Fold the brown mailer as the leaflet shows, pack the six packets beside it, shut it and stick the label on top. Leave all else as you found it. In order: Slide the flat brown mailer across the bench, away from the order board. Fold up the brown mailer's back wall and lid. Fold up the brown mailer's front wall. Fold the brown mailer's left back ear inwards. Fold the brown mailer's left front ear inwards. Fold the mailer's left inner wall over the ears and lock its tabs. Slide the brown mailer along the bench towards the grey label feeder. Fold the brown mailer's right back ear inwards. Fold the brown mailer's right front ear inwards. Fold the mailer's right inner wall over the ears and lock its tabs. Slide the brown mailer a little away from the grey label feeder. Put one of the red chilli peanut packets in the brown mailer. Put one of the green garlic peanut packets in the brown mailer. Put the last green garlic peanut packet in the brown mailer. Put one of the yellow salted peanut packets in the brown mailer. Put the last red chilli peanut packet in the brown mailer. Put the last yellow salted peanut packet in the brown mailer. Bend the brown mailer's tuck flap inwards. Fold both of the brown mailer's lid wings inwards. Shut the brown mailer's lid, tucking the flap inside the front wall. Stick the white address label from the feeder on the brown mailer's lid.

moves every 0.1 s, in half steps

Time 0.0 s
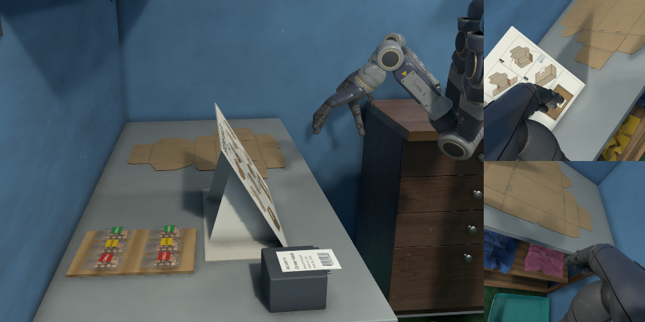C519 R601605707500600500405500532096t515488623i521606624m504606625r487607622l472604602e669608669 L566598592500600500595500468096t515512623i521394624m504394625r487393622l472396602e644600580

R500498497 L500500497
E508500
E528499
R503498497 L503498497 E558497
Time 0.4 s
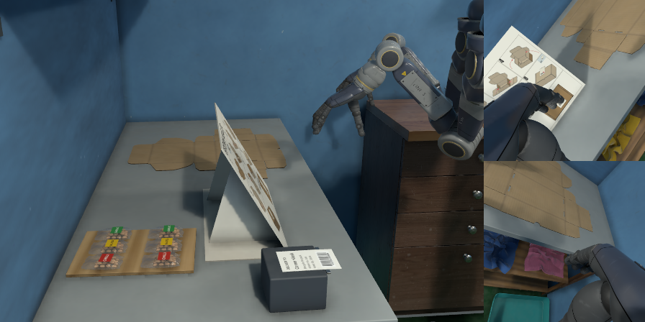C519 R601605707500600500405500532096t515488623i521606624m504606625r487607622l472604602e669608669 L566598592500600500595500468096t515512623i521394624m504394625r487393622l472396602e644600580

E590495
E618494
E639493
E651493
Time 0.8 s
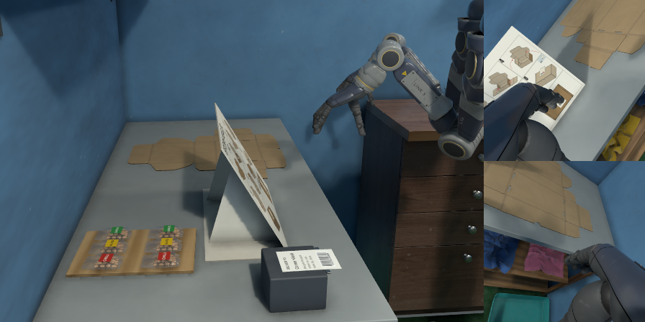C519 R601605707500600500405500532096t515488623i521606624m504606625r487607622l472604602e669608669 L566598592500600500595500468096t515512623i521394624m504394625r487393622l472396602e644600580

E653493
E646493
E628493
E602495
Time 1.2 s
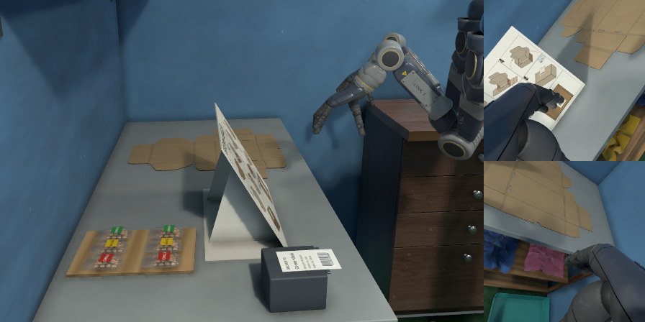C519 R601605707500600500405500532096t515488623i521606624m504606625r487607622l472604602e669608669 L566598592500600500595500468096t515512623i521394624m504394625r487393622l472396602e644600580

E569497
hold
hold
hold
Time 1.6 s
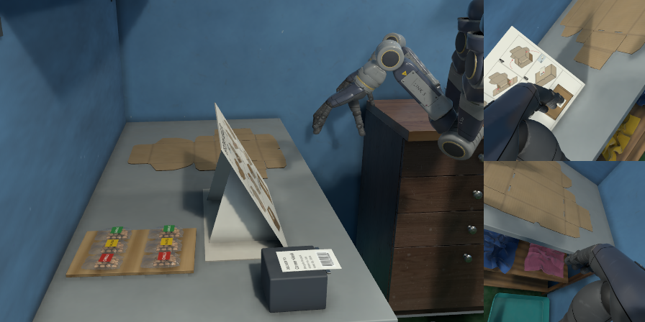C519 R601605707500600500405500532096t515488623i521606624m504606625r487607622l472604602e669608669 L566598592500600500595500468096t515512623i521394624m504394625r487393622l472396602e644600580

hold
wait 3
E497499
E483499
E461500
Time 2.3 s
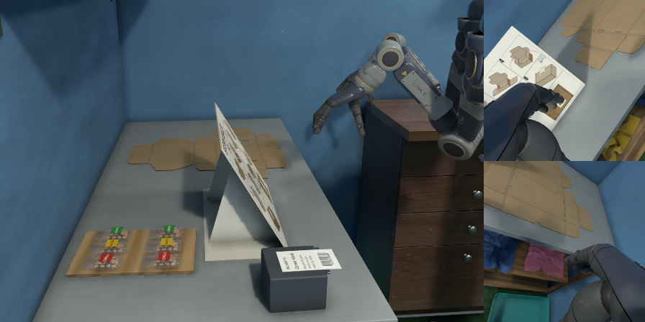C519 R601605707500600500405500532096t515488623i521606624m504606625r487607622l472604602e669608669 L566598592500600500595500468096t515512623i521394624m504394625r487393622l472396602e644600580

E434500
E407500
E383500
E362500
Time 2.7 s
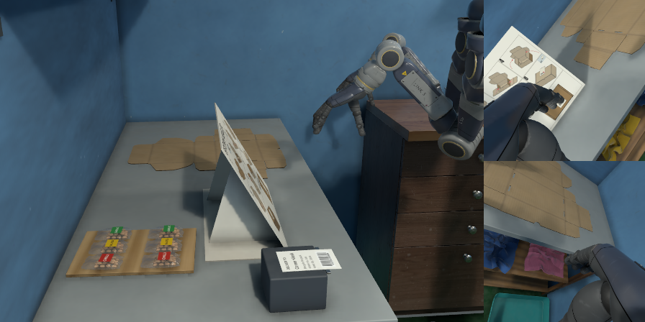C519 R601605707500600500405500532096t515488623i521606624m504606625r487607622l472604602e669608669 L566598592500600500595500468096t515512623i521394624m504394625r487393622l472396602e644600580

E346500
E334500
E327500
E326500
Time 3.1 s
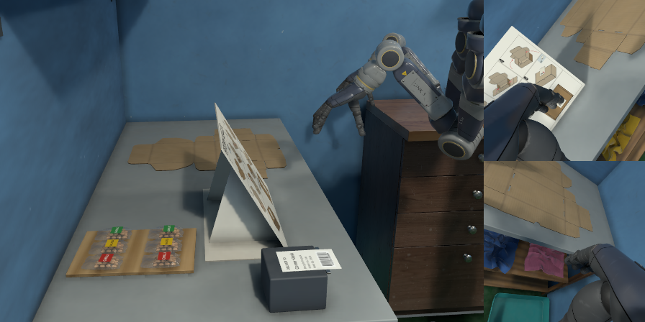C519 R601605707500600500405500532096t515488623i521606624m504606625r487607622l472604602e669608669 L566598592500600500595500468096t515512623i521394624m504394625r487393622l472396602e644600580

E330500
E339500
E353500
E371500
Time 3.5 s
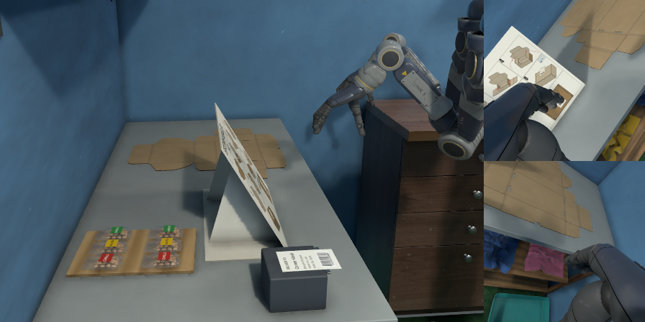C519 R601605707500600500405500532096t515488623i521606624m504606625r487607622l472604602e669608669 L566598592500600500595500468096t515512623i521394624m504394625r487393622l472396602e644600580

E394500
E420500
E448500
hold
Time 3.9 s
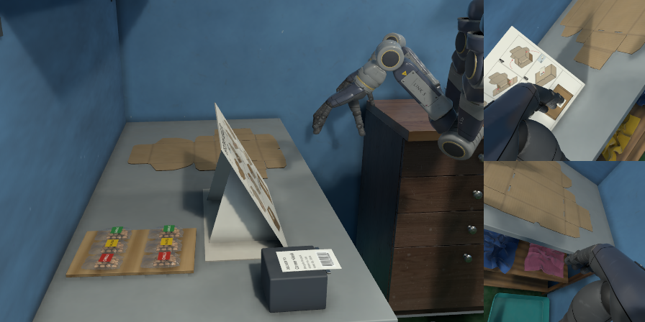C519 R601605707500600500405500532096t515488623i521606624m504606625r487607622l472604602e669608669 L566598592500600500595500468096t515512623i521394624m504394625r487393622l472396602e644600580

hold
hold
hold
hold
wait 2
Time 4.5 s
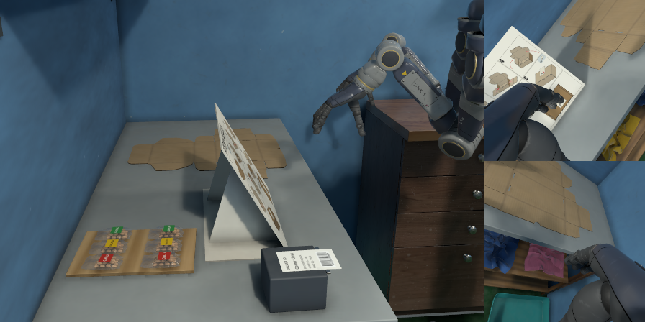C519 R601605707500600500405500532096t515488623i521606624m504606625r487607622l472604602e669608669 L566598592500600500595500468096t515512623i521394624m504394625r487393622l472396602e644600580

L472468493500490500500
L442436489500478500500
L430422486500474500500
L430424484500476500500
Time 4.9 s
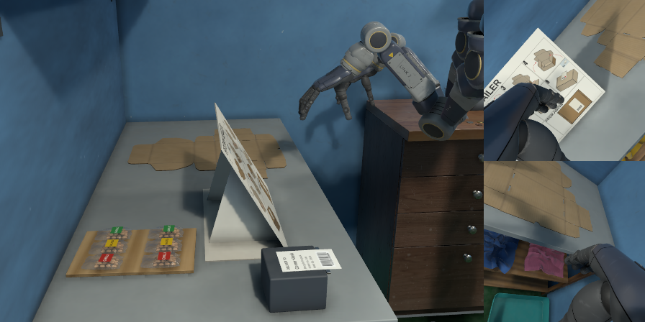C519 R601605708500600500405500532096t515488623i521606624m504606625r487607622l472604602e669608669 L554584590501600499599499483096t515512623i521394624m504394625r487393622l472396602e634590590

L432424482500476502500
L434424484502474502500e435428530
L430428484502474502500e435428522
L424434484500474502500e432432512
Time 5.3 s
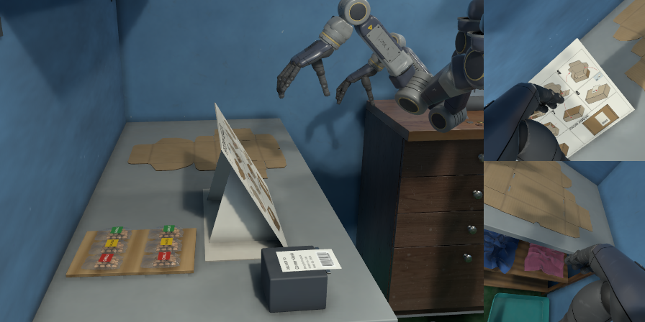C519 R601605707500600500405500532096t515488623i521606624m504606625r487607622l472604602e670608669 L538569587500600500600500502096t515512623i521394624m504394625r487393622l472396602e618574597

L416446484500472500500
L410458484500472500500
L406470482500472502500
L404480482502472502500
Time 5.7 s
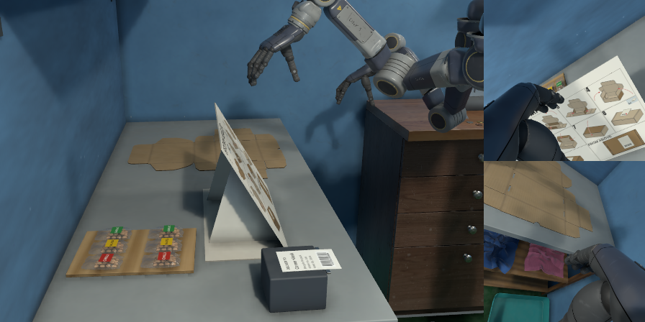C519 R601605707500600500405500532096t515488623i521606624m504606625r487607622l472604602e669608669 L518560584501600500597499523096t515512623i521394624m504394625r487393622l472396602e602561596

L402484481502472502500
L402486481500472502500
L402488481500472502500
L408490484502474502500
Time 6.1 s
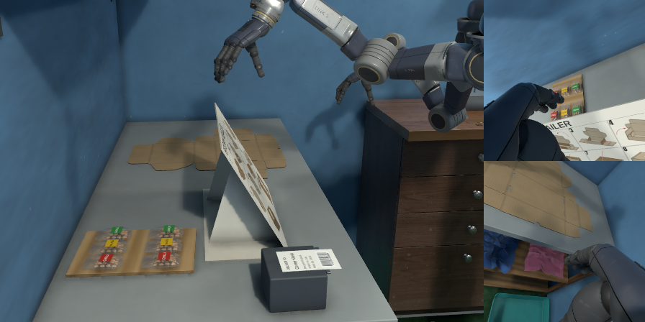C519 R601605707500600500405500532096t515488623i521606624m504606625r487607622l472604602e670608669 L496557581501600499590499544096t515512623i521394624m504394625r487393622l472396602e587551587

L444494491502484502500
L482498496
hold
hold
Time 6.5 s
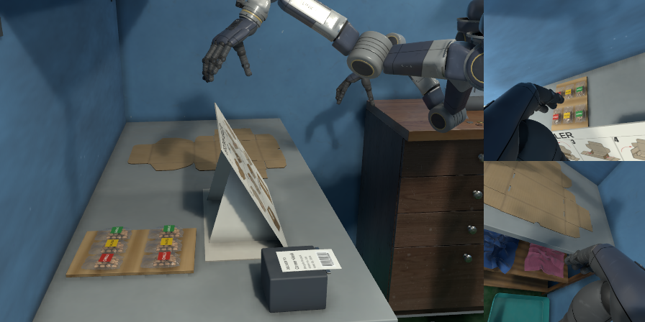C519 R601605707500600500405500532096t515488623i521606624m504606625r487607622l472604602e670608669 L491557580500600500588500548096t515512623i521394624m504394625r487393622l472396602e581546582

hold
hold
hold
L502500494
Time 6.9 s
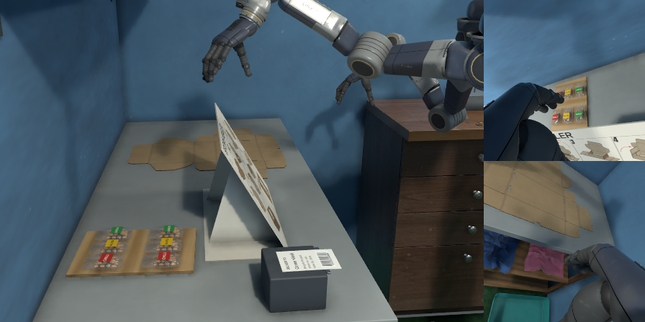C519 R601605707500600500405500532096t515488623i521606624m504606625r487607622l472604602e670608669 L491557580500600500588500548096t515512623i521394624m504394625r487393622l472396602e581546582

L504500494
hold
hold
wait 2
L500494494502498502500
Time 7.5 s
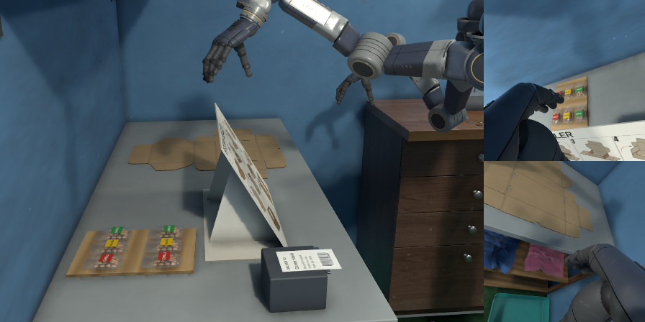C519 R601605707500600500405500532096t515488623i521606624m504606625r487607622l472604602e670608669 L492557580500600500588500548096t515512623i521394624m504394625r487393622l472396602e581546582

L498488492504496504500
L496480488506494508500
L494472486510492512500e488502490
L494462484512490514500e484506484
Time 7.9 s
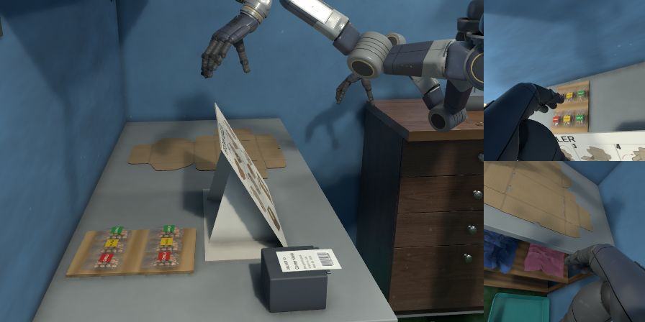C519 R601605707500600500405500532096t515488623i521606624m504606625r487607622l472604602e670608669 L490553578494600505586503551096t515512623i521394624m504394625r487393622l472396602e581546582

L492456482514488516500e483510478
L492448484515490520500e481508477
L494442486517490522500e481508475
L500436492517492524500e479508473
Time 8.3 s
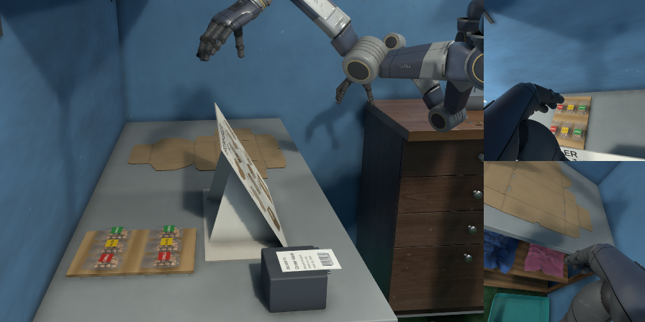C519 R601605707500600500405500532096t515488623i521606624m504606625r487607622l472604602e670608669 L488542576479597514580509559096t515512623i521394624m504394625r487393622l472396602e577548577

L504430498517494526500e475508467
L508428508517498526500e479512465
L514432518517502528500e477510465
L521434531517506526500e479512461
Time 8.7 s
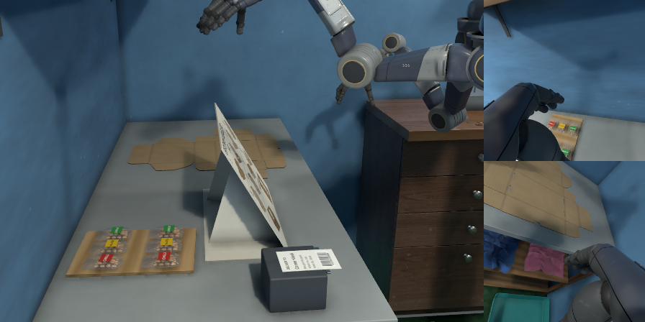C519 R601605707500600500405500532096t515488623i521606624m504606625r487607622l472604602e670608669 L488526579459588525576517562096t515512623i521394624m504394625r487393622l472396602e572551570

L531444543513512524500e477512457
L541456553511516522500e479514457
L546472565508520518500e481514456
L554490573504524512500e481508454
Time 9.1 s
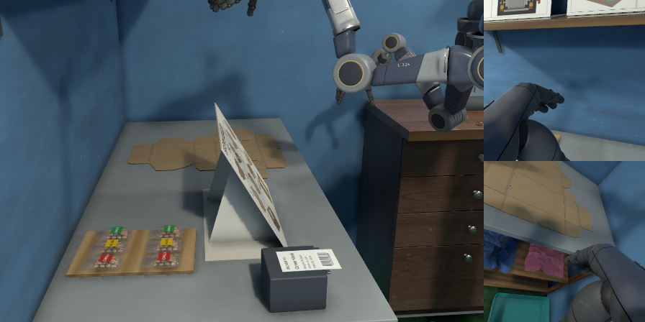C519 R601605707500600500405500532096t515488623i521606624m504606625r487607622l472604602e670608669 L496516591449577537579526555096t515512623i521394624m504394625r487393622l472396602e568554561

L562510576500526508500e483508454
L568524574496528504500e483504450
L576536570492532502500e483498448
L584542562486536502500e485492450
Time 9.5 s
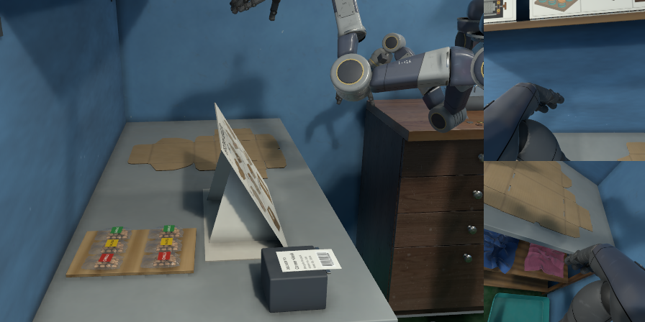C519 R601605707500600500405500532096t515488623i521606624m504606625r487607622l472604602e670608669 L510521609454577545587531537096t515512623i521394624m504394625r487393622l472396602e564554550

L593546550482538500500e485482444
L597550534476538499500e487476444
L598556518470538501500e489472444
L596564504466538499500e492464440
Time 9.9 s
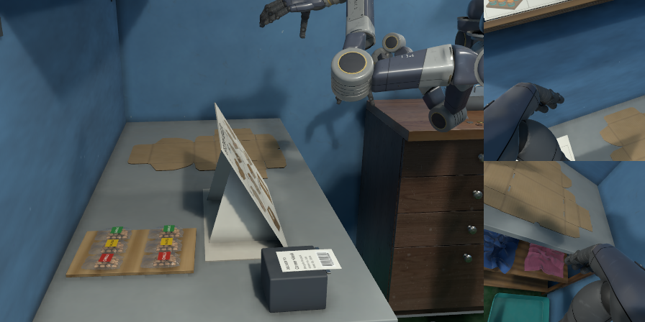C519 R601605707500600500405500532096t515488623i521606624m504606625r487607622l472604602e670608669 L531533617465584541593536506096t515512623i521394624m504394625r487393622l472396602e561550538

L588570492464534497500e493462442
L579572480464530497500e499462452
L569570470466526495500e501470454
L559564465470520493500e503470462
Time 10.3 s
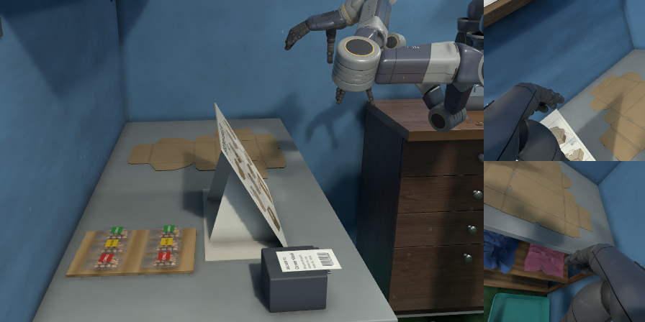C519 R601605707500600500405500532096t515488623i521606624m504606625r487607622l472604602e670608669 L549550614474594524592532476096t515512623i521394624m504394625r487393622l472396602e561542527

L549558465472516493500e503476468
L539548467476512493500e503480474
L529534473484508494500e503488480
L516520482490504496500e500494486
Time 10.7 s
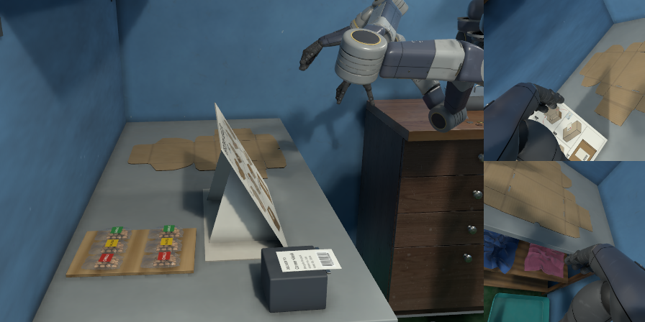C519 R601605707500600500405500532096t515488623i521606624m504606625r487607622l472604602e670608669 L558561606480597510590522463096t515512623i521394624m504394625r487393622l472396602e561537521

L508508492
hold
hold
L502498498500502500500
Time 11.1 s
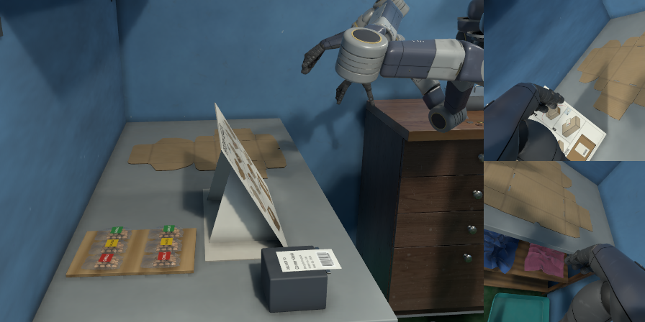C519 R601605707500600500405500532096t515488623i521606624m504606625r487607622l472604602e670608669 L558562606481598508590521462096t515512623i521394624m504394625r487393622l472396602e562537521

hold
B502496503
B506488510
B511478519
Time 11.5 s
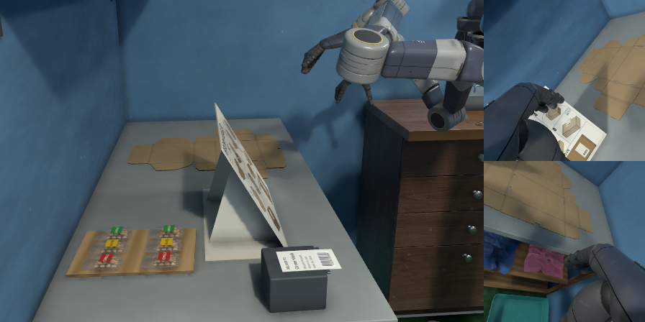C519 R599604708500600500405500531096t515488623i521606624m504606625r487607622l472604602e668608672 L558562605481598508590521462096t515512623i521394624m504394625r487393622l472396602e562537522

B517468527
B522459533
B526452539
B528447544
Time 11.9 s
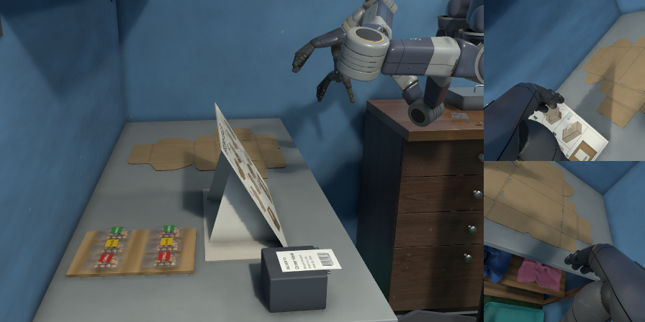C519 R583605720500600500402500521096t515488623i521606624m504606625r487607622l472604602e655608690 L552562614480598506593521471096t515512623i521394624m504394625r487393622l472396602e564537530

B530444547
R502498498 B531444548
B531445547
B528448544
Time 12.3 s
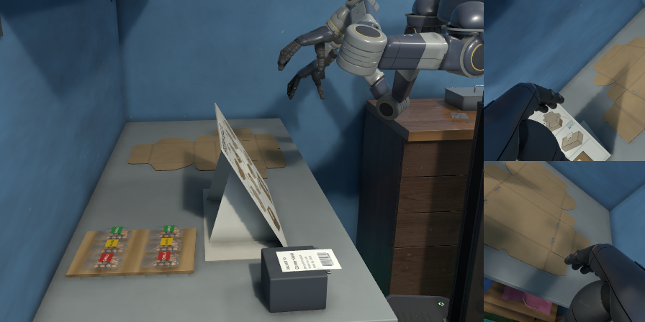C519 R557605733500600500400500507096t515488623i521606624m504606625r487607622l472604602e633608713 L542562624480598503597521485096t515512623i521394624m504394625r487393622l472396602e566537542

B525452540
B522459534
B517468527
B511478519
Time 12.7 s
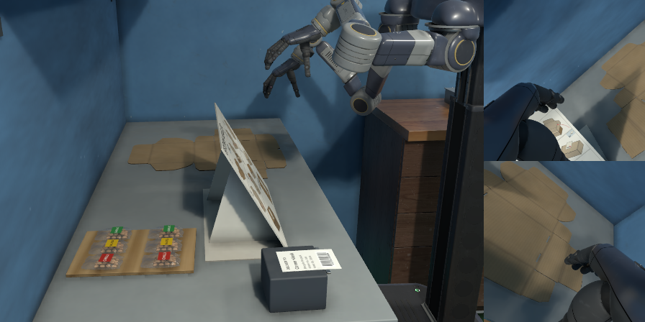C519 R537605741500600500400500496096t515488623i521606624m504606625r487607622l472604602e614608729 L533562631480598501598520495096t515512623i521394624m504394625r487393622l472396602e566537551

B506488510
hold
hold
B499502498
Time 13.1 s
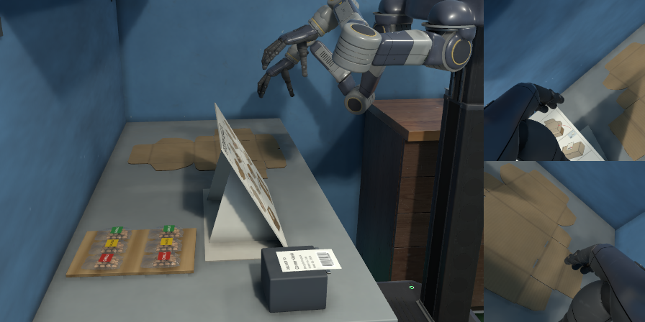C519 R533605740500600500400500494096t515488623i521606624m504606625r487607622l472604602e611608731 L532562630479598501598521497096t515512623i521394624m504394625r487393622l472396602e566537553

B498507495
B498510493
hold
hold
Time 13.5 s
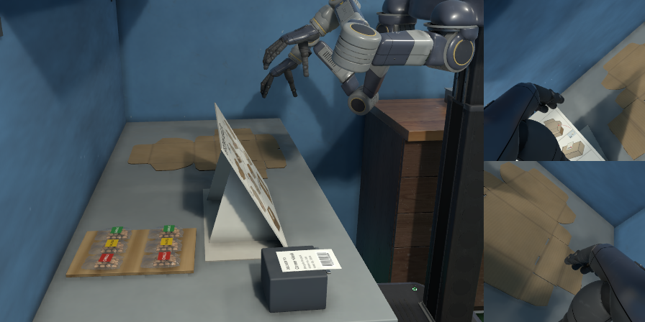C519 R536605740500600500400500496096t515488623i521606624m504606625r487607622l472604602e613608729 L533562629479598501598521495096t515512623i521394624m504394625r487393622l472396602e565537552

hold
hold
hold
hold
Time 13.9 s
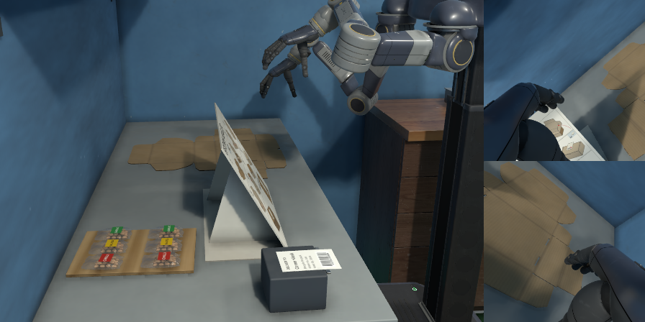C519 R535605740500600500400500496096t515488623i521606624m504606625r487607622l472604602e613608729 L532562630480598501598520495096t515512623i521394624m504394625r487393622l472396602e565537552

hold
hold
hold
hold
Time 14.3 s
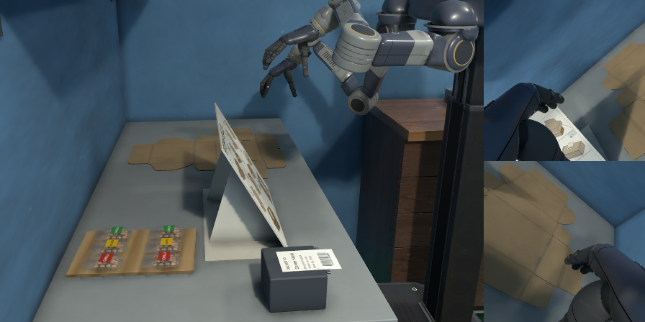C519 R536605740500600500400500496096t515488623i521606624m504606625r487607622l472604602e613608729 L532562630479598501598521495096t515512623i521394624m504394625r487393622l472396602e565537551

hold
hold
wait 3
B499501499
B498503497
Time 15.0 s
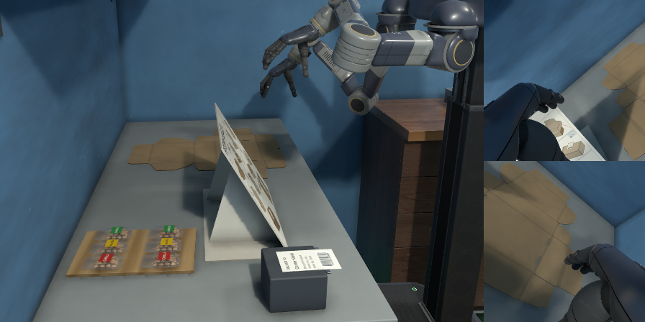C519 R536605740500600500400500496096t515488623i521606624m504606625r487607622l472604602e613608729 L532562630479598501598521495096t515512623i521394624m504394625r487393622l472396602e565537551

B498505496
B498505497
B500499500
E514505
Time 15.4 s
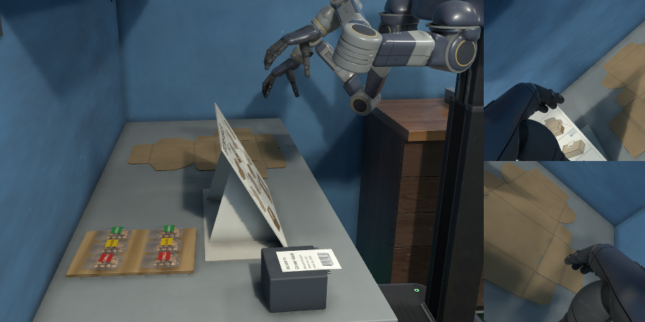C519 R538605739500600500400500497096t515488623i521606624m504606625r487607622l472604602e615608728 L533562628479598501598521495096t515512623i521394624m504394625r487393622l472396602e565537551

E542516
E576529
E604539
E617544
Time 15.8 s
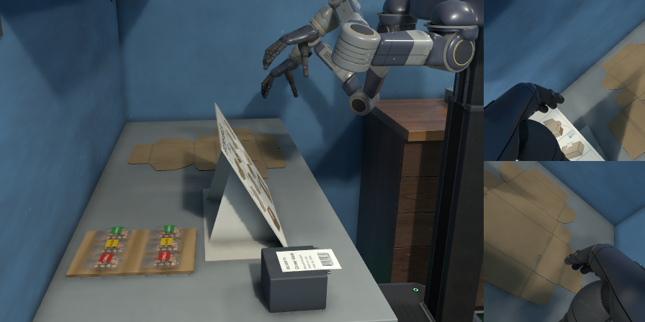C519 R537605740500600500400500497096t515488623i521606624m504606625r487607622l472604602e614608728 L533562630480598501598521495096t515512623i521394624m504394625r487393622l472396602e565537551

E612542
E589533
E554520
hold
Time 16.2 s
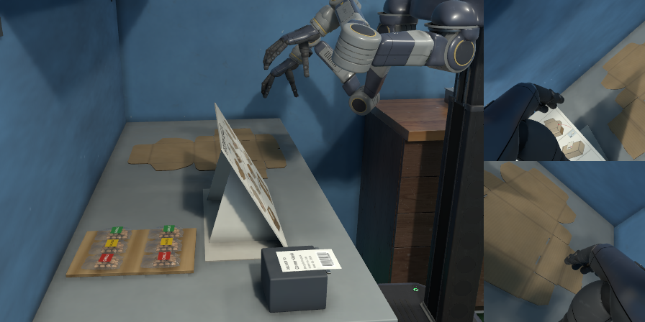C519 R537605740500600500400500497096t515488623i521606624m504606625r487607622l472604602e614608728 L533562630479598501598521495096t515512623i521394624m504394625r487393622l472396602e565537551

hold
hold
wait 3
Lt501500500i500499500
Lt520488503i501493497m500496500r500499500
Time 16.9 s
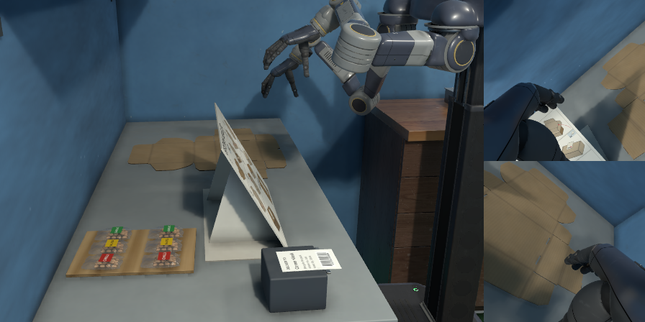C519 R537605740500600500400500497096t515488623i521606624m504606625r487607622l472604602e614608728 L533562630479598501598521495096t515512623i521394624m504394625r487393622l472396602e565537551

Lt550458495i502483492m500486497r499491497l499498499
Lt557429477i504469479m500466488r498484494l495492495
Lt531414458i504471478m500467485r496471483l491486489
Lt491425457i503482484m500474483l491486487
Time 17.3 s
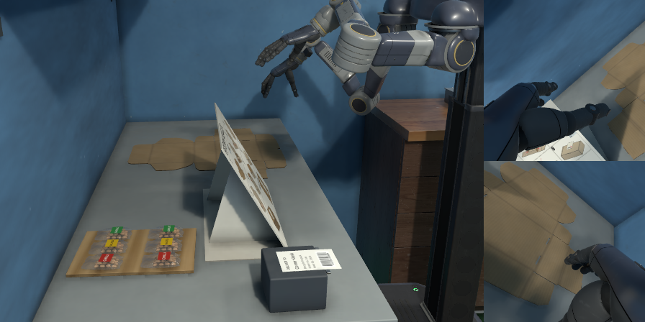C519 R537605740500600500400500497096t515488623i521606624m504606625r487607622l472604602e614608728 L533562630479598501598521495062t579442602i525367608m504361615r485374614l467388597e565537551

Lm500486488r498486489l494491491
Lt482482490i501495494m501492492r499492492l497496495
Lt491495498r499494493l498497497
Rt501500500i500501500 Ll499498497
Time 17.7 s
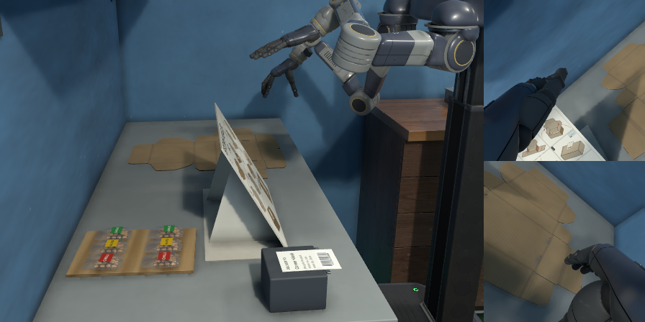C519 R537605740500600500400500497096t515488623i521606624m504606625r487607622l472604602e614608728 L533562630479598501598521495028t557397575i526361603m505347602r483357599l461380589e565537551

Rt520512503i501507497m500504500r500501500 Lt498499500i501496496l499498497
Rt550542495i502517492m500514497r499509497l499502499 Lt500499499
Rt557571477i504531479m500533488r498516493l495508495 Li500499499l500499499
Rt531586458i504529478m500533485r496529483l491514489 Li500499498
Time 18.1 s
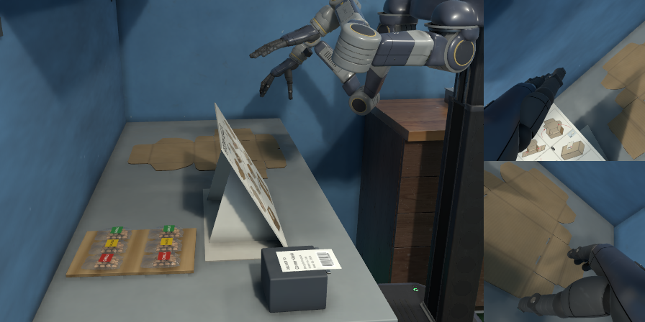C519 R537605740500600500400500497081t566528618i523623616m504625621r486616618l470607601e614608728 L533562630479598501598521495028t556396574i527359600m505347602r483355597l460377585e565537551

Rt492575457i503518484m501527483l491514487 Li500498497
Rt478544473m501514489r497518485 Li500499499
Rt481518490i501505494m500507492l497504495 Li500500499
Rt491505498r499505494l498503496 Li500499499
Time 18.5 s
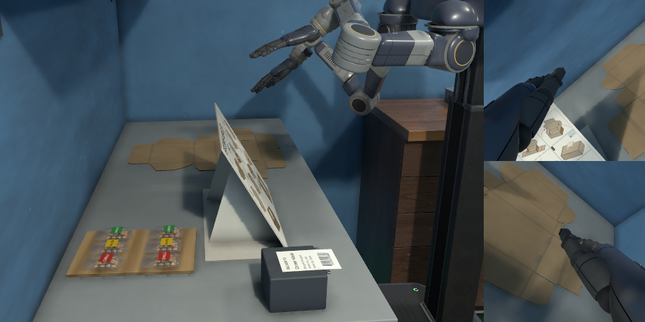C519 R537605740500600500400500497029t559602575i526638603m505652604r482643600l462619590e614608728 L533562630479598501598521495028t556396574i526359601m505347602r483355597l460377585e565537551

R494504501i501504495m500500499 L498508501499500498500i500497496
R466524508500506496500t498501500m500499500r500501499 L483542506500502491500
R437544517500510491500m500503496 L469574514499504485500i500498497
R422554520500510491500i500504495 L461590516497504481500i501498497e495544512
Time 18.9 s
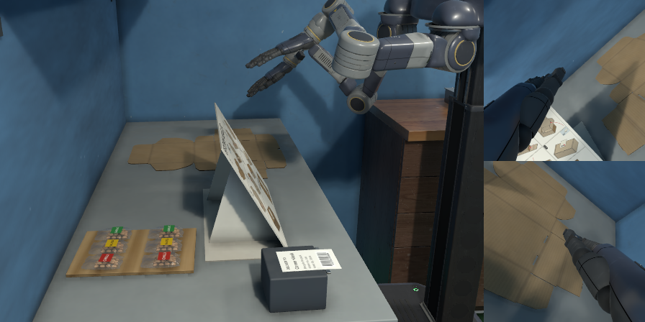C519 R530610742504600499400504500025t555604575i526639602m504649608r482645597l461620589e611606729 L529571631486599501599514493028t556396574i526359600m505346602r482355597l460377585e565542552

R421556521500512491500 L460590518497506481500e494542514
R423554521500512491500 L464588517500506482500e496540513
R424552523501512493500i501504495 L465588516500504482500
R423552521501512493500 L464588517497504481500
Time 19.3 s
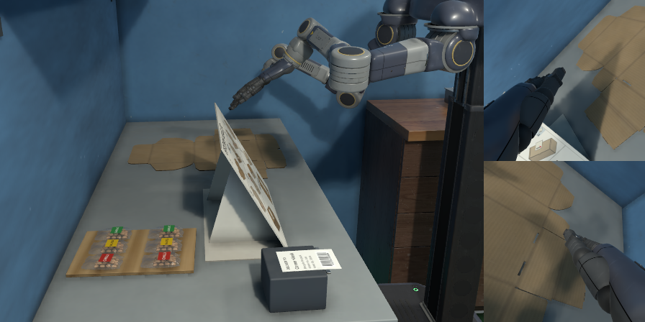C519 R513623747512599498401512509027t555604575i526640601m504650606r482645597l461620589e601601732 L521591635501600499599499489028t556396574i527359600m505346602r482355597l460377585e563551556

R422552520501512493500 L462590517497504481500
R421552521501512493500 L461590516500504482500e494536532
R430546520501510493500i500499500 L463590515500504482500e494534537
R461526511 L464588517498504483500e493532544
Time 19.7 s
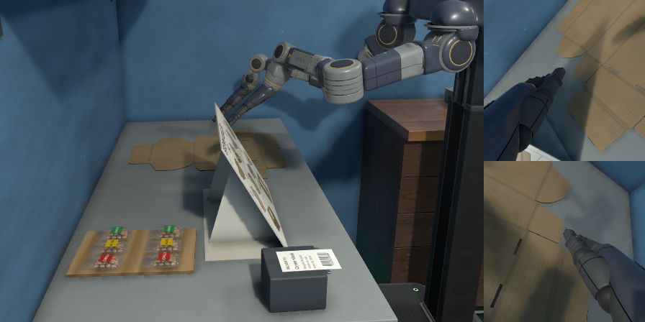C519 R496634752519598496403520517027t555604575i527640601m504650606r482645597l461620589e586591732 L513611639516599497598484486028t556396574i527359600m505346602r482355597l460377585e562559564

R489506501 L464588517498506483500e493532553
Ri500505494 L464588517500506482500e494530562
L467580515501504484500
L480546508
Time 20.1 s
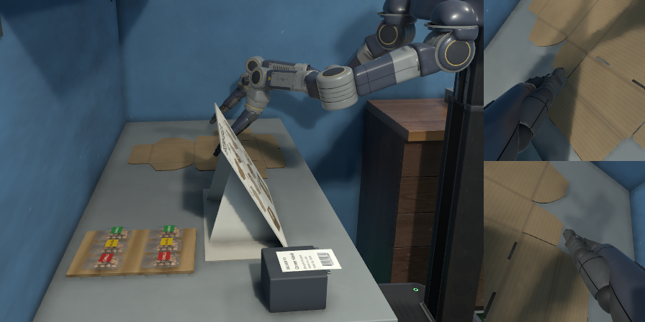C519 R495635752519598497403519517026t555604575i526640602m504650606r482645597l461620589e585591732 L505630643530595494594470483028t556396574i527359600m505346602r482355597l460377585e560566576

L495512503500500500500
hold
hold
hold
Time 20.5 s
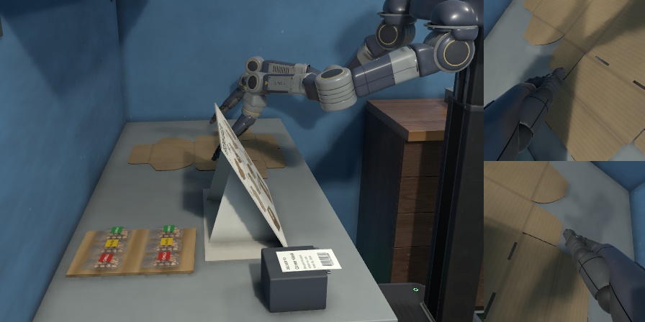C519 R495635752518598497403519517027t555604575i526640601m504650606r482645597l461620589e585591732 L504632643530595494594469483028t556396574i527359600m505346602r482355597l460377585e560566578

hold
Rm500499500l500502497
R503496496m500503496 L502496499
hold
hold
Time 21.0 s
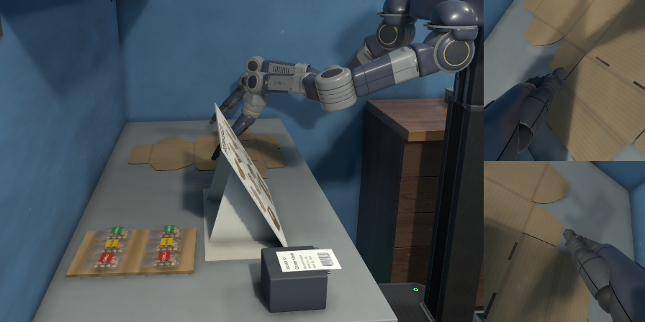C519 R495635752518598497403519517026t555604575i526640601m504649607r482645597l461620589e586591732 L504632644530595494594469483028t556396574i527359600m505346602r482355597l460377585e560566578

L501498497
hold
R501516497501502497500 L501516497501500497500
R499542494499502494500 L499542494499500494500
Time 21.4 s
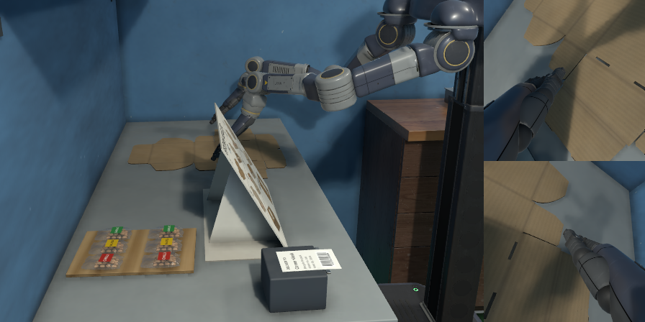C519 R495637752519598497404520518027t555604575i526640601m504650606r482645597l461620589e585591732 L504633643531595494593469482028t556396574i527359600m505346602r482355597l460377585e560567578

R501550493499500494500 L499552494499500494500
R504538495 L504540498
R506520499 L506520499
hold
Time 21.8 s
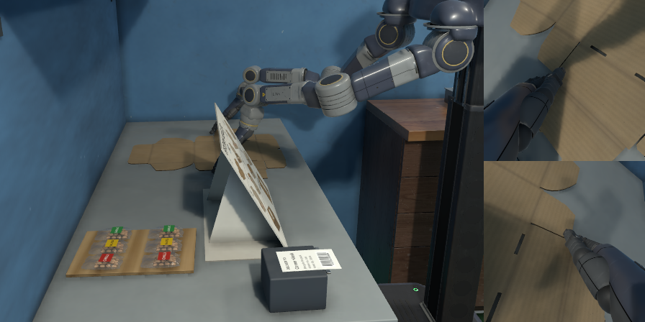C519 R495645751522598496404522518027t555604575i526641601m505651606r482645597l461620589e584591730 L504642643534594494592466483028t556396574i527359600m505346602r482355597l460377585e562571581

Rm500503496
Rm500503495 L502500499
Rm499503495
Rm499503495
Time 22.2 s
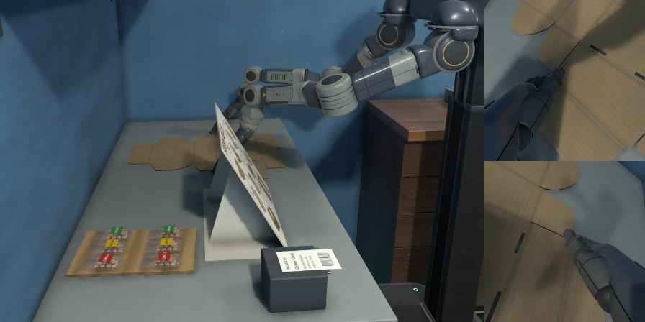C519 R495645751521598496404522518027t555604575i526641601m505652605r482645597l461620589e584591730 L504642643533594494592466483028t556396574i527359600m505346602r482355597l460377585e562571581

R505498497m499503494 L505498497
R515498499m499503494 L515498499
R527498500m499502494 L527500500
R546498501 L547500500e503502476
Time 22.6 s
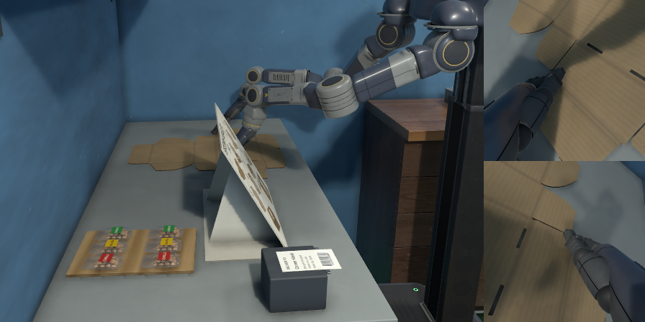C519 R498645751522598496404522518029t555604575i526641601m504654601r482645597l461620589e587594730 L507642643533594494592466483028t556396574i527359600m505346602r482355597l460377585e562572579

R564498503m500499499 L564498503
R572498504e555534503 L570498505
R570498505m501499503 L572500504m500501501
R570498505m501497504 L570500505
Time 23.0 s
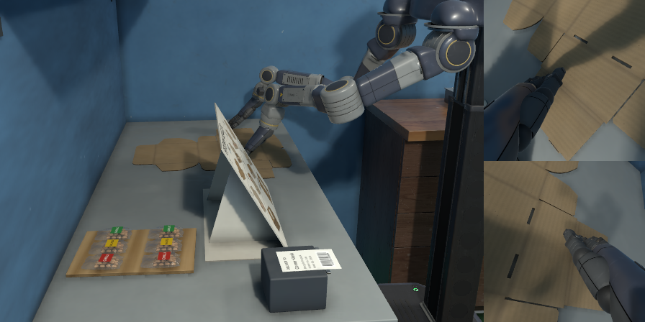C519 R512645753521598496404522518029t555604575i526641601m504654600r482645597l461620588e600602730 L521642644533594494593467483028t556396574i527359600m505346601r482355597l460377585e564573572

R570500505m500498503 L570500505m499501502e507508483
R570500505m500499502 L570500505e506506486
R570500505 L570500505m500502502e506508490
R570500505 L570500505m500504504
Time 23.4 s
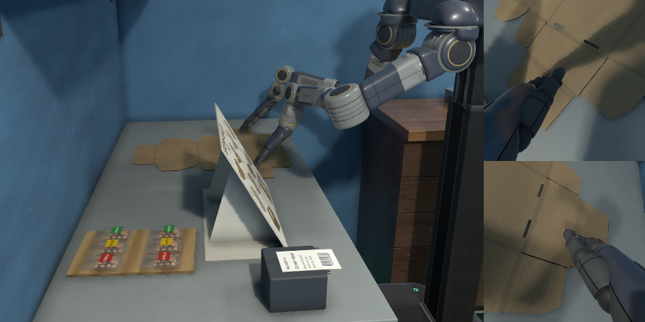C519 R527645754521598496404521518029t555604575i526641601m505654601r482645597l461621588e611608726 L536642646533594494593467483028t556396574i527359600m504346602r482355597l460377585e566575568

R570500505m500499501 L570500505m500502501
R570500505l499502497 L572502504m501500499
R563490504m499499502 L564492503m501499498
R532452501 L535454502m501499497e491482500
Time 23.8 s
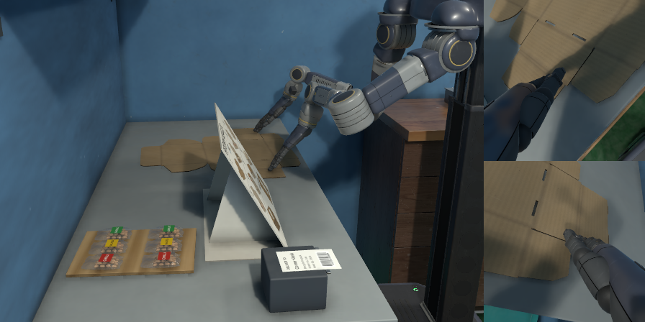C519 R541645755521598496404521518029t555604575i526641600m504654601r482645597l461621588e620613719 L550641647532594494593467483027t556396574i527359600m504349605r482355597l460377585e568578566

R504422500 L504426500m500501499e480462501
R493442499m500501499 L495446498m500500499
R496480497m500502497 Lm500496495
L502496499m500495494
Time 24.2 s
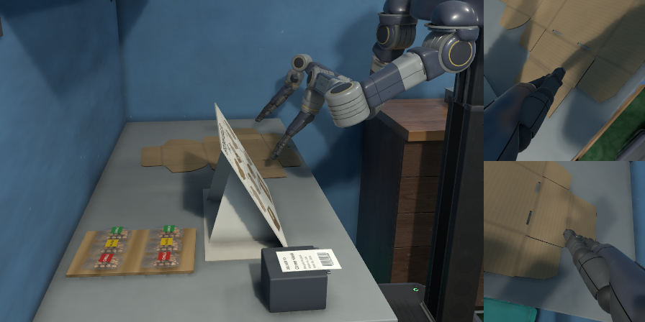C519 R541634755522598496404522518029t555604575i526641600m504654602r482645597l461620588e618611724 L551631647533594494593466483025t556396574i527359600m505352608r482355597l460377585e565573566

hold
R495498498m501501498 L494500496
R461500495500498500500 L459502494500496500500
R426502491500496500500m500501498 L424504492500494500500
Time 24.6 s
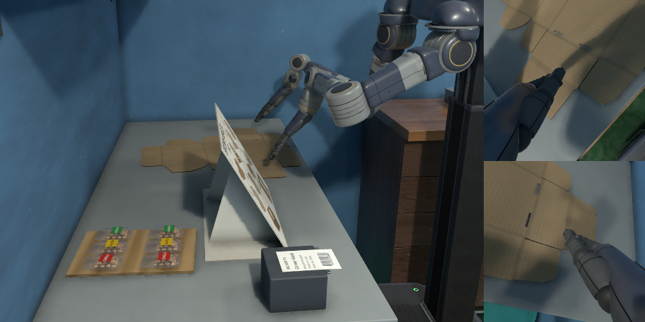C519 R538634755522597496404522517028t555604575i526641600m505652605r482645597l461620588e615610725 L547631647533594494593466484026t556396574i527359600m505350606r482355597l460377585e565573566

R410504488500494500500m500503497e445464537 L410504490500494500500e490486512
R411502489500494500500 L409504489500494500500e490486516
R414502490501494502500 L411506489501492502500e490488521
R413502488 L421514491501492502500
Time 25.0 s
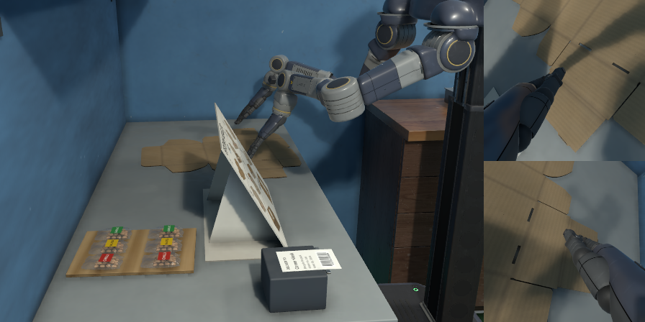C519 R518636753523597497404523513028t555604575i526641600m504653603r482645597l461621588e603602732 L527633645534594496593465488026t556396574i527359600m505350606r482355597l460377585e563570570

R413504488501496502500m500502497 L447536493
R418512490501496502500 L473554496501498502500
R447534493501496502500 L492550497
R476552497i501500500m500501498 L504534498
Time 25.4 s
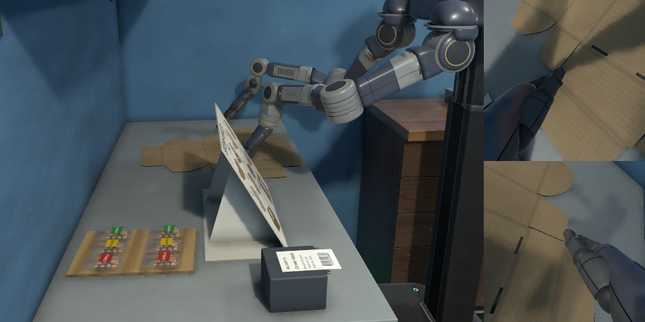C519 R501640751524597498403524510028t555604575i526641600m504652604r482645597l460621588e589593732 L518642644534594497593465490026t556396574i527359600m504350606r482355597l460377585e564574574

R496548500m500502497 L508518498m500497496
R502534499i500500499 Lm501497496
R502520499i500500499m500502497
Lm501498496
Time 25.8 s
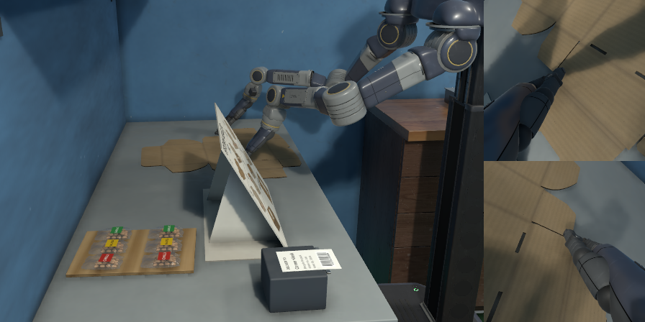C519 R501646751521598498403521510027t555604575i526638603m505652604r482645597l460621588e589595731 L519643644531595497594469490027t556396574i527359600m504348604r482355597l460377585e564575574

Ri500505494m499501497 Lm501498496
Lm501498496
Rm499502497 Lm501498496
R509508500m499502496 L508506498m501498495
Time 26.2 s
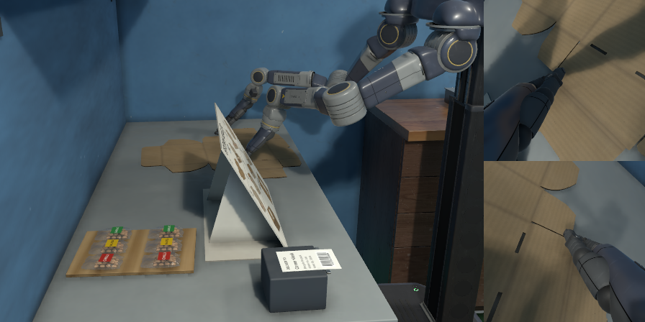C519 R501646751520598499402520510028t555604575i526640601m505652603r482645597l460621588e590595731 L519643644531595497595469490028t556396574i527359600m504347603r482355597l460377585e564575574

R516504501m499501496 L513502500
R519502502 L516500501
R523498502 L521496502i500498497m501502500e498494496
R539496502498502496500i501503496m499499499 L532496501i500498497m501501500
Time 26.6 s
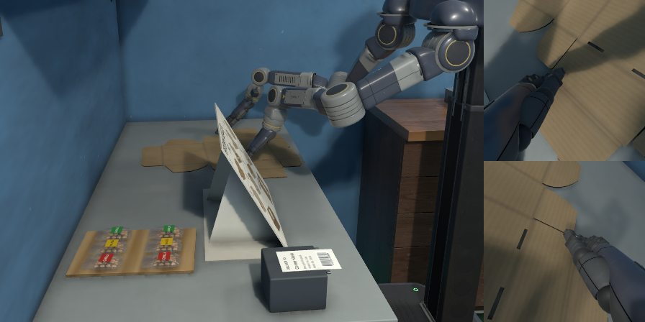C519 R503647752521598498403521510029t555604575i526641600m504655598r482645597l460621588e592597731 L521644645533594497594467491029t556396574i527358599m505345598r482355597l460377585e564575573

R553498502i501503496m500499500 L541496501499504498500i500498497m501501501
R555498503499504498500i501503495m500499501 L544498502i500497496m500500502
R554500504i500503495m500499503 L541500501499504498500m500501503
R554500504501504497500i500503495m500499504 L541500501i500500499m500501502
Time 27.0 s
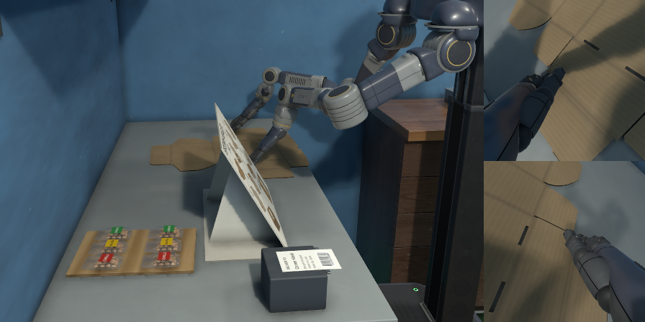C519 R514646753521598497403522512030t555604575i527642599m504654599r482645597l460621588e601603729 L530643645533594496594467489029t556396574i526359600m505344597r482355597l460377585e565576570

R554500504i500502495m500499503 L541500501502504499500
R554500504499502498500i500503495m500499502l500502497e538518494 L542502503i500500499m499502503e503502492
R553500502499504498500i500500499m500498503 L541502501499502498500i501496495m499502503
R553500502i500499501 L542500503499504498500i501495494m500502504
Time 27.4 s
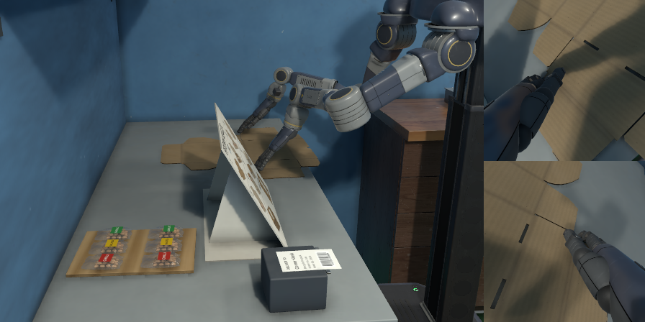C519 R525646754521598497403522514032t555604575i527645594m504656599r482645597l461621588e610608727 L538643646533594495593467487028t556396574i526360602m504344598r482355597l460377585e566577568

R554500504499502498500i500499502m500497504 L541502501i501495493
R552500505499504498500m500495506 L541502501501504497500i500497496m500503505
R554500504m500495506 L541500501i500500499m500505506
R554500504501504497500m500495506 L544500502499504498500m501504505
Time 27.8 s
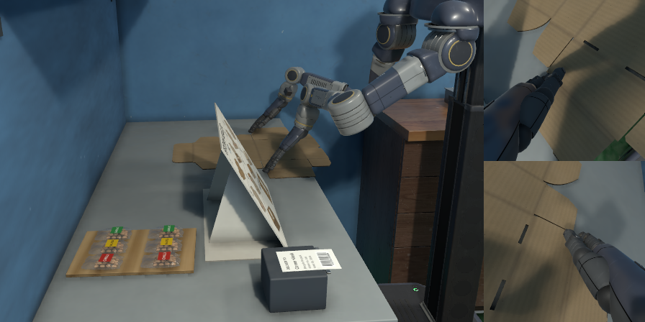C519 R537646755521598496404521516031t555604575i527644596m505655600r482645597l461621588e617612722 L547643647533594495593467484029t556396574i526359600m504344599r482355597l460377585e568579567

R548496502 L539496502i500501500
R528476501m499495506 L522476500i500496495m501503504e494488501
R504456500 L504456500e488476499
R496446500m499500500 L493446499m500501501e487474500
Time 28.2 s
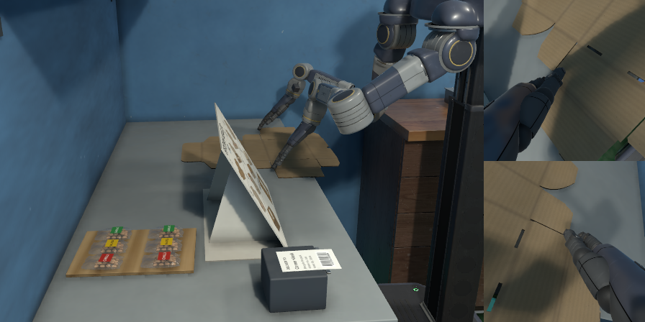C519 R543642755522598497404522518028t555604575i527644596m504650606r482645597l461621588e620612720 L552638647533594494593466483027t556396574i526360601m505348604r482355597l460377585e567577567

R495450498m500503497 L495450498i501497496m500498497
R498468496m500503496 L499470498i500501500m500498497
hold
Li501496495
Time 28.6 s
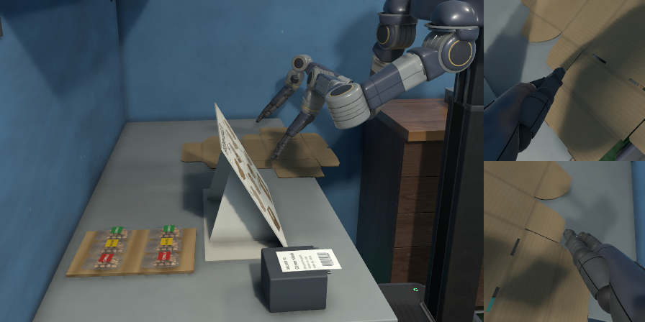C519 R542635755522597497404523518029t555604575i527644596m504651605r482645597l461621588e618611723 L551632647533594494593466483025t556396574i526362603m505349605r482355597l460377585e566574567

Rm500499500
Rm500499500 Li501495494
Rm500504495
R502498499 Li500501500
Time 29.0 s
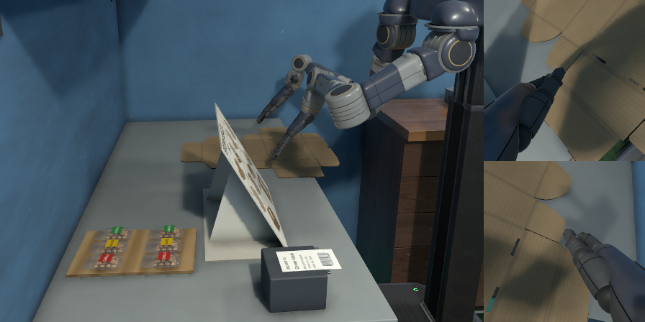C519 R542635755522597496404523518027t555604575i527644596m504648609r482645597l461621588e618611723 L551632647534594494592466483027t556396574i527359600m505349605r482355597l460377585e566574567

L503500496
Li500497495
hold
Rm500499500
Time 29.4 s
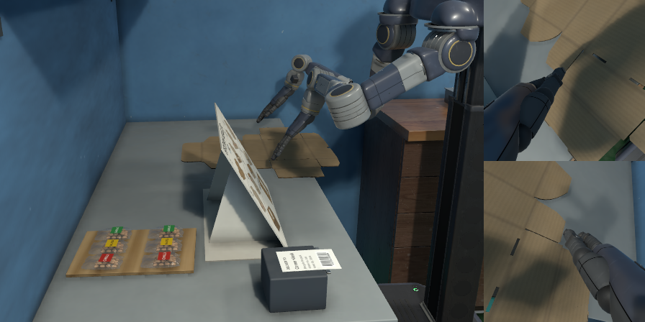C519 R542635755522597496404523518029t555604575i527644596m504650606r482645597l461621587e618611723 L551632647533594494592466483026t556396574i526360601m505349605r482355597l460377585e566575567

Rm500503496
R524500481499492503500 L488506490503508505500
R560500455500478504500 L468516476506518512500
R582502437500470504500 L457522464509524518500
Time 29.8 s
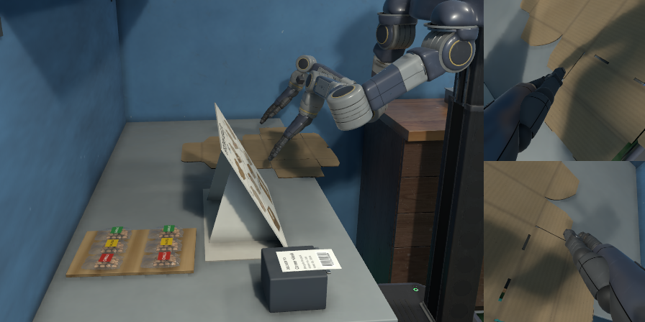C519 R547635751521598498403521510028t555604575i527644596m504650606r482645597l461621587e622614718 L547634645529595494592470476026t556396574i526359601m505349605r482355597l460377585e567575563

R590502434500468504500 L455524460510526520500e525500444
R590502434498468505500m500499500 L454524463510528520500e525498449
R588504435497468504500m500503496 L450524465508526520500e527502452
R589506436499468503500 L450526465508526520500e529504456
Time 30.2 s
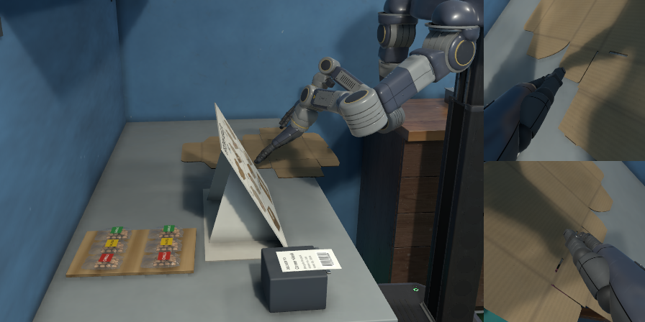C519 R566636737516599502402516487027t555604575i527644596m504648608r482645597l461622587e630619697 L536639637514599496589486456026t556396574i526359601m505349605r482355597l460377585e573575552

R589506436500468504500 L451526462510526520500e528500459
R579524439498474505500 L451524462510526520500e526498462
R566554446496484506500e507478386 L452524464510526520500e519494468
R547564460496492506500e511476411 L466518473508518516500e512492480
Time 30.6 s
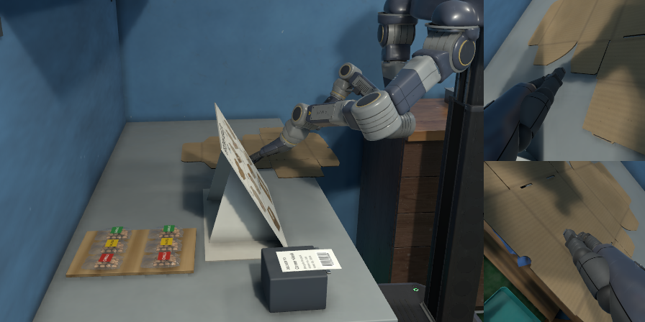C519 R582642724510599504405511469028t555604575i527644596m504650606r482645597l461622587e631616671 L524645630499600502579502438026t556396574i526359601m505349605r482355597l460377585e578575544

R527554477497496504500 L485506488504508507500e504496491
R510540493l499503496 L498500501501502502500e502502499
R504534500m501503496 Le501502502
R502526499m501502497l499502498 L485516514502506504500
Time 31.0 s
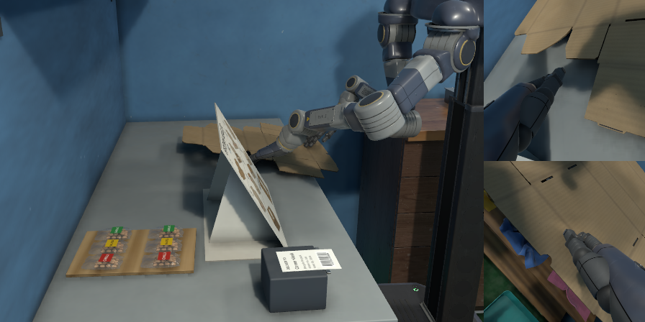C519 R586651721507600503406508467029t555604575i527644596m504652604r482645597l460623585e631613663 L522646628496600504576505435026t556396574i526359601m505349605r482355597l460377585e579574542

Rm501502497l500501498 L457542534505518506500
Rm501502496l500501498 L445546551509524509500
Rm501502496l500499501 L448526561511522508500
Rm501502495l500499501 L457510565509518509500
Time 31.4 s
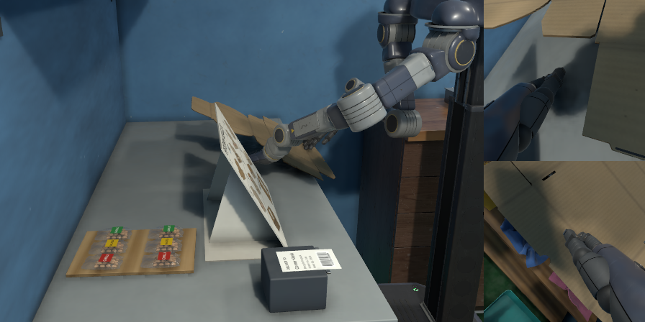C519 R585653721508600503406508468029t555604575i527644596m504652604r482645597l460624584e631613663 L512654638492599510565513425027t556396574i526359601m504349605r482355597l460377585e569571554

L460504566509516509500m500498497e488534560
L464504566509518509500m500500499e509566556
L471506562508518507500e513566561
L477506561508518507500m500499499e512554568
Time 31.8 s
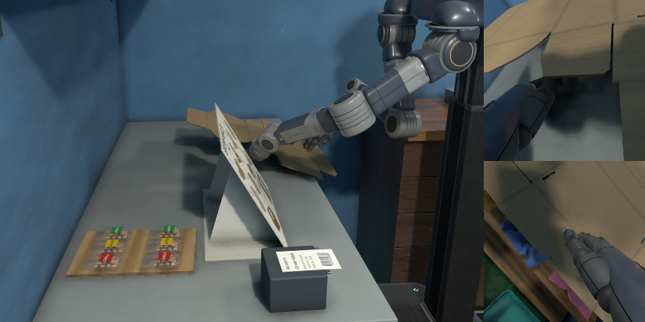C519 R586653721508600503406508468030t555604575i527644596m505654599r482645597l460623585e631613663 L503655653489598517554521419025t556396574i526359601m504351608r482355597l460377585e569581568

L480506562508518507500m500495494
R499490498500498500500 L486506548507514505500
R497468495498498505500m500500501 L496504522504508503500
R495452489496496509500
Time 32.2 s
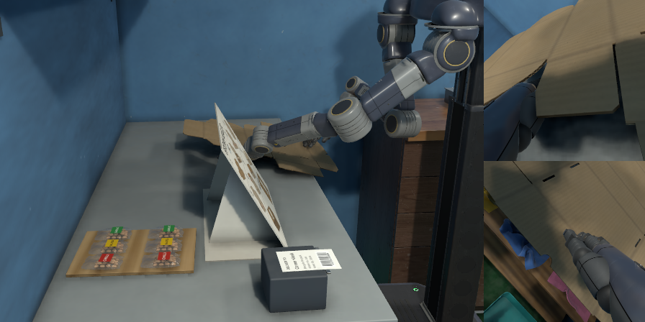C519 R585650721506600502406506467030t555604575i527644596m505654599r482645597l460623585e631613663 L500657663488597523545526415026t556396574i526359601m504349606r482355597l460377585e570587580

R491450482493494513500m500498504
R475464468490492516500e511500503
R453488448485492519500m500500501e518494491
R439504430480490522500
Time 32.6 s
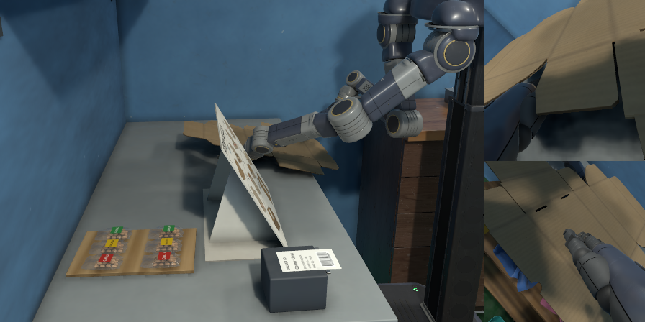C519 R578642714494600495408492462030t555604575i527644596m505653602r482645597l460623585e633613663 L500657663488597523545526415026t556396574i526359601m504349605r482355597l460377585e570587580

R435510426480490522500
R442518435483492520500
R453534452489494517500
R465548466491496514500
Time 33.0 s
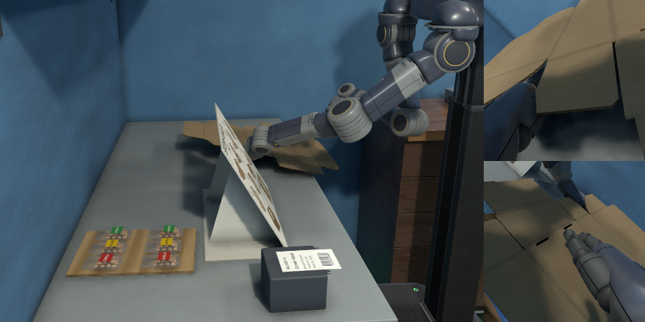C519 R565647699481596481413475458030t555604575i527644596m505654602r482645597l460623585e636611660 L500657663488597523545526415026t556396574i526359601m504349605r482355597l460377585e570587580

R473554478496500509500e496498493
R482552487499500507500
R493548495500500504500
R501546497
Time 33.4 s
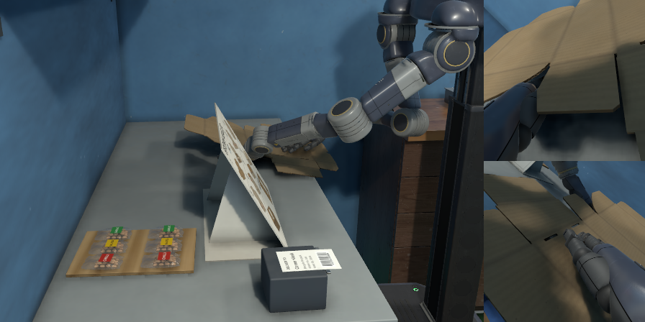C519 R560658696475594479415468458031t555604575i527644596m505656599r482647594l460623585e636611659 L500657663488597523545526415026t556396574i526359601m504349605r482355597l460377585e570587580

R504548498m499497504
R504544498m499496505
R504532498i500497504m499494507r500496506l500498502 Li501497495
Rt499501500i500496505m500493509r501493509l500498503 Li501496494
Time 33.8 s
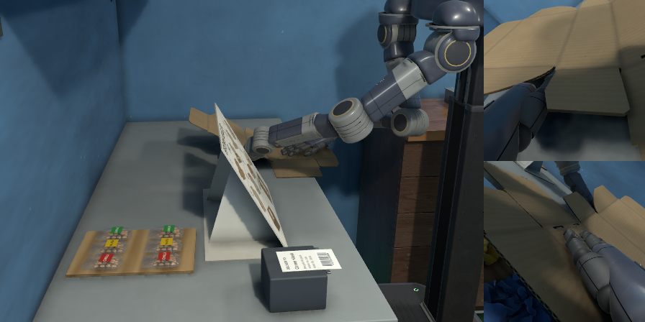C519 R560662696470593478416464459034t555604574i527647592m504659595r482650590l460626580e635611659 L500657662487596523545526415027t556396574i526359600m504349605r482355597l460377585e571587580

Rm500494508r501492510l500497504
Rt500500501i500494507m500493509r501490511l500496505 Lt500500501i500497494
Rt501500500m500491511r501490511l500495506 L506486508498504496500i500497494
Ri500494507m500490512r500491510 L520470517496510493500t501501500i500497494
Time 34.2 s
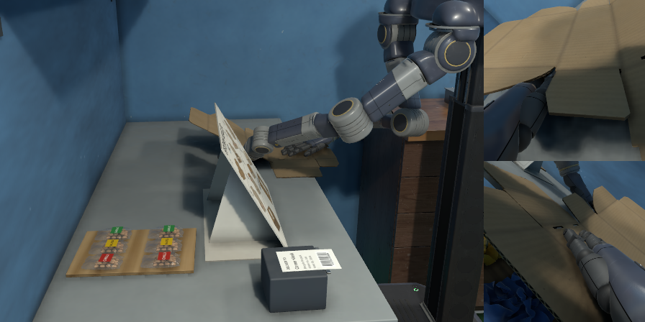C519 R559662696469593478417463459033t556604574i527647593m504658596r482649592l460626581e635611659 L501656663489597523544526414028t555396575i527358598m504349605r482355597l460377585e570587580

R506522499i500494507r501489513l500495506 L532456522495516491500t498500500i500498494
Rt501500500i500494507m500489512r501489513l500495506 L537454524495518489500t502501499i500498494
Rt499500500i500494508m500489512r501488513l500495507 L538452521493516486500t503501499i500500498e475458495
Rt500499500i501493508m501488513r502489512l501495507 L538454512487514484500t504500499i500502503
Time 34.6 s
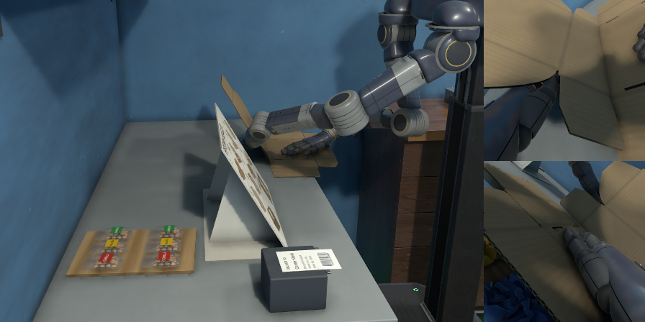C519 R559662696468592479417462460032t557604574i526646594m504657598r481648593l460625583e635611659 L508647666498598521536520409028t551396575i527355593m504349605r482355597l460377585e566580578

Rt499500500i501492509m501488513r502488513l501494507 L538452503487512484500t504500499i500502504
Rt498501500i501494507m501487513l501492509 L538452499486510482500t503500499i500502504
Rt499501500i500492508m501487514r502488513 L540458500485508480500t506502499i500500501
Rt499500500i500493507m501487514r502487513l501493507 L541462501485506480500i500499500
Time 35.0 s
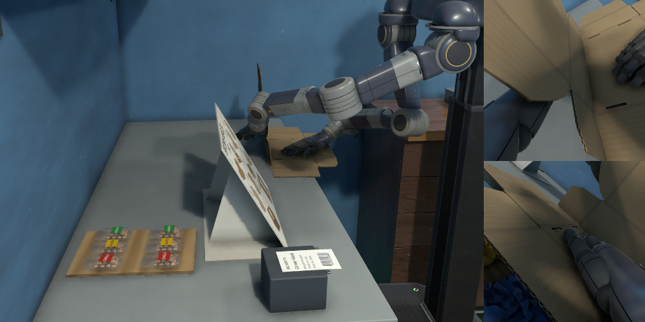C519 R559662696468592479417462460031t555604574i527644596m504655600r482647595l460623585e635611659 L516637666513599512531507405027t552395575i527357598m504349605r482355597l460377585e562571576

Rt501499500i500493507m501486514r502487513l501492508 L547468503485504479500t507502499e484458508
Rt501500500i500493507l501493507 L549472504482502478500t505501499
Rl500496504 L549474504480500479500t505501499
Rt499500500m501486513r502487513l500496504 L549476504480498479500t505502499
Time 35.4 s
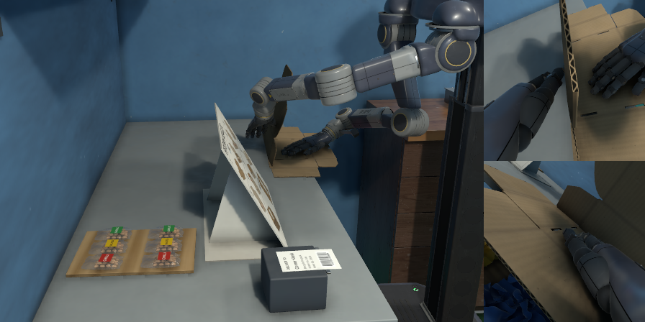C519 R559661696467592479417461460030t557604574i527643597m504654601r482646596l460622586e635611659 L527631666528596499530490405028t555395574i527356597m504349605r482355597l460377585e559563578

Rl500496504 L549478508479496477500t505502500
L552484514476492476500m500500499
Ri501493507m501486514 L552488514475490477500
L553490515474490480500t505503501e495474539
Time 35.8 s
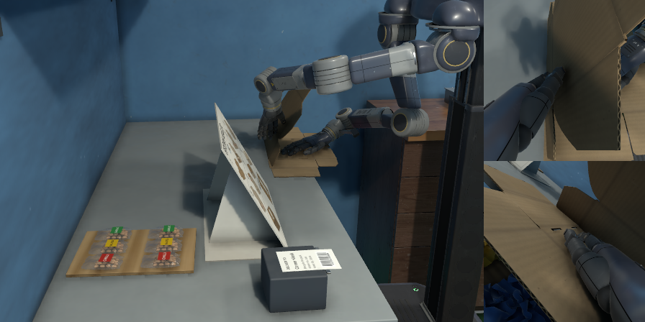C519 R559661696467592478417461460030t555604574i527643597m504654601r482646596l460622586e635611659 L538627667546588485533468411027t557396573i527356597m504351608r482355597l460377585e558558584

Rm501485514l501496504 L552492514477492485500t504502501m500495494e495474534
Ri500493507m501485514r502486513 L552498514479494495500t501501501i501503503m500495494e497476524
L543506509487498500500t497499501m502496495
R510530497502498479500l500496503 L527514504t496498500i501502501m503497496
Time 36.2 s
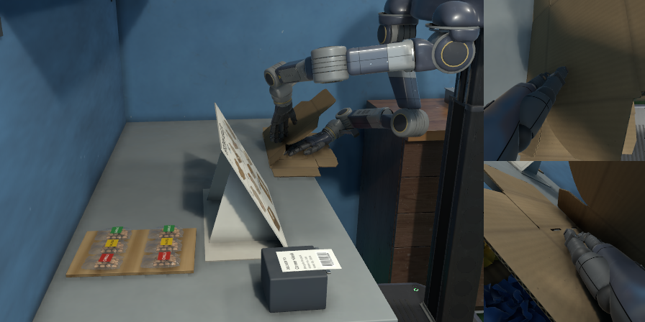C519 R559661696467592478417461460030t555604574i527643597m504654601r482645597l460622586e635611659 L548626670551583476536454419030t559398574i525357598m501348604r482355597l460377585e557553589

Ri500493507m501485514 L519522502i502499498m504498496
Rr502486513l500496504 L519528502t498499500i503500499m505498497
Rl500498503 L521532502t501500500i503501501m506503502
L521536502i503501501m506500499
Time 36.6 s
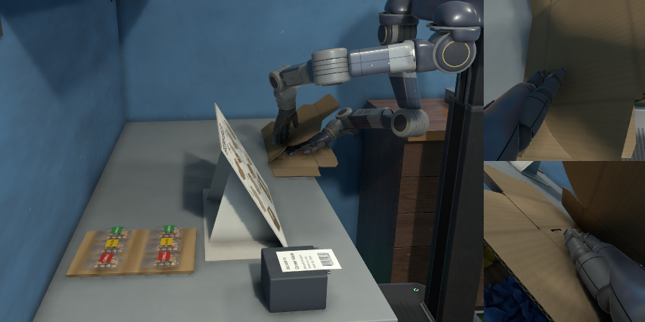C519 R559661696467592478417461460029t555604574i527643597m504654601r482645597l460622586e635611659 L550629670550584479539457418031t557396574i526356595m501345600r482355597l460377585e557554587

Rl501497503 L521536502m507503502
Ri500494507r503485513 Lt498500500i502501501m507501499
Rm502485515 L515522503488508490500m508504502
Rl501496504 Li501503504m508503500
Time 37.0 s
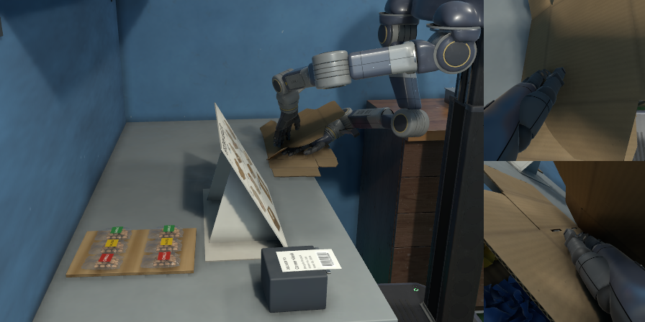C519 R559661696467592478417461460030t555604574i527643598m504654601r482645597l460622585e635611659 L551631670549585481540459418032t555396574i528355594m502342595r482355597l460377585e557556586

Ri500494506m502484515r503484514l501496505 Li500504505m508505504
Ri500495506 Lm508504504
Rr503484515l501497504 Lt500499500m507504506
Ri500495505m502485513l501498503 Li500504505m507504507
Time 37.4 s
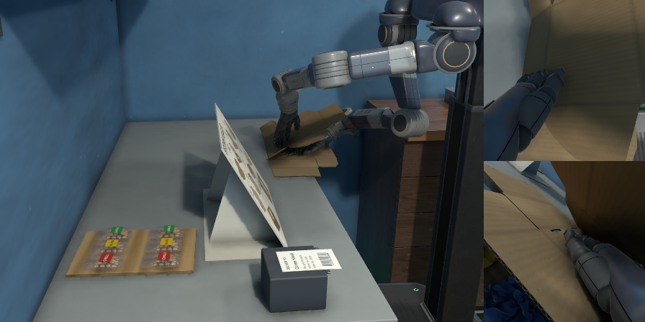C519 R559661696467592478417461460030t555604574i527643598m504654602r482645597l460622586e635612659 L551631670549585481540459418032t556396574i528355594m504343595r482355597l460377585e557556587

Li500504506m507505507
Rm502485514r503485514l501497503 Lm507506508
Rl501498502 Lt501501500i500503505m507506508
Ri500496504 Li500502503m507507509
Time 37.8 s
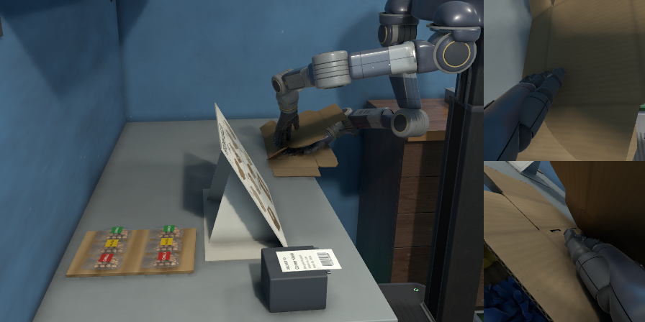C519 R559661696467592478417461460029t555604574i527642599m504653602r482645598l460622586e635612659 L551631670549585482540459418032t555396574i528355596m504343596r482355597l460377585e557556586

Ri500496503 Lt500500501i499503503m507508510
Ri500497503l501498501 Li499503504
Li499503503
Ri500497502r503486514 Li499502502m507507508
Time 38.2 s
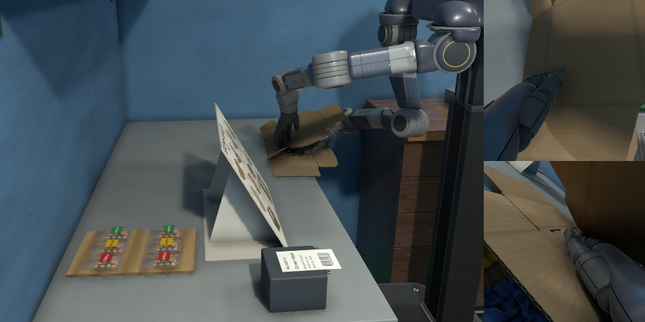C519 R559661696467592477417461460029t555604574i527642599m504653602r482645597l461622586e635612659 L551631670549585482540459418032t556396575i527356596m504343597r482355597l460377585e557556586

Ri500497502l501497503 Lm507508509
Ri500497501l500498502 Li499503504
Ri500498500m501485513r503484514 Li499504504
Ri500499499r503483515 Lm507509510
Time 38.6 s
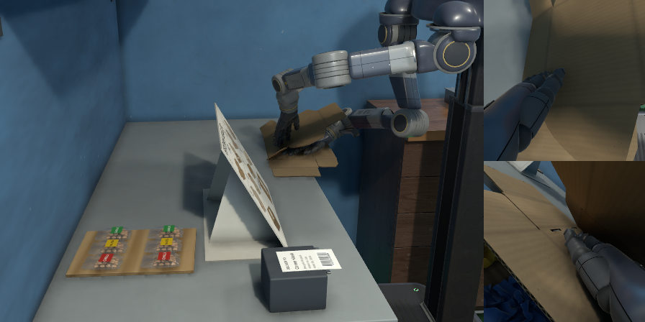C519 R559661696467592478417461460030t555604574i527643597m504654601r482646597l461622585e635612659 L551631670549585482541459418032t555396575i527356596m504343597r482355597l460377585e557556586

Ri500499500r503484514 Li499503503m507509510
Ri500501498m501484515r503485514 Li499504504m507510511
Rr503484514l500498503
Ri500498502 Li498504505m508510511
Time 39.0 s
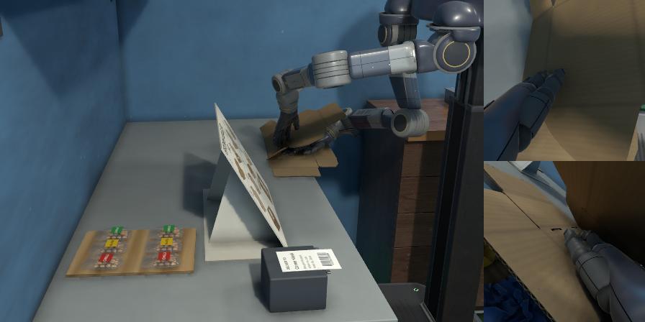C519 R559662696468592478417461460030t555604574i527644594m504654600r483646596l461623585e635611659 L551631670549585482541459418031t555396575i527357596m504344598r482355597l460377585e557555586

Ri500500502r502483515 Li498503504m508511512
Ri500499503m501483516l499498503 Li498504505
Ri500499502m501483517r502483516 Lm508512513
Rm501482517 Lm508513514
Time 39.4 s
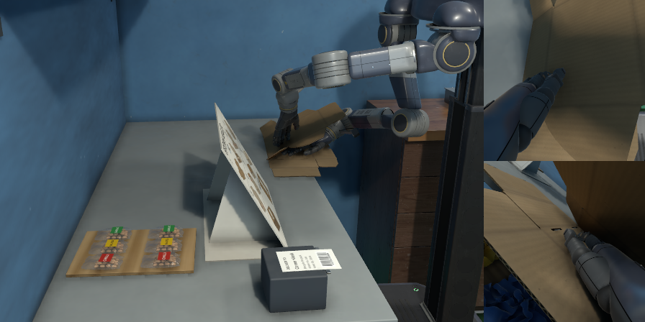C519 R559662696468592478417461460031t555604574i527644596m504655600r482646596l460623585e635611659 L551631670549585482541459418031t555396575i527357597m504344599r482355597l460377585e557555586

Ri500498502l500497504 Li498503504m508514514
R508528498i500498503l500496504
Rr503482516l500495505 Li498503503
Rm502482516l500499501 Lm508514514
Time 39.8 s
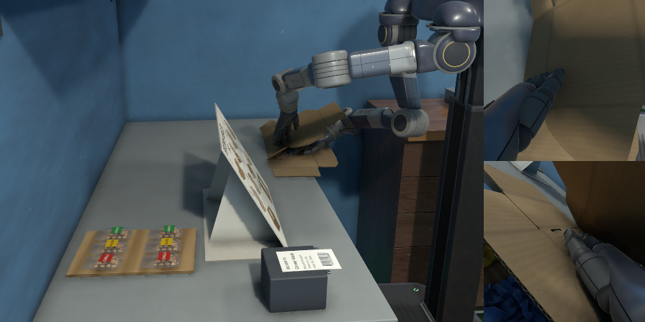C519 R559661696467592479417461460030t555604574i527643597m504653602r482645597l460622587e635611659 L551630671549586482541460418030t555396575i527357598m504345600r482355597l460377585e557555586

Li498502502m508515514
Ri499499501l499500499
Li498502502m508515515
Rl499500499 Lm508516515
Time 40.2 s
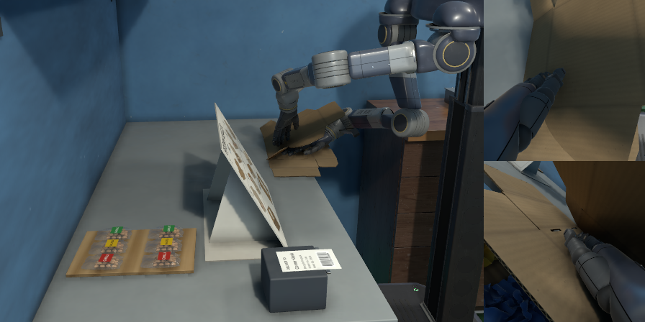C519 R559661696467592478417461460030t555604574i527643597m504653602r482645597l460622587e635611659 L551630671549586482541460418030t555396575i527357598m504345600r482355597l460377585e557555586

Rl499500499 Li498502501
Rl500500498 Li498501501
Rl500500498 Li498502502m508517515
Rl499500497 Li499501501m508517516
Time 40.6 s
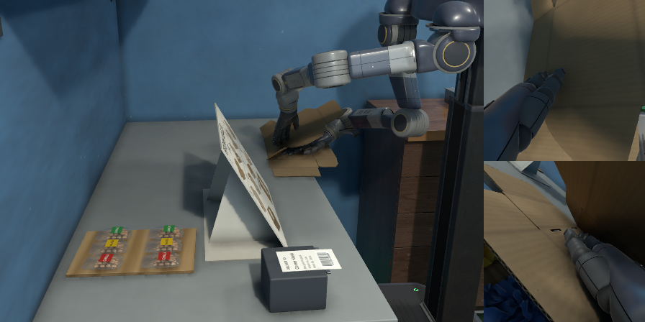C519 R559661696467592478417461460030t555604574i527643597m504653602r482645597l460622586e635611659 L550630671548586482541460418030t555396575i526358597m504346600r482355597l460377585e557555586

Ri500499501l499501497
Rm501482516l499501496 Lm508517516
Rl500500497 Li499501502
Rl501499502 Lm508518517
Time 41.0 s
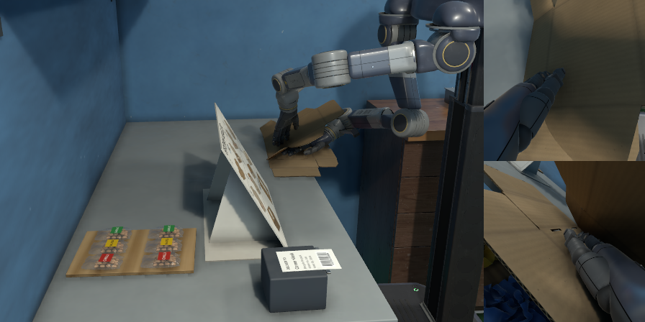C519 R559661696467592478417461460030t555604574i527643597m504654601r482645597l460623582e635611659 L550630671548586482541460418030t555396575i526357597m504345600r482355597l460377585e557555586

Rr503483516
Lm508519517
Rl500499502 Lm508518516
Li500501501
Rr502483516 Lm508519517
Rm501481517
hold
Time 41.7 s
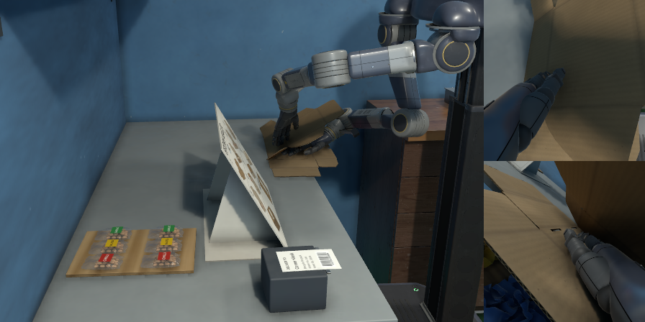C519 R559661696467592478417461460030t555604574i527644597m504654601r482646597l460623585e635611659 L550630671548586482541460418030t555396575i526357598m504346601r482355597l460377585e557555586

Rr502484515
hold
Ri499499502 Li500500501m508520517
Li500499500
hold
Rm501480517l500499502
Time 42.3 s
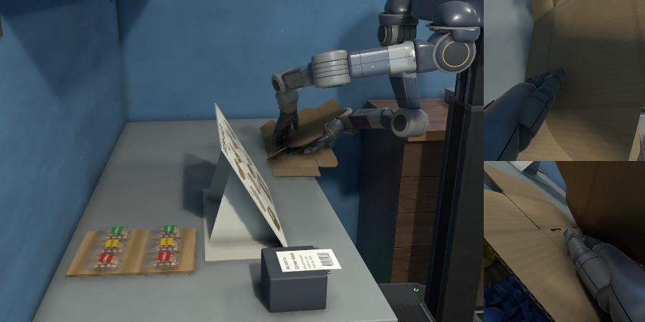C519 R559661696467592478417461460030t555604574i526644597m504654601r482646597l460623585e635611659 L550630671548586482541460418030t555396575i526356597m505346601r482355597l460377585e557555586

Ri499495505 Lm507520517
Li500501500
Ri500497503l499500500 Li500500499
Ri500499500r502484514l499499501 Li501500500m507520517
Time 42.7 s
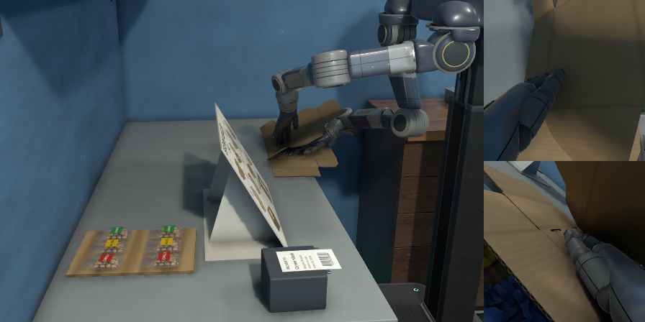C519 R559661696467592478417461460030t555604574i526643597m504653602r482645597l460623585e635611659 L550630671548586482541460418029t555396575i526357598m505347602r482355597l460377585e557555587

Rm501481517l499500500 Li501499498m507520517
Rr502483514
Rr502482515 Li501499498
Ri500500501m501480518l500499501
Rr502481516l501499501 Li501499497m507520518
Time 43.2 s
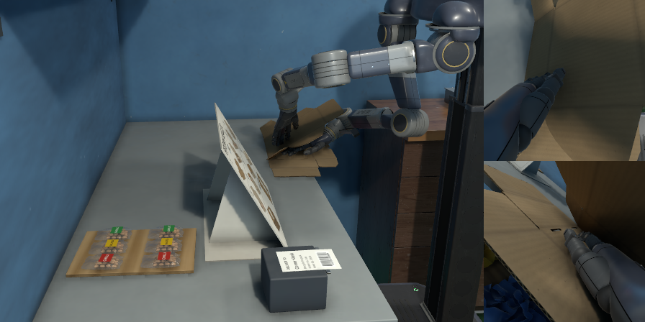C519 R559661696467592478417461460030t555604574i527644596m504654601r482645597l459623585e635611659 L550630671548586482541460418029t555396575i526357598m505347602r482355597l460377585e557555587

Ri500498503 Li501499497
Ri500498502r502482516l501500500 Li501498495
Rl500499501 Li501497494
Rm502479518 Li501497494m507520517
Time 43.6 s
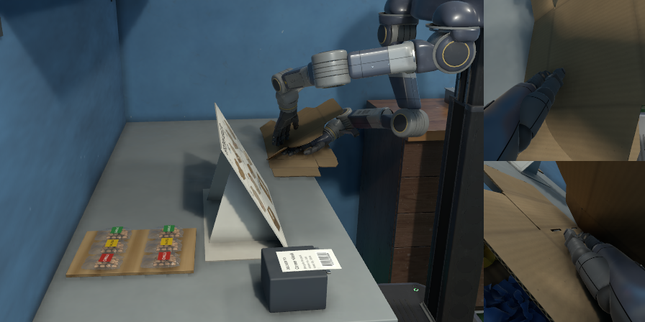C519 R559661696467592478417461460030t555604574i527644597m504654601r482645597l460623585e635611659 L550630671548586482541460418030t555396575i527355595m505346601r482355597l460377585e557555586

Rr503480517 Li500500501
Li499502503
Li499503504m506521518
Rr503480517l500499501 Li500502502
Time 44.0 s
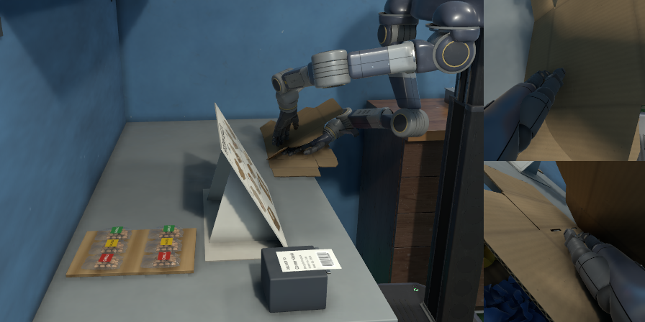C519 R559661696467592478417461460030t555604574i527643597m504654602r482645597l460623585e635611659 L550630671548586482541460418030t555396575i527356596m505346601r482355597l460377585e557555587

Rm501479518r503480518
Li500500501
Rr502480517 Li500499500
L511512495489512488500i500500501
L495496489494514485500i500501501
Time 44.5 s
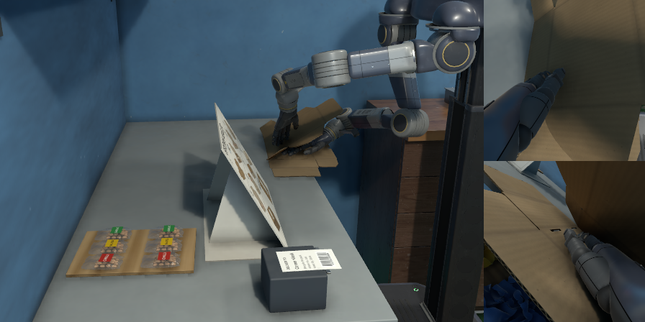C519 R559661696467592478417461460030t555604574i527643597m504653602r482645597l460623585e635611659 L550630671548586482540460418030t555396575i527356596m505347602r482355597l460377585e557555586

L477486487501514488500m506521518e502506508
Ri500499502 L464486487507514496500e501502502
L454494485512514505500m502515511
L448502486515512512500m502508505
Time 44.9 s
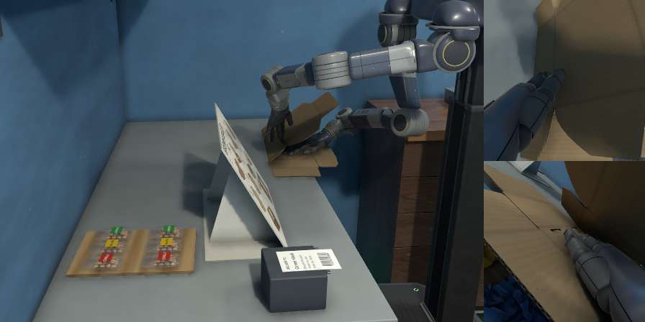C519 R559661696467592478417461460030t555604574i527644597m504653602r482645597l460623585e635611659 L543627668547587484533465412020t555396575i527357597m511366619r482355597l460377585e557556585

Ri500497503 L446506487518512518500m500501500
Ri500497504 L446508487519512519500
Ri500498502 L446512492519508519500m498492495
L448520495514504518500m494487490e507520492
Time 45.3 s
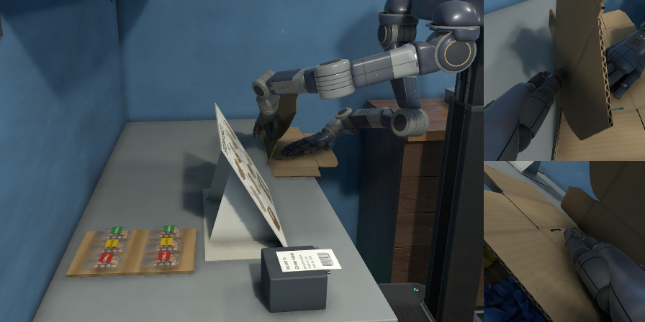C519 R559661696467592478417461460030t555604574i527643598m504653602r482645598l460623585e635611659 L530629666534594494530483406020t555396575i527357597m510365618r482355597l460377585e559561580

Ri500498502r502481517 L452524498510502515500m494487490e505518504
Ri501500500 L452524498510502515500m496490491e505520506
L452524498511502517500m499492492e505522506
L452526498511502517500e506524508
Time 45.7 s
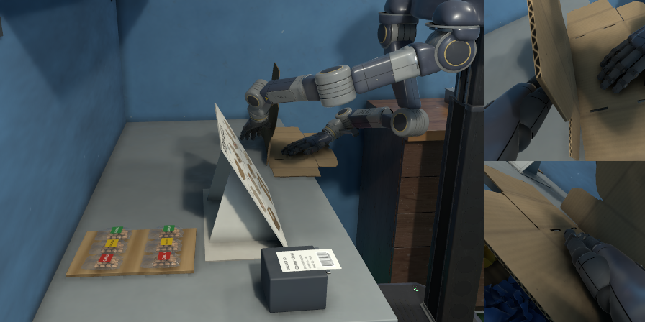C519 R559661696467592478417461460030t555604574i527644597m505653602r483645597l460623585e635611659 L519634666523597501530494405028t555396575i527357597m505350605r482355597l460377585e560566581

Ri500500499r502481516 L453524495506500517500
L454522485502500517500
Ri500499500 L457514468499498516500
L461506446496492513500
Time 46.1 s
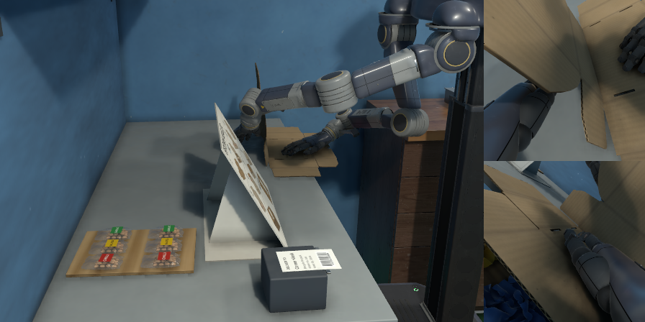C519 R559661696467592478417461460030t555604574i527643596m505653602r483645597l460623585e635611659 L509639662511599504530500405029t555396575i527357597m505347602r482355597l460377585e561569582

Ri499500501 L475496425495488512500e506492434
Ri499499501 L494492409496484509500e514482405
Ri500500501 L513494403496482506500e524480393
L528496402498482505500e531482394
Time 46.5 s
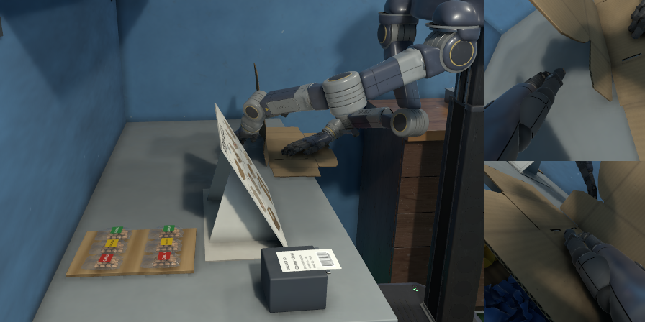C519 R559661696467592478417461460030t555604574i527644596m504653602r482645597l460623585e635611659 L506638643503600501541500409029t555396575i527357597m505347602r482355597l460377585e564566563

L540500407498482505500e540482398
L551502415500482504500e545480407
L566506437502482504500
L587512464505482504500
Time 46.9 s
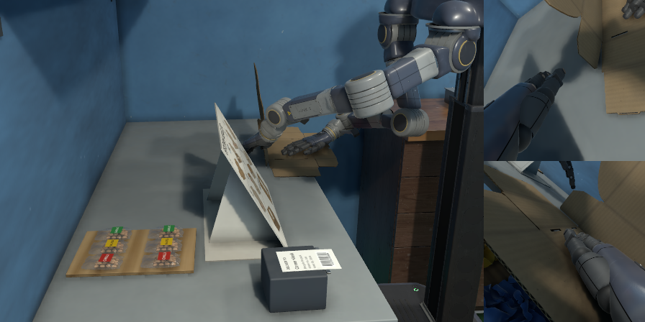C519 R559661696467592478417461460030t555604574i527644597m504653602r482645597l460623585e635611659 L517638625498600502553503415029t555396575i527357597m505347602r482355597l460377585e573562542

L578510489506488504500
Ri500499500 L539504502
hold
Ri500500499l501500500
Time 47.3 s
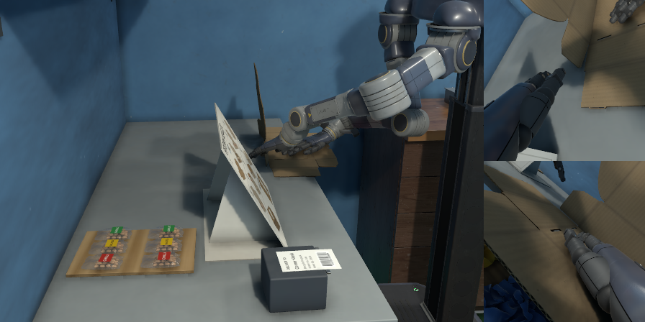C519 R559661696467592478417461460030t555604574i527643596m504653602r482645597l460623585e635611659 L527639623496600505558506418029t555396575i527357597m505347602r482355597l460377585e579561536

Ri500499500
Ri500500501
hold
L500500504
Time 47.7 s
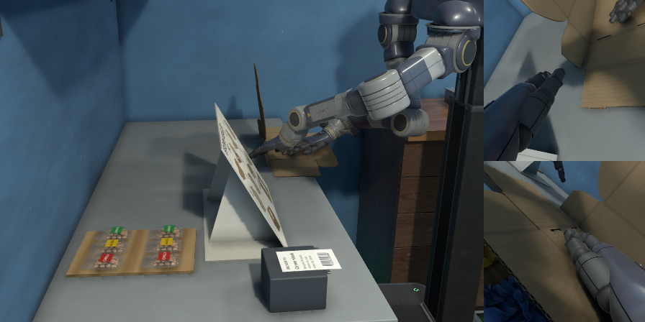C519 R559661696467592478417461460030t555604574i527644596m504653602r482645597l461623585e635611659 L527639623497600505557506418029t555396575i527357597m505347602r482355597l460377585e578561536

Rl500499501
Ri500500499
Ri500499500
Rl499499501
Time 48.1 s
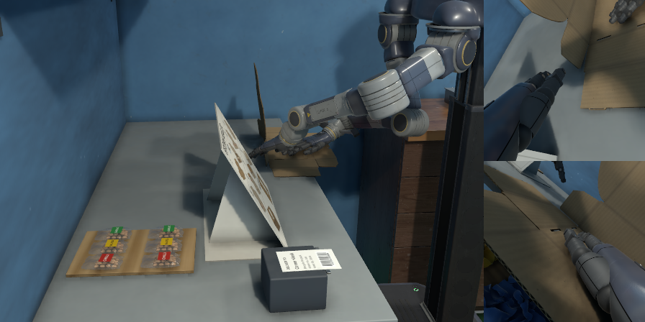C519 R559661696467592478417461460030t555604574i527644596m504653602r482645597l461623585e635611659 L527639624497600505557506418029t555396575i527357597m505347602r482355597l460377585e578561536

R510526497
R507508496504500478500
R502486495505502475500m501480517r502481516
R500470496506502477500l500501500e504498498
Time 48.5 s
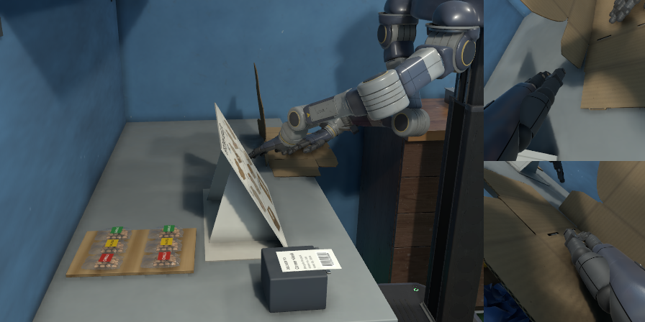C519 R559658696471593479415465461027t555604574i527643596m505648608r483639603l460622586e636611658 L527639624497600505557506418029t555396575i527357597m505347602r482355597l460377585e578561536

R505460504505498479500m500484513r501485512e500504509 L501500502
R514450536506488481500m500489508r501490507e493524553
R519440567509476482500m500499501r500500501l500501499e485540602
R505436576511468486500m500514489r499513490l500501498
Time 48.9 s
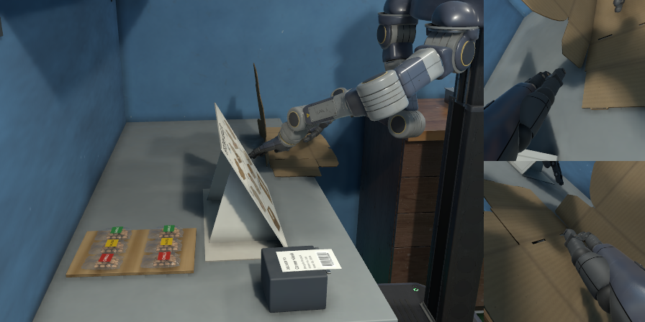C519 R561648703483597482416476452020t555604574i527643596m505634619r484626614l460623585e634615668 L527639624497600505557506418029t555396575i527357597m505347602r482355597l460377585e578561536

R487438574512466489500m500518485r499517486
R476440571513466491500m499514487r499513488
R472440568514466493500t500501500r499506493l500501499 L502500499
R469440567515466494500m500502497r500502497
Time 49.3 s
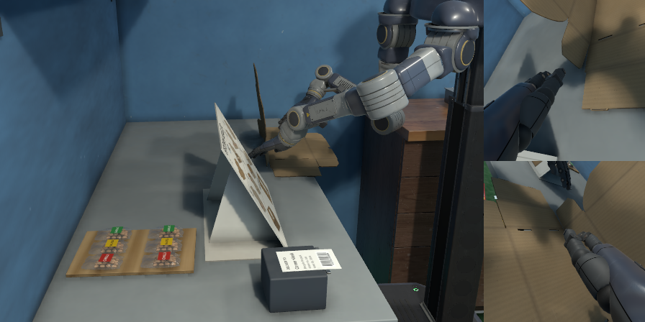C519 R556634719494599489430488430029t556604574i527643596m504653603r482644599l460622586e628618701 L527639624497600505557506418029t555396575i527357597m505347602r482355597l460377585e578561536

R469442567515466494500r500501498
R469442567513466495500r500501499l500502498e456448628
R474444563513468495500t501499500e468438622
R487464540508480498500e483456576
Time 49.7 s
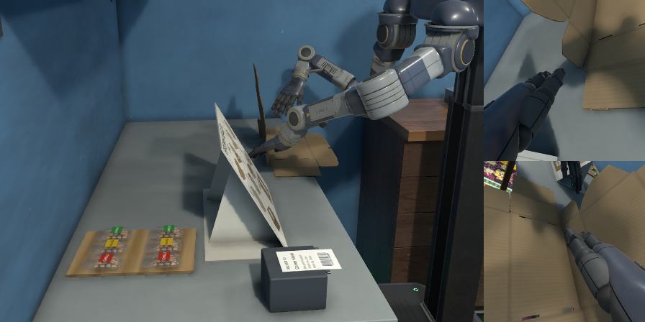C519 R550622734500600499450499413029t555604574i527643596m505653602r482645597l460624585e619608729 L527639624497600505557506418029t555396575i527357597m505347602r482355597l460377585e578561536

R497488513t500500501
hold
hold
hold
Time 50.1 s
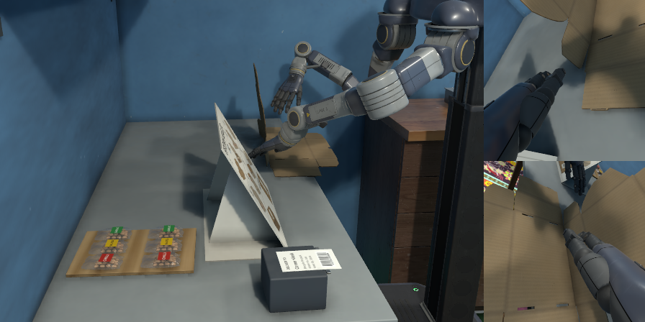C519 R549620735500600500453500412029t556604575i527643596m505653602r482645597l460624585e618606732 L527639624497600505557506418029t555396575i527357597m505347602r482355597l460377585e578561536

hold
R502502499
hold
hold
hold
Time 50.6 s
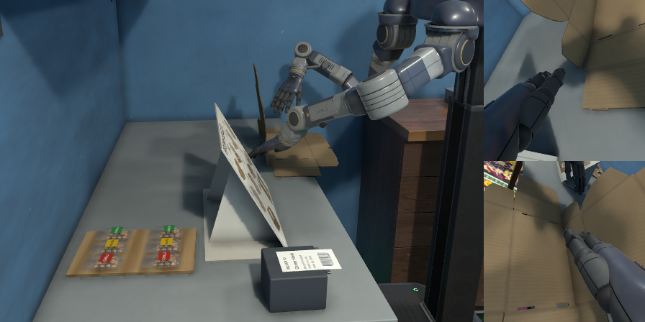C519 R549621735500600500453500412029t555604575i527643596m505653602r482645597l460624585e618606732 L527639624497600505557506418029t555396575i527357597m505347602r482355597l460377585e578561536

B496502498
B484505492
B469510484
B459513479
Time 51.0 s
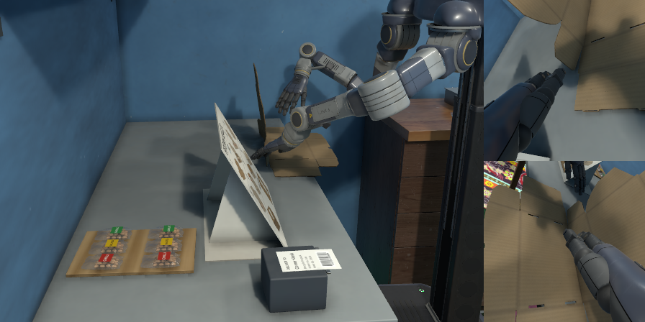C519 R557622736501600500451500413029t555604575i527643596m505653602r482645597l460624585e627606731 L532640625498600505555505417029t555396575i527357597m505347602r482355597l460377585e583561536

B457514478
B464512481
B478507488
R487506501501500497500
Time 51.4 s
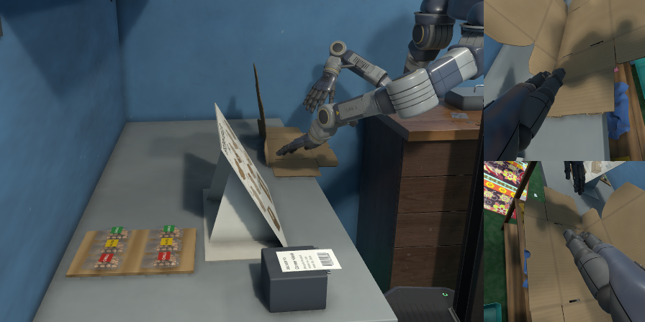C519 R581620736499600500446499416029t555604575i527643596m505653602r482645597l460624585e647606727 L550638626496600505551506414029t555396575i527357597m505347602r482355597l460377585e592561536

hold
hold
hold
hold
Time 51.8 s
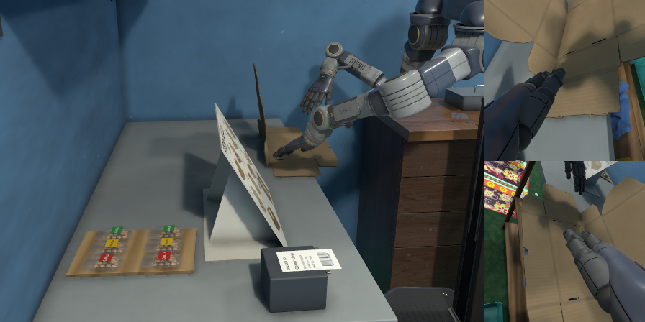C519 R578621737501600500446500416029t555604575i527643596m505653602r482645597l460624585e647606728 L547640627498600505551505414029t555396575i527357597m505347602r482355597l460377585e592561536

hold
hold
hold
hold
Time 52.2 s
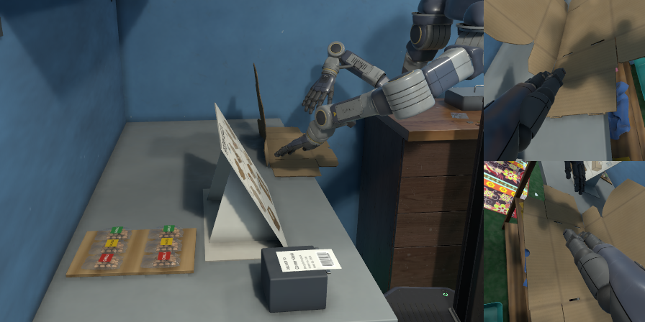C519 R579621736500600500446500416029t555604575i527643596m505653602r482645597l460624585e647606728 L548639627497600505551506414029t555396575i527357597m505347602r482355597l460377585e592561535

hold
Rt502499500i500499502
Rt517484510i498492510m500495506r500498502
Rt522455528i496482517m499484514r502490510l501498502
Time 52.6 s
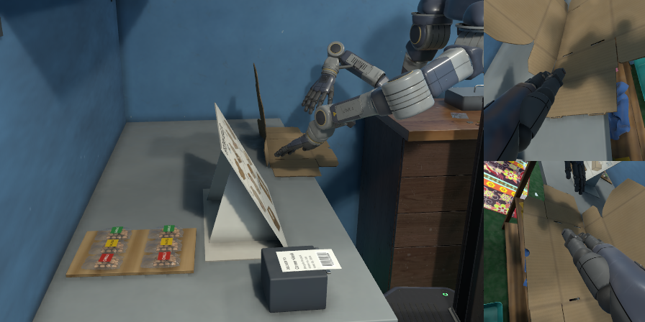C519 R579621736500600500446500416031t561600577i526641600m505652603r482644598l460624585e647606728 L548639627497600505551506414029t555396575i527357597m505347602r482355597l460377585e592561535

Rt503427543i495473521m499468520r503478517l505492509
Rt461413539i496475516m500466516r504473518l509486514
Rt445433522i498483509m500472508l509487511
Rt455459505i499490505r502484507
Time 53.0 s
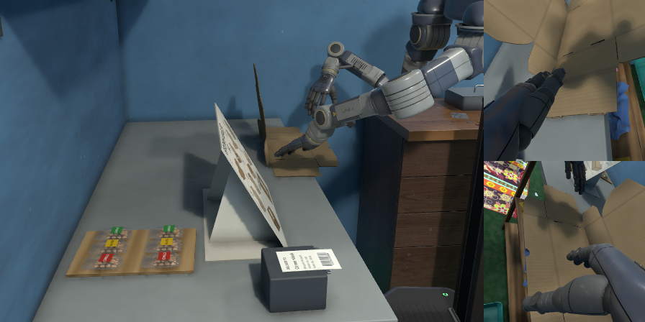C519 R579621736500600500446500416089t539507626i521611622m504613625r487617618l469609599e647606728 L548639627497600505551506414029t555396575i527357597m505347602r482355597l460377585e592561535

Rt478480497l503496503
Rt491491497
R485498491501494502500t496501500i500499500m500499500r500494500l501496503e496492512 L517498513
R450494477501480506500t498512503i500496502m500496501e484472536 L546498540501502502500
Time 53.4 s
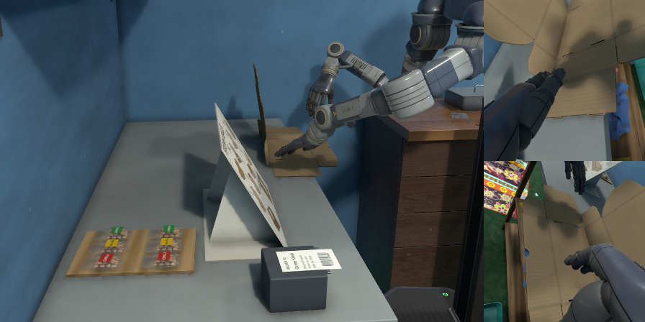C519 R578621736500600500447500415096t516490624i521604625m504607625r487606622l472604602e647605729 L549639628497600505551506414029t555396575i527357597m505347602r482355597l460377585e592561536

R425494466504472510500t499502500i500499500m500496500r500497500e466458547 L568500564
R417494462505468511500e449460536 L575500571503502501500
R416494460503468512500t500496499i500501500e434464522 L575498571504504502500
R415492458503468512500 L574498567
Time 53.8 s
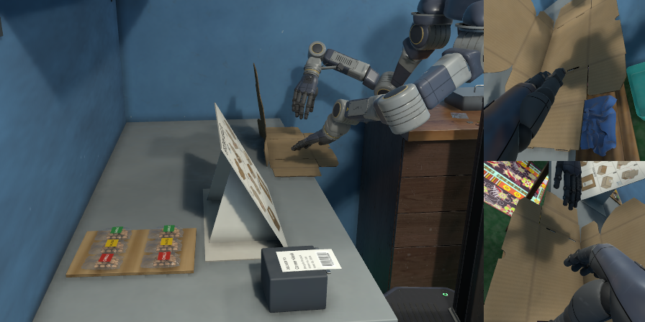C519 R560620728492600502468499405096t515492624i521603625m504603625r487603622l472602604e637597736 L564639643496600507549508413029t555396575i527357597m505347602r482355597l460377585e592572541

R416496460503468512500 L575498569503504501500
R419502461503468512500 L575500569503504501500
R431522465504474510500 L575502569
R455554474503484508500 L577506568501504502500
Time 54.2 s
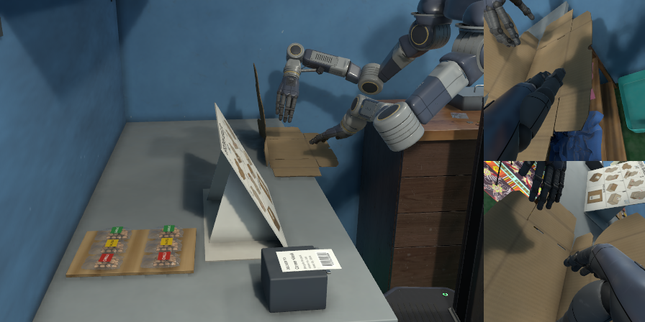C519 R542622720485599501491500400096t515492624i521602625m504603625r487603622l472602604e621590736 L580640658496600508547509412029t555396575i527357597m505347602r482355597l460377585e594585552

R478580483 L579510564502504503500
R493590488499498503500 L582518560503504501500
R499582491 L581526555503504501500e518542559
R500560493 L578534553501504502500
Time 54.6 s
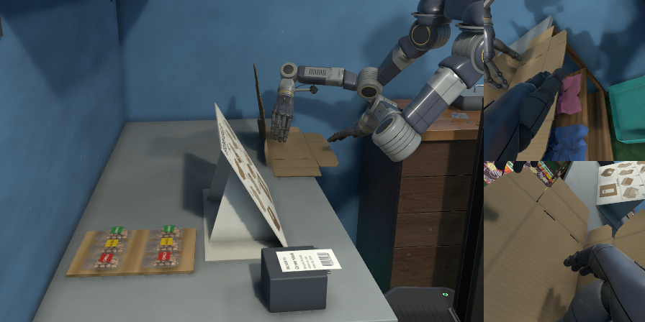C519 R538640717483599501494499400096t515492624i521602625m504603625r487603622l472602604e619593731 L597644672495599509544510411029t555396575i527357597m505347602r482355597l460377585e597596565

R502542496 L562544546500504500500
R503532498 L535558534
R502524499 L511568526
L499572522e519516523
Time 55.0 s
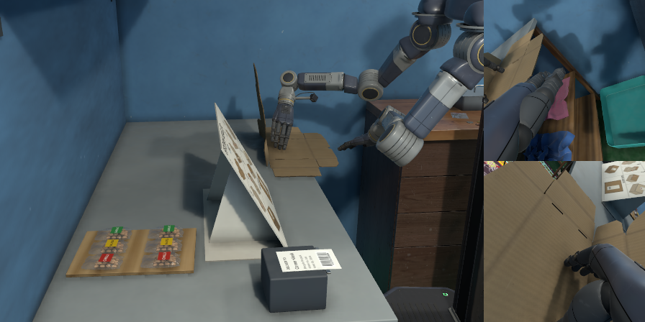C519 R538645717481598500494499400096t515491624i520602625m504603625r487603622l472602604e619595729 L606656680496600509543510410029t555396575i527357597m505347602r482355597l460377585e603602575

R502522499i501500500 L487560520e506508522
L466528521e491496520
R502522499 L456498520e477484516
L457478517
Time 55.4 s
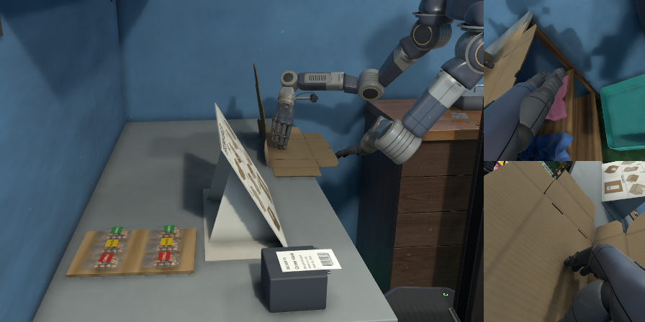C519 R538645717481598500494499400096t515491624i520602625m504602625r487603622l472602604e619594729 L601663685496600509543510410029t555396575i527357597m505347602r482355597l461377586e601602580

Rm500500501 L465466515l499499499
Ri502500500m501500501 L474454511l498499499
Rt502502501 L479446511497496499500l497498496
Ri504501500m503500501 L482444513493492497500l497499498
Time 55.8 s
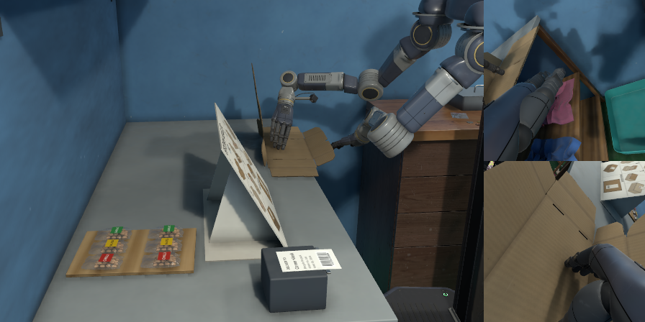C519 R537645717481598500493498400096t514490624i519601626m502602625r487603622l472602604e619595729 L596655687495600509544510410029t555396575i527357597m505347602r482355597l462378587e597598582

Rt503502501m503501501 L483442515491490494500l497499498e471468532
Rt503503501i504501499 L486442516489486493500e470464540
L484446517487482494500l498497495e477468547
L481454523489474493500l498496494e488474552
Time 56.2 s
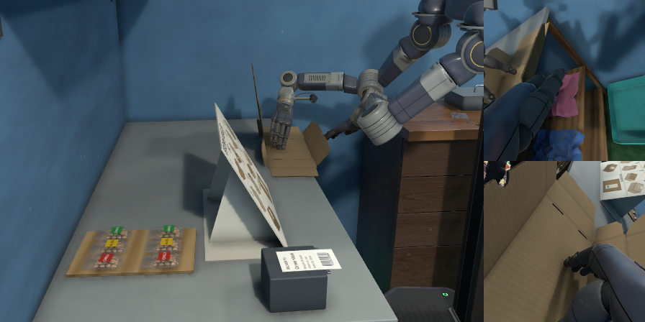C519 R537645717481598500493498400096t515490624i521601626m504602625r487603622l472602604e619595729 L594644691500600500553500415029t555396575i527357597m505347602r482355597l461381590e592591590

Ri503501499 L476460529492468495500e494476558
Ri503502499m503501501 L474464530493464497500l498495492e496476559
Rt503504501i503503498 L472468531495464496500l497495491e499474559
R509522499504498495500i503504498 L471472530495466496500l497494491
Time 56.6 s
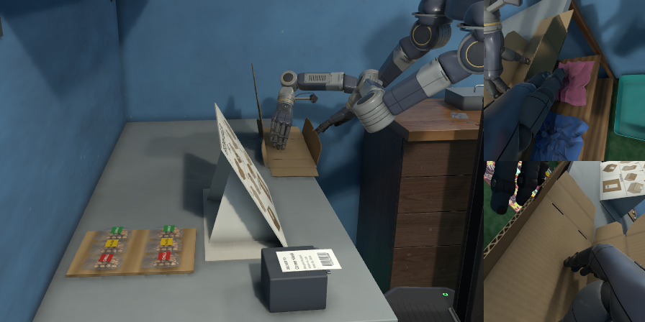C519 R537645717480598500493498400096t515490624i521601626m504602625r487603622l472602604e619595729 L589637697506600495572492431029t555396575i527357597m505347602r483356598l461380589e591586603

Ri503505497 L470478531495466496500r500500501l497495491
Ri503505497 L468486532495464496500r499498499l498495491
Ri503506497 L466496528498466497500l500498498
Ri503506497 L462510521501474502500r497494493l501502504
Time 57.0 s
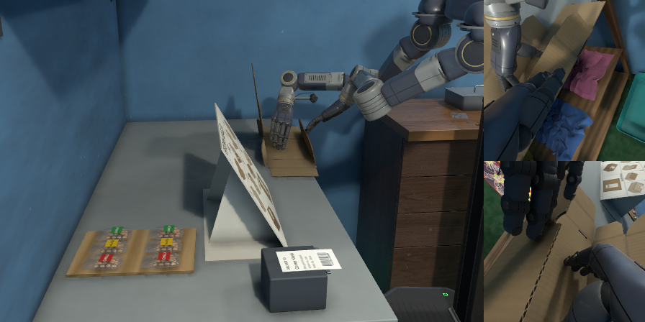C519 R537645717480598500493499400096t515491624i522603625m504603625r487603622l472602604e619595729 L584635704512599494587487452029t555396575i527357597m505347603r484358601l458374578e594582615

Ri502506497 L458522512503482508500m499499499r497496494l502503506
Rt503504501i502506496 L461530505505490511500l501503505
L469532500506494513500m498496496r500500499
Ri500504497 L477530498506496513500m498496496r501501500
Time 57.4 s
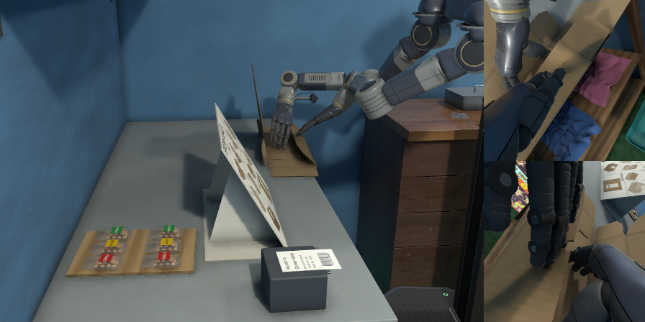C519 R537645717480598500493499400096t514491624i524608622m503603625r487603622l472602604e619595729 L576640707505600498591495459028t555396575i527357597m506349605r482357600l460377585e596582617

Rt504504501i498498501m504499500 L479526497505498511500r501501500
Ri497492504 L482520494m497495494r500497496
Ri498493504m505499501 Lm496497495
Rt506505501 Lr499495494
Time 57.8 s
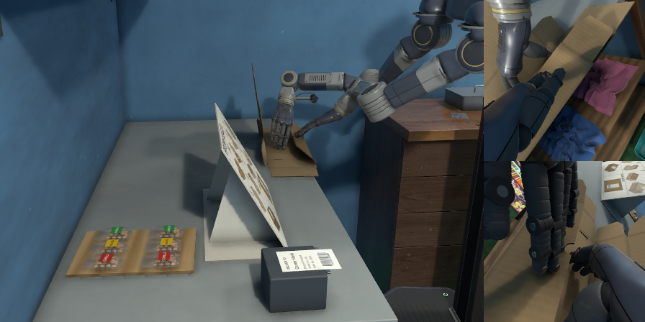C519 R538645717480598500493499400096t513490623i521606624m503603625r487603622l472602604e619595729 L575642707498600501591503459029t555396575i527357597m507347603r483359602l460377585e596584616

Rt506505501i499495502 Lm495501500r499496494
Lm494496494r499496494
Rt506505501i499495501m504498501 Lm494496493r500497494
Ri500495501 Lm493495492r500500499
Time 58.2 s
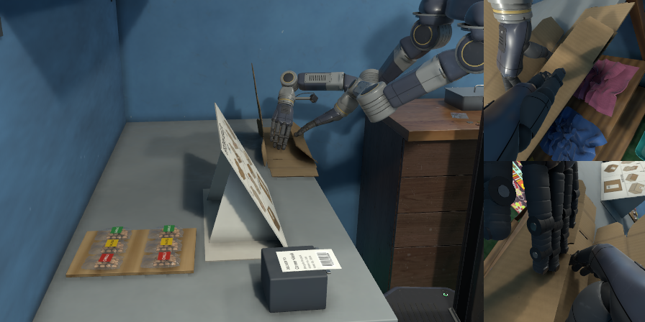C519 R537645717480598500493499400096t514490623i521604625m504603625r487603622l472602604e619595729 L575642707497600502591503459029t555396575i527357597m506347603r482355598l460377585e596584616

Rt507505501m505498501 Lr500500499
Ri500494502
Lm493495493
Ri500493502
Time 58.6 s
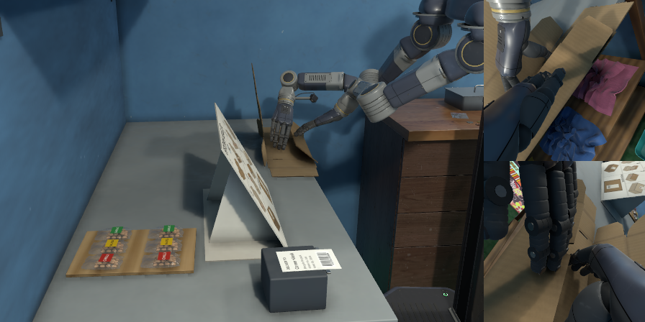C519 R537645717480598500494499400096t515492623i521604625m505603625r487603622l472602604e619594729 L575642707497600501591503458029t555396575i527357597m506347600r482356598l460377585e596584616

Rm503497502 Lm492495493
Lm492495493
Ri500493502 Lm492498498
Lm492498499
hold
Rm502497501 Lm492497496
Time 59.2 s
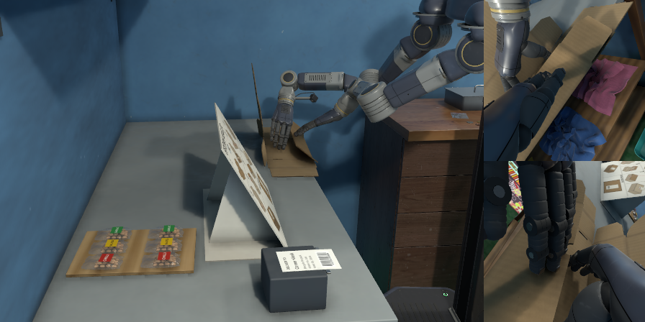C519 R537645717480598500494499400095t515492623i521602625m505603626r487603622l472602604e619594729 L575642707497600501591503458030t555396575i527357597m505346601r482356597l460377585e596584616

Lm492498498
hold
Ri501495502
Rm502497500 Lm492500499
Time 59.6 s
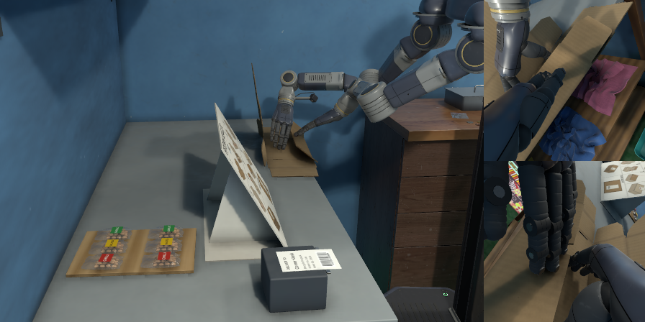C519 R537645717480598500494499400095t515492623i521601626m505603626r487603622l472602604e619594729 L575642707497600501591503458029t555396575i527357597m505346602r482356597l460377585e596584616

Ri501496501 Lm492501500
Ri501497501 Lm492500498
Lm492498496
Ri502498501m501498501
hold
Lm491497496
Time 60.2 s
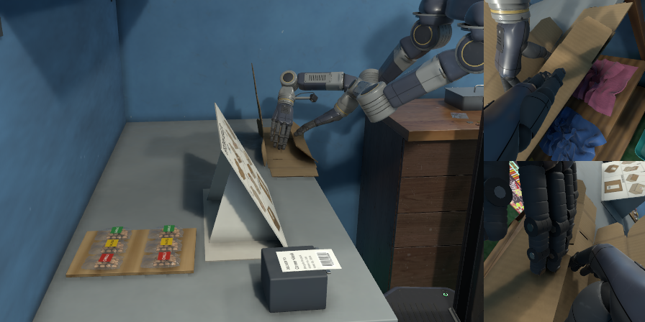C519 R538645717481598500494499400095t515492623i520601626m505602625r487603622l472602604e619594729 L575642707497600501591503458029t555396575i527357597m504347601r482356597l460377585e596584616

Ri502498501
hold
Rm500497501 Lm492498497
Ri502498501
Ri503498501 Lm492498498
Rm500497501
Lm492499498
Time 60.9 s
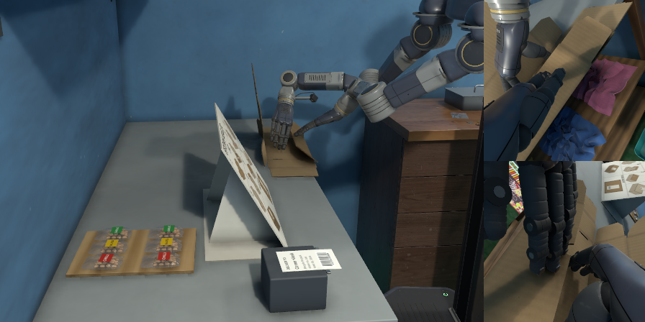C519 R538645717481598500494499400095t515492623i521602626m505603625r487603622l472602604e619594729 L575642707498600501591503458030t555396575i527357597m504346602r482356597l460377585e596584616

Rm499497501 Lm492498496
Lm492498497
Ri503498501 Lm492498498
hold
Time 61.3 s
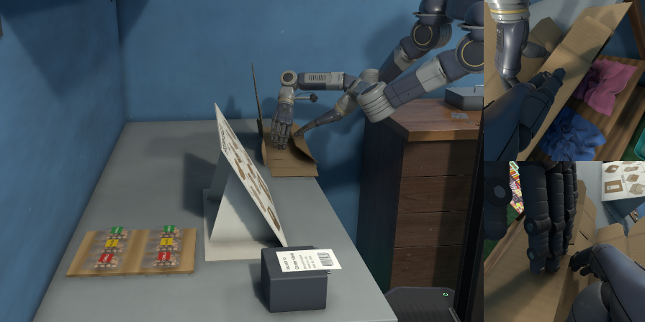C519 R538645717481598500494499400095t515492623i521602626m504602625r487603622l472602604e619594729 L575642707498600501591503458029t555396575i527357597m504346602r482356597l460377585e596584616

hold
Ri503499500 Lm492501500
hold
Lm492500498
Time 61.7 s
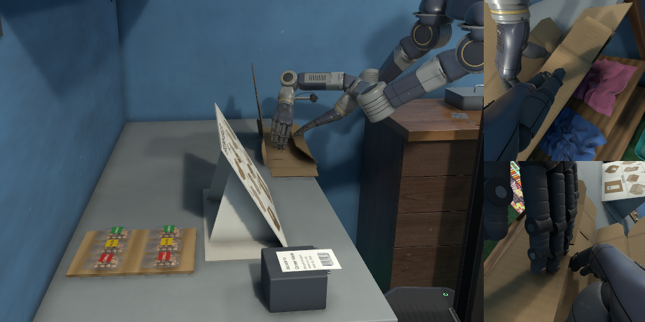C519 R538645717481598500494499400094t515492623i521601626m504602625r487603622l472602604e619594729 L575642707497600501591503458029t555396575i527357597m504347603r482356597l460377585e596584616

Rm499497501 Lm492498496
hold
Ri503501499
Ri503501499 Lm492497497
Ri504502499m499498501
Ri504503498 Lm492498498
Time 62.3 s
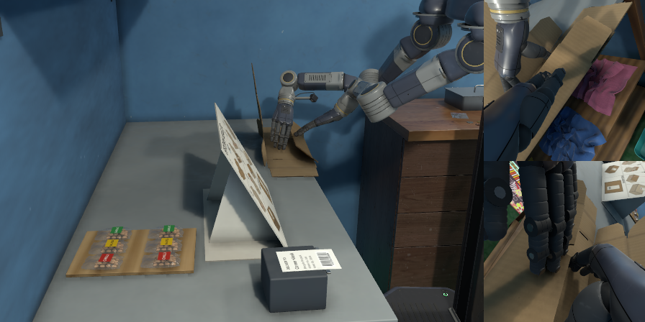C519 R538645717481598500494499400094t515492623i521601626m504602625r487603622l472602604e619594729 L575642707498600501591503458030t555396575i527357597m504346602r482356597l460377585e596584616

Ri504504498 Lm492498496
Ri504505498
Ri503506497 Lm492497496
Ri503507497 Lm492499497
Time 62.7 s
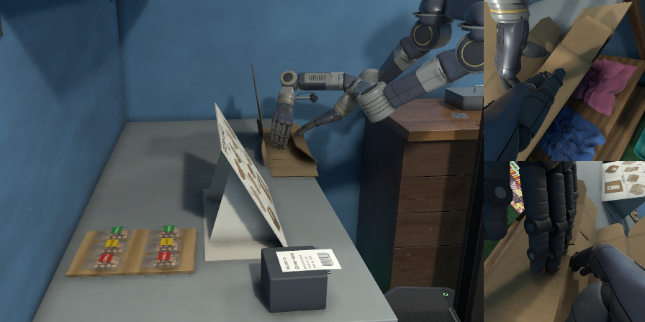C519 R538645717481598500494499400095t515492623i522602625m504602625r487603622l472602604e619594729 L575642707498600501591503458030t555396575i527357597m504346602r482356597l460377585e596584616

Ri503507497
Rt505503500i503507496 Lm492499498
Ri502507496 Lm492499499
Ri501507497
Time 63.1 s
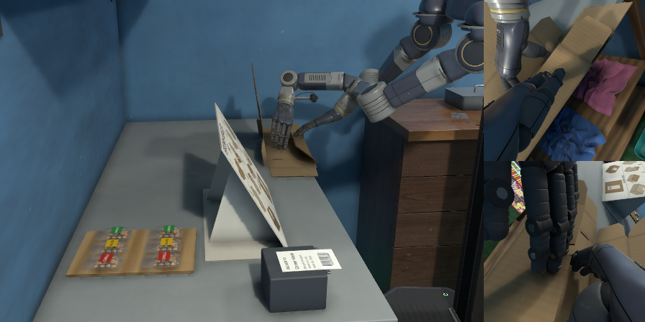C519 R538645717481598500494499400096t514493623i523606624m503603625r487603622l472602604e619594729 L575642707498600501591503458029t555396575i527357597m504347602r482356597l460377585e596584616

Rt505503501i501506497
Rt504503501i500505497
Ri500505497
Rt505504501i500504497m501497501
Ri500504497
Ri499504497
Ri499504497m502497501
Ri499503497
Ri500503498 L491500482495498491500
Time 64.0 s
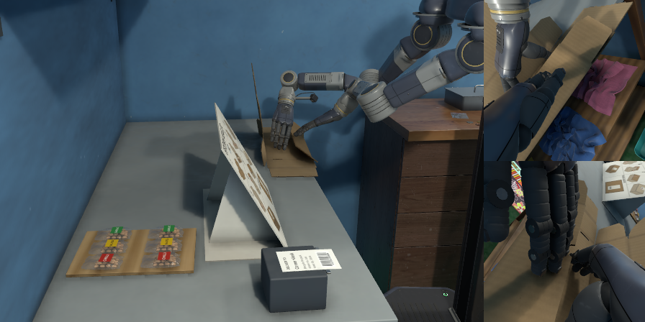C519 R538645717481598501494499400096t514491623i521609623m503602625r487603622l472602604e619595729 L575642707498600501591503458030t555396575i527357597m504346601r482356597l460377585e596584616

Ri500499500m502497502 L502484461493506485500e477496467
Ri500495503 L514472442492512484500
Ri499493503m502497502 L523470434494518487500m494500500
L530478434495524491500m496501501
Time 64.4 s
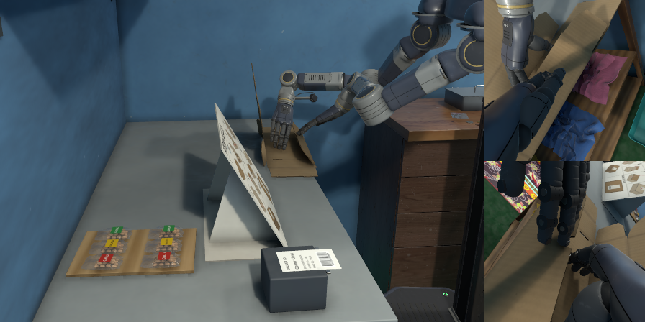C519 R537645717481598500494499400096t515491623i521606624m504602625r487603622l472602604e619594729 L578637697505600497586494449030t555396575i527357597m498345600r482355597l460377585e591585606

Ri500496502 L532484433497526495500r500500501
Ri500497501 L535486431498526497500m499501502e490514424
Ri500496501 L535484424500522500500m501504505r499500500e494514422
L534472422502518503500m506501502r499499499e499514418
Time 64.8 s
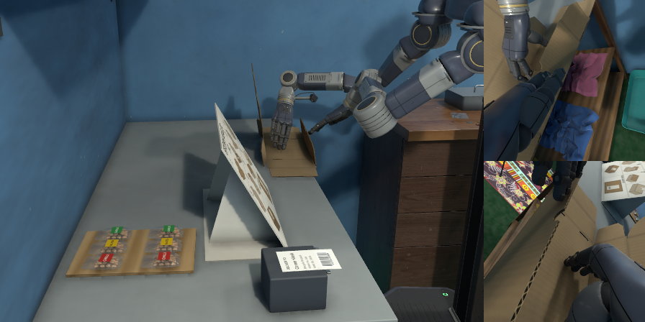C519 R537645717481598500494499400096t515491623i521602625m504602625r487603622l472602604e619595729 L585633683505600496574494433030t555396575i527357597m498346601r483356598l460377585e589588589

Rm501498501 L532460419506514506500m506500501r499500499e506512414
Ri501499500m501499501 L514460416507510507500m504500500e510506409
Ri501500500 L477478418504506507500m502499499e514502404
L448496424502504503500m501498497e517496405
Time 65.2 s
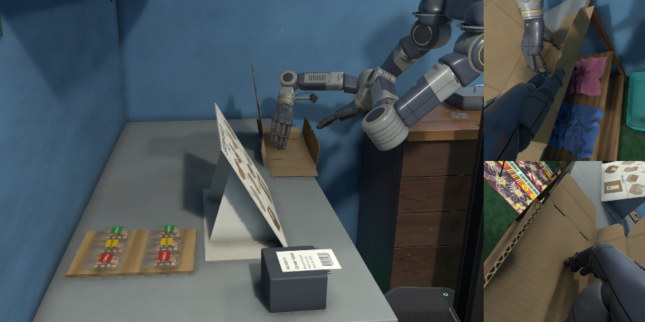C519 R538645717481598500494499400095t515491623i521601626m504601625r487603622l472602604e619594729 L586626666499600501569502428029t555396575i527357597m504348604r482356598l460377585e591590570

L431508430501502502500m500498498e519492413
Rm501500501 L424512434501500502500m500498497e520488422
L422514435503500501500e521486431
Ri501500499 L423512437503500501500m500500499e519484436
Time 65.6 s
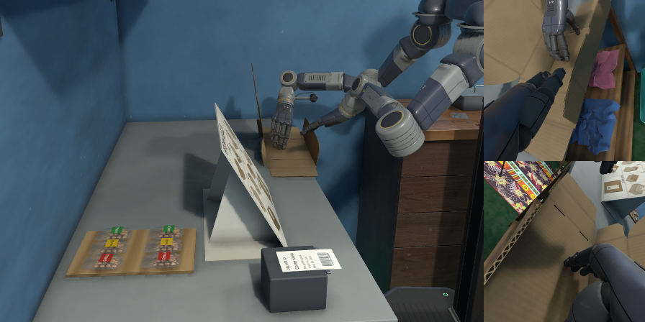C519 R538645717481598500494499400095t515491623i521601626m504602625r487603622l472602604e619594729 L570628651498600503568504427030t555396575i527357597m504345600r482356597l460377585e596588552

L423512437502500503500m500501501e517480445
Ri501500499 L422512438502500503500
Ri501501499 L422512438502500503500m500501501
Ri501502499 L423512437504498502500
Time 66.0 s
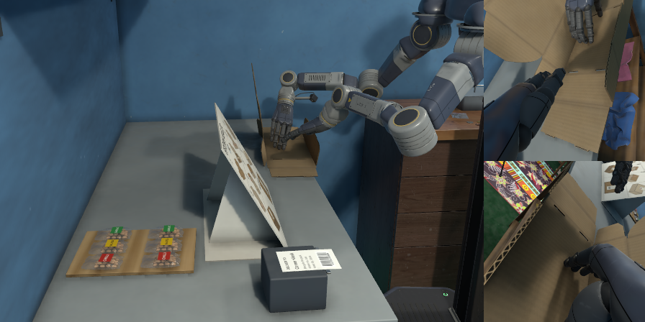C519 R538645717481598500494499400095t515491623i521601626m504602625r487603622l472602604e619595729 L553630637495600505568507427030t555396575i527357597m504346602r482356597l460377585e599584542

Ri502503498m500500501 L423512437504498502500
Ri502504498 L436510450e502478480
Ri502505498 L468504475501500502500e496484490
Ri501505497m500500501 L492500495e498494497
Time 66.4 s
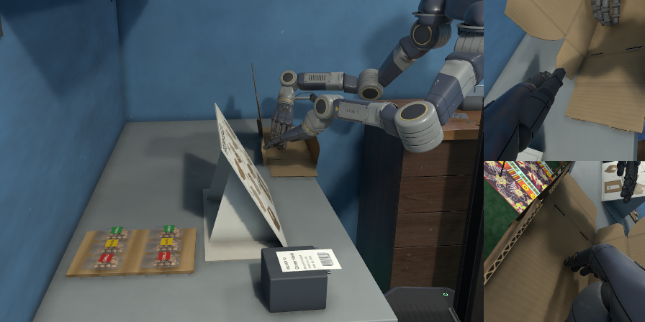C519 R537645717481598500494499400096t515491623i521602625m504602625r487603622l472602604e619594729 L540632627494600507569509428029t555396575i527357597m504347602r482356597l460377585e600580537

Ri501506497 L501500502e500502500
Ri502506497m500500501
Ri502506497 L484512505500498500500
Ri502506497 L451532512502494503500
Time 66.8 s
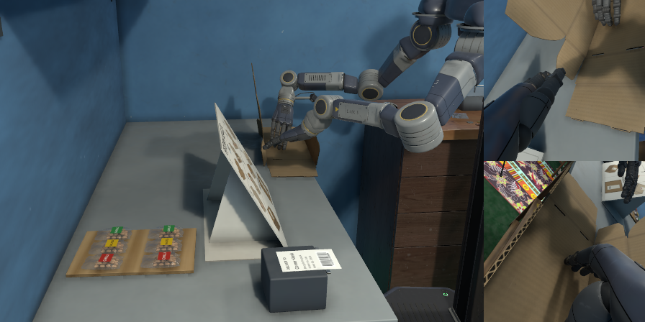C519 R538645717481598500494499400096t515492623i522604625m504603625r487603622l472602604e619595729 L539633627494600507569509428029t555396575i527357597m504347602r482356597l460377585e600580538

Ri501506497 L424548519503490505500
Ri501506497m501500501 L415552522505488504500
Rt504504501i500506497 L417552530505492504500e463504565
Rt504503501i500505497 L425550542502496503500e456496577
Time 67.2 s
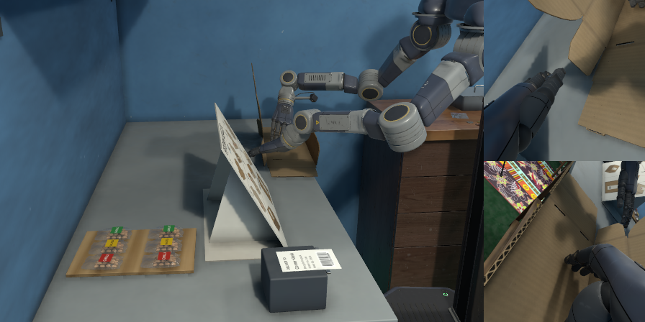C519 R538645717481598500494499400096t515492623i522607624m504603625r487603622l472602604e619594729 L522644632491599509573513433029t555396575i527357597m504347602r482356597l460377585e593583550

Ri500504497 L441540560500502504500e459496586
Ri500504497 L469526583501514502500e466498589
L502512576501520502500e481500561
Ri500504498 L537504536499514503500e500506504
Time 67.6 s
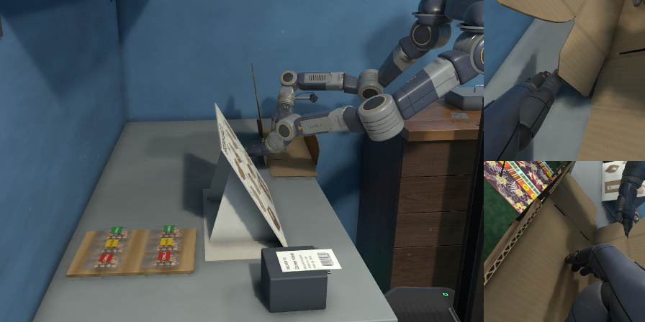C519 R538645717481598500494499400096t515491623i522607624m504602625r487603622l472602604e619595729 L515650647491599510568513427029t555396575i527357597m504347602r482356597l460377585e586582566

Rt504504501 L555502506e515510467
Ri500503498 L562502502500496500500t501500499
Ri500503498 L561502514502488499500
Rt504504501i500503498 L558502525500478500500
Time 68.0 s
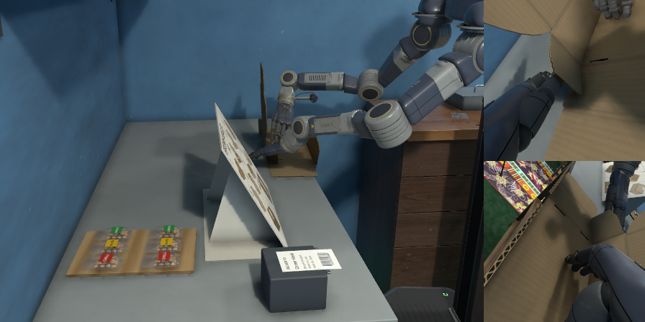C519 R538645717481598500494499400096t515491623i522607624m504602625r487603622l472602604e619595729 L528651649491599510569514429029t555396574i527357597m504347602r482356597l460377585e590586560

Ri500503498 L551500529500472500500
Ri500503498 L546500533500468500500
Ri500503498 L540502534498466501500
Ri500503498 L535504537498464501500
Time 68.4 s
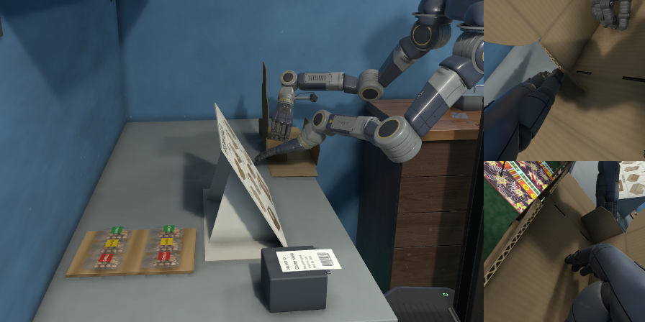C519 R538645717481598500494499400096t515492623i521607624m504602625r487603622l472602604e619595729 L538651655488599508584514447028t553395574i527357597m504347602r482356597l460377585e598597566

Ri500503498m501501502 L530508540500464500500
Ri500503498 L525510541500466500500
Ri500503498 L523512540497466499500t503501501
Ri500501499 L519512542497466499500e490494572
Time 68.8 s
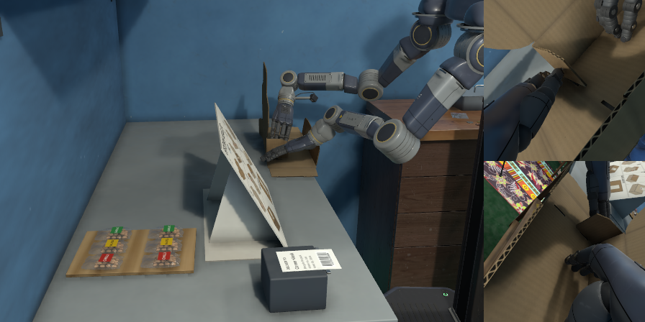C519 R538645717481598500494499400096t515492623i521606624m504602626r487603622l472602604e619595729 L543652663487599505595514472029t555395574i527357597m504347602r482356597l460377585e600601578

Ri500498501 L515510543498466501500t503501501e488486576
Ri500497501 L510506543498466501500t503501500
L508504535500472500500t504502500
Ri500497501 L504502518500486500500t502501500
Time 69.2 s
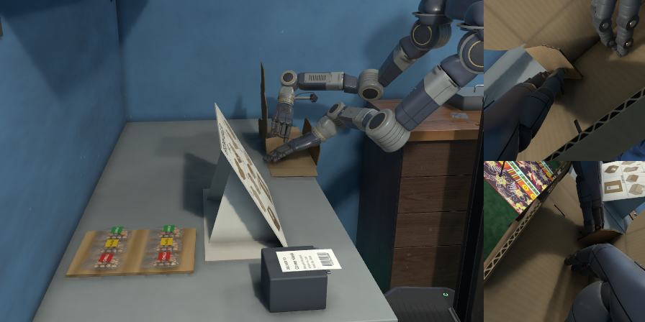C519 R538645717481598500494499400096t515492623i521604625m504603626r487603622l472602604e619594729 L546654672486599501599514496030t557397574i526357597m504347602r482356597l460377585e599598594

Rm501500501
hold
hold
Ri500498501
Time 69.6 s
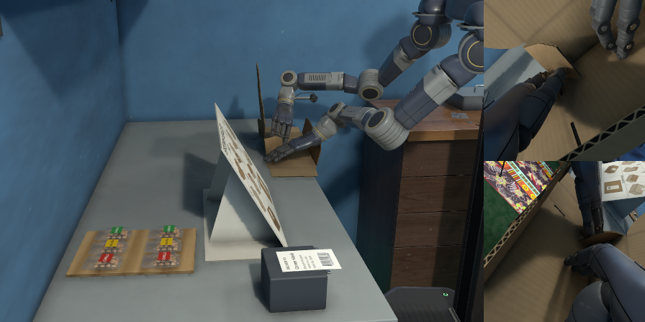C519 R538645717481598500494499400096t515492623i521603625m504602626r487603622l472602604e619594729 L546654672486599501599514498030t557397574i526357597m504347602r482356597l460377585e599598595

Rm501501501 L499500491499508498500
Rm501501500 L494496471499522498500t500499500i502500500
Ri500498500 L492494449500532500500i501500500
L495492435500534500500t498499500
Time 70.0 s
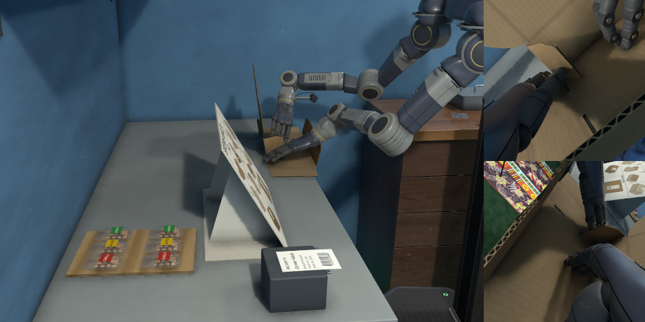C519 R538645717481598500494499400095t515492623i521602625m504602625r487603622l472602604e619594729 L545653667486599503598514484030t558397574i527357597m504347602r482356597l460377585e600600585

L500490425500534500500t495498500e525516400
L506490411500532500500e535512394
L513490403499532498500t499500500
L521488405499532498500t502501500
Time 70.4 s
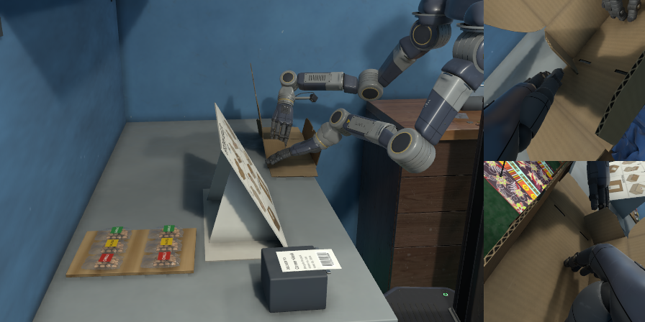C519 R538645717481598500494499400095t515491623i521601626m504602625r487603622l472602604e619594729 L546650648487599506590514460028t553395574i527357597m504347602r482356597l460377585e608604562

Ri501500499 L541486418499530498500e547490405
Ri501501499 L568486443498528497500e539484419
Ri501502499m502501501 L586486461494526494500e536480433
Ri501503498 L593486468494524494500e530474439
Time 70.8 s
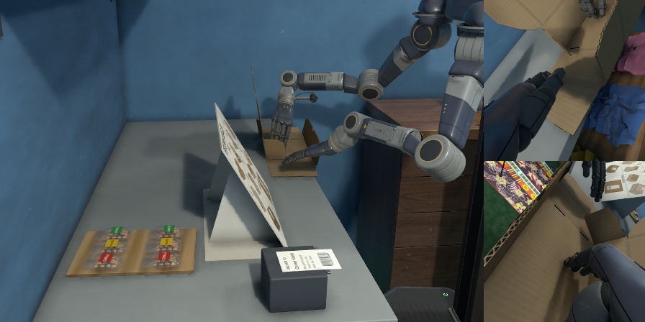C519 R538645717481598500494499400095t515492623i521601626m504602625r487603622l472602604e619594729 L560647635489599508580513441029t556396574i527357597m504347602r482356597l460377585e619601544

Ri501504498 L596490476494524494500
Ri501505497 L598496487496522493500
Ri501505497 L596504499497516495500
Ri501506497 L595512516498510497500
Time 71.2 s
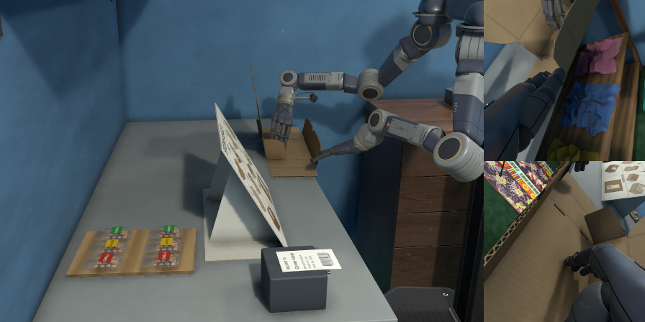C519 R538645717481598500494499400095t515492623i521603625m504603625r487603622l472602604e619594729 L581645632493599507569510429029t556396574i527357597m504347602r482356597l460377585e626598535

Ri501506497m501501501 L583518538498506497500
Ri501506497 L556518564495504496500
Ri501507497m501500501 L523516582
Ri501507496 L495510595496500498500
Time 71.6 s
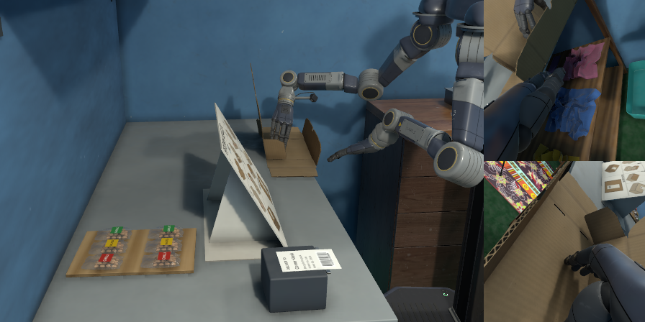C519 R538645717481598501494499400096t515493624i522605624m504603625r487603622l472602604e619594729 L593648645495600505567508426029t556396574i527357597m504347602r482356597l460377585e629607546

Ri500506497 L486508579496500498500
Ri500505497 L494506539498500497500
Ri500505497
Ri500504497m501499501
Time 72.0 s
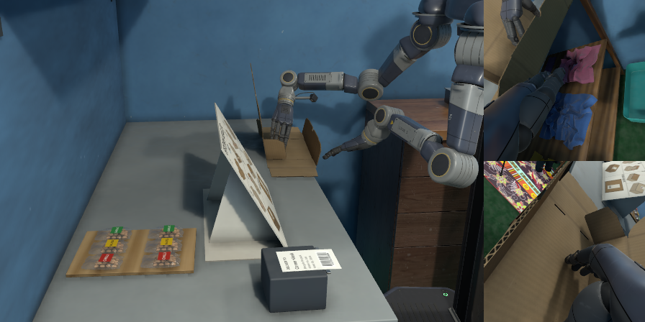C519 R538645717481598501494500400096t515493624i521607624m504603625r487603622l472602604e619594729 L592650655497600503567505426029t556396574i527357597m504347602r482356597l460377585e632613559

Ri500504497
hold
L497500499
Ri500503498m500499501 L485500491
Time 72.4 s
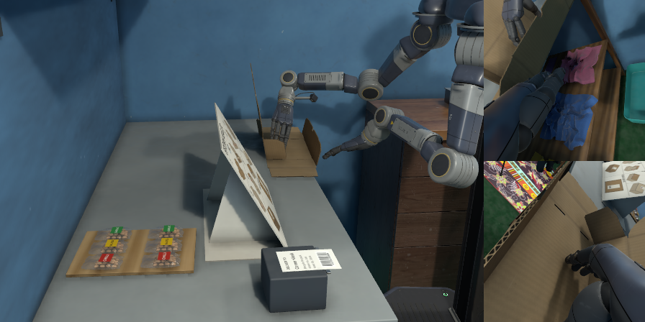C519 R538645717481598501494499400096t515493624i521607624m504603625r487603622l472602604e619594729 L591650655497600504567505426029t556396574i527357597m504347602r482356597l460377585e632613559

Ri500503498 L468500480500502500500
Ri500503498m501498501 L461500475500506500500
Rt504502500i501503498 L457500477500510500500
Ri501503498 L456502478500514500500r500500501
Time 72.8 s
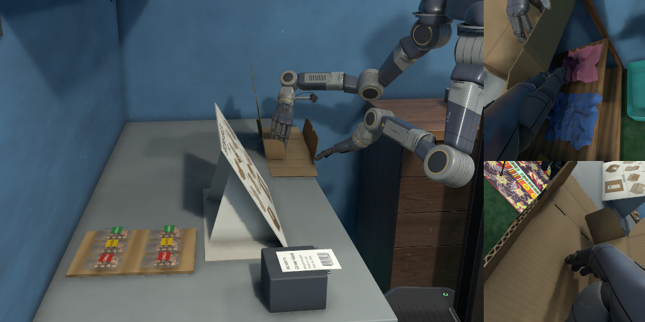C519 R538645717481598501494500400096t515492623i521607624m504603625r487603622l472602604e619594729 L583650650497600504563505423029t556396574i527357597m504347602r483356598l460377585e627610555

Ri501503498m501498502 L455500481500516500500
Ri500503498 L454500483500518500500r499499499
Ri500503498 L454500486500520500500
Ri500504498 L454500486500520500500
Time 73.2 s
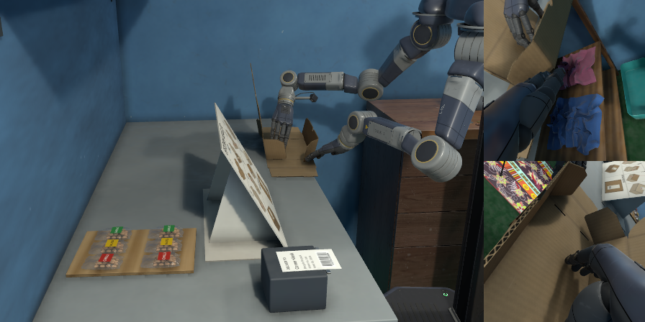C519 R538645717481598500494499400096t515492623i521606624m504603625r487603622l472602604e619594729 L573650646497600504551505414029t556396574i527357597m504347602r483356598l460377585e617604549

L457500487502518499500
L471498492502512499500
Rt504504501 L489500497m499500500
Rt504503501 L498500501
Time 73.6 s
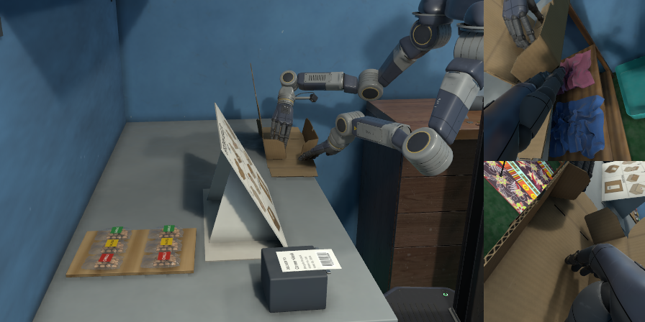C519 R538645717481598500494499400096t515492623i521606624m504602625r487603622l472602604e619594729 L568650645498600505544505410029t556396574i527357597m505348603r482355597l460377585e610598547

hold
Rt504504501i501502499 L498500501500500500500
Ri500498501 L479502504500512500500m498499499
Ri500497501 L457502506500526500500
Ri500497501 L444500511500532500500
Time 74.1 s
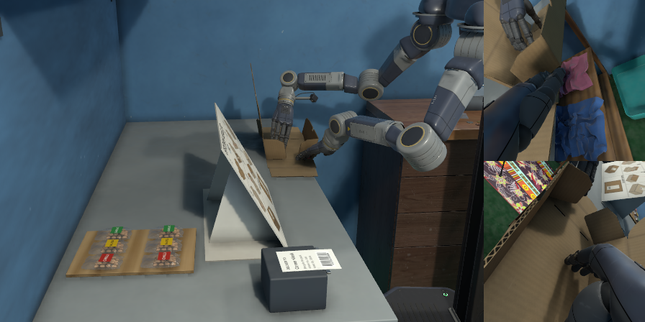C519 R538645717481598500494499400096t515491623i521605624m504602625r487603622l472602604e619594729 L564650645498600505535505407029t556396574i527357597m504348603r482355597l460377585e604594548

Ri500496501 L446500519500532500500m499498499
L452498532500530500500m499498498
Ri500497501 L457498541500530500500
Ri500497501 L467500549500528500500
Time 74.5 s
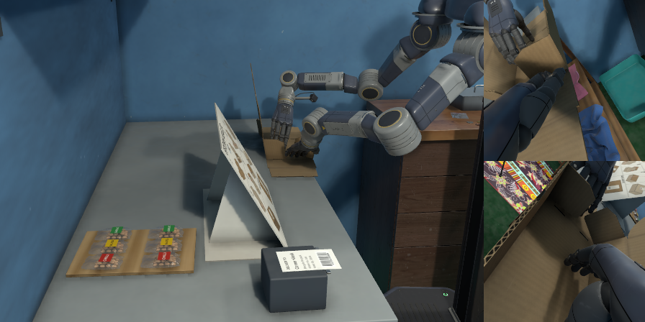C519 R538645717481598500494499400096t515491623i521603625m504602625r487603622l472602604e619594729 L553650651500600505512505401029t556396574i527357597m504347603r482355597l460378585e593588558

Rm501500501 L476500552501522502500m500498498
Ri500497501 L489500535501514502500
L497500514m501500500
Ri500496501 Li500499499
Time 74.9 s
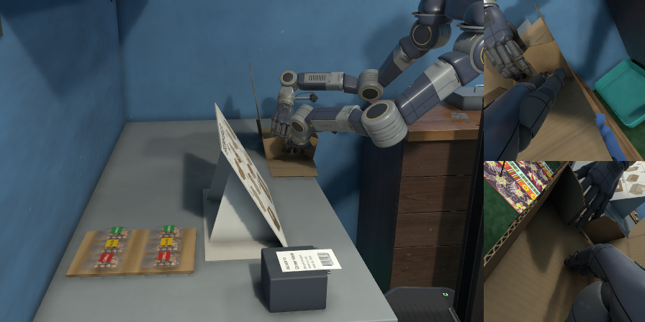C519 R538645717481598500494499400096t515491623i521603625m504602625r487603622l472602604e619594729 L549650659500600505501505400030t556396574i527357598m504345601r482355597l460378586e589586567

Ll501499499
Lm500501501
L502500496500498500500i500499499
L514498465500486500500e513502457
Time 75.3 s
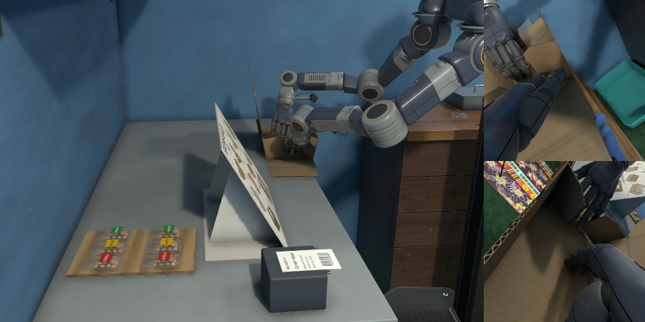C519 R538645717481598500494499400096t515491623i521603625m504602625r487603622l472602604e619594729 L550650658500600505502505400029t556396574i526357597m504347602r482355597l461377585e589587567

Ri500495502 L525498430500474500500i500499499e534506415
Rm501500501 L534494411500468500500i501499499l499500500
L536490410499466498500i501500500
L531494424502466499500i500501501
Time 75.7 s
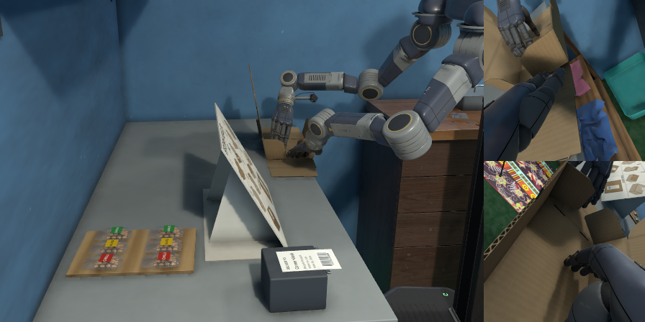C519 R538645717481598500494499400096t515491623i521603625m504602625r487603622l472602604e619594729 L556648641498600506524506403030t556396574i527356596m504347602r482355597l460377585e600589547

L527502441503466501500
Rm501501501 L523508457504466502500
L517512471507468503500
L512518478507472503500e565534491
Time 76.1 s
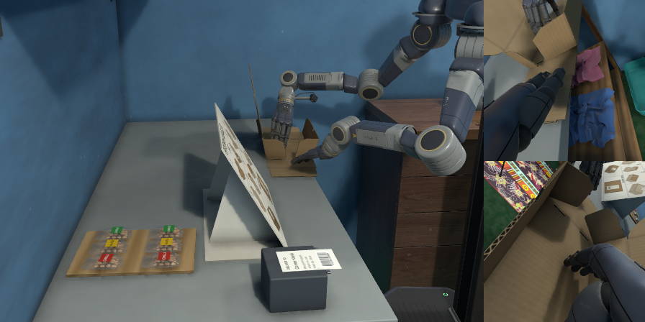C519 R538645717481598500494499400096t515491623i521603625m504602625r487603622l472602604e619594729 L561649631495599509548511413029t556396574i527357597m504347602r482355597l460377585e617596538

L511524484507476503500e558532499
L506532491504486502500e541524505
L502536496e517512508
L500526500e503504505
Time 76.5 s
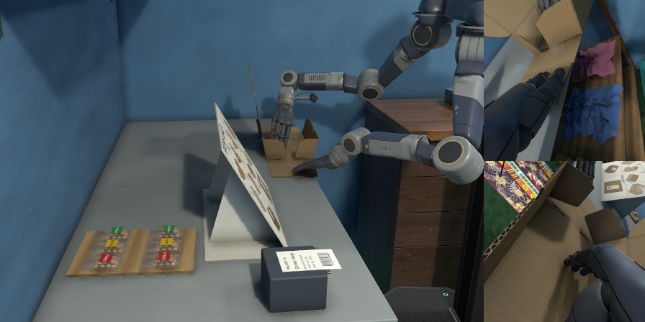C519 R538645717481598500494499400096t515491623i521603625m504602625r487603622l472602604e619594729 L562655629491599512557515419030t556396574i527357597m504346601r482355597l460377585e626601538

Le499502503
Ri500495501
L500508500496500498500
Rm501502500 Lm501503504r500501501
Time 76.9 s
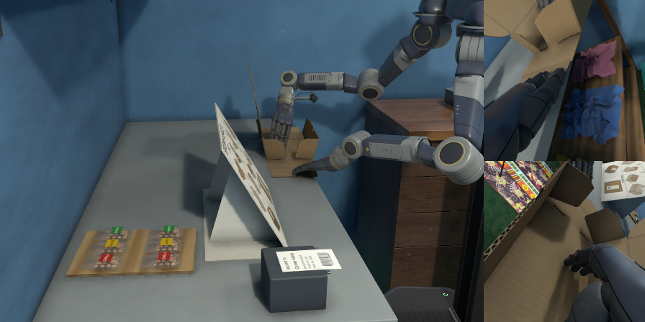C519 R538645717481598500494499400096t515491623i521603625m504602625r487603622l472602604e619594729 L562656629490599513557516420031t556396574i527356596m504344599r482354597l460377585e626601539

Lm501504504
hold
Ri500494502 Lm500504505r501501501
Li500501501m500504505
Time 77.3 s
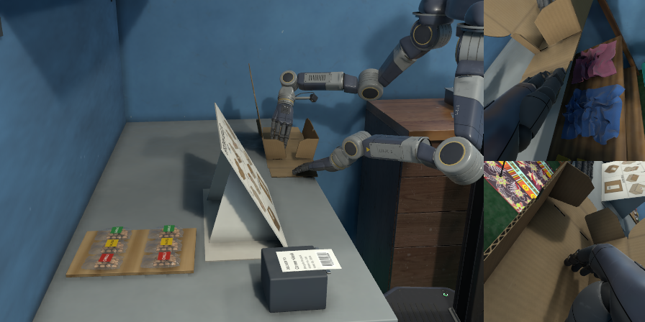C519 R538645717481598500494499400096t515491623i521603625m504602625r487603622l472602604e619594729 L562656629490599513557516420031t556396574i527356596m504344599r482355597l460377585e627601539

Lm500505506r500501502
Lm500506507
R506500494501500494500i501494502 Lm500506507
R508462483502500492500 Li500501502m500507507r500501500
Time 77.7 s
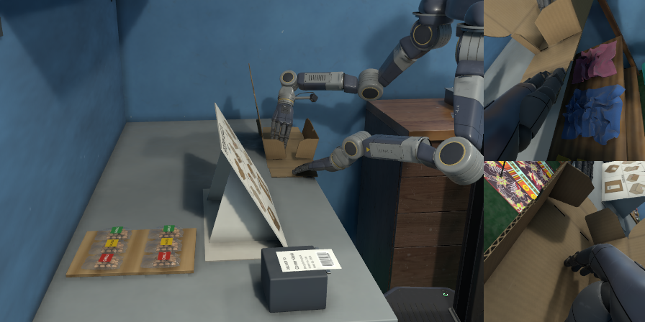C519 R538645716482598500494499400094t516493623i520600626m504603625r487603622l472602604e619594729 L562656629490599513557517420031t556396574i527356596m504345600r482355598l460377585e627601539

R509428466501500490500t502502501 L502506499m500507507r500501501
R518418446501498490500t498498501i500503499m499499500 Li500501501m500507508r500501500
R525430430500496488500t497497500i500506498 Li500504503
R525442423500496488500t497498500 Li501501500
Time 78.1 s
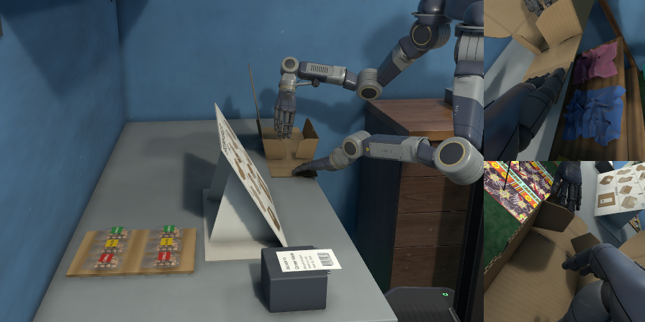C519 R542630706490599501496500400092t517492624i521597627m504603625r487603622l472602604e618594729 L562656629490598514557517420029t556396574i526358599m504346602r482357600l460377585e627601538

R520458415499496491500e486500490 Li501499498r500499498
R512478405499498494500 Li501499497m500506506r500499497
R508500406 Li501499497r500499497
R505518412 Li501499497r500498496
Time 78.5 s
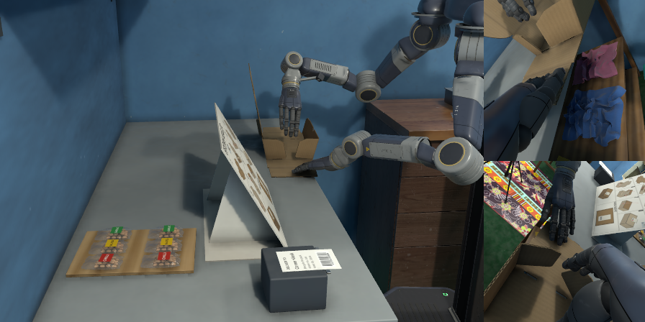C519 R545624686495600500497500400093t515492624i521597627m504603625r487603622l472602604e616596725 L562656629490598514557517420029t556396574i527358599m504347602r482357600l460377585e627601538

R500538436 Li501499496r500497495
R500560469 Lr500497493
R502562503 Li500499496r500496493
R502546529 Li499500500
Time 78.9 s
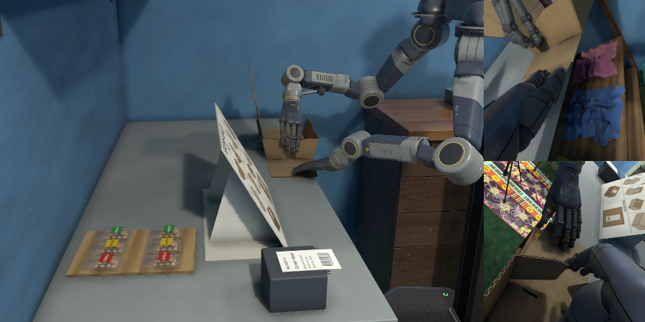C519 R545635678495600500497500400093t515492624i521597627m504603625r487603622l472602604e617600720 L562656629490599514557517420030t556396574i527357595m504346601r482354595l460377585e627601539

R501528547i500505499 Li499501503m500507508r500501502
R502518553i500505499
R501510556i500504499e504490521 L503508498495500496500i500500501r500502504
R500508557i500502499 Lm500508509
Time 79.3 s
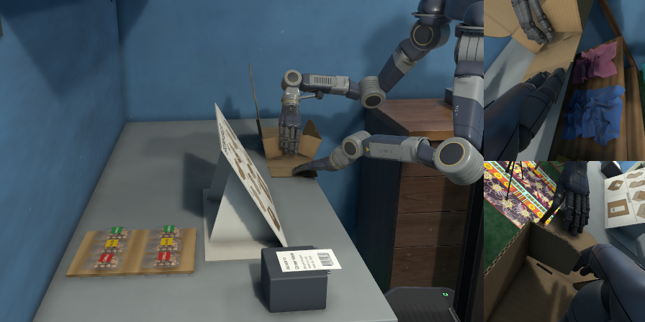C519 R545640689495600500497500400096t515492624i521602625m504603625r487603622l472602604e619599723 L562656629490599514557517420030t556396574i527357597m504345601r483355596l460377585e627601538

R502512548
R502522529
R500530514
R500534504 Lm500509509
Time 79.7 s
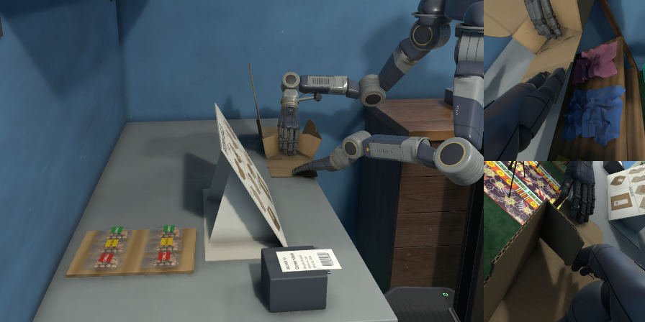C519 R544644696495600500497500400096t515492624i521604624m504603625r487603622l472602604e620599725 L562656629490599514557517420030t556396574i527357597m504345601r483355597l460377585e627602538

R501526502i501499501l500499501
R503522501
Rm500499501 Lm501509509
Ri500498500 L501508497
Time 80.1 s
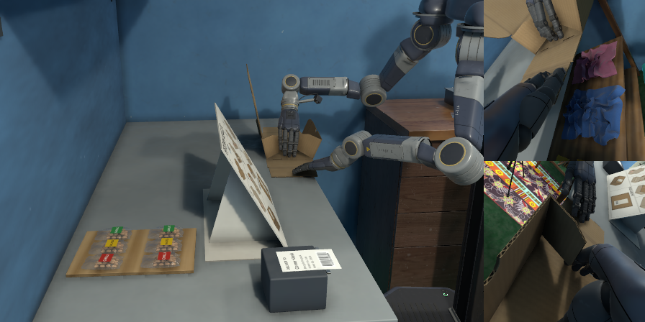C519 R544645696493600499497498400096t515491624i521604625m504603624r487603622l472600605e620599724 L562656629490599514557517420030t556396574i527357597m504346601r483355597l460377585e627601539

Rl500502499
Ri500498501m500499502
Ri500499501 Li500500499m501510510
Rl499501499
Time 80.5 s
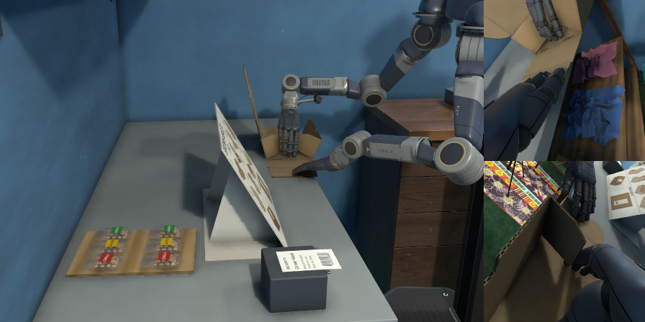C519 R544645696493600498497498400096t515491624i521602625m504603624r487603622l472602604e620599724 L562656629490599514557517420030t556396574i527357597m504346601r483355597l460377585e627601539

Rt501501500
Rm499499502
Li500500501m501510511
L514496503493496493500
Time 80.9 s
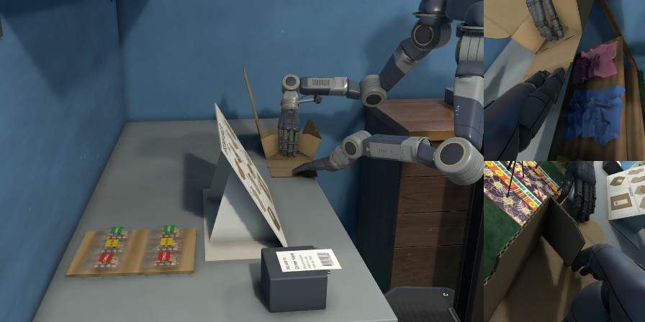C519 R544645696493600498497498400096t515490624i521602625m504603625r487603622l472599605e620599724 L562656629490599513557517420030t556396574i527357596m504346601r483355597l460377585e627601539

R503522501505500497500l499504498 L540468511489486490500m501511511
Rt501502501m499499502 L564458519486478490500m502509509
R503522501l499504498 L578474527490470492500m502505505
Rt500503500l499502499 L584492530494466494500m500494494e562532539
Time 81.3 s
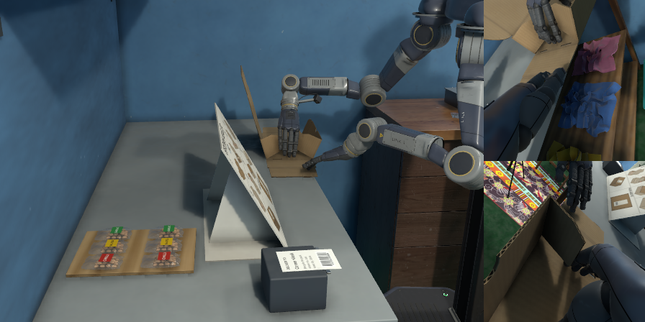C519 R544645696494600498498498400096t515491624i521602625m504603625r487603622l472603603e619599724 L574650633494600507570509429025t556396574i527357597m505356611r482355597l460377585e637609545

Rl500501499 L587496533495466496500m499493493e545520531
L577510533495466496500m499493493e521514527
Rm499498502 L558534532496466498500m499496496e498512527
Rl499501499 L530550529499470498500e486512530
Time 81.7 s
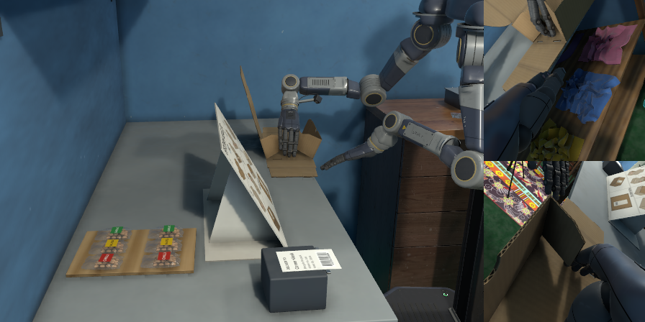C519 R544645696493600498498498400096t515491623i521602625m504603625r487603622l472601604e619599724 L590653640495600503586506450029t556396574i527357597m504347603r482355597l460377585e643612551

Rt501504501l499502499 L498546523499478498500e488512531
Rt501505501 L473532514499486498500e492510529
L461508505500494500500e496508524
L462484500
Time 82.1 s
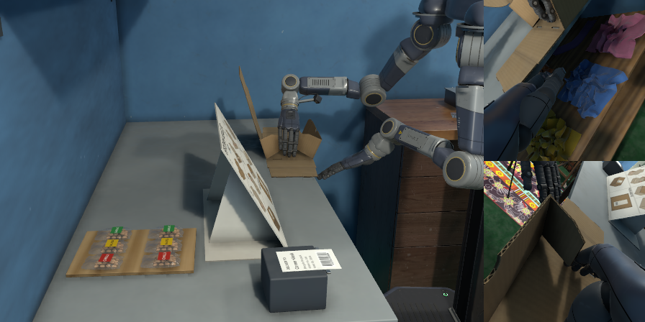C519 R544645696493600498498498400096t515491623i521602625m504603625r487603622l472602603e619599724 L587659643495600502592505460029t556396574i527357597m504347602r482355597l460377585e641614557

Ri499500500m499497502 L477462498500502500500
L484454493500510500500r500500499
L473456484500524500500m500499499
Rm500496502 L460458478500534500500
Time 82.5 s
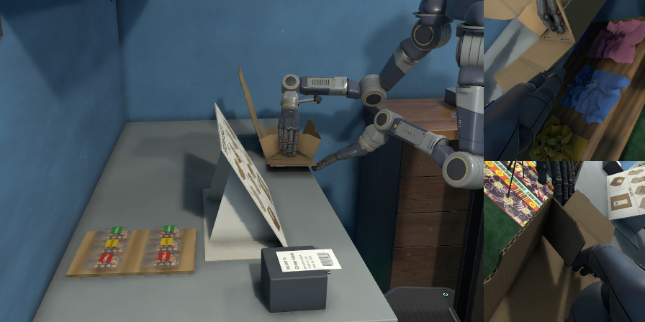C519 R544645696493600498497498400096t515492623i520602625m503604625r487603622l472603603e619599724 L582651641496600502588505452029t556396574i527357597m505348604r483357599l460377585e640614557

Ri501500500 L458456481500538500500m500499498r499498498
L461456491501538502500m500499498r499499499e464488484
Rm501495502 L462456495501538502500i500499499m500497496e454484486
Ri501500499 L461458501502538499500i499498497m500499498r500500501
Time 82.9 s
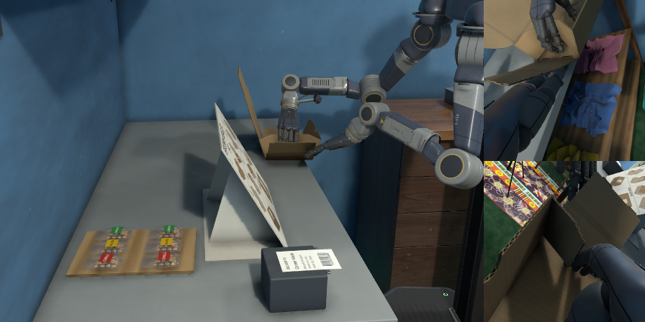C519 R544645696493600498497498400096t515492623i521601626m503604625r487603622l472603603e619599724 L574641639496600503570505429029t556396574i528359600m505346601r482355597l460377585e632611554

Ri501501499 L457462510502538499500i499497496
Rl500499500 L454466517503536501500i499496495m500501501
Ri500503498 L455472518501536502500i500496496r500499499
Ri500504498m501495502 L453476520500536500500
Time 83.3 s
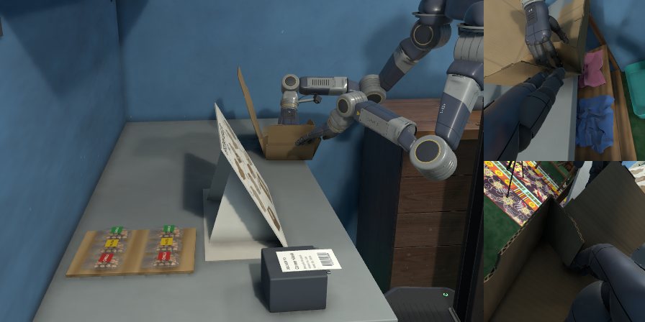C519 R544645696493600498497498400095t516492623i521600626m504603625r487603622l473600605e619599724 L564634641497600504547505412029t556396574i526357597m505346601r482354597l460377585e613602550

Ri500506497l499503499 L452482521502536499500
Ri501507497m501494501l499503498 L451486523503534501500
Rt500504501i501508497l499504498 L455490530503530501500
Ri501507496l500501499 L467494530500522500500i500501501
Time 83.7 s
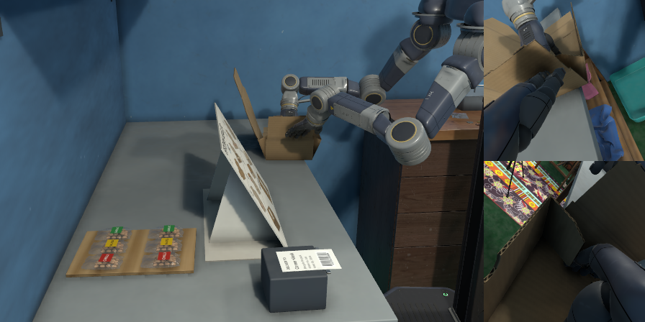C519 R544645696493600498497498400096t516491623i521603625m504603625r487603622l472602603e619599724 L554631647499600505523505403030t556396574i526355595m505348603r482353596l460377585e599593554

Ri500507497 L486498518500512500500m499499499
Rt499505501i500507497 L496500505
Ri500506497 Li500501501
Ri500506497m501494502 Lm500498498
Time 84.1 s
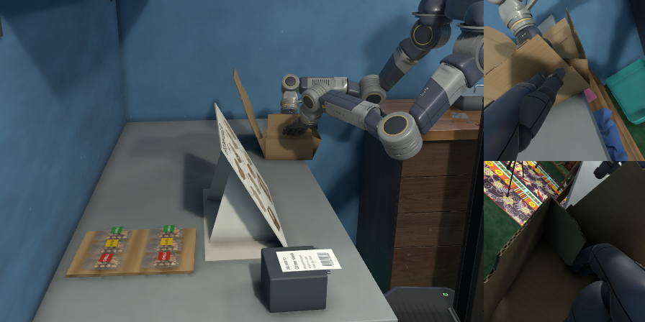C519 R544645696493600498497498400096t515491623i521606624m504603625r487603622l472602603e620599724 L552630649499600505518505402029t556396574i526356596m504348603r482353596l460377585e596591557

hold
Rl499500501 Lm500498498
Ri501504498 Lm500498498
Rm502494503l500498501 L501500502
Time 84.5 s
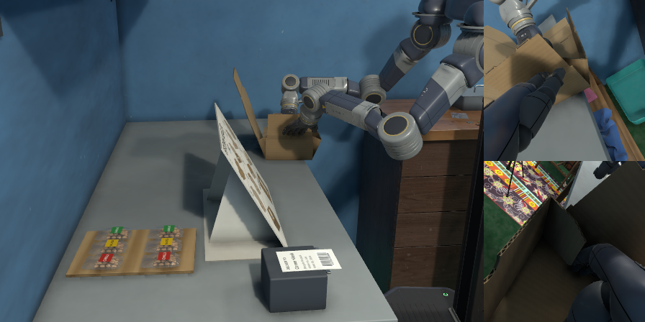C519 R544645696493600498497498400096t515491623i521607624m504603625r487603622l472602603e620599724 L552631649499600505518505402029t556396574i526357597m504347602r482353596l460377585e596591557

Ri501503498l500498501 Lm500498497
Ri501503498m502493503l500498501 Lm500497496
Ri501503498m501493502 Lm500498497
Ri500503498l500498501
Ri500503498 Lm500499499
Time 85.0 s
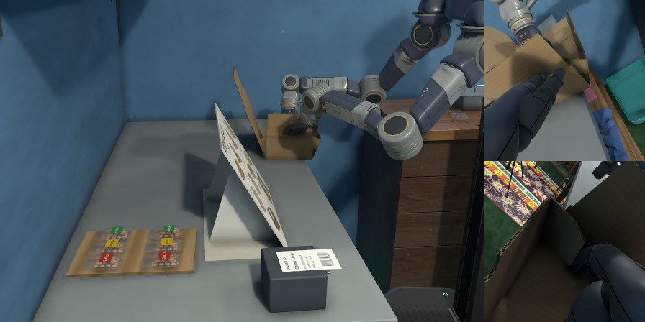C519 R544645696493600498497498400096t515491623i521606624m504603625r487603622l472599605e620599724 L552630649499600505518505402030t556396574i526357597m504346601r482353596l460377585e596591557

Rt498505501i500503498l500499500
Ri500504498 L501508483503498501500m501500500
Rm501493502 L503522448506496501500e540520461
L505532421506494501500
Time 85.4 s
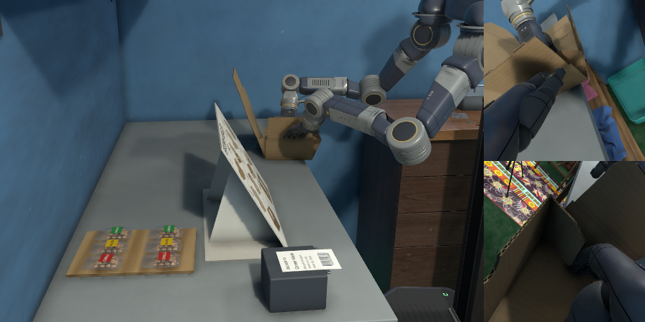C519 R544645696493600498497498400096t515491623i521606624m504603625r487603622l472599605e620599724 L552633641498600508520508402030t556396574i526357597m504346601r482353596l460377585e601593553

L504534411506494501500
Rl501500501 L501532410506494501500
Rl501499501 L496526411506494501500m500500501
Rl501496502 L487500426e531498471
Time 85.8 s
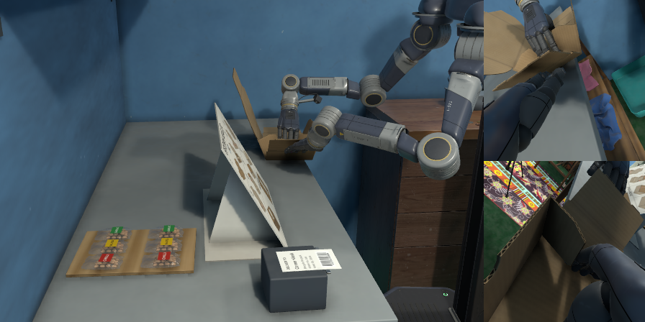C519 R544645696493600498497498400096t515491623i521606624m504603625r487603622l473599605e620599724 L552639622496599512524513404030t556396574i526357597m505345601r482353596l460377585e616600544

L472460454498498497500e480470475
R504514500i501504498 L468446480493500497500
R507500496i501504498m502493502 L482468494
R507484489i501504497 L496490500
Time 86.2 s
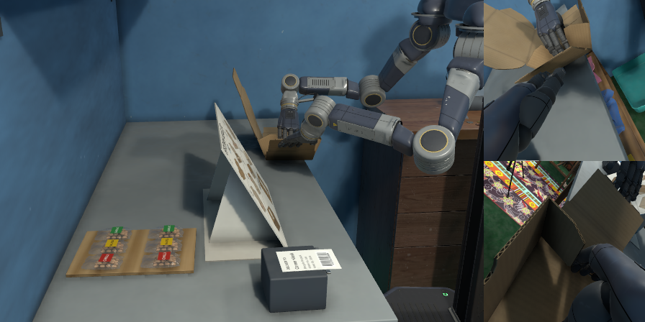C519 R544644696494600499497499400092t514495624i521606624m505599627r487603622l474596606e620599724 L547632618498599510525510404030t556396574i526357597m505346602r482353596l460377585e612595540

R509468476t501500500i501504497l499501500
R507458465t501497500i500504497m500502499
R505460462t501496500i500504497m499505498l499504498
R502452468i500499500m498506498l499505498
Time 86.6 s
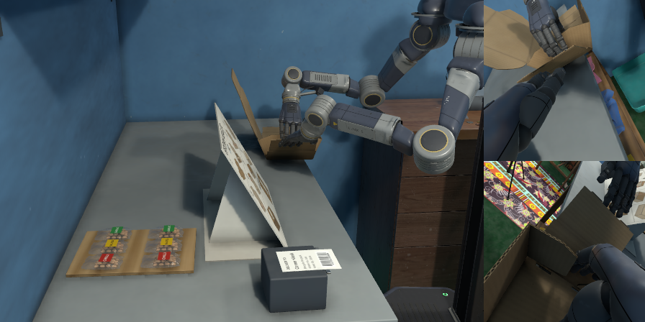C519 R545636689495600500497500400096t515492624i521606624m505600626r487603622l473598606e619599724 L547631618497599510525510404030t556396574i526357597m505346602r482353596l460377585e612595540

R500434481i500497501
R499430506499500503500i500497501e484476517
R495448541499502506500e495476526
R490470572501504509500
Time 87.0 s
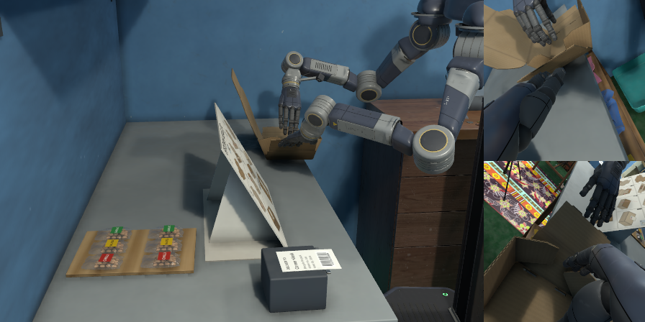C519 R544624693492600500496500400095t515492624i521600626m504602625r487603622l472601604e617595727 L547631618497599510525510404030t556396574i526357597m505346602r482353596l460377585e612595540

R488488587500504512500
R487514586500504512500
R490550572501504509500
R492574559501504506500
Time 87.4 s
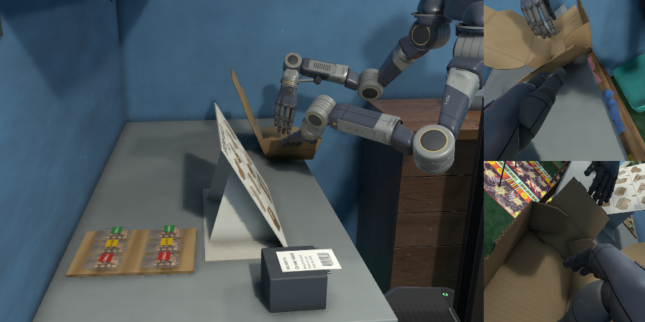C519 R541630710484599501493500400095t515492624i521600626m504602625r487603622l472601604e620594731 L547631618497599510525510404030t556396574i526357597m505346602r482353596l460377585e612595540

R494580551
R496568535502502503500
R499550517
R500536504501500502500
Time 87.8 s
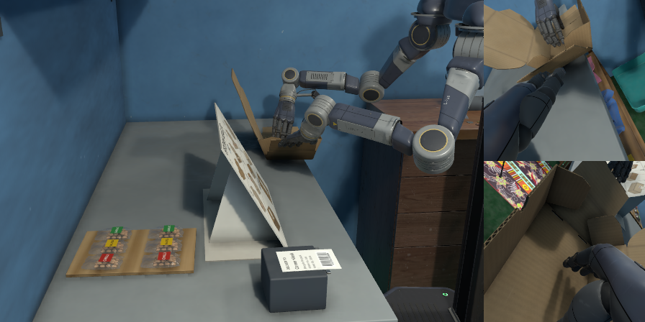C519 R539644717483599502492500400095t515492624i521600626m504602625r487603622l472601604e621596729 L547631618497599510525510404030t556396574i526357597m505346602r482353596l460377585e612595540

R502532499
R503526498
R503524498i500502499
hold
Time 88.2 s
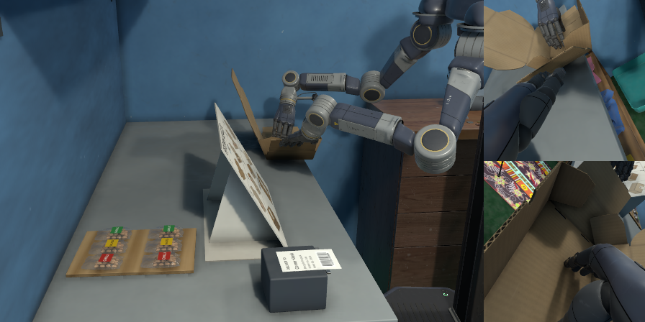C519 R539645717482598500492499400095t514491624i520600626m503602625r487603622l472601604e621596729 L547631618497599510524510404030t556396574i526357597m505346602r482353596l460377585e612595540

Rt502500500i501503499
Rm501500501
hold
Ri501504499
Rt502501500 Lt509506503i500504504m500502502
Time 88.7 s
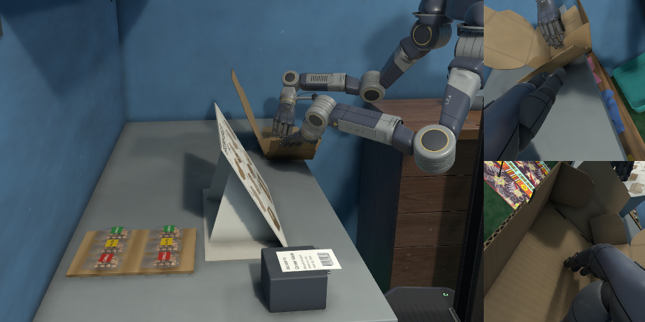C519 R539645717481598500492499400096t514491624i520601626m504602625r487603622l472601604e620596729 L547631618497599510525510404030t556396574i526357597m505346602r482353596l460377585e612595540

Ri502504498 Lt522529518i498511512m499509508r501503503l501501502
Lt516559536i496525521m499524517r503517515l503504505
Lt483582545i496527520m499535518r504522518l507510511
Rt502502501i501504498 Lt446584531i497524514m500532512r504525516l509512511
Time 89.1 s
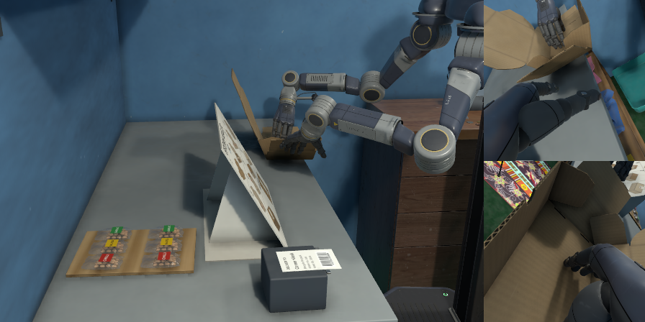C519 R539645717481598500492499400096t515490623i521601626m504602625r487603622l472601604e620596729 L547631618497599510525510404062t572453611i523380618m504372620r485369610l463382591e612595540

Ri501504498 Lt450557513i498514507m500521506r503524511l508513511
Rt502503501i501505498 Lt467529499m500510502l505508506
Ri501506497 Lt487512497r500508503l502504503
Ri501507497 L498500504t492497500i500503501m500505500r500506501l501504503
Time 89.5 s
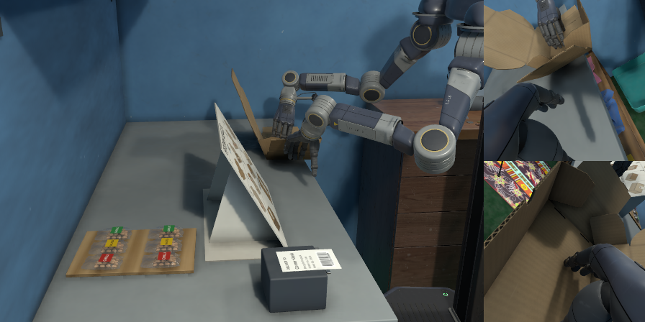C519 R539645717481598500492499400096t515490624i521602626m504602625r487603622l472601604e620596729 L547631618497599510525510404096t519510624i521396625m504393625r488393621l471394601e612595540

Rt502504500i501507496 L491502524503504501500t496486501i500510501m500512500r500513501l501510505
Ri501508496m499500501 L484504550506510501500t498485501i500511500m500512500r500512500l501509505
Rt503505501i501508496 L481500564506512501500t499489500i500509499m500512500r500512500l501506503
Ri501508496 L484496566507512500500t499492499i500509499m500512500r500511500l501506503
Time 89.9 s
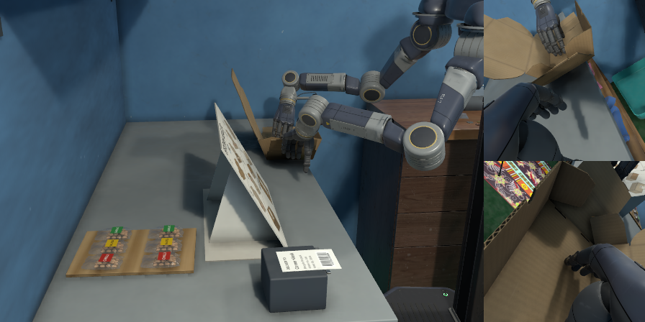C519 R539645717481598501492499400096t515491623i521605624m504603625r487603622l472601604e621596729 L544632627498599513519513403072t515495625i521409625m504407625r488407622l472404606e606594546

Ri501507496 L491490565511510503500t500496500i500505500m500506500r500505500l500510503
Ri501506497 L494482563511510503500t500497500i500506500m500505500r500505500l500509502e473492529
Ri501505497m499500502 L496472561511510503500t500496500i500502500m500501500e469486529
Ri501504497 L497464563510510501500t501487499i500506500m500503500e467484530
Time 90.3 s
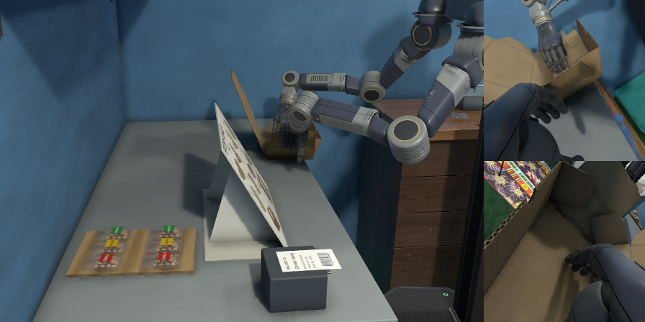C519 R539645717481598500493499400096t515490623i522608623m504603625r487603622l472601604e621596729 L543628641498598521511521403059t515490625i521416625m504415625r488415622l472414609e599592552

L497456563510510501500t501476496i500512499m500506499e464480534
Ri500502499 L494452563507510500500t500504500i501500500m500502500
Ri499497501 L496458561503510501500m500499500
Ri499495502 L498468562501508502500
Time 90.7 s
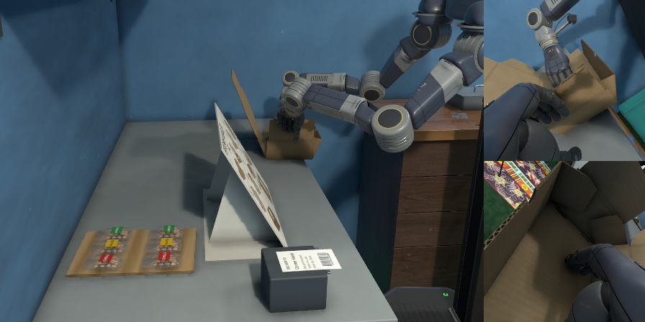C519 R539645717481598500493499400096t515491623i522606624m504603625r487603622l472601604e621596729 L542618655499597525503525403051t515484624i521419625m504418625r488416622l472414609e591587560

L497478563501506502500i500498500m500498500
Ri500497501 L498486565m500498500
L499496567
Ri500497501 L499504567e481484549
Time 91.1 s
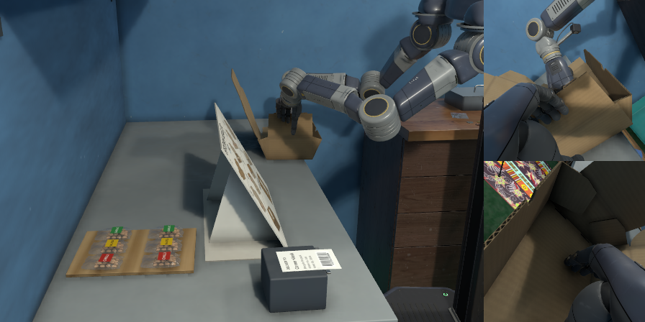C519 R539645717481598500493499400096t515490623i521604625m504602625r487603622l472601604e621596729 L542615669500597526500526403057t515490624i521417625m504417625r488416622l472414609e586583571

Ri500496501 L500518564m500498500e487488548
L501528558e493496546
L501538547
L501542532
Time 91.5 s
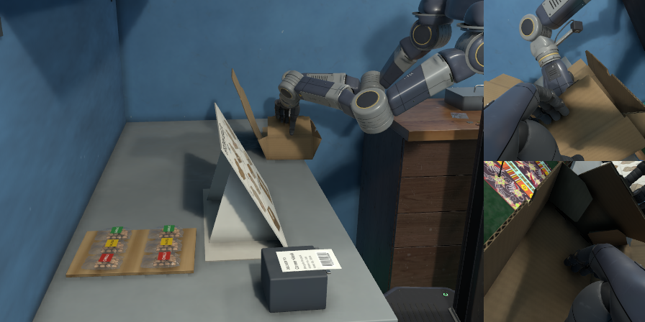C519 R539645717481598500493498400096t515490623i521603625m504602625r487603622l472601604e621596729 L542620681500597526500526403057t515490624i521418625m504416625r488416622l472414609e584581581

Ri500496501 L501530516500500500500i500498500
L500514504
Li500497501m500499501
hold
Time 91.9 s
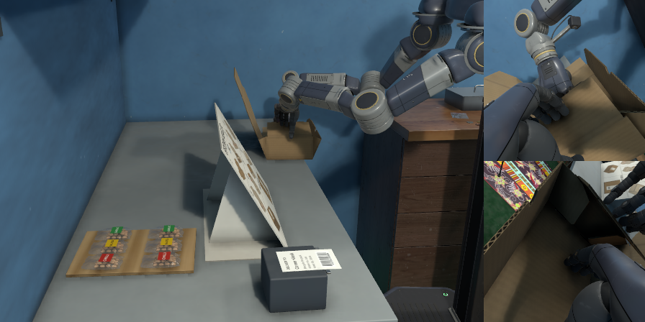C519 R539645717481598500493498400096t515490623i521603625m504602625r487603622l472601604e620596729 L542623683500596527500527404057t515490624i521418625m504416625r488416622l472414609e585583583

Rm500501501 L500508500i500496501
L499520503i500496500
Ri500495502 L500534504
L500540500
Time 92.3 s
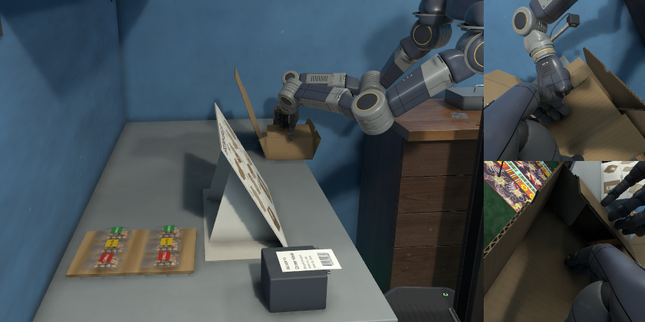C519 R539645717481598500493498400096t515490623i521603625m504602625r487603622l472601604e620596729 L542625684500596527500527404058t515490624i521417626m504416625r488416622l472414609e585583584

L501542494i500496500
L500552493m500501501
Ri501496501m500502501 L501560494
L501560497m500504501
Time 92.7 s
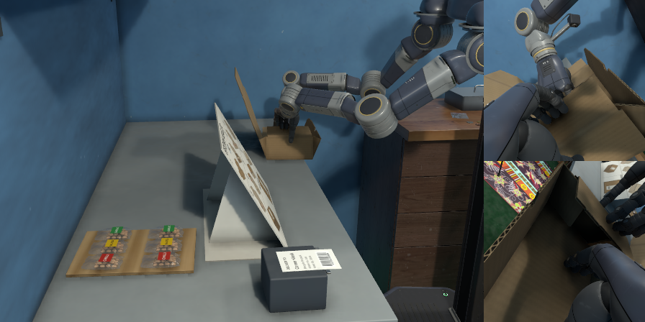C519 R540645717481598500492499400095t515491623i520601626m503601626r487603622l472601604e620596728 L542626683499595532500532405062t515490624i521414625m504412625r488416622l472414609e587586583

Rm501503500 Li499500500m500506501
Rm501504500 Li499502501m500508502
Ri502497501 Li499503501m500509502
L500552500i499503501m499510502
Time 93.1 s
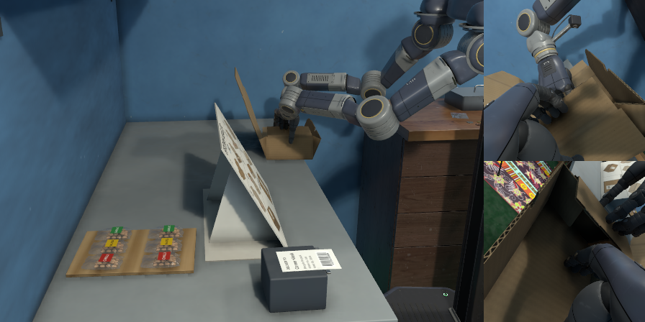C519 R540645717481598500492499400095t515492623i520602625m503601626r487603622l472601604e620596728 L542627683499594534500534406062t515490624i521414625m504412625r488416622l472414609e588587583

Ri502497501m502504500 L501538502i499504501m499510502
Rm502504500 L500520504m499511502
Rm501504500 L500504504i499504500m500511501
Ri501497501m501504500 L500490500m500510501e484474501
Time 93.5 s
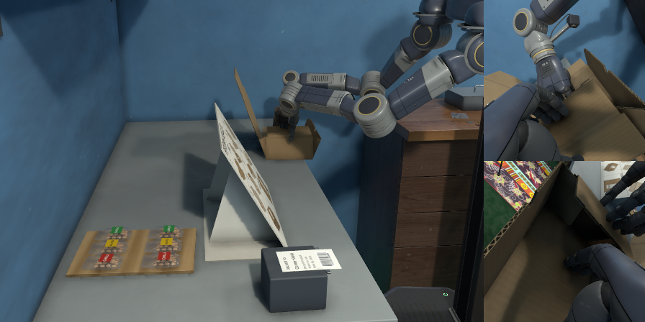C519 R539645717481598501492499400095t516492624i522603625m505602625r487603622l472601604e621596729 L542625684499596529500529404057t515490624i520418626m503417626r488416622l472414609e587585584

L500478488i501500500e485476491
Rm500504500 L500472477i501499500e490484480
L499474468m500501500e495492473
Ri500496501 L500482462i500499500m500498499e499498468
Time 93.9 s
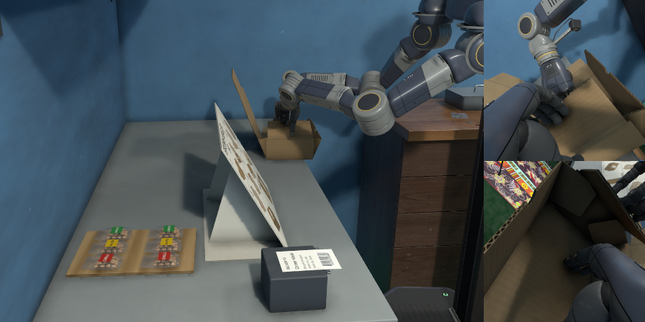C519 R539645717481598501492500400095t516493624i522603625m505603625r487603622l472601604e621596729 L542620678499596526500526404054t515490624i521417626m504424626r488416622l472414609e585582579

Rt500503500 L499490461m500494499
L500500458m500494499
Rm500503500 L500506458
L501508460m500498500
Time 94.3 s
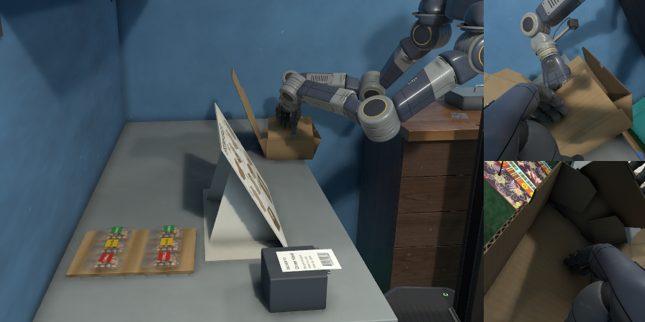C519 R539645717481598501492500400095t516493623i522603625m504603625r487603622l472601604e621596729 L542619669499597526500526403057t515490624i521417626m504418625r488416622l472414609e586584572

Rm499503500 L500506474
Ri500494501
Ri500494502
Rt500503500
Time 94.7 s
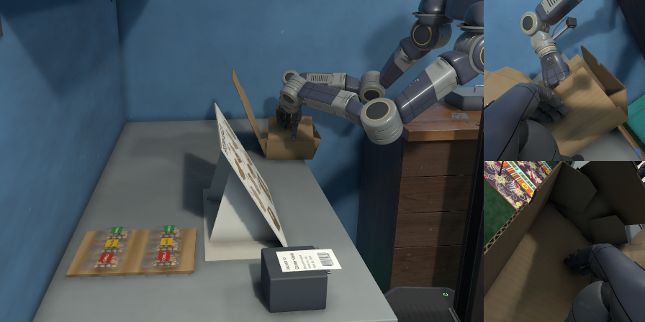C519 R539645717482598501492500400096t516493623i521603625m504604625r487603622l472601604e621596729 L542620667500597526500526403058t515490624i521417626m504417625r488416622l472414609e588585570

Ri500493502m500501500
Rm500500501 Lm501499500
Rt499503501 L498502501
Ri500493502 L498504501i500499499
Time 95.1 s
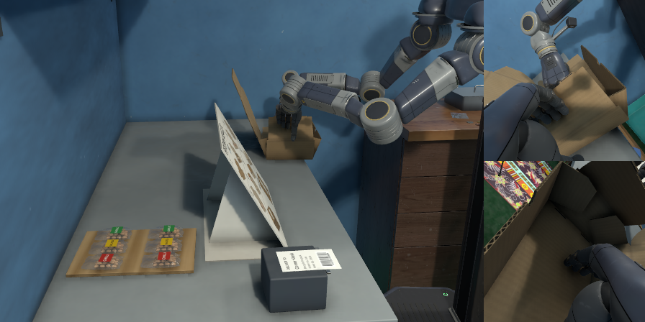C519 R539645717482598501492499400096t516492623i521603625m503603625r487603622l472601604e621596729 L542620667500597526500526403058t515490624i521417626m504417625r488416622l472414609e588585570

Rm501500501
hold
Rm501500500
Rt499504500 Li500501501
L499500491m499500500
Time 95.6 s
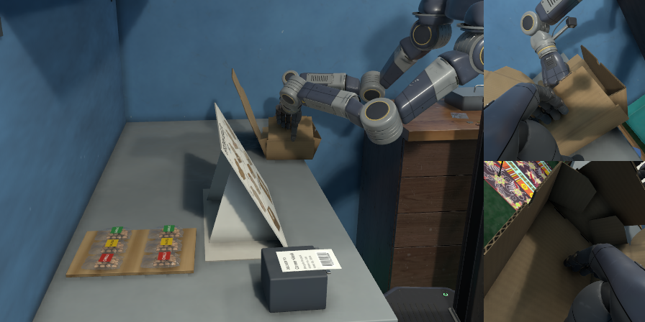C519 R539645717482598501492499400096t516492623i521602625m504603625r487603622l472601604e621596729 L542620667500597526500526403058t515490624i521416625m505416625r488416622l472414609e588585570

L499496472
Rm501499500 L500490458
Rt498504501 L500488451499498498500e509498461
L502486447497494499500
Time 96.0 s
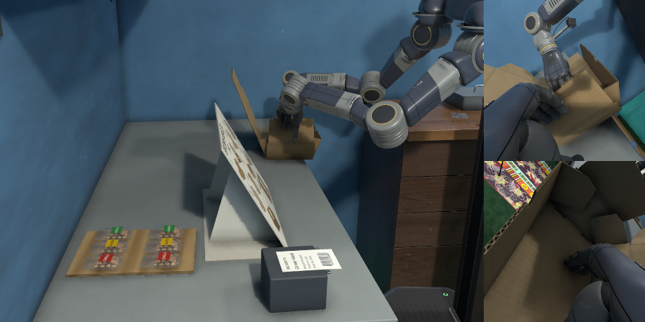C519 R539645717482598501492499400096t516492623i521602625m504603625r487603622l472601604e621596729 L542618657500597525502525403058t515490624i521417626m504416625r488416622l472414609e590586564

Rm501498501 L503482444493488500500
Rm501498501 L506474449491482496500
L507460465489474490500
R502514499t499501500i500498501m501503501r500504500l500503498 L506450480492470486500
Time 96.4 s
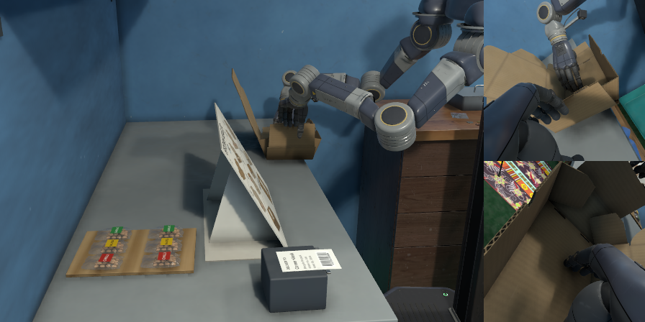C519 R539645717482598501492499400096t515492623i521602626m504603625r487603622l472602604e621596729 L543611647500598519518519403058t515490624i521417626m504416625r488416622l472414609e592585555

R503492501i500499500e501494509 L506446491492470484500
R502460499i501500500m501504500 L503448498494468483500t500508500i500492500m500493500r500493500l500495500
R502422499t500497500i501503499l500500501 L496454500499468484500t500516500i500484500m500484500r500486500l500489497e484468493
R507402496500502500500t500495500i500507498m500501499 L487466501505468485500r500487500l500490497
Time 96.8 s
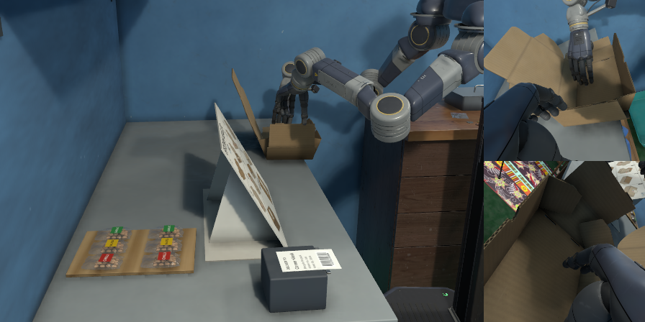C519 R539634717483598501492500400096t514491623i521600626m505607626r487607622l472604602e621594731 L542600647508598518542513410081t515501625i521405626m504405626r488405622l472406607e589578552

R511398495501506497500m499500500l500500501 L473482502511468488500r500492500l500492497
R513416494501514494500i500505498 L461494505516468492500
R518454491504524491500 L457500506516466492500
R526482489504532488500 L458498507516466492500
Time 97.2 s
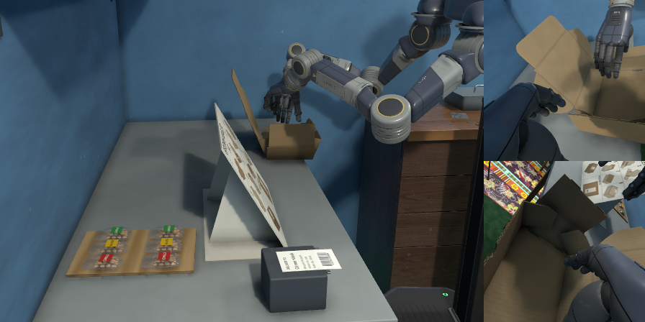C519 R543620716488599505478503402096t515488623i521602625m504607626r487607622l472604602e621592734 L534599649509595531565518426090t515506624i521401626m504401625r488400622l472402605e589579553

R530490488503534489500i500503499l500499501 L460498508516468492500
R529490489503534489500 L460498508516468492500
R529492489503536486500l500501500e521512499 L459498506517468494500
R529492489503536486500 L458498507516468495500
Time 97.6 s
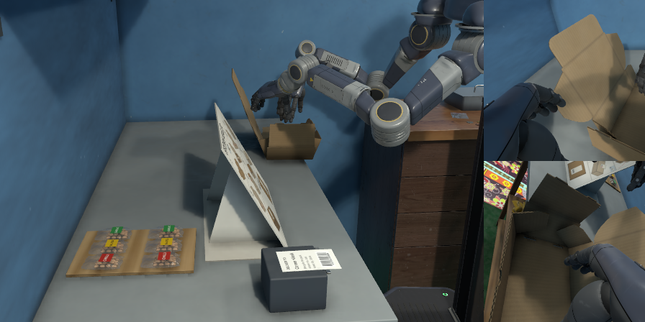C519 R549618714499600509453508412096t515488623i521604625m504607626r487607622l472604603e627596733 L524598651505589544581522446090t515506624i521401626m504401625r488400622l472402605e590582556

R529492489504534488500 L460498508515468493500
R527494490503534489500 L459496506516468492500e496504517
R524496492503534489500 L459496506517466494500e496504517
R518498496504534491500 L460498508517466494500
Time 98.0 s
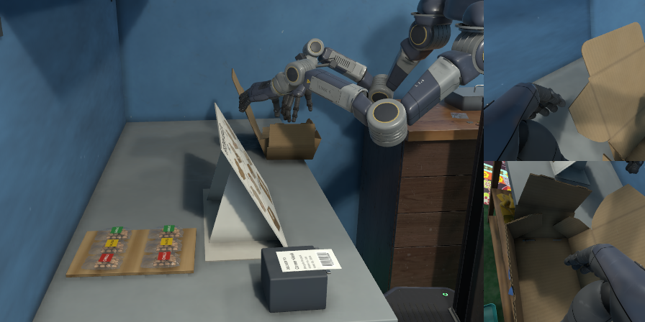C519 R555617713510599511433515427096t515488623i521604625m504607626r487607622l472604603e630599731 L514597654498583555593522471090t515506624i521401626m504401625r488400622l472402605e589583559

R513502499505536492500 L460498508516468492500
R512504500505536492500 L460498508516468492500
R512504500505536492500 L460498508517468494500
R512504500505536492500 L469498507513474494500
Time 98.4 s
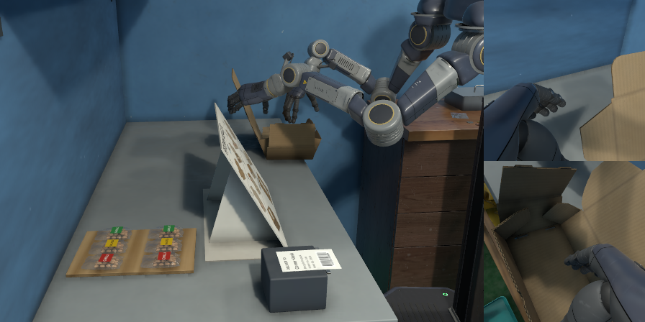C519 R557618713519598510417521449096t515488623i521604625m504607626r487607622l472604603e632602729 L505597656489576564598518496090t515506624i521401626m504401625r488400622l472402605e589585566

R513504502505534492500 L485498502505486497500
R512504500505534492500
R512502500505536492500
R512510500505534492500
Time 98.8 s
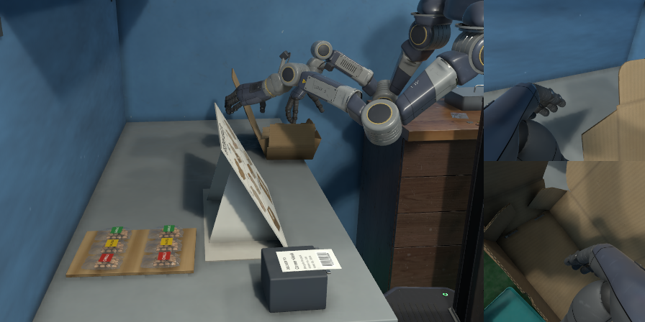C519 R560619713527596507408527474096t515488623i521604625m504607626r487607622l472604603e633604727 L504597656487576564599517500090t515506624i521401626m504401625r488400622l472402605e588586568

R512526500505530492500
R507550500504522495500e518516484
R502578499501512497500e529522475
R500584500e529522470
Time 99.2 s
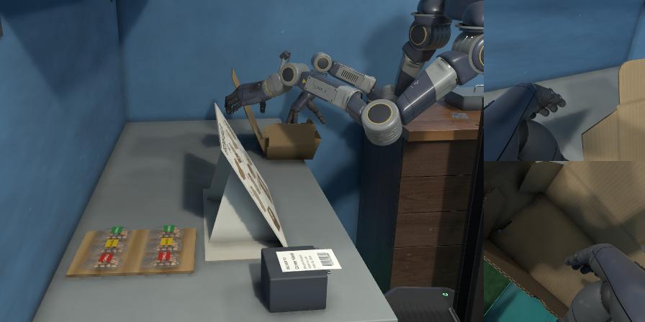C519 R561632713531595504406531487096t515488623i521604625m504607626r487607622l472604603e637608722 L504597656487576564599517500090t515506624i521401626m504401625r488400622l472402605e588586568

R497568499e519516477
R493548497
R492536498
R494526499
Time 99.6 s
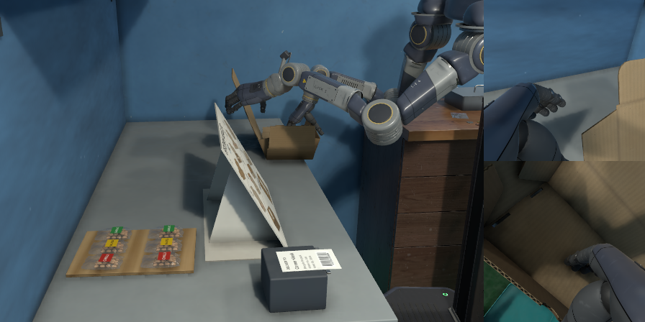C519 R559641713529596504405529487096t515486622i521604625m504602625r487607622l472604603e640610719 L504597656487576564598517500090t515506624i521401626m504401625r488400622l472402605e588585568

R499524498
Rt501502501m500506500
Rm500508500
Rt501503501m500510500 L499500503
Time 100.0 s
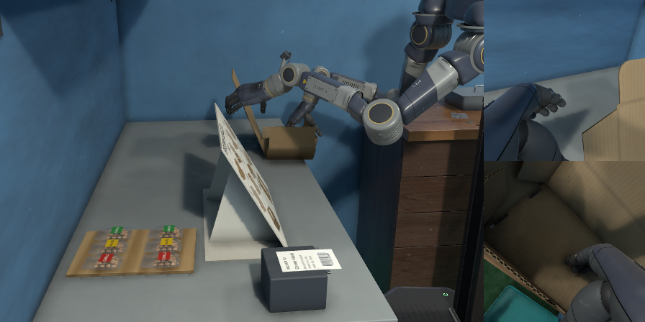C519 R558641713527596504405528487096t515487623i521604625m505599625r487607622l472604603e641610718 L504597656487576564599517500090t515506624i521401626m504401625r488400622l472402605e588585568

Rm499512500
Ri500502499m499514500
Ri500503499m499515500 L501498502
Rt499501500m499517500
Ri500503499m499518499
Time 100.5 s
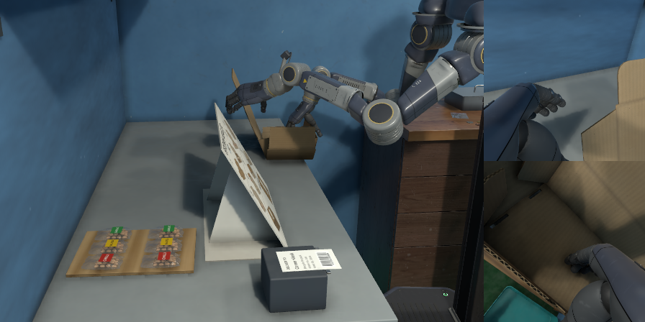C519 R558641713527596504405527487096t515489623i521606624m504600625r487607622l472604603e641611718 L504596656487576564598517500090t515506624i521401626m504401625r488400622l472402605e588585568

Rt499500500i500501500m499519499 L498498501
Rt500499500i500499500m499521498
Rt500499500m499522498
Rt500499500m498523497
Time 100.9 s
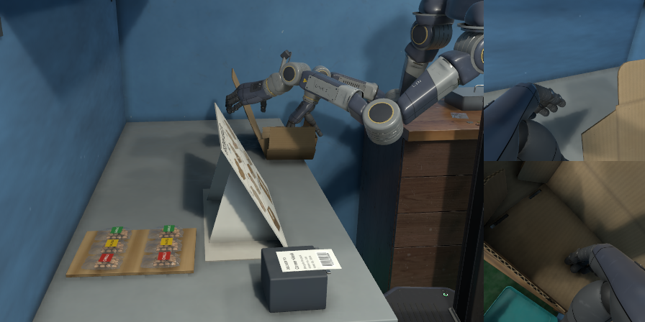C519 R558641713527596505405527487096t515488623i521605624m505600626r487607622l472604603e641611718 L504596656487576564599517500090t515506624i521401626m504401625r488400622l472402605e588585568

Rm498524496 L500504504
Rm498524495 L508522524
Rm498525494 L518542548
Rm498526494 L524552558
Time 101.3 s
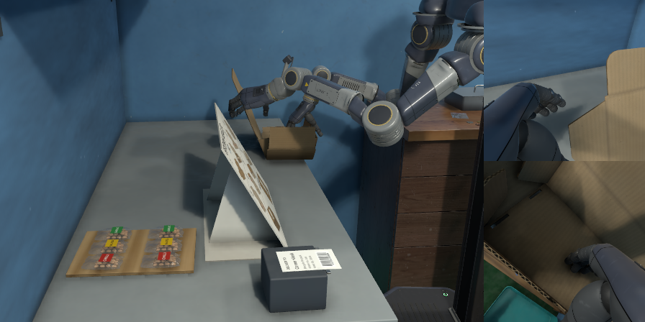C519 R558641713527596505405527487096t515488623i521606624m504601626r487607622l472604603e641611718 L507602663487576564599517499090t515506624i521401626m504401625r488400622l472402605e589587571

Rm498527493 L524552558e510520531
Rm498527493 L530538545e513518520
Rm498528493 L540518530e517520508
Rm498527493 L543500513e518522498
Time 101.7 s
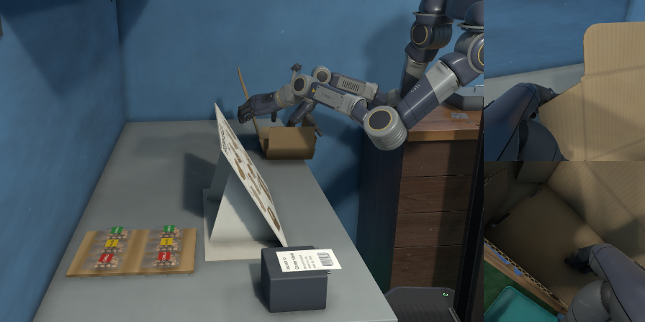C519 R558641713526596504405527487096t515488623i521606624m504607624r487607622l472604603e641611718 L515608671487576564598517500090t515506624i521401626m504401625r488400622l472402605e592592575

L545490505e518520491
L546486502e517518489
Rm499517495 L546486502500500500500e517516489
Rm499513497 L545486500e516516492
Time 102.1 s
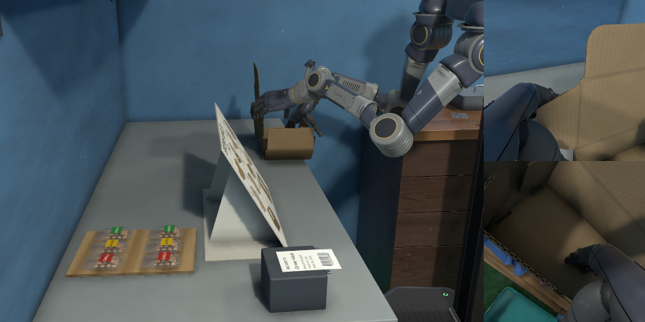C519 R558641713526597504404526487096t515488623i521606624m503616622r487607622l472604603e641611718 L525605671486575564598518500090t515506624i521401626m504401625r488400622l472402605e596596574

Rm499510498 L543486501e515514493
Rm499508499 L529492501i500499499
Rm499506500
Rm499505501
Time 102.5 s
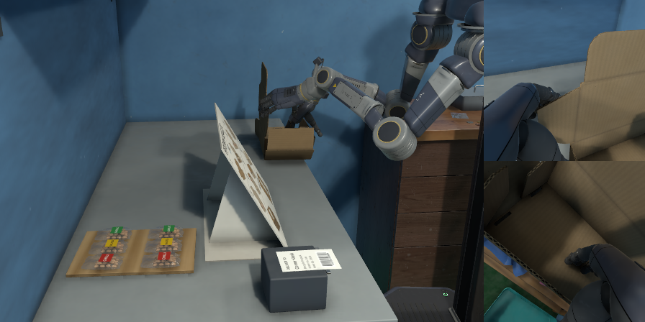C519 R558641713525597504404526487096t515488623i521606624m503615623r487607622l472604603e641611717 L530603671487575564598518500090t515506624i521400625m504401625r488400622l472402605e598598573

Rm500503501
Rm500502501 Li500501501
Rm500501501
Rm500500502
Rm500499502 L498502501
Rm500497502
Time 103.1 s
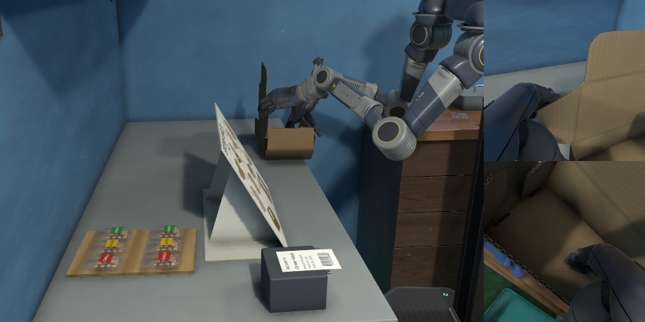C519 R557641713525597504404525487096t515488623i521606624m504613624r487607622l472604603e641611717 L530604671487575564598517500090t515506624i521401626m504401625r488400622l472402605e598598573

Rm500496502
Rm500495502
Rm500495503
Rm500494503
Rm500493503
Rm500491503
Rm500490503
hold
Rm501489504 L501500502
Rm501488504
Rm501487504
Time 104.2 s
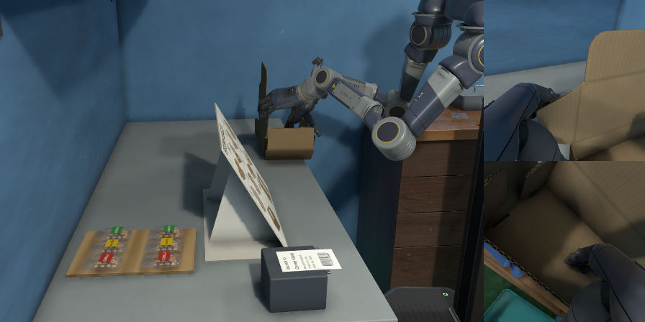C519 R557641713525597504404525487096t515488623i521606624m504611625r487607622l472604603e641611718 L530604671487575564598517500090t515506624i521401626m504401625r488400622l472402605e598598573

Rm501486504
Rm501485504
hold
Rm500484503
hold
Rm500483503
hold
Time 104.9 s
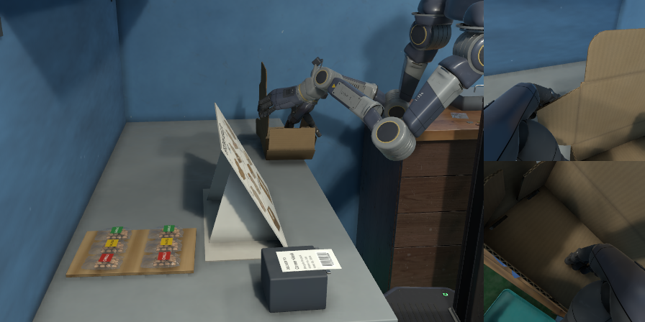C519 R557641713525597504404525487096t515488623i521606624m504606625r487607622l472604603e641611718 L530604671487575564598517500090t515506624i521401626m504401625r488400622l472402605e598598573

Rm501487503
Rt500503501i500494502m501488502r500497500l500497502 L503500501
R512520500499498487500t500505502m500492501r500495500 L507500500500498500500
R508520502t500504501i500496501m500495500r500495500 L512498500500496500500
R506520501500496488500t500511502i500493501m500496501r500493500l500496502 L513498502500496500500
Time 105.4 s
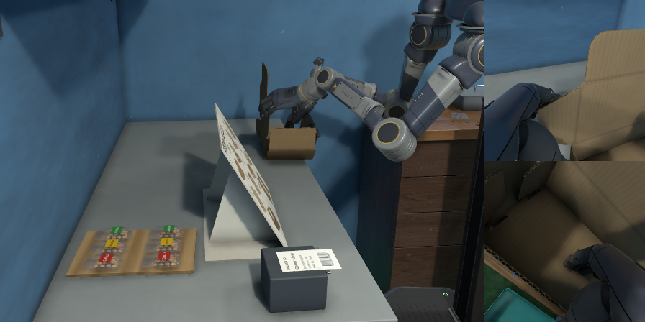C519 R557641713526597504404526486095t515491624i521600626m504603624r488602622l472600604e641611718 L531604671486575564598517501090t515506624i521401626m504401625r488400622l472402605e598599573

R504518502t500524503i500487502m500493502 L513500502500496500500
R502518503500496488500t500524503i500486502m500493502 L514500503500494500500
R502520503t500513501i500490501m500492501r500498500 L514500503
R503520505501496490500t500498500m500495501r500495500l500496502 L510500501500498500500
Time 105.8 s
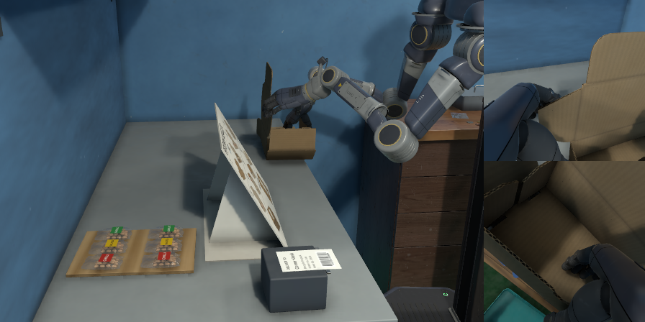C519 R555641714526596505405526483067t516513627i521593627m504597625r488596622l472597606e639610719 L534603671484575564598517505090t515506624i521401626m504401625r488400622l472402605e600600574

R505520504t500488499i500498499m500499500
R505520504501498490500 Li500500499
Rt499494499i499498500m500501500r500497500l500498501
Rt499497499m500501500r500497500l500498501
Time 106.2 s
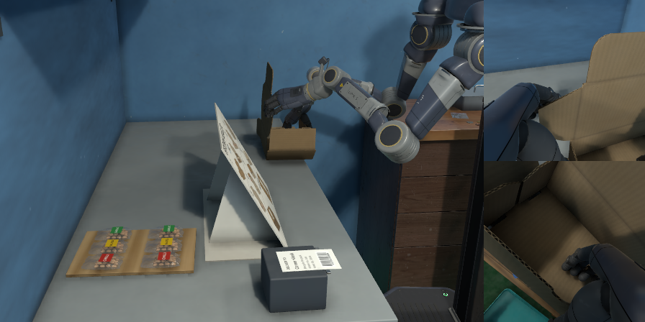C519 R555642714526596505405527482077t516501626i522593625m504594625r488591622l473593608e638609720 L534603671484575564598517505090t515506624i521401625m504401625r488400622l472402605e600600574

Rt499498499
Rt500498499 Li500500501
Rt500496499i499506500m500506500r500511500l500509496
hold
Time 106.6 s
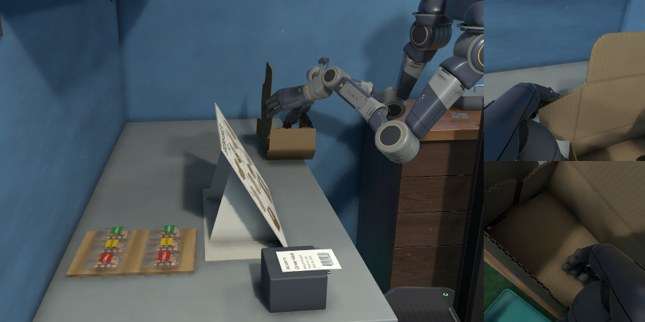C519 R555641714526596505405527481080t515498625i522592626m504594625r488592622l473594608e638609720 L534603671484575564598517505090t515506624i521400625m504401625r488400622l472402605e600600574

Rt500497500
Ri499506500
hold
Rt500503500i499498499m500497501r500487500l500490504 Li500501500
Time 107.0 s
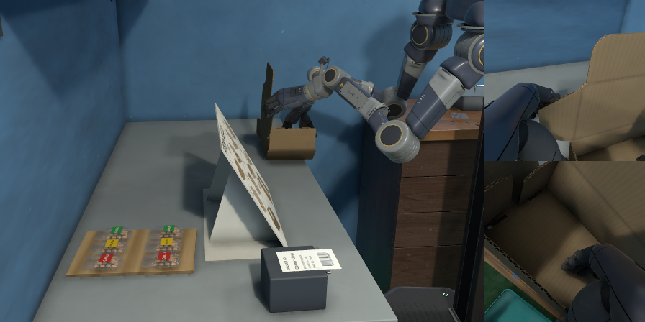C519 R555641714526596505405527481086t515495625i522593627m504598625r488600622l473600605e638609720 L534603671484575564598517505090t515506624i521400625m504401625r488400622l472402605e600600574

Rt500503500
Rr500491500 Li500501500
hold
hold
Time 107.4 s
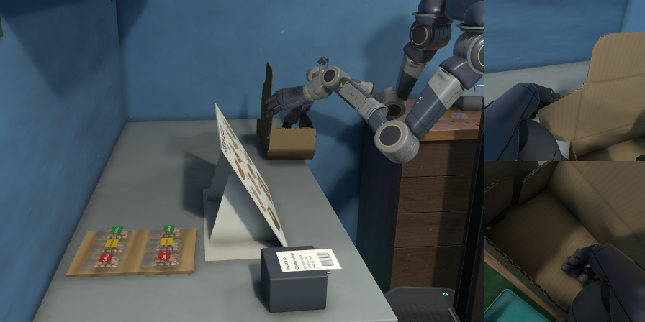C519 R554642714526596505405526481081t515497624i522591625m504595624r488588622l474586610e638609720 L534603671484575564598517505090t515506624i521401625m504401625r488400622l472402605e600600574

hold
Li500499500
hold
hold
Li500501500
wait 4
L501500502
hold
hold
L481502500
L464500494
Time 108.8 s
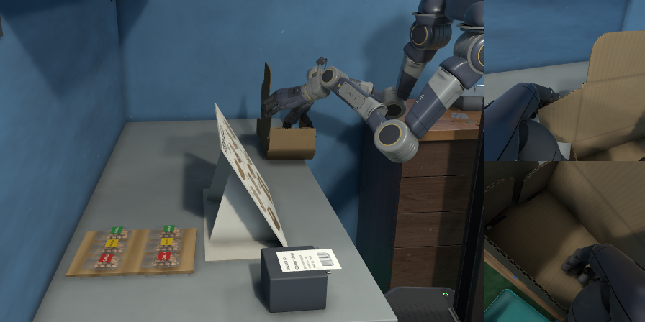C519 R554642714526596505405526481082t515497625i522592625m505595624r488588622l474586610e638609720 L531604671484575564598517505090t515506624i521401625m504401625r488400622l472402605e600600574

L461484479
L469466461e483480476
L480448444498502501500e486478462
L491442435496506500500t500495500i500505500m500504500r500503500l500504502e489478455
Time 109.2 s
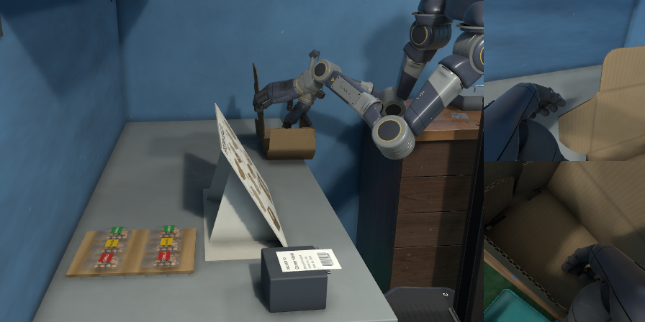C519 R554642714526596505405527481082t515497625i522592625m505595624r488588622l474586610e638609720 L525595661484576563598518504089t515505624i521401625m504401625r488400622l472402606e596596570

L507460446492516503500t500488500i500512500m500512500r500511500l500511504e495480454
L519484462486526504500t500488500i500512500m500512500l500511503e499484456
L525500475482530504500i500505500m500507500l500505501e498484463
L529510482480532503500t500490500i500505500m500503500r500506500l500502500e499484468
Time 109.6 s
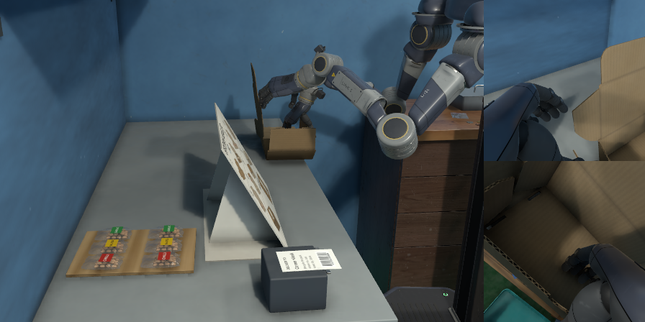C519 R554642714526596505405527481082t515497625i522592625m505595624r488588622l474586610e638609720 L530592653493582557597520483065t515493624i521413625m504413625r488411622l472413609e596592560

L528512485480532503500t500498500m500503500r500502500e497482469
L528510485482532504500t500491500i500506500m500504500r500504500
L528510485482532504500t501477497i500513499m500508499
L528510485483532503500t500502500i500499500m500501500
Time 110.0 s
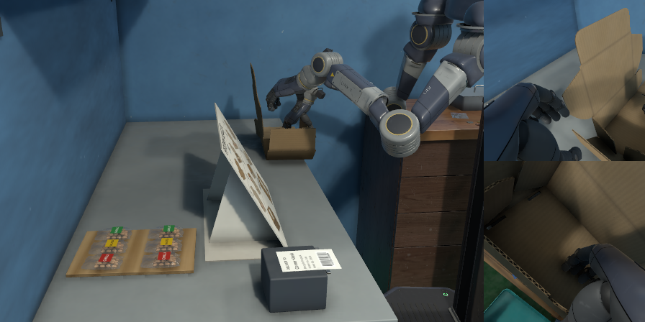C519 R554642714526596505405527481082t515497625i522592625m505595624r488588622l474586610e638609720 L536595649503589545589519458039t516476624i521424625m504419625r488416622l472414609e595589554

L528512485482532502500i500495500
L528512485480532503500
L528512485482532504500
L528510485482532504500t500501500
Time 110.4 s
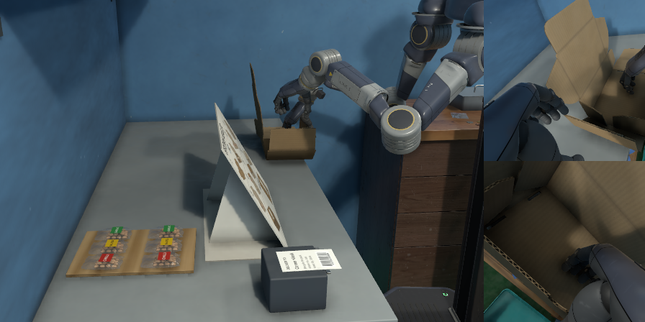C519 R554642714526596505405527481082t515497625i522592625m505595624r488588622l474586610e638609720 L543598644510595531575514435058t515490625i521417625m504417625r488416622l472414609e595585551

L529512487482532504500e492480486
L525514487484532505500e493482488
L515522493489532509500
L506532499496532512500
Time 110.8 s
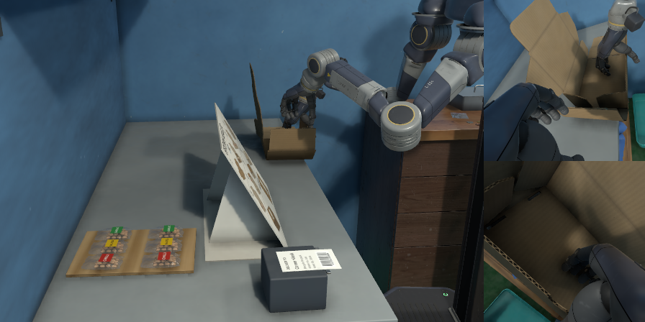C519 R554642714526596505405527481082t515497625i522592625m505595624r488588622l474586610e638609720 L547602641510598519556510418058t515490625i521417625m504417625r488416622l472414609e594583548

L499538503501532516500
L496540505503532517500
L493542504503532517500
L493542504504532518500
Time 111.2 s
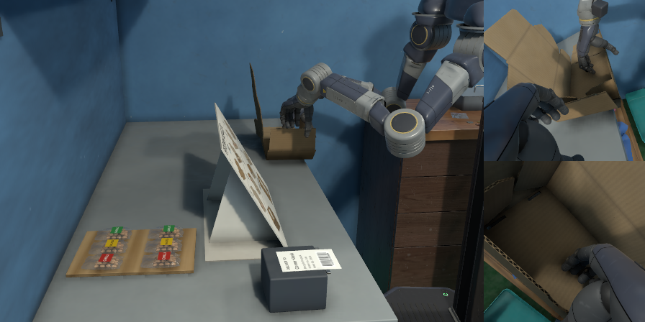C519 R554642714526596506405527481082t515497625i522592625m505595624r488588622l474586610e638609720 L546611642502598520533518407058t515490625i521417625m504417625r488416622l472414609e597587549

L494540506504532518500
L494538506505530516500
L497524502502518511500
hold
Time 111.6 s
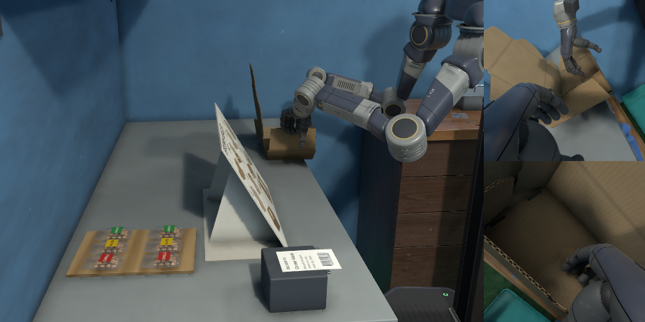C519 R554642714526596505405527481082t515497625i522592625m505595624r488588622l474586610e638609720 L544618642496597522515523404058t515490625i521417625m504417625r488416622l472414609e599591551

L501500502
Le496494498
hold
hold
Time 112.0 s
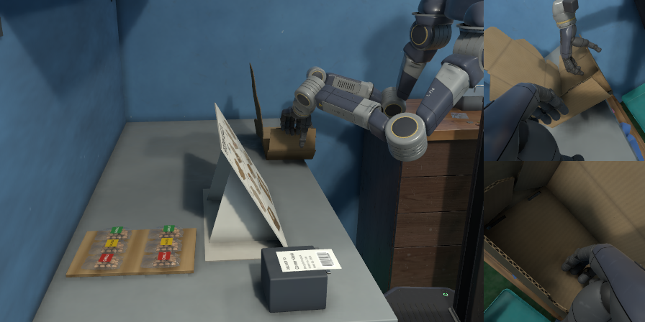C519 R554642714526596506405527481082t515497625i522592625m505595624r488588622l474586610e638609720 L544618642496597522515522404058t515490625i521417625m504417625r488416622l472414609e598590551

L497502530503506501500
L494506558504512500500
L494502570504512500500
L494494567503508501500
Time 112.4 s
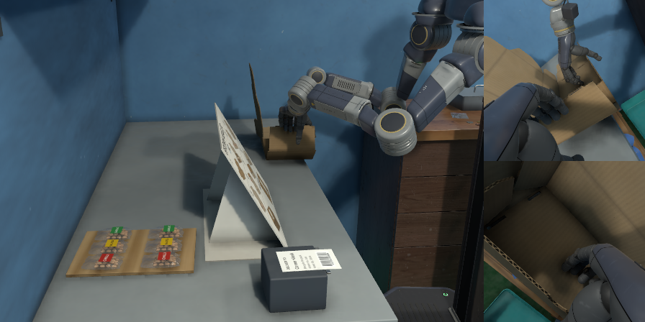C519 R554642714526596506405527481082t515497625i522592625m504595624r488588622l474586610e638609720 L543618654498597525508525404058t515490625i521417625m504417625r488416622l472414609e594589558

L494488563503506501500e469478541
L495486560500506500500
L497488560m501500500
L498492562
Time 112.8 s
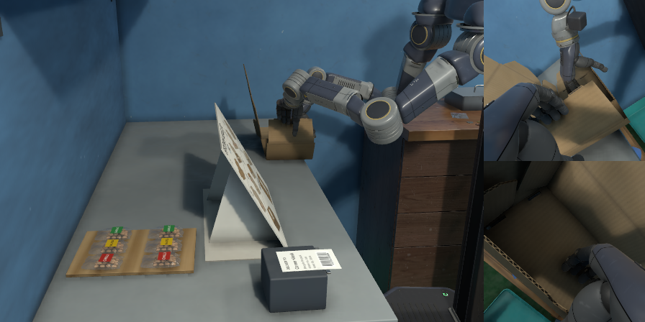C519 R554642714526596506405527481081t515497625i522592625m504595624r488588622l474586610e638609720 L542615667499597525505525403058t515490625i521417625m504417625r488416622l472414609e587584567

L498500562
L497508560501500502500
L499522555m499500500
L497532549
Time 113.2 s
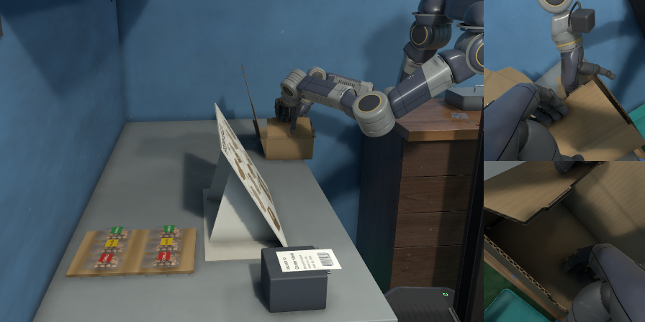C519 R554642714526596506405527481081t515497625i522592625m504595624r488588622l474586610e638609720 L542618679499597526504526403058t515490625i521417625m504417625r488416622l472414609e585583578

L499538536
L501538525
L501524513
hold
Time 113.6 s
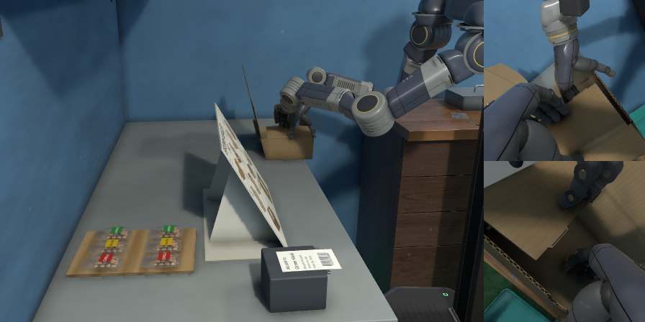C519 R554642714526596506405527481081t515497625i522592625m504595624r488588622l474586610e638609720 L541624684499597526504526404057t515490625i521417625m504418625r488416622l472414609e586584583

hold
L499516503m501497501e499498503
L500530504
L501532502m500497501
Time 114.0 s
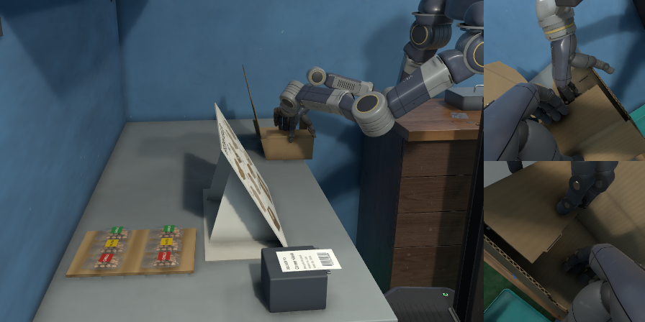C519 R554642714526596506405527481081t515497625i522592625m504595624r488588622l474586610e638609720 L541627684498596527504527404058t515490625i521417625m505418625r488416622l472414609e586584584

L502530496m500497501
L502522496
hold
Lm499498502
hold
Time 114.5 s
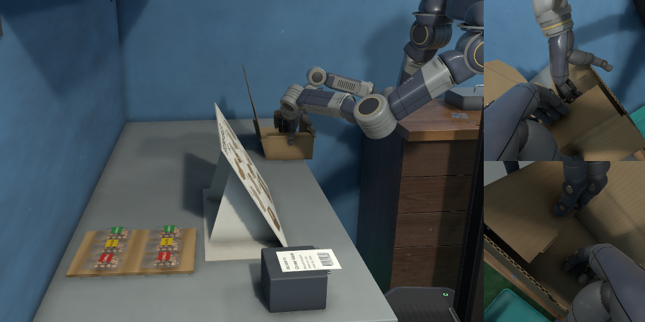C519 R554642714526596506405527481082t515497625i522592625m504596624r488588622l474586610e638609720 L541629684498596528504528404058t515490625i521416625m504416624r488416622l472414609e587586584

R509518504 L501512502m499498503
L501496502i500501500
L503480501
L501470494m500500501
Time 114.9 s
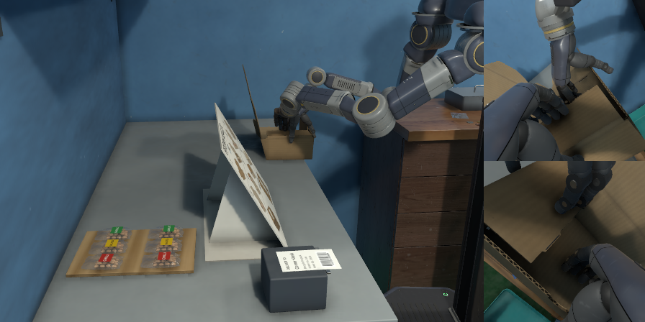C519 R554642714526596505405527481081t515497625i522592625m505595624r488588622l474586610e638609720 L541626683498596526504526404059t515490625i521417625m504414627r488416622l472414609e586585583

L502470485
L503478475m500501500
L503490470m500501499
L502498480m500502499
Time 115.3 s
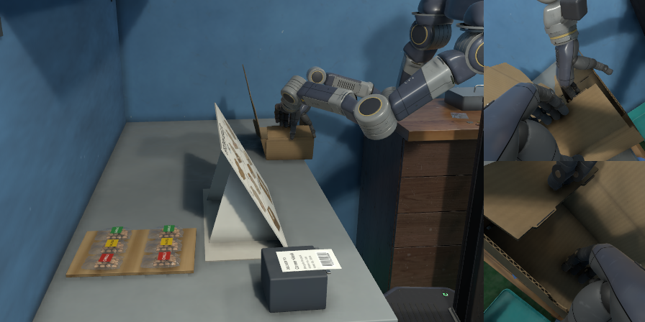C519 R554642714526596506405527481081t515497625i522592625m505595624r488588622l474586610e638609720 L542622678498597526504526404058t515490625i521417625m504415626r488416622l472414609e586585578

L501500494
Lm500501499
hold
L500500500m501501499
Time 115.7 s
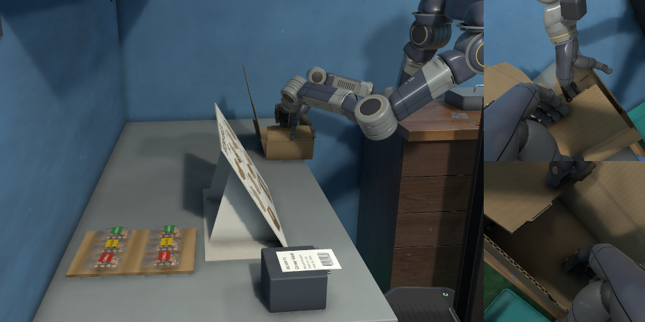C519 R554642714526596505405527481081t515497625i522592625m505595624r488588622l474586610e638609720 L542622678499597526504526404058t515490625i521417625m504417625r488416622l472414609e586585578

L501496490e496494490
L502494480
L502496477
L502500477
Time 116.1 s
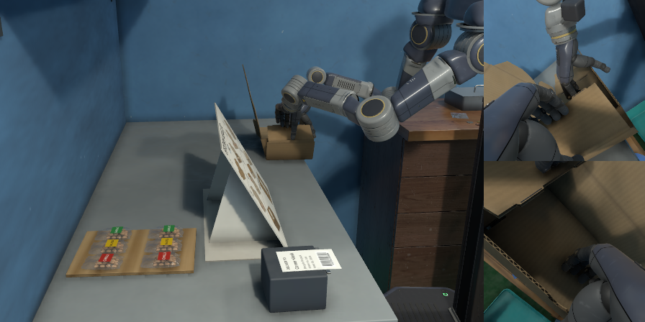C519 R554642714526596506405527481081t515497625i522592625m505595624r488588622l474586610e638609720 L542621674499597526504526404057t515490625i521417625m505417625r488416622l472414609e587585574

L502504480i500499501m499499501
L501508483
L501516494
L500522507i500501500
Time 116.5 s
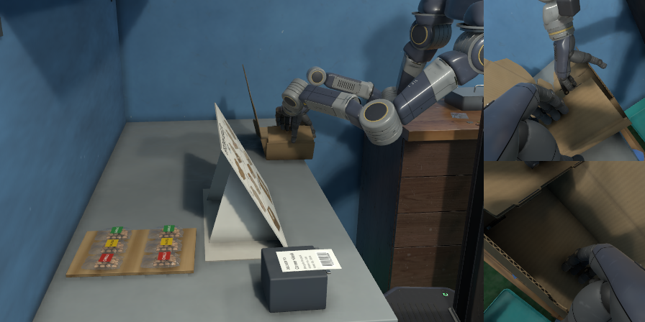C519 R554642714526596506405527481081t515497625i522592625m505595624r488588622l474586610e638609720 L542623671499597526504526404059t515490625i521415626m504416626r488416622l472414609e588587572

L500520519i500502499
L500514526
L500512531
L498514532m501501500
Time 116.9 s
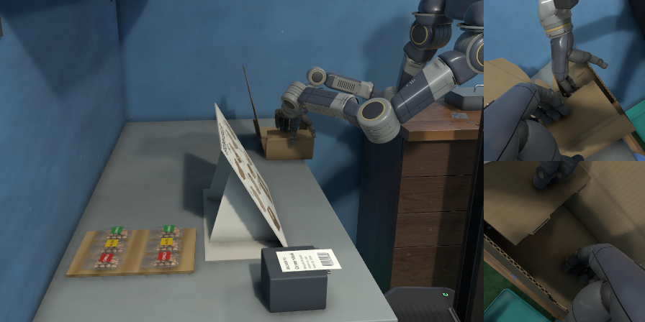C519 R554642714526596506405527481081t515497625i522592625m505595624r488588622l474586610e638609720 L542626676499596526504526404058t515490625i521417625m504416625r488416622l472414609e588587576

L498514532
L500512531
L501512532m500501500
L500510531
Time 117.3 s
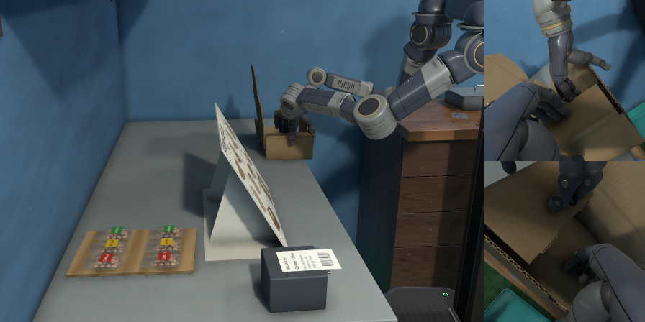C519 R554642714526596506405527481081t515497625i522592625m505595624r488588622l474586610e638609720 L542629683499597526504526404057t515490625i521417625m504417625r488416622l472414609e587586583

L500506519
hold
hold
L500490500e492490495
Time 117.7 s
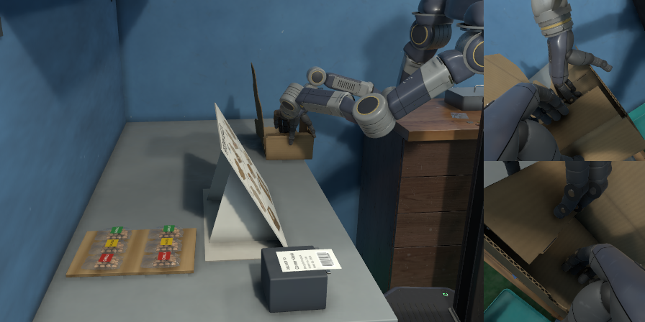C519 R554642714526596506405527481081t515497625i522592625m505595624r488588622l474586610e638609720 L541629684499597526504526404058t515490625i521417625m504417625r488416622l472414609e587585585

L502478499m499499501
L502472499
L502474499
L500484500
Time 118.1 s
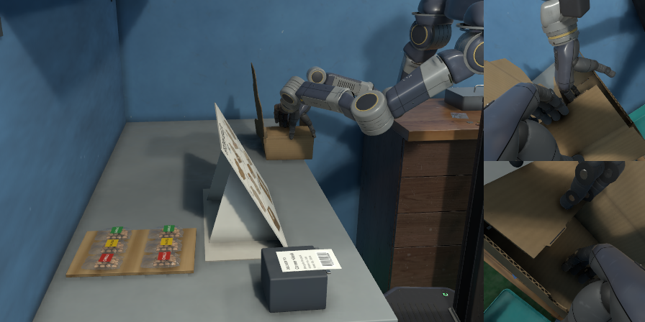C519 R554642714526596506405527481081t515497625i522592625m505595624r488588622l474586610e638609720 L542623684498597526504526404058t515490625i521417625m503417626r488416622l472414609e585583583

L500494500
hold
Lm501500500
hold
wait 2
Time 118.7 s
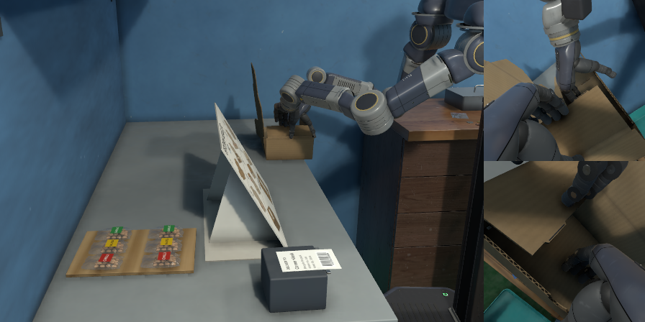C519 R554642714526596506405527481081t515497625i522592625m505595624r488588622l474586610e638609720 L541623684499597526504526404058t515490625i521417625m504417626r488416622l472414609e585583583

L501504502m500500499
L502516503
L500530504
L501536502
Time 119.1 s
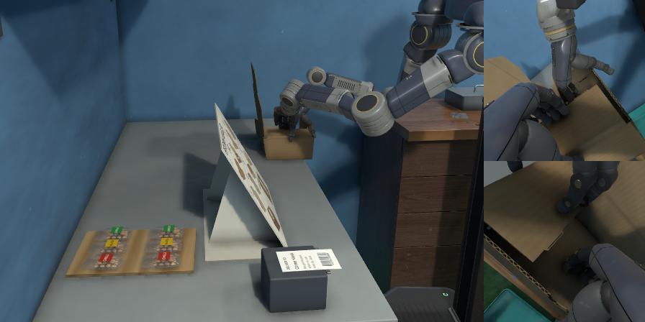C519 R554642714526596506405527481081t515497625i522592625m505595624r488588622l474586610e638609720 L541627684499597526504526404059t515490625i521417625m504416625r488416622l472414609e586584584

L501534497
L501530494m500501501
L501526494
L501516497
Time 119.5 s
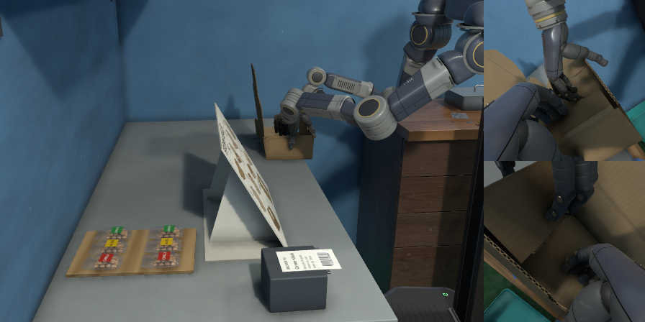C519 R554642714526596506405527481081t515497625i522592625m505595624r488588622l474586610e638609720 L542633683499597526504526404058t515490625i521417625m504416625r488416622l472414609e588587584

L500506500
Lm499501500
hold
L501502502t500496500r500504500l500504500
L500506500497502499500t500495500r500505500l500505500
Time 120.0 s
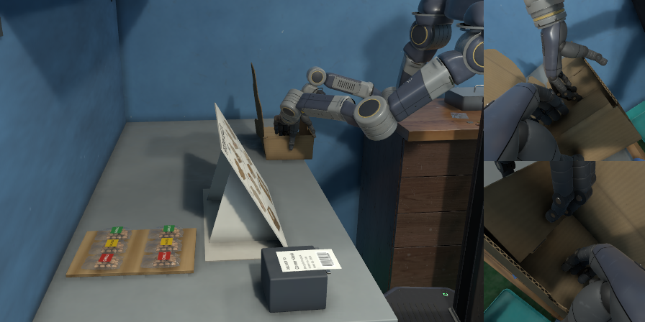C519 R554642714526596506405527481081t515497625i522592625m505595624r488588622l474586610e638609720 L542633683499597526504526403056t515488625i521417625m503416625r488418622l472417609e588587584

L498508501m501500500r500505500l500505500
L499510503496502500500t500496500r500505500l500505500
L499510503493504500500t500501500i500501500r500500499l500502500
L498510501t500493499i500504500m500502499r500501499
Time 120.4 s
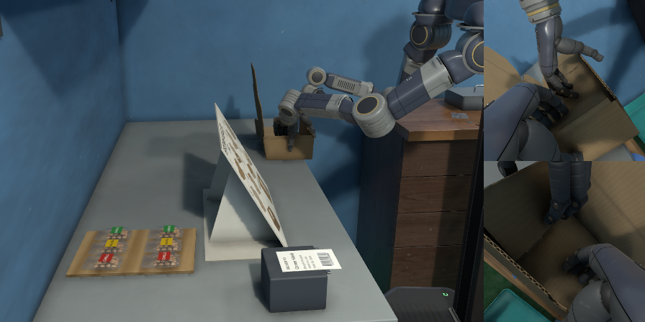C519 R554642714526596506405527481081t515497625i522592625m505595624r488588622l474586610e638609720 L541635683499597522502522403054t515486625i521417625m504417625r488422621l472421609e587586587

L498510501494502499500r500501500l500499500
L500512500494502499500i500505500m500503500r500501500
L502514499494504501500m500503500r500501500l500501500
L501514497494504501500t500493499i500505500m500503500l500502500
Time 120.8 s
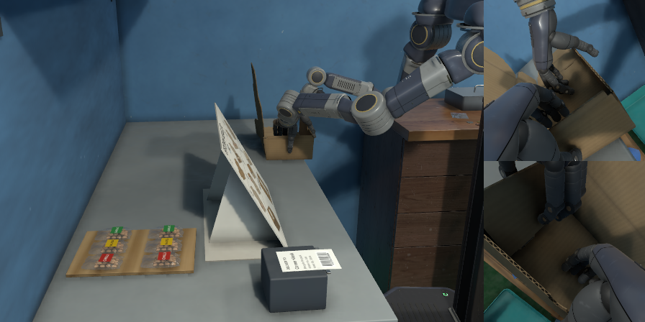C519 R554642714526596506405527481081t515497625i522592625m505595624r488588622l474586610e638609720 L541638682500598519499519402045t515481624i521421625m504420625r488423621l472421609e587585589

L501514497493502500500m500503500l500503500
L501514497493502500500t500494500i500505500
L501514497493504500500t500493500i500505500m500503500r500501500l500502500
L502514499491502501500t500492499i500506499m500503500l500503500
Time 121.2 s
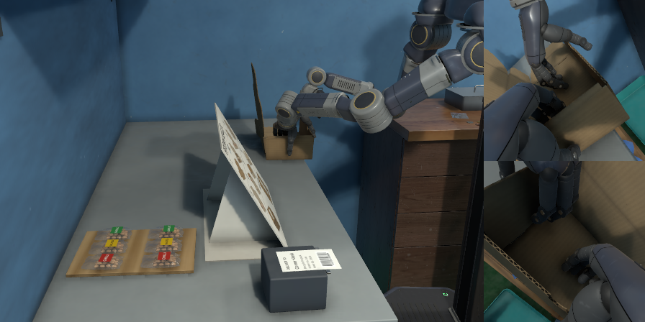C519 R554642714526596506405527481081t515497625i522592625m505595624r488588622l474586610e638609720 L541640681500599513498513401037t516476624i521425625m504424625r488423621l472424609e586584591

L502516499488500500500t500491498i500506499m500504499l500503500
L502518499486500500500t500490498i500507499m500504500r500501500l500503500
L503518501486500500500t501490498i500507499
L502514499489500502500t501490498i499508499m500503500r500501500l500502500
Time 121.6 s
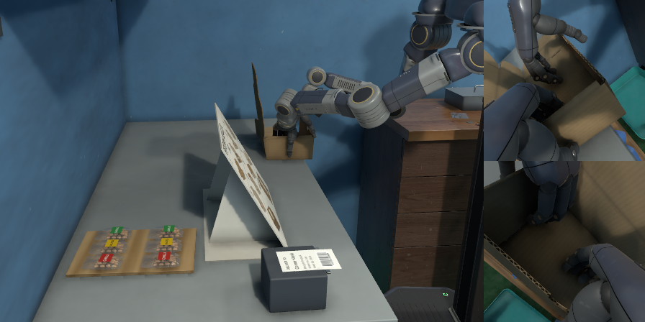C519 R554642714526596506405527481082t515497625i522592625m505596624r488588622l474586610e638609720 L541642681500600504498504400031t515474623i521428625m504427625r488424621l472428609e585581594

L502512499494500501500t501488498i499509499r500502500
L501510497496500500500t501487497m500503499
L501510497494500499500t501485496i500510498m500504499r500502500l500501500
L501512497494500499500
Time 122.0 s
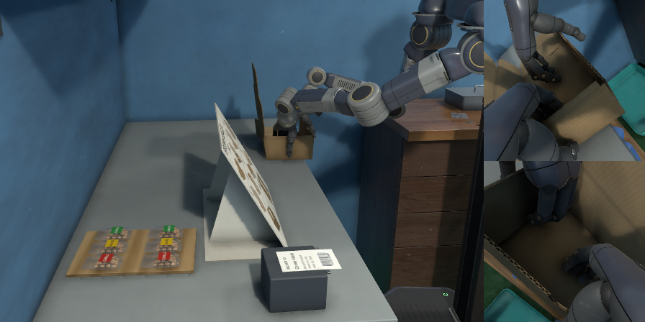C519 R554642714526596506405527481081t515497625i522592625m505596624r488588622l474586610e638609720 L541642681500600502498502400029t515472623i521428625m504428624r488427621l472429609e585580595

L501510497496500500500t501484496i500512498m500505499r500502500l501501500
L502510496496500500500
L502510496496500500500t502482495i499512498m500505499r500502500
L501510497493500500500t502482494i499513497r500502500
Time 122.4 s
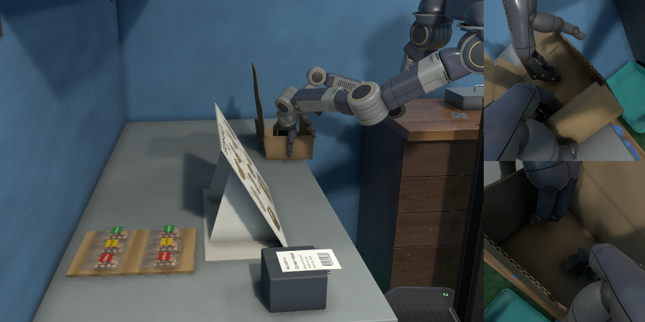C519 R554642714526596506405527481081t515497625i522592625m505596624r488588622l474586610e638609720 L541642681500600500498500400028t515471623i521428625m504428625r488429621l473430609e585580595

Lt502481494i500514497m500506498r500503500
L502510496496500500500
L501510494t502479493i500515497m500506498r500503499
L502506492507500500500t502478492r500503499e500508481
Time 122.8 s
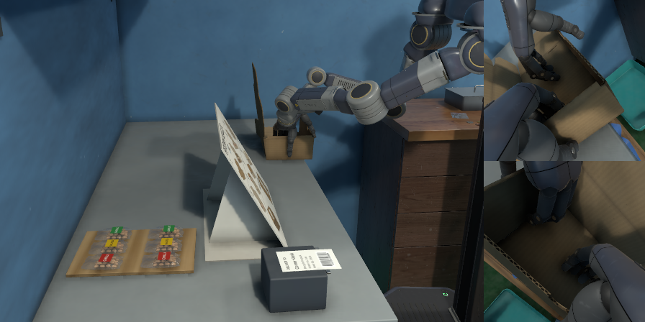C519 R554642714526596505405527481081t515497625i522592625m505596624r488588622l474586610e638609720 L541642680500600499498499400027t515471623i521429625m504429624r488431621l473430609e585579596

L501502490521500499500t502477492i499516496m500507498e508522460
L501498490528500499500
L501494490531498500500t503476491i499520494m500510497l500502500
L501492490532498499500t503475491i499521494r500504499
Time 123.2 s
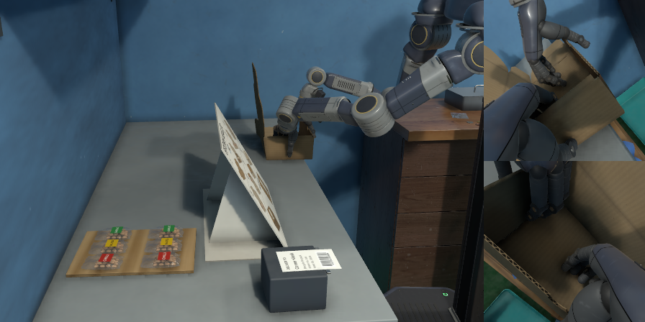C519 R554642714526596505405527481081t515497625i522592625m505595624r488588622l474586610e638609720 L541642680500598520498520402024t515468623i521429625m504429625r488430621l473431609e587586588

L500490493528498499500
L500492496507498500500t503474490i500522494m501511497l500502500
L500494500484498501500t504472488i500522493m501512496r500505499
L499496503472500501500t504471488i500524493m501513496l500502500
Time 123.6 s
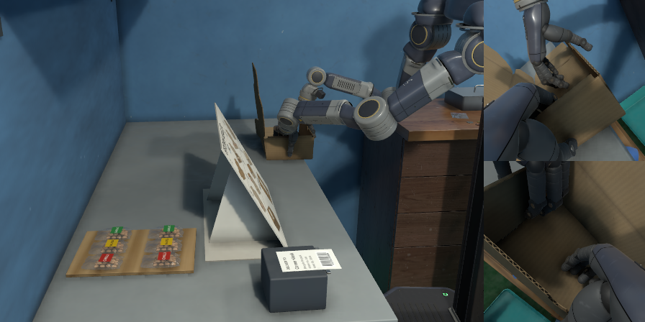C519 R554642714526596505405527481081t515497625i522592625m505595624r488588622l474586610e638609720 L541642680500598519499519402022t515468623i521430625m504431624r488432621l473433609e588588586

L499498503469500500500t504469487i499524492l500502500
L501502502469498500500
L500506500469498500500t504467485i499522493m500510497r500503500
L500508500468500501500
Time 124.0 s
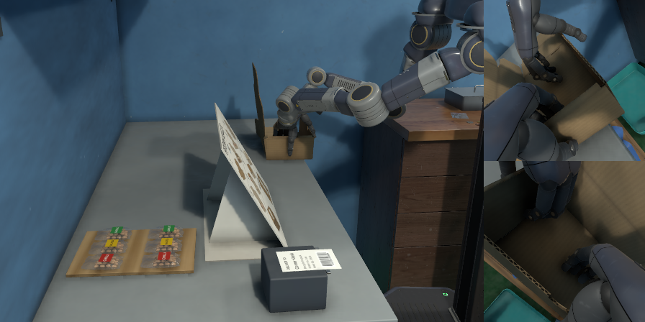C519 R554642714526596505405527481081t515497625i522592625m505595624r488588622l474586610e638609720 L541641680500600499499499400021t515469624i520433624m504433624r488434621l473435609e584580593

L499510498468500501500
L498510497477500500500t504466484i500520494r500503500
hold
hold
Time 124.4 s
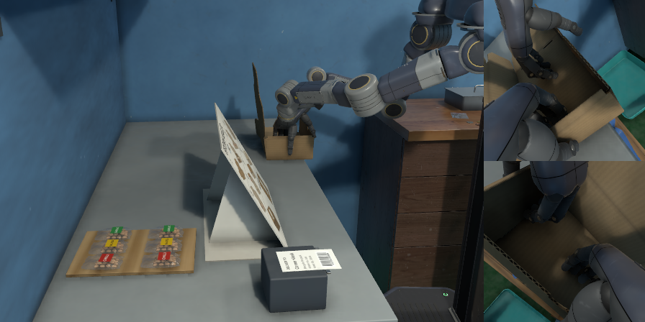C519 R555642714526596505405526481081t515497625i522592625m505596624r488588622l474586610e638609720 L541641681500599488499488401021t516470624i520434624m504434623r487436621l473435609e584575600

L500510488507498500500e495508477
L499508487519498500500e501524457
L499506487525500499500t503465483i500518494m500508498r500503499e508534455
L500504488525500499500
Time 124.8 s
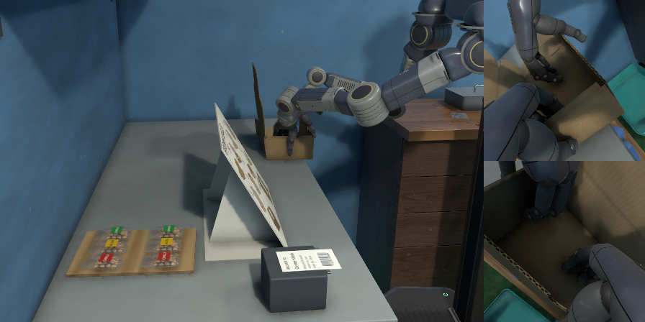C519 R554642714526596505405526481081t515497625i522592625m505595624r488588622l474586610e638609720 L541641680500600505499505400020t515468623i521432625m504433624r487434622l473435609e584580592

L499502491526500500500t503467485i500520493m500509497
L499500491528500499500
L500498493531498500500
L499496494526498500500t503470487i499523492m501511495r501507498
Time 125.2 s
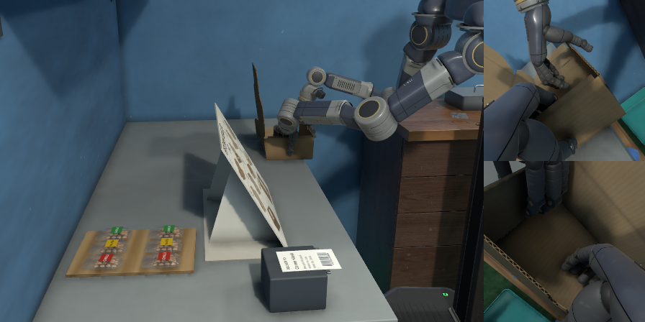C519 R554642714526596505405527481081t515497625i522591625m505595624r488588622l474586610e638609720 L541641679500597525499525403020t515466623i521431625m504432625r487433622l473434609e588588585

L499496498506500499500l500502500
L499498503484500501500
L500500504473498502500
L500504504472498501500
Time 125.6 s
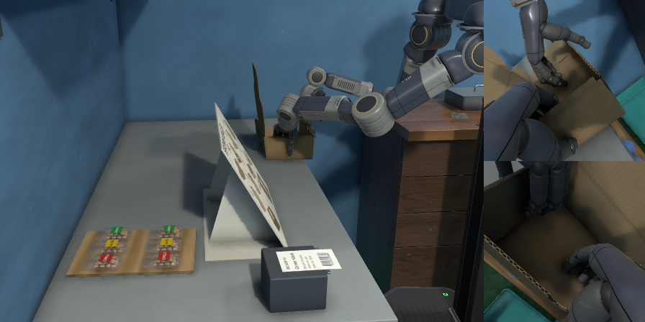C519 R554642714526596505405527481081t515497625i522592625m505595624r488588622l474586610e638609720 L541641680500599514499514401019t516467623i521433625m504433624r487434621l473436609e587586587

L499506503471500499500t502470486l500499500
L499508503469500500500
L501510502468498501500
L500512500469498500500t502468485i499519494m500507498r501503499
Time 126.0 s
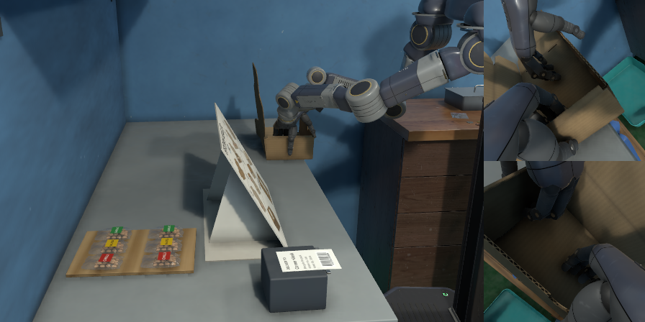C519 R554642714526596505405527481081t515497625i522592625m505595624r488588622l474586610e638609720 L541641680500600493499493400019t515469624i521435624m505435622r488437620l473435609e584578596

L499512498478500499500
Lt503466484i499516495m500506499l500501500
hold
Lr500501500
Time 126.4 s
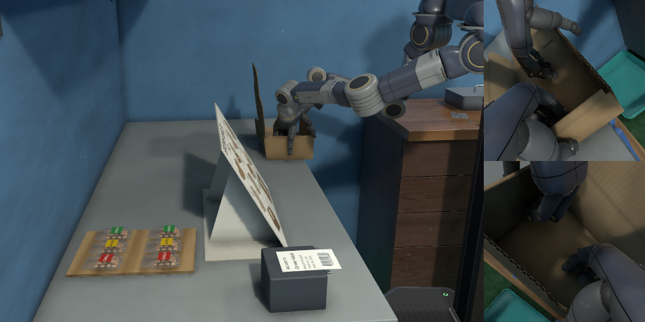C519 R555642714526596505405527481081t515497625i522592625m505596624r488588622l474586610e638609720 L541641680500599488499488401019t515470624i520436624m504435622r488438620l473436609e583575600

L499512491497500499500
L499510491507500500500e499508479
L500508488519500500500
L500506488523500500500
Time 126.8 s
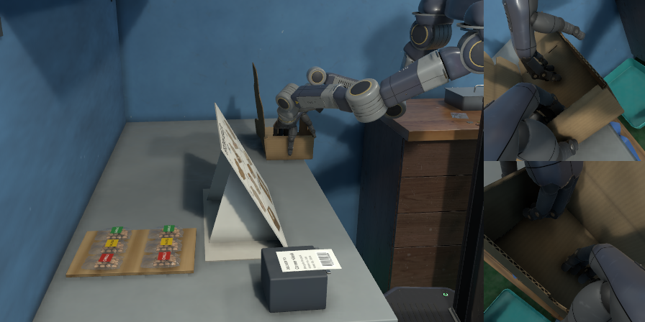C519 R554642714526596505405527481081t515497625i522592625m505595624r488588622l474586610e638609720 L541641680500600500499500400019t515469624i520434624m504434623r488436621l473436609e584578595

L498504489525500499500
L499502491528500499500
L499502491529500501500t503469485i500520493m500508497r500504499l500499500
L500500493531500500500
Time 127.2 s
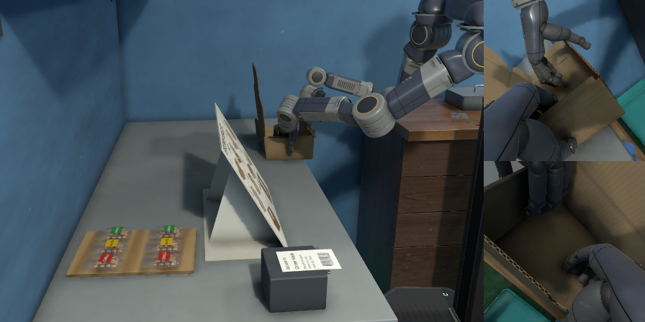C519 R554642714526596505405527481081t515497625i522592625m505595624r488588622l474586610e638609720 L541641679500598520498520402019t515466623i521432625m504433625r488434622l473435609e587586587

L500496496526498500500t502471487m500510496r500506498
L499498498504498500500i499522492l500502499
L499498503484500501500
L499500506474500500500
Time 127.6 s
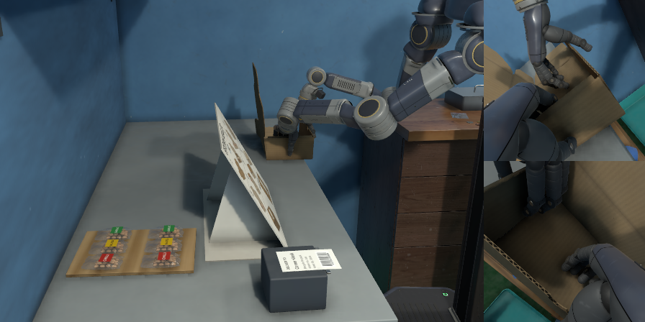C519 R554642714526596505405527481081t515497625i522592625m505595624r488588622l474586610e638609720 L541641679500598519498519402019t515467623i521433625m504433624r487434621l473436609e588587586

L499504506471498499500
L500506504471498502500e478460533
L499508503469500503500
L498510501468500501500t503469486i500519494m501507498
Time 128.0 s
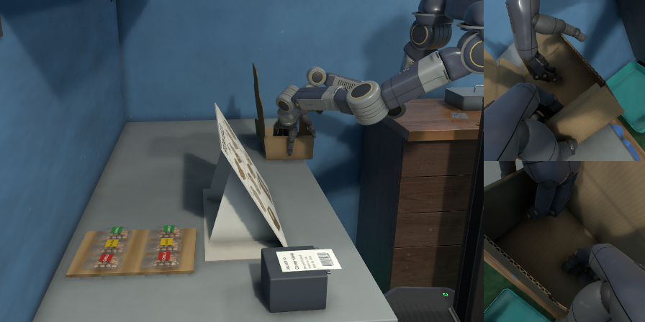C519 R554642714526596505405527481081t515497625i522592625m505595624r488588622l474586610e638609720 L541641680500600498499498400018t515468624i521435624m504435623r488437620l473436608e584579593

L498512501469500500500
L499512498478500499500
Lt502466484i499516495m500505499r500501500
L500512493
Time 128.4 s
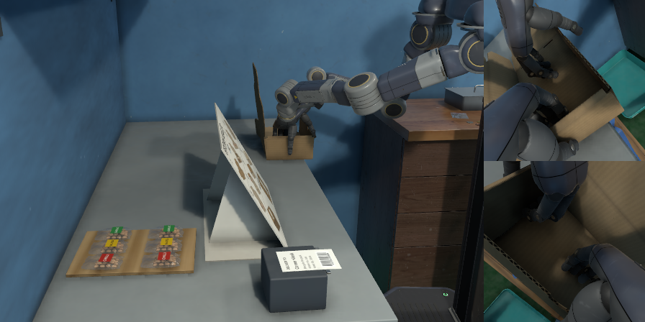C519 R555642714526596505405527481081t515497625i522592625m505595624r488588622l474586610e638609720 L541641680500599488499488401018t516470624i522436624m504436623r488438620l473437608e583574600

hold
L500512493497500499500
L501510490509500499500
L500510488523500500500
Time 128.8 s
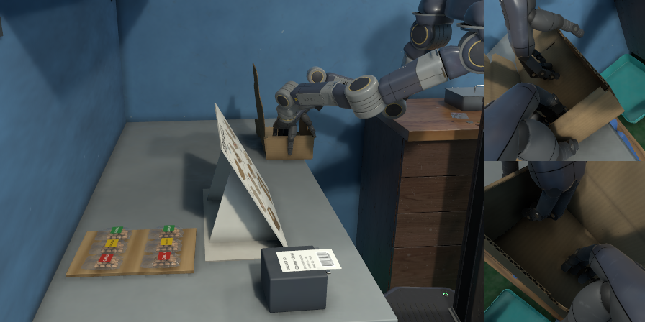C519 R554642714526596505405526481081t515497625i522592625m505595624r488588622l474586610e638609720 L541641680500600495499495400018t516469624i521436624m504436623r488437620l473437608e583576598

L502508487531500500500
L500506488531500500500
L501504490531500500500t502469486i499518494m500507498r501504499
L501502490532500499500
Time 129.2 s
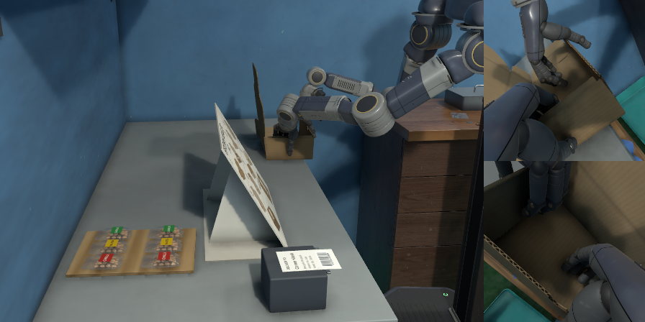C519 R554642714526596505405527481081t515497625i522591625m505595624r488588622l474586610e638609720 L541641679500598519499519402018t515466623i521433625m504433625r488434622l473436609e587585587

L499502491535500500500t502471487i499520492m500509496
L500500493535500500500e527536479
L500498493535500500500
L499496494533498501500t502473488i499521492m501510496r500507497
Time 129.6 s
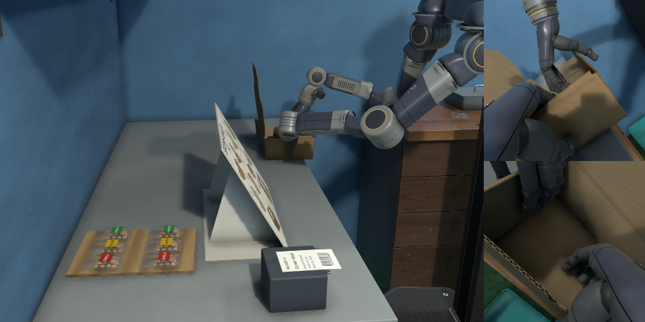C519 R554642714526596505405527481081t515497625i522591625m505595624r488588622l474586610e638609720 L541641679501591542499542409018t515466622i522433625m504433625r488433622l472433609e592593583

L500496496523498500500
hold
L499496498506498501500
hold
Rm499499501
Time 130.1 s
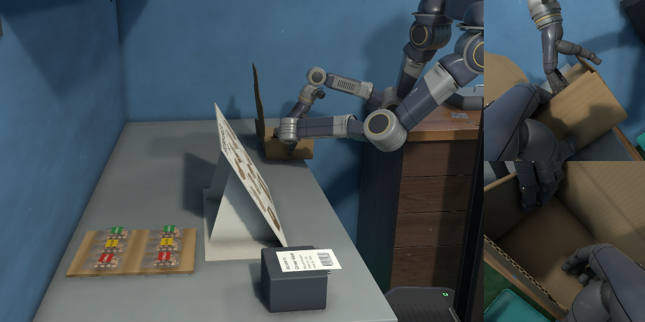C519 R554642714526596505405527481081t515497625i522591625m505595624r488588622l474586610e638609720 L541641679501588547498547412018t515466622i522433625m504433625r488434622l472432609e594595583

R509514504t500498500i499503500m499502501r500505500l499507498
R509506504t500493499i499506500m499507501r500513501l498513495 Lt501473489l502505499
R508480502t500491498i499513499m499510501r500517500l499512495
R506450501i499510499m499510501
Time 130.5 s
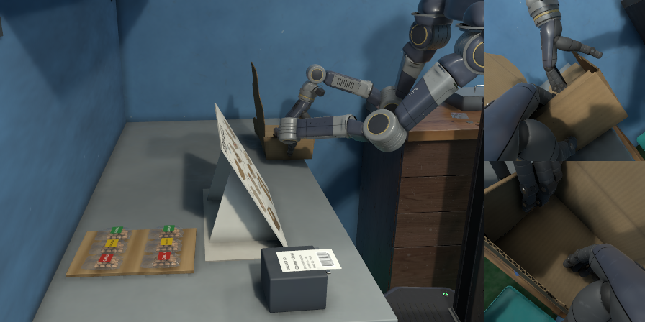C519 R555638715529596505406529482096t515490623i521602625m504604625r488603622l473597606e637609721 L541641679501588547499547412018t516466623i522433625m504434625r488434621l473434609e594595583

R504428500i500507499m500506500r500506499l500507496 Lt501473489l501503500
R503422498m500503500e470470531 L504498500503498501500
R503424493m501500500l499506497e470470531 L506500501491498501500t501471488m500508497r501504499
R504430483500500500500t500510502i500492501m500495500r500496500l499495503 L505502504481500500500
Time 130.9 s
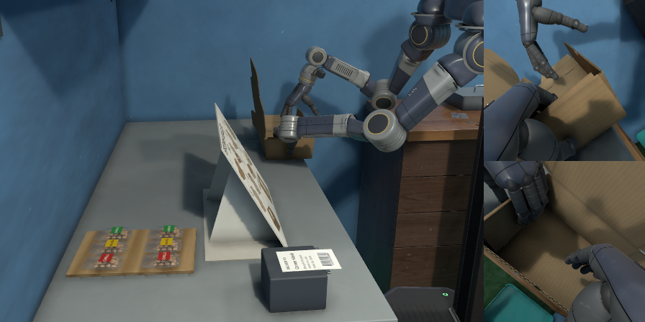C519 R556622714530595506406530482096t515488623i521606624m504607625r488606622l473601604e632603726 L541640679500590543500543410017t516467623i522434625m504435624r488436621l474436609e594595582

R510442456499498506500t500516502i500484502m500487500r500488500l499494503 L503502505476500499500
R516458427497496511500t500509501i500486501m500488500r500488500l500491504 L502504503474498500500t501472488l500502500
R522480406497496514500t500505500i500495500m500488500r500489500l500497501 L502504503475498501500
R526498402498496515500t500503500i500498500m500495500r500495500l500497501 L504506502477498500500t500479492i499515495m501506497r500503499l500501500
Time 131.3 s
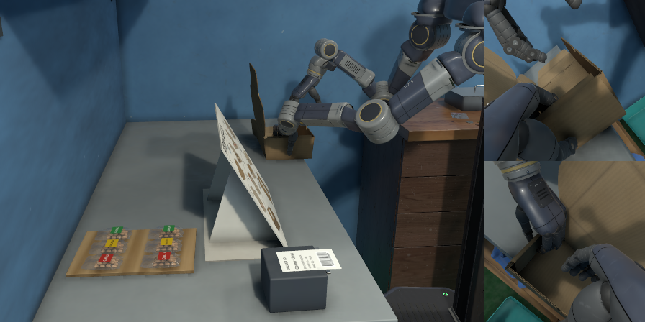C519 R559615698521598505405521479075t515501624i521591626m504592625r488591622l472592608e630605724 L541641680500597525501525403017t516467623i522435624m504435624r488436620l474437609e590589584

R529520407496494517500t500501500i500501500m499500500r500497500 L501508502483498499500t500492498i499505499m500502500r500501500l500499500
R528536419495492515500t500509500i500495500m500499500e551540450 L501508502490500499500t500500499i500499501m500499501r500498500l500498500
R518526449496496509500t500502500i500499500m500498500e537524468 Lt500501500i500497501m500497501r500497500l500496500
Rt500510500i500496500m500496500 L500508500496500500500t500501499i501497500m500497500r500496500l500496500
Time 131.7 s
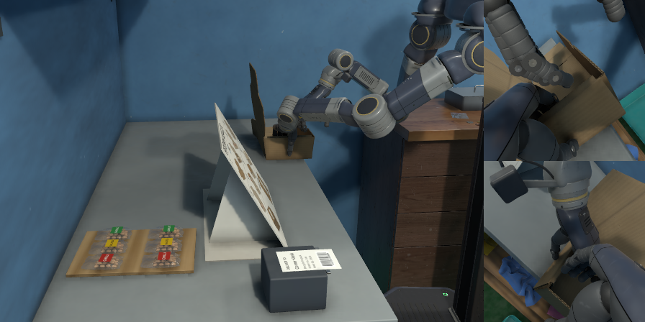C519 R563620684512599503404512476067t515507625i521588626m504590625r488590622l472591608e638612714 L541641680500598519501519402024t516470624i522431626m504432625r488433621l473434609e588587587

Rt500497500i500501500m500499500 L499506503t500502500i500497500m500497500r500496500l500496500
R500500500500498500500 Lm500498500l500497500
L501500502498500501500t500501500i500499500r500499500
R503498498 L501500502496500500500i500500499m500499499
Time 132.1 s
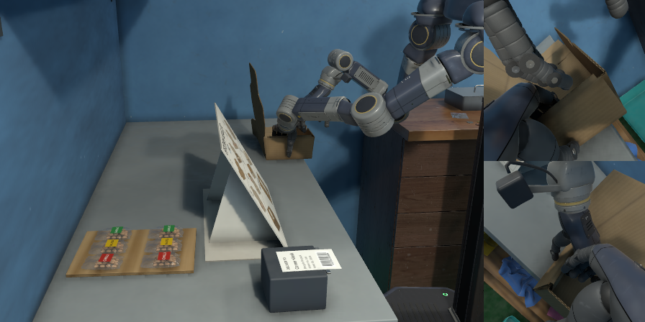C519 R563620684512599503404512475070t515505625i521589626m504589625r488590622l472591608e639612714 L540642681500599517501517401030t516473624i522428625m504429625r488430621l473430609e587586588

L501500502
L499500503497500499500t499499499
L499500503497500499500t499498499m500501500
L501500502t499500500i499499500m500498501r499501501l499499500
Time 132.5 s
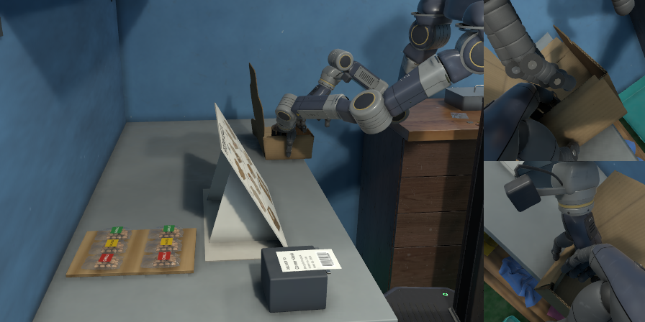C519 R563620684512599503404512475070t515504625i521589626m504589625r488590622l472591608e639612714 L540642682500599515501515401031t516474623i522427625m504428624r488430621l473430609e586584590

L502500499498500501500t500494499i499502500m500499501
Lt501486497i499507499m500502500
Lt501480494i500510498m500504499r500503499
Lt501486496
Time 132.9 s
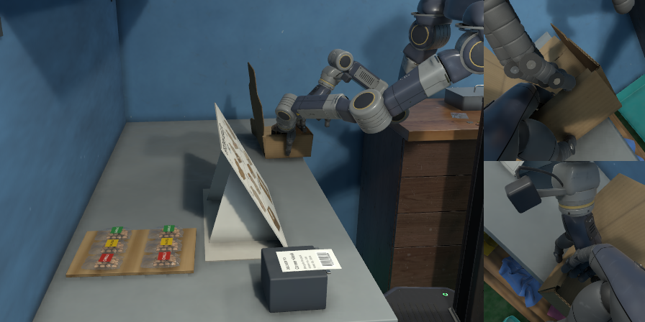C519 R563620684512599503404512475070t515504625i521589626m504589625r488590622l472591608e639612714 L540642682500599514501514401017t516462621i521431624m504430624r487432621l473429609e586584590

Lt500497500i500505500m500502500r500501500l500502500
Lt500504502i500503500
L503496498t500505502i500502500m500500501l500502500
R504498500 L504496495t500504502i500501500l500502500
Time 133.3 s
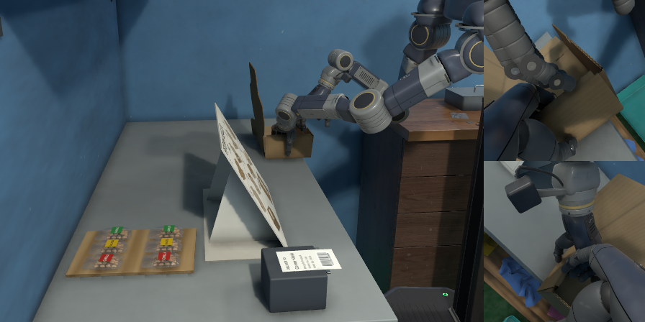C519 R563620684512599503404512475070t515504625i521589626m504589625r488590622l472591608e639612714 L540642682500599514501514401021t515468623i521431625m504431625r487433621l472431609e586584590

Lt500502501
Ll500502500
hold
Lt500501500i500501500
R500500500 L502498499t500501500
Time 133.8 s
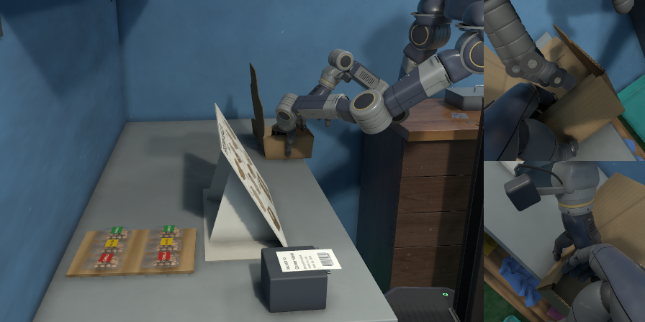C519 R563620684512599503404512475070t515504625i521589626m504589625r488590622l472591608e639612714 L540642681500599514501514401024t515470624i521431625m504431625r487433621l472433609e586584590

R498500504500498500500 Lt500499500i500501500
R496500509 L502498499500498500500t500501500i500499500m500499500r500499500l500498500
R496502512500496500500 L503498501500496500500t500502500i500497500m500497500r500497500l500496500
R496502509 L503498501500496500500t500503500i500496500m500496500r500496500l500495500
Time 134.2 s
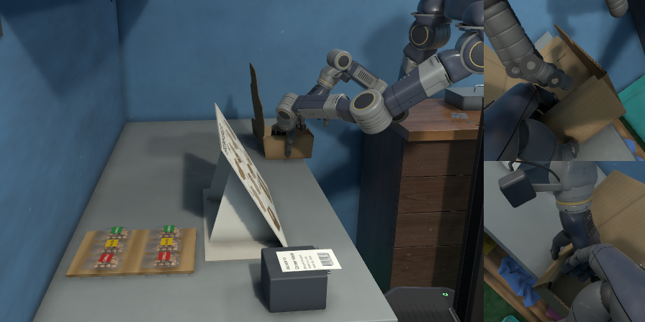C519 R562621686512599503405512473070t515504625i521589626m504589625r488590622l472591608e639612715 L540642682500599514503514401028t515472624i521429625m504429625r487431621l472432609e586584590

L503498501500496500500t500508500i500494500m500494500r500494500l500491500
Lt500509500i500494500m500494500r500495500
L502500499500498500500i500495500m500495500l500495500
R501502497 L502500499500496500500t500503500i500498500
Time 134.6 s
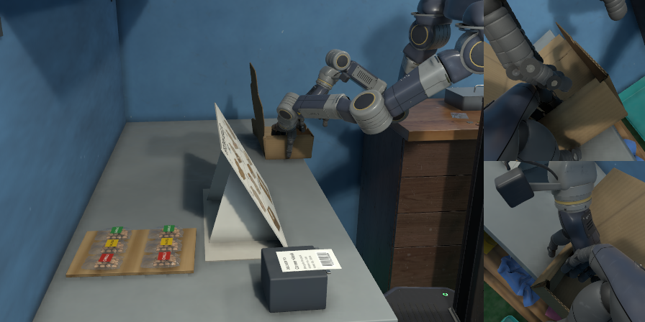C519 R562621687512599503405512472070t515504625i521589626m504589625r488590622l472591608e639612715 L540642682500599514505514401044t515481624i521421625m504422625r487425621l472423609e586584590

R501508497 Li499500500m500500501r500499500
R503514498 L502498499i500503500m500502500
R503514498 Li500503500m500503500
R502514499 Lm500503500
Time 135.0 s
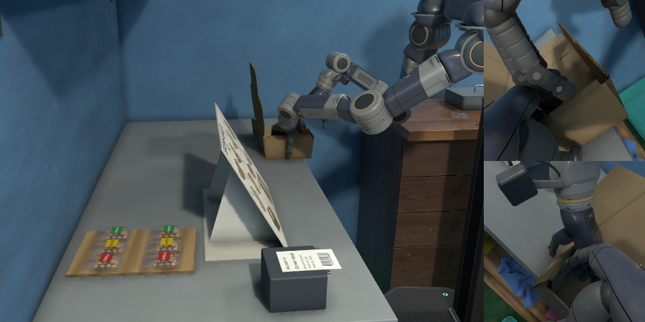C519 R562623687511599503405512472070t515504625i521588626m504589625r488590622l472591608e640612713 L540642682499599514506514401044t515482624i521422625m504422625r487424621l472422609e587585590

R502520499i500501500 Li500502500r500501500
R503524498
hold
Ri501503500
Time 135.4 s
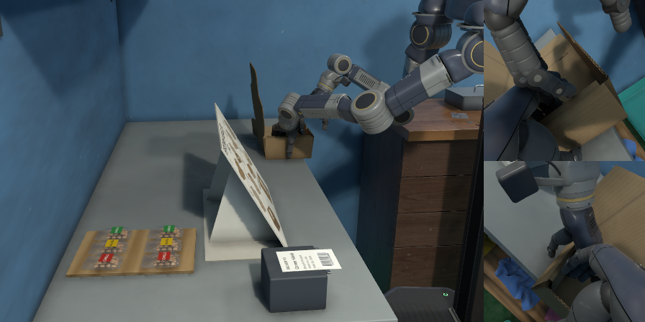C519 R561624687509600502404509473069t515504625i520587625m504589625r488590622l472591608e642613712 L540642682499599514506514401042t515482624i521424625m504424626r487424621l472422609e587584590

hold
Ri501504500
R503516498503498493500
Ri502505501
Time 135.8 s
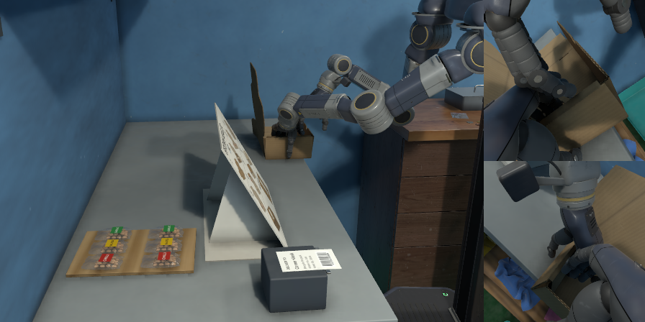C519 R561624687508600502404509472069t515504625i520587625m504589625r488590622l472591608e643614712 L540642682500599514506514401042t515482624i521424625m504424626r487424621l472422609e587584590

hold
Ri502506500
hold
Ri501507500
Ri501507500 L499500498
hold
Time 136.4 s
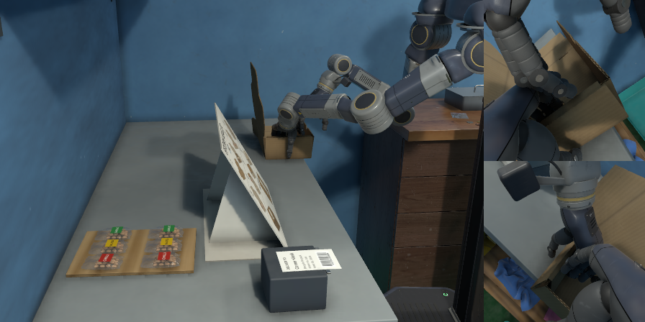C519 R561624687508600503404509472069t515504625i521588625m504589625r488590622l472591608e643614712 L540642682500599514506514401042t515482624i521424625m504424626r487424621l472422609e587584590

Ri501508500 L499500498
hold
hold
R503510498 L499504498498500501500
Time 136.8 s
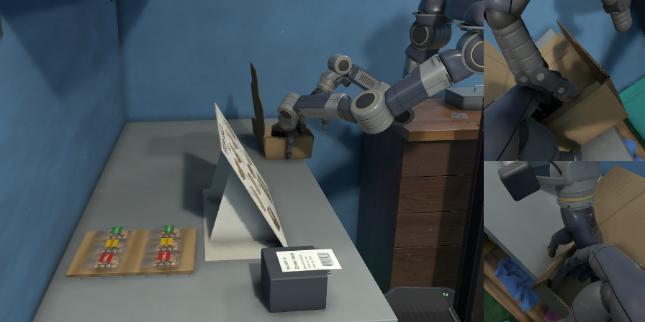C519 R562624687508600502404509472069t515504625i521588626m504589625r488590622l472591608e643614712 L540642682499599514506514401042t515482624i521424625m504424626r487424621l472422609e587584590

R503506498502498492500i501509499 L499506498496500500500
R502504496 L500506500e494490506
L502506499496498500500t500496500i500504500m500505500r500504500l500504500
Lt500495500i500505500r500505500l500505500
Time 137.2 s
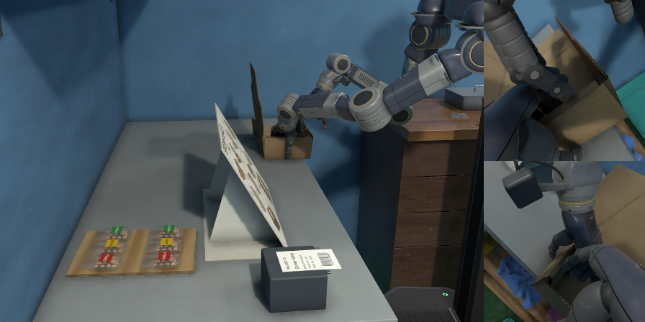C519 R562624687510599503405511471072t515504625i522592625m504589625r488590622l472591608e642613712 L540643682499599510507510401038t515480624i521426625m504427626r487427621l472425609e586583591

Ri500504499 L502500496497500499500i500505500m500501500r500505500l500505500
Ri500502500 Lt500496500i500505500m500498500r500505500l500505500
Lt500496500i500501500r500505500l500505500
Ri500501500 Lt500496500r500505500l500505500
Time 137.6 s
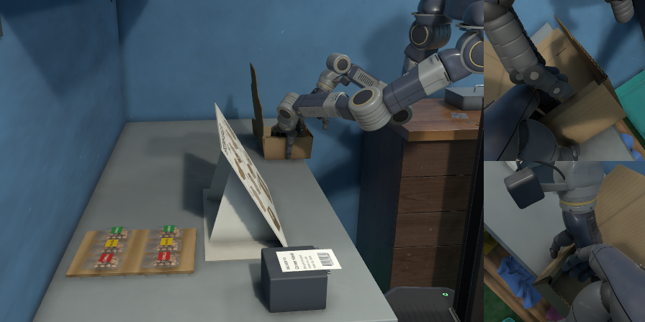C519 R562624687511599503405511471072t515504625i521593625m504589625r488590622l472591608e641613713 L540643682500600509507509401032t515475625i521430626m504426626r487432622l472431609e586583591

Ri500501500 L501498497498500501500t500499500r501500500l500505500
Ri501500500 Lt501487496i499509498m500505498r501502499l500501500
Ri500499500 L502498496t502473490i499516495m500509497r500504499
L501498494t504464484i499521493m500511497r500505499
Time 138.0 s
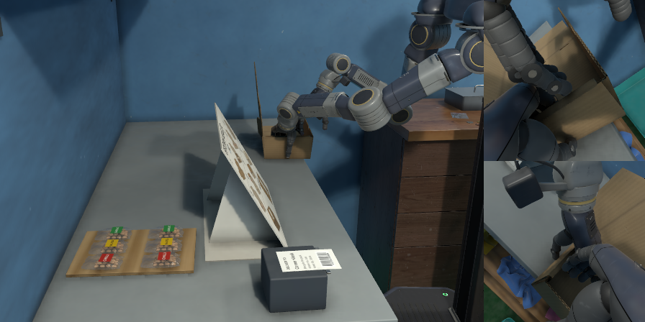C519 R562624687511599503405511471071t515504625i520591625m504589625r488590622l472591608e641613713 L540644681499600508506508401011t515462621i520440623m504433623r488435621l472433609e585582591

Ri501498500 L502494496t504471487i500515495r500504499
L502494496t503478490i500512496m500506499r500506498l501504499
L502494496t503477490i500514495m500505499l501505499
L502494496t503476489i499515495m501505499
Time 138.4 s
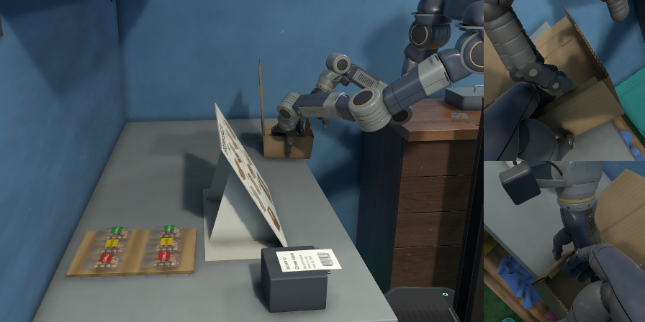C519 R562624687511599503405511472070t515504625i521590625m504589625r488590622l472591608e641613713 L540643681499600509506509401004t516460621i521442623m504439623r487437621l473435609e585583590

Ri501499501 L502496496t504475488i499516495m501505499r501505499l500502500
Lt503474487i499517494m500506498l499502500
Lt503473487i499518493m500506498
Lm500507498r500505498l500503500
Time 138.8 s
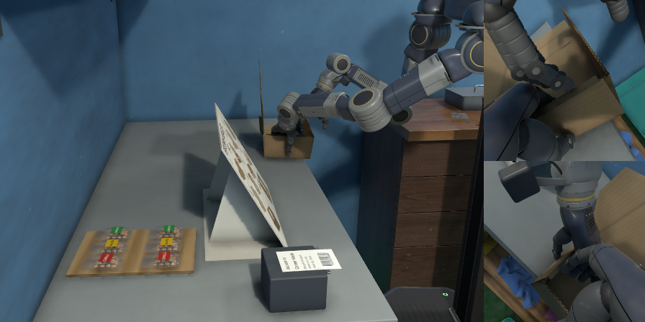C519 R562624687511599503405511472070t515504625i521589626m504589625r488590622l472591608e641613713 L540643680499600509506509401004t516460622i520442624m504440623r488438621l472436609e585583589

Ri502501500
Lt504472486
hold
L502498499l500503500
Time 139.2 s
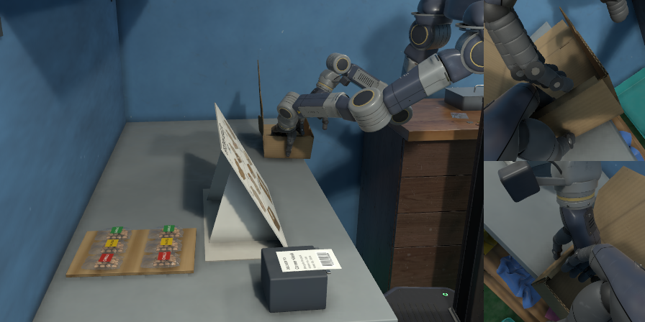C519 R561624687511599503405511472070t515504625i521590625m504589625r488590622l472591608e641613713 L540643680499600509506509401004t516460622i520442624m504440624r487439620l472437609e585583589

hold
hold
R503506493501504497500 Lm500506497l501504499
R503508489501508497500i501499500
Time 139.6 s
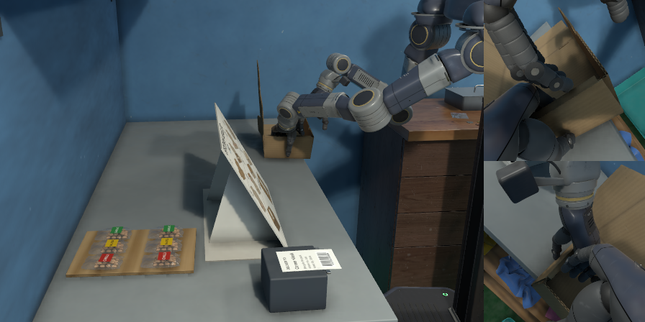C519 R561624686510599503404511474070t515504625i521589625m504589625r488590622l472591608e641613712 L540643680499600508506508401004t516460622i520443624m504440623r488439620l472438609e585583589

R502510487501508497500 L502502499
R502512487501508497500 L502504499
R504516491i501501500 L503508501
R506522494 L503508501
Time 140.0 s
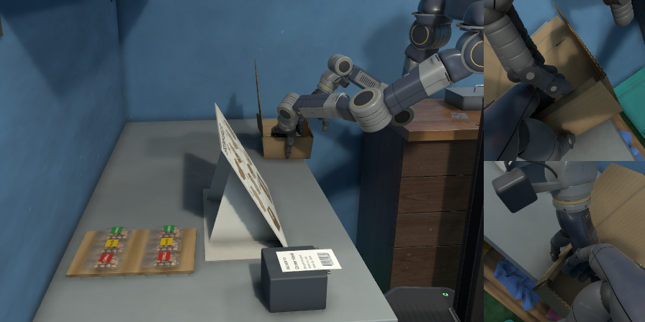C519 R561624685509600502403509479070t515504625i521589625m504589625r488590622l472591608e642614711 L540644680499600509506509401004t515461622i520443624m504441623r488440620l472439609e586583590

R505522497501500494500
Ri501501501
hold
Ri501502501 Lt503472486m501507497r500503500
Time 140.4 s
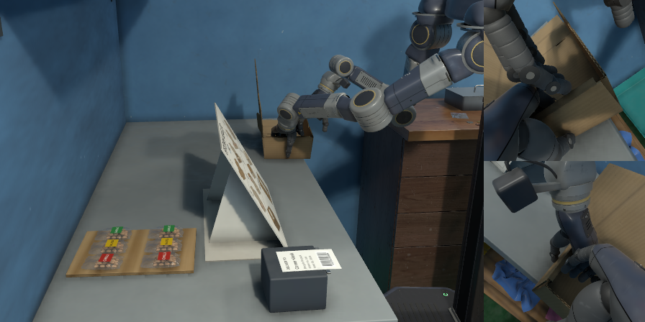C519 R561624685508600502402508479069t515504625i521588625m504589625r488590622l472591608e643614710 L540644680499600509506509401004t515461622i520443624m504441623r487440621l472439609e586583590

hold
hold
Ri501503501 L502506503494502499500t502479491i501513495m500505497r501504499
L502506503493504500500t501486495i501508497m500503498r501503499l501502500
Ri501504500 L502504503493504500500t500490497i500506498m500502499r500502500l500501500
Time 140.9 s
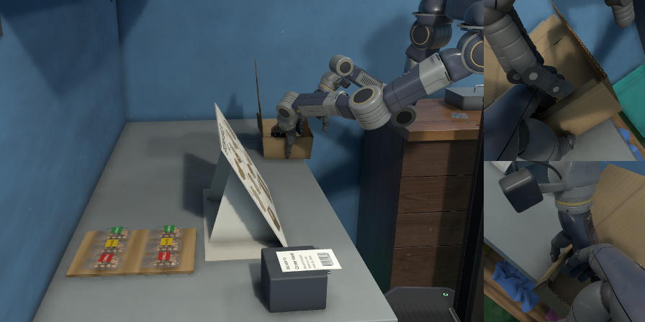C519 R561624685507600501402508479069t515504625i521588626m504589625r488590622l472591608e643614710 L539644680499600506504506400005t516462623i521443624m504441623r488441621l472440609e585582592

L502504503490504499500t499493498i500504499m500500499r500501500
L502504503490506499500t499494498i500503499l500501500
Ri501505500 L501502502493506500500t500495499i500502500m500499501
R503520498 L501500502493506500500t499495498i500502499m500497502r500499500
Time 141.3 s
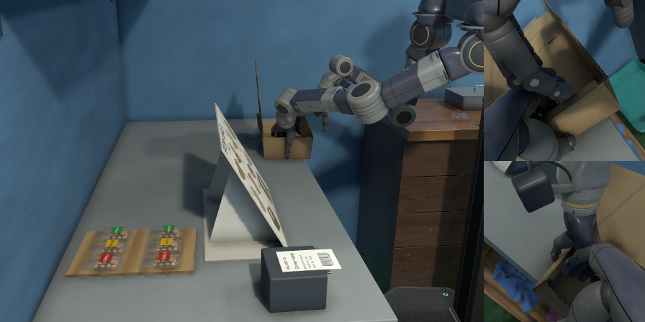C519 R561624685508600501402508479070t515504625i521588625m504589625r488590622l472591608e643614710 L540644680500600500501500400007t515463624i521442625m504440623r488441621l472441609e584579595

L501500502493506500500i500503499m500498502
Lt499495498
L500500500497500499500
Ri502506500 Lt500495499
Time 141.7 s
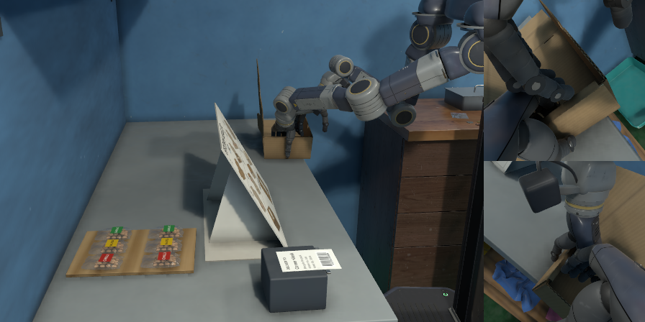C519 R561624685508600501403508479070t515504625i521588625m504589625r488590622l472591608e643614710 L540644680500600496499496400008t515464623i521442625m504439624r488440621l472441609e584578598

Li500502500
hold
Ri501506500
hold
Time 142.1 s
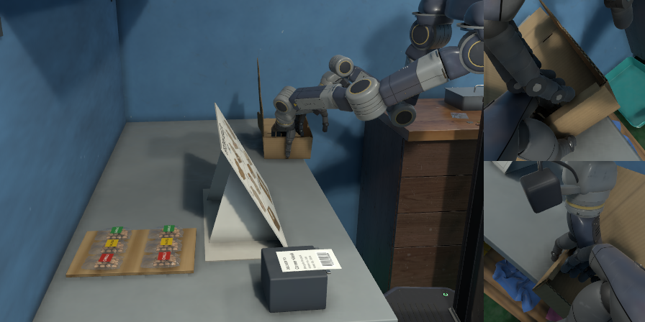C519 R561624685508600501403508479070t515504625i522588625m504589625r488590622l472591608e643614710 L540643680500600496499496400008t515464624i521442625m504439624r488440621l472441609e584577598

Ri500506500 Lr500499500
hold
R504518502i500507500 L500500500503500501500
R503518505 L498502501
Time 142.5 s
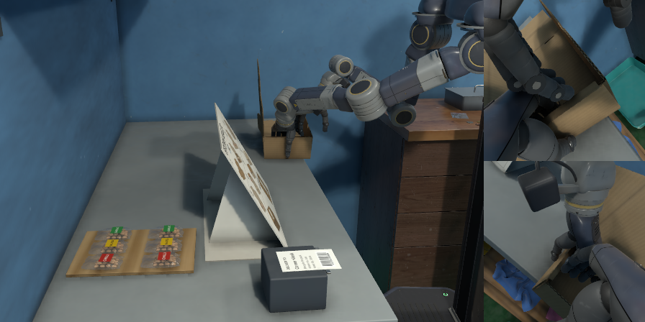C519 R561624685508600501403508479070t515504625i521589626m504589625r488590622l472591608e643614710 L540643680500600498499498400008t515464624i521442625m504439624r488439621l472441609e584578598

R501518506 L498502501504500500500t501495499
R501518506 L498500501504500500500
R500518504 Lr500499500
hold
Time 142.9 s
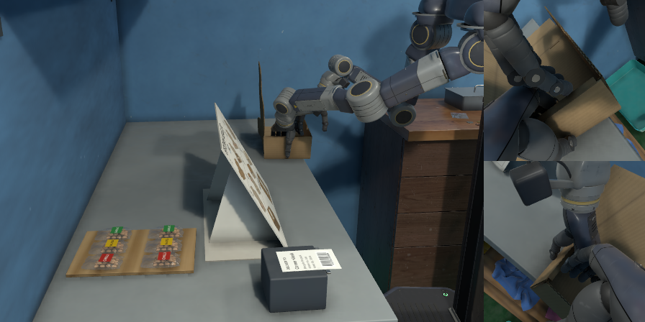C519 R561624686508600501403508479070t515504625i522588626m504589625r488590622l472591608e643614710 L539643681500600500499500400008t515464624i521442625m504439624r488439621l472441609e584578597

hold
Ri500508499 Li499503499m500501500
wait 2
R504490507t500495500i499514499m500505500r500505500l500504498 Lt502486495i500507497m500502499l500501500
R506466513i499515499 L500500500t503474489i499513495m500506498r500502500
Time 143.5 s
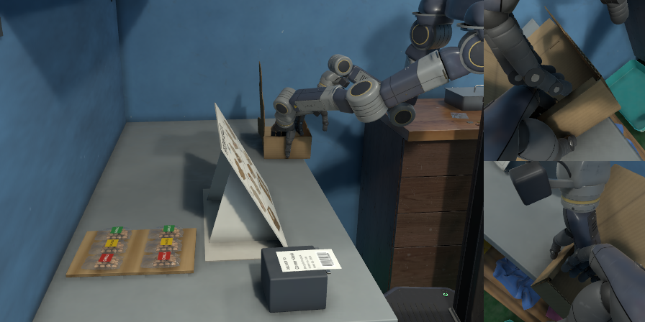C519 R561624687510600502403510479075t515503625i521595625m504591625r488591622l472592608e642614711 L539644681500600500499500400006t515463624i521442625m504440624r488438621l472441609e584578597

R503448517502496496500i500505499e464474544 Lt505466483i499519492m501508497r500503499l501502500
R501448521500488500500i500495501e470474542 L503498493t504468483r500503499
R494470528498478504500i500493501l500501500e487482532 L507498470i499521491m500508497r500503499l501503499
R486492530495470508500 L510498444i498522490l500503499
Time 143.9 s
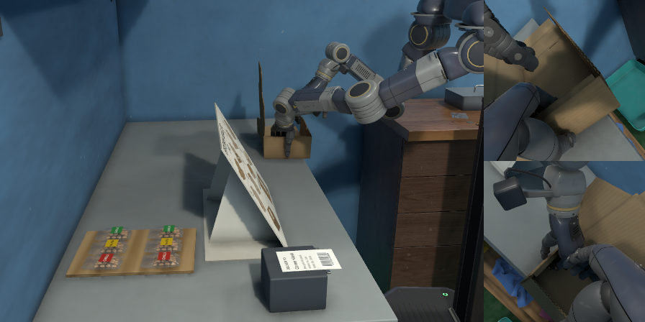C519 R560615692509600502405510470081t515499625i521597625m504594625r488595622l472596606e637609719 L539643679500600499499499400003t517460623i524442626m504441624r488441620l473442609e584579594

R481502533494466509500 L509500431500498500500m500508496
R479502534494466509500i500499500 L509500431e505516431
R479504534495466510500 L508500434500498500500e508512436
R479504534495466510500 L509500435e513514440
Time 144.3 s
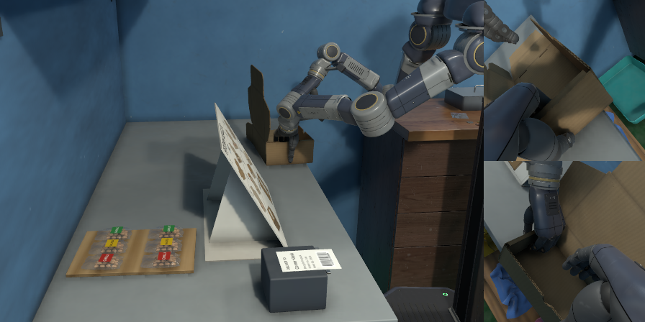C519 R555615699502600499416502446080t515499625i521595625m504594625r488595622l472596606e637607723 L541643664500600500500500400003t515459623i516441625m504442624r488443620l473444609e585584578

R481504533495466508500 L511500434500498500500t505470484i504524490r500501500e516514443
R481502533495466508500 L510500433
R481502533495466510500 L510500433499498498500
R481502530495468510500 L509500435
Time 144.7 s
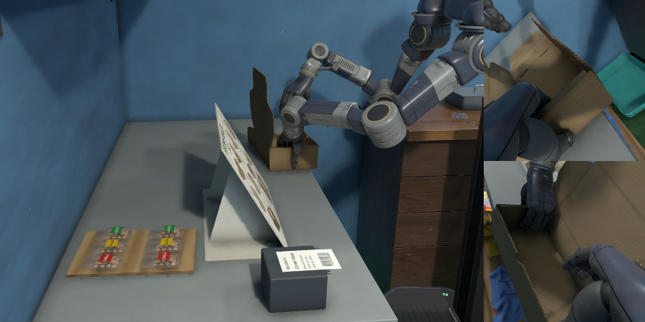C519 R550616707497600495433494426080t515499625i521594625m504594625r488595622l472596606e634603728 L543643650500600500502500400003t515459623i518441626m504442624r488443620l473444609e590587565

R488502519497480507500 L509500435500498500500
L508500434e524508452
L510500433e524504455
L510500433499498498500e524506459
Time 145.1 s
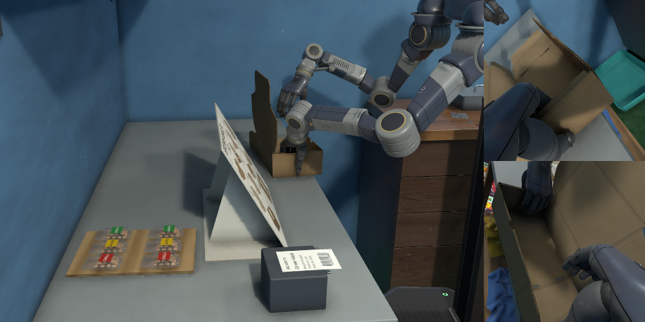C519 R548617710494600493440491421080t515499625i521594625m504594625r488595622l472596606e633601730 L544643636500600500503500400003t515459623i518441626m504442624r488443620l473444609e596589555

L508500434e528508462
R502498499 L508500434498498501500e529506463
L509500435498498501500t503470485i502525489r500502500e530504465
L509500435e529504468
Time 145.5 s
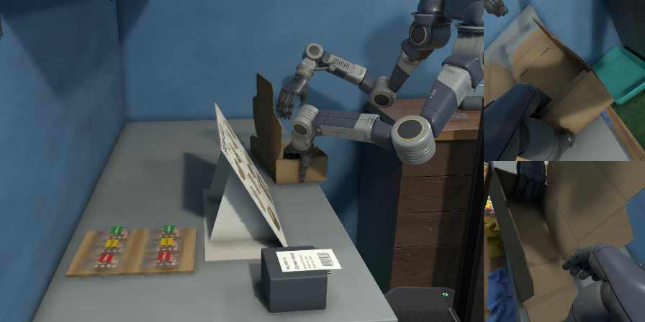C519 R548616710494600493440491421080t515499625i521594625m504594625r488595622l472596606e633601730 L546643622500600500505500400003t515459623i518441626m504442624r488443620l473444609e603591546

L509502435e529504470
L509502435499498498500e530502472
L508502434t503470484i500523489m500507497r500503499e530502472
L509502438500498500500e527502476
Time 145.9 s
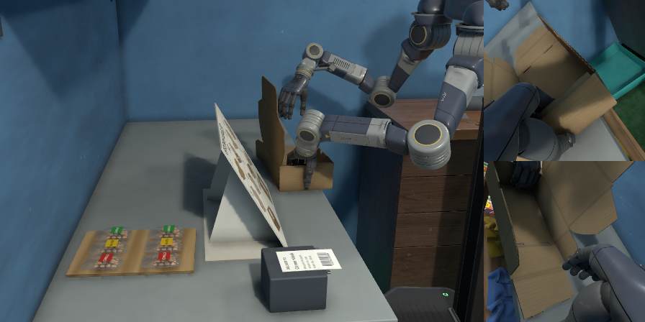C519 R548616710494600493440491421080t515499625i521594625m504594625r488595622l472596606e633601730 L548643608500600500506500400003t515460623i520441626m504442624r487443621l473444609e610592539

L506502461
hold
hold
hold
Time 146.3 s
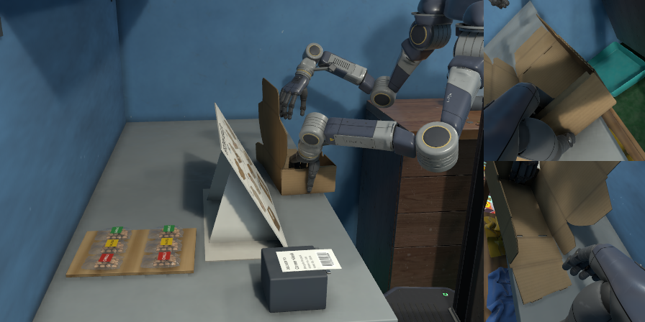C519 R548616709494600493440491421080t515499625i521594625m504594625r488595622l472596606e633601730 L548643603500600501506501400003t515460623i520441626m504442624r487443621l473444609e612592537

hold
E502500
E519500
E548500
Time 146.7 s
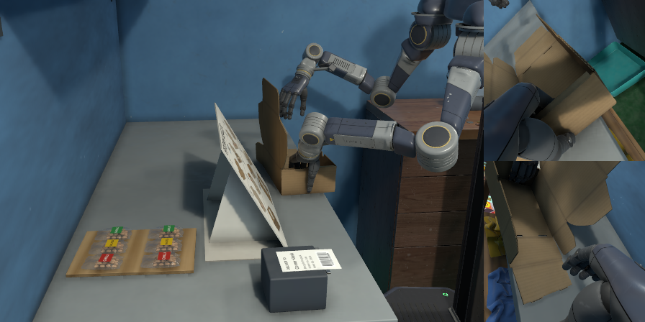C519 R548616709494600493440491421080t515499625i521594625m504594625r488595622l472596606e633601730 L548643603500600500506500400003t515460623i520441626m504442624r487443621l473444609e612592537

E579500
E598501
E598501
E578501
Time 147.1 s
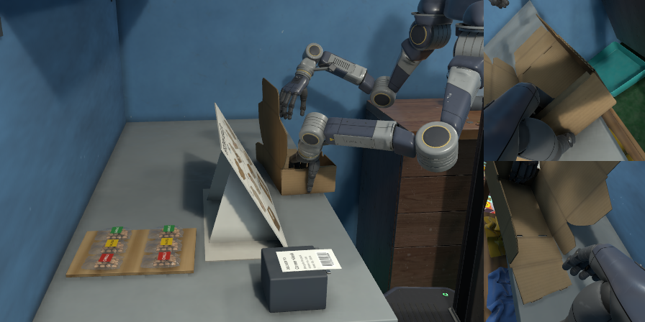C519 R548616709494600493440491421080t515499625i521594625m504594625r488595622l472596606e633601730 L548643603500600500506500400003t515460623i520441626m504442624r487443621l473444609e612592537

hold
hold
hold
Lt502471485r501504499
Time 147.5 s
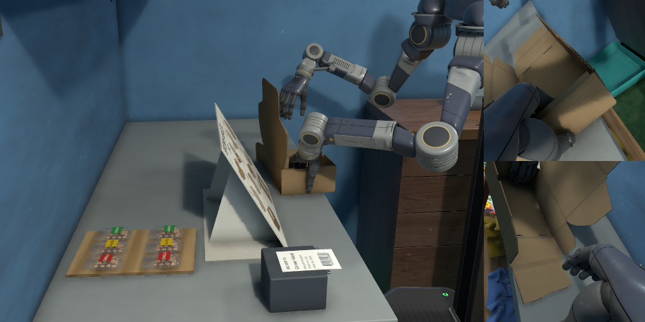C519 R548616709494600493440491421080t515499625i521594625m504594625r488595622l472596606e633601730 L548643603500600500506500400003t515460623i520442626m504442624r488444621l473444609e612592537

hold
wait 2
L502502500500506500500
L502500500500512500500
L502500500498514500500
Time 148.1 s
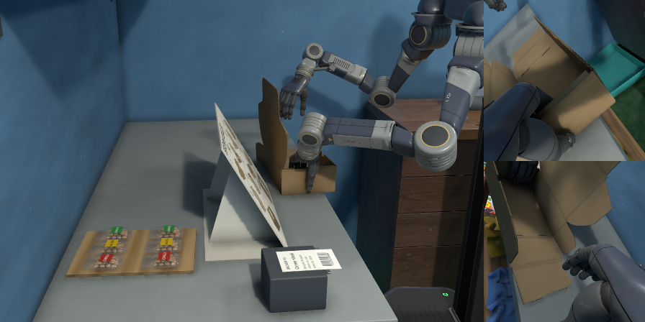C519 R548616709495600493440491421080t515499625i521594625m504594625r488595622l472596606e633601730 L548643603500600501502501400003t515460623i520441626m504442624r488444621l473444609e611592537

L502502500498516500500
L502500500500516500500
L502500500500514500500
L502500502500510500500
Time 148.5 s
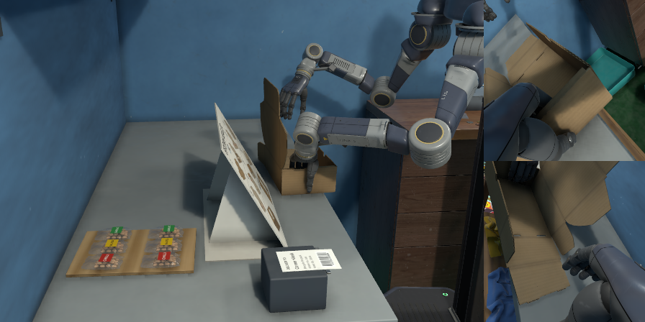C519 R548616709494600493440491421080t515499625i521594625m504594625r488595622l472596606e633601730 L548643603500600500491500400003t516460623i520441626m504443623r488446620l473444609e608590539

Lt500471485i500525489m501505498r500502499
hold
hold
hold
L504502500500502500500
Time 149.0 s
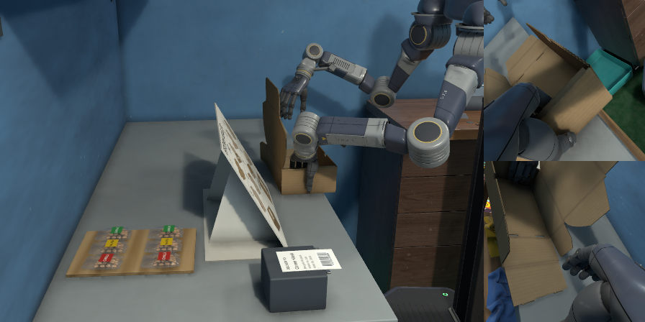C519 R548616709494600493440491421080t515499625i521594625m504594625r488595622l472596606e633601730 L548643603500600500489500401003t516460623i520441626m504443624r488446620l473444609e608590539

L508502500500506500500
L510502500500508500500
L510502500500508500500t499478490i500519492m500504498
L508500500t499492497i501507498m500501499r500501500
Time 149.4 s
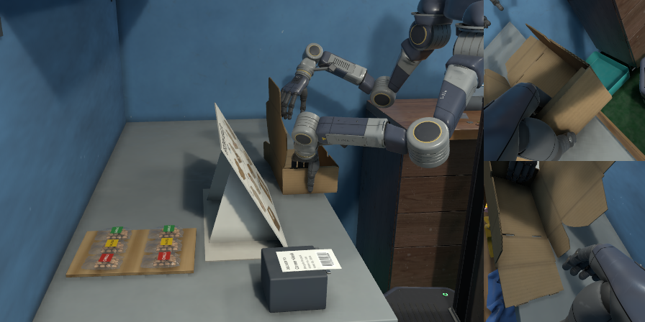C519 R548616709495600493440491421080t515499625i521594625m504594625r488595622l472596606e633601730 L549643603500600500485500401003t516460623i519441626m504443624r488446620l473444609e608590539

Lt500501500i500499500m500499500r500499500l500499500
Lt500502500i500498500m500498500r500497500l500498500
Lt500503500i500497500m500497500r500496500l500496500
Lt500503500i500496500m500496500r500495500l500495500
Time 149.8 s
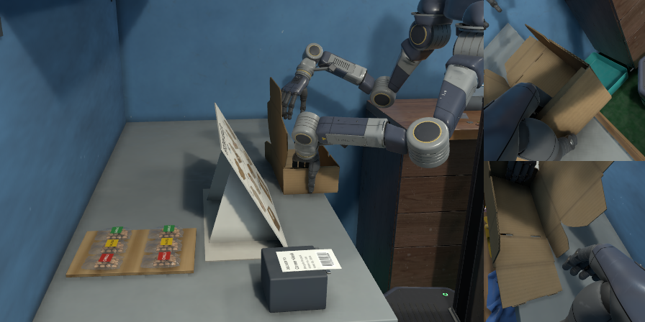C519 R548616709495600493440491421080t515499625i521594625m504594625r488595622l472596606e633601730 L550644603500600500484500401009t517463624i519438626m504441624r488444620l473442609e608590539

Lt499512500i501490499m500489501r500490501l499488501
Li501493499m500492501r500489501l500490501
L502498500i501497500m500495501l500492500
Lr500496501
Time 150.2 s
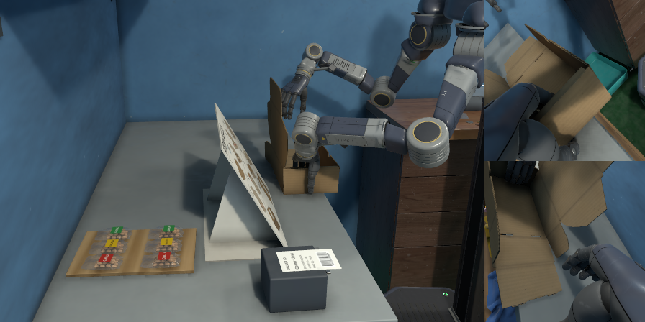C519 R548616709495600493440491421080t515499625i521594625m504594625r488595622l472596606e633601730 L550644603500600500484500401028t516474624i520430625m504432625r488432621l473430609e608590539

Lt499502501l500498500
hold
L502498500r500499500
L502496500
hold
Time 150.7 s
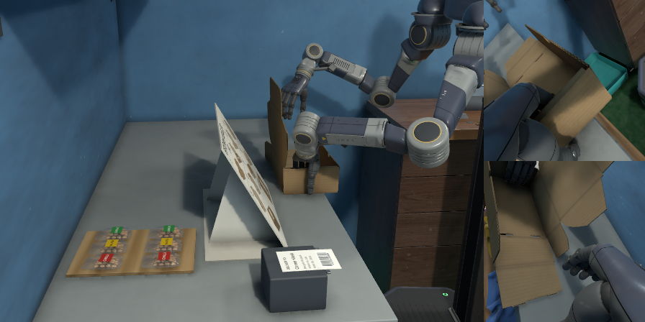C519 R548616709495600493440491421080t515499625i521594625m504594625r488595622l472596606e633601730 L550643603500600500484500401030t515476625i521431626m504431625r488430622l473428609e608590539

hold
hold
L502496500
hold
L502496498
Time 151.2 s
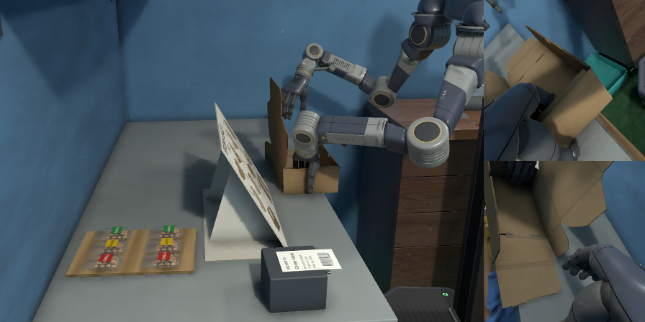C519 R548616709495600493440491421080t515499625i521594625m504594625r488595622l472596606e633601730 L550643604500600500484500401030t515476625i521431626m504431625r488430622l473428609e608590539

L502492498
L502470500
L502446500e488476488
L502434500
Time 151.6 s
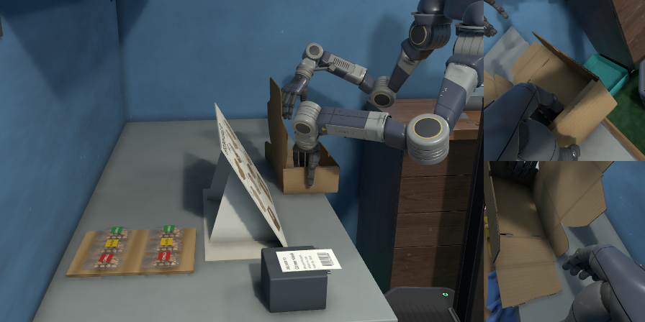C519 R548616709494600493440491421080t515499625i521594625m504594625r488595622l472596606e633601730 L550635603500600500484500401030t515476625i521431626m504431625r488430622l473428609e607587537

L502434498
L502442492500492500500
L504454484502484500500
L506470478504476500500
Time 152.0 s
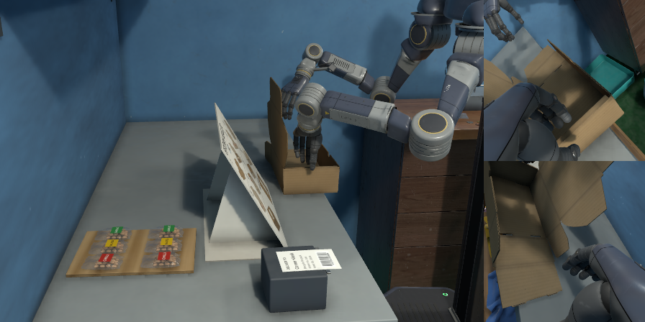C519 R548617710495600493440491421080t515499625i521594625m504594625r488595622l472596606e633601730 L550623601500600501492501400030t515476625i521431626m504431625r488430622l473428609e607584534

L504480476506472500500
L504490484504482500500
L502498494502494500500
L502500500
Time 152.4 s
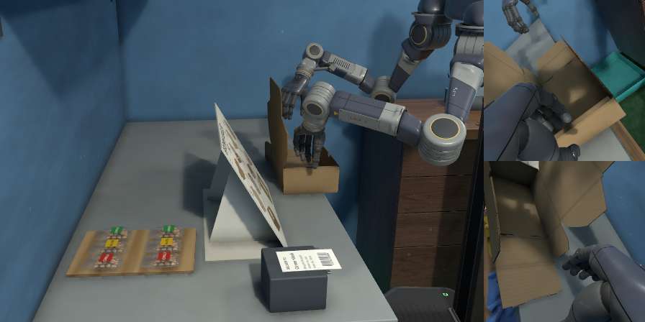C519 R548616709494600493440491421080t515499625i521594625m504594625r488595622l472596606e633601730 L550622599500600504504504400030t515476625i521431626m504431625r488430622l473428609e612586531

hold
hold
Rt517508501i501508498m500504500r500501500
Rt546534495i503525491m500515499r499510499l499502499
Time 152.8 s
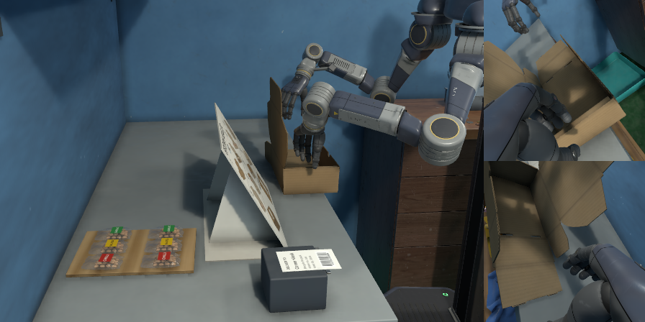C519 R548616709495600493440491421080t526504626i521600624m504597625r488596622l472596606e633601730 L550622599500600504504504400030t515476625i521431626m504431625r488430622l473428609e612586531

Rt555561478i504536482m500535494r498527493l496507497
Rt535577459i504532481m500544485r496534487l491518488
Rt497571456i503524481m500534483r496535480l490523482
Rm501518487r497522484l493517484
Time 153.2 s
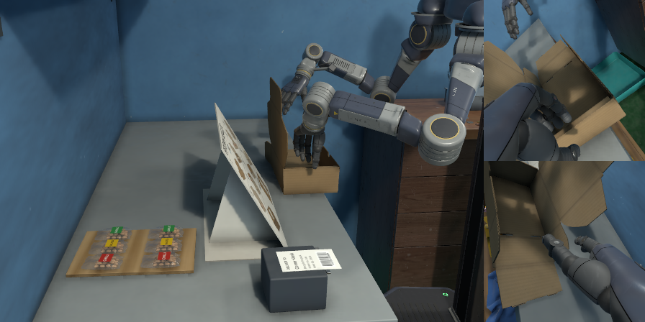C519 R548616709495600493440491421036t570592581i526641601m504645610r483638605l463617593e633601730 L550622599500600504504504400030t515476625i521431626m504431625r488430622l473428609e612586531

Rt482520487m501511490l496509490
Rt490506497m500506494r500504495
R502498500m500504496 L502498500e496492496
R502488500i500500499e498488504 L502488500e496482496
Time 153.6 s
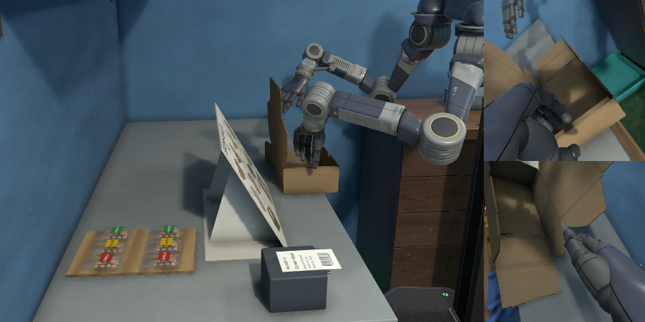C519 R548616709495600493440491421030t555603574i526643597m504653602r483645597l461620589e633601730 L550621599500600504503504400030t515476625i521431626m504431625r488430622l473428609e612585531

R502474500e498474504 L502474500e496472500
R502466500t500501500e498464500 L502466500e498466502
R502468498e498468500 L502470500e498468502
R502482498e498480500 L502482500e498482502
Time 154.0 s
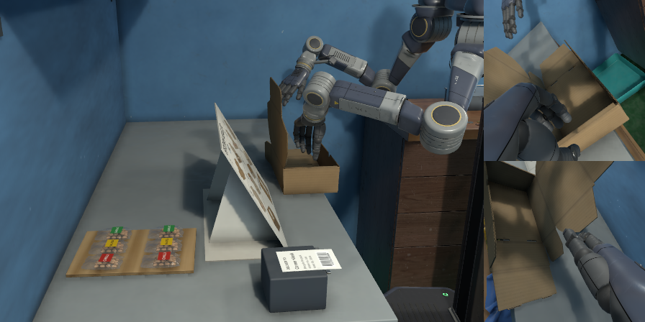C519 R548610709494600493440491421030t556604574i526643597m504654602r483645597l461620589e633595730 L550615599500600504503504400030t515476625i521431626m504431625r488430622l473428609e612579531

hold
hold
hold
L502498498
Rt501500500
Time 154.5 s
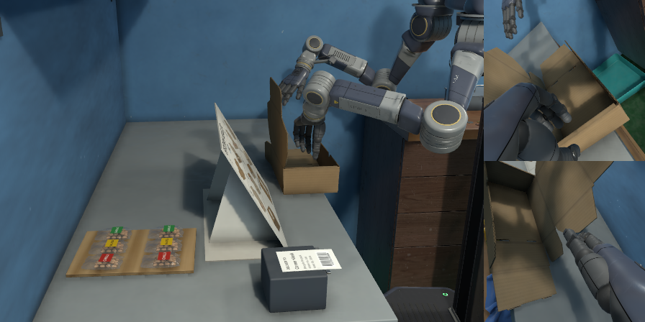C519 R548610709495600493440491421029t556604574i526643597m504654602r483645597l461620589e633594730 L550615599500600504503504400030t515476625i521431626m504431625r488430622l473428609e612578531

R488524502498502500500 L502510500500498500500
R466558506498504502500t501500500 L500526500
R452578508496504502500t499500500 L500536500500498500500
R450582508496504504500t499500500 L500538502500498500500
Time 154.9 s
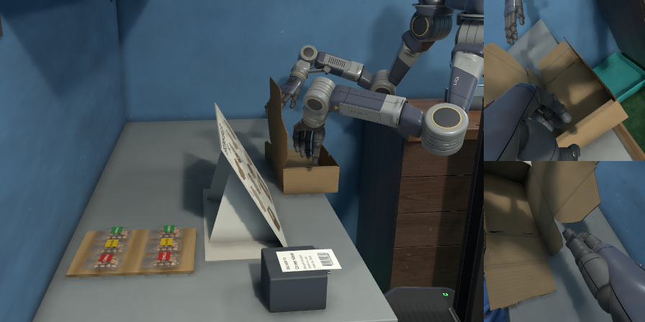C519 R542620710494599491438489422030t556604574i526643597m504654602r483645597l461620589e631595728 L550620599500600504505504400030t515476625i521431626m504431625r488430622l473428609e613581532

R450582508498506504500t499500500 L502534500
R452580506498506504500 L502528500500498500500
R468554504498504504500 L502522500
R488520502 L502520500
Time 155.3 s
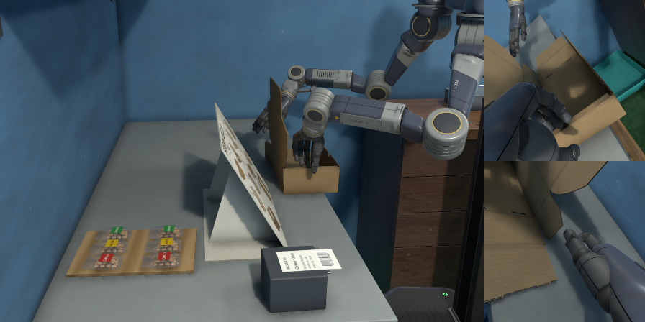C519 R532636712492599489436486425030t555604574i526643597m504654602r483645597l461620589e625595725 L550625599500600504506504400029t515476625i521432625m504432624r488430622l473428609e615583533

R498502502 L502520498m500498501
L502520496
Li501498501m500497502
Li501497501m499496503
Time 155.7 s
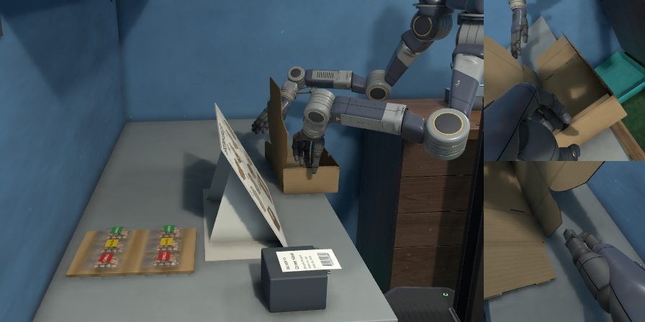C519 R532637712491599489435486425030t555604574i526643597m504654602r483645597l461620589e625594725 L550626599499600506506506400028t515476625i521432625m504433624r488430622l473428609e615584534

hold
Lm499495503
Li501496501
Lm499494503
Li501496501
R498498498 Li501496501m499494503
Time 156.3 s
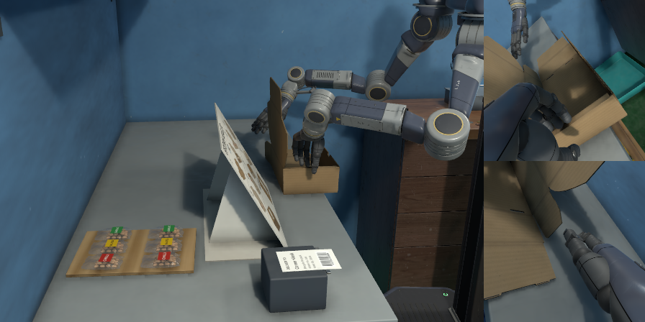C519 R532637712491599489435486425030t555604574i526643597m504654602r483645597l461620589e625594725 L550626599499600506506506400029t515476625i521432625m504432624r488430622l473428609e615584534

Li501496501m499493504
hold
R500500500 Li501496501
Lm499493504
Rl499503497 L502514498t500505500i501490501m499486504r500495500l500494500
L502494498t500514500i501479500m499479503r500487500l500486500
L502474504496500500500t500521500i501469498m498468502r500483501l500480498e488482492
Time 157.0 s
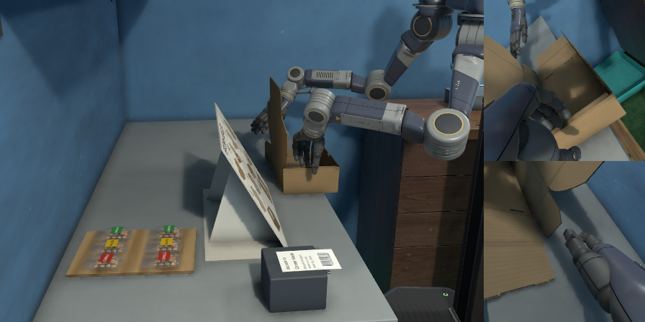C519 R531637712491599489435486425030t555604574i526643597m504654602r483645597l460622586e625594725 L550625599500600505506505400045t515482625i522420626m504424626r488424622l473421610e615583533

Rl500502497 L500468524496496504500t500525499i499477498m499463497r500477500l499479495
Rl500501498 L498474540496494508500t500519499i499490500m501482497r500483499l499485495
R504498500l500500499 L498486550496492510500i499500501m501498498r500487499
Rl500499501 L494494554496492512500i500500501m501506501
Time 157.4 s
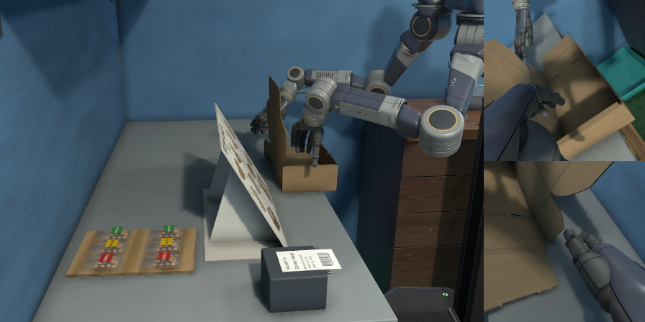C519 R531637712491599489435486425030t555604574i526643597m504654602r483645597l460623584e625594725 L549620606495600502510502401096t515508624i521399625m504393625r488400622l472399604e612582534

L494498556496492512500
R492504496 L494500556496492512500e476498518
R468522488500502500500 L494508554496492510500
R448536480500504500500 L494518548498492510500
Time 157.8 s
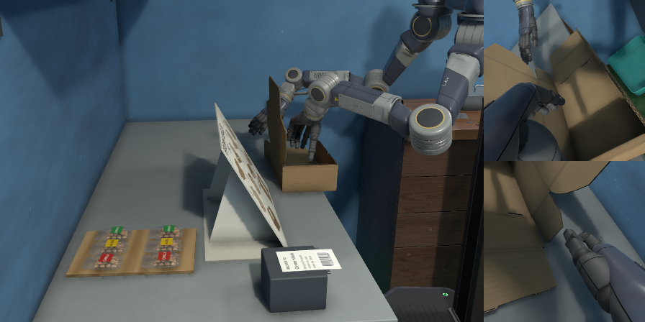C519 R528639711491599489435486425030t555604574i526643597m504654602r483645597l460623585e622593725 L547620618487599498516500401095t515508624i521398625m504398626r488397622l472399604e607582538

R440540470500504502500 L494536536498494508500
R442538462 L494548520
R452536450 L498554510
R468530438500496502500 L500562502
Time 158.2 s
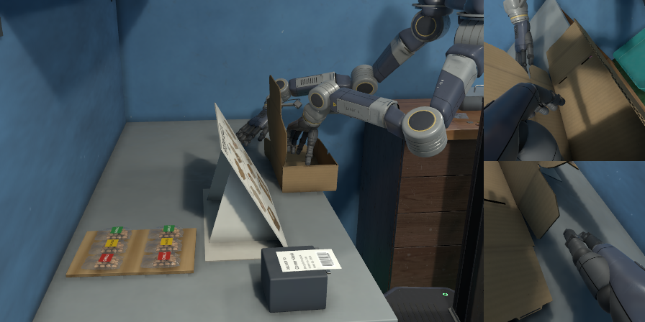C519 R516648703491599489434486426030t555604574i526643597m504654602r483645597l460623585e610588719 L545628625483598495519498402096t512520620i521398625m504398626r488397622l472399604e606585543

R492520428502486500500e478494476 L498576500t504487505e516524512
R508510432502482500500 L496582502t508477510e522528512
R508506460 L498578504t511466515e528534512
L502584500t510468517e536540510
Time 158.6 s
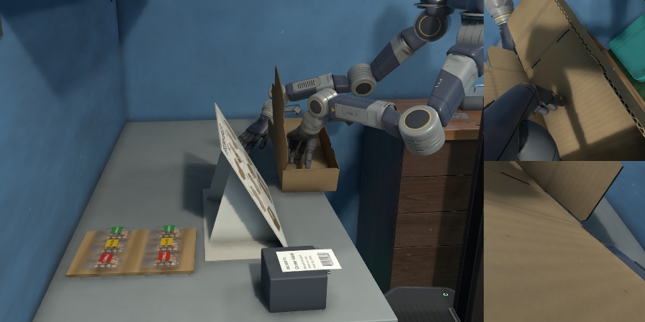C519 R516649691492599488441486420030t555604574i526643597m505654602r483645597l460622585e606587715 L545635625482598488520492402096t506536607i521400626m504398626r488397622l472399604e604585545

R494504500502500500500 L496502498502500498500t509464519i500503501m500503500
L494496494t509465517i501504501r500505500l500502501
R492500500 Lt508470516i501501500m500501500
Lt504486505r500499500l500498499
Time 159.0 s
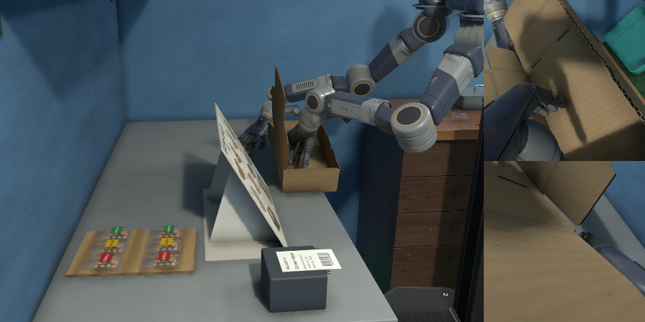C519 R515651691493599488442486420030t555604574i526643597m505654602r483645597l460622585e606588715 L543635625483597483521487403089t513505625i521403627m504400626r488401622l472402605e602584546

Lt502493502i500501500m500501500r500496500
Lt501504499i500495499m500498500
L506496500502500502500
Li500497499
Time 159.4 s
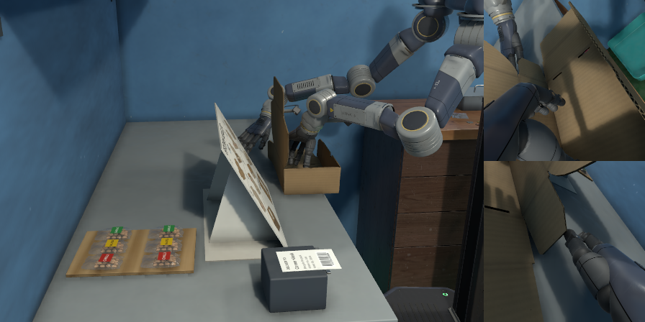C519 R515650692492599489441486420030t555604574i526643597m505654602r483645597l460622585e607588715 L544635625482598488521492402093t515506625i521398625m504398626r488397622l472398604e604585545

hold
hold
R508498496500502500500 L508506500506502500500
R516498494500504500500 L516520500512506502500
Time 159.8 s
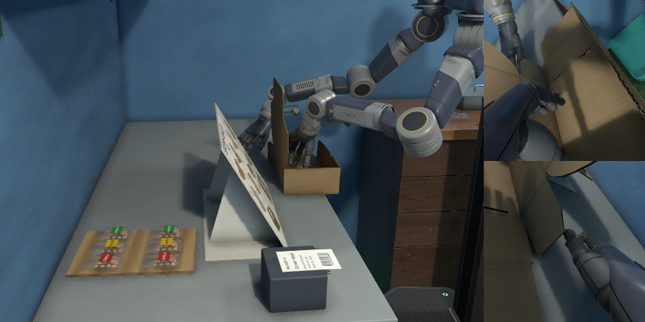C519 R515650691492599489441486420030t555604574i526643597m505654602r483645597l460622585e608588715 L544636625483598490520493402095t515508624i521398625m504398626r488397622l472398604e605586545

R520498492500504502500 L518528500516506502500
R520498490500504502500 L516530502516506500500
R516498492 L510528500510504500500
R508498494t499501500 L506526500
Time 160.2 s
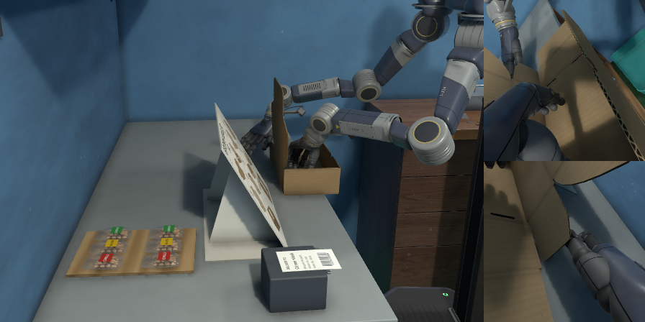C519 R519650690491599489439486422030t555604574i526643597m505654602r483645597l460622585e613592716 L547642626482598501516504401095t515508624i521398625m504398626r488397622l472398604e612591545

Rt501500500 L502524500
L502524500e498500504
L502516500
hold
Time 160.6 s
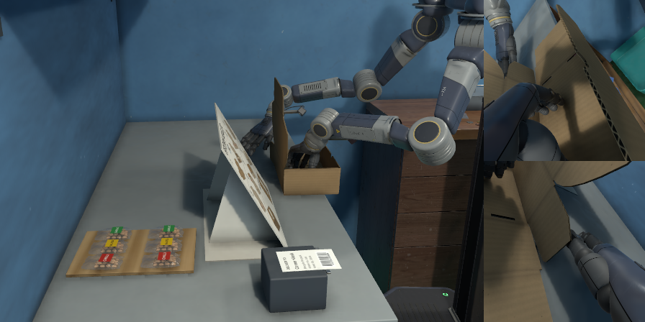C519 R519650690491599489439486422030t556604574i526643597m505654602r483645597l460622585e613592716 L547645627481598500516503401096t513511623i521398625m504398626r488397622l472398604e612591545

hold
R504500500t499500500 Lt503497501
R526500506 Lm500500499
R552500510500498500500 Lt503496501
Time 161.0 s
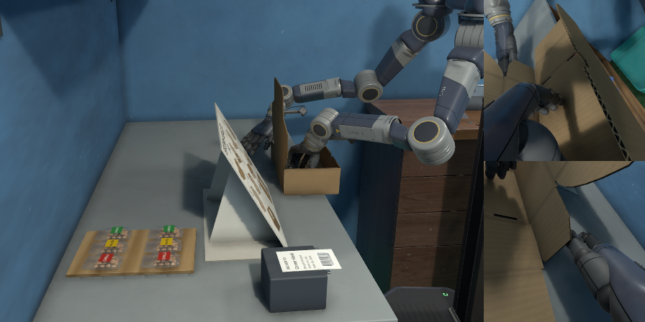C519 R521650690491599489439486422029t554604574i526643597m505654602r483645597l460622585e615594717 L547645627482598500516503401096t514511623i521398625m504398625r488397622l472398604e612591546

R564500504500502500500
R564500494500510500500t500501500 Lt503495501
R560502482500518500500t502500500 Lt504495502
R556500476502526500500 Lt504494502
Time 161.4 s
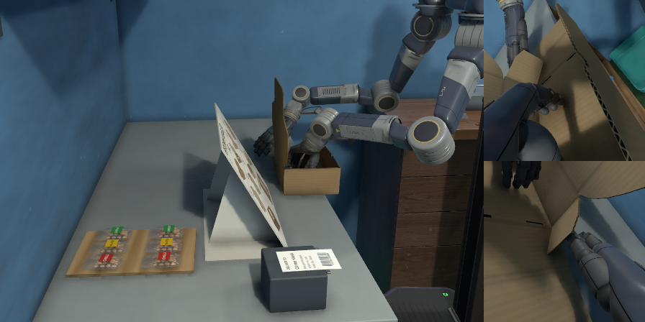C519 R535650689490599489433485427029t554605574i526643597m505654602r483645597l460622585e631603714 L547645627481598499516502401096t514511623i521398625m504398625r488397622l472398604e612591545

R552500472502530500500t502499500
R546500468500532500500
R538504466500534500500t504498500 Lt504494502
R534506462500536500500 Lt504493502
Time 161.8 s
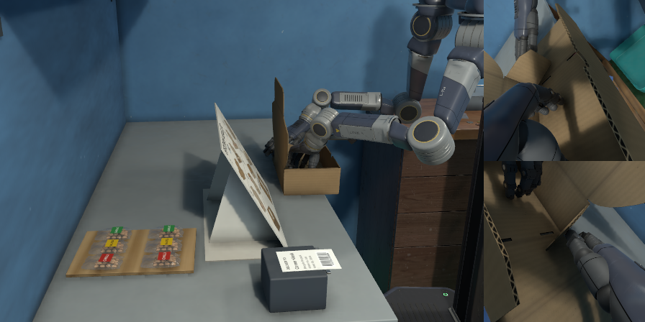C519 R545650683487599492417485446029t554605574i526643597m505654602r483645597l460622585e647610701 L547645626481598499516502401096t514510624i521397625m504398625r488397622l472398604e611591546

R530508460500534498500 Li500501500
R528510460500534498500t504499500 Lt505493502i500502501
R522510460502534500500t504499500 Li500503501
R518508458502534500500t501499500 Li500504501
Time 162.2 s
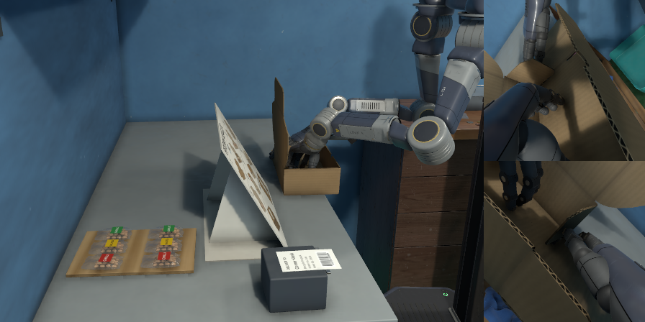C519 R550652675486599495406486470030t557603574i526643597m505654602r483645597l460622585e658612687 L547645626481598499516502401096t514510624i521398625m504398625r488397622l472398604e611591546

R514506456502534500500t501499501
R512506460500532500500t500500501 Lt505493502
R506504476500520500500 Lt505492502i499504501
R502502490 Li499505501
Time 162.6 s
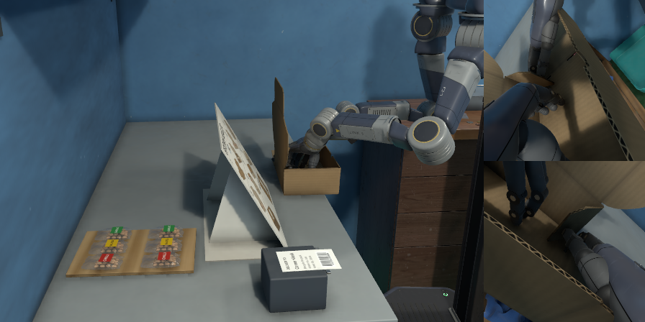C519 R553653667486599498401486491030t557603575i526643597m505654602r483645597l460622585e662611683 L547645626481598499516502401096t515510624i521398625m504398625r488397622l472398604e611591546

Rt499501500
Rt497501500 Lt505493501i500505501
Rt499501499 Lt505493501i500506501
R500500504500498500500t501500499 Lt505494501i500506502
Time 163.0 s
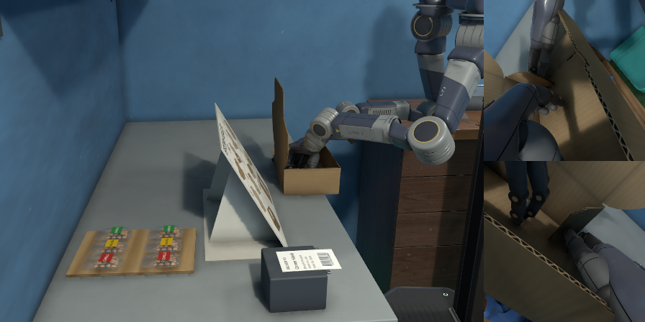C519 R553653667486599498401486491029t554604575i526643597m505654602r483645597l460622585e662611683 L547645626481598500516503401096t515510623i520400625m504398625r488397622l472398604e611591546

R496496522500486500500t502499499 Lt505495501i500507502
R492492542502472500500 Li500508502
R490490558502466500500
R492490570500464500500t502500500 Li501506501
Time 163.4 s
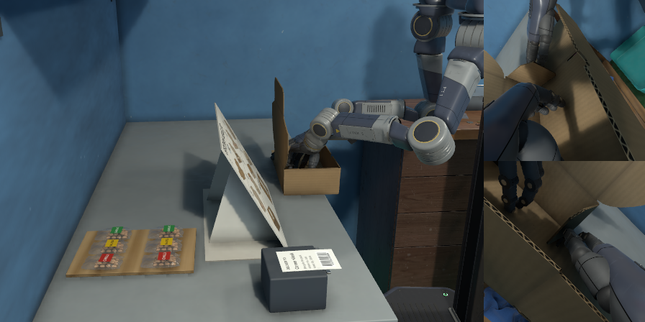C519 R551652675487599497404486475030t556603574i526643597m505654602r483645597l460622585e659612685 L547645626481598500516503401096t515510623i520401626m504398625r488397622l472398604e611591545

R498488584500466502500t500501500
R503486594500468502500
R513486596500468500500e470494556 Lt504494501
R525486592500468498500e476492556
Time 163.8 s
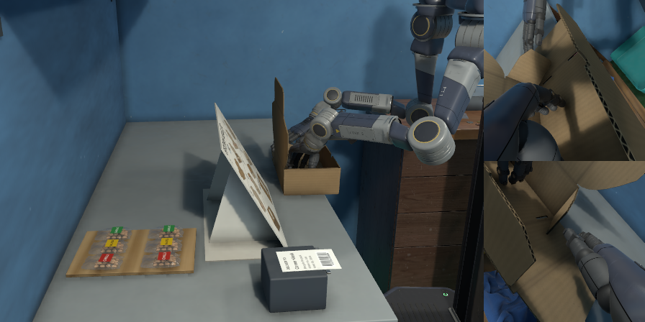C519 R552649694487599493414485451029t556604574i526643597m505654602r483645597l460622585e653611694 L547645626481598500516503401096t515510623i521401626m504398625r488397622l472398604e612591545

R552486572502472496500t501499500e496496524
R578484546502472496500 Li500506501
R592484533504474496500t500500501 Li500507501
R594486529504476494500
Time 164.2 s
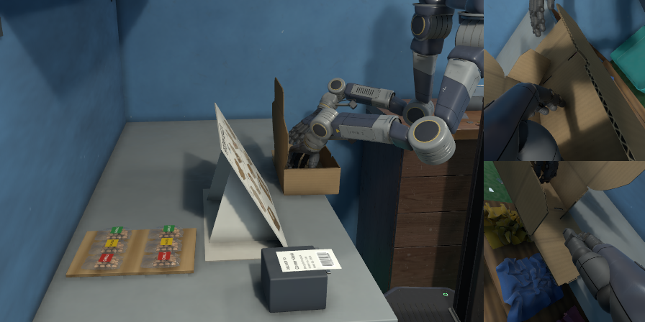C519 R567646707490599493426487434030t557603574i526643597m505654602r483645597l460622585e654611694 L547645626481598500516503401095t515510623i521402626m504398625r488397622l472398604e612591545

R596492521504478494500 Li500507502
R598498509502480496500 Li500508502
R598508491502486496500
R592516473
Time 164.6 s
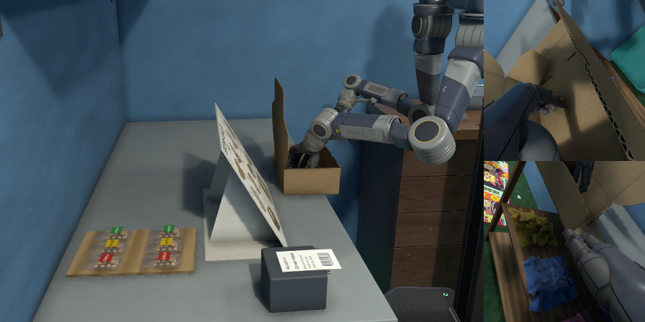C519 R588645709492599493436490424030t556604575i526643597m505654602r483645597l460622585e657611682 L547645626481598500516503401094t515510623i521403627m504398625r488397622l472398604e612591545

R570516448502496494500
R544516424 Li501506501
R513514408504498494500e515474408 Lt503495501
R495510408504500494500e520472422 Li501505501
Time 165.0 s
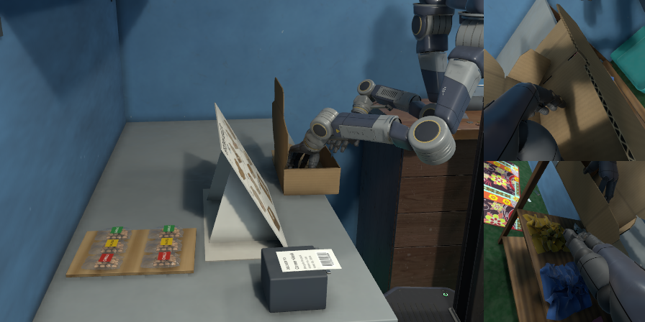C519 R598649695495600495437492422030t556604575i526643597m505654602r483645597l460622585e660607661 L547645626481598500516503401094t515510623i521403626m504398625r488397622l472398604e612591545

R492504442
hold
R500500500500500500500
hold
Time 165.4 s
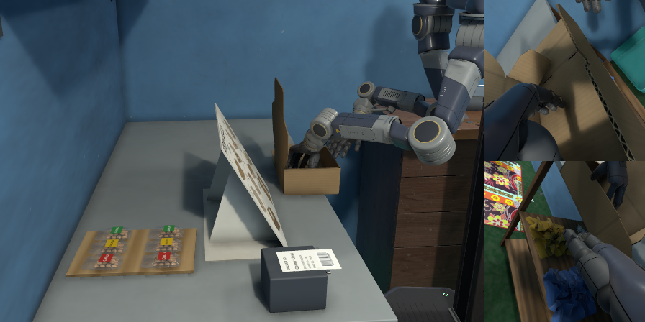C519 R597649687496600496437494423030t556604575i526643597m505654602r483645597l460622585e662605656 L547645626481598500516503401094t515510623i521403626m504398625r488397622l472398604e612591545

R498500502
R480500512 Li500504501
R458500524500496500500
R448500528500490500500
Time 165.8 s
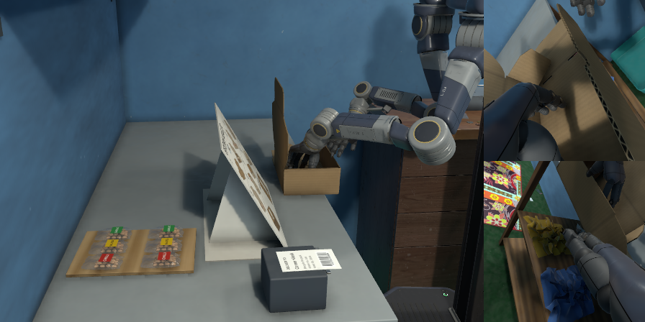C519 R593649690496600496438495422030t556604575i526643597m505654602r483645597l460622585e661608663 L547645626481598500516503401094t515510623i521403627m504398625r488397622l472398604e612591546

R446500524500484500500 Li501503501
R446500518500480502500
R446500516500478502500r499500500 Li501502500
R444498514500476500500r498500500 Li501501500
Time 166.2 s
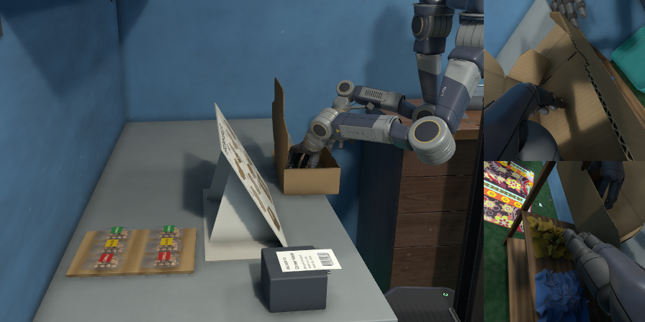C519 R581649694497600496450495414030t556604575i526643597m505654602r484645598l460622585e657612686 L547645626481598500516503401094t515510623i521404627m504398625r488397622l472398604e612591545

R446498512500476500500 Li501499500
R466498508500486502500r497500500 Li501497499
Li501496499
Rr498501499 Li501495499
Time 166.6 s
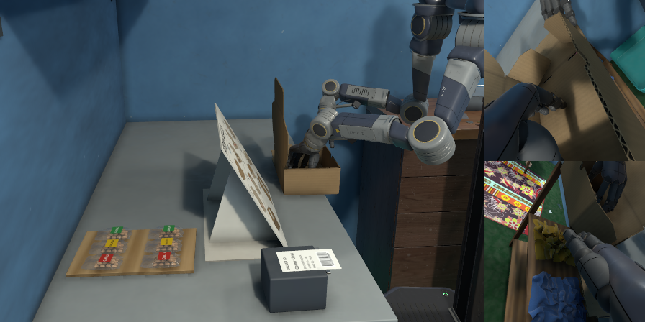C519 R573649696498600495460495408030t556604575i526643597m505654602r482644598l460622585e652610701 L547645626481598500516503401094t515510623i521403627m504398625r488397622l472398604e612591545

Li501494499
Li501495499
Li500496499
R500502500
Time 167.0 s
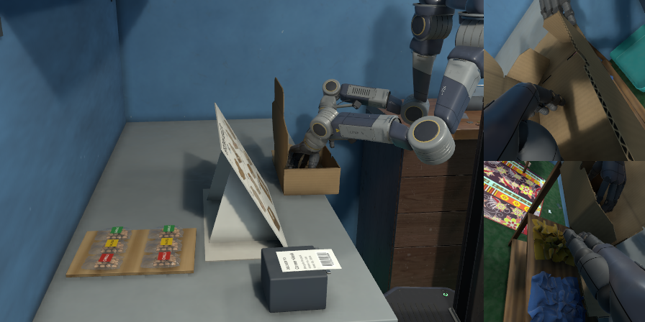C519 R573649696497600495460495408030t556604575i526643597m505654602r481645598l460622585e652610700 L547645626481598499516502401096t515509623i521398626m504398625r488397622l472398604e611591546

Rr500501499
R502502500
Rr501501498
Rr501501499
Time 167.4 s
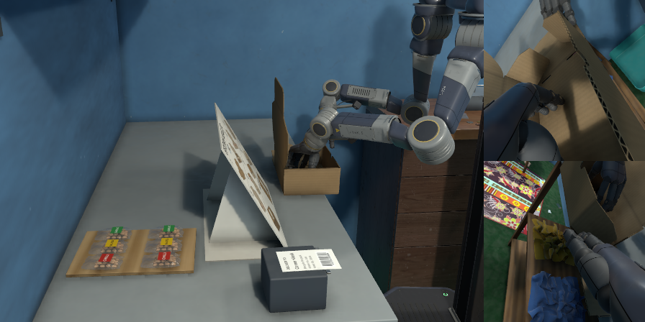C519 R574649696497600495460495409030t556604575i526643597m505654602r481645597l460622585e653610700 L547645626481598499516502401096t515509623i521397625m504398625r488397622l472398604e611591546

hold
R486500496500490500500
R462500492500478498500r501500499
R446500486500468498500r501499500e437470584
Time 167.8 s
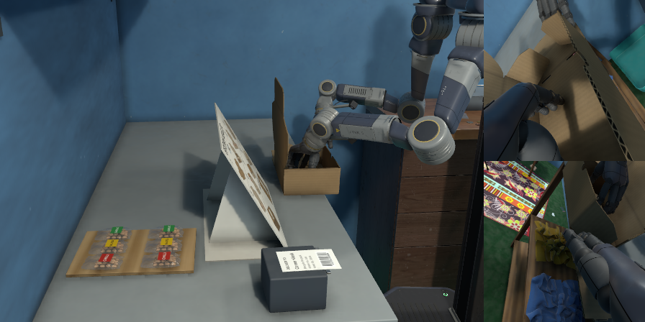C519 R570649696498600495467495406030t556604575i526643597m505653602r482645597l460622585e648609706 L547645626481598499516502401096t515509623i521397625m504398625r488397622l472398604e611591546

R442500482500466500500m499500500 L502514500i501500500
R448500474500468500500 Lt504496501
R456498460500470500500 Li500500499
R464498450500472502500
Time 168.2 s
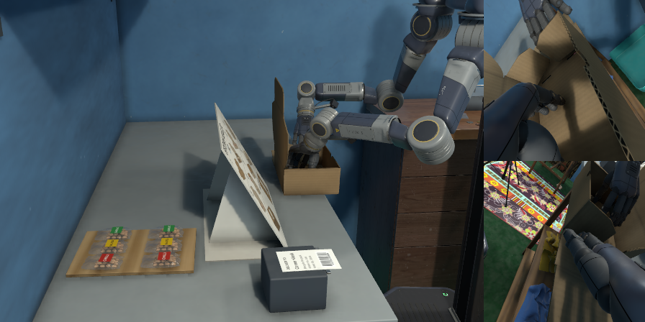C519 R559650690500600495492495400029t556604575i526643597m505653603r483644597l460622585e632601718 L547645626481598499516502401096t515510623i521398625m504398625r488397622l472398604e611591546

R474500444498474502500m498501499
R486500454498482500500
R496498476500492500500i500500501m500501499 Lt504495501
R500498494m501500500
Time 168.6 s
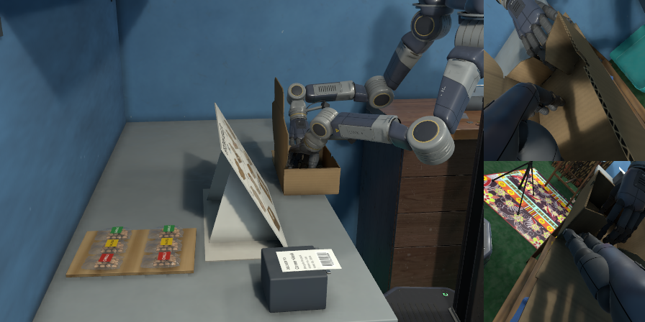C519 R555649681501600494505494400029t556604575i526642598m503654602r483644597l460622586e624598717 L547645626481598499516502401096t515510623i521399626m504398625r488397622l472398604e611591546

Ri501501499l500501499
hold
Li500497499
R506498520500508500500i501502498 Li500497498
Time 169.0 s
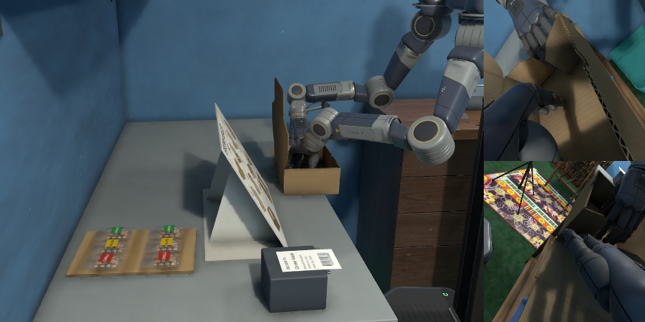C519 R555649681501600494505494400029t556604575i526642598m504654602r483644597l460623585e624598717 L547645626481598499516502401096t515510623i521399626m504398625r488397622l472398604e611591546

R518496556500522500500 Li500496498
R526494582500530500500i501501498 Li500496498
R531492590500532500500i501500500 Li501495497
R526492584500534500500i500499500e550510506 Li501494497
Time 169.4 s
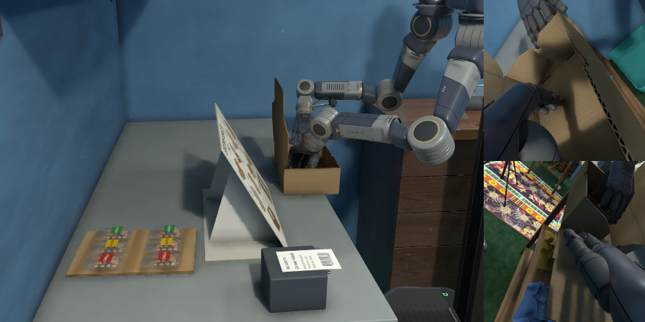C519 R559648697499600494485494401030t556604575i527644596m504654602r483644597l460623585e635602718 L547645626481598499516502401096t515510623i521398625m504398625r488397622l472398604e611591545

R520496568498534500500e544510500 Li501494497
R514504550496534502500e536512490 Li501494497
R510510534494532502500 Li501493497
R508514524492530502500 Li500493497
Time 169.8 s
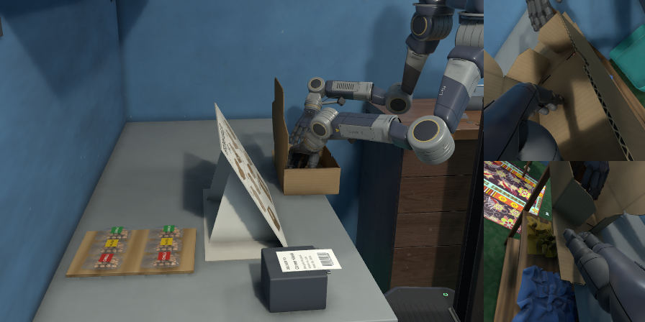C519 R563649709496600491461490409030t556604575i527643596m504654602r483644597l460623585e643605716 L547645626481598499516502401096t515509623i521396625m504398625r488397622l472398604e611591546

R506520520492528504500 Li500494497
R504528514496520502500 Li500494497
R502534506
R500530500500502500500
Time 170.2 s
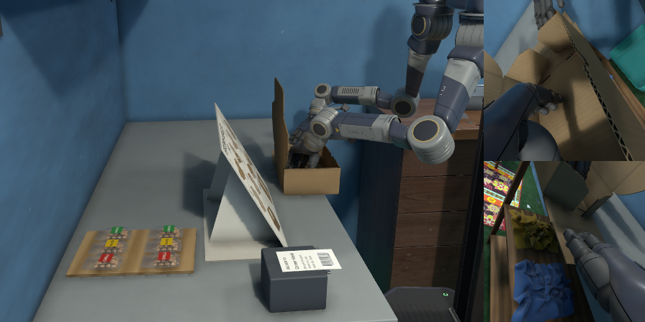C519 R563655712493599488448486416030t556604575i527643596m504654602r483644597l460623585e647607712 L547645626481598498516501401096t515509623i521393624m504398625r488397622l472398604e611591546

Li500501500
Ri500501500r499500500 Li500504502m500500501
Ri500501500r499500500 Li500504501
Ri500499501m500497504 Li500503501
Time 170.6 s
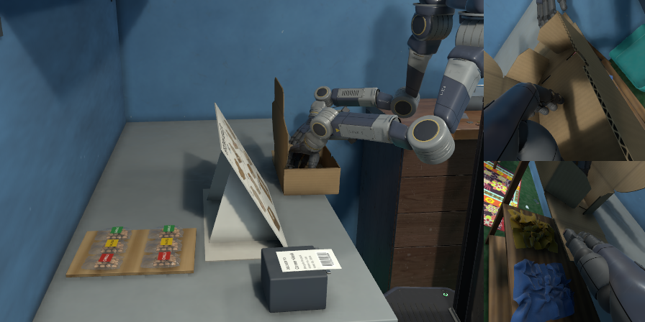C519 R563656712492599487448485416032t556604575i527645596m505656599r483645596l460623585e647607712 L547645626481598499516502401096t515509623i521396625m504398625r488397622l472398604e611591546

Rr499500501 L504492500506502498500i500503501
Rm499495505 L506452502506506494500
R502504498i499499501m499495506r500499502 L508420518504508492500t501498500
Ri499499502m499495506 L518416544502506490500t498502501i500499500
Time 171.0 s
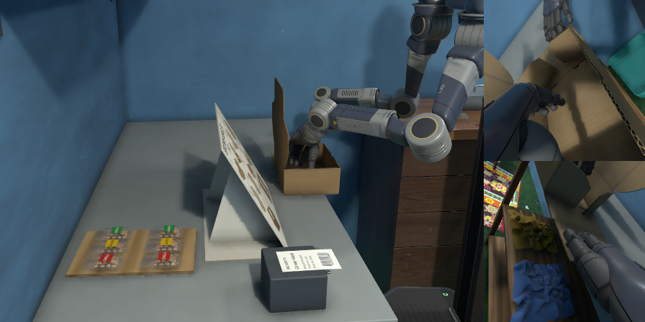C519 R563656712492599486448484416031t556604575i527644596m505656599r482646597l460623585e647607712 L548636628485599501512503401092t518505624i521399626m504398626r488397622l472398604e608588545

Rm499494506r499500500 L522428566502506490500t497503501e448470522
Rm499495506r500500501 L520440576502506490500e444470532
Rm499494506 L514458584502504492500t499501500e444474546
Rm499493507r501499502 L505478592e448478560
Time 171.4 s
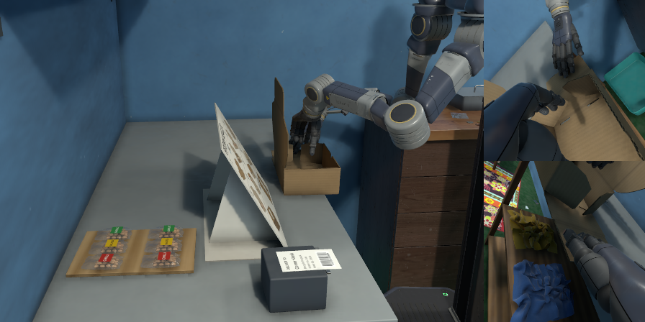C519 R563656712492599486448484416031t556604575i527644597m504655600r482646597l460623585e647607712 L552623644492600503509503400095t516508624i521398626m504398626r488397622l472398604e597582552

L501498592502500498500
Rr501499501 L496516584
Rm500495506 L498538560
Ri500499500r501500500 L498560528
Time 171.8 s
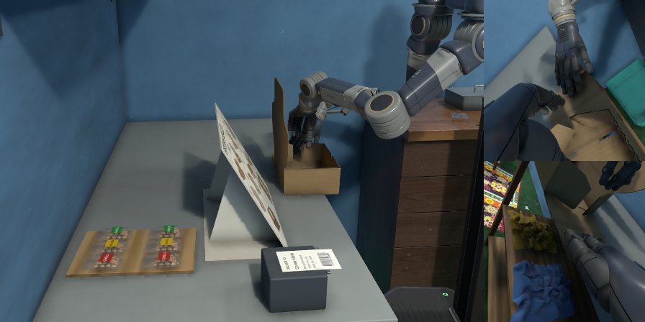C519 R563656712492599486448484416030t556604575i527643597m504655600r482645597l460623585e647607712 L552627662494600503509503400095t515509624i521398626m504398626r488397622l472398604e590580565

Ri500499500r501500499 L500562494
Rm499493508 L502546470
Ri500499502r501498501 L504528454e522514468
Rm499492509r500498502 L506516448
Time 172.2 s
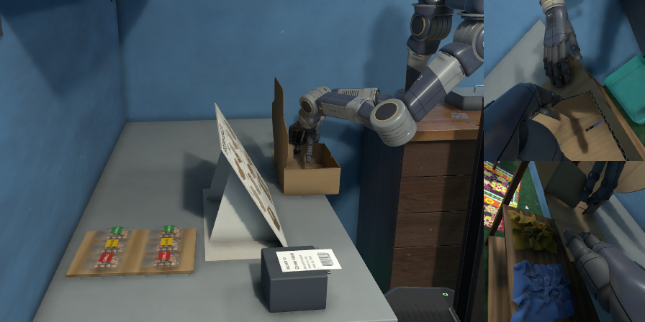C519 R563656712492599486448484416031t556604575i527643596m504655600r483645596l460623585e647607712 L552637657493600504509504400095t515509624i521398626m504398626r488397622l472398604e595585563

Rm499492509 L504512444
Ri500499501m500491510 L504510444
Rr500499502 L504518452
L502528468
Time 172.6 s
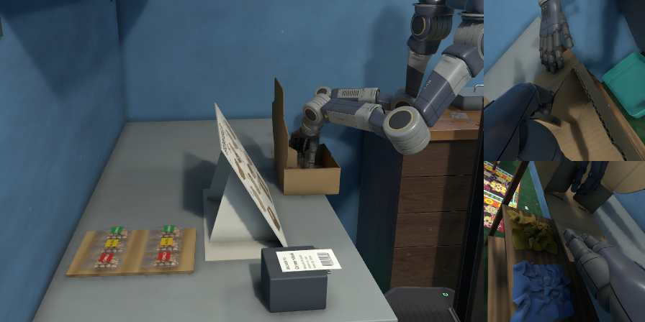C519 R563656712492599486448484416030t556604575i526643597m504655601r483644598l460623585e647607712 L552640646493600504509505400096t515509624i521398626m504398626r488397622l472397603e601588556

Rm500491510r499500501 L500532484l500502501
Ri501500500r499500500 L502534496
Rr499500499 L502526500l499501501
Rm500490510r500501499 Ll499501501
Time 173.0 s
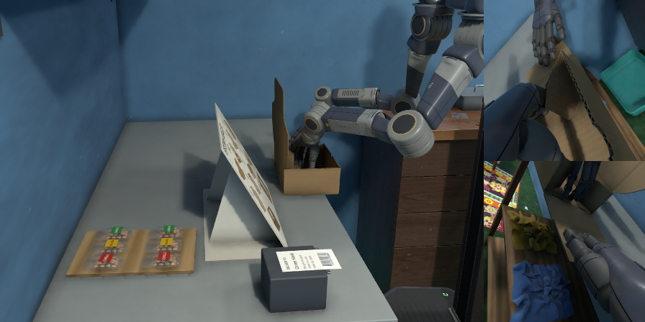C519 R563656712491599486448483416030t556604575i527643597m504654601r482645598l460623585e647607712 L552645645493600503509504400096t515510624i521398626m504398626r488397622l472399604e602590556

Rr500500499 Ll499501500
Rm500490510 L500512496t500498501i500499499
Ri499500500 Ll500501500
Lt500497501l500500501
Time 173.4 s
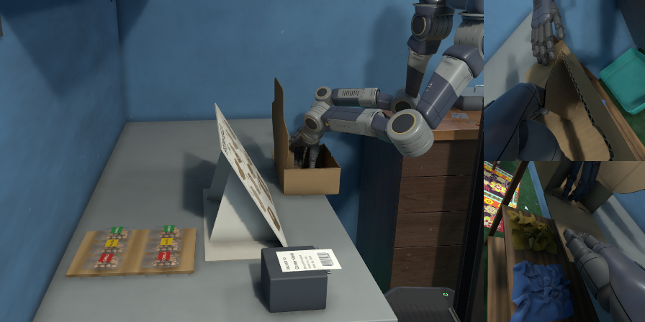C519 R563656712491599486448483416030t556604575i527643597m504654601r482644597l460623585e647607712 L552645645493600503509503400096t515510624i521400626m504398625r488397622l472400604e602590556

Rm500490510r500500501 Li501496498
R516490498508504494500
R544464494512514492500m500489511 Lt501496501
R570458490512518492500 Li501494497m500500499
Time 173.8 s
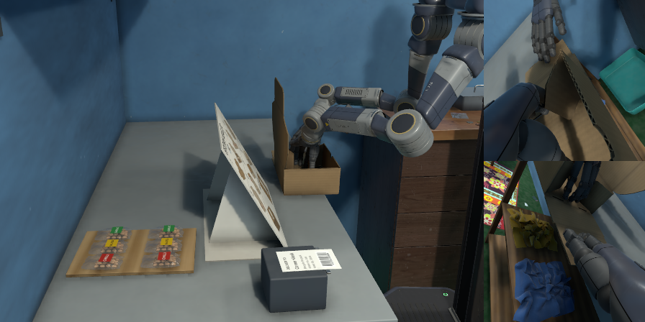C519 R567652711493599490444487418027t556604575i526643597m503648608r482645598l460623585e651609707 L552645645493600503509503400096t515511624i521400626m505398625r488397622l472400605e602590556

R584472486508518492500m501494505 Li500493497
R590490483506518494500m501507494 Lt500495502i500492497m499500500l500499500
R592502483506518494500m500509491 Li500493496
R578524480504520494500m500508492 Lt500494502i500493497l500499499
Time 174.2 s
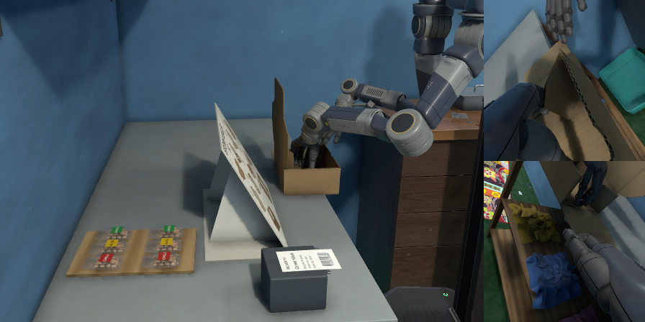C519 R586650709495600495432493427028t556604575i526643597m504650606r482644598l460623585e657611681 L552645645493600502509503400096t515510624i521396625m504398625r488397622l472399604e602589556

R550556476502526496500 L502510496502500500500i501494497
R514560478500524498500r500500499 Li501494497l499497498
R478534484500512498500 Li501494497l499497498
R458506492 Lt501495501i500495497
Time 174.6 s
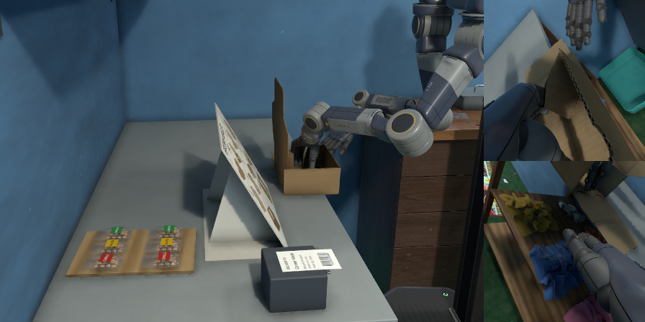C519 R590660704496600496422494438030t556604575i526643597m504654602r482644598l460623585e657609667 L552645644493600502509502400096t515509624i522393624m504397625r488397622l473401605e602589556

R456492498r500501500 Li500495497l499496498
R466478498 Li500496497
R482460498500498502500 Lm501501501l499495497
R490448498r500501499 Li500497498
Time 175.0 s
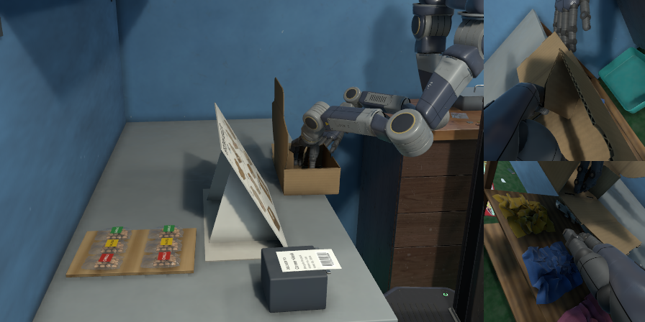C519 R583655704496600496422495437030t556604575i526643597m504654602r482645598l460623585e658611674 L552645644493600502509502400096t515509624i521393624m504397625r488397622l472397603e602589556

R486444492500496500500 Li500497498
R478446492500490500500m499500500r500499500 Li500497498l499498499
R472452498500478500500r500499500 Li501497498
R468458500500468500500i500502498m500501498e491500614 Li501496497l499499499
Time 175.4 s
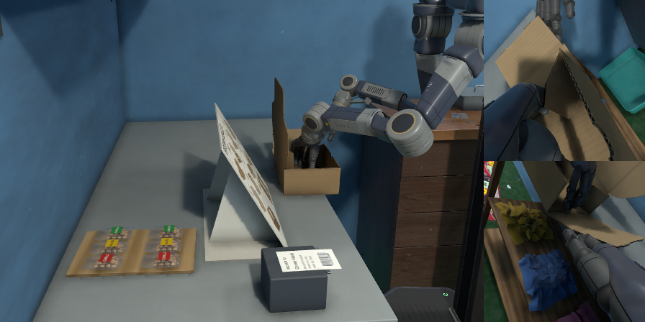C519 R578644703497600497428495430028t556604575i527641599m504653603r482644598l460623585e657612685 L552645644493600502509503400096t515509624i521394624m504397626r488397622l472396602e602589556

R466462496498466500500 L502512500t501494501i501496497m500502500l499500500
R466466490498466500500i499503497m500501499
R464466482498466500500i500502497r500500501 Ll499501501
R462470480498466500500i500502497 Lt501492502i500496498
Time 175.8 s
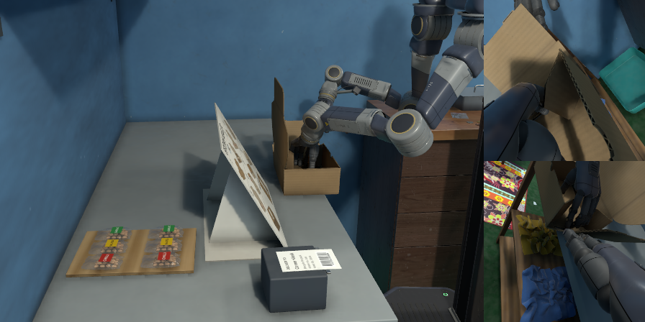C519 R571636701498600496449495414030t556604575i526643598m504654602r482645597l460623585e651608709 L552645645493600502509503400096t515510623i522394624m504398625r488397622l471396602e602589556

R460476478498466502500 Lt500494501
R456480478500466502500 Ll500502501
R454484478500466502500i500503497 Ll501502501
R458488472498468502500
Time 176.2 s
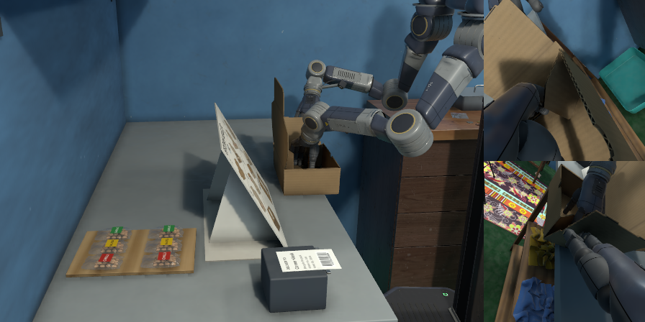C519 R561632697499600495474495404030t556604575i526645596m504653603r482645598l460623585e638601722 L552645644493600502509503400096t515510623i521394624m504398625r488397622l471398604e602589556

R462492464498472500500m500500499 Ll501502501
R474494470500480500500i500499501m500500499 Ll500501500
R488498484m500502498 Ll500501500
Ri500498502m500502498 Ll500501501
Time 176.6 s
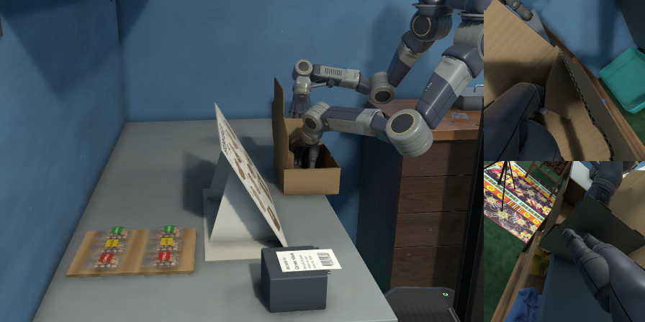C519 R555630692500600495489495401030t556604575i526645596m505652603r482645598l460623585e628596724 L552645644493600502509503400096t515510623i521394624m504397625r488397622l472400604e602589556

Rm500502497 Li500497498l499500500
R502498500m500502497 Li500497498l500502501
Li500496498l500502501
Rm500501498 Ll501502501
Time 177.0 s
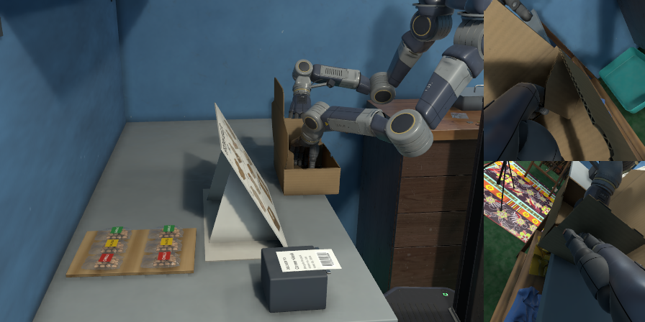C519 R555630692500600495488495401029t556604575i526643597m505653602r482645598l460623585e628596724 L552645644493600502509503400096t515510623i521394624m504397625r488397622l472401605e602589556

Rm500501498 Li500496497l501503501
Rm500502498 Li500496497
Rm500503497 Lm500502501
Rm500503498 Li501496497
Rm499500500 Ll500501501
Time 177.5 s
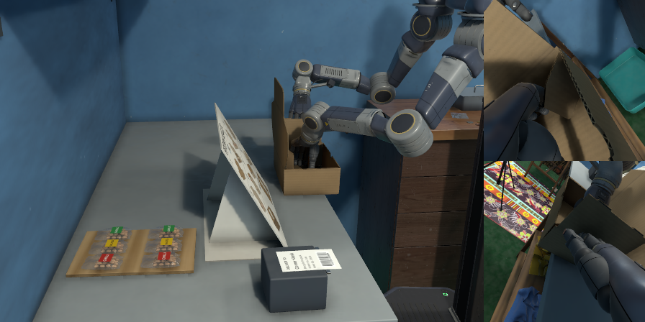C519 R555630692500600495488495401030t556604575i526643597m504655601r482645598l460623585e629596724 L552645644493600502509503400096t515510623i521394624m504397625r488397622l473404606e602589556

Rm499500500
Rm500501499
Rm500501499 Ll499500499
Ll499499499
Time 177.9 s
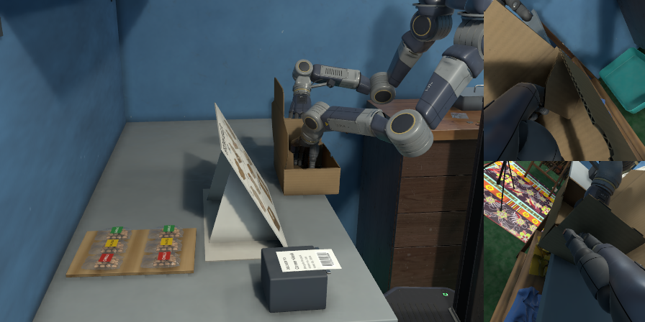C519 R555630692500600495488495401030t556604575i526643597m504654601r482645598l460623585e629596724 L552645644493600502509503400096t515510623i521394624m504397625r488397622l474405607e602589556

R502508520498502502500m500502497
R502524556496504502500m501500499 Lm501502501l500499500
R500534582494506500500m501499501e508490520
R497534588494506500500e500482526 Ll500501501
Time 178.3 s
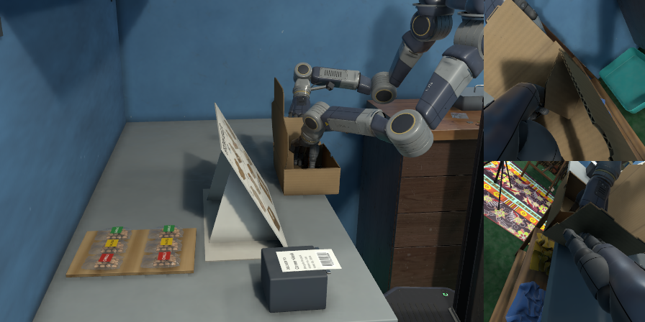C519 R555635702499600491485491401030t556604575i526643597m504654601r482645598l460623585e630596726 L552645644493600502509503400096t515510623i521394624m504397626r488397622l473403606e602589556

R493528590494506502500 Ll500502501
R491522590494506502500 Lm500502500
R482496572 Ll500499499
R468454540504502500500 Lt499494501l499497498
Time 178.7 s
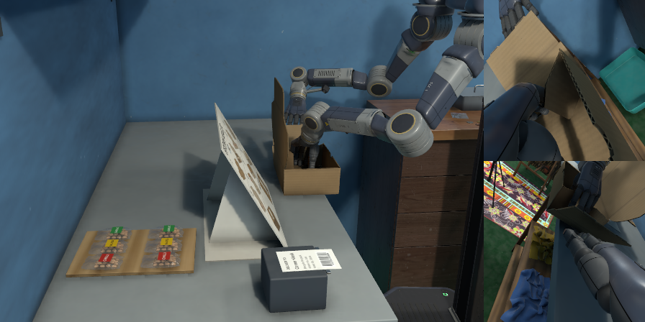C519 R553639720498599487482487403030t556604575i526643597m505654601r482645598l460623585e627590731 L552645644493600502509503400096t515510623i521394624m504397625r488397622l473404606e602589556

R468444516 L502502500
R484470502 L500486500e494492496
R498492498 L500470510e486486498
L500458524t500501501m500499500
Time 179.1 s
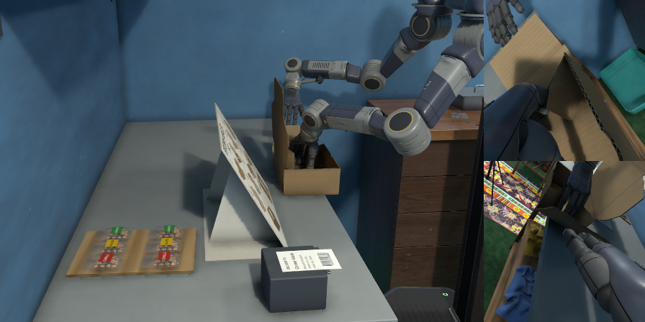C519 R548631723498599489481489402030t556604575i526643597m505654601r482645598l460623585e623586734 L552642645493600502509503400093t514505624i521394624m504399626r488397622l473402605e600588556

L502458532t501504501
L502458532i500501500l500498500
L502450526i500503501l500497499
L500432514t500501500i500503501l500498499
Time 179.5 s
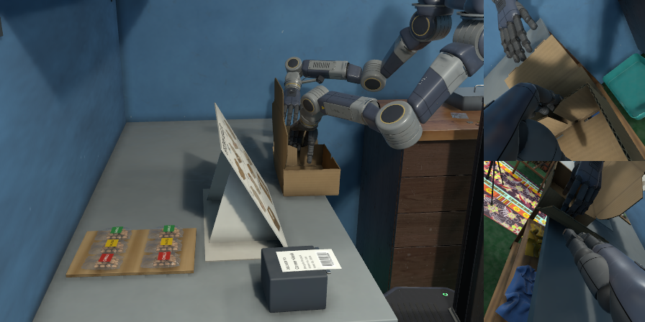C519 R548631723498599489481489402030t556604575i526643597m505654601r482645598l460623585e623586734 L552633652493600503509503400095t515508624i521398625m504398626r488397622l472399604e596584559

L500432488500498502500t500495500i500503500m500504500r500505500l500504502
L500450452500498506500l499503501e506486460
L498474424500496510500t500496500i500500499m500504500r500505500e528496442
L495492410500494512500i500497498m500504500r500503500e544508438
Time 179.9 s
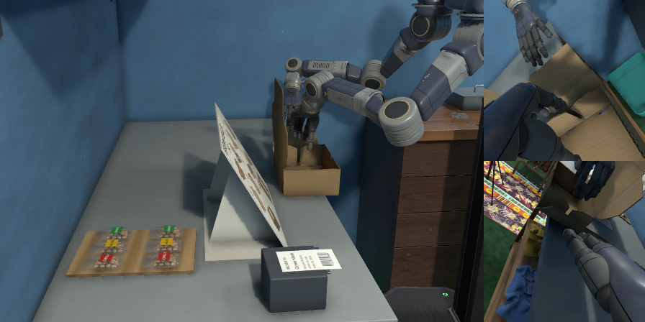C519 R548631723498599489481489402030t556604575i526643597m505654601r482645598l460623585e623586734 L551622644489599503510504401085t515503625i521405627m504402626r488402622l473406607e597581551

L496516418498496510500i500496498
L496542442498498506500t500499499i500493498
L494558460498498504500t500492501i500497499m500502500
L494564464t500499500i500495498m500500499
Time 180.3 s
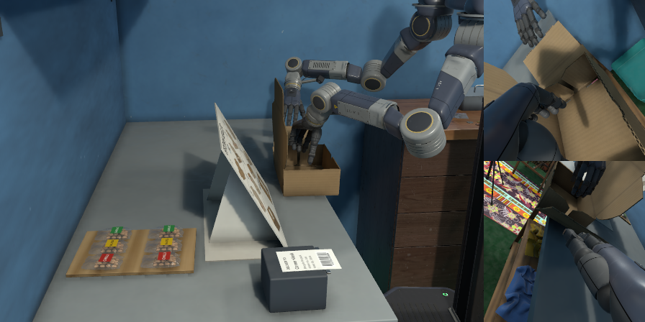C519 R548631722498599489481489402030t556604575i526643597m505654601r482645598l460623585e623587734 L549629630483599502513504401081t515501625i521403627m504405626r488404622l473407608e607586544

L496560466500498502500i500497499m500499500
L498550474500498504500m500499500
L500542484e512508502
L500534494
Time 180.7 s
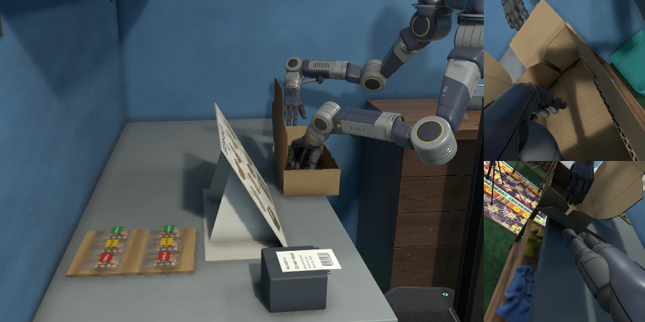C519 R548631722498599489481489402030t556604575i526643597m505654601r482645598l460623585e623586734 L548641625481598501514504401082t515502624i521404627m504404625r488404622l473407608e613590543

L500528500
L502528502t500493501i500495499m500502500
L502522500t501479501i500503501m500506500
Lt502464499i500511502m500509500
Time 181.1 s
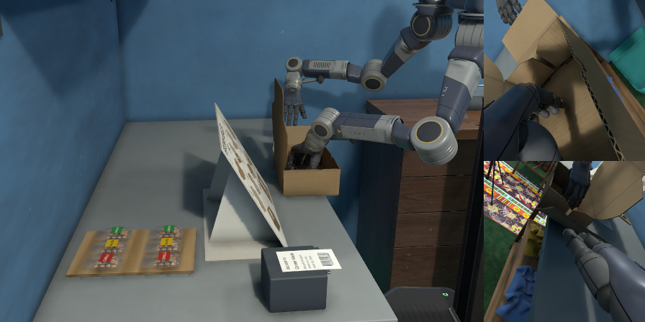C519 R549631723498599489481489402030t556604575i526643597m505654601r482645598l460623585e623586733 L548645625481598500514503401082t513503624i521403627m504407625r488404622l473407608e613591544

Lt503466499i500510502
Lt503474500i500506501m500502500
Lt503488500i500502499m500497500
Lt503495500i500500498m500496500
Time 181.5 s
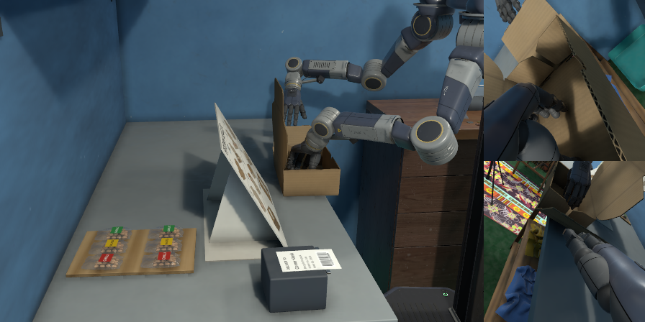C519 R549631722498599489481489402030t556604575i526643597m505654601r482645598l460623585e623586733 L548644624481598499515502401065t512491625i520410628m504412625r488404622l473407608e612591544

Lt503499500i500497498m500496500
R500498502 Lt503502500i501495498m500496500
Lt503503500i501495499
L502520496t504504500i501496499m500498500
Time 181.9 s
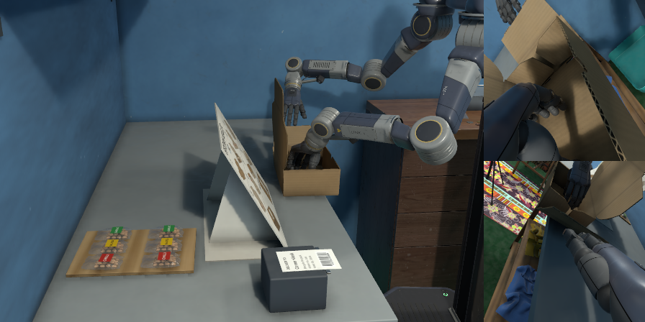C519 R549631723498599489481489402030t556604575i526643597m505654601r482645598l460623585e623586734 L548644625481598500514502401072t512494624i521407627m504407625r488404622l473407608e612591545

Lt503504500
Lt504504500i500497499m500499500
Lt504508500i500500499m500498500
Lt505509500i500501500
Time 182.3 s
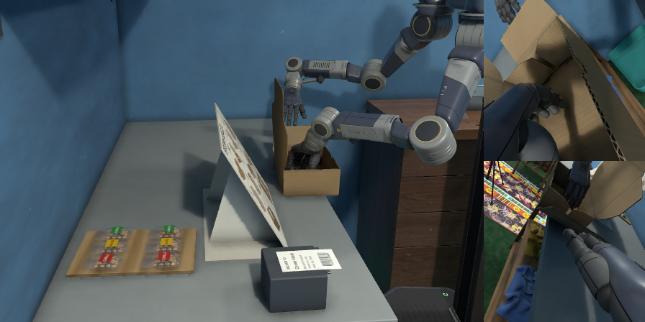C519 R549631723498599489481489402030t556604575i526643597m505654601r482645598l460623585e623586734 L548645626481598499514502401075t511495624i521404625m504406625r488404622l473407608e612591545

Lt506510500
Rt504498501i500498502m500499501 Lt507511500
Rt520479513i498489511m500492508r500497503l500499501 Lt508512499
Rt520450532i497479519m499479517r502488511l502496505 Lt509512499
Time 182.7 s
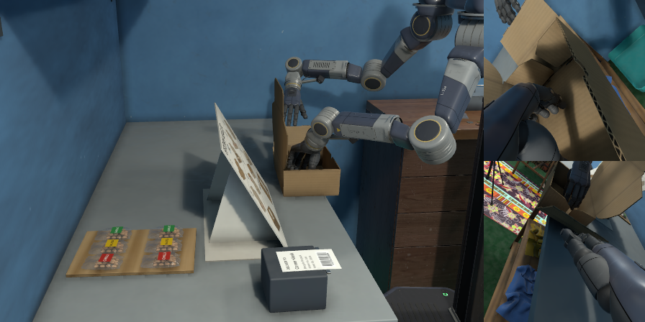C519 R549631723498599489481489402032t563598578i526639601m505651604r482644599l460623585e623586734 L548645626481598499514502401080t511499625i521405625m504405625r488404622l473406608e612591545

Rt495423544i496472521m499468518r503481515l505494508 Lt509510499
Rt451412536m500465513r504475516l509487513 Lt509508499
Rt443434517i498483508m500476507r503476512l509488511 Lt509505499
Rt464466502m500488503r502484507 Lt509503499
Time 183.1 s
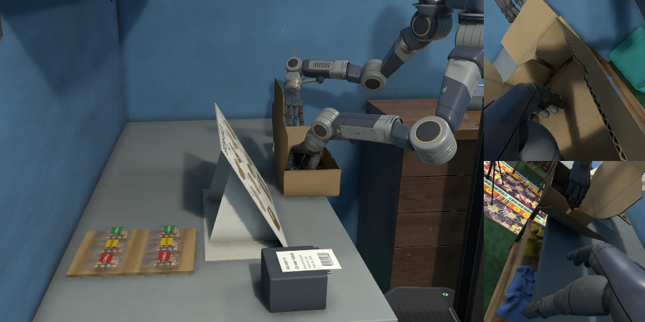C519 R549631723498599489481489402093t533502626i522610622m504611624r487616618l469610598e623586734 L547645625481598500514503401086t513506624i521405625m504405625r488404622l473406607e612591545

Rt487485497r501491503l503495504 Lt510502500
Rt493494498m500498500l501497502 Lt510501500
Rt494497499 Lt510500500
Lt510499500i499500500
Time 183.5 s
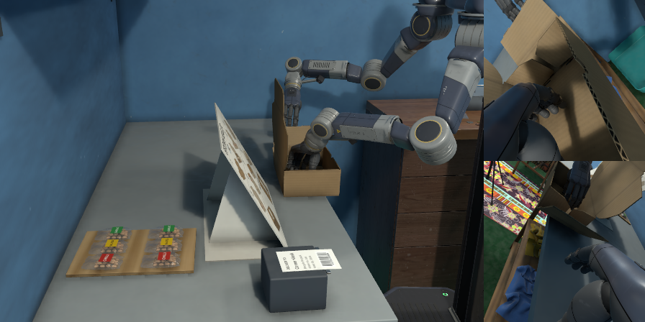C519 R549631723498599489481489402096t516488623i521606624m504606625r488607621l472605602e623586734 L547645625481598500513503401086t514506624i521404625m504405625r488404622l473406607e612591545

Rl501499501
Lt510498501
Rl501500500 L504512494t511498501
Rl500501500 L504494494t511497501i500501500
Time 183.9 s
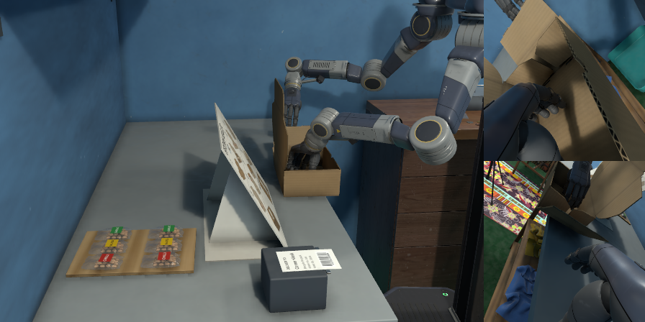C519 R549631723498599489481489402096t515488623i521606624m504606625r488607621l472604602e623586734 L547645625481598500513502401085t514505624i521404625m504405625r488404622l473406607e612591544

L504480490t511497501
L502482476t504497500
R502498492500498500500t500505501i500489501m500494500r500493500l500496502 L500498466t494499500
R496500468498496500500t500511501i500483501m500488500r500487500l500491505 L502520478t492500500
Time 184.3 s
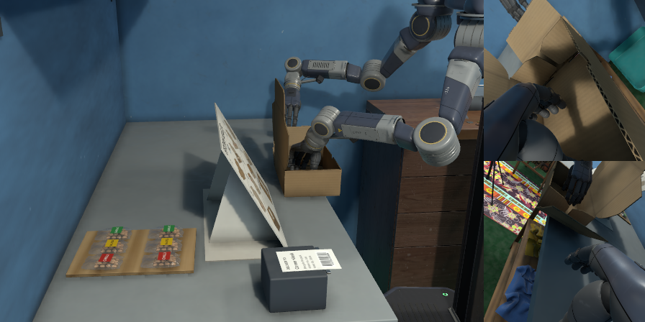C519 R548631722498599489482489402096t515489623i521602625m504604625r488605621l472604603e623586733 L547643621481598501514503401081t522501625i521405625m504405625r488404622l473406607e615591542

R490502446496492500500t500513501i500485501m500488500r500487500 L500532492t493500500
R490502436496492500500t500513500i500493500m500488500r500487500l500495503 L500524498
R490500436494492500500t500512500i500494500m500488500r500494500l500490503 Lt497498500
R490494436492490502500t500506500i500494500m500498500r500493500l500490503e490504488
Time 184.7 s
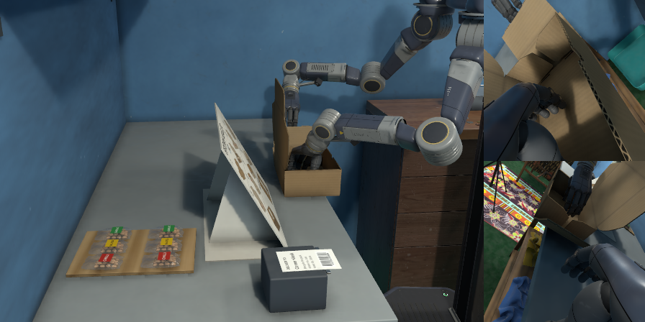C519 R547631710499599485488485402066t515506624i521587625m504588625r488588621l472593608e620588729 L548645621481598499515502401084t516504624i521405625m504405625r488404622l473405607e615591543

R494488438490490502500t500501500i500498500m500499500r500499500l500494501 Lt498496501
R498482438490490500500t500507500i500496500m500498500r500497500l500498500
R500474440490490500500t501521498i499490499m500492499 Lt497496501
R500464440492490500500t502532494i499483498m500490499 Lt497495500
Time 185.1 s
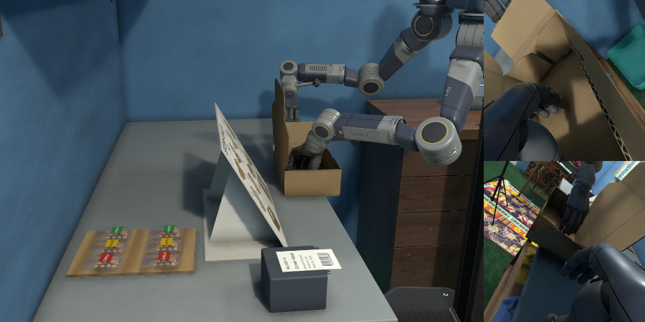C519 R546627697499598478495478403050t516517624i521579625m504583625r488585621l472586609e618589727 L548645620482598499515502401084t516504624i521405625m504405625r488404622l473405607e615591543

R500458440494490500500t499493500i500504500m500500501
R500454438494490500500t499482502m500504501
R500458440496492500500m500506501 Lt496494501
R502468440498494500500
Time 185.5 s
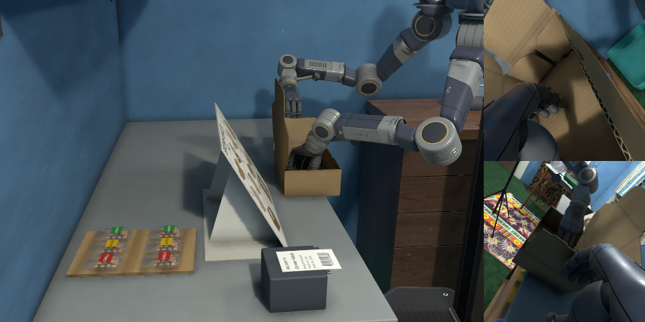C519 R546618684501597474502474403055t515512624i521582625m504583626r488584621l472586609e615589724 L548645620482598499515502401084t516503624i521404625m504405625r488404622l473405607e615591543

R502476438500494500500e488498490
R502486436500496500500e490500490 Lt496494501i500502501
R502494436 Lt496493501
R504502436 Lt495493501
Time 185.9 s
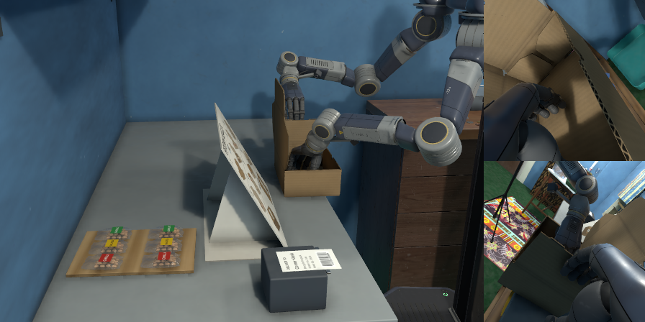C519 R546615671501597474505474404058t515511624i521583625m504584626r488584621l472586609e613589721 L548645620482598499515502401084t516503624i521404626m504405625r488404622l472405607e615591543

R504510436
R502522440m500501499 Lt495493501
R502532448
R502538460 Lt495492501
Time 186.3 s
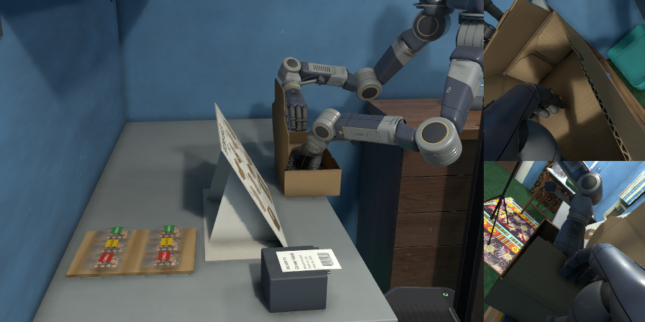C519 R547619658502597474505474404057t515510624i521581625m504583625r488584621l472586609e612592716 L548645620482598499515502401083t516503624i521404626m504405625r488404622l472405607e615591543

R502536472i500502501
R500522486i500503501 Li500502500
hold
Ri500503500m500499501 Lt494492500
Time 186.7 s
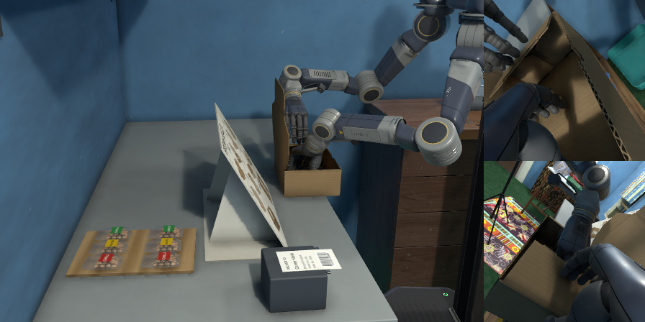C519 R547623655502597474505474404058t515510624i521583626m504585625r488584621l472586609e613593714 L548645620482598499515502401083t516503625i521404626m504405625r488404622l472405607e615591543

Lt494491500
R498506496m500499500 Li501503500
R498520496500498500500i501500500
R498532498i500499500 Li501503500
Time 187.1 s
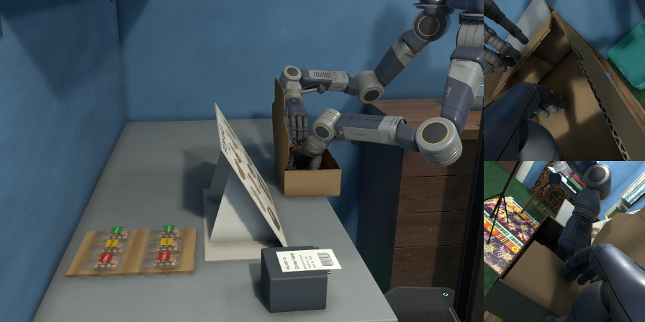C519 R547625654501596474506474404059t515510624i521585626m504584625r488584621l472586609e613593714 L548645620482598499515502401082t515502624i521405625m504405625r488404622l472405607e615591543

R498534502 Lt494491501
R498530504
R498520502i500499500m500498501
hold
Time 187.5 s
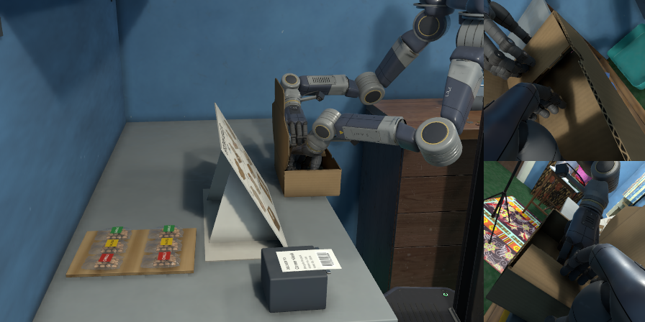C519 R547631655502596473506473404059t515510624i521584626m504584625r488584621l472586609e613594713 L548645620482598499515502401082t515502624i521405625m504405625r488404622l472405607e615591543

R498502500
hold
Rm499498500 L498500498500500500500t494490501
Rm499498499
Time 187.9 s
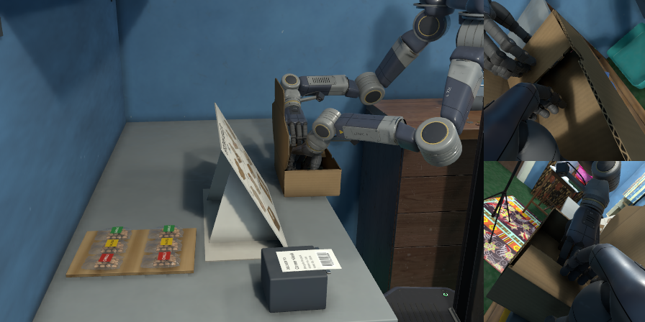C519 R547631655502596474506474404058t515510624i521583626m504584626r488584621l472586609e613594713 L548644620482598497516500401077t511497625i522405625m504405625r488404622l472405607e614591543

R500500498 L500502500t501501500i499502501
Lt504507499i499500500
Rm500499500 Lt505509499i499500500
Lt505507499i499499500
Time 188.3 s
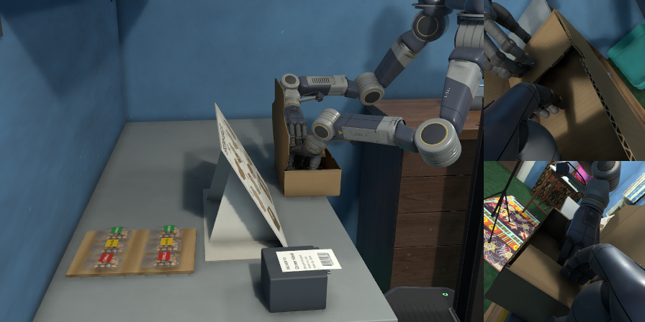C519 R547631655502596474506474404058t515510624i521583626m503583625r488584621l472586609e614594713 L547645620482598499516502401079t513499625i521406625m504405625r488404622l472405607e615591543

Rm501499500 Lt504505499
R502504500 L504506502i500499500
R504510502 L506516506498502498500
R504514502 L506522506496502498500i501499500
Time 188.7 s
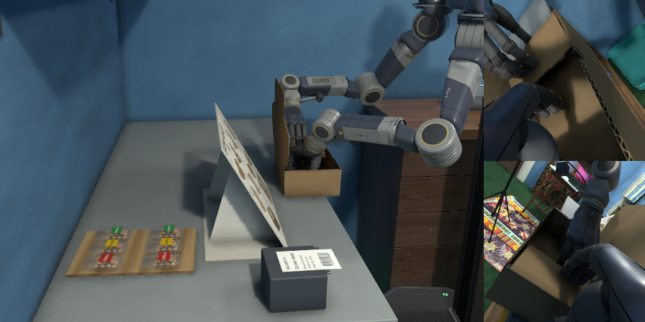C519 R547632655502596474506474404058t515510624i521583626m504583625r488584621l472586609e614595713 L547645620482598499515502401084t515504623i519407625m504405625r488404622l472405607e615591543

R504516504 Lt502499501i502498500
R502514504 Li503497500
Lt503498501
Rm501499501 Lt503497501i503496500
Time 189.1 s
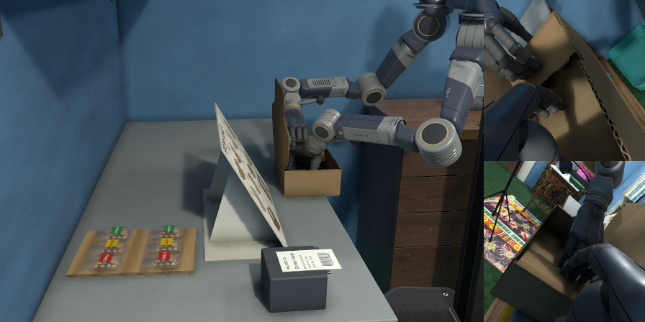C519 R547634655502596474506473404058t515510624i521583626m504583625r488584621l472586609e614595712 L548645620482598499515502401084t515505624i519407625m504405625r488404622l472405607e615591543

R500502500 Lt503496501i504495500
L506522502
R500504500502500500500t500505500m500499500r500495500l500494500 Lt503495501i504495500
R498506500504498500500m499500500 Li505494500
R496508500506496500500r500495500l500495500 Lt503495501i505494499
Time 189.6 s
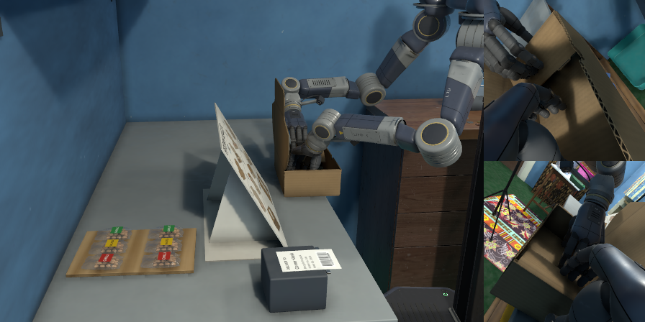C519 R547634655502597475506475404055t515514625i521583626m504584626r488581621l472581609e614595712 L548645620482598499515502401083t515504624i520407626m504405625r488404622l472405607e615591543

R496510502506496500500t500504500r500495500l500496500
R496510502t500504500r500495500 Lt503494501
R496508500504498500500t500504500r500501500
R496508502506496500500t500505499i500496499m500498499r500499500l501503500
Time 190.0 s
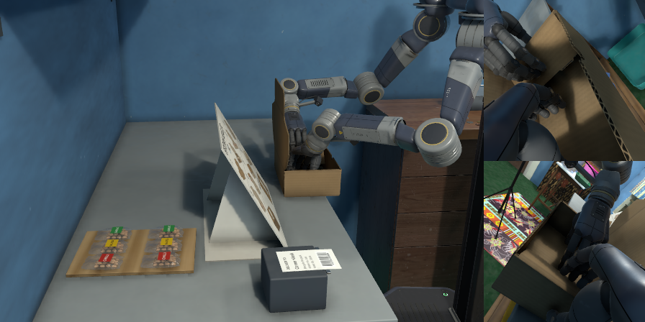C519 R546636655502597478509477403051t515518625i521584626m504584626r488578621l472577609e612594712 L548645620482598499516502401084t515504624i521404625m504405625r488404622l472405607e615591543

R498512504508496500500 Lt503493501
R500514506508498502500t500505499i500495500m500496500r500499500l501500500
R500514506506498502500i500495500l500498500 Li504497500
R500514506506496500500t500503500m500497500l500497500 Lt503492501
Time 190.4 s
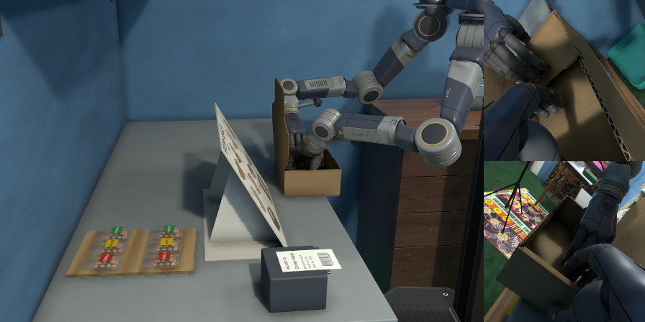C519 R546638656502598482511482402042t516524623i521580625m504580625r488578621l473578609e611593712 L547645620482598499516501401084t515503624i521404625m504405625r488404622l472405607e615591543

R498514506506496500500t500503500i500496500m500497500l500498500
R498514506508498502500i500496500l500498500 Li504498500
R500514504512500502500t500502500i500495500m500497500l500498500 Lt503492501
R500516504514500502500t500502500l500498500 Lt503491501
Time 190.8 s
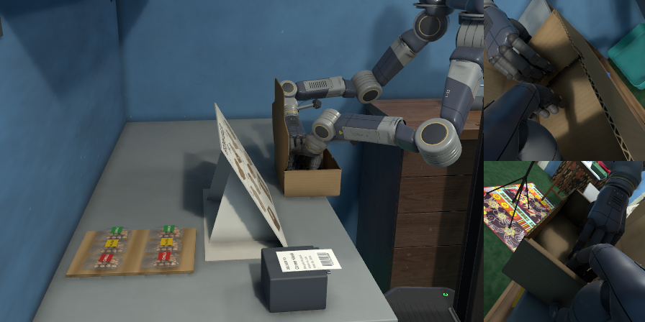C519 R546641657502599489513489401036t516526623i521577625m504577625r488578621l473576609e610593711 L547645620482598499516502401084t515503624i521404625m504405625r488404622l472405607e615591543

R500516504514500502500t500504500i500495500m500497500r500499500l500498500
R500512504512500502500t500505499i500495500m500497500l500498500 Li503499500
Rt500506499i500494500m500497500l500497500
R500502504504500500500t500506498i500493499m500496499r500499500l500497500 Lt503490501
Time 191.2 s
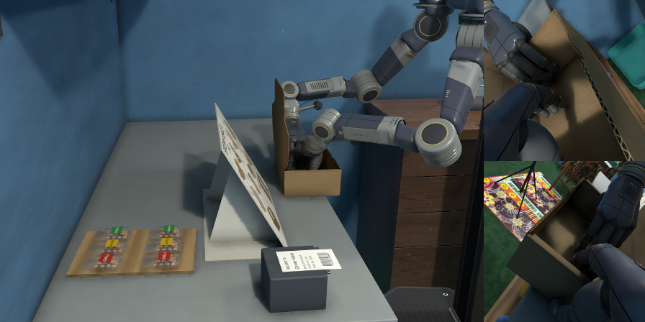C519 R546643657500600497513497401028t516531623i521574625m504574625r488577621l473573609e610592711 L547645620482598499516502401084t515503624i521403625m504405625r488404622l472405607e615591543

R500502504504500500500t500506498i500492499m500496499l500497500 Li503500500
Rt500507498m500496499r500498500
R500502504502500500500t500508498i499491498 Li503501500
R500502506504500500500t501509498m500496500r500498500 Lt503490501
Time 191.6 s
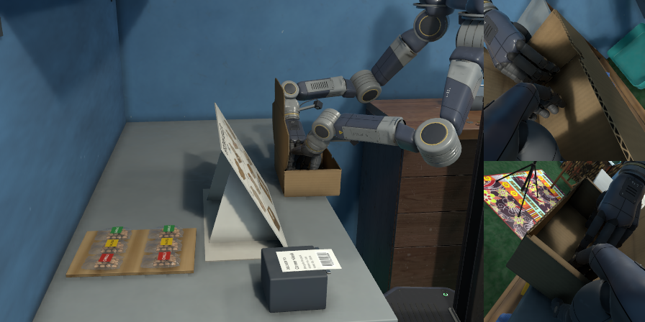C519 R546643658500600499513499401025t516533622i521574625m504573625r488575621l473570609e609592711 L547645620482598498516501401084t515503624i521403625m504405625r488404622l472405607e614591543

R498502506504500502500t501510497i499490498m500495499r500498500 Li503502500
R498502506504500502500t501510497i500489498r500498500 Lt503489501
Rt501511496i500488498r500498500
R498502506504500500500t501512496m501494499r500498500 Li502503501
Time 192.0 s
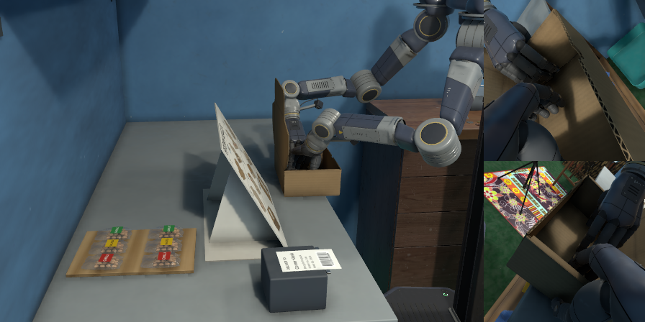C519 R546643658500600501513501401025t516534623i521574625m504573625r488573621l473570609e609592711 L548645620482598498516501401084t515502624i521402624m504405625r488404622l472405607e614591543

R498502506504500500500t501513496i500487498r500498500 Li502504501
R500502506504500500500t501514495r500498500 Lt503489501
Rt501515494i499486497m500493498r500497500 Li502505502
Rt501516494 Li502506502
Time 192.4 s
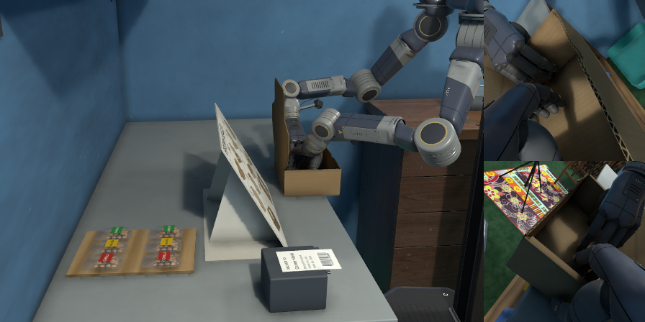C519 R546643658500600503514503401024t516534623i521573625m504573625r488571622l473570609e609592711 L548645620482598498516501401083t515502624i521402625m504405625r488404622l472405607e614591543

Rt501517493i499485497r500497499
Rt501519493m500493498r500497499 Li502507501
Rt501519492i500484497
Rt502520491m500492498 Lt503489502i502508501
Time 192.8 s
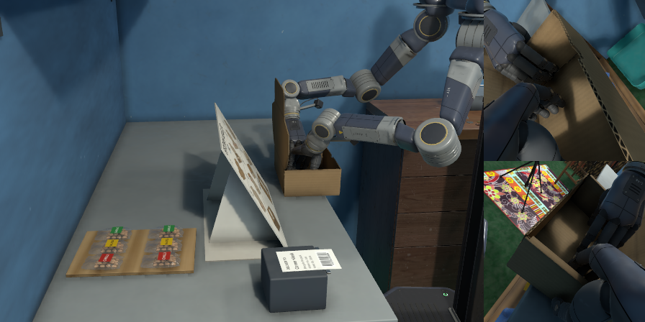C519 R546643658500600503514503401023t516534623i521573625m504572625r488570621l473570609e609592711 L548645620482598498515501401083t515502624i521402625m504405625r488404622l472405607e614591543

Rt502523491i499482496m500491498l500498500
Li502508501
Rt502524490i499482495m501491498r500497500l500498500 Li502508501
Rt503525489i500481495m501491498l500498500 Li502508501
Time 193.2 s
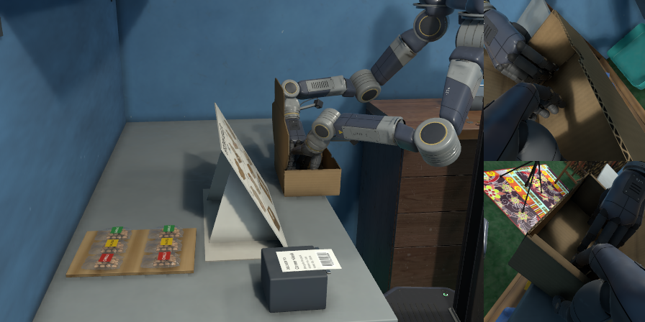C519 R546643659500600503514503401016t516537622i521569625m504568624r488568621l472568609e609592711 L548645621482598498515501401084t515503624i521403625m504405625r488404622l472405607e614591543

Rt503526488m500491498r500497500l500498500 Li502509501
Rt503526487i499483495r500497499l500497500 Lt503487501
Rt503527486i499484495m500493498r500497499l500497500 Li502509502
Rt503526487i499487496m500495499r500497500l500497500 Lt504486501
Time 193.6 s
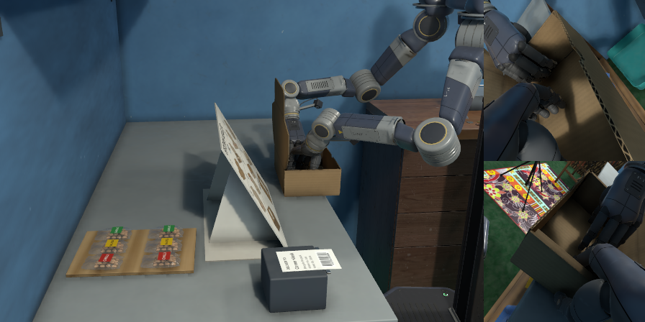C519 R546644660500600504513504401004t516542621i521561624m504561623r488564620l472565609e609592712 L548645621482598499515501401083t515502624i521405625m504405625r488404622l472405607e614591543

Rt503526486i499486495
R502496494492500500500t504527486i499485495m500494498r500498500l500498500 Li503508501
R502492498478502498500t504528485i499484495m501493498r500498500l500498500
R502488500470502496500r500498500
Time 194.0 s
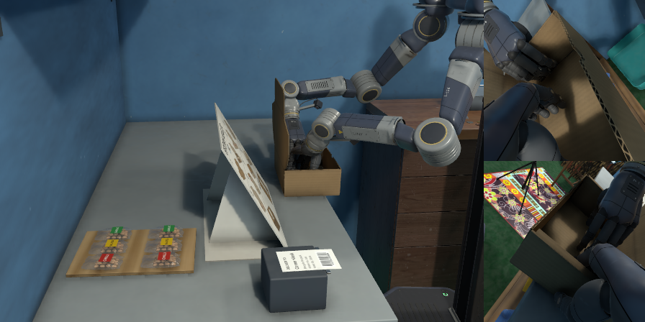C519 R546644660500600497512497401004t516543621i521561624m504561624r488561620l472562609e611593712 L548645621482598499515501401081t515501624i521405625m504405625r488404622l472405607e614591543

R502486502468502496500t504529485i500483494m501492497r500498500l500498500
R502482502468502496500i500482493m500491496r500497499l500498500 Lt503489501i502508501
R502480502468502496500t504529484i499481492m500490495l501497500
R500482502482502500500 Lt503490501i501508501
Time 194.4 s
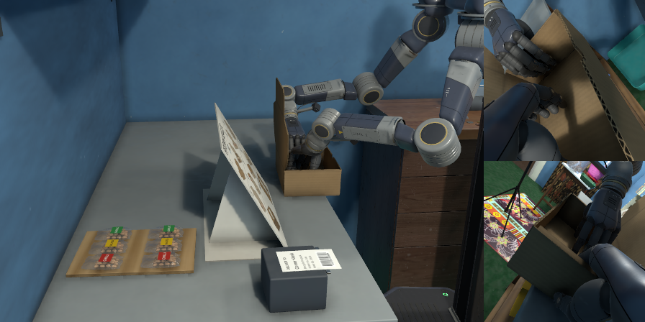C519 R547642660504597475511475404004t516540623i521560625m504559624r488560620l472561609e613594711 L548644621482598499515502401080t515500625i522404625m504405625r488404622l472405607e615591543

R498488500506502502500t504533481i499485494m500493497r500499500
R498490498522502504500e496492510 Lt504491501i500509501
R500492496526502504500e494492510 Lt504492501
R500496496526502504500t504533481i500483493m501491496r500498500l500498499e492492504
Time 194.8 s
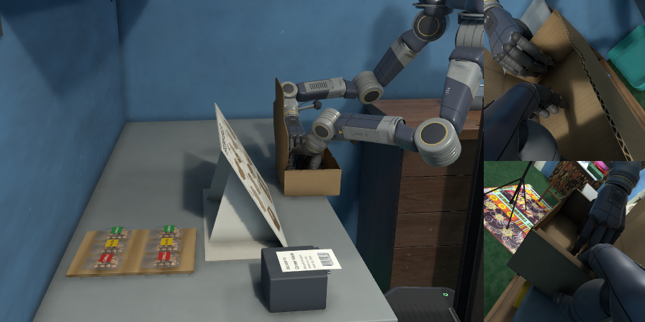C519 R547642660501599488511488401003t516542623i520560625m504560624r488560621l473560609e612593713 L548644621482598499515502401080t515500625i522405625m504405625r488404622l472405607e615591543

R500498494528502504500 Li500509501
R500500494530502504500 L504524496t504493501
R502500496530500502500
R502500498522500502500
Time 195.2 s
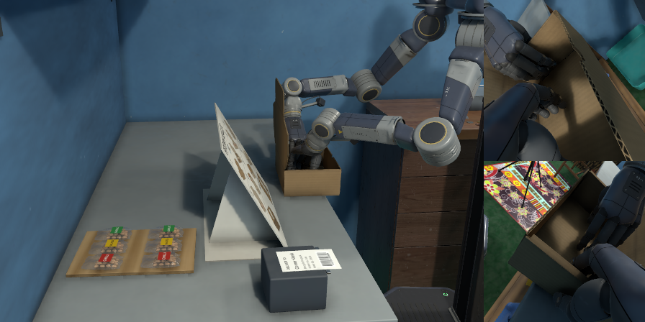C519 R547642660499600509511509401003t516541623i521560625m504559624r487559621l472558609e610591712 L548645621482598499515501401080t514500625i521405625m504405625r488404622l472405607e614591543

Lt505494501
hold
R500500502t503534481i499484494r500498499
hold
R500504502 Lt505495501
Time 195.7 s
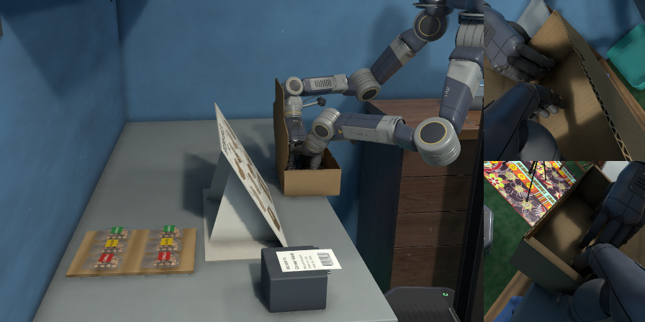C519 R547642660498599513510513401003t516541623i522560625m504559624r487559621l472558609e609591712 L548645621482598499515501401080t514500625i521405625m504405625r488404622l472405607e614591543

R500508500
R502514500 Li501508502
R502518502 Lt506496500
R500520502
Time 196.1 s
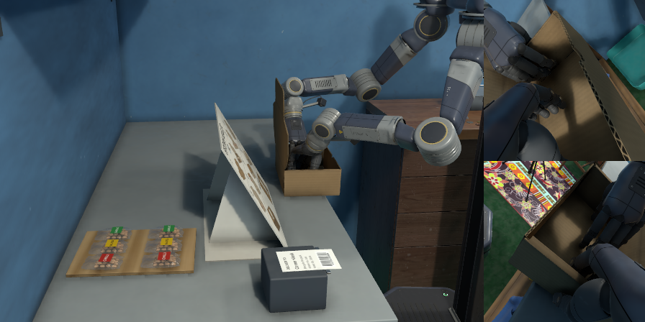C519 R547643660498599512510513401003t516541623i522560625m504559623r487558620l472558609e609591712 L548645621482598499515502401080t514500624i521405626m504405625r488404622l472405607e614591543

Lt506497500
Rt504533481i498482492m500492497r501498500
Lt506498501i501508501
hold
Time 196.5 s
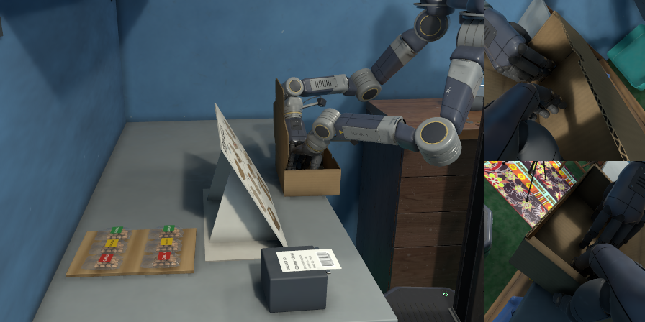C519 R547643660498599512511513401003t516541623i520559624m504559623r488558621l472558609e609591712 L548645621482598499515502401080t514500624i521405626m504405625r488404622l472405607e614591543

R500518502 Li501508500
Rt504532483i500483494r500497499 Lt507498501
Rt501516493i501492497m500496499r500499500
R500516502t500499500i501500500m500500501r500501500 Lt507498501
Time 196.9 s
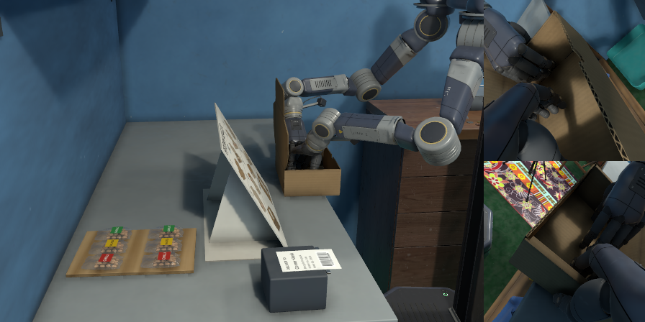C519 R547643660498599512511513401004t516540623i520560624m504559623r488558621l472558609e609591712 L548645621482598499515501401080t514501625i521405625m504405625r488404622l472405607e614591544

R500514502t500498500i500501500m500502500r500502500l500502500 Lt507499500
Rt500498500i499503500m500503500r500503500l500503500 Li501507501
R502504502t500497500i499503500m500503500r500504500l500505500 Lt507499500
Rt500488500i500509500m500509500r500509500l500509500
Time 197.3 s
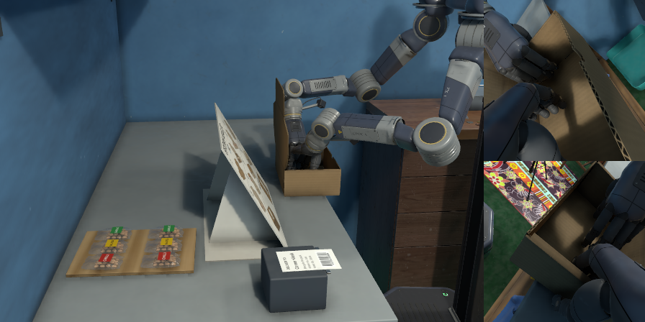C519 R547644660498599513510513401012t516536623i519564624m504563624r488562621l472562609e609591712 L548645621482598499514501401081t515501624i521405625m504405625r488404622l472405607e614591543

R502498500t499488501i501512501m500509501l500510501
Rt499491501i501510501r500505501
R500498498t499496501i501508501m500501501l500504500 Li500506501
R500498498i501506500r500501500
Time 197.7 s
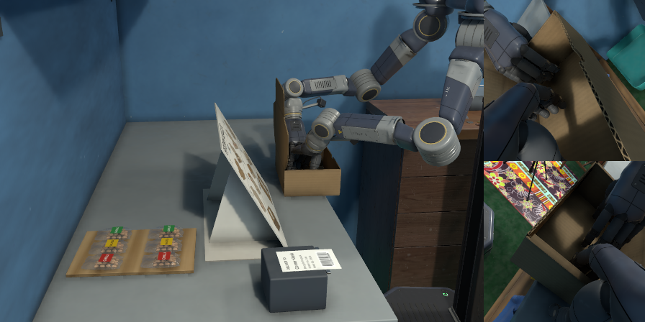C519 R547644660498599513510513401033t515525625i521575625m504570625r488569622l472571609e609591712 L548645621482598499514501401081t515501624i521405625m504405625r488404622l472405607e614591543

R500496498t500499500i501504500
Ri501500500 Lt507500500
R500482500i500495500
R500456500i500492500 Lt507500501
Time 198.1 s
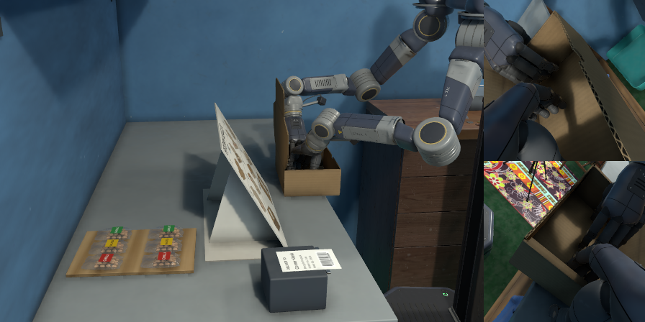C519 R547640660498599513510513401032t515525625i521574625m504570625r488570621l472572609e609591712 L548645621482598499514502401081t515501624i521405625m504405625r488404622l472405607e614591543

R500438500
R500436500 Li500505501
R500442502498500498500e488482514
R500446510492500498500e494486518 Lt508500500
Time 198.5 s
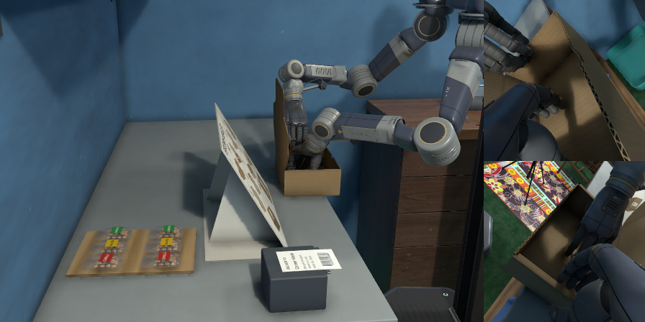C519 R547627661499599512510512401030t515525625i521569625m504570625r488570621l472572609e607588714 L548645621482598499514501401080t515501625i521406626m504405625r488404622l472405607e614591543

R500458522482502498500 Li501504501
R500472532474504498500 Lt508501500
R500486526478504498500
R500496512
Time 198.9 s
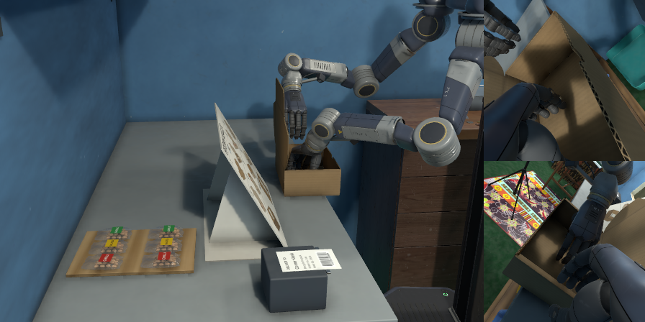C519 R547621666499600496508496400030t515525625i521569625m504570625r488570621l472572609e610589718 L548645621482598499514502401081t515501625i521406626m504405625r488404622l472405607e614591543

R500500500498500498500
Lt508501500i501503501
Lt508502499
R502508498
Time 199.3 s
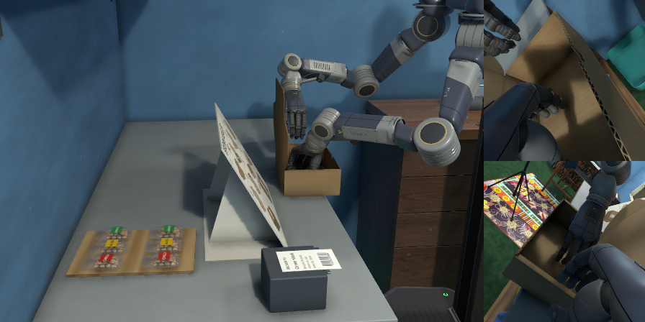C519 R547622665500600496508496400030t515525625i521569625m504570625r488570621l472572609e610589718 L548645621482598499514502401081t515501624i521405626m504405625r488404622l472405607e614591543

R504520496 Li500503500
R504526496
R502520498 Lt507502500
R502516498
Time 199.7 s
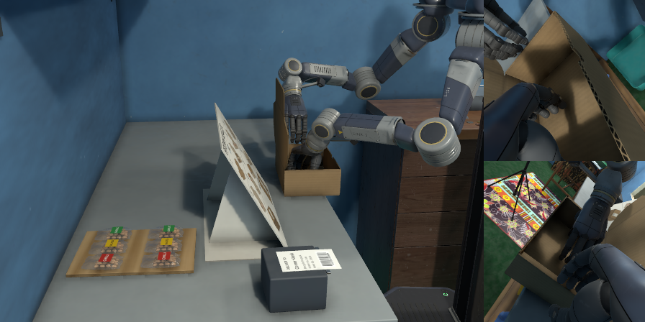C519 R547625665500600496508496400029t515525625i521569625m504569625r488570621l472572609e611590717 L548645621482598499514502401081t516502624i521405625m504405625r488404622l472405607e614591543

R502520500
R500522500 Li501503500
Lt507502501
R500522502i499502502m501501501
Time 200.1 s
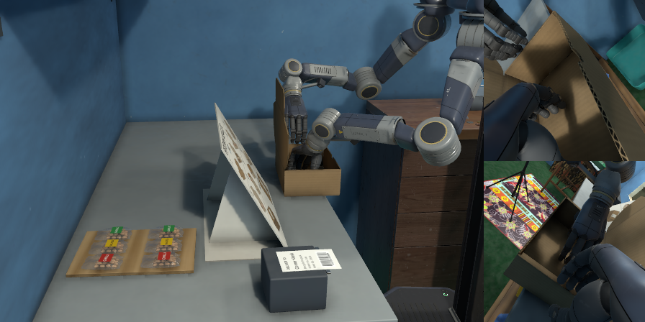C519 R547625665500600494508494400028t515525625i521567624m504568624r488570621l472572609e611590717 L548645621482598498515501401082t516502624i521405625m504405625r488404622l472405607e614591543

Ri499503502 Li501503501
Rm500502502 Lt506502500
R500522502i500504502
hold
Ri500505502 L502508496
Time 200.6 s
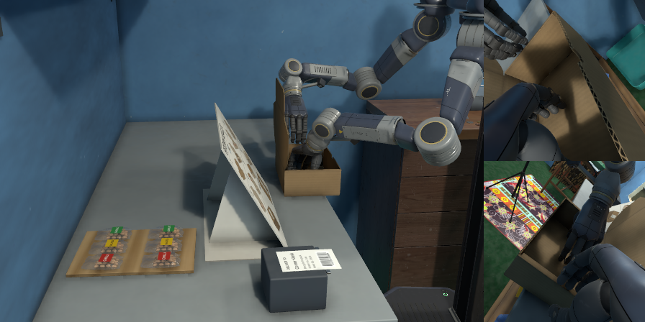C519 R548625665500600494508494401028t515525624i521567625m504568625r488570621l472572609e611591717 L548645621482598498515501401082t516502625i520405625m504405625r488404622l472405607e614591543

Rm500503501 L502486496t504502500m500501500r500501500l500501501
Ri500506502 L500456496t499492500i501511500m500509500r500509500l500509502
L498428498t495489500i500511500m500512500r500512500l500511502e484474482
L500418500t496490500i500510500m500512500r500512500l500512501e478468482
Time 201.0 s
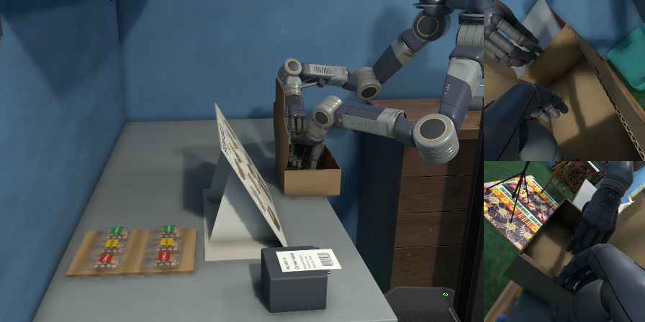C519 R547625665501600494508494401029t515525624i521568626m504569626r488570621l472572609e611591717 L548634620482598498515500401064t516495625i521416626m504415625r488414622l473415609e612588541

L502420500t498491500i500511500m500512500r500512500l500513500e478470484
R502514500t500499500i500508501m499503501r500501500l500501500 L502434486502502496500t499491500i500511500m500512500r500512500l500505500e486474484
R502500500 L502454464502506490500t499491500i500505500m500505500r500505500l500505500
R502486496504502500500t500499500i500508500m499503500 L502474444504510486500t500491500i500504500m500504500r500504500
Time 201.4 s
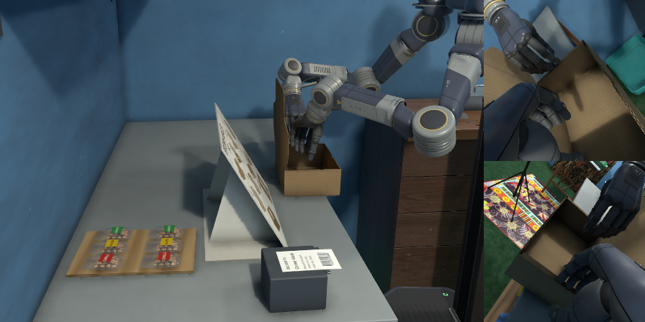C519 R547625665501600495508495400034t515524625i521573626m504572626r488571621l472573609e611590717 L549621615487599499512501401043t515484625i521427626m504426625r488425622l473425609e610583537

R502474490m500502500 L506490434506510486500t500494499i500506499m500503499
R504474480502504502500i500498499m501499499 L508498430506510486500t502479495i499514497m500509498
R504488470502506502500i500495499m501498499 L510500432504510484500t500495499i500502500m500501500
R504498476500506500500 L506500452502508488500t499503501i500495501
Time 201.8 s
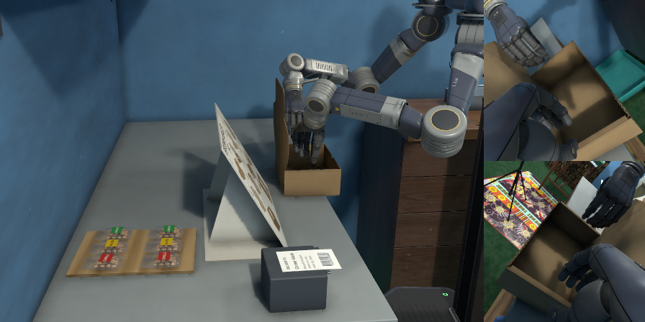C519 R547621660500600497505497400033t515524624i521572625m504571625r488571621l472573609e610590716 L550621601498600504505504400024t516471623i521434625m504431625r488428622l473426609e613581533

R502502490i500497500m500499500 L502500480t499508502
hold
hold
hold
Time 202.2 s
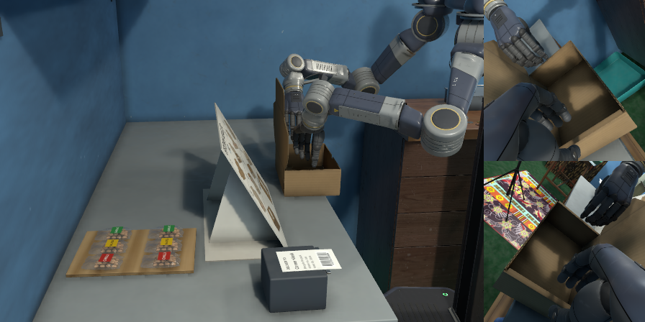C519 R547621659500600496504496400032t515524624i521570625m504571625r488571621l472573609e610590716 L550621600499600504504504400033t515477624i521429625m504429625r488428622l473426609e613581532

L504500500500500500500
hold
R504500498
hold
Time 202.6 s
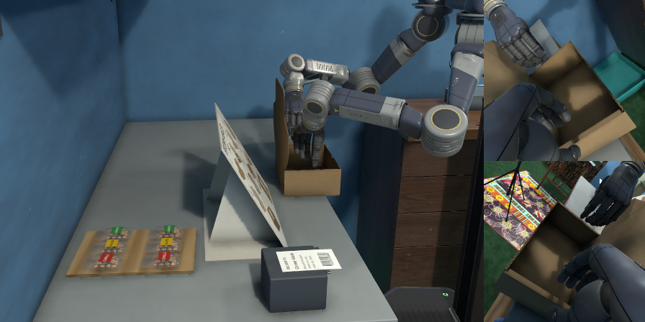C519 R547621659501600496504496400032t515524624i521570625m504571625r488571621l472573609e611590716 L550621599499600504504504400033t515477624i521429625m504429625r488428622l473426609e613581532

hold
R502502500t500501500i500499500m500499500l500499500 L502504500t500499500i500501500r500501500l500501500e494494498
R502522502t500505500i500495500m500495500r500496500l500495500 L502524500t500494500i500505500m500505500r500505500l500505500
R502544502e508506500 L500546500
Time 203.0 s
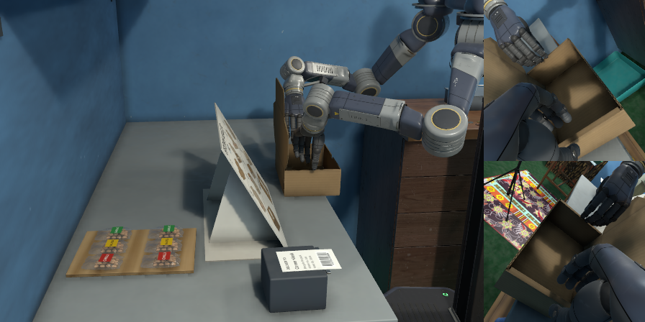C519 R548625659501600496504496400026t515526624i521567625m504568625r488568621l472570609e611591715 L550624599499600504504504400027t515474624i521432626m504432625r488431622l473429609e613581532

R502554502t500501500i500499500m500499500r500495500l500496500 L502556502t500495500i500505500m500505500r500505500l500505500
R502550502t500505499i500497500m500499500r500493500l500494500 L502554502i500502500m499500500r500507500l500506500
R502534500t500503500i500496500m500496500r500498500l500497500 L502536502t501493499i500504499m500501500r500507500l500506500
R502516500t500504500i500495500m500495500r500496500l500495500 L502516502t500496500i500505500m500505500l500505500
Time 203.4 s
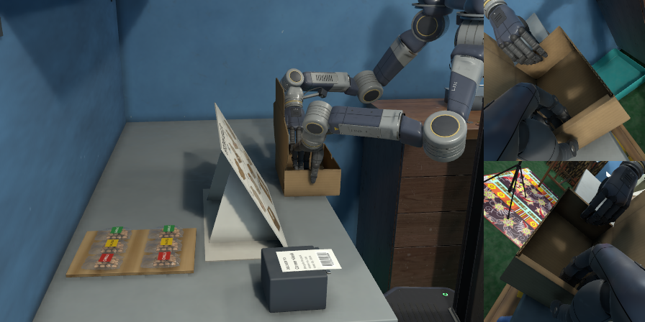C519 R547634659501600496504496400018t515531624i521563625m504564625r488563621l472564609e613593715 L550634600499600504504504400017t516468624i521437625m504434625r488439622l473436609e615585535

R502510500t500503500i500495500m500495500r500496500l500495500 L502508500t500497500m500505500r500505500l500505500
R502508500t500504500i500495500m500495500 L502508500t499497500i500504500m500505500r500505500l500505500
R502508500t500504500i500494500m500495500r500496500l500495500 L502508502t500496500i500505500m500505500r500505500l500505500
R502508502t500504500i500494500m500495500r500496500l500495500 L502508502t500496500i500505500m500505500r500505500l500505500
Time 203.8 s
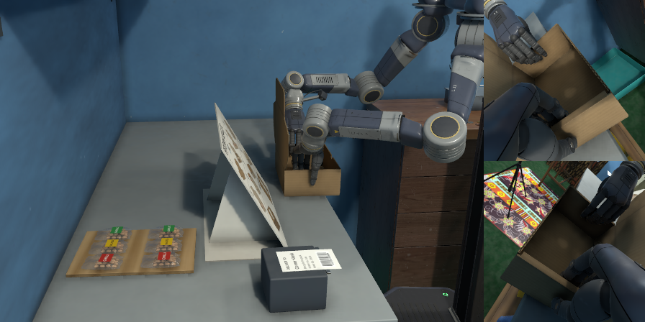C519 R547636659500600496504496400008t515534624i521557626m504558626r488558621l472558609e613594714 L550636600499600504504504400008t515466625i521443626m504442625r488443622l473443609e615586536

Rt500504500i500499500m500495500r500496500l500495500 Lt500501500i500505500m500505500r500500499l500505500
R502502502t500502499i500497499m500499499r499500500l501500500 Li500501500m500505500r500500499
Rt501507498i500495498m500499499r500499500l501499500 Lt500497499i500502499m500500499r500501499l500501500
Rt501512496i499492497m500498498r500498499 Lt501491498i500504498m500500499r500501500l500501500
R500500504t501512496m500497498 L500500500t501486496i500506498m500501499
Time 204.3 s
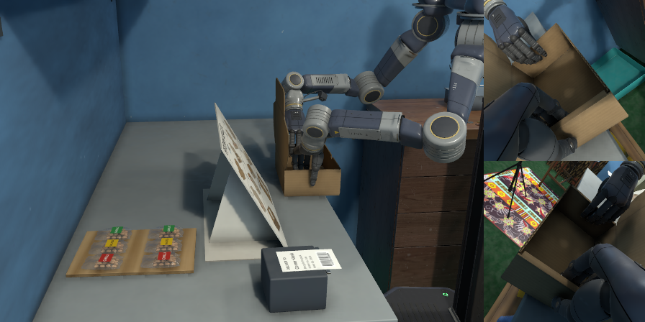C519 R548636659500600496504496400006t515536624i521556626m504557625r487557622l472557610e614594714 L550636600499600504503504400007t515466624i521445625m504444625r488444621l472445610e615586536

R496500520t501513496i499492497m500496498 L496500518t501485496i499507498m500503499r500501500l501502499
R492500536t501512496m500496499l500498499 L492500538r500502499l501503499
R488500544500500500500 L490500550500498498500e470494518
R488500544m500497499 L490500550l501502499e470494518
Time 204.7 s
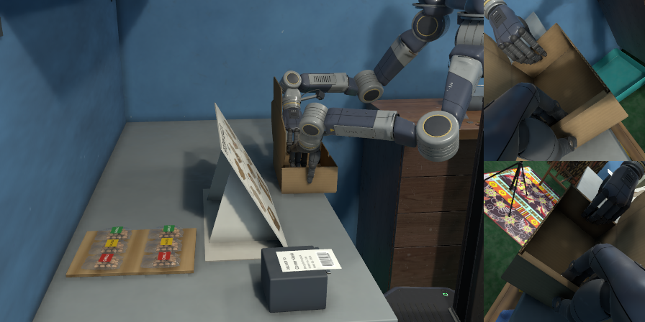C519 R546636665500600496504496400005t515536624i521556625m504556625r487557621l472556609e613593716 L548636606500600504504504400005t515465625i520445626m504444625r487445621l472445610e611585538

R488500542500498500500 L490500550500498500500e472496522
R490500540 L490500550e474498524
R488500538 L484500548502498502500e472496526
R484500536 L480500546
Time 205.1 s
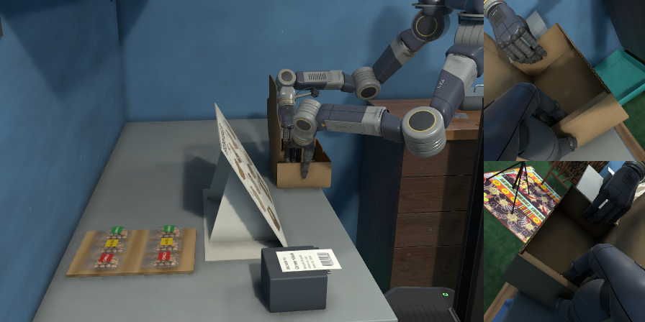C519 R543636675500600497505497400005t515535624i521555625m504556625r487556621l472556609e612590718 L545636616500600503505503400005t515466625i520446625m504445625r487445621l473445609e605584543

R480500532 L472500542502498500500i500505498l500501500
R474500528500498500500 L466498536502496500500t502485495
R470500524 L462498534m500501499
R466500520500498502500 L464500530r500501500
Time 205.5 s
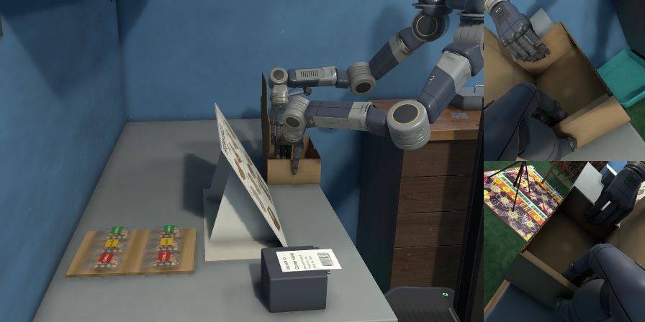C519 R537636682501600497506497400005t515535624i521555625m504555625r487555621l472555609e607585719 L538636624500600503506503400006t515467625i521447625m504445625r487445621l472445610e598582550

R466500518 L478498520i500504499
R468500516500498500500 Li500503499
R480500510500498500500 Li500504498
R494500502 Li500506497r500502499
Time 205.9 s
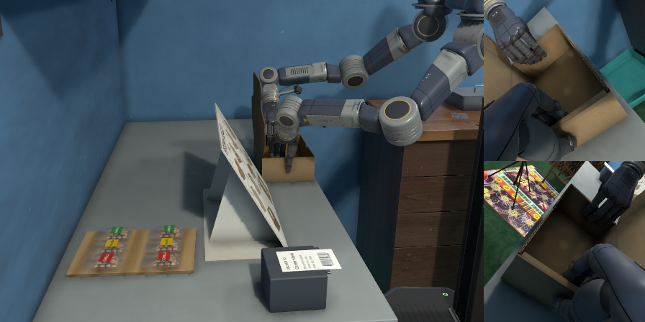C519 R530636686501600496507496400005t515535624i521555625m504556625r487556621l472556609e600579717 L535636627500600504506504400005t515464624i521444626m504444625r487444622l472445610e595581553

Li499508497
Ll501502499
Rt501510497i500495499m500499500 L502500498500498500500t501490497i499506498l500502499
Rt500503499i500498500r500499500l500499500 Lt500497499i500502499m500501500r500501500l500501500
R502498500t500499500i500501500m500501500r500501500l500501500 L500498498t500501500i501499500m500499500r500499500l500499500
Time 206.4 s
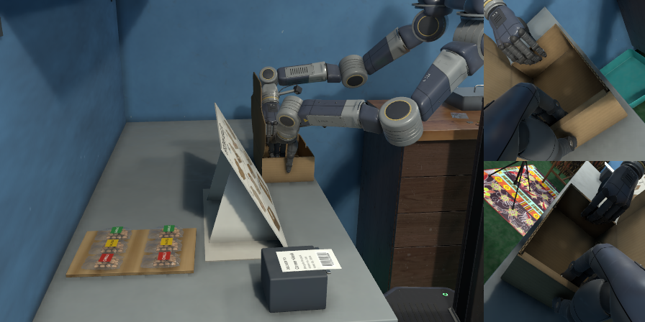C519 R530636686500600497507497400006t515535624i521556626m504556625r487556622l472556609e600579717 L535636627500600504507504400006t515465624i521444626m503444625r487444621l472445609e596581553

Rt500498500i500502499m500502499r500502500l500502500 Lt500502500i501498500m500498500r500498500l500498500
Rt500497500i500503500m500503500r500504500l500502500 Lt500503500i500497500m500496500r500496500l501497500
Rt500496500i500504500m500504500r500504500l500504500 L502498498t500504500i500496500m500495500r500496500l501497500
Rt500492500i500511500m500510500r500510500l499512500 Lt500508500i500489500m500491500r500491500l500488500
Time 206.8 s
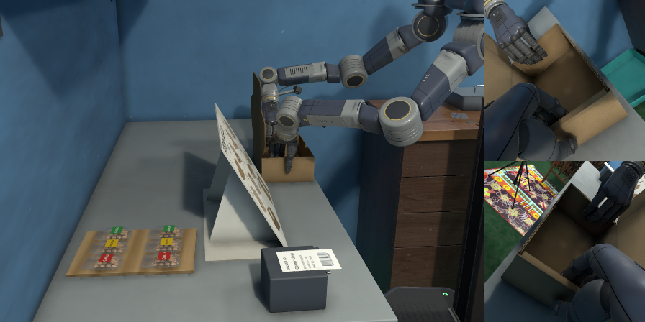C519 R530636686500600497507497400013t515532624i521559626m504560625r487560622l472559609e600579717 L535636626500600504507504400013t515468624i521440626m503440625r487440622l473441610e596581553

Ri500509500 Li500491500r500491500
Rl501508500 Ll499491499
Rl501503500 Lm501498500
Ll500498500
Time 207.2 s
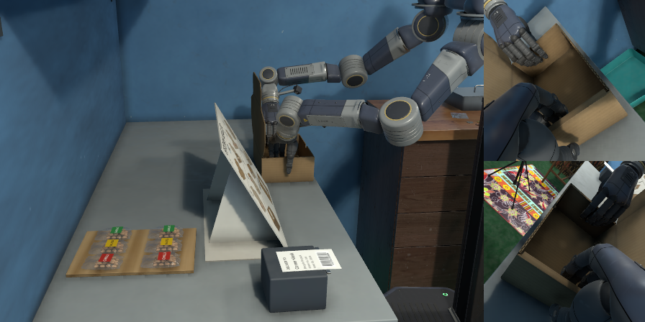C519 R530636686500600497507497400028t515525624i521568626m504568625r487569622l472571609e600579717 L535636626500600504507504400027t515475624i521432626m504432625r487432622l472430609e596581553

hold
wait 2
L502496500
R504496500
hold
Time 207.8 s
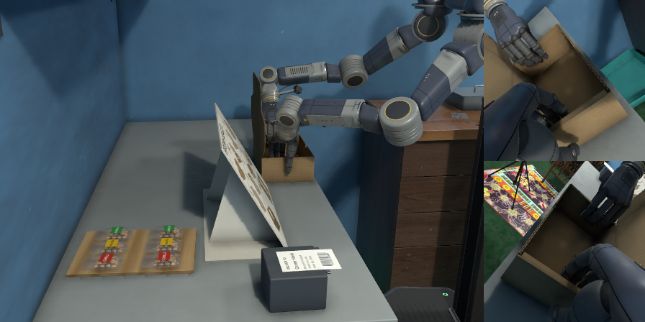C519 R530636686500600497507497400028t515525624i521568626m504569625r487569622l472571609e600579717 L535636626500600504507504400028t515475624i521432626m504432625r487431622l473429609e596581553

L504496498
R502496498
hold
R502490500 L502492500
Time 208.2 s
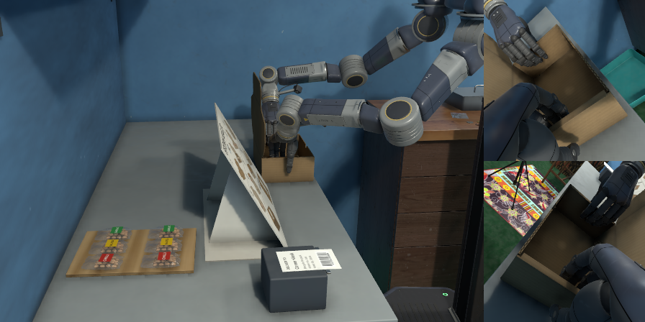C519 R530635686501600497507497400028t515525624i521568626m504569625r487569622l472571609e600579717 L535635626500600504507504400028t515475624i521432626m504432625r487431622l473429609e596581552

R504462500 L502466500
R504432500t500496500i500504499m500504500r500504500l500504500 L502436500e486472486
R506418500498502500500t500492500i500508499m500508500r500508500l500508500 L504422498
R514420502498506500500i500507500e506488526 L506422494500498500500t500504500i500496500m500496500r501496500l500496500
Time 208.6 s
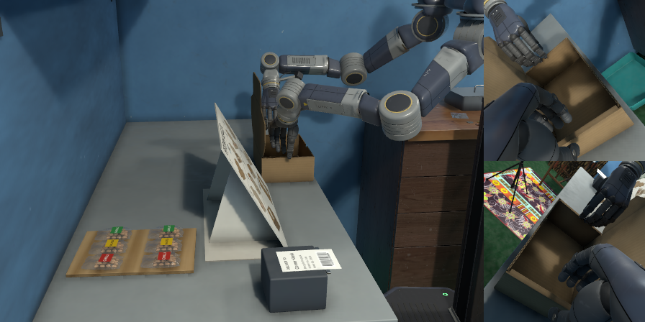C519 R531621686500600496506496400039t514520624i521574625m504574625r487575622l473577609e601578720 L535622626500600504507504400028t515475624i521431626m504432625r487431622l473429609e594576549

R534430506494518502500 L508420484506494500500t500512500i500488500m500488500r501488500l500488500
R556444508490530504500 L514414474512490500500
R568452508488534504500 L518412464516486498500r500493500e524490458
R570456508488536504500 L522412456518484498500e528490456
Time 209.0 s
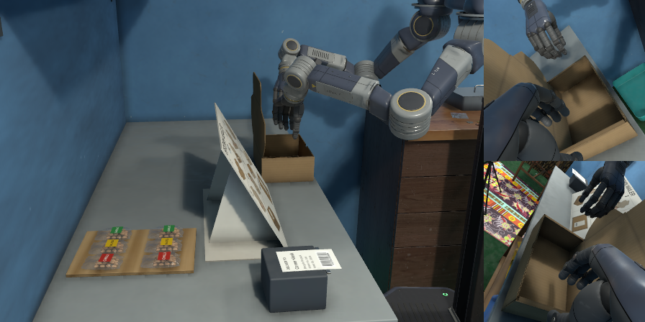C519 R542609687495599490484489402044t514517624i521576625m504576625r487577622l473579609e614586727 L538603620499599513516513402051t515486624i521420626m504420625r488420622l473417609e597574542

R566460508488536502500 L522412454518484498500e532494458
R566462508488536502500 L520414454518484498500e530496464
R566460510488536504500 L518414456518484498500e530494466
R566460510488534504500 L520414456518484498500
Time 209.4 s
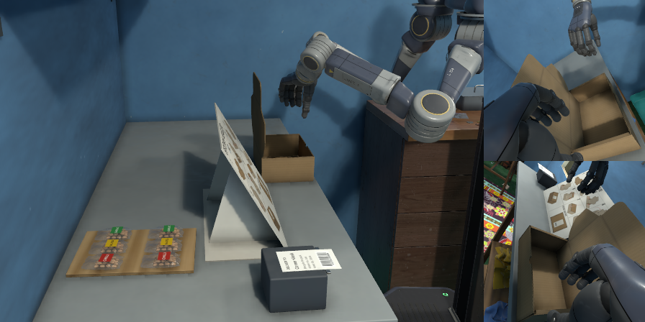C519 R556600689488598483458479411044t514517624i521576625m504576625r487577622l473579609e631597725 L542584611498596527528526408052t515487624i521420626m504420625r488419622l473417609e605573533

R568460510488534502500 L522412456518484498500
R568462508488536502500 L522412456518484498500
R566462508488536504500 L522414456518484498500e526488474
R562464508490532504500 L522414456518484498500e524484472
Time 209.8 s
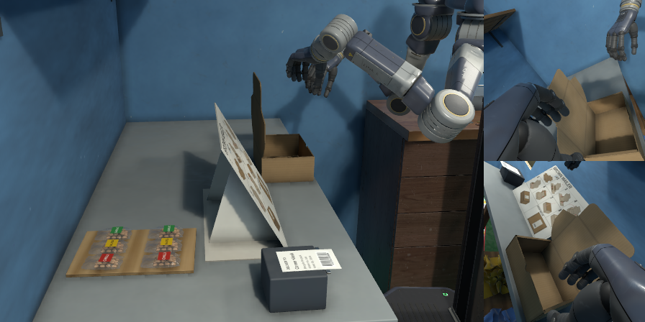C519 R570592691479595478437470428044t514517624i521576625m504576625r487577622l473579609e645605716 L546565601494592539540538416052t515487624i521420626m504420625r488419622l473417609e611571527

R540476504494520500500 L522414456518484498500e522484476
R514492502498506498500 L522414458518484498500e522484478
L520414458518484498500e520482480
L520414458518484498500e520482480
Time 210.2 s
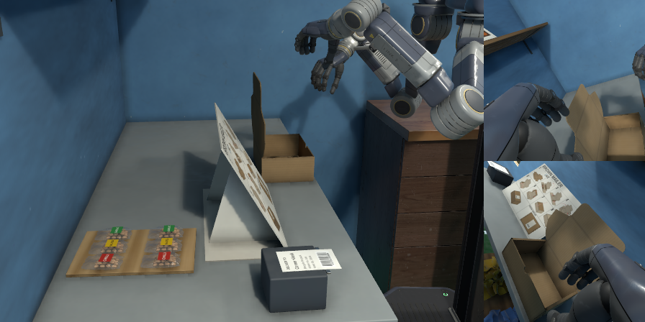C519 R573590691478595478433469432044t514517624i521576625m504576625r487577622l473579609e648607712 L550546592490586550550548428052t515487624i521420626m504420625r488419622l473417609e616567521

L522412458518484500500e518480480
L522418460518484500500e518480482
L516450476512490498500
hold
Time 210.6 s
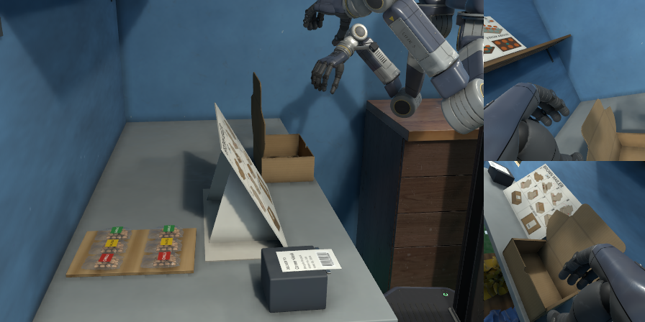C519 R573590691479595478433469432044t514517624i521576625m504576625r487577622l473579609e648607712 L553532585486580558557555438052t515487624i521420626m504420625r488419622l473417609e620563518

L500500502500500500500
hold
hold
hold
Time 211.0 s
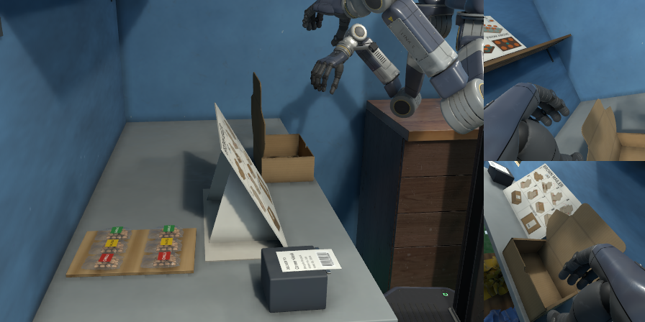C519 R573590691479595478433469432044t514517624i521576625m504576625r487577622l473579609e648607712 L553532586485580558557555438052t515487624i521420626m504420625r488419622l473417609e620563518

L506498502
hold
hold
hold
B500502498
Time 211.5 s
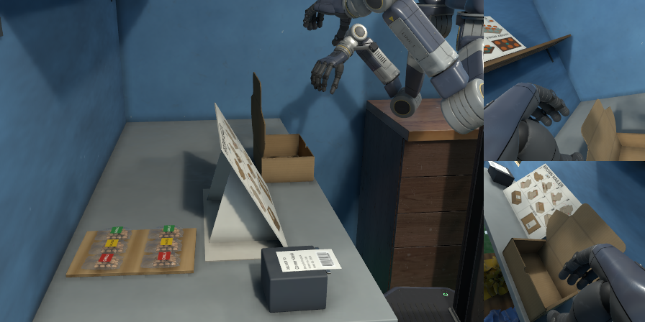C519 R573590691479595478433469432044t514517624i521576625m504576625r487577622l473579609e648607712 L553532586485580558556555438052t515487624i521420626m504420625r488419622l473417609e620563518

B500509490
B500519480
B499529470
B500538461
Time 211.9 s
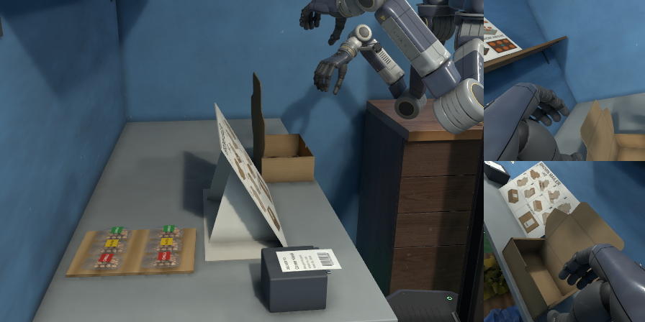C519 R576590690477595479430469436044t514517624i521576625m504576625r487577622l473579609e652607706 L551532586489581558553554435052t515487624i521420626m504420625r488419622l473417609e613563513

B500545452
L502500496 B501552444
B501557439
B501560435
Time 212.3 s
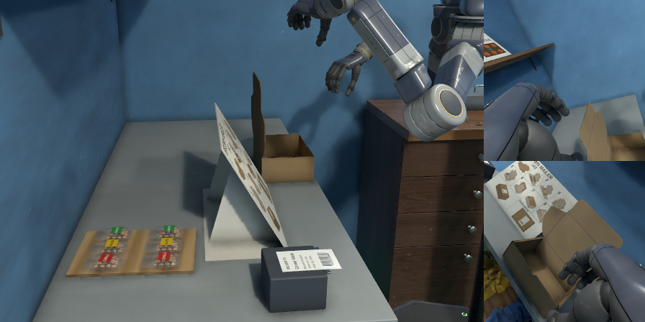C519 R585590682474595483420469448044t514517624i521576625m504576625r487577622l473579609e662607686 L543532584498580560542555427052t515487624i521420626m504420625r488419622l473417609e592563502

B501562433
B502563432
B502562434
B501560437
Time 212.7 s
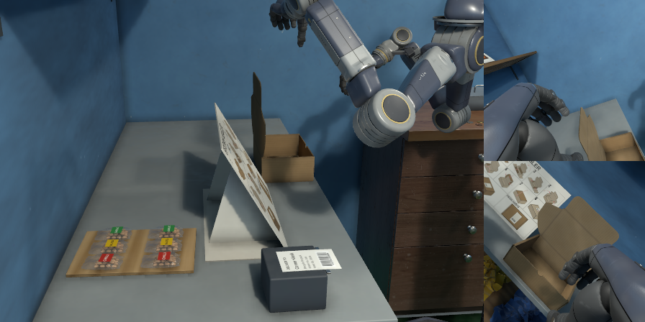C519 R594590671471595489411469466044t514517624i521576625m504576625r487577622l473579609e670607660 L532532583511580559526555420052t515487624i521420626m504420625r488419622l473417609e564563494

B501556441
B501550446
B501542454
B500534463
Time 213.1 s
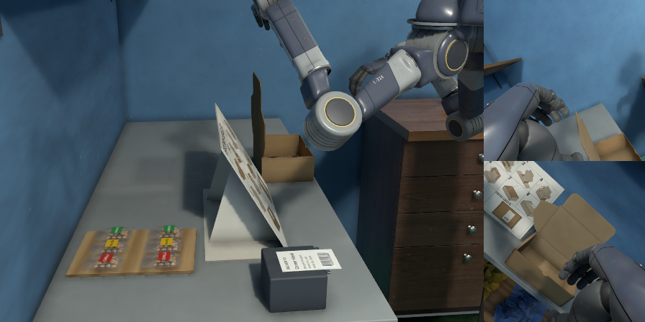C519 R599590661470595494407469481044t514517624i521576625m504576625r487577622l473579609e673607637 L523532584520580556513555417052t515487624i521420626m504420625r488419622l473417609e541563492

B500525473
B500516483
B500507493
hold
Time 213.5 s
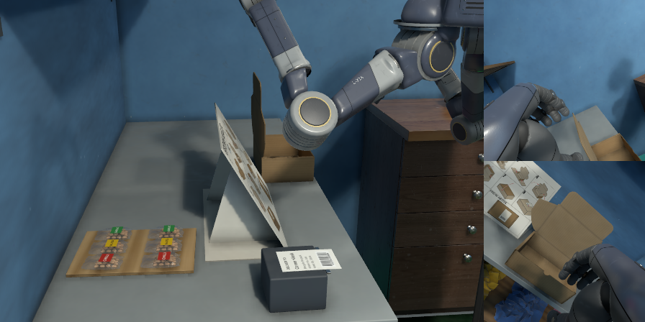C519 R600590658470595495406469486044t514517624i521576625m504576625r487577622l473579609e673607630 L521532586523580555508555417052t515487624i521420626m504420625r488419622l473417609e533563492

hold
hold
hold
hold
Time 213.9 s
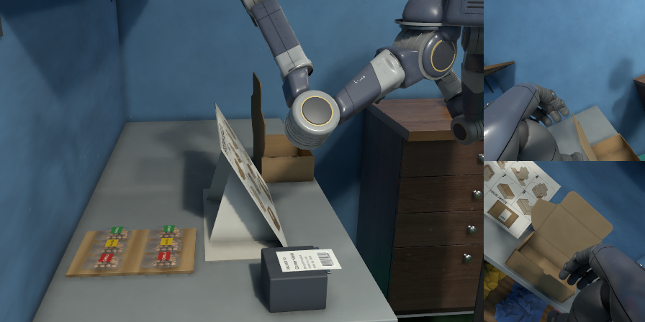C519 R601590658470595495406469486044t514517624i521576625m504576625r487577622l473579609e673607630 L521532586523580555508555417052t515487624i521420626m504420625r488419622l473417609e533564492

R502502499 L502502499
R503512500e500512500 L503512500e498512501
R503526500e500528503 L504526499e498526501
R503538500e500540503 L504538499e498538501
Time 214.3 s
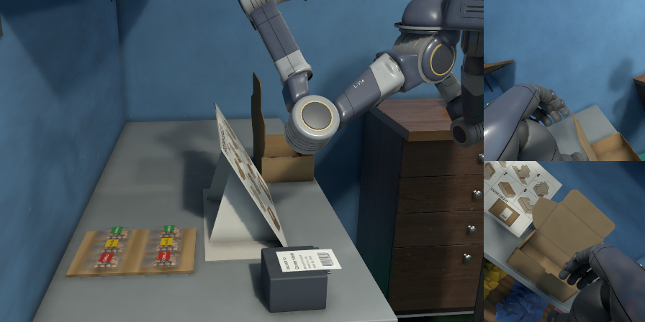C519 R600593658470595495406469486044t514517624i521576625m504576625r487577622l473579609e672610629 L521535586523580555508555417052t515487624i521420626m504420625r488419622l473417609e533567491

R502548499e499544496 L503546500e501546502
R502550499e498544491 L502550499e501548502
R502546499e500542493 L502546499e501546502
R502538499e500540500 L503538498e498540501
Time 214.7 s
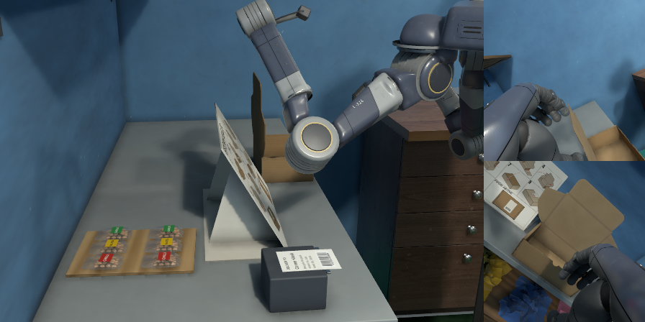C519 R600604658470595495406469486044t514517624i521576625m504576625r487577622l473579609e672619628 L521546586523580555508555417052t515487624i521420626m504420625r488419622l473417609e534577491

R503538500e500540503 L504536499e498538501
R503538500e500540503 L503538500e498538501
R502538499e501540502 L503538500e498538501
R502540499e500540500 L502540499e498540501
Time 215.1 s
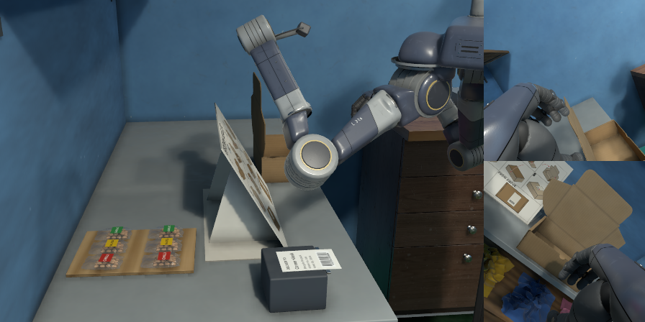C519 R600612658470595495406469486044t514517624i521576625m504576625r487577622l473579609e672628628 L521555586523580555508555417052t515487624i521420626m504420625r488419622l473417609e534586491

R503540498e500540500 L502540499e498540501
R503540498e501540502 L502538499e498540501
R502540499e500540503 L504538499e498540501
R501534502e502538509 L504534499e497536502
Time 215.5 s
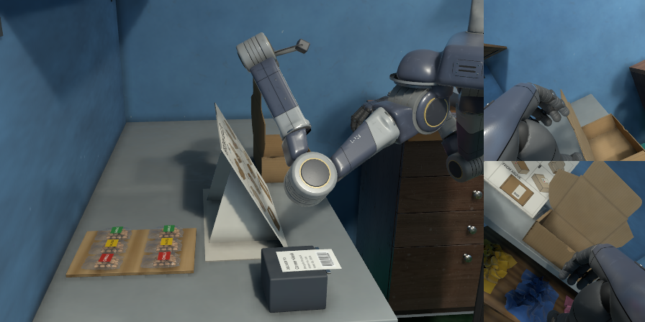C519 R600621658470595495406469486044t514517624i521576625m504576625r487577622l473579609e672637628 L521563586523580555508555417052t515487624i521420626m504420625r488419622l473417609e534595491

R503522500e502532516 L502522499e494526502
Re501516512 L502508499
hold
hold
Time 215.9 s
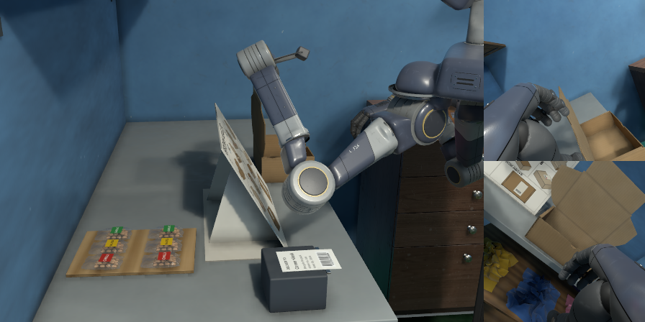C519 R601624658470595495406469486044t514517624i521576625m504576625r487577622l473579609e673641630 L521566586523580555508555417052t515487624i521420626m504420625r488419622l473417609e533598492

R502502499
hold
hold
L503500500 B499509494
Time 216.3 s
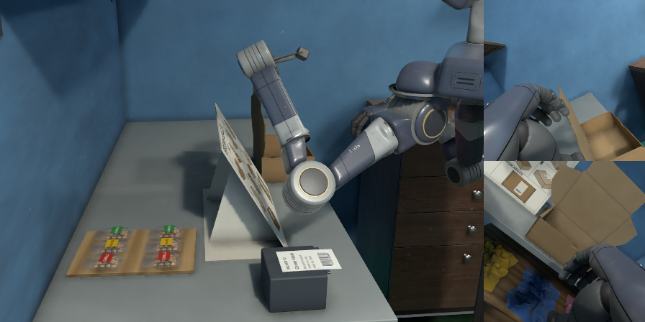C519 R600624658470595495406469486044t514517624i521576625m504576625r487577622l473579609e672641630 L521566586523580555508555417052t515487624i521420626m504420625r488419622l473417609e533598492

B497525485
B495539477
B494546473
B495545474
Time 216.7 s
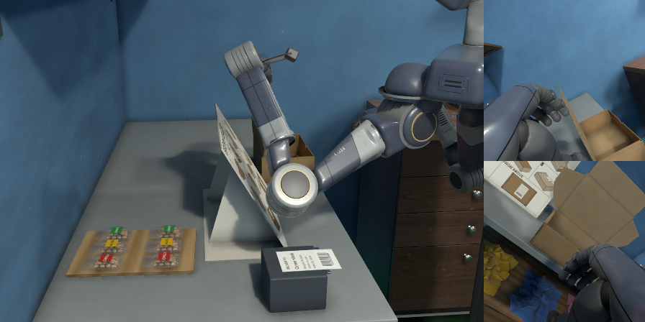C519 R599624648469595497405469492044t514517624i521576625m504576625r487577622l473579609e669641615 L515567581527580553503555416052t515487624i521420626m504420625r488419622l473417609e522598486

B496535479
B498519488
hold
hold
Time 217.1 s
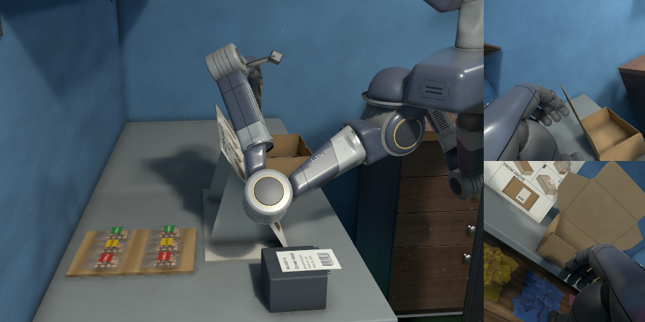C519 R597624641470595499405469496044t514517624i521576625m504576625r487577622l473579609e666641606 L511567578529580552499555416052t515487624i521420626m504420625r488419622l473417609e513598483

hold
hold
hold
hold
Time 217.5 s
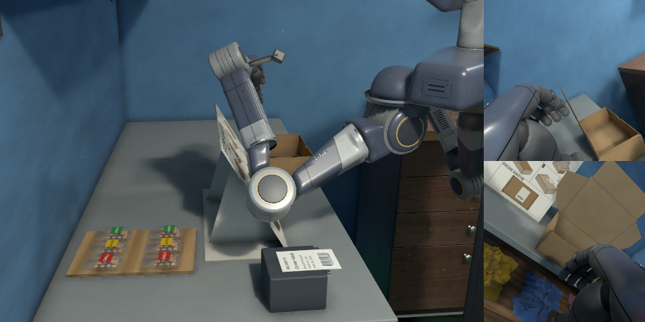C519 R598624642469595498405469496044t514517624i521576625m504576625r487577622l473579609e666641606 L511567578529580552499555416052t515487624i521420626m504420625r488419622l473417609e513598483

hold
hold
hold
hold
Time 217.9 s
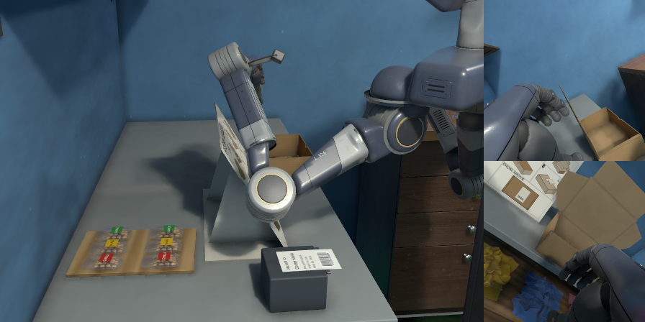C519 R598624642469595498405469496044t514517624i521576625m504576625r487577622l473579609e666641606 L511567578529580552499555416052t515487624i521420626m504420625r488419622l473417609e513598483

Le500486486
Le504462458
Le507446446
Le510438447
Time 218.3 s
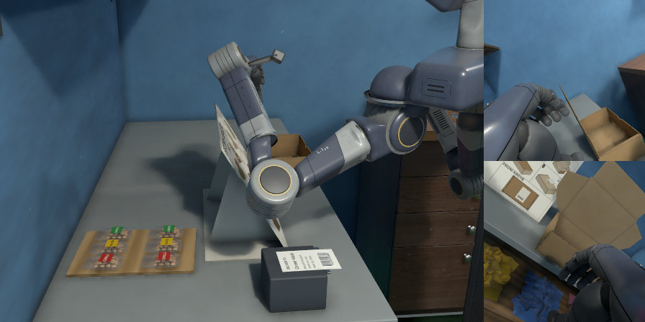C519 R597624642469595498405469496044t514517624i521576625m504576625r487577622l473579609e666641606 L511567578529580552499555416052t515487624i521420626m504420625r488419622l473417609e514591476

Le513438449
Le514436457
Le514434465
Le512450475
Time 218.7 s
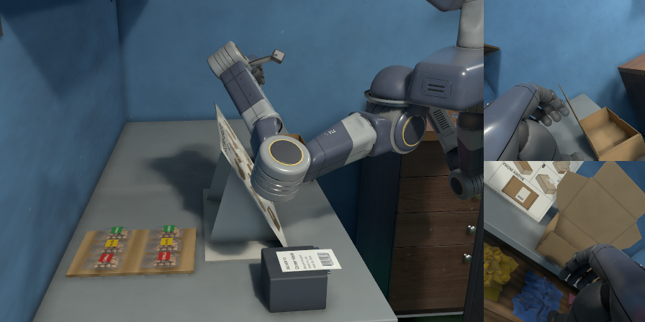C519 R598624642469595498405469496044t514517624i521576625m504576625r487577622l473579609e666641606 L511567578529580552499555416052t515487624i521420626m504420625r488419622l473417609e517577466

hold
hold
hold
hold
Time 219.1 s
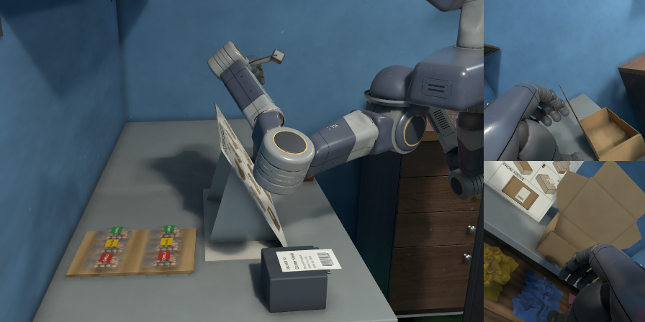C519 R597624642469595498405469496044t514517624i521576625m504576625r487577622l473579609e666641606 L511567578529580552499555416052t515487624i521420626m504420625r488419622l473417609e518574465

L462496483497492506500
L422494467494482511500e506482492
L406492459494480514500e509478486
L408494460492480515500e507478490
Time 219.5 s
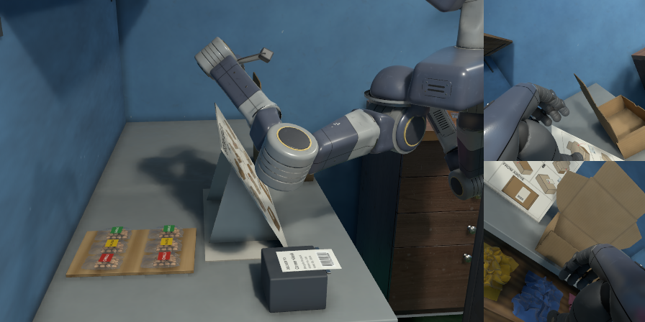C519 R598624642469595498405469496044t514517624i521576625m504576625r487577622l473579609e666641606 L497566573518583552504552415052t515487624i521420626m504420625r488419622l473417609e519571463

L411494461492480515500e503478497
L412496459491480514500e503482497
L418502448488482514500e503482497
L427510437486488511500e504482496
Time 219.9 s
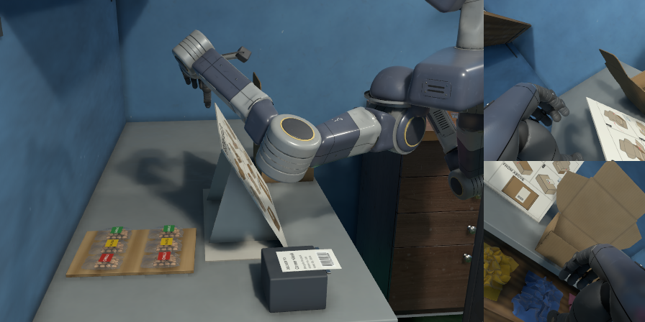C519 R597624642469595498405469496044t514517624i521576625m504576625r487577622l473579609e666641606 L477566563502588547512547412052t515487624i521420626m504420625r488419622l473417609e520567462

L441518423481494507500e507482493
L456524415476498504500e506484495
L469530411474500502500e510484490
L474534412475502499500e507486493
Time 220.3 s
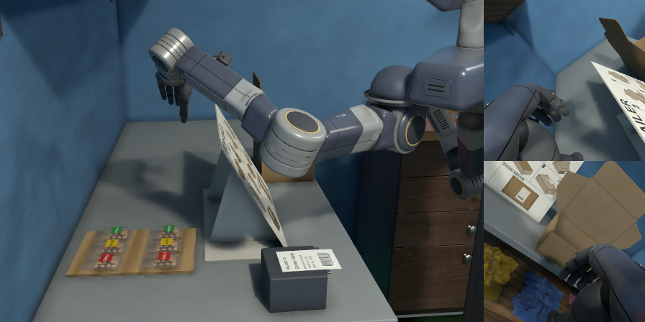C519 R597624642469595498405469496044t514517624i521576625m504576625r487577622l473579609e666641606 L465572544498594533512533406052t515487624i521420626m504420625r488419622l473417609e522564460

L476534410473504498500e506484497
L476536410473504498500e503484500
L477538412475504499500e503486500
L479542413476504498500e501490501
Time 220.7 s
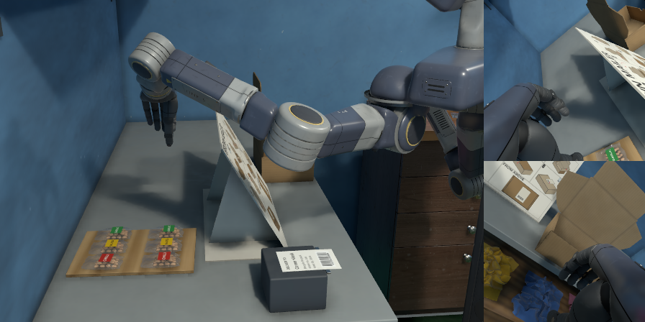C519 R597624642469595498405469496044t514517624i521576625m504576625r487577622l473579609e666641606 L460580524500599514510514402052t515487624i521420626m504420625r488419622l473417609e523561460

L484554422479504498500e501502499
L489570433482504498500e503518494
L494586450489502500500e507534487
L501594466494500500500e513542482
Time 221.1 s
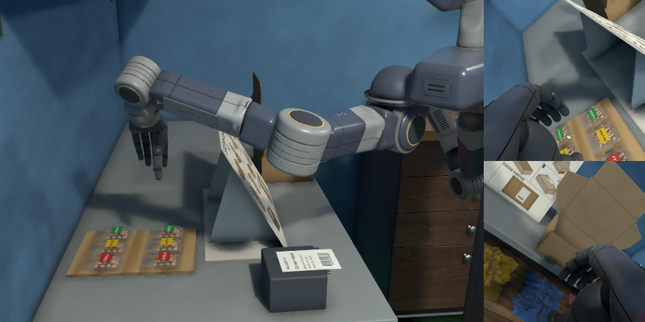C519 R597624642469595498405469496044t514517624i521576625m504576625r487577622l473579609e666641606 L456596509502600502508502400052t515487624i521420626m504420625r488419622l473417609e524565458

L506598478
L508600485
L509602486e510554490
L508594485e512542492
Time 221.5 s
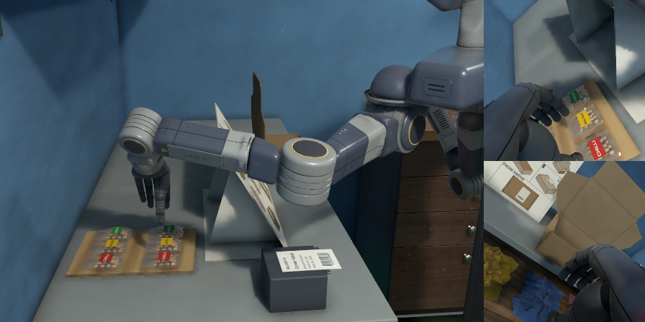C519 R597624642469595498405469496044t514517624i521576625m504576625r487577622l473579609e666641606 L457618504502600501508500400052t515487624i521420626m504420625r488419622l473417609e527576455

L506556492e506528497
hold
L503498500
hold
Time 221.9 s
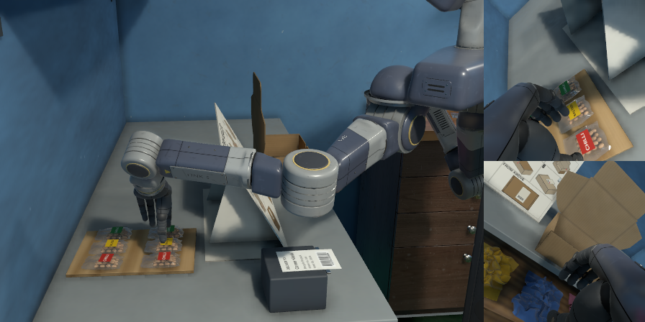C519 R597624642469595498405469496044t514517624i521576625m504576625r487577622l473579609e666641606 L458626503502600501508500400052t515487624i521420626m504420625r488419622l473417609e528580454

hold
hold
hold
L501496501
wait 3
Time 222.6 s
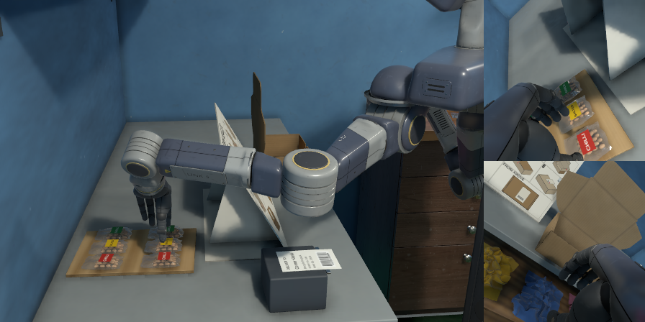C519 R597624642469595498405469496044t514517624i521576625m504576625r487577622l473579609e666641606 L458626503502600501508500400052t515487624i521420626m504420625r488419622l473417609e528580454

L503532500
L503564503
L503568503
L501552501
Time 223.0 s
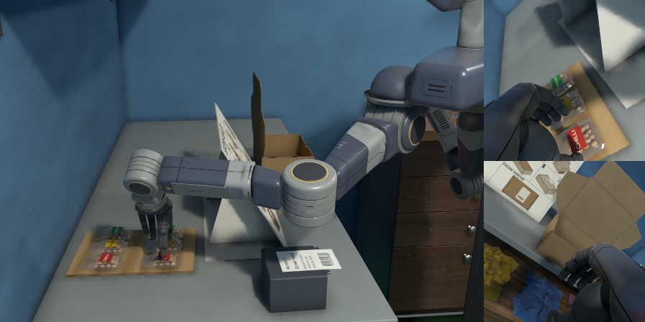C519 R597624642469595498405469496044t514517624i521576625m504576625r487577622l473579609e666641606 L458636504502600501508501400052t515487624i521420626m504420625r488419622l473417609e528586455

L503540500e498514504
L503530500
L503516500
hold
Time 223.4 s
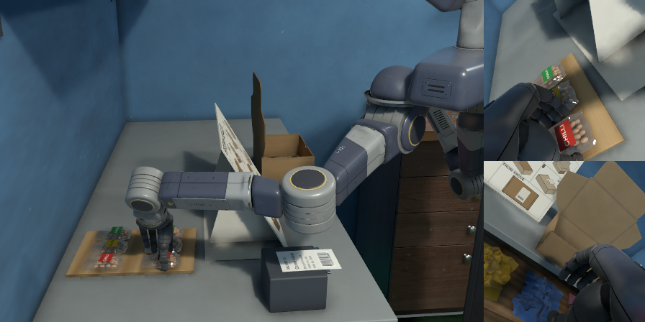C519 R598624642469595498405469496044t514517624i521576625m504576625r487577622l473579609e666641606 L458643504502600501508501400051t515487624i521420625m504420625r488419622l473417609e529589456

L503502500
Lt500495500i500505500m500503501r500504500l500503500
Lt500487500i500512500m500511501r500512500l500511500
Li500512500m500512500r500512500l500511500
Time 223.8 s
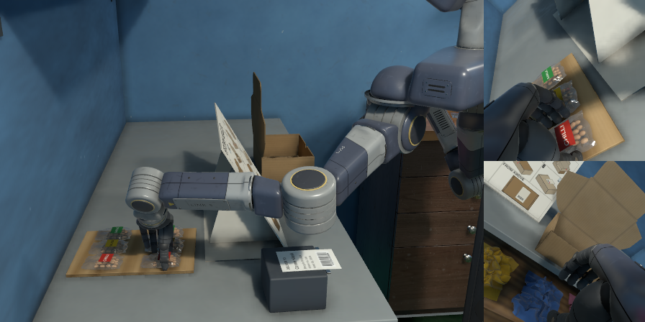C519 R598624642469595498405469496044t514517624i521576625m504576625r487577622l473579609e666641606 L458643504502600501508501400043t515482625i521424626m504425626r488424622l473422609e529589456

Lt500498500i500502500m500501500r500506500
L501504499497500500500t501494499i499505499m500502499r500506500l500507500
Lt501489498i499507499m500503499
L501502499
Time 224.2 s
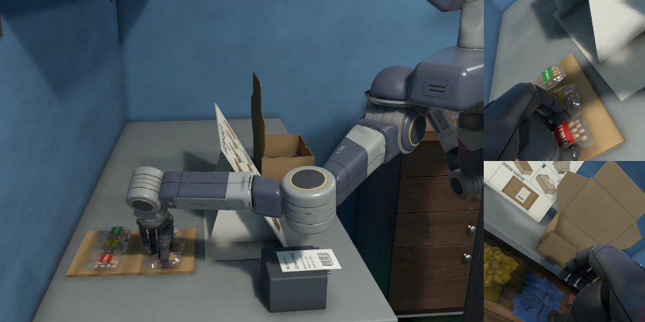C519 R598624642469595498405469496044t514517624i521576625m504576625r487577622l473579609e666641606 L458643504502600501508501400028t515474624i521432625m504431625r488434622l473432609e528589456

Lt500492498i500505499m500502500r500502500l500502500
Lt500494499i500505499m500503500r500503500l500503500
L501502499t500495499
Lm500502500r500503500l500502500
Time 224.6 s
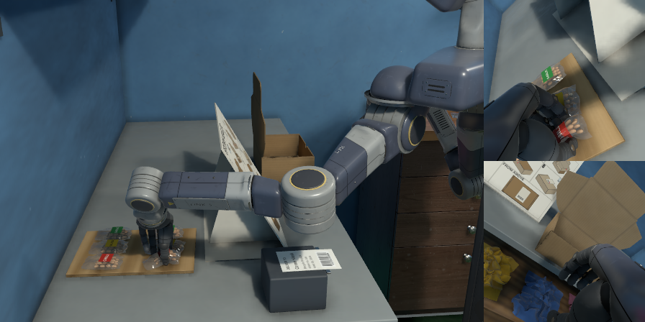C519 R597624642469595498405469496044t514517624i521576625m504576625r487577622l473579609e666641606 L458643504502600501508500400016t516467623i521436625m504435625r488437622l473435609e528589456

Li500503500m500502500r500503500l500502500
Lt499500500i500502500m500501500
Lt499501500l500502500
Lt499502501i500500501r500502499
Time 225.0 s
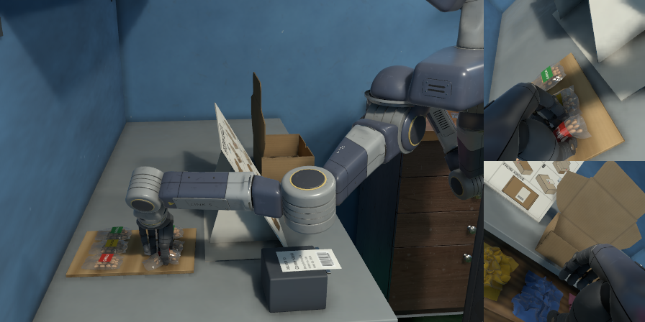C519 R598624642469595498405469496044t514517624i521576625m504576625r487577622l473579609e666641606 L458643504502600501508500400014t516467623i521438624m504436625r488439622l473438609e528589456

Lt500502501
Ll500501500
Lm500501500r500502500l500502500
hold
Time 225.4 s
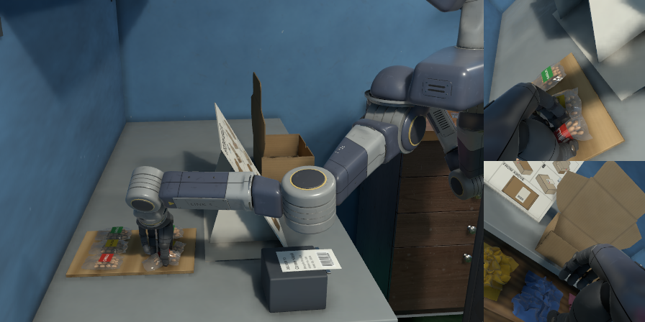C519 R598624642469595498405469496044t514517624i521576625m504576625r487577622l473579609e666641606 L458643504502600500508500400016t516469624i521440625m504437625r488441621l473439609e528589456

hold
hold
hold
hold
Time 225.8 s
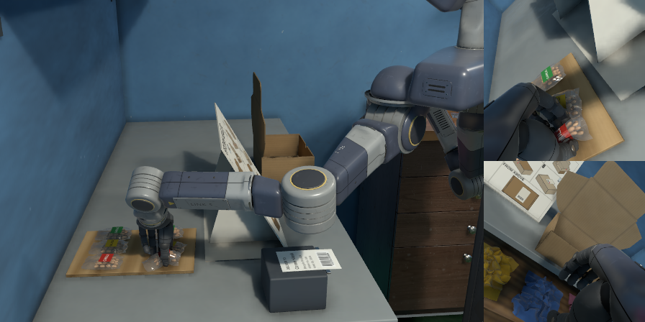C519 R598624642469595498405469496044t514517624i521576625m504576625r487577622l473579609e666641606 L458643504502600500508500400015t516469624i521440625m504437624r488442622l473440609e528589456

hold
hold
Lt499500500
hold
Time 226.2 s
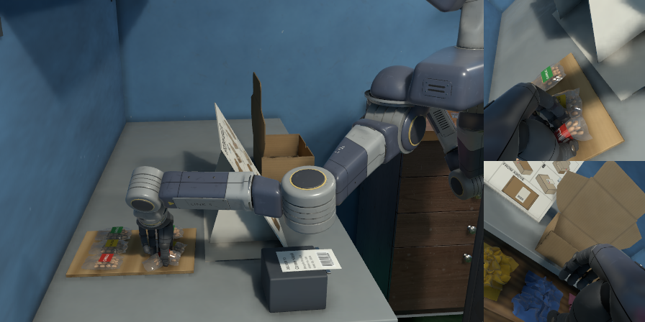C519 R598624642469595498405469496044t514517624i521576625m504576625r487577622l473579609e666641606 L458643504502600500508500400016t516469624i521439625m504437624r488442622l473440609e528589456

Lm500500501
hold
hold
Lr500501500
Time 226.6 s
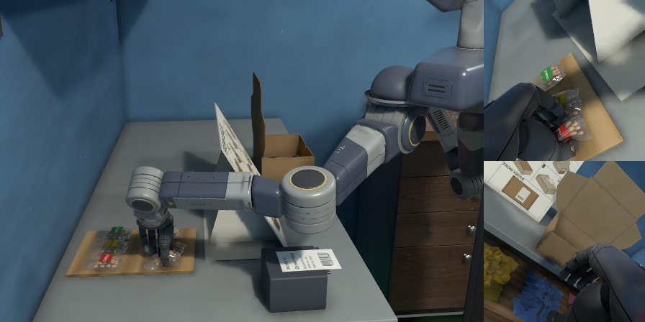C519 R598624642469595498405469496044t514517624i521576625m504576625r487577622l473579609e666641606 L458643504502600500508500400016t515469624i521439625m504438625r488442622l473440609e528589456

Ll499501500
hold
hold
hold
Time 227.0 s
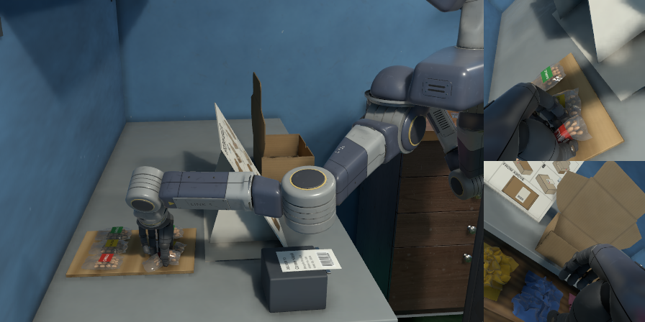C519 R598624642469595498405469496044t514517624i521576625m504576625r487577622l473579609e666641606 L458643504502600500508500400016t515470624i521439625m504438625r488443622l472441609e528589456

hold
hold
hold
hold
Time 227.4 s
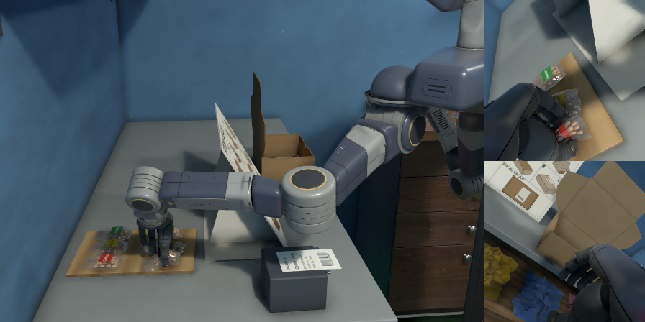C519 R598624642469595498405469496044t514517624i521576625m504576625r487577622l473579609e666641606 L458643504502600500508500400016t515470624i521439625m504438625r488443622l472441609e528589456

hold
hold
hold
hold
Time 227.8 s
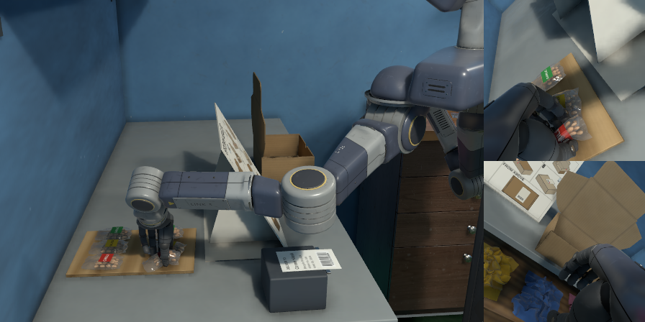C519 R598624642469595498405469496044t514517624i521576625m504576625r487577622l473579609e666641606 L458643504502600500508500400016t515470624i521439625m504438625r488443622l472441609e528589456

hold
L501500499
L501492499
L501482499
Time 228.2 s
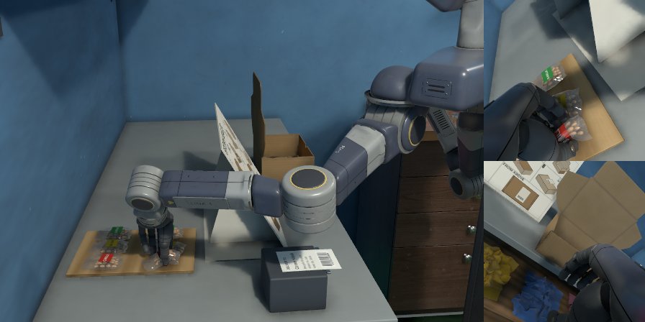C519 R597624642469595498405469496044t514517624i521576625m504576625r487577622l473579609e666641606 L458642504502600500508500400016t515470624i521439625m504438625r488443622l472441609e528588456

L500472500t500499500
L503462500
L504454502
L503448500i500501500m500501500r500501500e496472496
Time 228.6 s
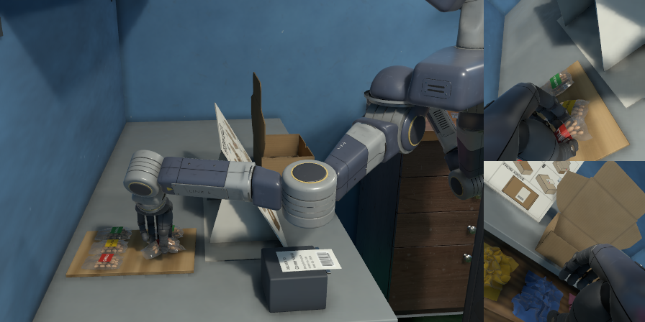C519 R597624642469595498405469496044t514517624i521576625m504576625r487577622l473579609e666641606 L458634504502600500508500400017t515469624i521438626m504438625r488443622l472441609e528585455

L503446500e496466496
L503448500
L501466499t500499500
Lr500501500l500501500
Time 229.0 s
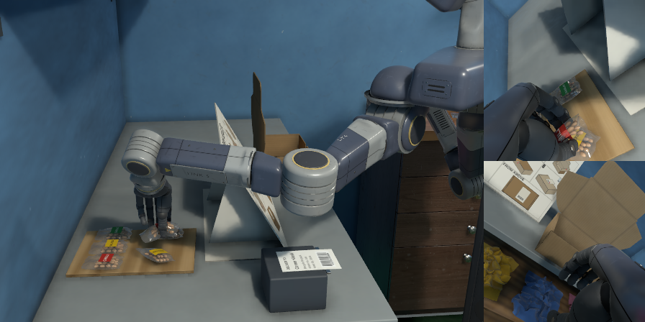C519 R597624642469595498405469496044t514517624i521576625m504576625r487577622l473579609e666641606 L458626504502600500508500400016t515469624i521438626m504438625r488443622l472441609e528580454

hold
hold
hold
Li500501500
L503482503
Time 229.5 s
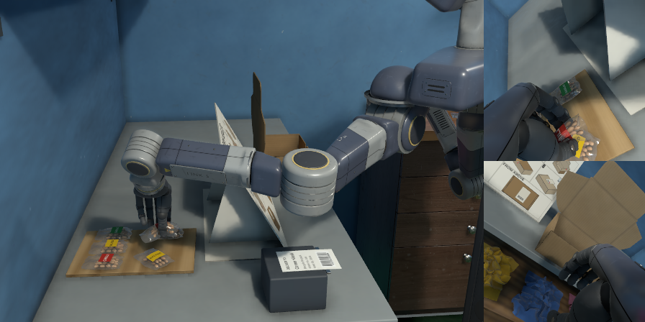C519 R597624642469595498405469496044t514517624i521576625m504576625r487577622l473579609e666641606 L458625504502600500508500400016t515469624i521439626m504438625r487443622l472442609e528580455

L501452507t500498500
L500430511m500501500
L498424513r500501500e488460508
L497424511i500501500l500501500e487458510
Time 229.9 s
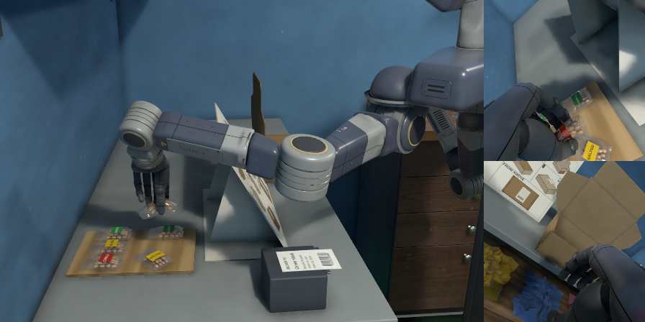C519 R597624642469595498405469496044t514517624i521576625m504576625r487577622l473579609e666641606 L457611506502600500508500400014t515468624i521439626m504439626r487444622l472442609e526574455

L498426510m500501500r500502500e487458512
L500426511t500498500e488460514
L500426511i500502500e491460514
L500426511m500501500l500501500
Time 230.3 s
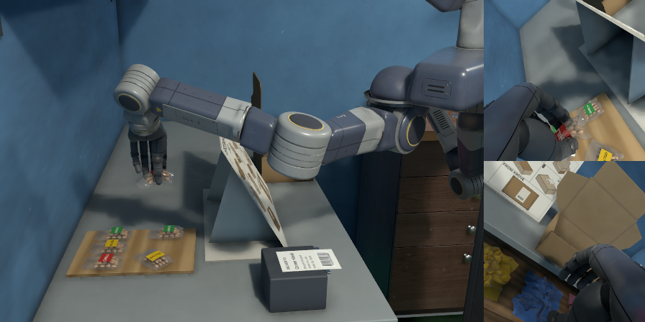C519 R597624642469595498405469496044t514517624i521576625m504576625r487577622l473579609e666641606 L456595508502600500508500400013t515468625i521440626m504440626r487445622l472443609e524565458

L498424513t500498499i500502499r500501499
L500442508i500502499m500502499r500502499l500502500
L501472504t500498500
Lr500501500
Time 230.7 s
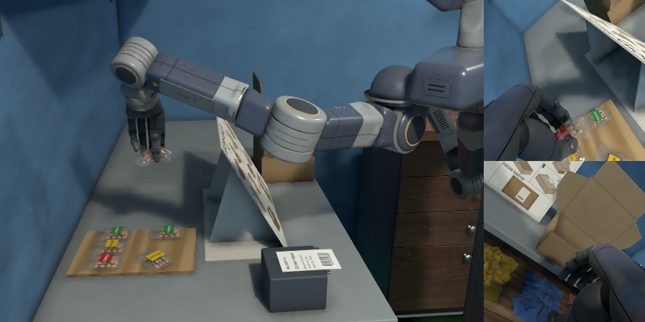C519 R597624642469595498405469496044t514517624i521576625m504576625r487577622l473579609e666641606 L455586510502600500508500400011t516467624i521441625m504441625r487446621l472445609e522559461

hold
hold
hold
hold
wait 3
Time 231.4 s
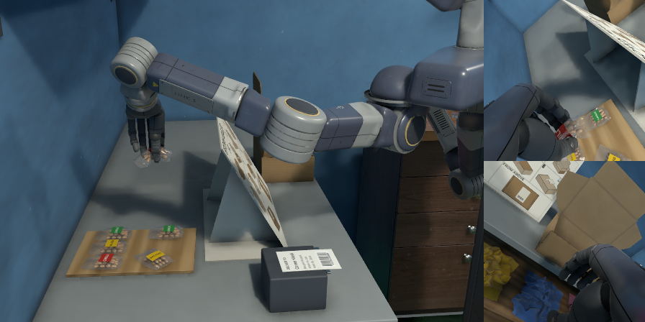C519 R597624642469595498405469496044t514517624i521576625m504576625r487577622l473579609e666641606 L455586510502600500508500400010t516467625i521441625m504441625r487446622l472445609e522559462

hold
hold
hold
hold
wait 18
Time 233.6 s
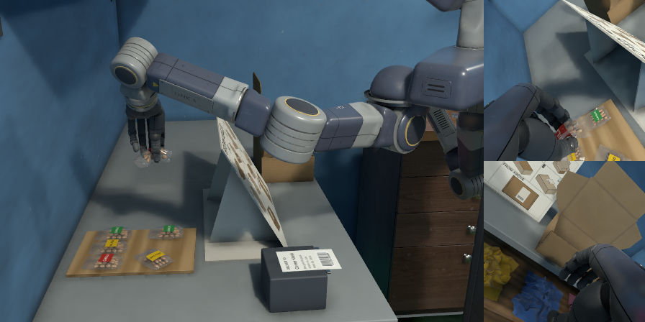C519 R597624642469595498405469496044t514517624i521576625m504576625r487577622l473579609e666641606 L455586510502600500508500400010t516466625i521441625m504441625r487446622l472445609e522559461

hold
hold
hold
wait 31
Le496520504
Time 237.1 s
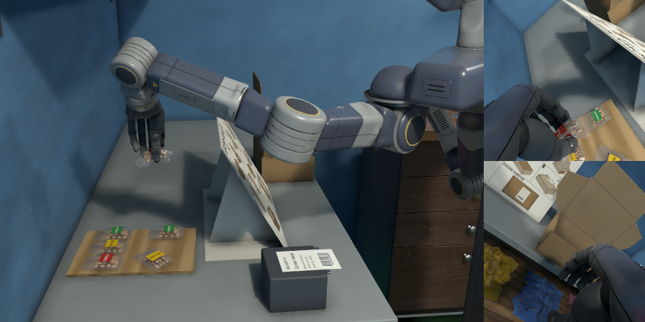C519 R597624642469595498405469496044t514517624i521576625m504576625r487577622l473579609e666641606 L455586510502600500508500400010t516466625i521441625m504441625r487446622l472445609e522559461

Le487538510
Le483542514
Le483538516
Le485540517
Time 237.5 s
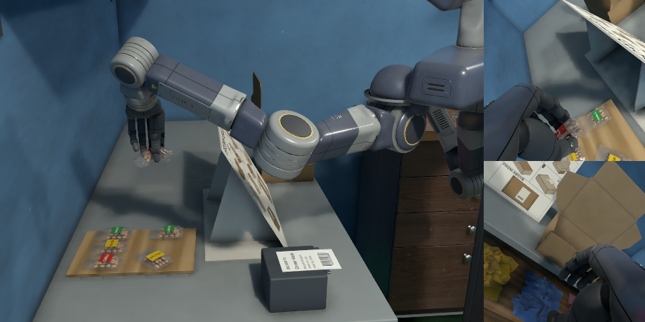C519 R597624642469595498405469496044t514517624i521576625m504576625r487577622l473579609e666641606 L455586510502600500508500400010t516466625i521441625m504441625r487446622l472445609e519567464

Le484540521
Re501502501 L505494506501500501500e484538524
L514482536510498502500e482544525
L523470571520498501500e495532513
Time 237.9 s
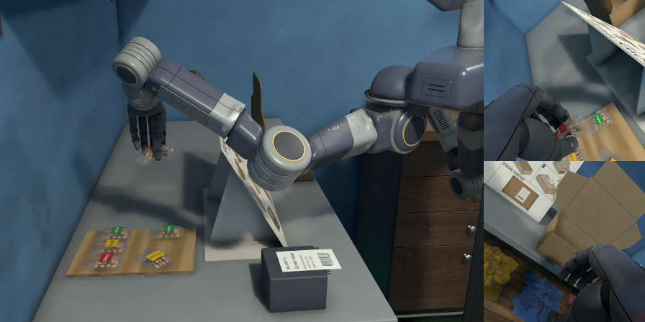C519 R597624642469595498405469496044t514517624i521576625m504576625r487577622l473579609e666641606 L456584513501600504509504400010t516466625i521442625m504441625r487447622l472445609e516575468

L530462587524496502500
L530460590525496504500
L528462589525496504500
L528462589525496501500e494524517
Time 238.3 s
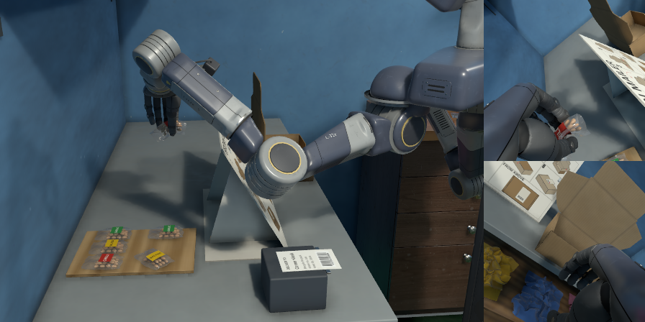C519 R598624642469595498405469496044t514517624i521576625m504576625r487577622l473579609e666641606 L462576533499598522511522403010t516466625i521442625m504441625r487447622l472445609e515580470

L530462587525496501500e494522517
L533462587525498501500e489530529
L538466585525500501500e491534531
L548470581523502498500
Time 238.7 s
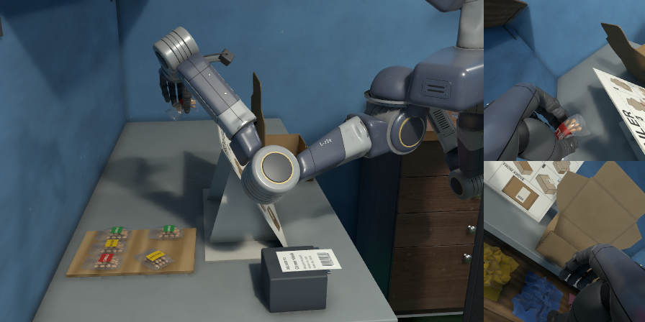C519 R597624642469595498405469496044t514517624i521576625m504576625r487577622l473579609e666641606 L469568553498592539513539409010t516466625i521442625m504441625r487447622l472445609e513585476

L563478570520506495500
L576486560516510491500
L588494549512516489500e501528516
L594500538509520486500e502526511
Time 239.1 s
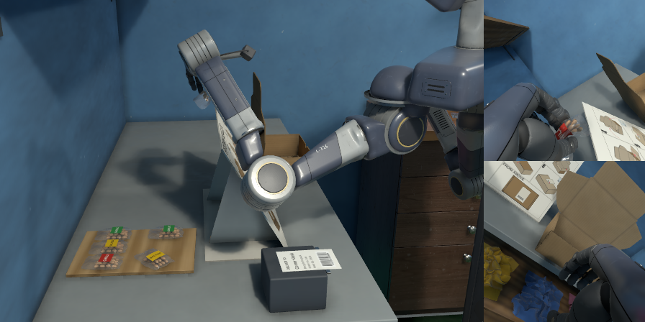C519 R597624642469595498405469496044t514517624i521576625m504576625r487577622l473579609e666641606 L485565567507587550509549413010t516466625i521442625m504441625r487447622l472445609e512592480

L595502534509520486500e504528513
L594504535507520487500e504528516
L592510540505518490500
L591516544503516494500
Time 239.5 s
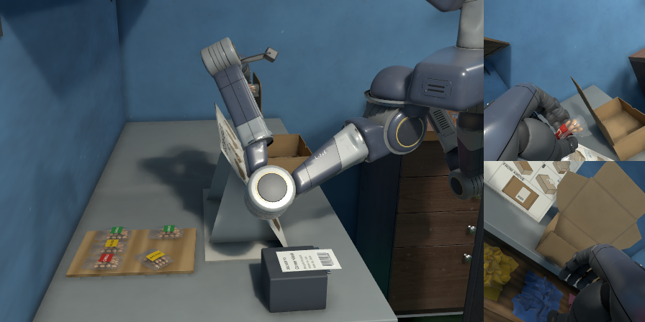C519 R598624642469595498405469496044t514517624i521576625m504576625r487577622l473579609e666641606 L505566576522583552501553415010t516466625i521442625m504441625r487447622l472445609e513598483

L588522549500514500500
L583526553500510506500e498514524
L579532558500508508500e495508524
L576536560498506513500
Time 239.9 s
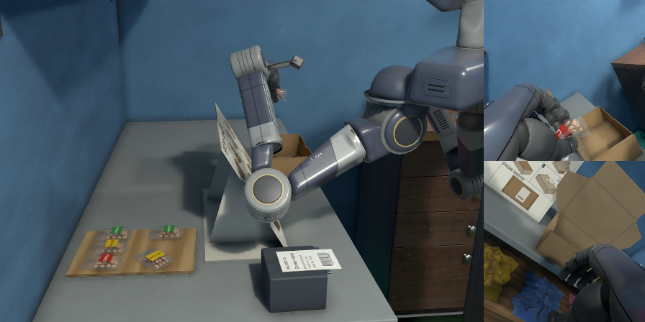C519 R598624642469595498405469496044t514517624i521576625m504576625r487577622l473579609e666641606 L524572588524583550493553415010t516466625i521442625m504441625r487447622l472445609e512601489

L569540564497502514500
L562540568495500513500
L549540572494498511500e483484546
L533540573494496511500
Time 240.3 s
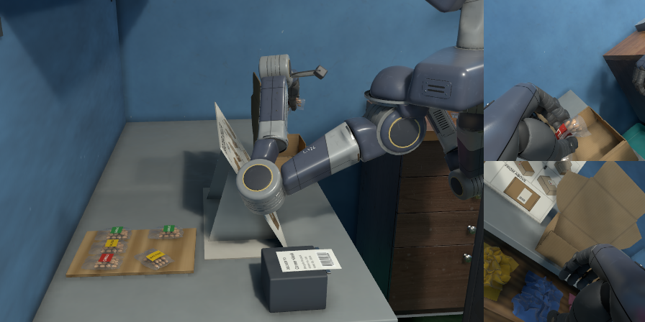C519 R598624642469595498405469496044t514517624i521576625m504576625r487577622l473579609e666641606 L536581603516587546487548413010t516466625i521442625m504441625r487447622l472445609e509599499

L516540575491492511500
L503540577490488510500
L498540576490488507500
L495540576490488507500
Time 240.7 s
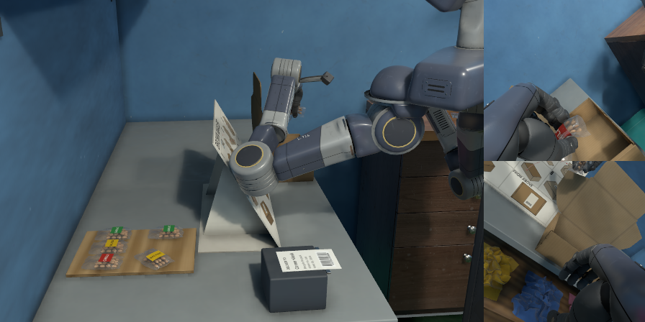C519 R598624642469595498405469496044t514517624i521576625m504576625r487577622l473579609e666641606 L538591619508591540490541409010t516466625i521442625m504441625r487447622l472445609e507594513

L495540576488486508500
L495540576488486508500e504476571
L493538578491486508500e509478571
L492538576491486508500e516482573
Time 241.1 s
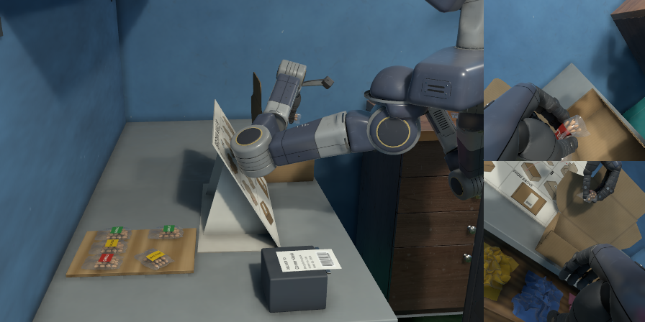C519 R598624642469595498405469496044t514517624i521576625m504576625r487577622l473579609e666641606 L537600636499595532496532405010t516466625i521442625m504441625r487447622l472445609e508590528

L492540576488486508500e522484576
L492542576488486508500e526486574
L492540576488486508500e533486576
L492538576490486507500e539484576
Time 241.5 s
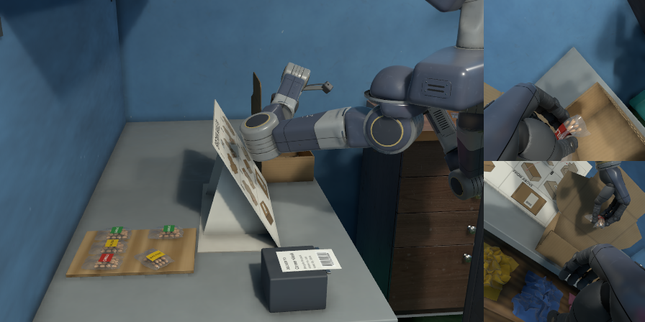C519 R598624642469595498405469496044t514517624i521576625m504576625r487577622l473579609e666641606 L536609653491597523504523403010t516466625i521442625m504441625r487447622l472445609e514586545

L492540576490486507500
L492538571491488508500
L494522544494492505500
hold
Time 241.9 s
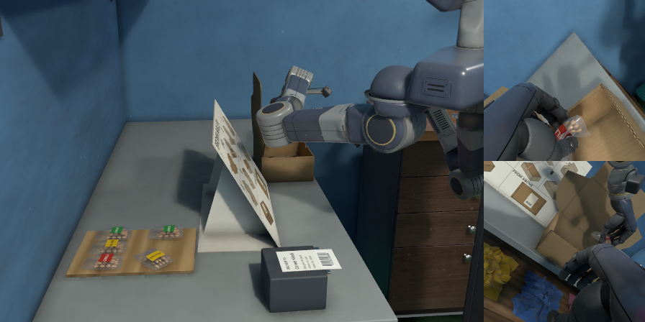C519 R598625642469595498405469496044t514517624i521576625m504576625r487577622l473579609e666641606 L535617667485598515510517402010t516466625i521442625m504441625r487447622l472445609e523584559

hold
hold
hold
hold
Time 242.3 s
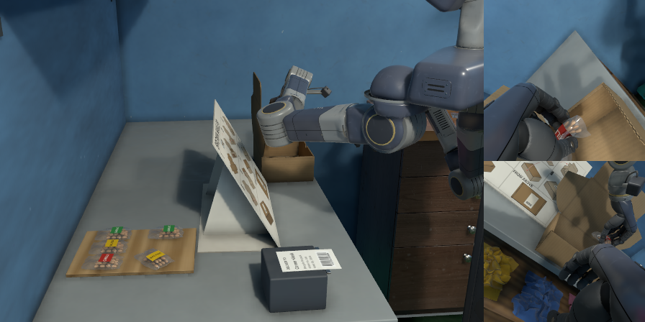C519 R598624642469595498405469496044t514517624i521576625m504576625r487577622l473579609e666641606 L534617667484598515511517402010t516466625i521442625m504441625r487447622l472445609e523584559

L499500499
L497500497
hold
hold
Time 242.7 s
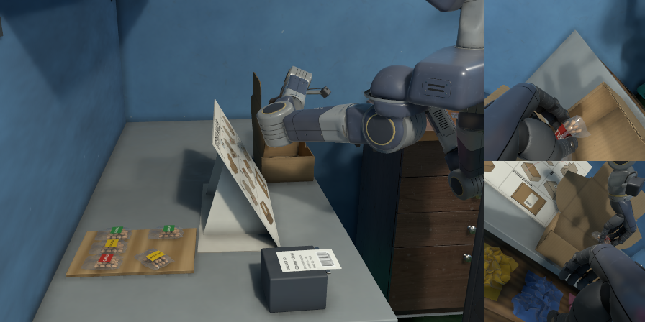C519 R598624642469595498405469496044t514517624i521576625m504576625r487577622l473579609e666641606 L534617667485598515511517402010t516466625i521442625m504441625r487447622l472445609e523584559

hold
hold
hold
hold
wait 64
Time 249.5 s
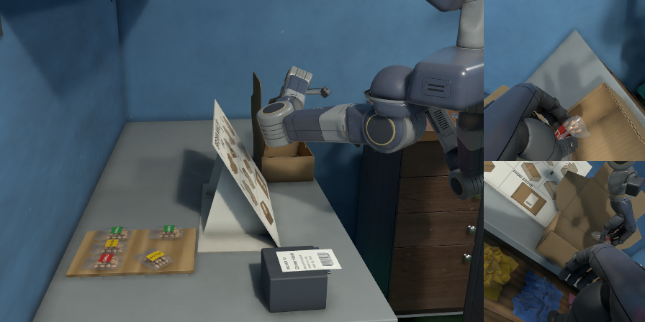C519 R598624642469595498405469496044t514517624i521576625m504576625r487577622l473579609e666641606 L534617667485598515511517402010t516466625i521442625m504441625r487447622l472445609e523584559

hold
hold
hold
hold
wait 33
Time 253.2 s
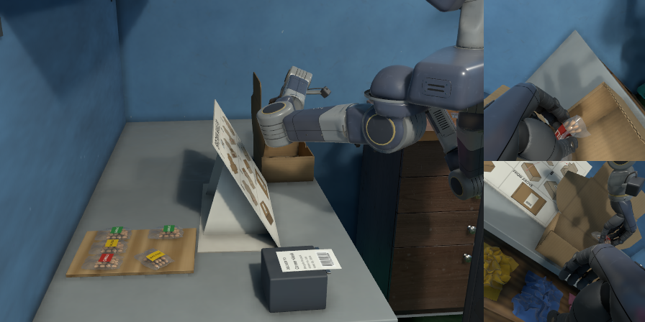C519 R598624642469595498405469496044t514517624i521576625m504576625r487577622l473579609e666641606 L534617667485598515511517402010t516466625i521442625m504441625r487447622l472445609e523584559

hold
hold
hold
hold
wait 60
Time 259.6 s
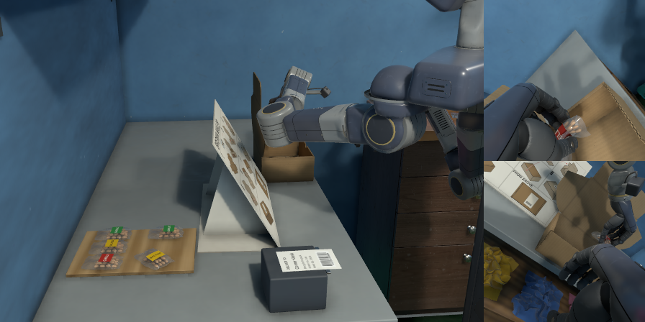C519 R598624642469595498405469496044t514517624i521576625m504576625r487577622l473579609e666641606 L534617667485598515511517402010t516466625i521442625m504441625r487447622l472445609e523584559

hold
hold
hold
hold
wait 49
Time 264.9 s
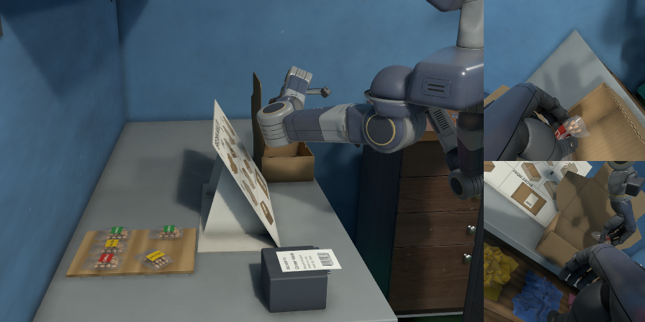C519 R598624642469595498405469496044t514517624i521576625m504576625r487577622l473579609e666641606 L534617667485598515511517402010t516466625i521442625m504441625r487447622l472445609e523584559

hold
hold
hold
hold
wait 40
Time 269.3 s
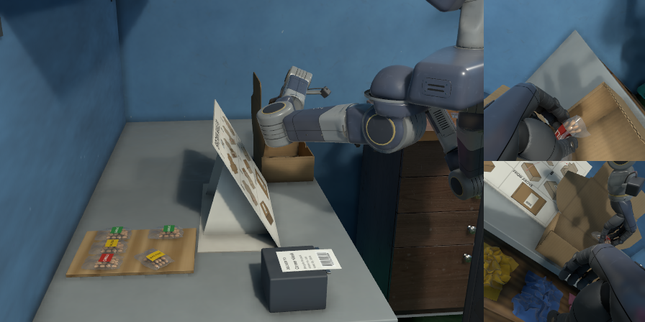C519 R598624642469595498405469496044t514517624i521576625m504576625r487577622l473579609e666641606 L534617667485598515511517402010t516466625i521442625m504441625r487447622l472445609e523584559

L499530501
L497562506501502501500
L497574508501504501500
L494570508500504500500e511526503
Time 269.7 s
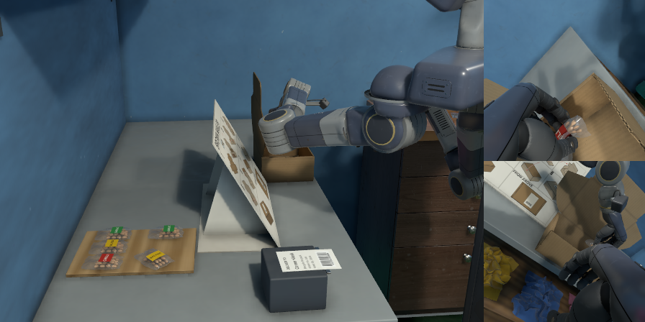C519 R598624642469595498405469496044t514517624i521576625m504576625r487577622l473579609e666641606 L533628669484597516509517402010t516466625i521442625m504441625r487447622l472445609e524589559

L497564506
L498556504501502499500
L500546500
L500536497
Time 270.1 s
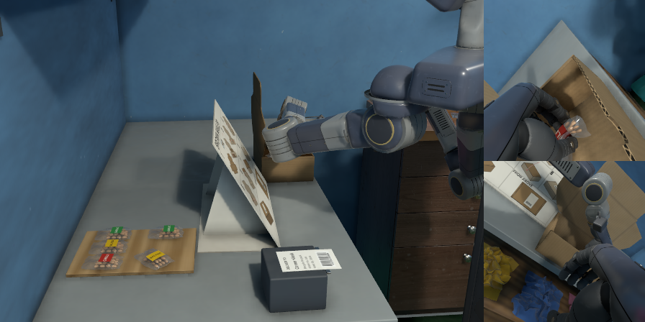C519 R598624642469595498405469496044t514517624i521576625m504576625r487577622l473579609e666641606 L533641670485598516508517402010t516466625i521442625m504441625r487447622l472445609e527594559

L500520497501500501500t499503500i500496501m500496501r500494501l499494501
Lt499511500i500488501m500488501r500484501l499486501
Lt499516500i500483500m500483501r500480500l499480500
Lt500515499i500486499m500486499r501487499l500486500
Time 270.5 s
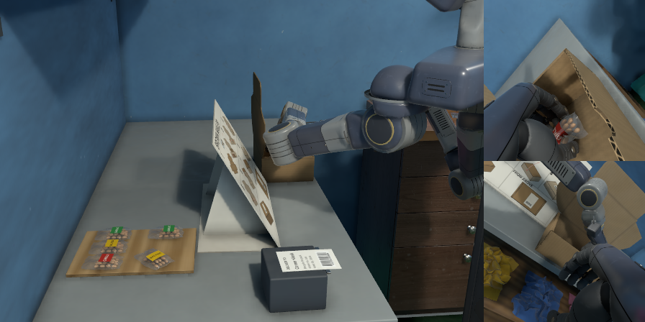C519 R598624642469595498405469496044t514517624i521576625m504576625r487577622l473579609e666641606 L533643670485597516508518402030t515475625i521430626m504430626r487432622l471431610e527596559

Lt500512499m500493499r500490499l501490499
Lt501509500l501494499
Lt501507500
hold
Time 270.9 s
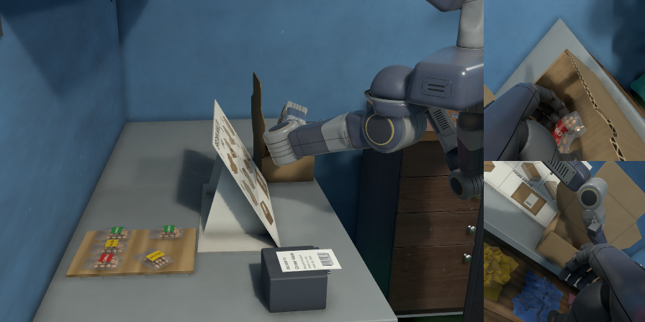C519 R598624642469595498405469496044t514517624i521576625m504576625r487577622l473579609e666641606 L533643670485597516508518402047t515485624i521423625m504423625r487422621l472421609e527596559

hold
L500500500
hold
Lt501502501
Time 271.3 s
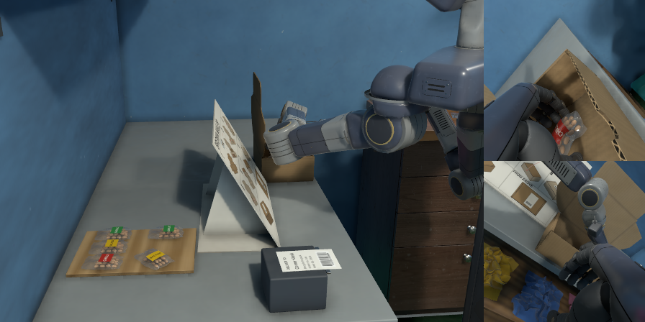C519 R598624642469595498405469496044t514517624i521576625m504576625r487577622l473579609e666641606 L533643670485598516508517402049t515487624i521422625m504423625r487422621l472420609e527596559

Lt501500501
hold
L501500499t500499500
Lt500499500
L500500500
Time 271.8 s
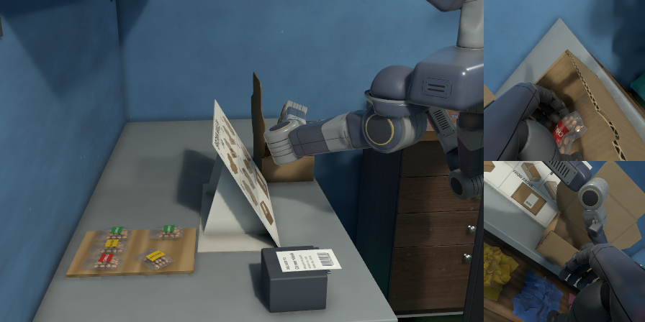C519 R598624642469595498405469496044t514517624i521576625m504576625r487577622l473579609e666641606 L533643671485598516508517402049t515487624i521422625m504423625r487422621l472420609e527595559

Lt500498500
Lt500497500
hold
L501500499t501497500
hold
R500498497 Lt501497500
R500490497e500490503 L500490497e499488501
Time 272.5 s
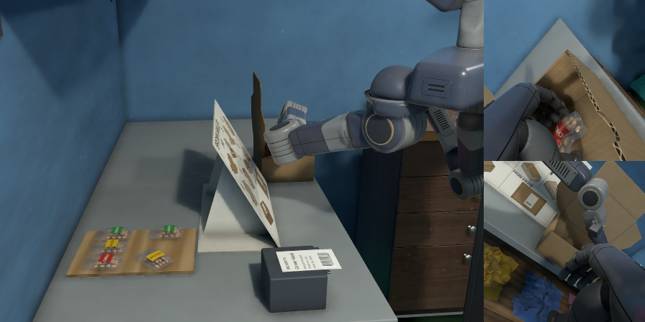C519 R598624642469595498405469496044t514517624i521576625m504576625r487577622l473579609e666641606 L533643671485598516508517402046t515484624i521422625m504423625r487422621l472420609e528595559

R500474497e500476503 L500476497e499472501
R500460497e501462504 L500458497t500500501e501460501
R500448497e501454510 L500448497t499501500e501456501
R500448497e501454510 L500446497e501454501
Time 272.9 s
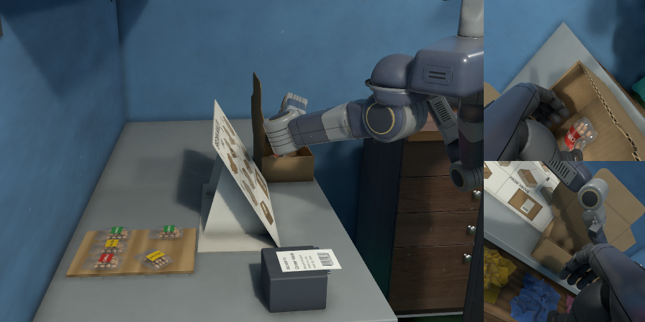C519 R598616642469595498405469496044t514517624i521576625m504576625r487577622l473579609e667634607 L533635671485597516508518402045t515483625i521422625m504423625r487422621l472420609e527588559

R500454497e500456506 L500452497e501456501
R500456497e500458503 L500456497e501458501
R500458497e500460500 L500460497e503460503
R500462497e499460496 L500462497e503462503
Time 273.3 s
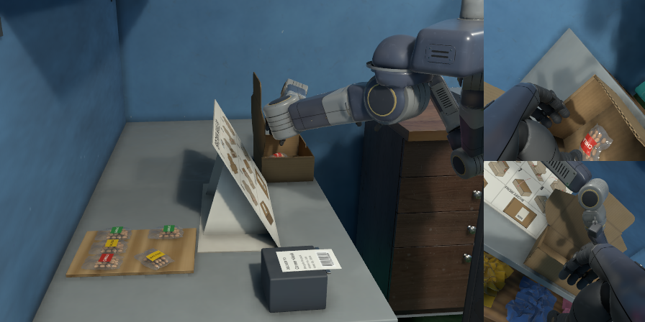C519 R598607642469595498405469496044t514517624i521576625m504576625r487577622l473579609e667625608 L533625671485597516508518402045t515483624i521422625m504423625r487422621l472420609e527578559

R500472497e496464487 L500472497e504464502
L500486497
hold
hold
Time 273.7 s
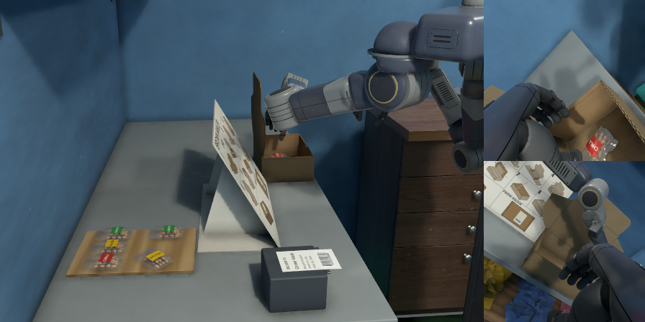C519 R598603642469595498405469496044t514517624i521576625m504576625r487577622l473579609e666620606 L533622671485597516508518402045t515483624i521422625m504423625r487422621l472420609e527574559

hold
hold
L511464468501498499500t500502500i500498500m500498500r500498500l500498500
L517436437501496499500
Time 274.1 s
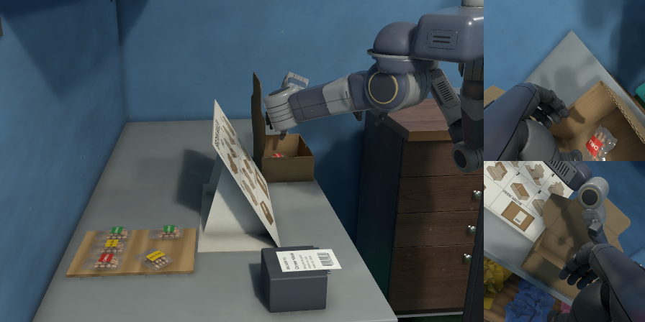C519 R598603642469595498405469496044t514517624i521576625m504576625r487577622l473579609e666620606 L534620669485598516508518402046t515484624i521422625m504422625r487421621l472420609e525574557

L515432417504500496500t500502500
L511442407506504495500
L507448403506506495500e454504419
L509448404506508495500e460500417
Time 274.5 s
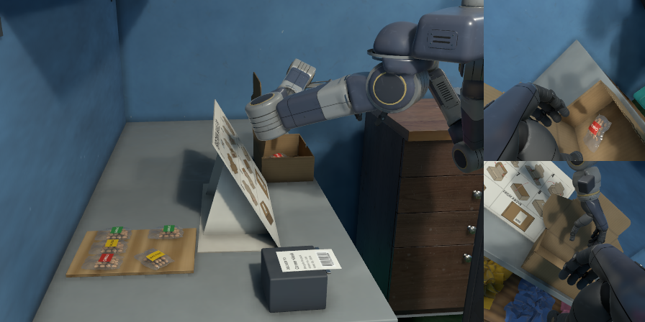C519 R598603642469595498405469496044t514517624i521576625m504576625r487577622l473579609e666620606 L536606650488597521507522403049t515485624i521421625m504421625r487420621l472418609e515575541

R501498499 L509448404506508495500e467500418
L509448404506508495500e474504417
L506448404506508495500e478502416
L503448404506508495500e483498412
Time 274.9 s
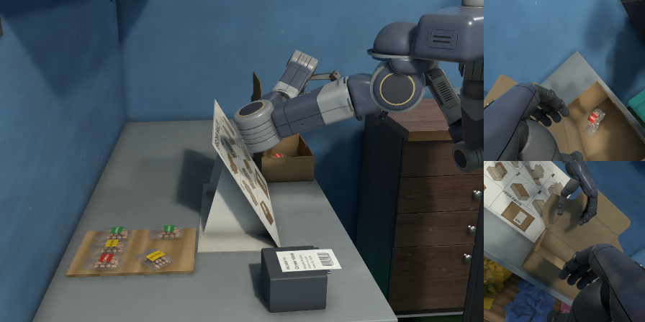C519 R598603642469595498405469496044t514517624i521576625m504576625r487577622l473579609e666620606 L538595630493596527503528404050t515485624i521421625m504421625r487420621l472418609e509575523

L493450405506506495500
L483450406506506495500
L472452409504504493500
L462454410504502493500
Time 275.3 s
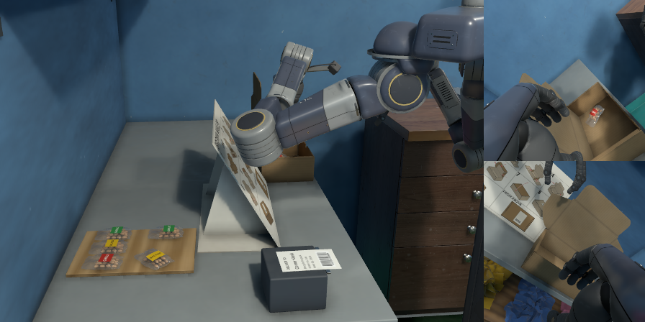C519 R598603642469595498405469496044t514517624i521576625m504576625r487577622l473579609e666620606 L534584610498595532500532405050t515485624i521421625m504421625r487420621l472418609e508576502

L452456414504502493500e518502406
L446456416506502492500e524502412
L443458419506500492500e529506423
L442458420504500493500e530510436
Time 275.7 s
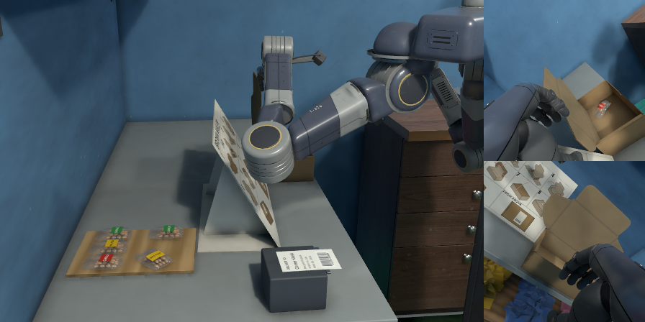C519 R598603642469595498405469496044t514517624i521576625m504576625r487577622l473579609e666620606 L523575592503593537502537407050t515485624i521421625m504421625r487420621l472418609e513577483

L439460420504500493500e530508444
L437462422504500493500e525504454
L431468427502498496500e518500467
L424474434499496499500e511492476
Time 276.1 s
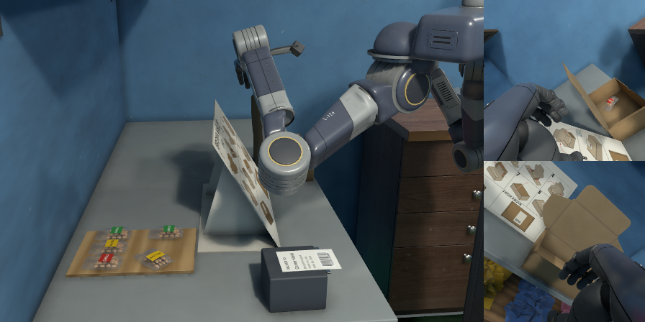C519 R598603642469595498405469496044t514517624i521576625m504576625r487577622l473579609e666620606 L509567576507592540504539408050t515485624i521421625m504421625r487420621l472418609e519579473

L417480441497494500500e505486482
L413486445497494503500e500482489
L411492449496494504500e495480494
L411496452493492504500e490476498
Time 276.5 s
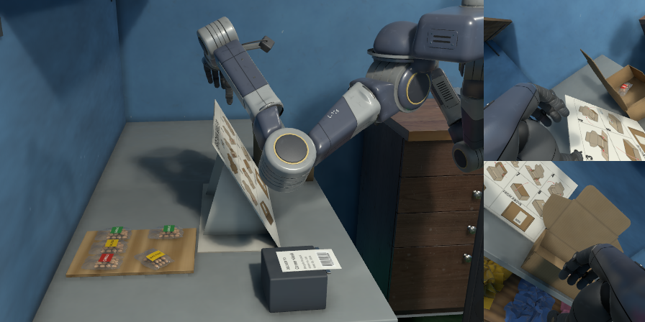C519 R597603642469595498405469496044t514517624i521576625m504576625r487577622l473579609e666620606 L490564564504592538508538408050t515485624i521421625m504421625r487420621l472418609e520575470

L412502453491492503500e487470501
L412510453489496502500
L417526452484498501500
L424540454480500497500
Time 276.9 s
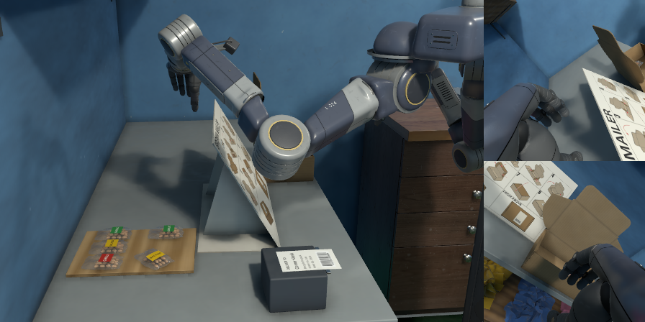C519 R597603642469595498405469496044t514517624i521576625m504576625r487577622l473579609e666620606 L470568553502595530511530405050t515485624i521421625m504421625r487420621l472418609e517570471

L432556454478502494500e481472518
L440566457476504495500e481474521
L450576462479504495500e484488524
L460584466483504494500e488498522
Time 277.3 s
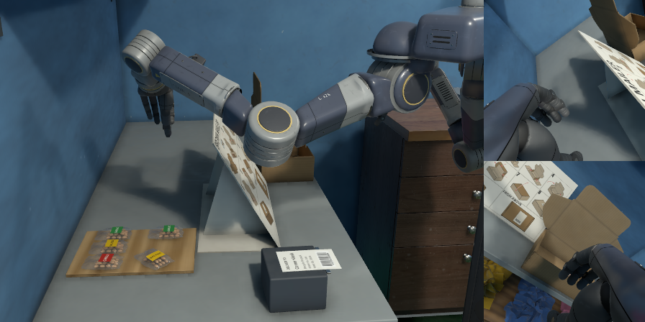C519 R597603642469595498405469496044t514517624i521576625m504576625r487577622l473579609e666620606 L456582543508599514509513401050t515485624i521421625m504421625r487420621l472418609e513565476

L474592472487502495500
L487596477493502496500
L495600480
L499600484499500499500
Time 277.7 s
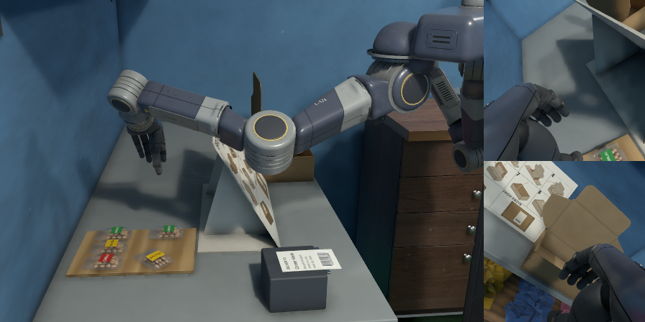C519 R597603642469595498405469496044t514517624i521576625m504576625r487577622l473579609e666620606 L452604538512599508508507401050t515485624i521421625m504421625r487420621l472418609e513571479

L503598486499500499500e511540506
L506592489500500497500e511534506
L511584495e514534503
L517570501
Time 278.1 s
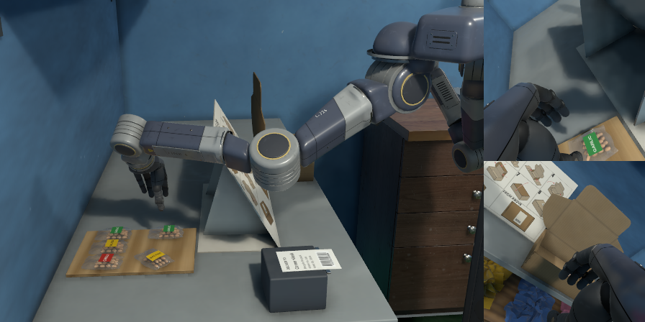C519 R597603642469595498405469496044t514517624i521576625m504576625r487577622l473579609e666620606 L453625536514599508508507401050t515485624i521421625m504421625r487420621l472418609e516580480

L511540500
L506510500
L503498500
hold
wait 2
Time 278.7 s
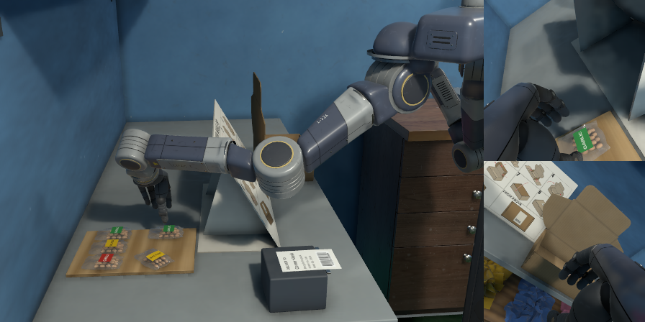C519 R597603642469595498405469496044t514517624i521576625m504576625r487577622l473579609e666620606 L454630536514599508508507401050t515485624i521421625m504421625r487420621l472418609e518583480

L503496500
L504494502
hold
hold
hold
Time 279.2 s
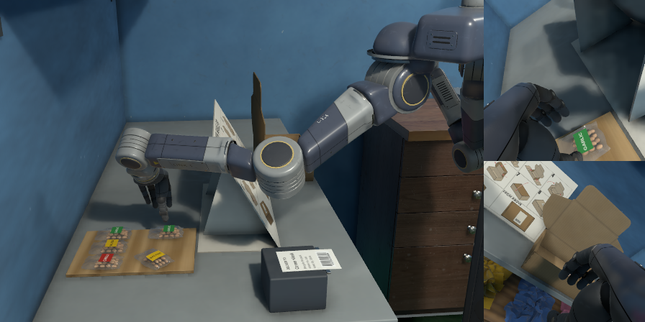C519 R597603642469595498405469496044t514517624i521576625m504576625r487577622l473579609e666620606 L454630536514599508508507401050t515485624i521421625m504421625r487420621l472418609e518583479

L508520500t500501500i500499500m500499500r500499500l500499500
L514540500
L511544500
L507536499
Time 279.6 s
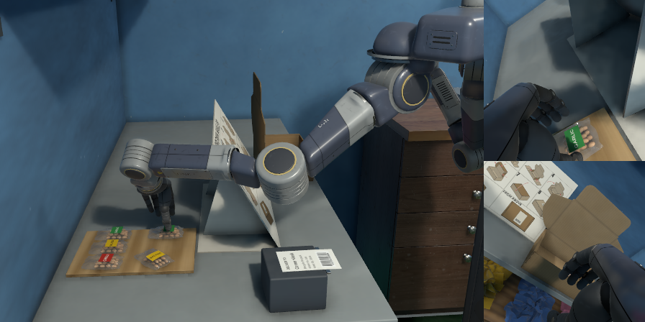C519 R597603642469595498405469496044t514517624i521576625m504576625r487577622l473579609e666620606 L456636536514599508508507401051t515486624i521420625m504420625r487419621l472417609e519586480

L504530499
L503526500
L503514500
L503504500
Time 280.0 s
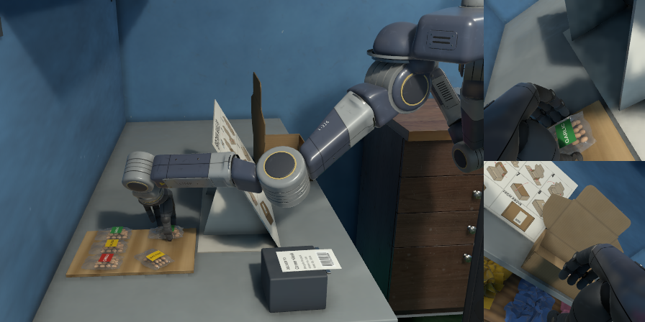C519 R597603642469595498405469496044t514517624i521576625m504576625r487577622l473579609e666620606 L456642536514599508508507401051t515486624i521420625m504420625r487419621l472417609e520588481

hold
Lt500491500i500508500m500508500r500508500l500508500
Lt500488500i500512500m500511500r500512500l500512500
Lt500488500i500512500m500512500r500512500l500512500
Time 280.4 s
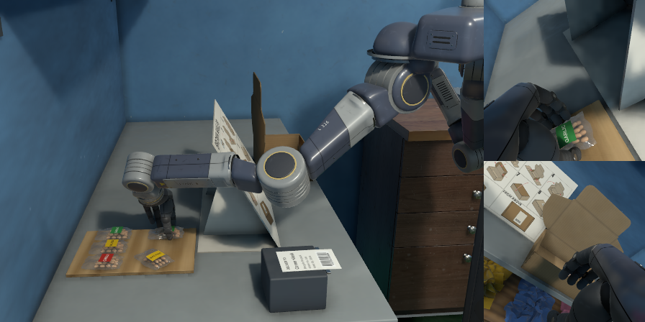C519 R597603642469595498405469496044t514517624i521576625m504576625r487577622l473579609e666620606 L456642536514599508508507401035t515478625i521429625m504428625r487428622l472427609e520588482

Lt501499500i500501500m499500500r500505500l500505500
Lt501494499i500503500m500501500r500505500l500504500
Lt501489497i500505499m500503499r500505500l500504500
hold
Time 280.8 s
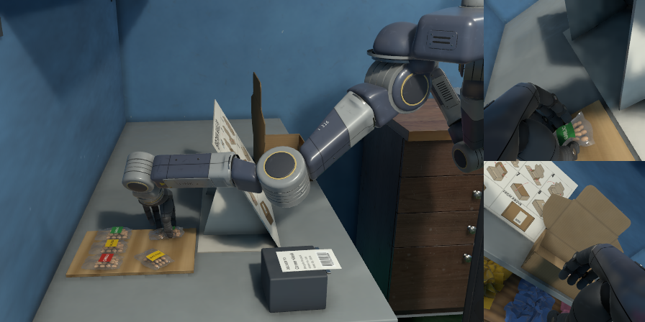C519 R597603642469595498405469496044t514517624i521576625m504576625r487577622l473579609e666620606 L456642536514599508508507401024t516471623i521433625m504431625r487435622l472433609e520588482

Lt500492498i500505499m500504499
L501490499r500502500l500501500
L501478499l500501500
L500464500t500496500i500502500m500502500r500502500l500502500
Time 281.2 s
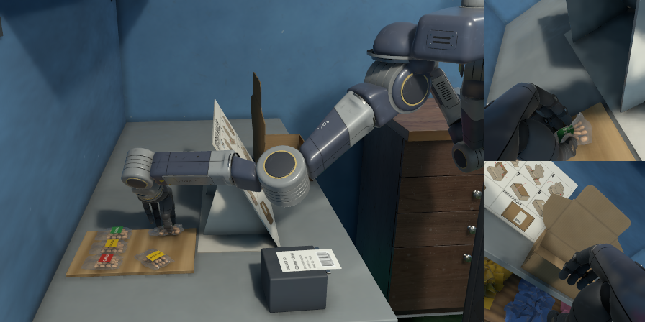C519 R597603642469595498405469496044t514517624i521576625m504576625r487577622l473579609e666620606 L456639536514599508508507401017t516467623i521436625m504434624r487437622l473435609e520588481

L497452500i500502500m500502500e492476491
L492442500t500496499i500503499m500503500r500502500l500502500
L490438498t500496499i500504499m500503500r500503500l500502500
L489436500t500496499l500502500
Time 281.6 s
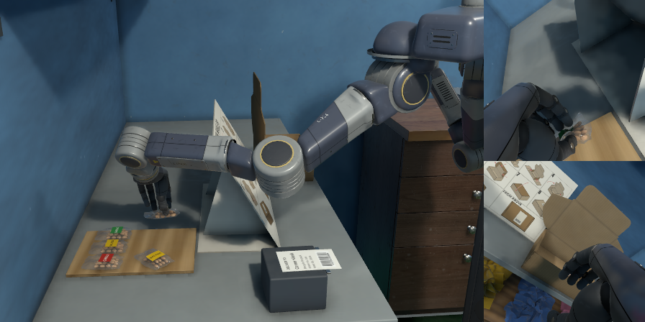C519 R597603642469595498405469496044t514517624i521576625m504576625r487577622l473579609e666620606 L454627536514599508508507401012t516464622i521439624m504436625r487439622l473437609e518582480

L487434498m500502499
L492450500t499498500m500502500l500501500
L497476500t499501501i500499501m500501500r500501500l500501500
Lt499503501r500502500l500502500
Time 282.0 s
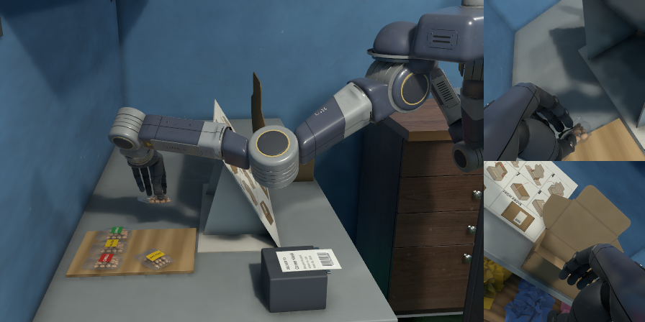C519 R597603642469595498405469496044t514517624i521576625m504576625r487577622l473579609e666620606 L452619536514599508508507401010t516464623i521439625m504437625r487441622l473439609e515578480

L503498500m500501500
Lr500502500l500502500
Lt500506501i500497500m500498500r500493500l500494500
Lr500494500
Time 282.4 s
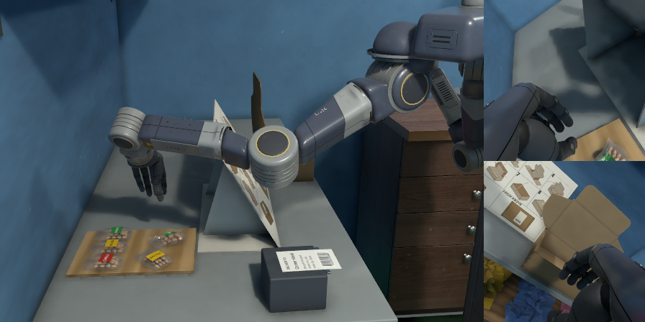C519 R597603642469595498405469496044t514517624i521576625m504576625r487577622l473579609e666620606 L452619536514599508508507401016t515468624i521437625m504437625r487439622l473437609e515578480

Lr500494500l500494500
hold
hold
hold
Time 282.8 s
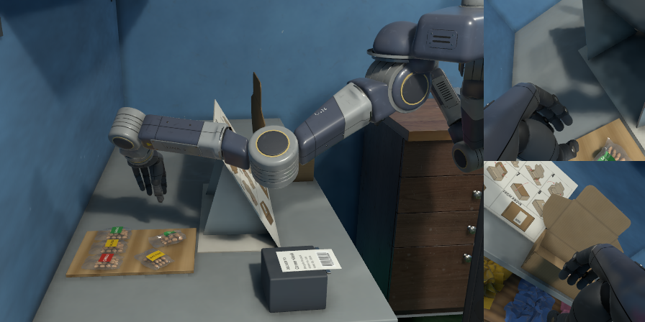C519 R597603642469595498405469496044t514517624i521576625m504576625r487577622l473579609e666620606 L452619536514599508508507401020t515471624i521436625m504436625r487435622l473433609e515578480

L506508495500496500500t500507500i500492500m500493500r500493500l500493500
L509516489500492500500t500516500i500484500m500484500r501489500l500485500
L510520485499492499500t500515500i500485500m500485500r500485500l500485500
L510520485499492499500
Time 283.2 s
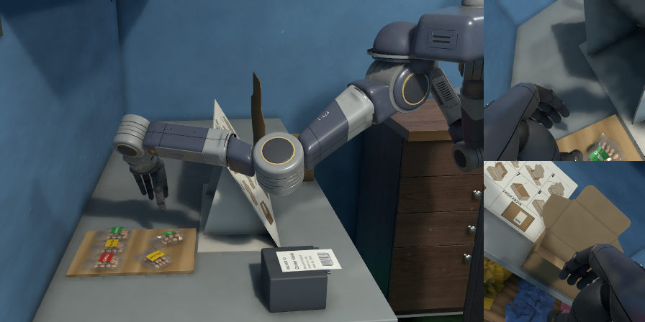C519 R597603642469595498405469496044t514517624i521576625m504576625r487577622l473579609e666620606 L453623533514599508513506401050t515485624i521421625m504421625r487421622l473418610e517580478

L509518486499490499500e513510485
L509518486500490497500e513508485
L509520486500492497500
L509520486499492499500
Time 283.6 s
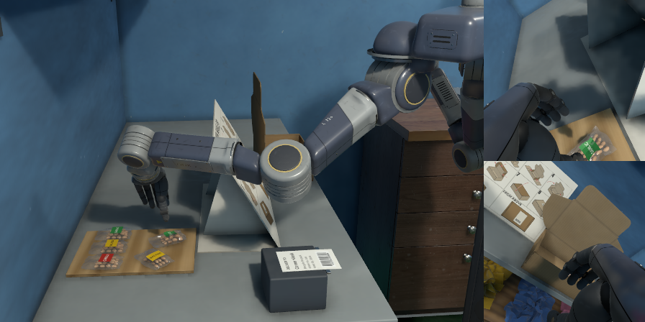C519 R597603642469595498405469496044t514517624i521576625m504576625r487577622l473579609e666620606 L454627530515598509520506402053t515487624i521419625m504419625r487418622l473416609e520583475

L509520486499490499500
L510522488500490500500
L512532492500496500500
L513544496
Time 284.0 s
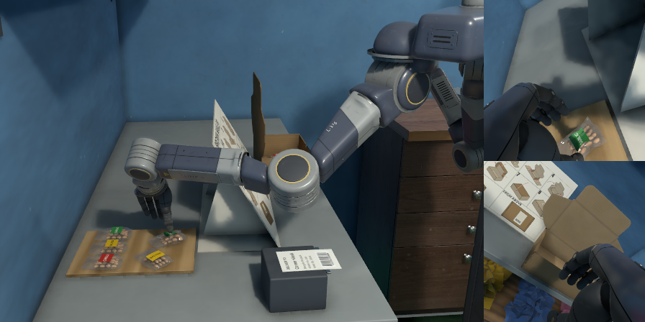C519 R598603641469595498405469496044t514517624i521576625m504576625r487577622l473579609e666620606 L456634528516598509525505403053t515487624i521419625m504419625r487418622l473416609e524587473

L508542500500500500500
L506536500
L504530499
L503526500
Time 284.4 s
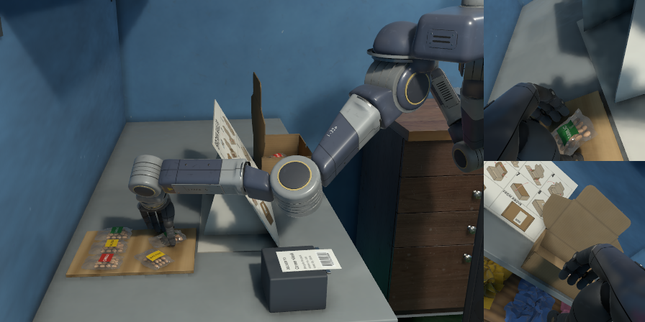C519 R597603642469595498405469496044t514517624i521576625m504576625r487577622l473579609e666620606 L457642528516598509525505403053t515487624i521419625m504419625r487418622l473416609e526590475

L503516500
L503504500
Lt499490500i500509500m500508500r500509500l500507500
Lt500487500i500512500m500511500r500512500l500511500
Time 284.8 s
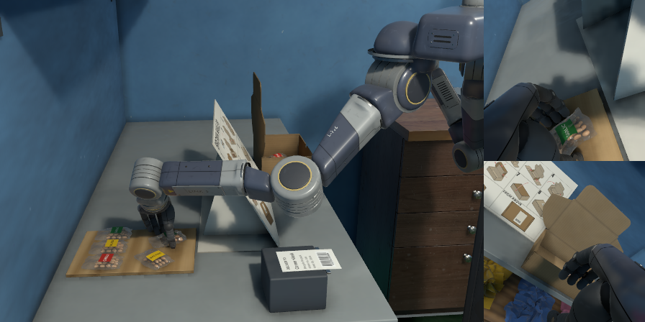C519 R598603642469595498405469496044t514517624i521576625m504576625r487577622l473579609e666620606 L457643528515598509525505403047t515486624i521424625m504424625r487423622l473421610e526591475

Li500512500m500511500r500513499l500510500
Lt500488499i500504500m500504500r500506499l500509500
Lt499488499i500504500m500504500r500504500l500504500
Lt500497499i500501500m500501500r500504500l500505500
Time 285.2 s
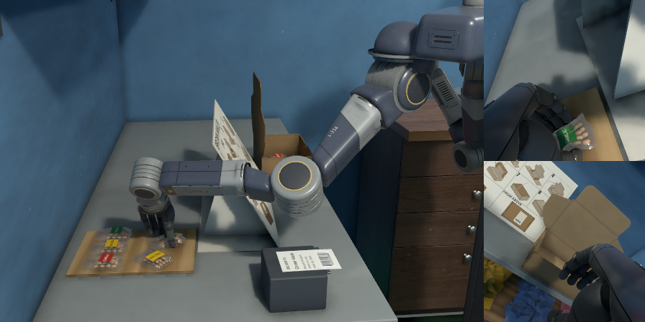C519 R598603642469595498405469496044t514517624i521576625m504576625r487577622l473579609e666620606 L457643528516598508525504403034t516481625i521432625m504432625r487433622l473431610e525591475

Lt500492499i500503500m500502500r500505500l500504500
Lt500488498i500505499m500503499l500504500
L503496503t500487498
L503486503t500487498i500504499r500502500l500502500e499492493
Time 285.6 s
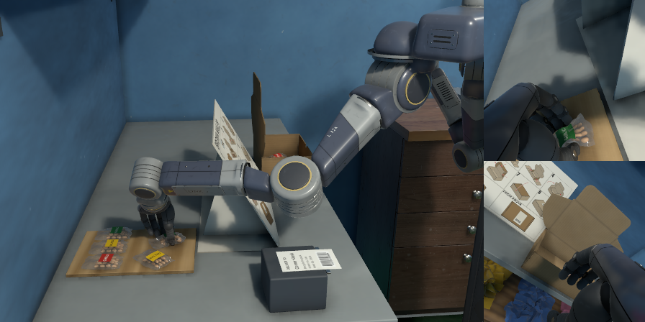C519 R597603642469595498405469496044t514517624i521576625m504576625r487577622l473579609e666620606 L457643528516598509525505403023t516473623i521436624m504434624r487437622l473435610e525591475

L499466501t500493499i500504500m500503500r500503500l500502500
L496448498t500498500i500502500l500502500
L493438498t500501500r501503500l500503500
L487432498t499500500i500501500m500502500r501503500
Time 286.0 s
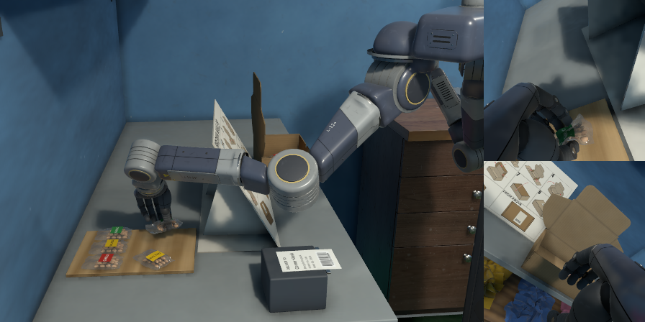C519 R598603642469595498405469496044t514517624i521576625m504576625r487577622l473579609e666620606 L455632528515598509525505403020t516472623i521438625m504436625r487440622l473438610e524587474

L486432500r500503500l500502500
L487432498
L492446500t500498500i500501500l499501500e483468497
L497472500m500501500r500502500
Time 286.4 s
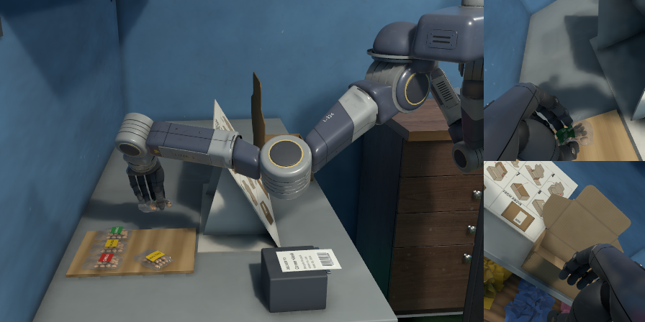C519 R597603642469595498405469496044t514517624i521576625m504576625r487577622l473579609e666620606 L453619528515598509525505403019t515472624i521439625m504437625r487442622l472440610e520580473

Li500502500l500501500
Lt500497500m500502500l500501500
Lt500498500r500502499l500502500
hold
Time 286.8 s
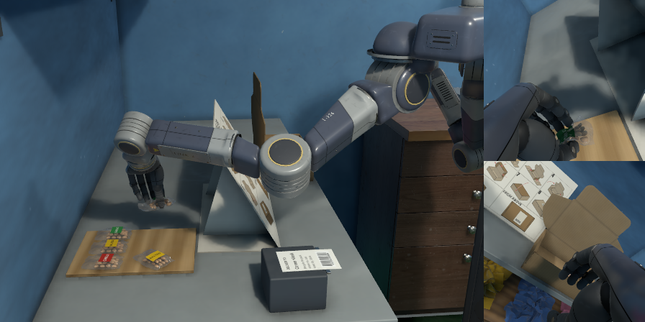C519 R597603642469595498405469496044t514517624i521576625m504576625r487577622l473579609e666620606 L452619528516598509525505403017t516472624i521440625m504439625r487443622l472442610e520579473

Lr500502500l500502500
L503500500m500501500
Lt500499500
hold
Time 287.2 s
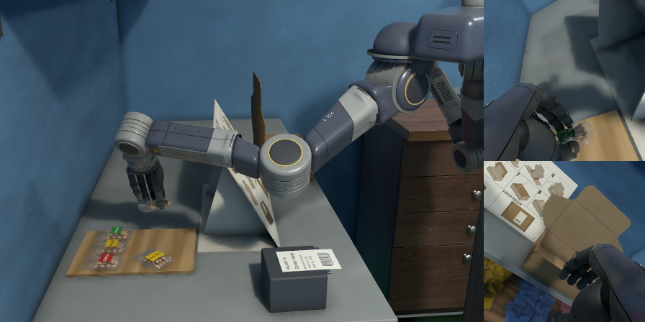C519 R597603642469595498405469496044t514517624i521576625m504576625r487577622l473579609e666620606 L452620528516598509525505403017t516472624i521440625m504439625r487444622l472443610e520580473

Lr500501499
Lm500501500
hold
hold
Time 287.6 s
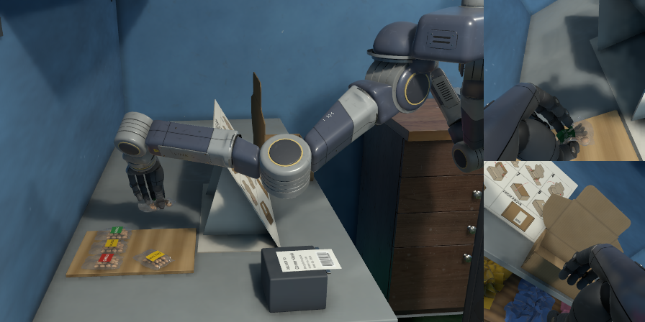C519 R597603642469595498405469496044t514517624i521576625m504576625r487577622l473579609e666620606 L452620528516598509525505403017t516472624i521440625m504440625r487445621l472443610e520580473

L504454507500500503500i500501500r500501500l500501500
L505410514
L507392516498500504500
L508392517500500506500e485450492
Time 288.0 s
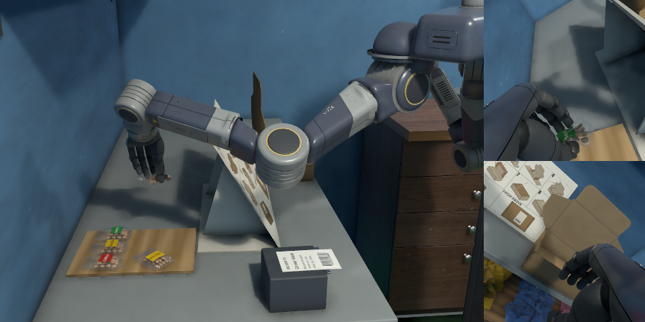C519 R597603642469595498405469496044t514517624i521576625m504576625r487577622l473579609e666620606 L453602531513599509525505403017t516472624i521440625m504440625r487445622l472444610e518574472

L513396523503500506500
L522400529505502506500
L531408539511504509500
L542418548517506509500e500490494
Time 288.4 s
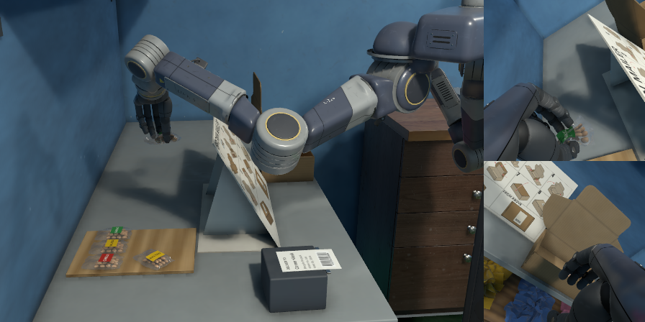C519 R597603642469595498405469496044t514517624i521576625m504576625r487577622l473579609e666620606 L458581538507599514522513403017t516472624i521440625m504440625r487445622l472444610e516567471

L552428555521508511500
L558436558522510512500
L566446559522510509500
L575456559520508506500e507524502
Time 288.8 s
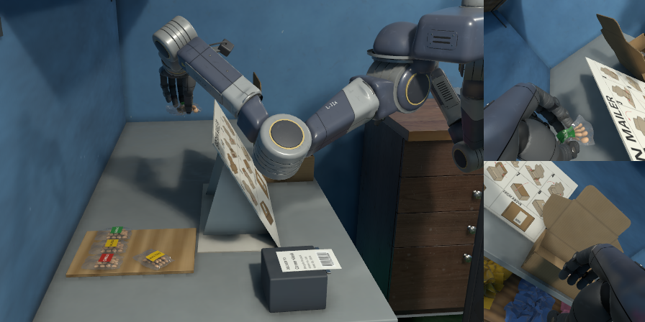C519 R597603642469595498405469496044t514517624i521576625m504576625r487577622l473579609e666620606 L470568552501595530514529405017t516472624i521440625m504440625r487445622l472444610e517570470

L582472558517508503500e510524499
L589484554511510500500e508522500
L593494550509510497500e507526504
L595502548507508496500e507526504
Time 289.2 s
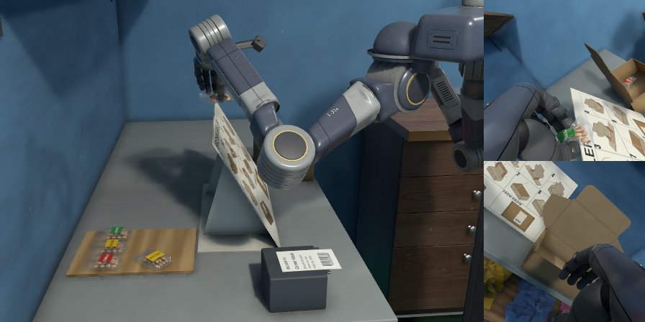C519 R598603642469595498405469496044t514517624i521576625m504576625r487577622l473579609e666620606 L490565564503593537508537407017t516472624i521440625m504440625r487445622l472444610e519574470

L593506550507508496500e505522506
L592510551504508496500e501518510
L587514555501506499500e495514518
L582520563500504500500e488508525
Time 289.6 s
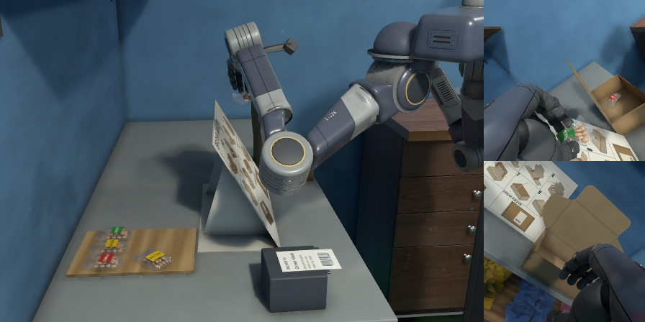C519 R598603642469595498405469496044t514517624i521576625m504576625r487577622l473579609e666620606 L509567576507592539504539408017t516472624i521440625m504440625r487445622l472444610e519578472

L574528570500504503500e482502533
L567534574497502506500e475496543
L563536575496500507500e470490553
L561538577496500507500e468488563
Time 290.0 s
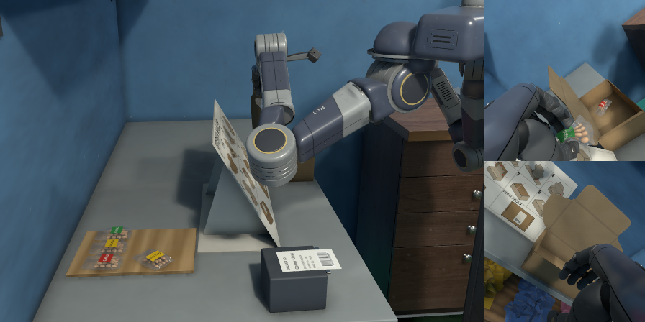C519 R597603642469595498405469496044t514517624i521576625m504576625r487577622l473579609e666620606 L523575592504593536502536407017t516472624i521440625m504440625r487445622l472444610e514577481

L560540578496500507500e469488575
L558540580494500508500e471486585
L551542581494498508500e477486596
L543546583491498508500
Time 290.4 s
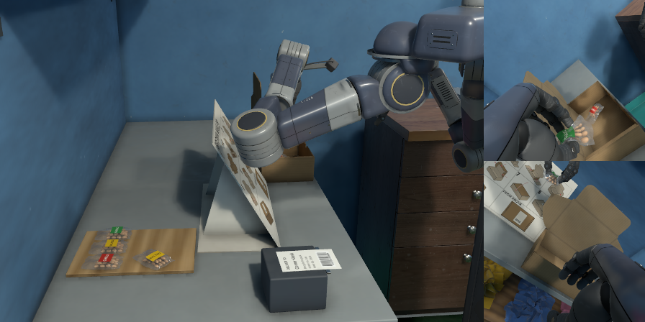C519 R598603642469595498405469496044t514517624i521576625m504576625r487577622l473579609e666620606 L535585610499595531500531405017t516472624i521440625m504440625r487445622l473444610e508574499

L533550584488496508500
L521554587487494507500
L509556588484492507500
L499558586481492507500e514484599
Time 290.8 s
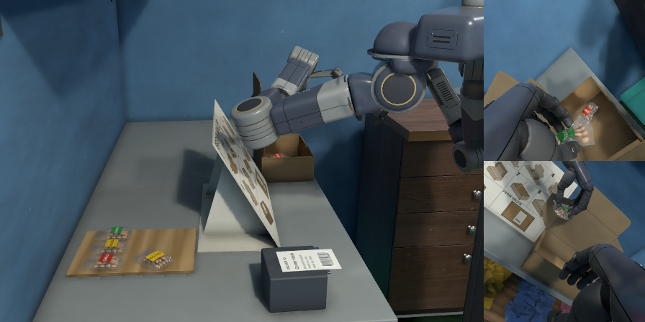C519 R598603642469595498405469496044t514517624i521576625m504576625r487577622l473579609e666620606 L539597629493598520503520402017t516472624i521440625m504440625r487445622l473444610e508573523

L493560586481490507500e521482598
L490562586481490507500e531488597
L490562586481492507500e540490595
L489562582483492505500
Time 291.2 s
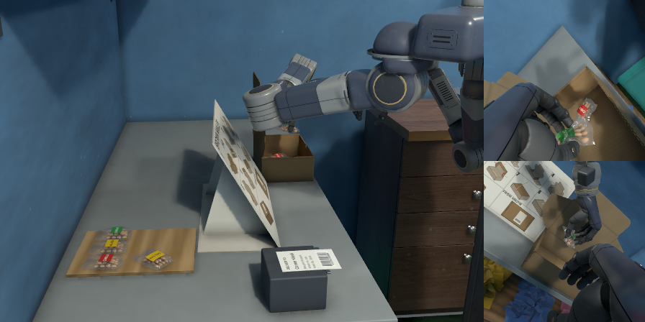C519 R598603642469595498405469496044t514517624i521576625m504576625r487577622l473579609e666620606 L537611648488599504508505400017t516472624i521440625m504440625r487445622l472444610e514569544

L490568565487494504500
L490576545491498503500
L488582525i500501500
L488582511501502501500e520530509
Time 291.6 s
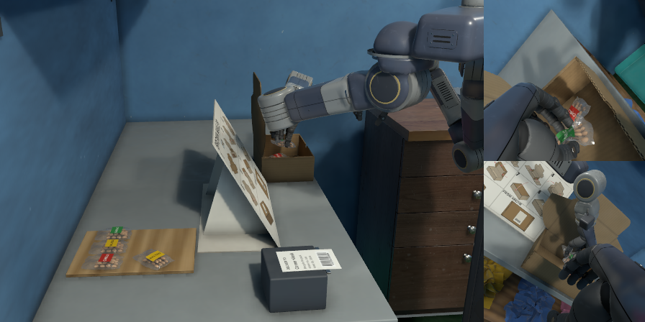C519 R598603642469595498405469496044t514517624i521576625m504576625r487577622l473579609e666620606 L536628657487599498509500400017t516472624i521440625m504440625r487445622l472444610e523573555

L490576504501502501500
L492566500500502500500m500501500
L496554498
L499540499r501501500
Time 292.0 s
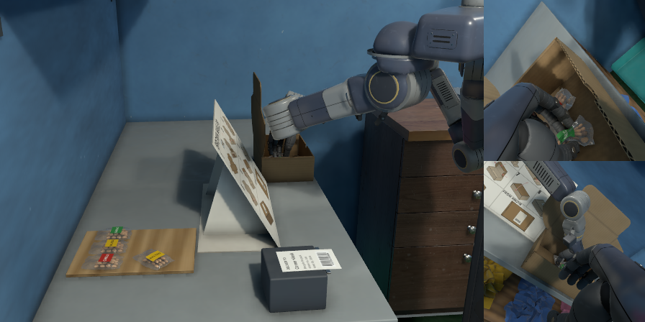C519 R598603642469595498405469496044t514517624i521576625m504576625r487577622l473579609e666620606 L534642658487599498508499400017t516472624i521440625m504440625r487445622l472444610e527579556

L500522497i500501500
hold
Lr500501500
hold
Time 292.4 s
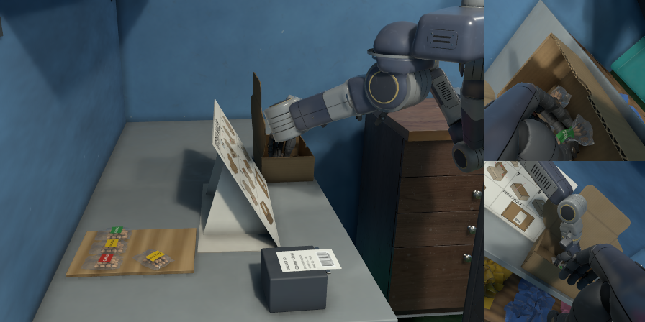C519 R598603642469595498405469496044t514517624i521576625m504576625r487577622l473579609e666620606 L534643658486599499508500400017t516472624i521441626m504440625r488446622l472444610e527580556

hold
Ll500501500
L499498496
hold
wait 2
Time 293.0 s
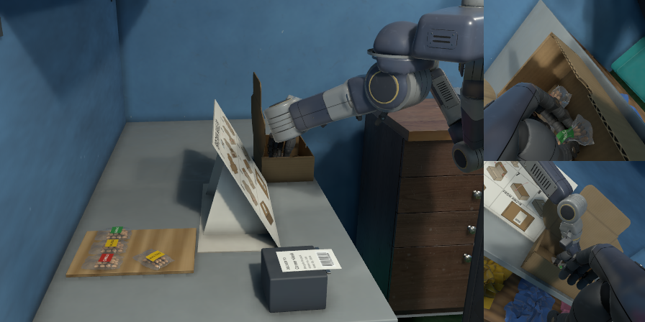C519 R598603642469595498405469496044t514517624i521576625m504576625r487577622l473579609e666620606 L534643657486599499508500400017t516472624i521441626m504440625r488446622l473445610e527580556

hold
Li500501500
hold
Lt499498500m500501500
hold
Lr500501500
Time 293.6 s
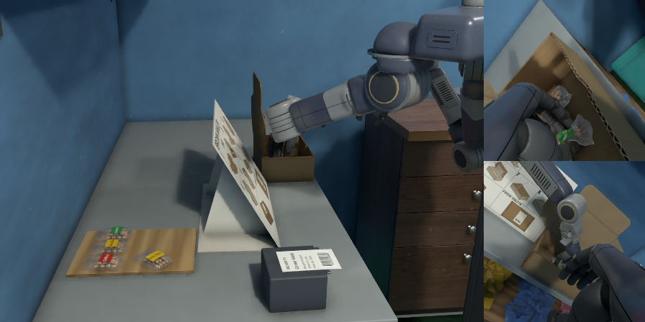C519 R598603642469595498405469496044t514517624i521576625m504576625r487577622l473579609e666620606 L534643657486599499508500400016t515472625i521441626m504441625r488446622l473445610e527580556

Lt500497500i500502500m500501500r500502500l500501500
hold
Lm500502500
Lt500497499i500503499r500502499l500501500
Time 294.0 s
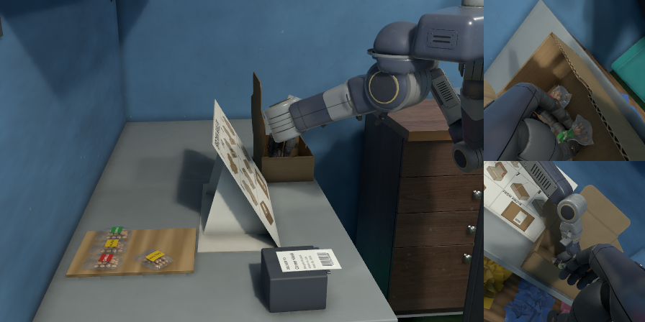C519 R598603642469595498405469496044t514517624i521576625m504576625r487577622l473579609e666620606 L534643657486599499508500400014t515471625i521442626m504442626r488447622l473446610e527580556

Lt500496499r500502499
Lm500502499l500501500
hold
Lm500501500
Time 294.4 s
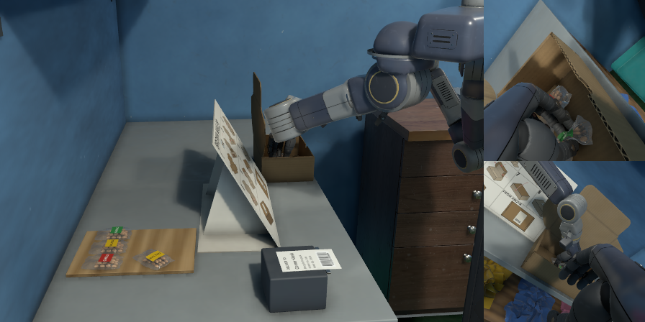C519 R598603642469595498405469496044t514517624i521576625m504576625r487577622l473579609e666620606 L534643657486599499508500400012t516470625i521443626m504443625r487448622l473447610e527580556

Lr500501500
hold
hold
Lt499501500i500498500m500497500r500496500l499496500
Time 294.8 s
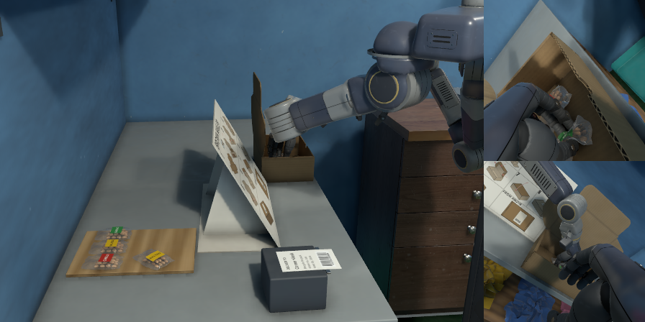C519 R598603642469595498405469496044t514517624i521576625m504576625r487577622l473579609e666620606 L534643657486599499508500400011t516470624i521443625m504443626r487449622l473447610e527580556

Lt499507500i500489500m500488500r500485501l498490501
Lt500513500i500482500m500487499r500481500l499480501
Lt500512500i500483500m500484500r500481499l500480500
Lr500488499l501487499
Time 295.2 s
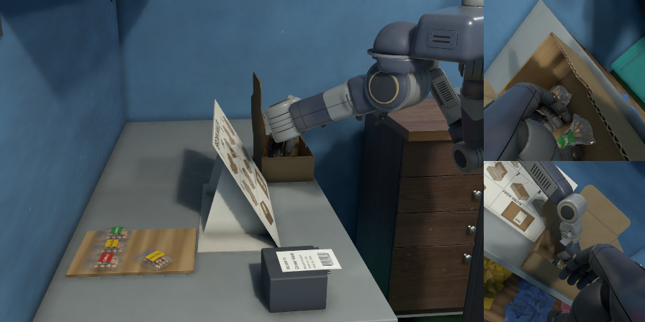C519 R598603642469595498405469496044t514517624i521576625m504576625r487577622l473579609e666620606 L534643657486599499508500400038t515481625i521426626m504429625r487429622l471428611e527580556

Lr500493500l501492499
Ll501496499
hold
hold
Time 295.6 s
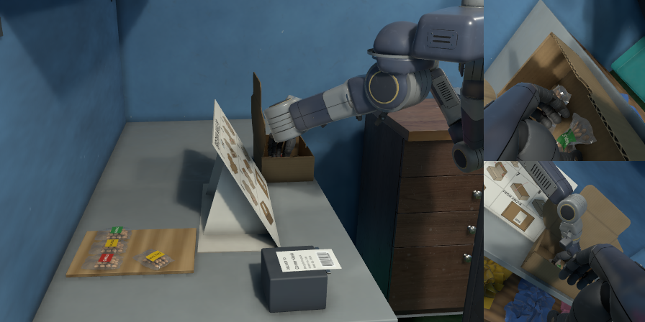C519 R598603642469595498405469496044t514517624i521576625m504576625r487577622l473579609e666620606 L534643657486599499508500400046t515484625i521423626m504423626r487423622l473420609e527580556

hold
L499498499
hold
hold
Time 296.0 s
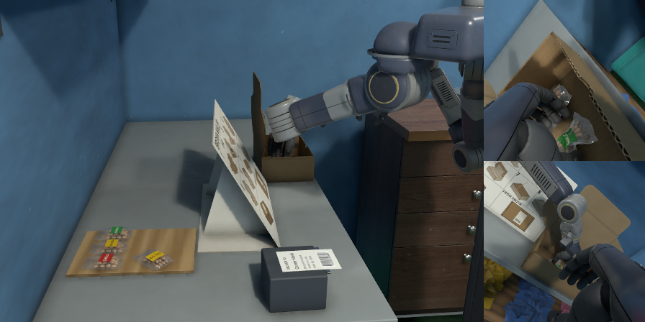C519 R598603642469595498405469496044t514517624i521576625m504576625r487577622l473579609e666620606 L534643658486599499508500400046t515484625i521423626m504423626r487423622l473420609e527580556

L501498499
hold
hold
L501498499
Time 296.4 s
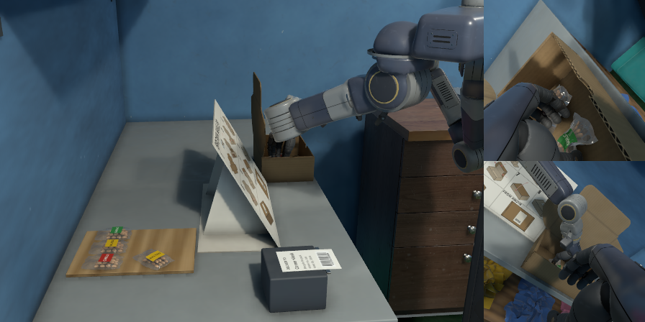C519 R598603642469595498405469496044t514517624i521576625m504576625r487577622l473579609e666620606 L534643658486599499508500400046t515484625i521423626m504423626r487423622l473420609e527580556

hold
L500498500
L500496500t500502500i500498500m500498500r500498500l500498500
L500478497t500503500i500497500m500497500r500497500l500497500
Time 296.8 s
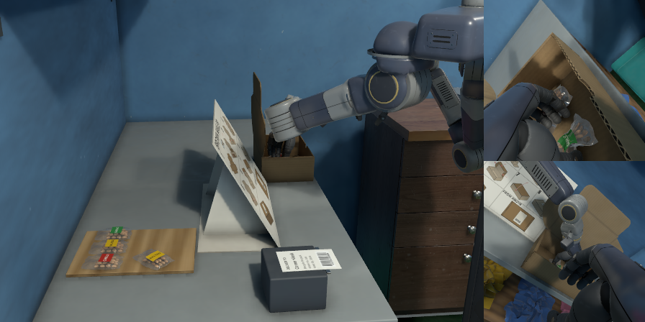C519 R598603642469595498405469496044t514517624i521576625m504576625r487577622l473579609e666620606 L534643658486599499508500400047t515484625i522422626m504422626r487422622l473419609e528580556

L502456496
L503430492500498500500t500501500e480468497
L506408486500496500500e475458494
L508400476503496500500e472460488
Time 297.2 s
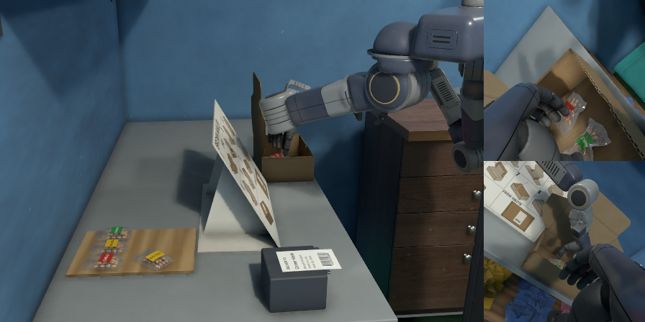C519 R598603642469595498405469496044t514517624i521576625m504576625r487577622l473579609e666620606 L535629657486599499509500400052t515487625i522420626m504420626r487420622l473417609e523574555

L508402468e471464481
L509414448509502497500e460478455
L509426428514506495500
L505434415517506495500
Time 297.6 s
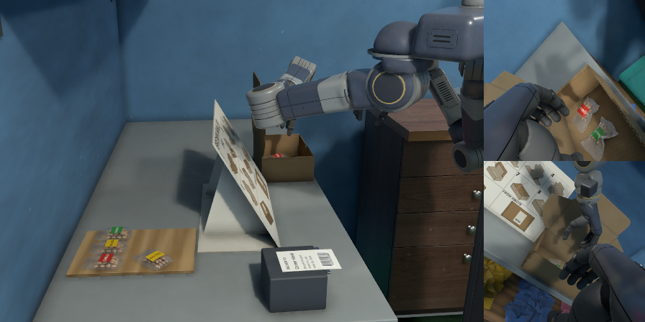C519 R598603642469595498405469496044t514517624i521576625m504576625r487577622l473579609e666620606 L537610647488599506508507401052t515487625i522420626m504420626r487420622l473417609e515569545

L507438411517508495500
L507440411519508493500
L507440411517508492500e477510406
L503442412516508493500e482508402
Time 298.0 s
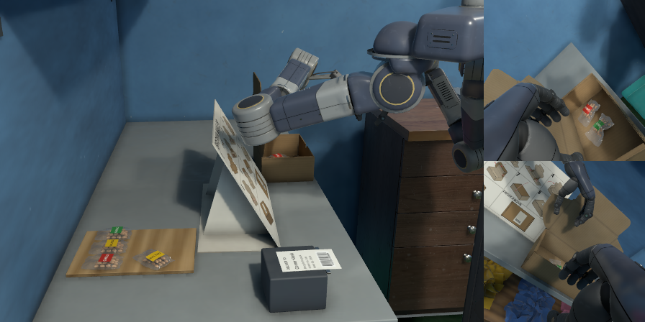C519 R598603642469595498405469496044t514517624i521576625m504576625r487577622l473579609e666620606 L538597628493598521503521402052t515487625i522420626m504420626r487420622l473417609e508572524

L494444412516508493500e490508399
L483446412513506493500
L472448411510504493500
L462452415509504492500
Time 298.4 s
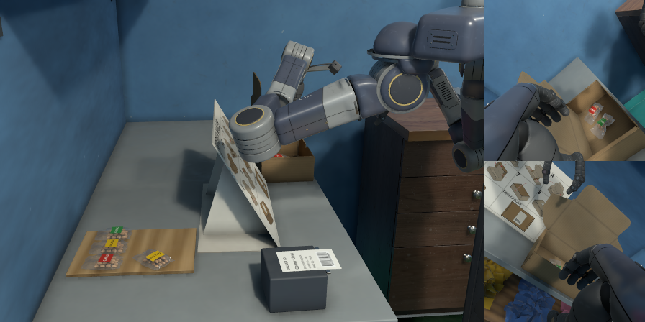C519 R598603642469595498405469496044t514517624i521576625m504576625r487577622l473579609e666620606 L535585610498595531501531405052t515487625i522420626m504420626r487420622l473417609e507574502

L453456418509502492500e523508404
L446458419507500493500e527506412
L443458422506500492500e529506423
L443460422506502492500
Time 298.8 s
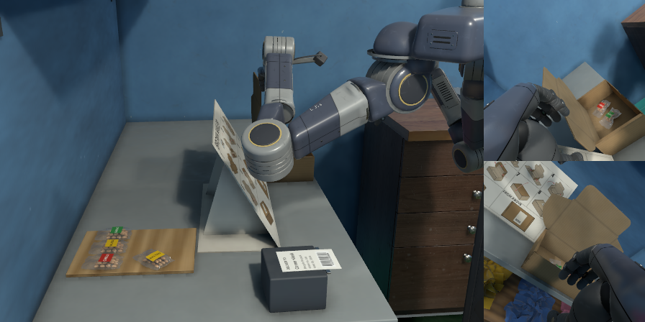C519 R598603642469595498405469496044t514517624i521576625m504576625r487577622l473579609e666620606 L524575592503593537502537407052t515487625i522420626m504420626r487420622l473417609e513576482

L440460422504500493500
L437464425503498494500
L433468429503498494500
L426474435500498497500e514494474
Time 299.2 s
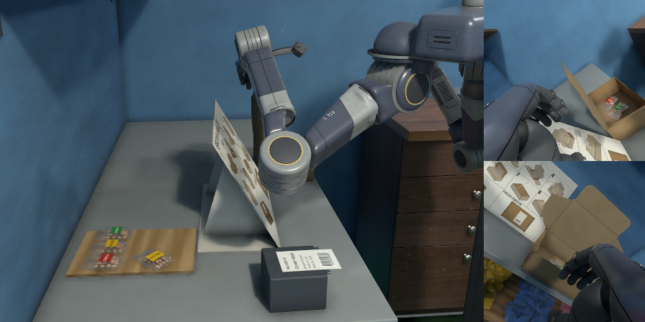C519 R598603642469595498405469496044t514517624i521576625m504576625r487577622l473579609e666620606 L510568576507591540504540408052t515487625i522420626m504420626r487420622l473417609e520579473

L420480441497496500500e505482479
L414486446496494501500e499482487
L411490452496492504500e496482493
L411494455494492505500e493476496
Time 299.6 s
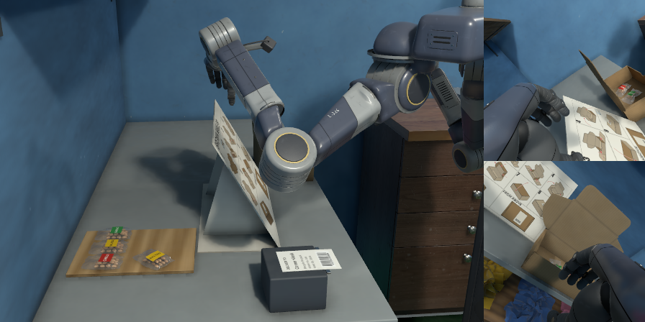C519 R597603642469595498405469496044t514517624i521576625m504576625r487577622l473579609e666620606 L491565564504592538508538408052t515487625i522420626m504420626r487420622l473417609e520575469

L412498453494492505500e490476501
L412504456491492505500e489478505
L412512459488494508500e486472508
L415522462486494511500e484472509
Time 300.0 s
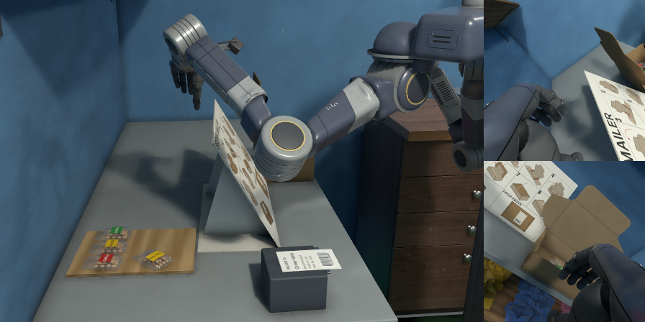C519 R597603642469595498405469496044t514517624i521576625m504576625r487577622l473579609e666620606 L471566555499595532511532406052t515487625i522420626m504420626r487420622l473417609e517569470

L416532466483494514500e484474512
L417540468481496515500
L422544469480498516500
L425552469481498515500
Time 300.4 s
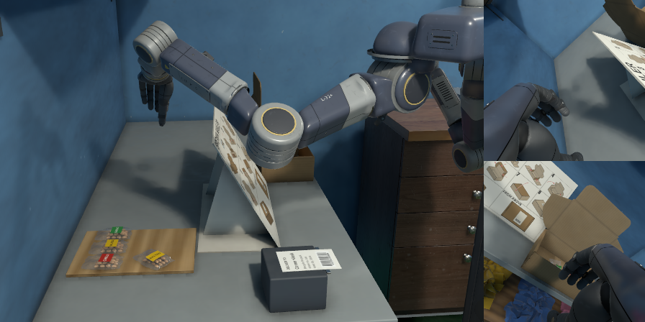C519 R597603642469595498405469496044t514517624i521576625m504576625r487577622l473579609e666620606 L452575547488597519511520403052t515487625i522420626m504420626r487420622l473417609e514565474

L429558471481498515500
L437568474484496515500e492504515
L446574474490496515500e498516510
L455582476494498514500e504532510
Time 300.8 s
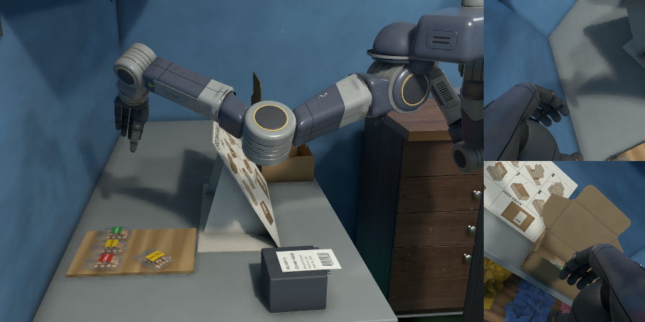C519 R597603642469595498405469496044t514517624i521576625m504576625r487577622l473579609e666620606 L436590540478597508511510401052t515487625i522420626m504420626r487420622l473417609e512566477

L465588478495498513500e507540510
L470594479497498511500e508540509
L471594481498500510500e510538513
L478590485498500510500e508538514
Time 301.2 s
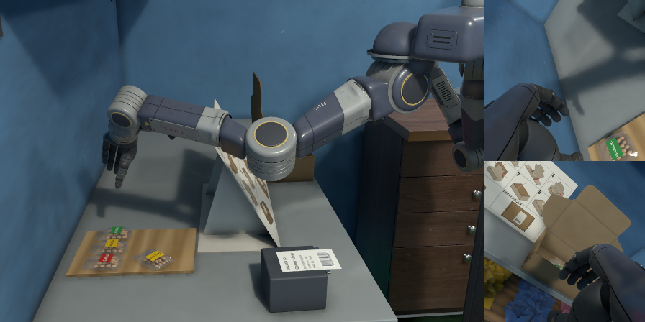C519 R597603642469595498405469496044t514517624i521576625m504576625r487577622l473579609e666620606 L428611536471595505511509401052t515487625i522420626m504420626r487420622l473417609e514574480

L485584490500500508500e508534514
L493578493
L500572497
L503548500
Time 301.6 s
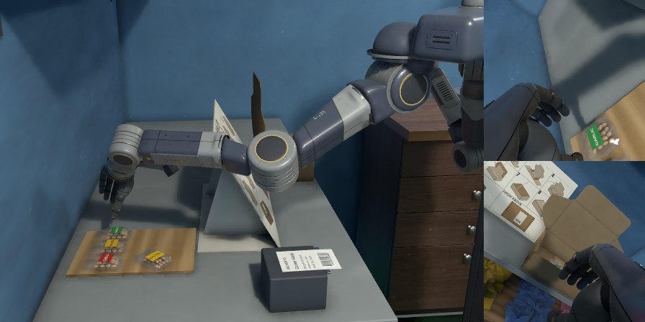C519 R597603642469595498405469496044t514517624i521576625m504576625r487577622l473579609e666620606 L426629534467594505511509401052t515487625i522420626m504420626r487420622l473417609e515581483

hold
hold
hold
hold
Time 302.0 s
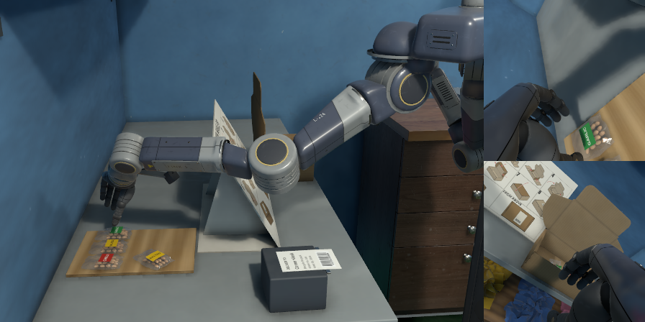C519 R597603642469595498405469496044t514517624i521576625m504576625r487577622l473579609e666620606 L426631534467594505511509401052t515487625i522420626m504420626r487420622l473417609e516582484

hold
hold
L504496502
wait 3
L503520503
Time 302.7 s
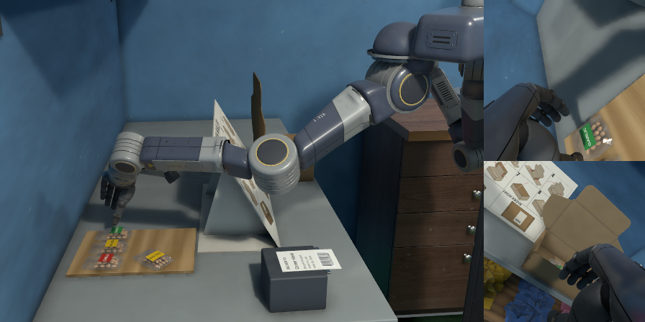C519 R597603642469595498405469496044t514517624i521576625m504576625r487577622l473579609e666620606 L426631534467594505511509401052t515487625i522420626m504420626r487420622l473417609e516582484

L500542506
L500546506
L503536503
L503530500
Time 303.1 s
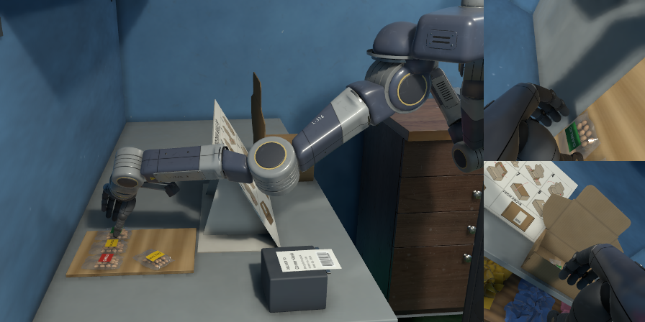C519 R597603642469595498405469496044t514517624i521576625m504576625r487577622l473579609e666620606 L426640535467594505511509401052t515487625i522420626m504420626r487420622l473417609e516585487

L503524500
L503516500
hold
hold
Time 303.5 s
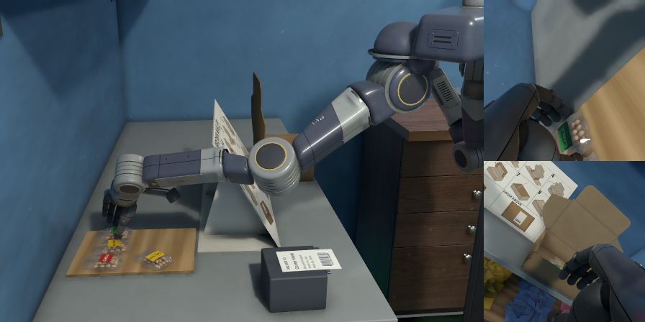C519 R598603642469595498405469496044t514517624i521576625m504576625r487577622l473579609e666620606 L426643535467594505511509401052t514487624i522420626m504420626r487420622l473417609e516586489

L501506499500500500500t501495500i499504500m500505500r500504500l500504500
Lt501488500i499512500m500512500r500512500l500512500
Lt501488500i500512500m500512500r500512500l500512500
Lt501488500i500506500m500506500r500506500l500506500
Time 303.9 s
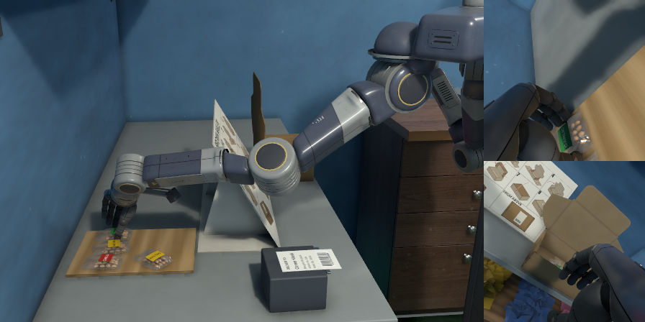C519 R598603641469595498405469496044t514517624i521576625m504576625r487577622l473579609e666620606 L426643535467594504511508401039t514484625i521429626m504430626r487430622l473428609e516586489

Lt501494500i500502500r500506500l500506500
Lt501493499i500505499m500503499r500507500l500507500
Lt502488498i500508499m500505499l500507500
Lt502486498m500505499r500504500
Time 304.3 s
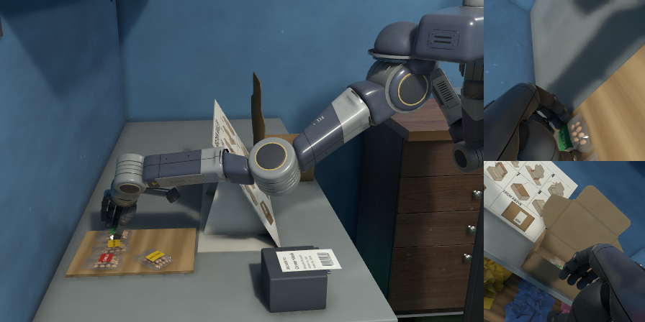C519 R598603642469595498405469496044t514517624i521576625m504576625r487577622l473579609e666620606 L426643535467594504511508401032t514482625i521435625m504434625r487438622l473435609e516586489

L503502503t502487498i500505499m500504499l500503500
L504492502t502488498i500505499m500504499r500503500l500503500
L504476502t502491498r500503500l500503500
L506454500t501495499m500503500r500503500
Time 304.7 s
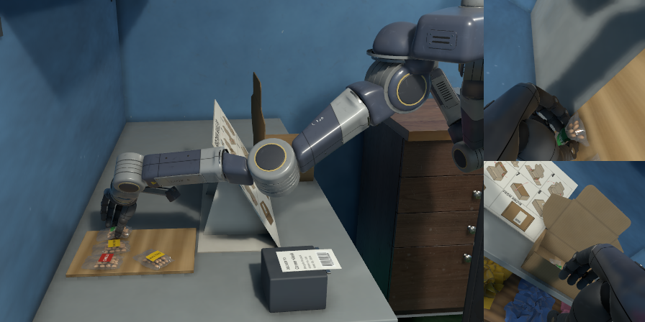C519 R597603642469595498405469496044t514517624i521576625m504576625r487577622l473579609e666620606 L426641536467594504511508401017t515470623i521440625m504438624r487441622l473439609e516586488

L510440499t500500501i500501500r500502500l500502500e501482472
L511432498r500502500
L510428499t500499500i500502500m500502500r500502500l500502500
L511428500m500503500r500503500l500503500
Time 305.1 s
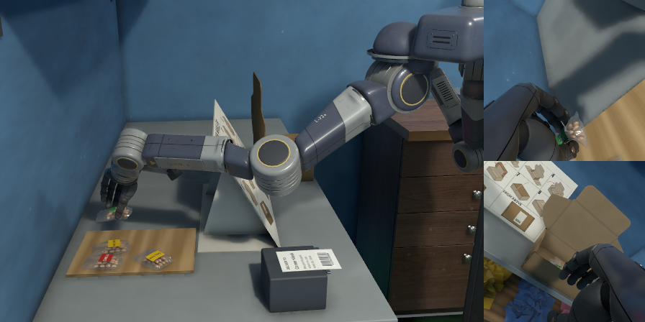C519 R598603641469595498405469496044t514517624i521576625m504576625r487577622l473579609e666620606 L427627535467594505511509401017t515471624i521440625m504439625r487444622l473442609e516582482

L510432502
L508458500t500499500
L506484500i500501500r500501500
Ll499501500
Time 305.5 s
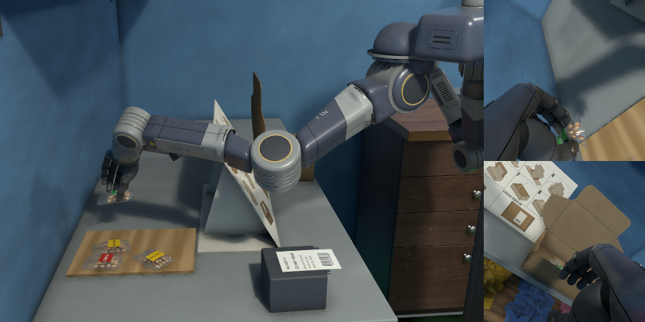C519 R597603642469595498405469496044t514517624i521576625m504576625r487577622l473579609e666620606 L429618535467594505511509401015t515471624i521441625m504441625r487446622l473444609e516580479

Lt500499500
Lr500501500l500501500
hold
Lt500499500
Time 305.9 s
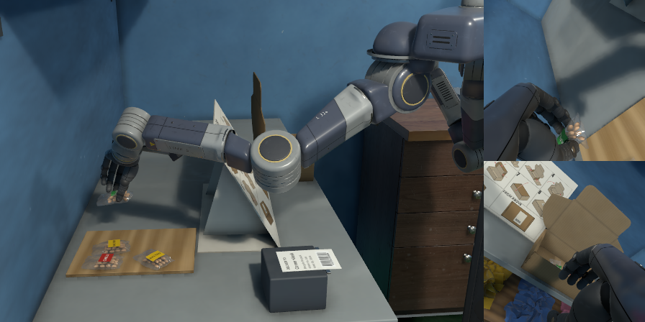C519 R597603642469595498405469496044t514517624i521576625m504576625r487577622l473579609e666620606 L428618535467594505511509401015t515472624i521441625m504441625r487447622l473445609e516580479

hold
hold
L514456509502500496500i500501500m500502500
L525414518500500492500e488460490
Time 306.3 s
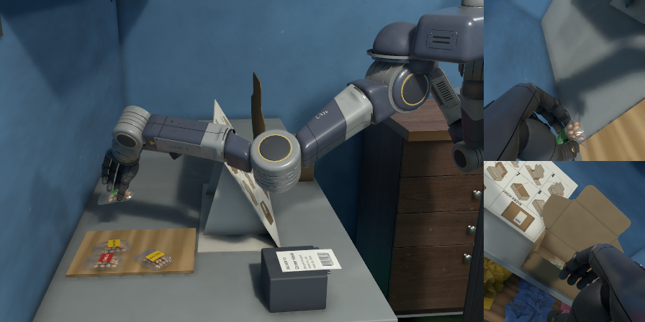C519 R597603642469595498405469496044t514517624i521576625m504576625r487577622l473579609e666620606 L429615536468595505511509401015t515472624i521441625m504441625r487447622l473445609e516579479

L529394519500500492500l500501500e485450490
L532398519502502490500i500502500r500501500e485450495
L536402521505502487500t500498500e487456498
L545406524506502486500e490462498
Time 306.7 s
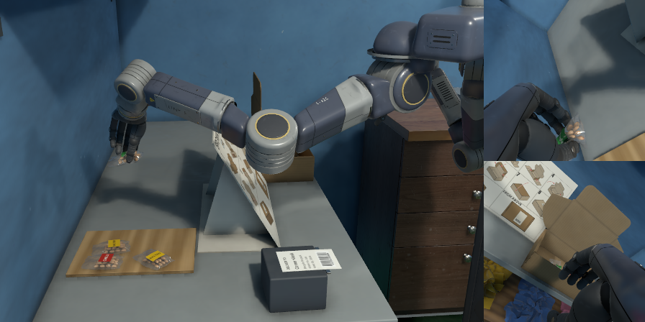C519 R598603642469595498405469496044t514517624i521576625m504576625r487577622l473579609e666620606 L436593540476597507511510401015t515472625i521442625m504442625r487448622l473446609e513568477

L554414526509502486500m500502500l500501500e496470493
L566422526515502486500t500497500i500502500r500501500e502484487
L574432526517502486500e509500483
L580442526519502485500m500502499r500502500l500501500e512510483
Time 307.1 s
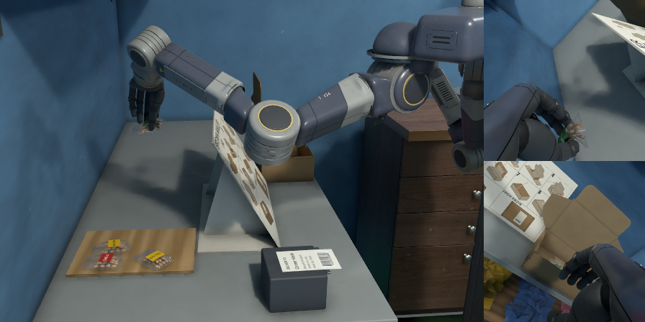C519 R597603642469595498405469496044t514517624i521576625m504576625r487577622l473579609e666620606 L450576547486598516511518402013t515471625i521443626m504443626r487449622l473447609e514565474

L585450529520504484500t500497499i500503499m500503499l500502500e515516483
L588456530522504485500e515520483
L591464532519504488500
L592472537514506489500t500497500r500501500
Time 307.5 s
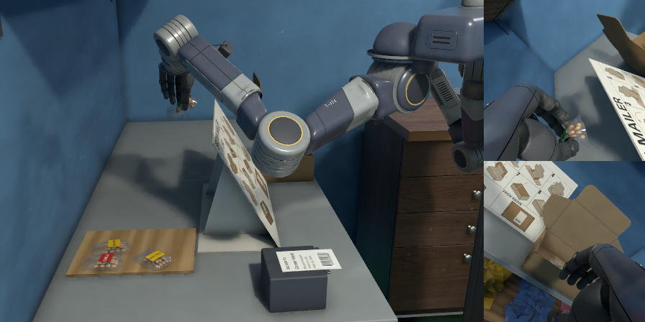C519 R597603642469595498405469496044t514517624i521576625m504576625r487577622l473579609e666620606 L469567554496595531511531406011t515470625i521445625m503445625r487450622l473449609e517569470

L594482541512506492500i500501500e511526498
L593494544509506492500e511524498
L595500545507508493500t500497499i500502500l500501500e508522500
L595504545506510495500m501502500r500501500e505522506
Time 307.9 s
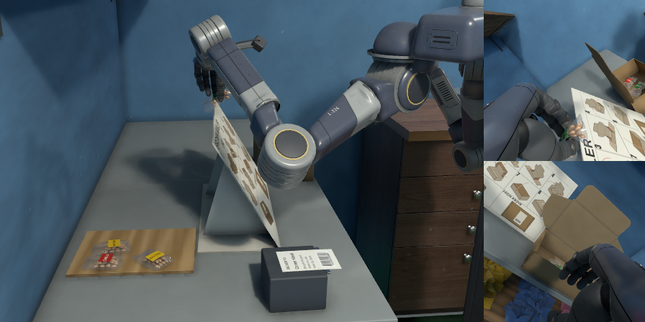C519 R597603642469595498405469496044t514517624i521576625m504576625r487577622l473579609e666620606 L490565564503593537509537407010t515469625i521445626m503445625r487451622l473449609e520574469

L592508548504508496500e503520509
L589512554504506499500e498514513
L583516559503506500500t500497500e492510518
L577522565499504501500e484504529
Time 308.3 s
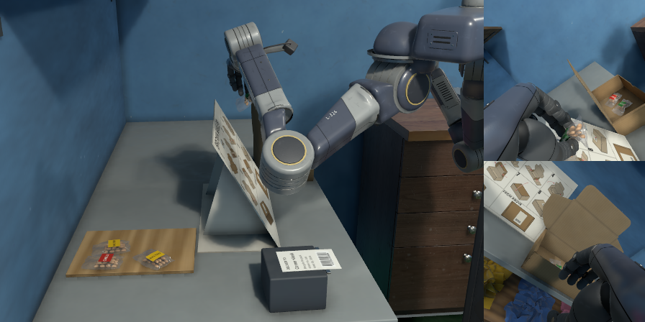C519 R598603642469595498405469496044t514517624i521576625m504576625r487577622l473579609e666620606 L509567576507592539504539408009t515469625i521446626m504445626r487452622l473450609e519577472

L571530570497502503500e476498539
L566536576497502506500t500496499i500502499m500502499r500501500l499501500e472492546
L561538577496502507500
L561538577496500507500i500502500l500501500
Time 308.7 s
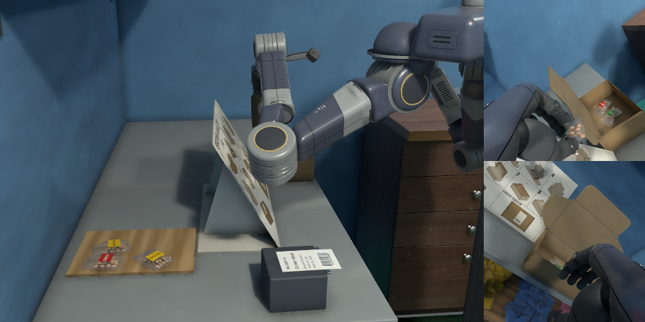C519 R598603642469595498405469496044t514517624i521576625m504576625r487577622l473579609e666620606 L523575592504593536501536407007t516468625i521446625m504446626r487453622l472450609e513576482

L559538577494500508500
L556540580494500508500
L548546581491498508500e477482598
L540552580486496508500e483480604
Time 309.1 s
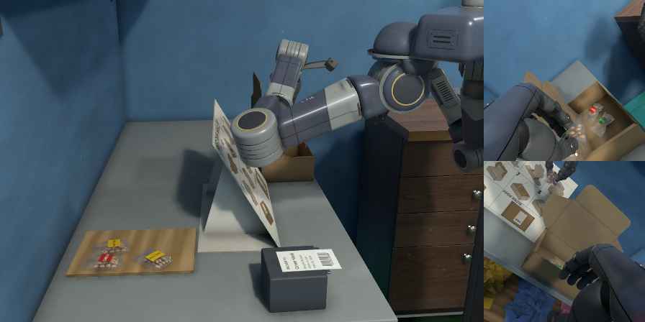C519 R598603642469595498405469496044t514517624i521576625m504576625r487577622l473579609e666620606 L535585609499595531500531405007t516468625i521446626m504446626r487453622l473451609e507573501

L529558580480494508500e491482610
L517564580477492508500e501484609
L506570577474490508500e511482608
L496574575471490508500
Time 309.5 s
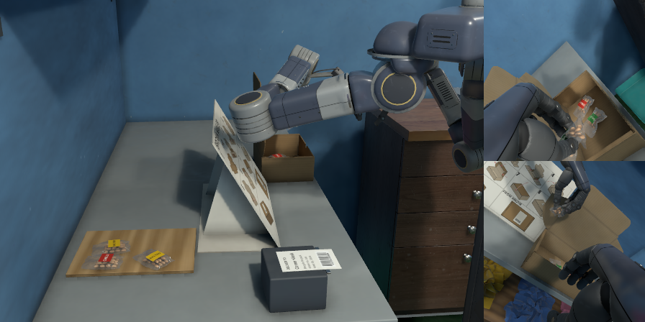C519 R598603642469595498405469496044t514517624i521576625m504576625r487577622l473579609e666620606 L539599626493599513504514401007t515468625i521446626m504446625r487453622l473451609e507569525

L493574575469490508500
L492576571470490506500
L491580555477494505500
L489582538484498504500e532514549
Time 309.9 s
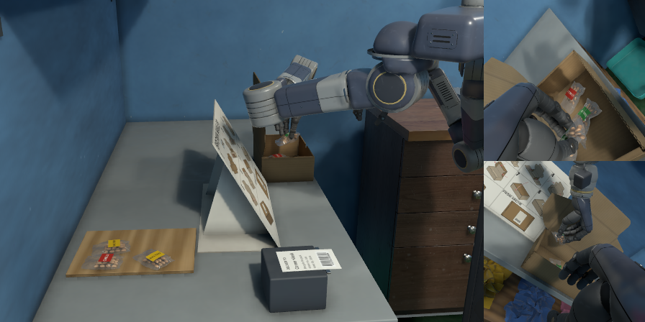C519 R598603642469595498405469496044t514517624i521576625m504576625r487577622l473579609e666620606 L538616641489599491509492401007t515468625i521446626m504446625r487453622l473451609e515568546

L489582521e522522523
L490582510499502501500
L490576504
L494564503501502501500
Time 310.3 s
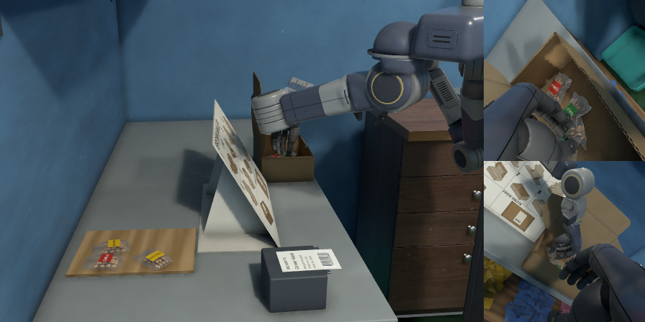C519 R598603642469595498405469496044t514517624i521576625m504576625r487577622l473579609e666620606 L536634644487598488508489401007t515468625i521446626m504446625r487453622l473451609e520574550

L497552500
L500540497m500502500
L500522497
L500506497
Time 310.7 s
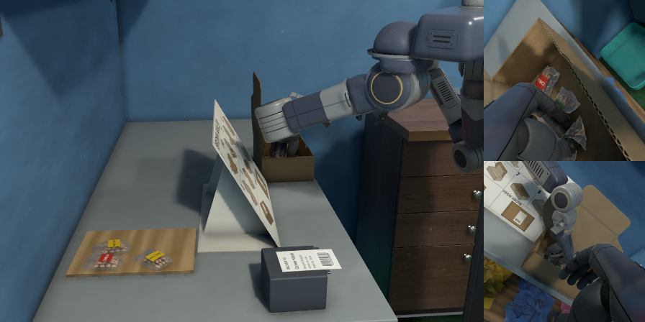C519 R598603642469595498405469496044t514517624i521576625m504576625r487577622l473579609e666620606 L536643645487598488508489401006t515468625i521446626m504447626r487453622l473451609e522579550

hold
hold
hold
hold
L497500497
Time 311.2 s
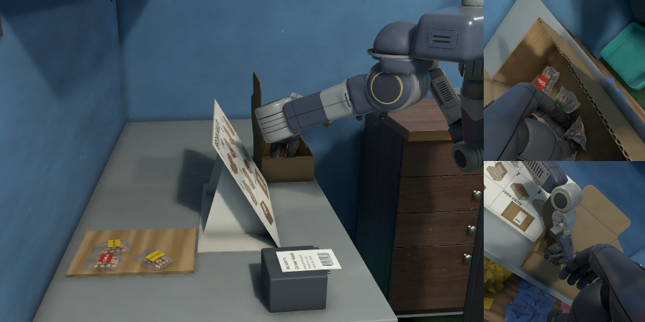C519 R598603642469595498405469496044t514517624i521576625m504576625r487577622l473579609e666620606 L535643645487598488508489401006t515468625i521446626m504447626r487453622l473451609e522579550

hold
hold
hold
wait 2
Lt500498500i500500499m500499500r500498500l499498500
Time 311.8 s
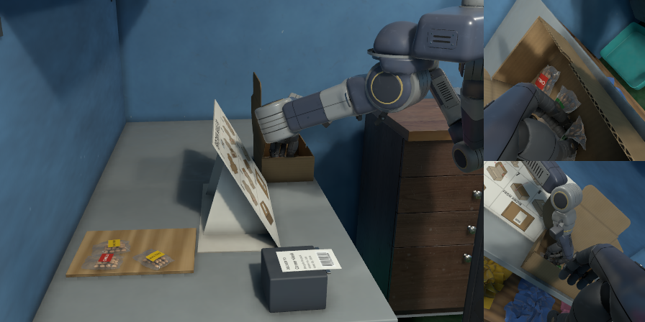C519 R598603642469595498405469496044t514517624i521576625m504576625r487577622l473579609e666620606 L535643645487598488508489401006t515468625i521446626m504447626r487453622l473451609e522579550

Lt500504500i500492500m499491500r500492500l498491501
Lt500510500i500484500m500485500r500477500l498480501
Lt500512500i500483500m500481500r499474501l501477500
Li500487500m500484500r501484500
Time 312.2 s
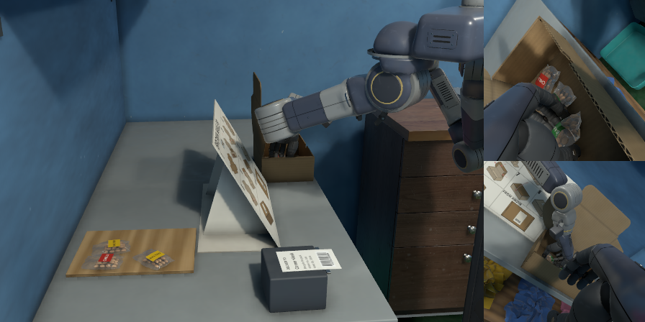C519 R598603642469595498405469496044t514517624i521576625m504576625r487577622l473579609e666620606 L535643645487598488508489401034t515478625i521430626m504430626r487429623l472429610e522579549

Lm500488499r501493499l501492499
Lm500497500l500496499
Lm500501500
Lm500503500l500499500
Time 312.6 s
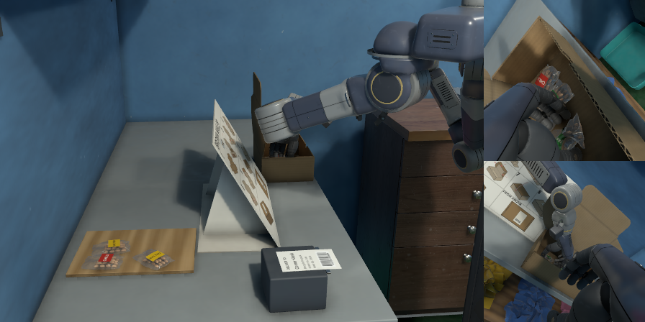C519 R598603642469595498405469496044t514517624i521576625m504576625r487577622l473579609e666620606 L535643645487598488508489401041t515481625i521425626m504424625r488425621l472423609e522579549

hold
hold
hold
L500498500
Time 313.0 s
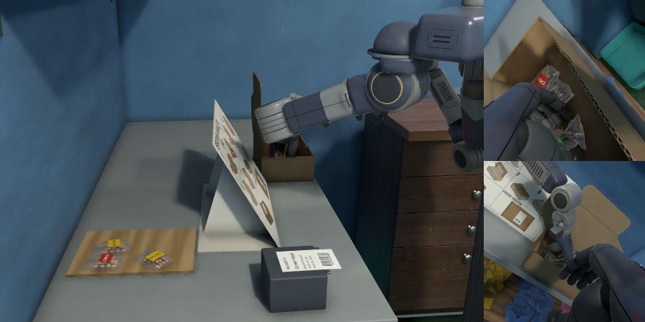C519 R598603642469595498405469496044t514517624i521576625m504576625r487577622l473579609e666620606 L535643645487598488508489401040t515481625i521425626m504425625r488425621l472423609e522579549

hold
hold
L500498500
hold
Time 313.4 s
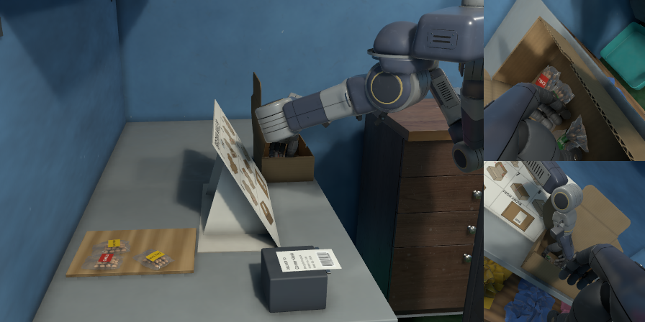C519 R598603642469595498405469496044t514517624i521576625m504576625r487577622l473579609e666620606 L535643645487598488508489401040t515481625i521425626m504426625r488425621l472423609e522579550

hold
L501498499
hold
L500498500
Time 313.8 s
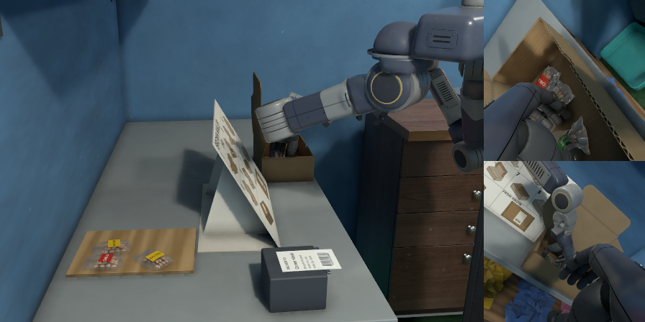C519 R598603642469595498405469496044t514517624i521576625m504576625r487577622l473579609e666620606 L535643645487598488508489401040t515481625i521425626m504426625r488425621l472423609e522579550

L500498500
L501484499t500506499i500494499m500494500r500494500l500494500e496488501
L503462497e490478501
L502436493i500496500e484470498
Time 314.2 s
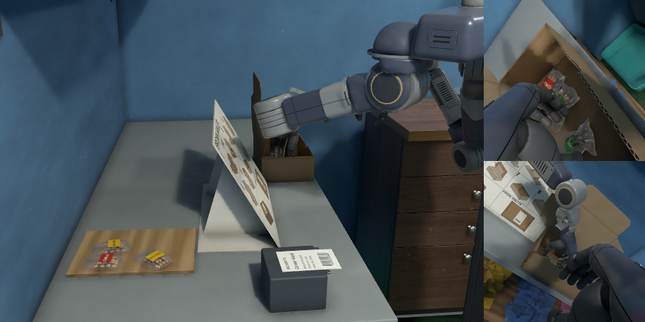C519 R598603642469595498405469496044t514517624i521576625m504576625r487577622l473579609e666620606 L535637645487598488508489401051t515486624i521420625m504420625r488420621l472417609e521576550

L506412486500496500500e482464495
L508398476501496499500e476460487
L508398468506498497500e472462477
L508404454513502496500e465474451
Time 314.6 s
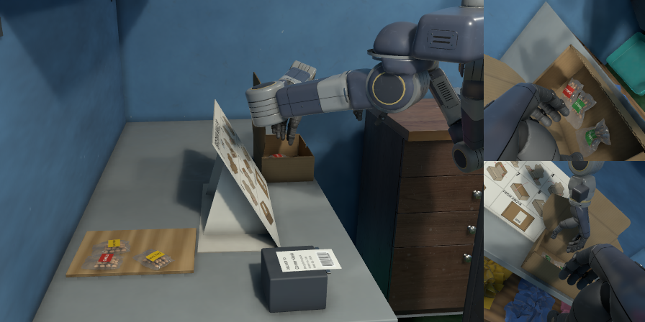C519 R598603642469595498405469496044t514517624i521576625m504576625r487577622l473579609e666620606 L537616640488599492510493401052t515487624i521420625m504420625r488420621l472417609e515568547

L509412437523506495500e460492422
L505420424528508495500e462506404
L504424419530510494500e469514394
L501426419530510491500e479518390
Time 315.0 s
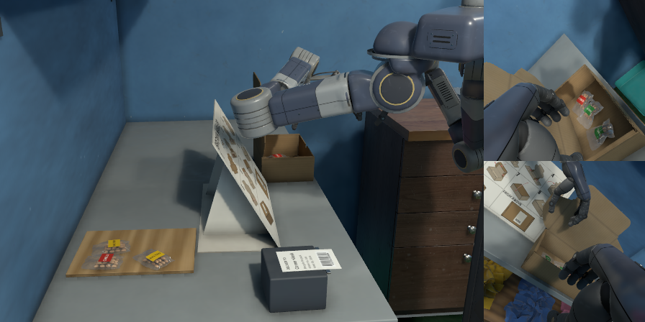C519 R598603642469595498405469496044t514517624i521576625m504576625r487577622l473579609e666620606 L538598625492599514503515401052t515487624i521420625m504420625r488420621l472417609e507568527

L495428419527508491500
L486432417523506492500
L473438416520506492500
L462446415514504492500e515512387
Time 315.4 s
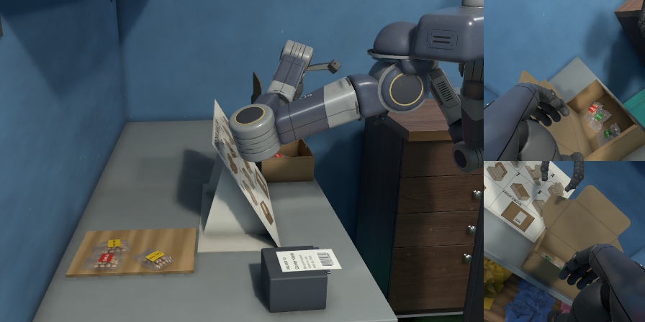C519 R598603642469595498405469496044t514517624i521576625m504576625r487577622l473579609e666620606 L534584608498595531500531405052t515487624i521420625m504420625r488420621l472417609e507573503

L452452416510502493500e521506397
L446456419509502492500e530512409
L443458419506500492500e534514419
L440458419506500492500e535512432
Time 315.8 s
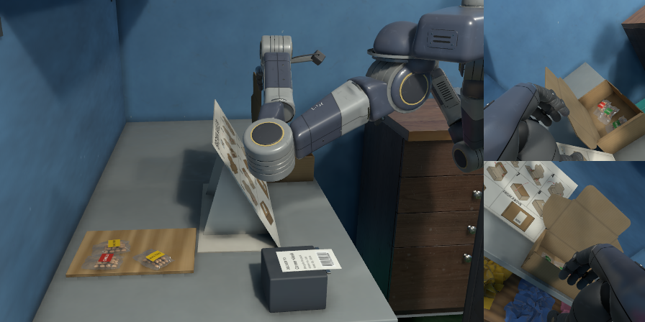C519 R598603642469595498405469496044t514517624i521576625m504576625r487577622l473579609e666620606 L522574591503593537502537407052t515487624i521420625m504420625r488420621l472417609e513575482

L439460420504500493500e533514442
L434464422504500493500e530508453
L429468427503498494500
L423474433500496497500
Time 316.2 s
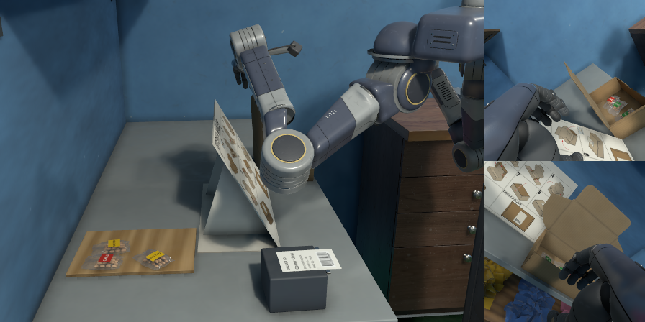C519 R598603642469595498405469496044t514517624i521576625m504576625r487577622l473579609e666620606 L507567574507591540504540408052t515487624i521420625m504420625r488420621l472417609e520577471

L416480439497494500500
L411486446496494501500e499478487
L410492451494492503500
L410496451494492505500
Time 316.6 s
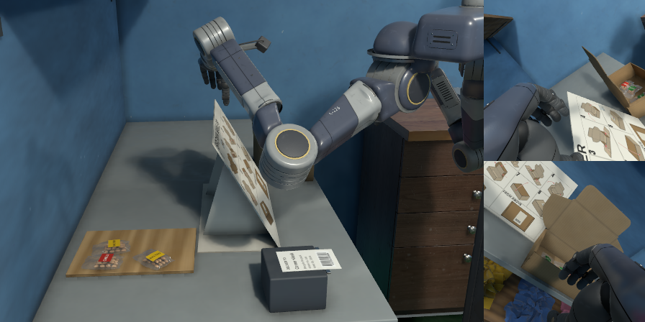C519 R597603642469595498405469496044t514517624i521576625m504576625r487577622l473579609e666620606 L487565563504593538509537408052t515487624i521420625m504420625r488420621l472417609e520574468

L411498452493492507500
L414504449490492507500e490470498
L417512447488492508500e492470497
L421522442486492511500e493476498
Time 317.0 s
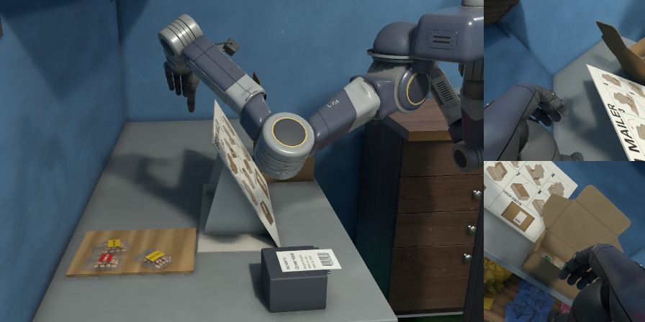C519 R597603642469595498405469496044t514517624i521576625m504576625r487577622l473579609e666620606 L468567551497595531512531406052t515487624i521420625m504420625r488420621l472417609e518568468

L425530441483494511500e493480501
L430536440480494511500e496484501
L432540440478494512500e494484503
L434542441480494514500e494484503
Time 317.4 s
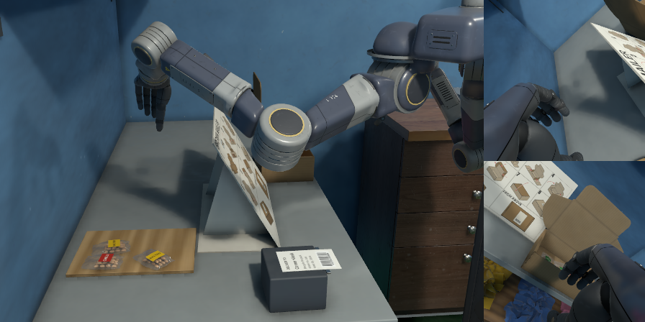C519 R597603642469595498405469496044t514517624i521576625m504576625r487577622l473579609e666620606 L451576537488598516514518403052t515487624i521420625m504420625r488420621l472417609e517565468

L435548443483496514500e494492505
L441558449484496512500e497506508
L446572455487496512500e500514506
L453580462490496512500
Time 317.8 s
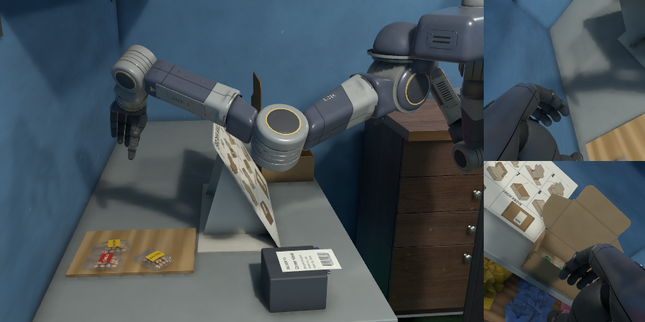C519 R597603642469595498405469496044t514517624i521576625m504576625r487577622l473579609e666620606 L438590526479598505516508402052t515487624i521420625m504420625r488420621l472417609e516565470

L461588468494498511500
L468592475497498511500
L471594481497498511500
L476594484498500510500
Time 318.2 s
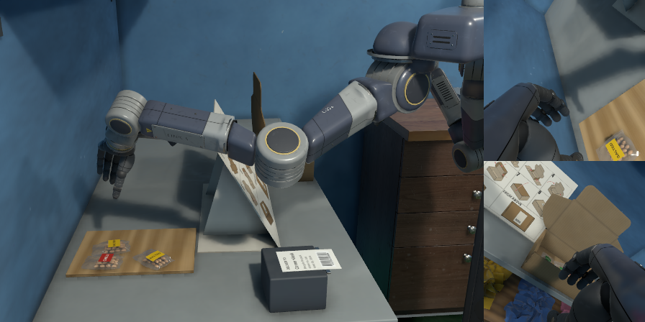C519 R597603641469595498405469496044t514517624i521576625m504576625r487577622l473579609e666620606 L430611521472596502516507402052t515487624i521420625m504420625r488420621l472417609e518574472

L482590487500500508500e505534514
L489584491e507528513
L497578497
L501556499499500501500
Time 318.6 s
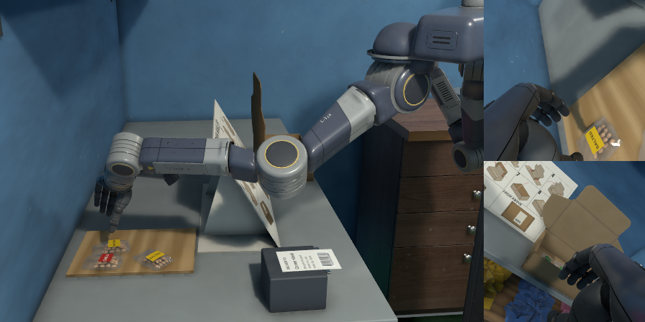C519 R597603641469595498405469496044t514517624i521576625m504576625r487577622l473579609e666620606 L427629519470595502516507402052t515487624i521420625m504420625r488420621l472417609e519581476

L503524500
hold
hold
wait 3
L504496502
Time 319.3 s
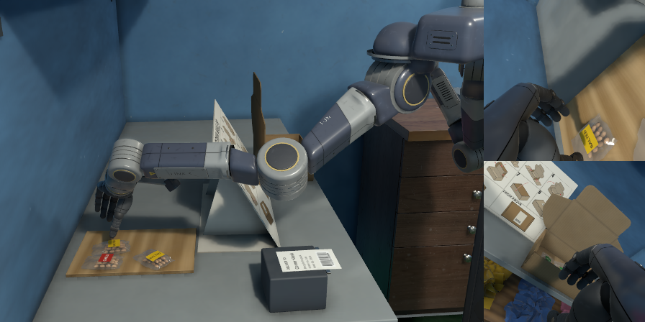C519 R597603642469595498405469496044t514517624i521576625m504576625r487577622l473579609e666620606 L427631519469595501516507402052t515487624i521420625m504420625r488420621l472417609e519582477

hold
L503496500
hold
hold
L506520500501492501500
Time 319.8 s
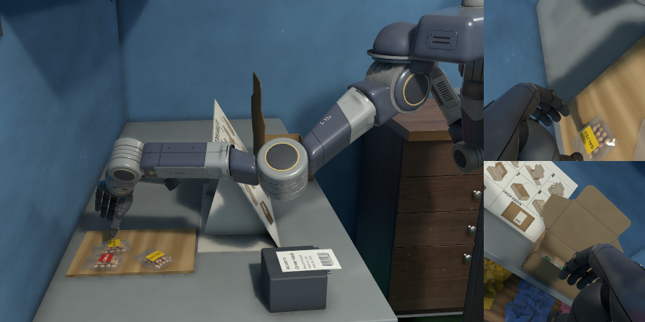C519 R597603642469595498405469496044t514517624i521576625m504576625r487577622l473579609e666620606 L427631519469595501517507402052t515487624i521420625m504420625r488420621l472417609e519582477

L506542500501486501500
L504546499500490500500
L501534499
L503530500500498500500
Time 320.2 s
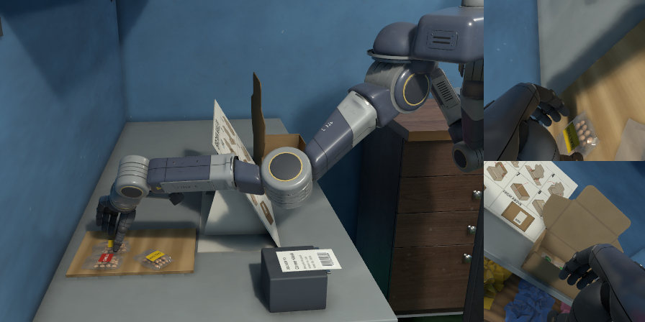C519 R597603642469595498405469496044t514517624i521576625m504576625r487577622l473579609e666620606 L428641519469595499523507403052t515487624i521420625m504420625r488420621l472417609e521587478

L503526500
L503516500
Lt500500501
Lt500491501i500509500m500508500r500508500l500508500
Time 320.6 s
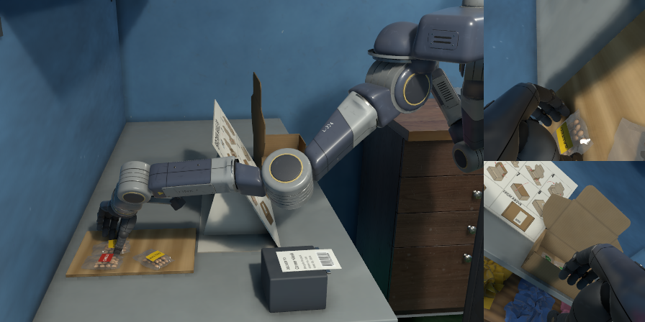C519 R598603642469595498405469496044t514517624i521576625m504576625r487577622l473579609e666620606 L428643519469595499523507403052t514487624i521420626m504420625r488420621l472417609e521588479

Lt501488500i500512500m500512500r500512500l500512500
Lt501488500i500512500m500512500r500512500l500511500
Lt501488500i499506500m500505500r500505500l500505500
Lt501495500i499502500m500501500r500505500l500506500
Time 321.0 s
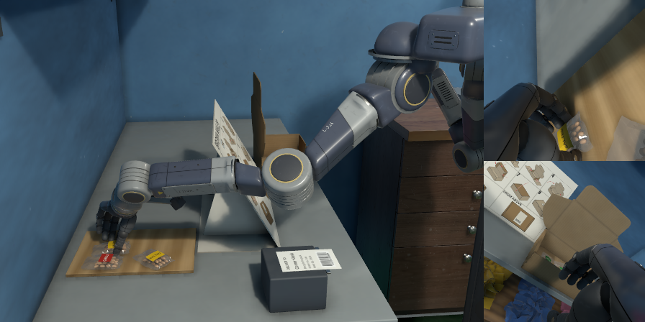C519 R598603641469595498405469496044t514517624i521576625m504576625r487577622l473579609e666620606 L428643518469595499524506403035t514482625i521433626m504432625r488432622l472430609e521588479

Lt501492499i500504499m500502500r500507500l500507500
Lt502487497i500508498m500505499r500507500l500507500
Lt502486497
L503498503i500505499l500502500
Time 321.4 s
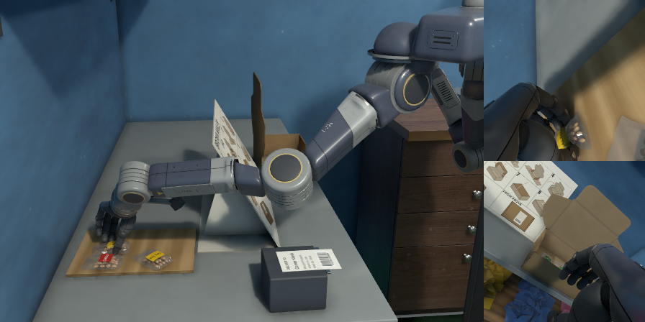C519 R597603642469595498405469496044t514517624i521576625m504576625r487577622l473579609e666620606 L428643519469595499524506403023t514475623i521439624m504435625r488440622l472437609e521588479

L503484503m500502500r500501500l500502500
L503464500t501496500m500502500r500502500e500486486
L507446499t500500501i500501500l500502500e502482479
L511434500r500502500l500502500e504482477
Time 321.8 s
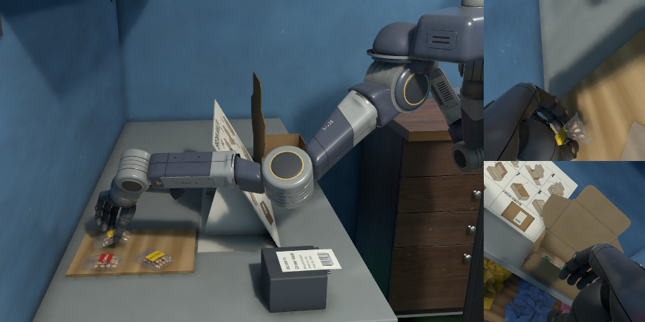C519 R597603642469595498405469496044t514517624i521576625m504576625r487577622l473579609e666620606 L428635519469595499523507403018t515472624i521440624m504437625r488442622l473440609e522586476

L511430500i500502500m500502500r500502500l500502500e502480479
L511428500t500498500r500502500l500502500e499476479
L511426500i500502500m500502500r500502500l500502500
L510444499m500502500r500502500
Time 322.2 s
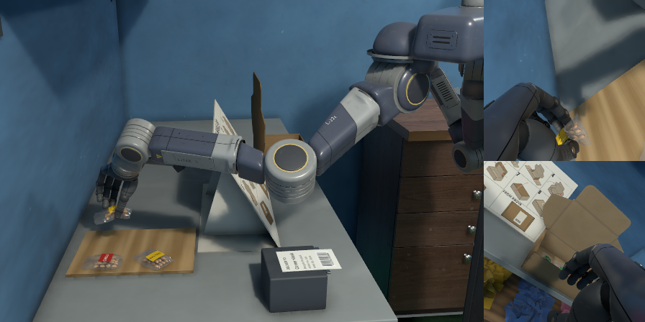C519 R597603642469595498405469496044t514517624i521576625m504576625r487577622l473579609e666620606 L430620519469595499523507403017t515472624i521441625m504438625r488444622l473442609e522581471

L506472500m500502500l500502500
Lm500502500r500502500
Lt500499500
Ll500501500
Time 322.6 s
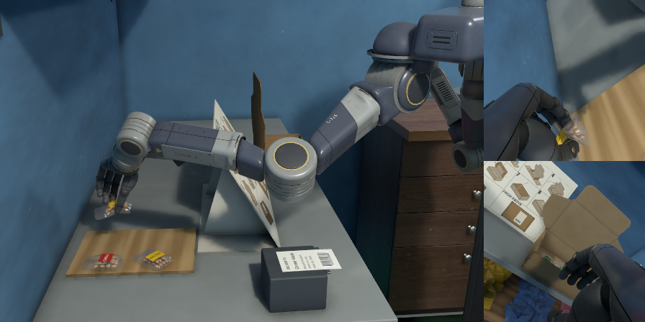C519 R597603642469595498405469496044t514517624i521576625m504576625r487577622l473579609e666620606 L430618519469595499523507403016t515472624i521441625m504439625r488446622l473444609e522580470

hold
Li500501501
Lm500501500
Li500502500m500502500r500501500
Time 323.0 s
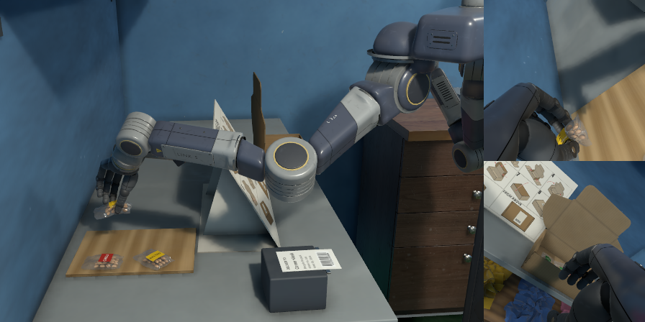C519 R597603642469595498405469496044t514517624i521576625m504576625r487577622l473579609e666620606 L431618519469595499523507403016t515472624i521441626m504440626r488446622l473444609e522580470

Ll500501500
L510472505500500497500r500502500
L519430512500502494500l500501500
L528404518502504493500i500501500e486454488
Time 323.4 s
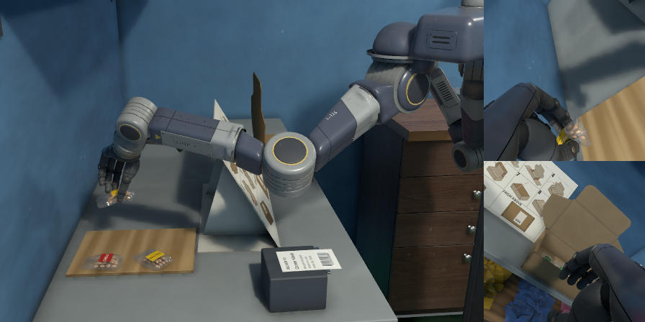C519 R597603641469595498405469496044t514517624i521576625m504576625r487577622l473579609e666620606 L433609521472596500522507403015t515472624i521442625m504441626r488448622l473445609e521578470

L530400521503504492500e486452491
L532402522503502489500t500498500m500501500e486454497
L536406529506504489500i500502500l500501500e486456500
L544414535509506489500m500502500
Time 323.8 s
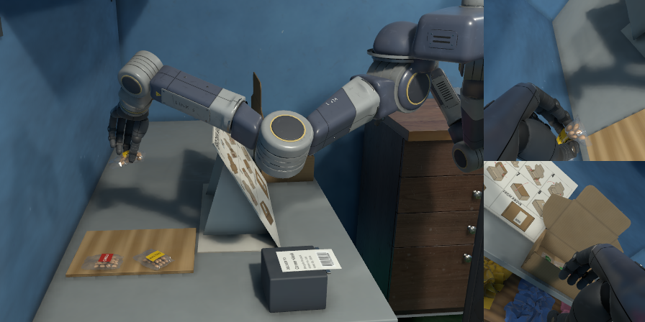C519 R597603642469595498405469496044t514517624i521576625m504576625r487577622l473579609e666620606 L440588527479598504520509402015t515472625i521443626m504441626r488448622l473446609e518568468

L553422541512506489500t500497499m500502499r500501500l500501500
L559432548514506489500i500502499m500502499l500501500
L565444554517508489500r500501500e497494500
L568452557519508488500
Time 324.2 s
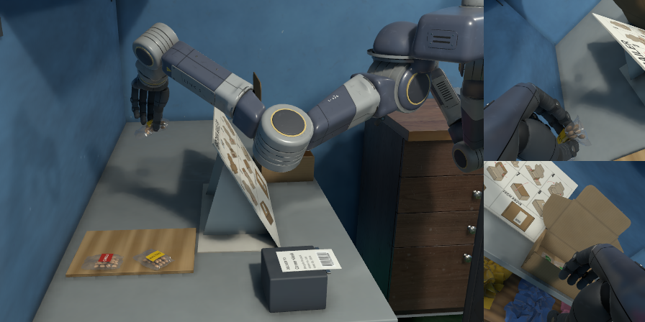C519 R597603642469595498405469496044t514517624i521576625m504576625r487577622l473579609e666620606 L453575538487598516516518403012t516471624i521445625m504442625r488449622l473447609e518565468

L569456559520508486500i500501500
L570460560520508489500
L575464559519508491500e501516504
L579472555516508491500e504516502
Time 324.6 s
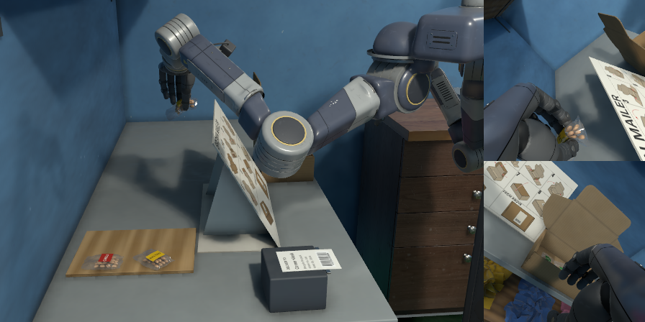C519 R597603642469595498405469496044t514517624i521576625m504576625r487577622l473579609e666620606 L469566552497595530513530406012t516470624i521445625m504442625r488449622l473447609e518568468

L583480553514508492500e506522503
L588488552512508492500e506524503
L592496548509508495500e507522502
L592502545507508496500e508522500
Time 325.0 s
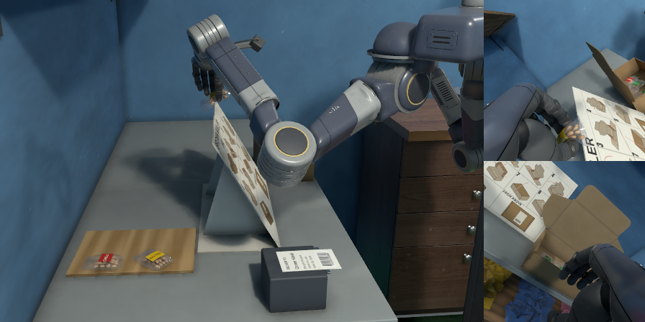C519 R597603642469595498405469496044t514517624i521576625m504576625r487577622l473579609e666620606 L488564563503593537509537407012t516470624i521445625m504442625r488449622l473447609e520572468

L592504545506508495500
L589508548504508496500
L586512554504508499500e495512515
L582518560501506501500
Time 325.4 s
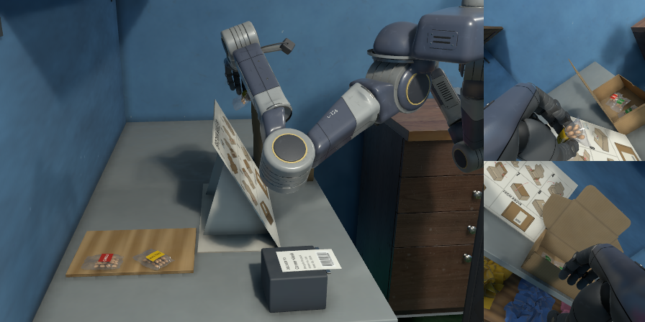C519 R597603642469595498405469496044t514517624i521576625m504576625r487577622l473579609e666620606 L507567575507592540504539408012t516470624i521445625m504442625r488449622l473447609e520576470

L576524566
L569530570497502503500
L563534573494502505500e469486546
L560536575494500508500e466480554
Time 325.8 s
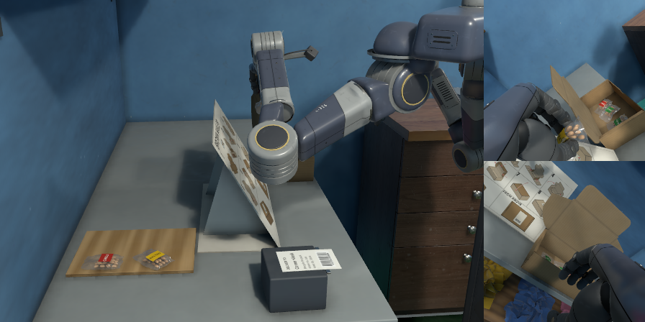C519 R597603642469595498405469496044t514517624i521576625m504576625r487577622l473579609e666620606 L522574590505593536502536407012t516470624i521445625m504442625r488449622l473447609e514575479

L560538575497500508500e468482566
L559538577496500507500
L554538578496498507500
L546542581494498508500
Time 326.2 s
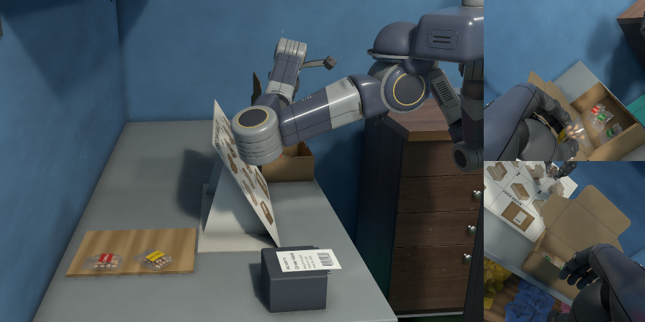C519 R598603642469595498405469496044t514517624i521576625m504576625r487577622l473579609e666620606 L534583608500595533500533405012t516470624i521445625m504442625r488449622l473447609e508572495

L537544583493498507500
L527546587493496507500e496496600
L517548588493494507500e503496596
L506550588493492507500e510500592
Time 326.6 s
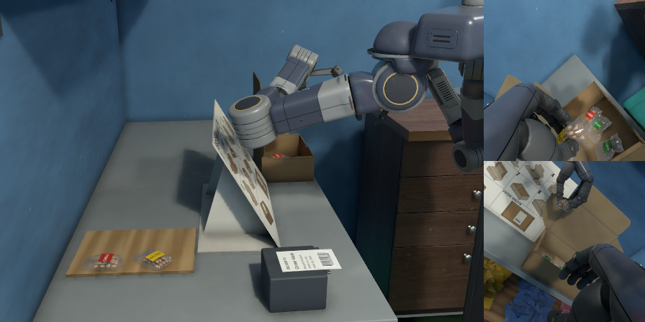C519 R598603642469595498405469496044t514517624i521576625m504576625r487577622l473579609e666620606 L539593627494596526502526404012t516470624i521445625m504442625r488449622l473447609e506571518

L497550588491492505500e516502587
L492550587491492505500e522500584
L490550589491492505500e529498586
L490550589491492505500e534498583
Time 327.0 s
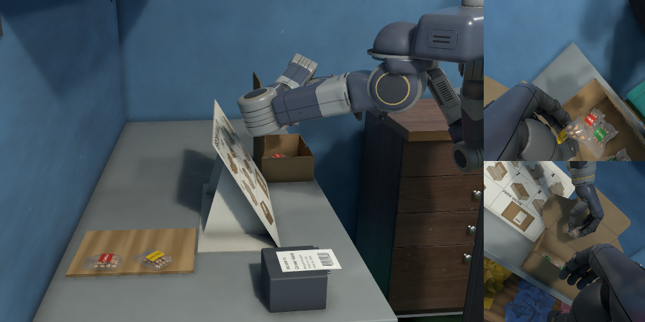C519 R598603642469595498405469496044t514517624i521576625m504576625r487577622l473579609e666620606 L538605646490598519506519402012t516470624i521445625m504442625r488449622l473447609e511570537

L489550587493492507500e543498586
L488554583494492505500e546500578
L488560575494494505500
L487566556
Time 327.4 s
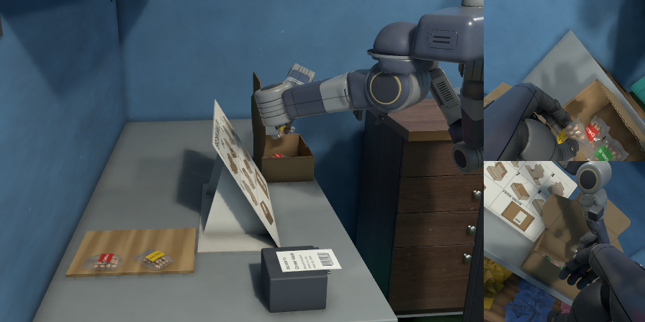C519 R598603642469595498405469496044t514517624i521576625m504576625r487577622l473579609e666620606 L536617664485598513509514401012t516470624i521445625m504442625r488449622l473447609e521570554

L486574532499500501500
L487574512500502500500
L490568504
L493556501501502501500
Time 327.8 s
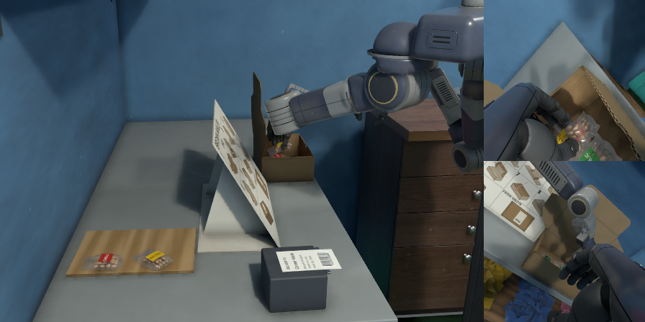C519 R598603642469595498405469496044t514517624i521576625m504576625r487577622l473579609e666620606 L534633667485598512508514401012t516470624i521445625m504442625r488449622l473447609e527576558

L496546498e511512503
L500528497
L500510497
hold
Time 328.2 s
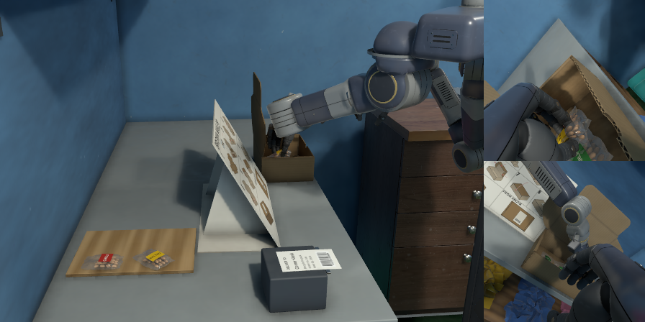C519 R598603642469595498405469496044t514517624i521576625m504576625r487577622l473579609e666620606 L534638668485598513508514401012t516470624i521445625m504442625r488449622l473447609e529578559

L499498496
hold
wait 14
Lm500501500
Lt499501500i500497500m500498500r499496501l499496501
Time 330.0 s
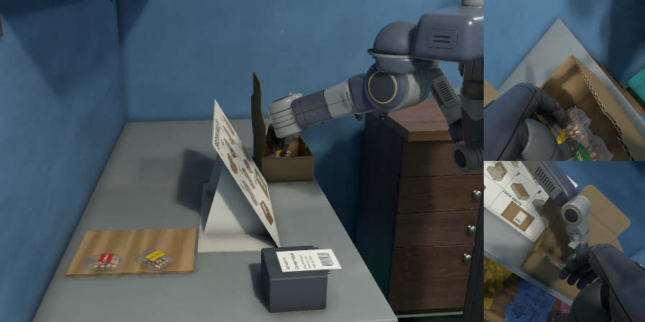C519 R598603642469595498405469496044t514517624i521576625m504576625r487577622l473579609e666620606 L534638668485598513508514401012t516470624i521445625m504443625r488449622l473447609e529578559

Lt499507501i500488501m500489501r499485501l498489501
Lt500511500i500482500m500483500r500475501l499480500
Lt500510500i500484500r501481500l500483500
Lm500492499r501489499
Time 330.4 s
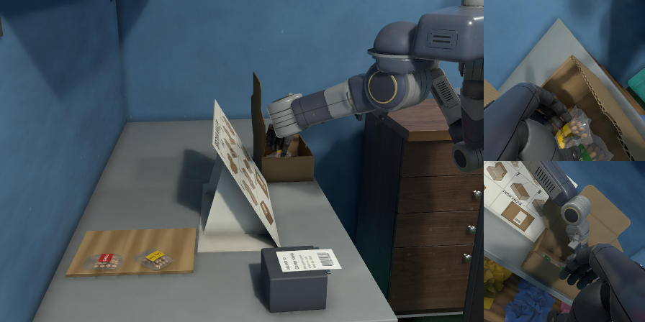C519 R598603642469595498405469496044t514517624i521576625m504576625r487577622l473579609e666620606 L534638668485598513508514401037t515480624i521428626m504427626r487427623l471429610e529578559

Ll501493499
Lm500498500l501495499
hold
hold
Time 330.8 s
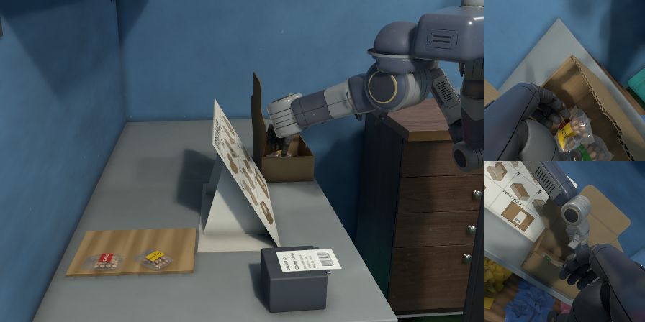C519 R598603642469595498405469496044t514517624i521576625m504576625r487577622l473579609e666620606 L533638668485598513508514401043t515483624i521424626m504424625r488423622l473422609e529578559

hold
hold
hold
hold
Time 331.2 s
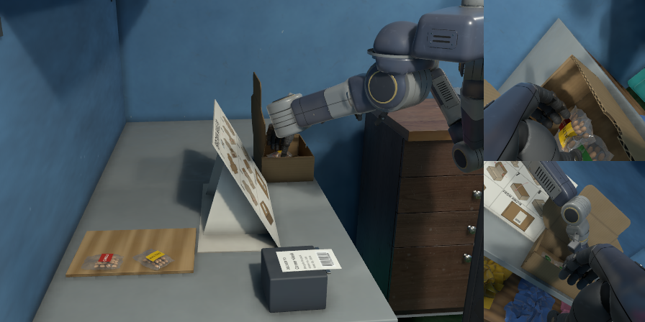C519 R598603642469595498405469496044t514517624i521576625m504576625r487577622l473579609e666620606 L534638668485598513508514401044t515483624i521424626m504424625r488423622l473421609e529578559

L499500496
hold
hold
hold
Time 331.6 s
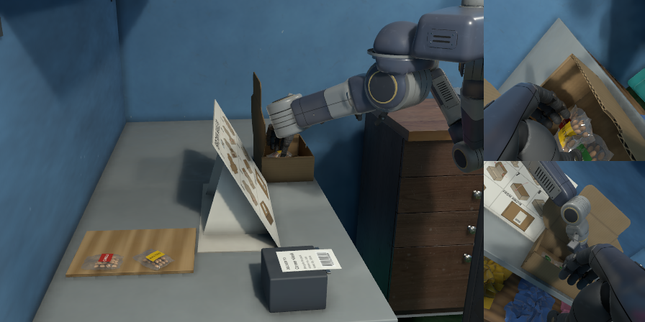C519 R598603642469595498405469496044t514517624i521576625m504576625r487577622l473579609e666620606 L533638667485598513508514401044t515483624i521424626m504424625r488423622l473421609e529578558

hold
hold
hold
hold
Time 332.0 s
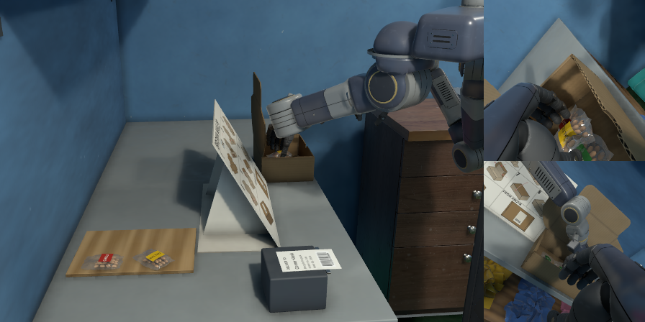C519 R598603642469595498405469496044t514517624i521576625m504576625r487577622l473579609e666620606 L533638667485598513508514401044t515483624i521424626m504424625r488423622l473421609e529578558

hold
hold
hold
hold
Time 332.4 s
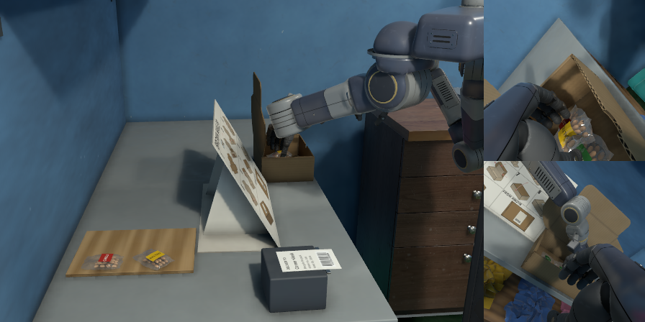C519 R598603642469595498405469496044t514517624i521576625m504576625r487577622l473579609e666620606 L533638667485598513508514401044t515483624i521424626m504424625r488423622l473421609e529578558

L501498499
hold
L500492497t500504500i500496500m500496500r500496500l500496500
L502472496
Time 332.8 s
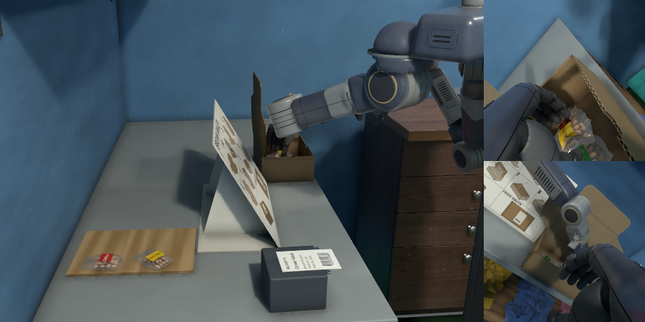C519 R598603642469595498405469496044t514517624i521576625m504576625r487577622l473579609e666620606 L533638668485598513508514401045t515483624i521423626m504423625r488422622l473420609e529578559

L503448494
L506422489500496500500
L508406479i500499500
L510408458503498497500e460468469
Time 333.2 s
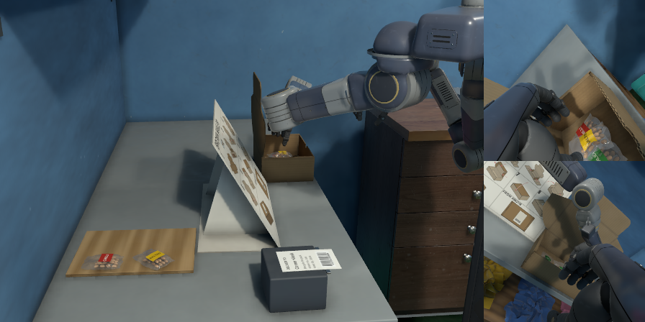C519 R598603642469595498405469496044t514517624i521576625m504576625r487577622l473579609e666620606 L535623666485598513509514401051t515486624i521420626m504420625r488420622l473417609e525573557

L508418435504500496500e451476448
L507432417507504496500e448488431
L507442408509508495500e453502418
L509446404509508495500e460508414
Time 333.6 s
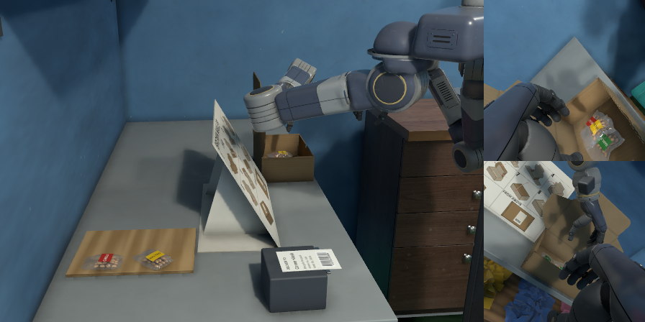C519 R598603642469595498405469496044t514517624i521576625m504576625r487577622l473579609e666620606 L536607650488597519507520402052t515487624i521420626m504420625r488420622l473417609e514570542

L509448404509508495500e467504416
L509448404507508493500e473498416
L507446405507508493500
L501448405509508495500
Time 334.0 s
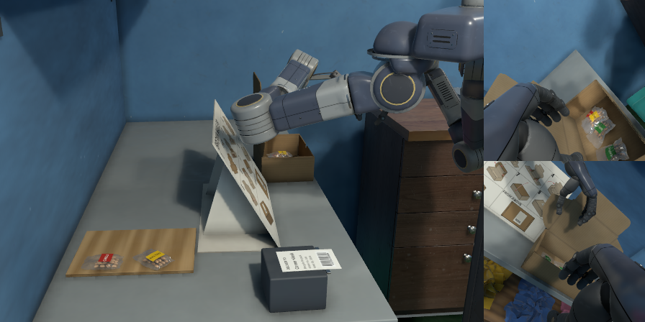C519 R598603642469595498405469496044t514517624i521576625m504576625r487577622l473579609e666620606 L538595630493596526503526404052t515487624i521420626m504420625r488420622l473417609e507571522

L493450405509508495500
L482450407507506493500
L472450409506504492500e505496397
L460454411506502492500e514496399
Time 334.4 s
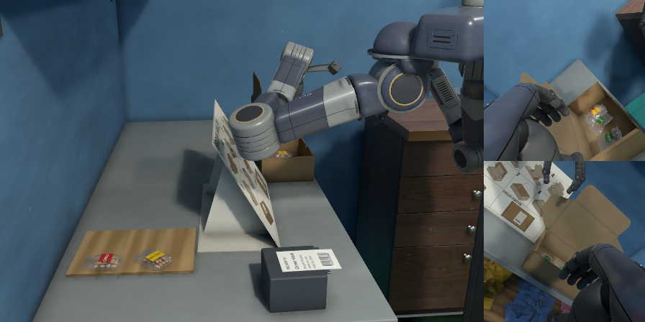C519 R598603642469595498405469496044t514517624i521576625m504576625r487577622l473579609e666620606 L534584610498595532500532405052t515487624i521420626m504420625r488420622l473417609e507572500

L450456415506502492500e523502402
L444456418506502492500
L442458418506500492500
L440458419504500493500
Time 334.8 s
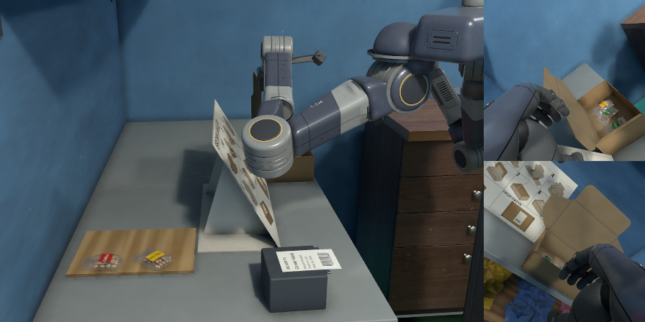C519 R598603642469595498405469496044t514517624i521576625m504576625r487577622l473579609e666620606 L523575592504593537502537407052t515487624i521420626m504420625r488420622l473417609e513574480

L439460420504500493500e533510444
L433464423504498493500e530506456
L426468427e522502465
L420474435500496497500e512494478
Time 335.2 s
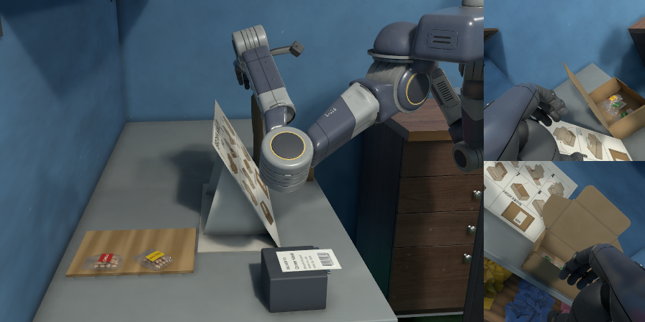C519 R598603642469595498405469496044t514517624i521576625m504576625r487577622l473579609e666620606 L509567575507592540504539408052t515487624i521420626m504420625r488420622l473417609e520576470

L415482442497494500500e505490487
L411488446496492504500e500484492
L410492451496492504500e494480497
L410494451494492505500e492478500
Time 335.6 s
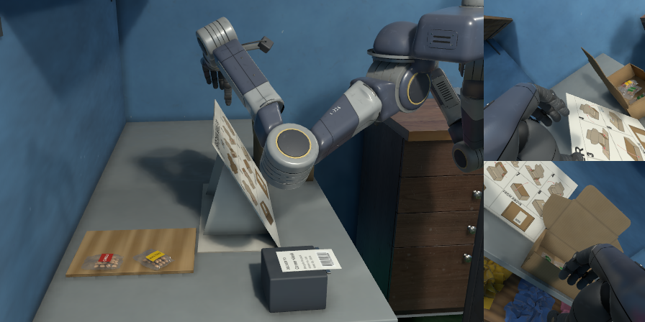C519 R597603642469595498405469496044t514517624i521576625m504576625r487577622l473579609e666620606 L489565563504593538509537408052t515487624i521420626m504420625r488420622l473417609e520573468

L412498448493492504500e492476500
L418504442490492507500e493476498
L426512435488492508500e497480494
L433518429486492508500e502482490
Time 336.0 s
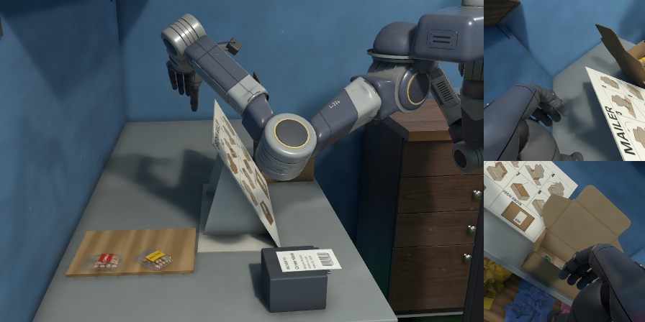C519 R597603642469595498405469496044t514517624i521576625m504576625r487577622l473579609e666620606 L470566550498595532512532406052t515487624i521420626m504420625r488420622l473417609e519568467

L439526423483492508500e505482487
L444530420483492508500e506484486
L447532421484494509500e505486487
L447532421481494509500e505486490
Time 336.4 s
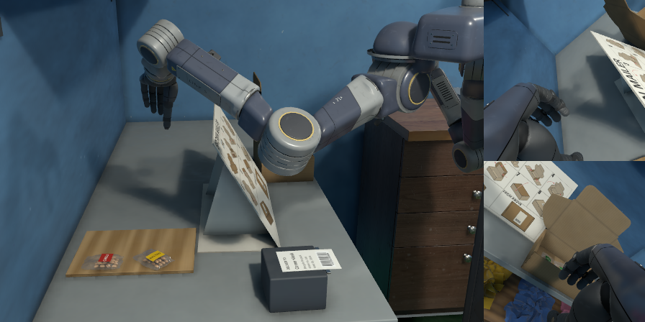C519 R597603642469595498405469496044t514517624i521576625m504576625r487577622l473579609e666620606 L456573533491598520516521404052t515487624i521420626m504420625r488420622l473417609e520565464

L447532421481492509500e502484493
L450538423484492509500
L451548428484494509500
L454560436487496510500
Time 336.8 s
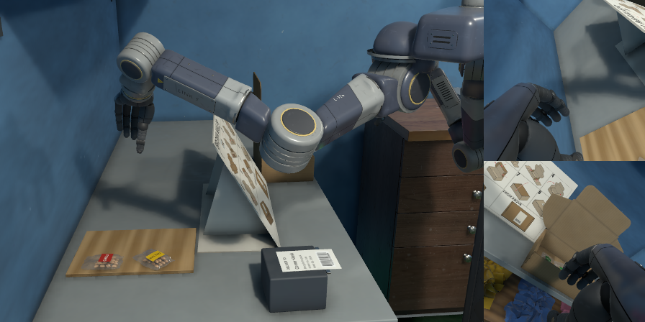C519 R597603642469595498405469496044t514517624i521576625m504576625r487577622l473579609e666620606 L444582515484598507520510402052t515487624i521420626m504420625r488420622l473417609e521563463

L456570448488496511500
L462582459491496511500e504526504
L466590469494498511500e504532507
L468594475497498511500e501538513
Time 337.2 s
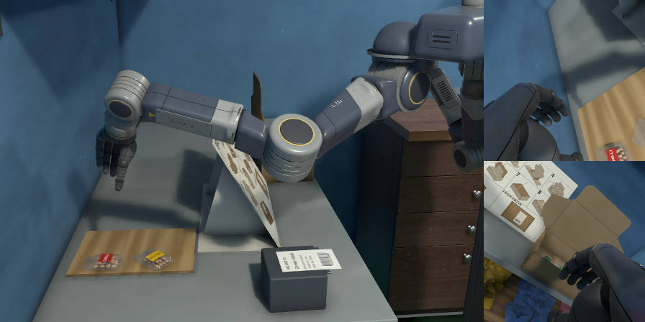C519 R597603642469595498405469496044t514517624i521576625m504576625r487577622l473579609e666620606 L434600506477597500521505402052t515487624i521420626m504420625r488420622l473417609e521569464

L472596479498500510500e502540517
L479592484498500507500e502536520
L485588490498500507500e501534521
L493580496e501532518
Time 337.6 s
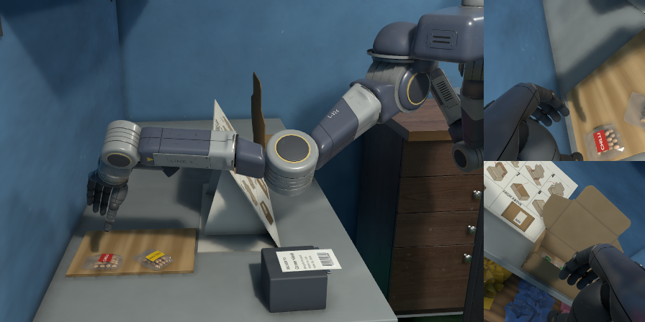C519 R597603642469595498405469496044t514517624i521576625m504576625r487577622l473579609e666620606 L429621502471596499521505402052t515487624i521420626m504420625r488420622l473417609e521577469

L500570500e502528517
L503540500
hold
L503498500
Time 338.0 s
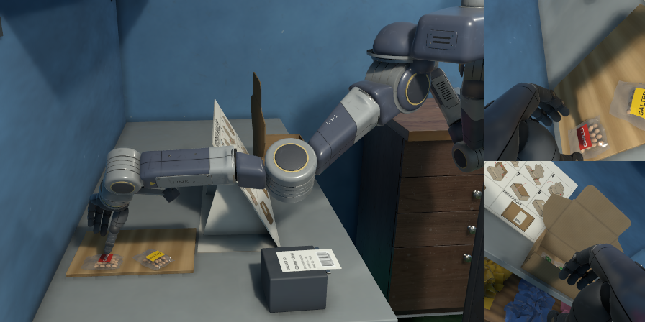C519 R597603642469595498405469496044t514517624i521576625m504576625r487577622l473579609e666620606 L428631502471596499521505402052t515487624i521420626m504420625r488420622l473417609e522581471

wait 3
L504496502
hold
L504496502
hold
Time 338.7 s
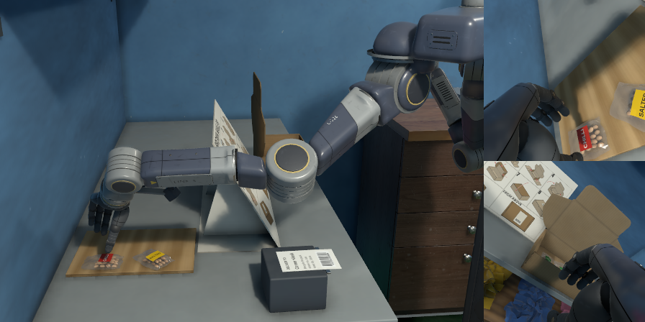C519 R597603642469595498405469496044t514517624i521576625m504576625r487577622l473579609e666620606 L429631502471596499521505402052t515487624i521420626m504420625r488420622l473417609e522581471

hold
hold
L501522501500502503500
L500544500498506507500
L501544501
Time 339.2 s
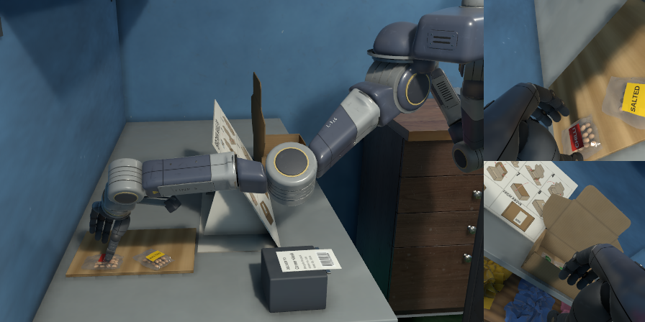C519 R597603642469595498405469496044t514517624i521576625m504576625r487577622l473579609e666620606 L428637502468595499519505402052t515487624i521420626m504420625r488420622l473417609e522583472

L501534501500502503500
L501530501
L503526500
L503514500
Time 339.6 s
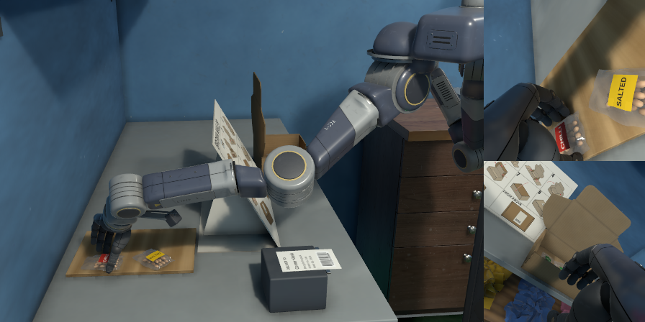C519 R597603642469595498405469496044t514517624i521576625m504576625r487577622l473579609e666620606 L428643502467594499518506402052t515487624i521420626m504420625r488420622l473417609e522585475

hold
hold
Lt501496501i500505500m500504500r500504500l500504500
Lt501488500i500512500m500512500r500512500l500511500
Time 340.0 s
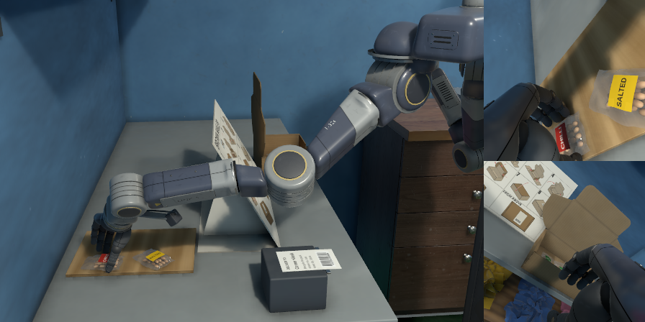C519 R598603642469595498405469496044t514517624i521576625m504576625r487577622l473579609e666620606 L428643502467594499518505402049t514486624i521423626m504422625r488422622l473420609e522585475

Li500512500m500512500r500512500l500511500
Lt501498500i500502500m500501500r500506499l500506500
Lt502493499i500504499m500501499r500505499l500506500
Lt502488498i500506498m500502499r500504500
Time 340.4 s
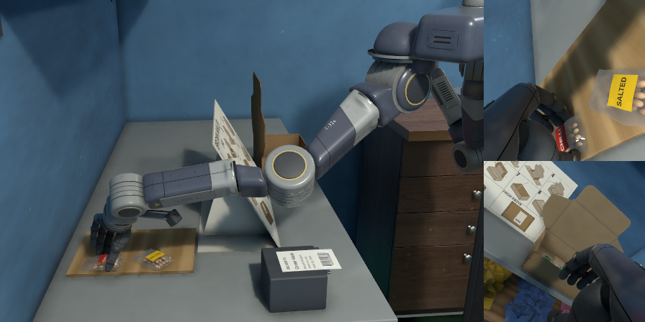C519 R598603642469595498405469496044t514517624i521576625m504576625r487577622l473579609e666620606 L428643502467594499518505402036t513481624i521431625m504429625r488433621l473431609e522585475

L503502500m500504499
L501492499
L503476497t502493499i500505500m500503500r500502500l500502500
L507454499t501496500
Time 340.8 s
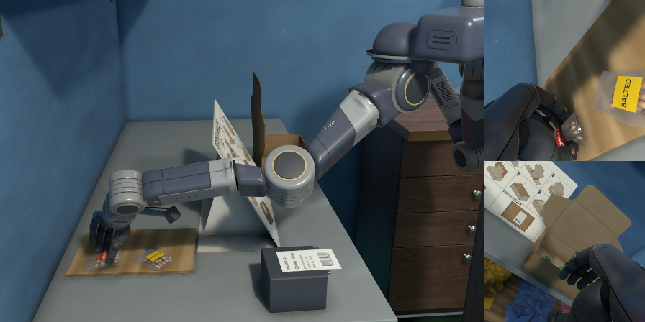C519 R597603642469595498405469496044t514517624i521576625m504576625r487577622l473579609e666620606 L428640502467595499518505402022t515471623i521436625m504432625r488436622l473434609e522585474

L510440499t501500500i500501500r500502500l500503500e508482473
L511430500i500501500m500502500r500503500l500503500
L513428502i500501500m500502500
L511428500t500499500
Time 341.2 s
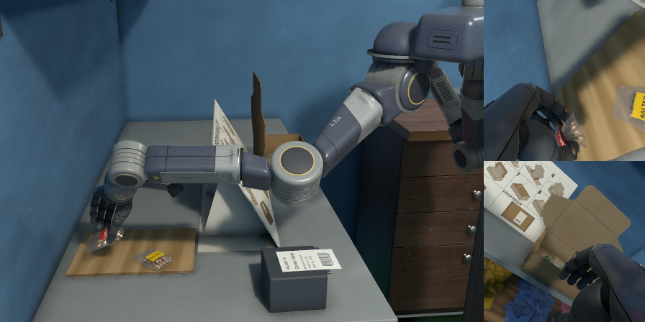C519 R597603642469595498405469496044t514517624i521576625m504576625r487577622l473579609e666620606 L430626502467594499518505402022t516472623i521436625m504434625r488439622l473437609e524582469

L508432500
L507456502i500501500m500501500r500501500l500501500
Lt500498500
Li500502500m500502500
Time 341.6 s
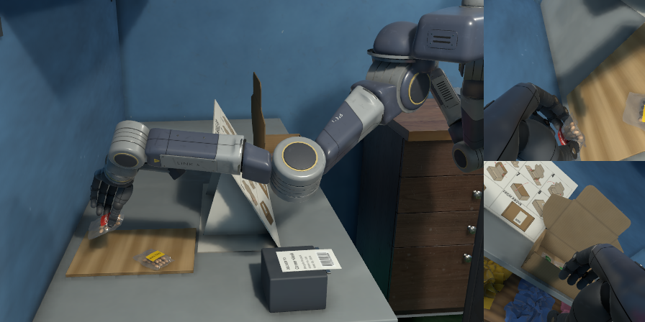C519 R597603642469595498405469496044t514517624i521576625m504576625r487577622l473579609e666620606 L431618503467595499518505402021t516472624i521437625m504434625r488440622l473438609e524579466

Lr500501500l499501500
Lt500498500i500502500
Lt499497500i500502500m500502500r500502500l500502500
hold
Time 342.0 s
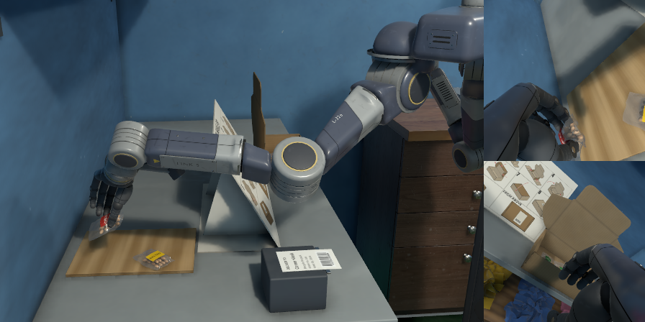C519 R597603642469595498405469496044t514517624i521576625m504576625r487577622l473579609e666620606 L431618503467595499518505402019t515471624i521438625m504436625r488442622l472440609e524579466

R503500500 Lt500497499i500503499r500502500l500502500
Lm500502499l500502500
Lt500498500i500502500
Lt500499500r500501500
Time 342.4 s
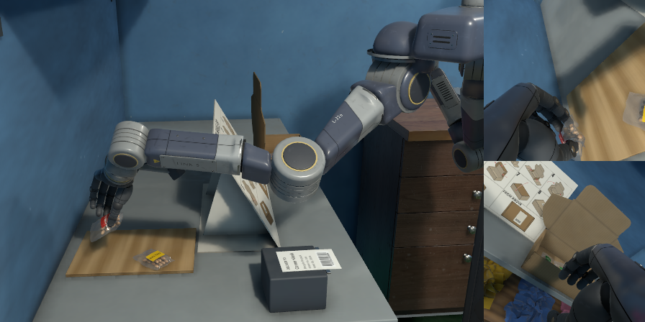C519 R597603642469595498405469496044t514517624i521576625m504576625r487577622l473579609e666620606 L431618503467595499518505402016t515470624i521440625m504437625r488443622l473442609e524579466

Lm500501500
Lt500499500
hold
Lr500501500l500501500
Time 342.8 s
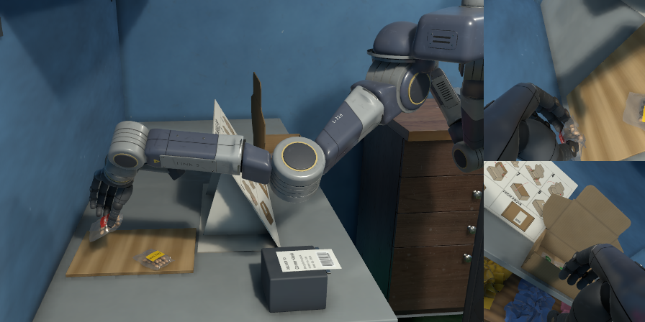C519 R597603642469595498405469496044t514517624i521576625m504576625r487577622l473579609e666620606 L431618503467595499518505402017t515471624i521440625m504438625r488444622l473442609e524579466

Lt500499500
Lm500501500
L506484503
L515446510500500494500e498474489
L525412515502500490500e495458483
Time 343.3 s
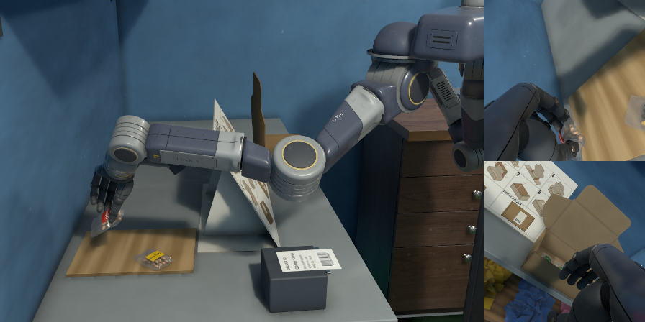C519 R597603642469595498405469496044t514517624i521576625m504576625r487577622l473579609e666620606 L432614504469595499518505402017t515471624i521440625m504438625r488445622l473443609e524577465

L529400519502502490500m500501500e490454487
L530400524503502489500e487452493
L533404529503502489500
L537410536506502489500
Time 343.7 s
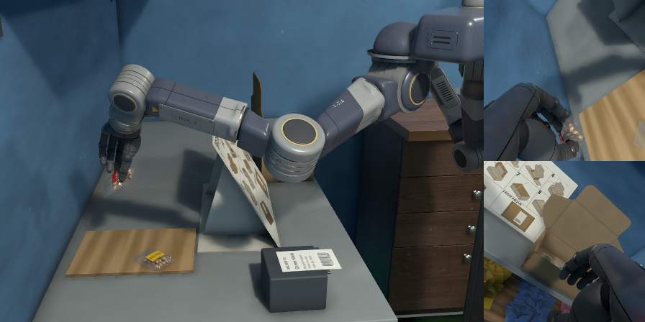C519 R597603642469595498405469496044t514517624i521576625m504576625r487577622l473579609e666620606 L438592509476597501518506402017t515471624i521440625m504438626r488445622l473443609e522567463

L542420548509502489500
L548430559512504489500
L552440567514504489500e496492504
L554450572516504491500e497496503
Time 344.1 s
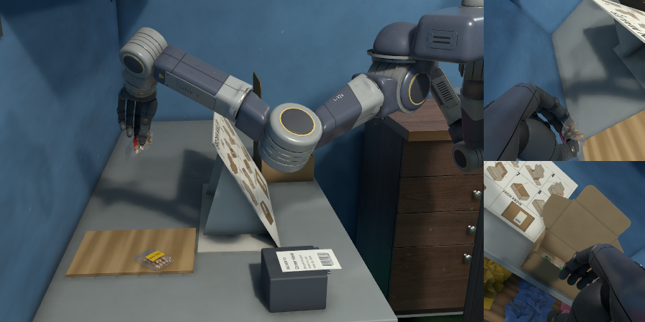C519 R597603642469595498405469496044t514517624i521576625m504576625r487577622l473579609e666620606 L448577521485598510516512402017t515471624i521440625m504438625r488445622l473443609e520563463

L554456575517504492500e496504507
L554458575519506491500e493504510
L554460575517506489500
L556460577516506491500
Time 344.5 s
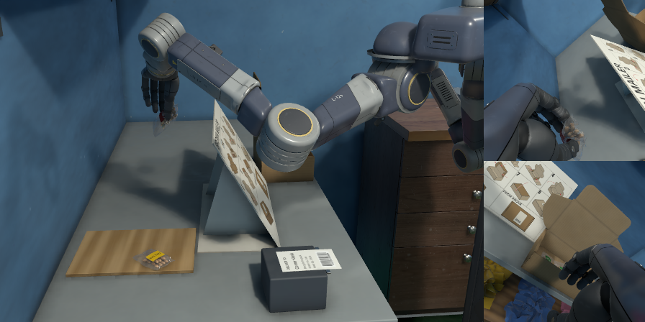C519 R597603642469595498405469496044t514517624i521576625m504576625r487577622l473579609e666620606 L460568538492597523514523404017t515471624i521440625m504438625r488445622l473443609e519564465

L560462575517506492500
L566468570514506492500e495514513
L574478565513506493500e498512507
L582486560510506493500e501516504
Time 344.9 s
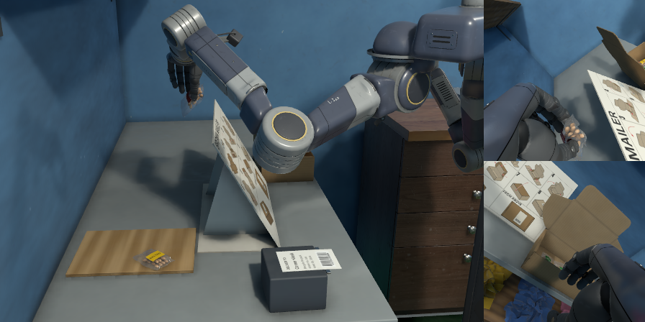C519 R597603642469595498405469496044t514517624i521576625m504576625r487577622l473579609e666620606 L474561555499594533511533406017t515471624i521440625m504438625r488445622l473443609e518566468

L587494555510506493500e504518502
L590498549509508495500
L592502545507508496500
L593506547504508496500
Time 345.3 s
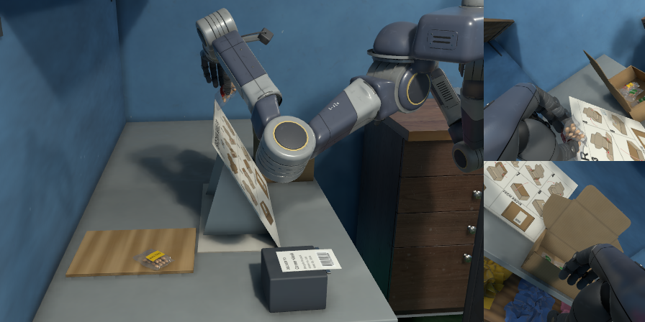C519 R597603642469595498405469496044t514517624i521576625m504576625r487577622l473579609e666620606 L494561566505592538508538408017t515471624i521440625m504438625r488445622l473443609e519571468

L590512552503508497500e495510513
L585518558503506500500e493500513
L579524563500504503500
L572530567497502503500
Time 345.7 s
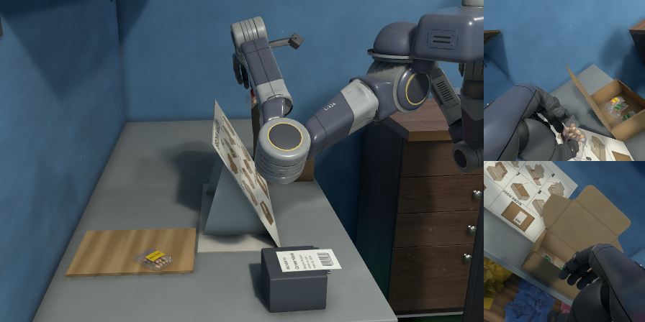C519 R598603642469595498405469496044t514517624i521576625m504576625r487577622l473579609e666620606 L512565579506592539504539408017t515471624i521440625m504438625r488445622l473443609e517572472

L564536574496502504500
L560538575496502507500
L559540577496500507500e467480561
L559540577496500507500e467476570
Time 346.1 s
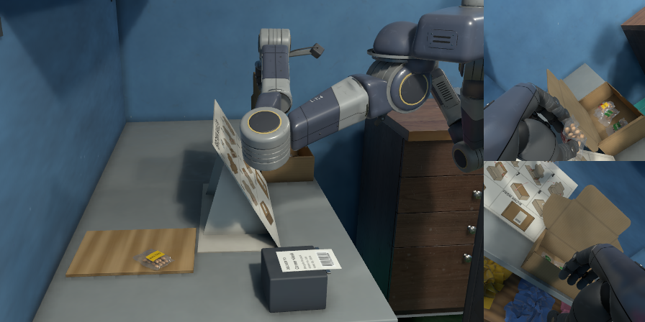C519 R597603642469595498405469496044t514517624i521576625m504576625r487577622l473579609e666620606 L525574595503594535501535406017t515471624i521440625m504438625r488445622l473443609e510568484

L556542577494500508500
L551546578491498508500
L541550579488496508500
L532554580486496508500
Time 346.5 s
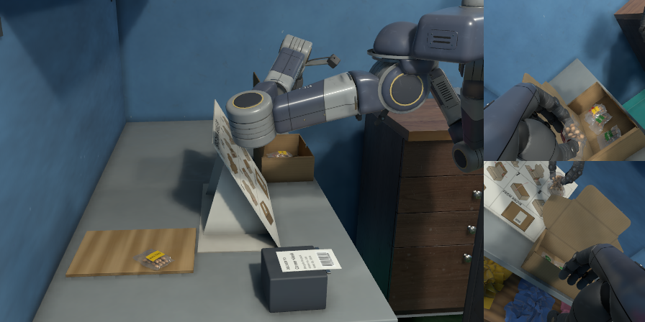C519 R598603642469595498405469496044t514517624i521576625m504576625r487577622l473579609e666620606 L536584613498596528500528404017t515471624i521440625m504438625r488445622l473443609e505565505

L519560581483494508500
L510564581479492506500e509486609
L500568579476490506500e519482611
L493570578473490506500
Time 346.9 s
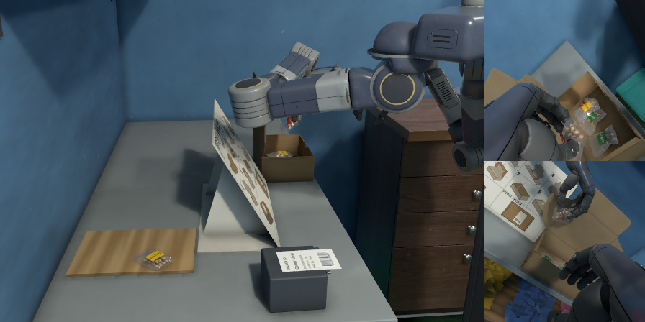C519 R598603642469595498405469496044t514517624i521576625m504576625r487577622l473579609e666620606 L539598630492599512504513401017t515471624i521440625m504438625r488445622l473443609e507562529

L492572576471490508500
L491572569474490508500
L490576553483494508500
L488582534490500510500e531520545
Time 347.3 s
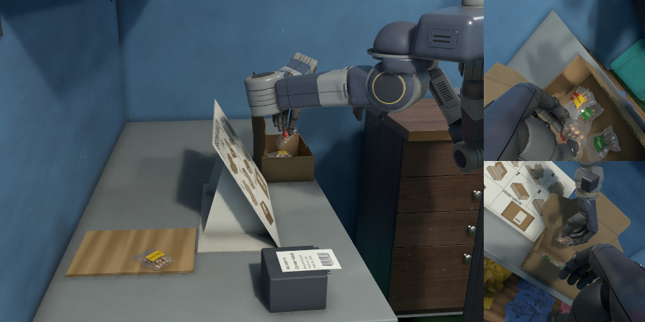C519 R598603642469595498405469496044t514517624i521576625m504576625r487577622l473579609e666620606 L537614645487599493510495401017t515471624i521440625m504438625r488445622l473443609e515563549

L485582519495504510500e523524528
L487576510498504510500
L496564501500502511500
L506550500501502510500
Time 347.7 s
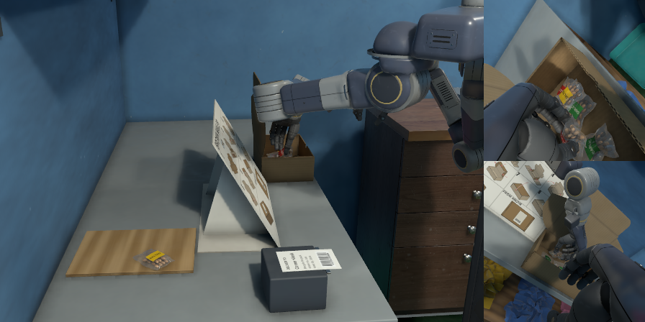C519 R598603642469595498405469496044t514517624i521576625m504576625r487577622l473579609e666620606 L535631648479597491508492401017t515471624i521440625m504438625r488445622l473443609e520569553

L510540499501500510500
L511532498500500508500
L509518497500500506500
hold
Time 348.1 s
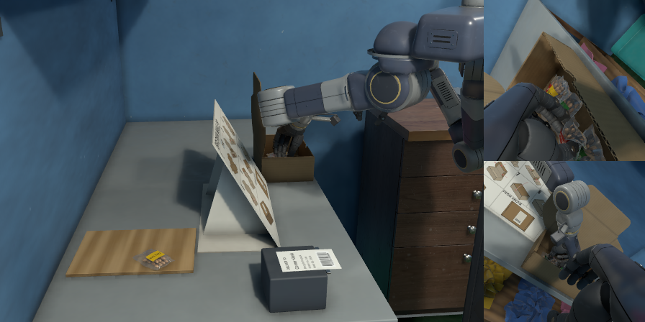C519 R598603642469595498405469496044t514517624i521576625m504576625r487577622l473579609e666620606 L537638648473596491508493401017t515471624i521440625m504438625r488445622l473443609e522572555

hold
hold
hold
L500500497
L499500496
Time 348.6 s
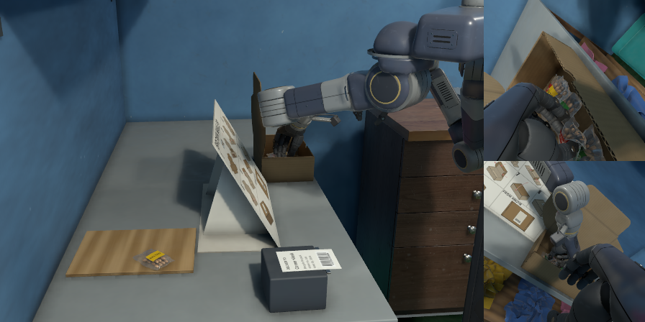C519 R598603642469595498405469496044t514517624i521576625m504576625r487577622l473579609e666620606 L537638648473596491508493401016t515471624i521440625m504438625r488445622l473443609e522572555

L497500494
hold
hold
hold
hold
hold
hold
hold
Lr500501500
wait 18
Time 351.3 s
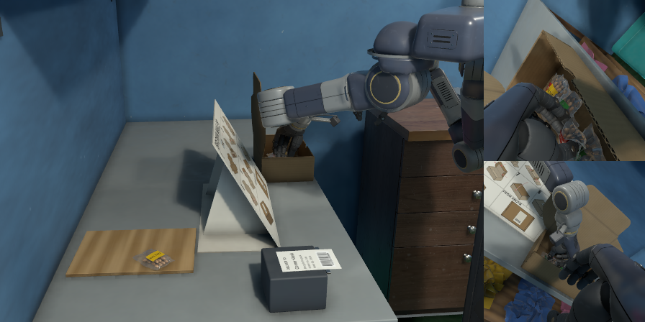C519 R598603642469595498405469496044t514517624i521576625m504576625r487577622l473579609e666620606 L536638648473596491508493401016t515471624i521440625m504438625r488446622l473443609e522572554

hold
hold
hold
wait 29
Li499500500r499498500l499499500
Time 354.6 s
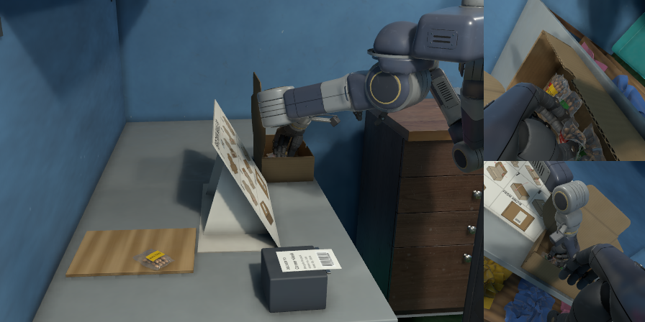C519 R598603642469595498405469496044t514517624i521576625m504576625r487577622l473579609e666620606 L536638648473596491508493401016t515471624i521440625m504438625r488446622l473443609e522572554

Lt500504500i500494500m500494500r499491501l499492501
Lt500510500i500487500m500488500r500486500l499485501
Lt500511500i500485500m500487500r501485500l501486500
Lt500508500i500490500l501488499
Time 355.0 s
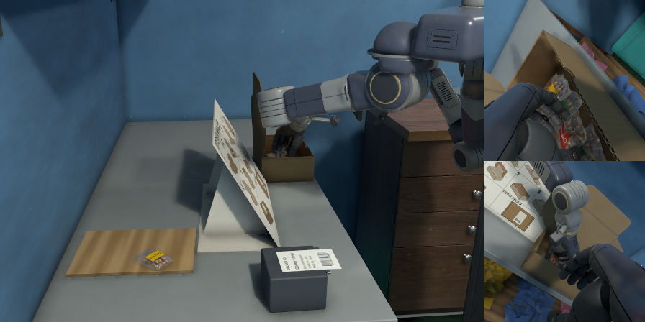C519 R598603642469595498405469496044t514517624i521576625m504576625r487577622l473579609e666620606 L536638648473596491508493401039t515480624i521426626m504426625r488430622l472428610e522572554

Lr500491500l500492499
hold
Ll500498500
L501498499
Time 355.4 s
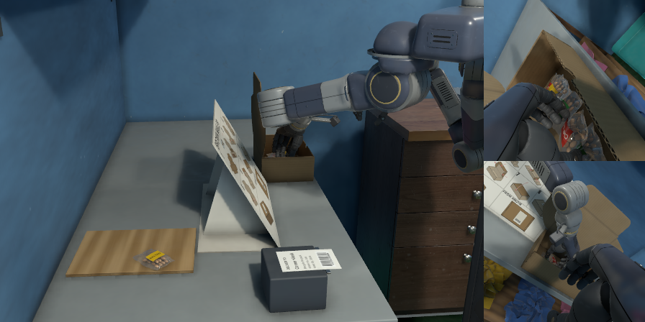C519 R598603642469595498405469496044t514517624i521576625m504576625r487577622l473579609e666620606 L536638648473596491508493401044t515483624i521424625m504424625r488423622l472421609e522572554

hold
L500498500
hold
hold
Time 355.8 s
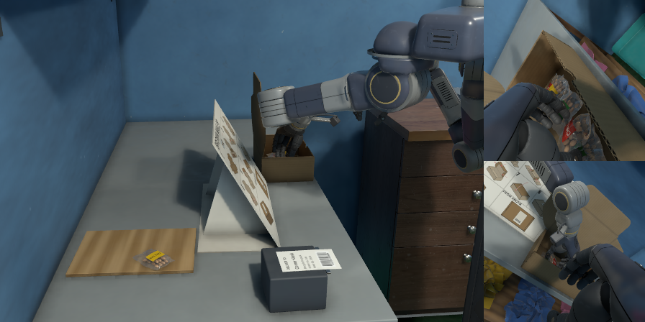C519 R598603642469595498405469496044t514517624i521576625m504576625r487577622l473579609e666620606 L536638648473596491508493401044t515483624i521424625m504424625r488423622l473421609e522572555

hold
hold
L499498499
L499488499t500507500i500493500m500492500r500493500l500493500
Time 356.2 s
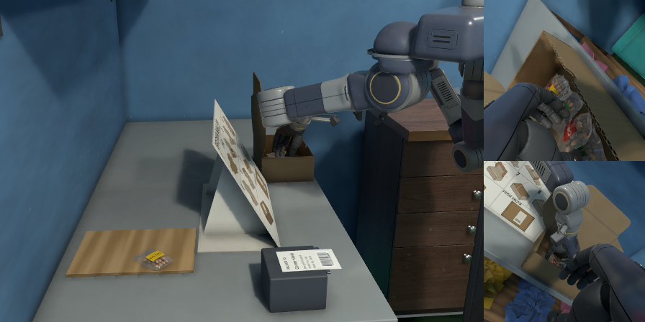C519 R598603642469595498405469496044t514517624i521576625m504576625r487577622l473579609e666620606 L536638648473596491508493401044t515483624i521423625m504424625r488423622l473421610e522572555

L500466497t500515500i500484500m500484500r500485500l500485498e493480501
L500440494502498493500t500514500r500486500e485468495
L500416486502496484500t500509500e476464484
L499404473505496479500
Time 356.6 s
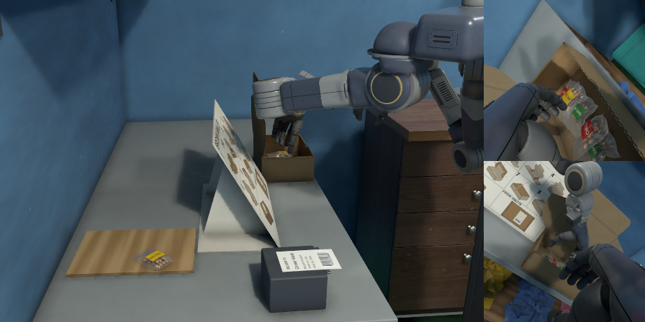C519 R598603642469595498405469496044t514517624i521576625m504576625r487577622l473579609e666620606 L537623647480598492509494401075t515498624i521408626m504408625r488408622l473406607e519566553

L500404456510498482500
L502412441517502486500
L506420428523506489500e456494410
L507426420526510492500e462498401
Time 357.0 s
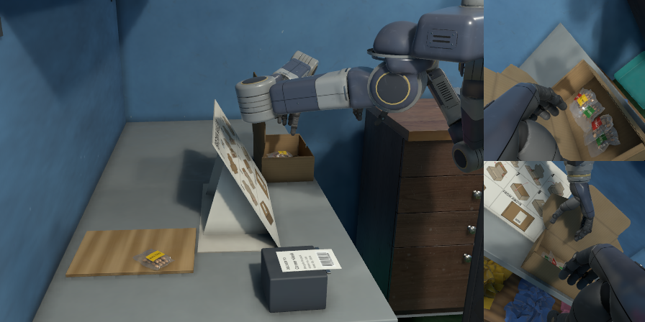C519 R598603642469595498405469496044t514517624i521576625m504576625r487577622l473579609e666620606 L538605634490599507507507401076t515499624i521408625m504408625r488407622l473406607e509563537

L505430418527510494500e471504396
L502432418526508492500
L495434416523508492500
L483438415520508492500
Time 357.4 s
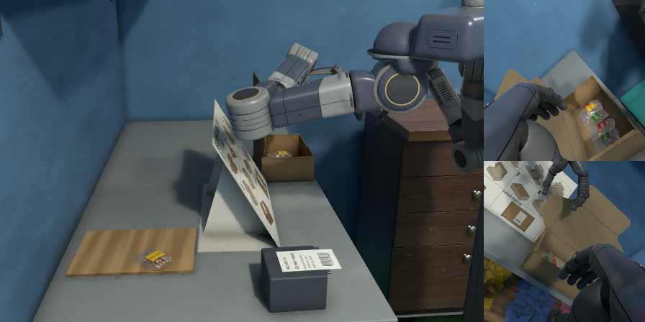C519 R598603642469595498405469496044t514517624i521576625m504576625r487577622l473579609e666620606 L537590617496596526501526403076t515499624i521408625m504408625r488407622l473406607e505565513

L471442414516506493500
L462448415513504493500e517502390
L453454418509502492500
L447458421506500492500
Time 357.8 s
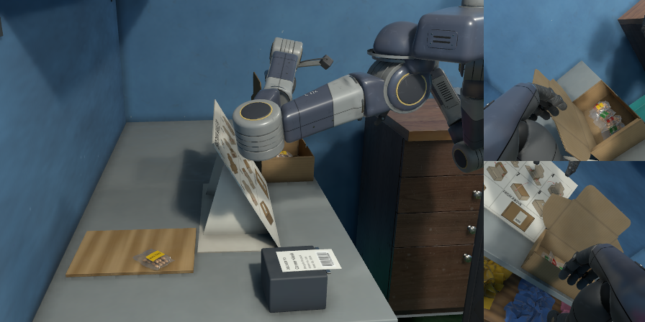C519 R598603642469595498405469496044t514517624i521576625m504576625r487577622l473579609e666620606 L528579599501594535501535406076t515499624i521408625m504408625r488407622l473406607e508567488

L444460420506500492500
L443460422506500492500e538516429
L440460422504500493500e536514442
L439464423503498494500e533512453
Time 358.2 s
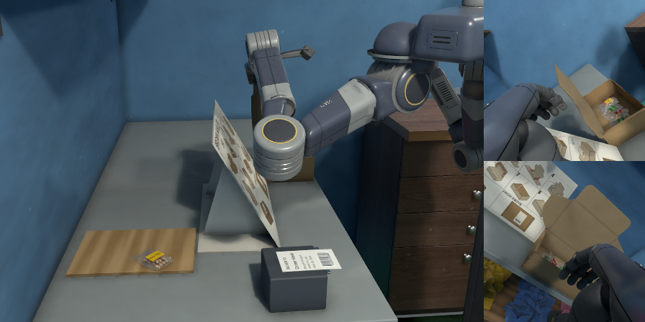C519 R598603642469595498405469496044t514517624i521576625m504576625r487577622l473579609e666620606 L516570582506592539503539408076t515499624i521408625m504408625r488407622l473406607e516571472

L433470426502494496500e528504463
L429476430499492496500e522498468
L426480433496490498500e516490474
L421486437493486501500e511484479
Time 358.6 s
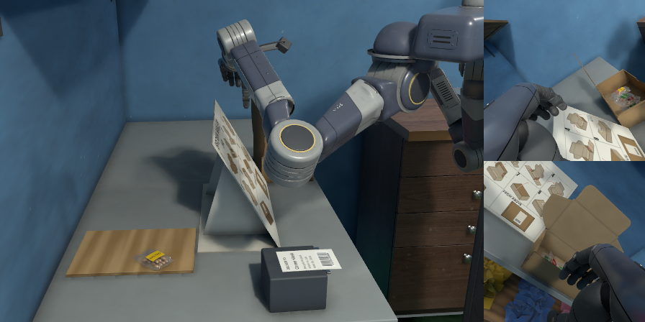C519 R597603642469595498405469496044t514517624i521576625m504576625r487577622l473579609e666620606 L499566567505592538510537408076t515499624i521408625m504408625r488407622l473406607e522571465

L420490441490484501500e505480485
L418494442489482502500e502476487
L418496442490482504500e500476492
L421500440489480502500e503478489
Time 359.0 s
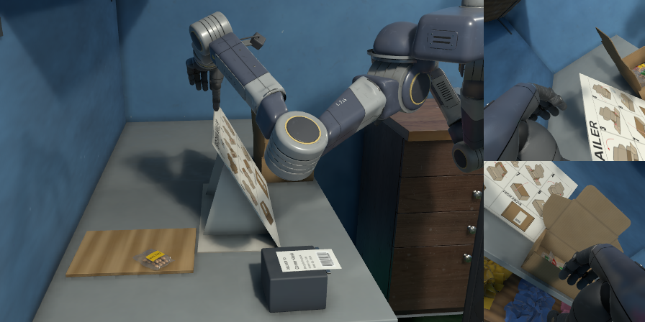C519 R597603642469595498405469496044t514517624i521576625m504576625r487577622l473579609e666620606 L481565554499595531522531407076t515499624i521408625m504408625r488407622l473406607e523566462

L426508435489480500500e506478486
L431520430489478500500
L440530427487476498500
L449538425487476495500
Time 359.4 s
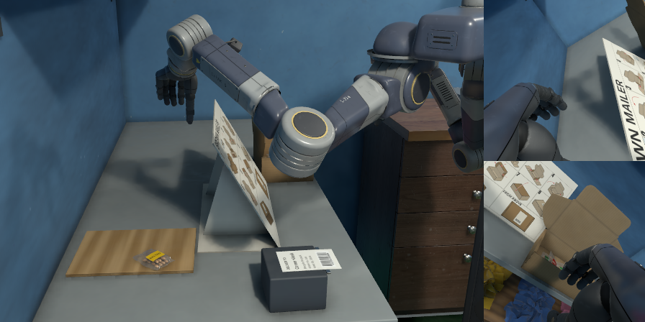C519 R597603642469595498405469496044t514517624i521576625m504576625r487577622l473579609e666620606 L466570539496597522538522410076t515499624i521408625m504408625r488407622l473406607e525564459

L453542424487474495500e519500482
L456546424487474495500e520500481
L460552425487474495500e516502485
L464558430487476495500e516508488
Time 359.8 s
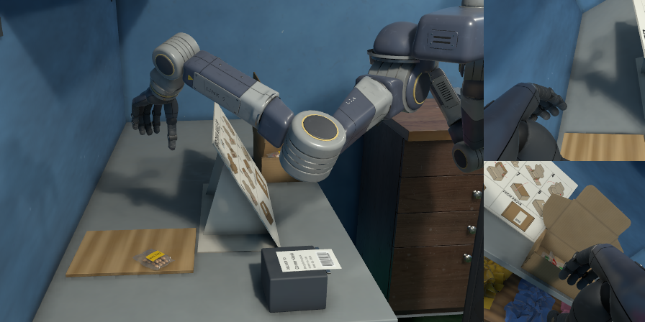C519 R597603642469595498405469496044t514517624i521576625m504576625r487577622l473579609e666620606 L456582521497599512556512418076t515499624i521408625m504408625r488407622l473406607e529564455

L468566437489476497500e516514491
L476578446490478495500e517522492
L486588456492480497500e521534494
L494592464492482500500e524538494
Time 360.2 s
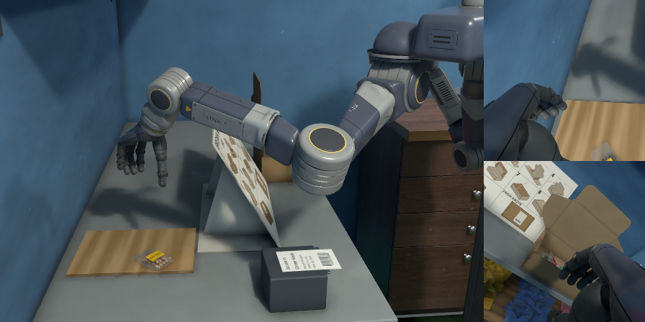C519 R597603642469595498405469496044t514517624i521576625m504576625r487577622l473579609e666620606 L451600510499600505568504427076t515499624i521408625m504408625r488407622l473406607e533569453

L501596472493484501500e527544497
L505594479494488500500e525546501
L506590486497490500500e521542505
L506584492497494500500e520538506
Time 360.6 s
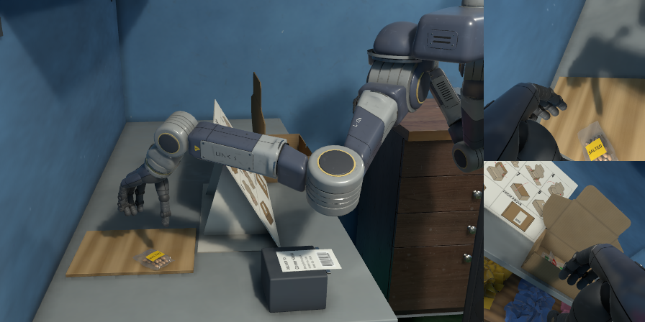C519 R597603642469595498405469496044t514517624i521576625m504576625r487577622l473579609e666620606 L451621506499600502575502433076t515499624i521408625m504408625r488407622l473406607e538579453

L507578496e517538509
L507558499e514530509
L506528500
hold
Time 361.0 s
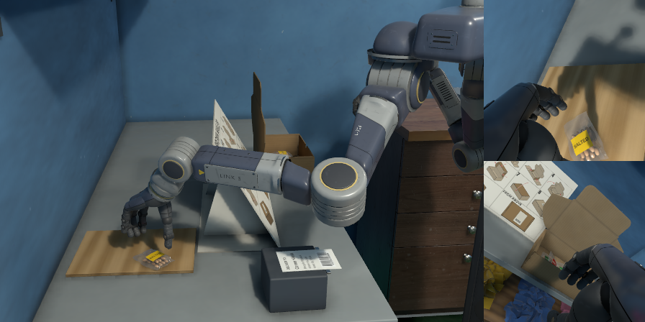C519 R597603642469595498405469496044t514517624i521576625m504576625r487577622l473579609e666620606 L452631505499600501575501433076t515499624i521408625m504408625r488407622l473406607e541585455

hold
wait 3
L504496502
hold
hold
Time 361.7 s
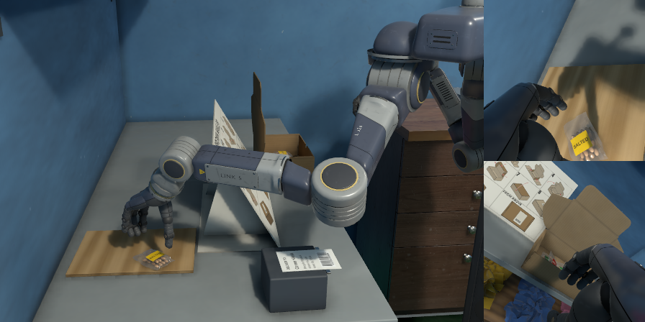C519 R597603642469595498405469496044t514517624i521576625m504576625r487577622l473579609e666620606 L452631506499600501575501434076t515499624i521408625m504408625r488407622l473406607e541585455

hold
L503520500t500502500i500498500m500497500r500498500l500498499
L504542499
L504546499
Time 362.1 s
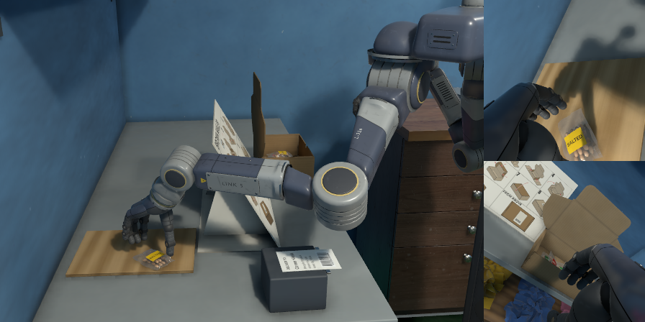C519 R597603642469595498405469496044t514517624i521576625m504576625r487577622l473579609e666620606 L452637505499600501575501433080t515501624i521406626m504406625r488406622l473404607e542587456

L503538500
L503530500
L503526500e503508503
L501516499e501502501
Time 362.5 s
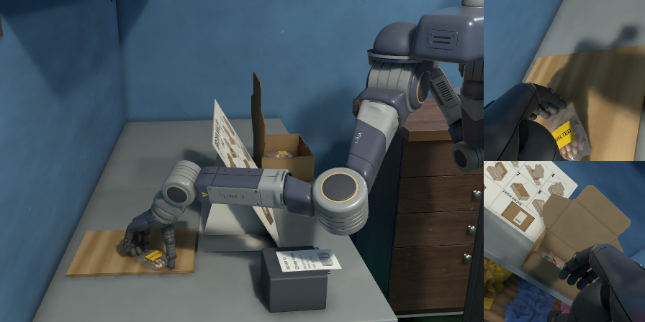C519 R597603642469595498405469496044t514517624i521576625m504576625r487577622l473579609e666620606 L452643506499600501575502433080t515501624i521407625m504405625r488406622l473404606e543590457

L501504499
Lt500492500i500508500m500508500r500507500l500516503
Lt500488500i500512500m500512500r500511500l500519503
Lt500489500i500512500m500512500r500511500l500516501
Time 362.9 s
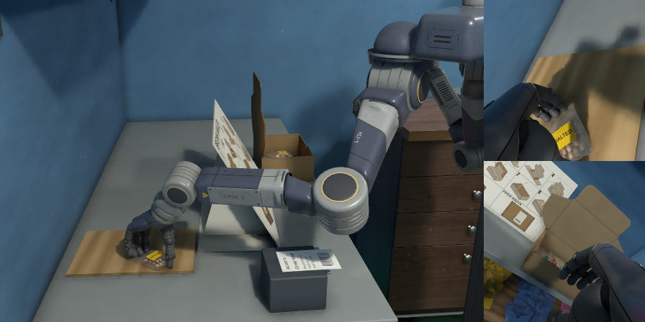C519 R598603642469595498405469496044t514517624i521576625m504576625r487577622l473579609e666620606 L452643506499600501575502434067t515495624i521412625m504414626r488414622l473421609e543590457

Lt500488500i500512500m500512500r500511500l500504500
Lt500489500i500512500m500512500r500511500l500503500
Lt500489500i500512500m500506500r500505500
Lt500489500i500505500m500505500r500504499
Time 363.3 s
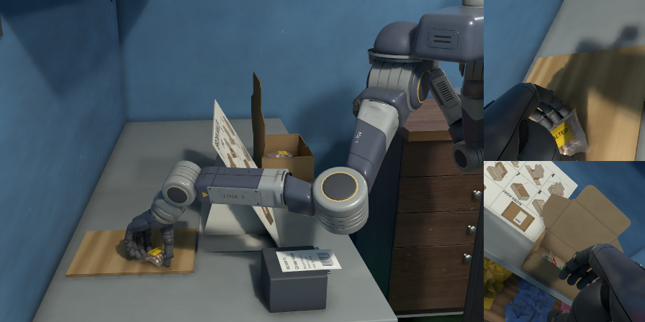C519 R598603642469595498405469496044t514517624i521576625m504576625r487577622l473579609e666620606 L452643506499600501575502434049t515487625i521422626m504424626r488425622l473425609e542590457

Li500502500
Lt501496499i500503499m500503499r500505500l500503500
Lt501491499i499507499m500505499r500506500l500505500
Lt501490498i499508499m500506498
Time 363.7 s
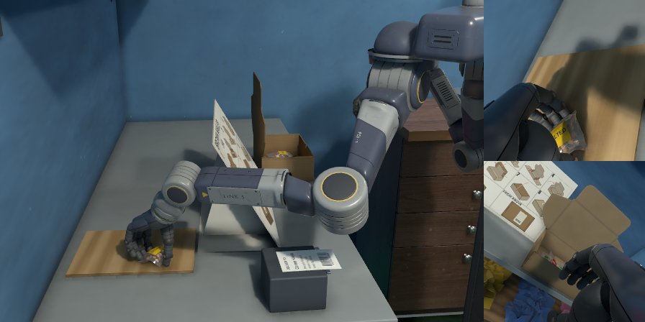C519 R598603642469595498405469496044t514517624i521576625m504576625r487577622l473579609e666620606 L452643505499600501575501434042t515484624i521425625m504428625r488431622l473429609e542590457

Lm500505499
L503496500t500491499i500505500m500504500r500503500l500502500
L504484499t500495500i500506500m500504500r500503500l500503500
L501464499t500496500i500505500m500504500r500504500l500504500
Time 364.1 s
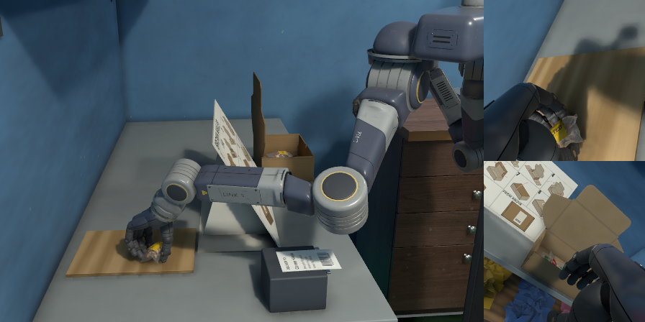C519 R597603642469595498405469496044t514517624i521576625m504576625r487577622l473579609e666620606 L452641506499600501575501433026t516474623i521432625m504434625r488434621l473432609e542590457

L499446499t500498500m500504500r500504500l500504500
L496434498i500502500r500504500l500504500
L494430500t500501500m500502500r500503500l500504500e485464487
L493428501r500503500e482460487
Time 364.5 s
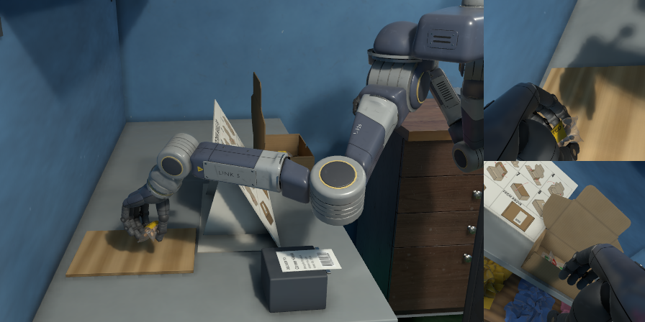C519 R597603642469595498405469496044t514517624i521576625m504576625r487577622l473579609e666620606 L451627505499600501575501434023t516474623i520434625m504437625r488439621l473437609e540584455

L494428500t499501501m500501500e483464491
L497442500t500501501e487474495
L500470500m500501500r500501500l500501500e494486497
Li500501500m500502500r500501500
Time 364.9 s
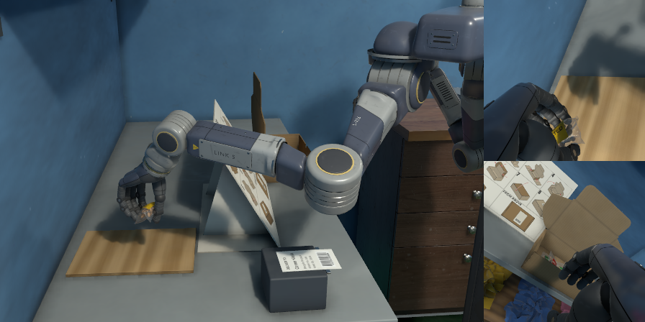C519 R597603642469595498405469496044t514517624i521576625m504576625r487577622l473579609e666620606 L450618505499600501575501434024t515475624i520434625m504437625r488441622l473439609e538578453

Ll500502500
Lr500501500
Lt500499500r500501500
Lr500501500
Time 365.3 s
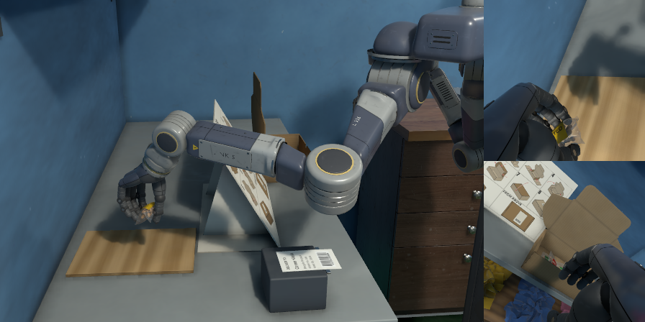C519 R597603642469595498405469496044t514517624i521576625m504576625r487577622l473579609e666620606 L450618505499600501575501434023t515475624i520435625m504439625r488442622l473440609e538578453

L503500500
Li501501500m500501500r500501500
hold
Li500501500l500501500
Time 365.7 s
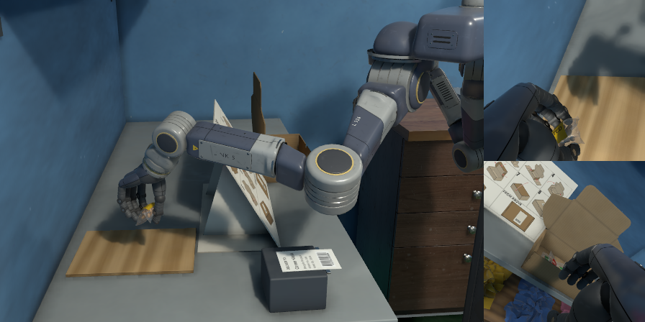C519 R597603642469595498405469496044t514517624i521576625m504576625r487577622l473579609e666620606 L450618505499600501575501434023t515475624i521435625m504439625r488443622l473440609e538578453

Lt500499500
L503492500m500501500
L503456509501504501500i500501500r500501500
L504416519504510502500
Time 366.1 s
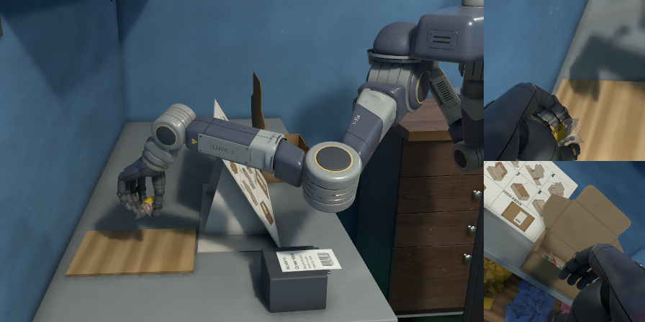C519 R597603641469595498405469496044t514517624i521576625m504576625r487577622l473579609e666620606 L450612507499600502573502432022t516474624i521436625m504440625r488443622l473441609e537577453

L506398524507514502500t500498500i500501500m500501500l500501500e476454498
L508398526507516502500i500501500r500501500e473450501
L512402533507516502500m500501500e476456504
L520408542507518502500i500501500m500502500r500501500l499501500
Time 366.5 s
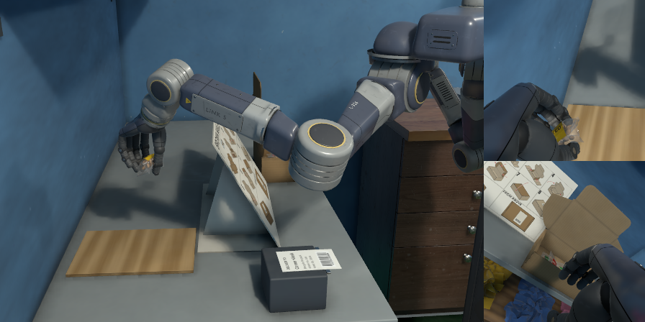C519 R597603642469595498405469496044t514517624i521576625m504576625r487577622l473579609e666620606 L452591513498600507564507424019t516473624i521437625m504440626r488444622l473442609e532567453

L530418552508522503500t499499500i500502500r500501500
L536426562510524505500r500501500l500501500
L542438568511524506500t500498500r500501500l500501500e487490510
L547446574514524506500i500501500m500502500r500502500l500501500e486492511
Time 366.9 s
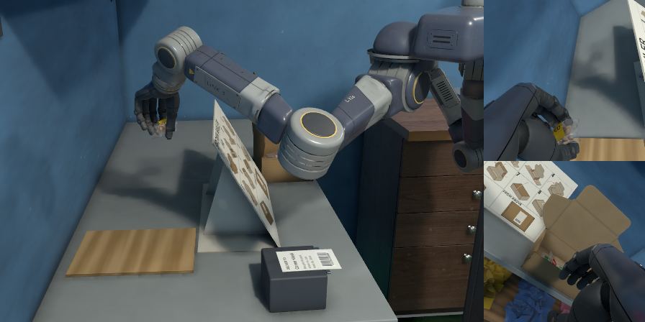C519 R597603642469595498405469496044t514517624i521576625m504576625r487577622l473579609e666620606 L459576528496599515549515414017t515472625i521438625m504442626r488445622l472443609e528563455

L549450575513524505500i500501500l500501500e483498516
L551452575511526506500t500498500l500501500e480498519
L556458574513526505500i500502500r500501500l500502500e481502521
L561466574514524503500m500501500r500501500e485504517
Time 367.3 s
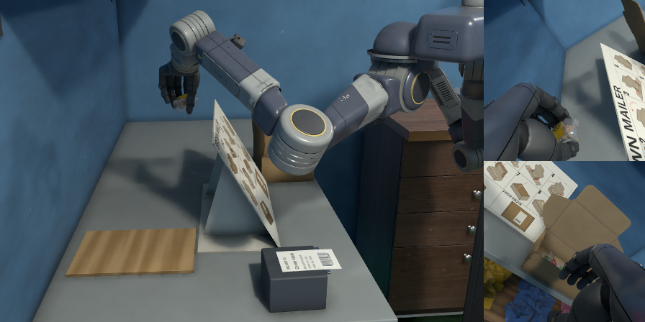C519 R597603642469595498405469496044t514517624i521576625m504576625r487577622l473579609e666620606 L470566545496597525532525409014t515470625i521440625m504443626r488447622l472445609e524563459

L570478569513522502500t500498500i500502500m500502500r500502500
L577488565511520500500l500501500
L582496560510518499500t500498500i500502500l500501500
L585502558511518498500t500498500m500502500r500502500l500502500e497522511
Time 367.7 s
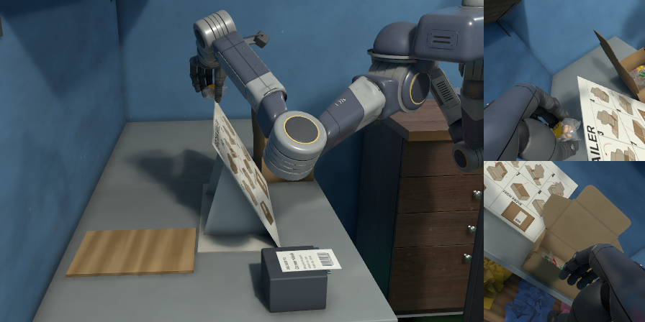C519 R597603642469595498405469496044t514517624i521576625m504576625r487577622l473579609e666620606 L487564559500594533518532407011t516469625i521441626m504445626r488448622l472446609e522566462

L585506555511518498500i500502500e497522514
L585508555509516497500t500498499m500502499l500502500e494522517
L583512559507514499500t499498499i500502499m500502499r500502500e489518521
L579516563506514500500i500502500e485512525
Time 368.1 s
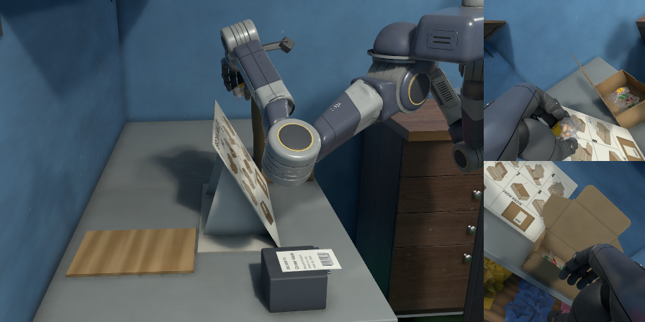C519 R597603642469595498405469496044t514517624i521576625m504576625r487577622l473579609e666620606 L505566572505592538507538408007t515467624i521443625m504447625r487451622l472449609e521571465

L574522567503510500500l500501500e479504530
L569528570500506503500t500499500i500501500e473494539
L564532571497502506500e469492543
L561534574497502506500e466486554
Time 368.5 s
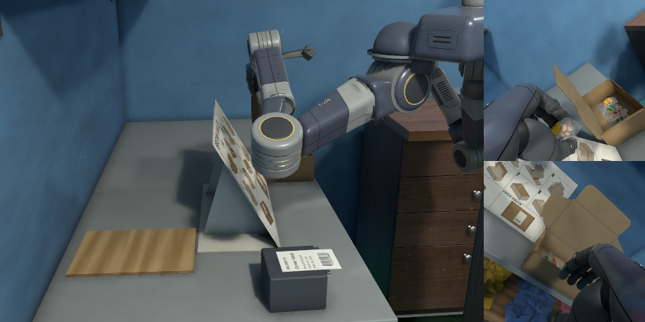C519 R597603642469595498405469496044t514517624i521576625m504576625r487577622l473579609e666620606 L520573588505593537502537407006t515467624i521444625m504447625r487451622l472449609e515570473

L560536575496500507500e461478564
L559538577496500507500e462478577
L557538578496500507500
L551540578494498508500
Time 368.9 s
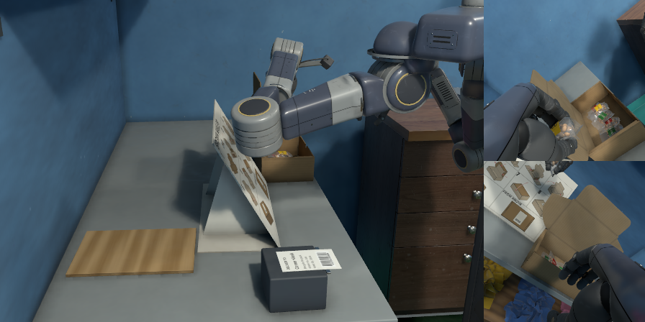C519 R598603642469595498405469496044t514517624i521576625m504576625r487577622l473579609e666620606 L532582605501594533500533406006t515467624i521444625m504447625r487451622l472449609e507566490

L543544578491498508500
L533548579490496507500
L522548576489494505500e496494600
L513548573489494505500e503492593
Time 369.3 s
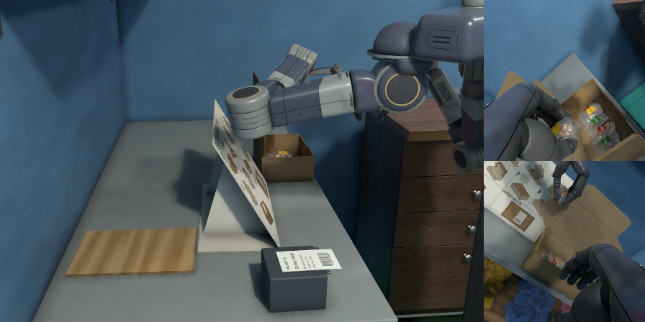C519 R598603642469595498405469496044t514517624i521576625m504576625r487577622l473579609e666620606 L538593622496597525502525403006t515467624i521444625m504447625r487451622l472449609e504564513

L504550571487494507500
L498552568486494505500
L495552568486492505500
L494552569486492505500
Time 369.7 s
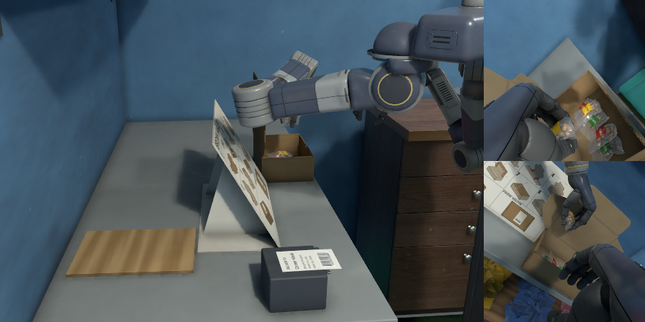C519 R598603642469595498405469496044t514517624i521576625m504576625r487577622l473579609e666620606 L538604637491599513505514401006t515467624i521444625m504447625r487451622l472449609e508564532

L492554568486494505500
L492554568484494504500e539498582
L492552568484492504500e546496583
L491548563486492505500e549498575
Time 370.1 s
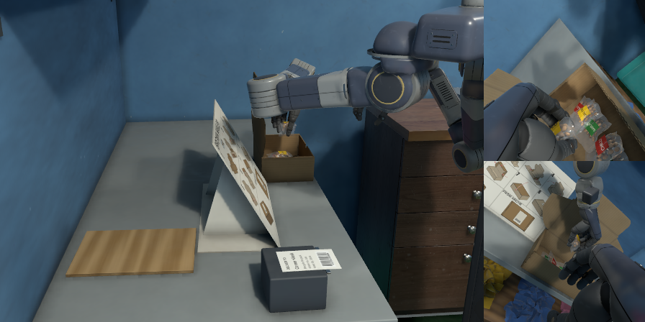C519 R598603642469595498405469496044t514517624i521576625m504576625r487577622l473579609e666620606 L536616652488599500510502401006t515467624i521444625m504447625r487451622l472449609e516564549

L495530538e534504548
hold
hold
L497498494
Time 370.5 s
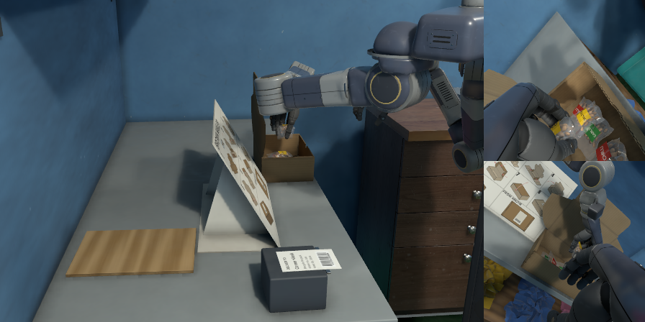C519 R598603642469595498405469496044t514517624i521576625m504576625r487577622l473579609e666620606 L536619655487599498511500401006t515467624i521444625m504447625r487451622l472449609e520564555

hold
hold
L499500499
L497500497
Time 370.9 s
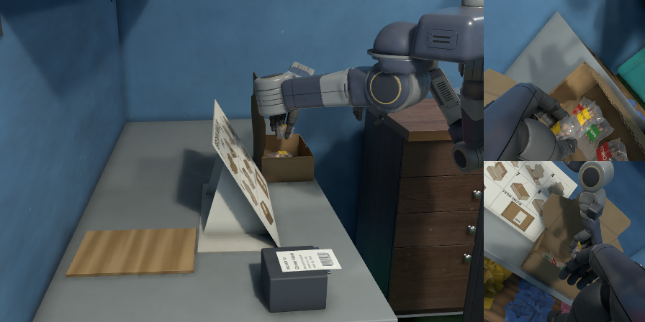C519 R598603642469595498405469496044t514517624i521576625m504576625r487577622l473579609e666620606 L536619655487599498511500401006t515467624i521444625m504447625r487451622l472449609e520564555

hold
hold
hold
L496528504500502500500
L491556508500504500500
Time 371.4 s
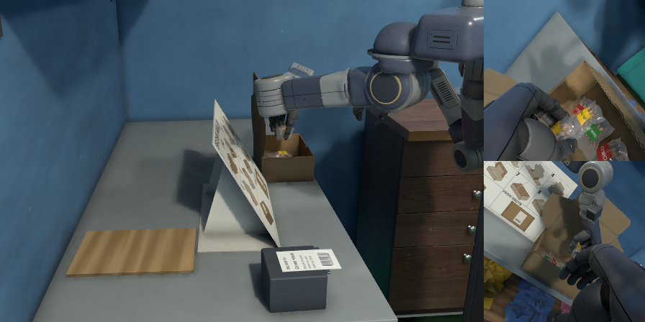C519 R598603642469595498405469496044t514517624i521576625m504576625r487577622l473579609e666620606 L535621656487599499511500401006t515467624i521444625m504447625r487451622l472449609e521566555

L488564508500504500500
L491558505501504501500
L497550500e511518506
L500538497
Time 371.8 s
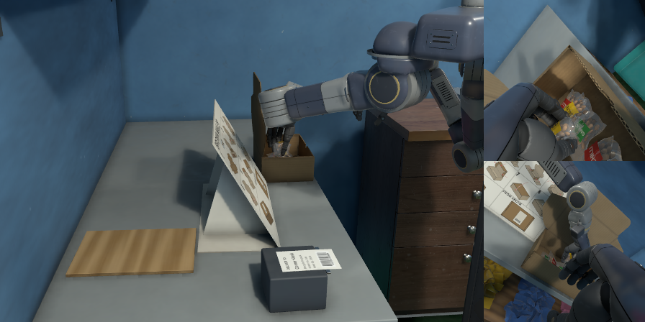C519 R598603642469595498405469496044t514517624i521576625m504576625r487577622l473579609e666620606 L533635658486599499508500400006t515467624i521444625m504447625r487451622l472449609e523572556

L500520497500500500500t500504501i500494501m500493501r499492501l498492501
L501506499t500514501i500483501m500483501r499479502l498480502
Lt500519500i500478500m500474500r499469501l500472500
Lt500516499i500482499r501480499
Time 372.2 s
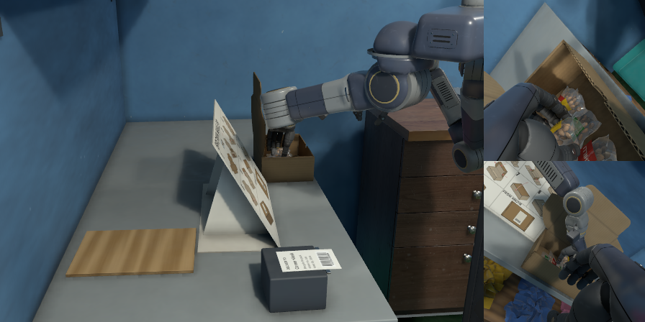C519 R598603642469595498405469496044t514517624i521576625m504576625r487577622l473579609e666620606 L533637658486599499508500400034t515479625i521428626m504431626r486430624l471430611e524573557

Lm500488499
Lr501495498l501494499
hold
L500498497
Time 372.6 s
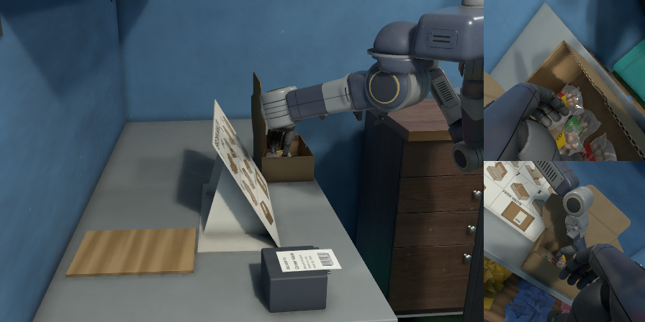C519 R598603642469595498405469496044t514517624i521576625m504576625r487577622l473579609e666620606 L533637658486599499508500400053t515488624i521419625m504419625r488419622l472417609e524573557

hold
hold
hold
L500496497
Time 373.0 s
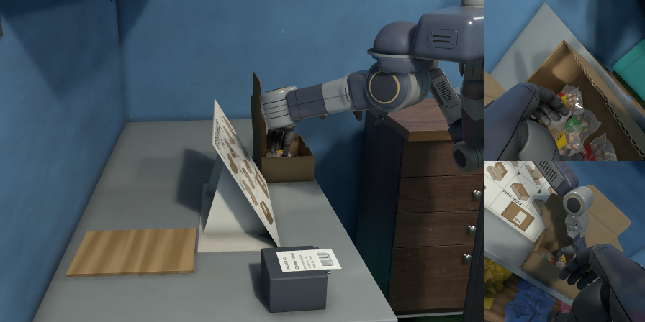C519 R598603642469595498405469496044t514517624i521576625m504576625r487577622l473579609e666620606 L533637658486599499508500400054t515488624i521419625m504419625r488418621l473416609e524573557

hold
hold
hold
L500496497
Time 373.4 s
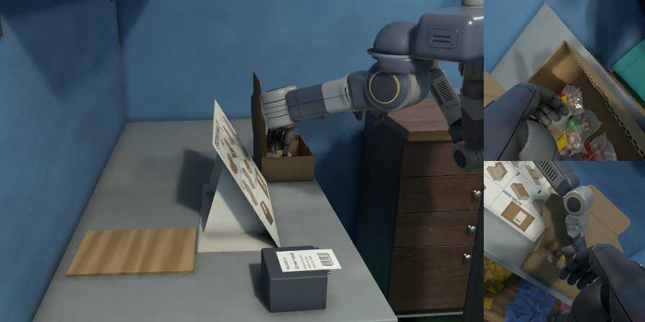C519 R598603642469595498405469496044t514517624i521576625m504576625r487577622l473579609e666620606 L533637658486599499508500400054t515488624i521419625m504419625r488418621l473416609e524573556

hold
hold
L501496499
hold
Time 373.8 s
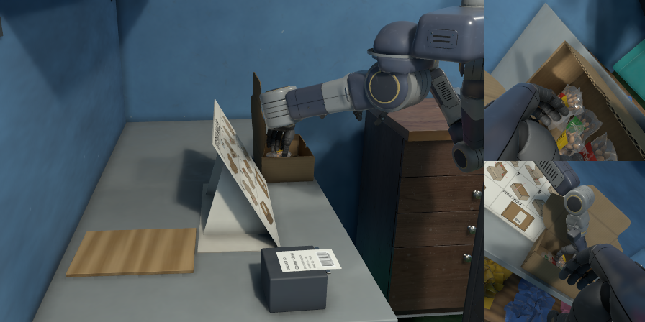C519 R598603642469595498405469496044t514517624i521576625m504576625r487577622l473579609e666620606 L533636658486599499508500400054t515488624i521419625m504419625r488418621l473416609e524572557

hold
L500498497
L500496497
hold
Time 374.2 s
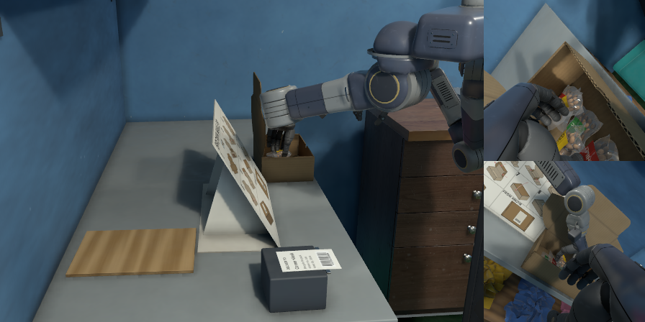C519 R598603642469595498405469496044t514517624i521576625m504576625r487577622l473579609e666620606 L533636658486599499508500400054t515488624i521419625m504419625r488418621l473416609e524572557

hold
L500494497
L500482497
L500468497
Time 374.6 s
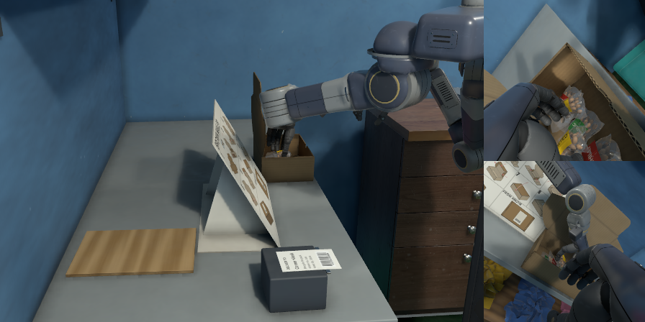C519 R598603642469595498405469496044t514517624i521576625m504576625r487577622l473579609e666620606 L533635658486599499508500400054t515488624i521419625m504419625r488418621l473416609e524572556

L504452493500498500500
L507438490500496500500
L510428488500496500500e486464497
L510428485500496500500e486462497
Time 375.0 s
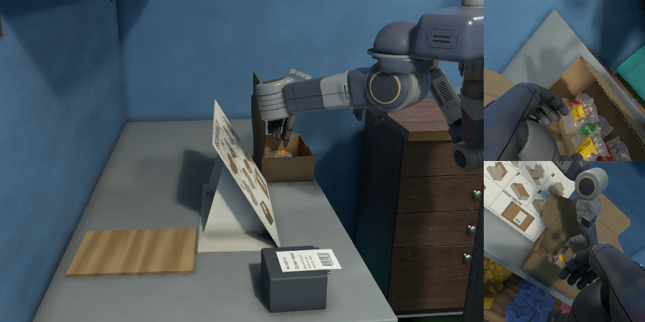C519 R598603642469595498405469496044t514517624i521576625m504576625r487577622l473579609e666620606 L535622657486599499510500401054t515488624i521419625m504419625r488418621l473416609e521566556

L507454487
hold
hold
hold
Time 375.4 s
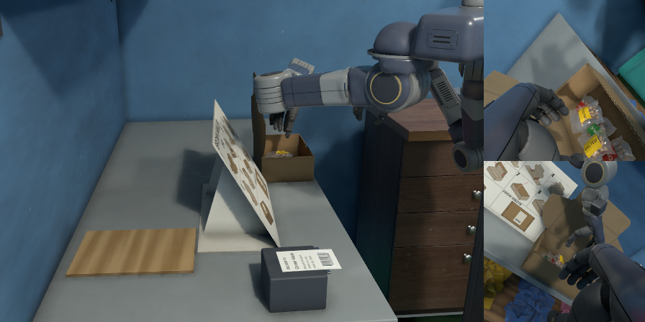C519 R598603642469595498405469496044t514517624i521576625m504576625r487577622l473579609e666620606 L535616655486599498511500401054t515488624i521419625m504419625r488418621l473416609e520563555

hold
hold
hold
L500498497
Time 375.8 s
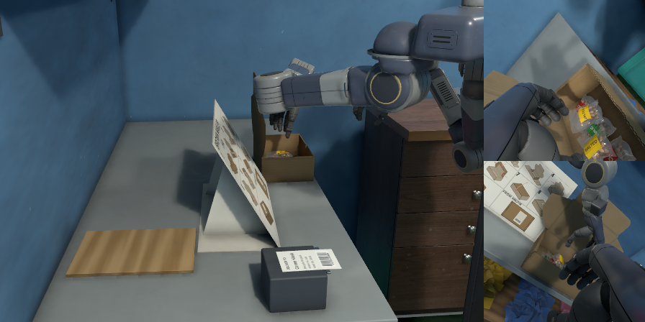C519 R598603642469595498405469496044t514517624i521576625m504576625r487577622l473579609e666620606 L535616655486599498511500401054t515488624i521419625m504419625r488418621l473416609e520563555

hold
hold
hold
hold
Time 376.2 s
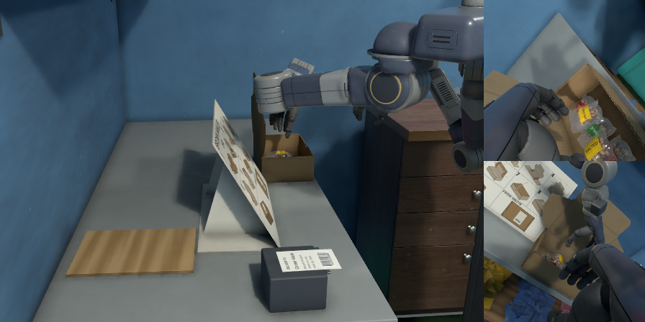C519 R598603642469595498405469496044t514517624i521576625m504576625r487577622l473579609e666620606 L535616655486599498511500401054t515488624i521419625m504419625r488418621l473416609e520563555

hold
hold
hold
hold
hold
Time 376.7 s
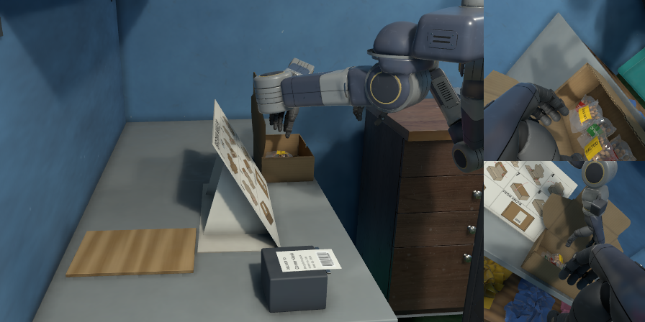C519 R598603642469595498405469496044t514517624i521576625m504576625r487577622l473579609e666620606 L535616655486599498511500401054t515488624i521419625m504419625r488418621l473416609e520563555

R521532516500490503500 L514478471510486502500t500498500i500501500m500501500r500505500l500505500
R541566535500480508500 L527456444520474503500t501489500i500505500m500503500
R550578538498476510500 L532448434523470504500t500496500i500503500r500503500l500502500
R550578538498476510500 L532450434521470505500t500490499i500505499m500503499r500501500l500501500e481494471
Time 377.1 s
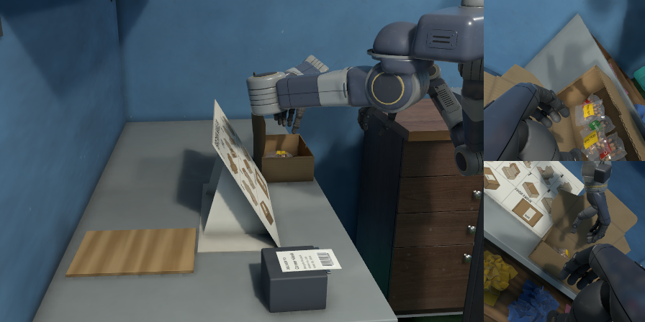C519 R605615648465594494408465485044t514517624i521576625m504576625r487577622l473579609e666621601 L540609646484598507526511404045t515481624i521422625m504421625r488422621l473421609e515563548

R550580541500476508500 L533452436521470505500t501478495i500512498m501507499r500501500e486492480
R547574541500478508500 L533452436520470503500t500497500i500503500m500501500e492494488
R529544525 L533452436520470503500t500510502i500497501m500500501e500496500
L533450436520470503500i500494501e504494510
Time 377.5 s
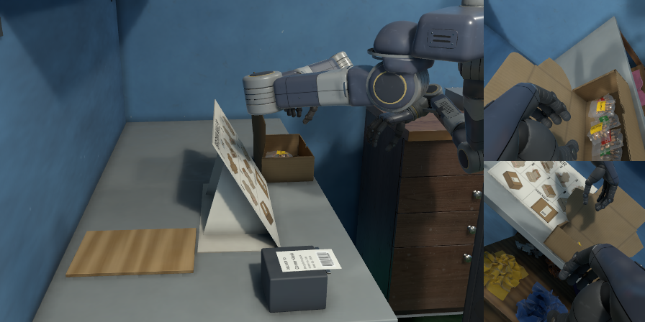C519 R613629656461591487413458473044t514517624i521576625m504576625r487577622l473579609e669620604 L547599634478596519546527415035t515475624i521427625m504424625r488423621l473421609e513561546

R500498497501500499500 L532450434521470505500e512494522
L532452434521470505500e516494529
L533452436520470503500e524494538
L532454440518472505500e530492543
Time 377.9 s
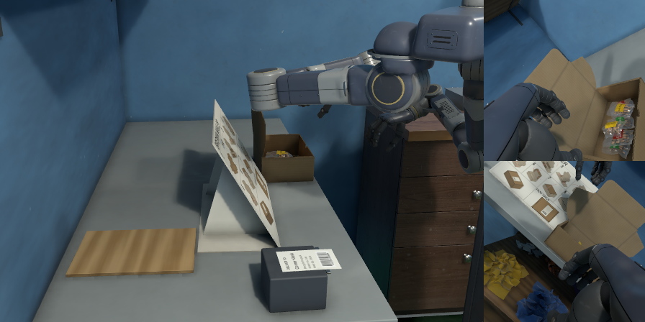C519 R613629656461591487413459472044t514517624i521576625m504576625r487577622l473579609e669620604 L553588620470591529562541433043t515482625i521424625m504424625r488423621l473421609e516560551

L520470462511482503500e519492529
hold
hold
L500500497
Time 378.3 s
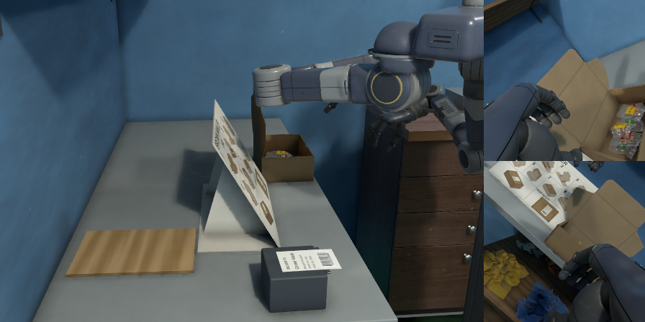C519 R613629656461591487413459472044t514517624i521576625m504576625r487577622l473579609e669620604 L556584616467589531566545440043t515482625i521424625m504424625r488423621l473421609e519559555

hold
hold
hold
L502498496
hold
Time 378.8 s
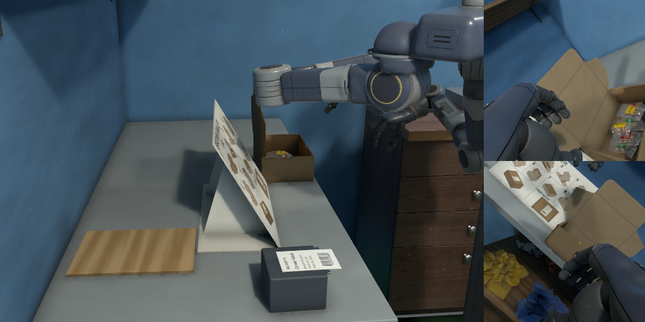C519 R613629656461591487413459472044t514517624i521576625m504576625r487577622l473579609e669620604 L556584616467589530566545440043t515482625i521424625m504424625r488423621l473421609e519559555

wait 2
Rt505502501i500504500m500501500
Rt529515499i501519499m500513503r500505501l500501500
Rt549537486i503540492m500539500r499518501l497508499
Rt546556469i505556476m500559488r497548491l493521494
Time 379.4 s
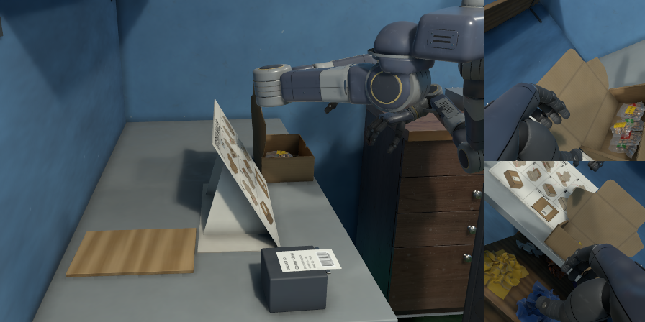C519 R613629656461591487413459472049t546533622i522598624m504595628r487584623l472582609e669620604 L556584616467589530566545440043t515482625i521424625m504424625r488423621l473421609e519559555

Rt518564457i505544474m501556476r496552483l490533484
Rt492550464i502521484m501534478r497538481l492531481
Rt485528479i501508492m501514488l495518487
Rt493510492m500505495r499510491l498507493
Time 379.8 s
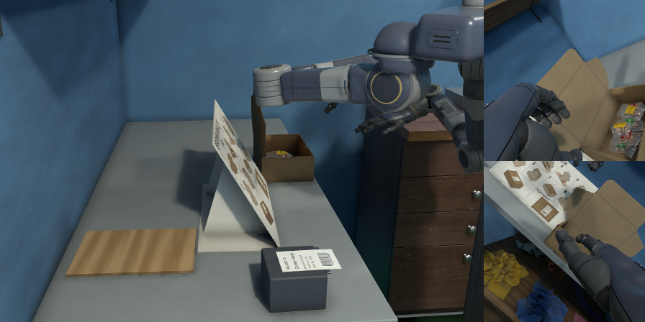C519 R613629656461591487413459472031t561600577i526641600m504651604r483638604l461619590e669620604 L556584616467589530566545440043t515482625i521424625m504424625r488423621l473421609e519559555

Rt494504497r500507493l499504496
R500494497t496502500i500501499l499503496 L500494497
R500480497e503480503 L500482497e501484501
R500464497l500501498e503462503 L502466496e501466501
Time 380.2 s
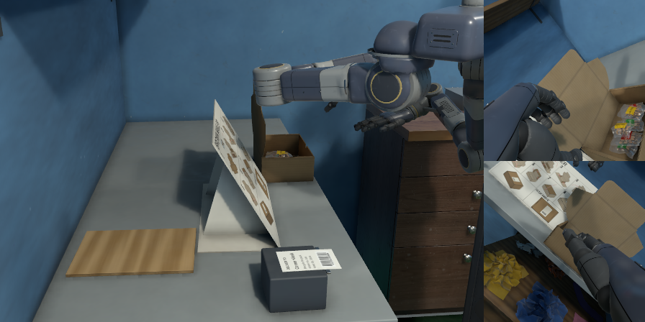C519 R613627656461591487413459472030t556604575i527643597m504653602r483645598l460621588e669619604 L556582616467589530566545440043t515482625i521424625m504424625r488423621l473421609e519558555

R500454497l500502497e500456503 L502454496e501456501
R499456496e498458504 L502454496e501458501
R499462496e499460501 L500462497e500462500
R500476497e500470500 L499478499e500474500
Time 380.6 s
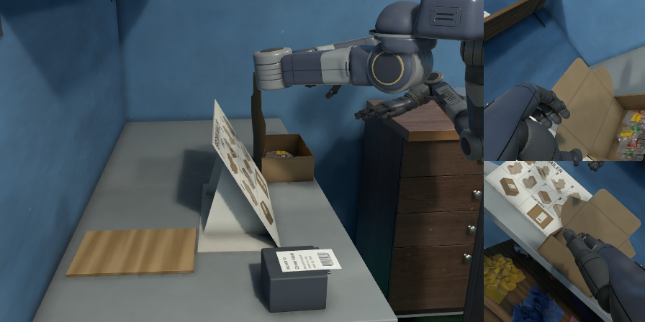C519 R613618655461591487413459472029t556604575i527644597m504653602r483645597l461621588e669610604 L556573616467589530566545440043t515482625i521424625m504424625r488423621l473421609e519548555

Re499488501
hold
hold
hold
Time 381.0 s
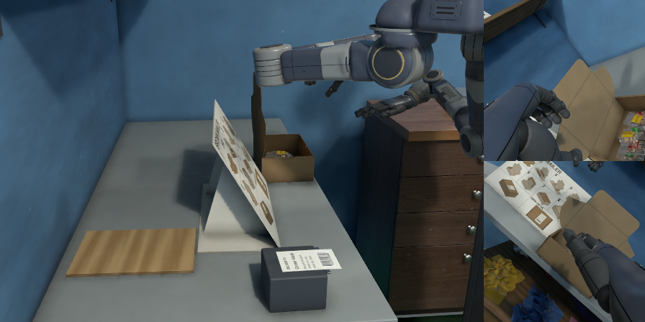C519 R613617656461591487413459472029t556604575i527644597m504653602r483645597l461621588e669608604 L556572616467589530566545440043t515482625i521424625m504424625r488423621l473421609e519547555

hold
B500498502
B500493508
B501485517
B502476526
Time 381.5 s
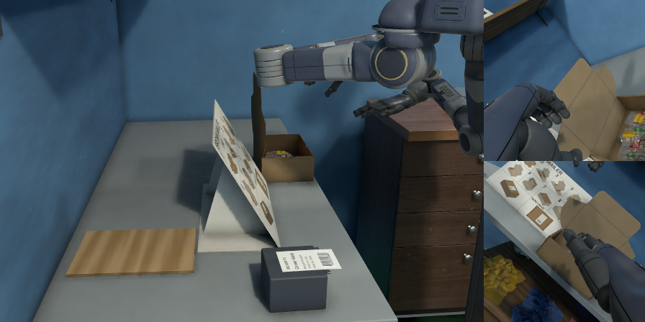C519 R612617657462591487414459470029t556604575i527644597m504653602r483645597l461621588e669608607 L555572615466589530568545442043t515482625i521424625m504424625r488423621l473421609e521547554

B503468534
B504462541
B504456548
B505450555
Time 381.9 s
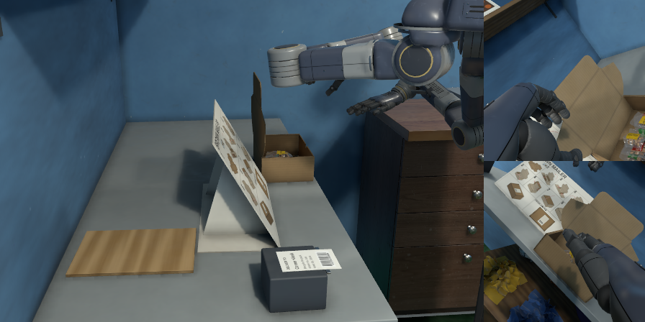C519 R607617667463591482418459460029t556604575i527644597m504653602r483645597l461621588e670608624 L556572619463589525574545450043t515482625i521424625m504424625r488423621l473421609e529547554

B506445560
B507442564
B507439567
R500500500 B507437569
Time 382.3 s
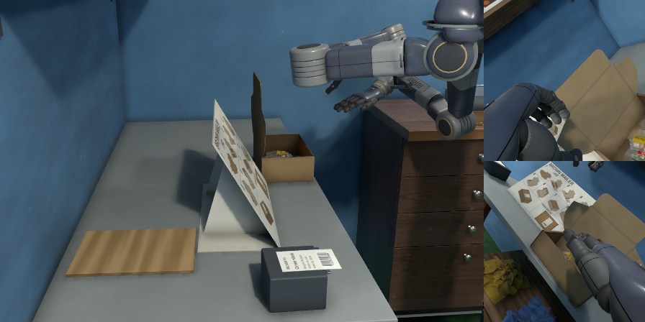C519 R597617680468591475427459445029t556604575i527644597m504653602r483645597l461621588e667608650 L556572624458589518582545465043t515482625i521424625m504424625r488423621l473421609e542547554

B507437570
B507437569
B507439567
B507441565
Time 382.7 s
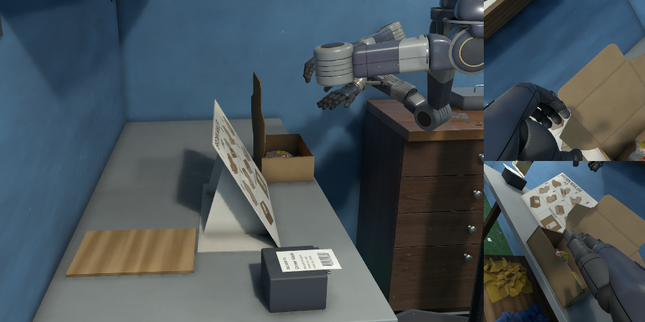C519 R583617693473591469440459431029t556604575i527644597m504653602r483645597l461621588e658608678 L555572629456589508588545483043t515482625i521424625m504424625r488423621l473421609e556547557

B506445561
B505449556
B505455550
B504461543
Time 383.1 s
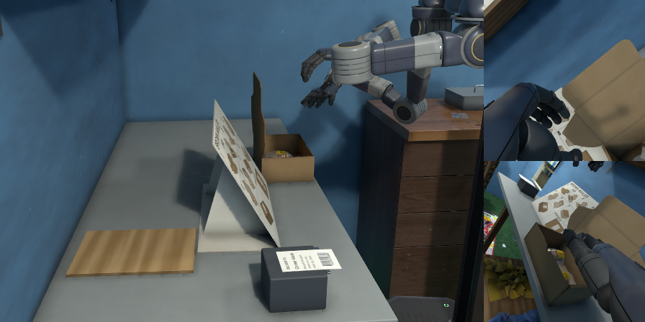C519 R570617700479591465453459422029t556604575i527644597m504653602r483645597l461621588e646608698 L554572633455589501589545499043t515482625i521424625m504424625r488423621l473421609e566547562

B503468535
B502475527
L504498496 B501483519
B500491510
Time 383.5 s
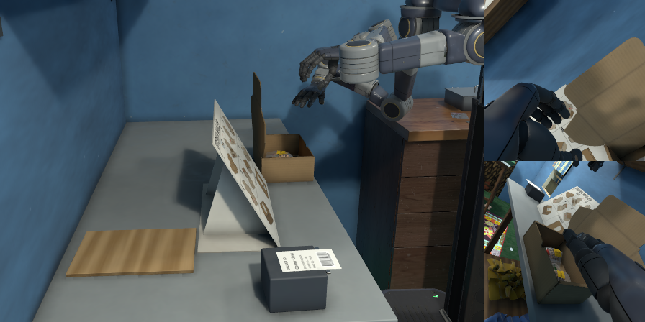C519 R563617703483591463460459418029t556604575i527644597m504653602r483645597l461621588e639608708 L552572634455589497589545507043t515482625i521424625m504424625r488423621l473421609e571547565

hold
hold
hold
hold
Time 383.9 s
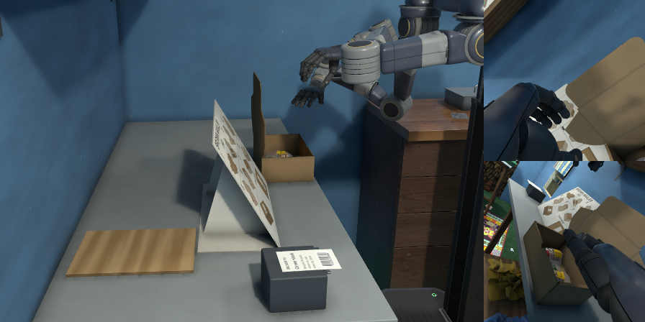C519 R562617703483591463461459418029t556604575i527644597m504653602r483645597l461621588e638608708 L553572634455589497589545507043t515482625i521424625m504424625r488423621l473421609e571547566

hold
hold
hold
hold
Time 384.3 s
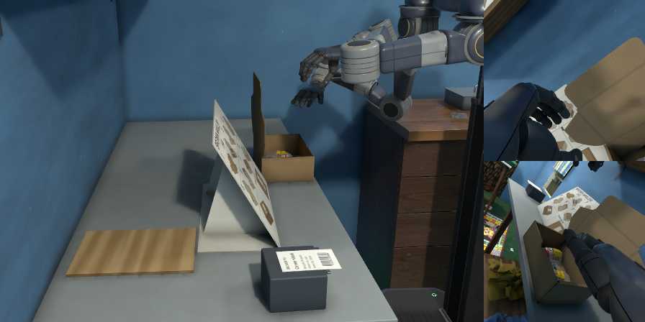C519 R562617703483591463461459418029t556604575i527644597m504653602r483645597l461621588e638608708 L552572634455589496589545507043t515482625i521424625m504424625r488423621l473421609e571547566

E498499
E483496
E460491
E442487
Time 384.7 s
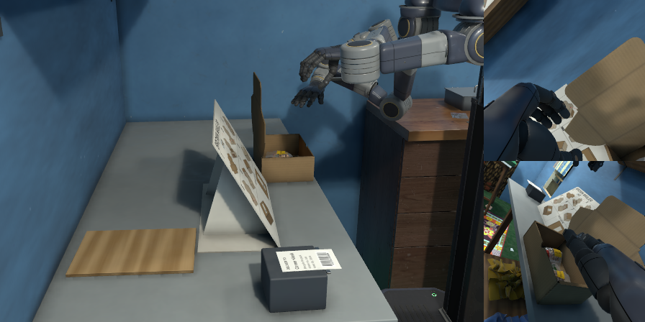C519 R562617703483591463461459418029t556604575i527644597m504653602r483645597l461621588e638608708 L552572634455589496589545507043t515482625i521424625m504424625r488423621l473421609e571547566

E443487
E462491
hold
hold
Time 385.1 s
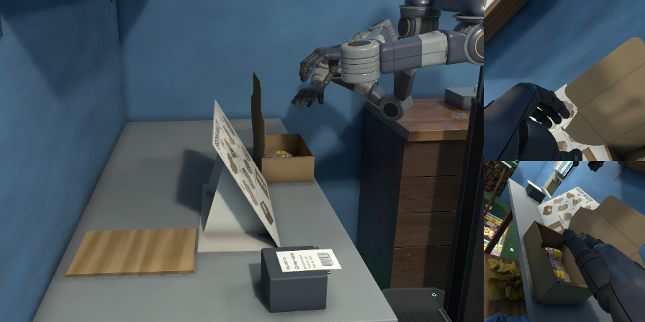C519 R562617703483591463461459418029t556604575i527644597m504653602r483645597l461621588e638608708 L553572634455589496589545507043t515482625i521424625m504424625r488423621l473421609e571547566

hold
hold
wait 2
R473514495502486500500 L467484519501500496500
R443528493504472499500 L433468540502500489500
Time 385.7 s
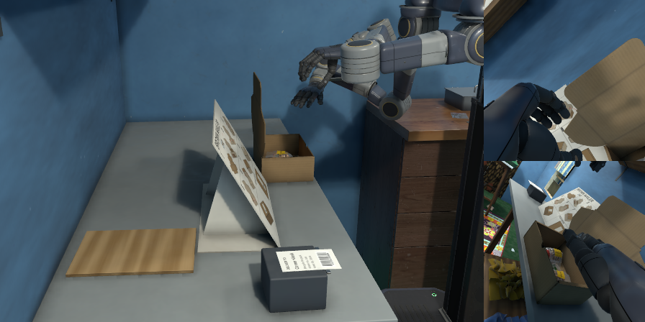C519 R560619703484591463464460416029t556604575i527644597m504653602r483645597l461621588e636607711 L550571636456590497590544507044t515483625i521424625m504424625r488423621l473421609e571547566

R431534492506468499500 L418466547502498487500e495478524
R431534492506468499500 L413474546500498492500e494474530
R433532491506468501500 L413484542501500494500e495482527
R436534488506468501500 L413490536501502496500e498492529
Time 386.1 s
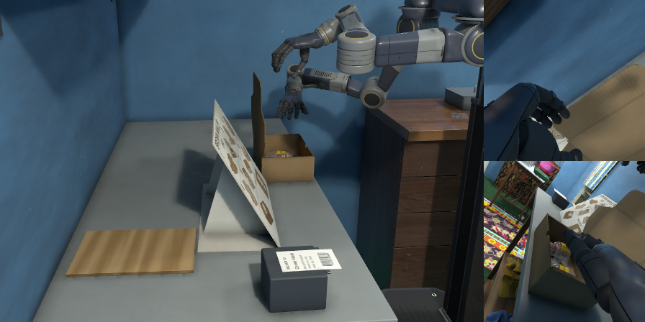C519 R545627702495593464486463408029t556604575i527644597m504653602r483645597l461621588e619598722 L531566646464593496593536508044t515483625i521424625m504424625r488423621l473421609e570542573

R445544483506474501500 L411496532502500498500e499490533
R456560476504482501500 L414502530502500498500
R474558481502492502500 L447500519
R492548489
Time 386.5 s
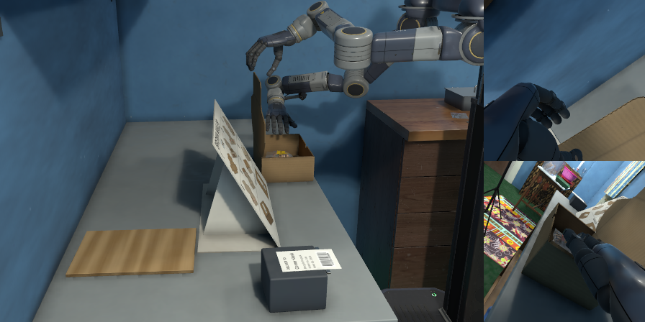C519 R535638698500594466500466406029t556604575i527644597m504653602r483645597l461621588e604590722 L514566653467594496594534508044t515483625i521424625m504424625r488423621l473421609e570541580

R501536494
R504528497l499502498 L505498497
R504522499l499501499
Rl499500499
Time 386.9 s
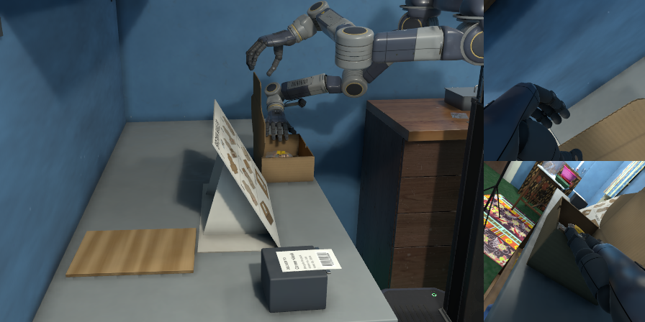C519 R535643697499593464500464407027t555606571i527644597m504653602r483645597l460625583e602589720 L515566653466594497594535508044t515483625i521424625m504424625r488423621l473421609e570541580

Rt501498503
Rt501498503
hold
Rt501497504l499498501
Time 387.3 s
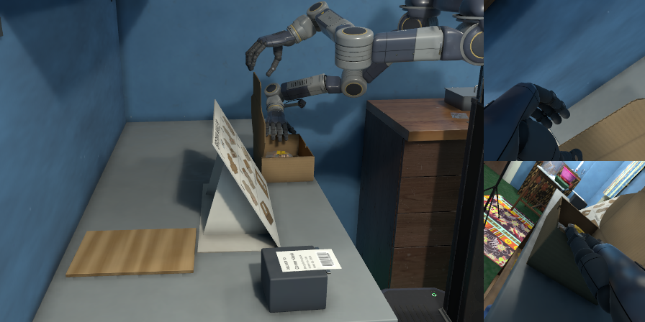C519 R535643697499593464500464407027t555606571i527644597m504653602r483645597l460625583e602589720 L514566653466594497594534508044t515483625i521424625m504424625r488423621l473421609e570541580

Rl499498501 L500498498
Rt501497505l499498501
Rt500497505l499498501
Rt500497505l499498500
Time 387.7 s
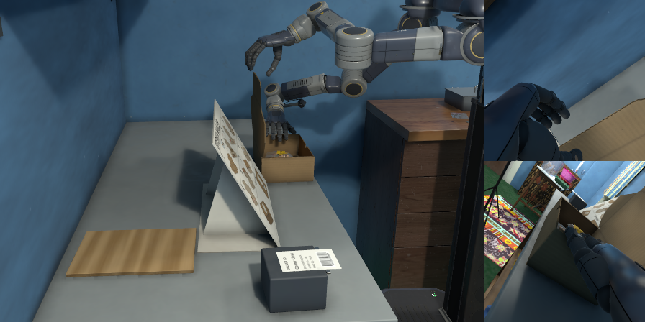C519 R535643697499593464500464407028t556605571i527644597m504653602r483645597l460624584e602589720 L514566653466594497594534508044t515483625i521424625m504424625r488423621l473421609e570541580

Rt500497506l499499500
Rt499497506l499500498
Rt500496508l500499500 L502508498t500490500i500508500m500508500r500508500l500508500
Rt500495508 L502522498t500495499i500502500m500501500r500506500l500506500
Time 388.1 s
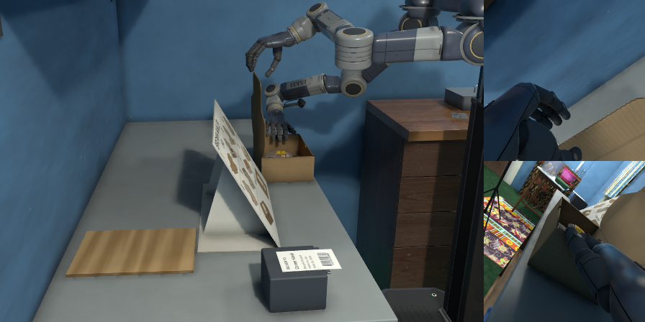C519 R535643697501593464500464407028t555606571i527644597m504653602r483645597l459624582e601589720 L514568653466594497594534508035t515478625i521428625m504428625r488428621l473426609e570542580

Rt500495509l500498502 L500534498t501483497i500508499m500504499r500506500l500506500
Rt498495509 L500538498t500496500i500505500m500505500r500505500l500504500
Rt500494509l500499502 L502540498i500504500m500505500l500505500
L502538500t499502501i500503500m500504500r500504500e502514498
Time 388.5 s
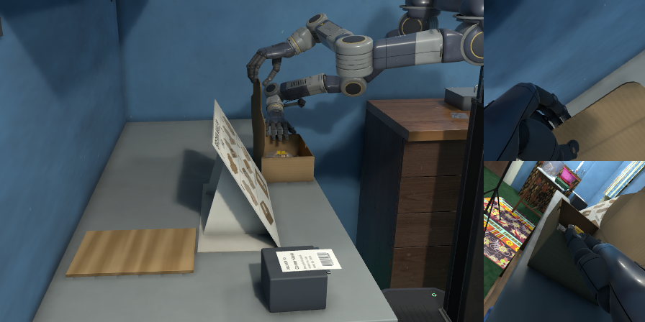C519 R535643697501593464500464407028t555605573i527644597m504653602r483645597l459623584e601588720 L514576653466594497594534508024t515472624i521433625m504432625r488433621l473432609e570546579

R502514498t501495508 L500528498t499497500i500504500m500505500r500505500l500505500
Rt500495508l501499502 L500512498i500504500r500505500l500505500
Rt500495508l500501499 L502502498500500502500t500496500i500504500m500505500r500505500l500505500
Rt501495507l500501500 L502500500501500504500t500497500i500504500m500505500r500505500l500506500
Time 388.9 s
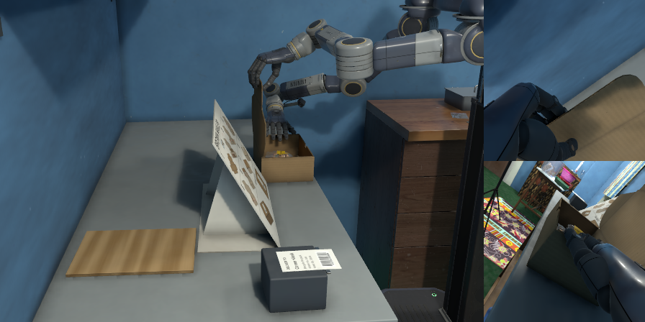C519 R535643697501593464500464407029t555605573i527644597m504653602r483645597l460624584e601588720 L514579653465593497593535508015t515468624i521438625m504438625r488440622l473437609e570547579

Rt501494508l500500501 Lt500496500i500504500m500505500r500505500l500506500
Rl501498502 L502500500500500502500t500496500i500504500m500505500r500505500l500506500
Rl500499501 Lt500496500i500504500m500505500r500505500l500506500
Rt500494509l500498502 L502500498498500502500t500496500i500504500m500505500r500505500l500501500
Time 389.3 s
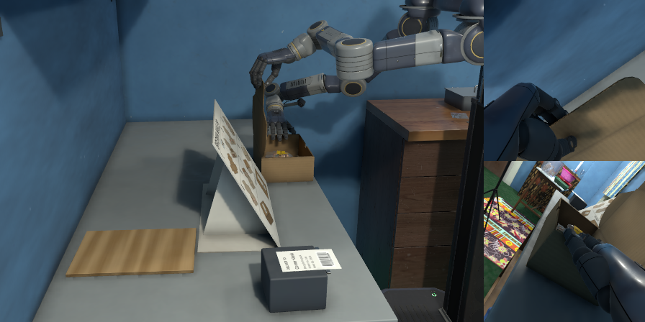C519 R535643697501593464499464407029t556604573i527644597m504653602r483645597l460623584e601588720 L514579653463593497593537508006t515465625i521443625m504445625r488446622l472444610e570548578

Rt502494509 L502500498499500504500t500501500i500505500m500505500
Li500505500m500504500r500501500
Rt500494509 L500500498500500502500t500495499m500501500r500502499l500502499
Rt500494508 L500500498500500502500t502480493i499507496m500504497r500503499
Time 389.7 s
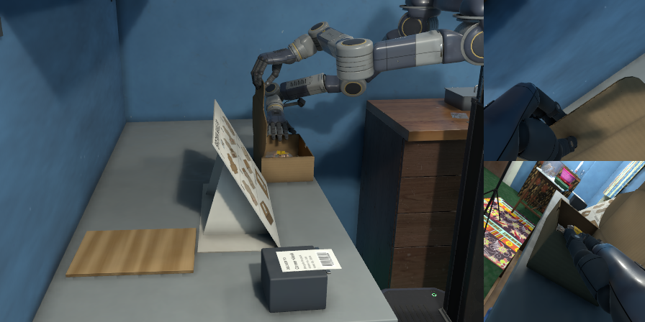C519 R535643697501593463500463407029t556604574i527644597m504653602r483645597l460623585e601588720 L514579653461592497592539508001t515464625i521448625m504448626r487448622l472443609e570548578

Rt501495506 L500500500501500504500t504467485i499513493m501507495r501504498l500502499
Rt501495508 Lt505462480i499516491m501510495r501506497l501503499
Rt501495508 Lm501510495r501507497
L502498498500498502500
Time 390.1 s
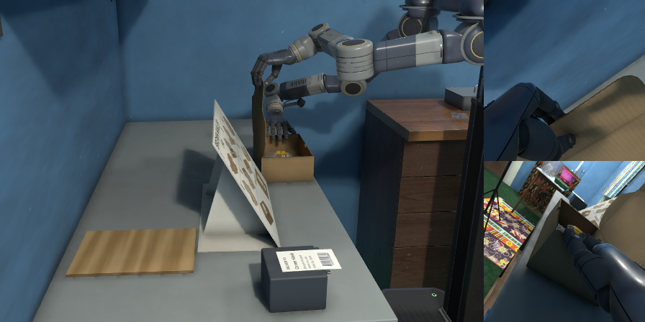C519 R535643697501593463500463407029t556604574i527644597m504653602r483645597l460623585e601588720 L514579653460592497591540507000t515461624i520449624m504449625r487448622l472443609e571548578

Rt501495507 Lt505465481
Rt501496506
Rt502495507
Rt502494507
Rt501494507l501499502
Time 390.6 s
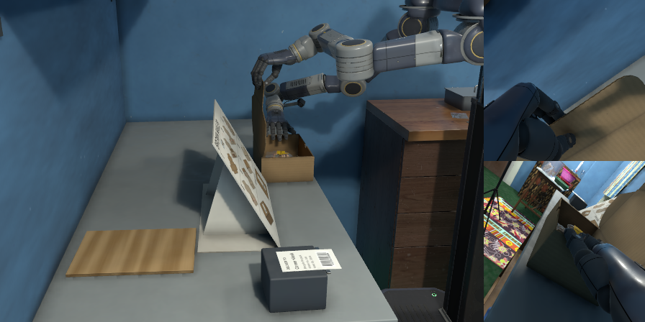C519 R535643697501593464500464407029t556604573i527644597m504653602r483645597l460623585e601588720 L514579653460592497591540507000t515461624i520449624m504449625r487448622l472443609e571548578

Rt502495506 L502498500500498502500
Rt501495507 L508500498498498513500
Rl500500501 L514502499497498527500
Rt499495508 L518504500499498535500
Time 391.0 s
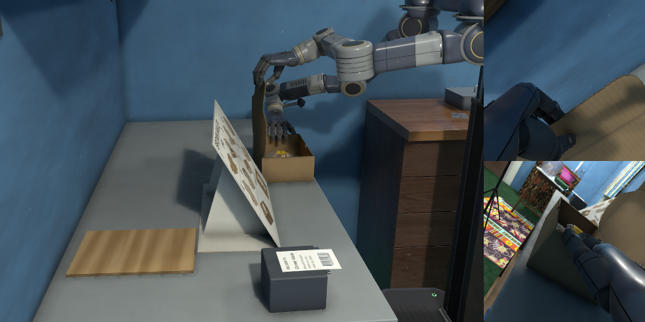C519 R535643697501593464500464407029t556604573i527644597m504653602r483645597l461624584e601588720 L515579653451587495587549507000t515461624i520449624m504449625r487448622l472443609e571549578

Rl500498502 L518504500497498537500e502510508
L515506501497498537500e502510510
Rl500498502 L510510500498498539500e503514514
Rl500499501 L502514498498498539500r502508496
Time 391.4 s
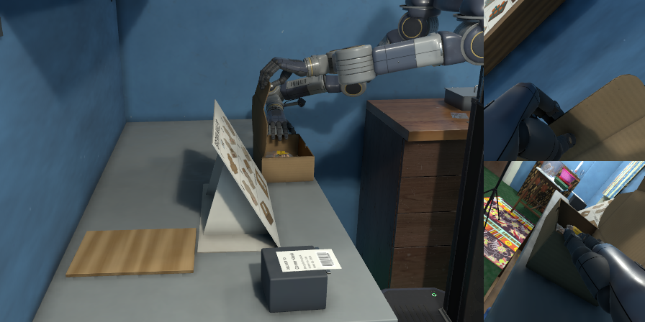C519 R535643697500593463500463407030t555603575i527644597m504653602r483645597l460622586e601588720 L518580653429570494570571505000t515461624i520448624m504449625r487447622l472442610e571552579

L494516499497498537500
Rl500500499 L489522498499498535500
Rt499496506 L487526498499498533500
L485532497499498527500
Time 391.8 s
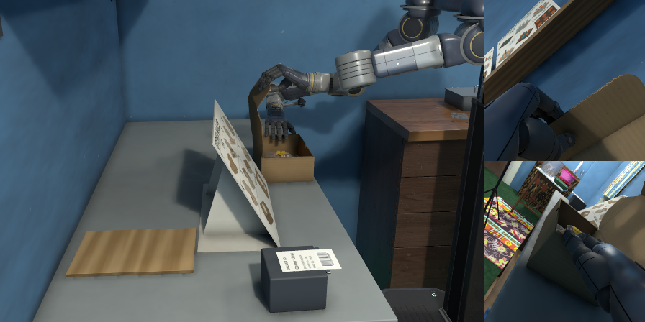C519 R535643697500593463500463407030t555603575i527644597m504653602r483645597l460622586e601588720 L516582653413549493549587503000t515460623i520448624m504448625r488447622l472442610e572556583

Rt499497506 L485536497500498520500e508524521
Rl501500499 L485540497499498516500t505467483l501505499e509522523
Rt497497506l501500498 L483540497501498514500
Rt496497506l501501497 L485540497500498512500
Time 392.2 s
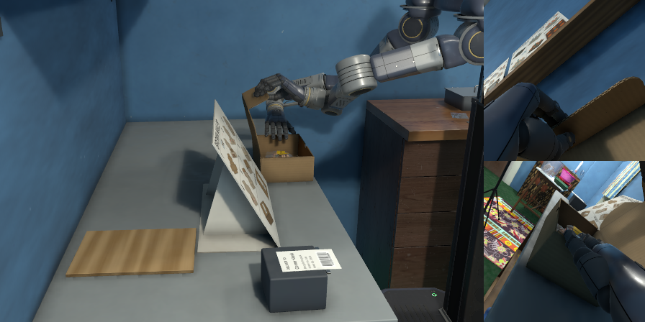C519 R535643697500593463500463407029t555604575i527644597m504653602r483645597l460622586e601588720 L513587653407536492536593503000t515460623i520448624m504448625r488448621l473446609e574560587

Rt495498506l500502496 L485538499500500510500
Rt496498506l500502496 L489530498
Rt495498506l500502495 L496518499502500500500
Rt497497506l500503495 Lt505466481r501505497
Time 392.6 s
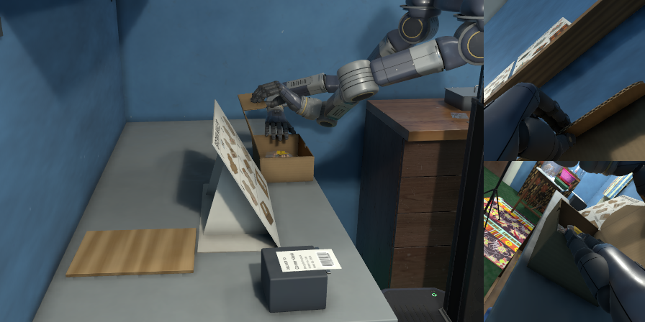C519 R535643697500593463500463407029t554605574i527644597m504653602r483645597l460624584e601588720 L511591652405529492529596502000t515461624i520449624m504448625r488449621l473447608e575564589

Rl500502495
Rl500503494
Rt497497506l500502497
Rl500500499 Lr500504498
Rt496497506l500499501
Rl500499501
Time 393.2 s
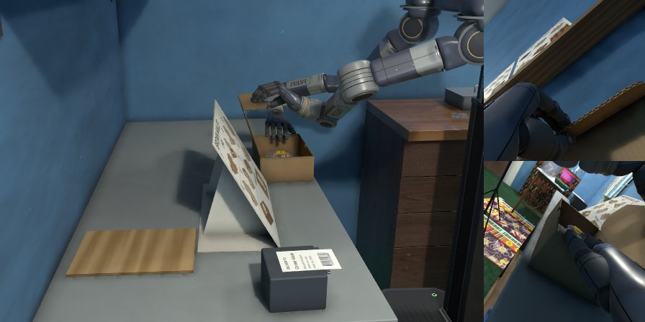C519 R535643697501593463500463407029t553605574i527644597m504653602r483645597l460624584e601588720 L511591652405529492529596503000t515461624i520449624m504448625r487448621l473447608e575564589

Rt495497506l500499501
Rl499500500
Rt496497506
Rt497497506l500499500
Rt498497507l500500499
Rl500499500
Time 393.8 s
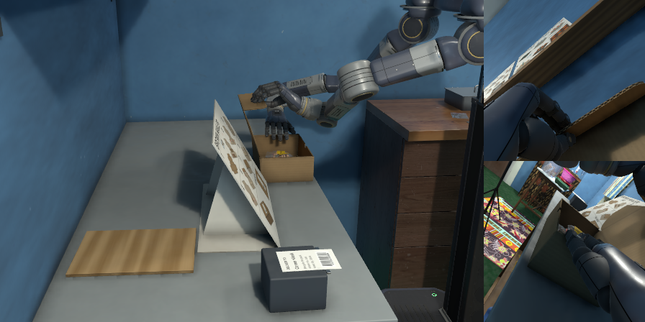C519 R535643697500593463500463407029t553604574i527644597m504653602r483645597l460623585e601588720 L511591653405529492529596503000t515461624i520449624m504448625r487448621l473447608e575564589

Rt496497506l500499500 L510504500500498490500
Rt497497506l499500499 L522496500501498484500
Rl499500498 L529490500502500481500
Rl499501497 L531490502502500479500e491480487
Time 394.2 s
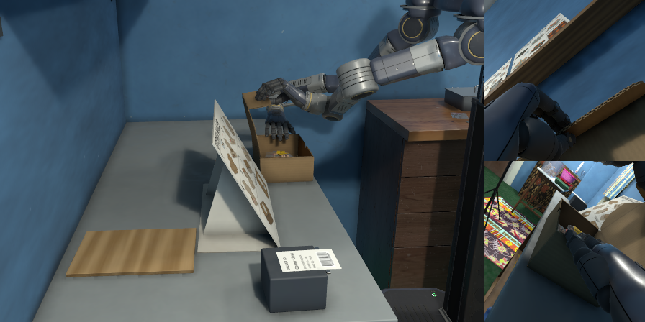C519 R535643697500593463500463407028t553605574i527644597m504653602r483645597l460623585e601588720 L515589653407536493536593503000t515461624i520449624m504448625r487448620l473447608e574562587

Rt498496506l499501496 L531488502502500479500e492480491
Rt497497506l499502495 L531486502502500481500t504466481i500515493m500511494e496488489
Rt498496506l500501497 L531484502502498481500
Rl501499502 L529486500502498481500t504470485i501513494m501509496r501503499
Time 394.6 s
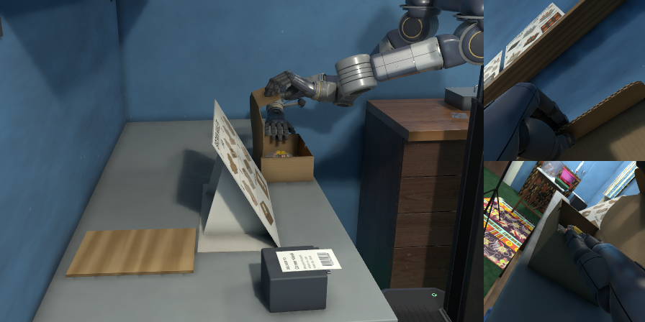C519 R535643697501593463500463407029t553605574i527644597m504653602r483645597l459625581e601588720 L522586654413548493548588504000t514461624i518449624m501449624r487448620l473447608e573559585

Rl501500501 L518490498502498487500t502487495i502506498m502504498r500501499
Rt499496507l501498503 L505494497t501500500i501500500m502500500r500499500
Rt500496507l500499502 L498496498t500502500i499498500m501498500r500498500l500498500
L498498498500500500500t500502500i499497500m500497500r500497500l500496500
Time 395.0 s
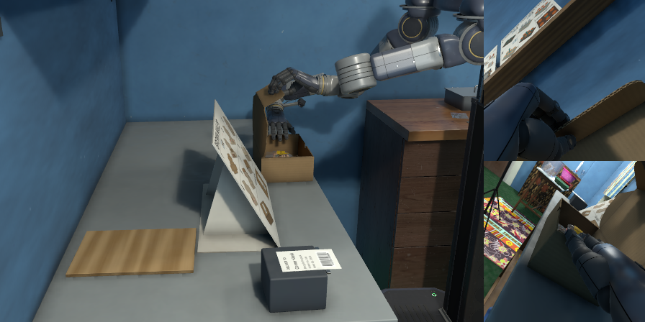C519 R535643697501593464500464407029t554604574i527644597m504653602r483645597l460623584e601588720 L524584654415553493553585505001t514463624i520448624m503447625r487447621l473447608e573558584

Rt498496507 L498498498t500503500i499496500m500496500r500496500l500495500
Rt497496507 L498498498t500509500i500488501m501488500r500489501l499488501
L497498496t501514500i501483501m501487500r500489500l499484501
Rt498496507l500499501 L497498496m501486501r500490500
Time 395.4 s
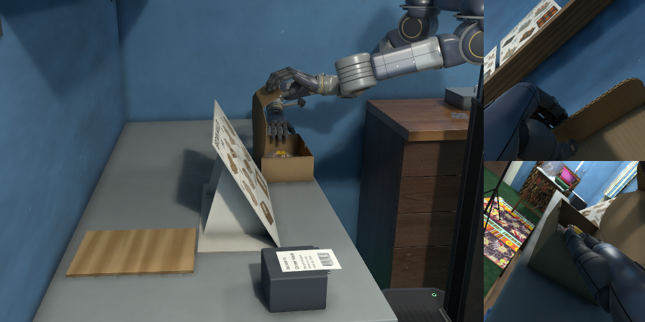C519 R535643697501593464500464407029t554604574i527644597m504653602r483645597l460623585e601588720 L524584654415553493553585505021t515472624i519435625m504436625r487437621l472434609e573558584

L496498499i501493500r500491500l500491500
L498498498r500493501
L516486501502500498500i501499500
L537472503501500494500
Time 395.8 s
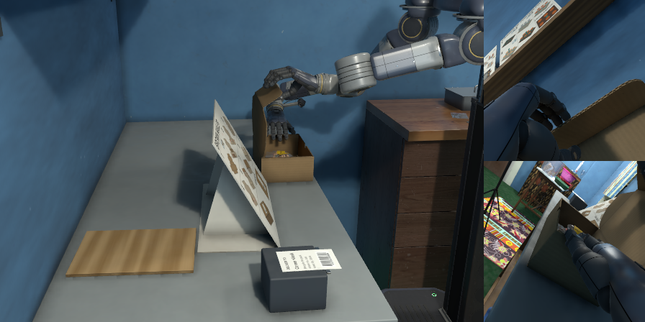C519 R535643697501593464500464407029t554604574i527644597m504653602r483645597l460623585e601588720 L524583654416554493553584505035t515478624i521428625m504428626r487428622l472425609e573557583

Rl500499501 L549464502501500494500e495482505
R502512500t498496508 L551464500501500494500
R505480503 L536474478507504486500
R508438509506502501500t497496507 L518486449514510477500
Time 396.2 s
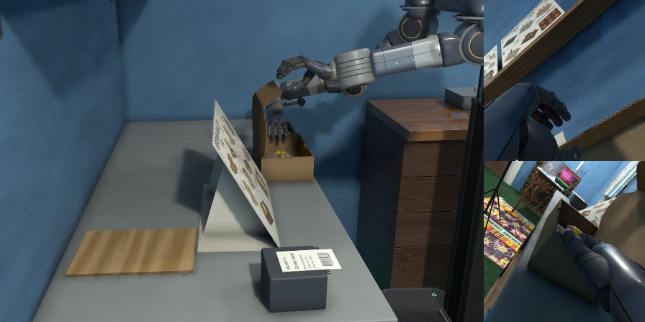C519 R535641698501593465500465407031t553602578i527644597m504653602r483645597l460622586e602589721 L534576653420560496559580506036t515479624i521428625m504428626r487427622l472425609e572555582

R515422523505512497500t496499503e536504525 L510492431519512472500e503496395
R523428542504524491500t502502497l500501500e541502530 L512492426521514471500e514496387
R530444555503530487500t504502495 L512492428521514473500e525502385
R529454561505532485500t504502495 L510492431519514474500e536502387
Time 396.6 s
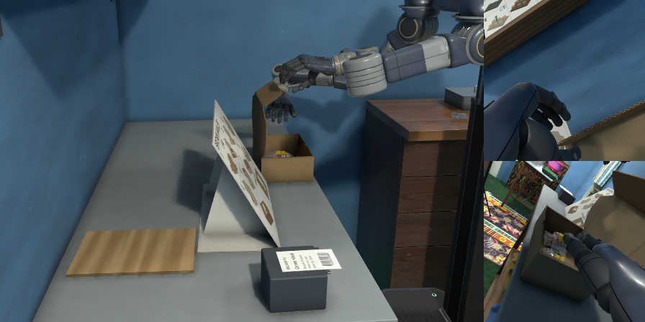C519 R539627706501595467484468407031t553602578i527644597m504653602r483645597l460623585e611590726 L536575638435575513576565510036t515479624i521428625m504428626r487427622l472425609e575554557

R525456564505532483500t502502496l500501499 L508494431519512472500e546502386
R525458562505534483500l500501498 L506496429521512471500e561506388
R526458560505534483500 L504498430521514471500e574508391
R526458560503532485500t501500500 L500500431521514473500e583506397
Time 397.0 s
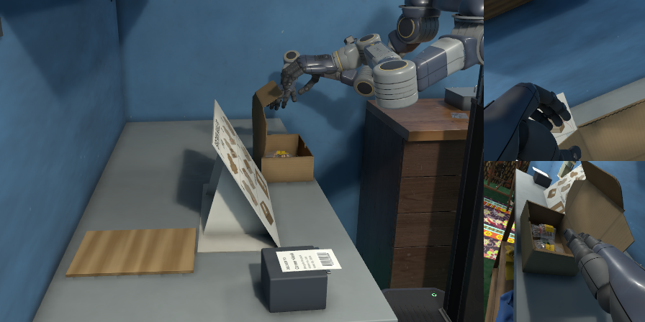C519 R544618720506595470457475413029t555604574i527644597m504653602r483645597l460623586e618590731 L538574624454583530589545510036t515479624i521428625m504428626r487427622l472425609e587555533

R522456557503532485500l500501499 L484508432524512477500e590510408
R514456548501532484500t501500500 L466518433528512478500e590516429
R491458524495532485500 L448528437531512481500e579516447
R465460497487530486500t501500500l499501498 L435534440534510485500e560506463
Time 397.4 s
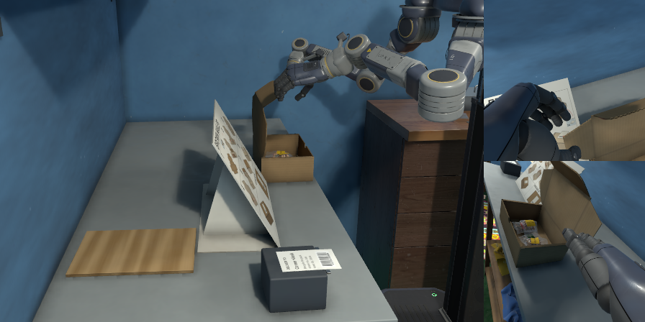C519 R546608730509594467434481427030t557603574i527644597m504653602r483645597l460623585e621588735 L532578611472581551596528508036t515479624i521428625m504428626r487427622l472425609e606558517

R451462481483528489500t499500500 L431536443532508487500e536492476
R448466476484526491500 L434536446530508488500e513474485
R449466472482526491500t499500500l500501499 L448528457523504491500e498468492
R447462470482528491500 L475512477
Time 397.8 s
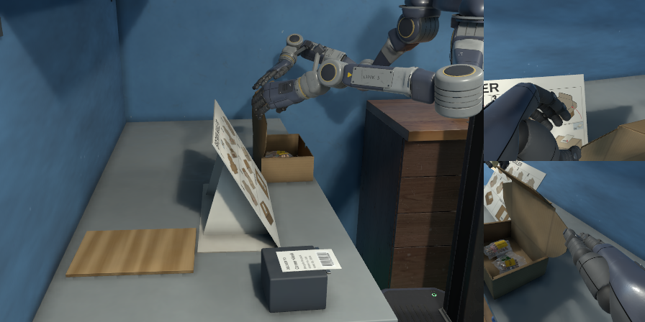C519 R535600725508588454419479445030t556604574i527644597m504653602r483645597l460622587e615586734 L518584601482570569598517508036t515479624i521428625m504428626r487427622l472425609e611553513

R443462471480528492500l500502498 L497504495502500500500
R443462471480528492500l500502498
R443462469480530490500
R440460467480530490500
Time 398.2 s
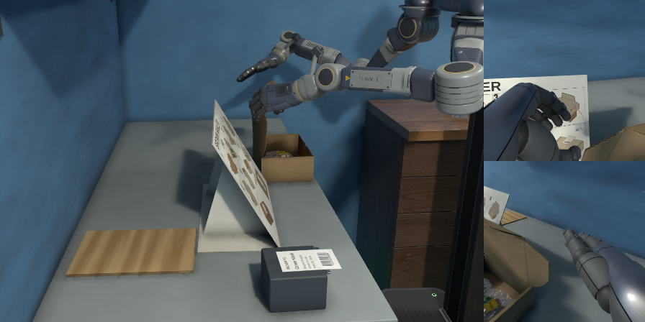C519 R522592718503580439408479467029t556604574i527644597m504653602r483645597l460624584e609584731 L518585600482570570598517508036t515479624i521428625m504428626r487427622l472425609e611553513

R442460467480530492500
R443462469482530491500l500499501
R456470474484524493500
R479482486l500499501
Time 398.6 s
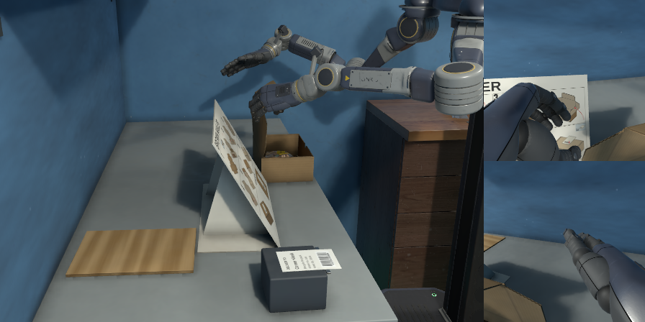C519 R509584711495571429402482490029t556604574i527644597m504653602r483645597l460623585e604583729 L517585600482570570598517508036t515479624i521428625m504428626r487427622l472425609e611553513

hold
R502500502500502500500
hold
R504500499
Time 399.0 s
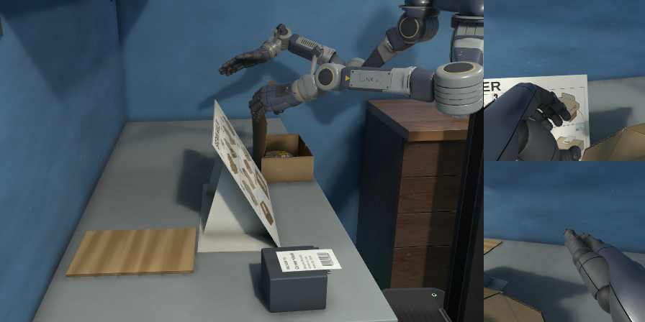C519 R508583711494570429402483492029t556604574i527644597m504653602r483645597l460623585e604584728 L518585600482570569598517508036t515479624i521428625m504428626r487427622l472425609e611553513

hold
Rt502499501i500499501
Rt517484510i498492509m500495505r500498502
Rt522456528i496479519m500484514r501490509l502497503
Rt502428543i496471522m500468520r503485514l504495507
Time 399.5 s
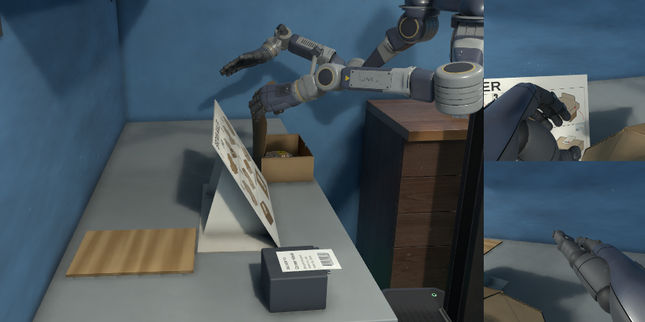C519 R508583711494570429402483492039t573586586i524634607m504646609r483641601l461622586e604584728 L517585600482570569598517508036t515479624i521428625m504428626r487427622l472425609e611553513

Rt460412540i497472517m500468516r504469519l508489512
Rt441427521m500472508l509487512
Rm500485503r502483508l506491507
Rt479482497r501493503l503496503
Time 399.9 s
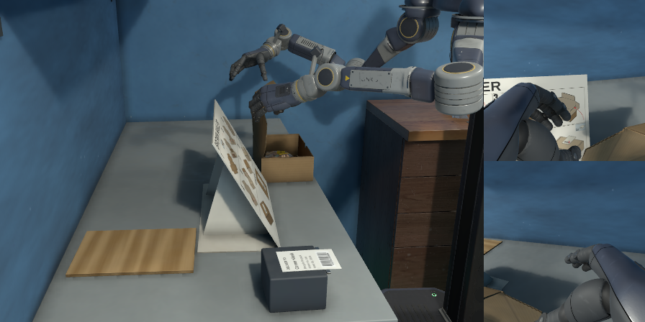C519 R508583711494570429402483492096t523494625i522607624m504608625r487611620l470609599e604584728 L517585600482570569598517508036t515479624i521428625m504428626r487427622l472425609e611553513

Rt492494498l502496503
R502500498t496509501i499492502m500492500r500490500l501493504 L503504505500500502500t500499500m500501499r500503500l500503500
R503504493t498512501i499488501m500488499r500487500l501491505 L505512515t500494499i500502500m500502499
R504508491500500502500t500512501i500487501m500489500r500489500 L505520524499500504500t500499500i500499500m500501500
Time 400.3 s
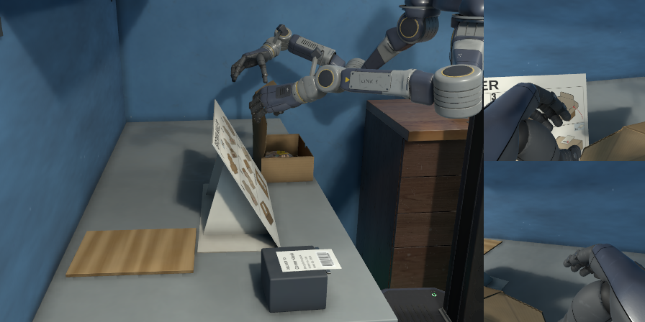C519 R508584710494570429402483492086t515497625i521598626m504599625r488599622l472599605e604584728 L518586602481569570598518508033t515477624i521428625m504429625r487429622l472427609e610555514

R506508489t500510500i500490500m500488500r500488500l501493503 L505524525499500504500t500495499i500502500m500501500
R506508491t500510500i500489500m500488500r500488500l501490503 L505524525501500504500t500491498i500505499m500503499
R506508491t500510500i500490500m499488500r500488500l500491502 L505522524501500504500t500500501i500501500m500501500
R506508489498498502500t500509500i500490500m499488500r500488500l500488501 L506518519499500504500t500501500i500500501
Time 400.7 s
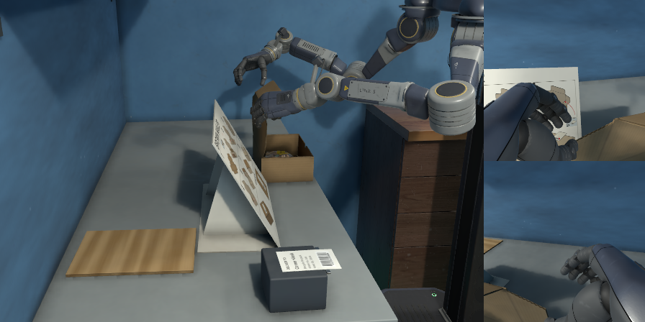C519 R509586708493570429402482492059t515510625i521583626m504584625r488584622l473588609e605586727 L518592607479569570597521508024t515471623i521432625m504431624r487430622l472428609e610565517

R504508489t500509500i500489500m500488500r500488500l500487500 L504510509t500505502i500499501
R504508489500500502500t500509500i500489500m500489500r500490500l500488500
R504508491t500509500i500494500m500495500r500495500l500495500 Lt500502501
R506508491500500502500t500501499i500497499r500497500l500497500e508506500 L504498499
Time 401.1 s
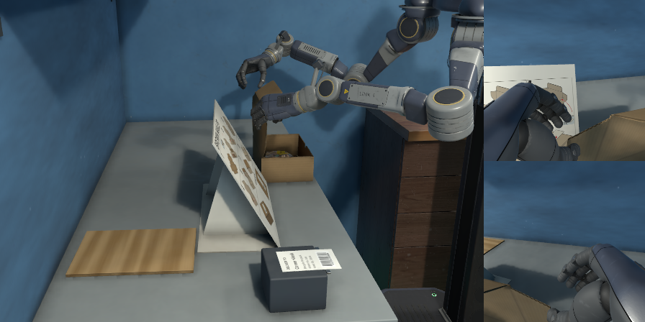C519 R509588706493570429402481491035t515521625i521571626m504571625r488571622l473574609e606588725 L518593609479569569597522508030t515475625i521431626m504430625r487430622l472428609e610567518

R506508489t500505499i500495499m500497500
R506510489t500502500i500498500m500499500
R504510491498500502500t500508499i500497500m500498500
R504508491t500501500i500502500m500501500
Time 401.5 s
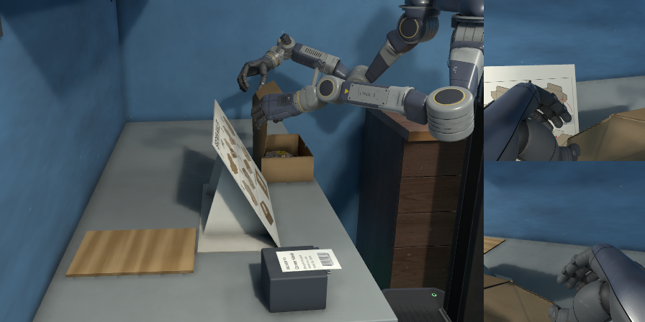C519 R510590704492569428403479491028t515525624i521568625m504569625r488570622l473572609e608590725 L519593609479569569597522508030t515475625i521431626m504430625r487430622l472428609e610567518

R504506491t500499500
R506508489i500502500
R506510489500500502500
R504510489t500504500i500496500m500495500r500495500l500495500 L500502502t500493500i500506500m500504501r500505500l500505500
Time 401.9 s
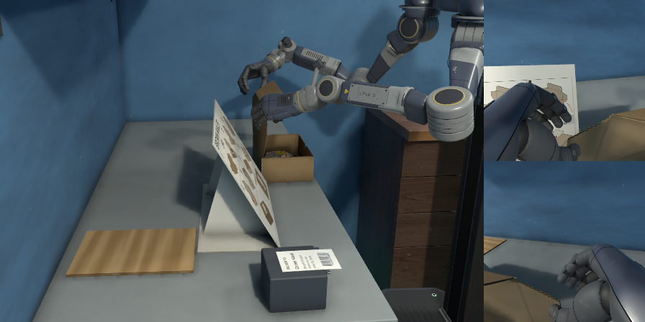C519 R510592702491569428403479491030t515525624i521569625m504570625r488570622l473572609e609592723 L519593609479569569597522508030t515475625i521431626m504430625r487430622l472428609e610567518

R503512487 L500508508
R503514483t500504500i500496500m500495500r500495500l500495500 L501514514t500494500i500506500m500505500r500505500l500505500
R503514483t500504500i500496500m500495500r500495500l500495500 L501516516t500494500i500506500m500506500r500505500l500506500
R503514483i500496500m500495500r500495500l500495500 L501514516t500495500i500506500m500506500r500505500l500506500
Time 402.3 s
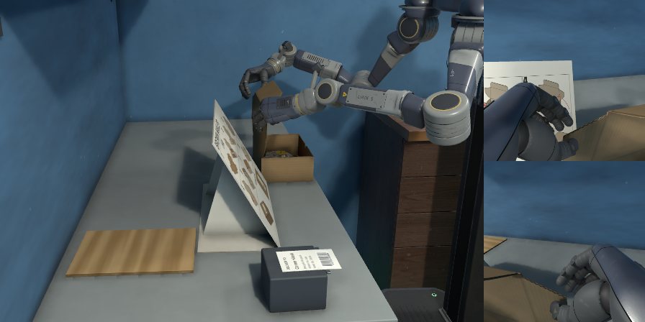C519 R511596699491569428403478491019t515530624i521564625m504564626r488563622l472566609e611594721 L518596611479569569597522508015t515468625i521438626m504436626r487437622l472435609e609571521

R503514483t500503500i500496500m500494500r500494500l500495500 L499514516t500494500i500506500m500506500r500506500l500506500
R503514483t500504500i500496500m500494500r500494500l500495500 L499514516t500494499i500506499m500506499r500505500l500506500e491514514
R503516483i500496500m500494500r500494500l500495500 L501514516t500494499i500507499m500506499r500506500l500506500e493512514
R505516483t500504500i500495500m500494499r500494500l500495500 L501516516t500495500i500505500m500506500r500506500l500506500e495516515
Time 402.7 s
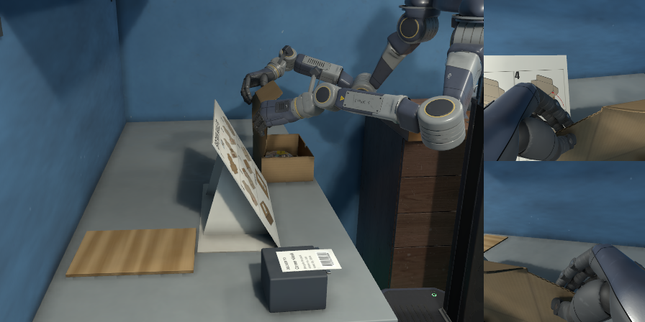C519 R511599695491569428403478491008t515534624i521559625m504556626r488556622l472559609e612596719 L518599615479569569597522508001t515461624i521445626m504444625r487444622l472443610e608574524

R505514483t500504500i500495500m500494499r500495500l500495500 L501516516t500501500i500501500m500505500r500505500e495516515
R503510487500502500500t500504500i500495500m500496500l500496500 L501512514t500497499i500504499m500500499r500506500l500505500
Rt500504500i500495500 L502506508500498500500t500491496i499506497m500500498
R502502500500502500500t500502499i500499499m500499499r500497500l501496500 L502502502502496500500t501485495i499509497m500501499
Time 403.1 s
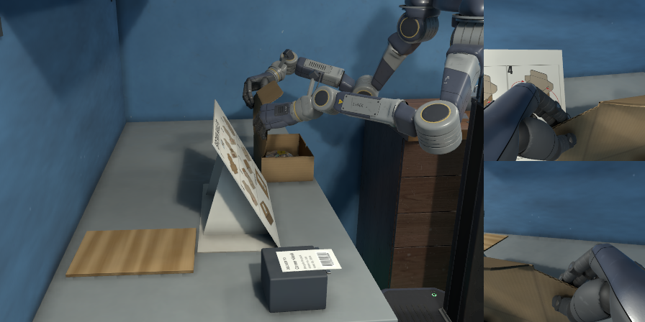C519 R511601693490569428403478492000t515537625i521554626m504551626r488551622l472554609e613597717 L517602617478569569597522509000t515461625i521446626m504447624r487450622l472449610e608577526

R502500500498504500500t500507497i500497498m501498498 L502500500502496500500t501485494m500502499r501503499
R504500499498504500500t501513495i500495497m501496498 L502500500500496500500t501486495i499509497m500503499r501503498
R504500499500504500500t501513495i500494497r500497499 L502500500500496500500i499509496
R502498500500504500500i499494498m500496498 L504500499r501504498
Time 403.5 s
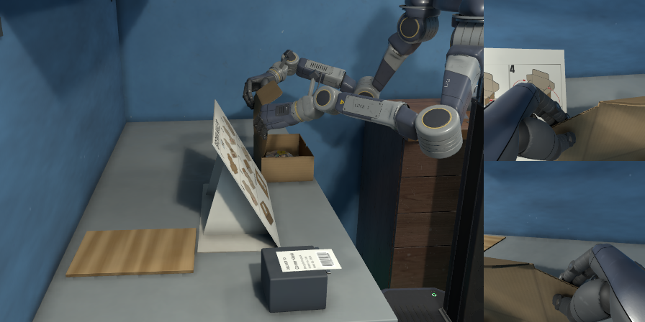C519 R511602693488569428403478495000t516539624i521554625m504551625r487549622l473550609e614598717 L517602617476569569597522512000t516460624i521446626m504447624r487450622l472450610e609580528

R502498500 L504500499500496502500
R504498501498504500500
L504500499502496500500
R502500502500504500500 L502500500502496500500
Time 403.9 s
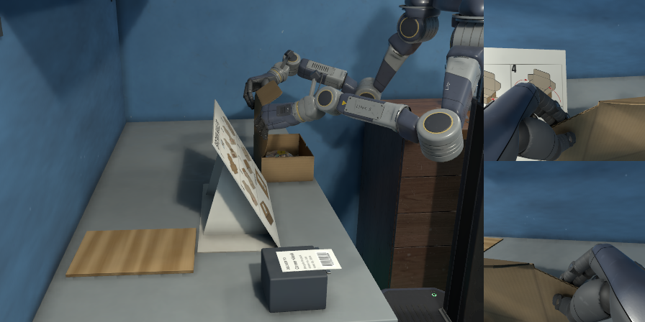C519 R511602693487568428402478497000t516539623i520553625m504551625r487549622l473550609e615599716 L518602617475568569597522514000t516460624i521446626m504447624r487450622l472450610e610583529

R502500500500504500500 L502500500500496500500
R504500499500504500500 L504500499500496500500
R504500501498504500500 L504500499502496500500
L502500500502496500500
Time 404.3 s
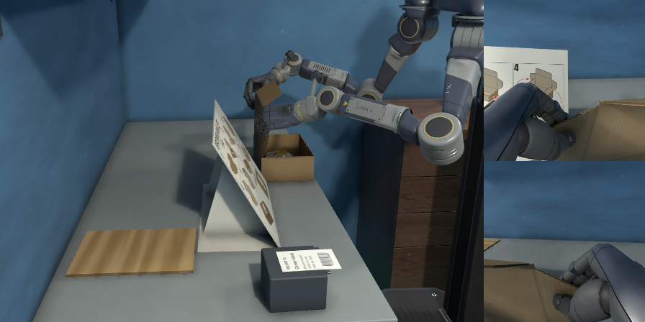C519 R512602693484568428402478500000t516539623i520553625m504551625r487549622l473550609e616600715 L518602617473568569596522517000t516460624i521446626m504447624r487450622l472450610e612585530

R502498500500504500500 L502500500
L502500500500498500500
Rt500511496m500496498r501497498
hold
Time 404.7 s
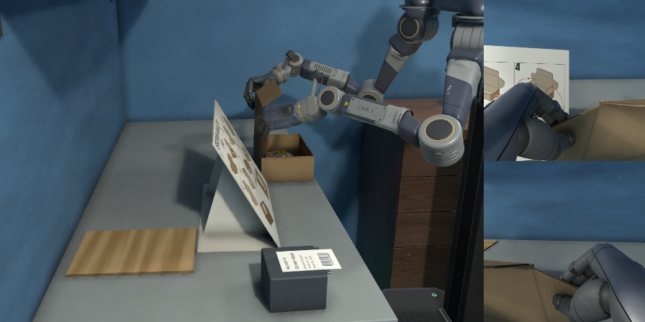C519 R511602693483568428403478502000t516539624i520553625m504551625r487549622l473550609e616601715 L518602617472567568596522518000t516460624i521446626m504447624r487450622l472450610e612586531

hold
R506500501496516499500 L507500503504484501500
R510502500491530498500 L511500504506470501500
R514500499492536500500 L513500503508464500500e537570572
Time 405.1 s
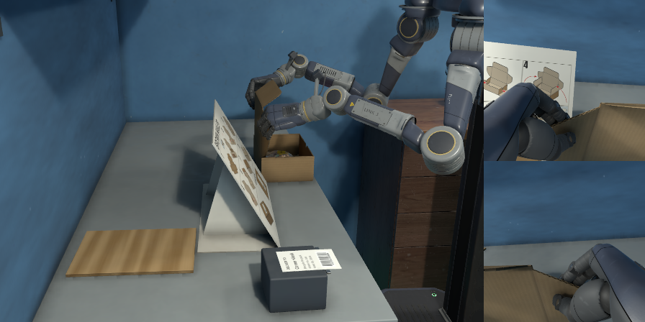C519 R512602693474565429404479516000t516539624i520553625m504551625r487549622l473550609e620603712 L519602618462565565592521532000t516460624i521446626m504447625r487449622l472450610e616594538

R512502498492536500500 L511502502508462500500e531558571
R510502498492536500500 L509502502508462500500e527546570
R509502496491536498500 L509502504510462500500t500486495i500507498e519536565
R511502494492536500500t500513496i500497499r501495498 L511502506511464502500e514526556
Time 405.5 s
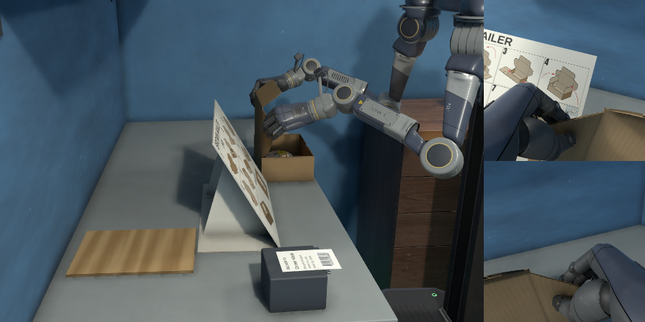C519 R514602693455561435412481543000t515538624i520552625m504551625r487550622l473551609e628609702 L520602618445561557580519557000t515460624i521447626m504447625r487447623l472450610e622604552

R515504493490536500500 L514504507509464502500
R519504492490536500500 L516504509509462502500
R518506490490538502500 L516506509509462504500
R516506489490538502500l500498499 L517506511511464504500i500505498r501508496
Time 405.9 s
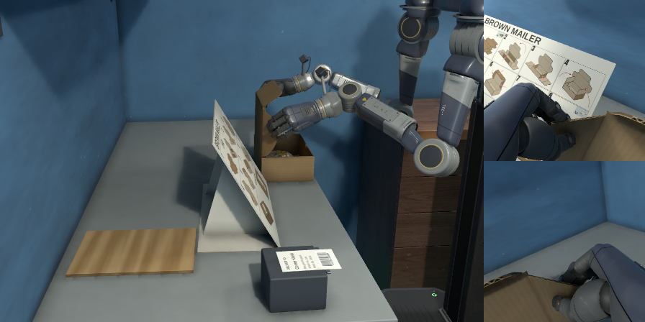C519 R517602692438556446427483566000t515537624i520552625m504551625r487550622l472551610e637612692 L523602619429556543561517578000t515461625i521447626m504446625r487447624l472450610e622608562

R518506488490536500500i500498499 L517506511511464502500
R519506484488536500500 L516506517511464502500
R522506479488534500500l501499500 L517506523513464502500
R525508474489528496500r502495497 L520506529512470500500
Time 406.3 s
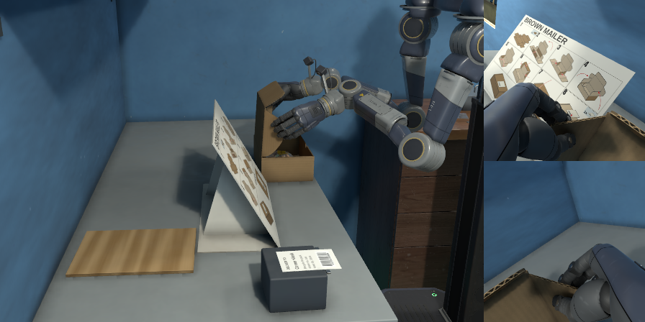C519 R521602689425553459446488584000t515538624i521552625m504551625r487549622l473550609e644613685 L526603622419552527538511592000t515461625i522448625m504447625r486447623l472450610e615606569

R527508472491520494500 L520508531509480496500
R523508475494512491500r501496498 L520508529507490493500
R522510479498504490500i500495498r500498499 L519508525504496489500
R520510480500500488500t499511496 L517508523502500487500
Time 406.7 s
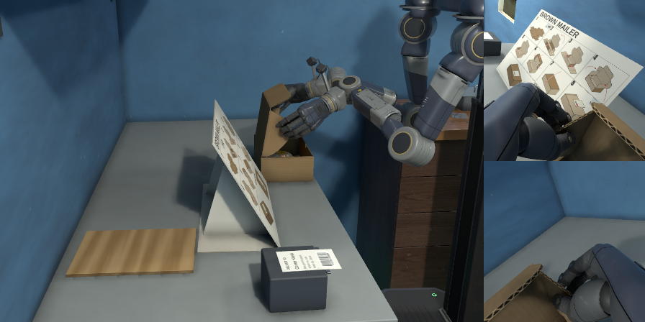C519 R525604686425556464453493588000t516539624i521555625m504551625r488547621l473550609e647613683 L530604627420556523531506595000t515460624i522445626m504447625r487451622l472450610e610604575

R520510478502498487500 L515508522502502487500t501487495i499508497r501504498
R512508481 L509506514
Lr501501500
L502502508
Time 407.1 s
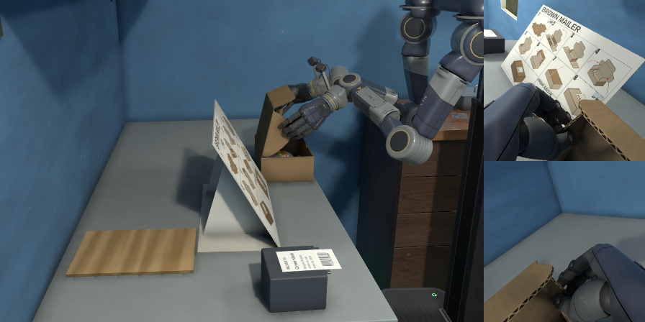C519 R527605685427559465453494588000t516540624i521556626m504552625r488547620l473550609e647613683 L532605629422559523531504595000t517459624i522444626m504447625r488452621l472450610e609604577

hold
hold
R516518489499496494500 L514514507501504496500e501500496
R528530488498496492500 L528526509501504494500
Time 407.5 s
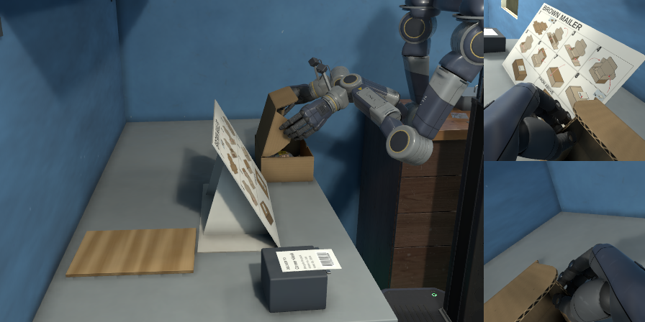C519 R529606685428560465453495588000t516540624i521557626m504552625r488547620l473550609e649613683 L534607629423560523531504595000t517459624i522443627m504447625r488452621l472450610e610604577

R533538489 L533534510501504494500
R531542492501496494500 L531536510t498488495i498511496m501503498
R527544492 L528540509
R523542491 L522538508
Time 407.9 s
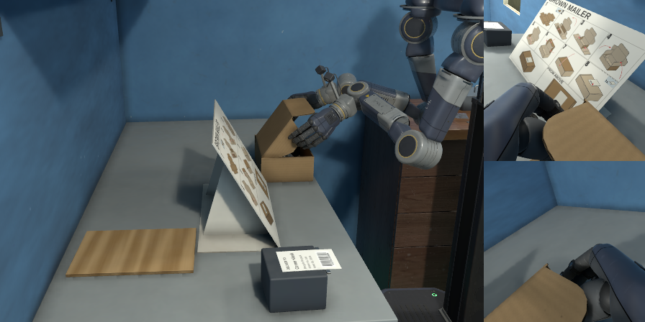C519 R536614685429561465452496588000t516540624i521557626m504552625r488547620l473550609e658611677 L540614629424561523531503595000t516459624i521443627m505447624r488452621l472450610e615607576

R514530491t498509497m501494497r500501500 L514526507
R504516491 Lt499489496i500512496r499500500
hold
Ri499489497 L501502506
hold
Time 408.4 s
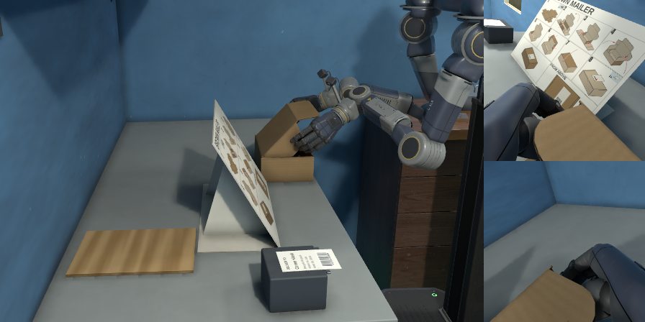C519 R537616685429561465452496588000t516540624i521557626m504552625r488548620l473550609e661610675 L541616630424561523531503595000t516459624i522443627m505447624r487452621l472450610e617607576

R500506492499500496500i499491497r500501500 L501500506500504498500t499491497i499509497m500502499r500501500
R500508492497514496500 L499500504500506498500t499497499i499503499m500501500r501500500
R500508492497526496500 L498500502500508498500t500501500i500499500m500499500r500499500l500499500
R501506494497534496500i499491496 L500500502500510498500t500502500i500498500m500498500r500497500l500497500
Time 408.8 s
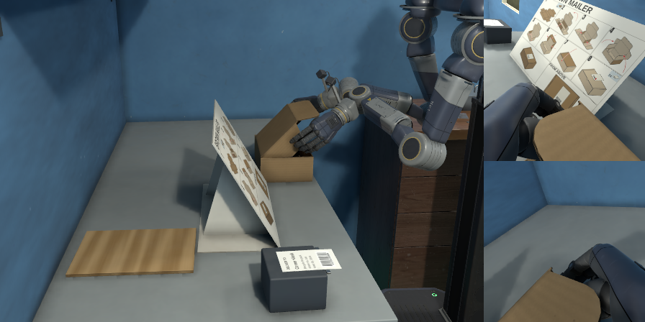C519 R537616685426561471462498592000t516539624i521555626m504552625r488548620l473550609e660610676 L541617629425562524533503594001t516460624i522441627m505446625r488452621l472449610e618608575

R500504498498534498500 L500498500500510500500t500503500i500497500m500497500r499496500l500496500
R500504498500522498500 L500498498500510500500t500504500i500497500m500496500r500495500l500495500
R500504498500508498500i500495498 L500498500500510500500t499512500i500490498m500490499r500484501l499484500
L502498498500508500500t499518500i499486497m500483499r500480501l500482500
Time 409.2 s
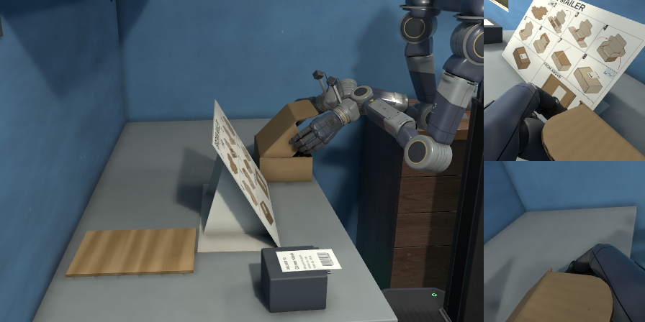C519 R537616686423561484478498598000t515539624i521553624m504551625r488550621l473550609e656612679 L541616629428562530540503592013t516466624i522435627m505440624r487444621l472441610e621609573

L501498496500506500500i499487498m500485501r500485500l500486500
L501498496500508500500i499495500r500490500l501490499
L503496495498508500500i500501501m499498501
L524490489498516500500t500509500i500494500m499492500r500489500l501491500
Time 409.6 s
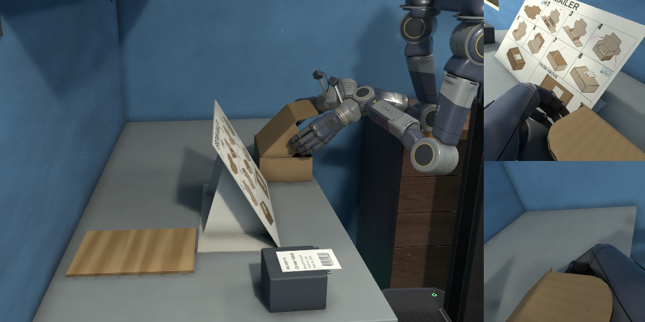C519 R537616686423561483478499598000t516539624i521553624m504551625r488550621l473550609e655612679 L541616629429563533545504589040t515480624i521424625m504425625r487426622l473424609e625610571

L546482485498524500500t500510500i500491500m500490500r500489500l500491500
L553474481498526500500t500503500i500497500m500497500r500497500l500497500
L541466479494530501500t500507500i500494500m500493500r500493500l500492500
L523464475488532502500t500515500i500486500m500486500r500486500l500489498
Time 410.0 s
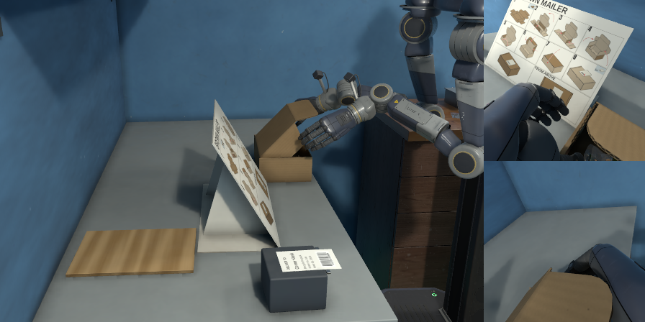C519 R537616685423561483478499598000t516539624i521553624m504551625r488550621l473550609e655612679 L551611625438564545562505578056t515488624i521417625m504417625r487417622l473415610e654612577

Ri500496499r500498499 L512466469484532503500t500520500i500480500m500478500r500479499l500485495
L505468466482534504500t500518499i500485500m500482500r501486499l499487494
L503468467482534504500i500492499r501491500
L504468469482534504500i500497499r500495500l499495497
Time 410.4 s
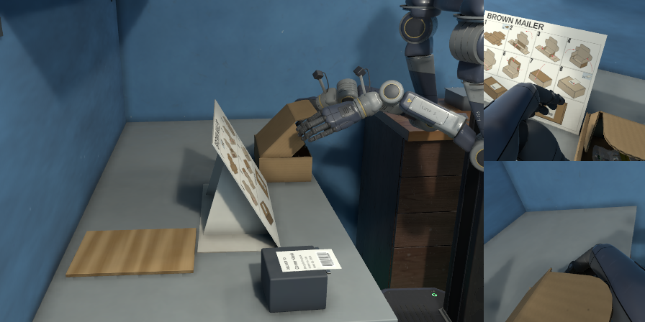C519 R537616686423561484478498598000t516539624i521553625m504551625r488550621l473550609e655612679 L553604619449569552579515559096t515511623i521397625m504394625r488396622l472397603e665610582

L502468471482534504500l500498499
L502468471482534504500
L505468473482534504500
L505470474484532503500
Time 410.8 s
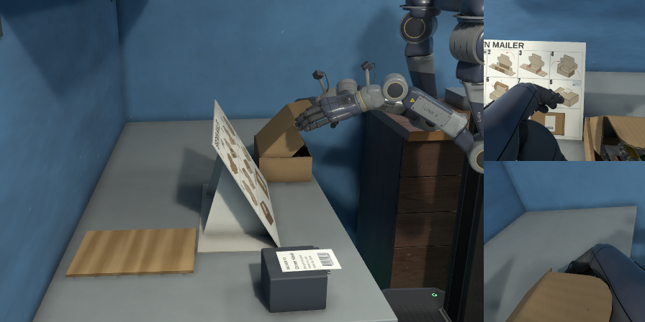C519 R537616686423561484478498598000t516539624i521553625m504551625r488550621l473550609e655612679 L554597612460574554591523534096t515512623i521395624m504394625r487394622l472396602e661611581

L503480485490520502500
hold
hold
hold
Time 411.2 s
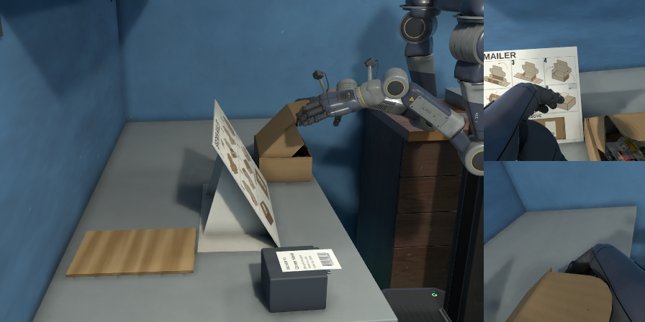C519 R537616685423561484478498598000t516539624i521553625m504551625r488549621l473550609e655612679 L554595610464576554593526525096t515512623i521395624m504394625r487394622l472396602e658612580

hold
hold
L502500502
hold
L502500502
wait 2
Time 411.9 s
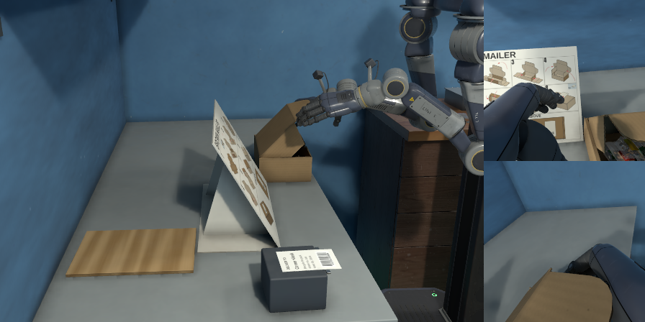C519 R537616685423561484478498598000t516539624i521553625m504551625r488549621l473550609e655612679 L554595610464576554593525525096t515512623i521395624m504394625r487394622l472396602e658612580

L482484522506510507500
L460470545513522516500
Rt499511496i499497499r501497499 L452464553516528517500
L454464552516526517500
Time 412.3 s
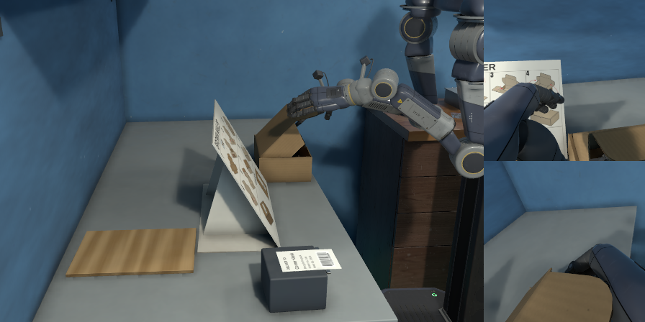C519 R537616685423561484478498598000t516539624i521553625m504551625r488549621l473550609e655612679 L547590619466569564594532515096t515512623i521395624m504394625r487394622l472396602e648613577

L457464560514526518500
L461470569514524518500
L472486581511514512500
L486502591505506505500
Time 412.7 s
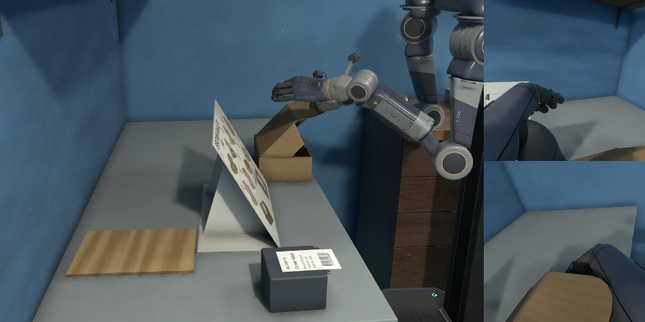C519 R537616685423561484478498598000t516539624i520553625m504551625r488549621l473550609e655612679 L539584634471559575591541503096t515512623i521395624m504394625r487394622l472396602e635612572

L498512592
L504522581
L506530548
L506534517
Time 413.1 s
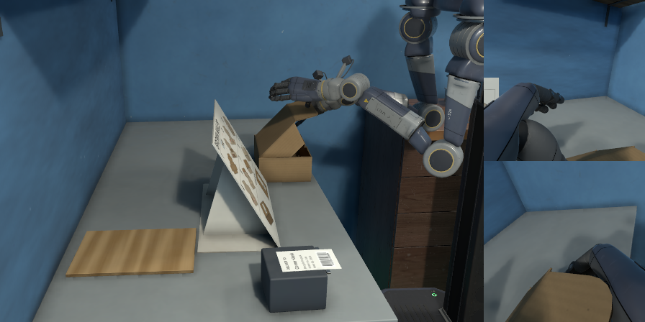C519 R537616686423561483478498598000t516539624i520553625m504551625r488549621l473550609e655612679 L538588650471559576591542503096t515512623i521395624m504394625r487394622l472396602e632611573

L504524501
L504514499500500500500
Lt495503499
Lt494503499
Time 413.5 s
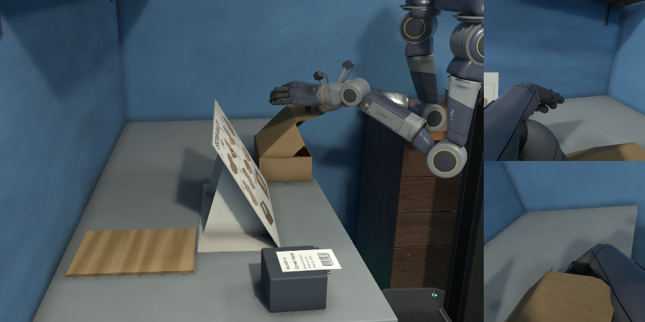C519 R537617686422561483478498597000t516539624i520553625m504551625r488549621l473550609e656611679 L539591650471558576591542503096t519510624i521395624m504394625r487394622l472396602e634612574

Rt499508497i500498499m500496498 Lt493504499
R502498500501498496500t500503499i500499500m500499499r500499500 Lt492504498
R502498500501496496500t500499500i500501500m500501500r500501500l500501500
R504498499500494498500t500498500i500502500m500502500r500502500l500502500 Lt491505498
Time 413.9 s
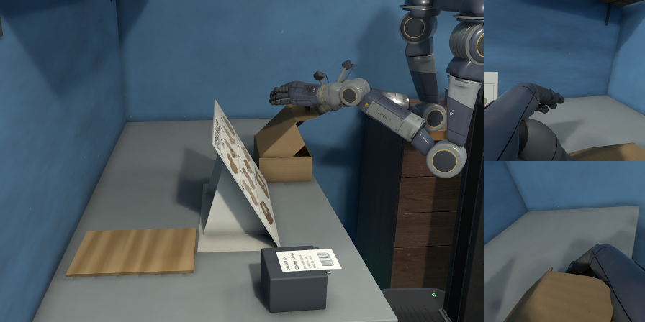C519 R537617685423561482476498597001t516538624i521554625m504552625r488550621l473550609e657611678 L539591650471558576591541503096t519510624i521395624m504394625r487394622l472396602e634612574

R504496501500494498500t500497500i500503500m500503500r500504500l500504500 Lt491505498
R505494503499494496500t500496500i500504500m500504500r500505500l500505500 Lt490505497
R504494501499494496500t500487500i500512500m500514500r500511500l499515500
R504498501500494498500t499484500i500512500m500514500r500516500e504498489
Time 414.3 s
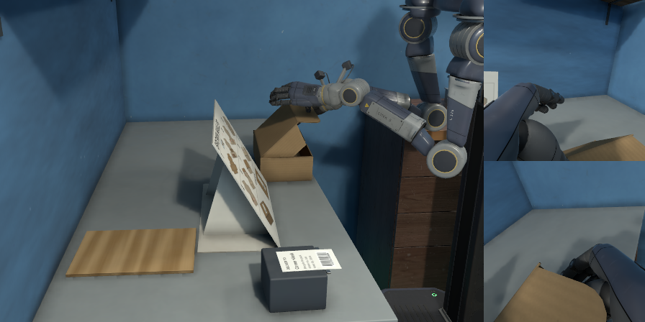C519 R537616685424561479471498596013t515532624i521561625m504559625r488557621l473558609e658611677 L539591650471558576591541503096t512514622i521395624m504394625r487394622l472396602e634612574

R504498501502494500500t499485499l500509500 Lt497501499
R504496499502494500500t500491499l500508500
R508496498500490498500t500493499i500503500m500503500r500505500l500508500 Lt499500500
R522496506500480498500i500503500m500503500l500507500 Lt499499501
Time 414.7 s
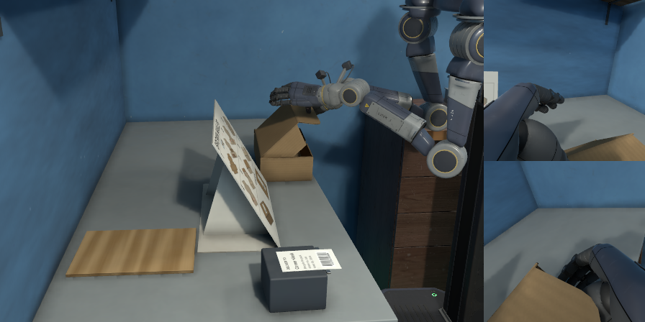C519 R538616685425562475466498594038t515517623i521570625m504570625r488570621l473571609e660610675 L539591650471558576591542503096t511515621i521395624m504394625r487394622l472396602e634612574

R536492517502470498500t501497500 Lt499498501
R545488521502466500500t501500501 L504510501t501498501
R541486522504464501500t501502501 L508518500
R522488528508464498500t500506501 L506514499t502500500
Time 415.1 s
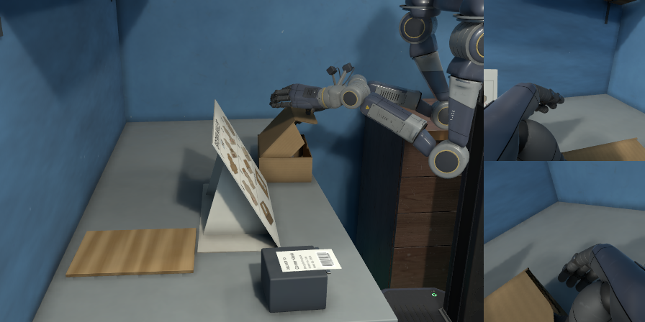C519 R546614689434563459444496583042t515515624i521572625m504572625r488572621l473575609e668607670 L539593650471558576591542503096t513512623i521395624m504394625r487394622l472396602e636612574

R501486533510464498500t500506501 Lt501500500
R487486535510464498500 Lt501500500
R483486536510464500500 Lt501500500
R483486536510464500500
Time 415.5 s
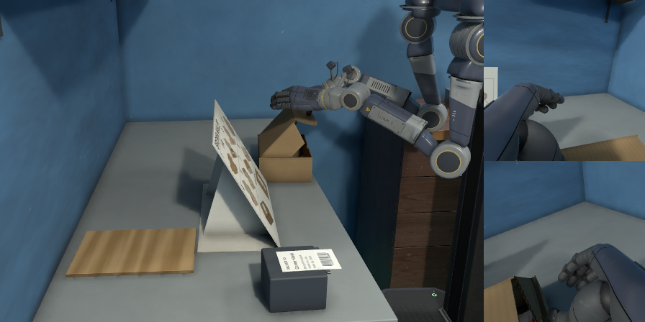C519 R545612696447567447424491565037t515521625i521572625m504572625r488572621l473575609e657611676 L539594650471558576591542503096t515513623i521395624m504394625r487394622l472396602e636612574

R483484536512466500500
R483484536512466500500
R478488531512464498500 Lt500499500
R454496497512464500500
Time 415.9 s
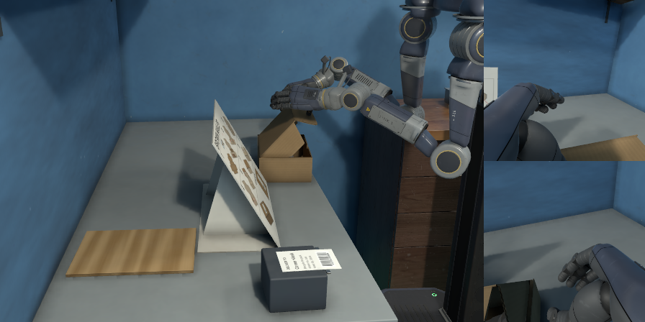C519 R541609704463572441410488542036t515521625i521572625m504572625r488572621l473575609e639613684 L539594650471558576591542503096t515512623i521395624m504394625r487394622l472396602e636612574

R429504461514466499500
R417510443516468499500
R417510441516468499500
R417510441516468501500
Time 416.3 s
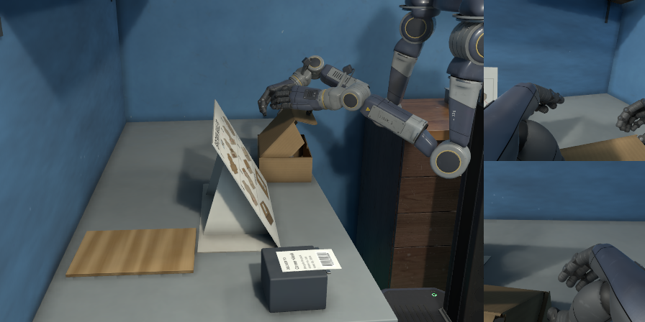C519 R524611694479578441402486515036t515521625i521572625m504572625r488572621l473575609e623610691 L539594650471558576591542503096t516512623i521395624m504394625r487394622l472396602e637612574

R417510441516468501500 Lt499499500
R416510439516468499500
R419512435516468499500 Lt499498500
R436522425513476502500
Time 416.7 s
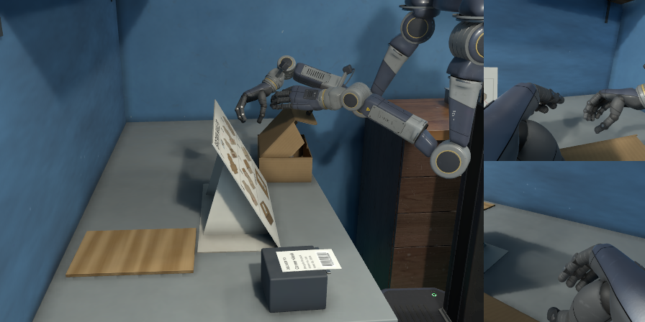C519 R506614681495585448402486488036t515521625i521572625m504572625r488572621l473575609e605601696 L539594650471558576591542503096t516511623i521395624m504394625r487394622l472396602e637612574

R454530415509484502500 Lt499498501
R477538409504492501500 Lt498497501
R494542409502498502500
R506546431 Lt498498500
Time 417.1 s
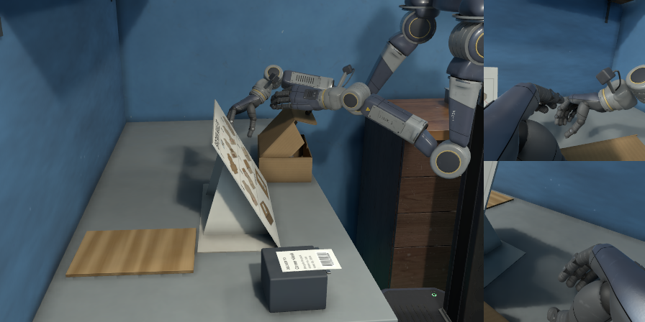C519 R500622663499587451403487479036t515521625i521572625m504572625r488572621l473575609e601600691 L539594650471558576591542503096t516509624i521395624m504394625r487394622l472396602e637612574

R510540457
R513540475
R513536483
R510522490
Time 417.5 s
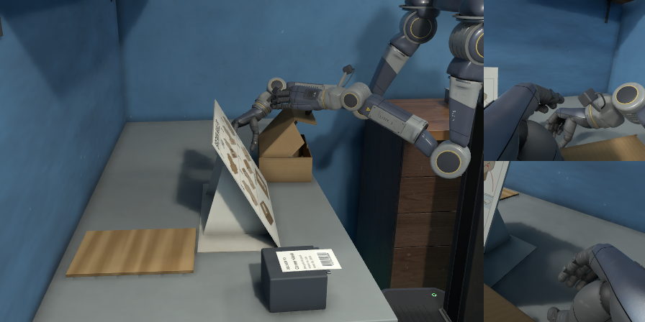C519 R502631656498587451403486480036t515521625i521572625m504572625r488572621l473575609e604602688 L539594650471558576591542503096t515508623i521395624m504394625r487394622l472396602e637612574

hold
hold
hold
hold
hold
hold
hold
Lt499500500
hold
hold
hold
hold
hold
hold
hold
hold
hold
hold
hold
hold
hold
Lt500499500
hold
hold
hold
Lt499500500
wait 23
Lt498500500
hold
hold
hold
hold
hold
hold
hold
hold
hold
hold
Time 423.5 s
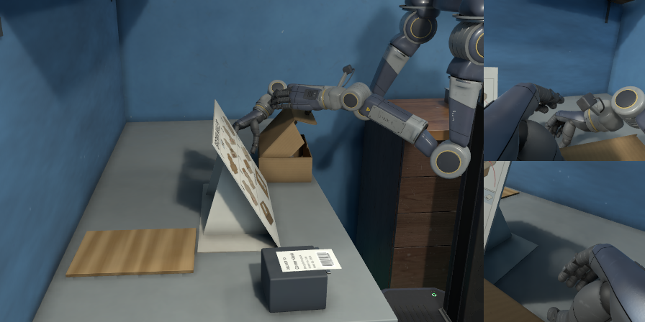C519 R502632656498587451403486480036t515521625i521572625m504572625r488572621l473575609e605603688 L539594650471558576591542503096t516507624i521395624m504394625r487394622l472396602e637612574

hold
hold
Lt499501499
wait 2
Lt499499501
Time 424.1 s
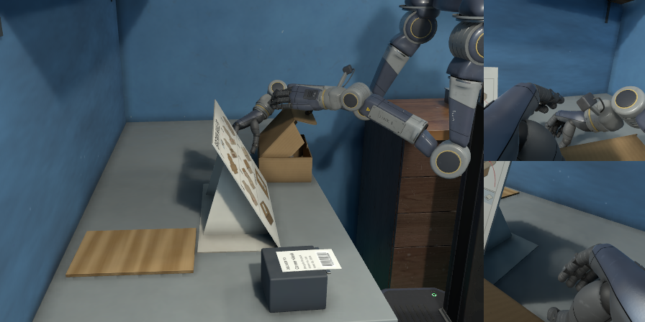C519 R502632656498587451403486480036t515521625i521572625m504572625r488572621l473575609e605603688 L539594650471558576591542503096t516508623i521395624m504394625r487394622l472396602e637612574

Lt499499501
hold
hold
Lt498501499
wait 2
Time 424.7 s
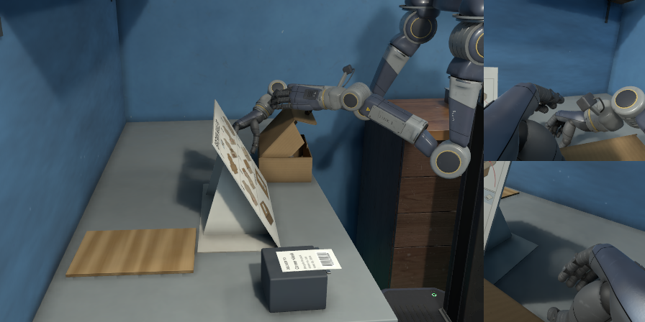C519 R502632656498587451403486480036t515521625i521572625m504572625r488572621l473575609e605603688 L539594650471558576591542503096t516508623i521395624m504394625r487394622l472396602e637612574

hold
Lt499500500
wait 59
R504500499 L504498499498500502500
R510500500500506500500 L510500500492496512500
R517498503500510500500 L518500498484494522500
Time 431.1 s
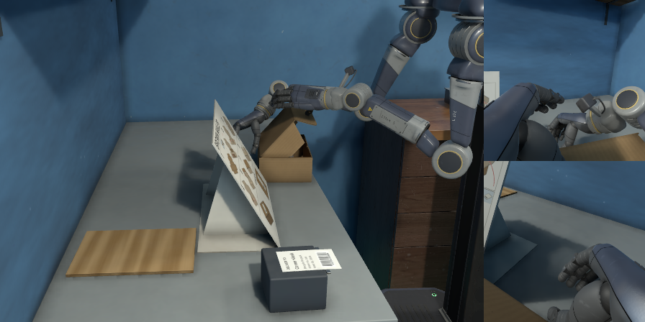C519 R503632656497587451402486483036t515521625i521572625m504572625r488572621l473575609e606603688 L540594650466560573588547503096t516508623i521395624m504394625r487394622l472396602e638612574

R516498501 L524500499481492526500
L524500497481490526500
L522502500481492526500
L520504498482492524500
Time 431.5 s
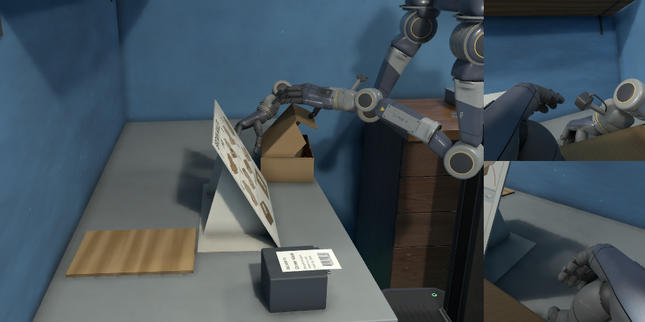C519 R505632656496587451402486484035t515522625i521572625m504572625r488572621l473575609e608604687 L544594649450561561577564500096t516507623i521395624m504394625r487394622l472396602e647613575

Rt500499499 L514516499489494515500t498501499
L508528500
L504534499
L502532498t498502500
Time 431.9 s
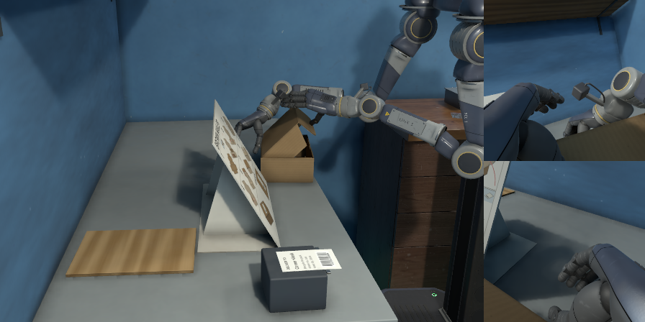C519 R505632656496587451402486484035t515522624i521572625m504572625r488572621l473575609e608604687 L546600649446561558575567499096t516506623i521395624m504394625r487394622l472396602e652612575

L500532498
Rt500498501 L496530499
L498520498
R502498500t500498501
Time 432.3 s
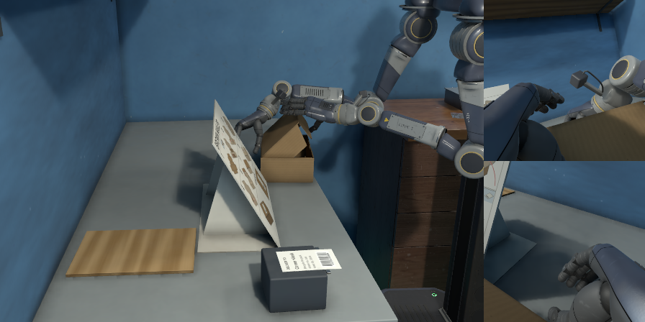C519 R505632656496587451402486484036t515521624i521572625m504572625r488572621l473575609e608604687 L545605649446561558575566499096t516507623i521395624m504394625r487394622l472396602e654612575

L500502500
L500502500
hold
Lt497501500
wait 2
Lt498500499
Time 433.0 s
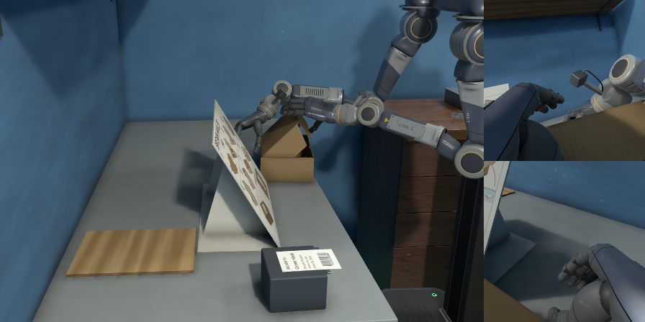C519 R505632656496587451402486484036t515521625i521572625m504572625r488572621l473575609e608604687 L545605649446561558575566499096t515507624i521395624m504394625r487394622l472396602e654612575

hold
hold
hold
hold
Rt501500499
hold
hold
hold
hold
Rt500498501
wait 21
Lt497500500
hold
hold
hold
hold
hold
hold
Lt498500500
hold
hold
hold
hold
hold
hold
hold
Rt500500499
hold
hold
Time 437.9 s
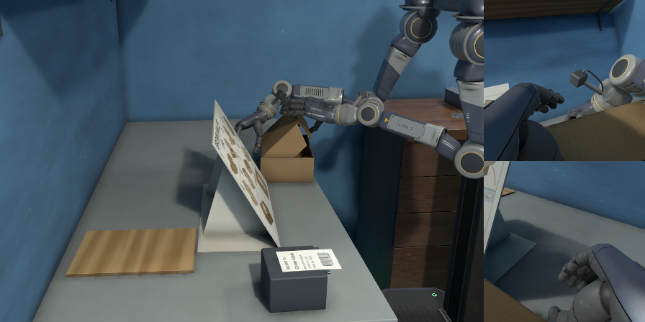C519 R505632656496587451402486484036t515521624i521572625m504572625r488572621l473575609e608604687 L545605649446561558575566499096t515508623i521395624m504394625r487394622l472396602e654612575

hold
Rt500498501
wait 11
Lt497500500
hold
hold
hold
R513498503500504500500 L494504499498500488500
R522498506500506500500 L490506500495500475500
R517500505t500498500 L488506502494500471500
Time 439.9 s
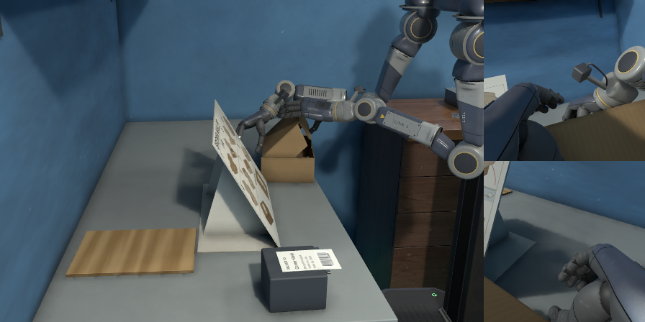C519 R507632657494587451402486487034t514523624i521572625m504572625r488572621l473575609e611606687 L544606649455569557583556498096t514509623i521395624m504394625r487394622l472396602e649613575

R508500500 L491508504494500471500
Rt501496500 L491510504494500469500t499498500
L490510502494498469500
Rt501495501 L492510502494498469500e432492496
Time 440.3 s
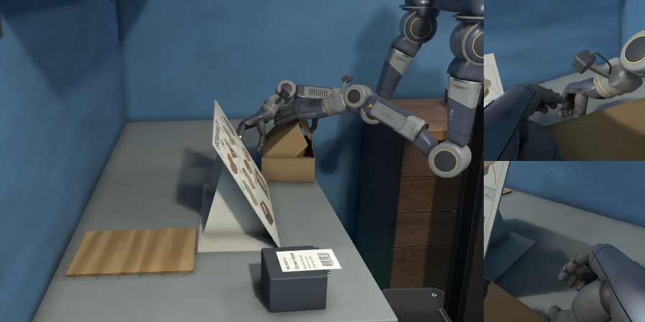C519 R507632657495587451402486487034t515523624i521572625m504572625r488572621l473575609e611606687 L542609650472580553594535497096t514509622i521395624m504394625r487394622l472396602e636612575

L492512502494500471500e432488496
L492512500494500471500
L492512502494498469500
L494514501494498469500
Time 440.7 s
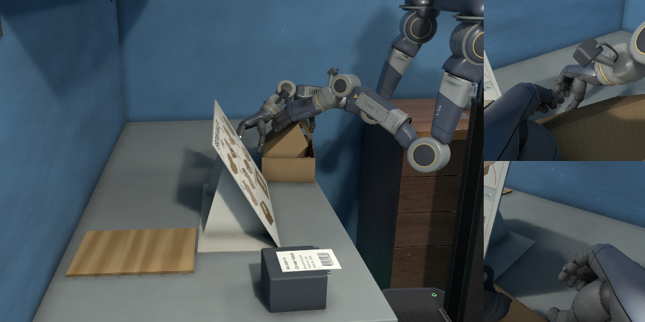C519 R507632657495587451402486486036t515521625i521572625m504572625r488572621l473575609e611606687 L541612650492587549599511496096t514509622i521395624m504394625r487394622l472396602e622609575

Rt501497500 L496512501494500473500t500499500
L498508500496500482500
hold
hold
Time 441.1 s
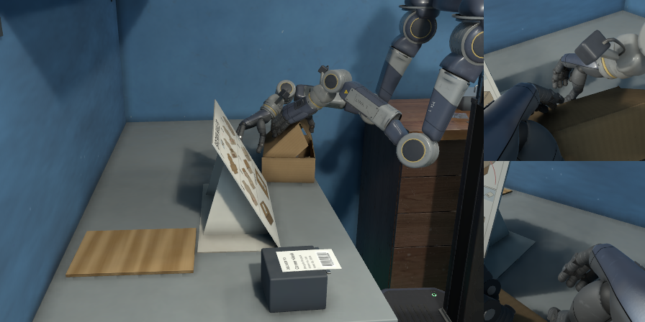C519 R507632657495587451402486486036t515521625i521572625m504572625r488572621l473575609e611606687 L541614650502588547600499496096t514509622i521395624m504394625r487394622l472396602e615607575

hold
hold
Lt500499501
hold
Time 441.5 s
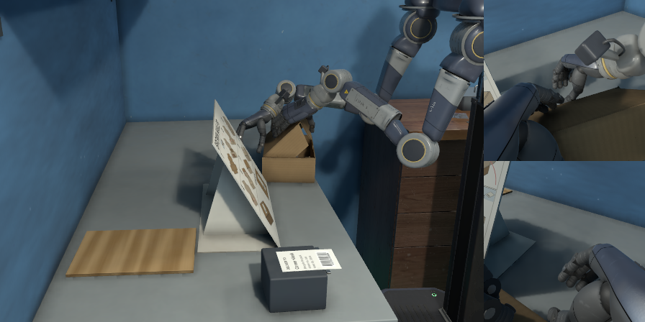C519 R507632657495587451402486486036t515521625i521572625m504572625r488572621l473575609e611606687 L541614650502588547600500496096t515511622i521395624m504394625r487394622l472396602e615607575

Lt501498501
Rt501498500 Lt501497500
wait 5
Rt501498500
hold
hold
hold
hold
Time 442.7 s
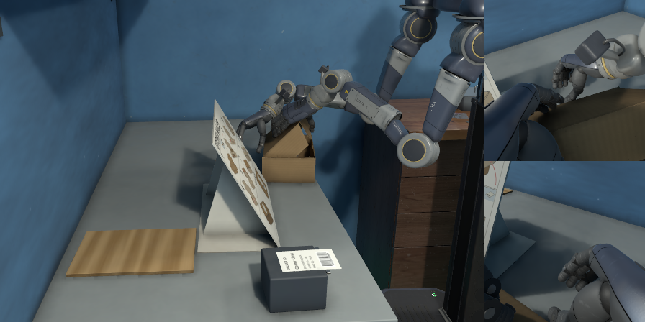C519 R507632657495587451402486486036t515521624i521572625m504572625r488572621l473575609e611606687 L541614650502588547600500496096t515510622i521395624m504394625r487394622l472396602e616607575

hold
hold
Rt501497500
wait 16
Rt501497501
hold
hold
hold
hold
hold
Rt501498500
hold
Rt501499499
hold
hold
hold
Lt501499501
Rt500497501
hold
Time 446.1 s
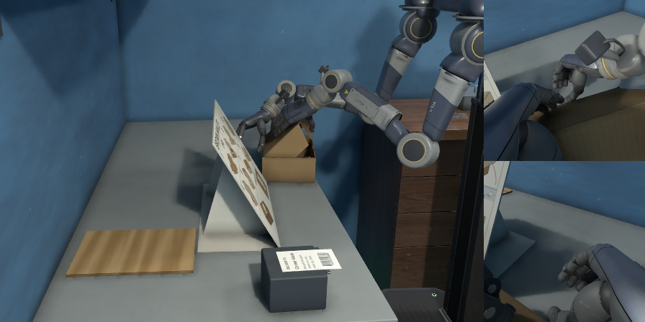C519 R507632657495587451402486486036t515522624i521572625m504572625r488572621l473575609e611606687 L541614650502588547600500496096t516511622i521395624m504394625r487394622l472396602e616607575

hold
hold
Lt500497500
hold
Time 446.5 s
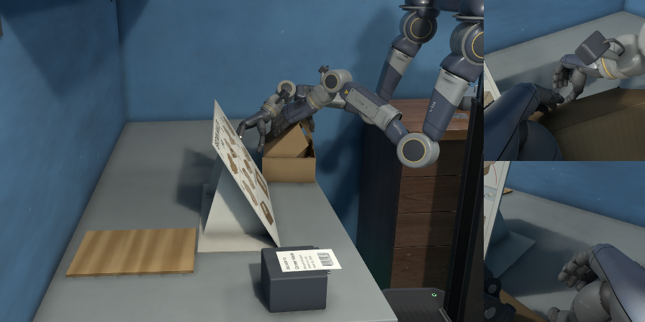C519 R507632657495587451402487486036t515521625i521572625m504572625r488572621l473575609e611606687 L541614650502588547600500496096t516511622i521395624m504394625r487394622l472396602e615607575

hold
hold
Lt499498501
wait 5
Lt499497500
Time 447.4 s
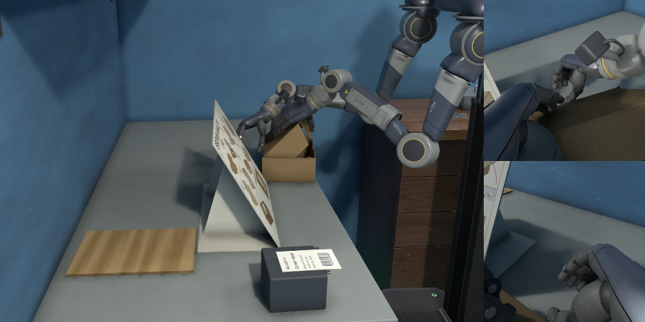C519 R507632657495587451402487486036t515521625i521572625m504572625r488572621l473575609e611606687 L541613650502588547600500496096t516511622i521395624m504394625r487394622l472396602e615607575

Rt501499500
hold
hold
hold
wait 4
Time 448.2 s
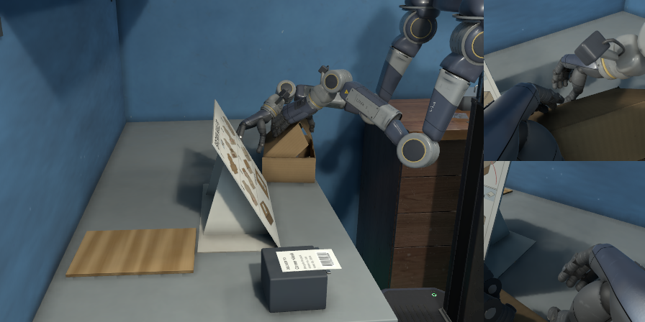C519 R507632657495587451402487486036t515521624i521572625m504572625r488572621l473575609e611606687 L541614650502588547600500496096t516509622i521395624m504394625r487394622l472396602e616607575

R507498484500506500500
R509498474500510500500
R508500478500508502500 L500506500496502503500
L498514502493504504500
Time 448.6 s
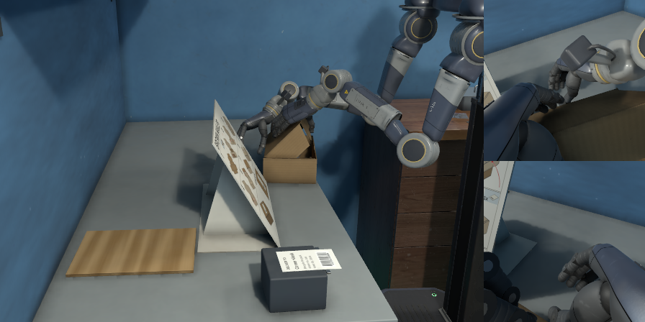C519 R508631654492587452401486491035t515522624i521572625m504572625r488572621l473575609e614607686 L541614650502589546600500495096t514509622i521395624m504394625r487394622l472396602e615607575

L497518505491506504500
Rt500497500 L497518505491506506500
L499516504495504507500
Rt500496500 L500516502499502506500
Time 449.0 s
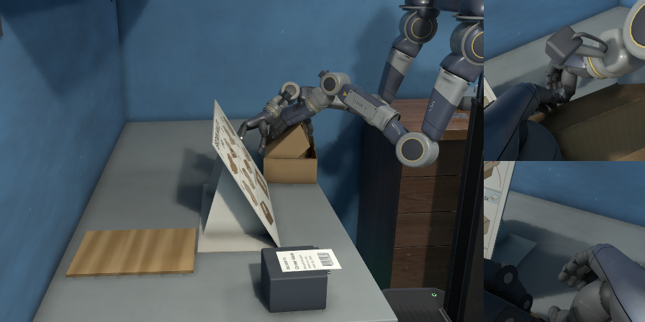C519 R508632653492587452401486491035t515523624i521572625m504572625r488572621l473575609e614607686 L540617650500591541600504491096t516509622i521395624m504394625r487394622l472396602e615607576

L498520500502500508500
L496522501502500508500
L496522501499500506500
Rt502492501 L496520499499498506500
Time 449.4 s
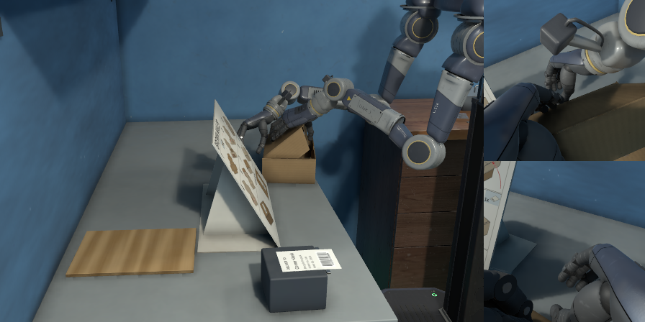C519 R508631653492587452401486491032t514525624i521572625m504572625r488572621l473575609e613607686 L540619650495591541599510491096t516509622i521395624m504394625r487393622l472396602e619608575

L496520501501498506500
Rt503490501 L496520501501500504500
R505504497t503489501 L498522500501500504500
Rt503488501 L498522500501500506500
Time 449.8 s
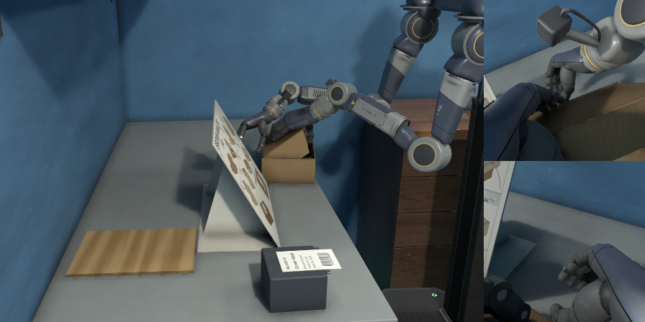C519 R508631654492587452401486491031t514526624i521572625m504572625r488572621l473575609e613607686 L540621650489590542598516491096t516509622i521395624m504394625r487393621l472396602e623609575

Rt504487501 L498520500501500506500
Rt504486501 L498520500501500504500
Rt504485501 L498518500
Rt504485501
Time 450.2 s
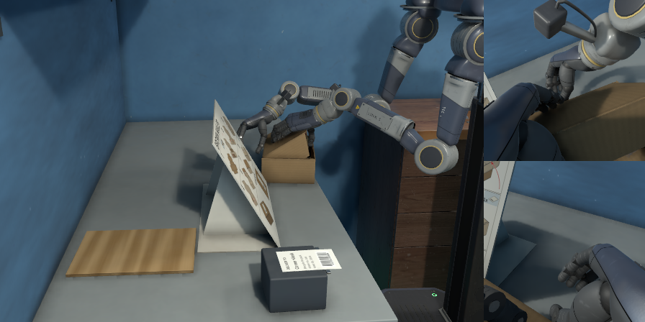C519 R507631654492587452401486491032t514525624i521572625m504572625r488572621l473575609e613607686 L541622650484589542597522491096t516509622i521395624m504393625r487392621l472396602e627611575

Rt504484501
Rt505484501
Lt498499500
Rt505484500 Lr500502501
Rt505484500
Rt505483500
R509504496500500498500
Rt505482500
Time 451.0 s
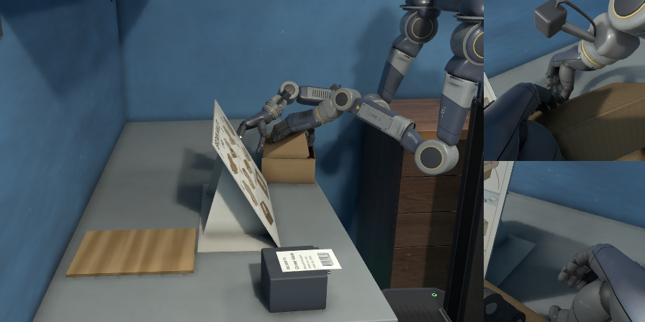C519 R507631654492587451401486491034t515523624i521572625m504572625r488572621l473575609e613607686 L541622650484589542597522491096t516509622i521395624m504393625r488393622l472396602e627611575

hold
hold
Rt505482500 Lr500502501
hold
hold
Lr500503500
hold
Rt506482500
hold
hold
hold
hold
Lr500503501
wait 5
Lr500503502
Lt498498500
hold
hold
hold
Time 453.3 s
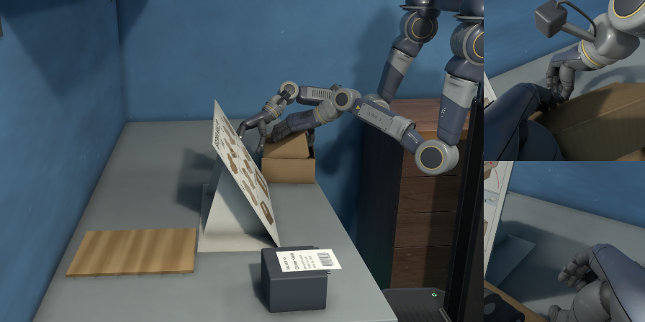C519 R507631654492587451401486491034t515523624i521572625m504572625r488572621l473575609e613607686 L541622650484589542597522491096t515509622i521395624m504393625r488393622l472396602e628611575

Lr500503500
hold
Lt497499500
hold
hold
Rt505482501
Lr499503501
hold
hold
hold
Rt505483500
hold
Lr500503501
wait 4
Lr500504501
Rt505482499
hold
Rt505481500
hold
Rt504479500
hold
hold
hold
Lr501503501
Rt504479501
hold
Rt504479500
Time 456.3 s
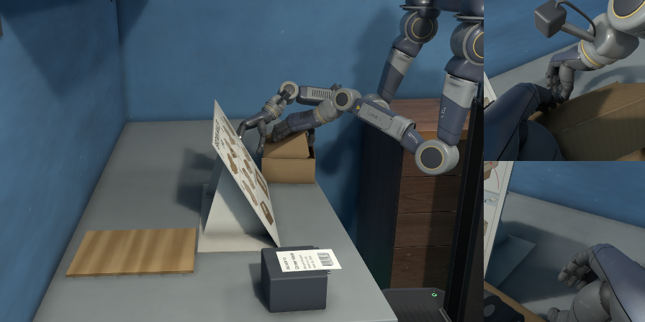C519 R507631654492587451401486491035t516522624i521572625m504572625r488572621l473575609e613607686 L541622651484589542597522491096t515509622i521395624m504393625r487393621l472396602e628611575

Lr500503501
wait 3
Rt505481499
Lr499503500
hold
hold
Rt504479500
hold
hold
R507502496 L498506498501500504500t499493504i500502501m500503500r500503501l500502501
R505500497 L504500497501502514500t500492503i500504501m500505500r500502501l500503502
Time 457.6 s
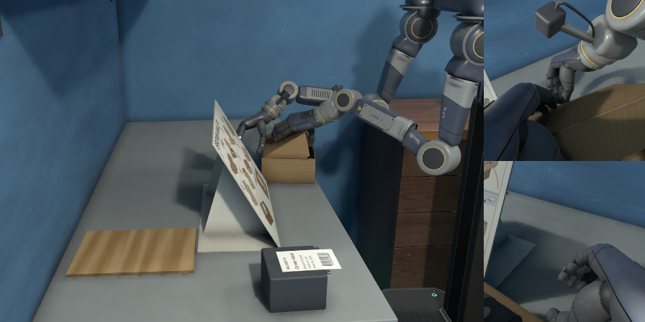C519 R507631654492587451401486491039t515518625i521572625m504572625r488572621l473575609e612606686 L541622650480588543596526491096t514511623i521396625m504395625r487395622l472397603e629611575

R505498497 L508496498501502516500t501493502i500505501m500505500
L510492498504502518500t501498501i500503500m500505500r500499500
Rt503488500 L510492498506502519500i500499499m500505500l501503502
Rt502493500 L510494498506500521500i500501499m500505500l501504502
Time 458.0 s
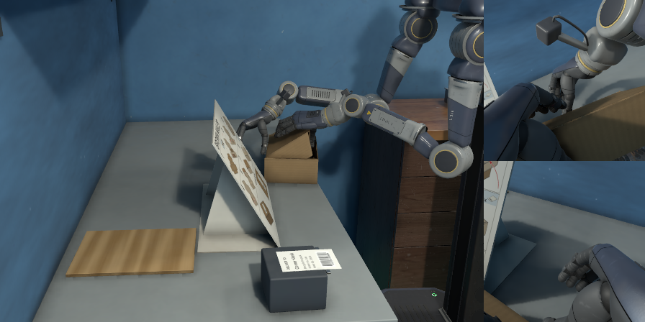C519 R507631654493587451401486491050t517507625i521572625m504572625r488572621l473575609e612607686 L543620650469584544591540489093t515511623i521405627m504402625r487395622l472400605e637612574

Rt501499500 L512498498506498519500t500497501i500498499m500499500
Rt500504500 L512500498505498513500t500492502i500493498m500499500l500502501
Rt499506500 L510500498504500507500t500487503i500494498m500501500r500501500
Rt499507500 L506502499502500502500t500488503
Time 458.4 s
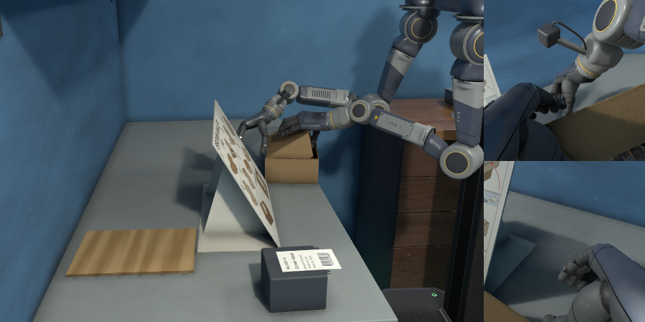C519 R507631653492587451401486491045t517512625i521572625m504572625r488572621l473575609e613607686 L545620650462581545588547490087t515506625i521405627m504403625r487395622l472403606e644613575

Rt498507500 L504504499501500496500t500486503i500499500m500503500
Rt498507500 L504506499500500492500t500492501i500496499m500501500
Rt498506500 L504506499501500494500t500491501i500498499m500501500r500501500
R502500500 L506504499t500497500i500497499m500499500
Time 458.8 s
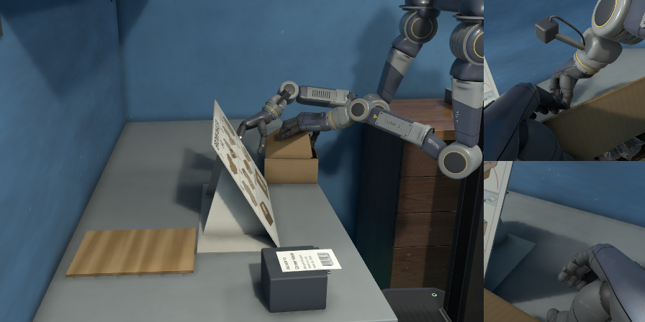C519 R507631653492587451401486491037t515520625i521572625m504572625r488572621l473575609e613607686 L545621650466583544590543489079t515499626i520406627m504404625r487396622l472403606e643613575

L506504499502498500500t500494501i500499500m500501500
L506504499502498498500t500493501r500501500
L504506499501500496500
L502504500501500496500t500493500i500501500m500504500r500501500l500501501
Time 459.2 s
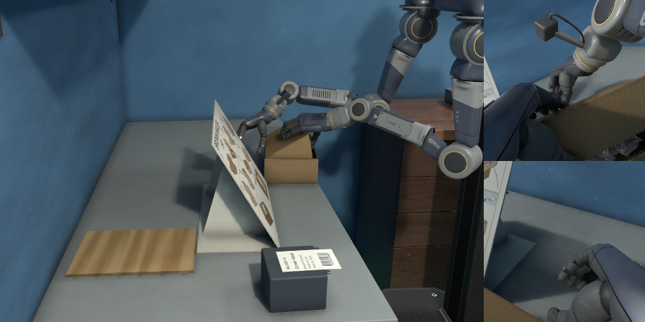C519 R507631653492587451401486491036t515521625i521572625m504572625r488572621l473575609e613607686 L546621650467584544591541489079t515497626i521404627m504402625r487397622l472403606e643613575

L500504500501500496500i500502500m500505500r500501500
L500504500i500503500m500506500
Lt500499500i500501500l500501500
Lt500503500i500499500m500504501
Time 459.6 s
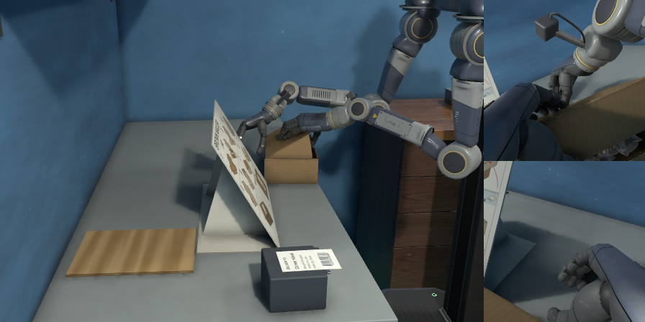C519 R507631653492587451401486491036t515521625i521572625m504572625r488572621l473575609e613607686 L546621650468584544591540490078t515497626i521405627m505403625r487398622l473407608e643613575

L502504500502498498500t500502500m500503501l500499500
L500502498500494492500t500498500i500501500m500501500
L497500496499490486500i500502500m500500499r500501500
L497500496500492488500t500504499i500495499m499501500r500506500
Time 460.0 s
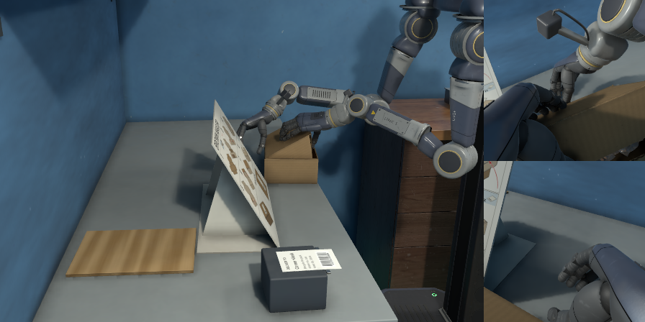C519 R507631653492587451401486491036t515521625i521572625m504572625r488572621l473575609e613607686 L545621650471586543594535494082t515500625i521405627m505402624r488398622l473405607e640613575

L498500498500496490500t500499500i500497500m499503501r500501500l499499500
L500502500500498492500t500496501i500499500
L500504500500500492500t500493501i500502500
L500506500498500492500r499500500l500501500
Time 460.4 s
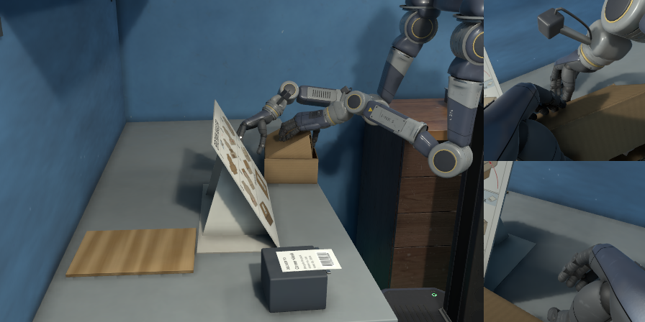C519 R507631653492587451401486491036t515521625i521572625m504572625r488572621l473575609e613607686 L545621650475587542595530495084t515502625i521403627m505402625r488398622l472405607e637612575

L500508500498500492500
L500508500500500490500
L500508500500500490500m499504500r500501500l499498499
L500510500500500490500
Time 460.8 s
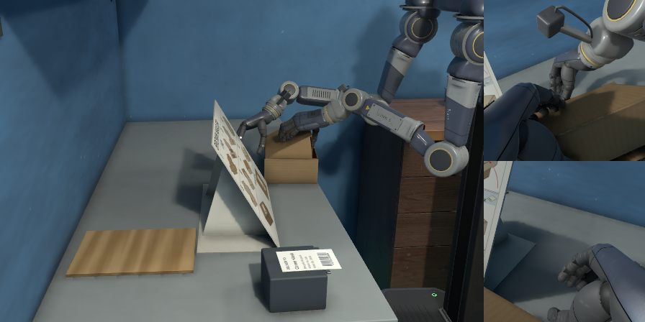C519 R507631653492587451401486491036t515521625i521572625m504572625r488572621l473575609e613607686 L545621650479588542596526494083t516501625i521403626m505402625r487398621l473407608e634612575

L502510500500500490500
Lt500497501r500502500
Lt500498500i500499500m498503501
Lt500499500
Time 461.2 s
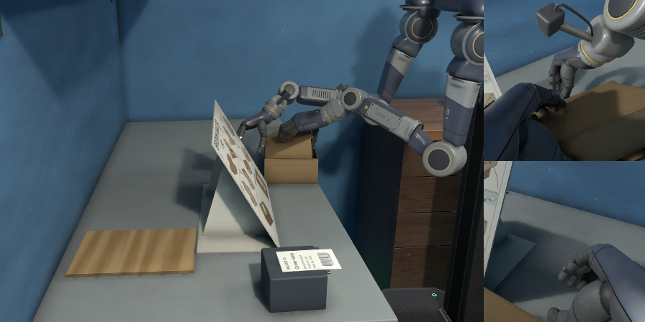C519 R507631653492587451401486491036t515521625i521572625m504572625r488572621l473575609e613607686 L545621650481589542597524494085t515502625i521402626m505402625r488399621l473407608e633612575

Lt501496501l498497499
Li500501500m499504501
Lt501494501
L502508500t500496500m499503500l501500500
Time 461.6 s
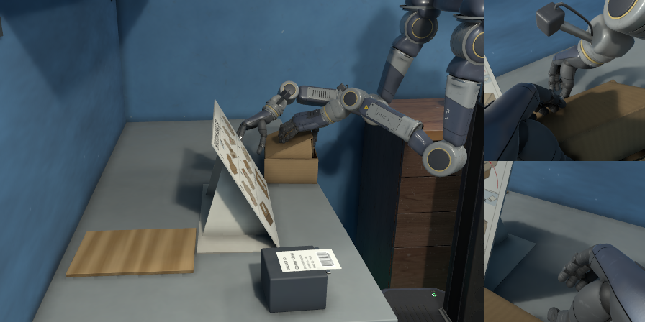C519 R507631653492587451401486491036t515521625i521572625m504572625r488572621l473575609e613607686 L545622650481589542597524494085t516502625i521403626m505402625r488399621l472405607e633612575

L504508501496498491500t500499500i500499500m500501500r500501500l501501500
L508508500493498485500t500501500i500498500m500499500r500499500
L508508500495498487500t500502500i500497499m499499500r500498500l500499500
L508506500498500490500t500502500i500497499m499498500r500498500l500498499
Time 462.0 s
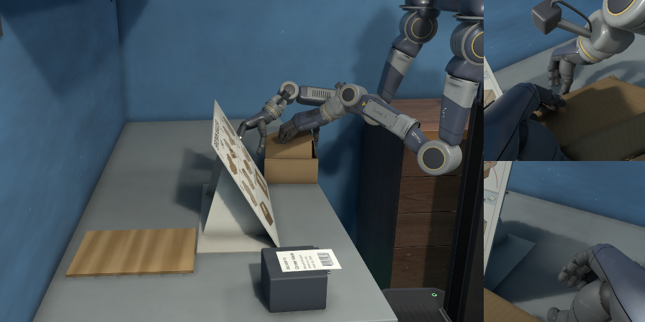C519 R507631653492587451401486491036t515521625i521572625m504572625r488572621l473575609e613607686 L546622650485591539598518495091t515506625i521400626m506398624r488395620l473405607e630611575

R502498500 L510506500498500492500t500503500i500496499m499497501r499498500l500497499
L511508502500500492500t500505499i500496499m498495501r499499501l499491495
L509510502500500492500t500504499m498496502r499500502
L506510501500500490500t500503499i500499499m497498501r499501502
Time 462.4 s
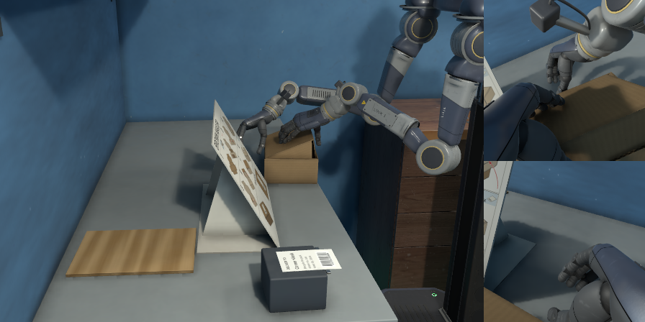C519 R507631653492587451401486491036t515521625i521572625m504572625r488572621l473575609e613607686 L548622650488592538599515495096t515510624i521398625m505391625r488390620l473399604e629611575

L504512501500500490500i500497499m498501501r499503502
L502510500500502490500t500501500m498502501r499504502
L504512499500502488500m498503501r498505502
L502510500500500490500
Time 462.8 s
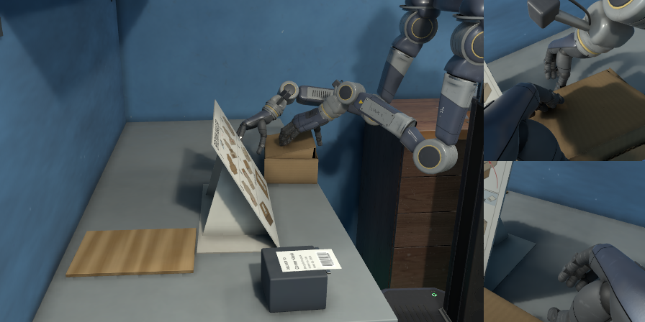C519 R507631653492587451401486491036t515521625i521572625m504572625r488572621l473575609e613607686 L548623650493592538599509494096t515512623i521395624m504391626r488391621l473399604e627611575

L504510501500500490500m499503501r498505502
L504510501500500490500m499503500
L504508499500500490500m499504500r499505502
L504508499500500490500r499506501
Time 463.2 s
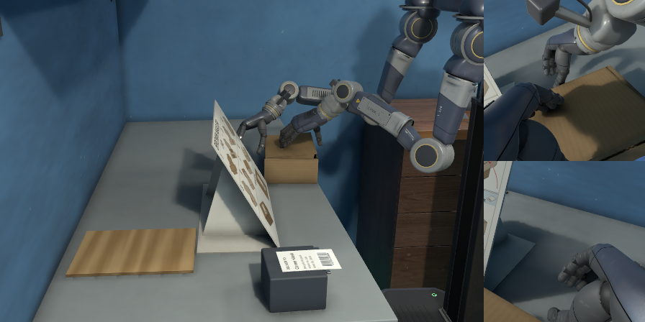C519 R507631653492587451401486491036t515521625i521572625m504572625r488572621l473575609e613607686 L548623650497592538600505495096t515512623i521395624m503393625r488391622l473399604e625610576

L504510499500500490500m500503500
L504510501500500490500
L504510501r498506502
Lr498507502
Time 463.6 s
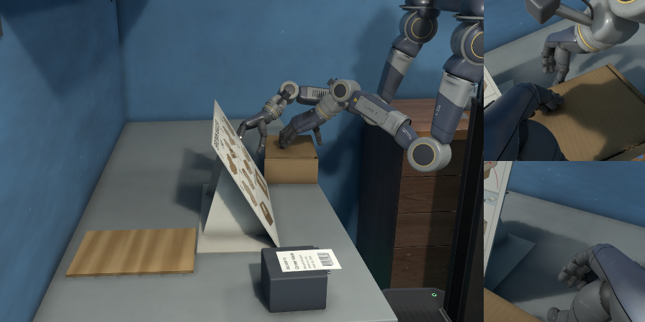C519 R507631653492587451401486491036t515521625i521572625m504572625r488572621l473575609e613607686 L548624650500593538600502495096t515512623i521395624m503395625r488392621l473399604e623610576

hold
Lm501501500
Lr498507502
Lm501500500r498508502
Lm500499500
Lm500498500
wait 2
R496478509500498500500 Lr497509502
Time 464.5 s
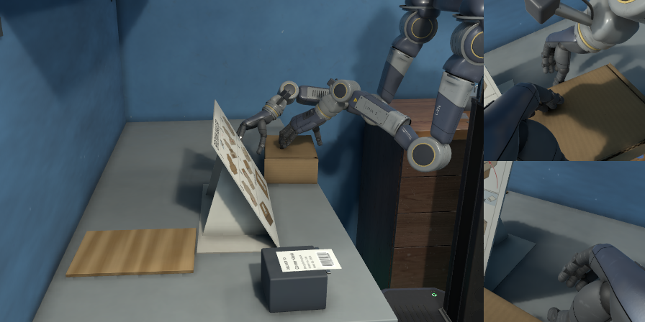C519 R507631653492587451401486491036t515521625i521572625m504572625r488572621l473575609e613607686 L547624650500593537600502495096t515512623i521395624m504394625r488392621l472398604e623610576

R488444523500492500500
R490426541500490500500
R501428555i500501500m500501500r500501500 Lr497509503
R517432564505496503500t500492499i500509500m500509500r500509500l499509500 Lr497509503
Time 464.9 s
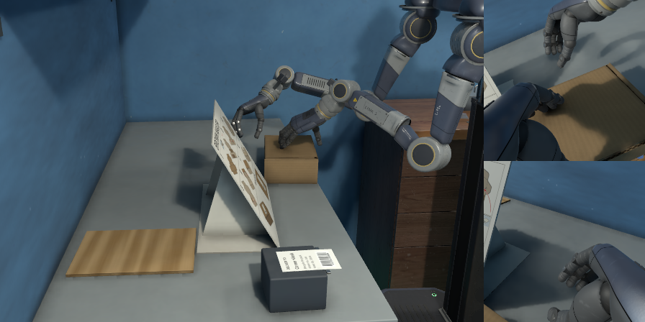C519 R506618662495587451402486486037t515521625i521572625m504572625r488573621l473575609e607604689 L547624650500593538600502495096t515512623i521395624m504394625r488392621l472398604e623610576

R532438565510494508500t500488499i500512500m500512500r500512500l500512500 Lr498509503
R546450554515488513500t500490500l500509500 L504510507501498494500
R559464541520484516500 L498510521501494494500r498510503
R566476534522482518500 L487508527501490494500
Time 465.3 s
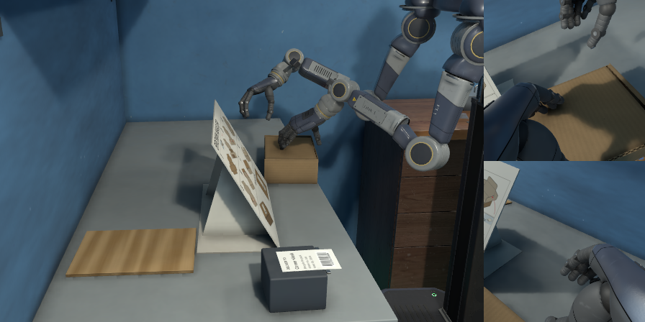C519 R515607674490591460405479477060t515509625i521584625m504584625r488584621l473587609e610605693 L547624651499593537600502497096t515512623i521395624m504394625r486395622l472398604e621609577

R566480532522480518500 L477508525501488494500e457484511
R563482530522480518500 L470510522501488496500r501504501l500498499
R563482530524482518500 L468512521501490496500r501500500
R565482530524482518500 L476500513503492495500r500496499l500498499
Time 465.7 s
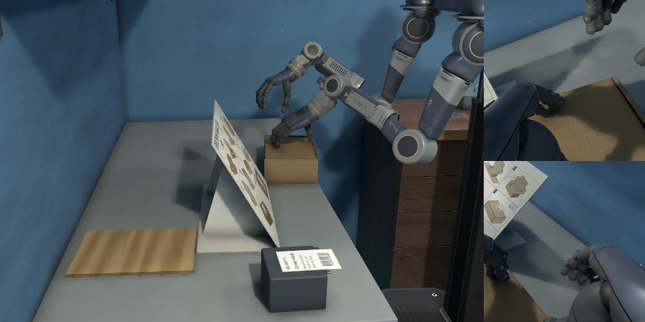C519 R529602682481595474413471460060t515509625i521584625m504584625r488585621l473587609e619608693 L540624656496593537600502507096t515512623i521395624m504394625r487403624l472397603e613606580

R565480530522482518500 L491480506t500497501i500501500m500501500r499496499l500501500
R547484521517486513500 L506454489t500487501i500509501m500509500r500504498l500507504
R524492507 L522432469t500485501i500512501m500512500r501508499l500507504
R508498498 L531426453t499489500i500510500m500512500r501509499
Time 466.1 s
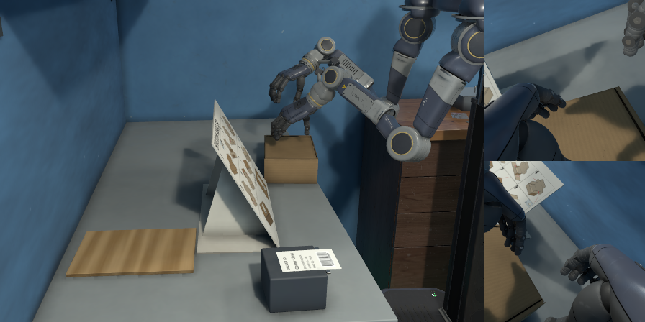C519 R538599687474595484420469449060t515509625i521584625m504584625r488585621l473587609e624610692 L541615654497593538600500509082t516500625i521405626m504402625r487405622l472402606e611605580

L536426448t499496500i500502499m500505500r500504500l500503501
L527444462i500503500m500505500r500502500l500504502
L513474483t500495500i501500500m500501500r500501500
Lt501487500i500504501m500502500
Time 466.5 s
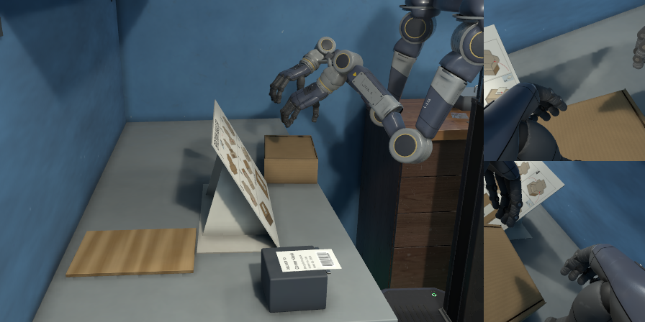C519 R538600687474595484420469449060t515509625i521584625m504584625r488585621l473587609e624610693 L546604646497592538600500509071t515495625i521409626m504409625r488410622l472408608e611605579

Lt500497500i500502500m500502500
Lt500505500
Li500499499
hold
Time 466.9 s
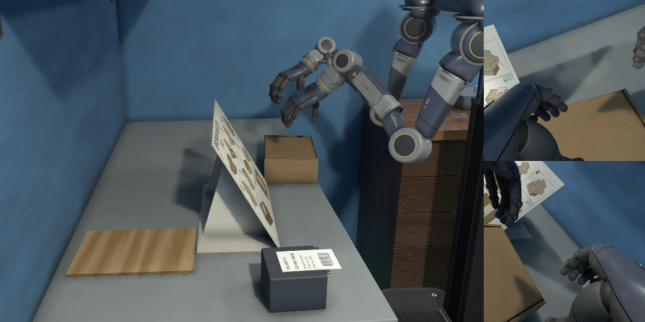C519 R538600687474595483420469449060t515509625i521584625m504584625r488585621l473587609e624610693 L546604646497592538600499508068t515494625i521411626m504411625r488410622l472408608e611605579

L504498497
hold
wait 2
Rt507503500i501505500m500501500
Rt534521498i502520497m500511501r499506501l499501499
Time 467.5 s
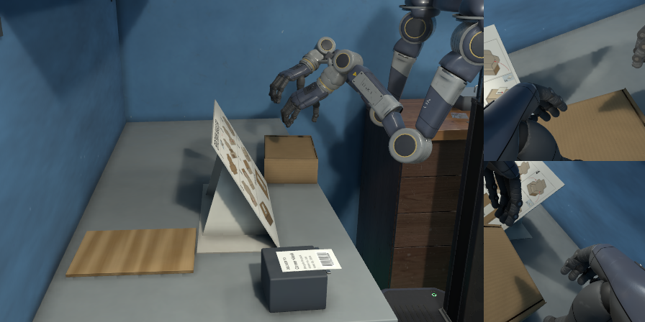C519 R538600687474595483420469449061t520511625i521588625m504585625r488585621l473587609e624610692 L546604646497592538600499508070t515496625i521410625m504411625r488410622l472408608e611605578

Rt552545484i503538488m500533500r498523499l497506498
Rt545564466i504543480m500553488r496543489l492522490
Rt511570455i504532481m500552477r496546480l490529483
Rt487552464i502516488m500527484r497533480l492525481
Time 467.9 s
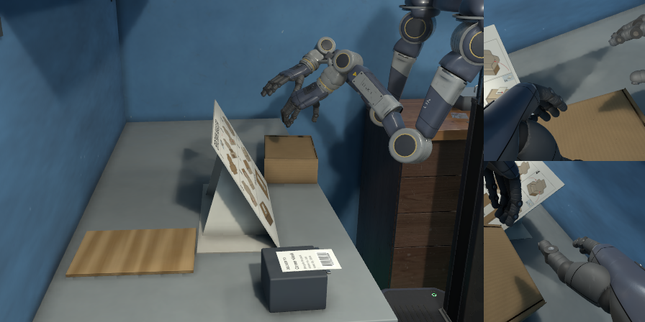C519 R538600687474595483420469449039t572587585i526636605m504645610r483635607l463613596e624610692 L546604646497592538600499508070t515496625i521410625m504411625r488410622l472408608e611605578

Rt482527482i501509492m500510491l496513488
Rt490509495i501506493m500506494r499506494
Rt496503499r500502497l499503496 L502498498i500502500m500501500l500502501
Rt498501501 L505498473494498501500t500492500i500510500m500509500r500509500l500511501
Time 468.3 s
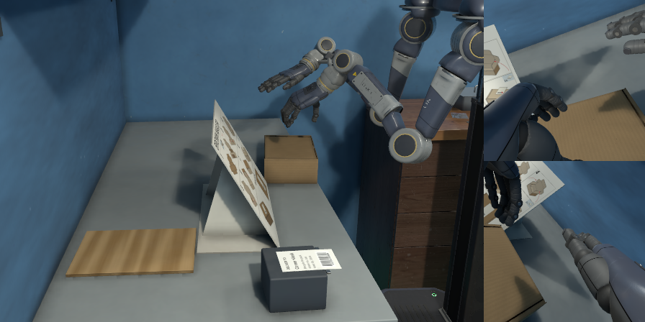C519 R538600687474595483420469449030t557604574i527643597m504654602r483645598l461622586e624610693 L546604645497593537600499508068t515495625i521412625m504412625r488411622l472410609e611605578

Rt498501500i500501499m501501499 L508500431487494505500t500490500i500513500m500512500r500512500l500513501
Rt501500500m501501498 L511502404483492506500t500490500i500513500m500512500r500512500l500511500e535516470
Rt499501500m500501498 L512502398483492506500t500490500i500511500m500512500r500512500l500509499e539516472
Rt501500500 L510502398483490506500t500491500i500505500m500505500r500505500l500503500e545516479
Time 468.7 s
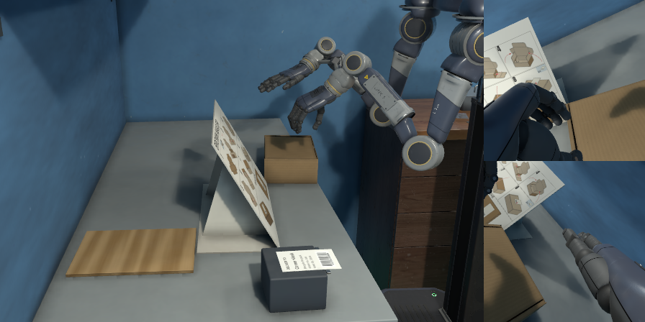C519 R538600686474595483420469449029t557604574i527644597m504652604r483645597l460623585e624610693 L547604625491596526599505514039t515482625i521428625m504428625r488427622l472426609e618608573

Rt501500500m500501498 L510504400481490506500t500492500i500504500m500505500r500505500l500504500e548514484
Rt499500500m500502497 L510502400481492506500t501492498i500506499m500504499l500502500
Rt501500500 L510502400481492506500t500498500i500501500m500502500
Rt499500500m500503497 L510502400483492508500t501489497i500504499m500503499
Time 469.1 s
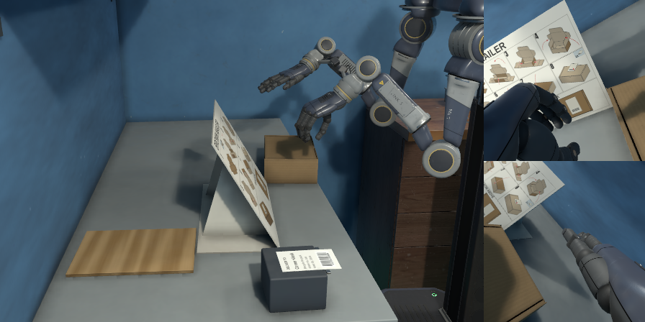C519 R538600687474595483420469449029t557604574i527644597m504651605r483645597l460623585e624610693 L549605602486598512597512519028t515475624i521432625m504431625r488430622l472428609e630611571

L511504402483492508500t499501501i500498501m500499501
R486510480t499500500 L512504400483492508500
R461526451500502502500m500502498 L512504400486492509500m500499500
R445536430498504502500 L512506400487494509500
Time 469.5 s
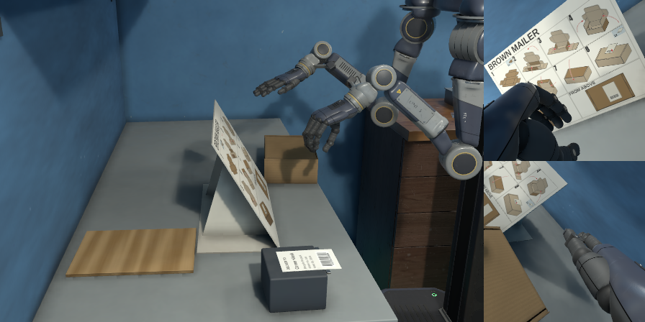C519 R532604680474595483419469450031t556604574i527644597m504655601r483645597l460623585e624610692 L551606580479598500595520523029t515475625i521431626m504431625r488430622l472428609e643613574

R442538424498506502500 L514506399490494510500t500501500
R440538425499506504500 L514506399492496512500
R440538426499506504500m500501498 L517506401492498512500
R442538426 L518506400493498514500
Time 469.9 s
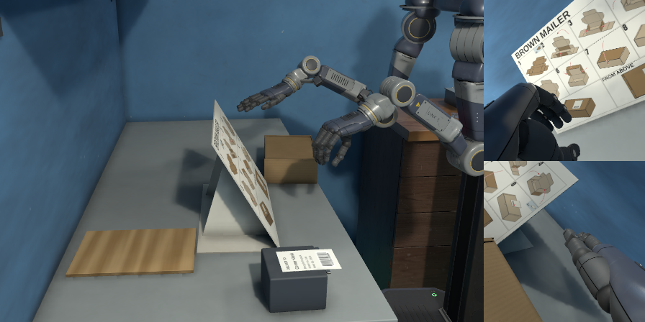C519 R519612664472595484418468453030t556604574i527644597m504653603r483645597l460623585e621610689 L554607558471596493593530524029t515476625i521431626m504431625r488430622l472428609e652612581

R444536424499506504500 L518508400495498513500
R452534424499508504500m500501498 L518510398495500513500
R463530428499508504500m500501498 L518508398495500513500
R473528430500508502500m500502497 L518508400497500515500
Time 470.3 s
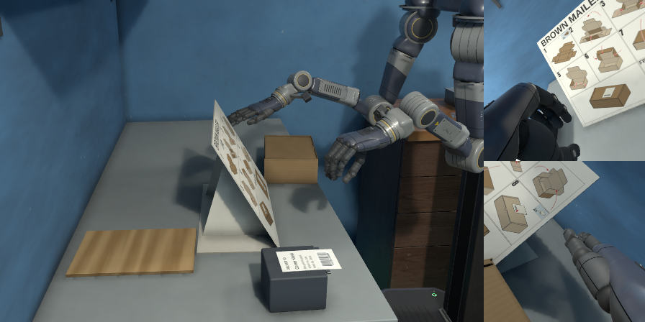C519 R509620648470594485416467457029t556604574i527644597m504651605r483645597l460623585e616608686 L557609535462592490589540523029t515476625i521431626m504431625r488430622l472428609e653612585

R477528429500510502500 L518508400497500515500
R485520448m500503496 L518510400495500517500
R495506476 L517510401494500520500
L515514401493502524500
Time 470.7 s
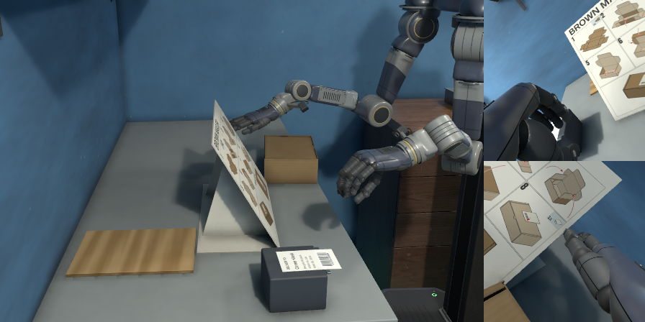C519 R506624639469594486415466460029t556604574i527644597m504651606r483645597l460623585e613607683 L559612513449585488583552521029t515476625i521431626m504431625r488430622l472428609e647613581

L515518403493504528500
L517520403492504532500
L515522403491506535500
L513522405491506535500
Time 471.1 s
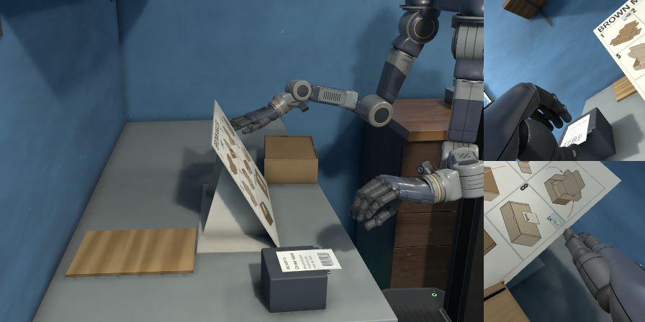C519 R506623639469594486415466460029t556604574i527644597m504651606r483645597l460623585e613607683 L562616491430570486568572515029t515476625i521431626m504431625r488430622l472428609e640612572

L513522405491504537500e474488424
R502500502 L510516431493502528500
L507506472
L502500500
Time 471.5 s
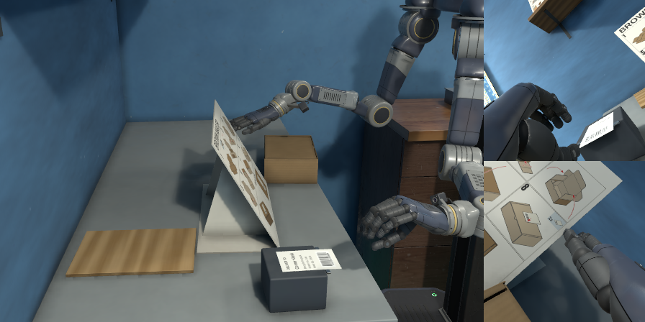C519 R506624638469594486415466460029t556604574i527644597m504651606r483645597l460623585e613607683 L563619479419557485556582511029t515476625i521431626m504431625r488430622l472428609e636610560

hold
hold
hold
hold
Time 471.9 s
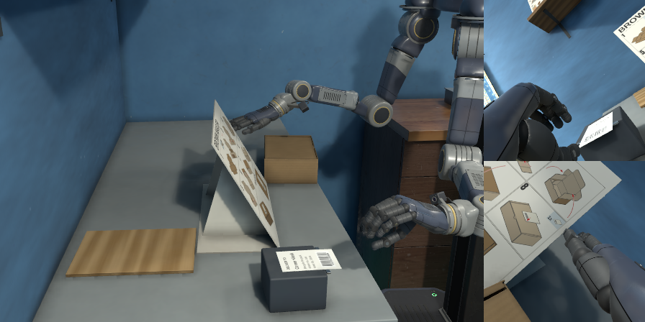C519 R506624639469594486415466460029t556604574i527644597m504651606r483645597l460623585e613607683 L563619479420558485557582511029t515476625i521431626m504431625r488430622l472428609e637610560

R500498502500502500500 L501498504
R501498504
hold
hold
hold
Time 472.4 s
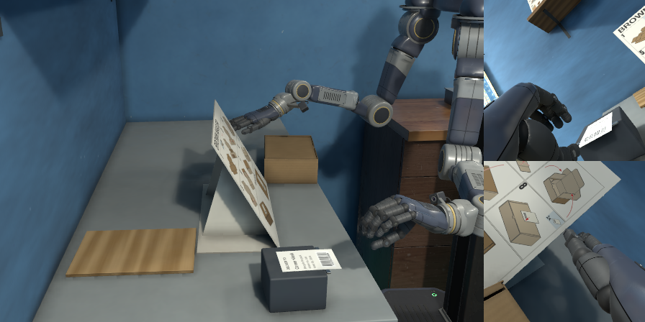C519 R506624639469594486414466461029t556604574i527644597m504651606r483645597l460623585e613607683 L562619480420558485557582511029t515476625i521431626m504431625r488430622l472428609e637610560

R503500485
R504500469
R506498468
R505498474
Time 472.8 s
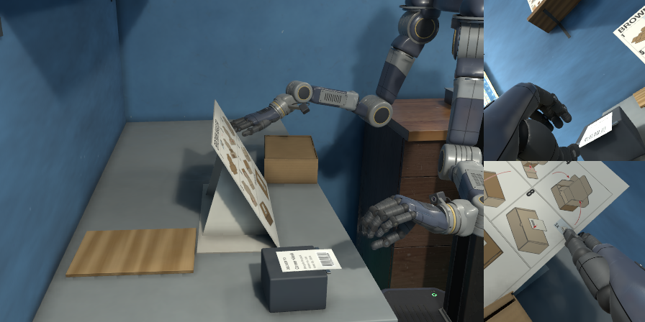C519 R506624634469594486414466461029t556604574i527644597m504651606r483645597l460623585e613607681 L562619480420558485557582511029t515476625i521431626m504431625r488430622l472428609e637610560

R504498479
R504498479
R504498481
R504498481
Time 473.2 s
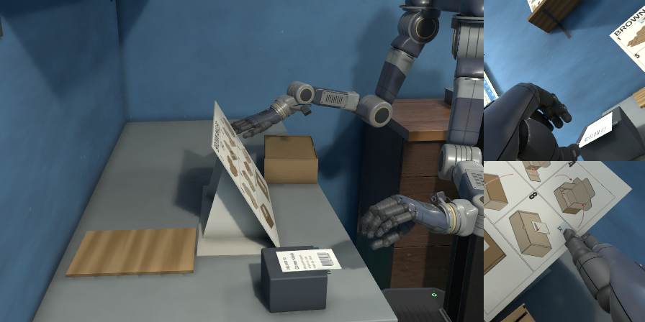C519 R507624629469594486414466461029t556604574i526643597m504651606r483645597l460623585e612606680 L562619480420558485557582511029t515476625i521431626m504431625r488430622l472428609e637610560

R504498479
R504498479
R504500489
hold
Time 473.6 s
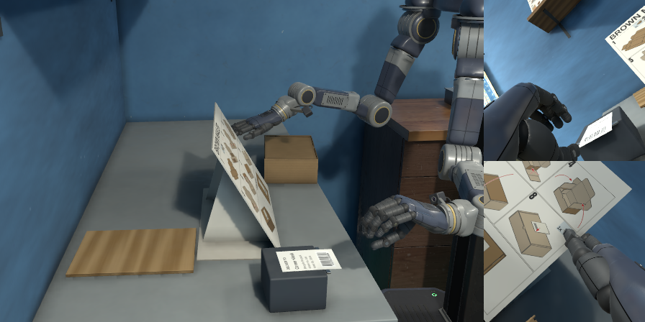C519 R507624625469594486414466461028t556604574i526643597m504651606r483645597l460623585e611606678 L562619480420558485557582511029t515476625i521431626m504431625r488430622l472428609e637610560

Ri501500500
hold
R502498502
hold
R508496517500498500500
R517494545
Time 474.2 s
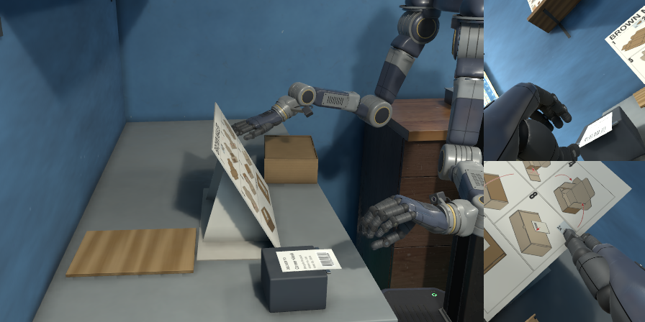C519 R508624626469594486415466461029t556604574i527643597m504651606r483645597l460623585e612606679 L562619480420558485557582511029t515476625i521431626m504431625r488430622l472428609e637610560

R534490569500494498500
R556486576501490496500
R571484577505486493500i499500500
R577484576505484493500
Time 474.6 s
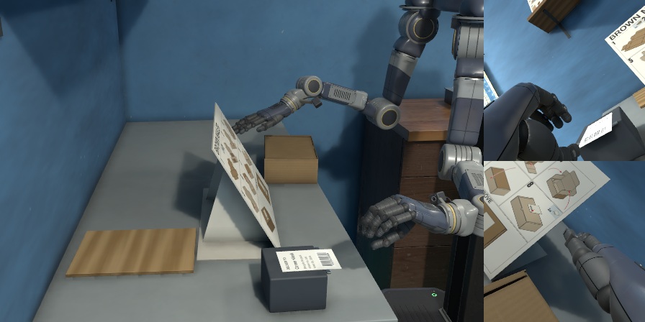C519 R519621641473595486416469455029t556604574i527643597m504651606r483645597l460623585e622610684 L563619480420558485557582511029t515476625i521431626m504431625r488430622l472428609e637610560

R579486570505484493500
R588492560505486493500
R594500550505486493500
R601506537503486493500
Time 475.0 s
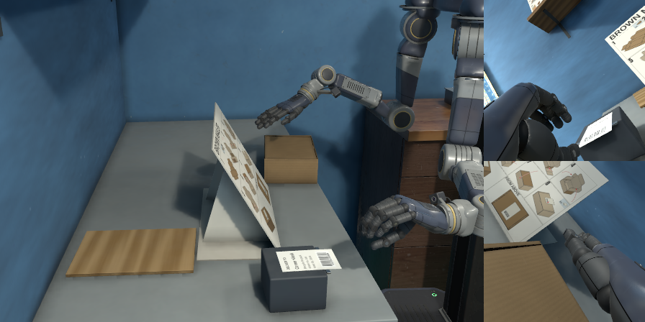C519 R537619654478596486421474445029t556604574i526643597m504651606r483645597l460623585e635613685 L562619480420558485557582511029t515476625i521431626m504431625r488430622l472428609e637610560

R605510526503488493500
R606514517503490493500
R607518513503490493500
R607518513503492495500
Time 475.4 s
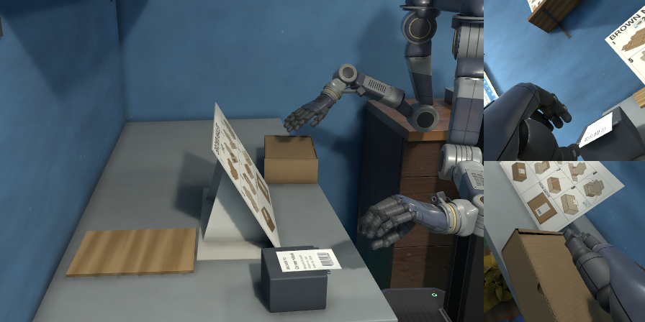C519 R560622658482597486425478438029t556604574i526643597m504651606r483645597l460623585e656612681 L563619480420558485557582511029t515476625i521431626m504431625r488430622l472428609e637610560

R606518511503492495500
R606518511505490495500e598460462
R596530511503490495500
R578554511503492495500
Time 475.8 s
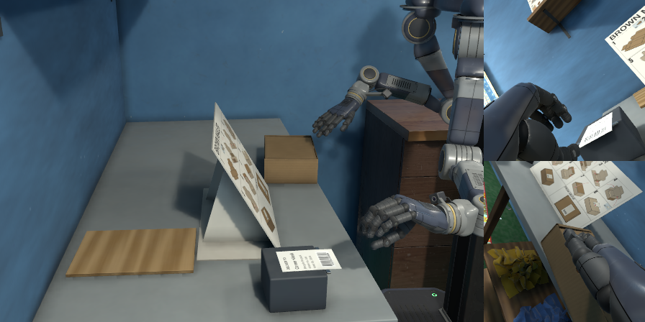C519 R582627660485598487429481433029t556604574i526643597m504651606r483645597l460623585e678603673 L563619480420558485557582511029t515476625i521431626m504431625r488430622l472428609e637610560

R549578508
R513594505
R487584505500498498500
R468552504
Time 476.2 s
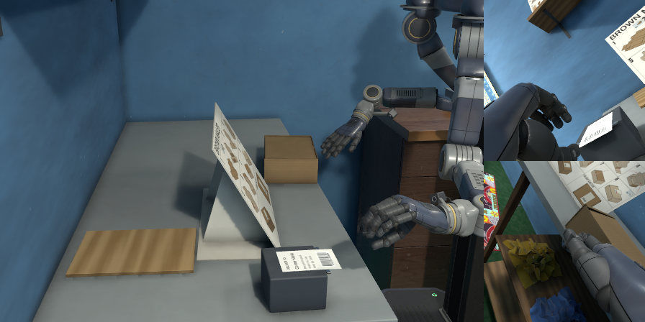C519 R587645661488598488430483431029t556604574i526643597m504651606r483645597l460623585e683600671 L563619480420558485557582511029t515476625i521431626m504431625r488430622l472428609e637610560

R465524507500498500500
R469506510500496500500
R477500515500494500500
R479498517500492500500
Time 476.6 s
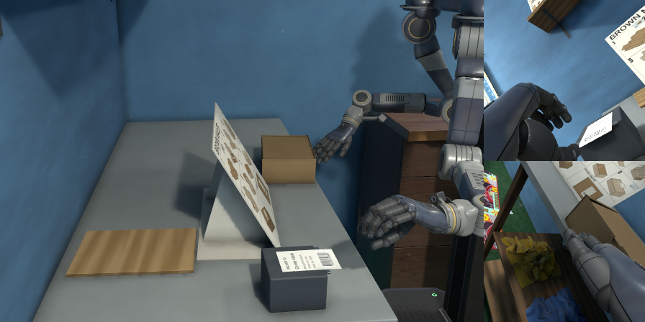C519 R580648663488599488432483429029t556604574i526643597m504651606r483645597l461623585e675605674 L562619480420558485557582511029t515476625i521431626m504431625r488430622l472428609e637610560

R477498517500492500500
R477500515500492500500
R477500517500492500500
R477500517500492500500
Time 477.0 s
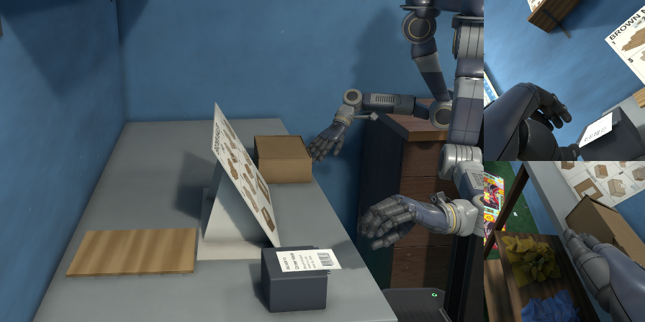C519 R575648667489599487437483424029t556604574i526643597m504651605r483645597l461623585e667608676 L562619480420558485557582511029t515476625i521431626m504431625r488430622l472428609e637610560

R493488518
R524472518500498500500
R535448521
R522422528
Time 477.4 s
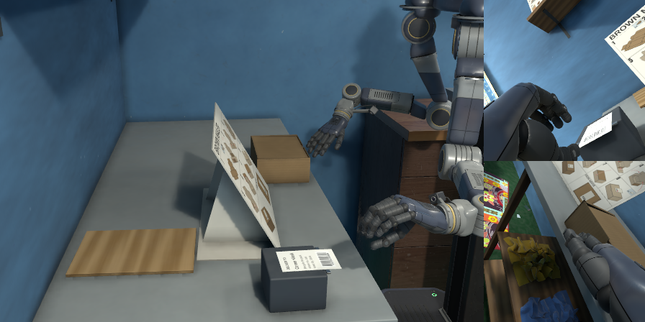C519 R577642670489599487439483423029t556604574i526643597m504651605r483645597l460623585e666609676 L562619480420558485557582511029t515476625i521431626m504431625r488430622l472428609e637610560

R494416540498498502500 L496506501499500504500
R466432552495494503500 L486522503498498509500
R443458563491490504500 L480532504497496513500
R428482570487488507500 L478534504497494515500
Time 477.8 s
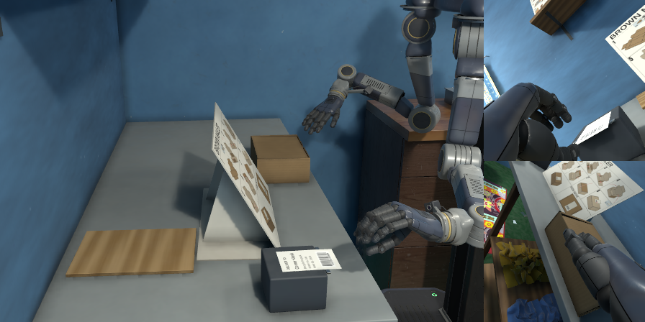C519 R571628681487598483442479421029t556604574i526643597m504651605r483645597l460623585e650612679 L560623480417552483551585511029t515476625i521431626m504431625r488430622l472428609e636610560

R425494570487486507500 L478532502497494515500
R425498570487486509500 L480532502497494515500
R425498570489488508500 L484524503497496513500
R422498569489488508500
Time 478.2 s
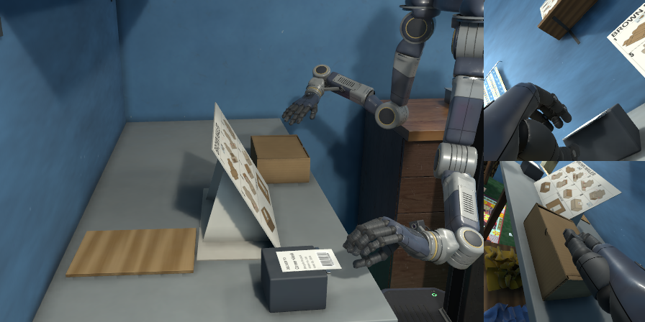C519 R553627695484595471452467418029t556604574i526643597m504651605r483645597l460623585e626611689 L555629480412543478541590511029t515476625i521431626m504431625r488430622l472428609e633609559

R441498553491490506500 L500500502
R475498526
R497498507500500502500
hold
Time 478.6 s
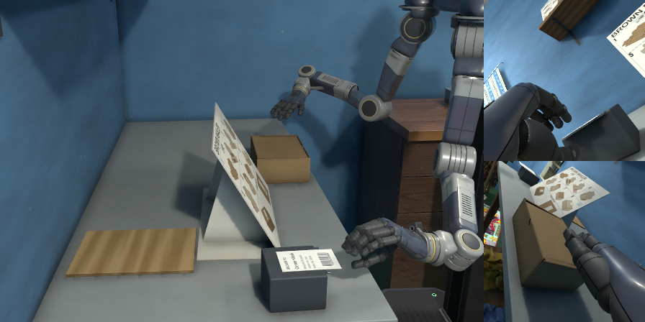C519 R545626702483593467457463418029t556604574i526643597m504651605r483645597l460623585e616607695 L555629480412542478541591510029t515476625i521431626m504431625r488430622l472428609e633609559

hold
hold
hold
R500502500
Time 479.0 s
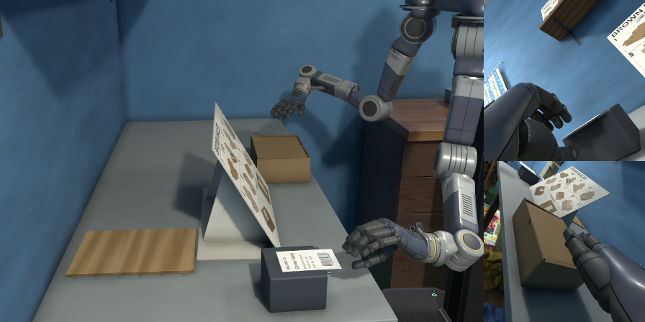C519 R545626702483593467457463418029t556604574i526643597m504651605r483645597l460623585e617607695 L555629480412542478541591510029t515476625i521431626m504431625r488430622l472428609e633609559

hold
hold
hold
L487498498
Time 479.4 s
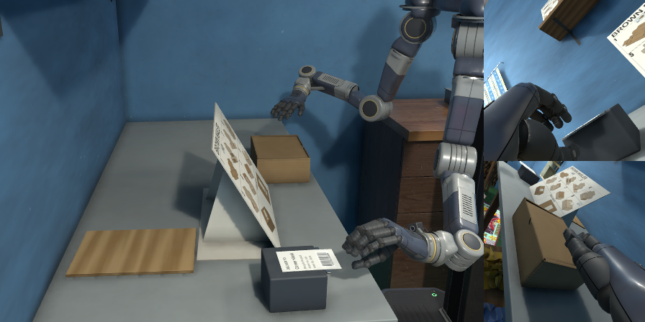C519 R545627702483593467457463418029t556604574i526643597m504651605r483645597l460623585e617607695 L555629480412542478541591510029t515476625i521431626m504431625r488430622l472428609e633609559

L471500498
L465500497
L467500497
L469498498
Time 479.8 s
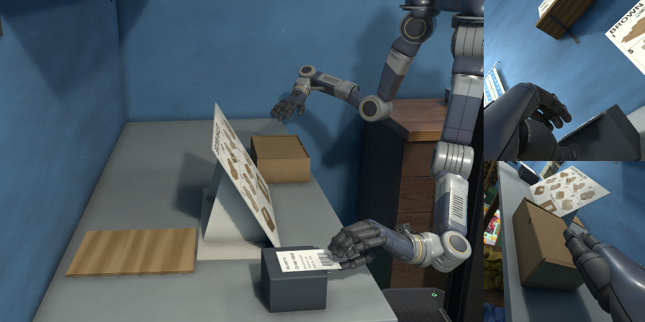C519 R545627702483593467457463418029t556604574i526643597m504651605r483645597l460623585e617607695 L547630479412542479541591510029t515476625i521431626m504431625r488430622l472428609e630608556

L471498498
L482498500
hold
hold
Lt500494500i500505500m500503501r500505500l500504500
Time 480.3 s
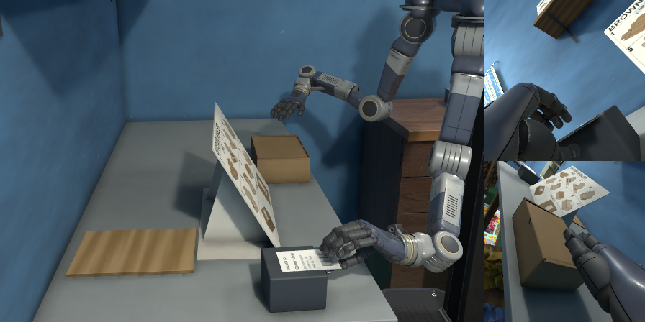C519 R545627702483593467457463418029t556604574i526643597m504651605r483645597l460623585e617607695 L543630479412542478541591510029t515476625i521431626m504431625r488430622l472428609e628607555

L502498500i500506500m500504501l500505500
Lt500494500i500507500m500505500r500506500l500505500
Lt500495500i500507500m500506500r500506500l500505500
Lt500495500i500507500m500506500r500506500l500505500
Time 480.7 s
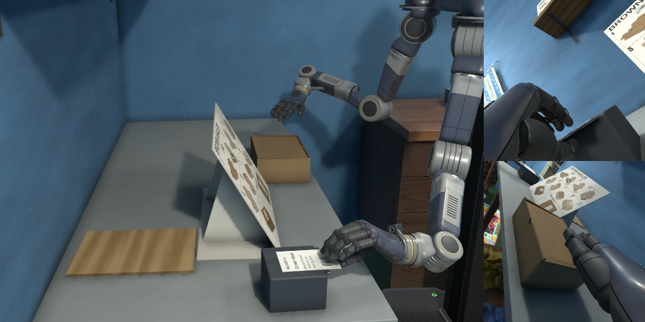C519 R545627702483593467457463418029t556604574i526643597m504651605r483645597l460623585e617607695 L543630479412542478541591510015t515468625i521439626m504437626r488437622l472434609e628607555

Lt500495500i500507500m500506500r500506500l500505500
Lt500494499i500507499m500506499r500506500l500505500
Lt500494499i500506499m500506499r500506500l501505500
Lt500495500i500503500m500505500r500506500l501506500
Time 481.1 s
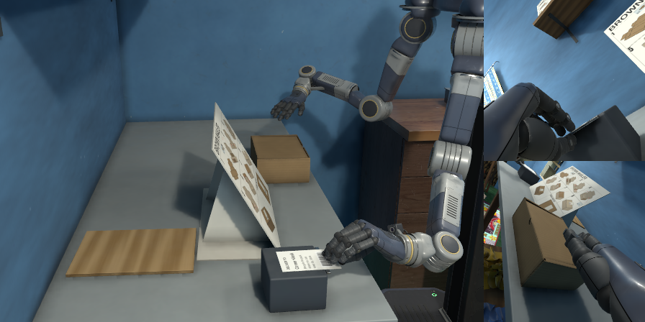C519 R545627702483593467457463418029t556604574i526643597m504651605r483645597l460623585e617607695 L543630479412542478541591510001t515462624i521446626m504445625r488445622l472441609e628607555

Lt500501500i500501499m500504500l500505500
Lt501493497i499506498m500501499r500505499l500507500
Lt503478490i499513494m500504497
Lt505466482i498519491m500507495r501505498
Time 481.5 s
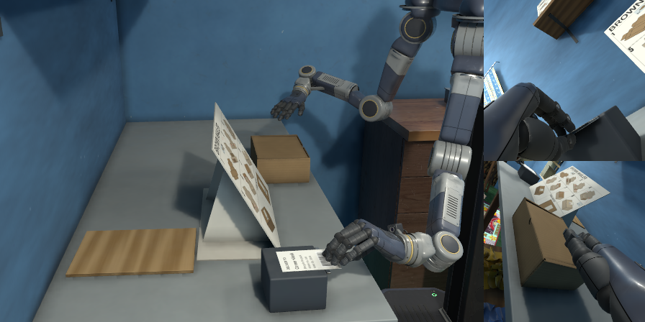C519 R545627702483593467457463418029t556604574i526643597m504651605r483645597l460623585e617607695 L543629479412542478541591510000t515460624i521448625m504447625r487449622l472449609e628607555

Lt505465481i498520490m500509495r501506497
Li497520490r501507497
Li497520490
R502500500
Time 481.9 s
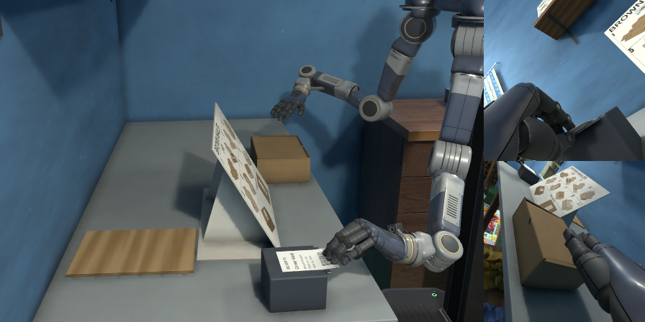C519 R545627702483593467457463418029t556604574i526643597m504651605r483645597l460623585e617607695 L543629479412542478541591509000t515459623i521448625m503447624r487449622l472450609e628607555

hold
Li498521490
L504502501
L511500502
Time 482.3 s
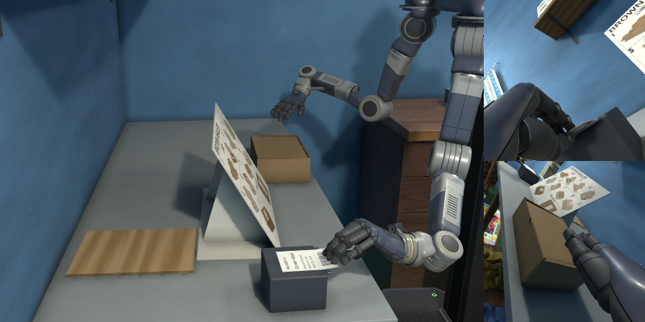C519 R545627702483593467457463418029t556604574i526643597m504651605r483645597l460623585e617607695 L543629479412542478541591509000t515459623i521449625m503448624r487449622l472450609e628607555

L519494502
L529488504r502508496
L538480505
L540472506
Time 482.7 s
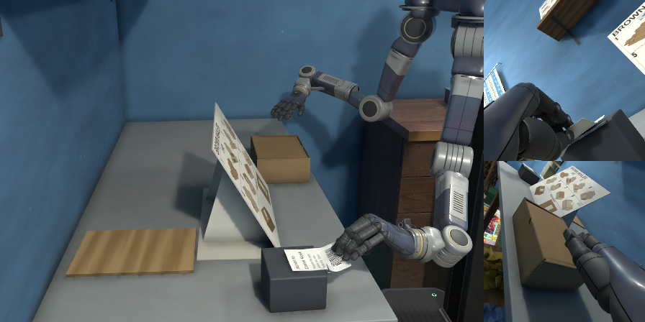C519 R545627702483593467457463418029t556604574i526643597m504651605r483645597l460623585e617607694 L549626479412542478541591510000t515456622i522447626m503447625r488455619l472450609e630609557

L536464505t504470483i497523488m502509495r500501500
L533460503
L531456504
L525446503t503472484m500512494r500501500
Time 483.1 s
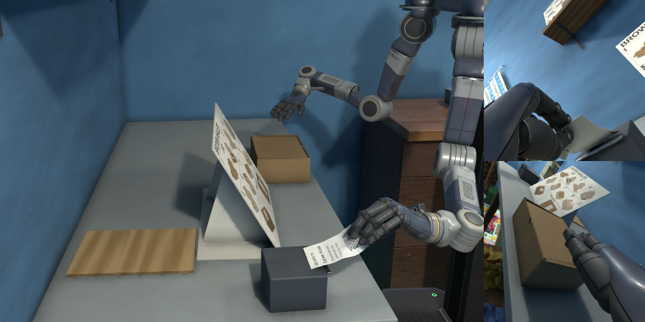C519 R545627702483593467457463418029t556604574i526643597m504651605r483645597l460623585e617607695 L556617480412543478541590510000t515456622i522448626m504446625r488455620l472450609e634610562

L519438502
L513434502
L506432501
L504432501e507500494
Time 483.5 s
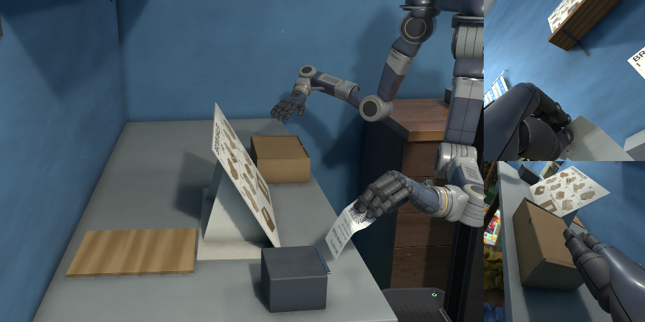C519 R545627702483593467457463418029t556604574i526643597m504651605r483645597l460623585e617607695 L557602480412543478541590510000t515456622i522448626m502446625r488456620l472450609e635611563

L506438501
L506460501
Lt504472485i497524487m503513493
hold
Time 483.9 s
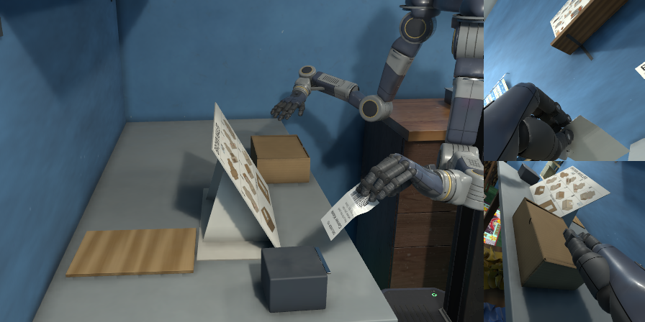C519 R545627702483593467457463418029t556604574i526643597m504651605r483645597l460623585e617607695 L558596480412543478541591510000t515456622i521448626m502447625r488456620l472450609e636611562

hold
L482472530
L463446561502502498500
L458438574501502496500
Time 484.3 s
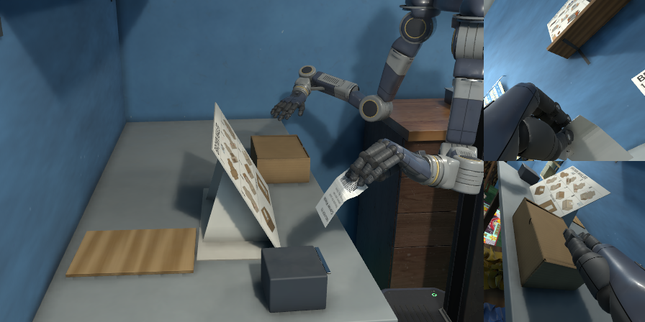C519 R545627702483593467457463418029t556604574i526643597m504651605r483645597l460623585e617607695 L553589488413544479543590511000t515456622i521448626m502447625r488456620l472450609e637611565

L457438572501500496500
L459438572501500496500
L459436570
L459438570500502498500
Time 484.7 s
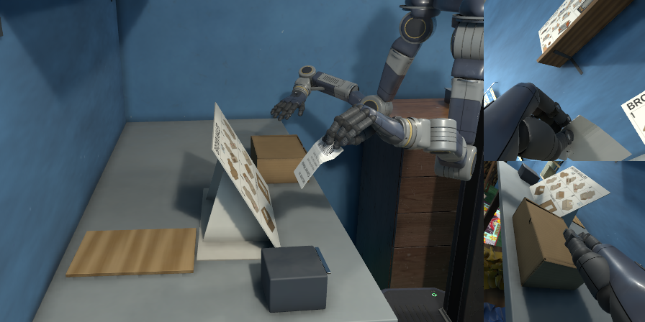C519 R545627702483593467457463418029t556604574i526643597m504651605r483645597l460623585e617607695 L543575504414547480545589511000t515456622i521448626m502447625r488456620l472450609e638612569

L457440572501502496500
L460442575
L461446579500502498500t503472485m503513492
L464452583500502498500
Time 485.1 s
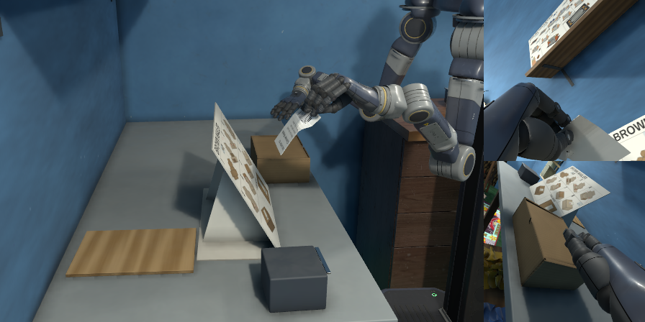C519 R545627702483593467457463418029t556604574i526643597m504652605r483645597l460623585e617607695 L534563521415549481548587510000t514456622i521448626m501447624r488456620l472450609e635612569

L467460586502500498500
L469468590
L472474593
L476482595i498525487m504514492
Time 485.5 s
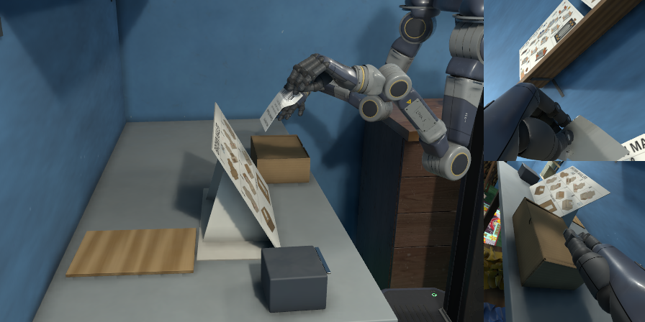C519 R545627702483593467457463418029t556604574i526643597m504652605r483645597l460623585e617607695 L527557541415550481549587511000t514456622i521448626m501447624r488456620l472450609e632611570

L479486596
L479490598
L482492600t502473486m501512494
L487496598
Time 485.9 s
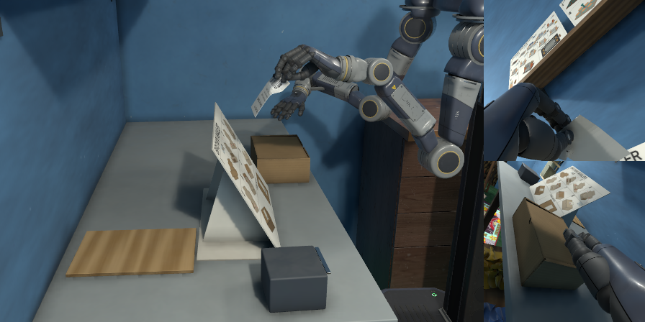C519 R545627702483593467457463418029t556604574i526643597m504652605r483645597l460623585e617607695 L522555563415550481549587511000t514456622i521448626m506447625r488456620l472450609e630611574

L492500600500500502500
L496506601
Rm500503497 L500510600498500502500
L504510599499500504500
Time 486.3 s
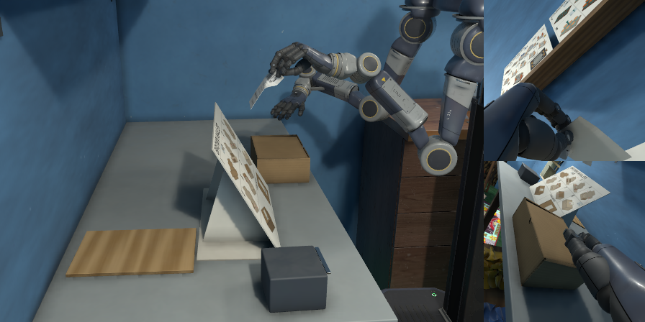C519 R545627702483593467457463418030t556604574i526643597m504653603r483645597l460623585e617607695 L521557586414548481547588510000t514456623i521449626m507446625r488456620l472450609e629611579

Rm500502497 L506514599499500504500
L506516599499500504500
Rm500499500 L507518596499500504500t504473486i498524487m498512493
L509524596499500504500
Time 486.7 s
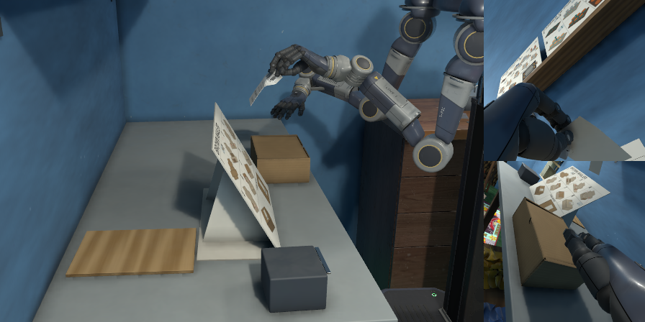C519 R545627702483593467457463418030t556604574i526643597m504653602r483645597l460623585e617607695 L522561608413545481544589510000t514456623i521449626m505446625r488456620l472450609e628611582

L511530594499500504500
L512538591499502504500t505473486m501514492
L514546589499502506500
L517552584499500506500
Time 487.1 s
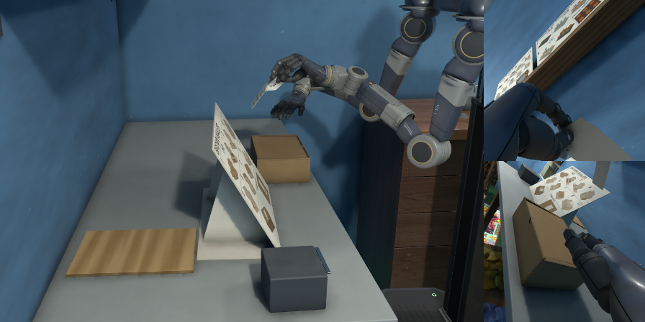C519 R545627702483593467457463418030t556604574i526643597m504653602r483645597l460623585e617607695 L525570628411541481540591509000t515456623i521449625m509447625r488456620l472450609e626610586

L519554582499500504500m496511493
L518558580499502504500
L518560578499502506500
L518562578499502506500t505473486m497513492
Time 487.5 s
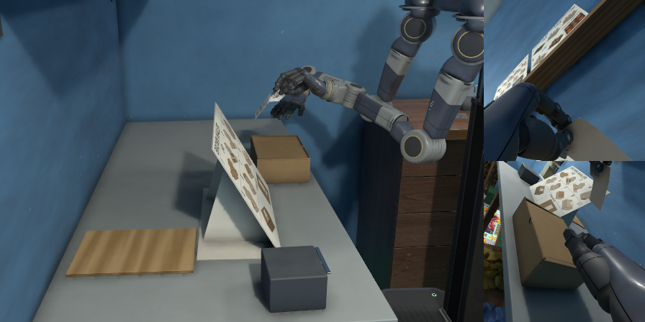C519 R545627702483593467457463418030t556604574i526643597m504653602r483645597l460623585e617607695 L529583646409537481536593508000t514456622i521449625m507446625r488456620l472450609e624609590

L518562576499502504500
L517560566501500504500
L517556552500500502500t507473486m504514492
L514554528
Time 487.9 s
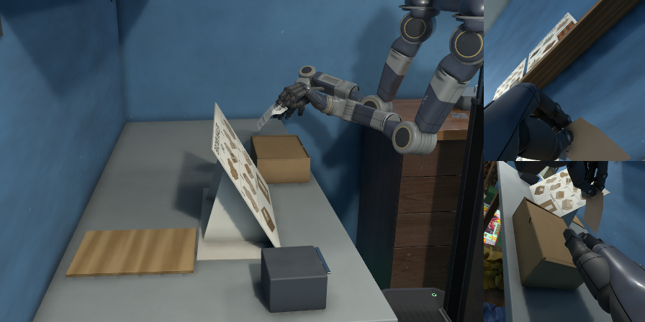C519 R545627702483593467457463418030t556604574i526643597m504653602r483645597l460623585e617607694 L532596660408534481534594507000t514457623i521449626m503446625r488456620l472450609e620606598

L510548510500502500500
L506530501
hold
hold
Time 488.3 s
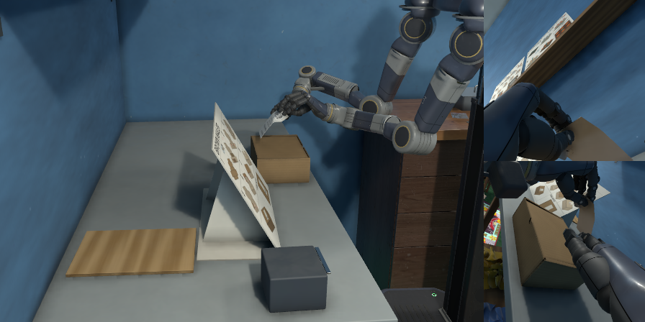C519 R545627702483593467457463418030t556604574i526643597m504653602r483645597l460623585e617607694 L533601660408534482533594507000t515457623i521449626m505446625r488456620l472450609e620606598

hold
hold
hold
L503498495
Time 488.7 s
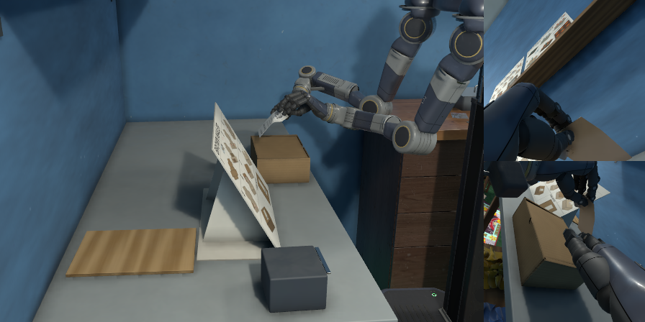C519 R545627702483593467457463418030t556604574i526643597m504653602r483645597l460623585e617607694 L533601660408534482534594507000t515457623i521449626m505446625r488456620l472450609e620606598

L503498493
hold
hold
hold
L506516499
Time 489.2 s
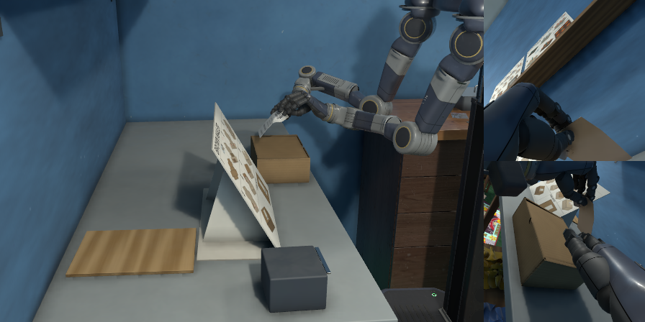C519 R545627702483593467457463418030t556604574i526643597m504653602r483645597l460623585e617607694 L533601660408534482534594507000t515457623i521449626m505446625r488456620l472450609e620606598

R495500497500498500500 L508532498500504500500
R463512489498484500500 L509540496
R433520483496472503500 L511538496500504500500
R449516488498480500500 L516538499t505474487i497525486m500513492
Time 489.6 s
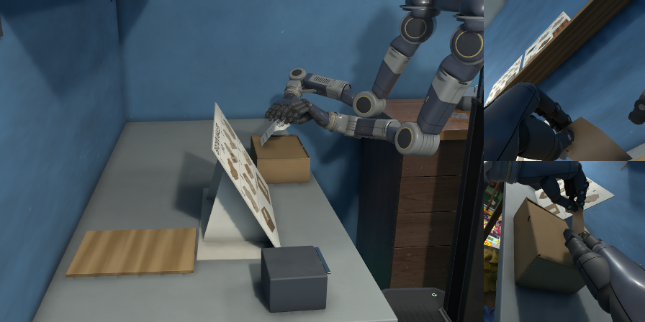C519 R538630700486592464467461414030t556604574i526643597m504653602r483645597l460623585e609603698 L534609659407534484534594506000t515457623i521449626m505446625r488456620l472450609e621607597

L520536500
L524534499
L524532497
R504496497500500502500 L522534500
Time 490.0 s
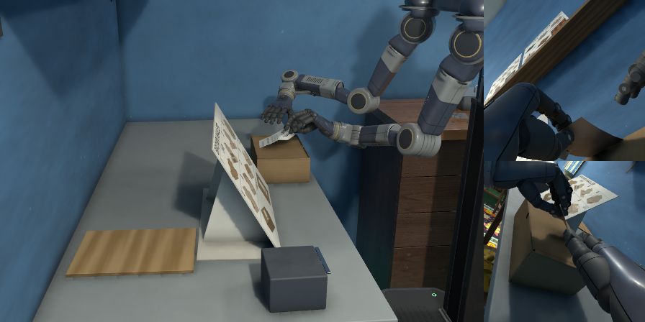C519 R536630700487592463469461413030t556604574i526643597m504653602r483645597l460623585e607602699 L539617660407534485534594506000t515457623i521449625m508447624r488456620l472450609e623607597

R498500492500498502500 L518534498
R485514466500490500500 L510520498
R473526438500482500500 L504506499
R470530422500478500500
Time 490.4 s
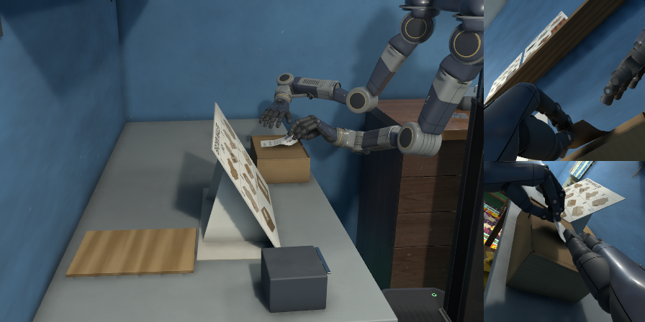C519 R532633693490592462476461411030t556604574i526643597m504653602r483645597l460623585e604601698 L541621660407534485534594506000t515457623i521449625m508446624r488456620l472450609e623607598

R471528426500478500500
R483518455 Lt506474487m497514492r501502499
R497504484500496502500
hold
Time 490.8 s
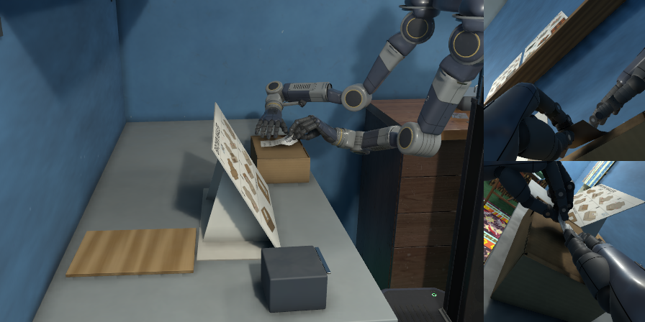C519 R528638683494592461485461409030t556604574i526643597m504653602r483645597l460623585e600598697 L541621660407534485534594506000t515457623i521449625m508446624r489456620l472450609e623607598

hold
hold
hold
R502498498
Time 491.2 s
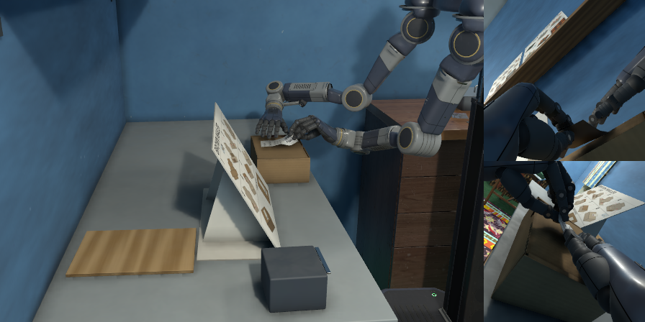C519 R528638683494592461485461409030t556604574i526643597m504653602r483645597l460623585e600598697 L541621660407534485534594506000t515457623i521449625m508446624r489456620l472450609e623607598

R502496498
Lt507474487i497524487m497515492r500503498
hold
hold
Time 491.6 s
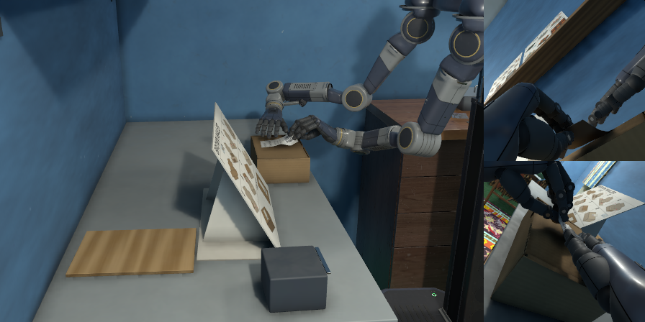C519 R528637683494592461485461409030t556604574i526643597m504653602r483645597l460623585e600598697 L541621660407534485534594505000t515457623i521449625m504446624r488457619l472450609e623607598

R501510496 Lm501514492
R501520496
R501524496
R501524496 Lm503512493
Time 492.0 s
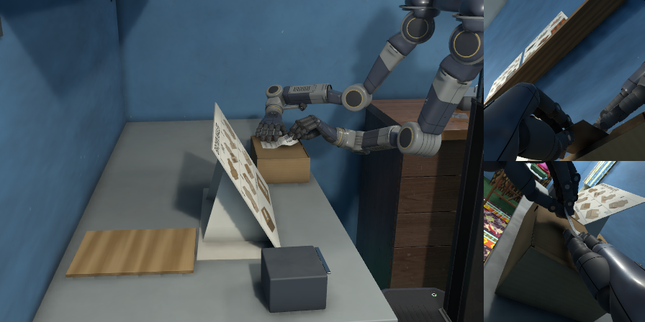C519 R528641683494592461485461409030t556604574i526645595m504653602r483645597l460623585e600598697 L541621660407534485534594505000t515457623i521449626m502447624r488457619l472450609e623607598

R501524494
R503524495502500500500i501497503m500501500 Lt505479491i498519491m501510495r500501500
R503520495m500500501 L499500496t501493497i499507497m498504498r501500500
Ri502496505m500498503r499497503l500499501 L497498496502500498500t499501500i500499500m497500500r500499500l500499500
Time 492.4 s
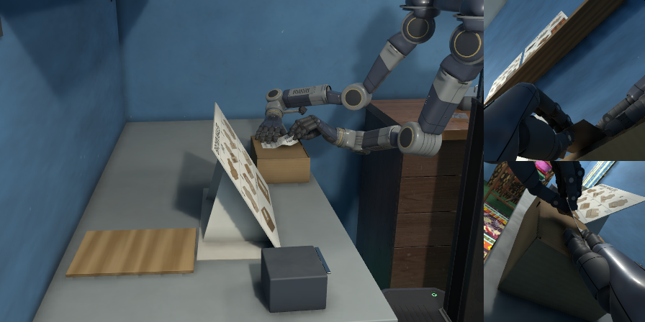C519 R528644682493591459485458410034t556604574i526648590m505657598r483647594l460624584e600598697 L541621660407534485534594506000t515458623i521448626m504446625r489457619l473450609e623607598

Rm500496505r499497504 L497496496501500496500t500502500i500498500m498498500r500497500l500497500
Ri503495507r499497504 L499496496t500503500i500497500m499497500r499496500l500496500
Ri503494508m500495506r499496505l500498502 L499494496502500498500t500504500i500496500m499496500r499496500l500495500
Ri502494508 L500494498501500496500t499514500i500485500m500488500r498482502l500486500
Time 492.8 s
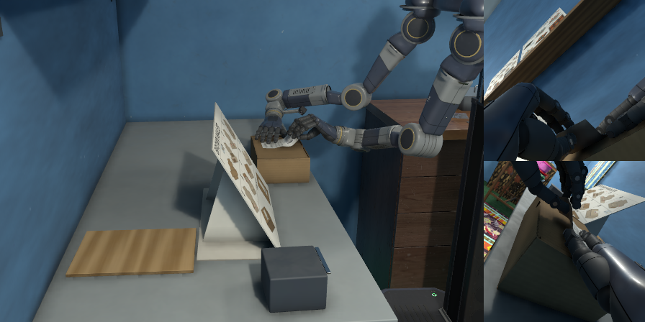C519 R528644682492591459485458410033t556604574i527647593m505656599r483647595l460623584e600598697 L541621660408537485537593506006t516463624i521444626m502442625r487452619l473444609e624607597

Ri501492509m499495506r499495505l499498502 L502494498t499517501i500487500r499480502
Ri501493509m499494506r499495506l499498503 L502494498502500498500t499515500m501493500r500486501l500492500
Ri501493508m499494506r499495506 L502494500502500498500t499509500r501492501l500493500
Ri501492508m500494506r499495506 L500496498t500506500m501499501
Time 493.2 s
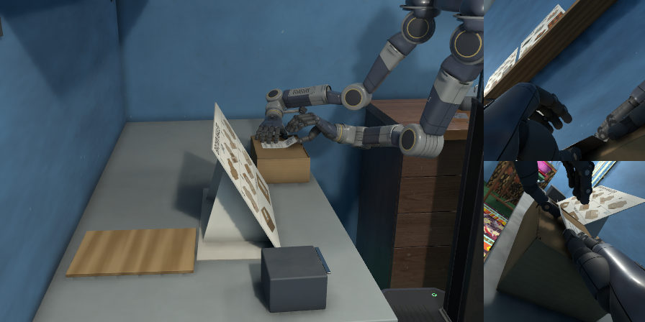C519 R528643682492590458486457411031t556604574i527644596m504654600r482646597l460622586e600598697 L541620660409539485539592507034t515481624i521432626m503432625r487433621l472431609e624607597

Ri500489511l500499501 L500494498500500498500t500502500
Ri500493507m500494506r499495505l500499502 L502494498501500494500t500503500i500497500m501497501r500496500l500496500
Ri500494506m500494507l500499500 L506496499502500487500t500501500m500497500
Ri500494505m500495506 L514498499503500483500t499499500
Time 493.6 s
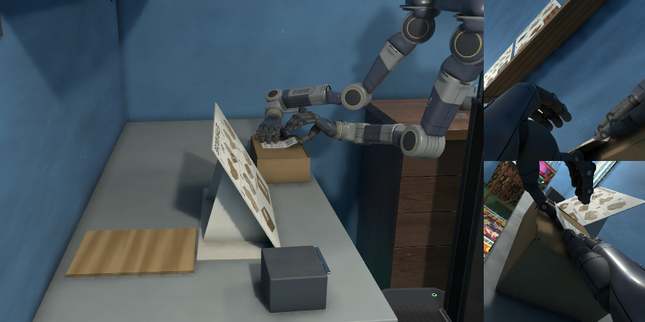C519 R528643682492590457486457411030t556604574i528643597m505653602r482645598l460622586e599598697 L541620659412545485545589507040t516485624i521429626m504429626r487428622l472427609e625608596

Ri500494505 L520496500503500483500t499497500
Ri499494505l500501500 L525494501503500487500t498496500
Ri498494504 L529494502502500489500t498496499
Ri497495503m497495506 L529492500502502489500t498499499i500497500m500497500r500497500l500497500
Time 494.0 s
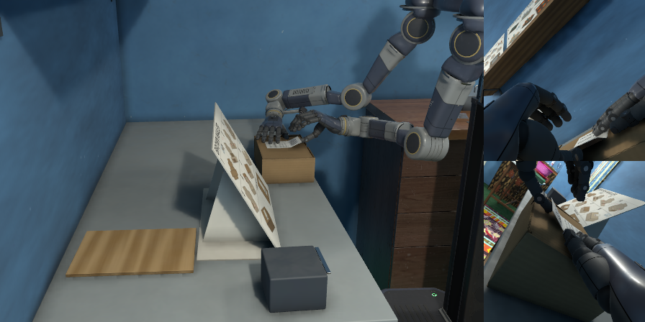C519 R528643682492590457487456411030t556604574i530644597m507654601r484645597l460623586e599598697 L545620659417553486553585509038t517482625i521429626m504429626r487428622l472426609e627609594

Ri496493505l501498502 L526474487502506487500t497500499
Ri496496503m496494507l500500499 L522452469502512481500t497500499
Ri496499501m496495506 L517432454502516479500t495498499
Rt499500500i496499501m496495506r498495506 L508428447502516479500t499498500
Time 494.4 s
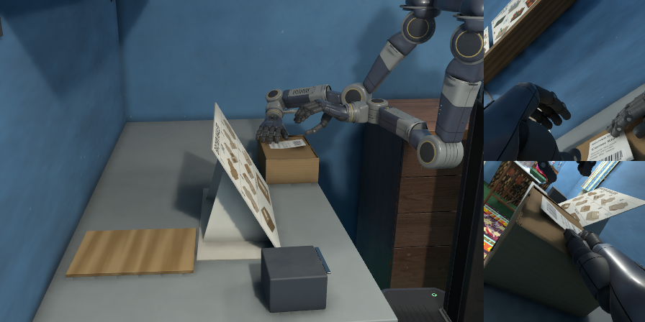C519 R528643682492590458487457411031t555604574i527644595m505655600r482646596l460623585e599598697 L549609652424564494564576505040t514481624i521426626m504426626r487425622l472423609e633612586

Ri496495506r498495506 L499454465502510487500
hold
Ri498495507m497493507 L500500500
Rt502500501i499498503m498493508 Lt501500500
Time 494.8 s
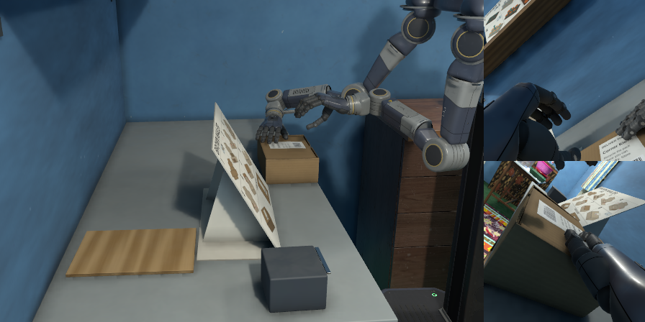C519 R528643682492590458487457411031t554604574i526644595m504655600r482646596l460623585e599598697 L549606650426567496567574503039t514481624i521426626m504426626r487425622l472423609e636612583

Rt501500501i499496505m498494506r499495506
Rt501500501i499494507m498493507
Rr499495505
Rt501499500i499493507m498491508r500494506 L498502500
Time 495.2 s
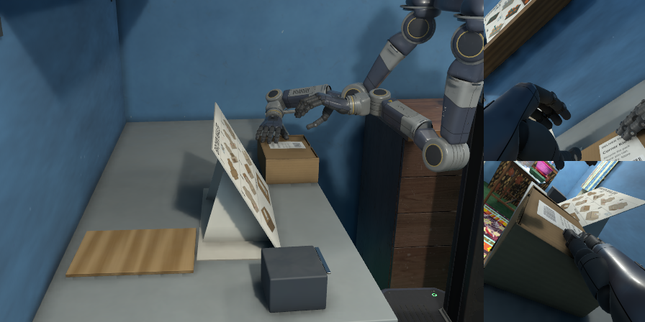C519 R528643682492590458487457411031t556604575i526644596m504654600r482646597l460623585e599598697 L549606650426567496567574503039t515481624i521426626m504426626r487425622l472423609e636612583

Rm498491508r500495505
Rt501500500i499494507m498491509r500494506
Ri499494507m498494507
hold
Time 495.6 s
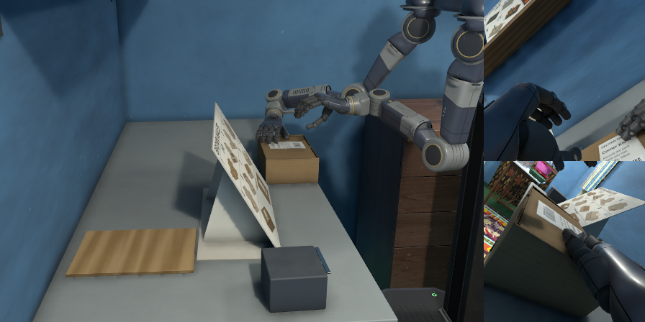C519 R528643682492590458487457411031t557603575i526644597m504654601r482645597l460623585e599598697 L549606650426567496567574503039t515481624i521426626m504426626r487425622l472423609e636612583

R502502500t499501500m499492508r500494506 L501496475500504498500t500508500i500492500m500492500r500492500l500492500
R502474500t498501500m499491509 L501488434501510496500t500510500i500490500m500490500r500490500l500490500
R502464498t500500499m499491509r500494506 L501482404501512496500
R504476497t498501500i500499501m499496504r500500501 L501480396501514496500
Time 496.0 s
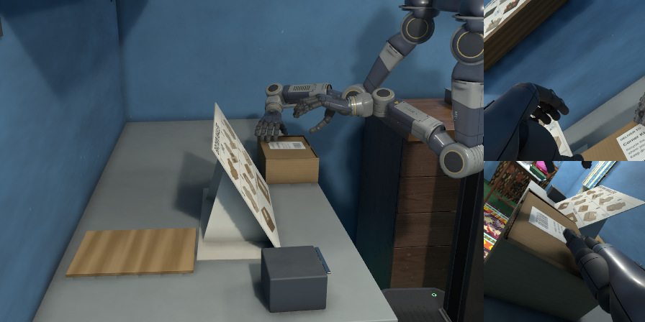C519 R528638682493592461485460409023t556604574i525638603m503645610r482639603l460623585e600599696 L549604636428570502570572498058t515490624i521417626m504416626r487416622l472414609e646613575

R525490495t499500500i501504495m501505496r500504496 L499486396499514496500t500506500i500495500m500495500r500495500l500496499
R564496493i501505494m501508493r500505495 L493496397500514498500t500506500i500494500m500495500r500495500l500495499
R584498491i501504496m501506494 L489502404500514500500
R582500491t501500500r500502498 L487506415500514500500
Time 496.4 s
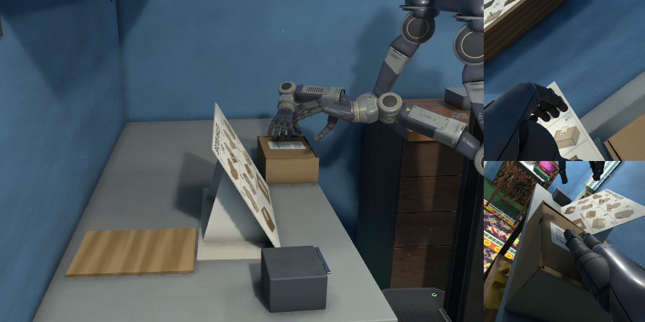C519 R541638681493592462485461409029t555604574i527643597m504653603r482645598l460623585e610605693 L547603615430571509570570490069t515495624i521411626m504411626r487411622l472408608e663610569

R572502491 L485506426500512500500
R546514495 L490502453500508502500
R518526498 L496502482
R504532499t501500500
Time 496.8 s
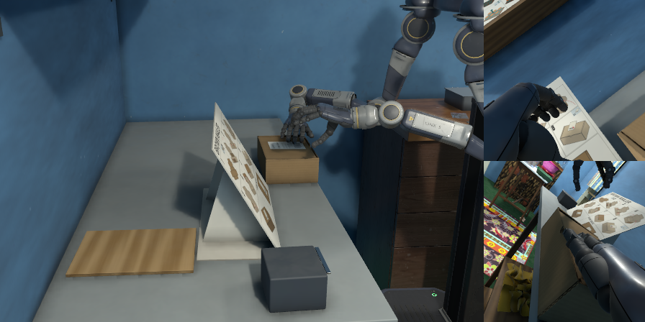C519 R549642680493592462485461409029t556604574i527643597m504653602r482645597l460623585e619609690 L545604606430571513569571487070t515496624i521411626m504411626r487411622l472408608e667609567

R500532500500498500500
R502520500t499500500
R504514499t497501500i500499502l500499501 L502500500
Rt496501500m501496504l500499501
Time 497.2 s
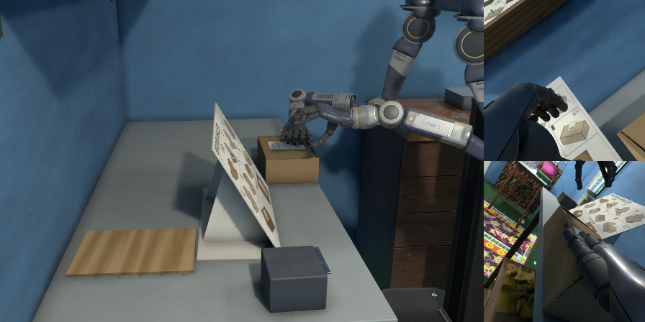C519 R549644680492591460486459410032t555604574i527646594m504656598r482648594l460623584e619609690 L545604606430571513569571487070t515496624i521411626m504411626r487411622l472408608e667609567

Rt499500500i500498502m501496505r501496504
Rr501496505l500499502
R502508500m501496505r501495505l500500501
R494508499i500495505m501494507l500499502
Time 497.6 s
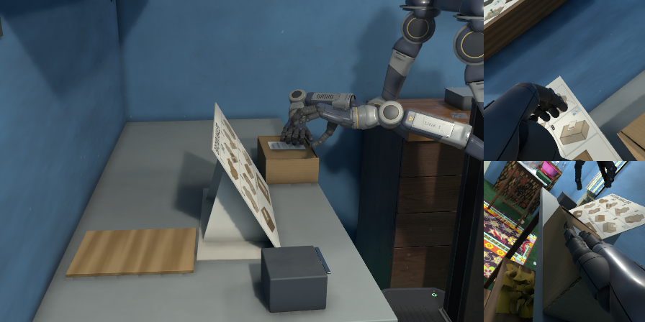C519 R549644680492591459486459410032t555604574i527646594m504656598r482647594l460624584e619609690 L545604607430571513570571487070t515496624i521411626m504411626r487411622l472408608e667609567

R483508497r501495506
R477508497m500494508r500496505l500499501
R475510497i499497503m499493508r499495505l500498502 L500500500
R473510497m499494507r498495506l500499501
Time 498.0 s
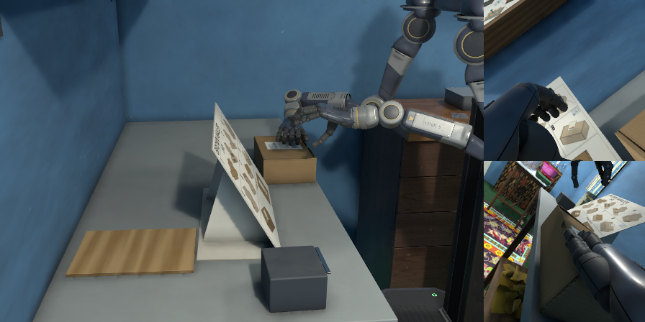C519 R544644679492591459487458410031t555604574i528644595m507655600r484646596l460623585e615607691 L545604607430571513569571487070t515496624i521411626m504411626r487411622l472408608e667609567

R475510497i498496505m498495506l500499501
R485510499i498496505m497494506r497495506l500499501
R494510499i498496506m497495506r497494507
Ri498497504m497494506
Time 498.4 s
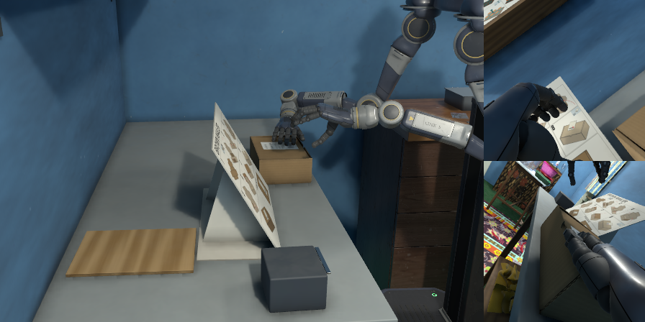C519 R542644679492591459488458410031t555604574i527644596m506655600r483646597l460623586e612606692 L545604607430571513569571487070t515496624i521411626m504411626r487411622l472408608e667609567

Ri498496505m497493507r497494506
Rr497495505
R498508500m497493508r497495506
R498478502i498496505r497494506
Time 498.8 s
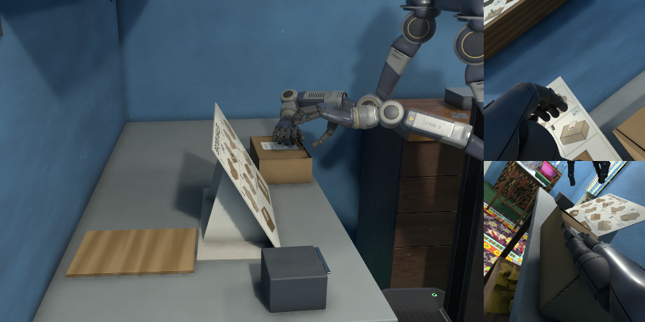C519 R541643679493591459488458410029t555604574i527643598m505653602r482645598l460622586e612606692 L545604607430571513569571487070t515496624i521411626m504411626r487411622l472408608e667609567

R499442506507504494500m497493508r497495505l500500499
R504430528505512497500i500499500m498495504r499498501
R511436553505522497500i501502497m501504496r502504496l500501499
R517450572505528497500i501503496m502506493r502504495
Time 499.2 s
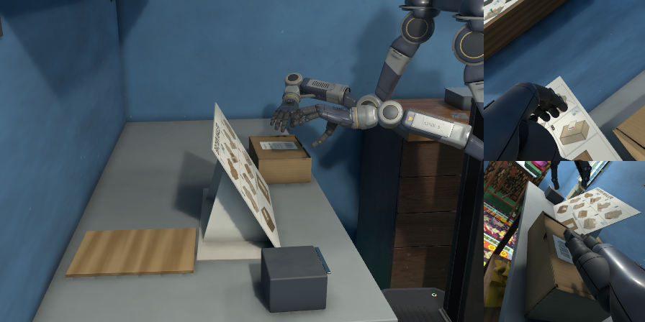C519 R542630687490593463476462411027t555604574i526641599m503650606r481643600l460623585e613606693 L545604607430571513570571487070t515496624i521411626m504411626r487411622l472408608e667609567

R514460581504530499500i501503497m502505494r502503496
R512466581504530499500r501502498
R512466581504530497500
R512464581504530497500
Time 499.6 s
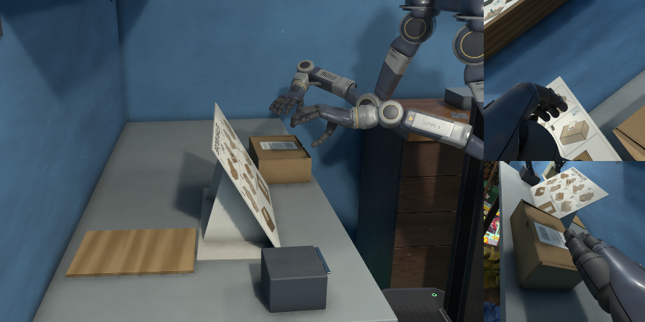C519 R545622706483594469455465418030t555604574i527644597m504653602r483645597l460623585e614606696 L545604607430571513570571487070t515496624i521411626m504411626r487411622l472408608e667609567

R514464577504530499500
R510478549502520500500
R506492517
hold
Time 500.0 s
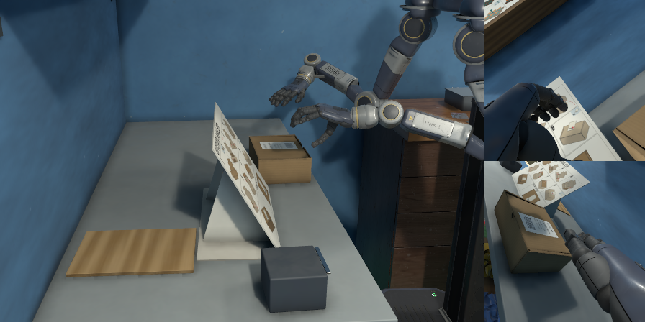C519 R546618715480594472446466423030t555604574i527644597m504653602r483645597l460623585e614605699 L545604607430571513570571487070t515496624i521411626m504411626r487411622l472408608e667609567

hold
hold
hold
hold
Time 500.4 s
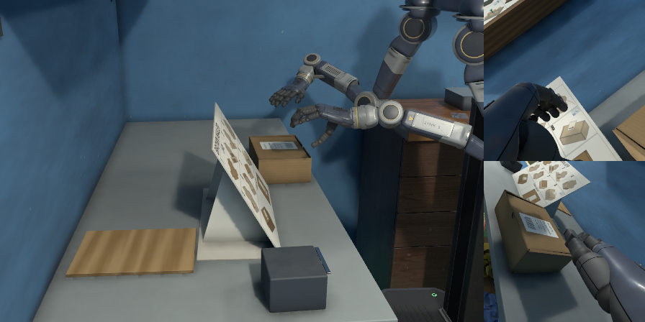C519 R546618715480594472446466423030t555604574i527644597m504653602r483645597l460623585e614605699 L545604607430571513570571487070t515496624i521411626m504411626r487411622l472408608e667609567

hold
hold
hold
hold
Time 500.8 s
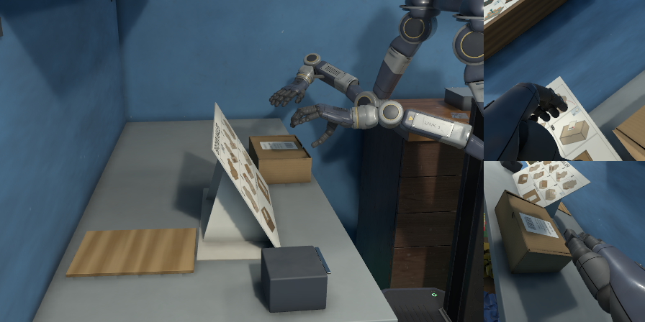C519 R546618715480594472446466423030t555604574i527644597m504653602r483645597l460623585e614605699 L545604607430571513570571487070t515496624i521411626m504411626r487411622l472408608e667609567

done
